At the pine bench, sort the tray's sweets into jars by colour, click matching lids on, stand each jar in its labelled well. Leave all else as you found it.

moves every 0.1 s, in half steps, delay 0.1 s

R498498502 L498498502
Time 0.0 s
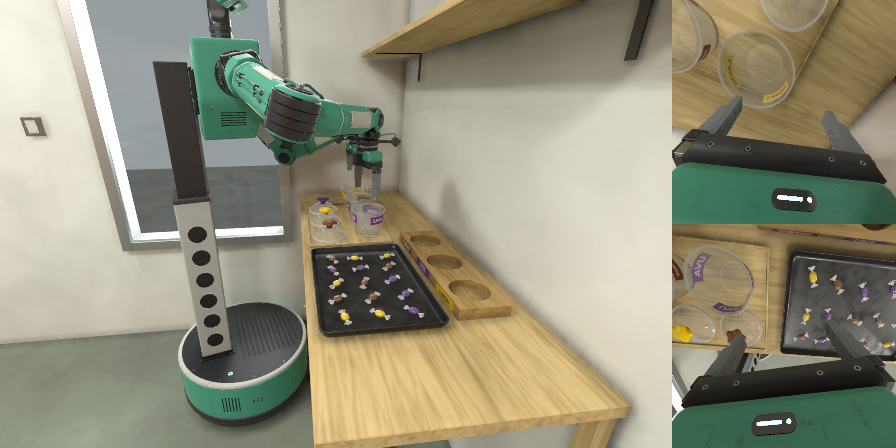C522 R526571506500600501539500408110e480507425 L522583626499600500461500592110e440563651

B499497498
B497488492
R496498498 B494476485
B490464478
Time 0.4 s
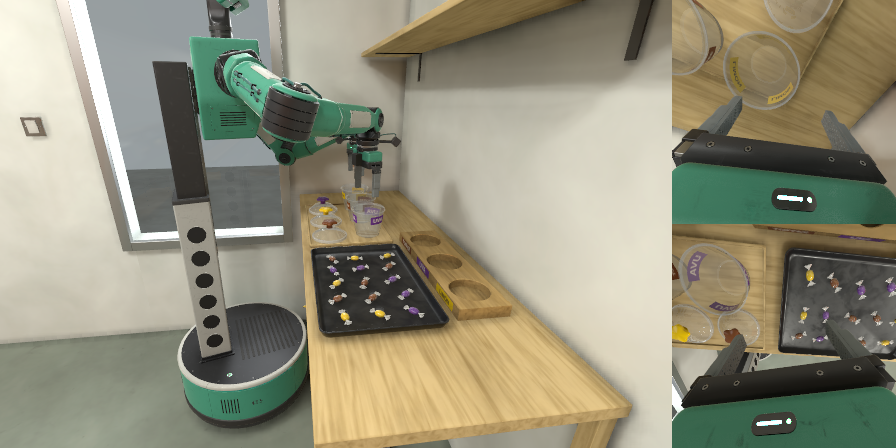C522 R526571502500600500537500407110e479508423 L523583622499600500462500592110e441563649

B487455471
B485447465
B484442462
B482439461
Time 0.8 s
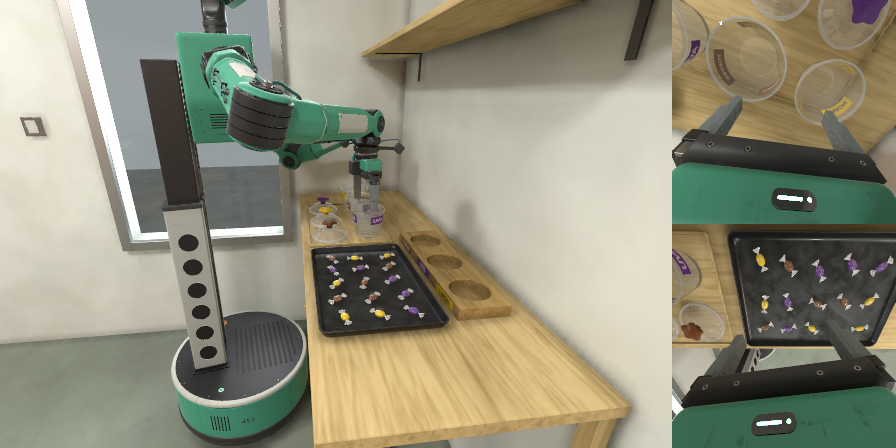C522 R522571469500600500529500404110e469507398 L530583588499600500470500596110e450563626

B482440461
B483443463
L496498504 B485448466
B488455471
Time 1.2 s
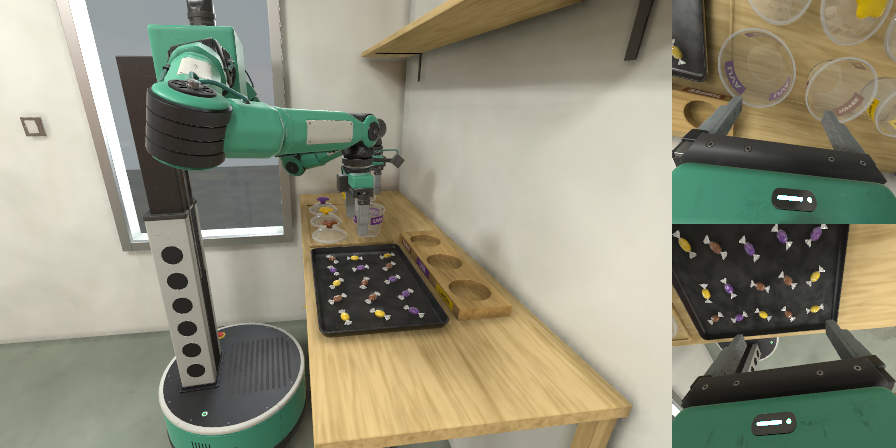C522 R514572429500600501518501402110e453507364 L535583547499600501481499598110e459563594

B491465477
B494476485
B497488492
B500493494
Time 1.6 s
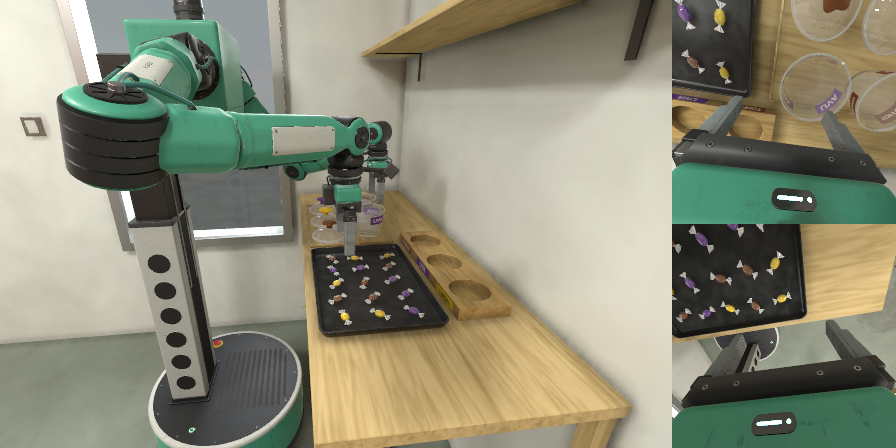C522 R508572409500600501512501401110e441508345 L535583525499600501487499599110e463563574

B503487490
B505475482
B507463473
B509453465
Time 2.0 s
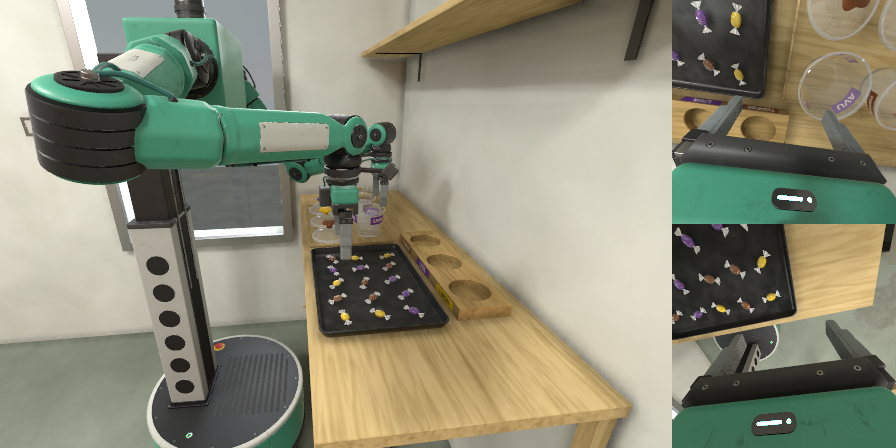C522 R506571399500600500508500400110e438508338 L538583514500600500491500600110e467563565

B511446460
B511441457
B511439455
B511439454
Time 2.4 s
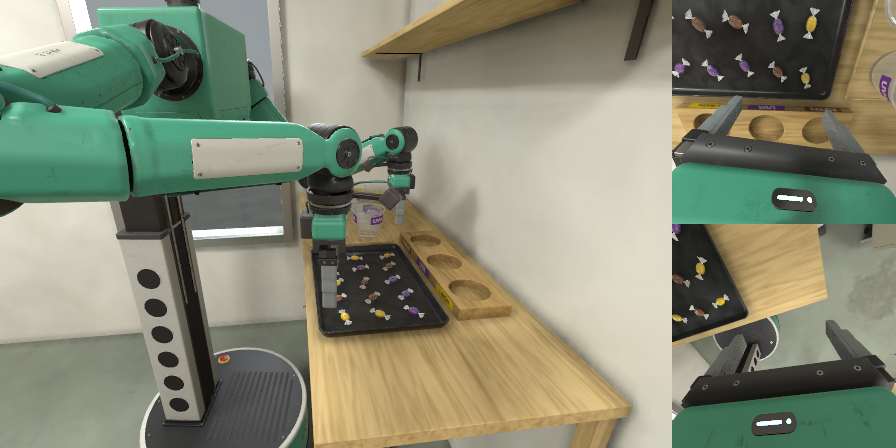C522 R500572362500600501496501400110e426507312 L546583473499600501503499600110e481563535

B510442456
B510446460
B509454466
B507464472
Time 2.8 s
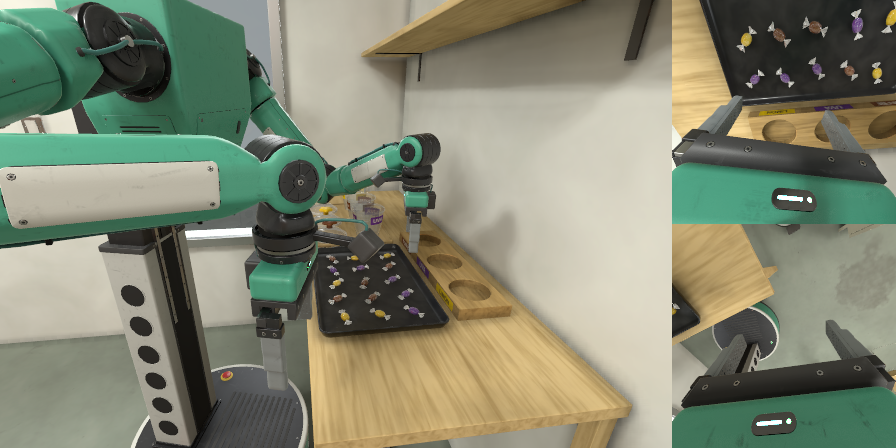C522 R489572327501600501484501401110e409507286 L548583431500600501515499599110e491563500

B505475481
B503487490
hold
hold
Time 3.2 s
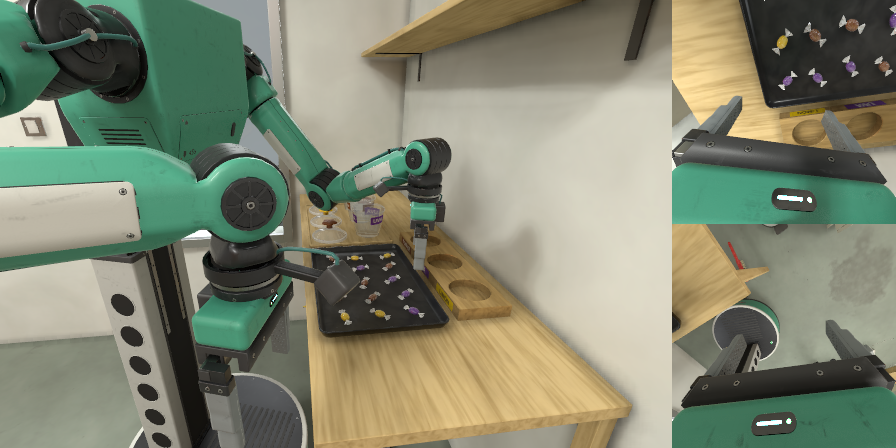C522 R484572314501600501479501402110e400508274 L548583415500600501520499598110e495563484

hold
hold
hold
hold
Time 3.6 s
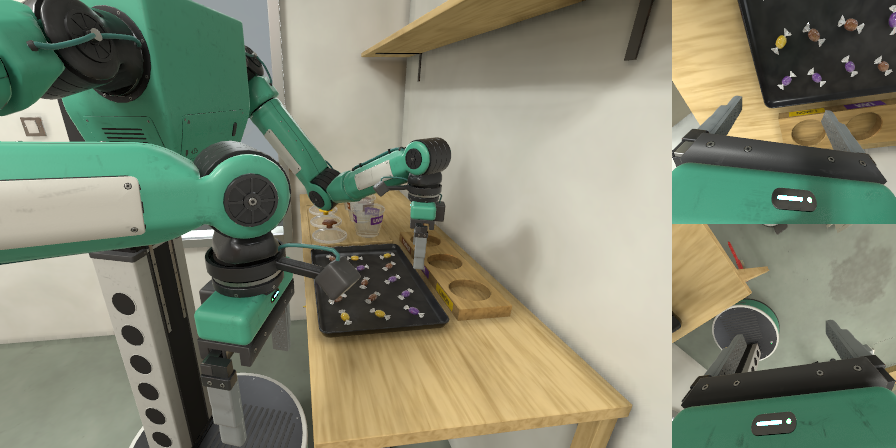C522 R484571314500600500479500402110e400508275 L548583415500600501520499598110e495563483

hold
hold
L486514503500510500488
L470532499500520500465
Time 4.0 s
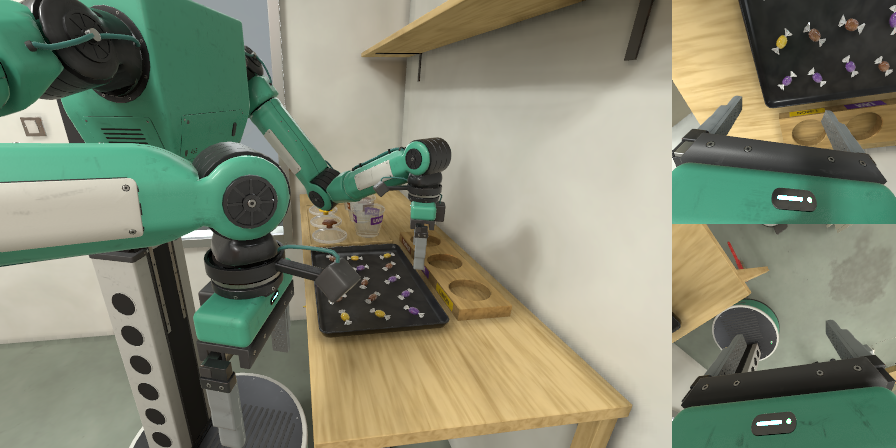C522 R484571314500600500479500402110e400508274 L548583415500600501520499598110e495563483

L454554500500530500500
L442566500498538500472
R498498502 L438572500498544500500
L440570502498542500488
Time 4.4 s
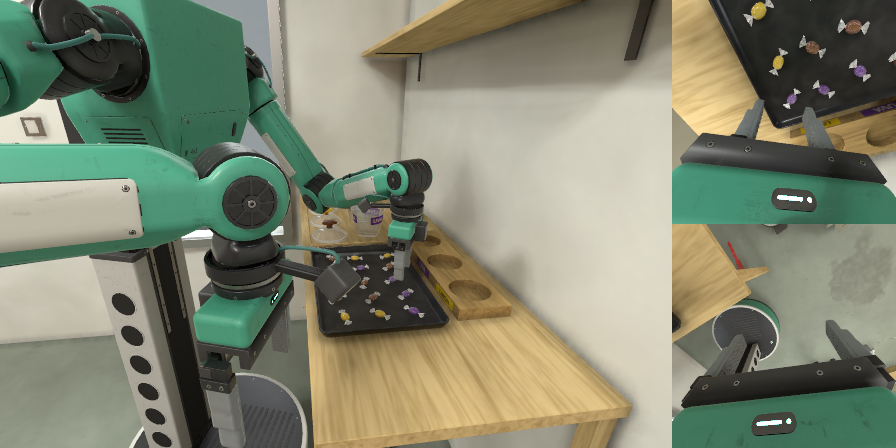C522 R484571314500600500479501402110e400507274 L538595415500600500543500590052e490567488

L452556501498534500500
L466538501500522500500
L484518500500512500500
L494506501
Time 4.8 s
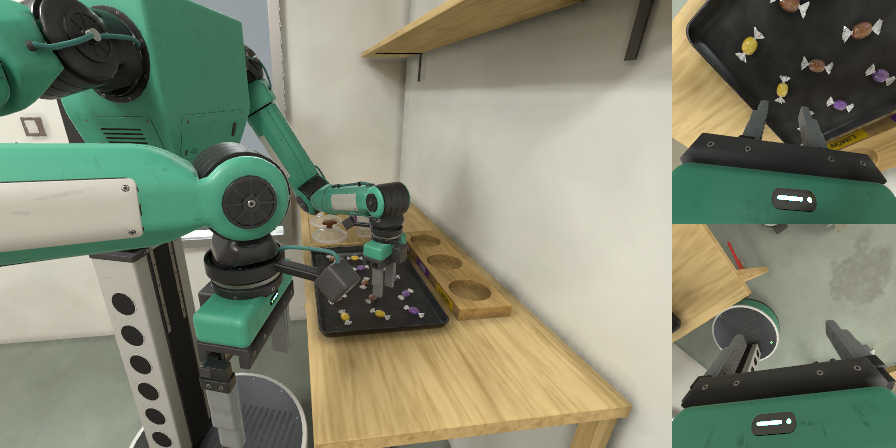C522 R484571314500600500479501402110e400508274 L529606415500600500561500579042e485570494

hold
hold
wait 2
L498496504
hold
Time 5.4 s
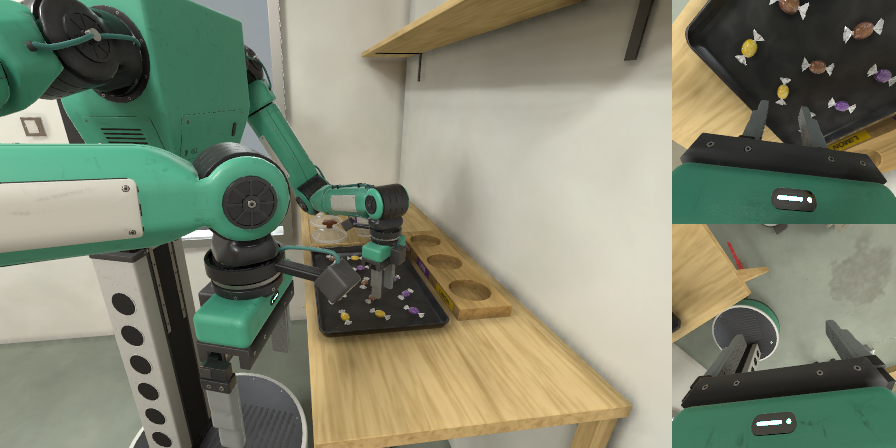C522 R484571314500600500479501402110e400508274 L529606415500600500562500578042e484571494

hold
hold
L498514502
L498530502500500500497
L498540500
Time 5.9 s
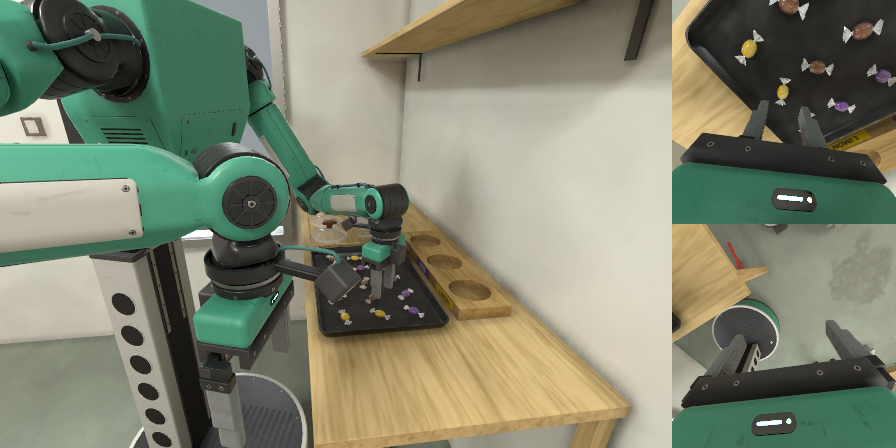C522 R484571314500600500479501402110e400508274 L529607415500600500562500578042e484571494

L498538500
L498540500
L498540500498502498500
L498538500
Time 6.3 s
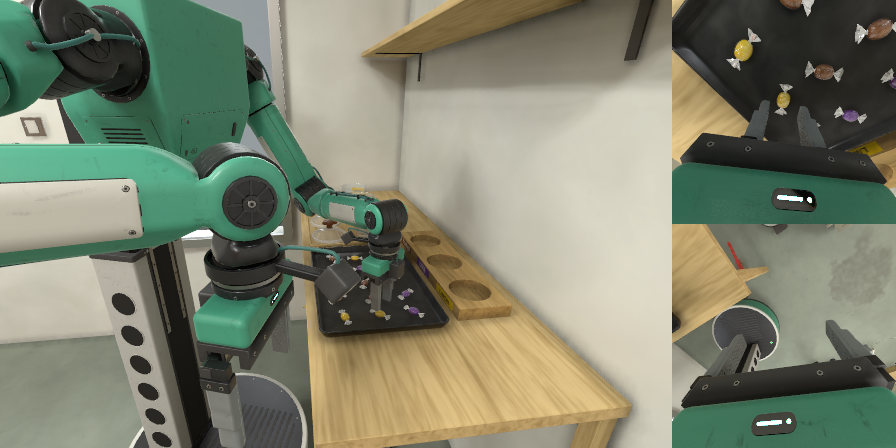C522 R484571314500600500479501402110e400508274 L529616415500600500562500578039e482572494

L498532502
L498520502500500500500
hold
hold
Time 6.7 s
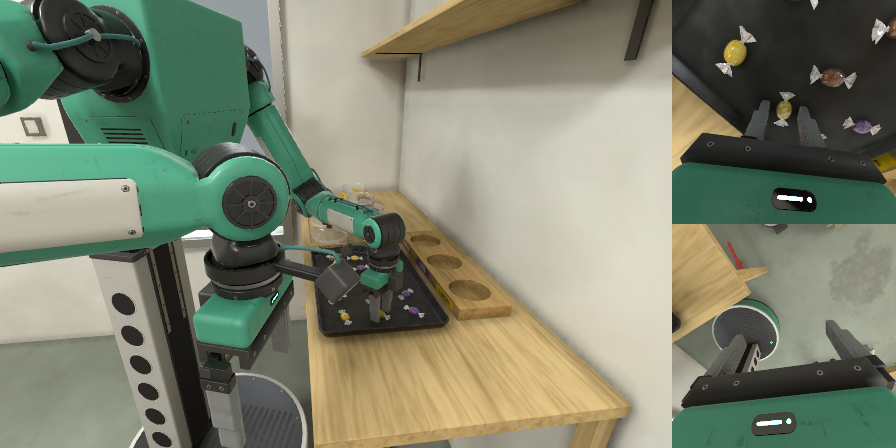C522 R484571314500600500479501402110e400508274 L528623414500600500563500578039e481573494

L500496500500500500461
hold
L498498502
hold
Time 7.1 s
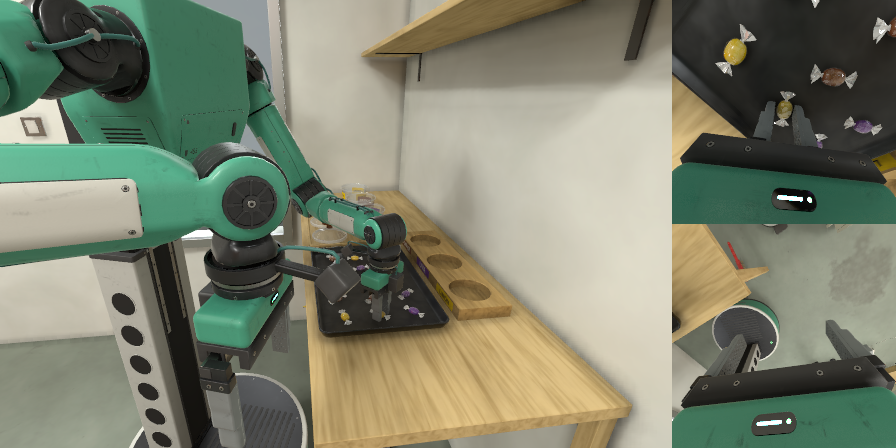C522 R484571314500600500479501402110e400508274 L529623414500600500563500578018e481573494

hold
hold
L498470504
L497440514
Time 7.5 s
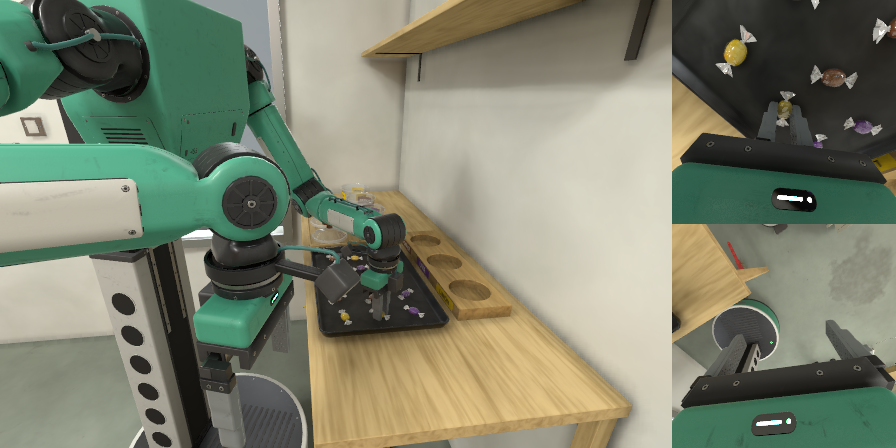C522 R484571314500600500479501402110e400508274 L528622414500600500563500578018e481573494

L491426549500496500500
L483434591500492500500
L477446620500490500500
L475458632500490502500
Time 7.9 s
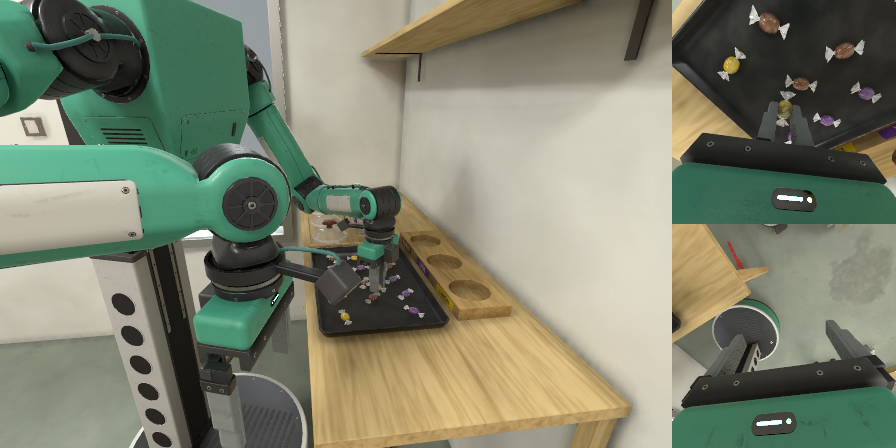C522 R484572314500600501479501402110e400508274 L526608427501600500560500580018e480572503

L475464634500488502500e467488611
L475466634500488500500
L477464634502488500500e474460626
L475464634502488502500e479442633
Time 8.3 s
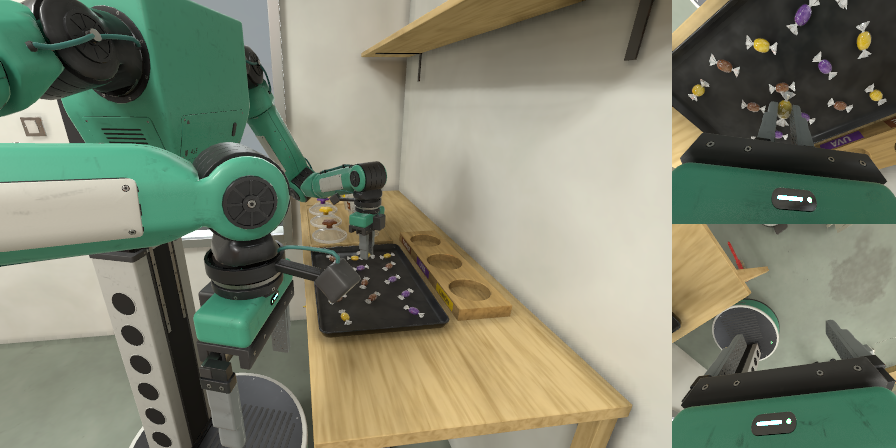C522 R484571314500600501479501402110e400508274 L522601454501600499553500585018e473570526

L475464634500488502500e483420641
L475466634500490502500e467416635
L475464634500490500500
L473464634500488500500
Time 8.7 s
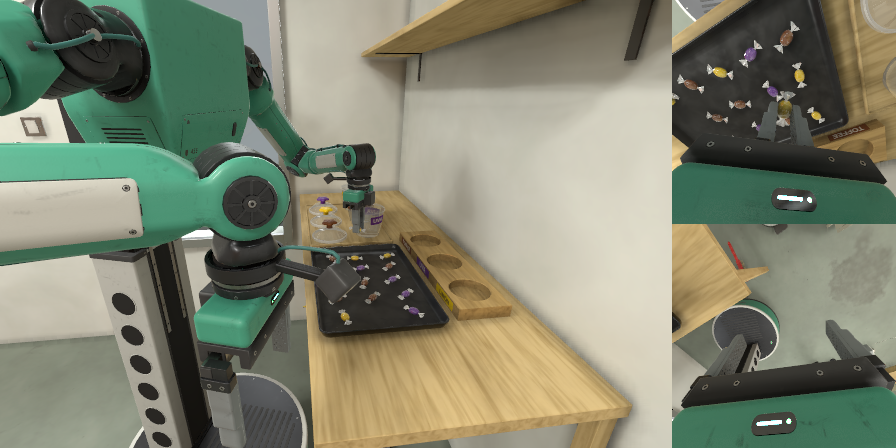C522 R484571314500600500479501402110e400507274 L517593482500600499546500589018e468556555

L475464632500488500500e434400604
L476468630500488500500e433392590
L479476613502490500500e443394575
L481482593502492500500e458398558
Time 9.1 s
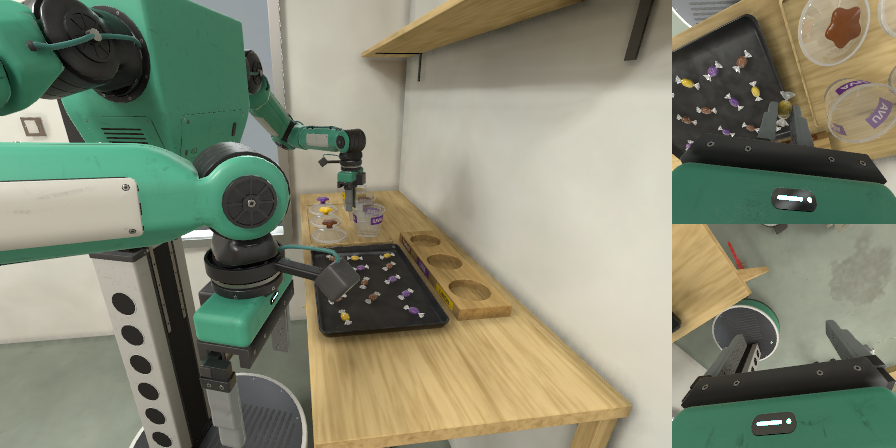C522 R484571314500600500479501402110e400508274 L513586509500600499539501592018e454534578

L484486581500494500500e460412542
L486490581500494500500e440456522
L484494589502494500500e410518497
L479498598502492500500e397546482
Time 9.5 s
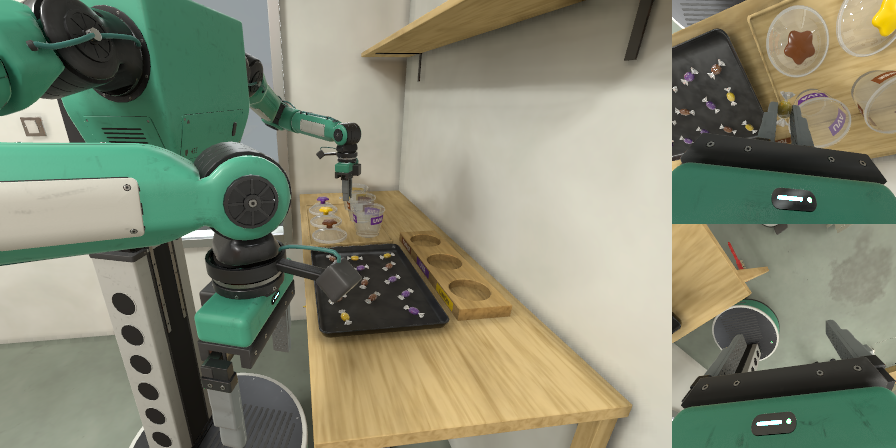C522 R484571314500600500479501402110e400508275 L510584526500600499535501594018e443517588

L477500612502490500500e399534482
L478502628502488500500
L481502637502488500500
L485502639502488500500
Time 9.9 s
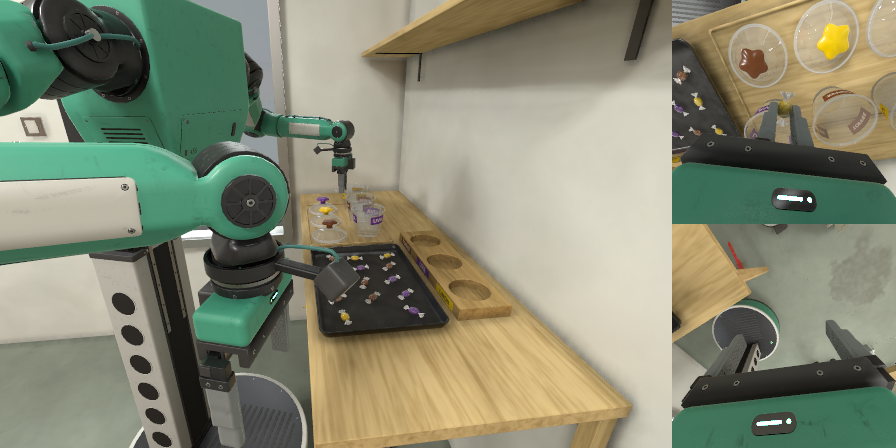C522 R484571314501600500479501402110e400508275 L506583551500600499528501596018e422523585

L497502638502488500500
L509502637502488502500
L525500635502488502500
L540500630502488500500
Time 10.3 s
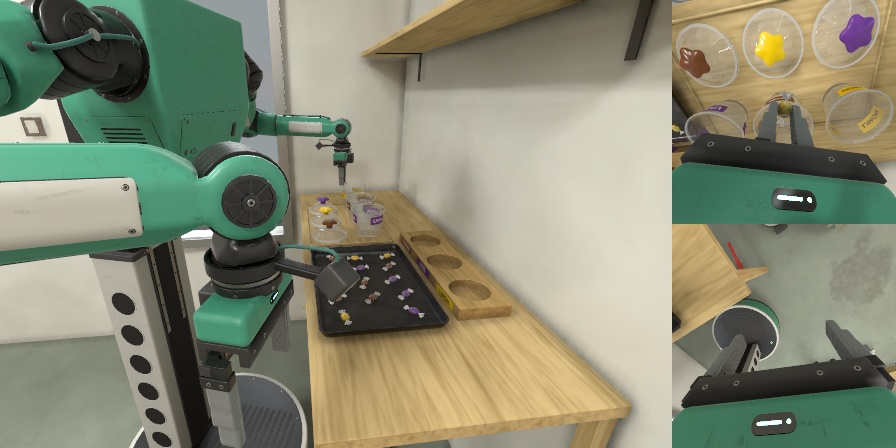C522 R484571314501600500479500402110e400508275 L508584579500600499520501598018e414523583

L548502627502488500500e559482518
L549502623502490500500e566472520
L541500602500492498500e561474516
L529498575500492498500
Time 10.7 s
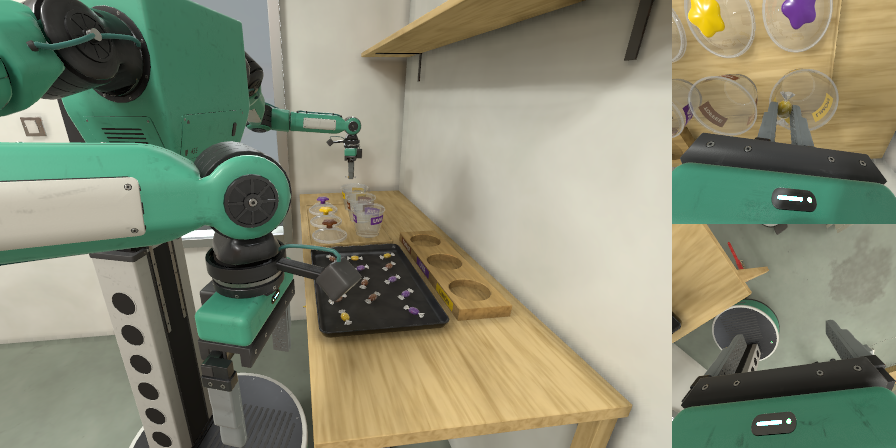C522 R484571315500600500479500402110e400508275 L518584606500600499512501599018e426519587

L516498542
L505500515502498500500
hold
hold
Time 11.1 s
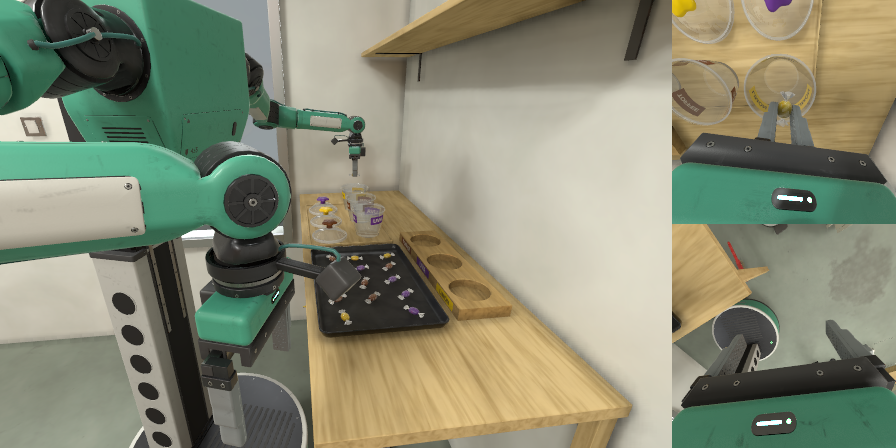C522 R484571315500600500479500402110e400508275 L522584613500600500509500600018e432516588

hold
hold
L498498498
L498500496
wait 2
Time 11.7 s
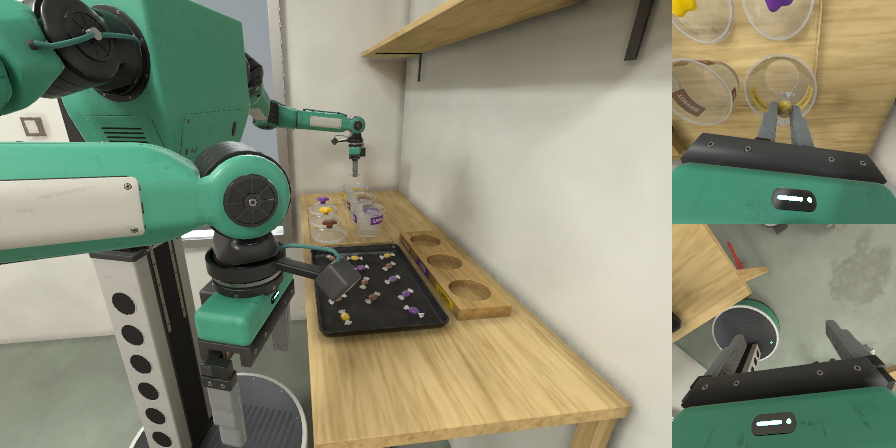C522 R484571315500600500479500402110e400508275 L522584613500600500509500600018e432517588

hold
L499520494
L499546490
L499570494
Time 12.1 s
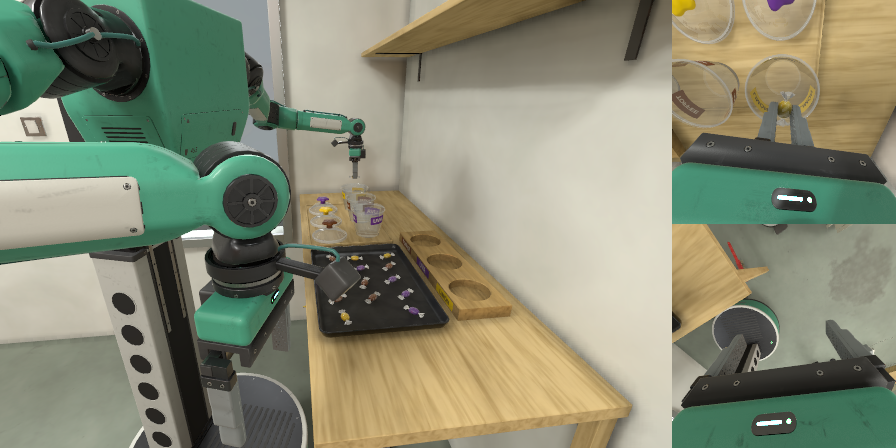C522 R484571315500600500479500402110e400508275 L522587612500600500509500600018e433517588

L498582498
L496590500
L498586498
L498572498
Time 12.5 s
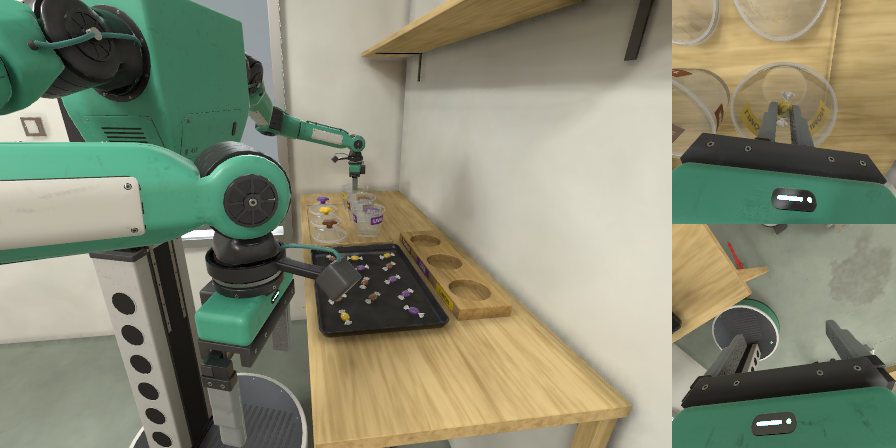C522 R484571315500600500479500402110e400508275 L521605612500600499509501600018e436522586

L498552498
L498526500
L498506500500500500524
hold
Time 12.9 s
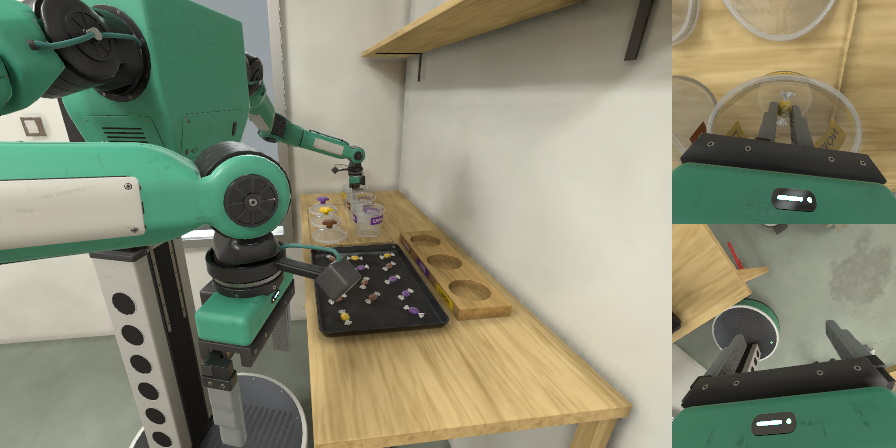C522 R484571315500600500479500402110e400508275 L522615612500600500509500600018e439528583

hold
hold
hold
hold
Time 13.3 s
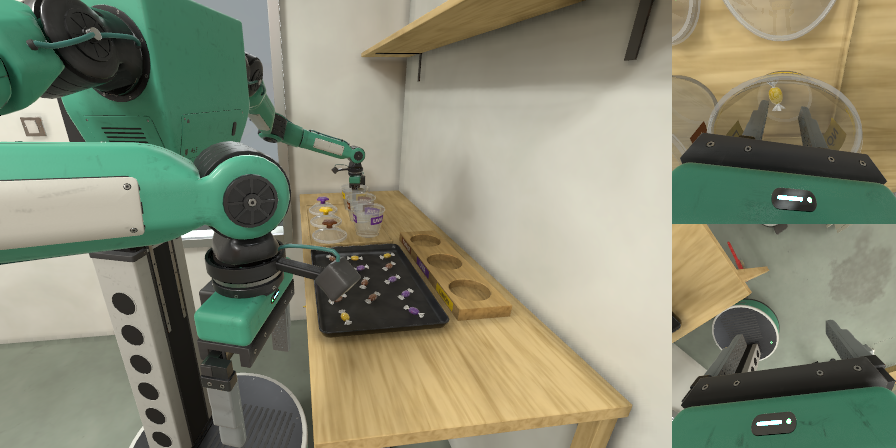C522 R484571315500600500479500402110e400508275 L522615611500600499509501600042e439528583

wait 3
L496498500
hold
L498496500
hold
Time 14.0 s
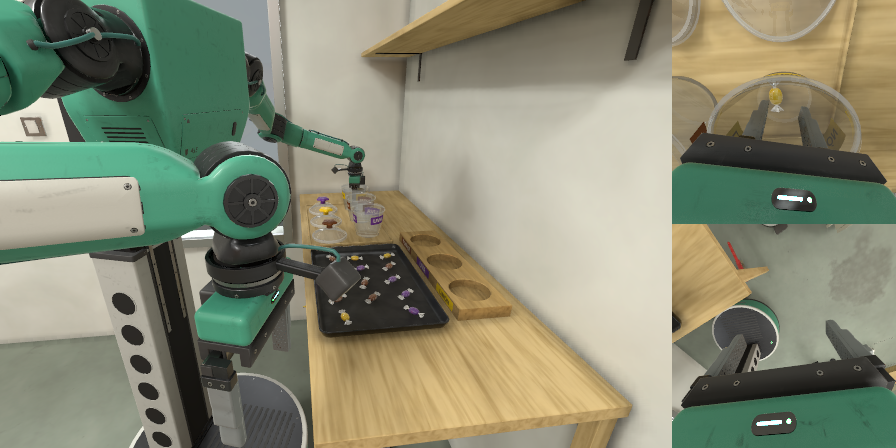C522 R484571315500600500479500402110e400508275 L521615612500600499509501600042e439528583

L498492500
L498470500
L498440498
L499406492
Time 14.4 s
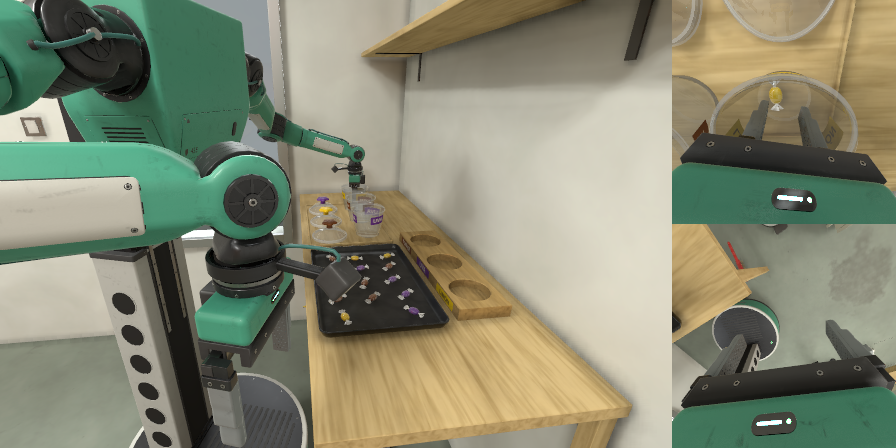C522 R484571315500600500479500402110e400508275 L521612612500600499509501600042e438527584

L502388478
L509400443500494500500e481464514
L515430407500488500500
L519462381500484502500
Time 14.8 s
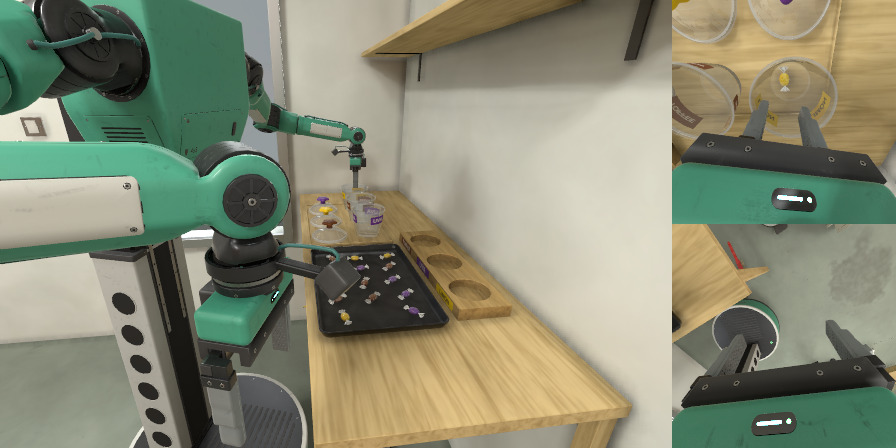C522 R484571315500600500479500402110e400508275 L523592606501600500508500600042e433519587

L522486372500482502500
L525496368498482500500
L523500368498484500500e536500499
L523498366498484500500
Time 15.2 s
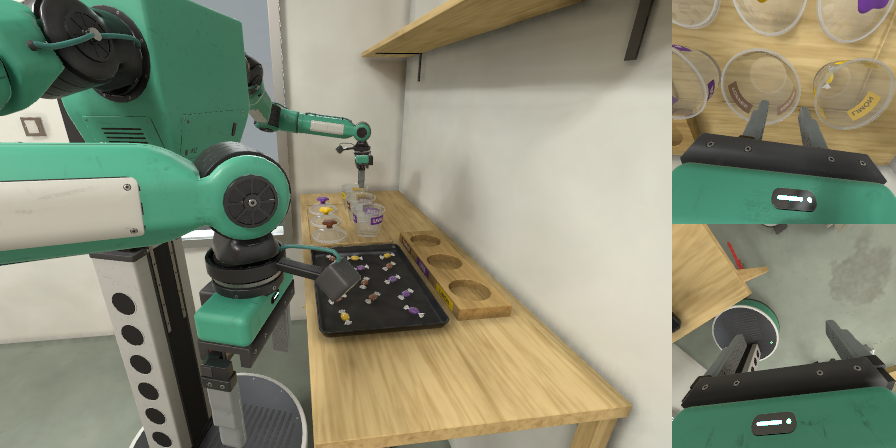C522 R484571315500600500479500402110e400508275 L527588581500600501495499600042e435519587

L523498368498484500500
L523498368498482500500
L525498368498482500500
L525498366498484500500
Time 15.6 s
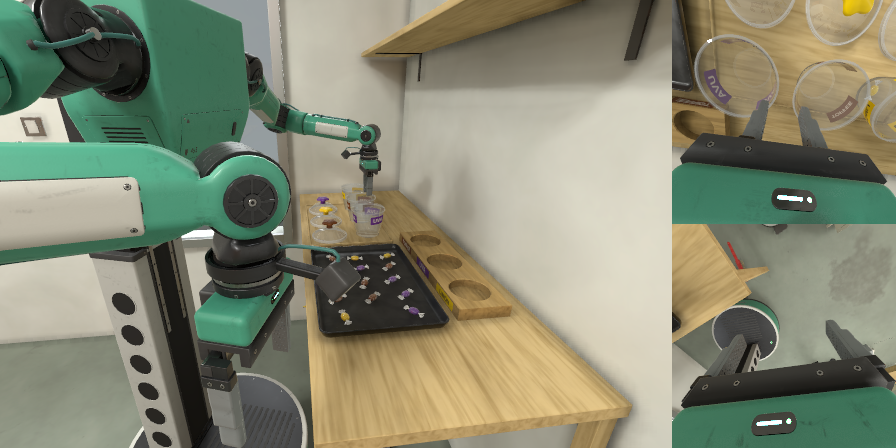C522 R484571315500600500479500402110e400508275 L532588553500600501484499599042e446520586

L525500366498484500500
L523508368498484498500
L522520370498484498500
L522538377498482500500
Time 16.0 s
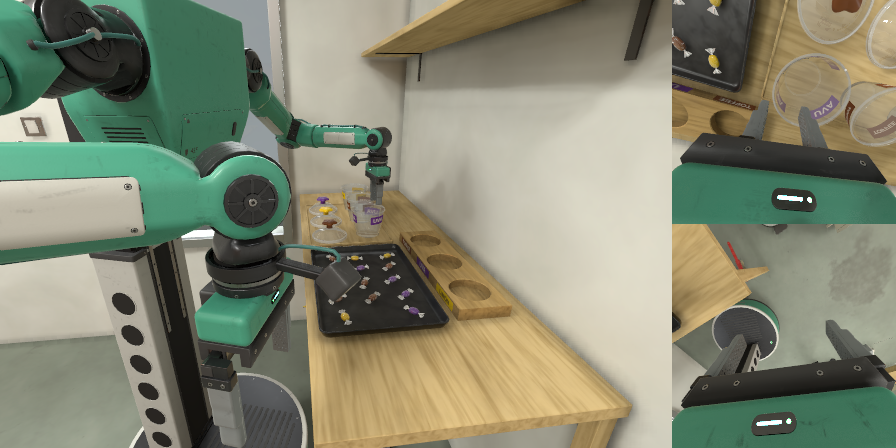C522 R484571315500600500479500402110e400508275 L537588526500600500471500596042e458536576

L521556385500482500500
L518576399500482500500
L514584413498484500500
L510572435498488498500
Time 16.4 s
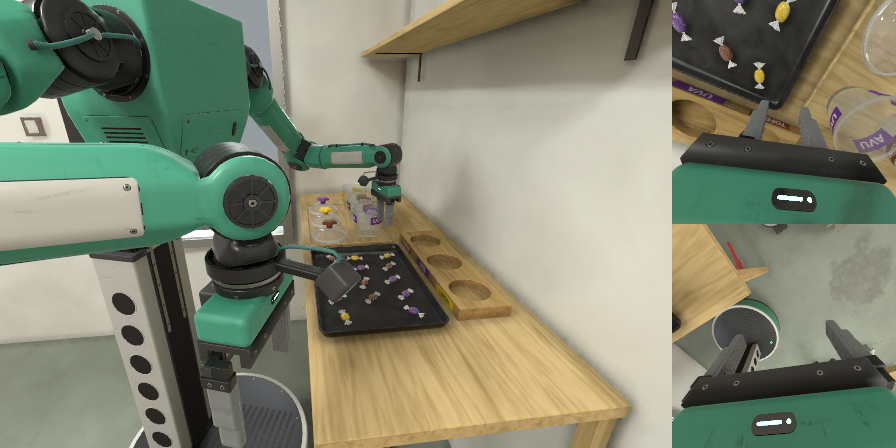C522 R484571314500600500479500402110e400507275 L541600501499600500459499591042e468553558

L506550456500492498500
L502526480
L498508496
L498500502
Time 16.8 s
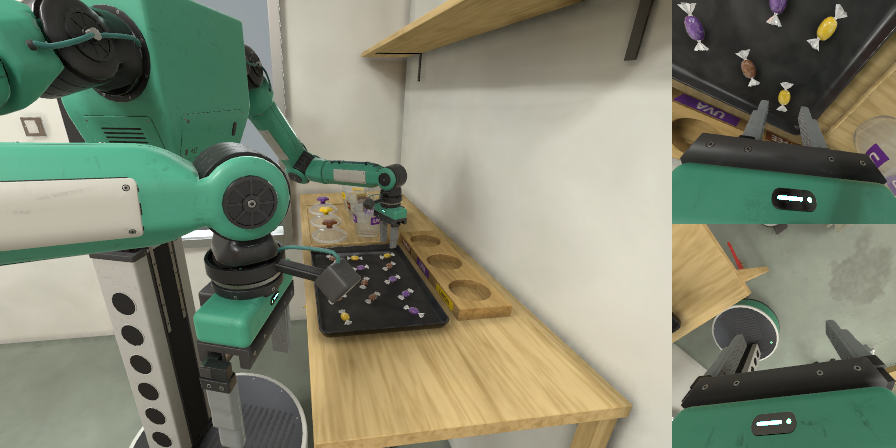C522 R484571314500600500479500402110e400507275 L543612491500600500453500588042e470560548

hold
hold
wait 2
L500500504
hold
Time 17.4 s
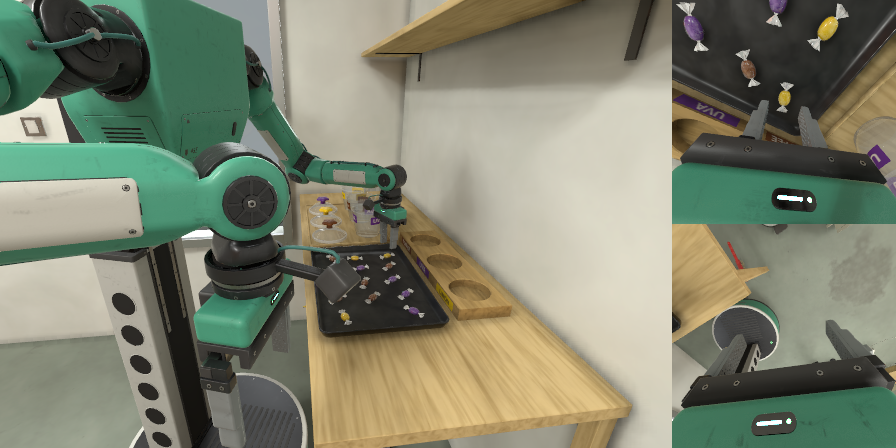C522 R484571314500600500479500402110e400507275 L543612491500600500453500588042e469560548

hold
hold
L498512502
L498526502500498500497
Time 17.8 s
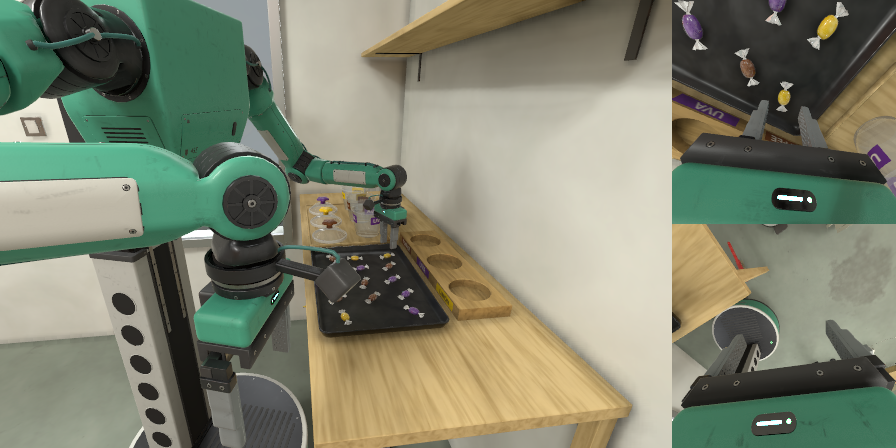C522 R484571314500600500479500402110e400507275 L543612491500600500453500588042e469560548

L498534500
L498534500
L500534502
L500530504
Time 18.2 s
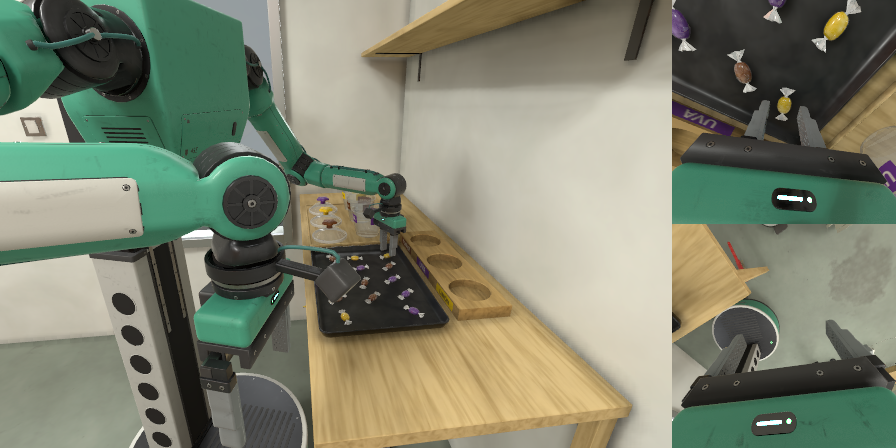C522 R484571314500600500479500402110e400507275 L543619491500600500453500588039e468561547

L498516502
L498504500
hold
L498498502500500500461
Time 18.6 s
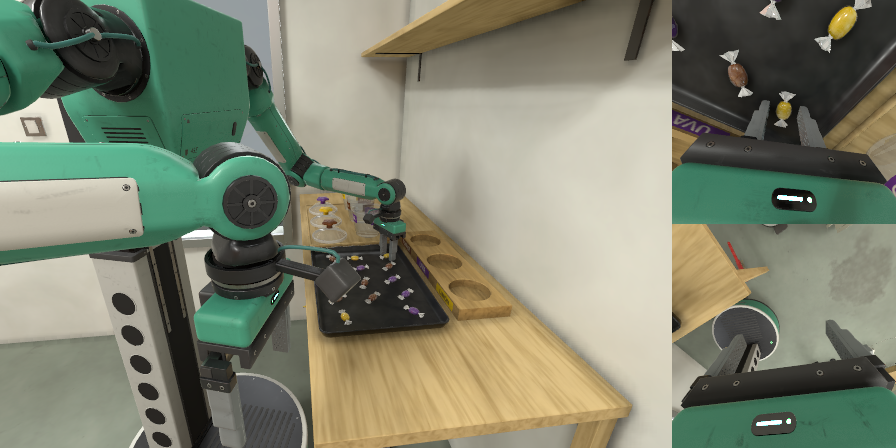C522 R484571314500600500479500402110e400507275 L543623491500600500453500588039e468562546

L498498502
hold
hold
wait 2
L500470500
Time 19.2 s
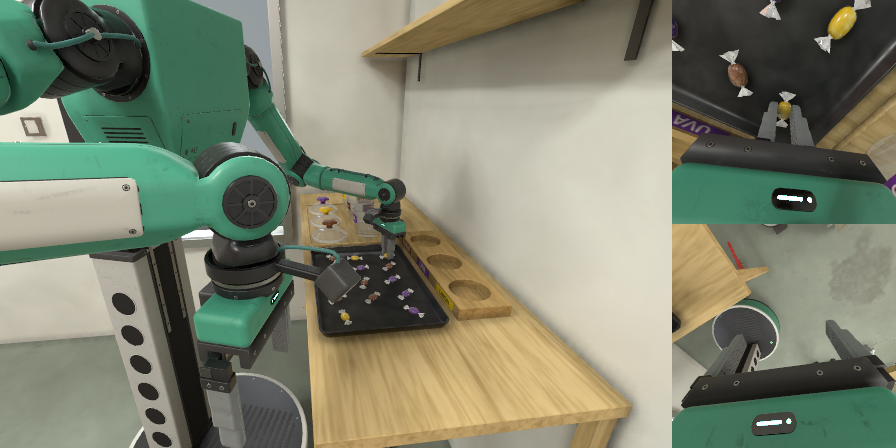C522 R484571314500600500479500402110e400507275 L543623491500600500453500588018e468562546

L498436502
L491402513
L479386526
L459392550498504500500
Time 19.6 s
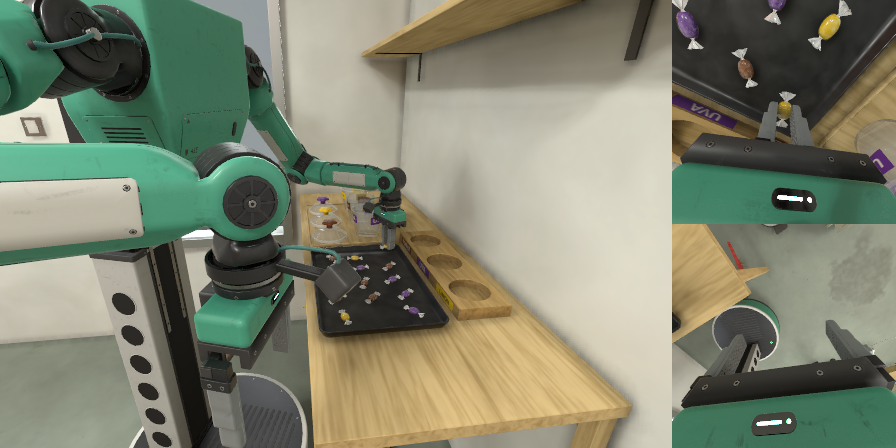C522 R484571314500600500479501402110e400507275 L542611492500600500453500588018e469560549

L439412575498506500500
L425436593500506502500
L420454601500508502500
L423472595500508502500
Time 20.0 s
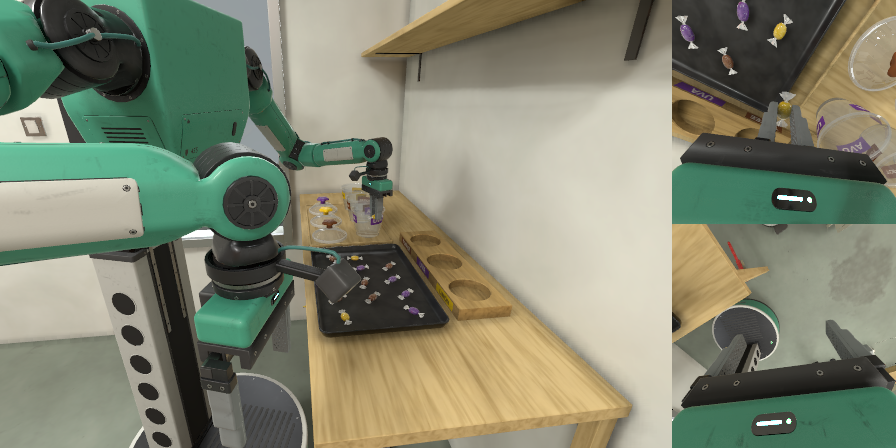C522 R484571314500600500479501402110e400507274 L532592506501600500455501589018e460549565

L429486590e426404579
L436494584502504500500e422418561
L441496589502506500500e403468525
L443498595500506500500e388504497
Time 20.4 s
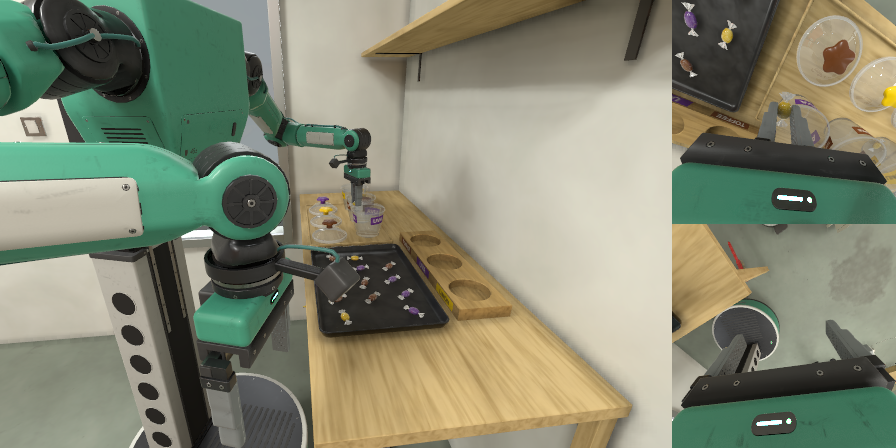C522 R484571315500600500479501402110e400508275 L517588525500600500460501591018e443530582

L447502612500506502500e392500494
L456502624502508500500e407496489
L471502634502508500500e427496489
L483502639502506500500
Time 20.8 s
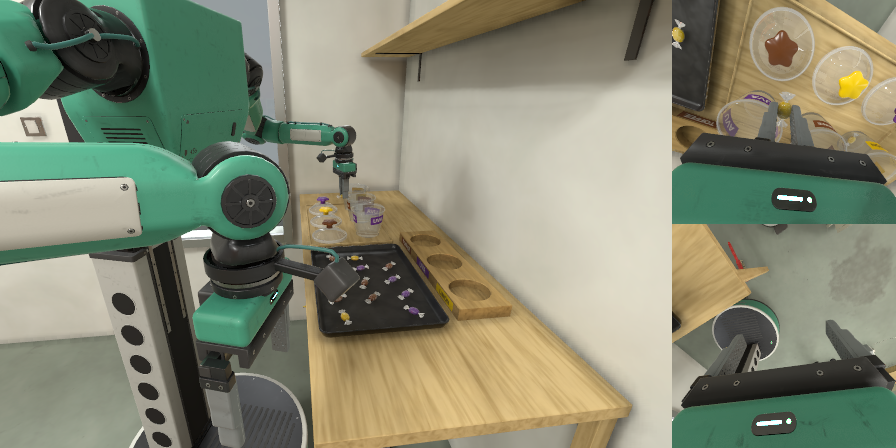C522 R484571314501600500479501402110e400508274 L507588547500600499465501594018e420530581

L497500638502506500500
L511500636502508500500
L528502633502508500500
L540502630502506500500
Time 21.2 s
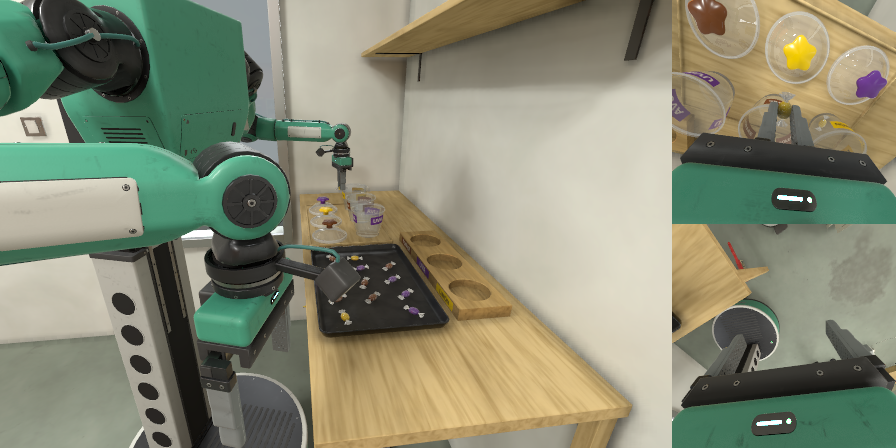C522 R484571314500600500479500402110e400508275 L507588576500600499470501595018e414527581

L548504629502506500500
L553508624502508498500e572470523
L543534600
L529562573502504498500
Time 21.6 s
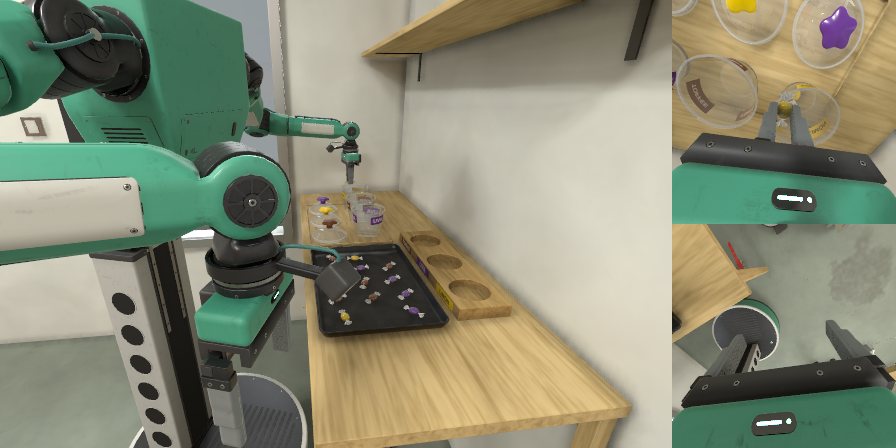C522 R484571315500600500479500402110e400508275 L517589602500600499475501597018e426522586

L514586542502502500500
L507594515
L500588500
L498570498
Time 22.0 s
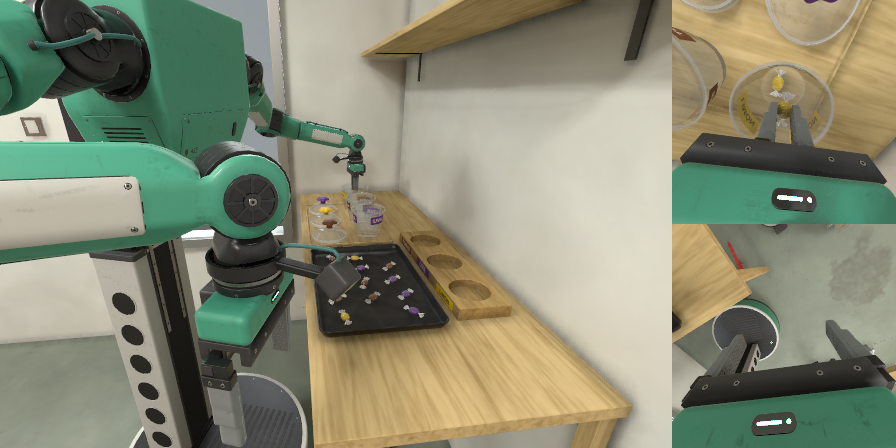C522 R484571315500600500479500402110e400508275 L521605612499600500476500597018e436524585

L498540498
L498516498500500500524
L498500498
hold
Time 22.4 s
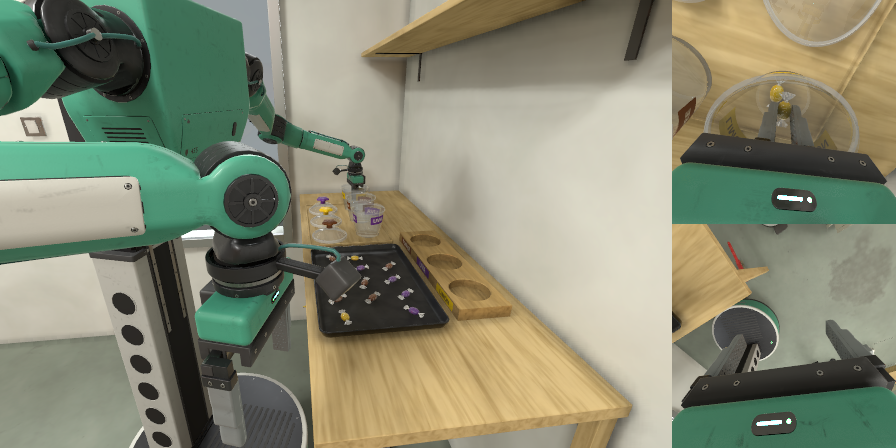C522 R484571315500600500479500402110e400508275 L521615612500600500476500597019e439530583

hold
hold
hold
L498498500
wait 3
L498468498
L496436498
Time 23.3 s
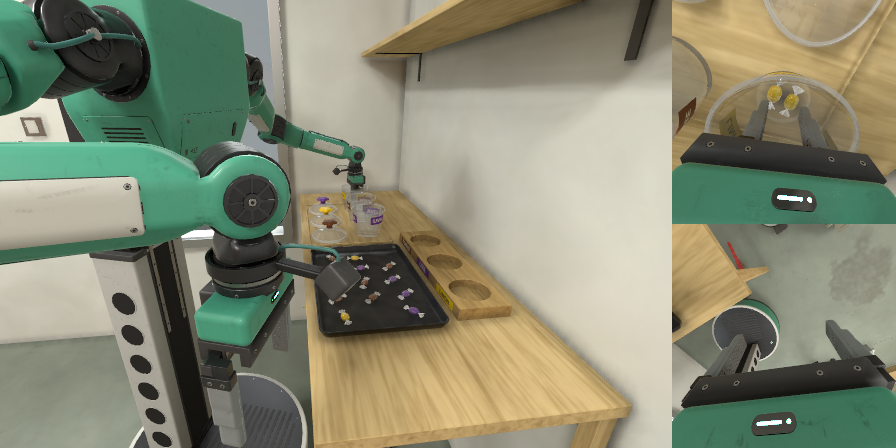C522 R484571315500600500479500402110e400508275 L521615612500600500476500597042e439530583

L497402492
L496388476
L498400440500502500500
L495430403500506500500
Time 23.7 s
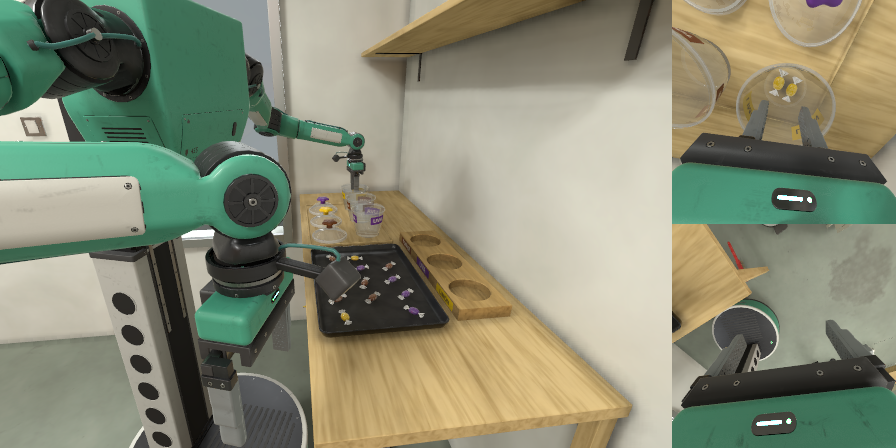C522 R484571315500600500479500402110e400508275 L521597610500600500477500597042e433522586

L494464377500508500500
L495486367498508500500e486506497
L495498365498508500500e498502500
L493500363498508502500
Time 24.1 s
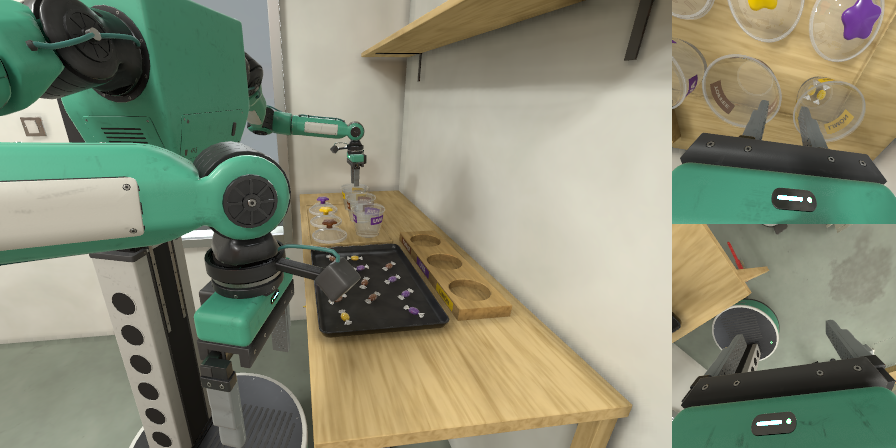C522 R484571314500600500479500402110e400508275 L520588587501600501481499598042e428521586

L495500363498506502500
L495498363498506500500
L495498363498508500500
L495498363498508500500
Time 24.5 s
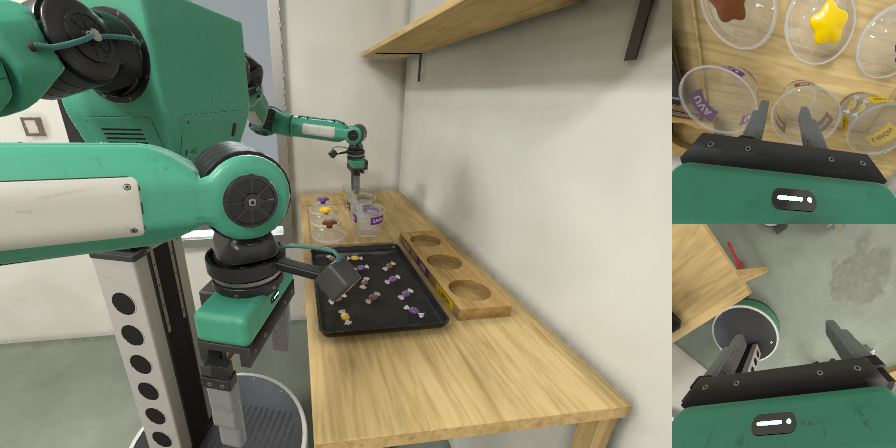C522 R484571315500600500479500402110e400508275 L519588559500600501486499599042e431522586

L495500363498508500500
L495502365498508500500
L495512365498508500500
L495524367498508500500e551592445
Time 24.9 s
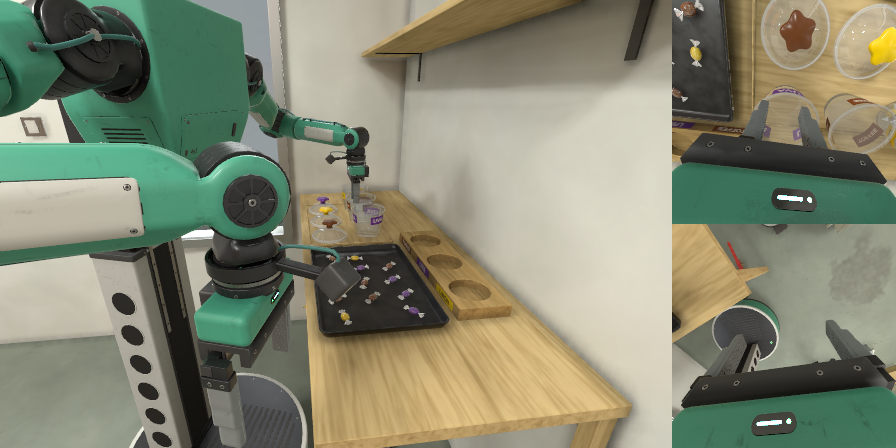C522 R484571314500600500479500402110e400508275 L518588531500600501492499600042e443525585

L496542373498508500500e543606428
L495558381498508500500
L496574391498508500500
L497578403498508498500
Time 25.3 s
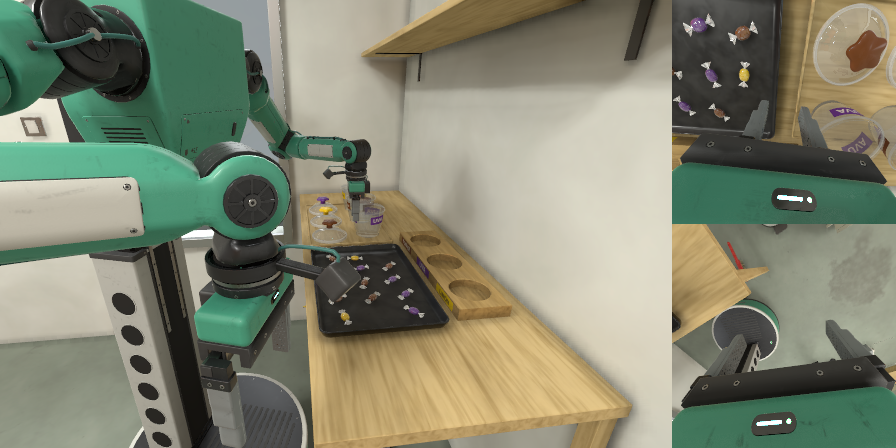C522 R484571314500600500479500402110e400508275 L517597505499600501497499600042e452545571

L497566425498506498500
L497546449500504500500
L496524474
hold
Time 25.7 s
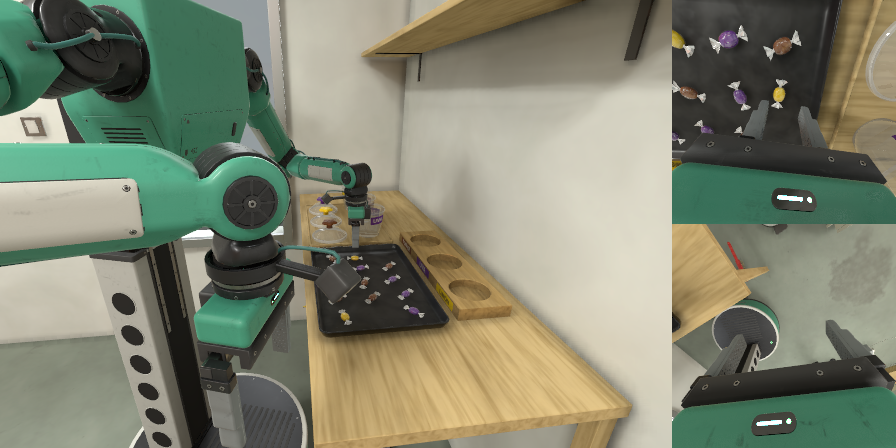C522 R484571314500600500479500402110e400508275 L516611488500600500502500600042e455558558

hold
hold
hold
hold
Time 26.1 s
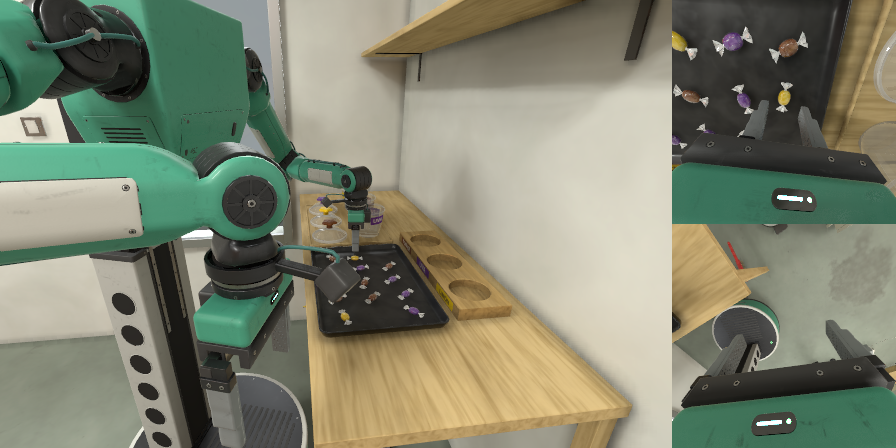C522 R484571314500600500479500402110e400508275 L516612487500600500502500600042e455559557

L500500504
hold
hold
hold
L498512500
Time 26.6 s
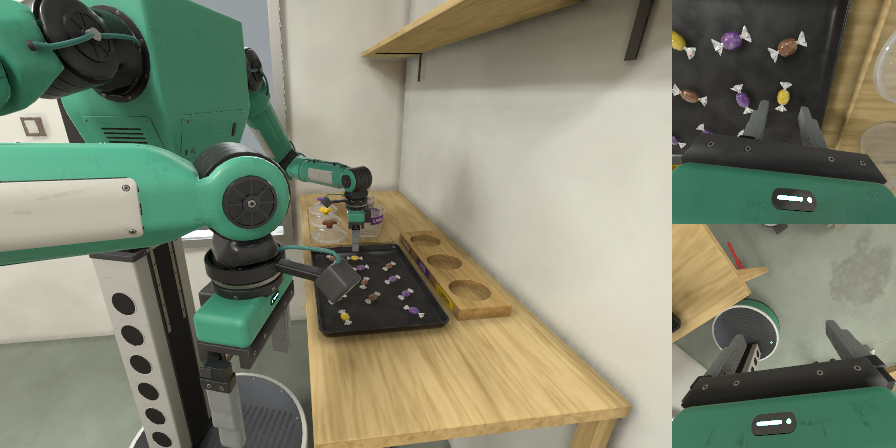C522 R484571314500600500479500402110e400508275 L516612488500600500502500600042e455558557

L498526500498500498497
L498534500
L500534500500500500500
L500534500
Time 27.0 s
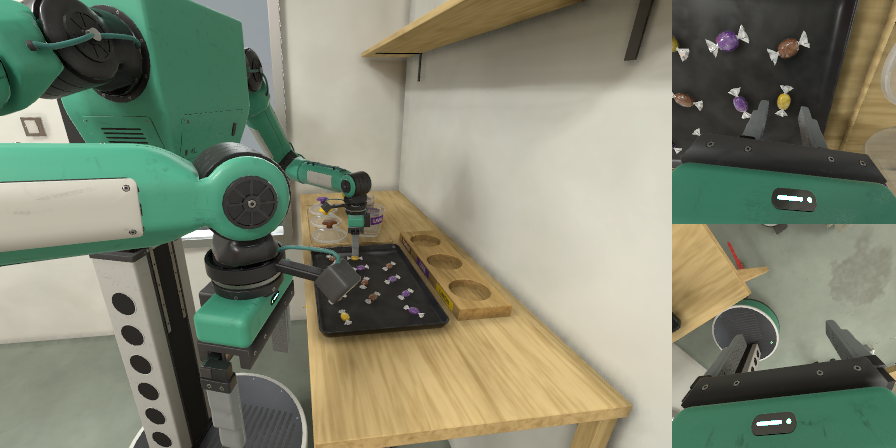C522 R484571314500600500479500402110e400508275 L516616487500600500502500600042e454559556

L500528500
L498516500
hold
L498500502
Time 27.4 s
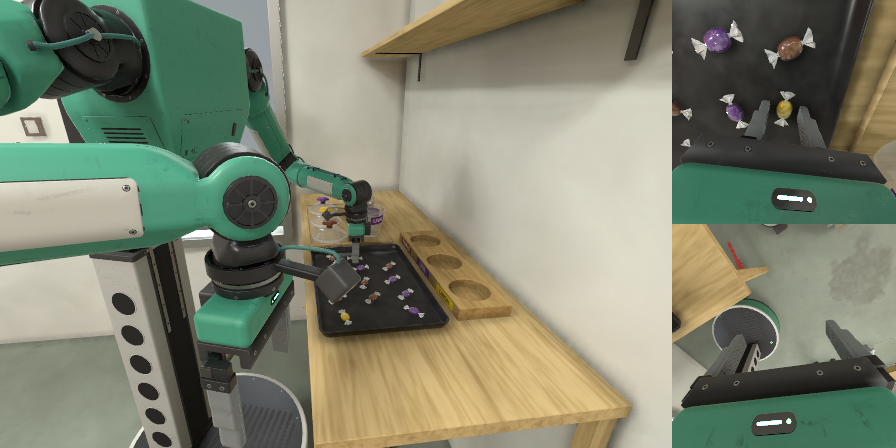C522 R484571314500600500479500402110e400508275 L516622487500600500502500600039e453561555

L498500502500500498461
hold
hold
hold
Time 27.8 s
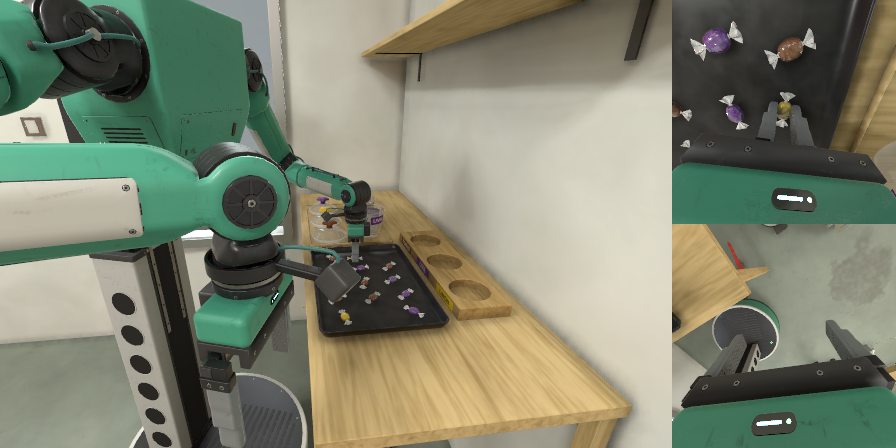C522 R484571314500600500479500402110e400508275 L516623487500600500502500600018e453561555

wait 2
L498468504
L497436510
L493412535500504500500
L488404567500510502500
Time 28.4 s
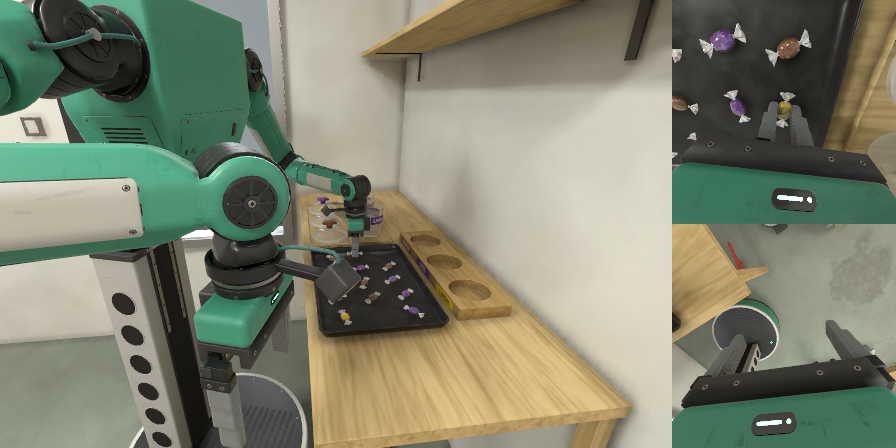C522 R484571314500600500479500402110e400508275 L516616488501600500502500600018e453559557

L481406591500512502500
L480414605500514500500
L477426614500514500500
L477438614500514500500
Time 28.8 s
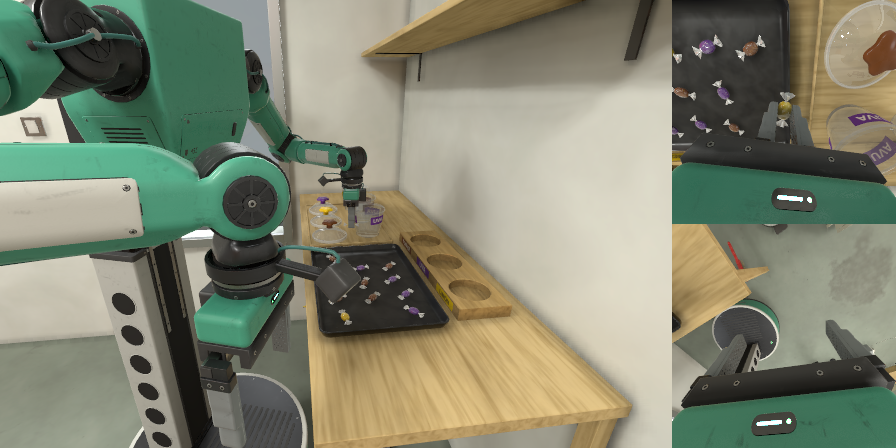C522 R484571314500600500479501402110e400508275 L513597505501600500510500600018e451542574

L478460604500512502500e469360569
L483480591500510500500e456412538
L486492583500508500500e431482510
L483496599502508500500e402528491
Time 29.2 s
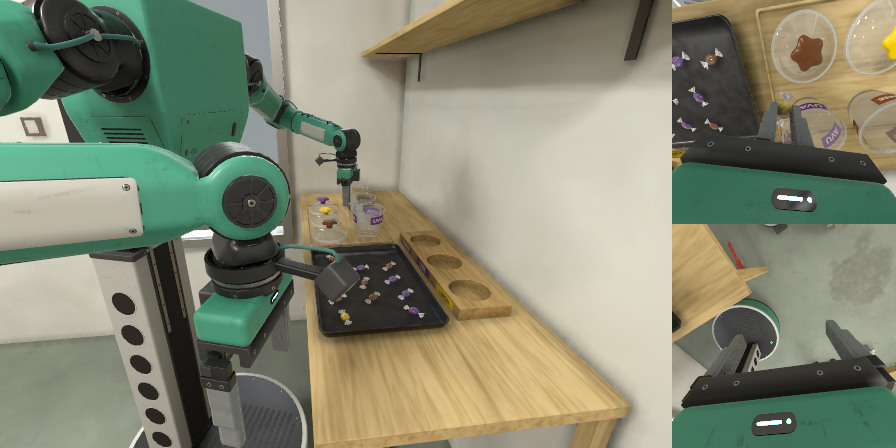C522 R484571315500600500479501402110e400508275 L510588526500600499519501598018e443515589

L476500622502510500500e395526486
L475502636502512500500
L481500639502514500500e421520480
L491502638502514500500e446528479
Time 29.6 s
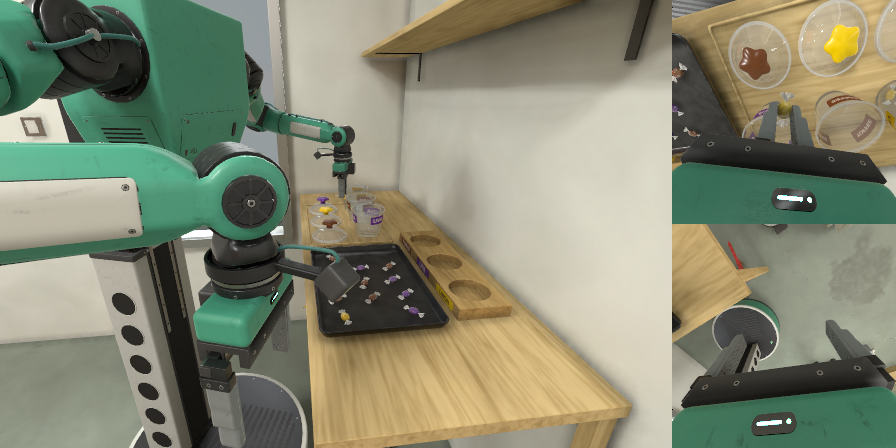C522 R484571314501600500479501402110e400508274 L506588549500600499526501596018e422518587

L501502637502514500500e471522485
L517502636504514500500e501520492
L532502632502514500500e528508503
L542502629502514500500e549492513
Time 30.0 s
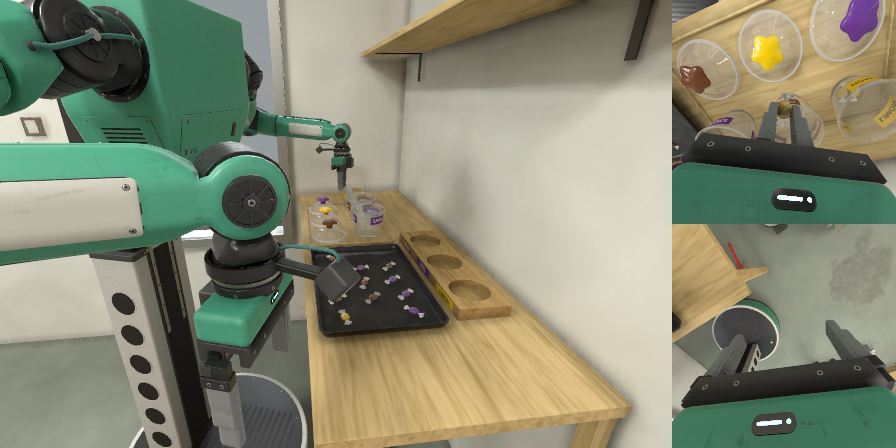C522 R484571314500600500479500402110e400508275 L507588578500600499537501593018e415523584

L550502627502514498500e565480518
L548520613502512498500e569480517
L539546594502510500500
L524572561502506500500
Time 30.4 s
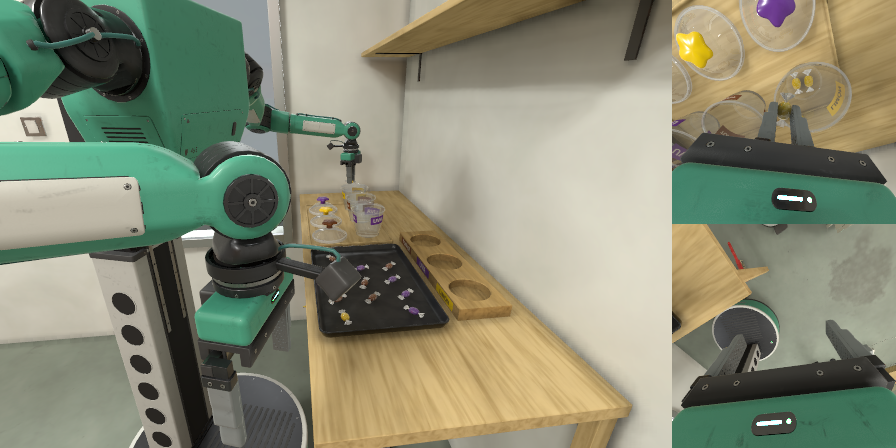C522 R484571315500600500479500402110e400508275 L518589604500600499546501589018e427519587

L511588529
L501588508
L498576500
L498548496
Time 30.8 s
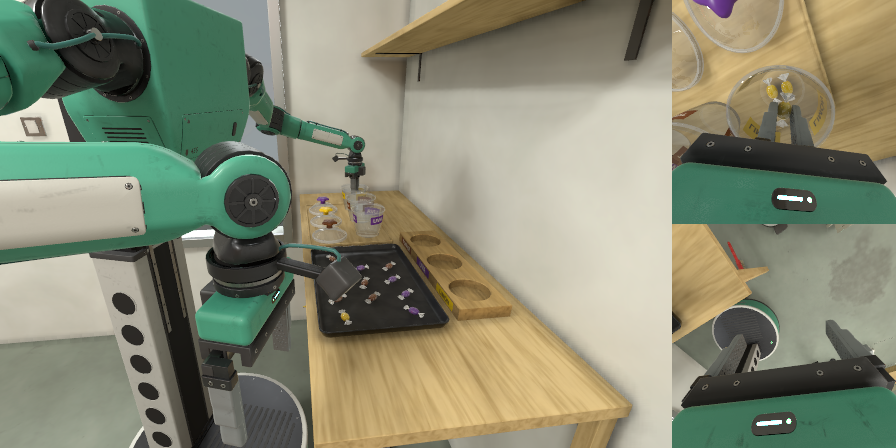C522 R484571315500600500479500402110e400508275 L521606613500600499548501588018e437523586

L498518496500502498524
hold
L498498498500500500500
hold
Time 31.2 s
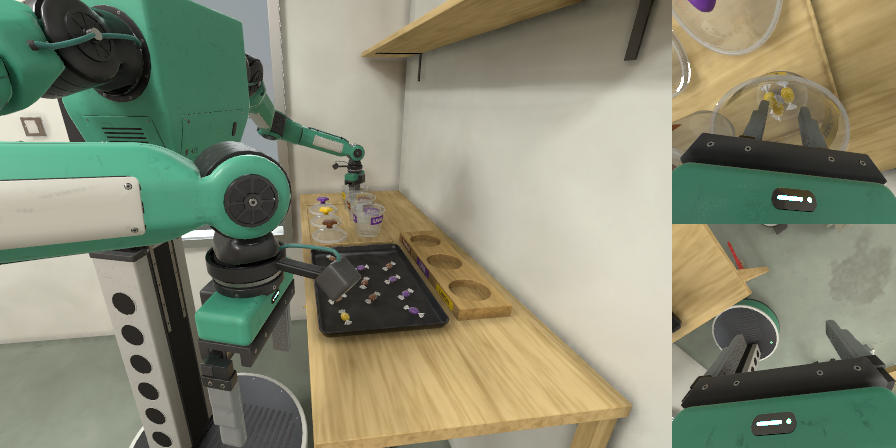C522 R484571315500600500479500402110e400508275 L521612612500600500549500587042e438526584

hold
hold
hold
hold
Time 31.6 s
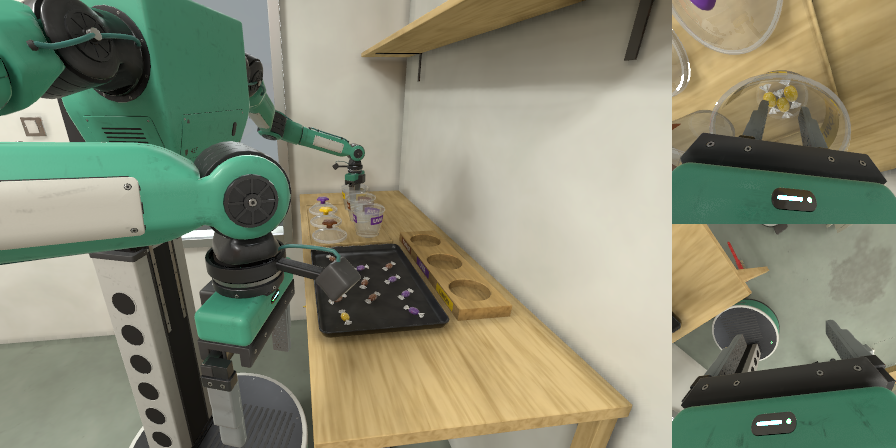C522 R484571315500600500479500402110e400508275 L522612612500600500548500587042e438526584

hold
L496498498
L496498496
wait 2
L498468500
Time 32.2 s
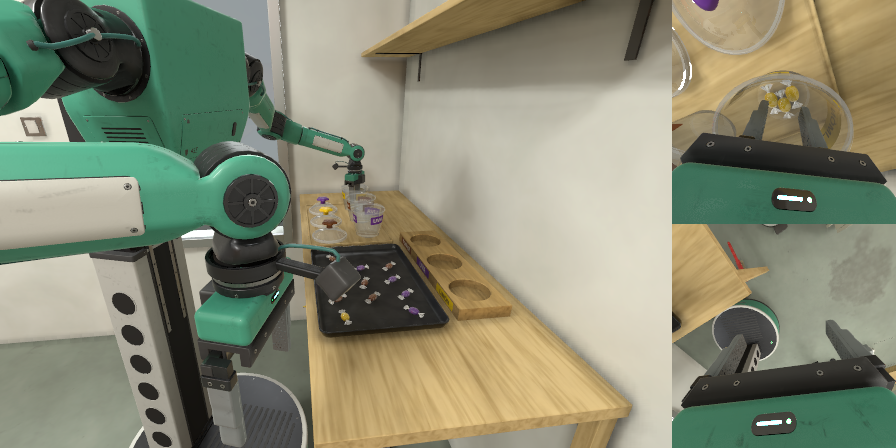C522 R484571315500600500479500402110e400508275 L521612612500600500548500587042e438526584

L498436498
L495402487
L491392469
L486410432500506500500
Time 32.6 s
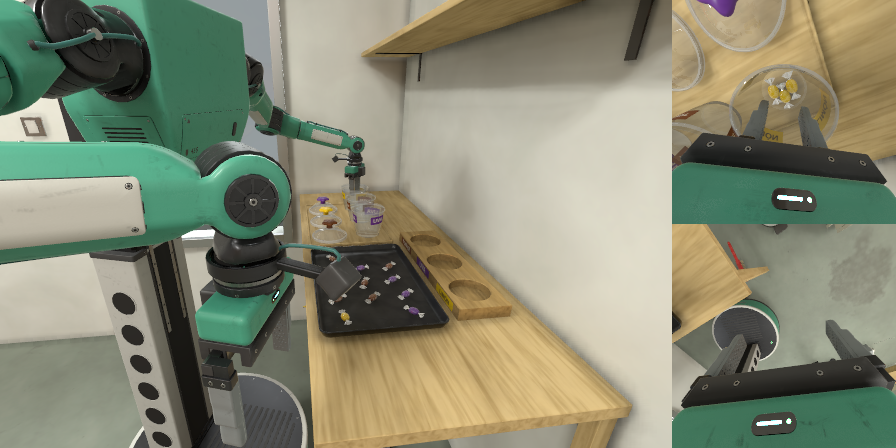C522 R484571315500600500479500402110e400508275 L521601611500600500548500588042e434521587

L480446396500512500500
L478476373500516502500
L476492367498514502500
L475498365498514500500
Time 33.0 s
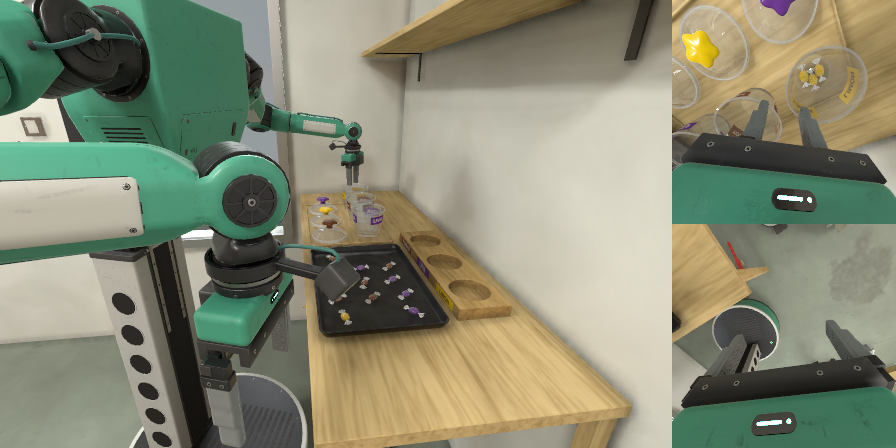C522 R484571315500600500479500402110e400508275 L518588592500600500555499584042e426519587

L475500365498514500500e490504497
L475500363498514500500e502496502
L477500365498514500500e516496504
L477500365498514500500e526502502
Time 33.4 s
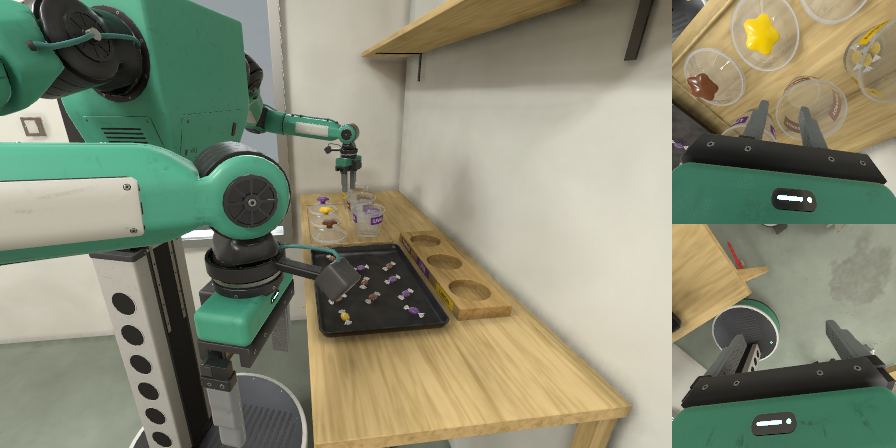C522 R484571315500600500479500402110e400508275 L513588564500600500563500578042e423520586

L477500365498514500500
L475502365498514500500
L477506365498514500500
L476518367498516502500e568540484
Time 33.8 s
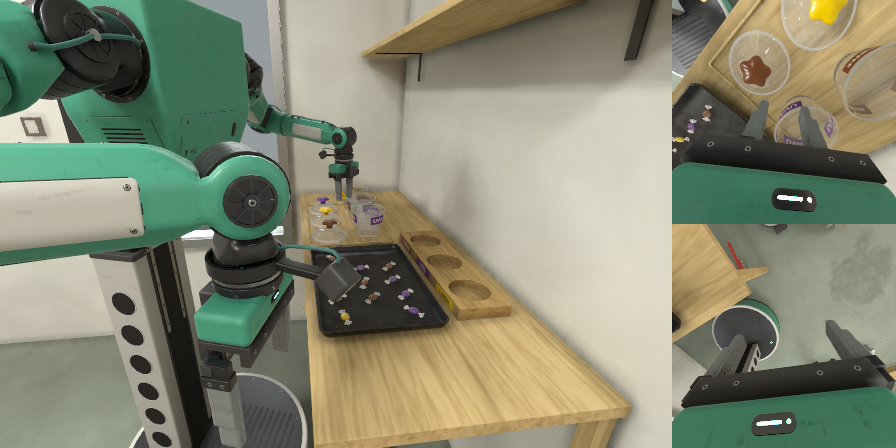C522 R484571314500600500479500402110e400508275 L508588537501600500570499571042e430520587

L476532371498516502500e556580463
L478548375498514500500e538610441
L479560381498514498500e527616428
L481568388498514500500e518610421
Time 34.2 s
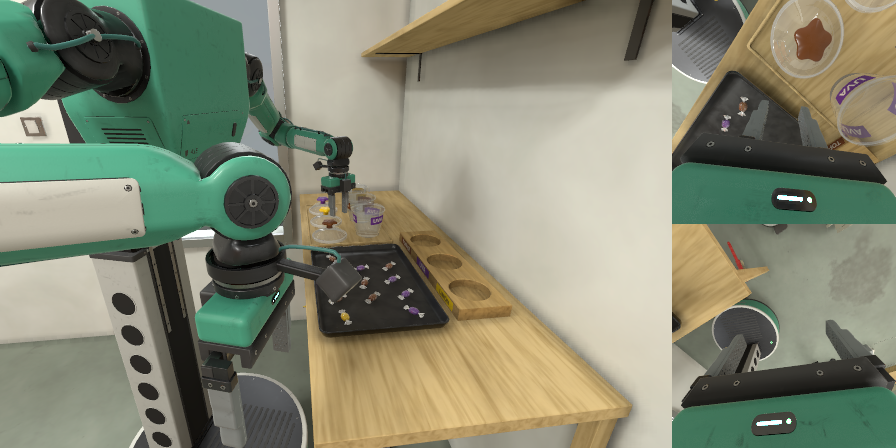C522 R484571315500600500479500402110e400508275 L503595510500600500577500564042e442534580

L482572398498514500500
L486560418500512500500
L489542445500508500500
L493520471
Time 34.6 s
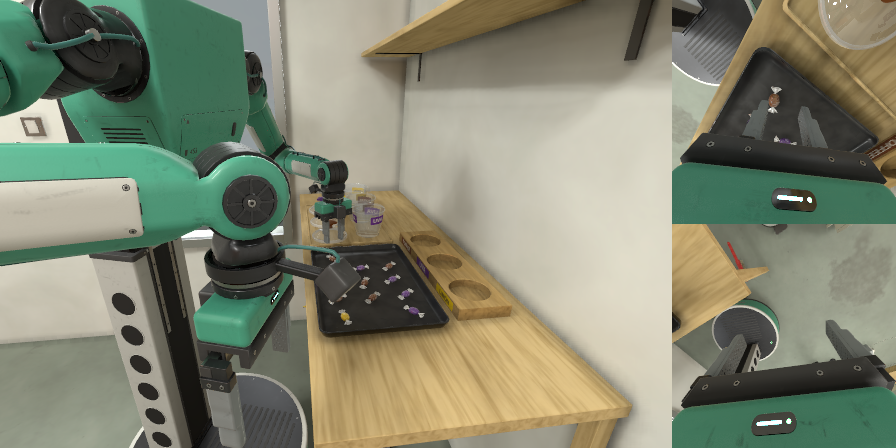C522 R484571314500600500479500402110e400508275 L499609489500600500583500556042e445554564

L495506491
hold
hold
hold
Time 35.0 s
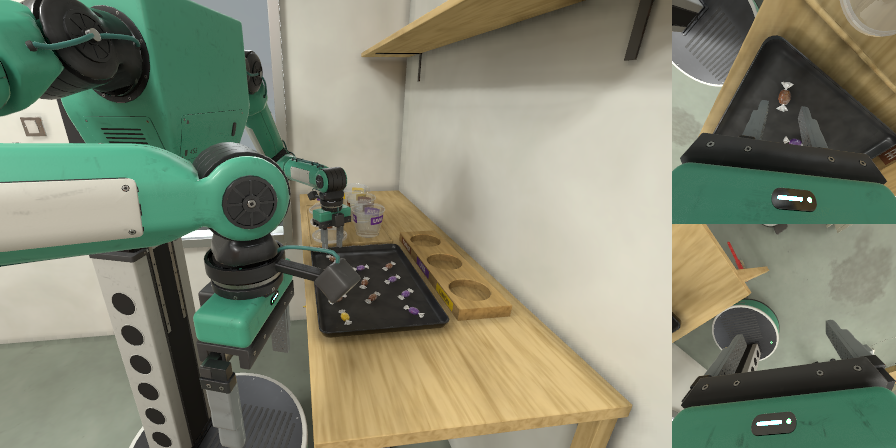C522 R484571314500600500479500402110e400508275 L498612485500600500584500555042e445557561

hold
L500500504
hold
hold
L498500502
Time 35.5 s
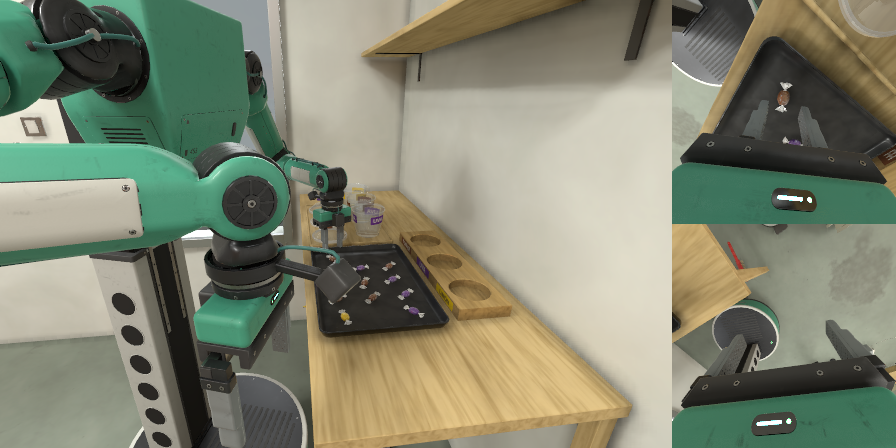C522 R484571314500600500479500402110e400508275 L498612486500600500584500555042e445557562

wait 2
L498514500
L498528500500500498497
L498534498
L500534498500500500497
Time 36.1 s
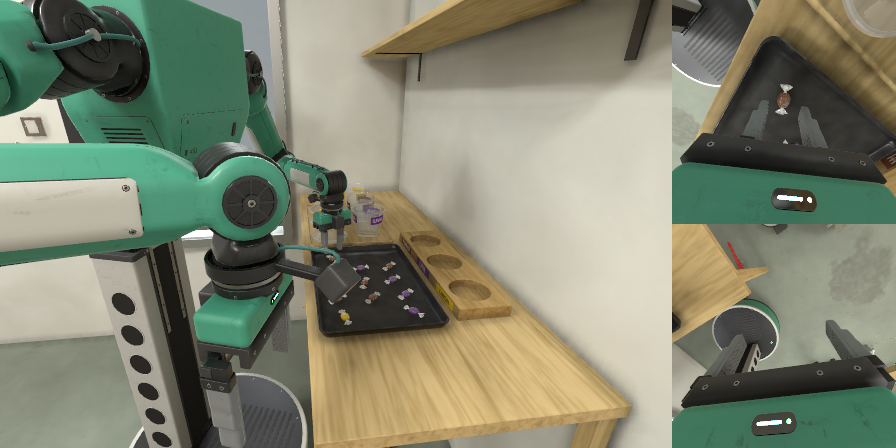C522 R484571314500600500479500402110e400508275 L498615486500600500584500555040e444557561

L500534498
L498528500
L498516500
L498506502
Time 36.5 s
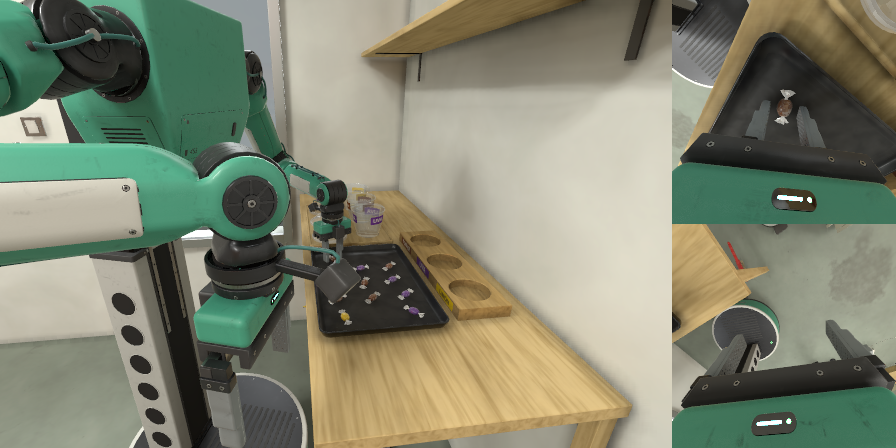C522 R484571314500600500479500402110e400508275 L498622485500600500584500555037e443559559

hold
L498498502500500500462
hold
hold
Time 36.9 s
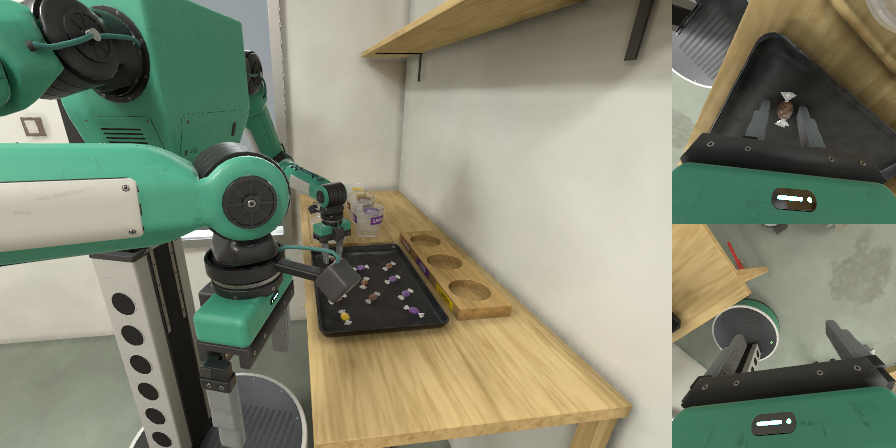C522 R484571314500600500479500402110e400508275 L498623485500600500584500555036e443559559

hold
hold
hold
L500472504
L501440510498502500500
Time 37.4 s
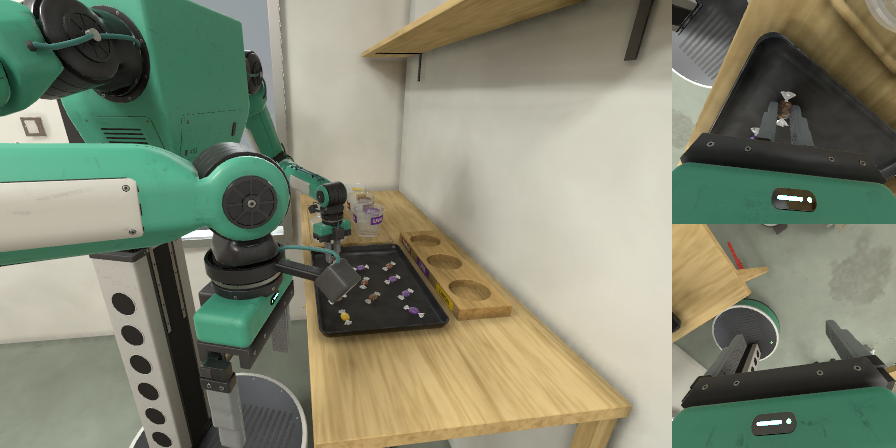C522 R484571314500600500479500402110e400508275 L498622485500600500584500555018e443559559

L505416537498508500500
L510408567500516500500
L513410592500520500500e510402581
L516418606500522500500
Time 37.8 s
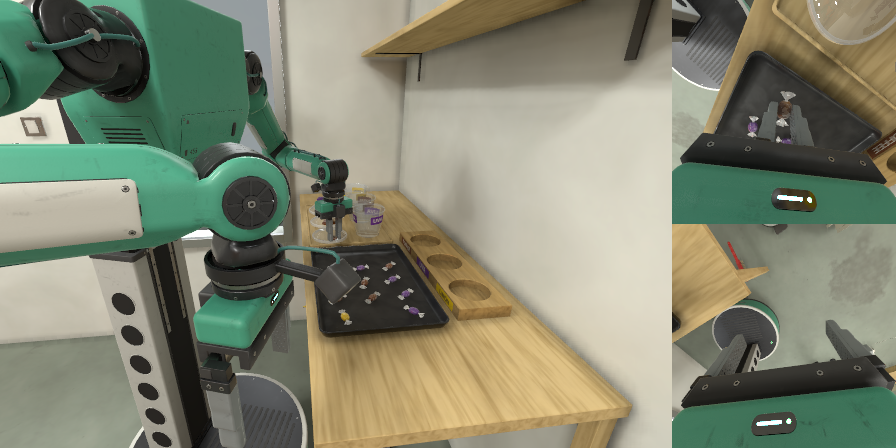C522 R484571314500600500479501402110e400508275 L500605494500600500588500548018e446550568

L517428614500524500500
L519436612500526500500
L517456596500520500500e513344557
L515476578500514500500e505386533
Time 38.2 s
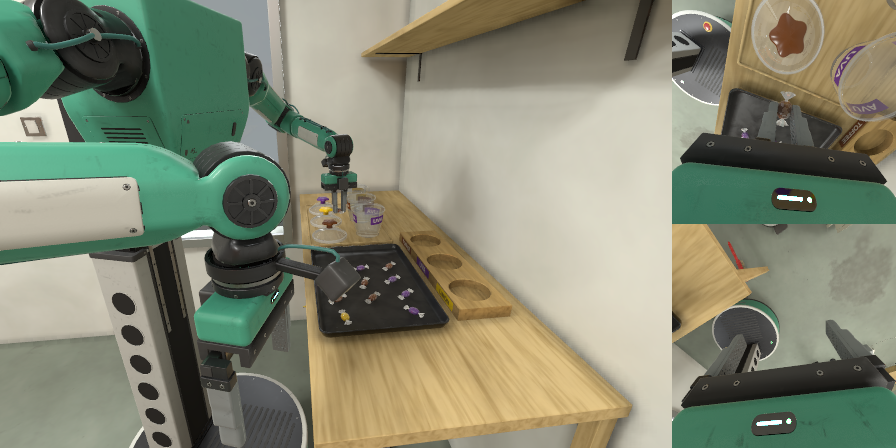C522 R484571315500600500479500402110e400508275 L504590517500600499595500532018e447519587

L512488565500512500500e483446514
L513490572502512498500e445506503
L523494597502516498500e428534497
L533498620502520498500e444524495
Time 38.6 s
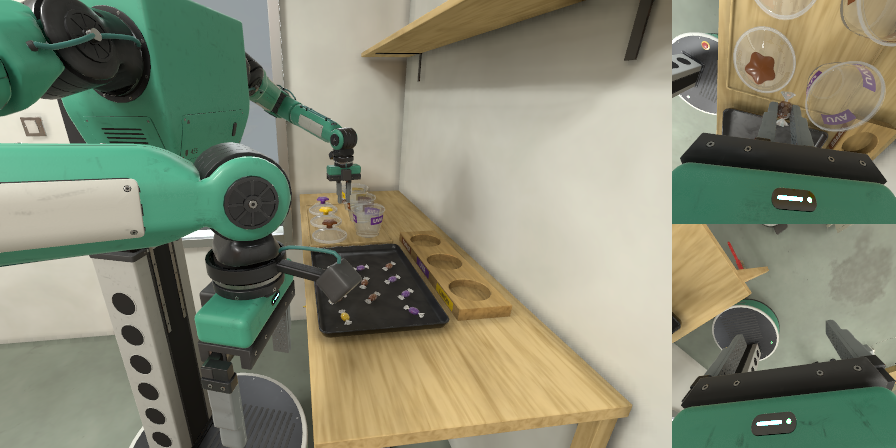C522 R484571314500600500479501402110e400508274 L508588532500600499597500523018e443505591

L544500627502524500500
L550500625502524500500
L555504624502526500500
L549514617502524498500
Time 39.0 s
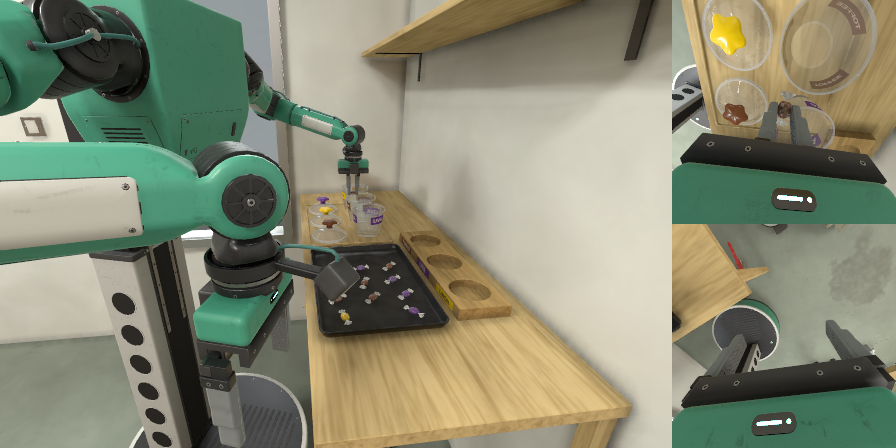C522 R484571315500600500479500402110e400508275 L518588558500600499600500506018e435508591

L537540592502518498500
L524568561500510498500e552476503
L513586529e558484500
L505590513502502498500e543520492
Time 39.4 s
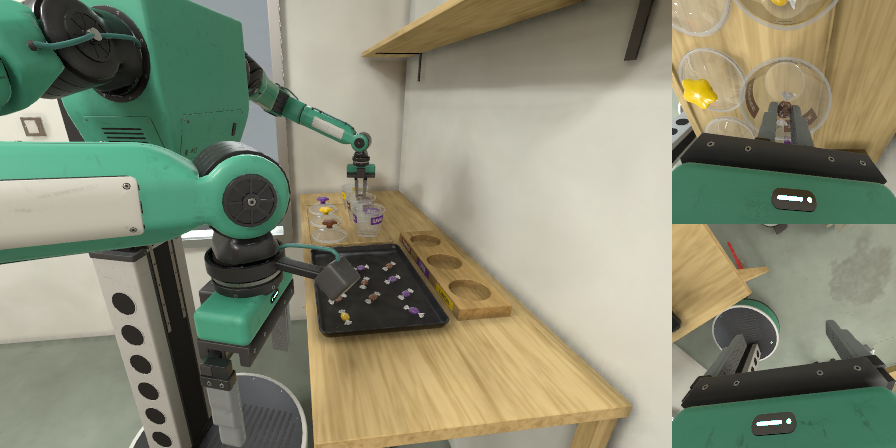C522 R484571315500600500479500402110e400508275 L526599575500600499600500494018e442504591

L500580502e517554486
L496562498e504560484
L496534498e499536490
L496510498500500500524
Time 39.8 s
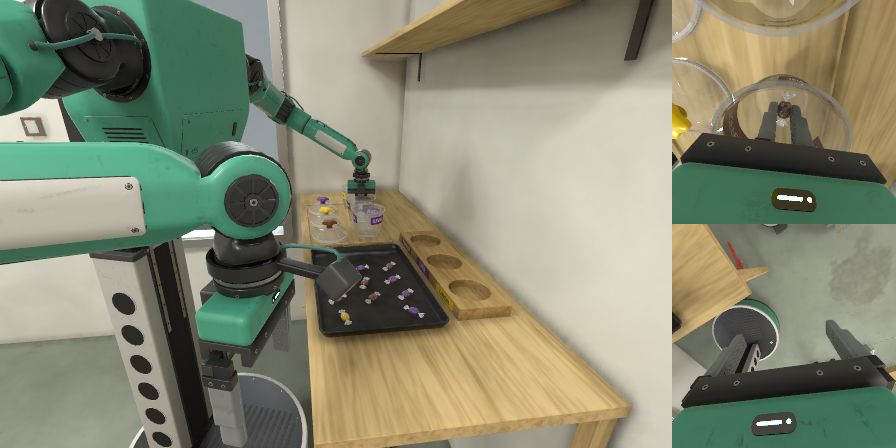C522 R484571315500600500479500402110e400508275 L526614576500600500600500494018e446511589

hold
hold
hold
hold
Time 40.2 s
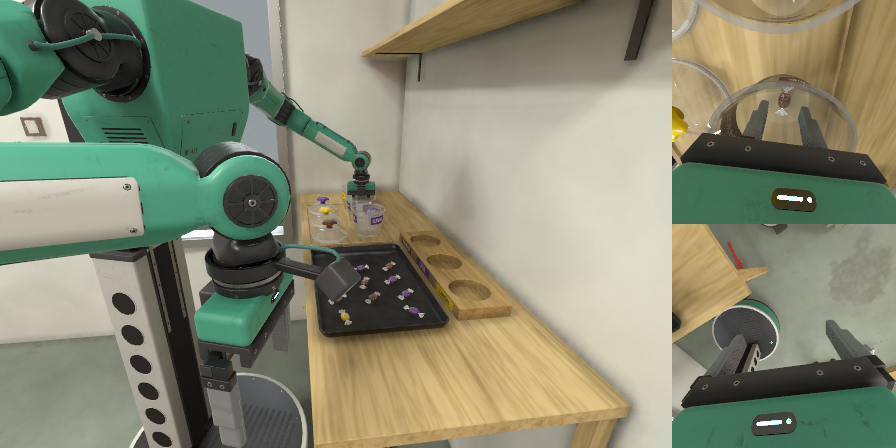C522 R484571315500600500479500402110e400508275 L526615575500600500600500494042e447513589

hold
hold
hold
L498498498
hold
L498498498
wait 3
Le492512497
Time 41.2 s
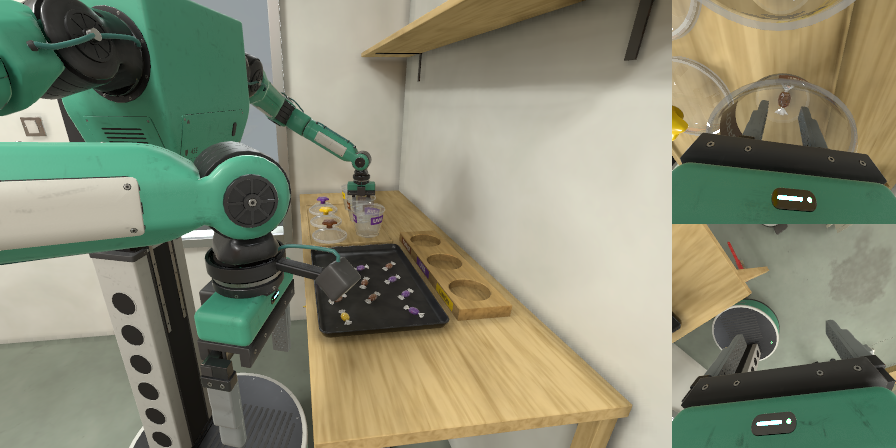C522 R484571315500600500479500402110e400508275 L526615575500600500600500494042e447513589

Le481534490
Le471552483
Le470558479
L498498500e472558477
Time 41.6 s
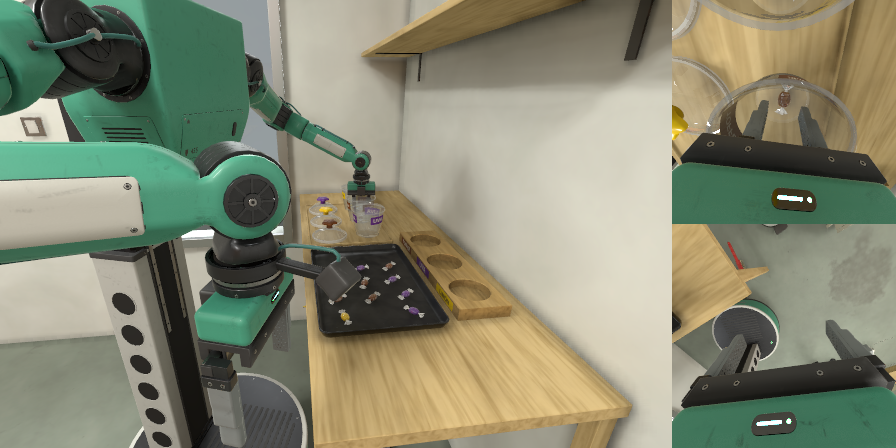C522 R484571315500600500479500402110e400508275 L526615575500600500600500494042e443519587

L498476500e475542484
L498448498e480506498
L499412492e487472513
L502386482
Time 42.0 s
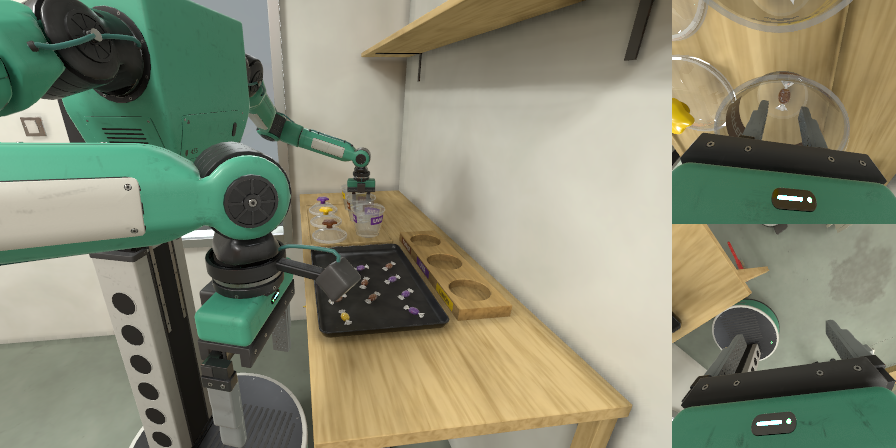C522 R484571315500600500479500402110e400508275 L526610575500600500600500494042e438526584

L507394448500506500500
L513424409500516500500
L518458377500522500500
L521482365500524502500
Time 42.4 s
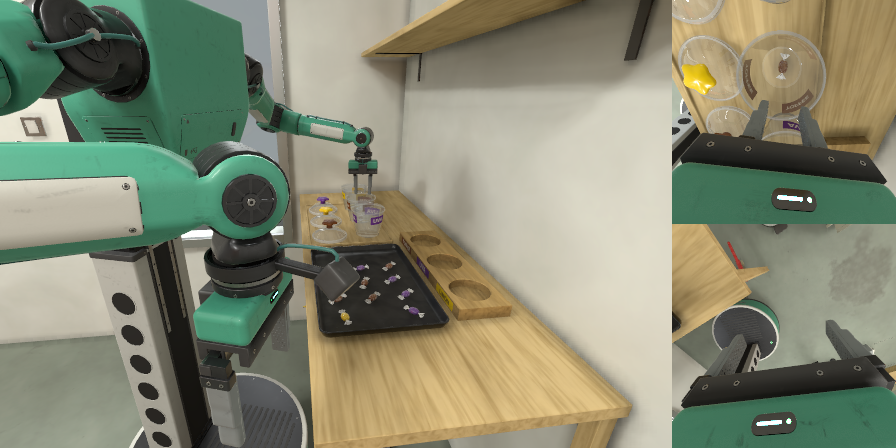C522 R484571315500600500479500402110e400508275 L528590565501600500599499489042e439519587

L523496364498524502500e572526483
L523498364498524500500e566564464
L521502361498524498500e569576452
L521506363498524500500
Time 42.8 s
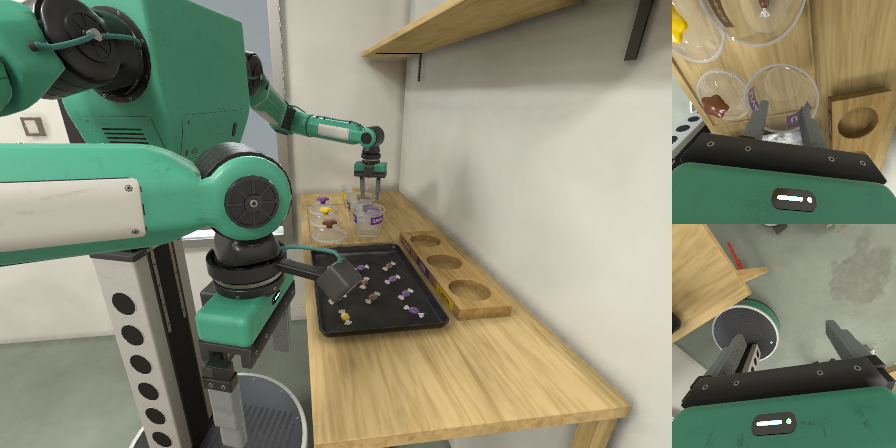C522 R484571315500600500479500402110e400508275 L532588537500600500596500472042e452524584

L521516365498524500500
L521530367498524500500
L520544371500522500500
L520556377500522498500
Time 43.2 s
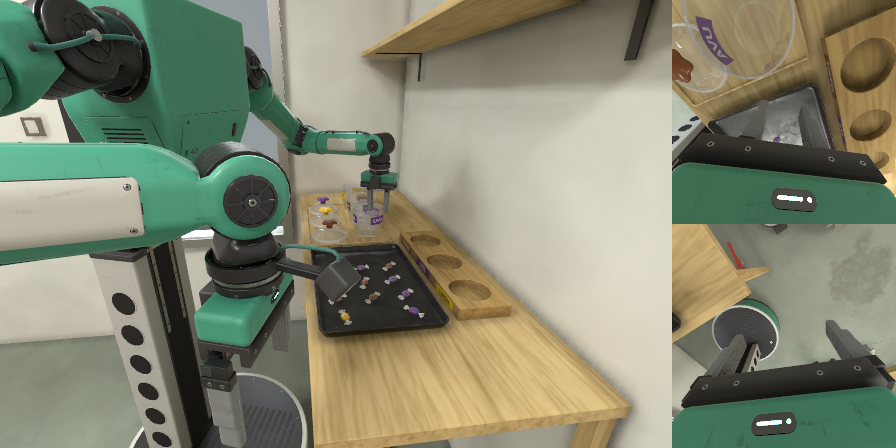C522 R484571314500600500479500402110e400508274 L536592509500600500590500456042e467541570

L517564383498522498500
L515570389498522498500
L513560409500520498500e530546420
L510544433500514500500
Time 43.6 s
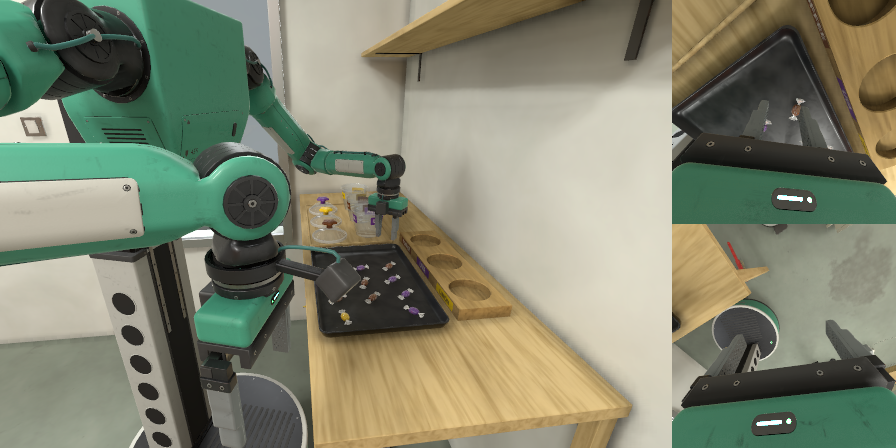C522 R484571314500600500479500402110e400508274 L540605483500600500582500442042e477554551

L506526462498508500500
L501510486
hold
hold
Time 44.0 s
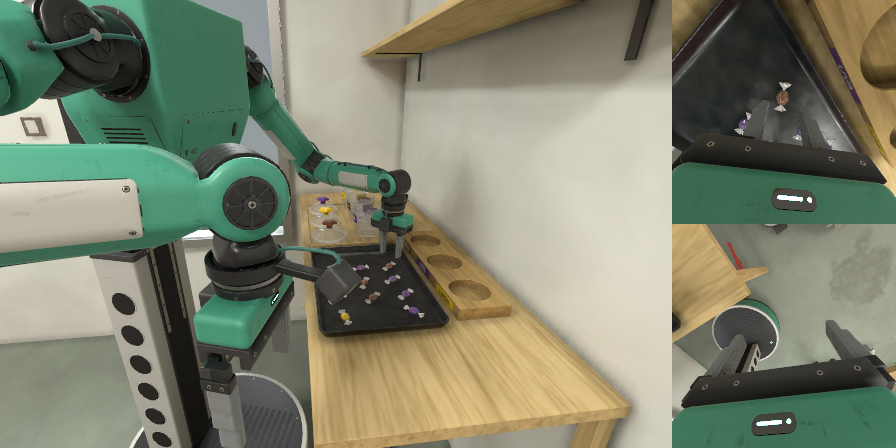C522 R484572314500600500479501402110e400507274 L542612473500600500577500436042e480559543

hold
hold
hold
L500500504
hold
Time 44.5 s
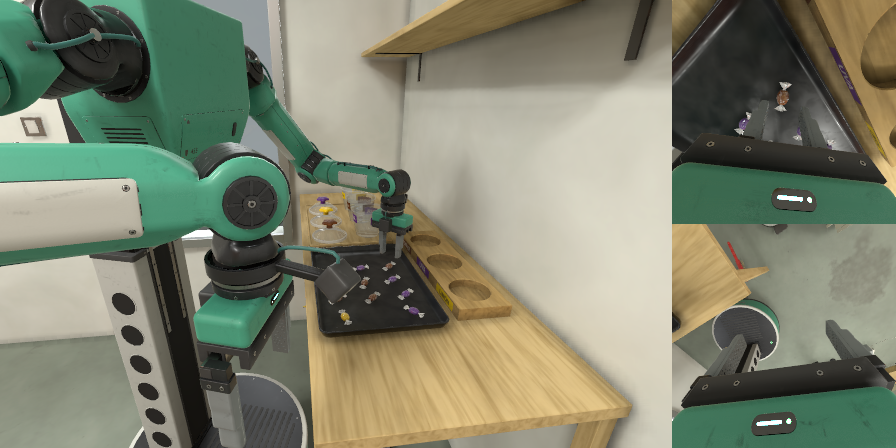C522 R484571314500600500479501402110e400507274 L542612474500600500577500436042e479559543

hold
hold
L496512500
L496526500500500500497
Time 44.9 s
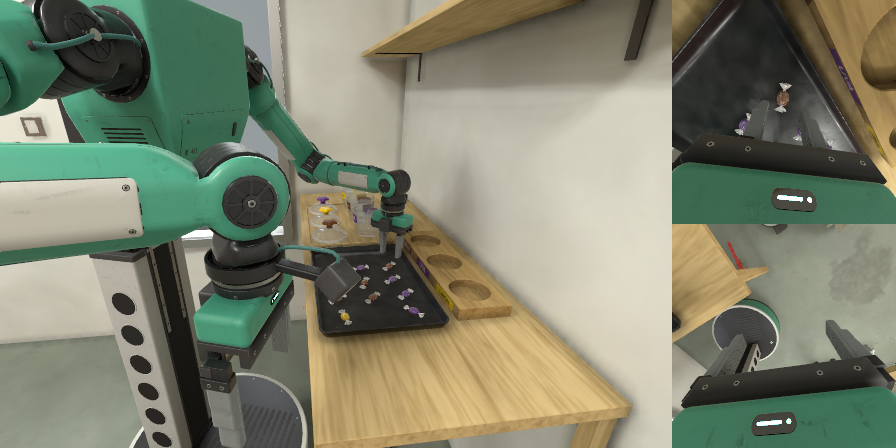C522 R484571314500600500479500402110e400507274 L542612474500600499577500436042e479559543

L496536500
L496534500500502500500
L496532500
L496528500
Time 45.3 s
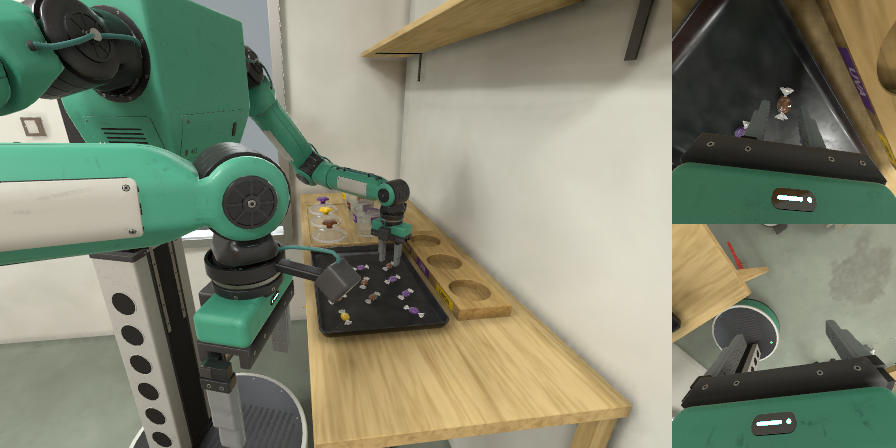C522 R484571314500600500479500402110e400507274 L541619473500600500577500436039e478560542

L496518500
L498506502
hold
L498498502500500498461
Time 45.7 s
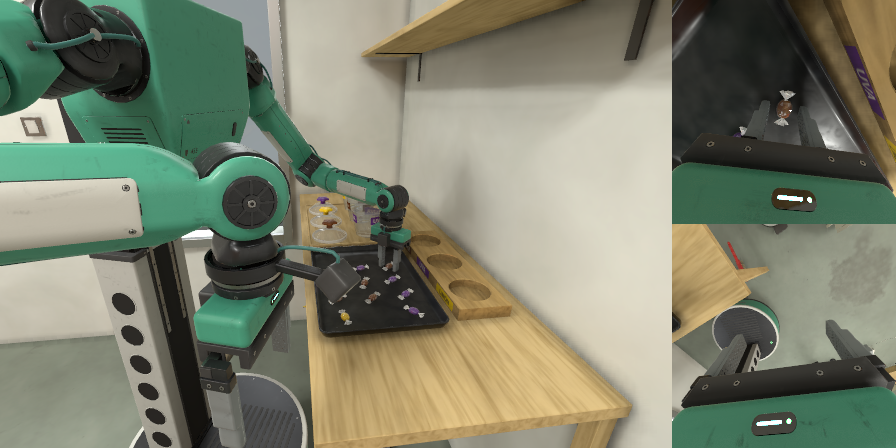C522 R484571314500600500479501402110e400507274 L541623473500600500577500436039e478561541

hold
hold
hold
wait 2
L500470504
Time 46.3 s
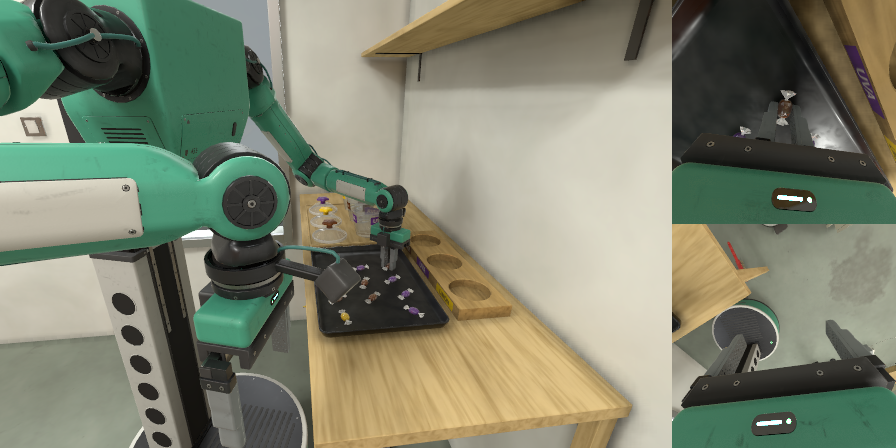C522 R484571314500600500479500402110e400507274 L541623473500600500577500436018e477561541

L495440510
L480418536500502500500
L462416567500506502500
L449418592500506502500
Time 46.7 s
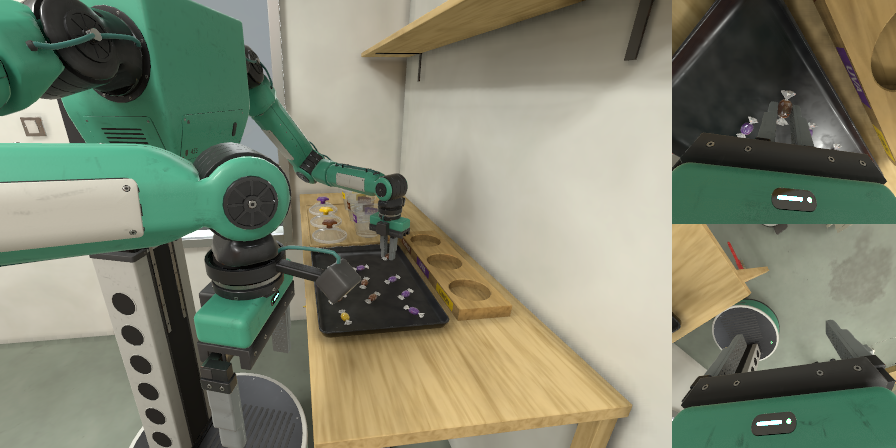C522 R484572314500600500479501402110e400507274 L540612476501600500576499435018e478558546

L442428603500506502500e451436598
L442436607500508502500e442422601
L439440609500508502500e440404601
L439450613500508500500
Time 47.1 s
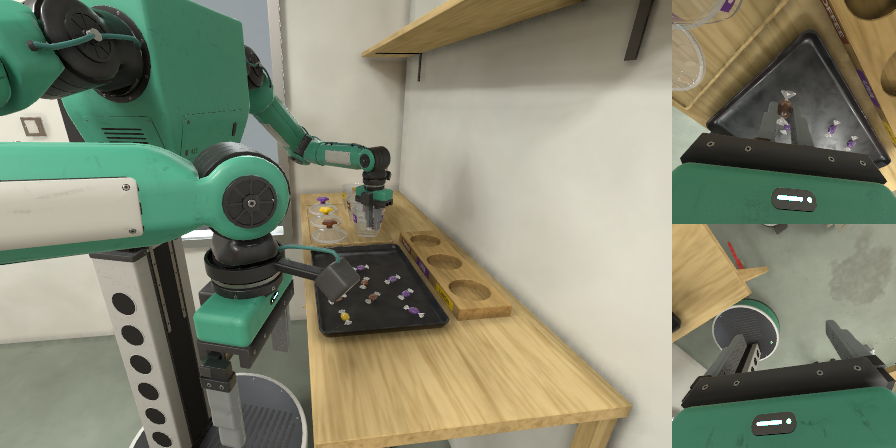C522 R484571314500600500479501402110e400507274 L529597496501600500573499432018e468544567

L437462613500508500500
L446476601
L456488586500504502500
L464494579500504500500
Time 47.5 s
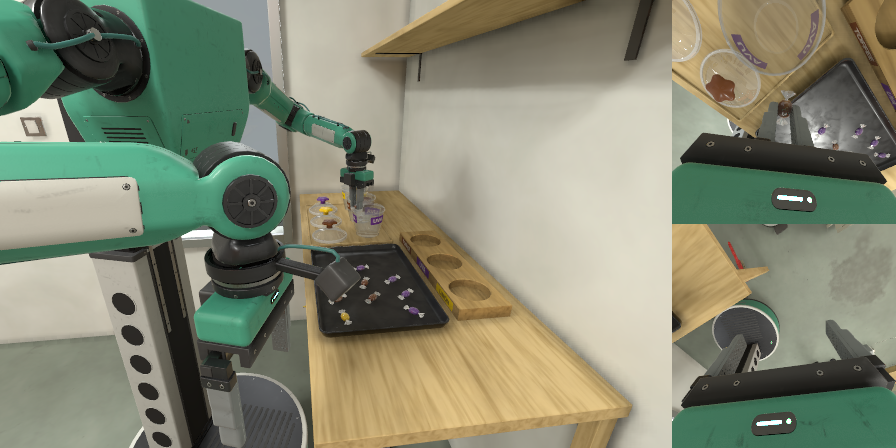C522 R484571315501600500479500402110e400507275 L517589519501600500569499428018e456514587

L476496584500506500500
L489498595500508500500e543322492
L504498609500508500500e532364481
L523496621500506500500e516412483
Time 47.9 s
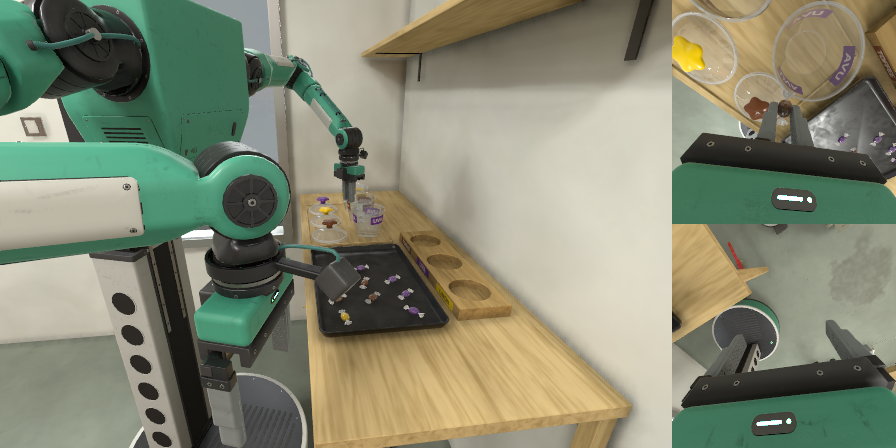C522 R484571314500600500479500402110e400508275 L512588537500600500566500425018e462476590

L538498626500506500500
L548502627500508500500
L547518615502508498500
L534548586
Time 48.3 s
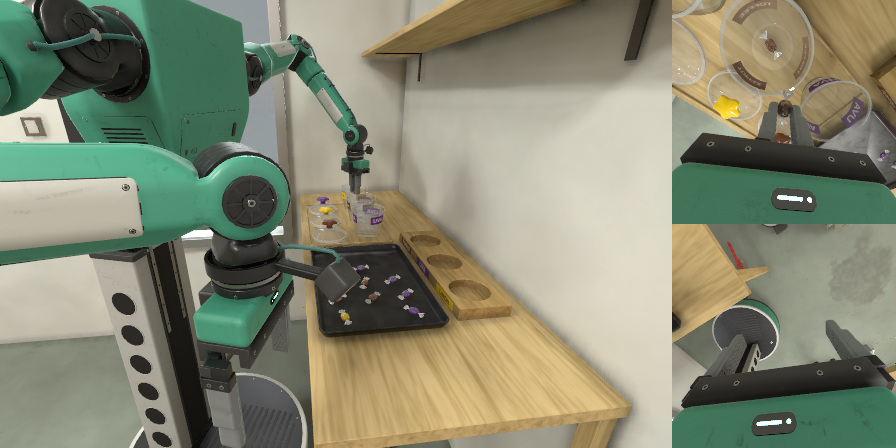C522 R484571314500600500479500402110e400508274 L520588562500600499562499422018e463464587

L521574554
L508592525500502500500
L499592506
L496580498
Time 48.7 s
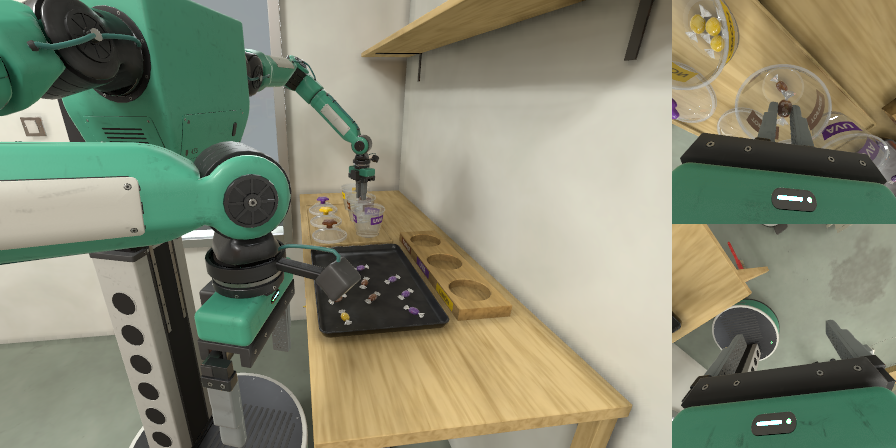C522 R484571315500600500479500402110e400508274 L526602575500600499560499420018e459484591

L498558496
L498530496
L498506498502500500524
hold
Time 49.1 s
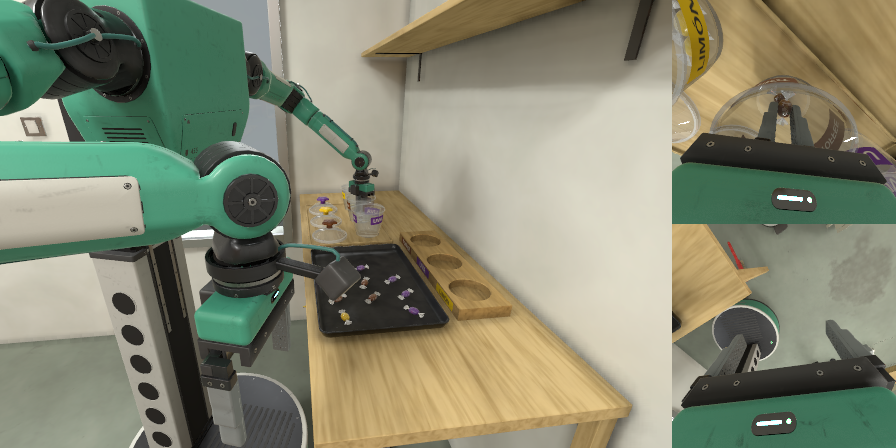C522 R484571315500600500479500402110e400508275 L526615575500600499560499420018e455501590

hold
hold
hold
hold
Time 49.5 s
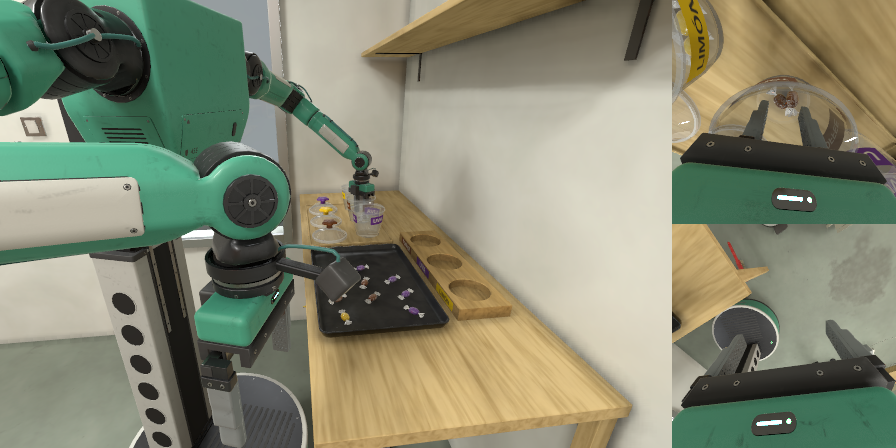C522 R484571315500600500479500402110e400508275 L526615575500600500560500420042e455501590

hold
hold
L498498498
hold
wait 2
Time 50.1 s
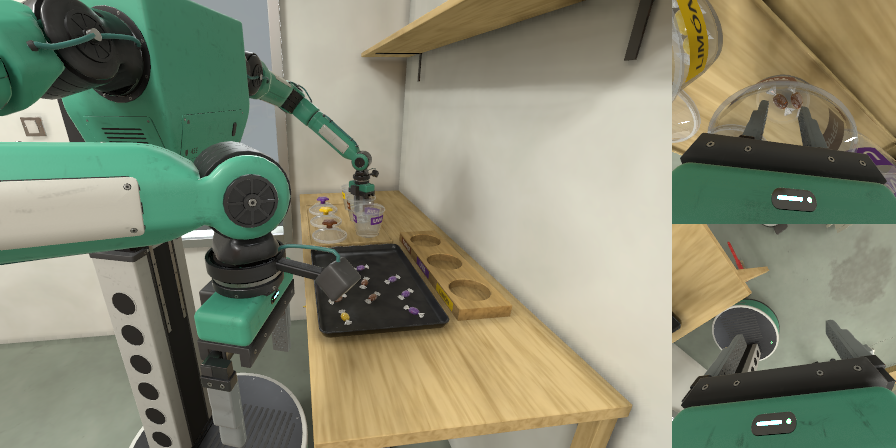C522 R484571315500600500479500402110e400508275 L526615575500600500560500420042e455501590

L496468500
L496432498
L499396488
L497384470
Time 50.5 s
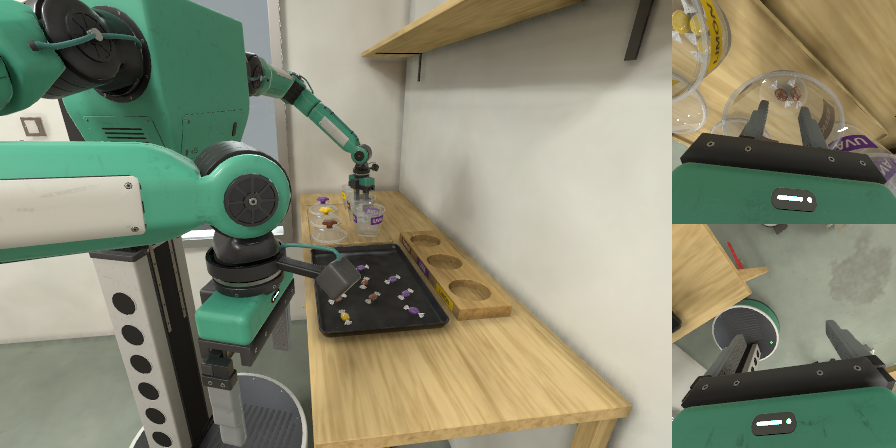C522 R484571315500600500479500402110e400508275 L526606575500600500560500420042e457492591

L494400433500504500500
L492432395498506500500
L490468369498508500500
L491490363498508500500
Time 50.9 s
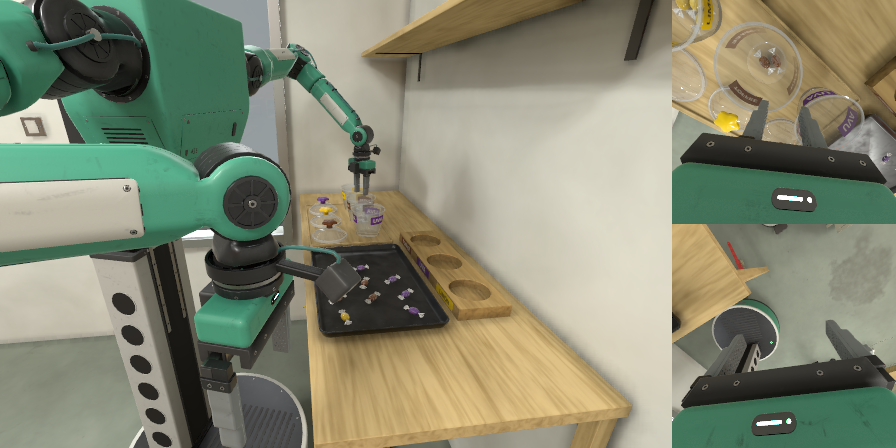C522 R484571314500600500479500402110e400508275 L525588558500600500558500418042e463470589

L489500362500508502500
L491500363500508500500e465710489
L493504363500508500500
L495510359500508500500
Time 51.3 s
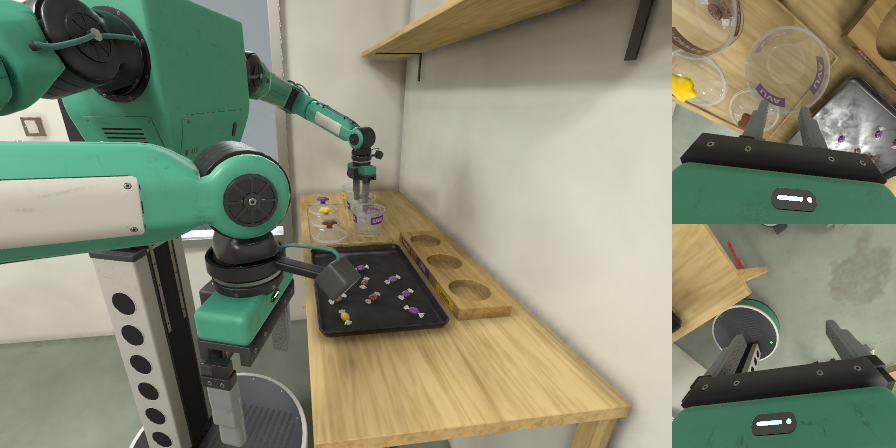C522 R484571315500600500479500402110e400508274 L523588530500600500553500415042e456501590

L495524359498508500500
L493536365498508500500e545624424
L492550371500508500500
L492560377500508500500
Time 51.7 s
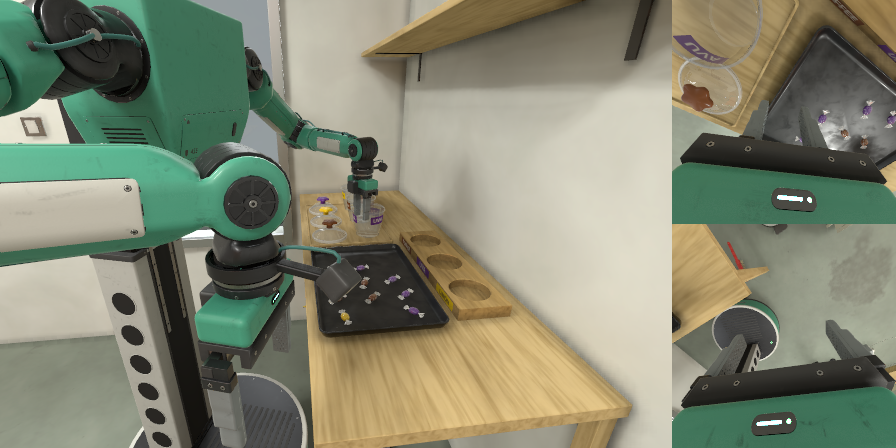C522 R484571314500600500479500402110e400508275 L522594501500600500548500412042e462533576

L491566381500508500500
L492566389500508498500
L494554411498506498500
L494538437498504500500
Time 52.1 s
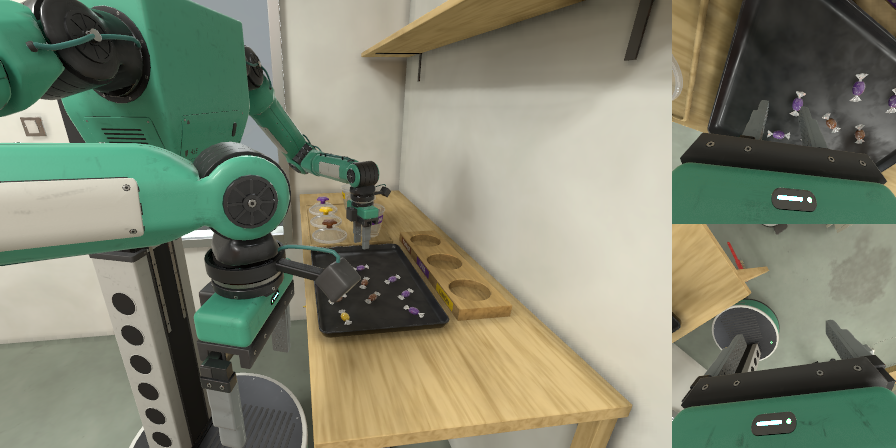C522 R484571314500600500479500402110e400508274 L520608477500600501543501410042e470553557

L495520467
hold
hold
hold
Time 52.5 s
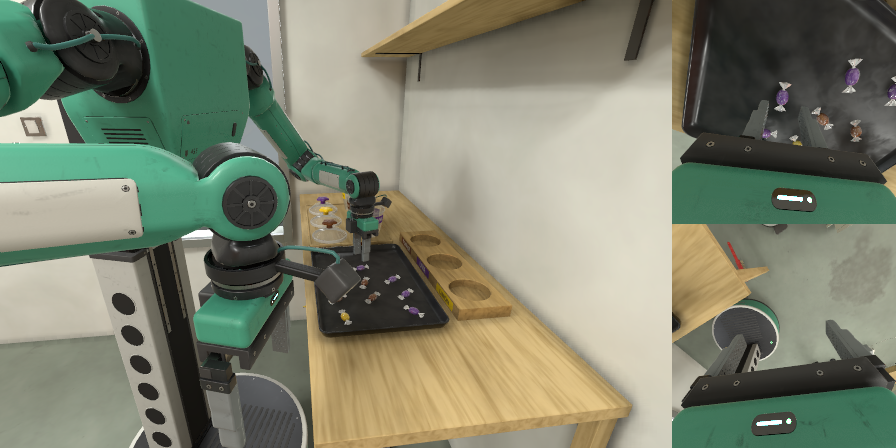C522 R484571314500600500479500402110e400508274 L520612470500600500542500409042e472558550

hold
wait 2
L500500504
hold
hold
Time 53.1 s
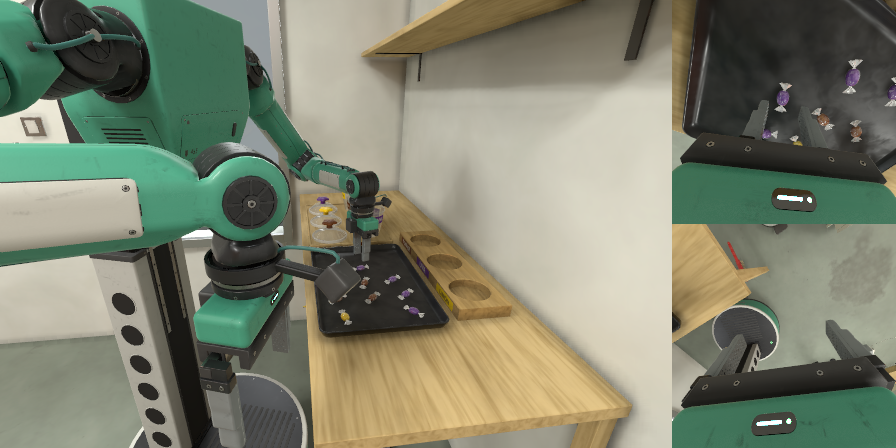C522 R484571314500600500479501402110e400508274 L520612471500600500542500409042e471558550

L498498502
hold
L498506502500502498500
L496520502e491508493
L496530502500500500497
L496534502500500500500
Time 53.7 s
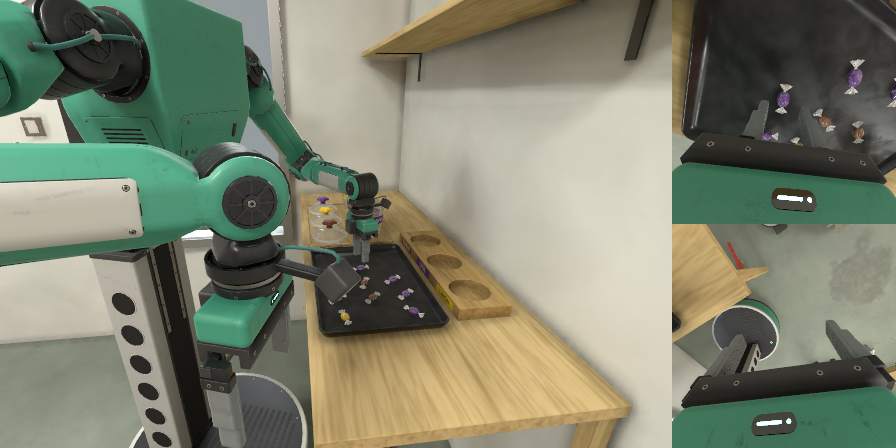C522 R484571314500600500479500402110e400508274 L520614471500600500541500409042e471559550

L496534500500502500497
L496532500
L498522502
L498512502
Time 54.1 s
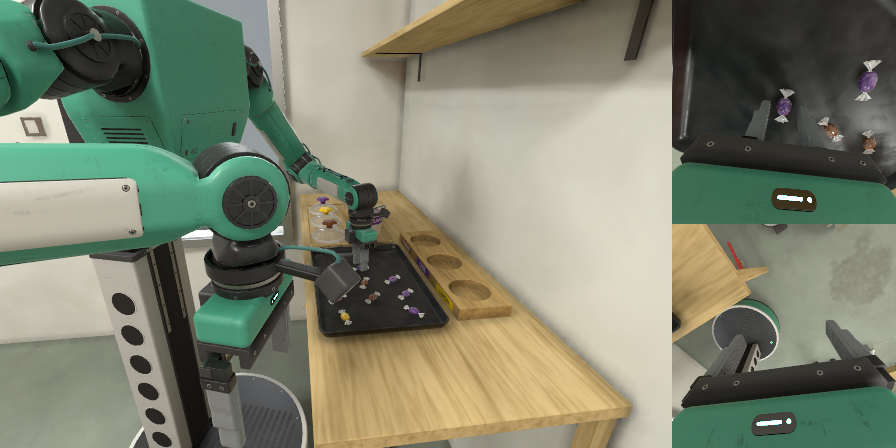C522 R484571314500600500479500402110e400508274 L519621471500600500540500409037e469560549

L498502502
hold
L498498502500500500462
hold
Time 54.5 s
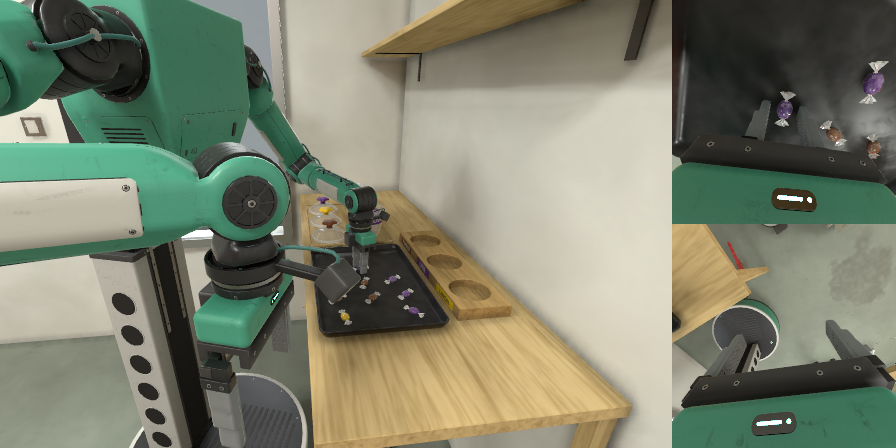C522 R484571314500600500479501402110e400508274 L519622471500600500540500409037e469560549

hold
hold
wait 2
L500470504
L499440510500498500500
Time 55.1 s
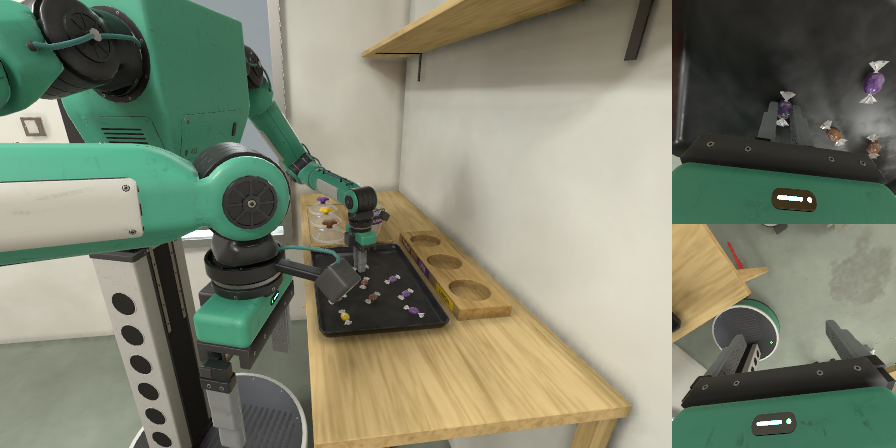C522 R484571314500600500479500402110e400508274 L519623471500600500540500409018e469560548

L504418541500486500500
L509412573500472500500
L515416600498464500500e477448568
L515426612500460500500
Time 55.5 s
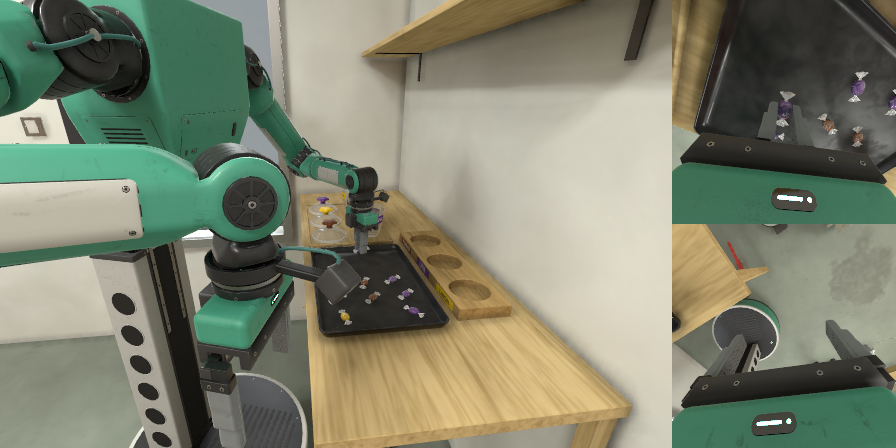C522 R484572314500600501479501402110e400508274 L520607478501600500549500413018e469554556

L517434620500456502500
L517440620500456502500
L518452624500456500500
L518464628500456500500e460420561
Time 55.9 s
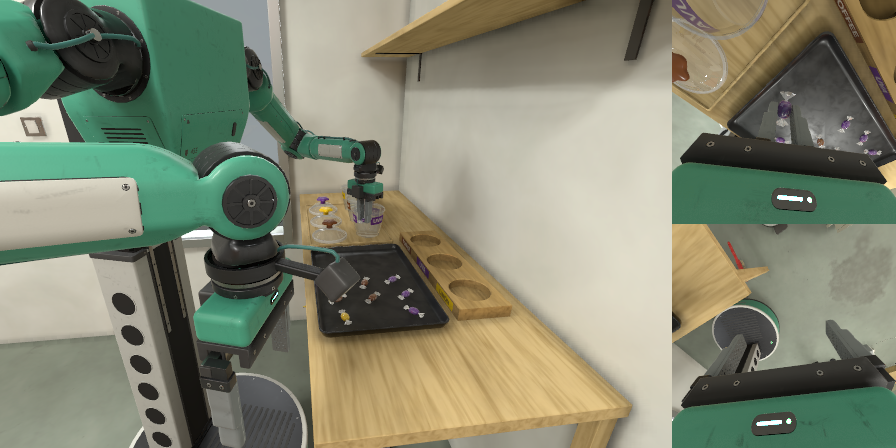C522 R484571314500600500479501402110e400508274 L524593502500600499573500432018e463540572

L518482632500456500500e459422552
L518502628502458500500e464434541
L514534604502468500500
L510564569500478500500
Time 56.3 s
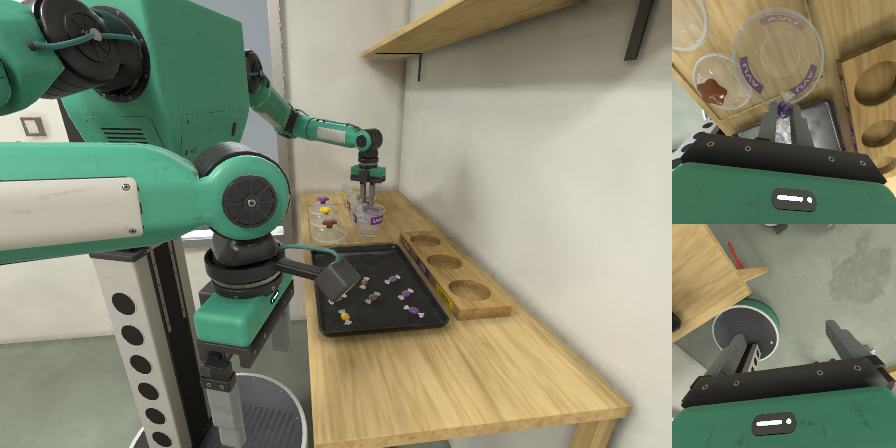C522 R484571314501600500479501402110e400508274 L529589529500600500591500458018e454523584

L505586535
L501594512
L498584500
L498566498
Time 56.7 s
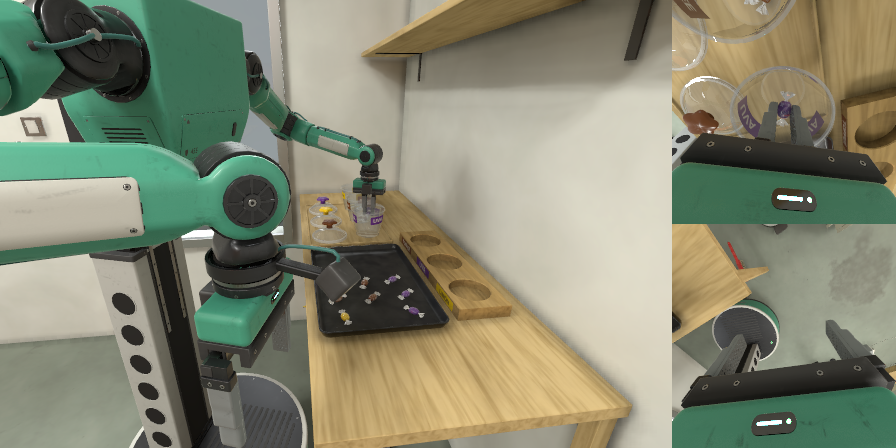C522 R484571315500600500479500402110e400508275 L531605539500600499595500467018e451528582

L498536500
L498512500502500498524
hold
L496498498500500500500
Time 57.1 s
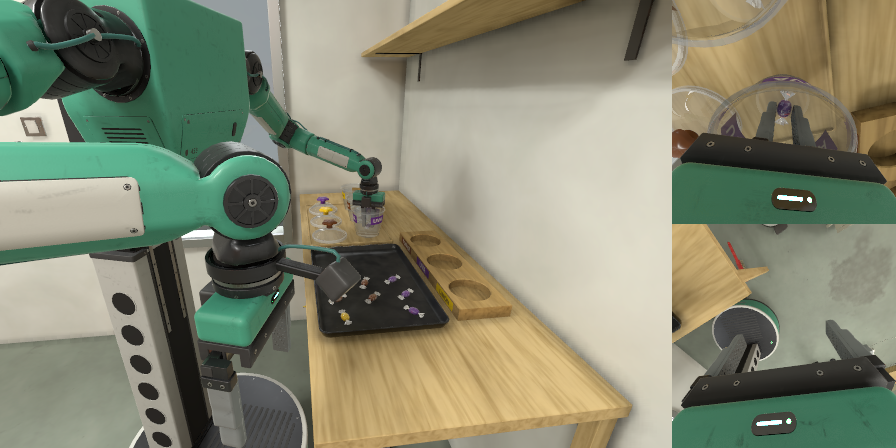C522 R484571315500600500479500402110e400508274 L531615539500600500594500467032e451533579

hold
L498498500
hold
hold
hold
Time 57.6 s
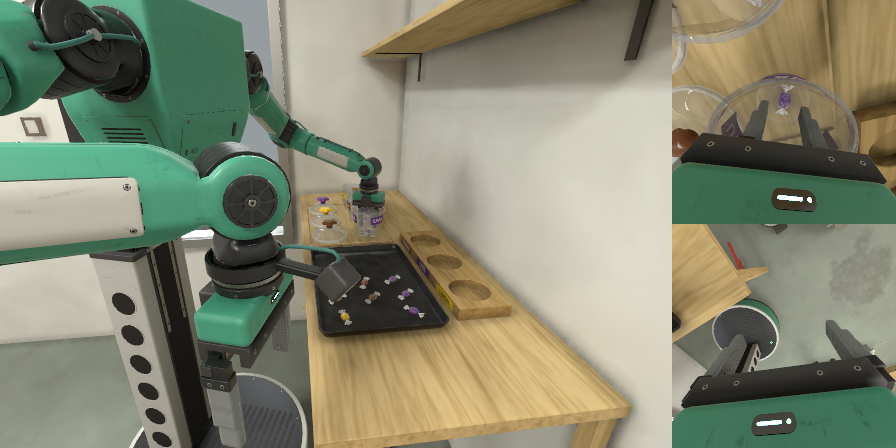C522 R484571314500600500479500402110e400508275 L531614538500600500594500467042e451533579

hold
hold
L498498500
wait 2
L498466500
L498432498e500470516
L495396491
L486384475500496500500
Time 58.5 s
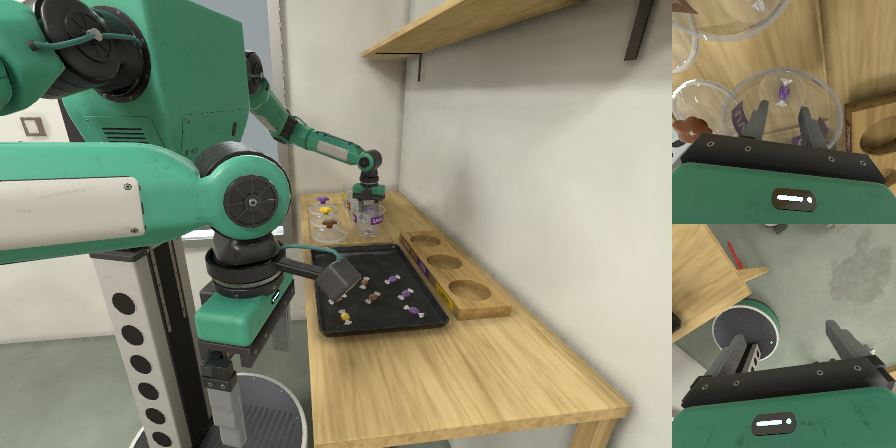C522 R484571315500600500479500402110e400508275 L531605538500600500594500467042e451529581

L472404439500482500500
L455442401498466502500
L445482378498460502500e506576462
L444510372500460502500e507602442
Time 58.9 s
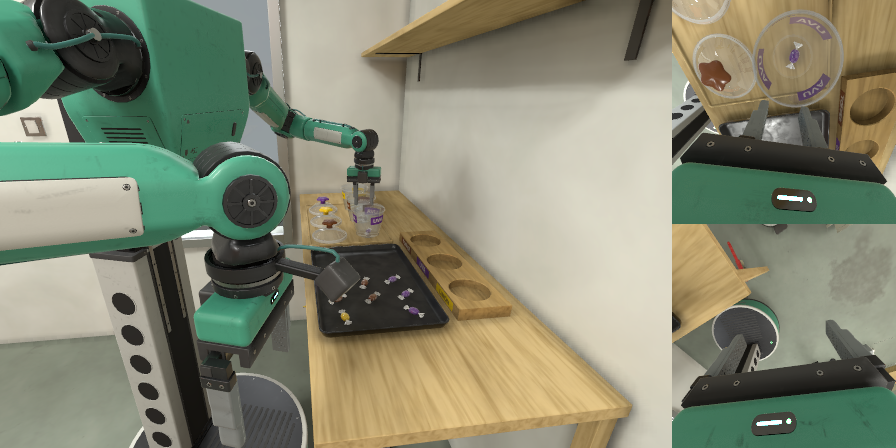C522 R484571314500600500479500402110e400508275 L524589523501600500599499483042e452524583

L444532372500460502500e505614428
L447542376500458500500e500612420
L447552380500458500500e492608411
L449558383498460500500e485600406
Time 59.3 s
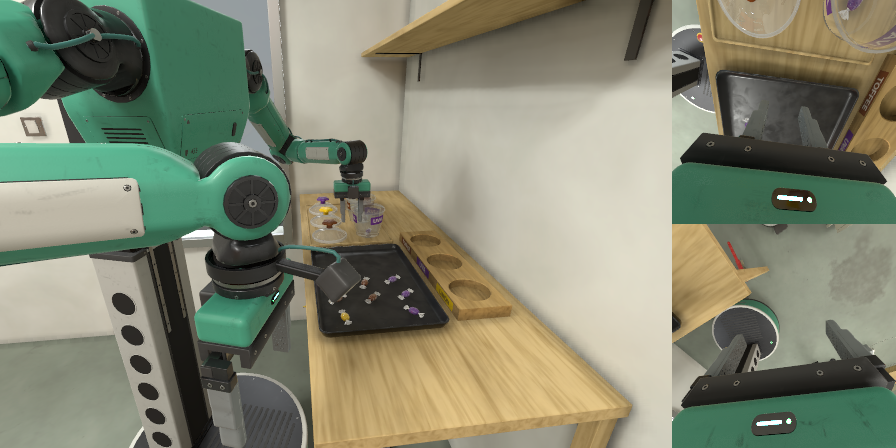C522 R484571314500600500479500402110e400508275 L512596497500600500599500513042e453547570

L449560385498460500500e477592401
L450558391500462500500e473580401
L458548412500470500500
L470534437500478500500
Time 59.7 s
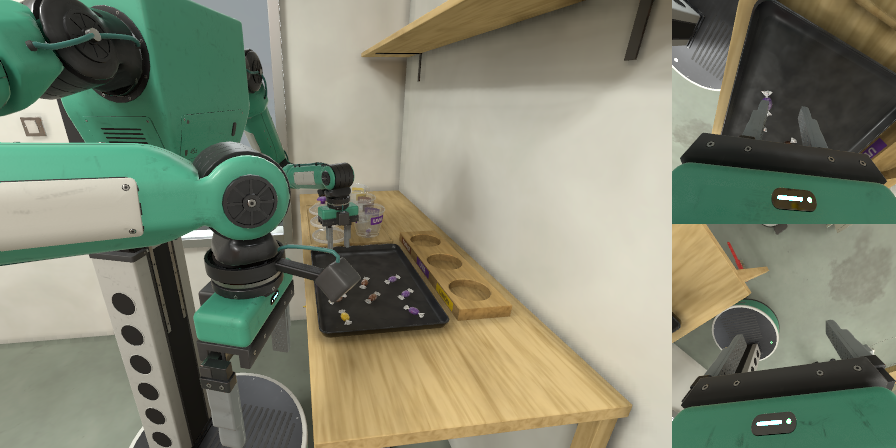C522 R484571314500600500479500402110e400508275 L502608473500600500592500540042e448566549

L485516468498488500500
L493506489
hold
hold
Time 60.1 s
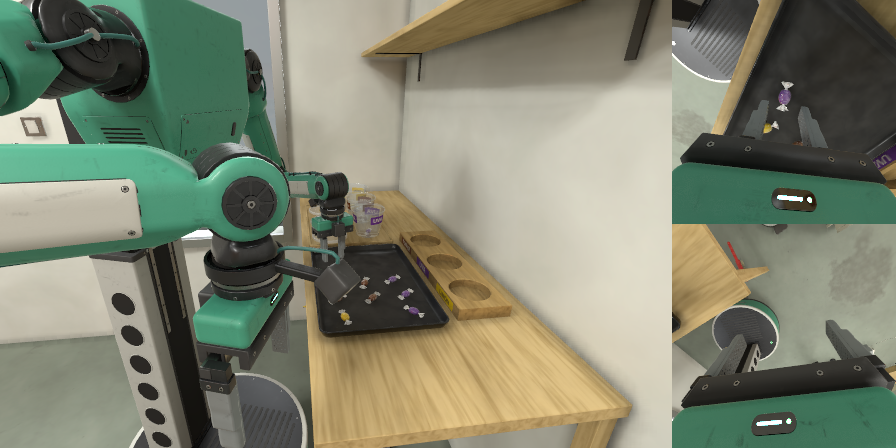C522 R484571314500600500479501402110e400508275 L499612467500600500588500547042e445571541

hold
L500498502
L500498504
hold
L500500504
hold
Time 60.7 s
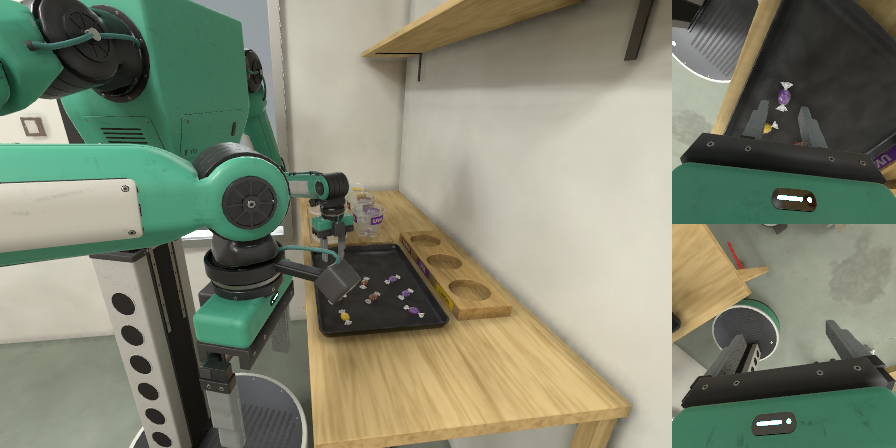C522 R484571314500600500479501402110e400508275 L499612467500600500588500547042e445571542

hold
hold
L498512502
L498526500500500500497
L498536500
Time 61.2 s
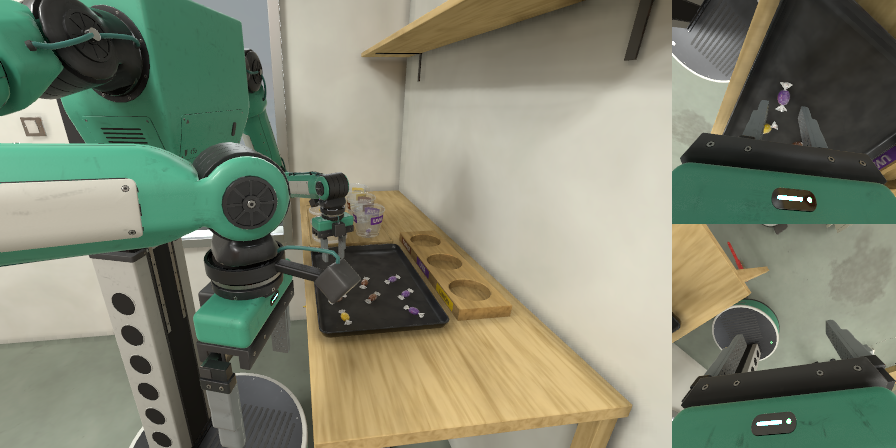C522 R484571314500600500479501402110e400508275 L499613467500600500588500547042e445571542

L498536500
L498534500
L498530500
L498518502
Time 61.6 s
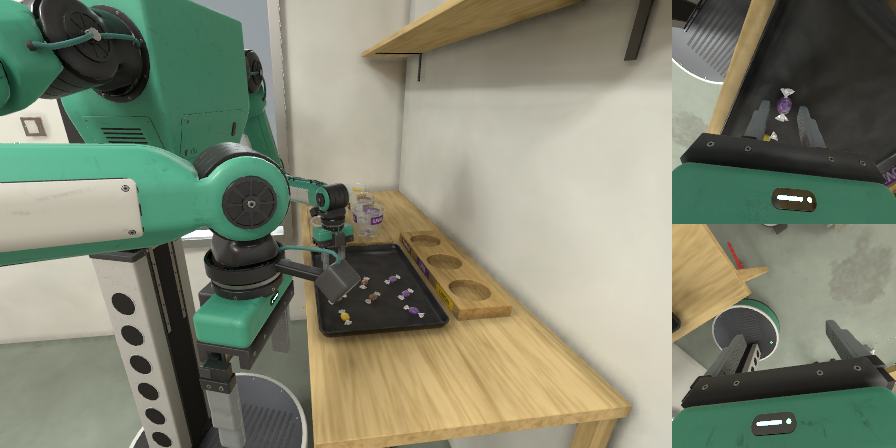C522 R484571314500600500479501402110e400508275 L499620467500600500588500547039e444571541

hold
hold
L500498502500502500461
hold
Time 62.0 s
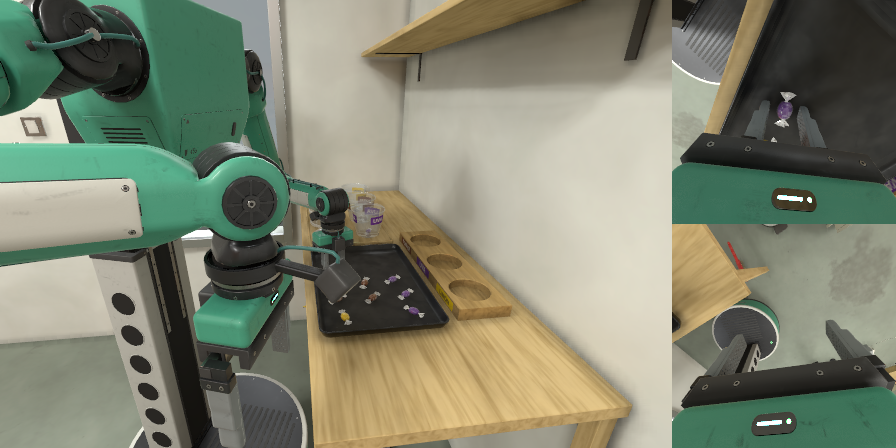C522 R484571314500600500479501402110e400508275 L499623467500600500588500547039e443571541

L500498502500500500500
hold
hold
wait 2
L498472502
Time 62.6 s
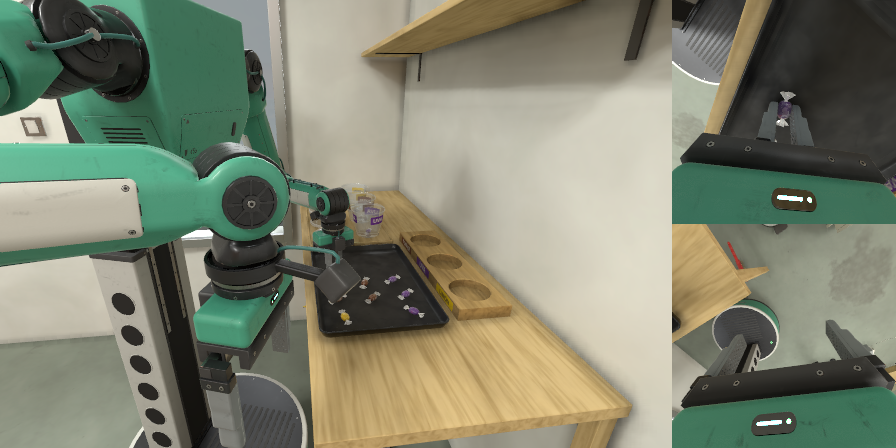C522 R484571314500600500479501402110e400508275 L499622467500600500589500546018e443571541

L501444510500502500500
L515424538500510500500
L526422567500518500500
L537428592500524500500
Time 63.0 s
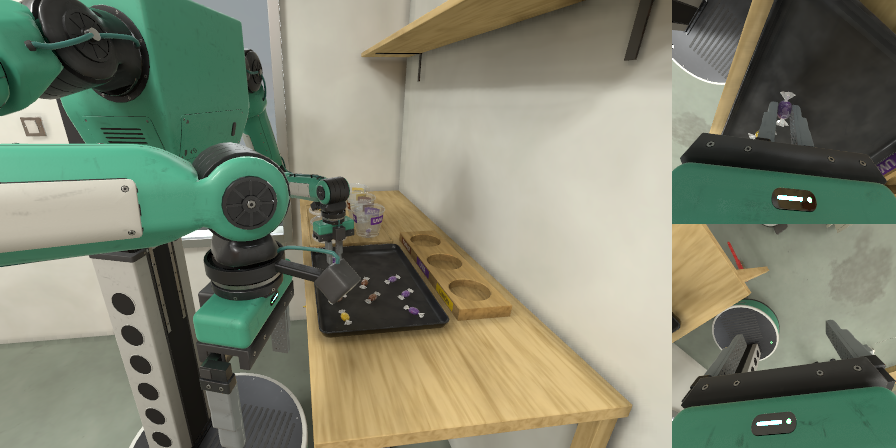C522 R484572314500600500479501402110e400508275 L500613470500600500590500544018e446569544

L542438604500528500500e524434583
L544444609500530500500e518426584
L544444609500530500500e514418582
L544448611500530500500e511410579
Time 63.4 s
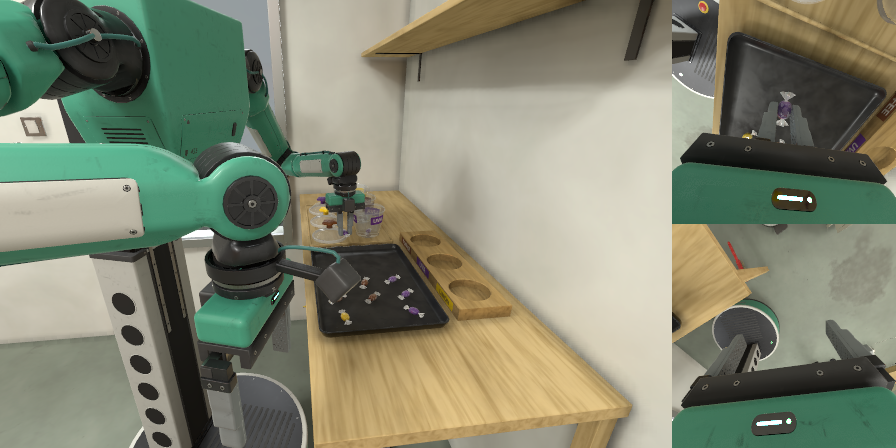C522 R484571314500600500479501402110e400508275 L509599490500600500597500525018e451556561

L546454613500532500500e505406573
L547464615500532500500e500406566
L547474617502530498500e499410556
L547492617502530498500e496420546
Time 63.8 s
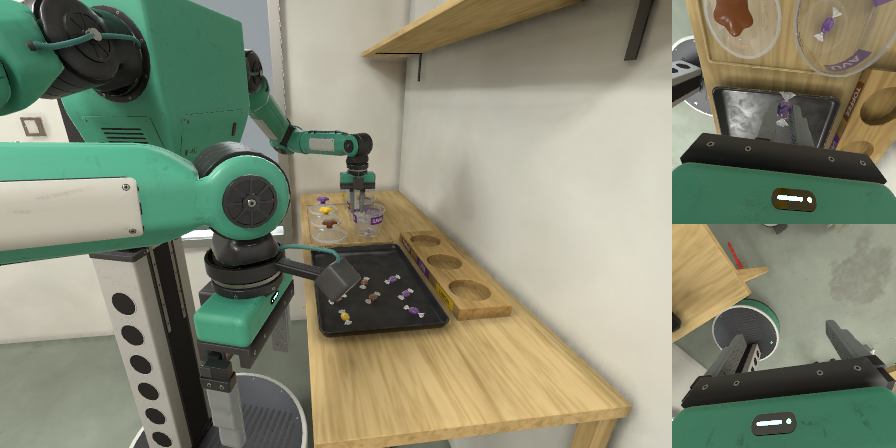C522 R484571314500600500479500402110e400508274 L520590513500600499600500502018e452536577

L544510611500530498500e495440530
L534540586500522500500
L521568556502512500500
L510588525
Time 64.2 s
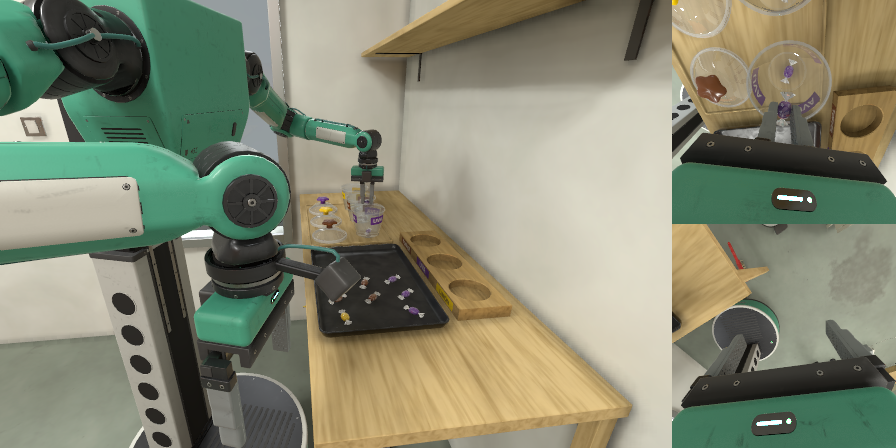C522 R484571314500600500479500402110e400508274 L529592535500600499598500482018e451524584

L501590506
L498580498500500498500
L496562498
L496534500
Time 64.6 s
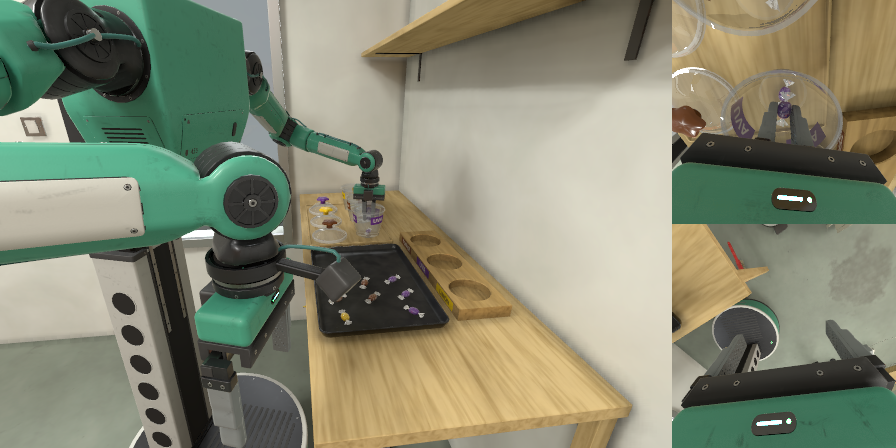C522 R484571315500600500479500402110e400508274 L531610538500600500598500481018e451532580

L498510500500500500524
hold
hold
hold
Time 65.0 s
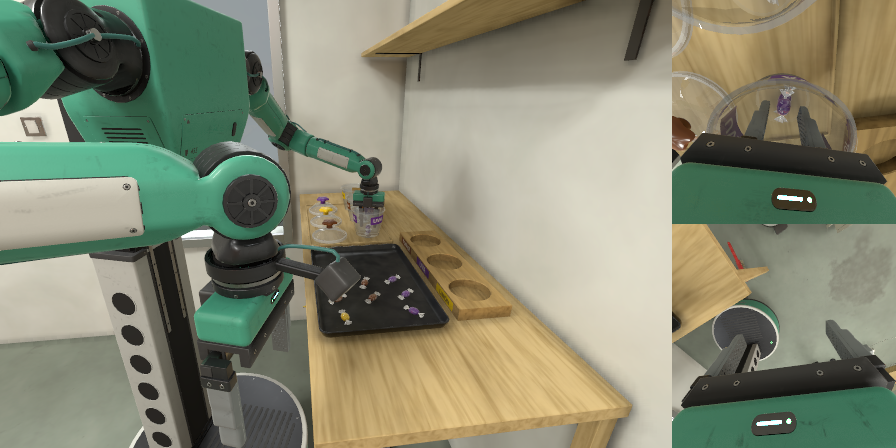C522 R484571315500600500479500402110e400508275 L531615538500600500598500480042e450535578

hold
hold
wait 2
L496498500
hold
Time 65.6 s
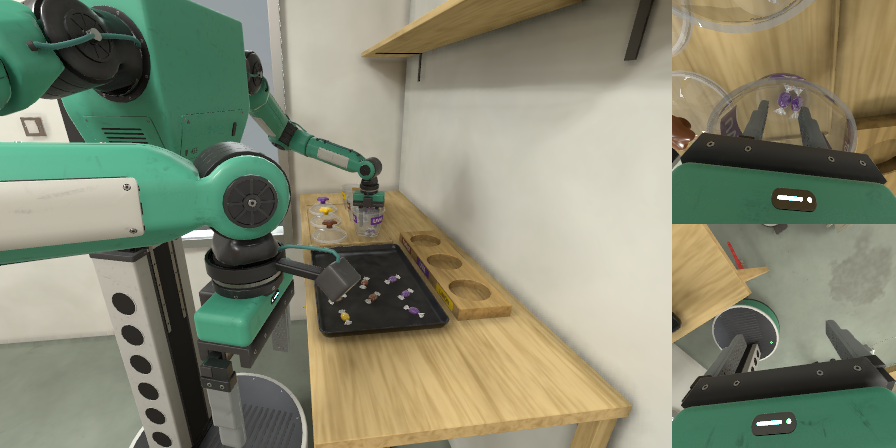C522 R484571314500600500479500402110e400508275 L531614538500600500598500481042e450535578

hold
hold
L498470500
L498438498
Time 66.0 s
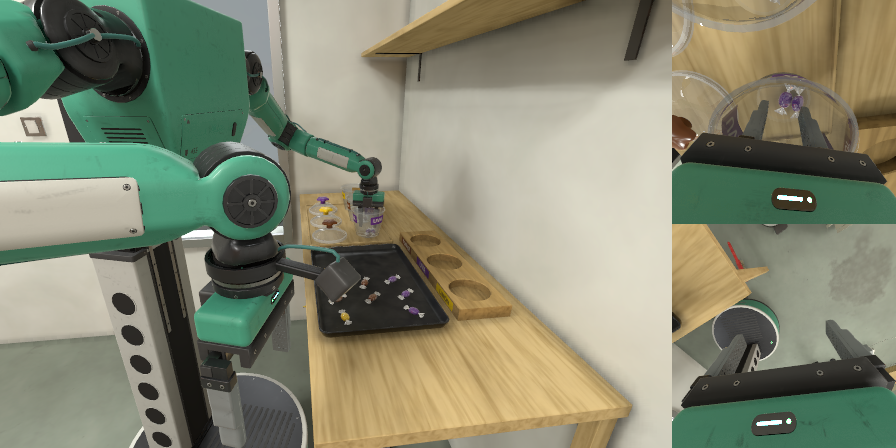C522 R484571314500600500479500402110e400508275 L530614538500600500598500481042e450535578

L501404494e506458523
L500390480500502500500e512458519
L505402444500512500500e528486501
L511432409500522500500e546528476
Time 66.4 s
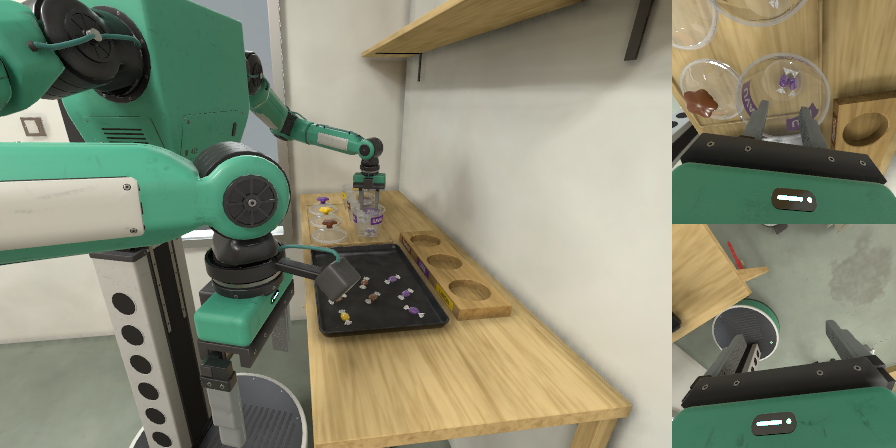C522 R484571315500600500479500402110e400508274 L531594535500600500598500479042e451526583

L515470383500528500500e559566449
L516498371500528500500e565582432
L516518369500530500500e566584420
L516530373500530500500
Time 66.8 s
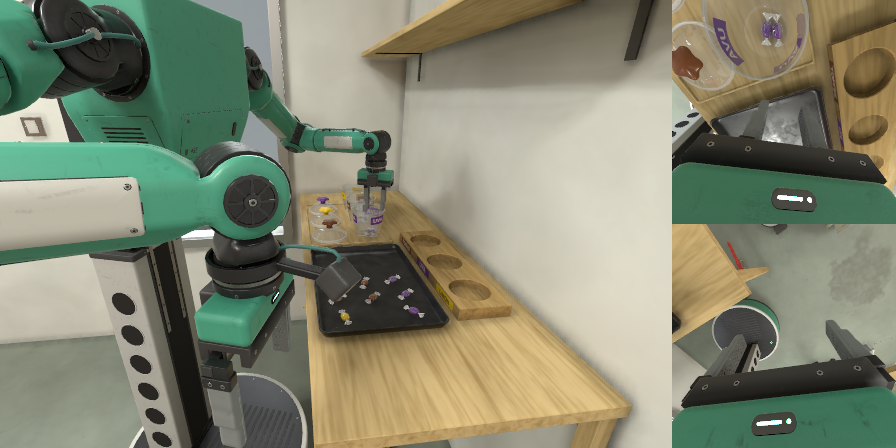C522 R484571314500600500479500402110e400508275 L534590511500600501592500461042e462537574

L514540375498530500500
L514546377498530500500
L514550379500530500500
L515548381500528500500
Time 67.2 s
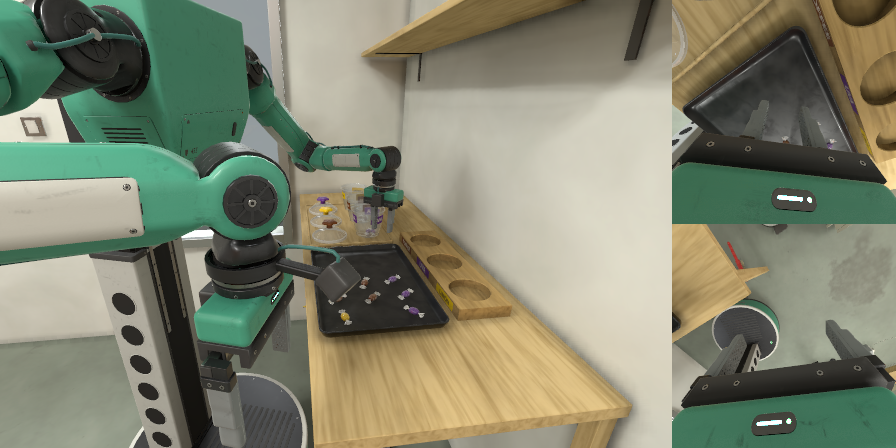C522 R484571314500600500479500402110e400508275 L537599484500600500581500441042e475551556

L515548383498528498500
L513546389498526498500
L508538410498522498500e527526422
L506526436500516500500
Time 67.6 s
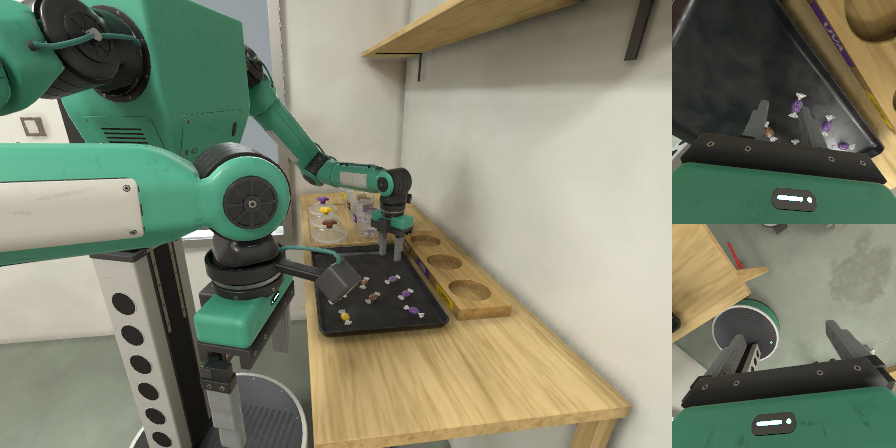C522 R484571314500600500479500402110e400507274 L540609460500600500568500427042e484559537

L503514470
L501502492
L498500502498500498500
hold
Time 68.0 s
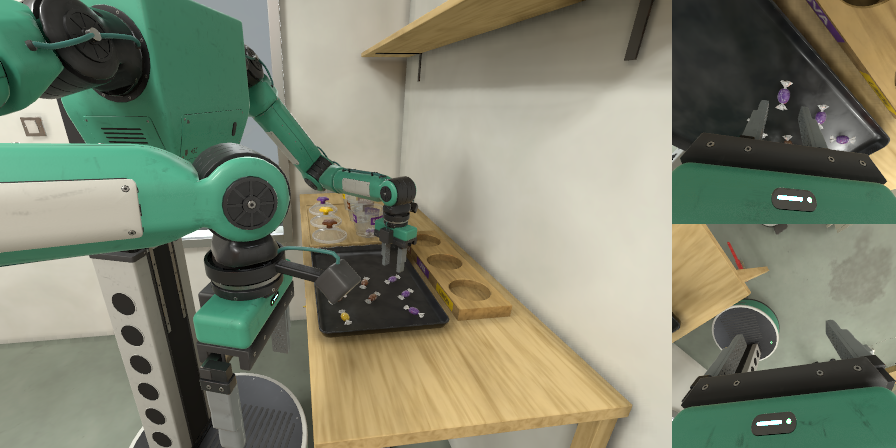C522 R484571314500600500479500402110e400507274 L541612454500600501564501423042e487561529

hold
L500512502
L500526504500500500497
L498534504
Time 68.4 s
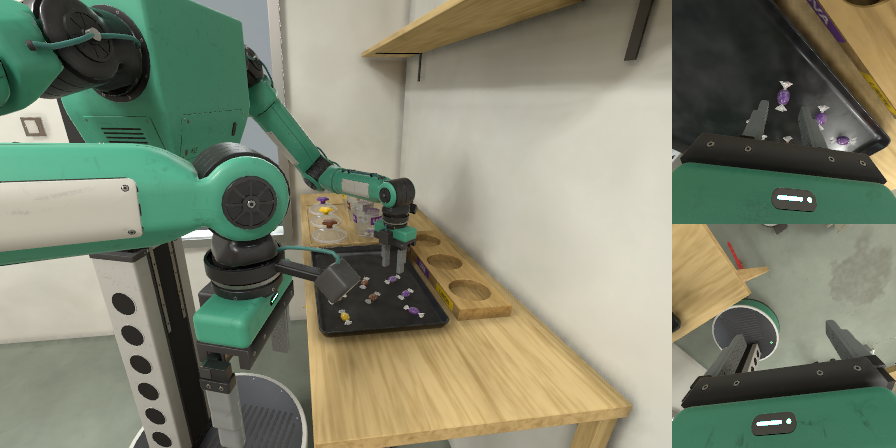C522 R484571314500600500479501402110e400507274 L541614454500600500564500423041e486562529

L500534504
L500532504
L500528504
L498516502
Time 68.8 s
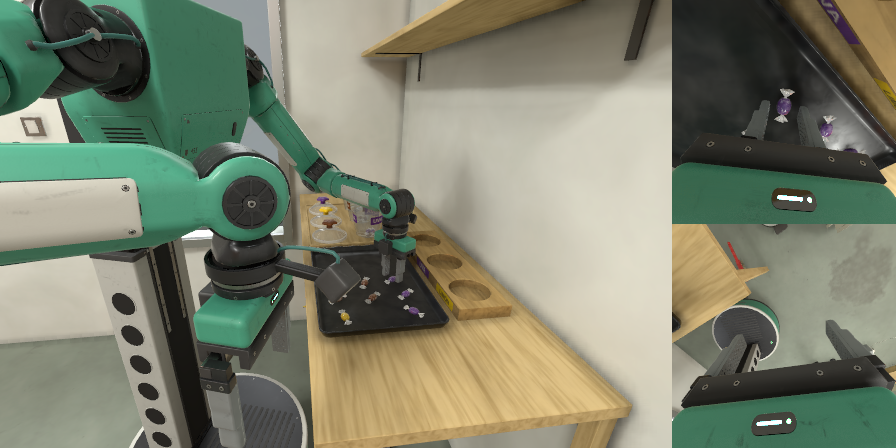C522 R484571314500600500479501402110e400507274 L541621454500600500564500423039e485563528

L498506502
hold
L498498504498502500461
hold
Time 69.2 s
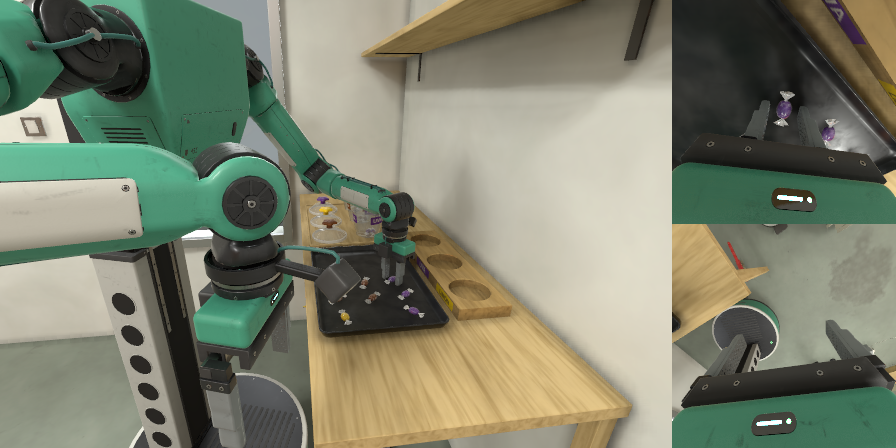C522 R484571314500600500479501402110e400507274 L541622454500600500564500423039e485563528

L500498502500500500500
hold
hold
hold
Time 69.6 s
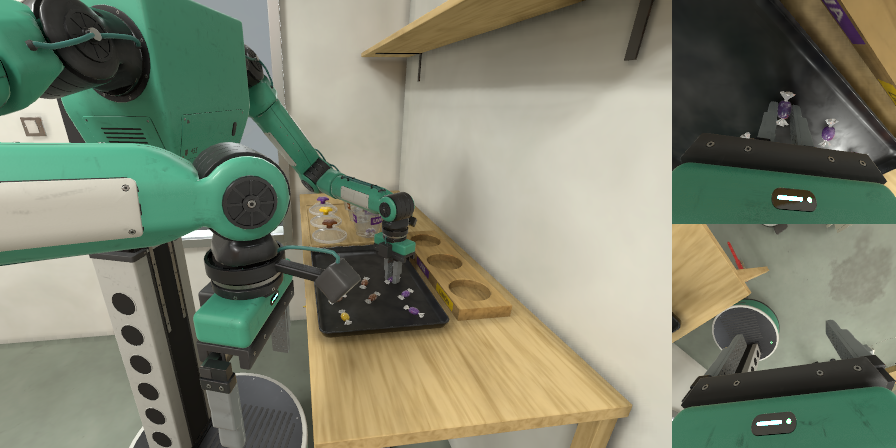C522 R484571314500600500479501402110e400507274 L541622454500600500564500423018e485563528

L498472504
L497442512
L494424544500496500500
L489424577500492502500
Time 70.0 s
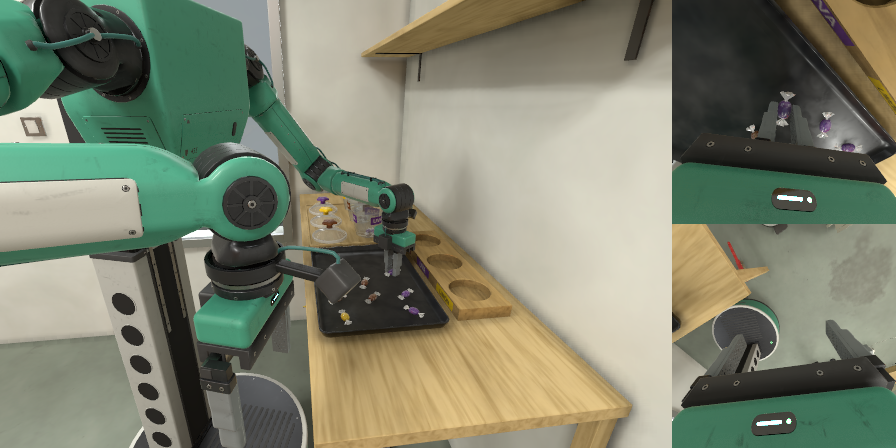C522 R484571314500600500479501402110e400507274 L541615456501600500564500423018e485562530

L484432607500488502500
L481442619500488500500e461462593
L482446623500488500500e455456594
L482448623500488502500e457448592
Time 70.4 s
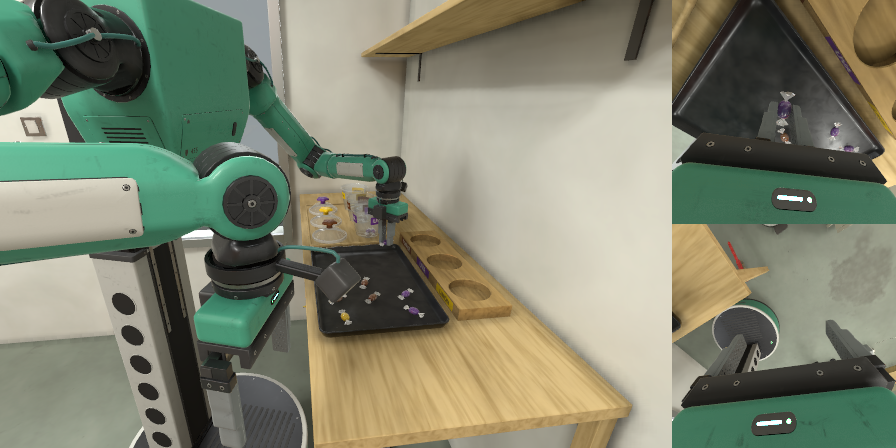C522 R484571314500600500479501402110e400507274 L538601477501600500570499428018e481555547

L482452623500486502500
L482456625500486500500
L482462627500488500500
L480470629500488500500
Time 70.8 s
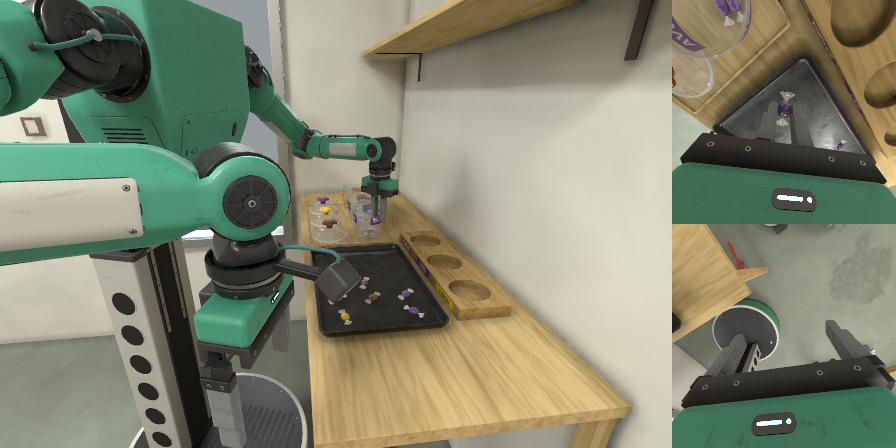C522 R484571314500600500479501402110e400507274 L535591503501600500576499435018e471542567

L480482629500488500500
L482496627502488500500e450402562
L484526607502488500500e460428540
L486556581500492500500e470468519
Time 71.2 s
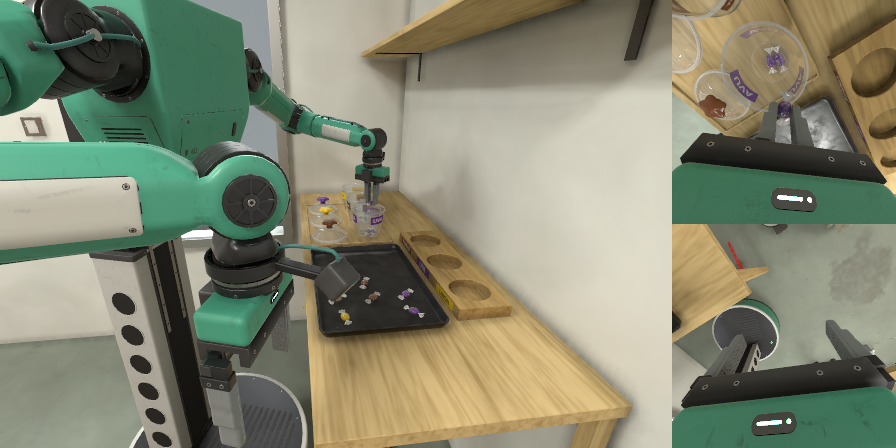C522 R484571315501600500479500402110e400508274 L532589530500600500582500442018e459520584

L491580547500496500500
L496588520
L498580504
L498562500
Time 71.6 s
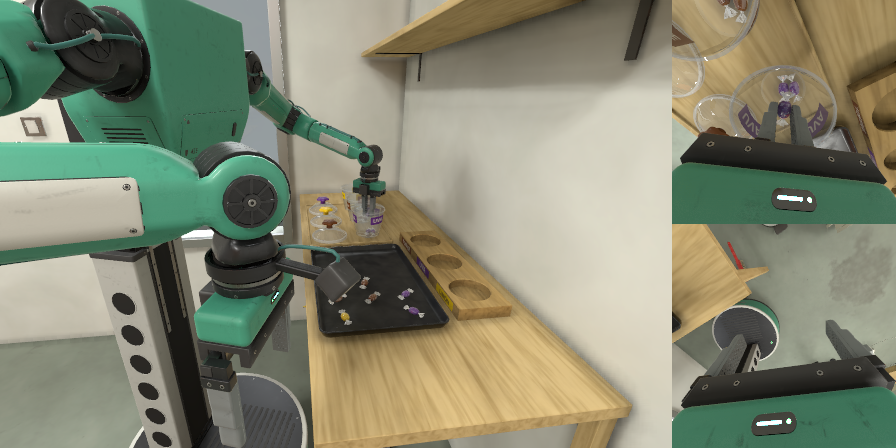C522 R484571315500600500479500402110e400508274 L530606538500600500583500444018e455521585

L498534500
L498510500500500500524
hold
hold
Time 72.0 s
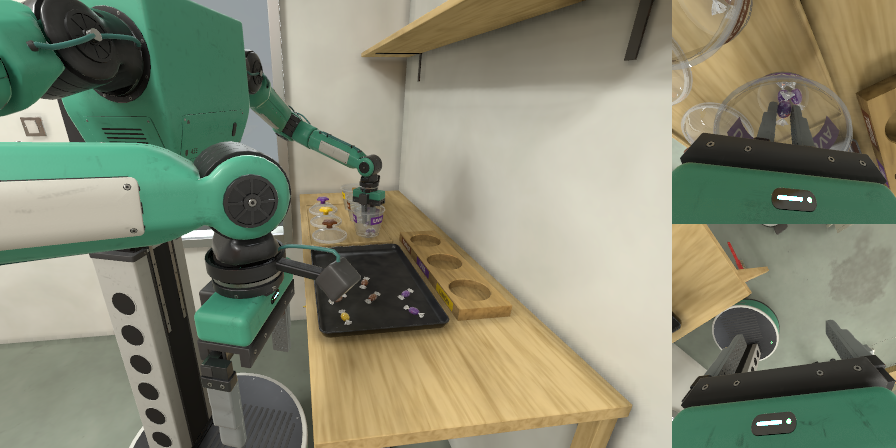C522 R484571315500600500479500402110e400508274 L530612538500600500583500444030e454526582

hold
hold
L498498500
hold
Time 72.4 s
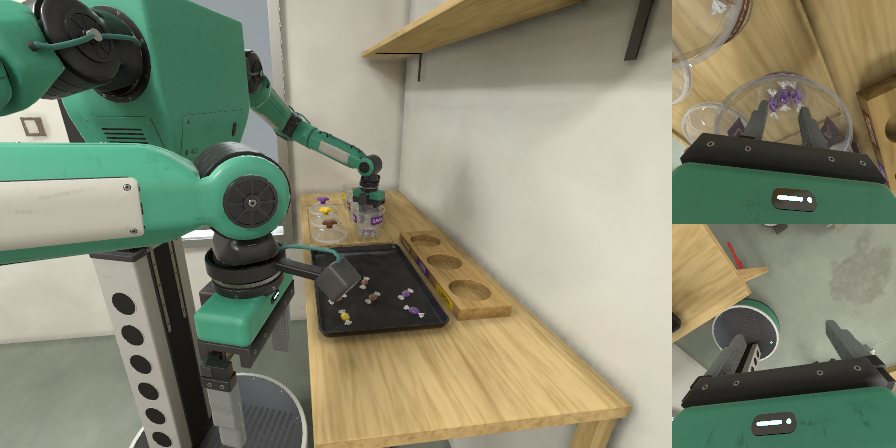C522 R484571314500600500479500402110e400508274 L530612538500600500583500444042e454526582

hold
hold
hold
L498470500
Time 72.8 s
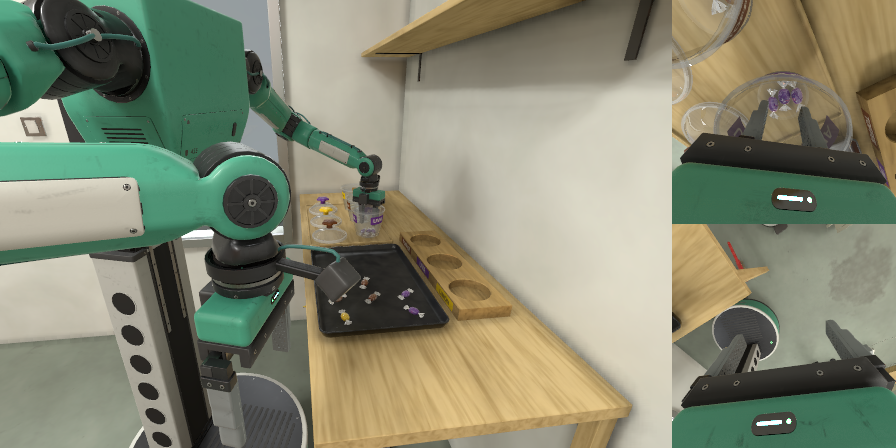C522 R484571314500600500479500402110e400508274 L530612538500600500583500444042e454526582

L498436498
L497402490
L495392471500498500500
L492412431500494500500
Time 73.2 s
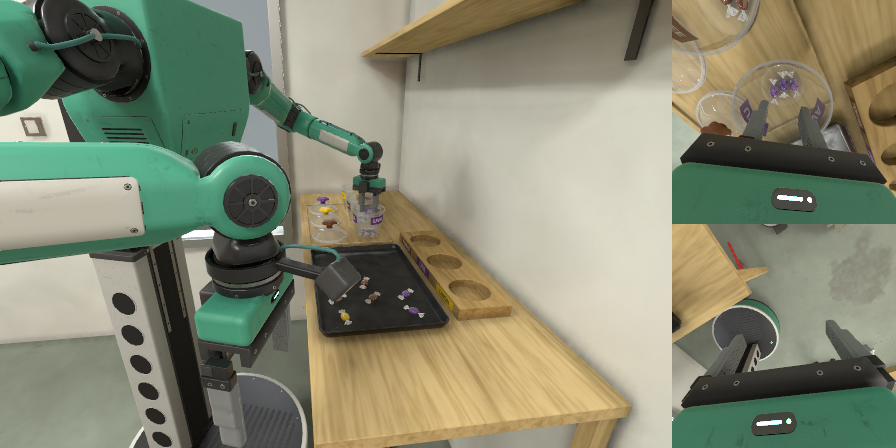C522 R484571315500600500479500402110e400508274 L530598537500600500583500445042e455519585

L490450393500490500500
L488486372500488502500e531608445
L489506366500488502500e537618429
L489522366498488500500e540612419
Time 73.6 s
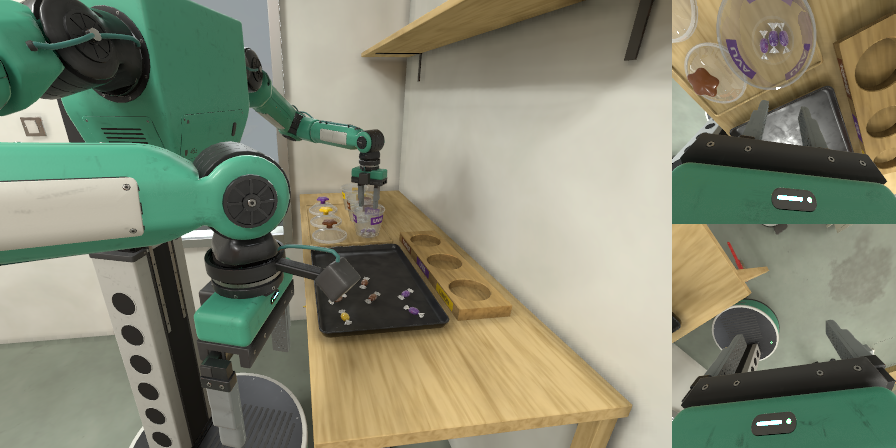C522 R484571314500600500479500402110e400508275 L528589515500600500587500451042e460526581

L488532370500488500500e540602413
L486540374500488500500e537594407
L488544374500488500500e531586403
L488548374498488500500e526580398
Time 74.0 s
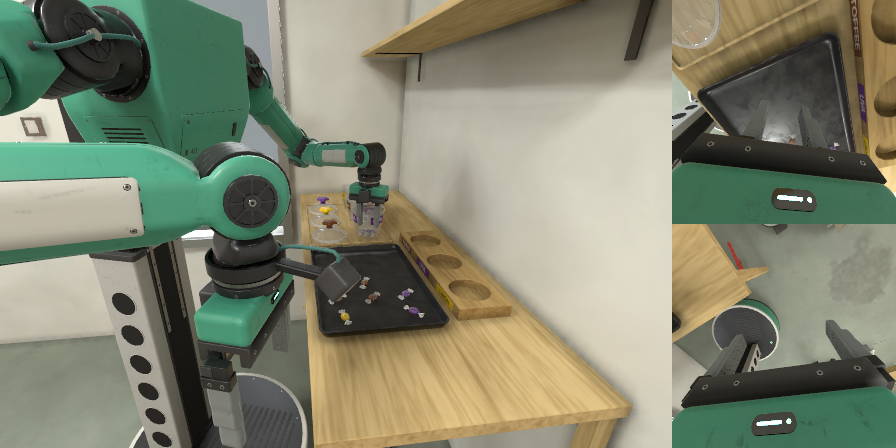C522 R484571314500600500479500402110e400508275 L526596487500600500591500459042e468548563

L488548376500488500500
L487548378500488500500
L489544384500488498500
L491536407498490498500
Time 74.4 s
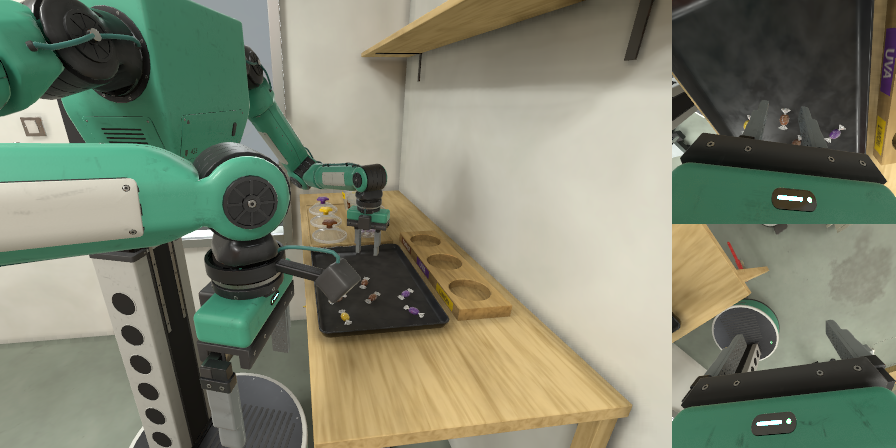C522 R484571314500600500479500402110e400508274 L523607461499600500594501467042e473563541

L494526435
L497512470498498500500
L497504492
hold
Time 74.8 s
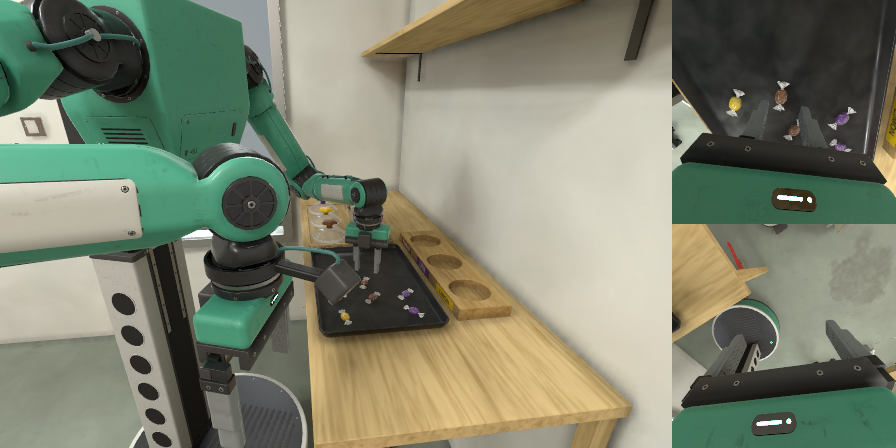C522 R484571314500600500479501402110e400508274 L522611449500600500596500471042e475569528

hold
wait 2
L500498504
hold
hold
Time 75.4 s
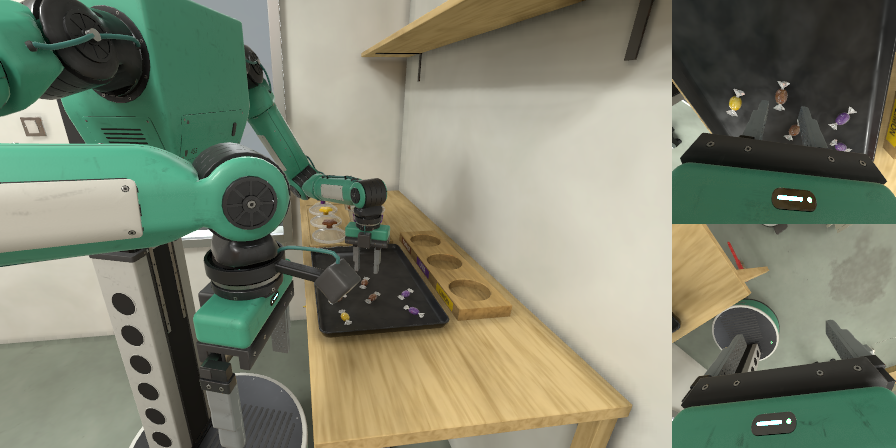C522 R484571314500600500479501402110e400508274 L522612449500600500596500471042e474569528

hold
L496512502
L494528501500498500497
L494536501
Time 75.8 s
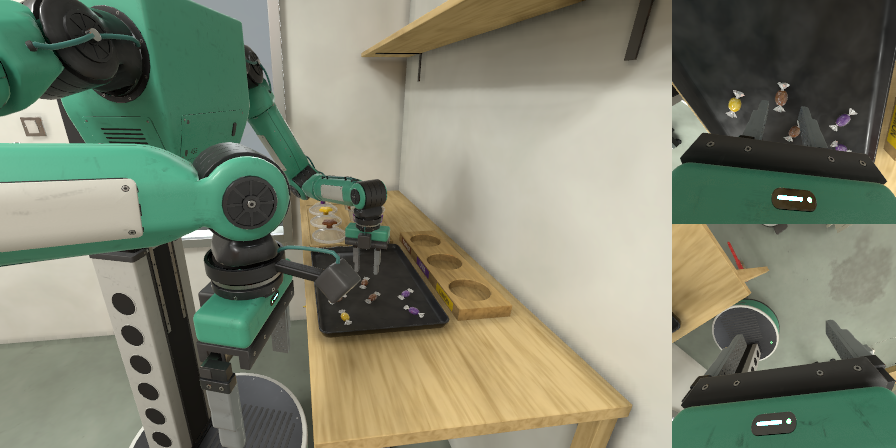C522 R484571314500600500479501402110e400508274 L522613450500600500596500471042e474569528

L496534502
L496532504
L494528501
L496518502
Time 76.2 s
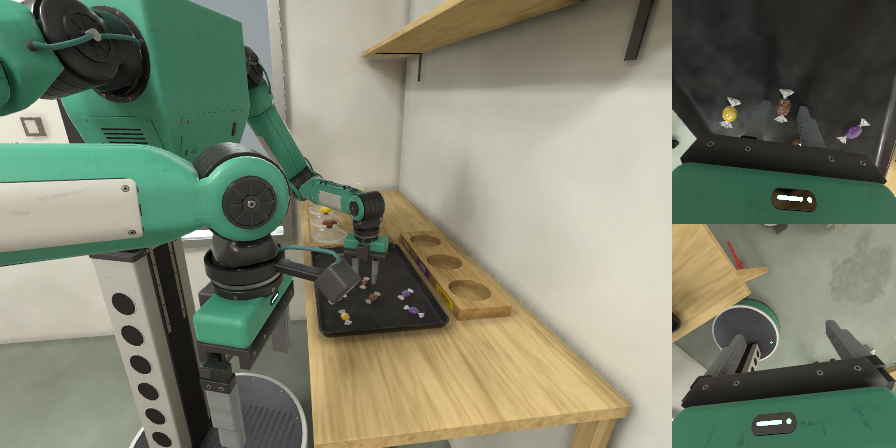C522 R484571314500600500479501402110e400508274 L521621450500600500596500472039e472570528

hold
hold
L498498502500500500461
hold
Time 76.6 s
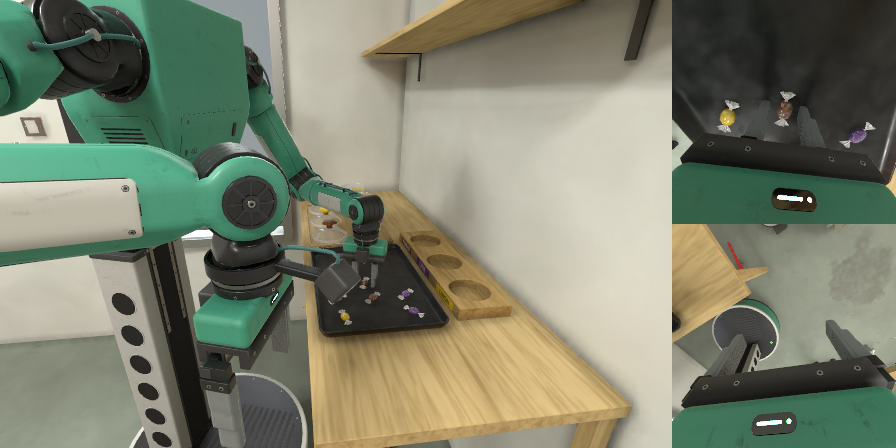C522 R484571314500600500479501402110e400508274 L521623449500600500596500472039e471570528

hold
hold
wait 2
L500470504
L497442512
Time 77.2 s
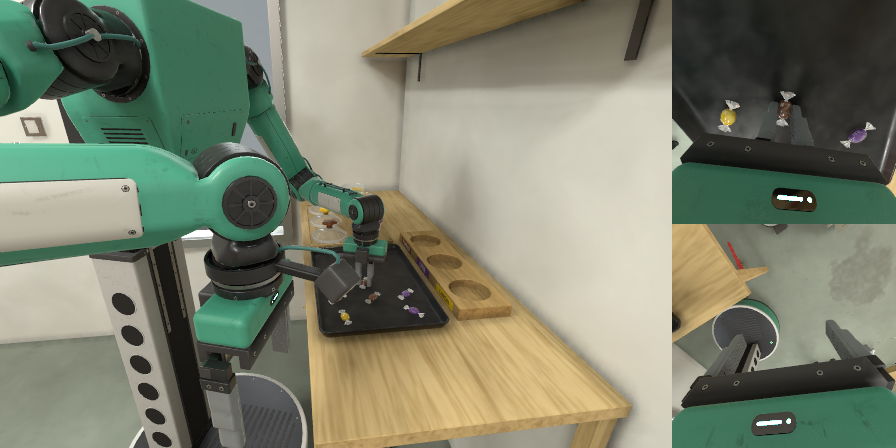C522 R484571314500600500479501402110e400508274 L521622449500600500596500472018e471570528

L492426545e498484538
L484428583500502500500e483472571
L479440613500504500500e473458598
L478450624500506500500e468446607
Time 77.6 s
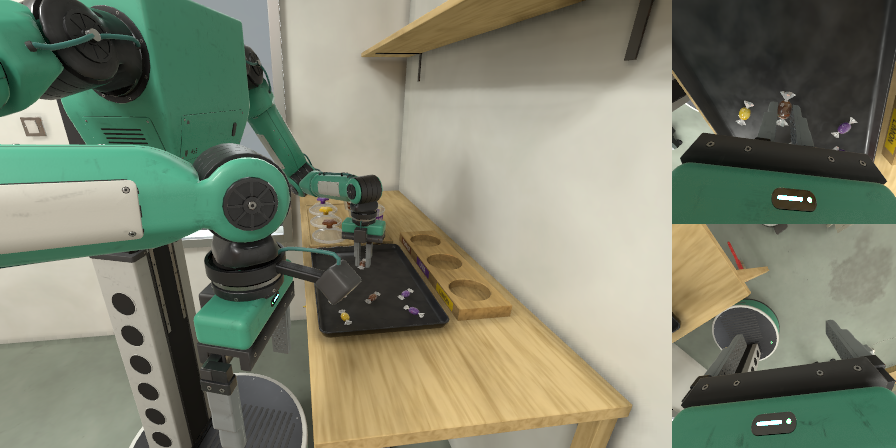C522 R484572314500600501479501402110e400507274 L520609458500600500596500471018e471567536

L478456628
L480456629500504500500
L478458626500504500500
L478456626502504502500
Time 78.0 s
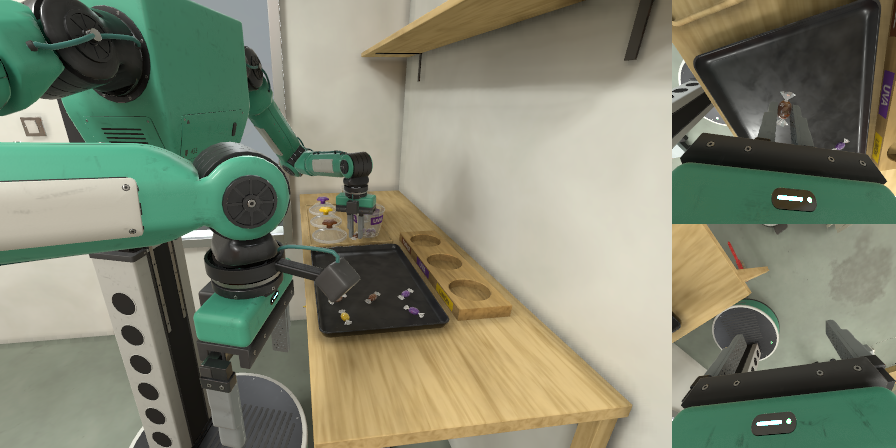C522 R484571314500600500479501402110e400508274 L516599484501600499595499468018e463553560

L478458626502504502500e452380600
L478464624500504500500
L481476599500504500500
L487484569
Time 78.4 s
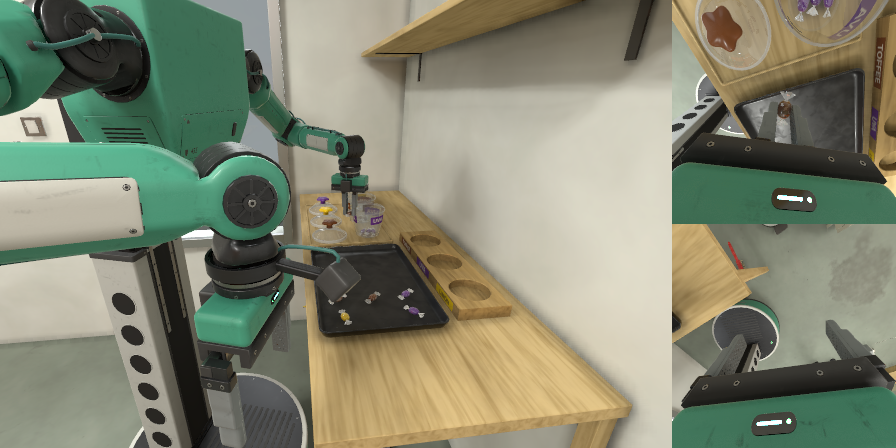C522 R484571314500600500479501402110e400508274 L512591510500600500594500465018e453527582

L491490553
L491492551500502500500
L491494551e534356521
L495496550500502500500e574324503
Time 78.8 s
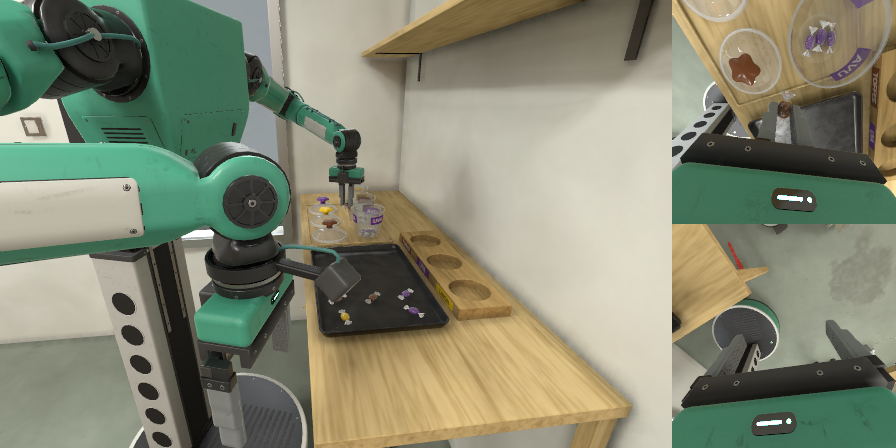C522 R484571314500600500479500402110e400508275 L510588523500600500593500463018e452504590

L501496550e578342483
L505496551500502500500
L505496553
L503498553
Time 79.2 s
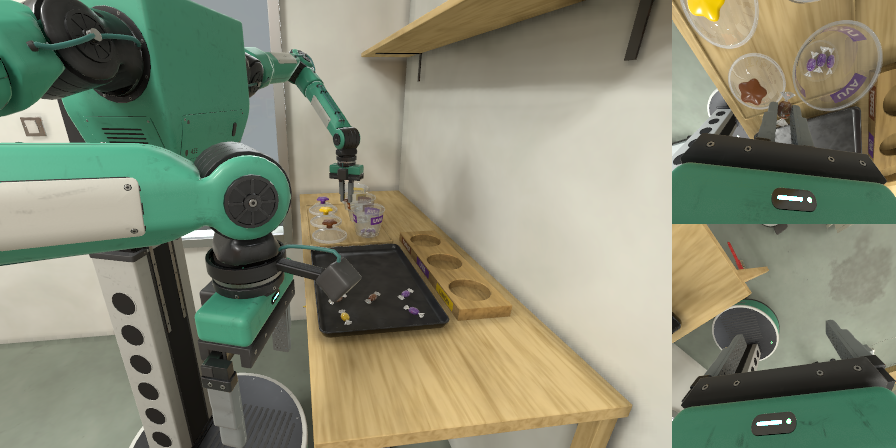C522 R484571314500600500479500402110e400508275 L510588534500600500592500462018e465473588

L515498574500502500500
L532498604500504500500
L545498621502504500500
L551502623502504498500
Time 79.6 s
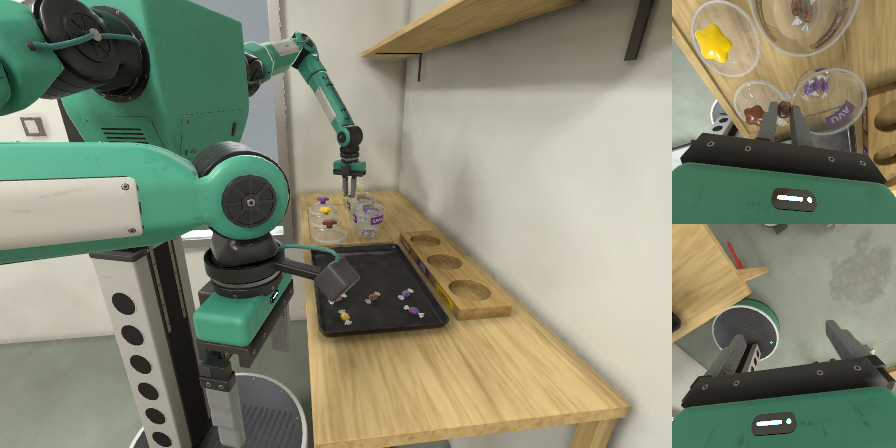C522 R484571314500600500479500402110e400508274 L514588549500600499592500461018e468461585

L546520611500504498500
L536546590500504498500
L521574556502504500500
L508590525
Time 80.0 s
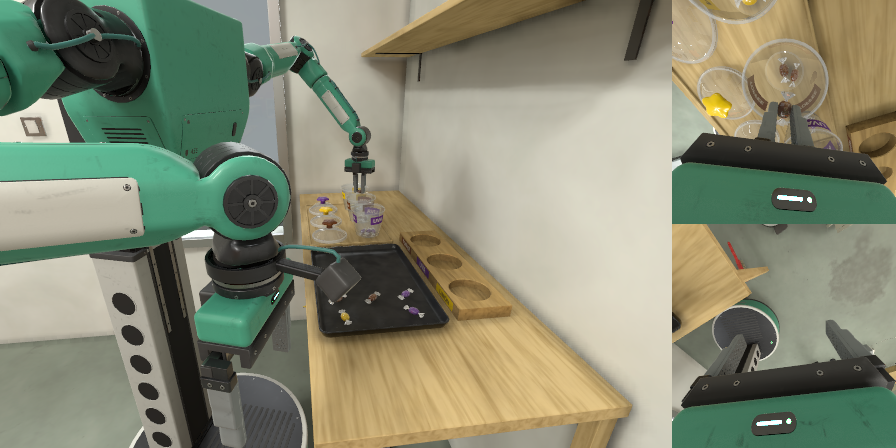C522 R484571314500600500479500402110e400508274 L525592572500600499591500458018e465468588

L497586506
L496572500
L498544496
L498518496500500498524
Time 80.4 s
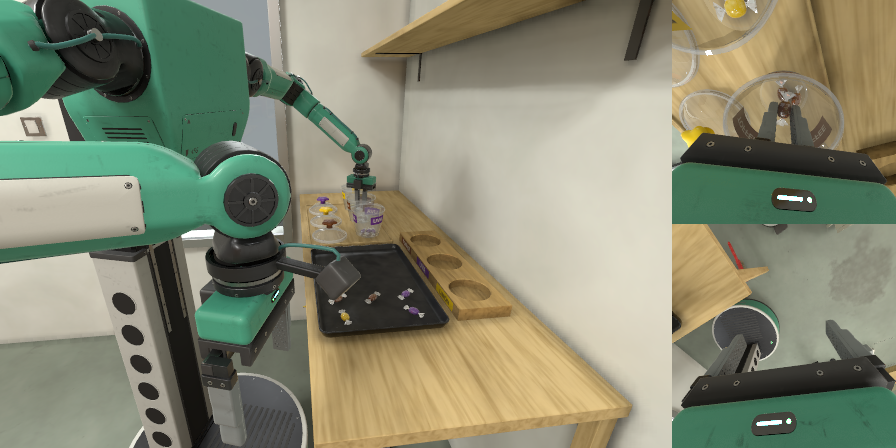C522 R484571315500600500479500402110e400508274 L526610576500600500590500457018e455496591

hold
L496498498
hold
hold
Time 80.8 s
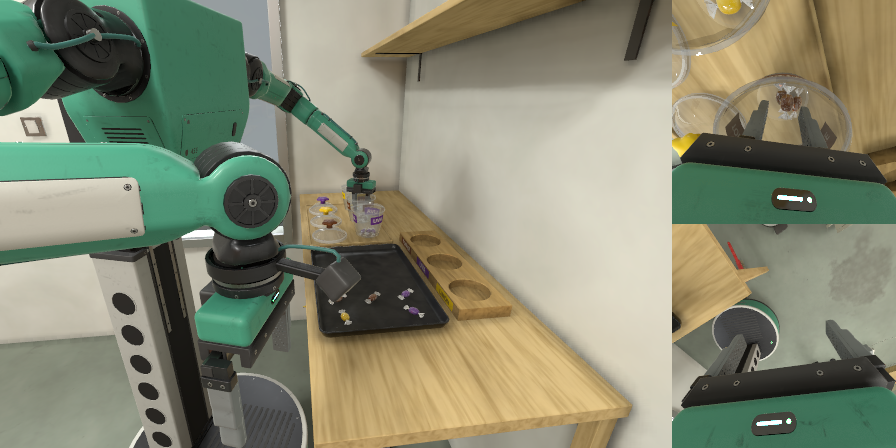C522 R484571315500600500479500402110e400508275 L526612575500600500590500457042e454500591

hold
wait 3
L498496500
hold
hold
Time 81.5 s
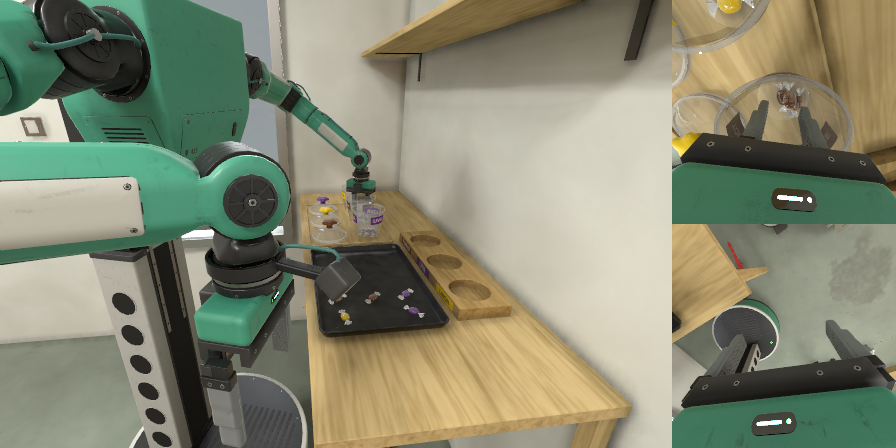C522 R484571315500600500479500402110e400508275 L526612575500600500590500457042e454500591

hold
L498498498
Le508498499
Le512490499
Le514486499
Le514488499
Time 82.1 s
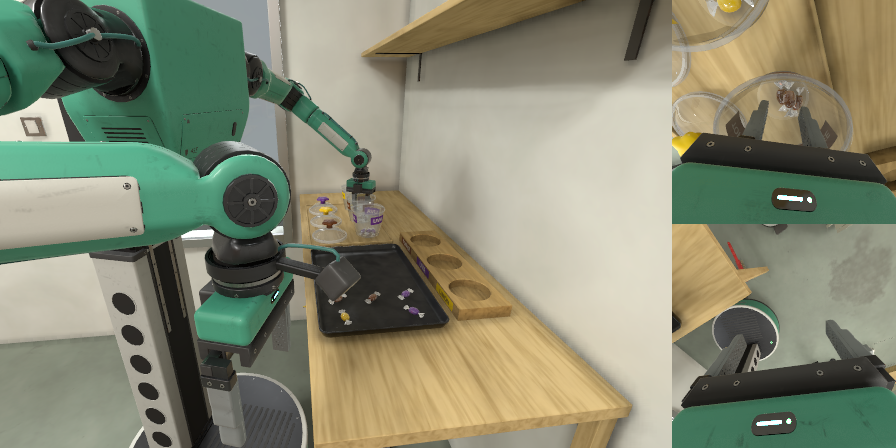C522 R484571315500600500479500402110e400508275 L526612575500600500590500457042e455498591

hold
Le510492499
hold
Le508494499
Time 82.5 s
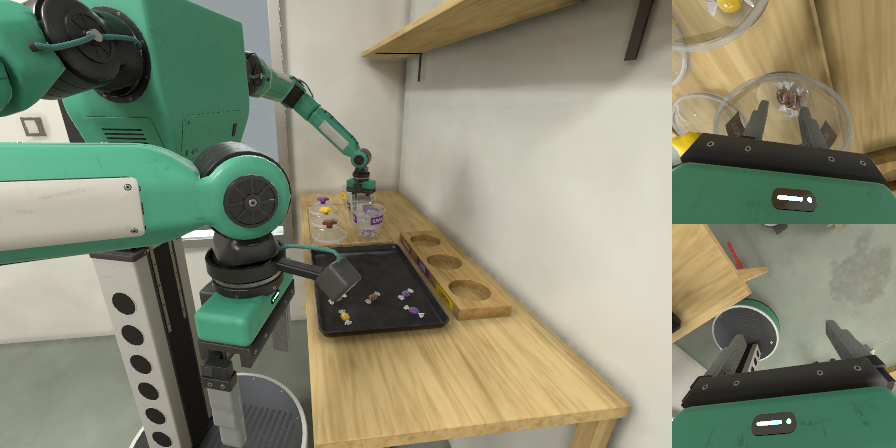C522 R484571315500600500479500402110e400508274 L526612575500600500590500457042e457496590

hold
Le508494499
L498498500
L500480500
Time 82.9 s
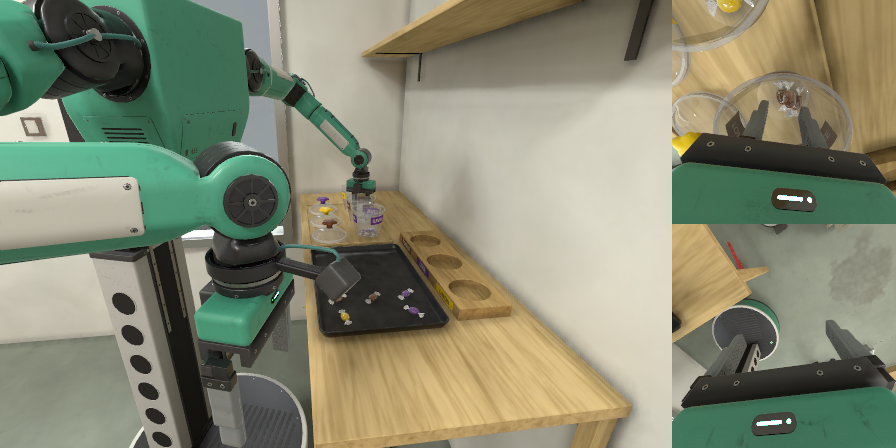C522 R484571315500600500479500402110e400508275 L526612575500600500590500457042e459494590

L496454500
L497420494
L494394481e485418505
L489400449
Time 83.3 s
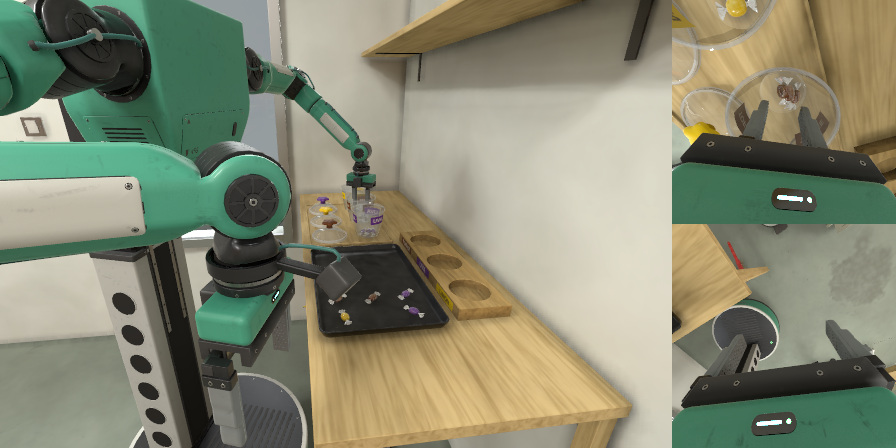C522 R484571315500600500479500402110e400508275 L526604575500600500590500457042e458486591

L482428410500502502500
L477464383500504502500
L476486373500506500500
L476496369498506500500
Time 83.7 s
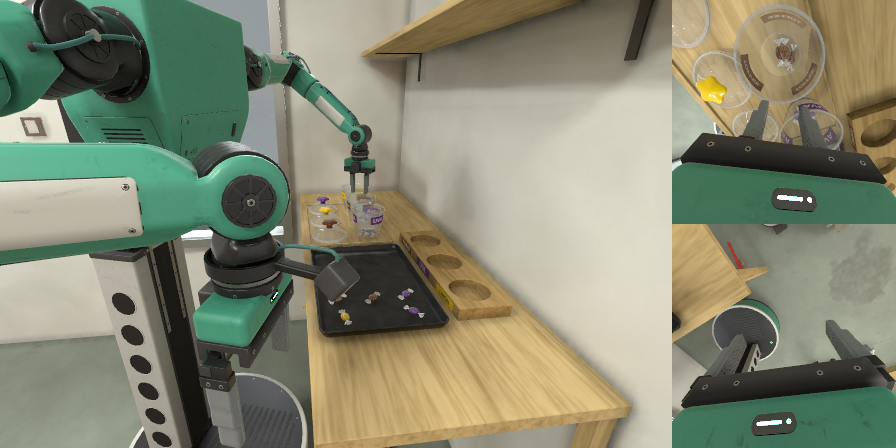C522 R484571314500600500479500402110e400508274 L522588558500600501590500456042e456477591

L474500369
L474502369498504500500
L474506371500504500500
L474510371500504500500
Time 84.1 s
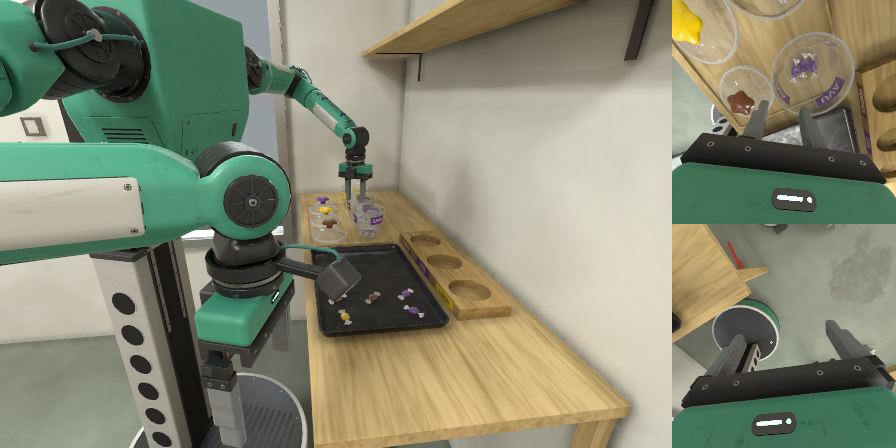C522 R484571315500600500479500402110e400508275 L517588531500600500588500453042e460490590

L476518371500504500500e542622462
L476526371500506502500
L478534375500506500500
L475540377500504500500
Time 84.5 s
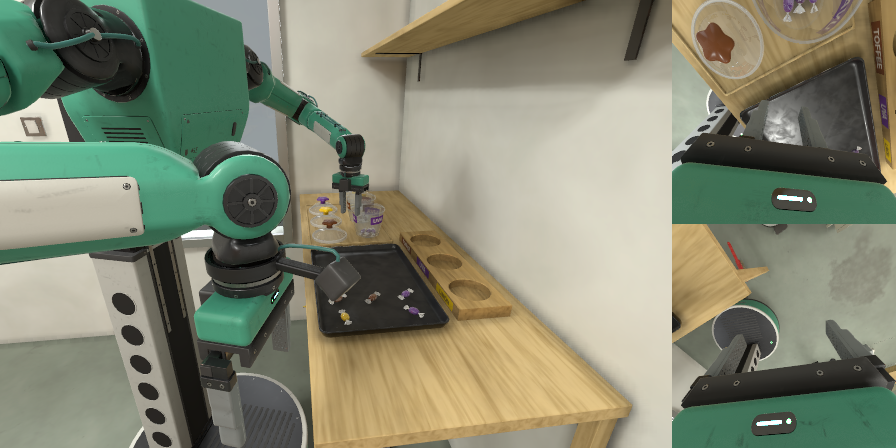C522 R484571314500600500479500402110e400508275 L512592504500600500587500450042e468515583

L475542377498504500500
L475542377498504500500
L475542379500504500500
L475542381500506500500
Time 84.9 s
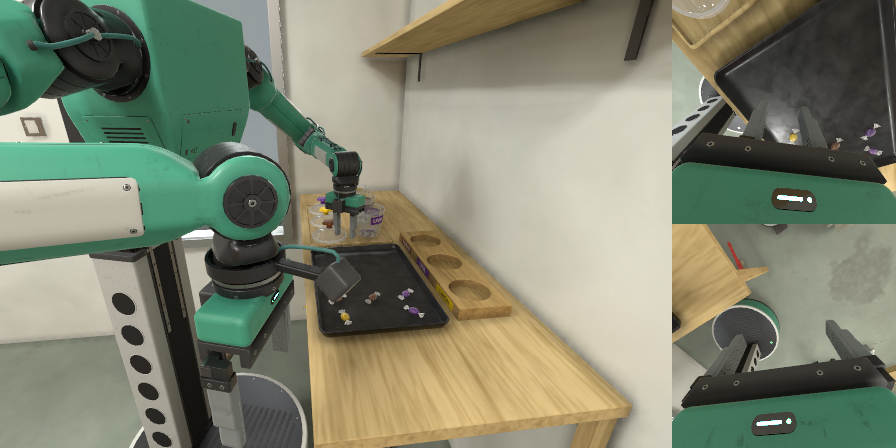C522 R484571314500600500479500402110e400508275 L507601478500600500585500448042e476540565

L477542383
L479536400500504500500
L483526424
L490514457
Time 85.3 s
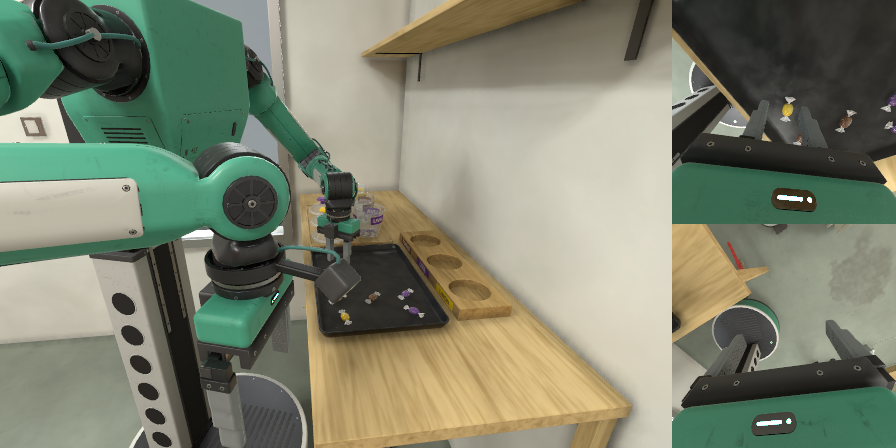C522 R484571314500600500479500402110e400507275 L503609454500600500583501445042e481557544

L496504484
L498500500
hold
hold
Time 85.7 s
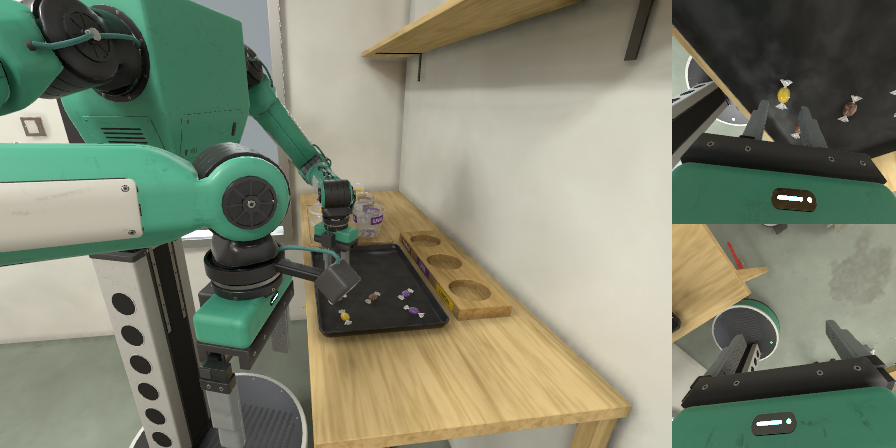C522 R484571314500600500479500402110e400507275 L501611448500600500583501445042e482560539

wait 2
L500500504
hold
L498500504
hold
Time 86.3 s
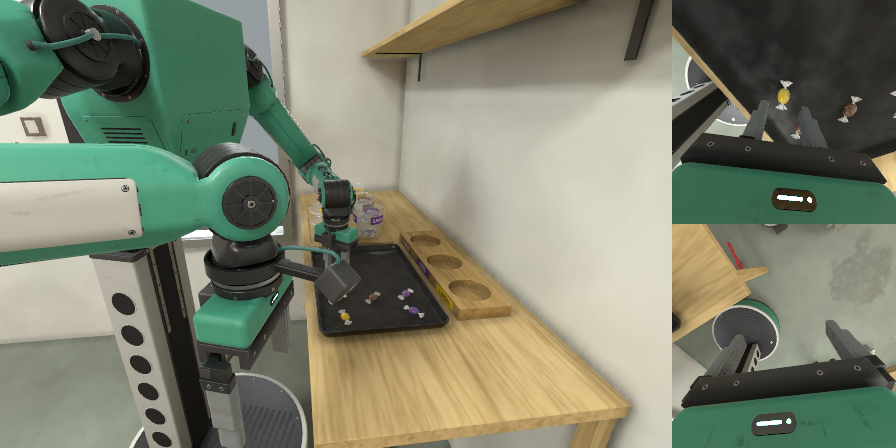C522 R484571314500600500479501402110e400507275 L502612448500600500583500444042e482560539

hold
L500514502
L500528504500500498497
L498536504
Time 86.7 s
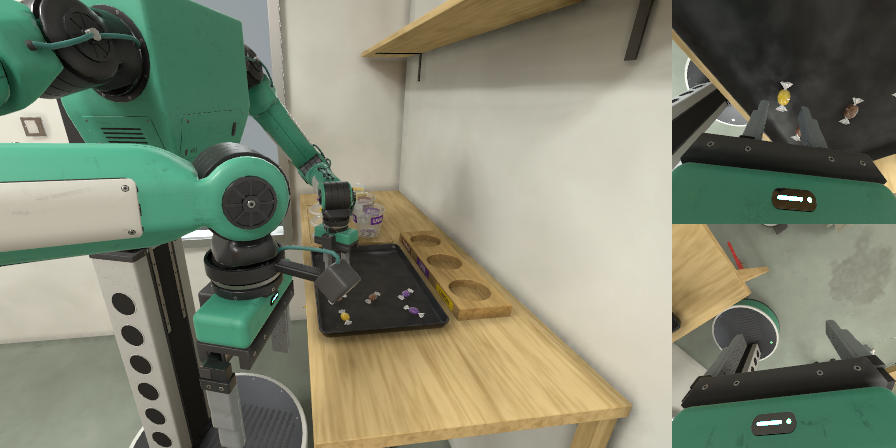C522 R484571314500600500479501402110e400507275 L502614449500600500583500444042e481560539

L498536502
L498534502498500500500
L498528502
L498516502
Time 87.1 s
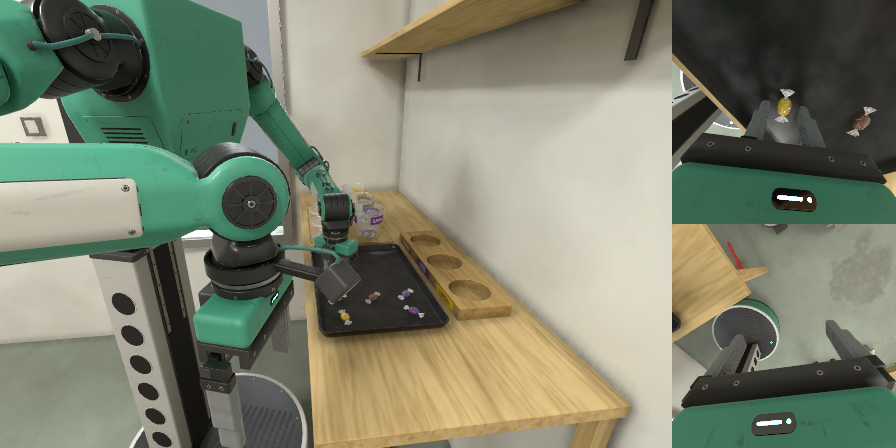C522 R484571314500600500479501402110e400507275 L501621449500600500583500444039e479561539

hold
hold
L500498502500500500461
hold
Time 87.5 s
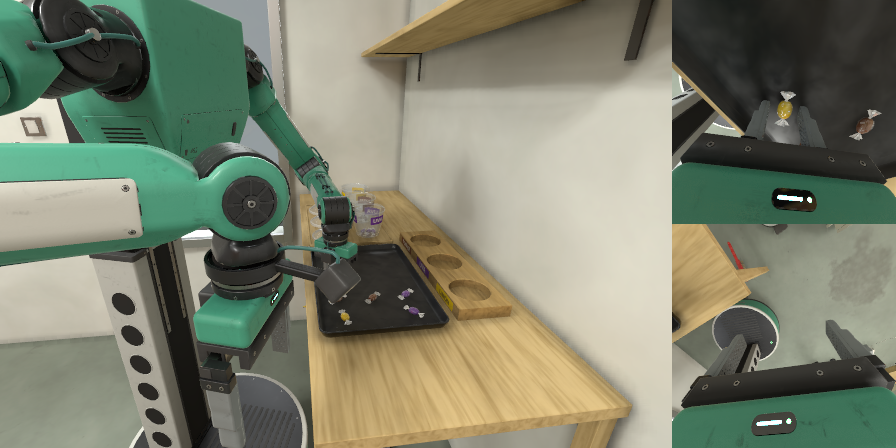C522 R484571314500600500479501402110e400507275 L501623449500600500583500444035e479561539

hold
L498500502
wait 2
L498470504
L499440512
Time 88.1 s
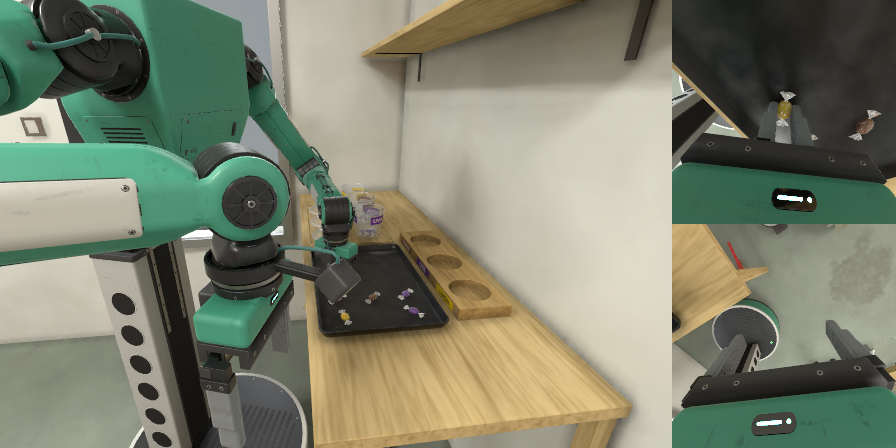C522 R484571314500600500479501402110e400507275 L501622449500600500583500444018e479561539

L503426549
L506428589
L505438617500498500500
L506450629
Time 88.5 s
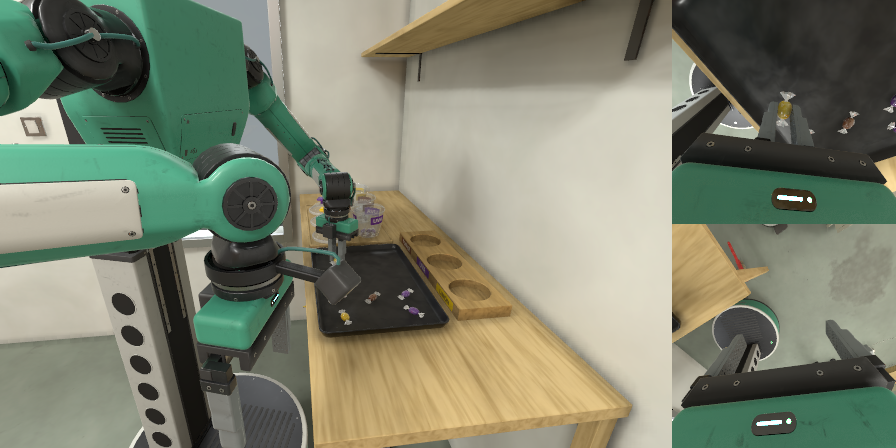C522 R484572314500600501479501402110e400507275 L502607461501600500583499445018e480554548

L506456631500498500500
L508456631
L508456631500498502500
L506456631500498502500
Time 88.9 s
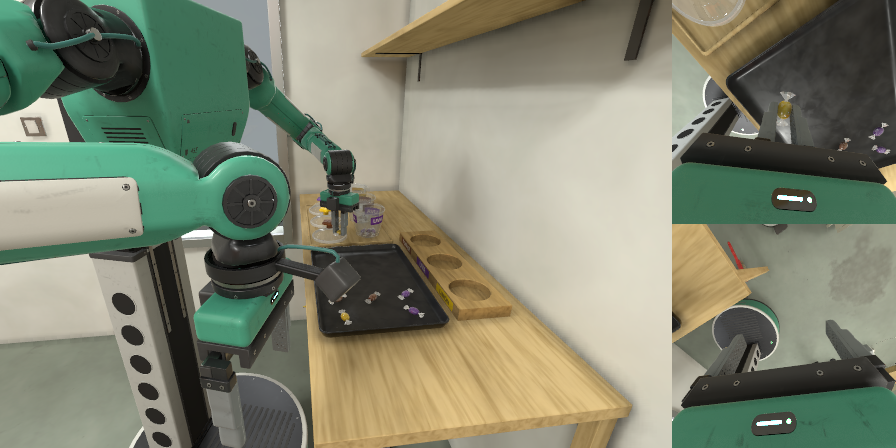C522 R484571314500600500479501402110e400507275 L504598488501600500584499446018e473533572

L506456631500498500500
L508460631500498500500
L507470633500496500500
L505482637
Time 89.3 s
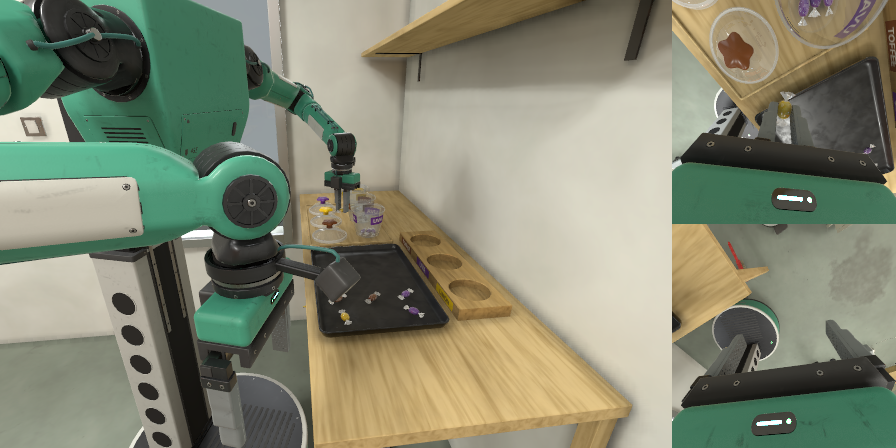C522 R484571315500600500479500402110e400507275 L506590516500600500585500447018e463503588

L501490637
L493496636
L487498637502498500500
L485498637502496498500
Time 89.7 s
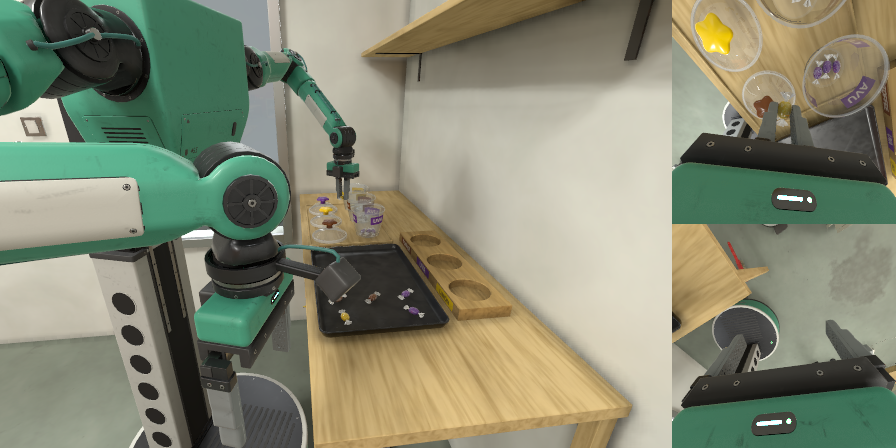C522 R484571314500600500479500402110e400508275 L507588544500600499585500448018e456474591

L491498638
L499498637500498500500
L515500634500498500500
L530500631
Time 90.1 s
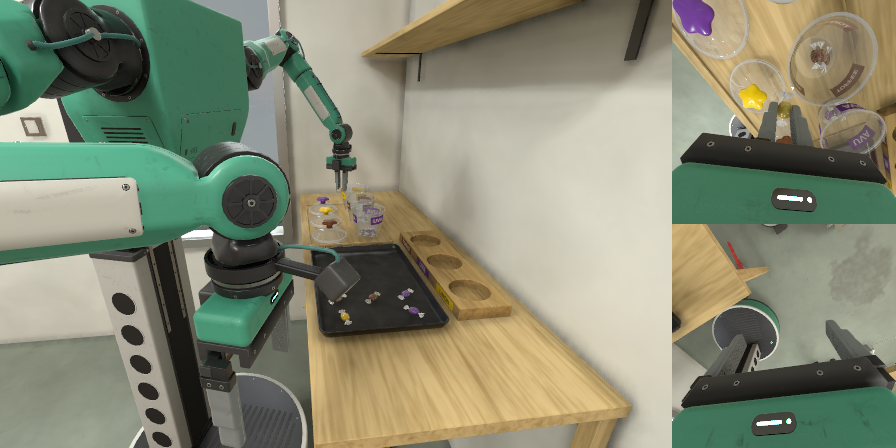C522 R484571314500600500479500402110e400508275 L506588573500600500587500450018e453459589

L542500629
L546500625502498500500
L547516615
L541536598
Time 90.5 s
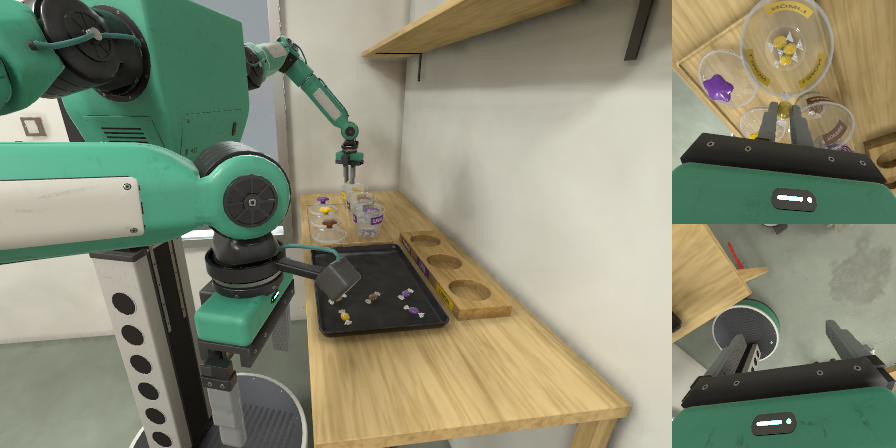C522 R484571315500600500479500402110e400508275 L516588600500600500587500451018e452464590

L528564565
L513584533
L503584508
L498566500
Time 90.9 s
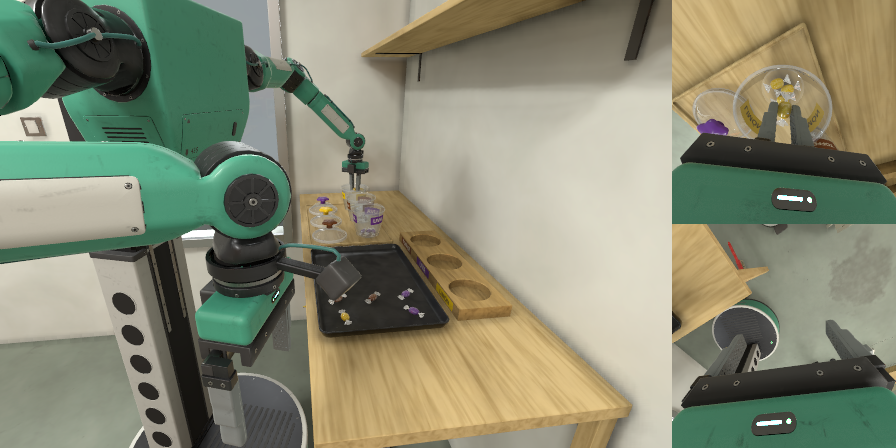C522 R484571315500600500479500402110e400508275 L521603612500600499587500451018e457482591

L496536496
L496512496500500500524
hold
hold
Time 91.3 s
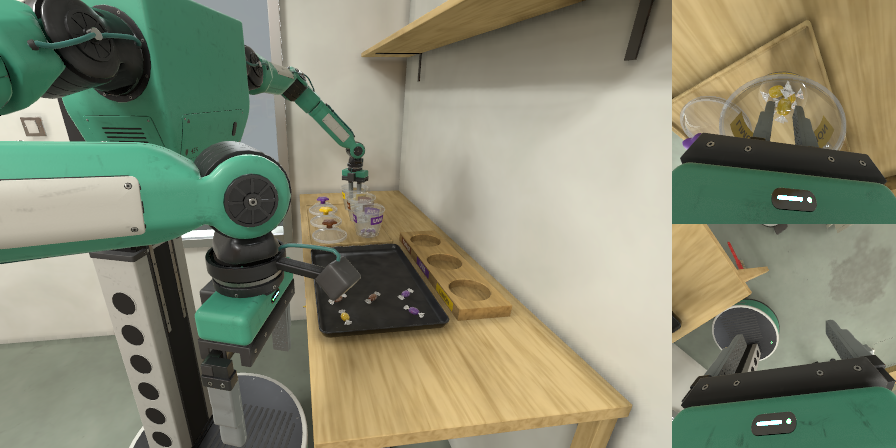C522 R484571315500600500479500402110e400508275 L521610612500600500587500451036e459489591

hold
hold
hold
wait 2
L498496496
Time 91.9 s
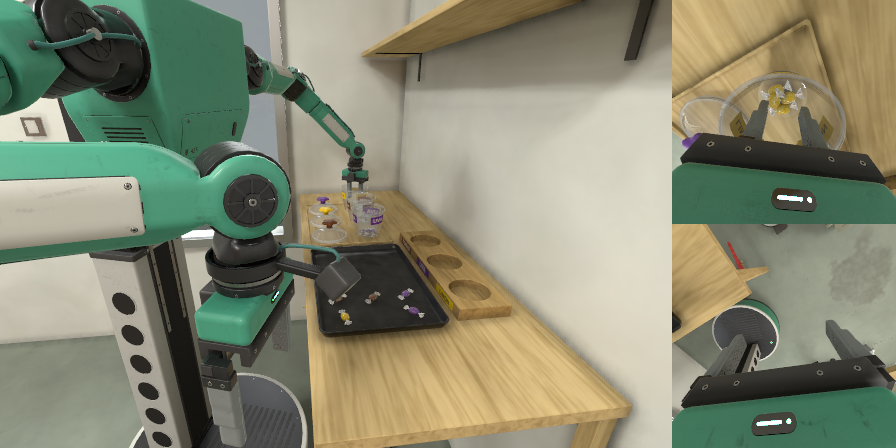C522 R484571315500600500479500402110e400508275 L521610612500600500587500451042e459489591

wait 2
L498498500
hold
L498494500
L498468500
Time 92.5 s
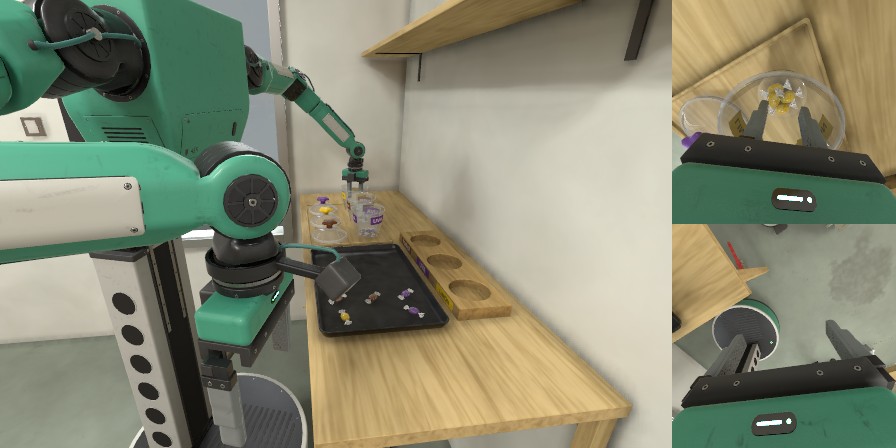C522 R484571315500600500479500402110e400508275 L521610611500600500587500451042e459489591

L498438496
L500408480
L504396456
L510420419500502500500
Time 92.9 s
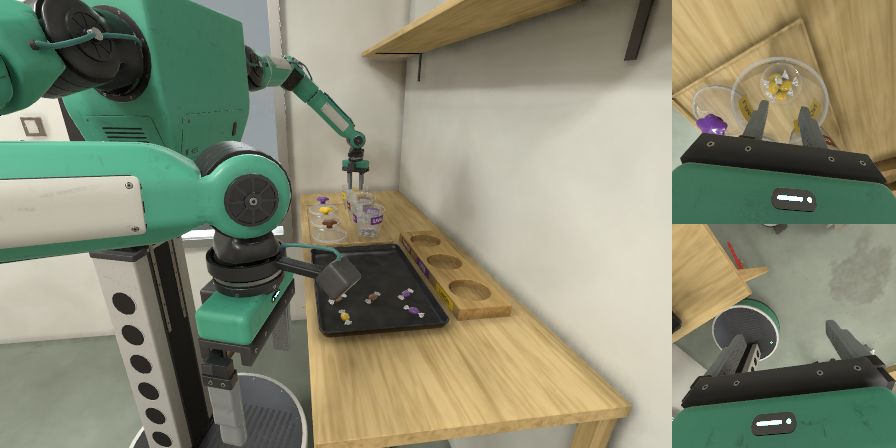C522 R484571315500600500479500402110e400508275 L522596609500600500587500451042e456480591

L515460385500506500500
L519488367498506500500
L521496365498506500500
L521498365498506500500
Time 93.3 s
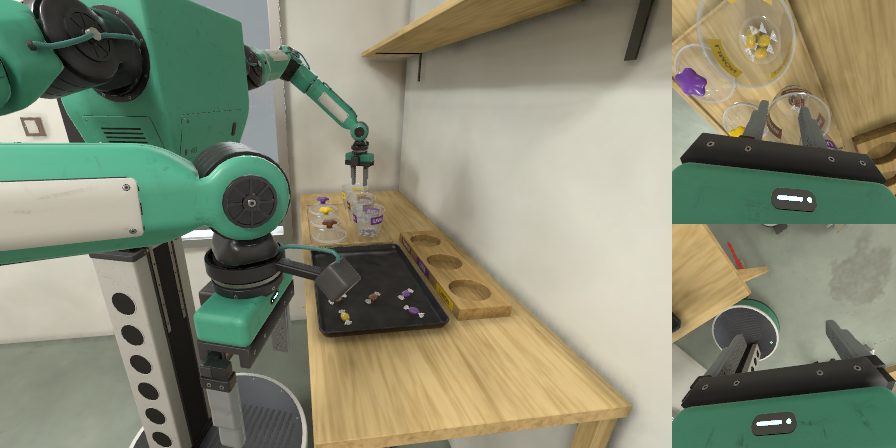C522 R484571314500600500479500402110e400508275 L525588585500600500586500448042e455472591

L521498365498506500500
L519498365
L519498365500504500500
L521498365500506500500
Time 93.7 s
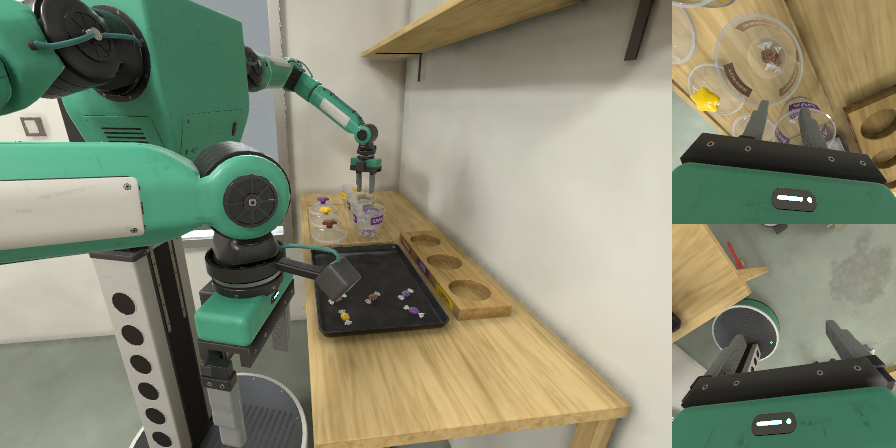C522 R484571315500600500479500402110e400508275 L529588557500600500584500445042e458481591

L521500365500506500500
L519500365498506500500e547602472
L519500365498506500500
L519504367500506500500
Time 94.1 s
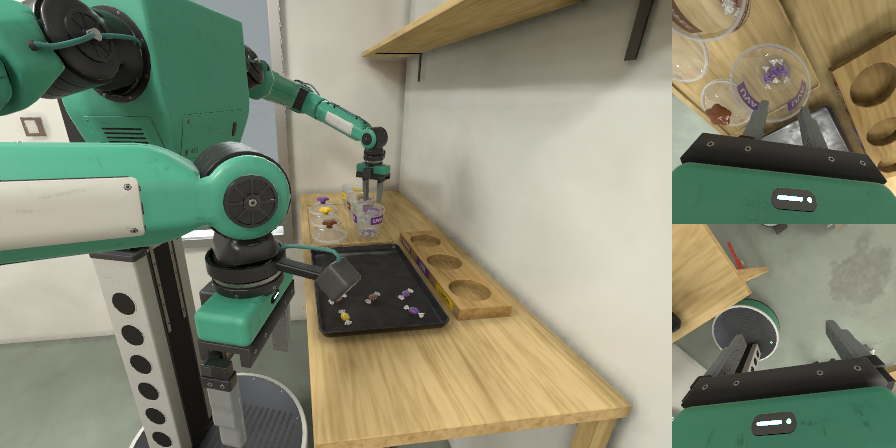C522 R484571315500600500479500402110e400508275 L534588529500600500581500442042e465501587

L519510367500506500500
L519518367500506500500
L518526369500506500500
L518532371500506500500
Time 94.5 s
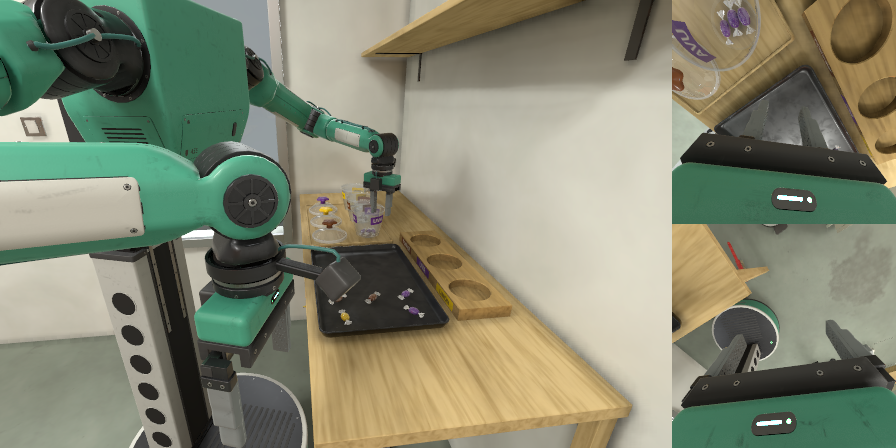C522 R484571314500600500479500402110e400508274 L538591501500600500579500438042e478523575

L518536373500506500500
L518538373500506498500
L518540373500506498500
L520540373
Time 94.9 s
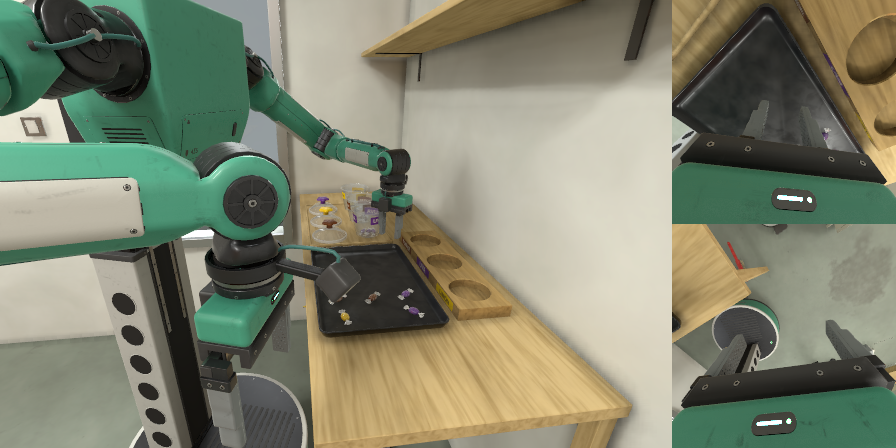C522 R484571314500600500479500402110e400507274 L542599474500600500576500435042e491540555

L520538375498504500500
L518538377498506500500
L517536383500506498500
L513530405500504498500
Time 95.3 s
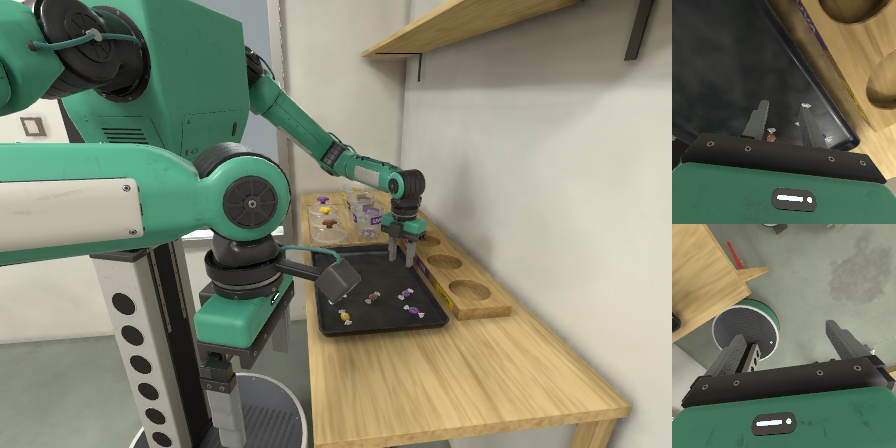C522 R484571314500600500479500402110e400507274 L546608447499600500574500432042e500550532

L508520434498504498500
L503510468
hold
hold
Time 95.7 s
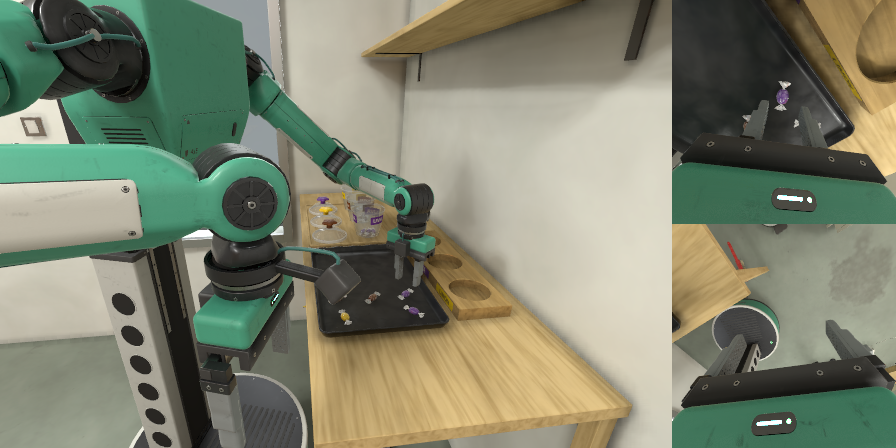C522 R484572314500600500479501402110e400507274 L548611435500600500572500431042e503553517

hold
hold
hold
hold
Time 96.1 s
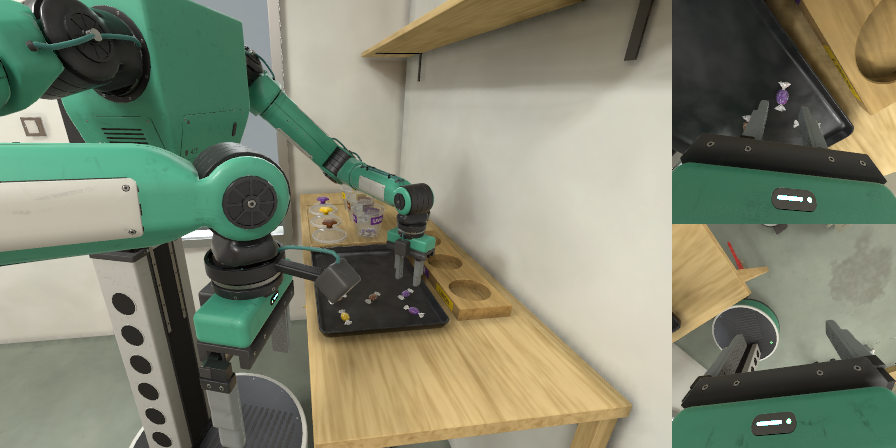C522 R484571314500600500479501402110e400507274 L548611435500600500572500431042e503553517

L499500506
hold
hold
hold
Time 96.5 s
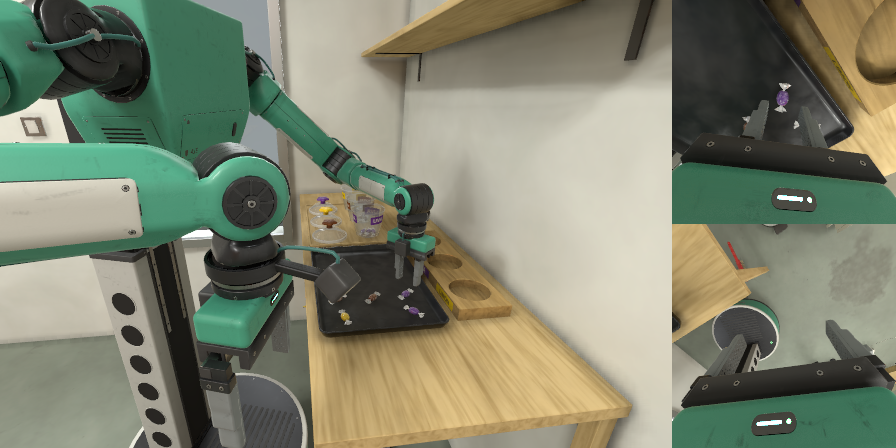C522 R484571314500600500479501402110e400507274 L548612436500600500572499431042e503553518

L498512502
L496526502500498500497
L494534501
L494534499
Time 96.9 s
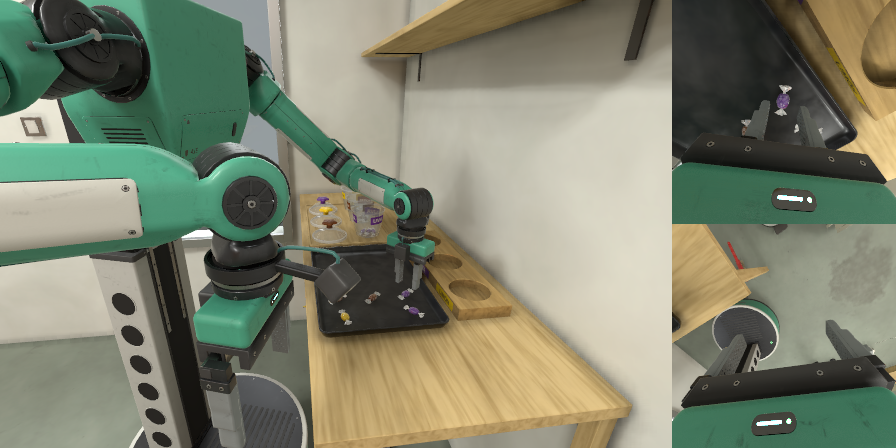C522 R484571314500600500479501402110e400507274 L548615436500600500573500431039e503553517

L496532500
L496528500
L498516502
hold
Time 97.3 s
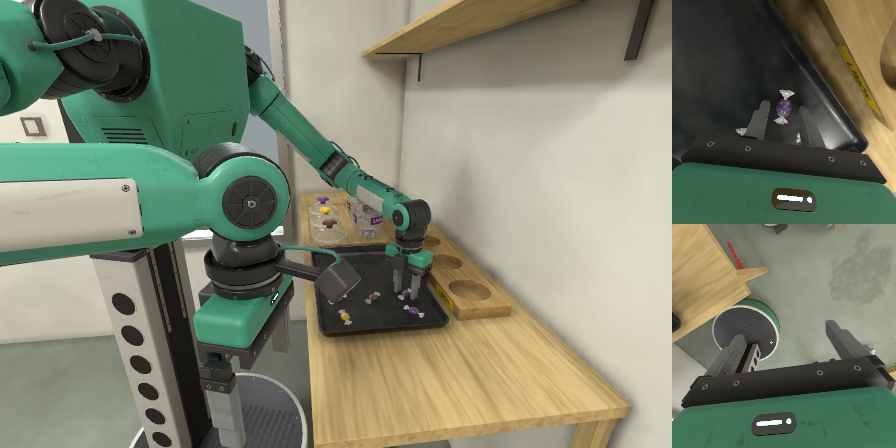C522 R484571314500600500479501402110e400507274 L547622435500600500573500431039e501555516

hold
L498498502500500500461
hold
hold
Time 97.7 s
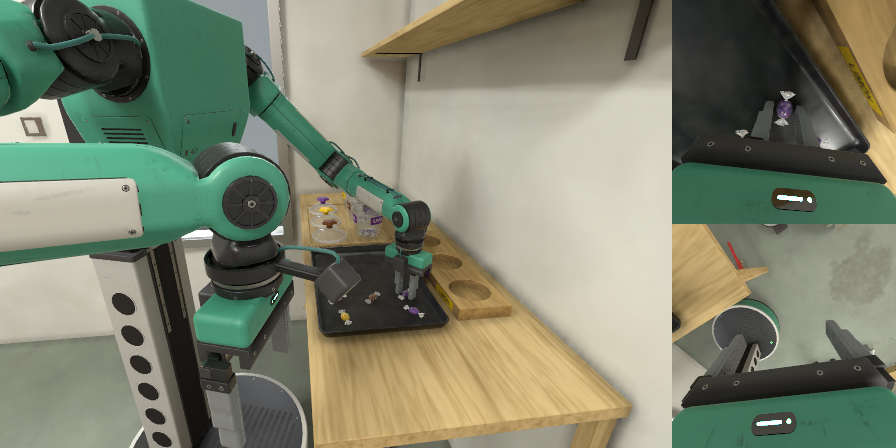C522 R484571314500600500479501402110e400507274 L547622435500600500573500431019e501556516

hold
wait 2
L500470504
L497442512
L492428545500498500500
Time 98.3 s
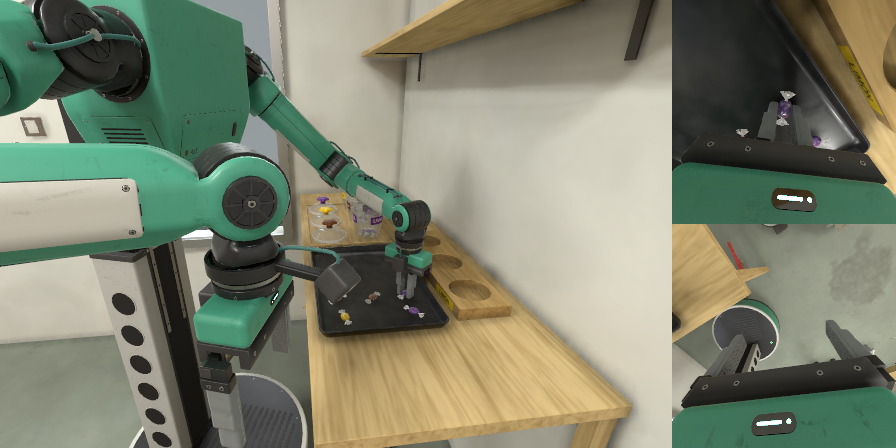C522 R484571314500600500479501402110e400507274 L547620435500600500573500431018e501555516

L484432583
L479442613500498502500
L476452624500498502500
L476460628
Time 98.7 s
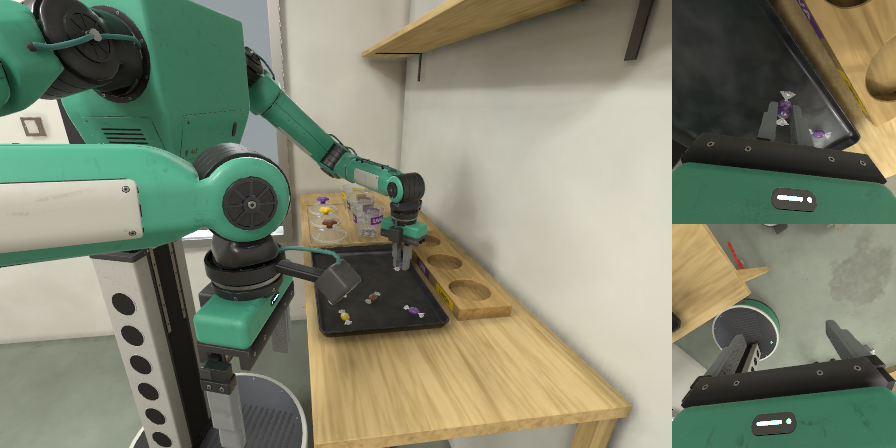C522 R484571314500600501479501402110e400507274 L545606450501600500573499432018e500550532

L476462628500498500500
L478462628
L478460626500498502500
L476462628500498502500
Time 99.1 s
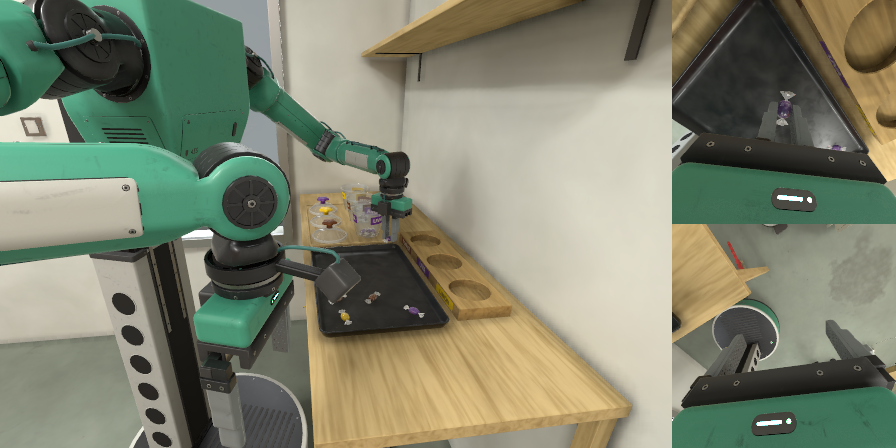C522 R484571314500600500479501402110e399507274 L540598476501600500574499433018e490540555

L476462626
L476468628502498500500
L478474628502496500500
L476482630
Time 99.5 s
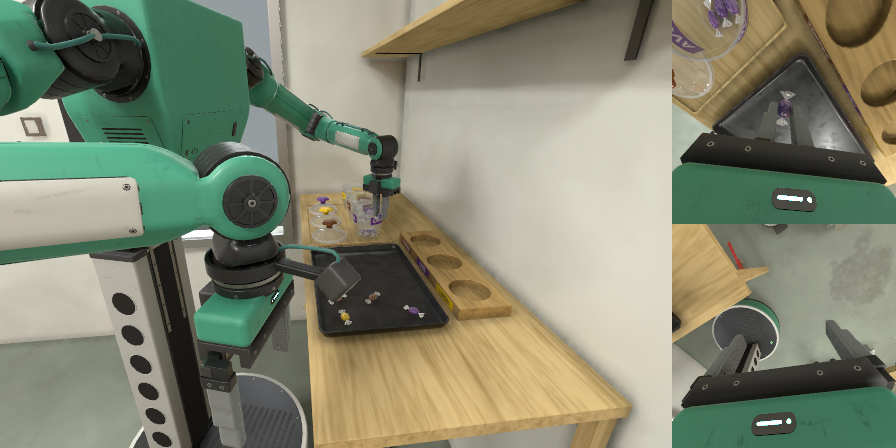C522 R484571314500600500479501402110e400507274 L536590503500600500575500434018e478523575

L478490628500498500500
L479514619500498500500
L482538601
L488566565
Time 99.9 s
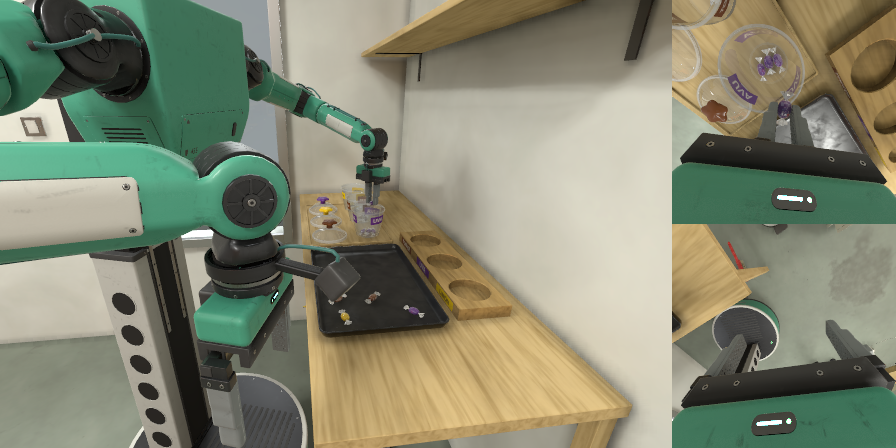C522 R484571315501600500479500402110e400508274 L532589529500600500576500436018e466503587

L493582531
L495580508
L498562502
L498536500
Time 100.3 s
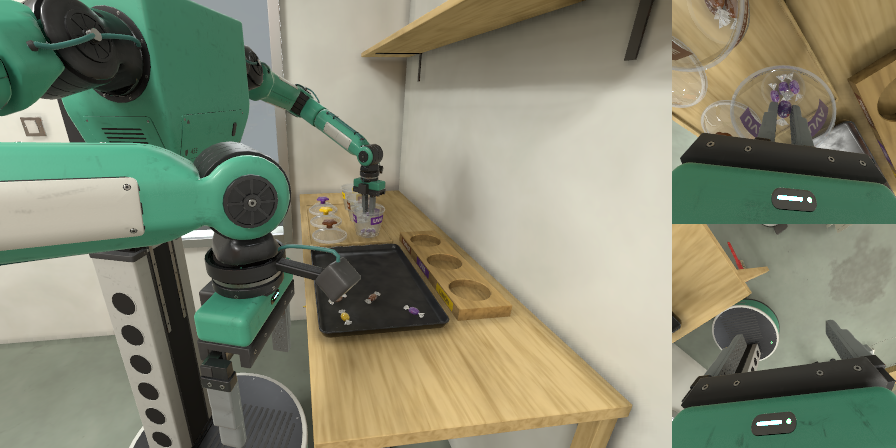C522 R484571315500600500479500402110e400508275 L531605538500600500577500436018e464506587

L498512500500500500524
L498498500
hold
hold
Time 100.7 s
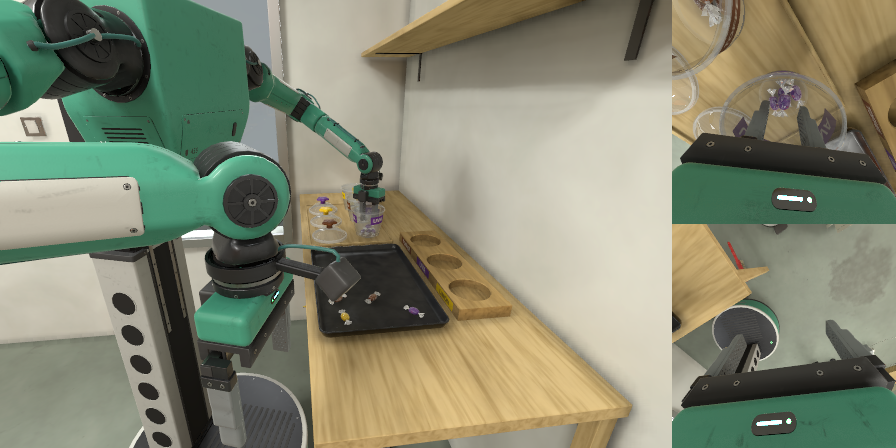C522 R484571315500600500479500402110e400508274 L530610538500600500577500436042e465509586

hold
hold
hold
hold
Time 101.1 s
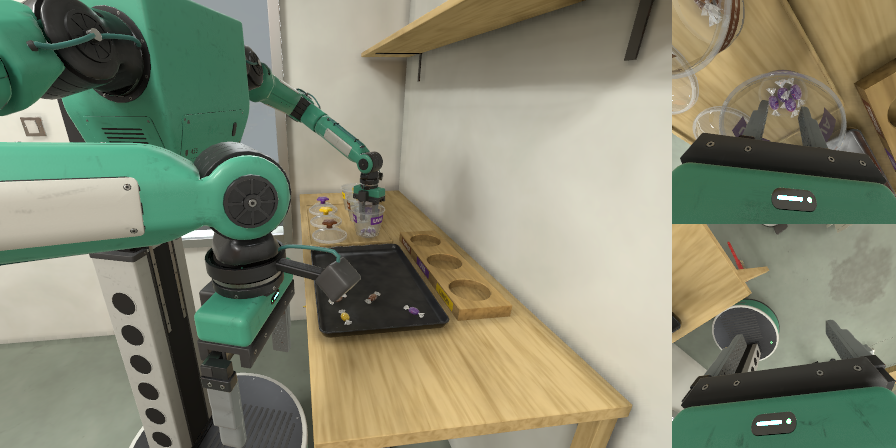C522 R484571315500600500479500402110e400508274 L531610538500600500577500436042e465509586

L498498498
hold
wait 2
L496470500
L496436498
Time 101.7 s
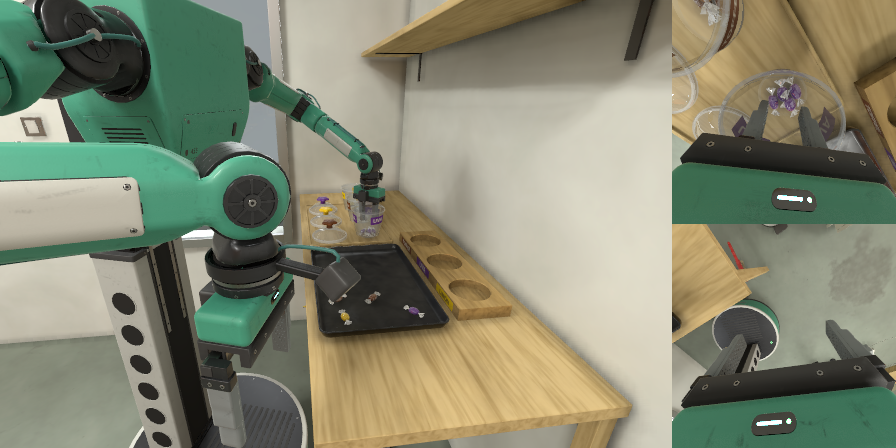C522 R484571315500600500479500402110e400508274 L531609538500600500577500436042e465509586

L498404484
L496396457
L496424419500498500500
L495466385
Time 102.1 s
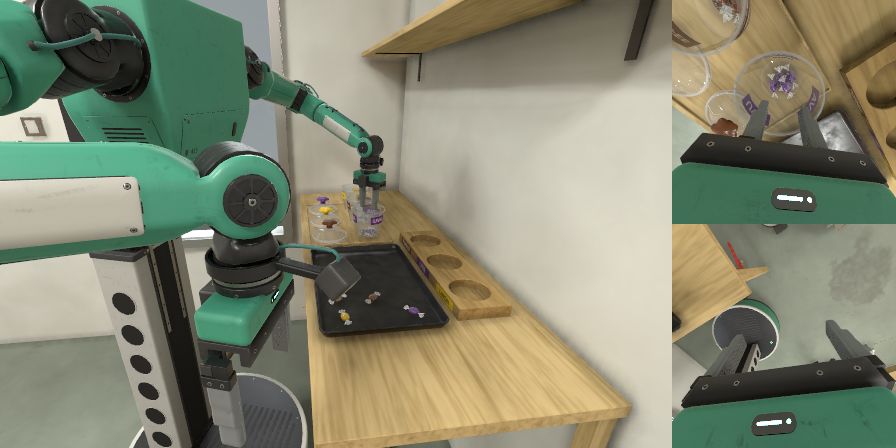C522 R484571315500600500479500402110e400508274 L530592534500600500577500436042e464500588

L495498367
L493512365500498500500e557600445
L493522367
L493526367500498500500
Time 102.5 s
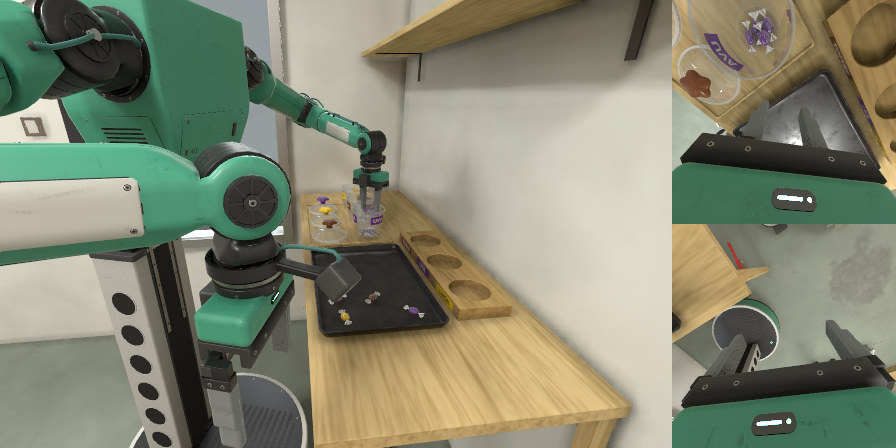C522 R484571314500600500479500402110e400508275 L529590509500600500578500437042e473517580

L491532367
L492536369500498500500
L492538371500498500500
L494538371498498500500
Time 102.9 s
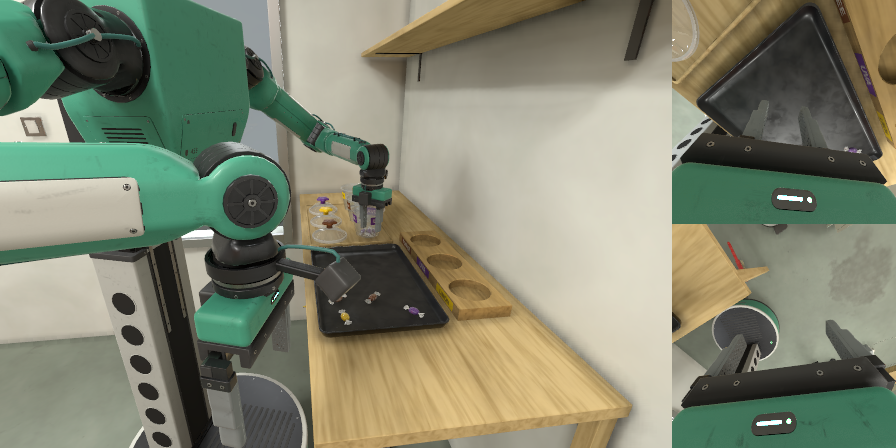C522 R484571314500600500479500402110e400508274 L528596481500600501579500438042e484537562

L494538373498498500500
L492538373
L492536375500498498500
L493534381
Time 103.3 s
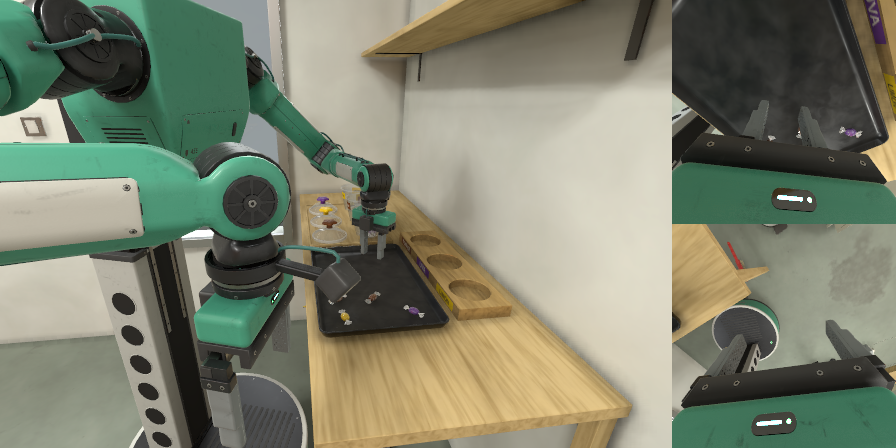C522 R484571314500600500479500402110e400507274 L526605453500600500579500439042e492552540

L495528403
L496518431498498500500
L497508468
L497502492
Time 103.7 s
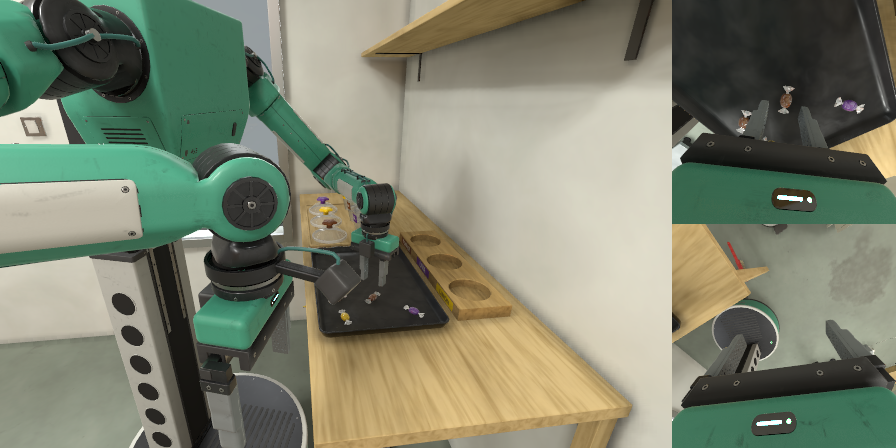C522 R484572314500600500479501402110e400507274 L525611432500600501580500440042e496558520

hold
hold
hold
hold
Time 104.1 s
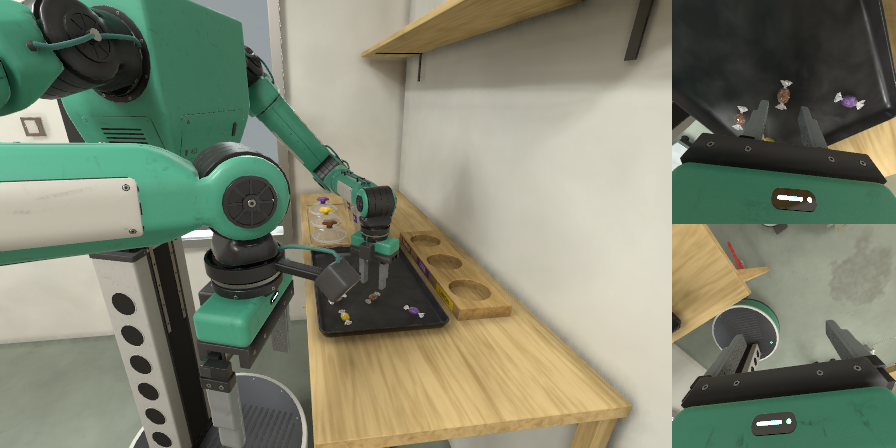C522 R484571314500600500479500402110e400507274 L525611431500600500580500441042e496559519

hold
hold
hold
L500514504
L500528504500502500497
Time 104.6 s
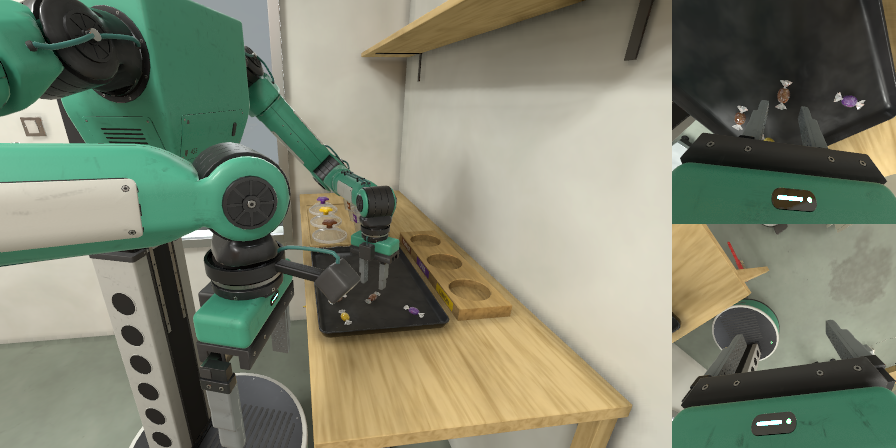C522 R484571314500600500479501402110e400507274 L525611431500600500580500441042e496559519

L498536504
L498536504
L498534504
L498528504
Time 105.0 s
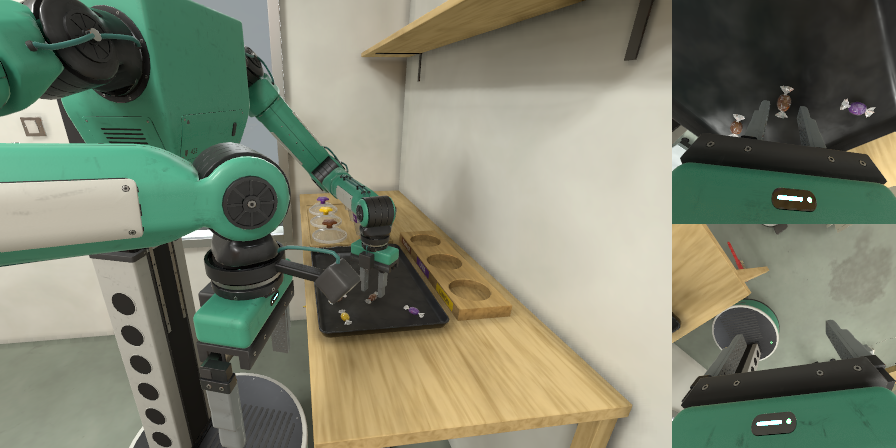C522 R484571314500600500479501402110e400507274 L525619431500600500580500440039e494560519

L498516504500502500500
hold
hold
L500500502500500498461
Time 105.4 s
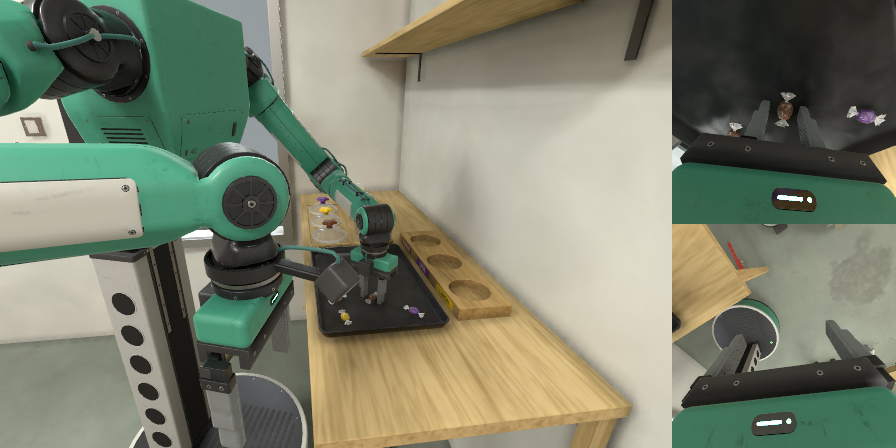C522 R484571314500600500479501402110e400507274 L525623432500600500579500439039e493561519

hold
hold
L498498502
hold
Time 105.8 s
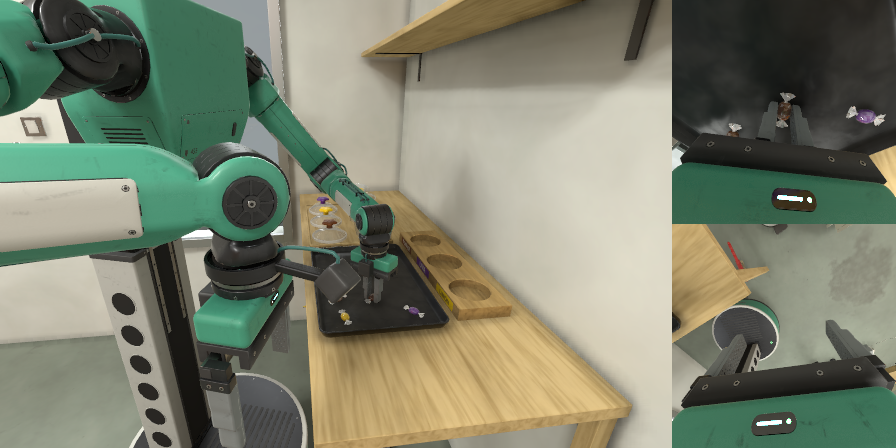C522 R484571314500600500479501402110e400507274 L525623432500600500579500439018e493561519

hold
L498470504
L497442512
L491428547
L484432585500500502500
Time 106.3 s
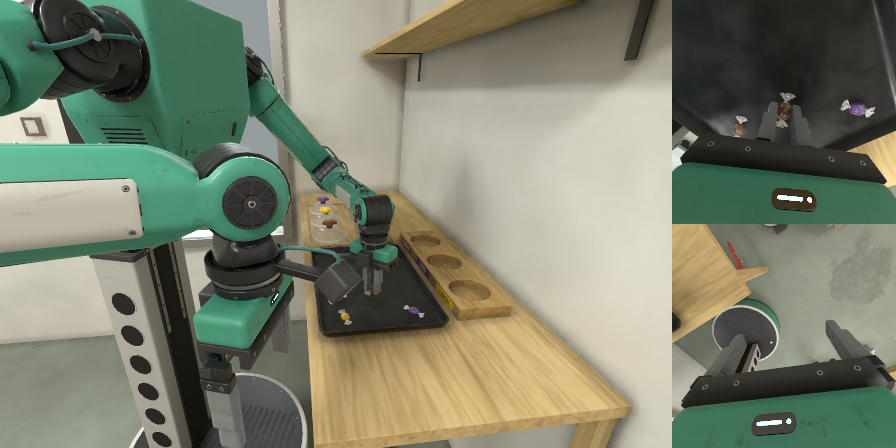C522 R484572314500600500479501402110e400507274 L525615433501600500579500439018e494560520

L479444615500502502500
L478456626
L476464630500502500500
L476464630500502500500
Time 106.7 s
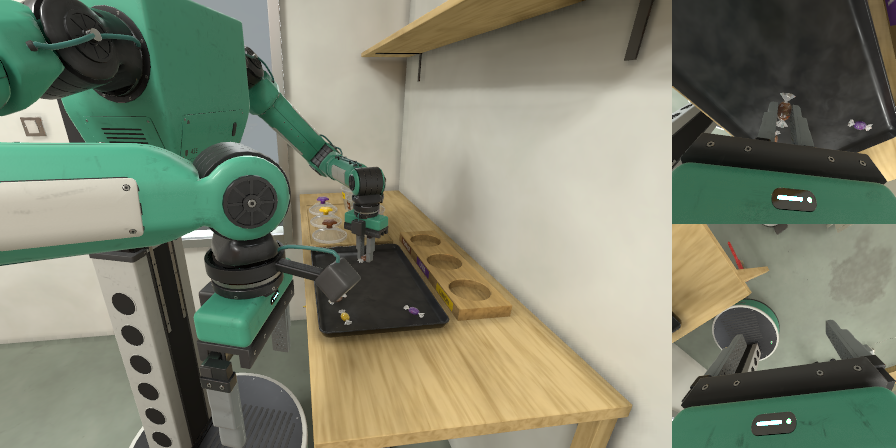C522 R484571314500600500479501402110e400507274 L521604457500600500579500438018e491552541

L476466630500504502500
L476464628
L476464628500502500500
L476464628
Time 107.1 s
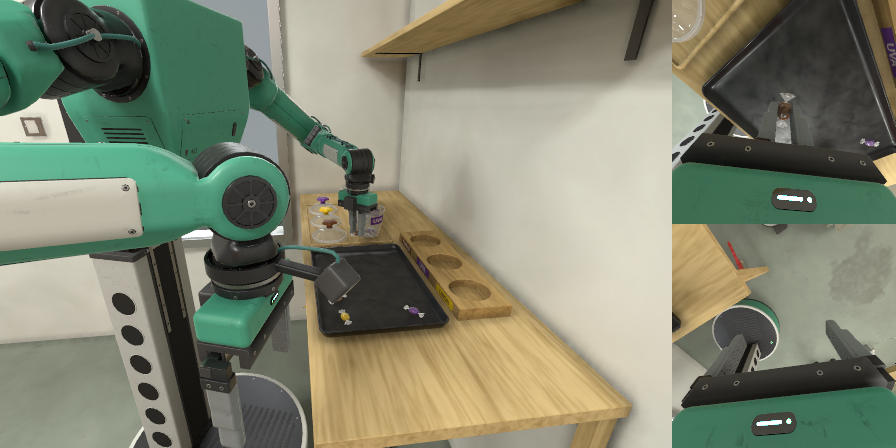C522 R484571314500600500479501402110e400507274 L516597484500600500577500437018e480536566

L476466628500502500500
L476468628
L476474630500502500500
L478478630500502500500
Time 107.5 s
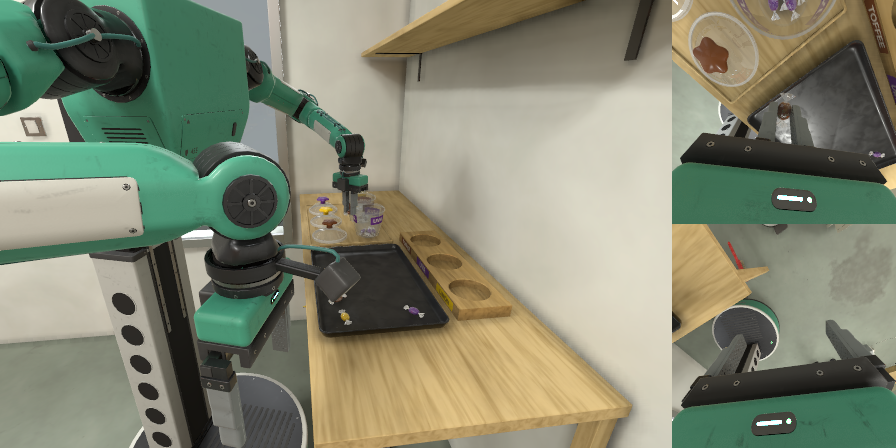C522 R484571315500600500479500402110e400508274 L512590511501600500577499436018e467510585

L486488631502504500500
L497494632
L518498632500502500500
L534498628500502500500
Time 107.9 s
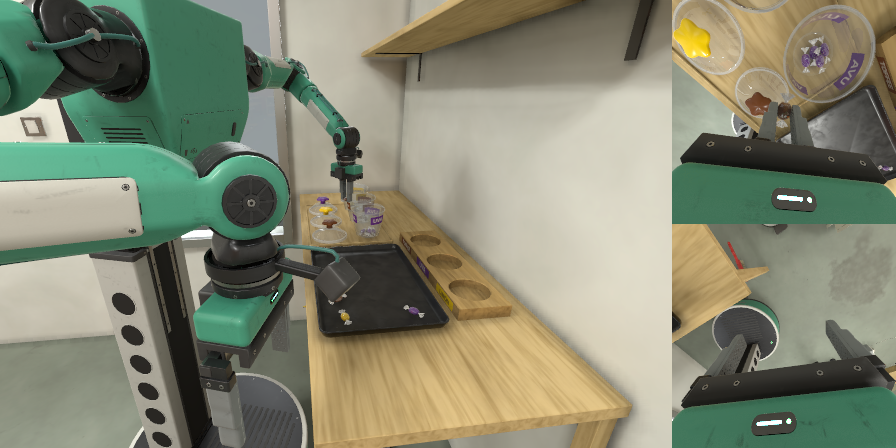C522 R484571314500600500479500402110e400508275 L511588538500600500575500434018e457482591

L544500627
L549502623502502500500
L548518611
L539538594500502498500
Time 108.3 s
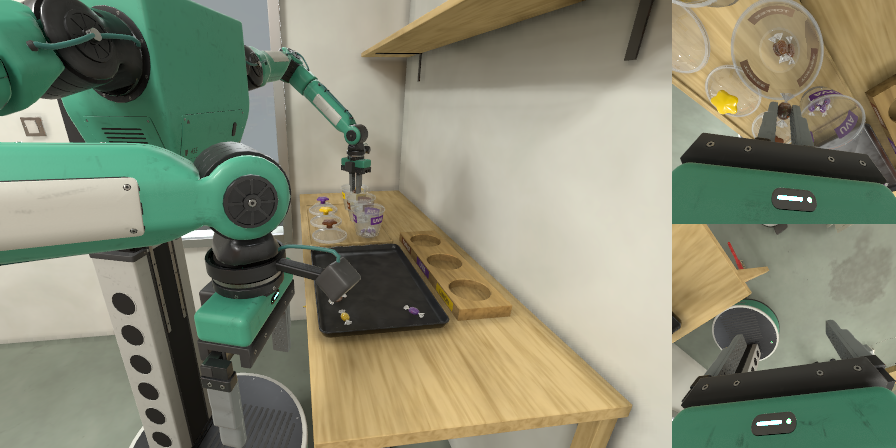C522 R484571315500600500479500402110e400508275 L521588564500600500574500433018e455473591

L524566561
L511584529502502500500
L501582508
L498564500
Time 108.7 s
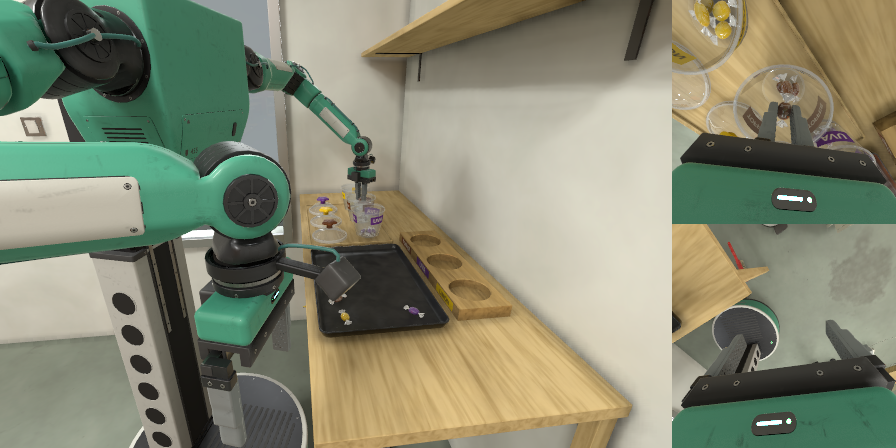C522 R484571315500600500479500402110e400508275 L526603575499600500573500432018e458484591

L496536496
L496512498500500498524
L498498498
hold
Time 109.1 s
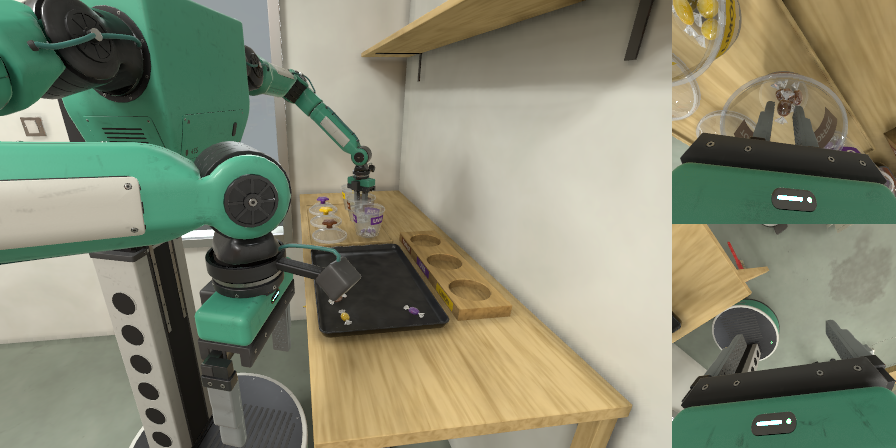C522 R484571315500600500479500402110e400508274 L526610575500600500573500432036e459491590

hold
hold
L498498500
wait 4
L498498498
hold
hold
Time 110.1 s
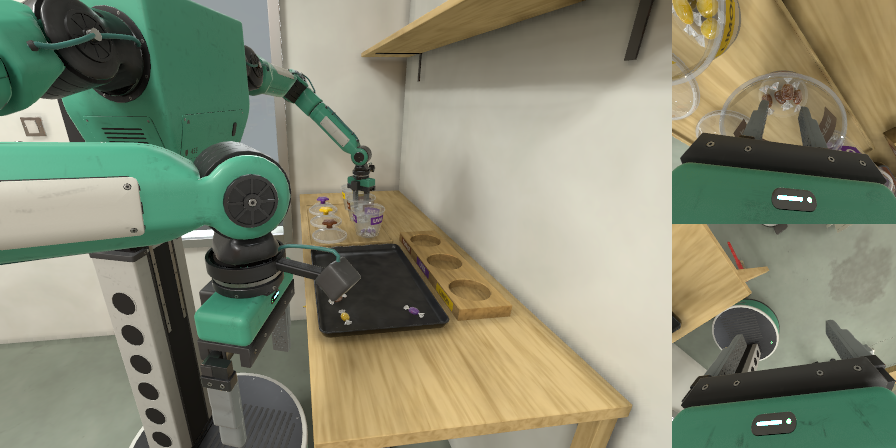C522 R484571315500600500479500402110e400508275 L526610575500600500573500432042e459491590

hold
L498470500
L498438498
L496406484
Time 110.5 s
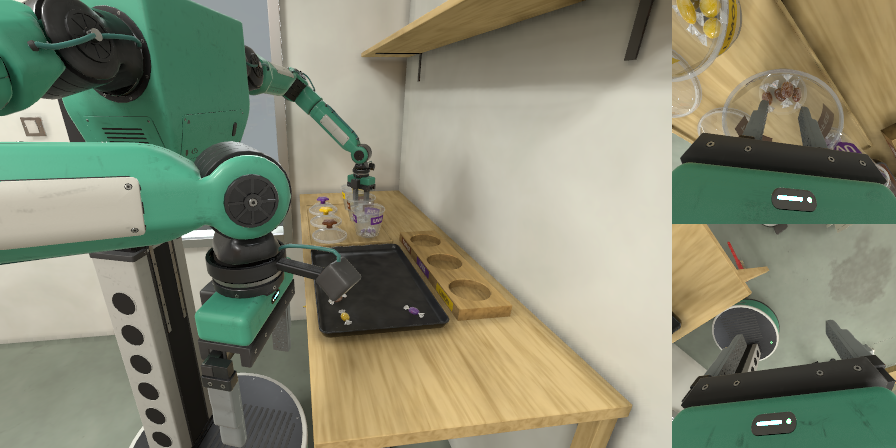C522 R484571315500600500479500402110e400508274 L526606575500600500573500432042e459490591

L492396459
L485422422
L480458390500502502500
L480486372
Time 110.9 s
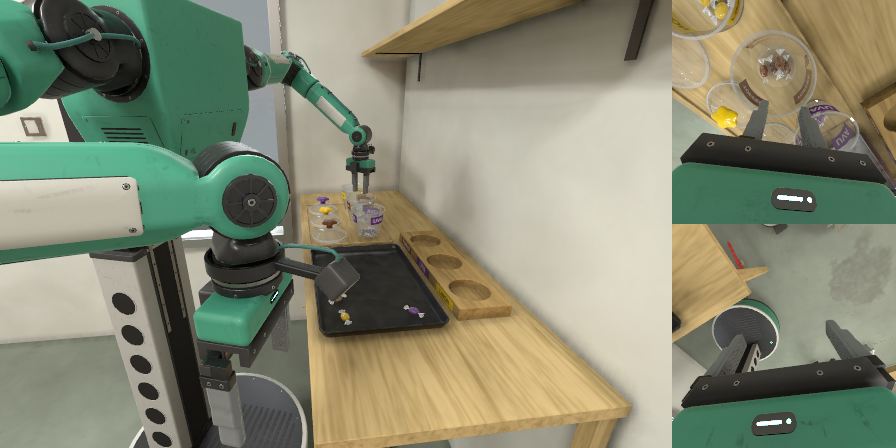C522 R484571314500600500479500402110e400508275 L524589563501600500573500432042e456476591

L480496368498504500500
L478500367
L476500369
L476502367500502502500
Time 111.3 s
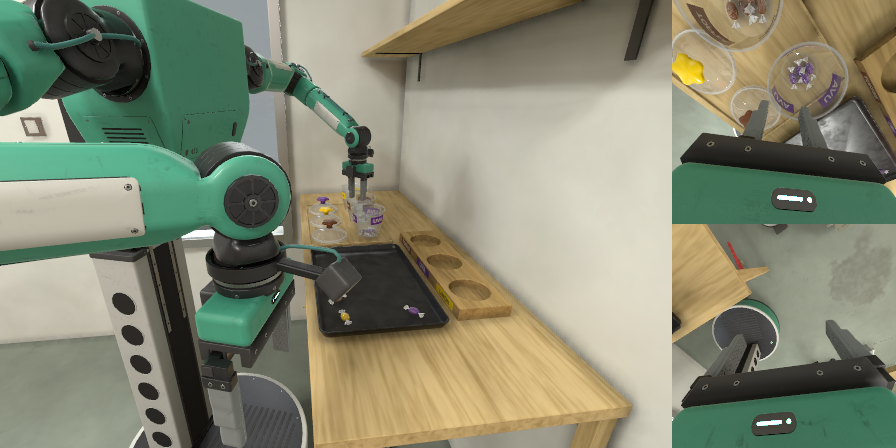C522 R484571315500600500479500402110e400508275 L520588536500600500572500430042e459485591

L478506367500504502500
L480514370e546618462
L480520372500502500500
L480526372
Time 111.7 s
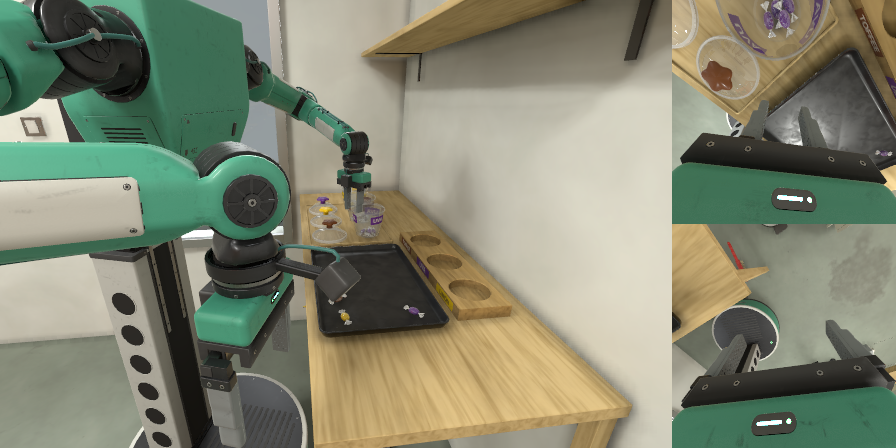C522 R484571314500600500479500402110e400508275 L515590509500600500571500429042e466508586

L478530371498502500500
L478532373498504500500
L478534375
L478536375500502500500
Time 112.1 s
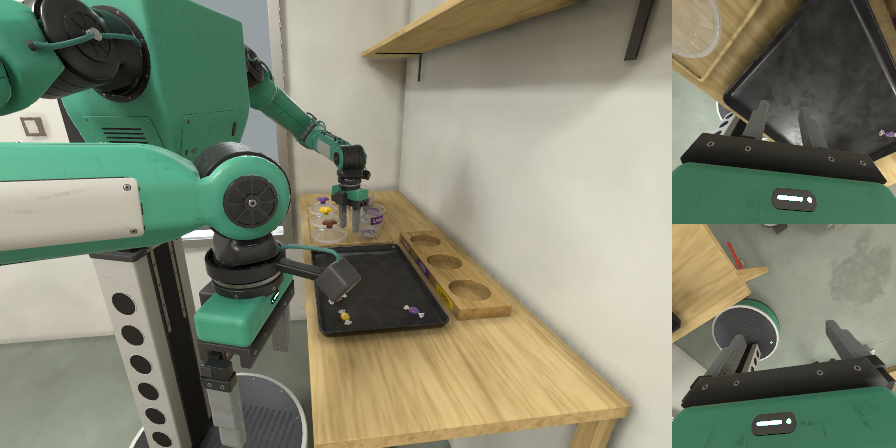C522 R484571314500600500479500402110e400508275 L511597482500600500569500428042e476533571

L478536375500502500500
L480534376500504498500
L480534376
L479534378500502500500
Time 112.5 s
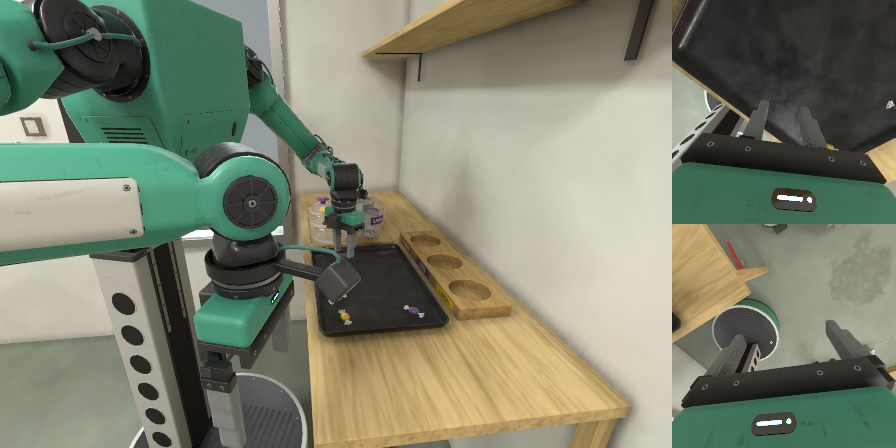C522 R484571314500600500479500402110e400508275 L506604455500600500568500427042e483552548

L481532384500502500500
L483526406
L488518435498502500500
L493508469
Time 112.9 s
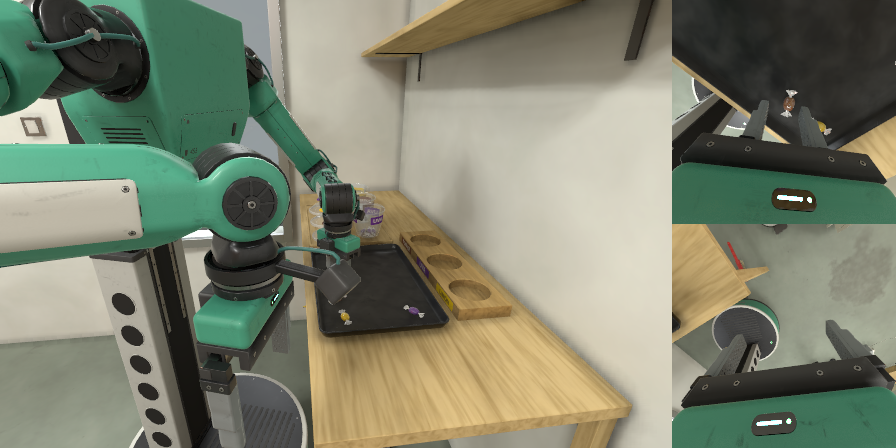C522 R484572314500600500479501402110e400507274 L503611433500600501567501426042e487563525

hold
hold
hold
hold
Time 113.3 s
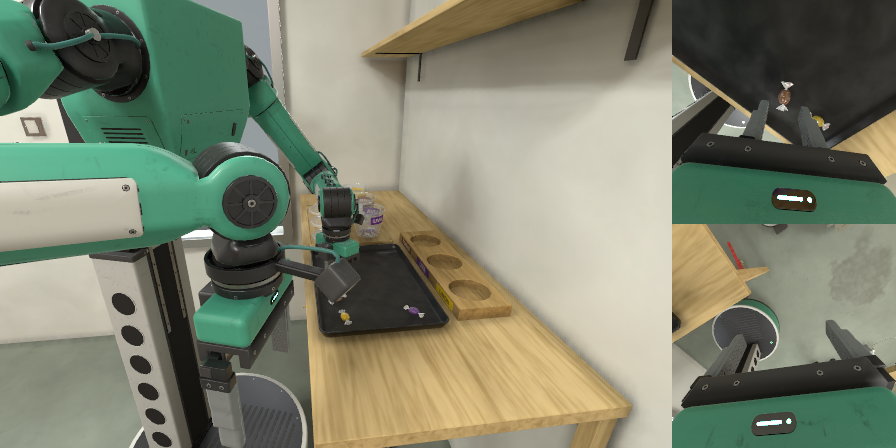C522 R484571314500600500479500402110e400508275 L502612431500600500567500426042e487564522

hold
L500500502
L500500504
hold
hold
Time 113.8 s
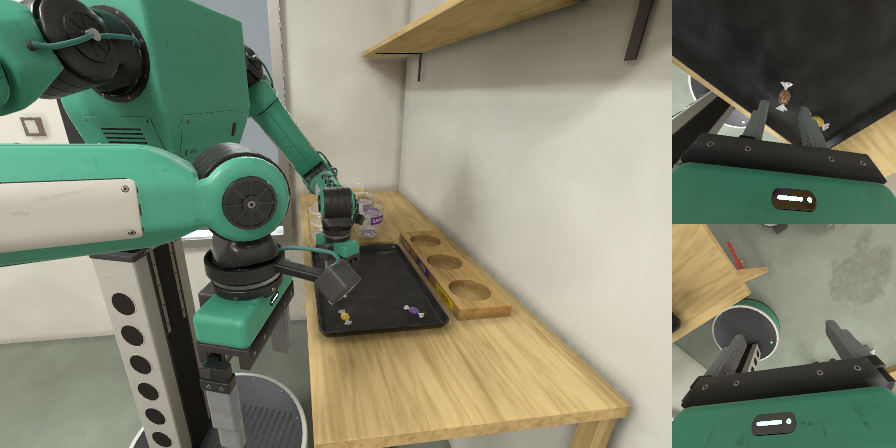C522 R484571314500600500479501402110e400507274 L502612430500600500567500425042e487564522

hold
L498512500
L498526500500500500497
L498534500
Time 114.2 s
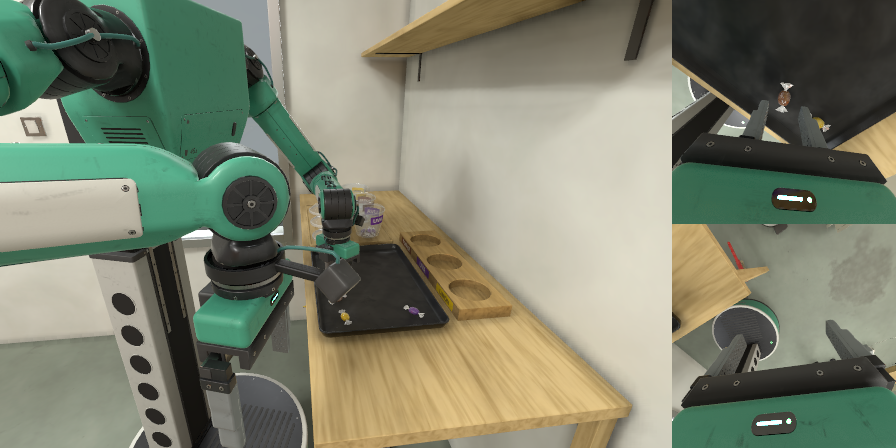C522 R484571314500600500479501402110e400507274 L502614430500600500567500426041e487564522

L498534500
L498534502
L498530502
L498518502
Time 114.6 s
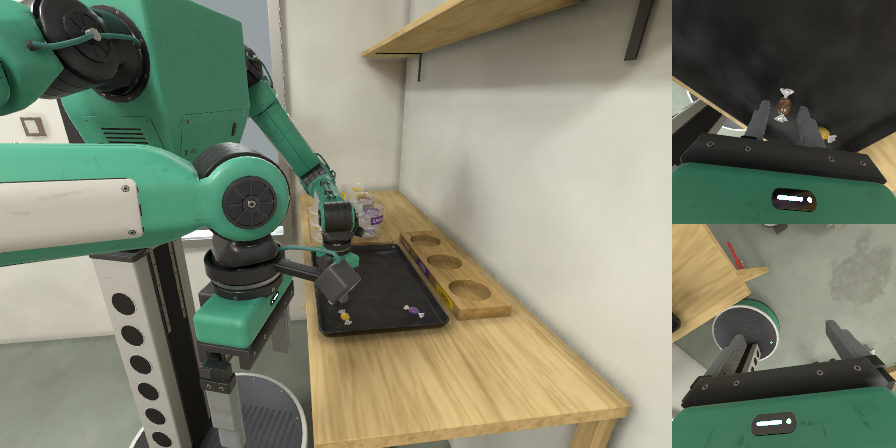C522 R484571314500600500479501402110e400507274 L502621430500600500567500426039e485565521

hold
hold
L500498502500500498461
hold
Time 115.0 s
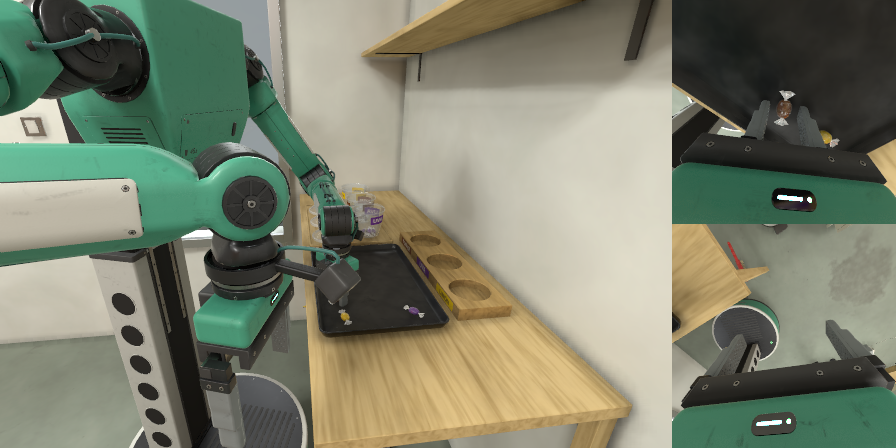C522 R484571314500600500479501402110e400507275 L502623430500600500567500426039e485566521

hold
hold
hold
hold
L498470504
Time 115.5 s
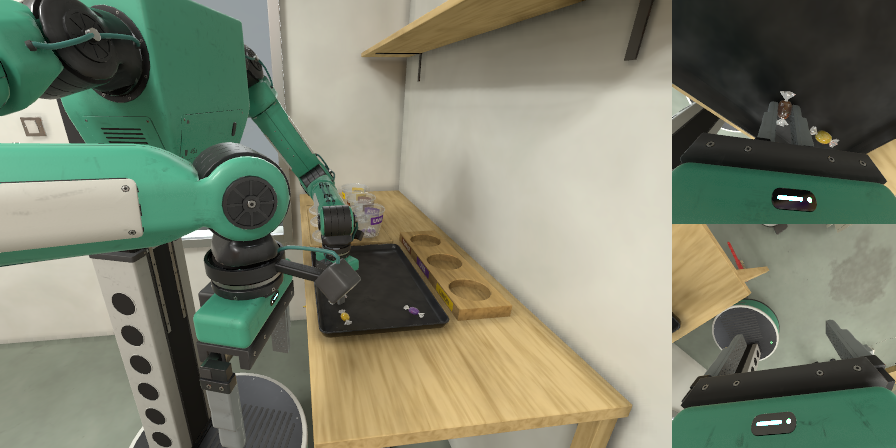C522 R484571314500600500479501402110e400508275 L502622430500600500567500426018e485566521

L499442512
L502430546500494500500
L502436585500486502500
L501448615500482502500
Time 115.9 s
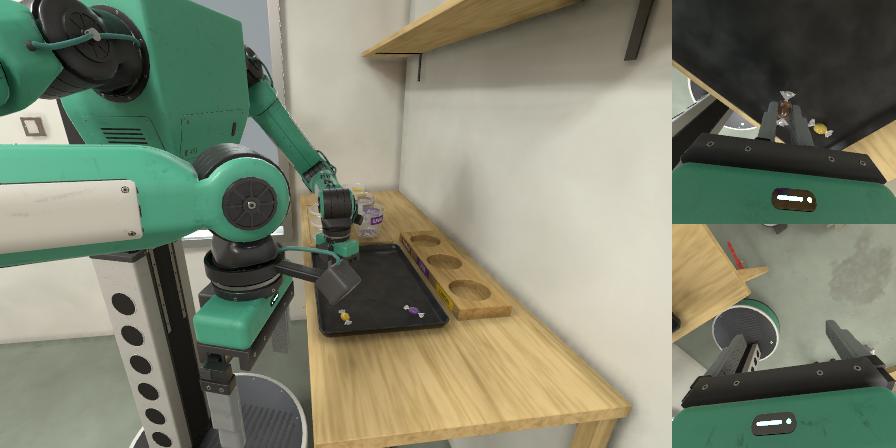C522 R484572314500600501479501402110e400508275 L503611436501600500569500428018e486563525

L502458627500480500500
L504464631500478500500e459448615
L504466629500478500500
L504468629500480500500
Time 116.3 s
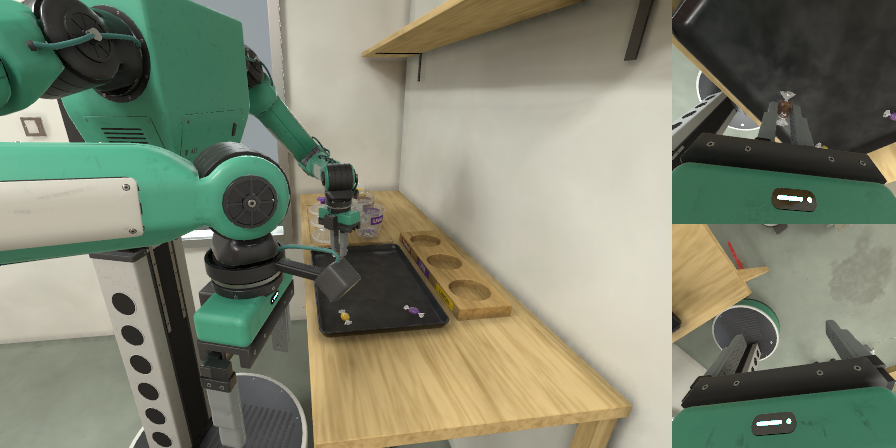C522 R484571314500600500479501402110e400507274 L504603462500600500579500439018e481554548

L504466629500480500500
L504466629500480502500
L504466629500480502500
L504468629500478500500
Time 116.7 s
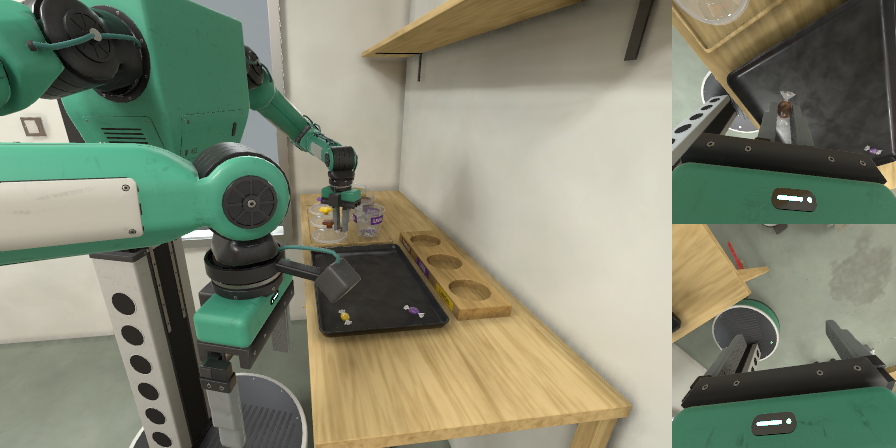C522 R484571314500600500479501402110e400507274 L505596488500600499587500451018e471535572

L504468629502478500500
L504470629502478500500
L506474629500480500500
L508482631500482500500
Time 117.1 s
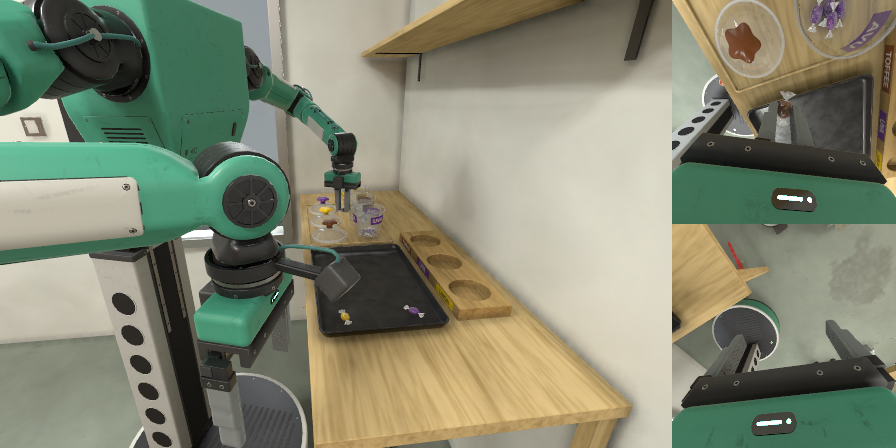C522 R484571315500600500479500402110e400508275 L507589515500600500594500465018e462505588

L514490632500482500500
L526496629500480500500
L538498626500478500500
L547500623500478500500
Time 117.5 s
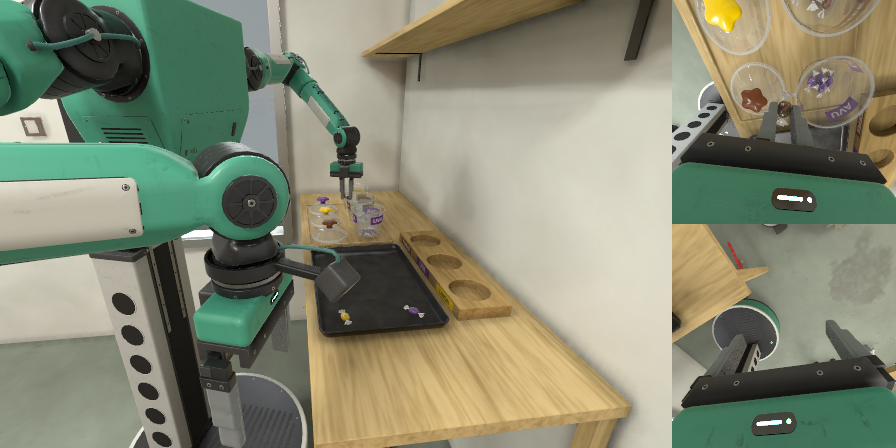C522 R484571314500600500479500402110e400508275 L512588542500600500598500478018e457477591

L549502621500478500500
L547510615502478498500
L542526604502480498500
L529554573502488500500
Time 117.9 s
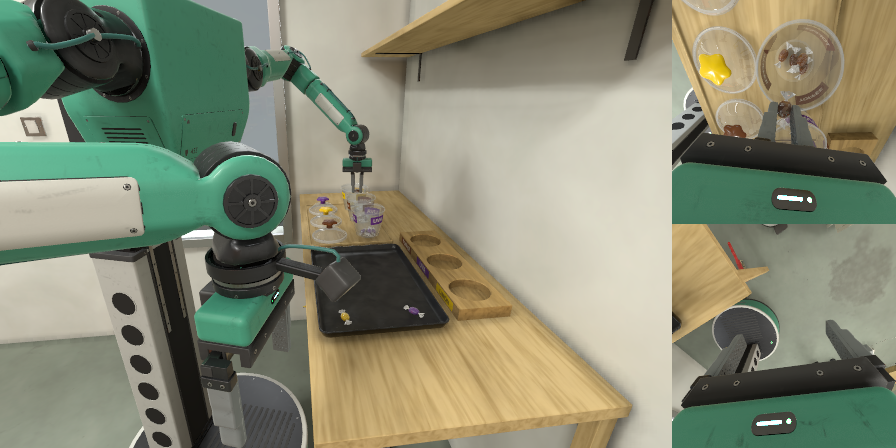C522 R484571315500600500479500402110e400508275 L522590567500600500600500494018e457472591

L516576542
L505578515
L500562502500500498500
L496534498
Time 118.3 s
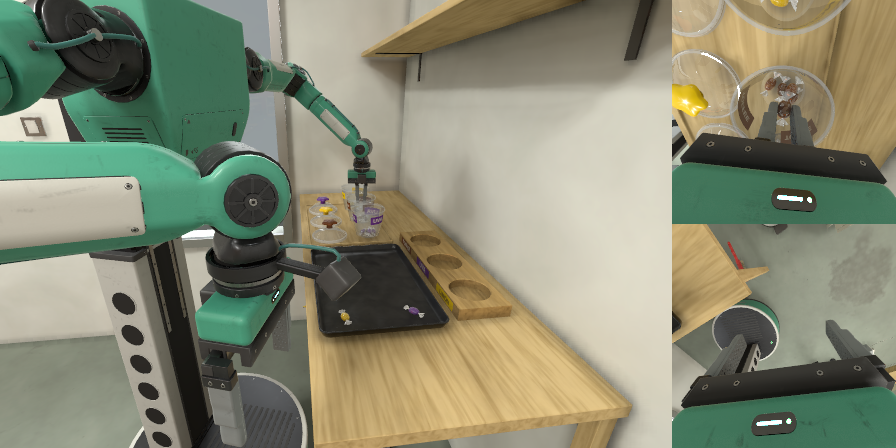C522 R484571315500600500479500402110e400508275 L526604575499600500600501498018e458486591

L496510496500500498524
L498498498
hold
hold
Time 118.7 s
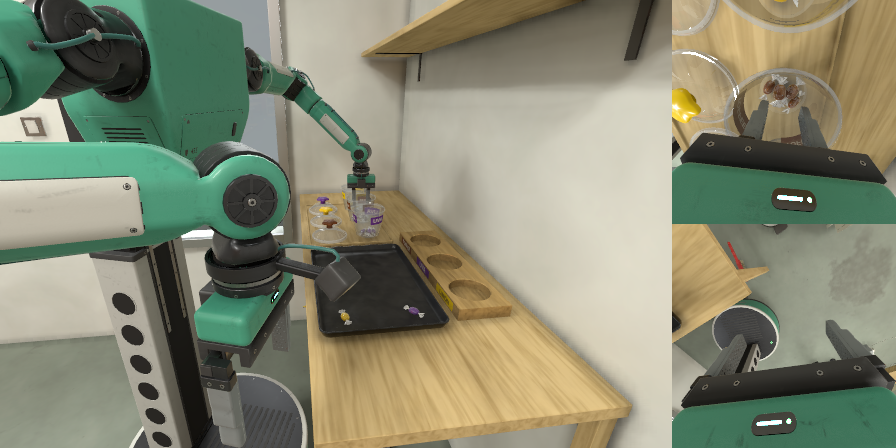C522 R484571315500600500479500402110e400508275 L526607575500600500600500498042e459489591

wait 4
L498498498
hold
L498498498
hold
hold
L498466500
L499434494
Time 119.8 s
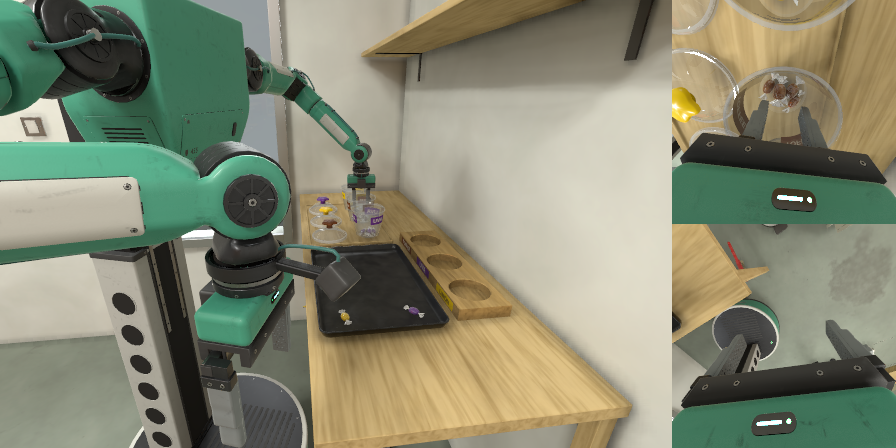C522 R484571315500600500479500402110e400508275 L526607575500600500600500498042e459489591

L503408470500496500500
L506406436500490502500
L511436401500486502500
L518474375500482500500
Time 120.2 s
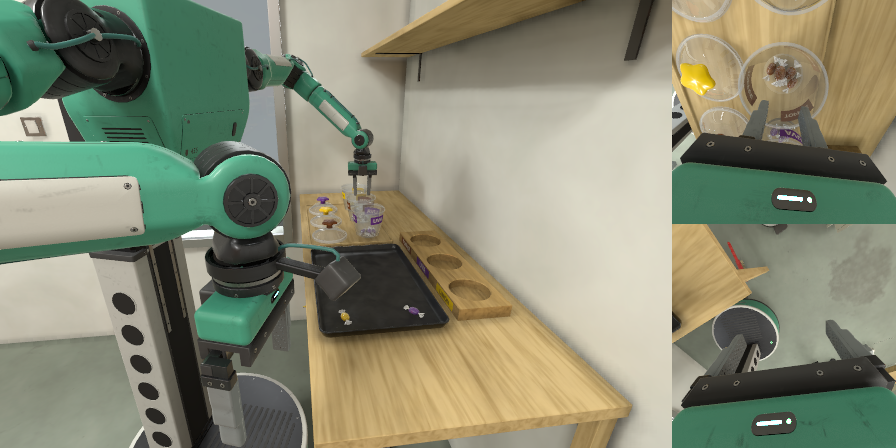C522 R484571315500600500479500402110e400508275 L527591568500600500600500501042e458478591

L519498361500480500500
L521500359498480500500
L519500361498480500500
L519500359500478500500e548628460
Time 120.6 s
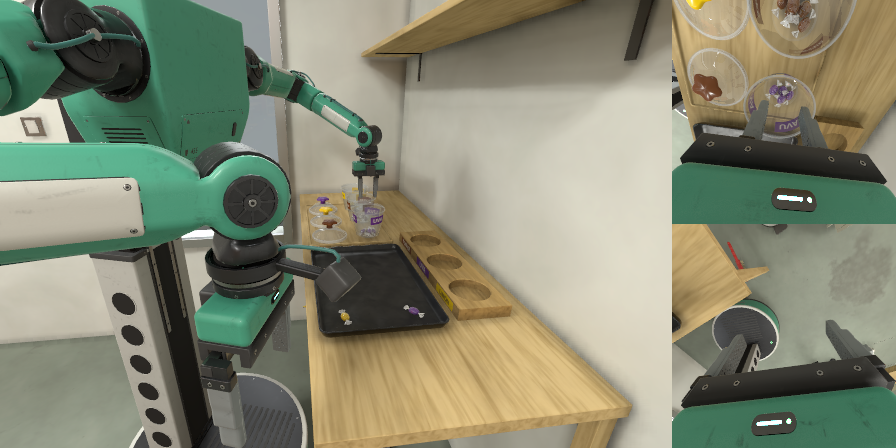C522 R484571315500600500479500402110e400508275 L531588541500600500599500515042e461495590

L519502359500478500500
L521508359500480500500
L519516361500480500500
L519520363500480500500
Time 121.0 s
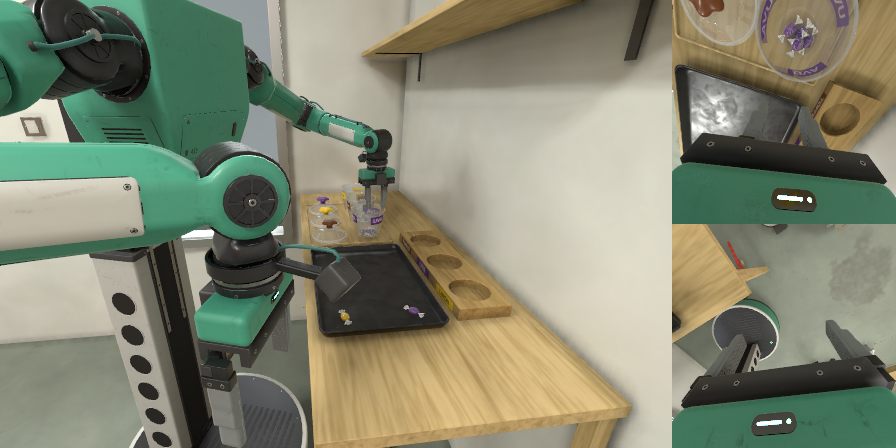C522 R484571315500600500479500402110e400508274 L535589512500600500595500530042e472521579

L519526365498480500500
L519530365498480500500
L519534365500480500500
L519532365500480500500
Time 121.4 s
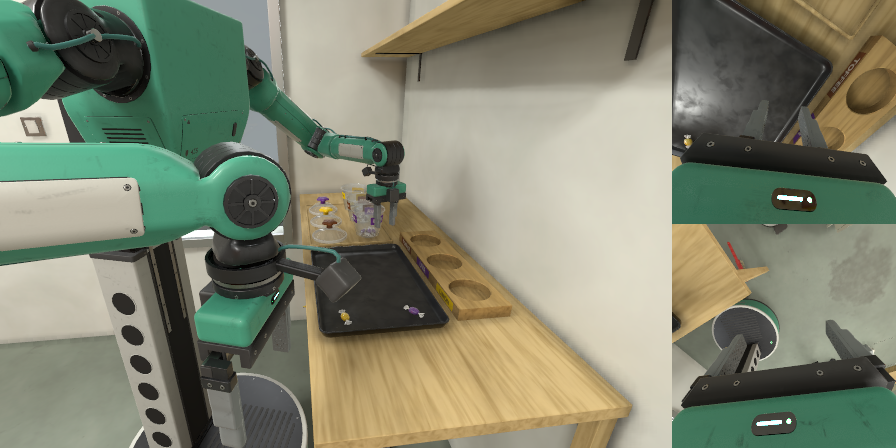C522 R484571314500600500479500402110e400508274 L539594483500600500590500544042e485542558

L519532367500480500500
L519532367500480498500
L519532367500480498500
L519534367498480498500
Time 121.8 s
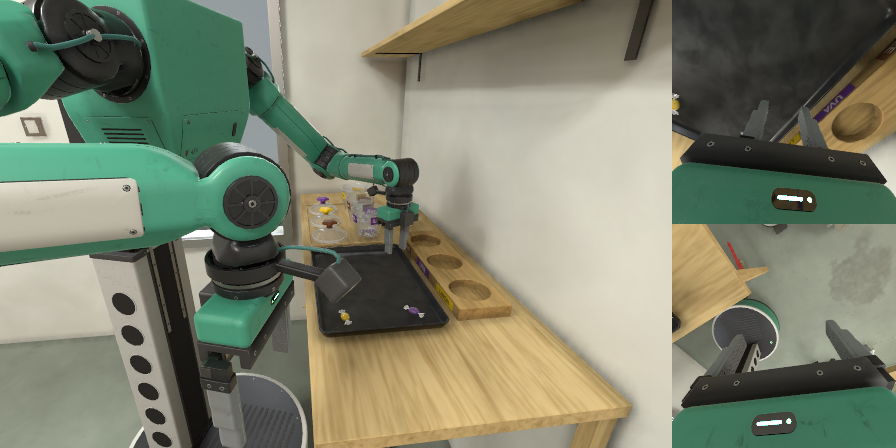C522 R484571314500600500479500402110e400507274 L543602454500600501582500557042e494554533

L518532369498480500500
L518532375498482500500
L516524399500484498500
L511518429500488498500
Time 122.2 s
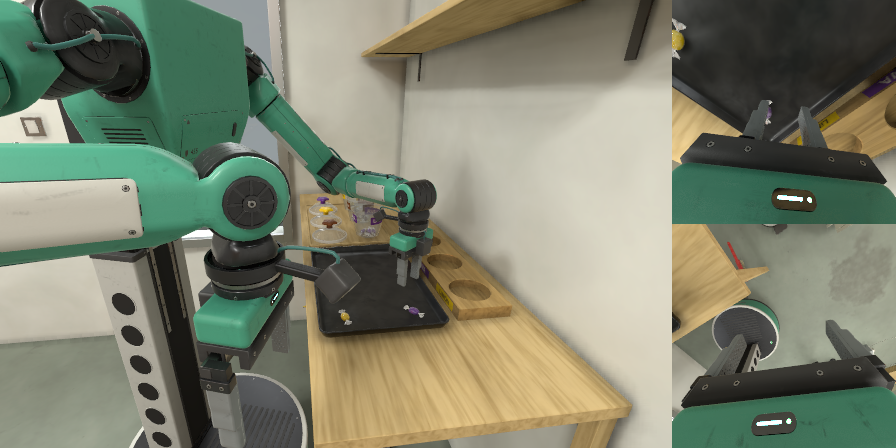C522 R484571314500600500479500402110e400507274 L547609426499600500573500568042e499559506

L505508464
hold
hold
hold
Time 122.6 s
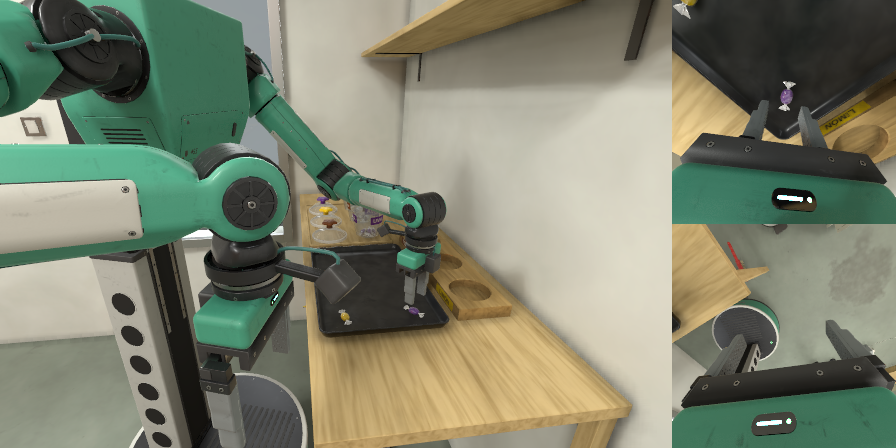C522 R484571314500600500479501402110e400507274 L549611416500600501569499572042e500559496

hold
hold
L498500504
hold
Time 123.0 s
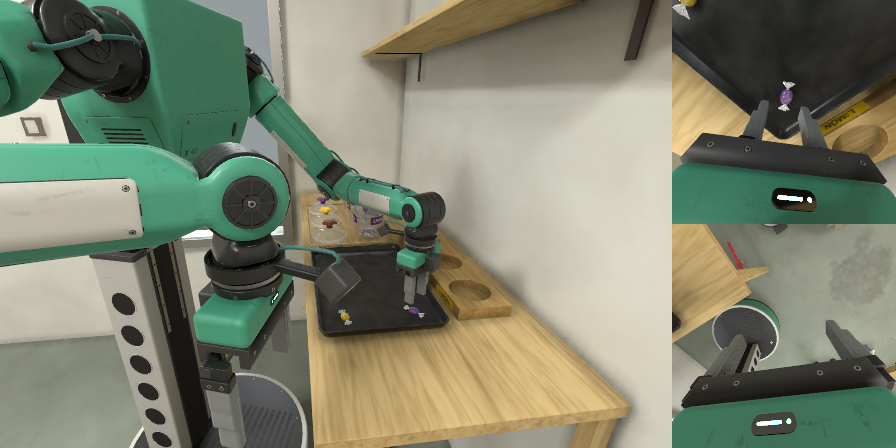C522 R484571314500600500479501402110e400507274 L549611416500600500569500572042e500559496

hold
hold
hold
L500512504
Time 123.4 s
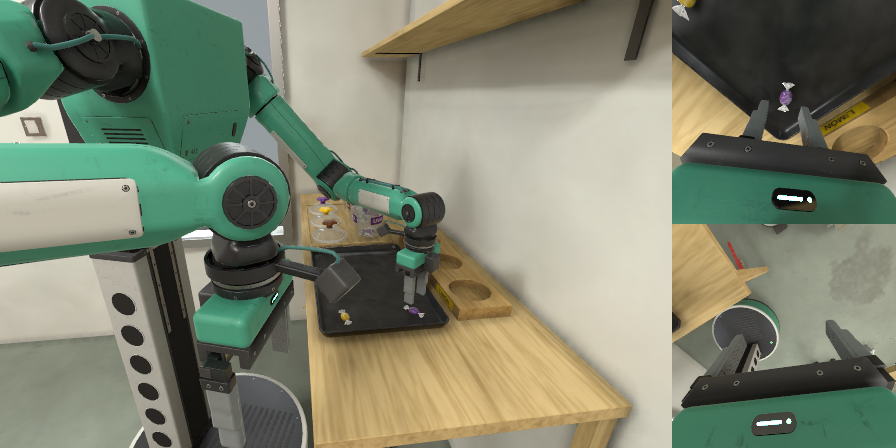C522 R484571314500600500479501402110e400507274 L549612417500600500569500572042e500560496

L500526504498500500497
L500534504
L500534502
L500532502
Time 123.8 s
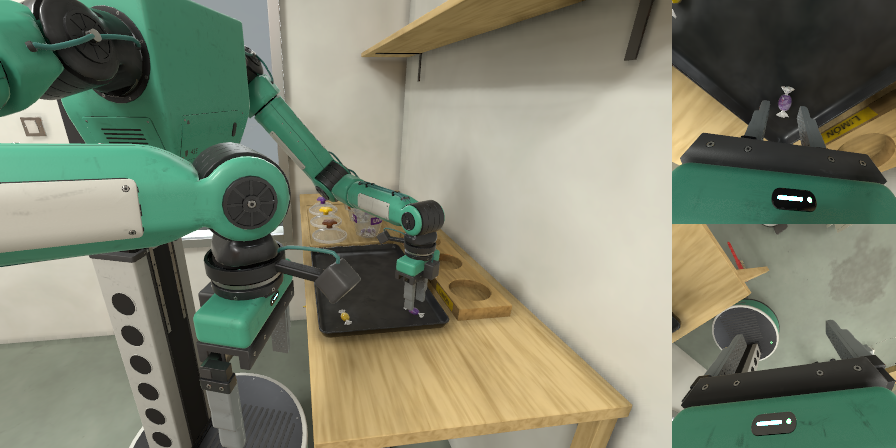C522 R484571314500600500479501402110e400507274 L549617417500600500569500572039e499560496

L500530502
L500518502
hold
L500498502500498500500
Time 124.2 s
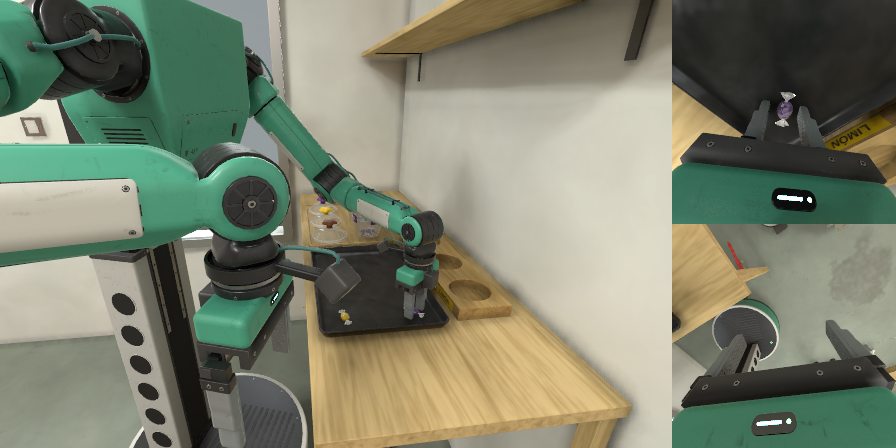C522 R484571314500600500479501402110e400507274 L549623417500600500569500572039e498561495

L500498504500498500461
hold
hold
L498498502
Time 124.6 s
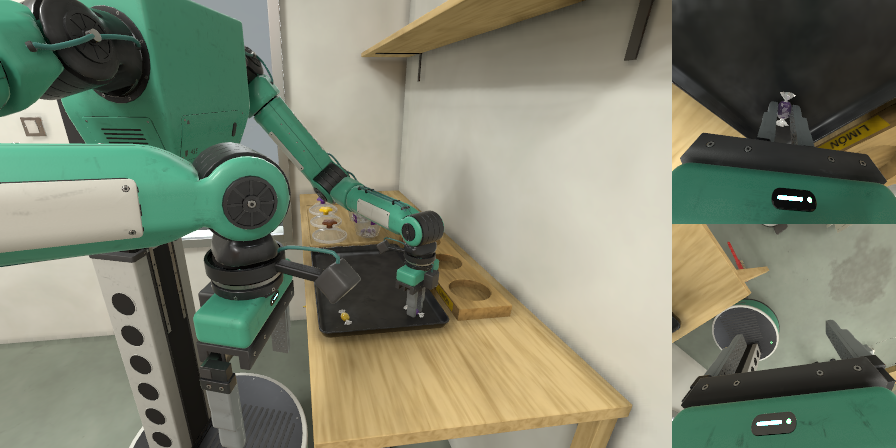C522 R484571314500600500479501402110e400507274 L549623417500600500569500573018e498561495

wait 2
L498470504
L497442512
L491428547500504500500
L484434585500506500500
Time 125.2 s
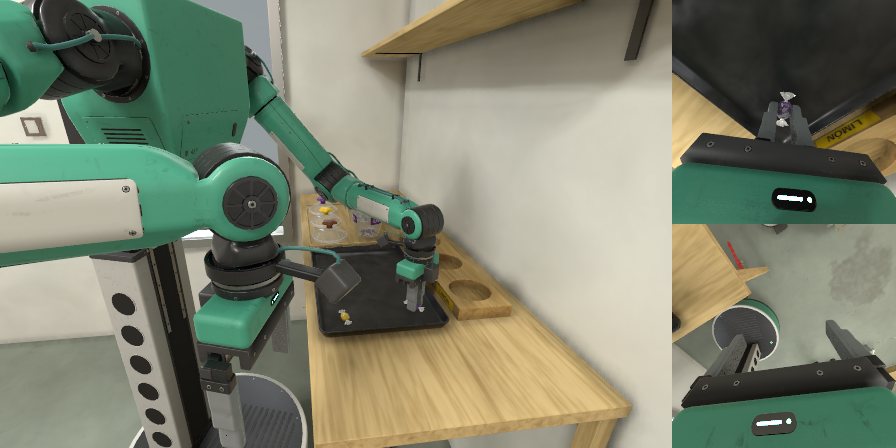C522 R484572314500600500479501402110e400507274 L549617418500600500569500573018e499561497

L481448615500506500500e492486608
L478460626500506502500
L477466632500508502500
L476468630500508502500
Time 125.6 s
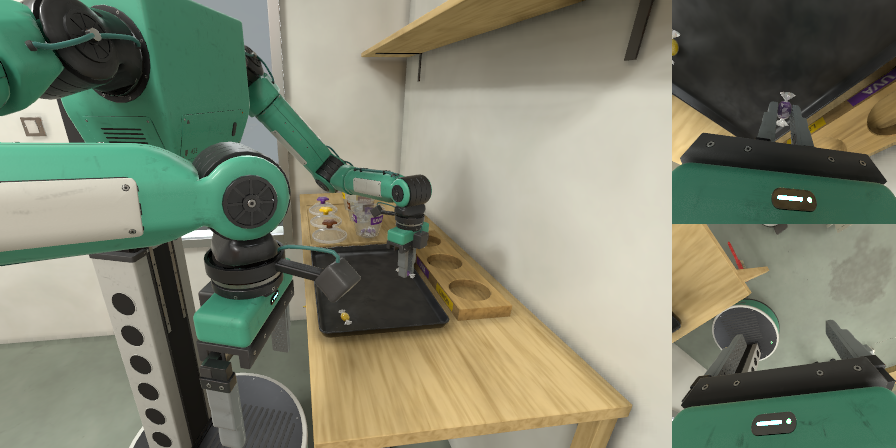C522 R484571314500600500479501402110e400507274 L546605439501600499572500569018e497558518

L478468630502508500500
L478468630502508500500
L478468630500506500500
L478468630500506502500
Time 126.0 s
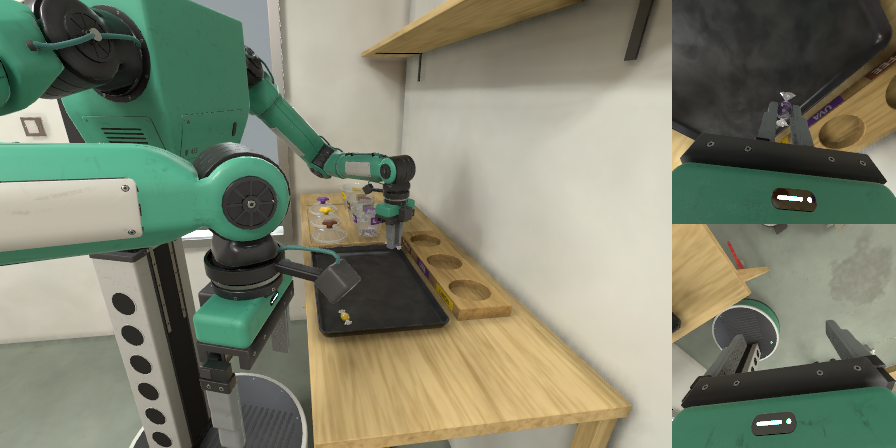C522 R484571314500600501479501402110e399507274 L542599466501600500576499565018e489552542

L478468630500508502500
L478468628500508500500
L476472628500506500500
L476476630500506500500
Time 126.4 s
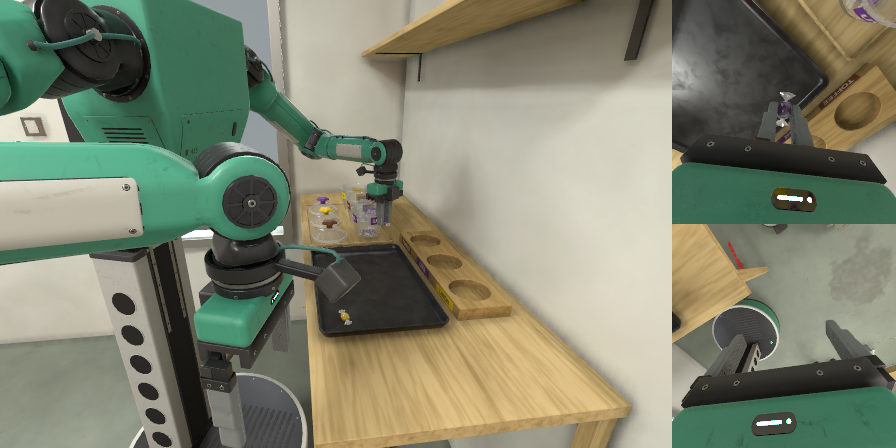C522 R484571314500600500479501402110e400507274 L537592493500600500579500561018e478539565

L477482632500508500500
L478488630500508500500
L478506624502508500500
L479524615502506500500
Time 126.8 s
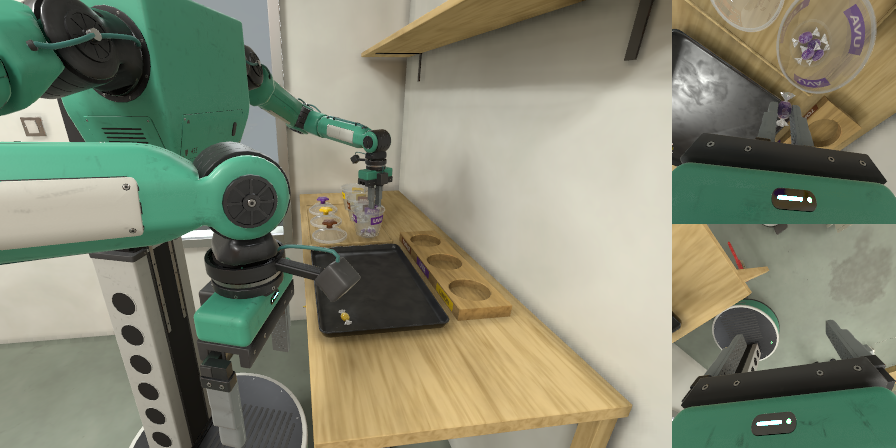C522 R484571315500600500479500402110e400507274 L533588520500600499583500557018e466517583

L484552581500504500500
L491574547
L496578518
L498562504
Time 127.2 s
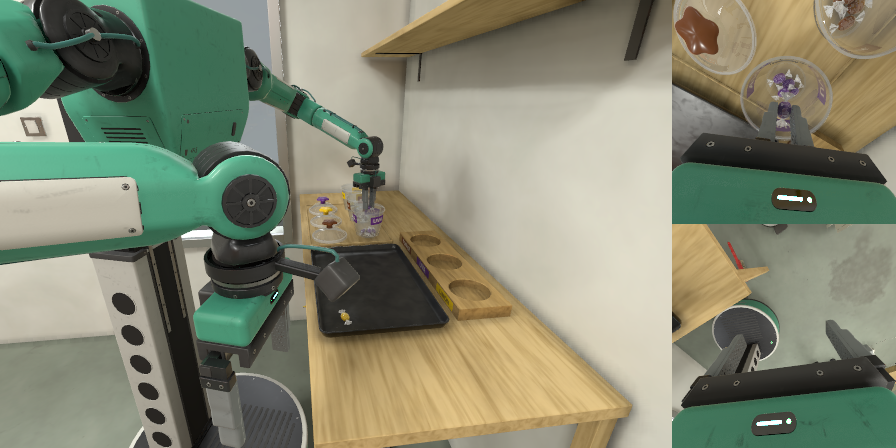C522 R484571314500600500479500402110e400508275 L530598538500600499584500554018e461507587

L496536500
L496512500500500500524
L498498500
hold
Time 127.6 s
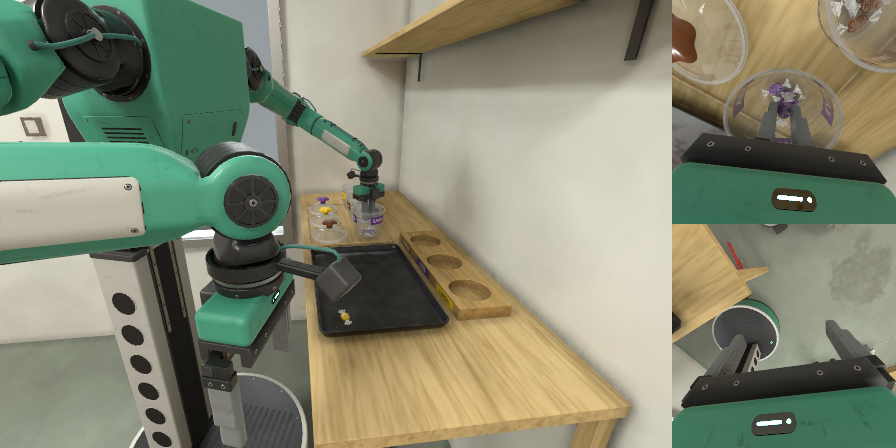C522 R484571315500600500479500402110e400508274 L530607538500600500584500554028e460513586

hold
hold
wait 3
L498498498
hold
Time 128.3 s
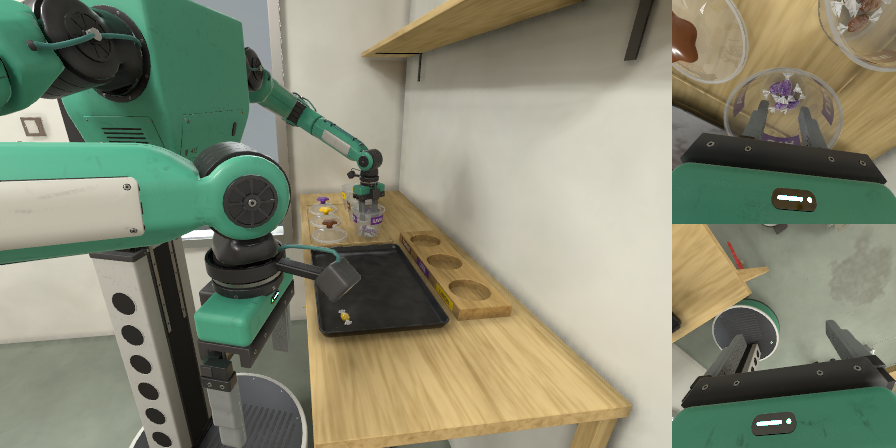C522 R484571315500600500479500402110e400508275 L530607538500600500584501554042e461513586

hold
hold
L498468500
L496434496
L493408473500502498500
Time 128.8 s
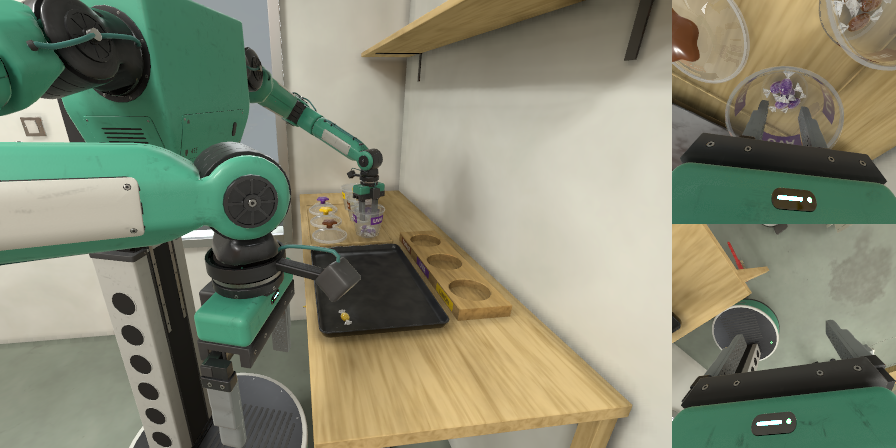C522 R484571315500600500479500402110e400508275 L530605538500600499584501554042e461512586

L486408440500504500500
L481438404500506500500
L480478376500506500500
L477506363500508500500
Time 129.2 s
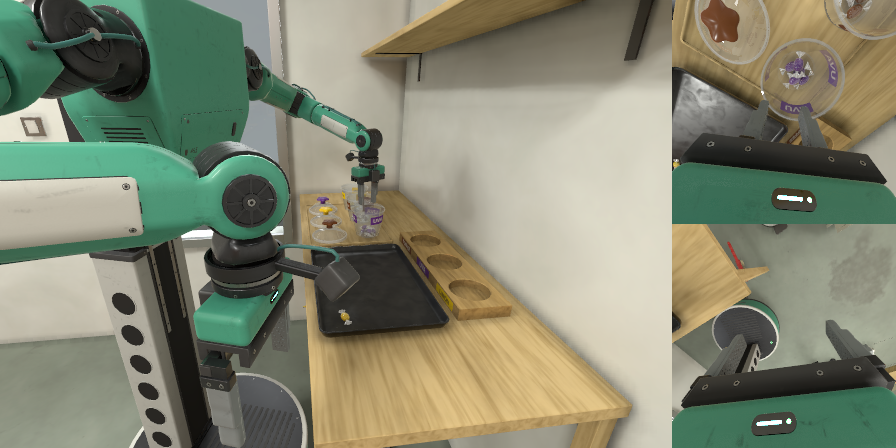C522 R484571314500600500479500402110e400508275 L528588527500600500586500552042e462507587

L477514361500508502500
L475520363500508502500
L475524363500508500500
L475528365500508498500
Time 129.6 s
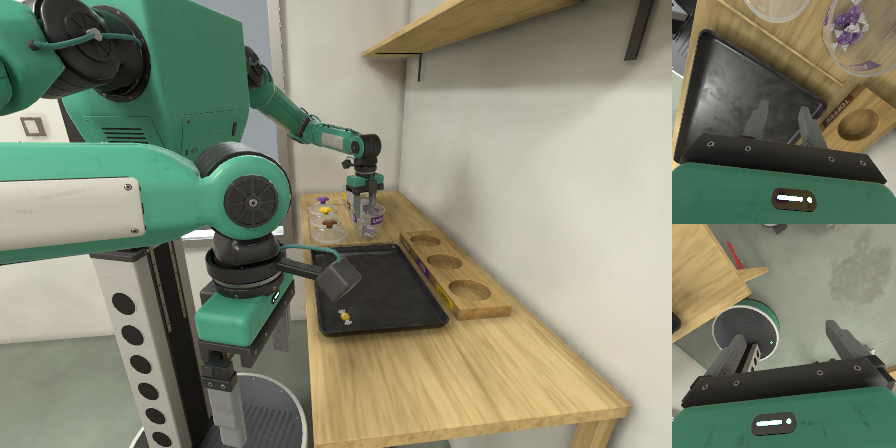C522 R484571315500600500479500402110e400508275 L523591498500600500588500547042e470532574

L474530367500508500500
L474530367498508500500
L476530367498506500500
L477530365500506500500
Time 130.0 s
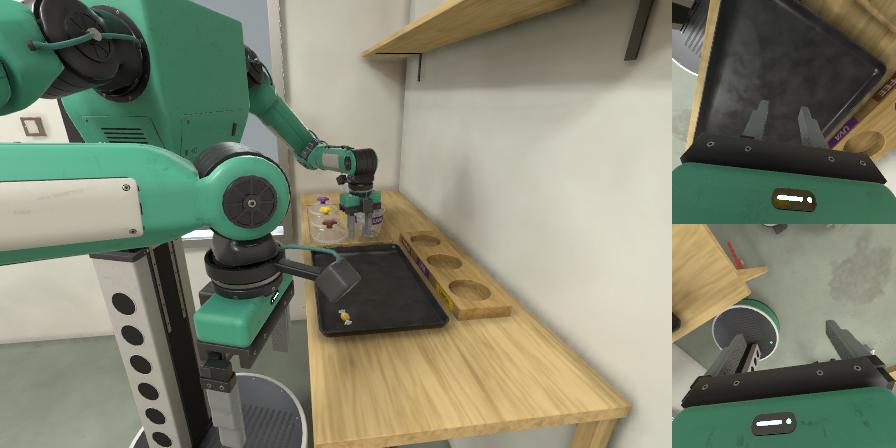C522 R484571314500600500479500402110e400508275 L518597470500600500591500542042e479551553

L476532367500508500500
L474532367500508500500
L474530369498508500500
L474528369498508500500
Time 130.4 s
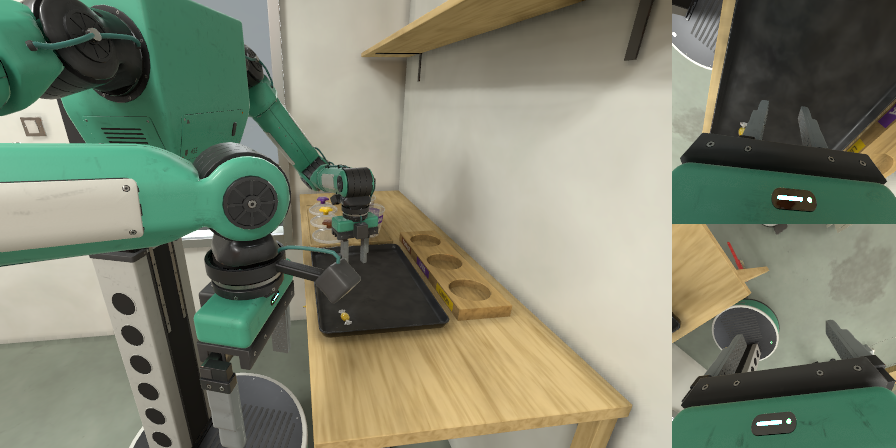C522 R484571314500600500479500402110e400507274 L513604441500600501593500537042e484563528

L477528377498508498500
L481522400
L487516428500504500500
L491508465
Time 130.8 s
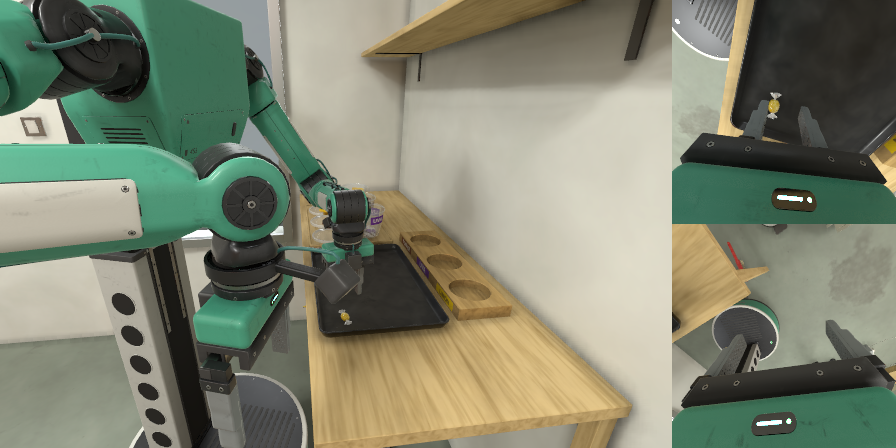C522 R484572314500600500479501402110e400507274 L508610416500600500595500533042e486569505

L497502492
hold
hold
hold
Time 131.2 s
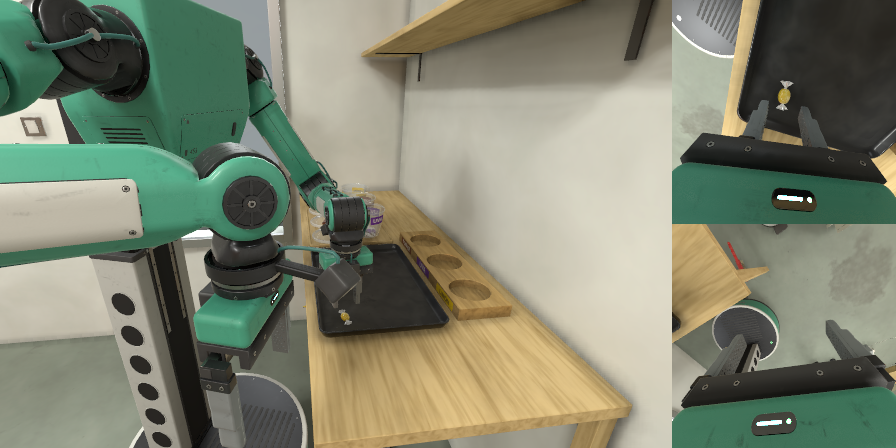C522 R484571314500600500479500402110e400508275 L507612411500600501595500531042e487569501

hold
hold
L500498504
hold
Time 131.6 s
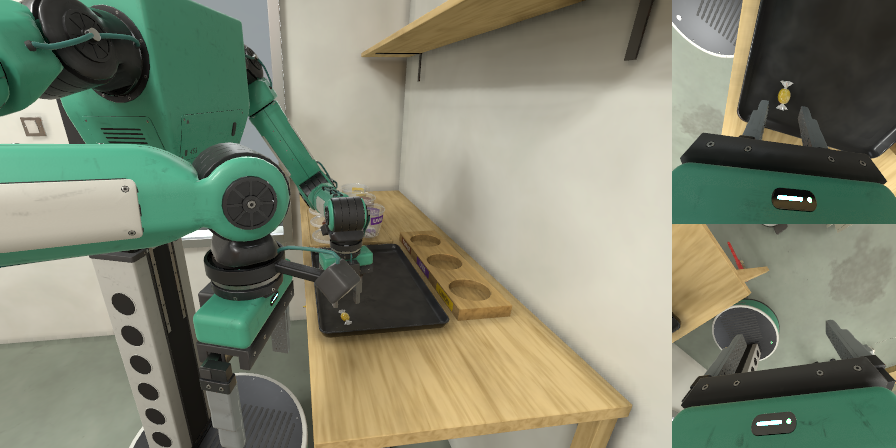C522 R484571314500600500479501402110e400508275 L507612411500600500595500531042e487569501

hold
hold
L498512502
L498528502498500500497
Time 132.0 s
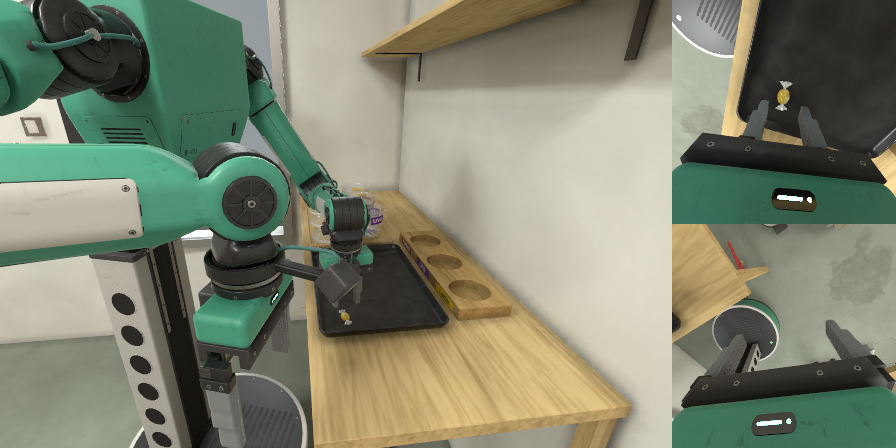C522 R484571314500600500479501402110e400508275 L508612411500600500595500531042e487569501

L496536502
L498534502
L496532502
L496530502
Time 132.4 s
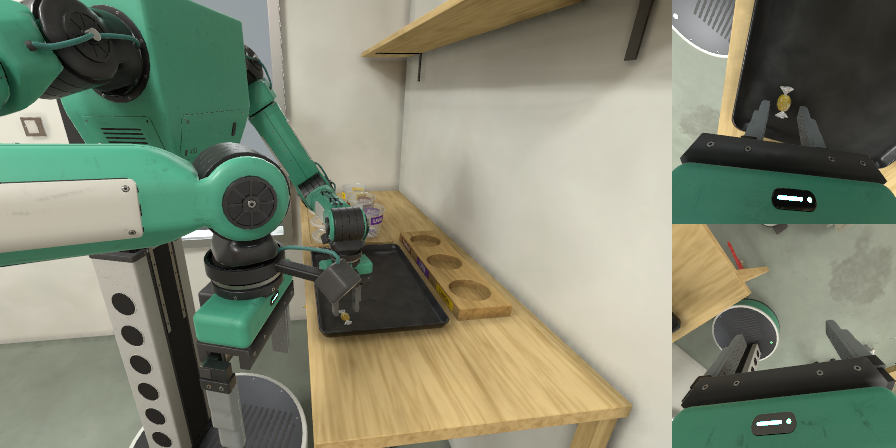C522 R484571314500600500479501402110e400508275 L507618411500600500595500531039e485570501

L498518502
hold
hold
L500498502500500498461
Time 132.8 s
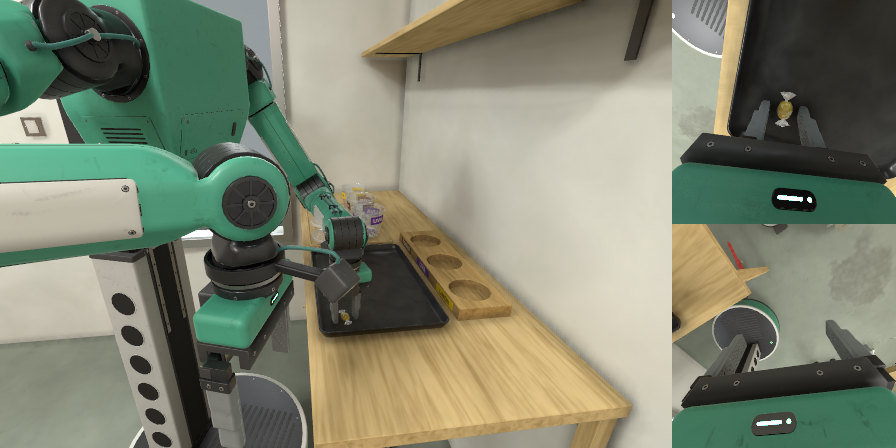C522 R484571314500600500479501402110e400508275 L507623411500600500595500531039e484571501

hold
L498498502500500500500
hold
hold
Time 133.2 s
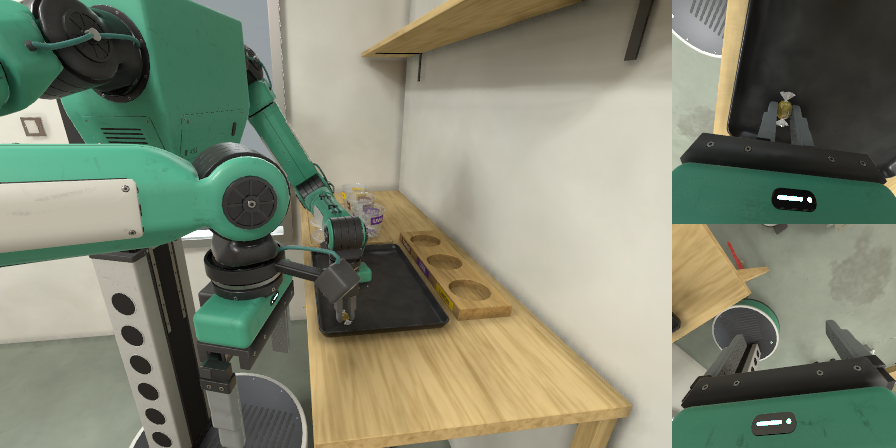C522 R484571314500600500479501402110e400508275 L507623411500600500595500531018e484571501

hold
L498468504
L499438514
L499430554
L497440596
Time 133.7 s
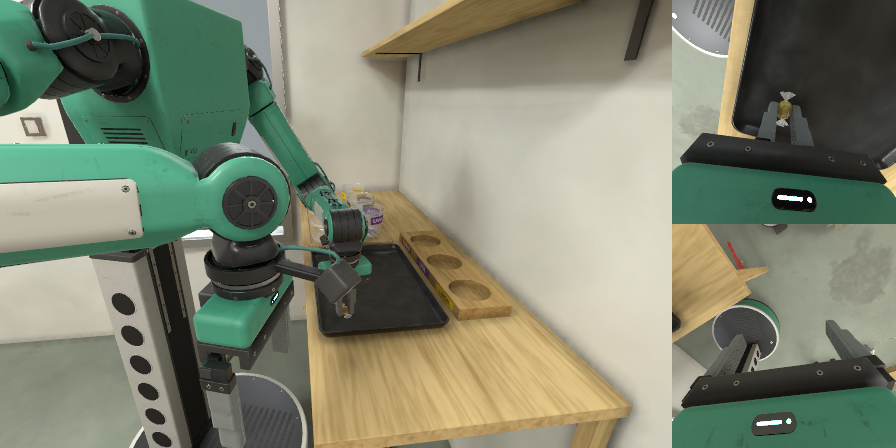C522 R484571314500600500479501402110e400508275 L507616412500600500595500531018e485570502

L498454626
L497464636
L499470641e484458631
L497472638
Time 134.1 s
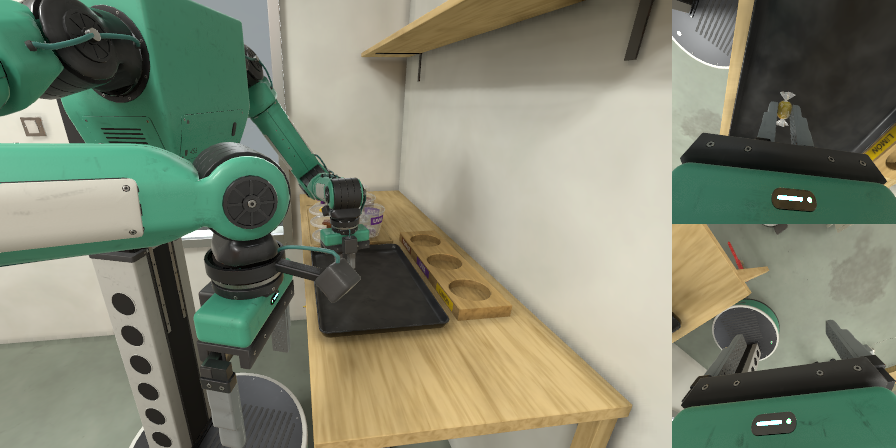C522 R484571314500600500479501402110e400508275 L507606435501600499595500531018e483566524

L497472638
L497472638
L499470641
L497470640
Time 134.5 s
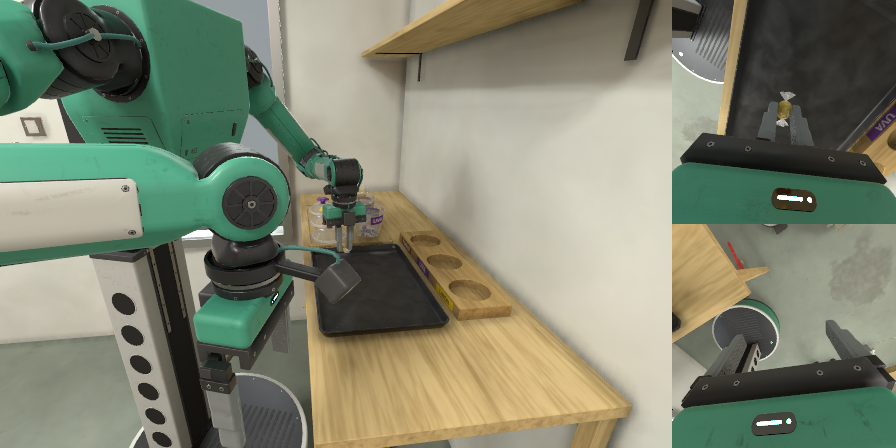C522 R484571314500600501479501402110e400507274 L507600464500600500595500531018e478553552

L497470638
L499470637
L499472637
L497472638
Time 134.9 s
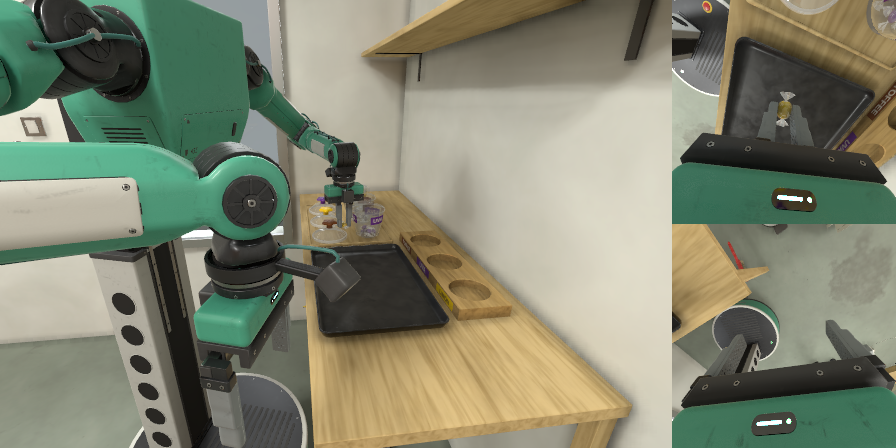C522 R484571314500600500479501402110e400507274 L508594492500600500595500531018e468530576

L497474638
L497478638
L495488638
L493494638
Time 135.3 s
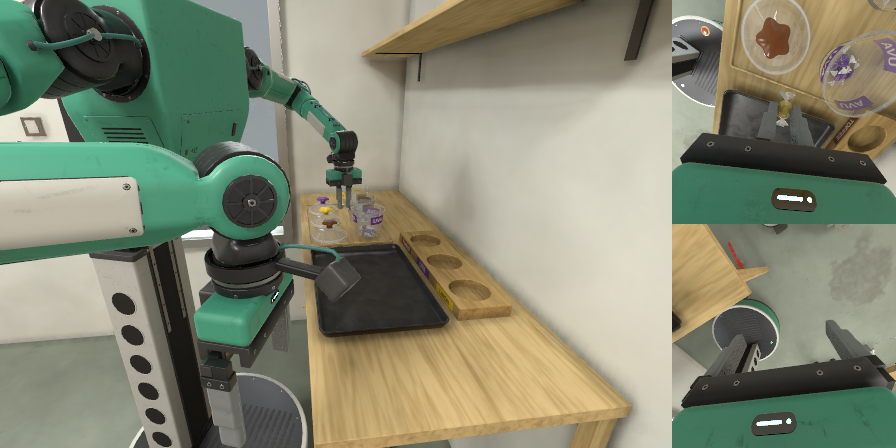C522 R484571315500600500479500402110e400508275 L508589521500600500595500531018e459494590

L489498638
L485498639
L485498639
L493498640e489444489
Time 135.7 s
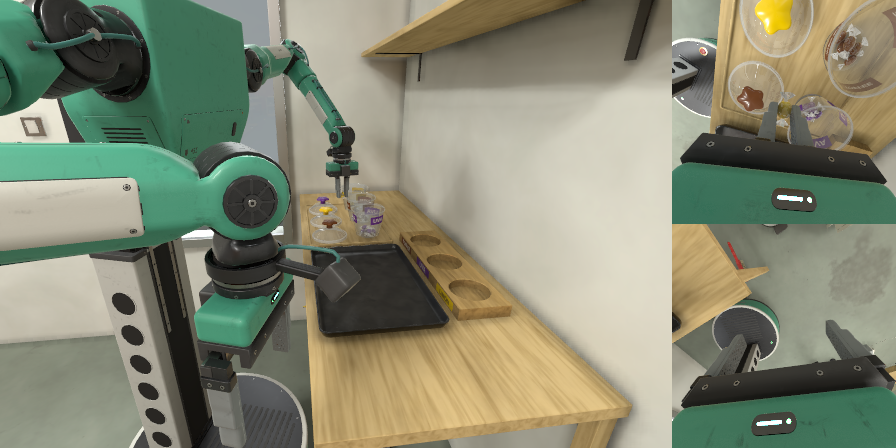C522 R484571314500600500479500402110e400508275 L506588550500600500595500531018e457464589

L505500639e486476497
L519500638
L534498634
L546500629
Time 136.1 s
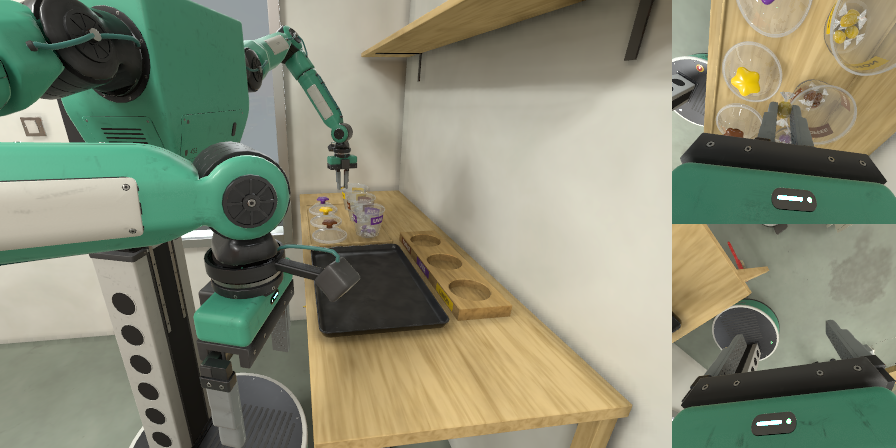C522 R484571314500600500479500402110e400508274 L508588579500600499595500531018e455457588

L551508623502500498500
L548522613
L534550582
L520576548
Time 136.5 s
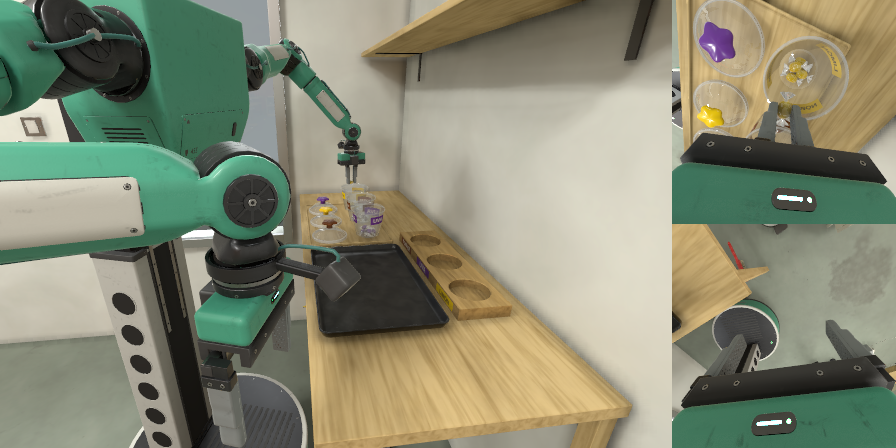C522 R484571315500600500479500402110e400508275 L518590605500600499595500531018e455469591

L506582519502500500500
L500568504
L496538496
L496512496500500500524
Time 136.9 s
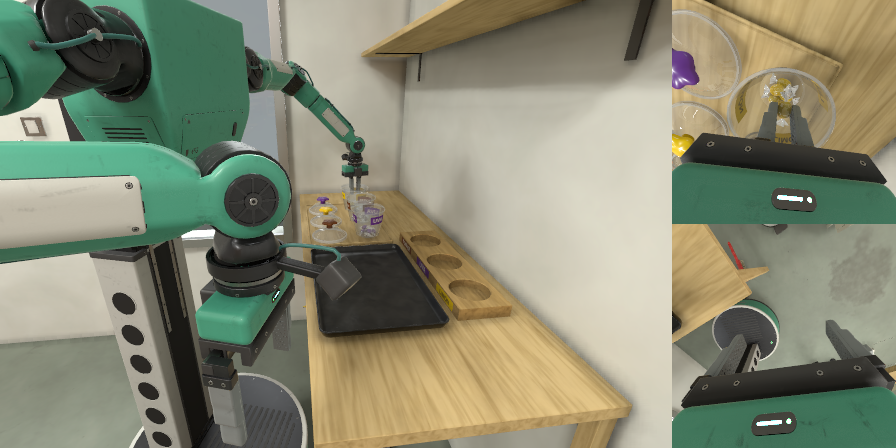C522 R484571315500600500479500402110e400508275 L521606612500600499595500532018e458486591

L498498498500500500500
L498498498
hold
hold
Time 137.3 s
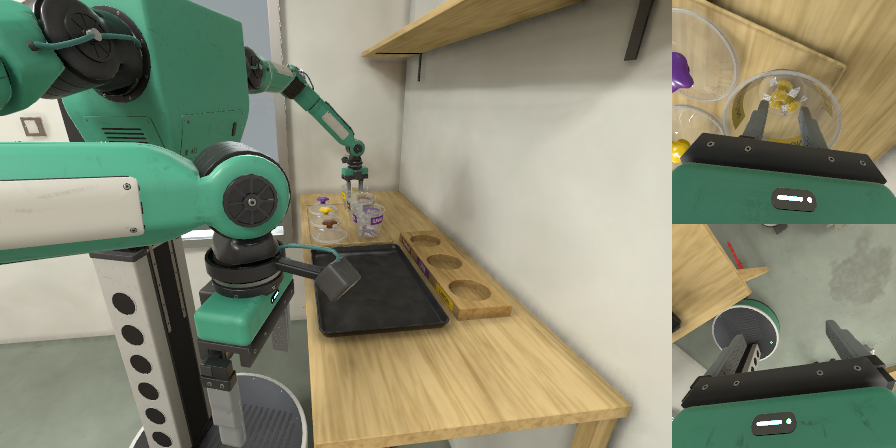C522 R484571315500600500479500402110e400508275 L521608612500600500595500532042e458487591

hold
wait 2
L498496496
hold
hold
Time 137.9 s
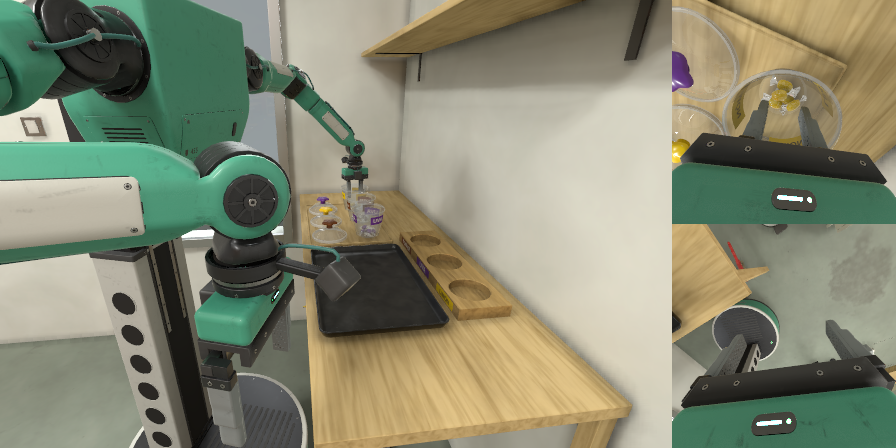C522 R484571315500600500479500402110e400508275 L521608612500600500595500532042e458487591

hold
L496466498
L494434495500500500505
L480408476500498500500
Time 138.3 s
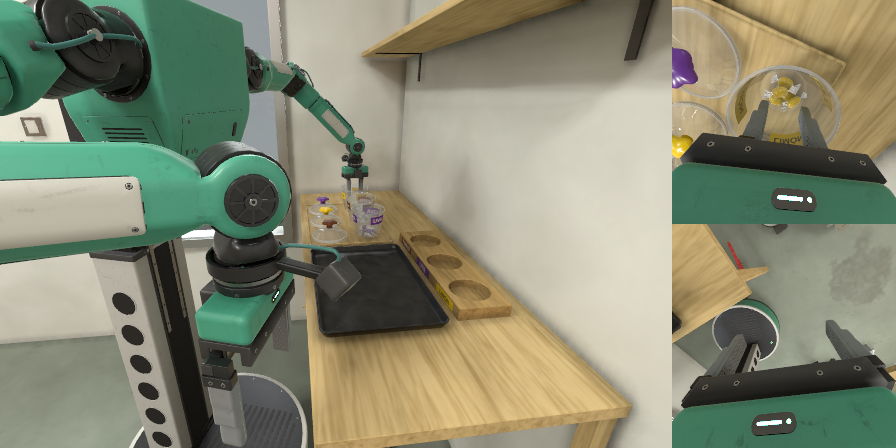C522 R484571315500600500479500402110e400508275 L521603611500600500595500532042e458485591

L461406448500496500510
L437434418500494500500
L421472396500492500510
L414496385498490500500
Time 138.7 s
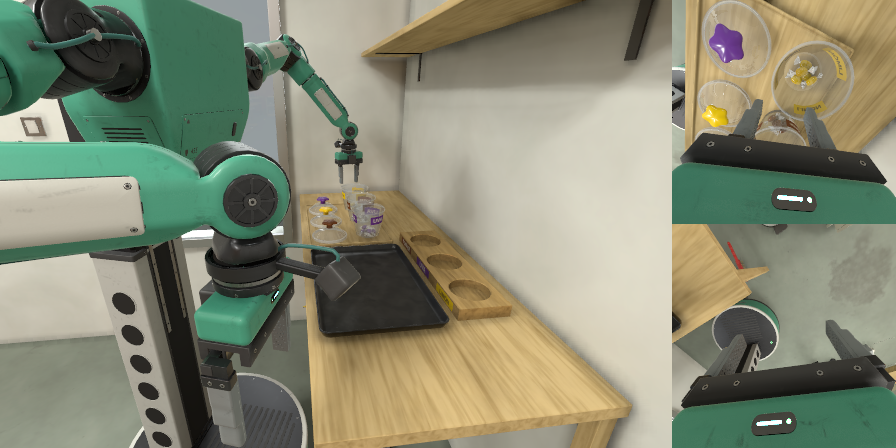C522 R484571315500600500479500402110e400508275 L512588599500600500594500535066e454463590

L416504386498490500508
L422526392498488500500
L429548405498488500500
L452560435498492502500
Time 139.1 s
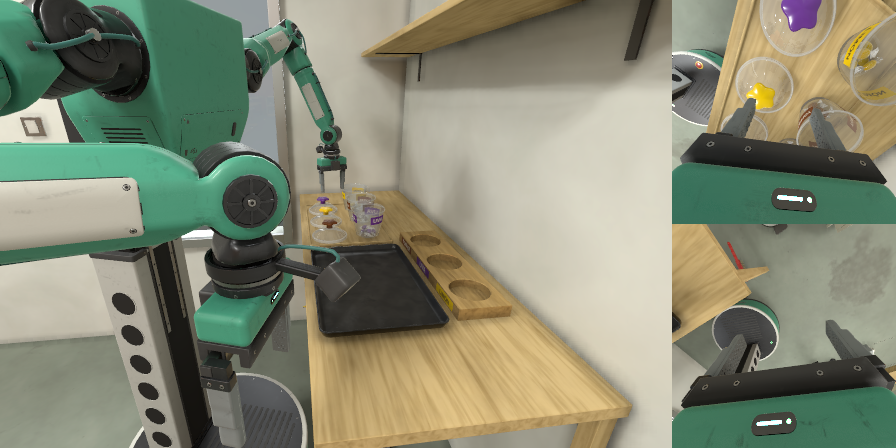C522 R484571314500600500479500402110e400508275 L495592577501600500591499542075e456452586

L475560465498494502500
L489538489500496500500
L494514497
hold
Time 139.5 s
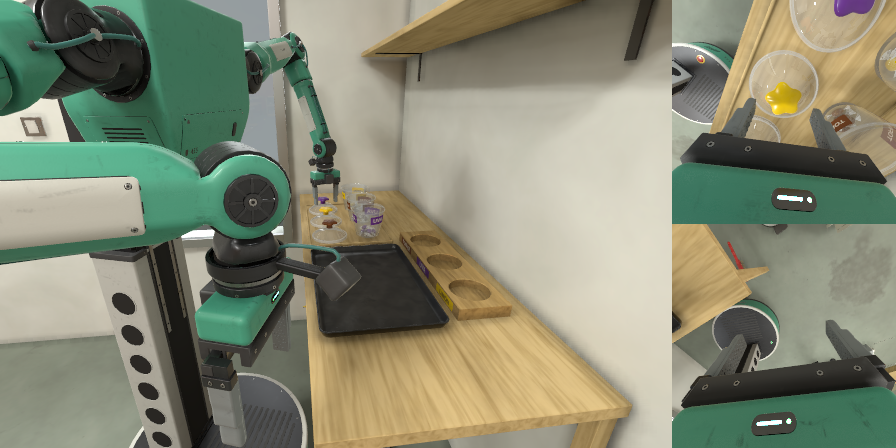C522 R484571315500600500479500402110e400508275 L490602570500600500589500545075e458461588

hold
L498518498500502500497
L500538500500502500495
L498548500500502500500
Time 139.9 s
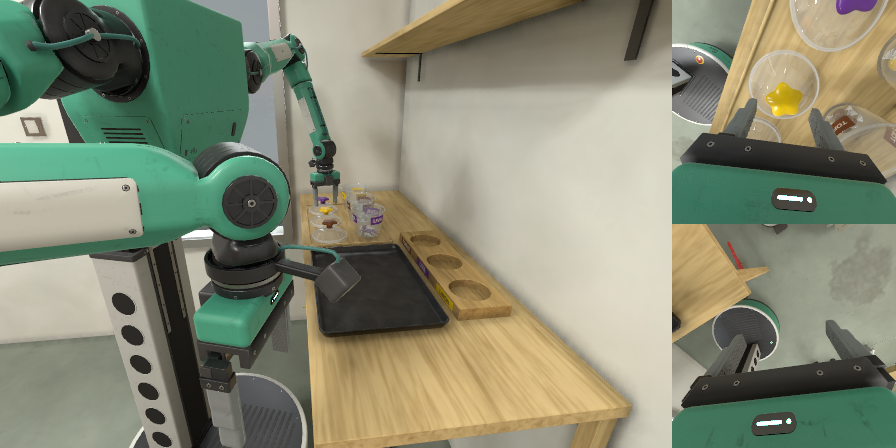C522 R484571314500600500479500402110e400508275 L490604570500600500589500545070e458463589

L500542500500504500500
L498526498
hold
hold
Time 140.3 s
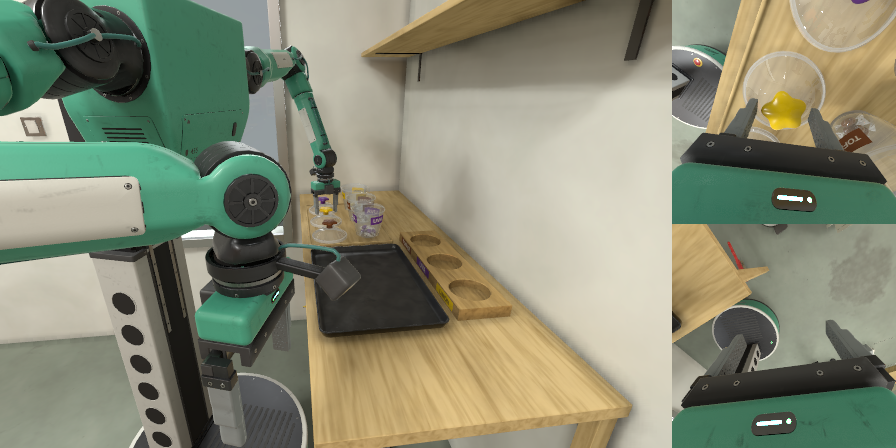C522 R484571315500600500479500402110e400508275 L490612570500600500590500543070e458472590

L498498500500500500460
L498500500500500500460
L498500500500500500460
hold
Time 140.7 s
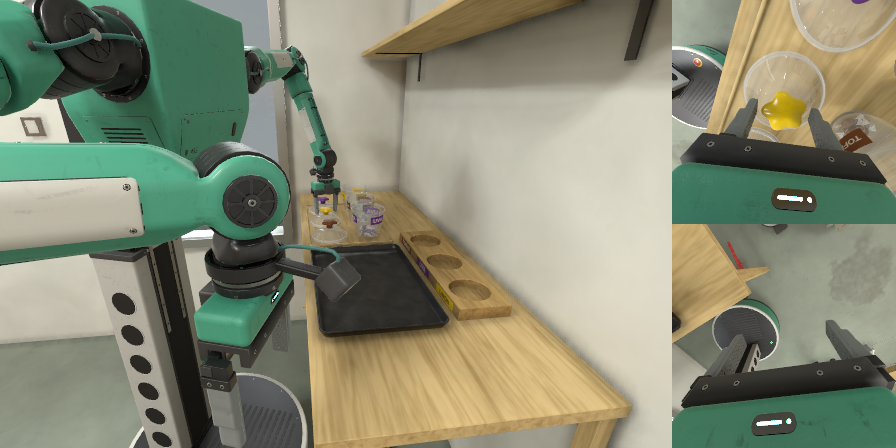C522 R484571315500600500479500402110e400508275 L490612570500600500590500543070e458472590

L498498500500500500460
L498498500500500498490
L498498500500500498490
L498498500500500500490
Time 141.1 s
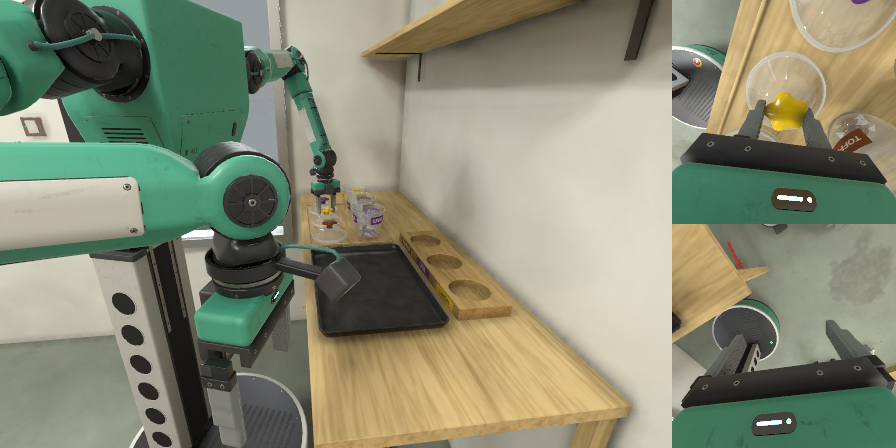C522 R484571315500600500479500402110e400508275 L490612570500600500590500543049e458472590

L498498500500500500490
hold
hold
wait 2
L498472500
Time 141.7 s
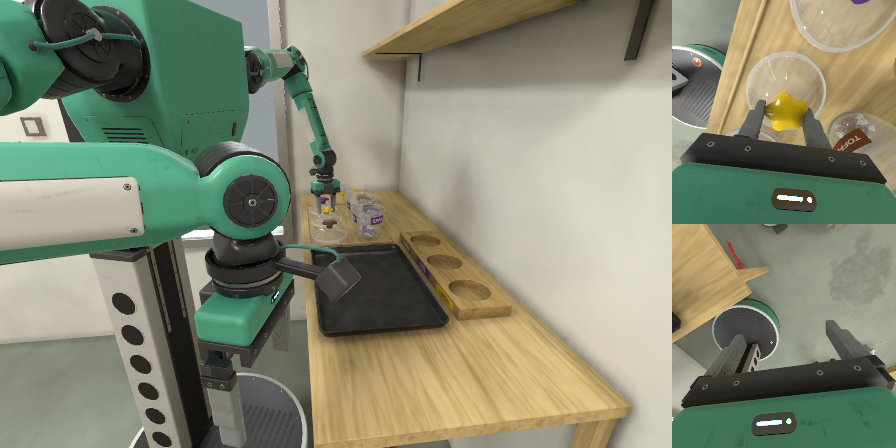C522 R484571315500600500479500402110e400508275 L490612570500600500590500543049e458472590

L498440500
L498412500
L498398498
L500390500
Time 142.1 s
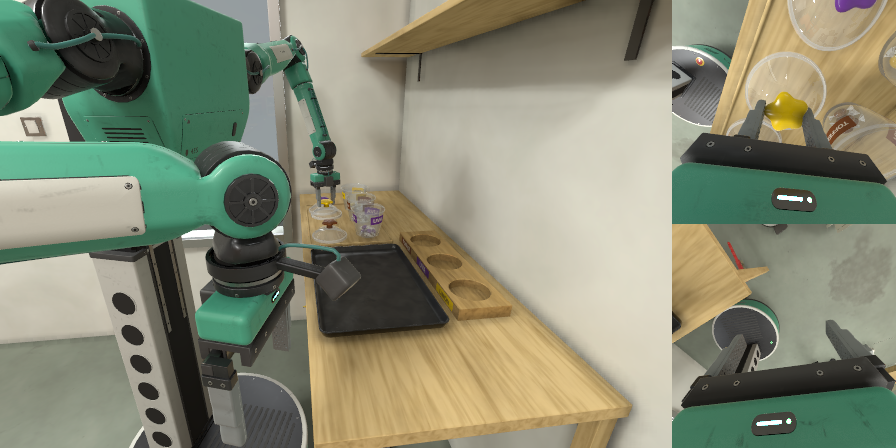C522 R484571315500600500479500402110e400508275 L490601570500600500590500543049e458461588

L505394509
L523420536
L544452564
L559480582
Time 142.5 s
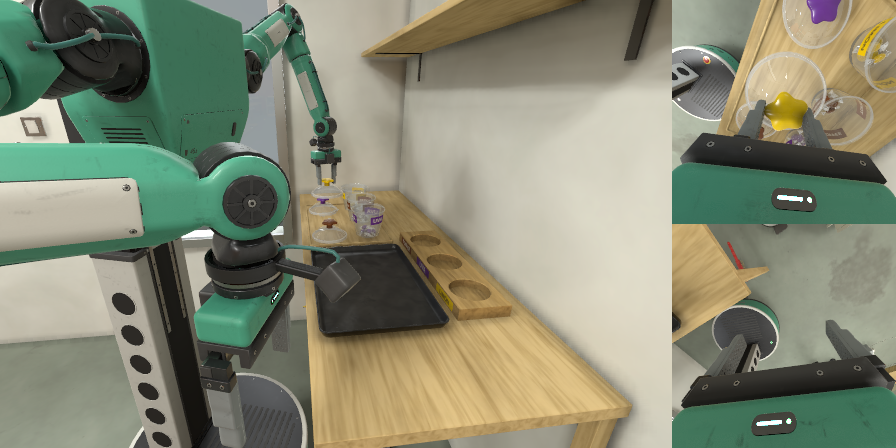C522 R484571314500600500479500402110e400508275 L492580573500600500590500543049e456440581

L562494588
L564500592
L564500590
L562504586
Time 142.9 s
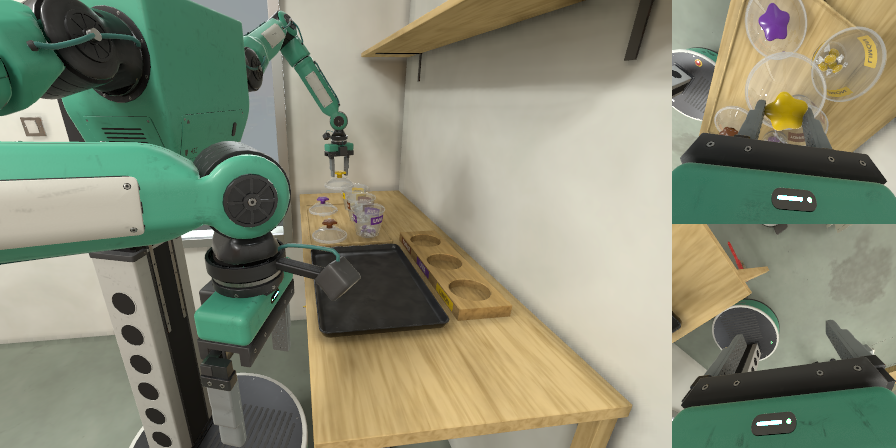C522 R484571315500600500479500402110e400508275 L506578591500600499590500543049e451447586

L558506584
L548508571
L535508554
L517504528
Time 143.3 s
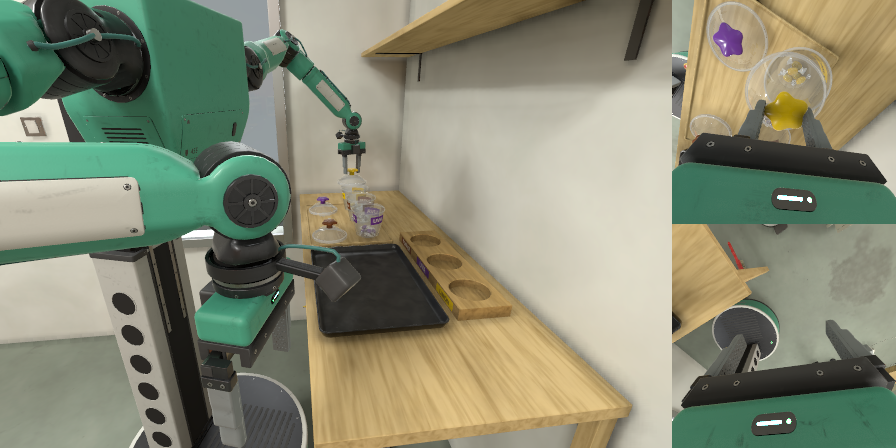C522 R484571315500600500479500402110e400508275 L518579607500600499590501543049e453461589

L503500508
hold
hold
L496508496
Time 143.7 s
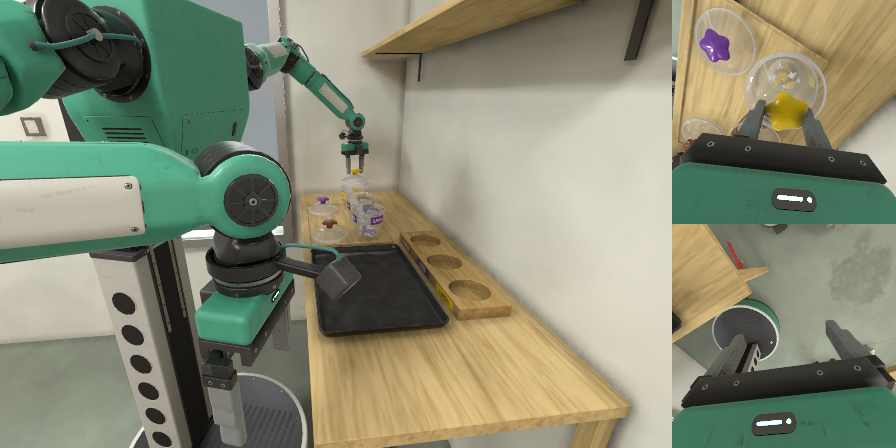C522 R484571315500600500479500402110e400508275 L521580611500600499590500543050e454464590

L497518494
L496522496
L498518498
L498518498
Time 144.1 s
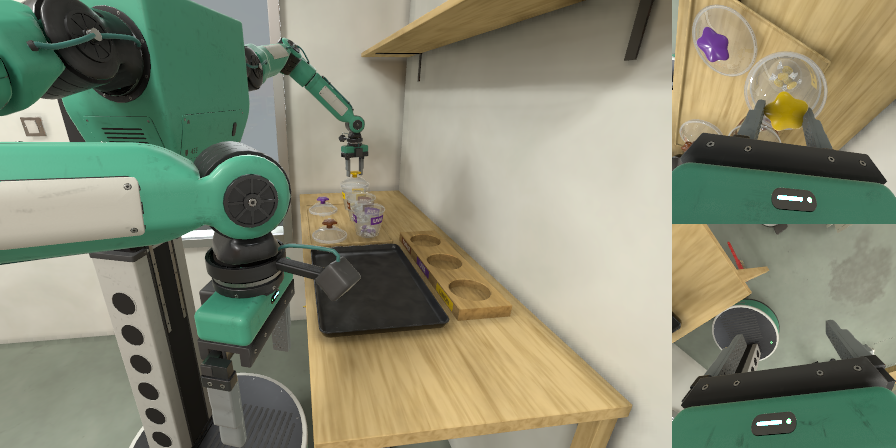C522 R484571315500600500479500402110e400508275 L521584610500600500590500543050e454466590

L498516498
L496518500
L496518500
hold
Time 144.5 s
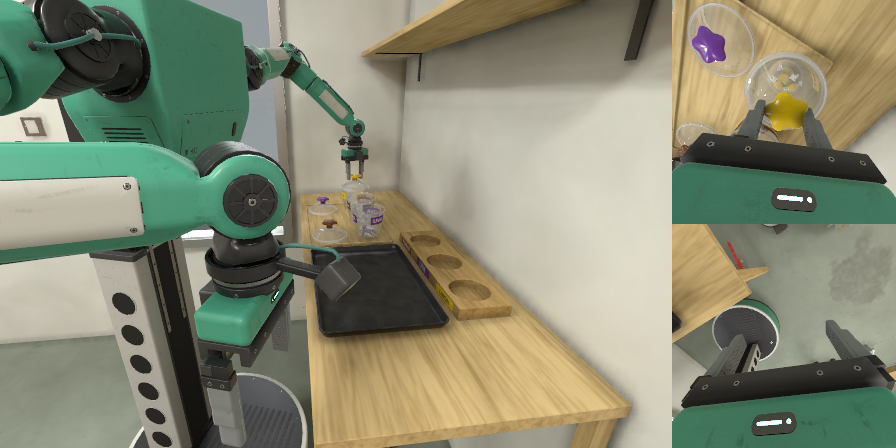C522 R484571314500600500479500402110e400508275 L521587610500600500590500543050e455469591

L498518500
hold
hold
L496520500
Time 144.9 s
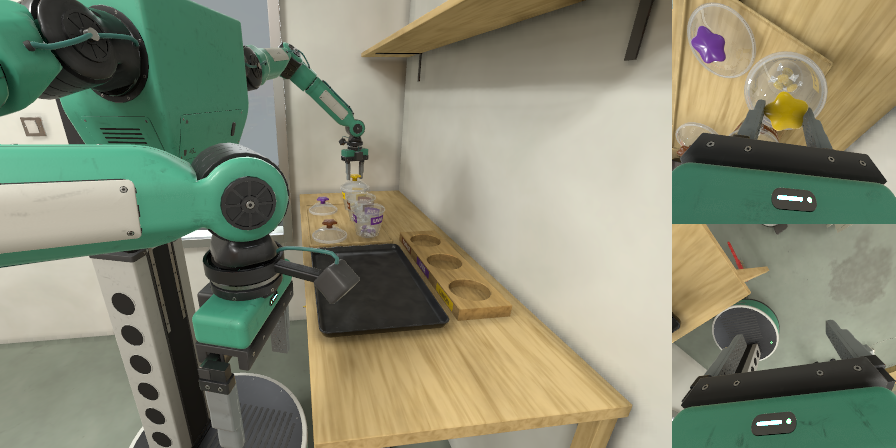C522 R484572314501600500479501402110e400508275 L521587610500600500590500543050e455470591

L496522500
L498524500
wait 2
L496510500
L496496500
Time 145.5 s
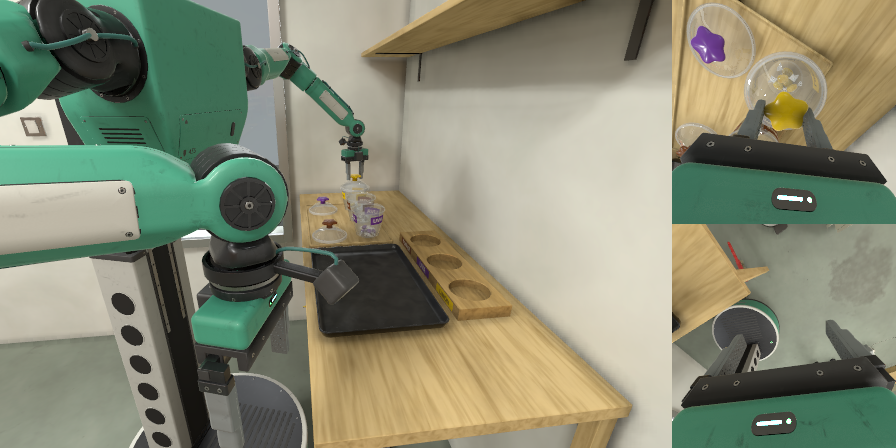C522 R484572314501600501479501402110e400508275 L521587610500600500590500543050e455470591

L496484500
L496472498
L496474498
hold
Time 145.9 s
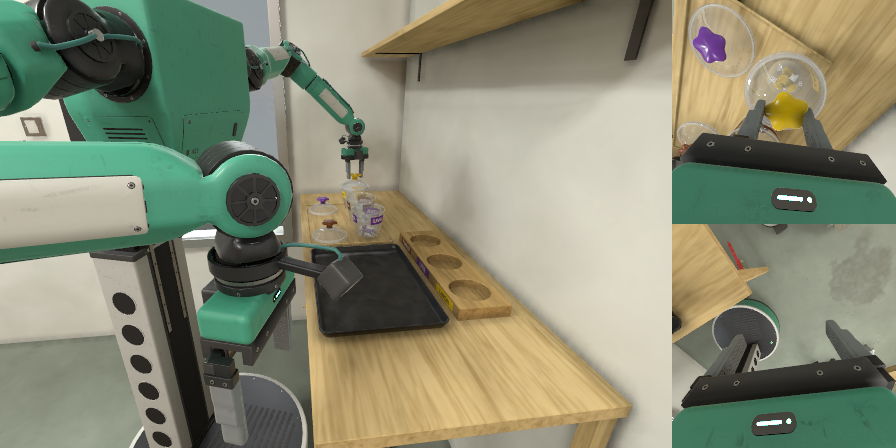C522 R484571315500600500479500402110e400508275 L521585611500600499590500543050e454467590

hold
hold
hold
hold
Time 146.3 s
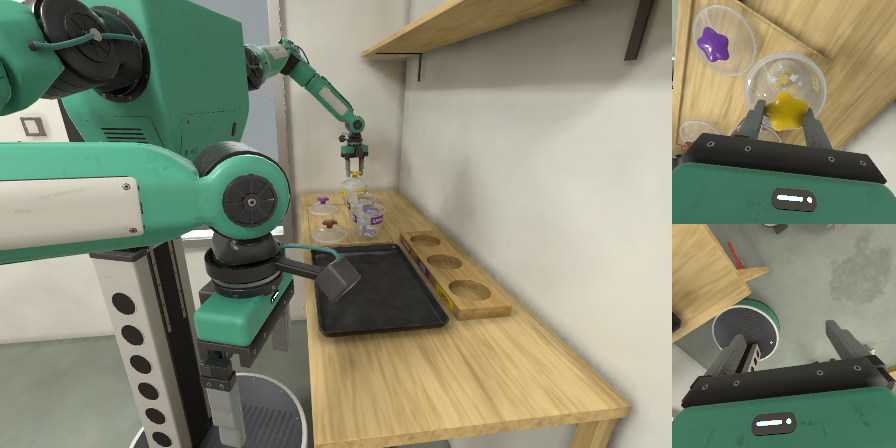C522 R484571315500600500479500402110e400508274 L521583610500600500590500543050e454466590

hold
hold
L498504498
L498512498
L498516500
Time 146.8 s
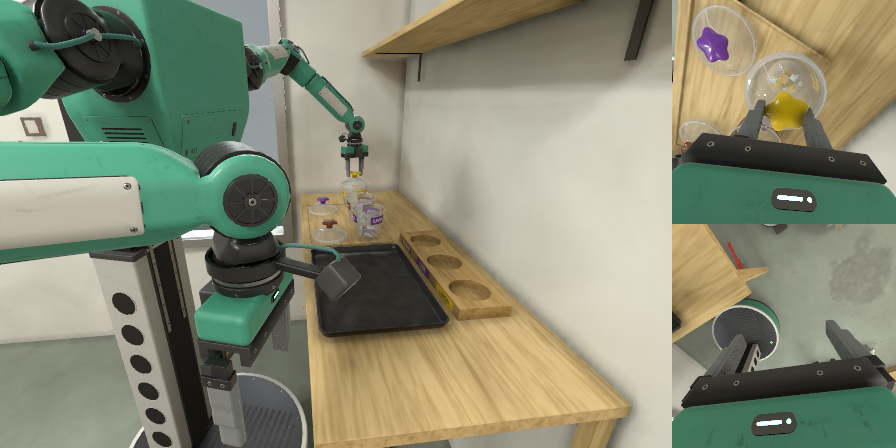C522 R484571315500600500479500402110e400508275 L521584610500600500590500543050e454467590

L498512500
L496506498
L496502498500500500525
hold
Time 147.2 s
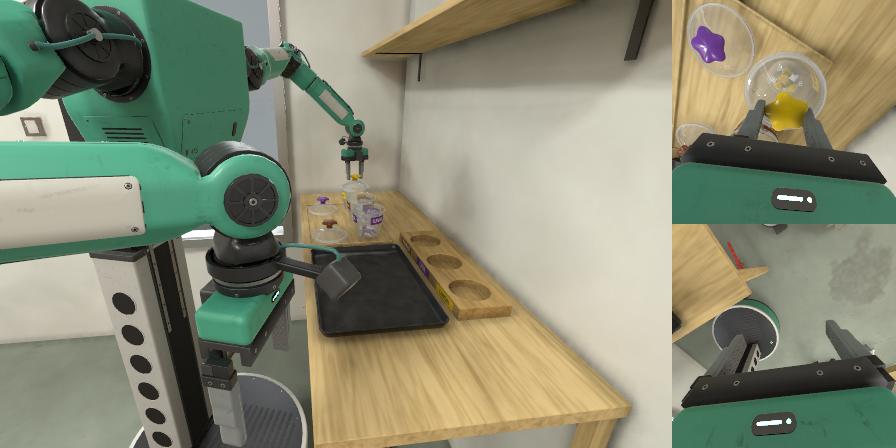C522 R484571315500600500479500402110e400508275 L521587610500600500590500543050e455469591

hold
hold
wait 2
L498470498
L495442491e495450491
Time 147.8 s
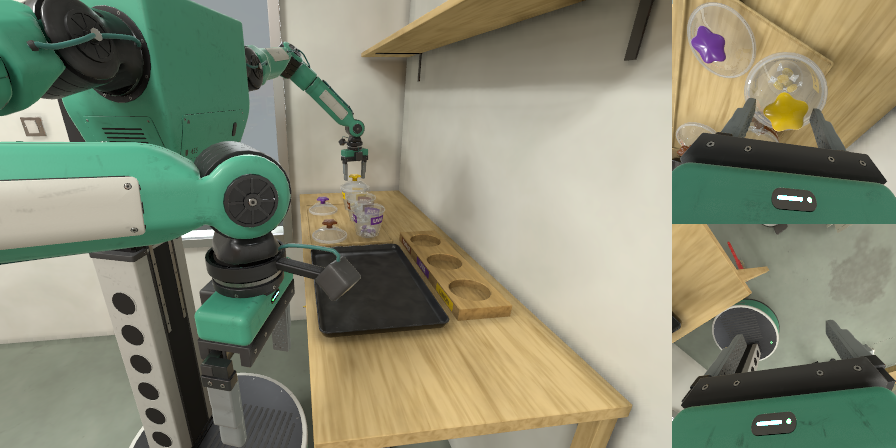C522 R484571315500600500479500402110e400508275 L521587610500600499590500543075e455469591

L484436458
L470450417
L464470388
L459488378
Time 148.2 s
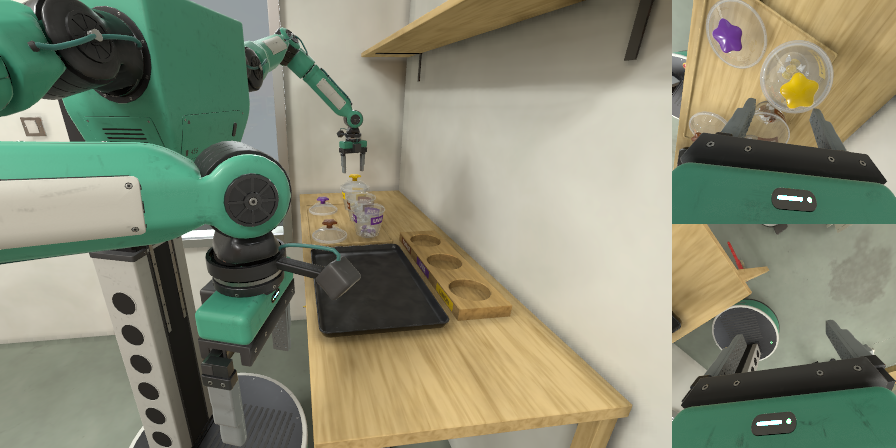C522 R484571315500600500479500402110e400508274 L518576602500600500590500543075e453456588

L458498373
L458498373
L458498373e524468482
L458498373
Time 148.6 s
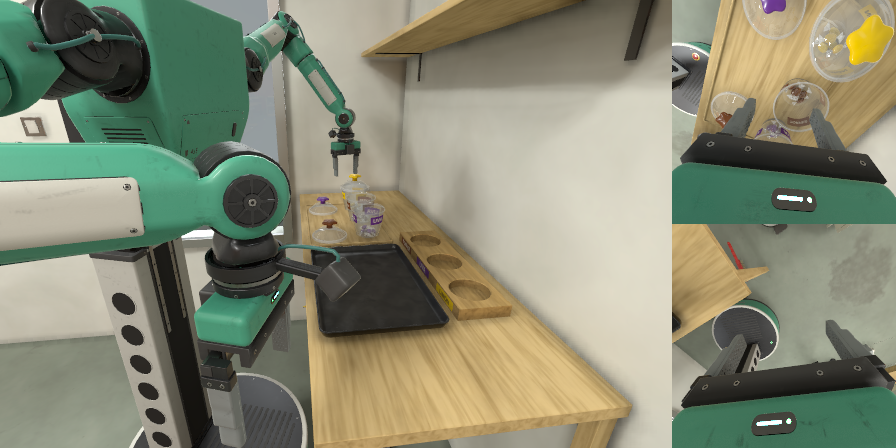C522 R484571315500600500479500402110e400508275 L509575576500600500590500543075e454446584

L458500373
L458504375
L459528384
L465556400
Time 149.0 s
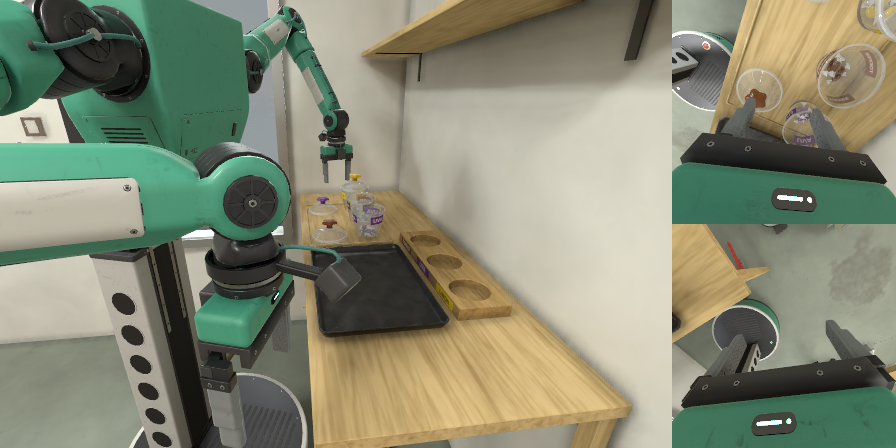C522 R484571314500600500479500402110e400508275 L500575550500600500590500543075e458444582

L476590431
L487606463
L492596483500498500500
L493568489
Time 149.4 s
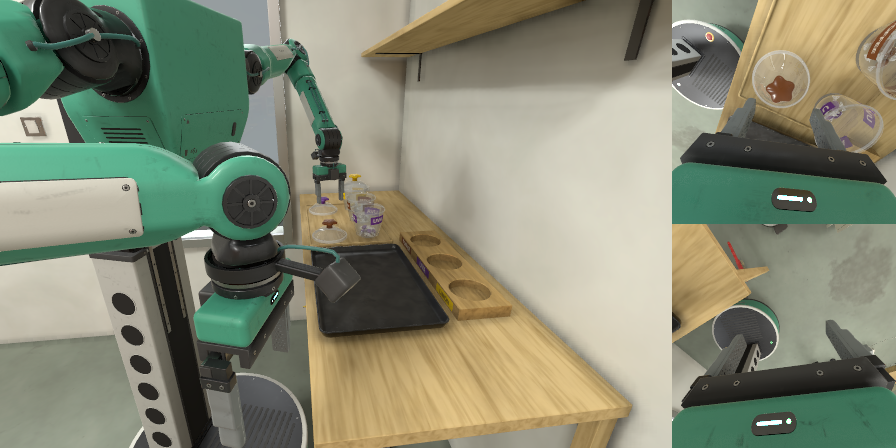C522 R484571315500600500479500402110e400508275 L495592535500600500590500543075e460471590

L497534494500500500500
hold
hold
hold
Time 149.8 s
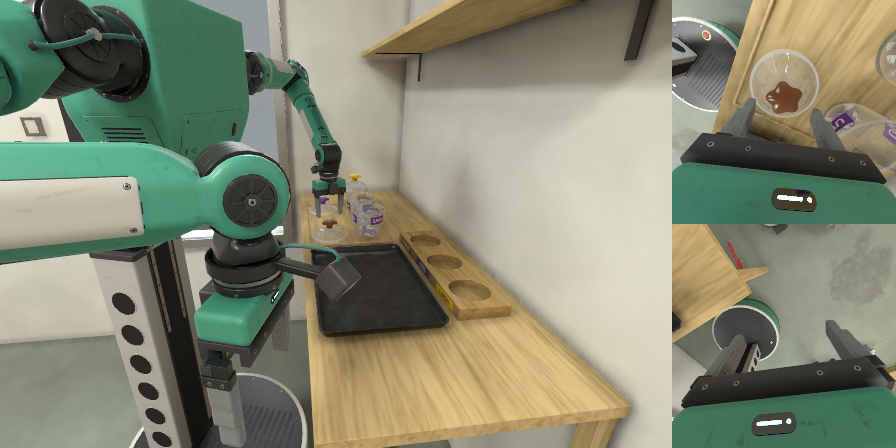C522 R484571315500600500479500402110e400508275 L495601533500600500590500544075e459483591

hold
hold
L498500502
hold
hold
L498498502
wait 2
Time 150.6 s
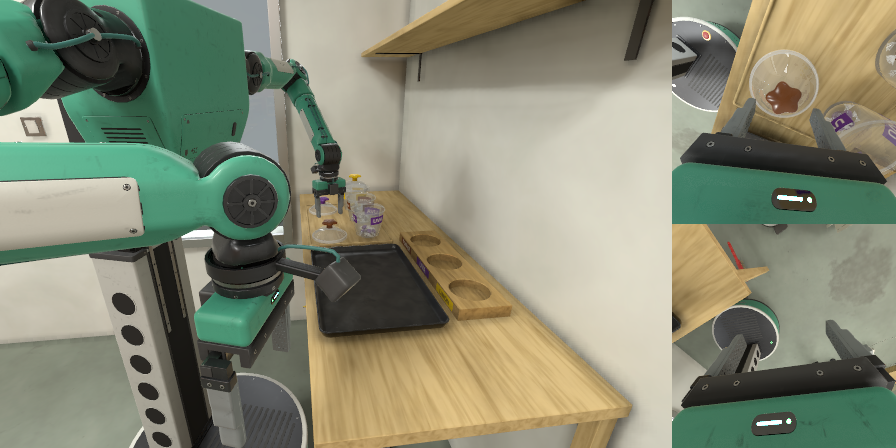C522 R484571314500600500479500402110e400508275 L495601533500600500590500544075e459483591

L498512500500502500500
L498526500500504500497
L498534500500504500500
L498534500
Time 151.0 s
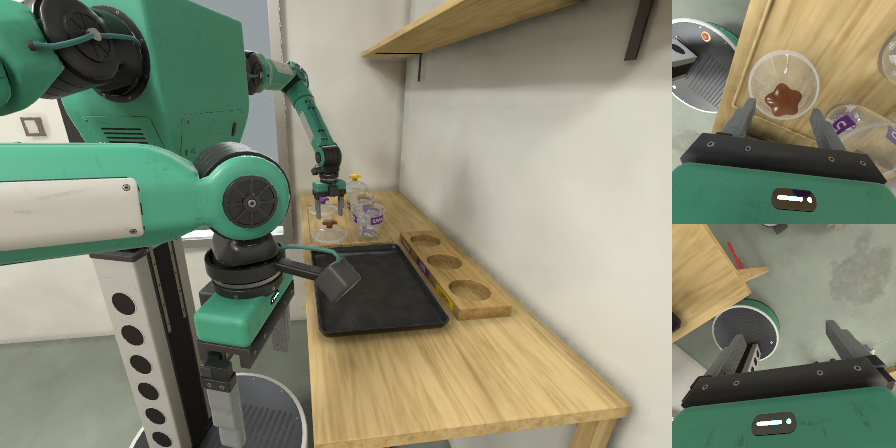C522 R484571314500600500479500402110e400508275 L495604533500600500591500542072e458486591

L498534498500504500500
L498528500
L498516500
L498504500500502498497
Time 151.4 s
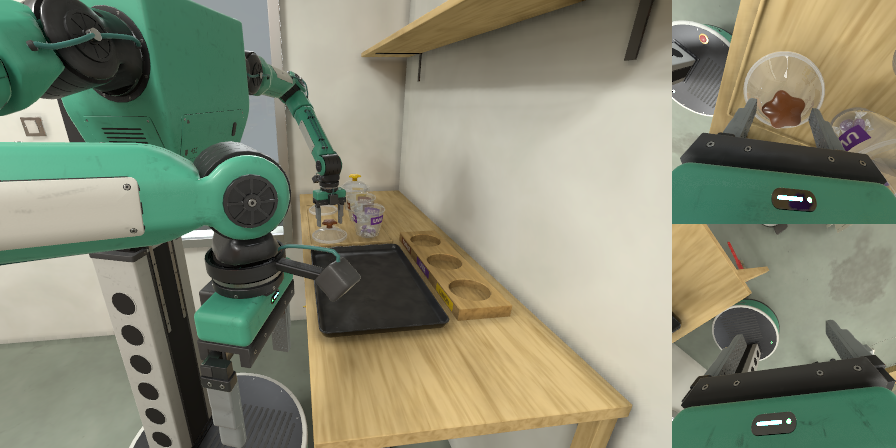C522 R484571315500600500479500402110e400508275 L495611533500600500592501540072e457494591

L498500500500502498497
L498498502500500500460
L498498500500498500460
L498498500500500500460
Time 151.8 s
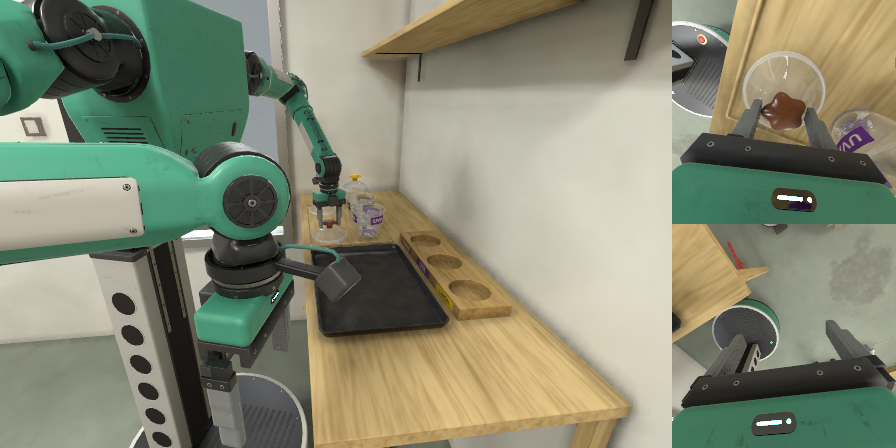C522 R484571314500600500479500402110e400508275 L495612533500600500592500539051e457494591

L498500500500500500490
L498500502500500500490
L498498500500500500490
L498498500500500500490
hold
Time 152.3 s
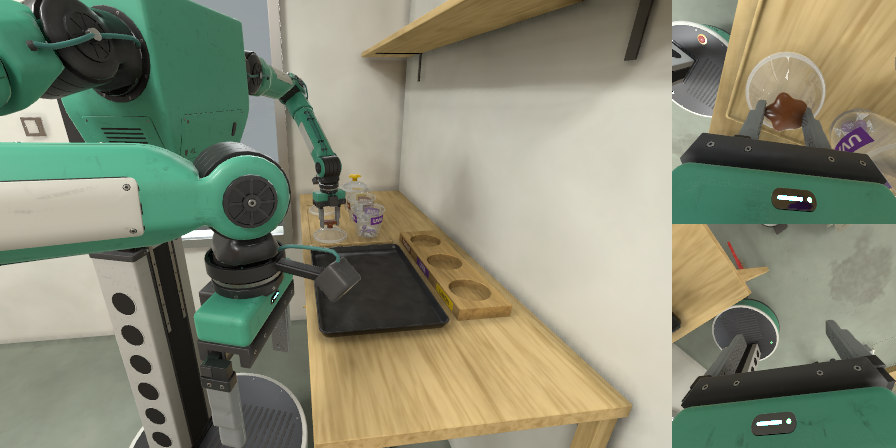C522 R484571314500600500479500402110e400508275 L495612533500600500592500540048e457494591

hold
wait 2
L498472502
L498442502
L498412500
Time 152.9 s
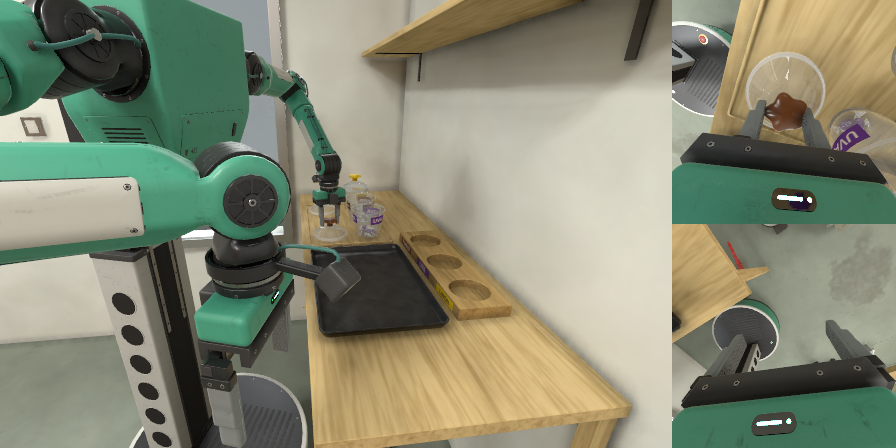C522 R484571315500600500479500402110e400508275 L495608534500600500592500540048e457492591

L498396498
L500390502
L505396511
L525422536
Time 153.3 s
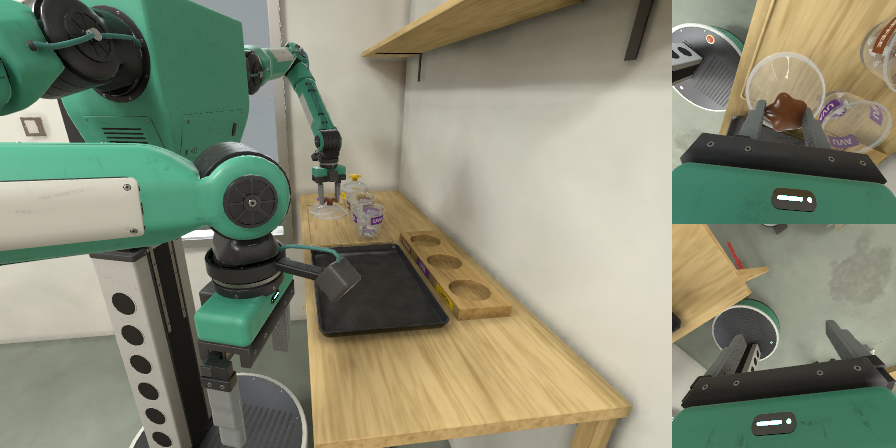C522 R484571314500600500479500402110e400508275 L495587534500600500592500540048e460469590

L546452565
L558480584
L564494590
L564500590
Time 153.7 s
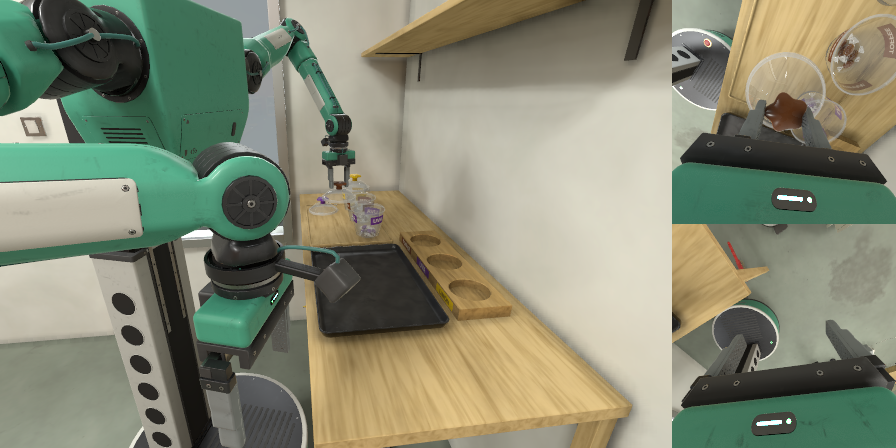C522 R484571314500600500479500402110e400508275 L505578547500600500592501540048e460452585

L562500590502500498500
L562502588
L560506584
L548510571
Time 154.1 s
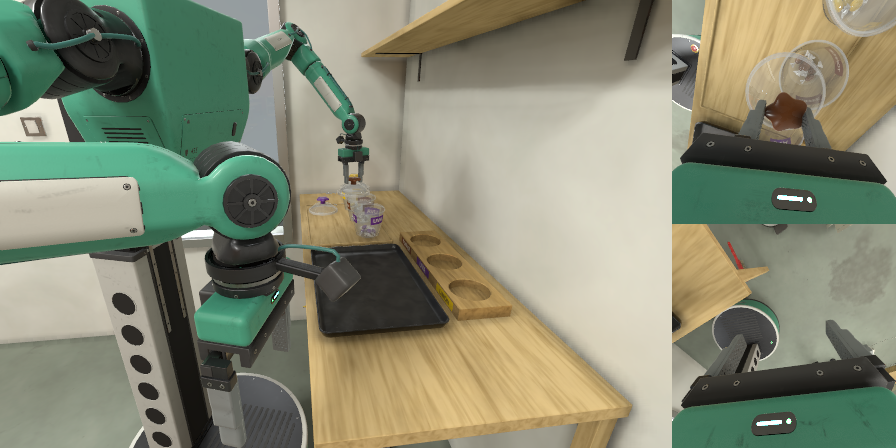C522 R484571315500600500479500402110e400508275 L519579566500600500592500540048e460454586

L535508554
L517504528
hold
L498498500
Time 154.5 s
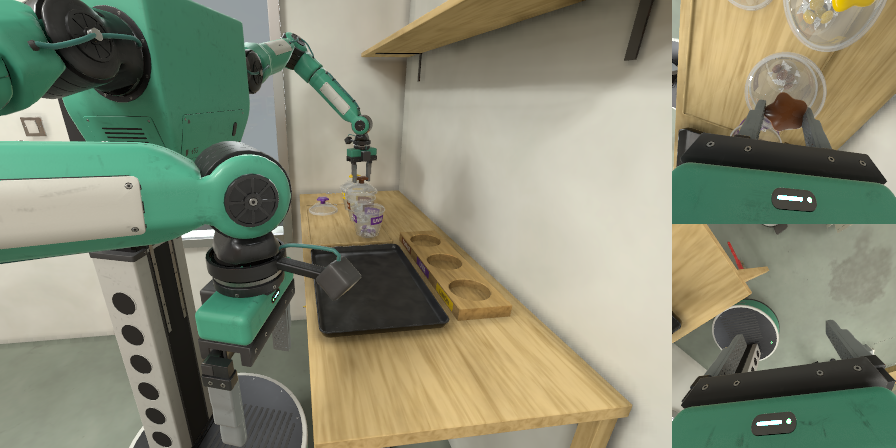C522 R484571315500600500479500402110e400508275 L526581575500600500592500540049e459462588

hold
L496500500
L494508495
L495518493
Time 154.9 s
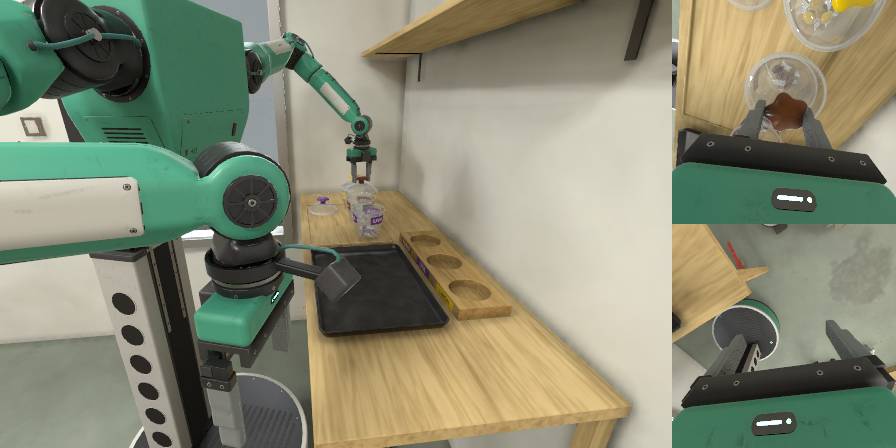C522 R484571315500600500479500402110e400508275 L526581575500600500592500540050e459462588

L494522495
L496520498
L498518500
L498518500
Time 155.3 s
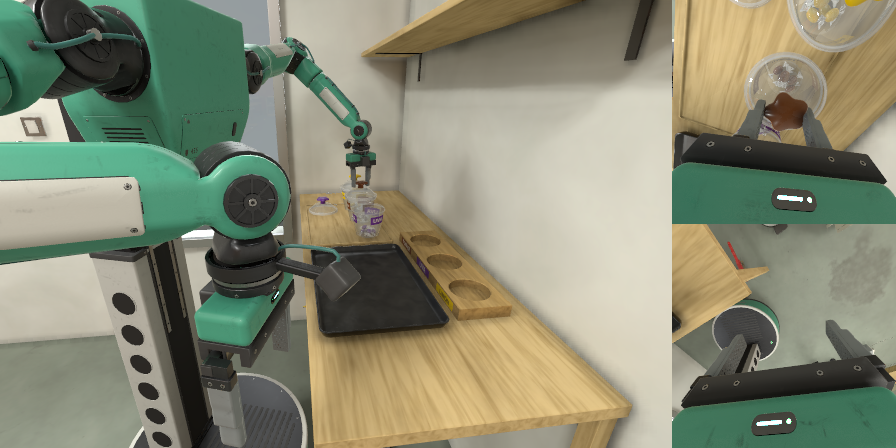C522 R484571315500600500479500402110e400508275 L525586574500600500592500540050e460465589

L498518500
L498522500
L498522500
hold
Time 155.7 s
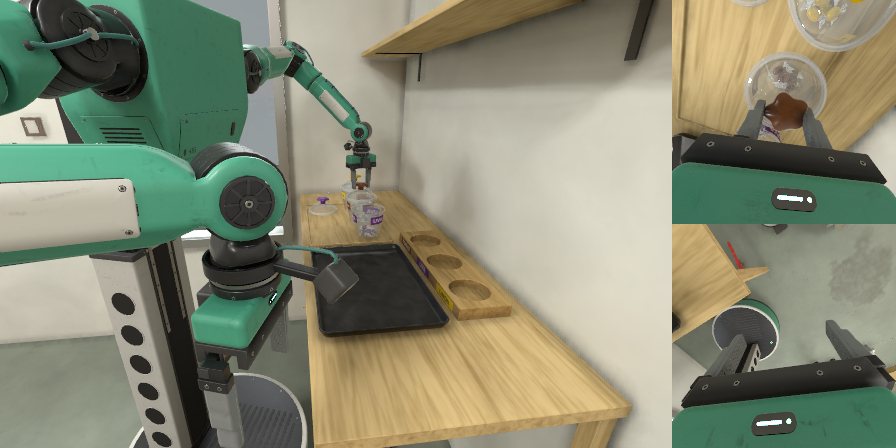C522 R484571314501600501479501402110e400508275 L525587574500600501592500540050e460469589

L496522502
hold
L496520502
L496508502
L496496502
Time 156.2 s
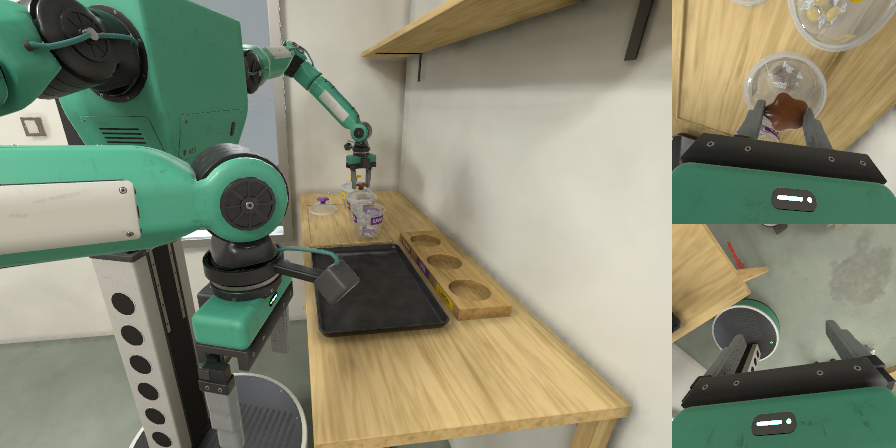C522 R484572314501600501479501402110e400508275 L525587574500600501592500540050e460469589

L496484500
L496472500
L496474500
hold
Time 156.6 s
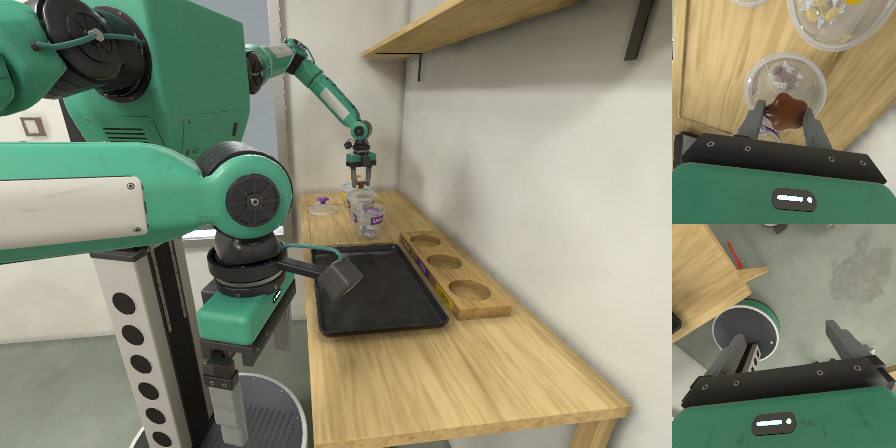C522 R484571315500600500479500402110e400508275 L525585574500600500592500540050e460465589

hold
hold
L498506500
L498512500
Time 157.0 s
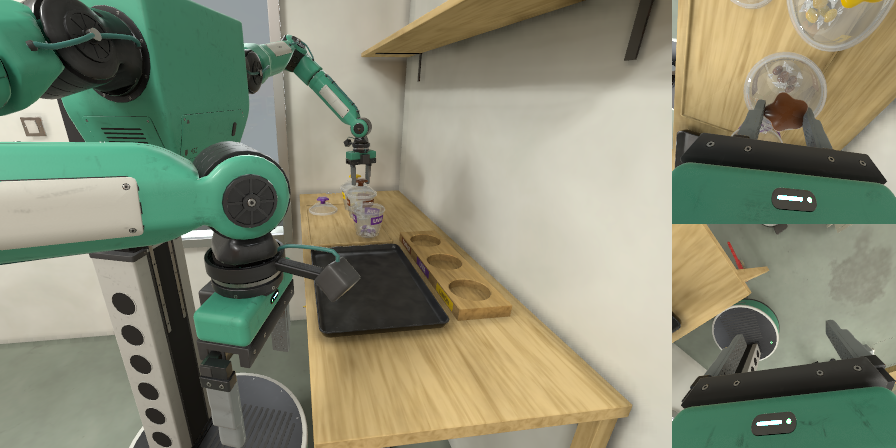C522 R484571315500600500479500402110e400508274 L525583574500600500592500540050e460464589

L498516500
L498514498
hold
L498500500500500500525
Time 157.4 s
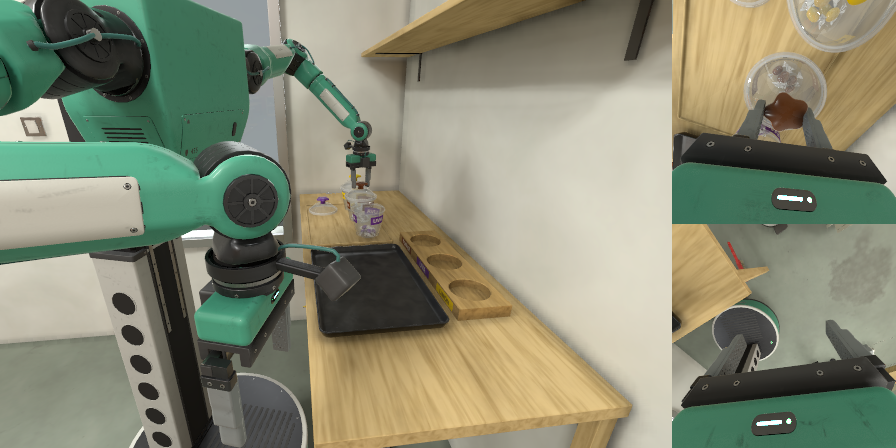C522 R484571315500600500479500402110e400508274 L525587574500600500592500540050e460467589

hold
hold
hold
hold
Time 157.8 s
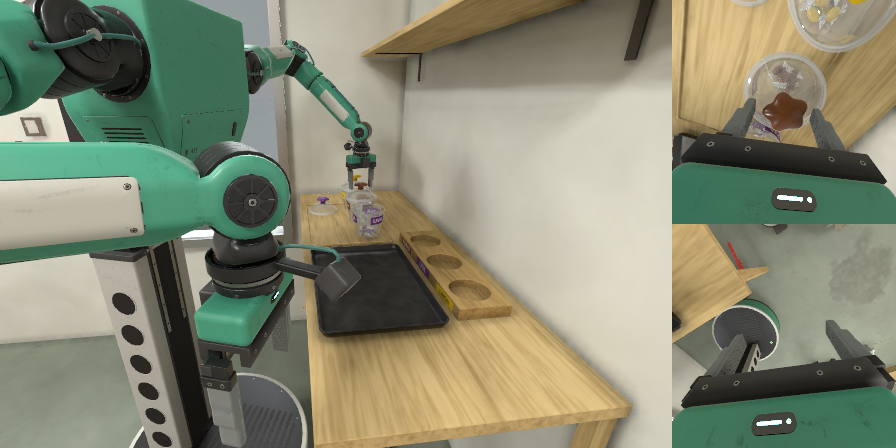C522 R484571315500600500479500402110e400508275 L525587574500600500592500540075e460468589

hold
L496472500
L491444505
L465436527
L433448550
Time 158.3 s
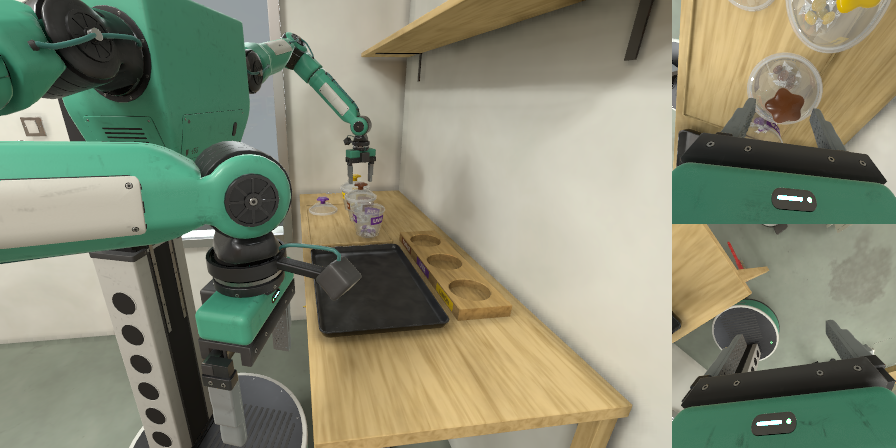C522 R484571315500600500479500402110e400508275 L524580575500600500592500540075e459462588

L411468570
L400488579500498500500
L396500583
L398506583
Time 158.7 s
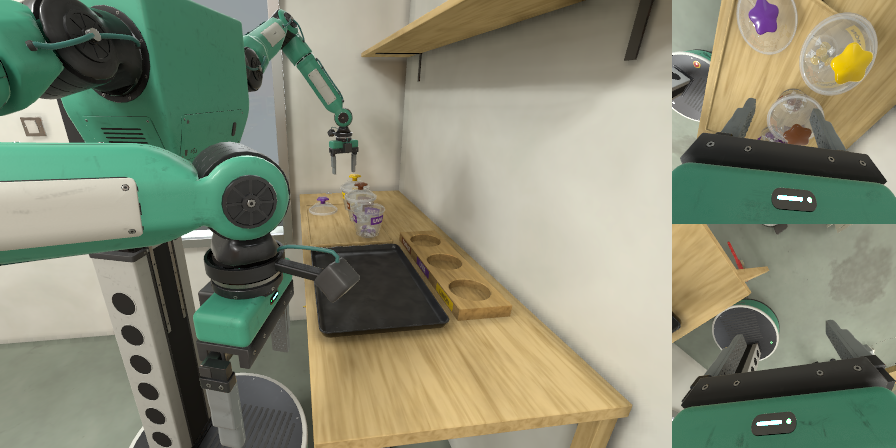C522 R484571314500600500479500402110e400508274 L506575590500600500591500541075e453445584

L406528576
L418556565500498500500
L446588543e512564523
L472606523e532578523
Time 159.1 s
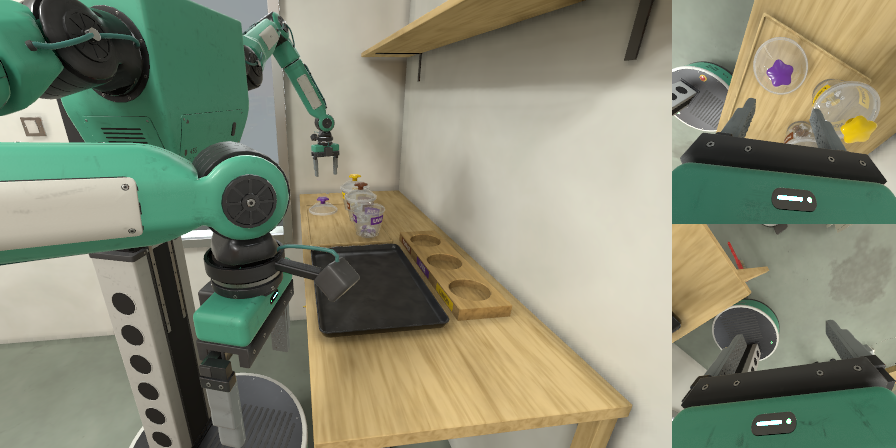C522 R484571314501600500479500402110e400508275 L488583605501600500591500542075e444446586

L487596509
L494568503
L494532501502498500500
hold
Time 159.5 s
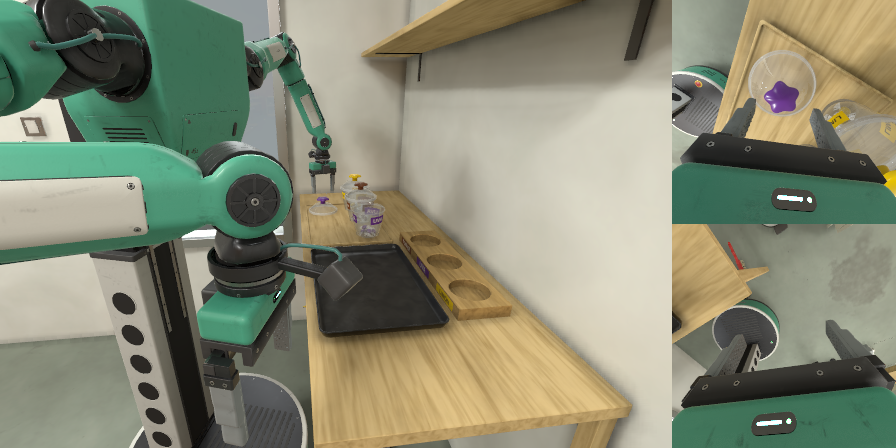C522 R484571315500600500479500402110e400508275 L486601607500600500591500542075e449461590

hold
L498498498
L500502498
L498512498
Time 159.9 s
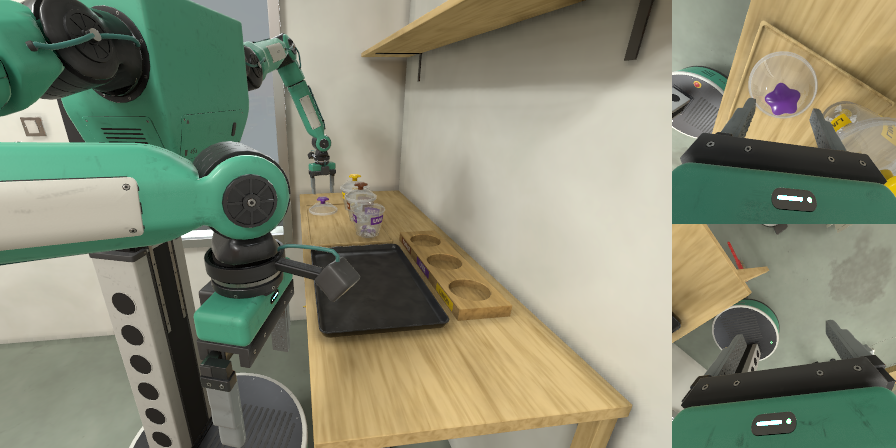C522 R484571315500600500479500402110e400508275 L485601607500600500591500542075e450462590

L498524498500500500497
L498532498
L498534496500498500496
L498532496
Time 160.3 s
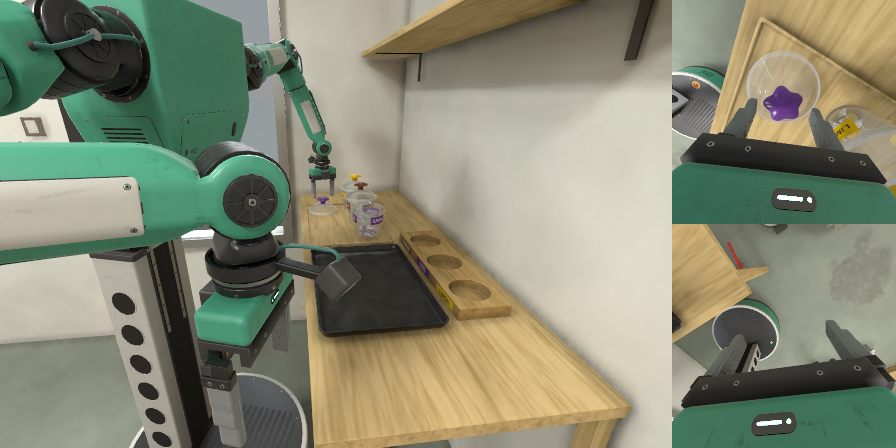C522 R484571315500600500479500402110e400508275 L485607607500600500591500542070e451466591

L498528496
L498516500
hold
hold
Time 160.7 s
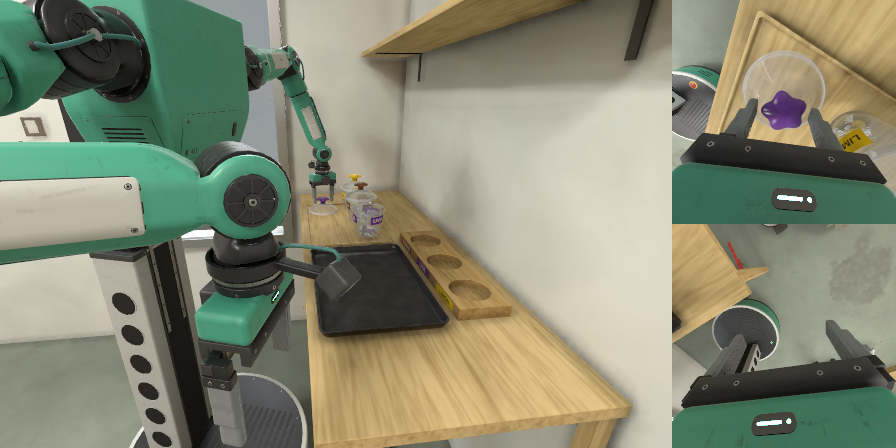C522 R484571315500600500479500402110e400508275 L486612606500600500590500543070e453471591

L496498500500500500460
L498498500500500500460
L498498500500500500460
L498498500500500500490
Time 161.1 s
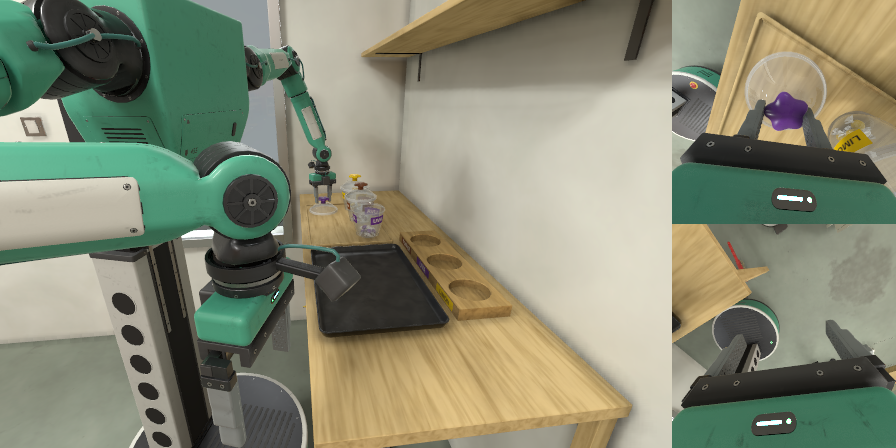C522 R484571315500600500479500402110e400508275 L485612606500600500590500543049e453471591

L498498500500500500490
L498498500500500500490
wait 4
L498470498
L498440498
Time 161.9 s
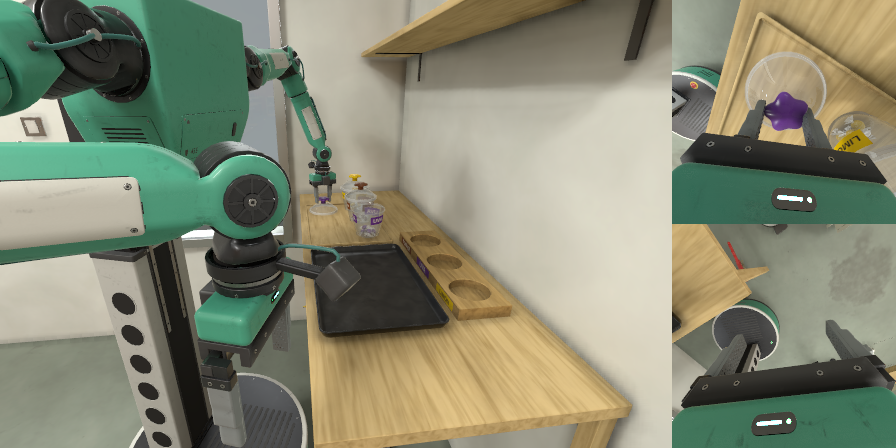C522 R484571315500600500479500402110e400508275 L485612606499600500590501543049e453471591

L498412500
L498398498
L498388496
L501394486
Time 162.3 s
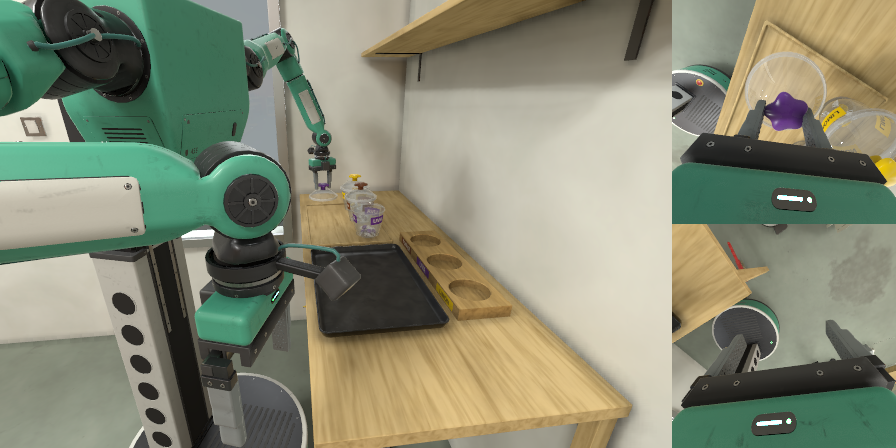C522 R484571315500600500479500402110e400508275 L485593606500600500590500543049e449457589

L512422455e492432475
L523454424e522448476
L531480405e544464478
L534492397e550476481
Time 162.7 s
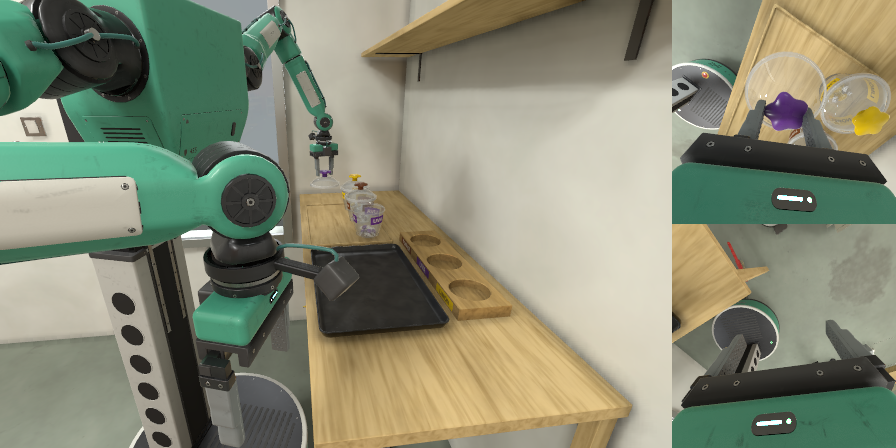C522 R484571315500600500479500402110e400508275 L489579595500600500590500543049e447442584

L532498395e558482479
L530498394e560488480
L532498395e560494480
L538498399
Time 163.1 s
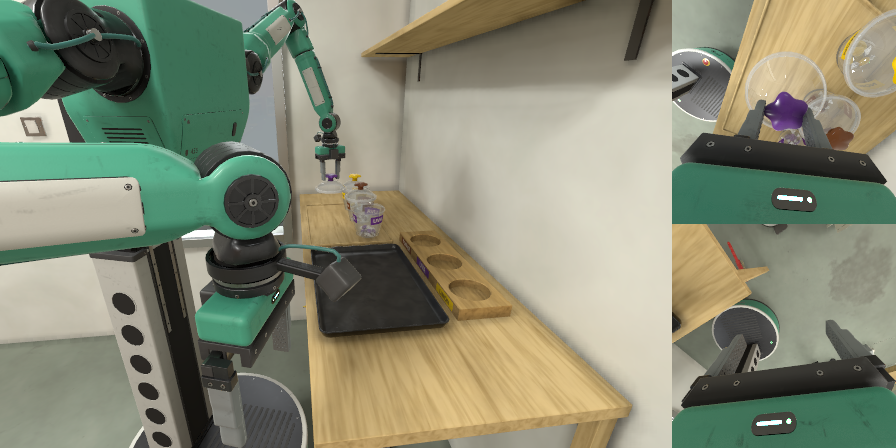C522 R484571315500600500479500402110e400508275 L496578573499600501590500543049e459438579

L545500402
L557498409
L572498422
L582500435e522564520
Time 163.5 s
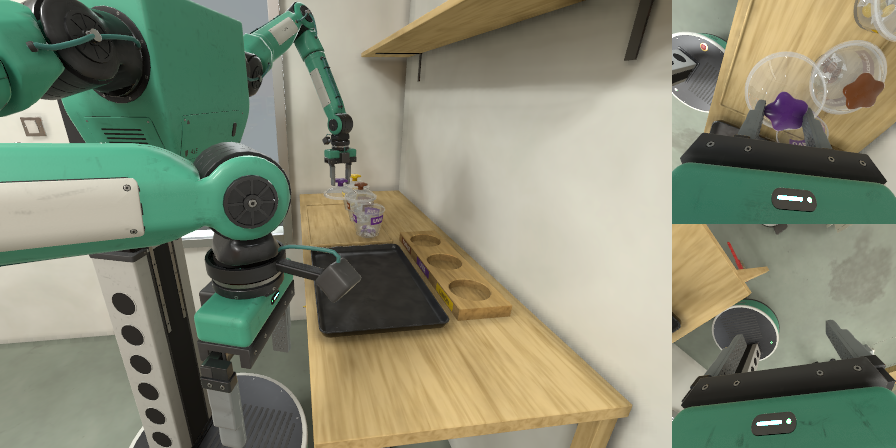C522 R484571314500600500479500402110e400508274 L507578553499600501590500543049e468441578

L590502442e526576521
L589504448e531580517
L574508459e536564505
L553510469e539538494
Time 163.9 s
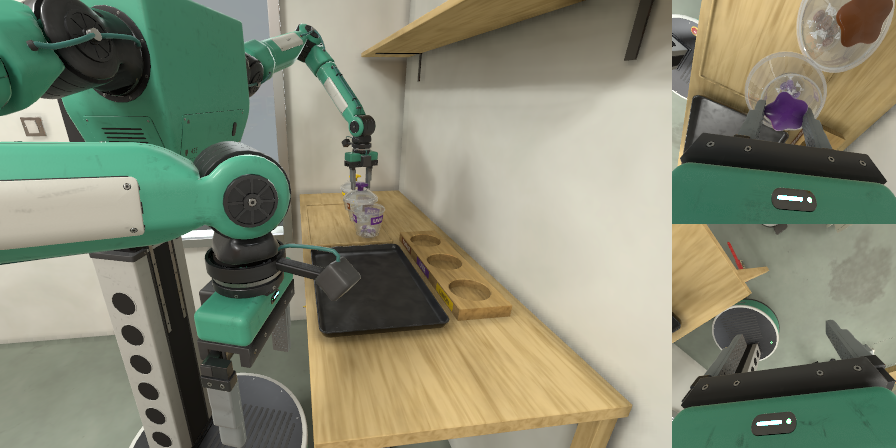C522 R484571314500600500479500402110e400508275 L525579541499600501590501543049e474456582

L528506483
hold
L498496498498500498500
hold
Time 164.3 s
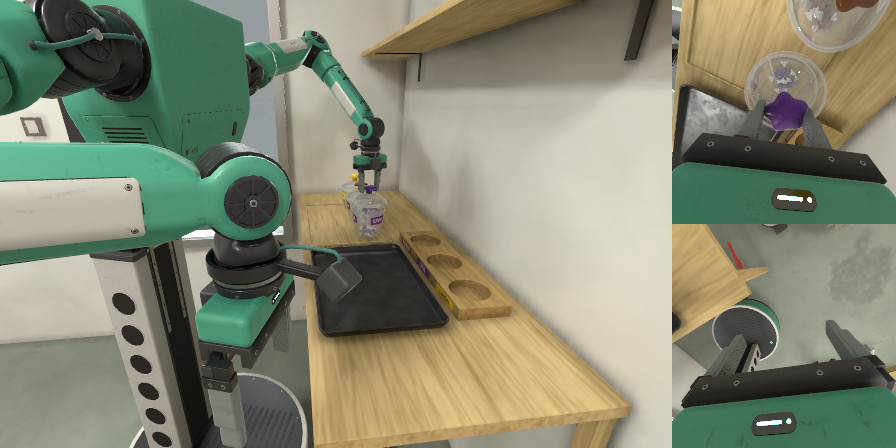C522 R484571314500600500479500402110e400507274 L530581538500600500590500543049e479461581

L498500500
L498510498
L497518494
L494522495
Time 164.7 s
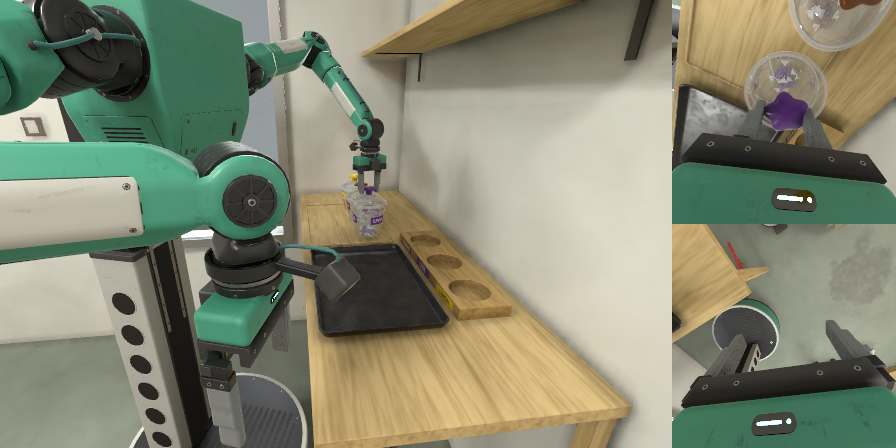C522 R484571315500600500479500402110e400507275 L530582537500600500590500543050e479462581

L496520498
L496518500
L498518500
L498518502
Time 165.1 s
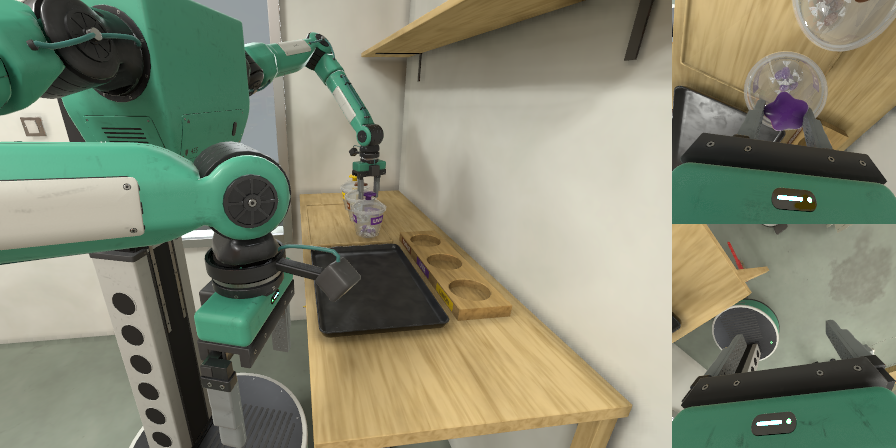C522 R484571315500600500479500402110e400507275 L530587537500600500590500543050e482463579

L498522502
hold
hold
hold
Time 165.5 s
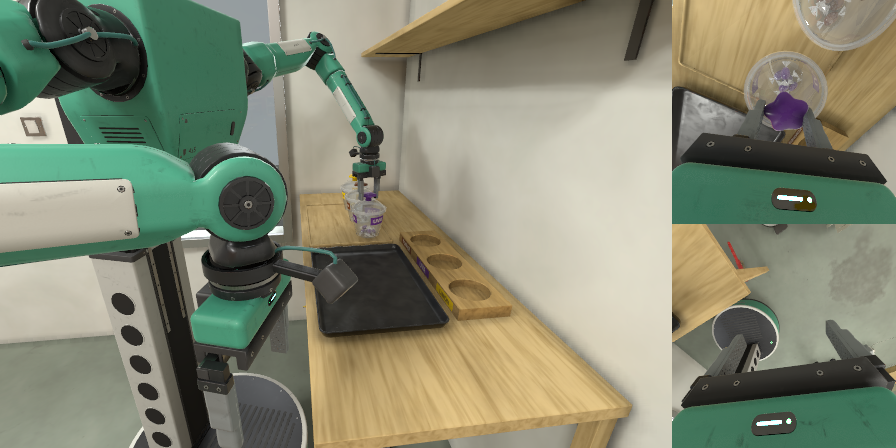C522 R484572314501600501479501402110e400508275 L530587537500600500590500543050e484464578

hold
L496508504
L496496504
L498484502
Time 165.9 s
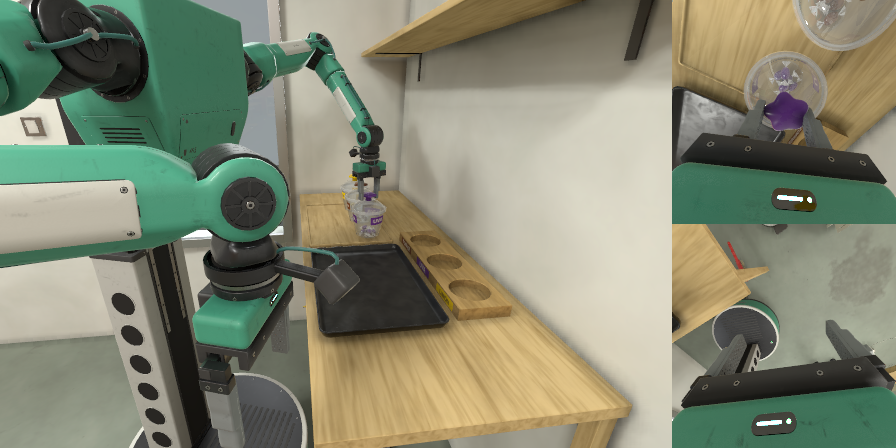C522 R484572314500600500479501402110e400508275 L530587537500600500590500543050e484464579

L496474502
L496478500
L494488499
hold
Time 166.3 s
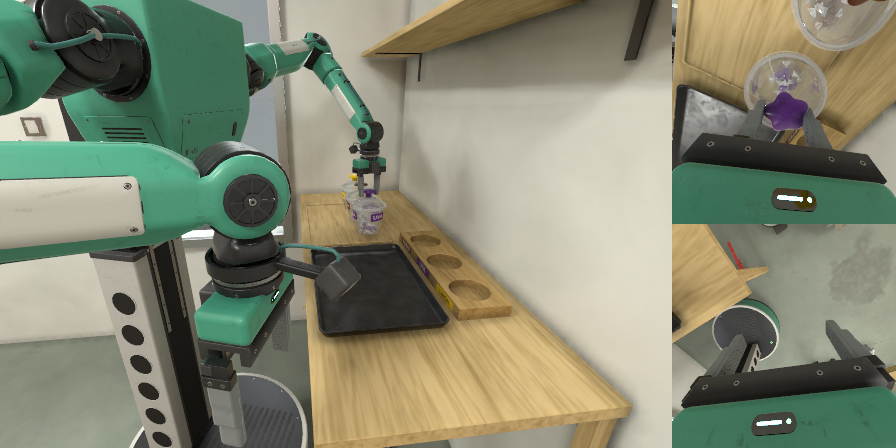C522 R484571315500600500479500402110e400507274 L530584537500600500590500543050e480463580

hold
L495472493
L485448485
L472450473
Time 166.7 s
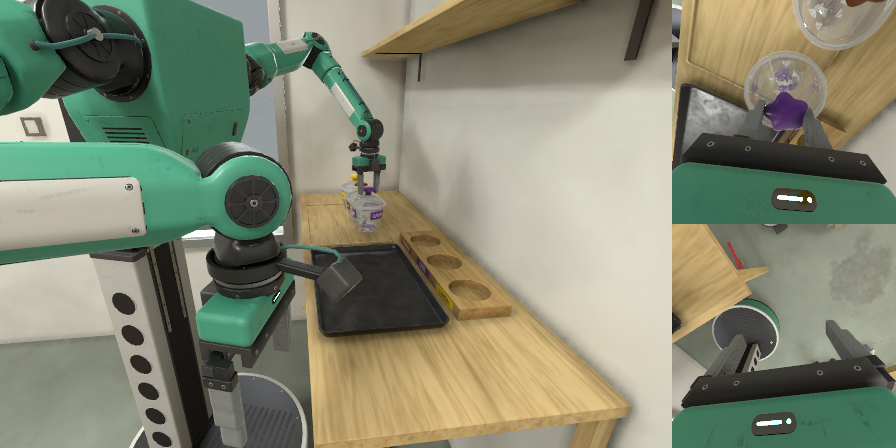C522 R484571315500600500479500402110e400507274 L529580536500600500590500543050e479462581

L465468469
L474484479
hold
hold
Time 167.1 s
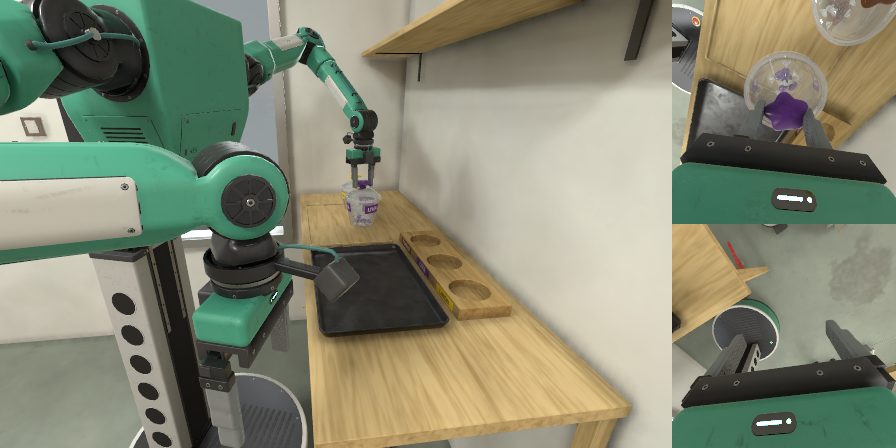C522 R484571314500600500479500402110e400507275 L524574531500600500590500543050e475459582

hold
hold
hold
hold
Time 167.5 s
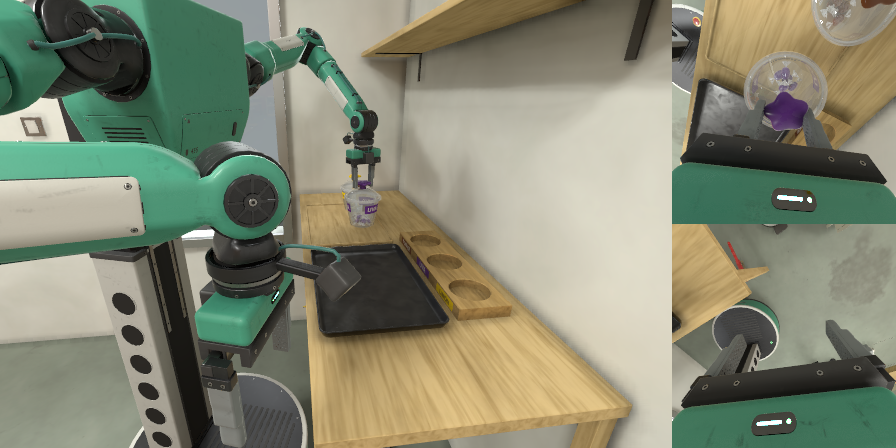C522 R484571315500600500479500402110e400507275 L524575532500600500590500543050e475459582

hold
L498498502e496508504
L499496506e485520511
L499496508502500498500e476534518
L499496510e468548523
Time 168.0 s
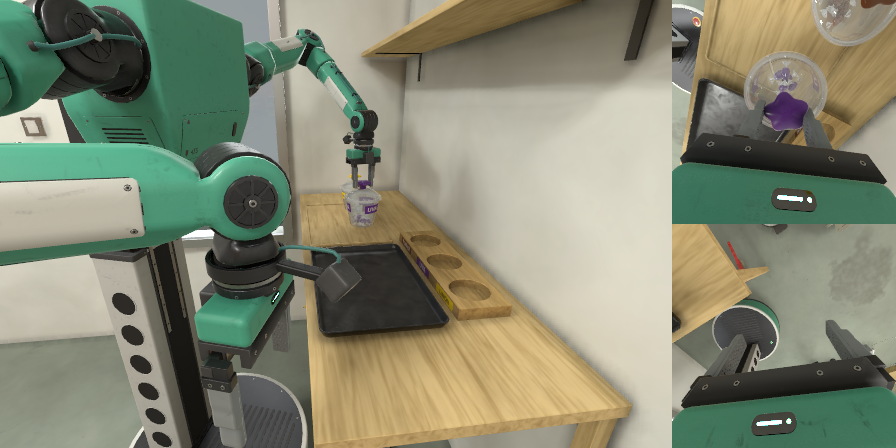C522 R484571314500600500479500402110e400508274 L524575532500600500590500543050e473461583

L501496510502502498500e461560526
L503496510e457572526
L501498508500500496500e454584522
L501500506e458592516
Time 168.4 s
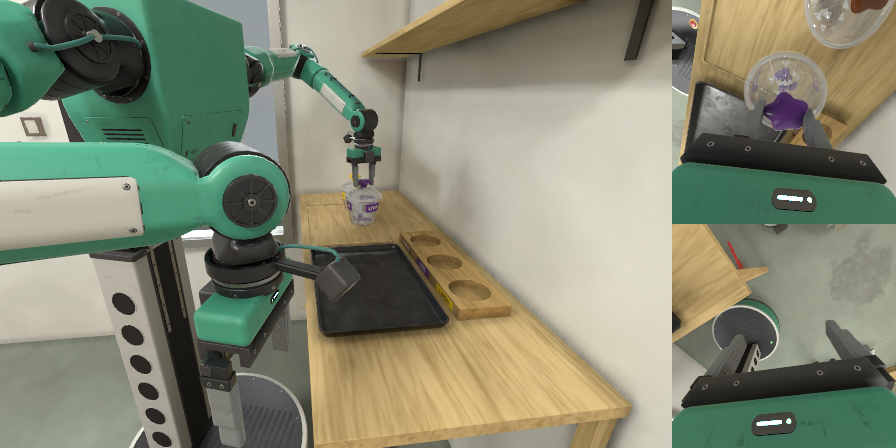C522 R484571315500600500479500402110e400508274 L525574534501600501591499542050e465473588

L502500502502500498500e459602512
L502500500e464612503
L502502496e464620495
L505498490e473618485
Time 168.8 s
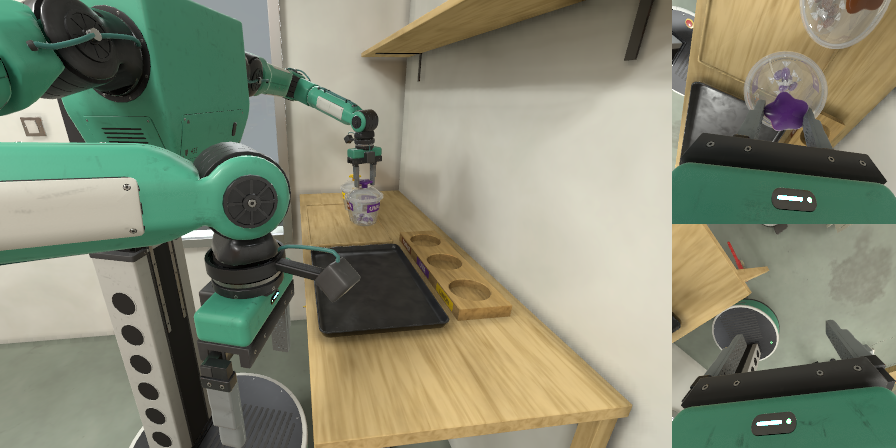C522 R484571315500600500479500402110e400508275 L526575534502600502591497542050e457493591

L503500486e480616476
L504500482e489608469
L504500480e493600465
L504500478498500502500e502592462
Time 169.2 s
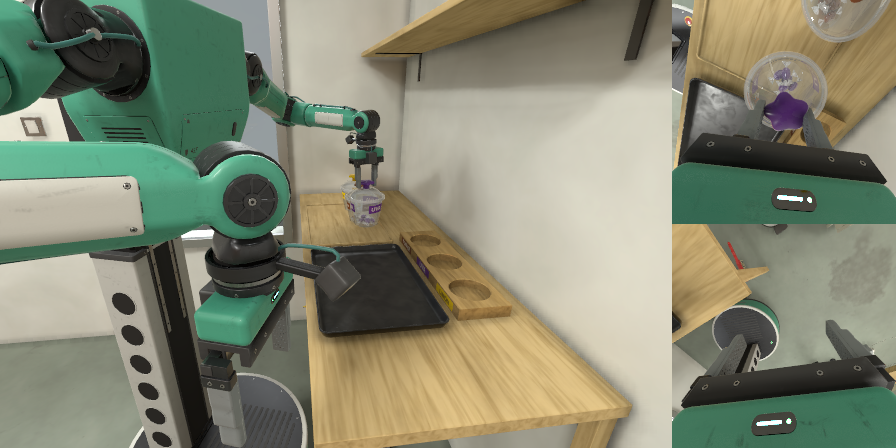C522 R484571315500600500479500402110e400507275 L528575532502600502590497542050e452516587

L502498478e506578462
L502498480498500502500e507564465
L502496484498498502500e507550469
L499498488e508536475
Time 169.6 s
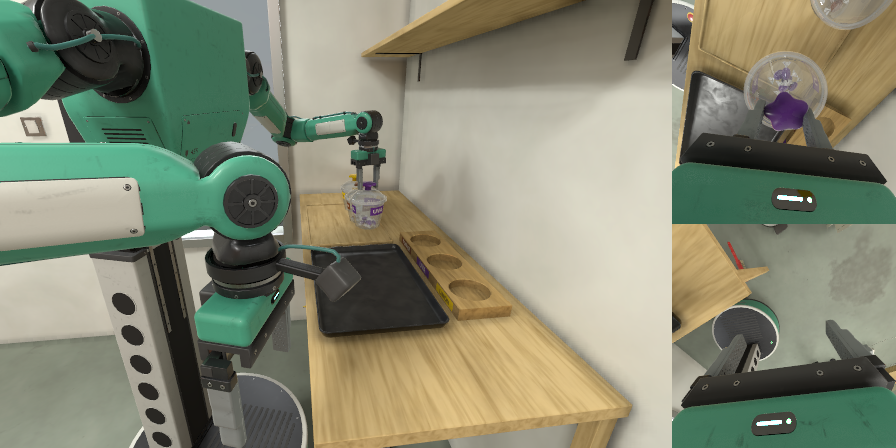C522 R484571314500600500479500402110e400508274 L529575527501600501590499543050e452533579

L499498492e505522484
Le505512490
hold
hold
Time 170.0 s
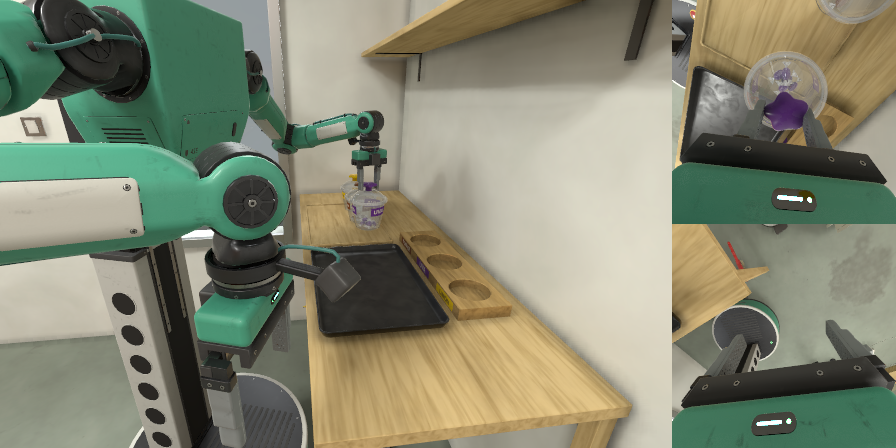C522 R484571314500600500479500402110e400508274 L529575525500600500590500543050e453538576

L518498480500502500500e536486501
L540498456e569478496
L562496438500500500500e594480483
L571498426e598502461
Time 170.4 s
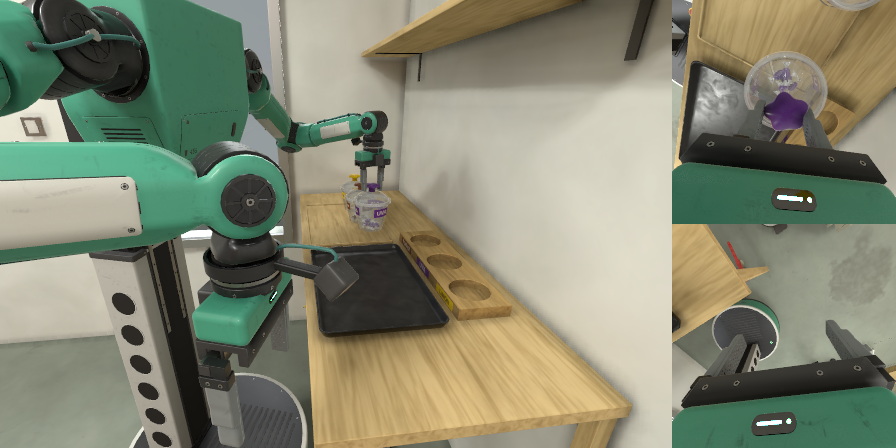C522 R484571315501600500479500402110e400508275 L533575521500600500591500542050e460536575

L576496421e600516445
L576496417e597518435
L576496419e595508433
L576496419e591502430
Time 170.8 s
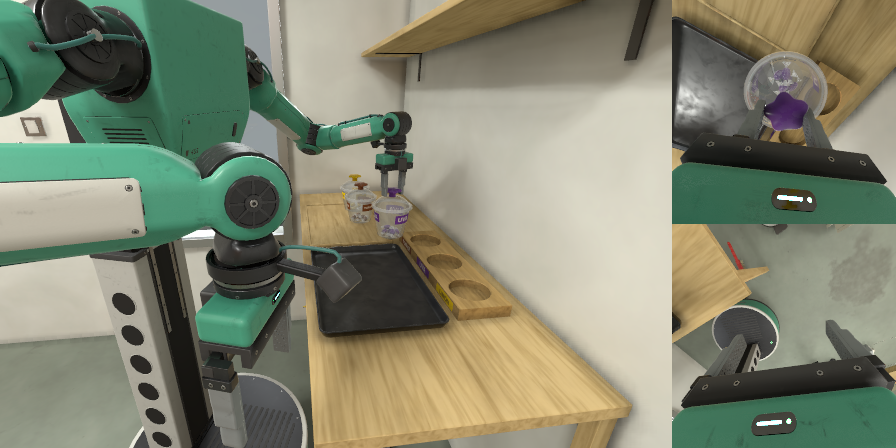C522 R484571314500600500479500402110e400508274 L549575505500600501590500543050e480538565

L576496421
L576498421
L574498421
L571498424
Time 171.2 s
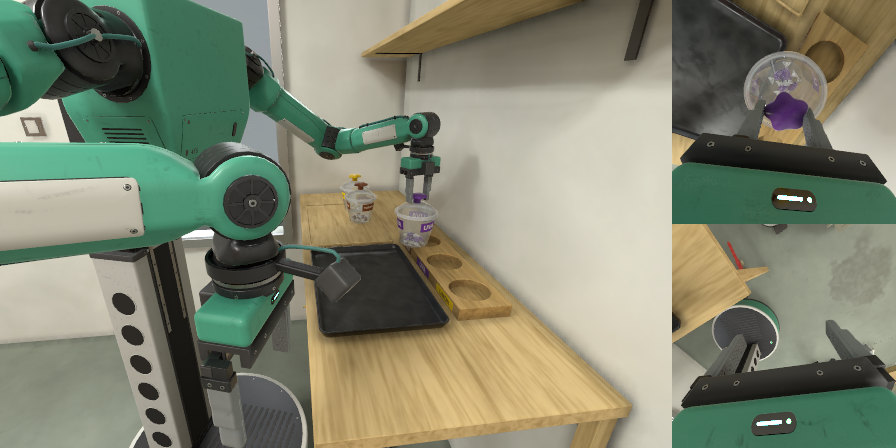C522 R484571314500600500479500402110e400507274 L565575488499600500590500543050e497539549

L560498435
L545500452
L531506467
L522516476
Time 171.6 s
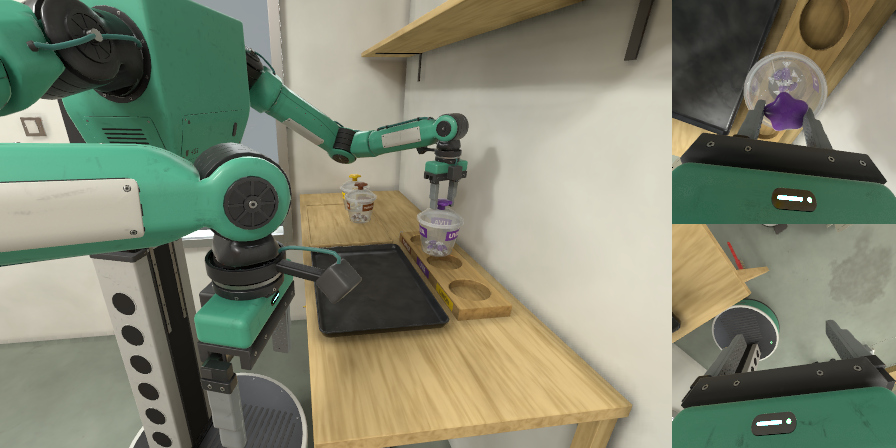C522 R484572314500600500479500402110e399507274 L578575474500600500590500543050e508539533

L511530487
L504536496
L500534502
L498530502
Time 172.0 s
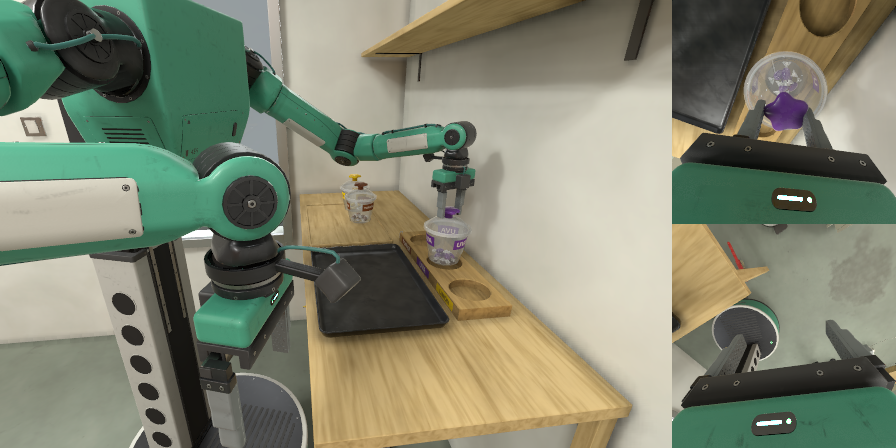C522 R484571314500600500479500402110e399507274 L581580470500600500590500543050e510540528

L498528502
L498524502
L498514502
hold
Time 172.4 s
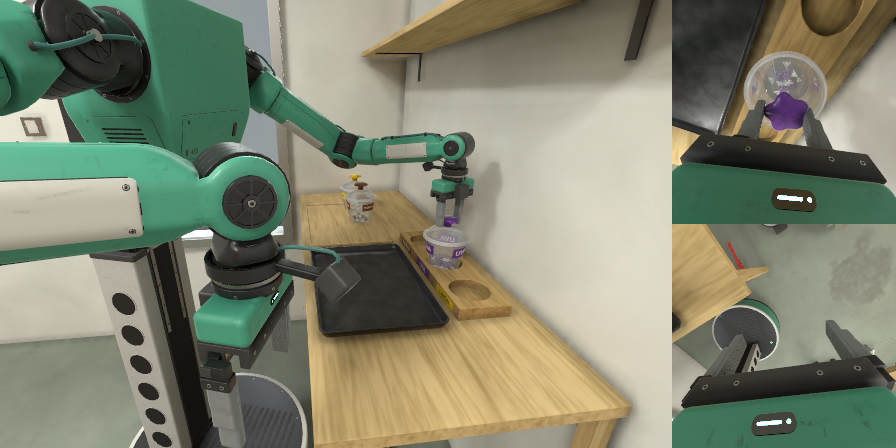C522 R484571314500600500479500402110e399507274 L581587470500600500590500543050e509542528

hold
L498504502
L498504502500500502525
hold
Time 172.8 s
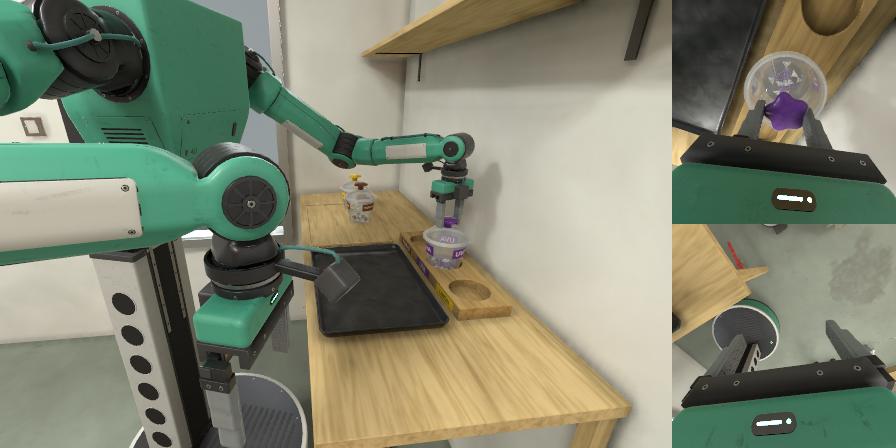C522 R484571314500600500479501402110e400507274 L581587470500600500590500543050e509542527

hold
hold
hold
hold
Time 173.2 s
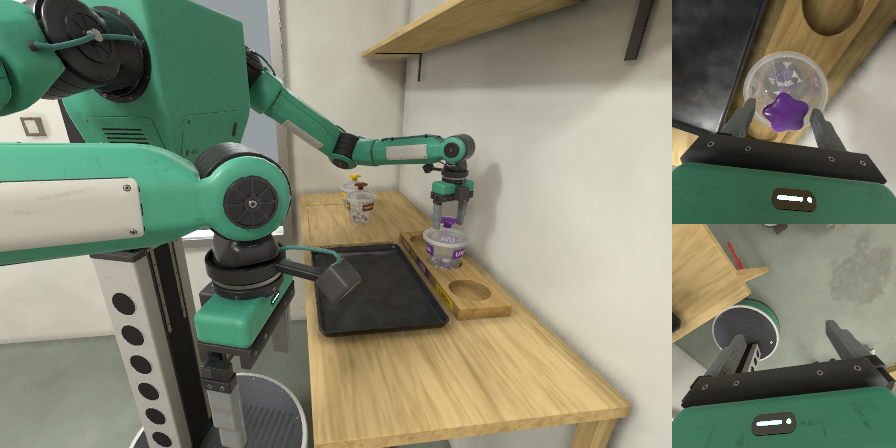C522 R484571314500600500479500402110e399507274 L581588470499600500590501543075e509542527

hold
L498470502
L495442510
L478434542
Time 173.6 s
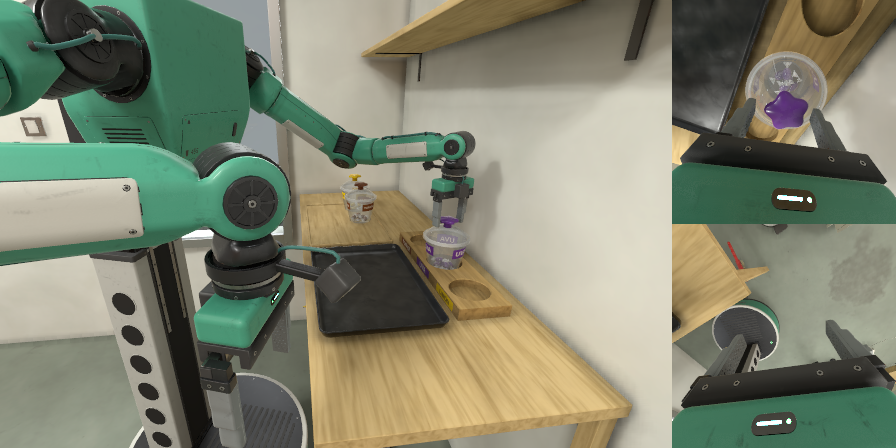C522 R484571314500600500479500402110e399507274 L581584470499600500590500543075e509542527

L456448578
L439470609500502500500
L434490620
L432502624
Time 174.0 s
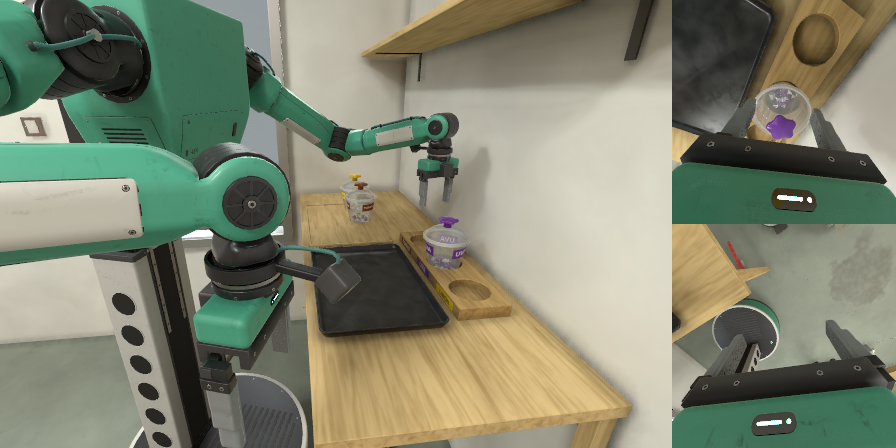C522 R484571314500600500479501402110e399507274 L572575487500600500591500542075e503539541

L432502622
L432502620500502500500
L432500620
L432500620
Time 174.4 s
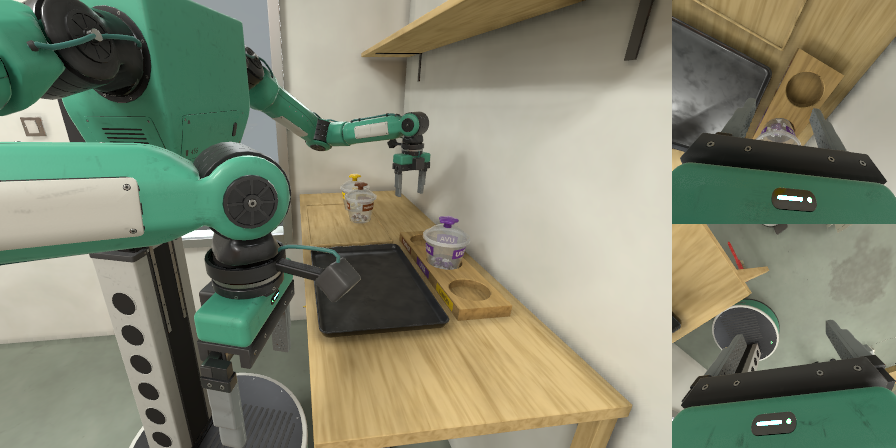C522 R484571314500600500479501402110e399507274 L559575512500600500591500541075e486533564

L432500622
L432502620500502502500
L432500620
L435500614
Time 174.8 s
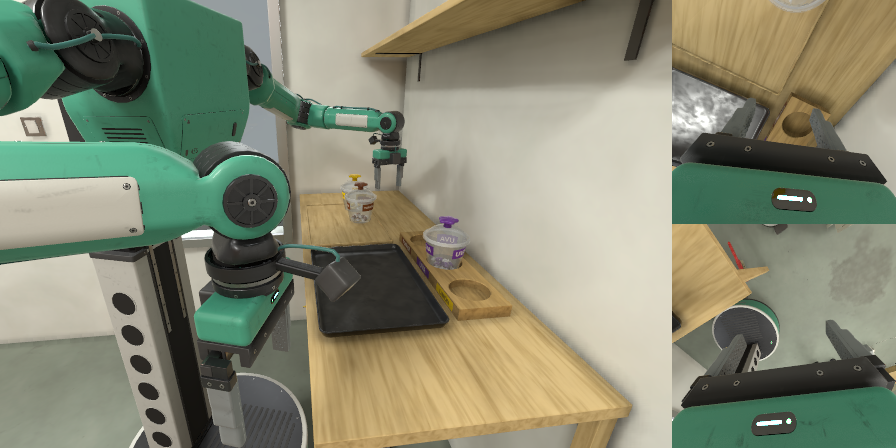C522 R484571315500600500479500402110e400507274 L545576538500600500592500540075e467516583

L440498607500502500500
Re502502500 L442498605e491298509
L439496609e497326490
L446496599
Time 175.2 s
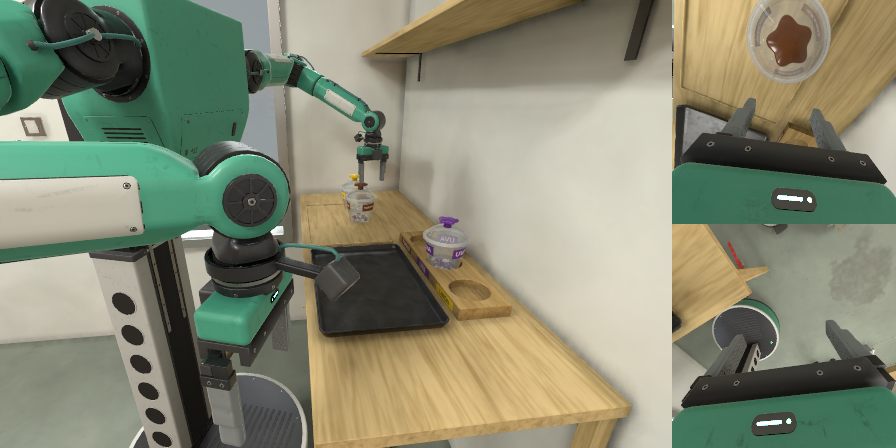C522 R484571315500600500479500402110e400508274 L533576561499600500592501539075e460478590

L457498576
L474498544
hold
L496498502
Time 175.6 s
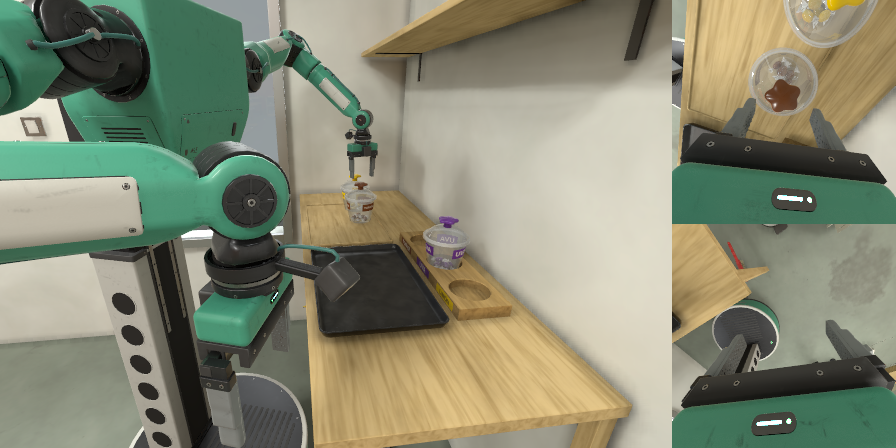C522 R484571315500600500479500402110e400507274 L526576574500600500592500539075e458460588

hold
hold
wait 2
L496498498
hold
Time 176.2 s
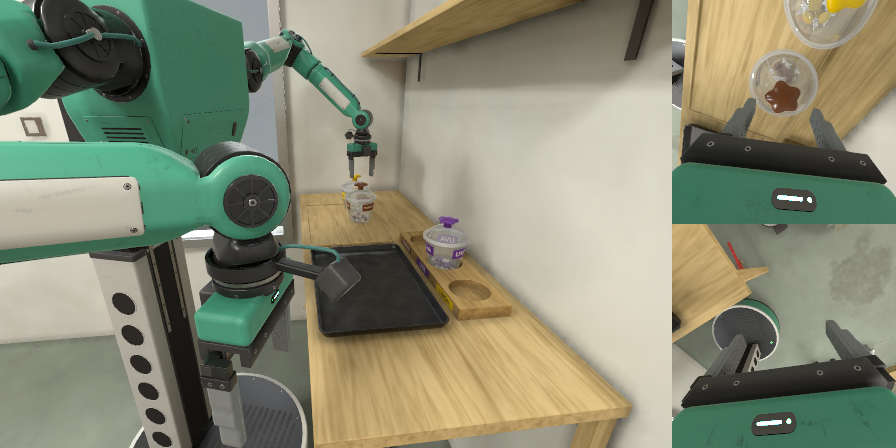C522 R484571315500600500479500402110e400507274 L526576574499600500592501539075e458459588

hold
L498512500
L498528500500496500497
L496536500500494500500
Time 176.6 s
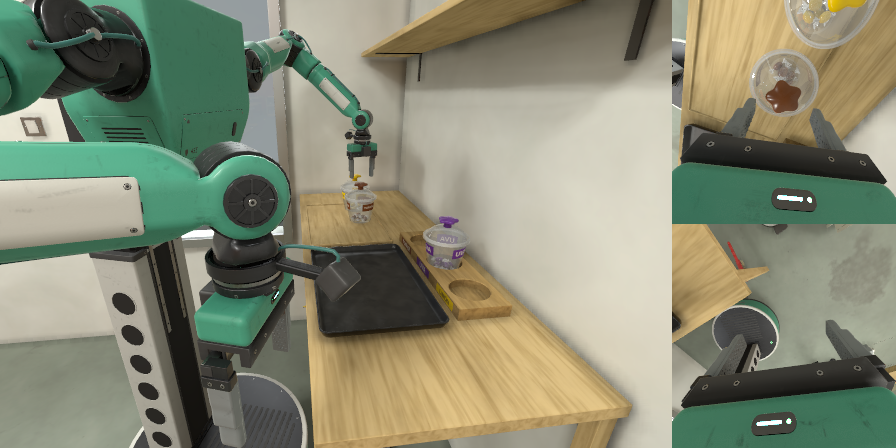C522 R484571315500600500479500402110e400507274 L526577574499600500592501539075e458460588

L496536500500494498500
L498532502500496498500
L498528500500496500500
L498516500
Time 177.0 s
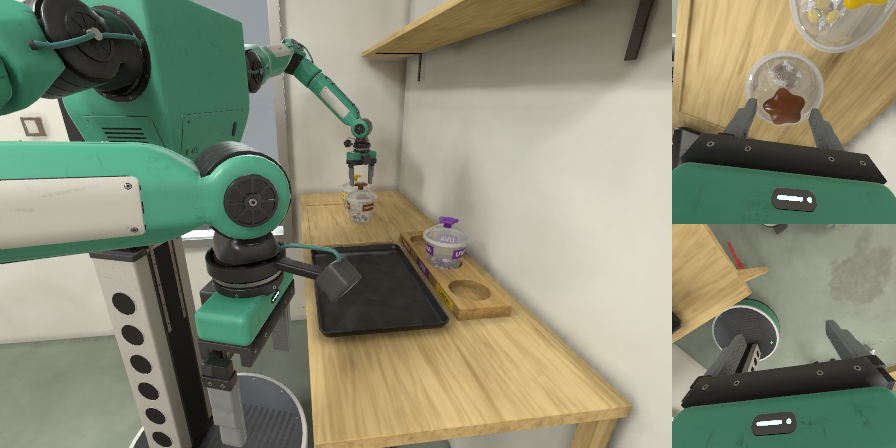C522 R484571315500600500479500402110e400507274 L526585574500600500590500543072e459467589

hold
hold
L496496500500500498460
L496496500500500498460
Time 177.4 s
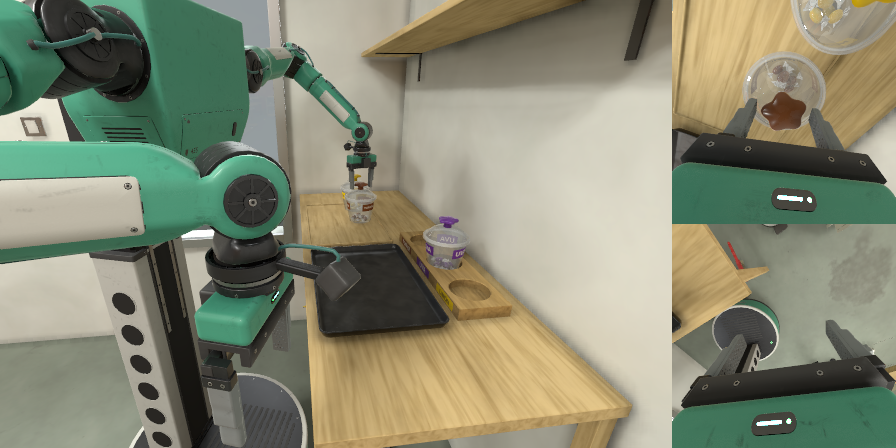C522 R484571315500600500479500402110e400507274 L526587574499600500590501544072e459469590

L498498500500500500460
L498500498500500500460
L498498498500500500490
L498498500500500500490
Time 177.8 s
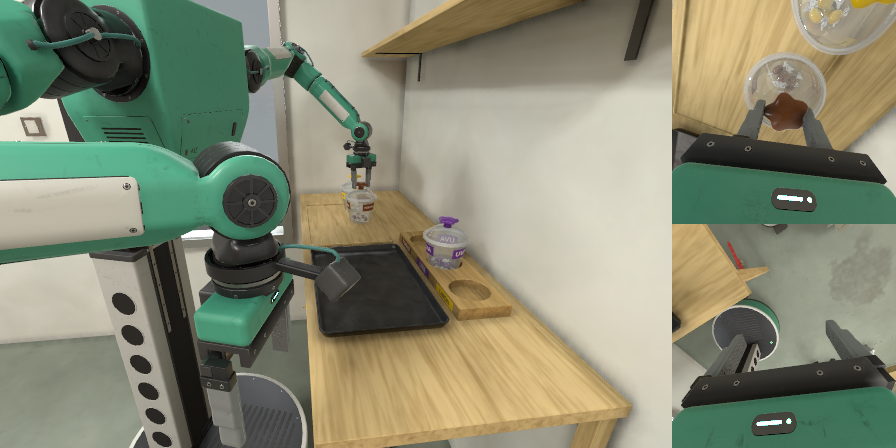C522 R484571315500600500479500402110e400507274 L525587574500600500590500544050e459469590

L498498500500500500490
hold
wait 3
L498470500
L503444494
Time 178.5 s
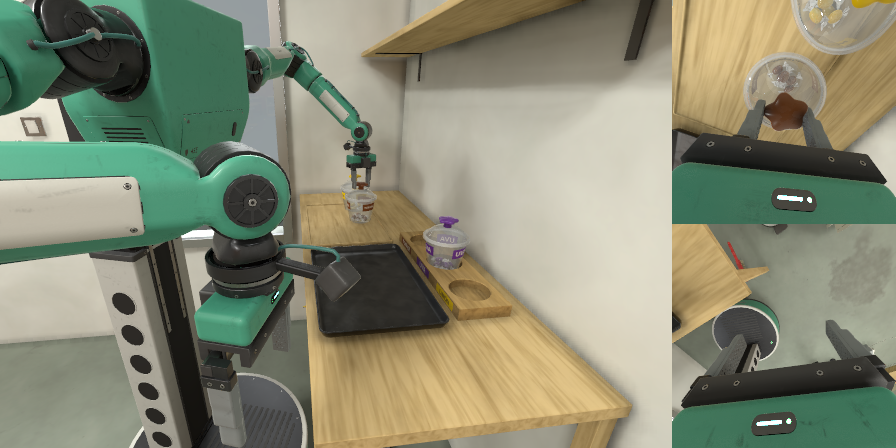C522 R484571315500600500479500402110e400507274 L526587574500600500590500544050e459469590

L521438470
L542454442
L560476421
L568494416
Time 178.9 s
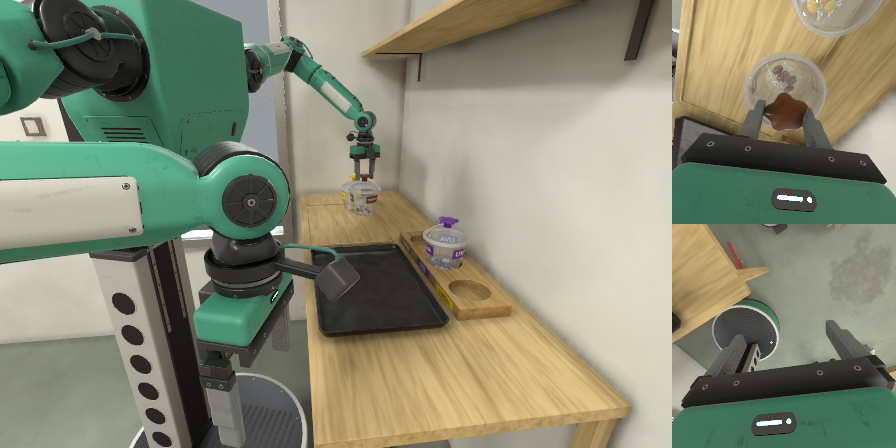C522 R484571314500600500479500402110e400507274 L530576568500600500590500544050e459466589

L568500416
L566498418e525696474
L566498414e551668453
L569498408e572626441
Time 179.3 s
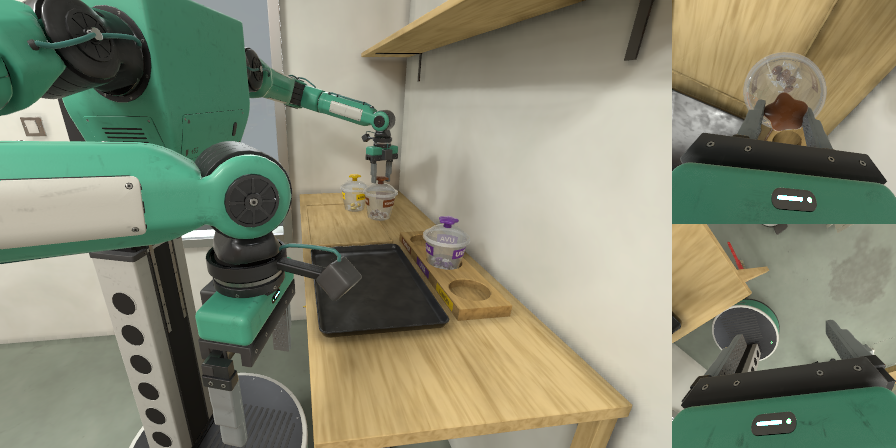C522 R484571315500600500479500402110e400507274 L544576551500600500590500544050e461502589

L571498406e585594434
L571496408
L569498408
L567496412
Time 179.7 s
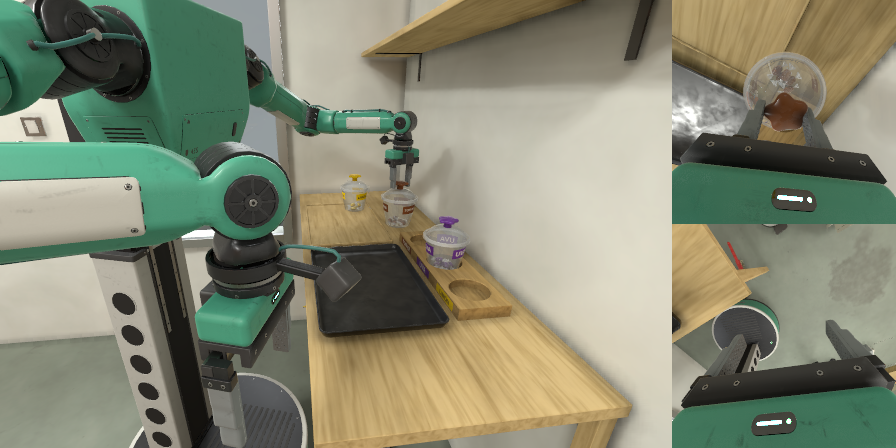C522 R484571314500600500479500402110e400507274 L559576532500600500590500544050e477524575

L560496423
L550498434
L537504449
L528508462
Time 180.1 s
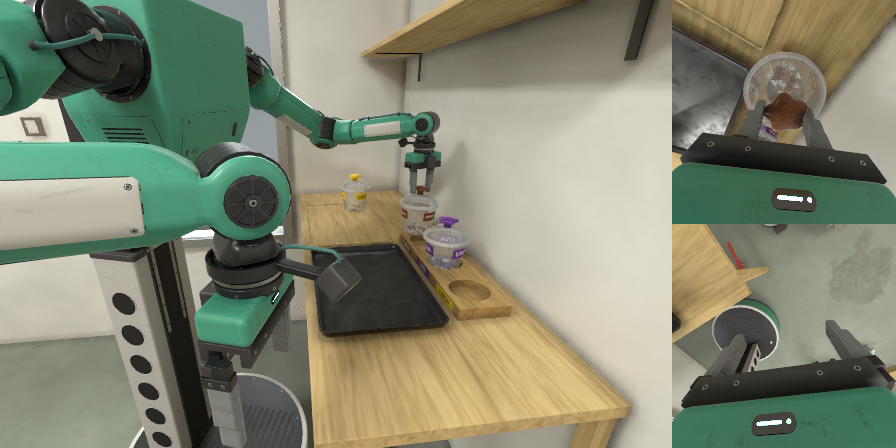C522 R484571314500600500479500402110e400507274 L572576515500600500590500544050e492532560

L516520477
L507530491
L500536498
L498532500
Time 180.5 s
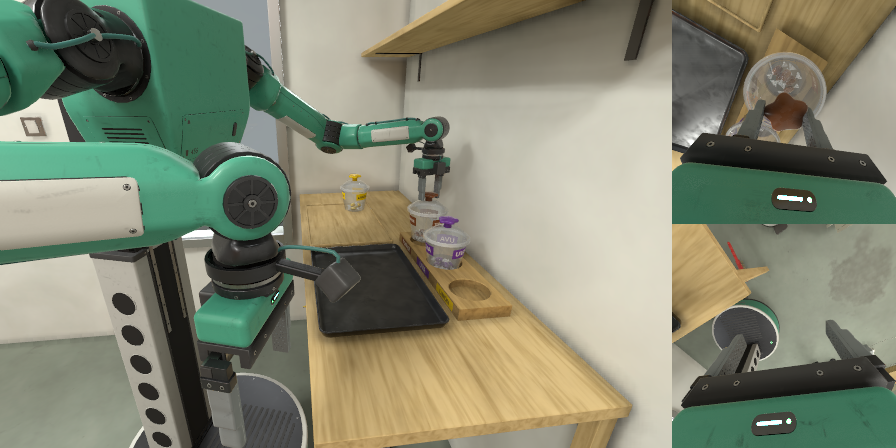C522 R484571314500600500479500402110e400507274 L577580509500600500590500544050e496535554

L498528500
L498524500
L498514502
hold
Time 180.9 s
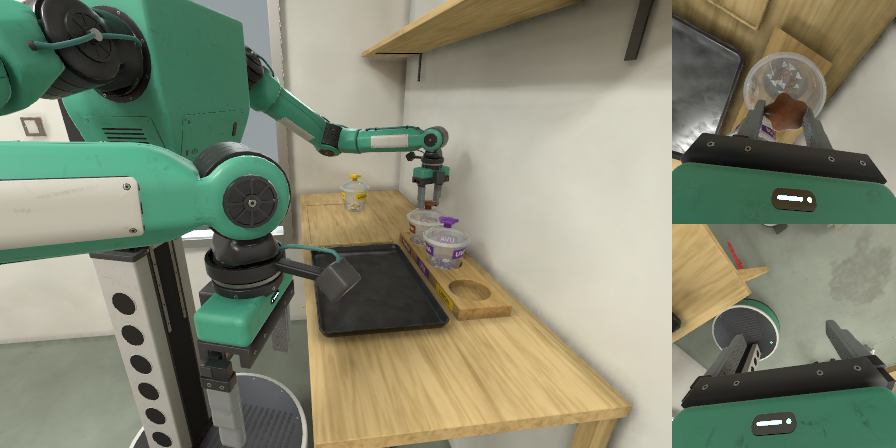C522 R484571314500600500479500402110e400507274 L577586509500600500590500544050e495537553

L498506502
hold
L498506502500500502525
hold
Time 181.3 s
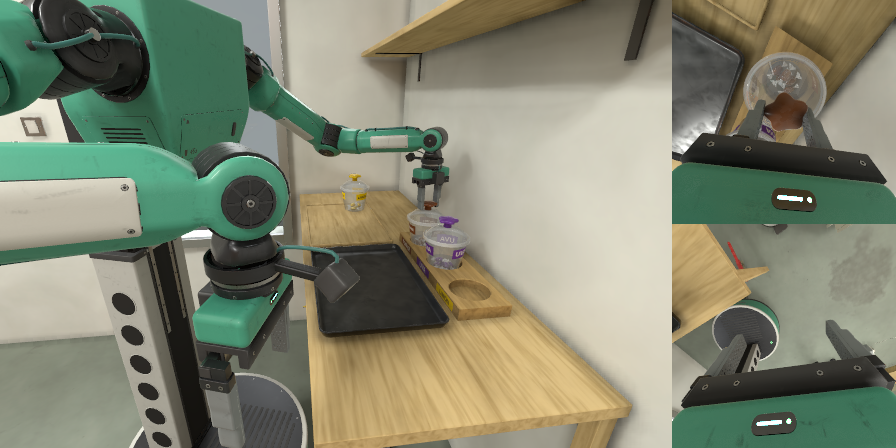C522 R484571314501600500479501402110e400507274 L577586509500600500590499544050e495537553

hold
hold
hold
hold
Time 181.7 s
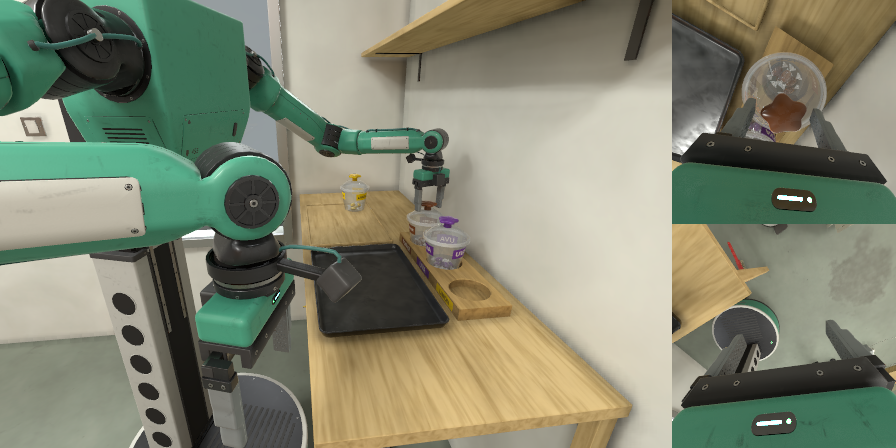C522 R484571314500600500479500402110e400507274 L577588509500600500590500544075e495537553

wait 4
L498498502
hold
L500498502
hold
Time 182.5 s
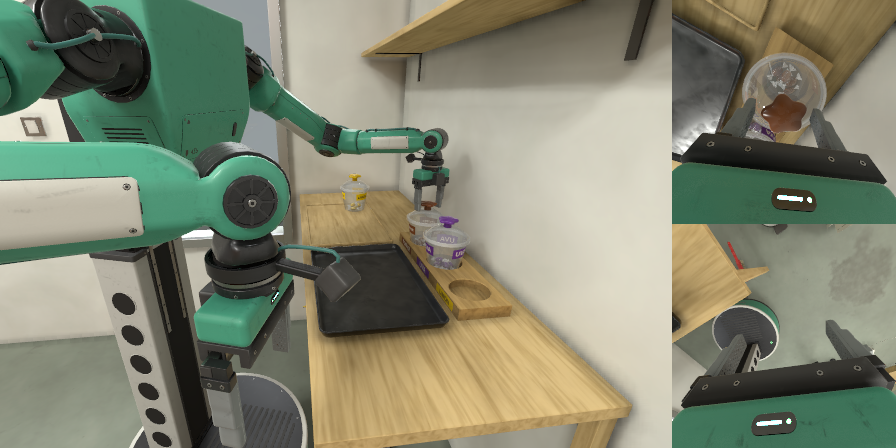C522 R484571314500600500479500402110e400507274 L577587509500600500590500544075e495537553

hold
L498470502
L493442509
L476434540
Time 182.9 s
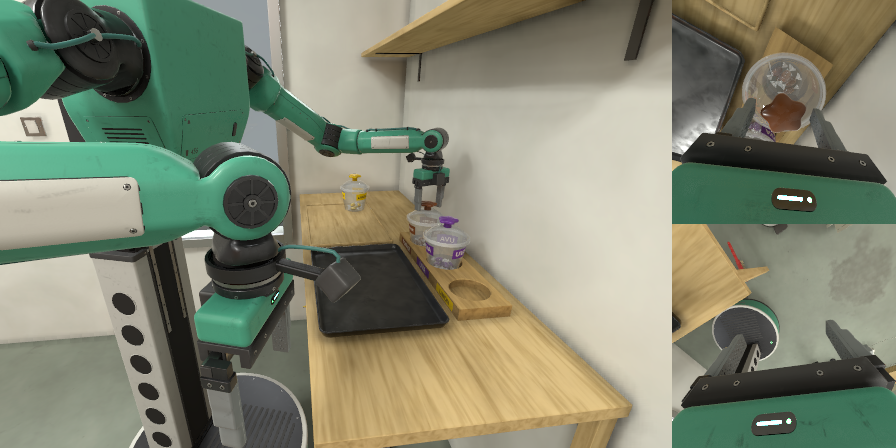C522 R484571314500600500479500402110e400507274 L577586509499600500590500544075e495536553

L455448574
L440470603
L435490616
L432500620
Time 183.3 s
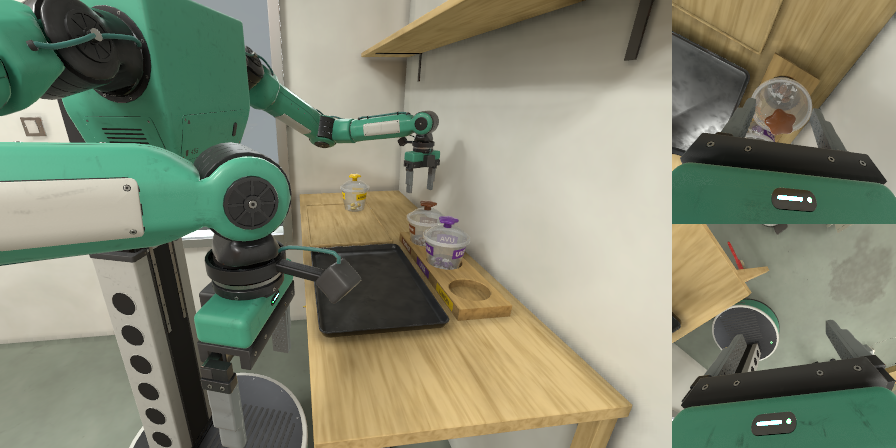C522 R484571314500600500479501402110e400507274 L569575523500600500590500544075e487529566

L433502618
L433502616500502500500
L433500616
L433500618
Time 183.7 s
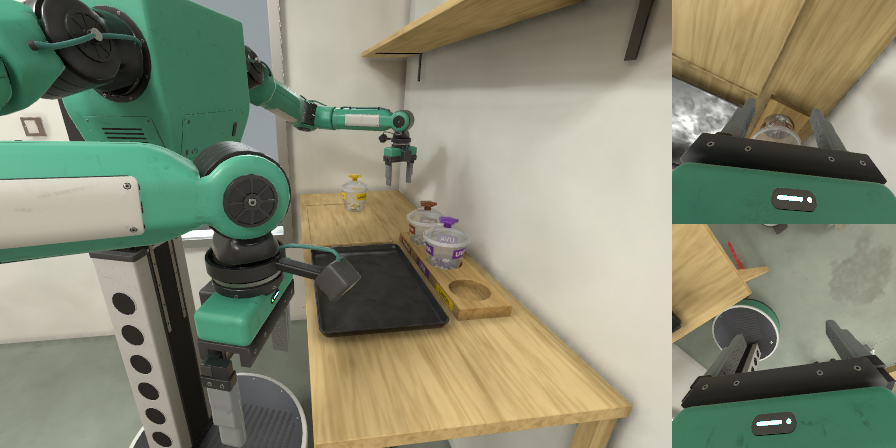C522 R484571315500600500479500402110e400507274 L556575548500600500590500544075e470515582

L433498616
L433498616
L433498614e492336501
L435498616
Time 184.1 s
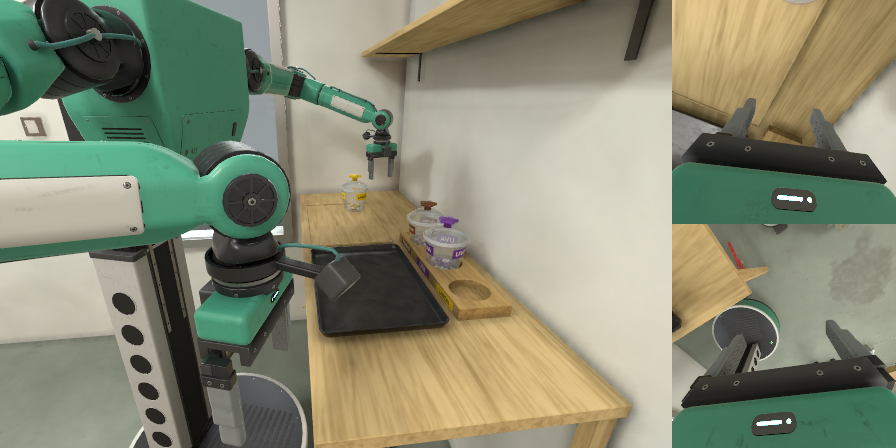C522 R484571315500600500479500402110e400507274 L542576572500600500590500543075e459483591

L435496616
L433498616
L435500610
L447500589
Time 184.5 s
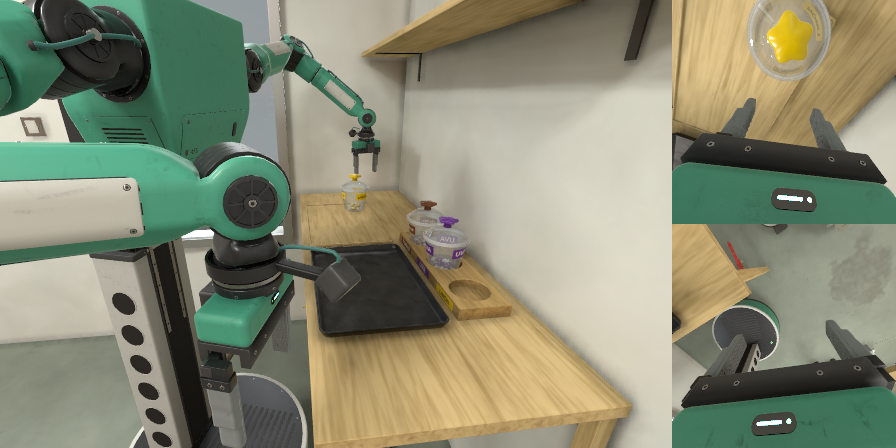C522 R484571314500600500479500402110e400507274 L529576597500600500590500543075e457462589

L462500563
L479498532
hold
hold
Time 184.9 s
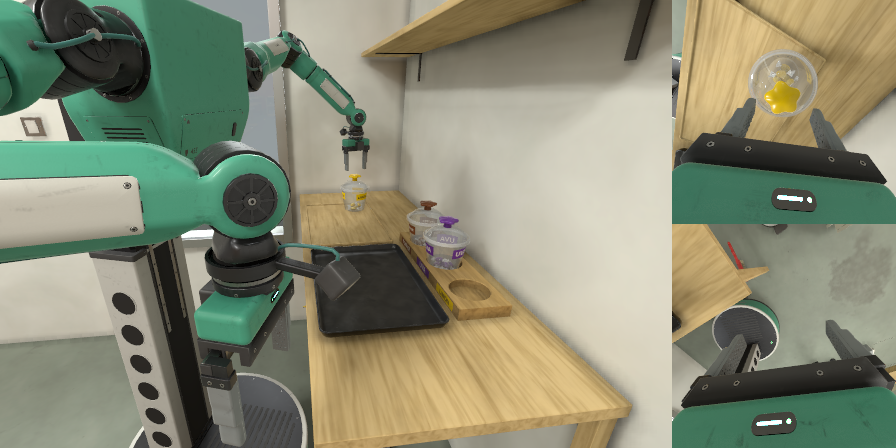C522 R484571315500600500479500402110e400508274 L522576611500600499590500543075e455460589

hold
hold
hold
L496498498
hold
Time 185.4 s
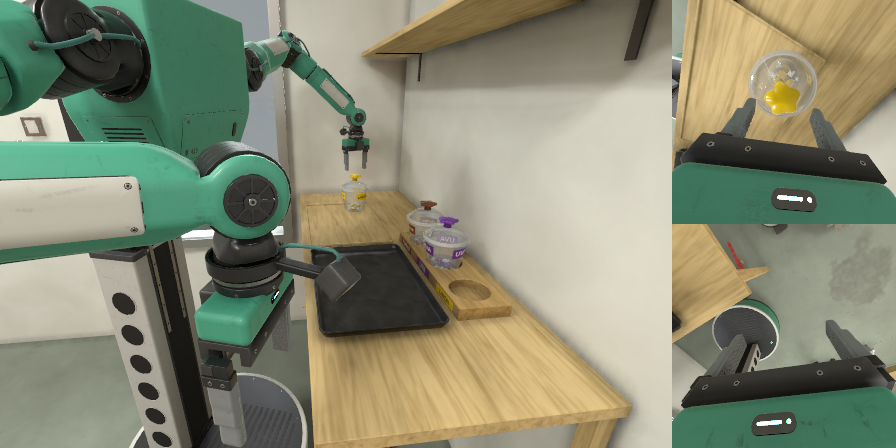C522 R484571315500600500479500402110e400508274 L521576611500600500590501543075e455460589

hold
hold
L498512498
L498526498500500500497
L498534498
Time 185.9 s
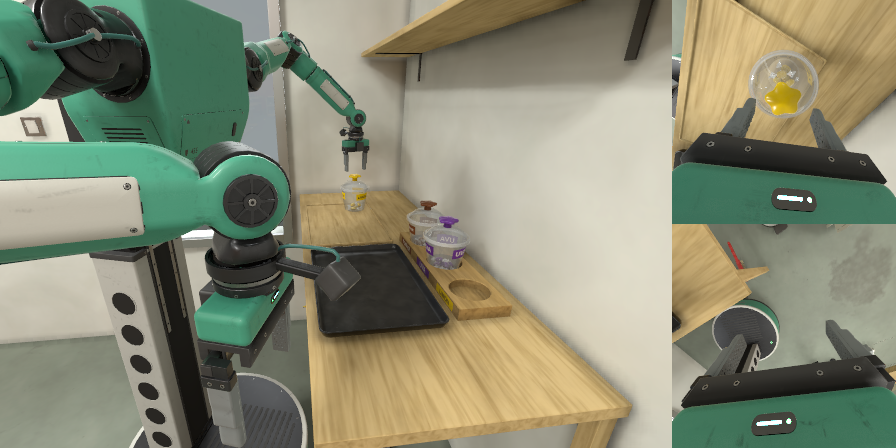C522 R484571315500600500479500402110e400508274 L521578611499600500590501543075e455461589

L498534500
L498532500500498498500
L498526498
L496514498
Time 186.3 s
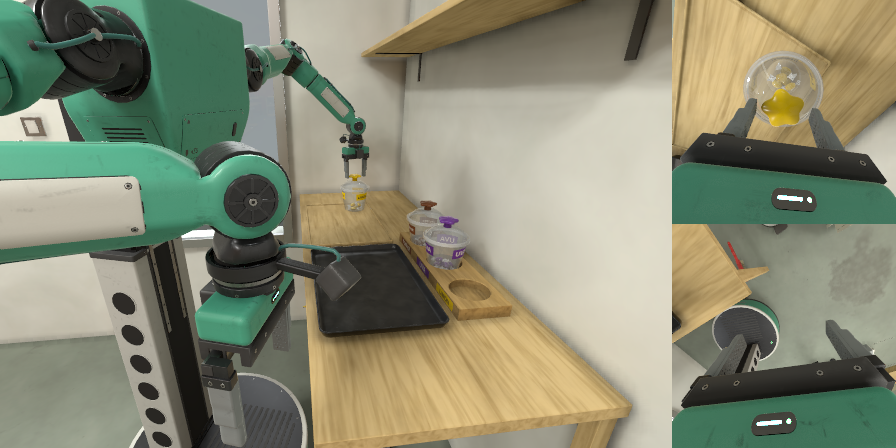C522 R484571315500600500479500402110e400508274 L522585611500600499590500544072e456467590

L498504500502500500497
hold
L498498498500500500460
L496498498500500500460
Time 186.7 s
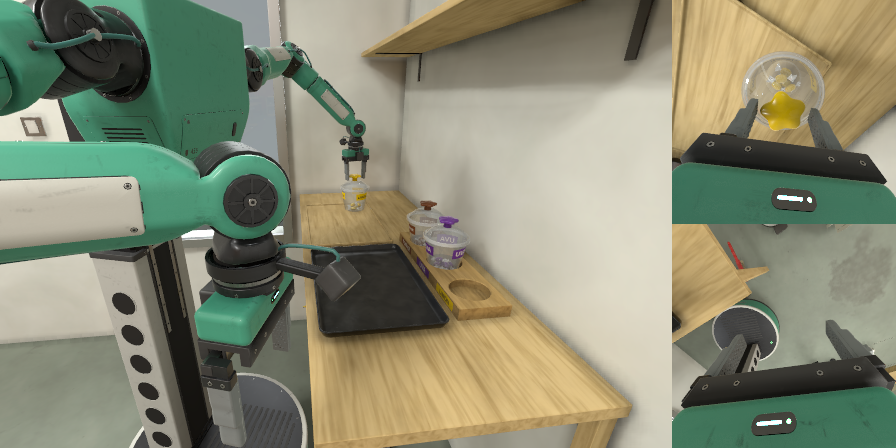C522 R484571315500600500479500402110e400508274 L522587611500600500590500544059e457468590

L496498500500500500460
L498498500500500500490
L498498500500500500490
L498498498500500500490
hold
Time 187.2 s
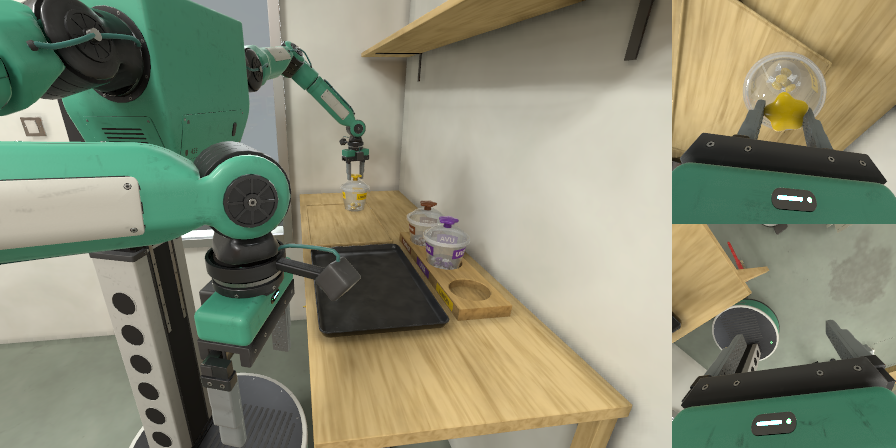C522 R484571315500600500479500402110e400508274 L521587611500600500590500544050e456468590

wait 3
L498468500
L499442494
L505436464
L509454427e503454488
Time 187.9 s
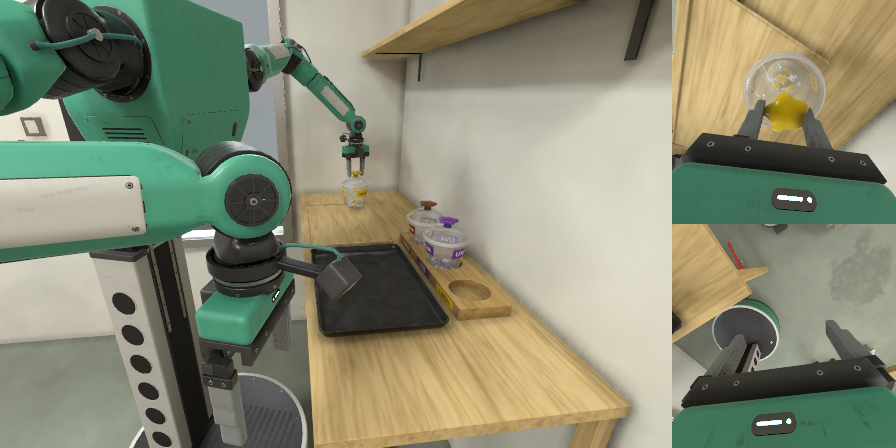C522 R484571315500600500479500402110e400508274 L522581610500600500590500544050e456464590

L515474401e511468489
L519488389e515486493
L521496387e514500497
L519498389e516510500
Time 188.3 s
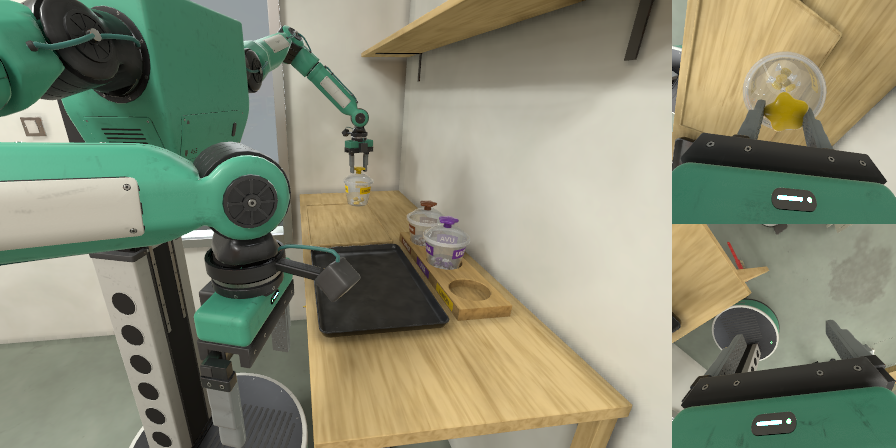C522 R484571314500600500479500402110e400508274 L525575592500600501590500544050e457457587

L517500387
L517498387
L519498387498500500500
L519498387
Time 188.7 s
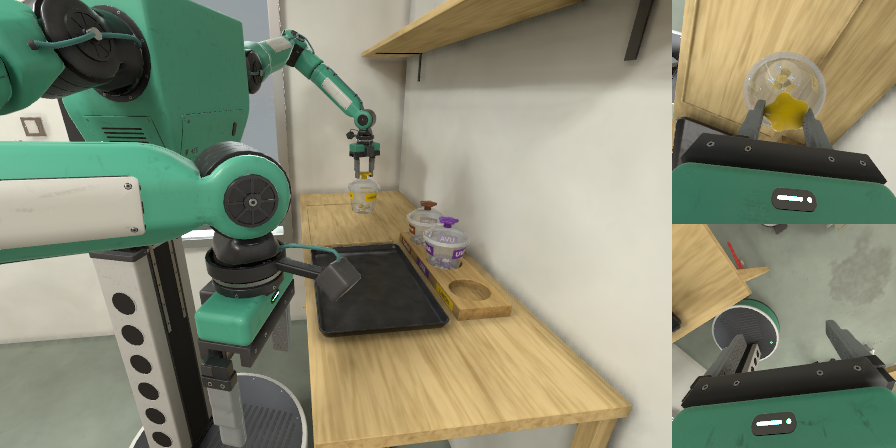C522 R484571315500600500479500402110e400507274 L529576568500600501590500544050e460461588

L518498393
L515498403
L515498405e486698495
L516500397
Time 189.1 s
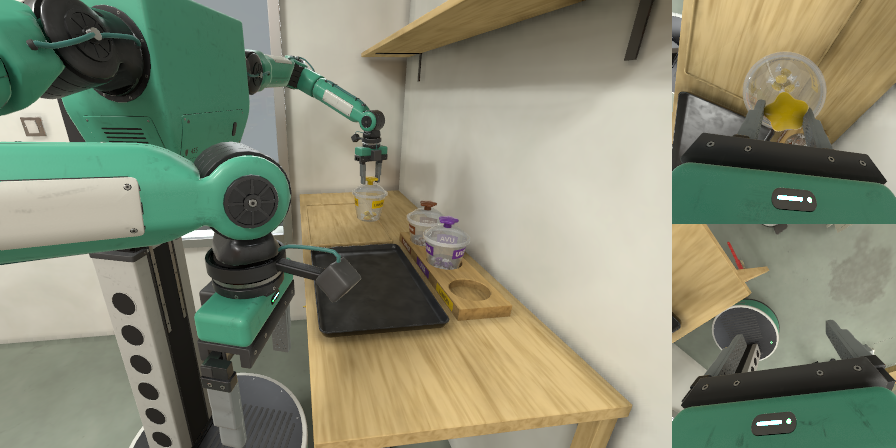C522 R484571314500600500479500402110e400507274 L533575546500600500590500544050e460484591

L519498387
L521498383e558624443
L521498383
L519498387
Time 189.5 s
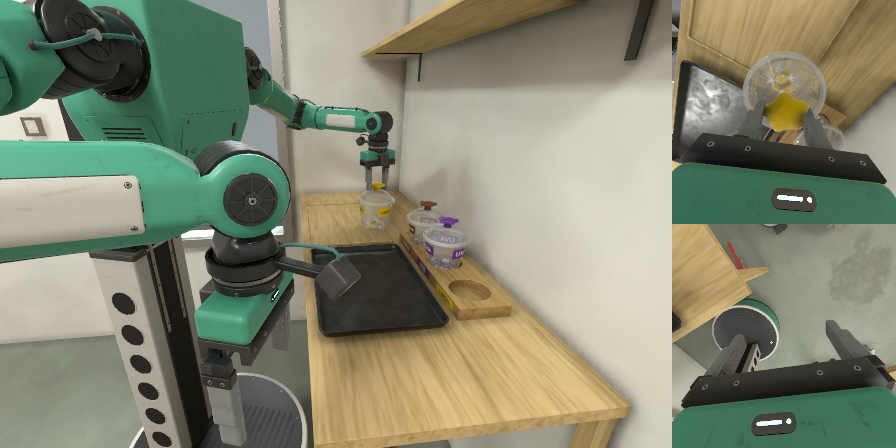C522 R484571315500600500479500402110e400508274 L537576524500600500590500544050e465519582

L517498389
L517498389
L519498387e574548423
L519498387e577524427
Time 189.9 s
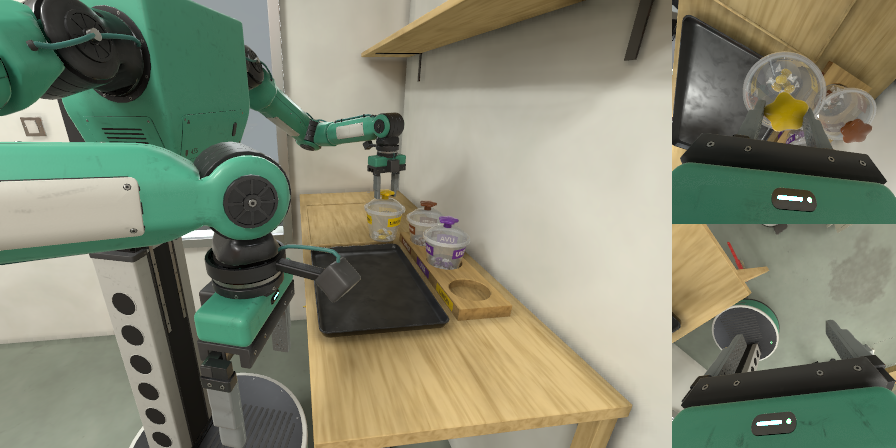C522 R484571314500600500479500402110e400507274 L541575500500600501590500544050e479536567

L519496389e579508431
L519498389e575508427
L520498391e574502423
L522498392498502500500e568502416
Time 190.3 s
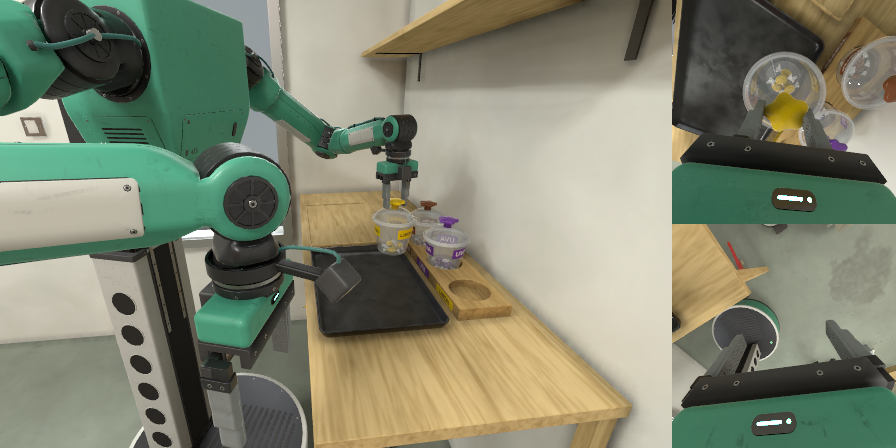C522 R484572314500600500479500402110e400507274 L545576476500600501590500544050e495539552

L530496394e568492414
L542498397e567486412
L559496409
L572498418
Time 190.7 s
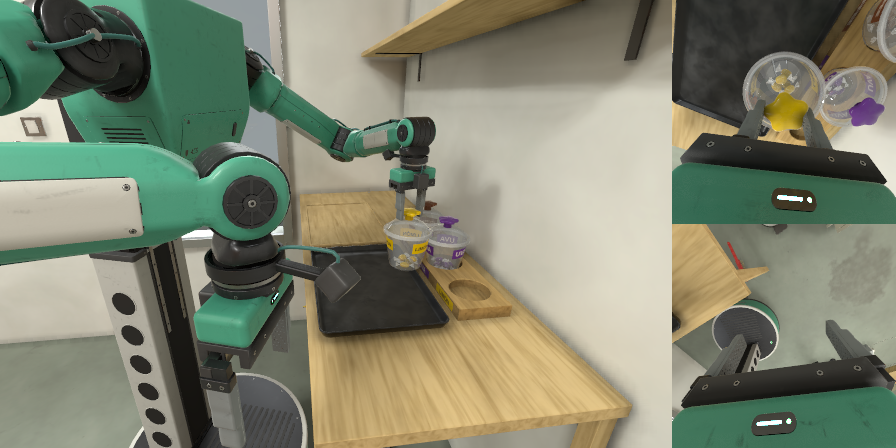C522 R484571314500600500479500402110e400507274 L552576453500600500590500543050e509538534

L585498434
L595496449
L594496465
L583498476
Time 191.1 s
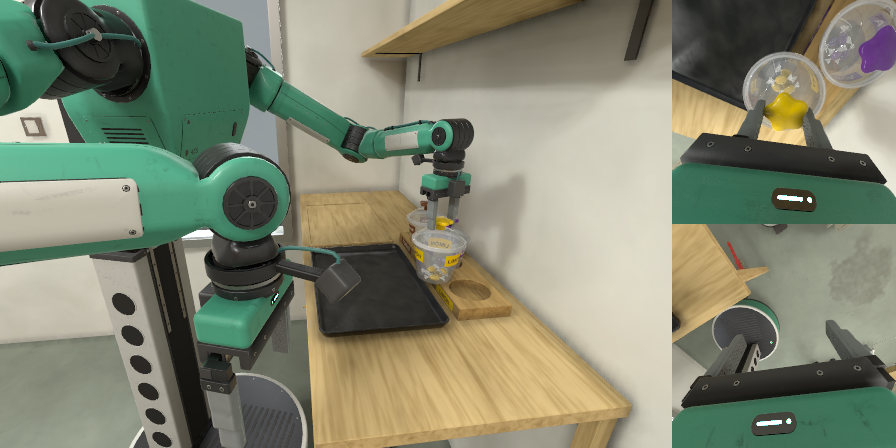C522 R484572314500600500479500402110e400507274 L569575438499600500590501543050e518535515

L568502484
L551506491
L533516495
L518530500
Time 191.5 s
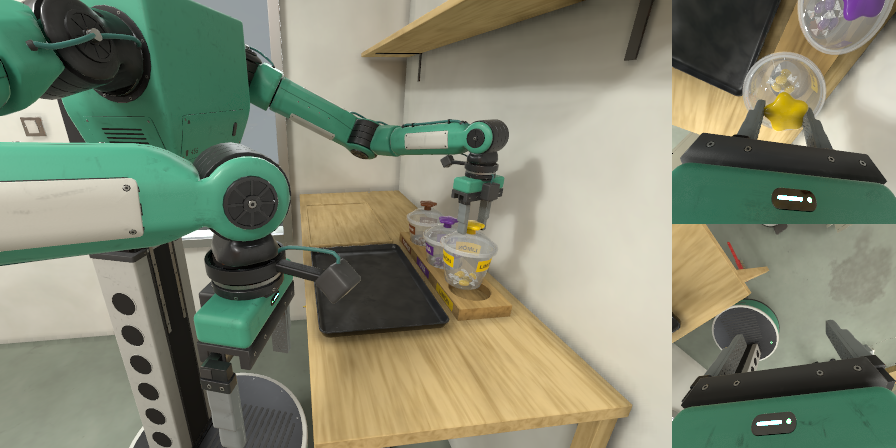C522 R484571314500600500479500402110e399507274 L584576433499600500590500543050e523530503

L508534503
L502532504
L498528504
L496528504
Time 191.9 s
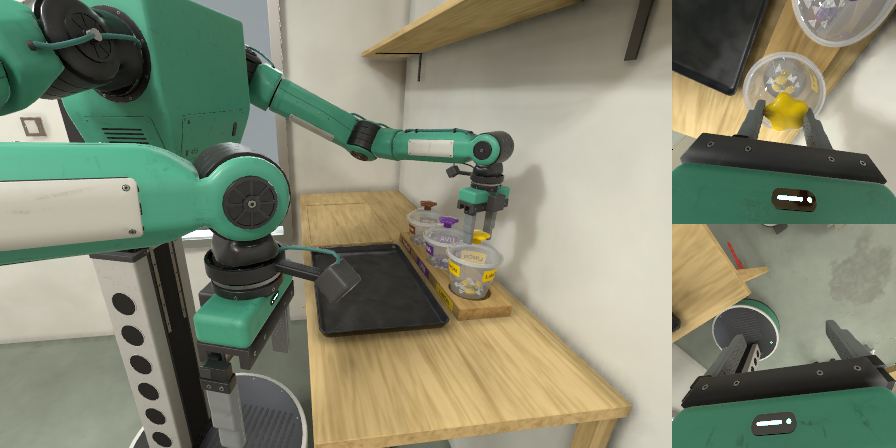C522 R484571314500600500479500402110e399507274 L587583432500600500590500543050e523531500

L498518502
hold
L498502502
hold
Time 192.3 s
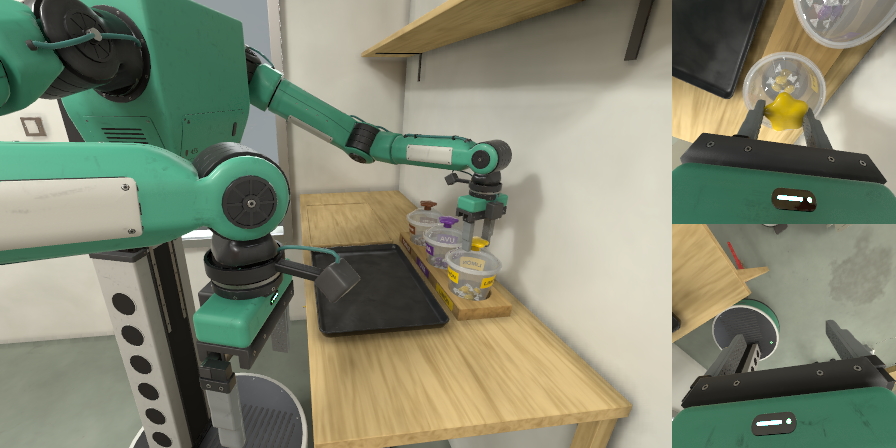C522 R484571314500600500479501402110e399507274 L587587432500600500590500543050e522532500

L498502502498500500525
hold
L498502504
L498498504500500500500
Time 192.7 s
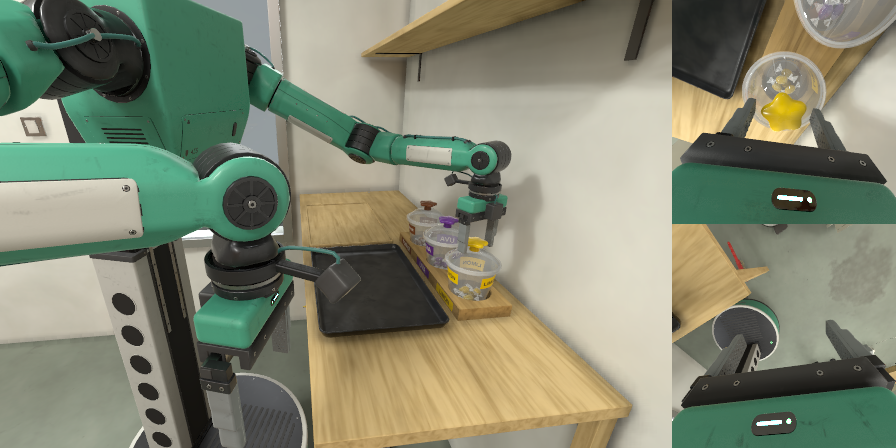C522 R484572314500600500479501402110e400507274 L587587432500600500590500543075e522533500

hold
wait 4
L500498504
L499498506
hold
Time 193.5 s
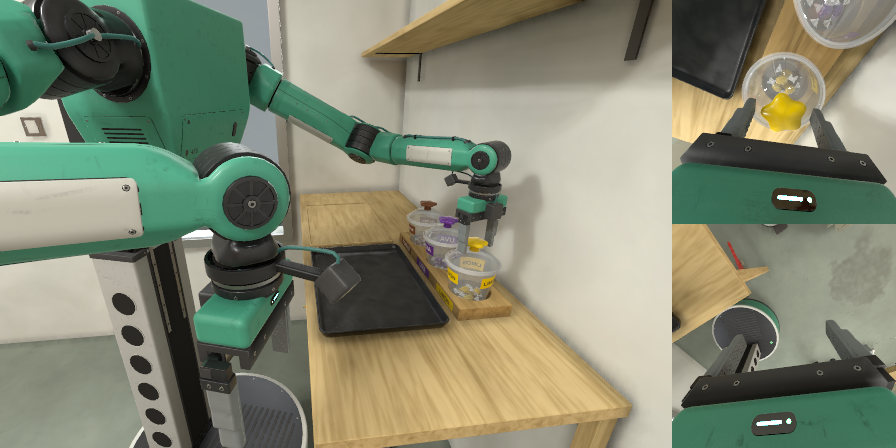C522 R484571314500600500479501402110e399507274 L587587433500600500590500543075e522533500

hold
hold
L498472502
L494444501500500500506
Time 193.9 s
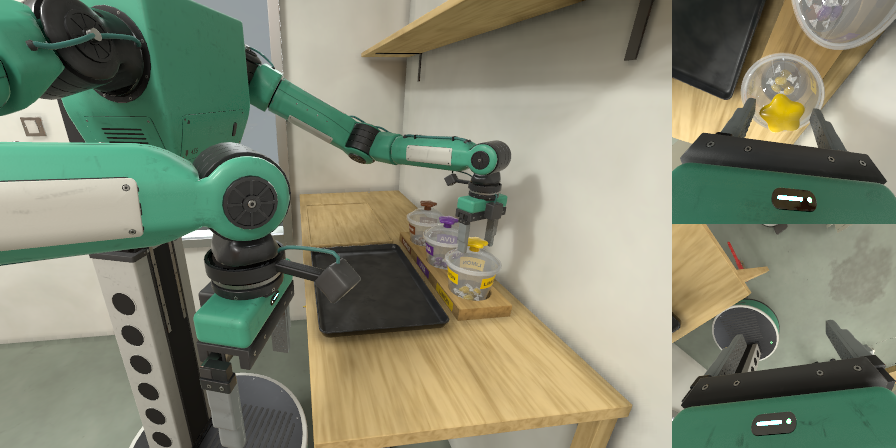C522 R484571314500600500479501402110e399507274 L587587433500600500590500543075e522533500

L474424502e510478521
L447424503500498500518
L419446504
L399470504500500502511
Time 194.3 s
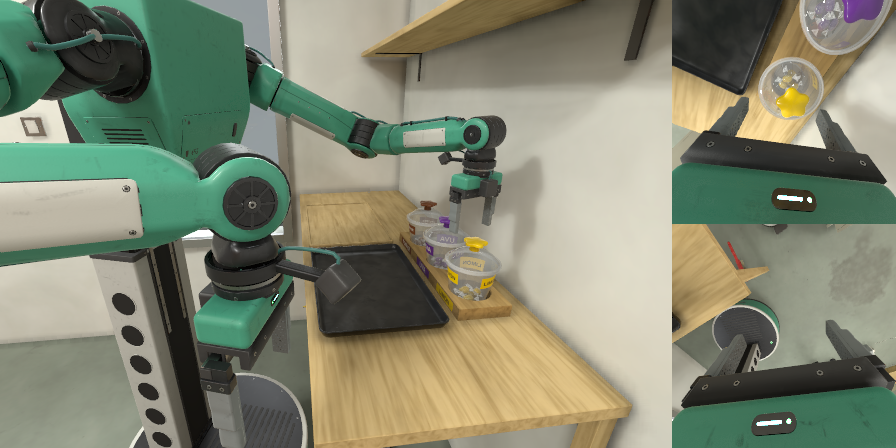C522 R484571314500600501479501402110e399507274 L580572433501600500590499544093e523530505

L389486504e478524540
L393488504500500502506e486504543
L409492503e492494537
L431494504e498490526
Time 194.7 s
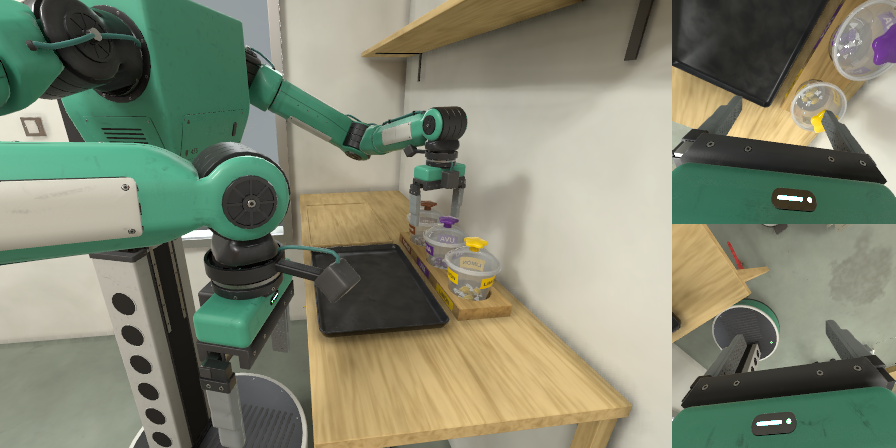C522 R484571314500600500479501402110e399507274 L558569433501600500590499544110e519533515

L460498502e501494512
hold
hold
hold
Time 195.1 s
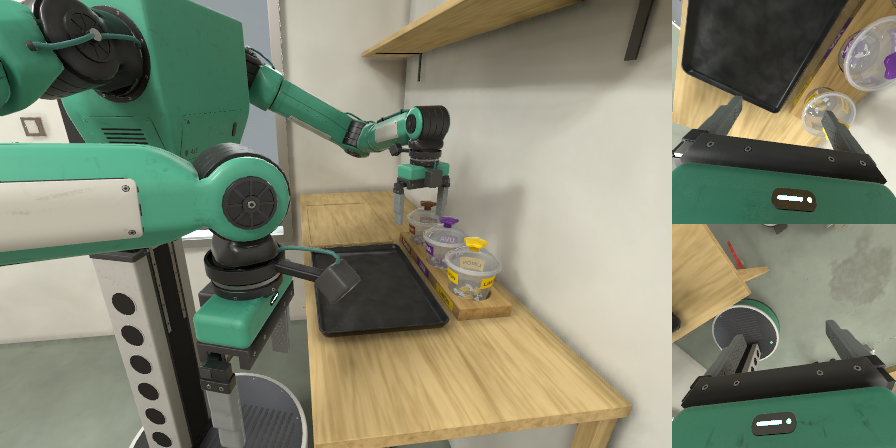C522 R484572314500600500479501402110e400507274 L552569434500600500590500544110e519532519

L498498502
hold
hold
hold
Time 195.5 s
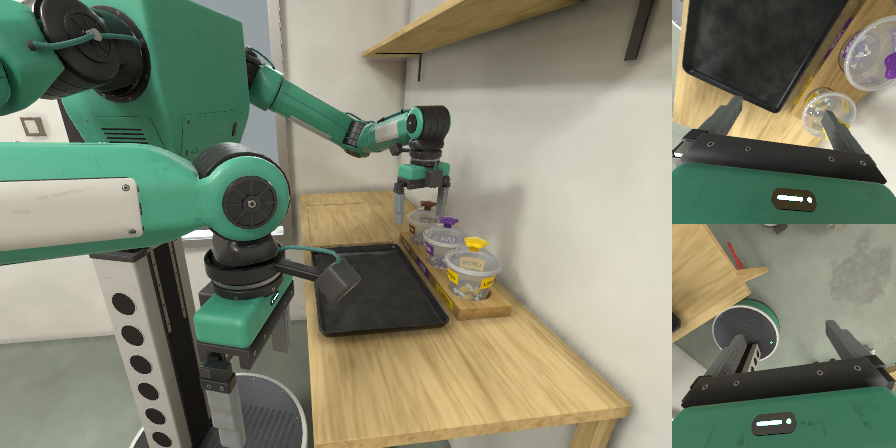C522 R484571314500600500479501402110e400507274 L552568434500600500590500544110e519532519

hold
hold
hold
hold
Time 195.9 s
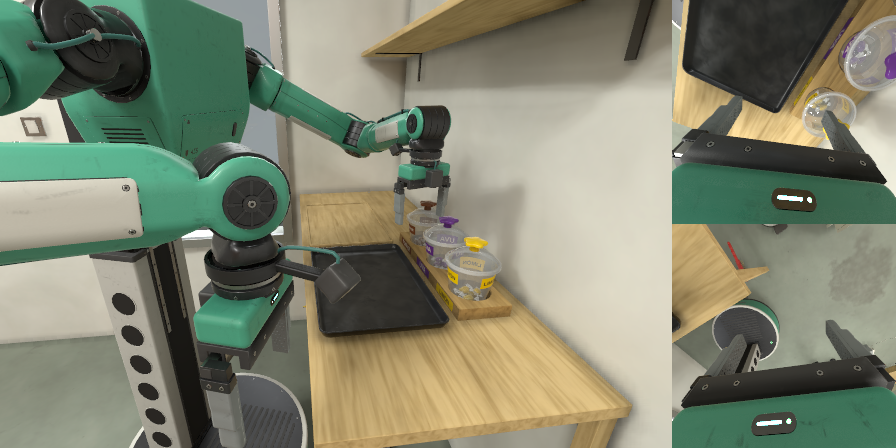C522 R484571314500600500479501402110e400507274 L552568434500600500590500544110e519532519

done
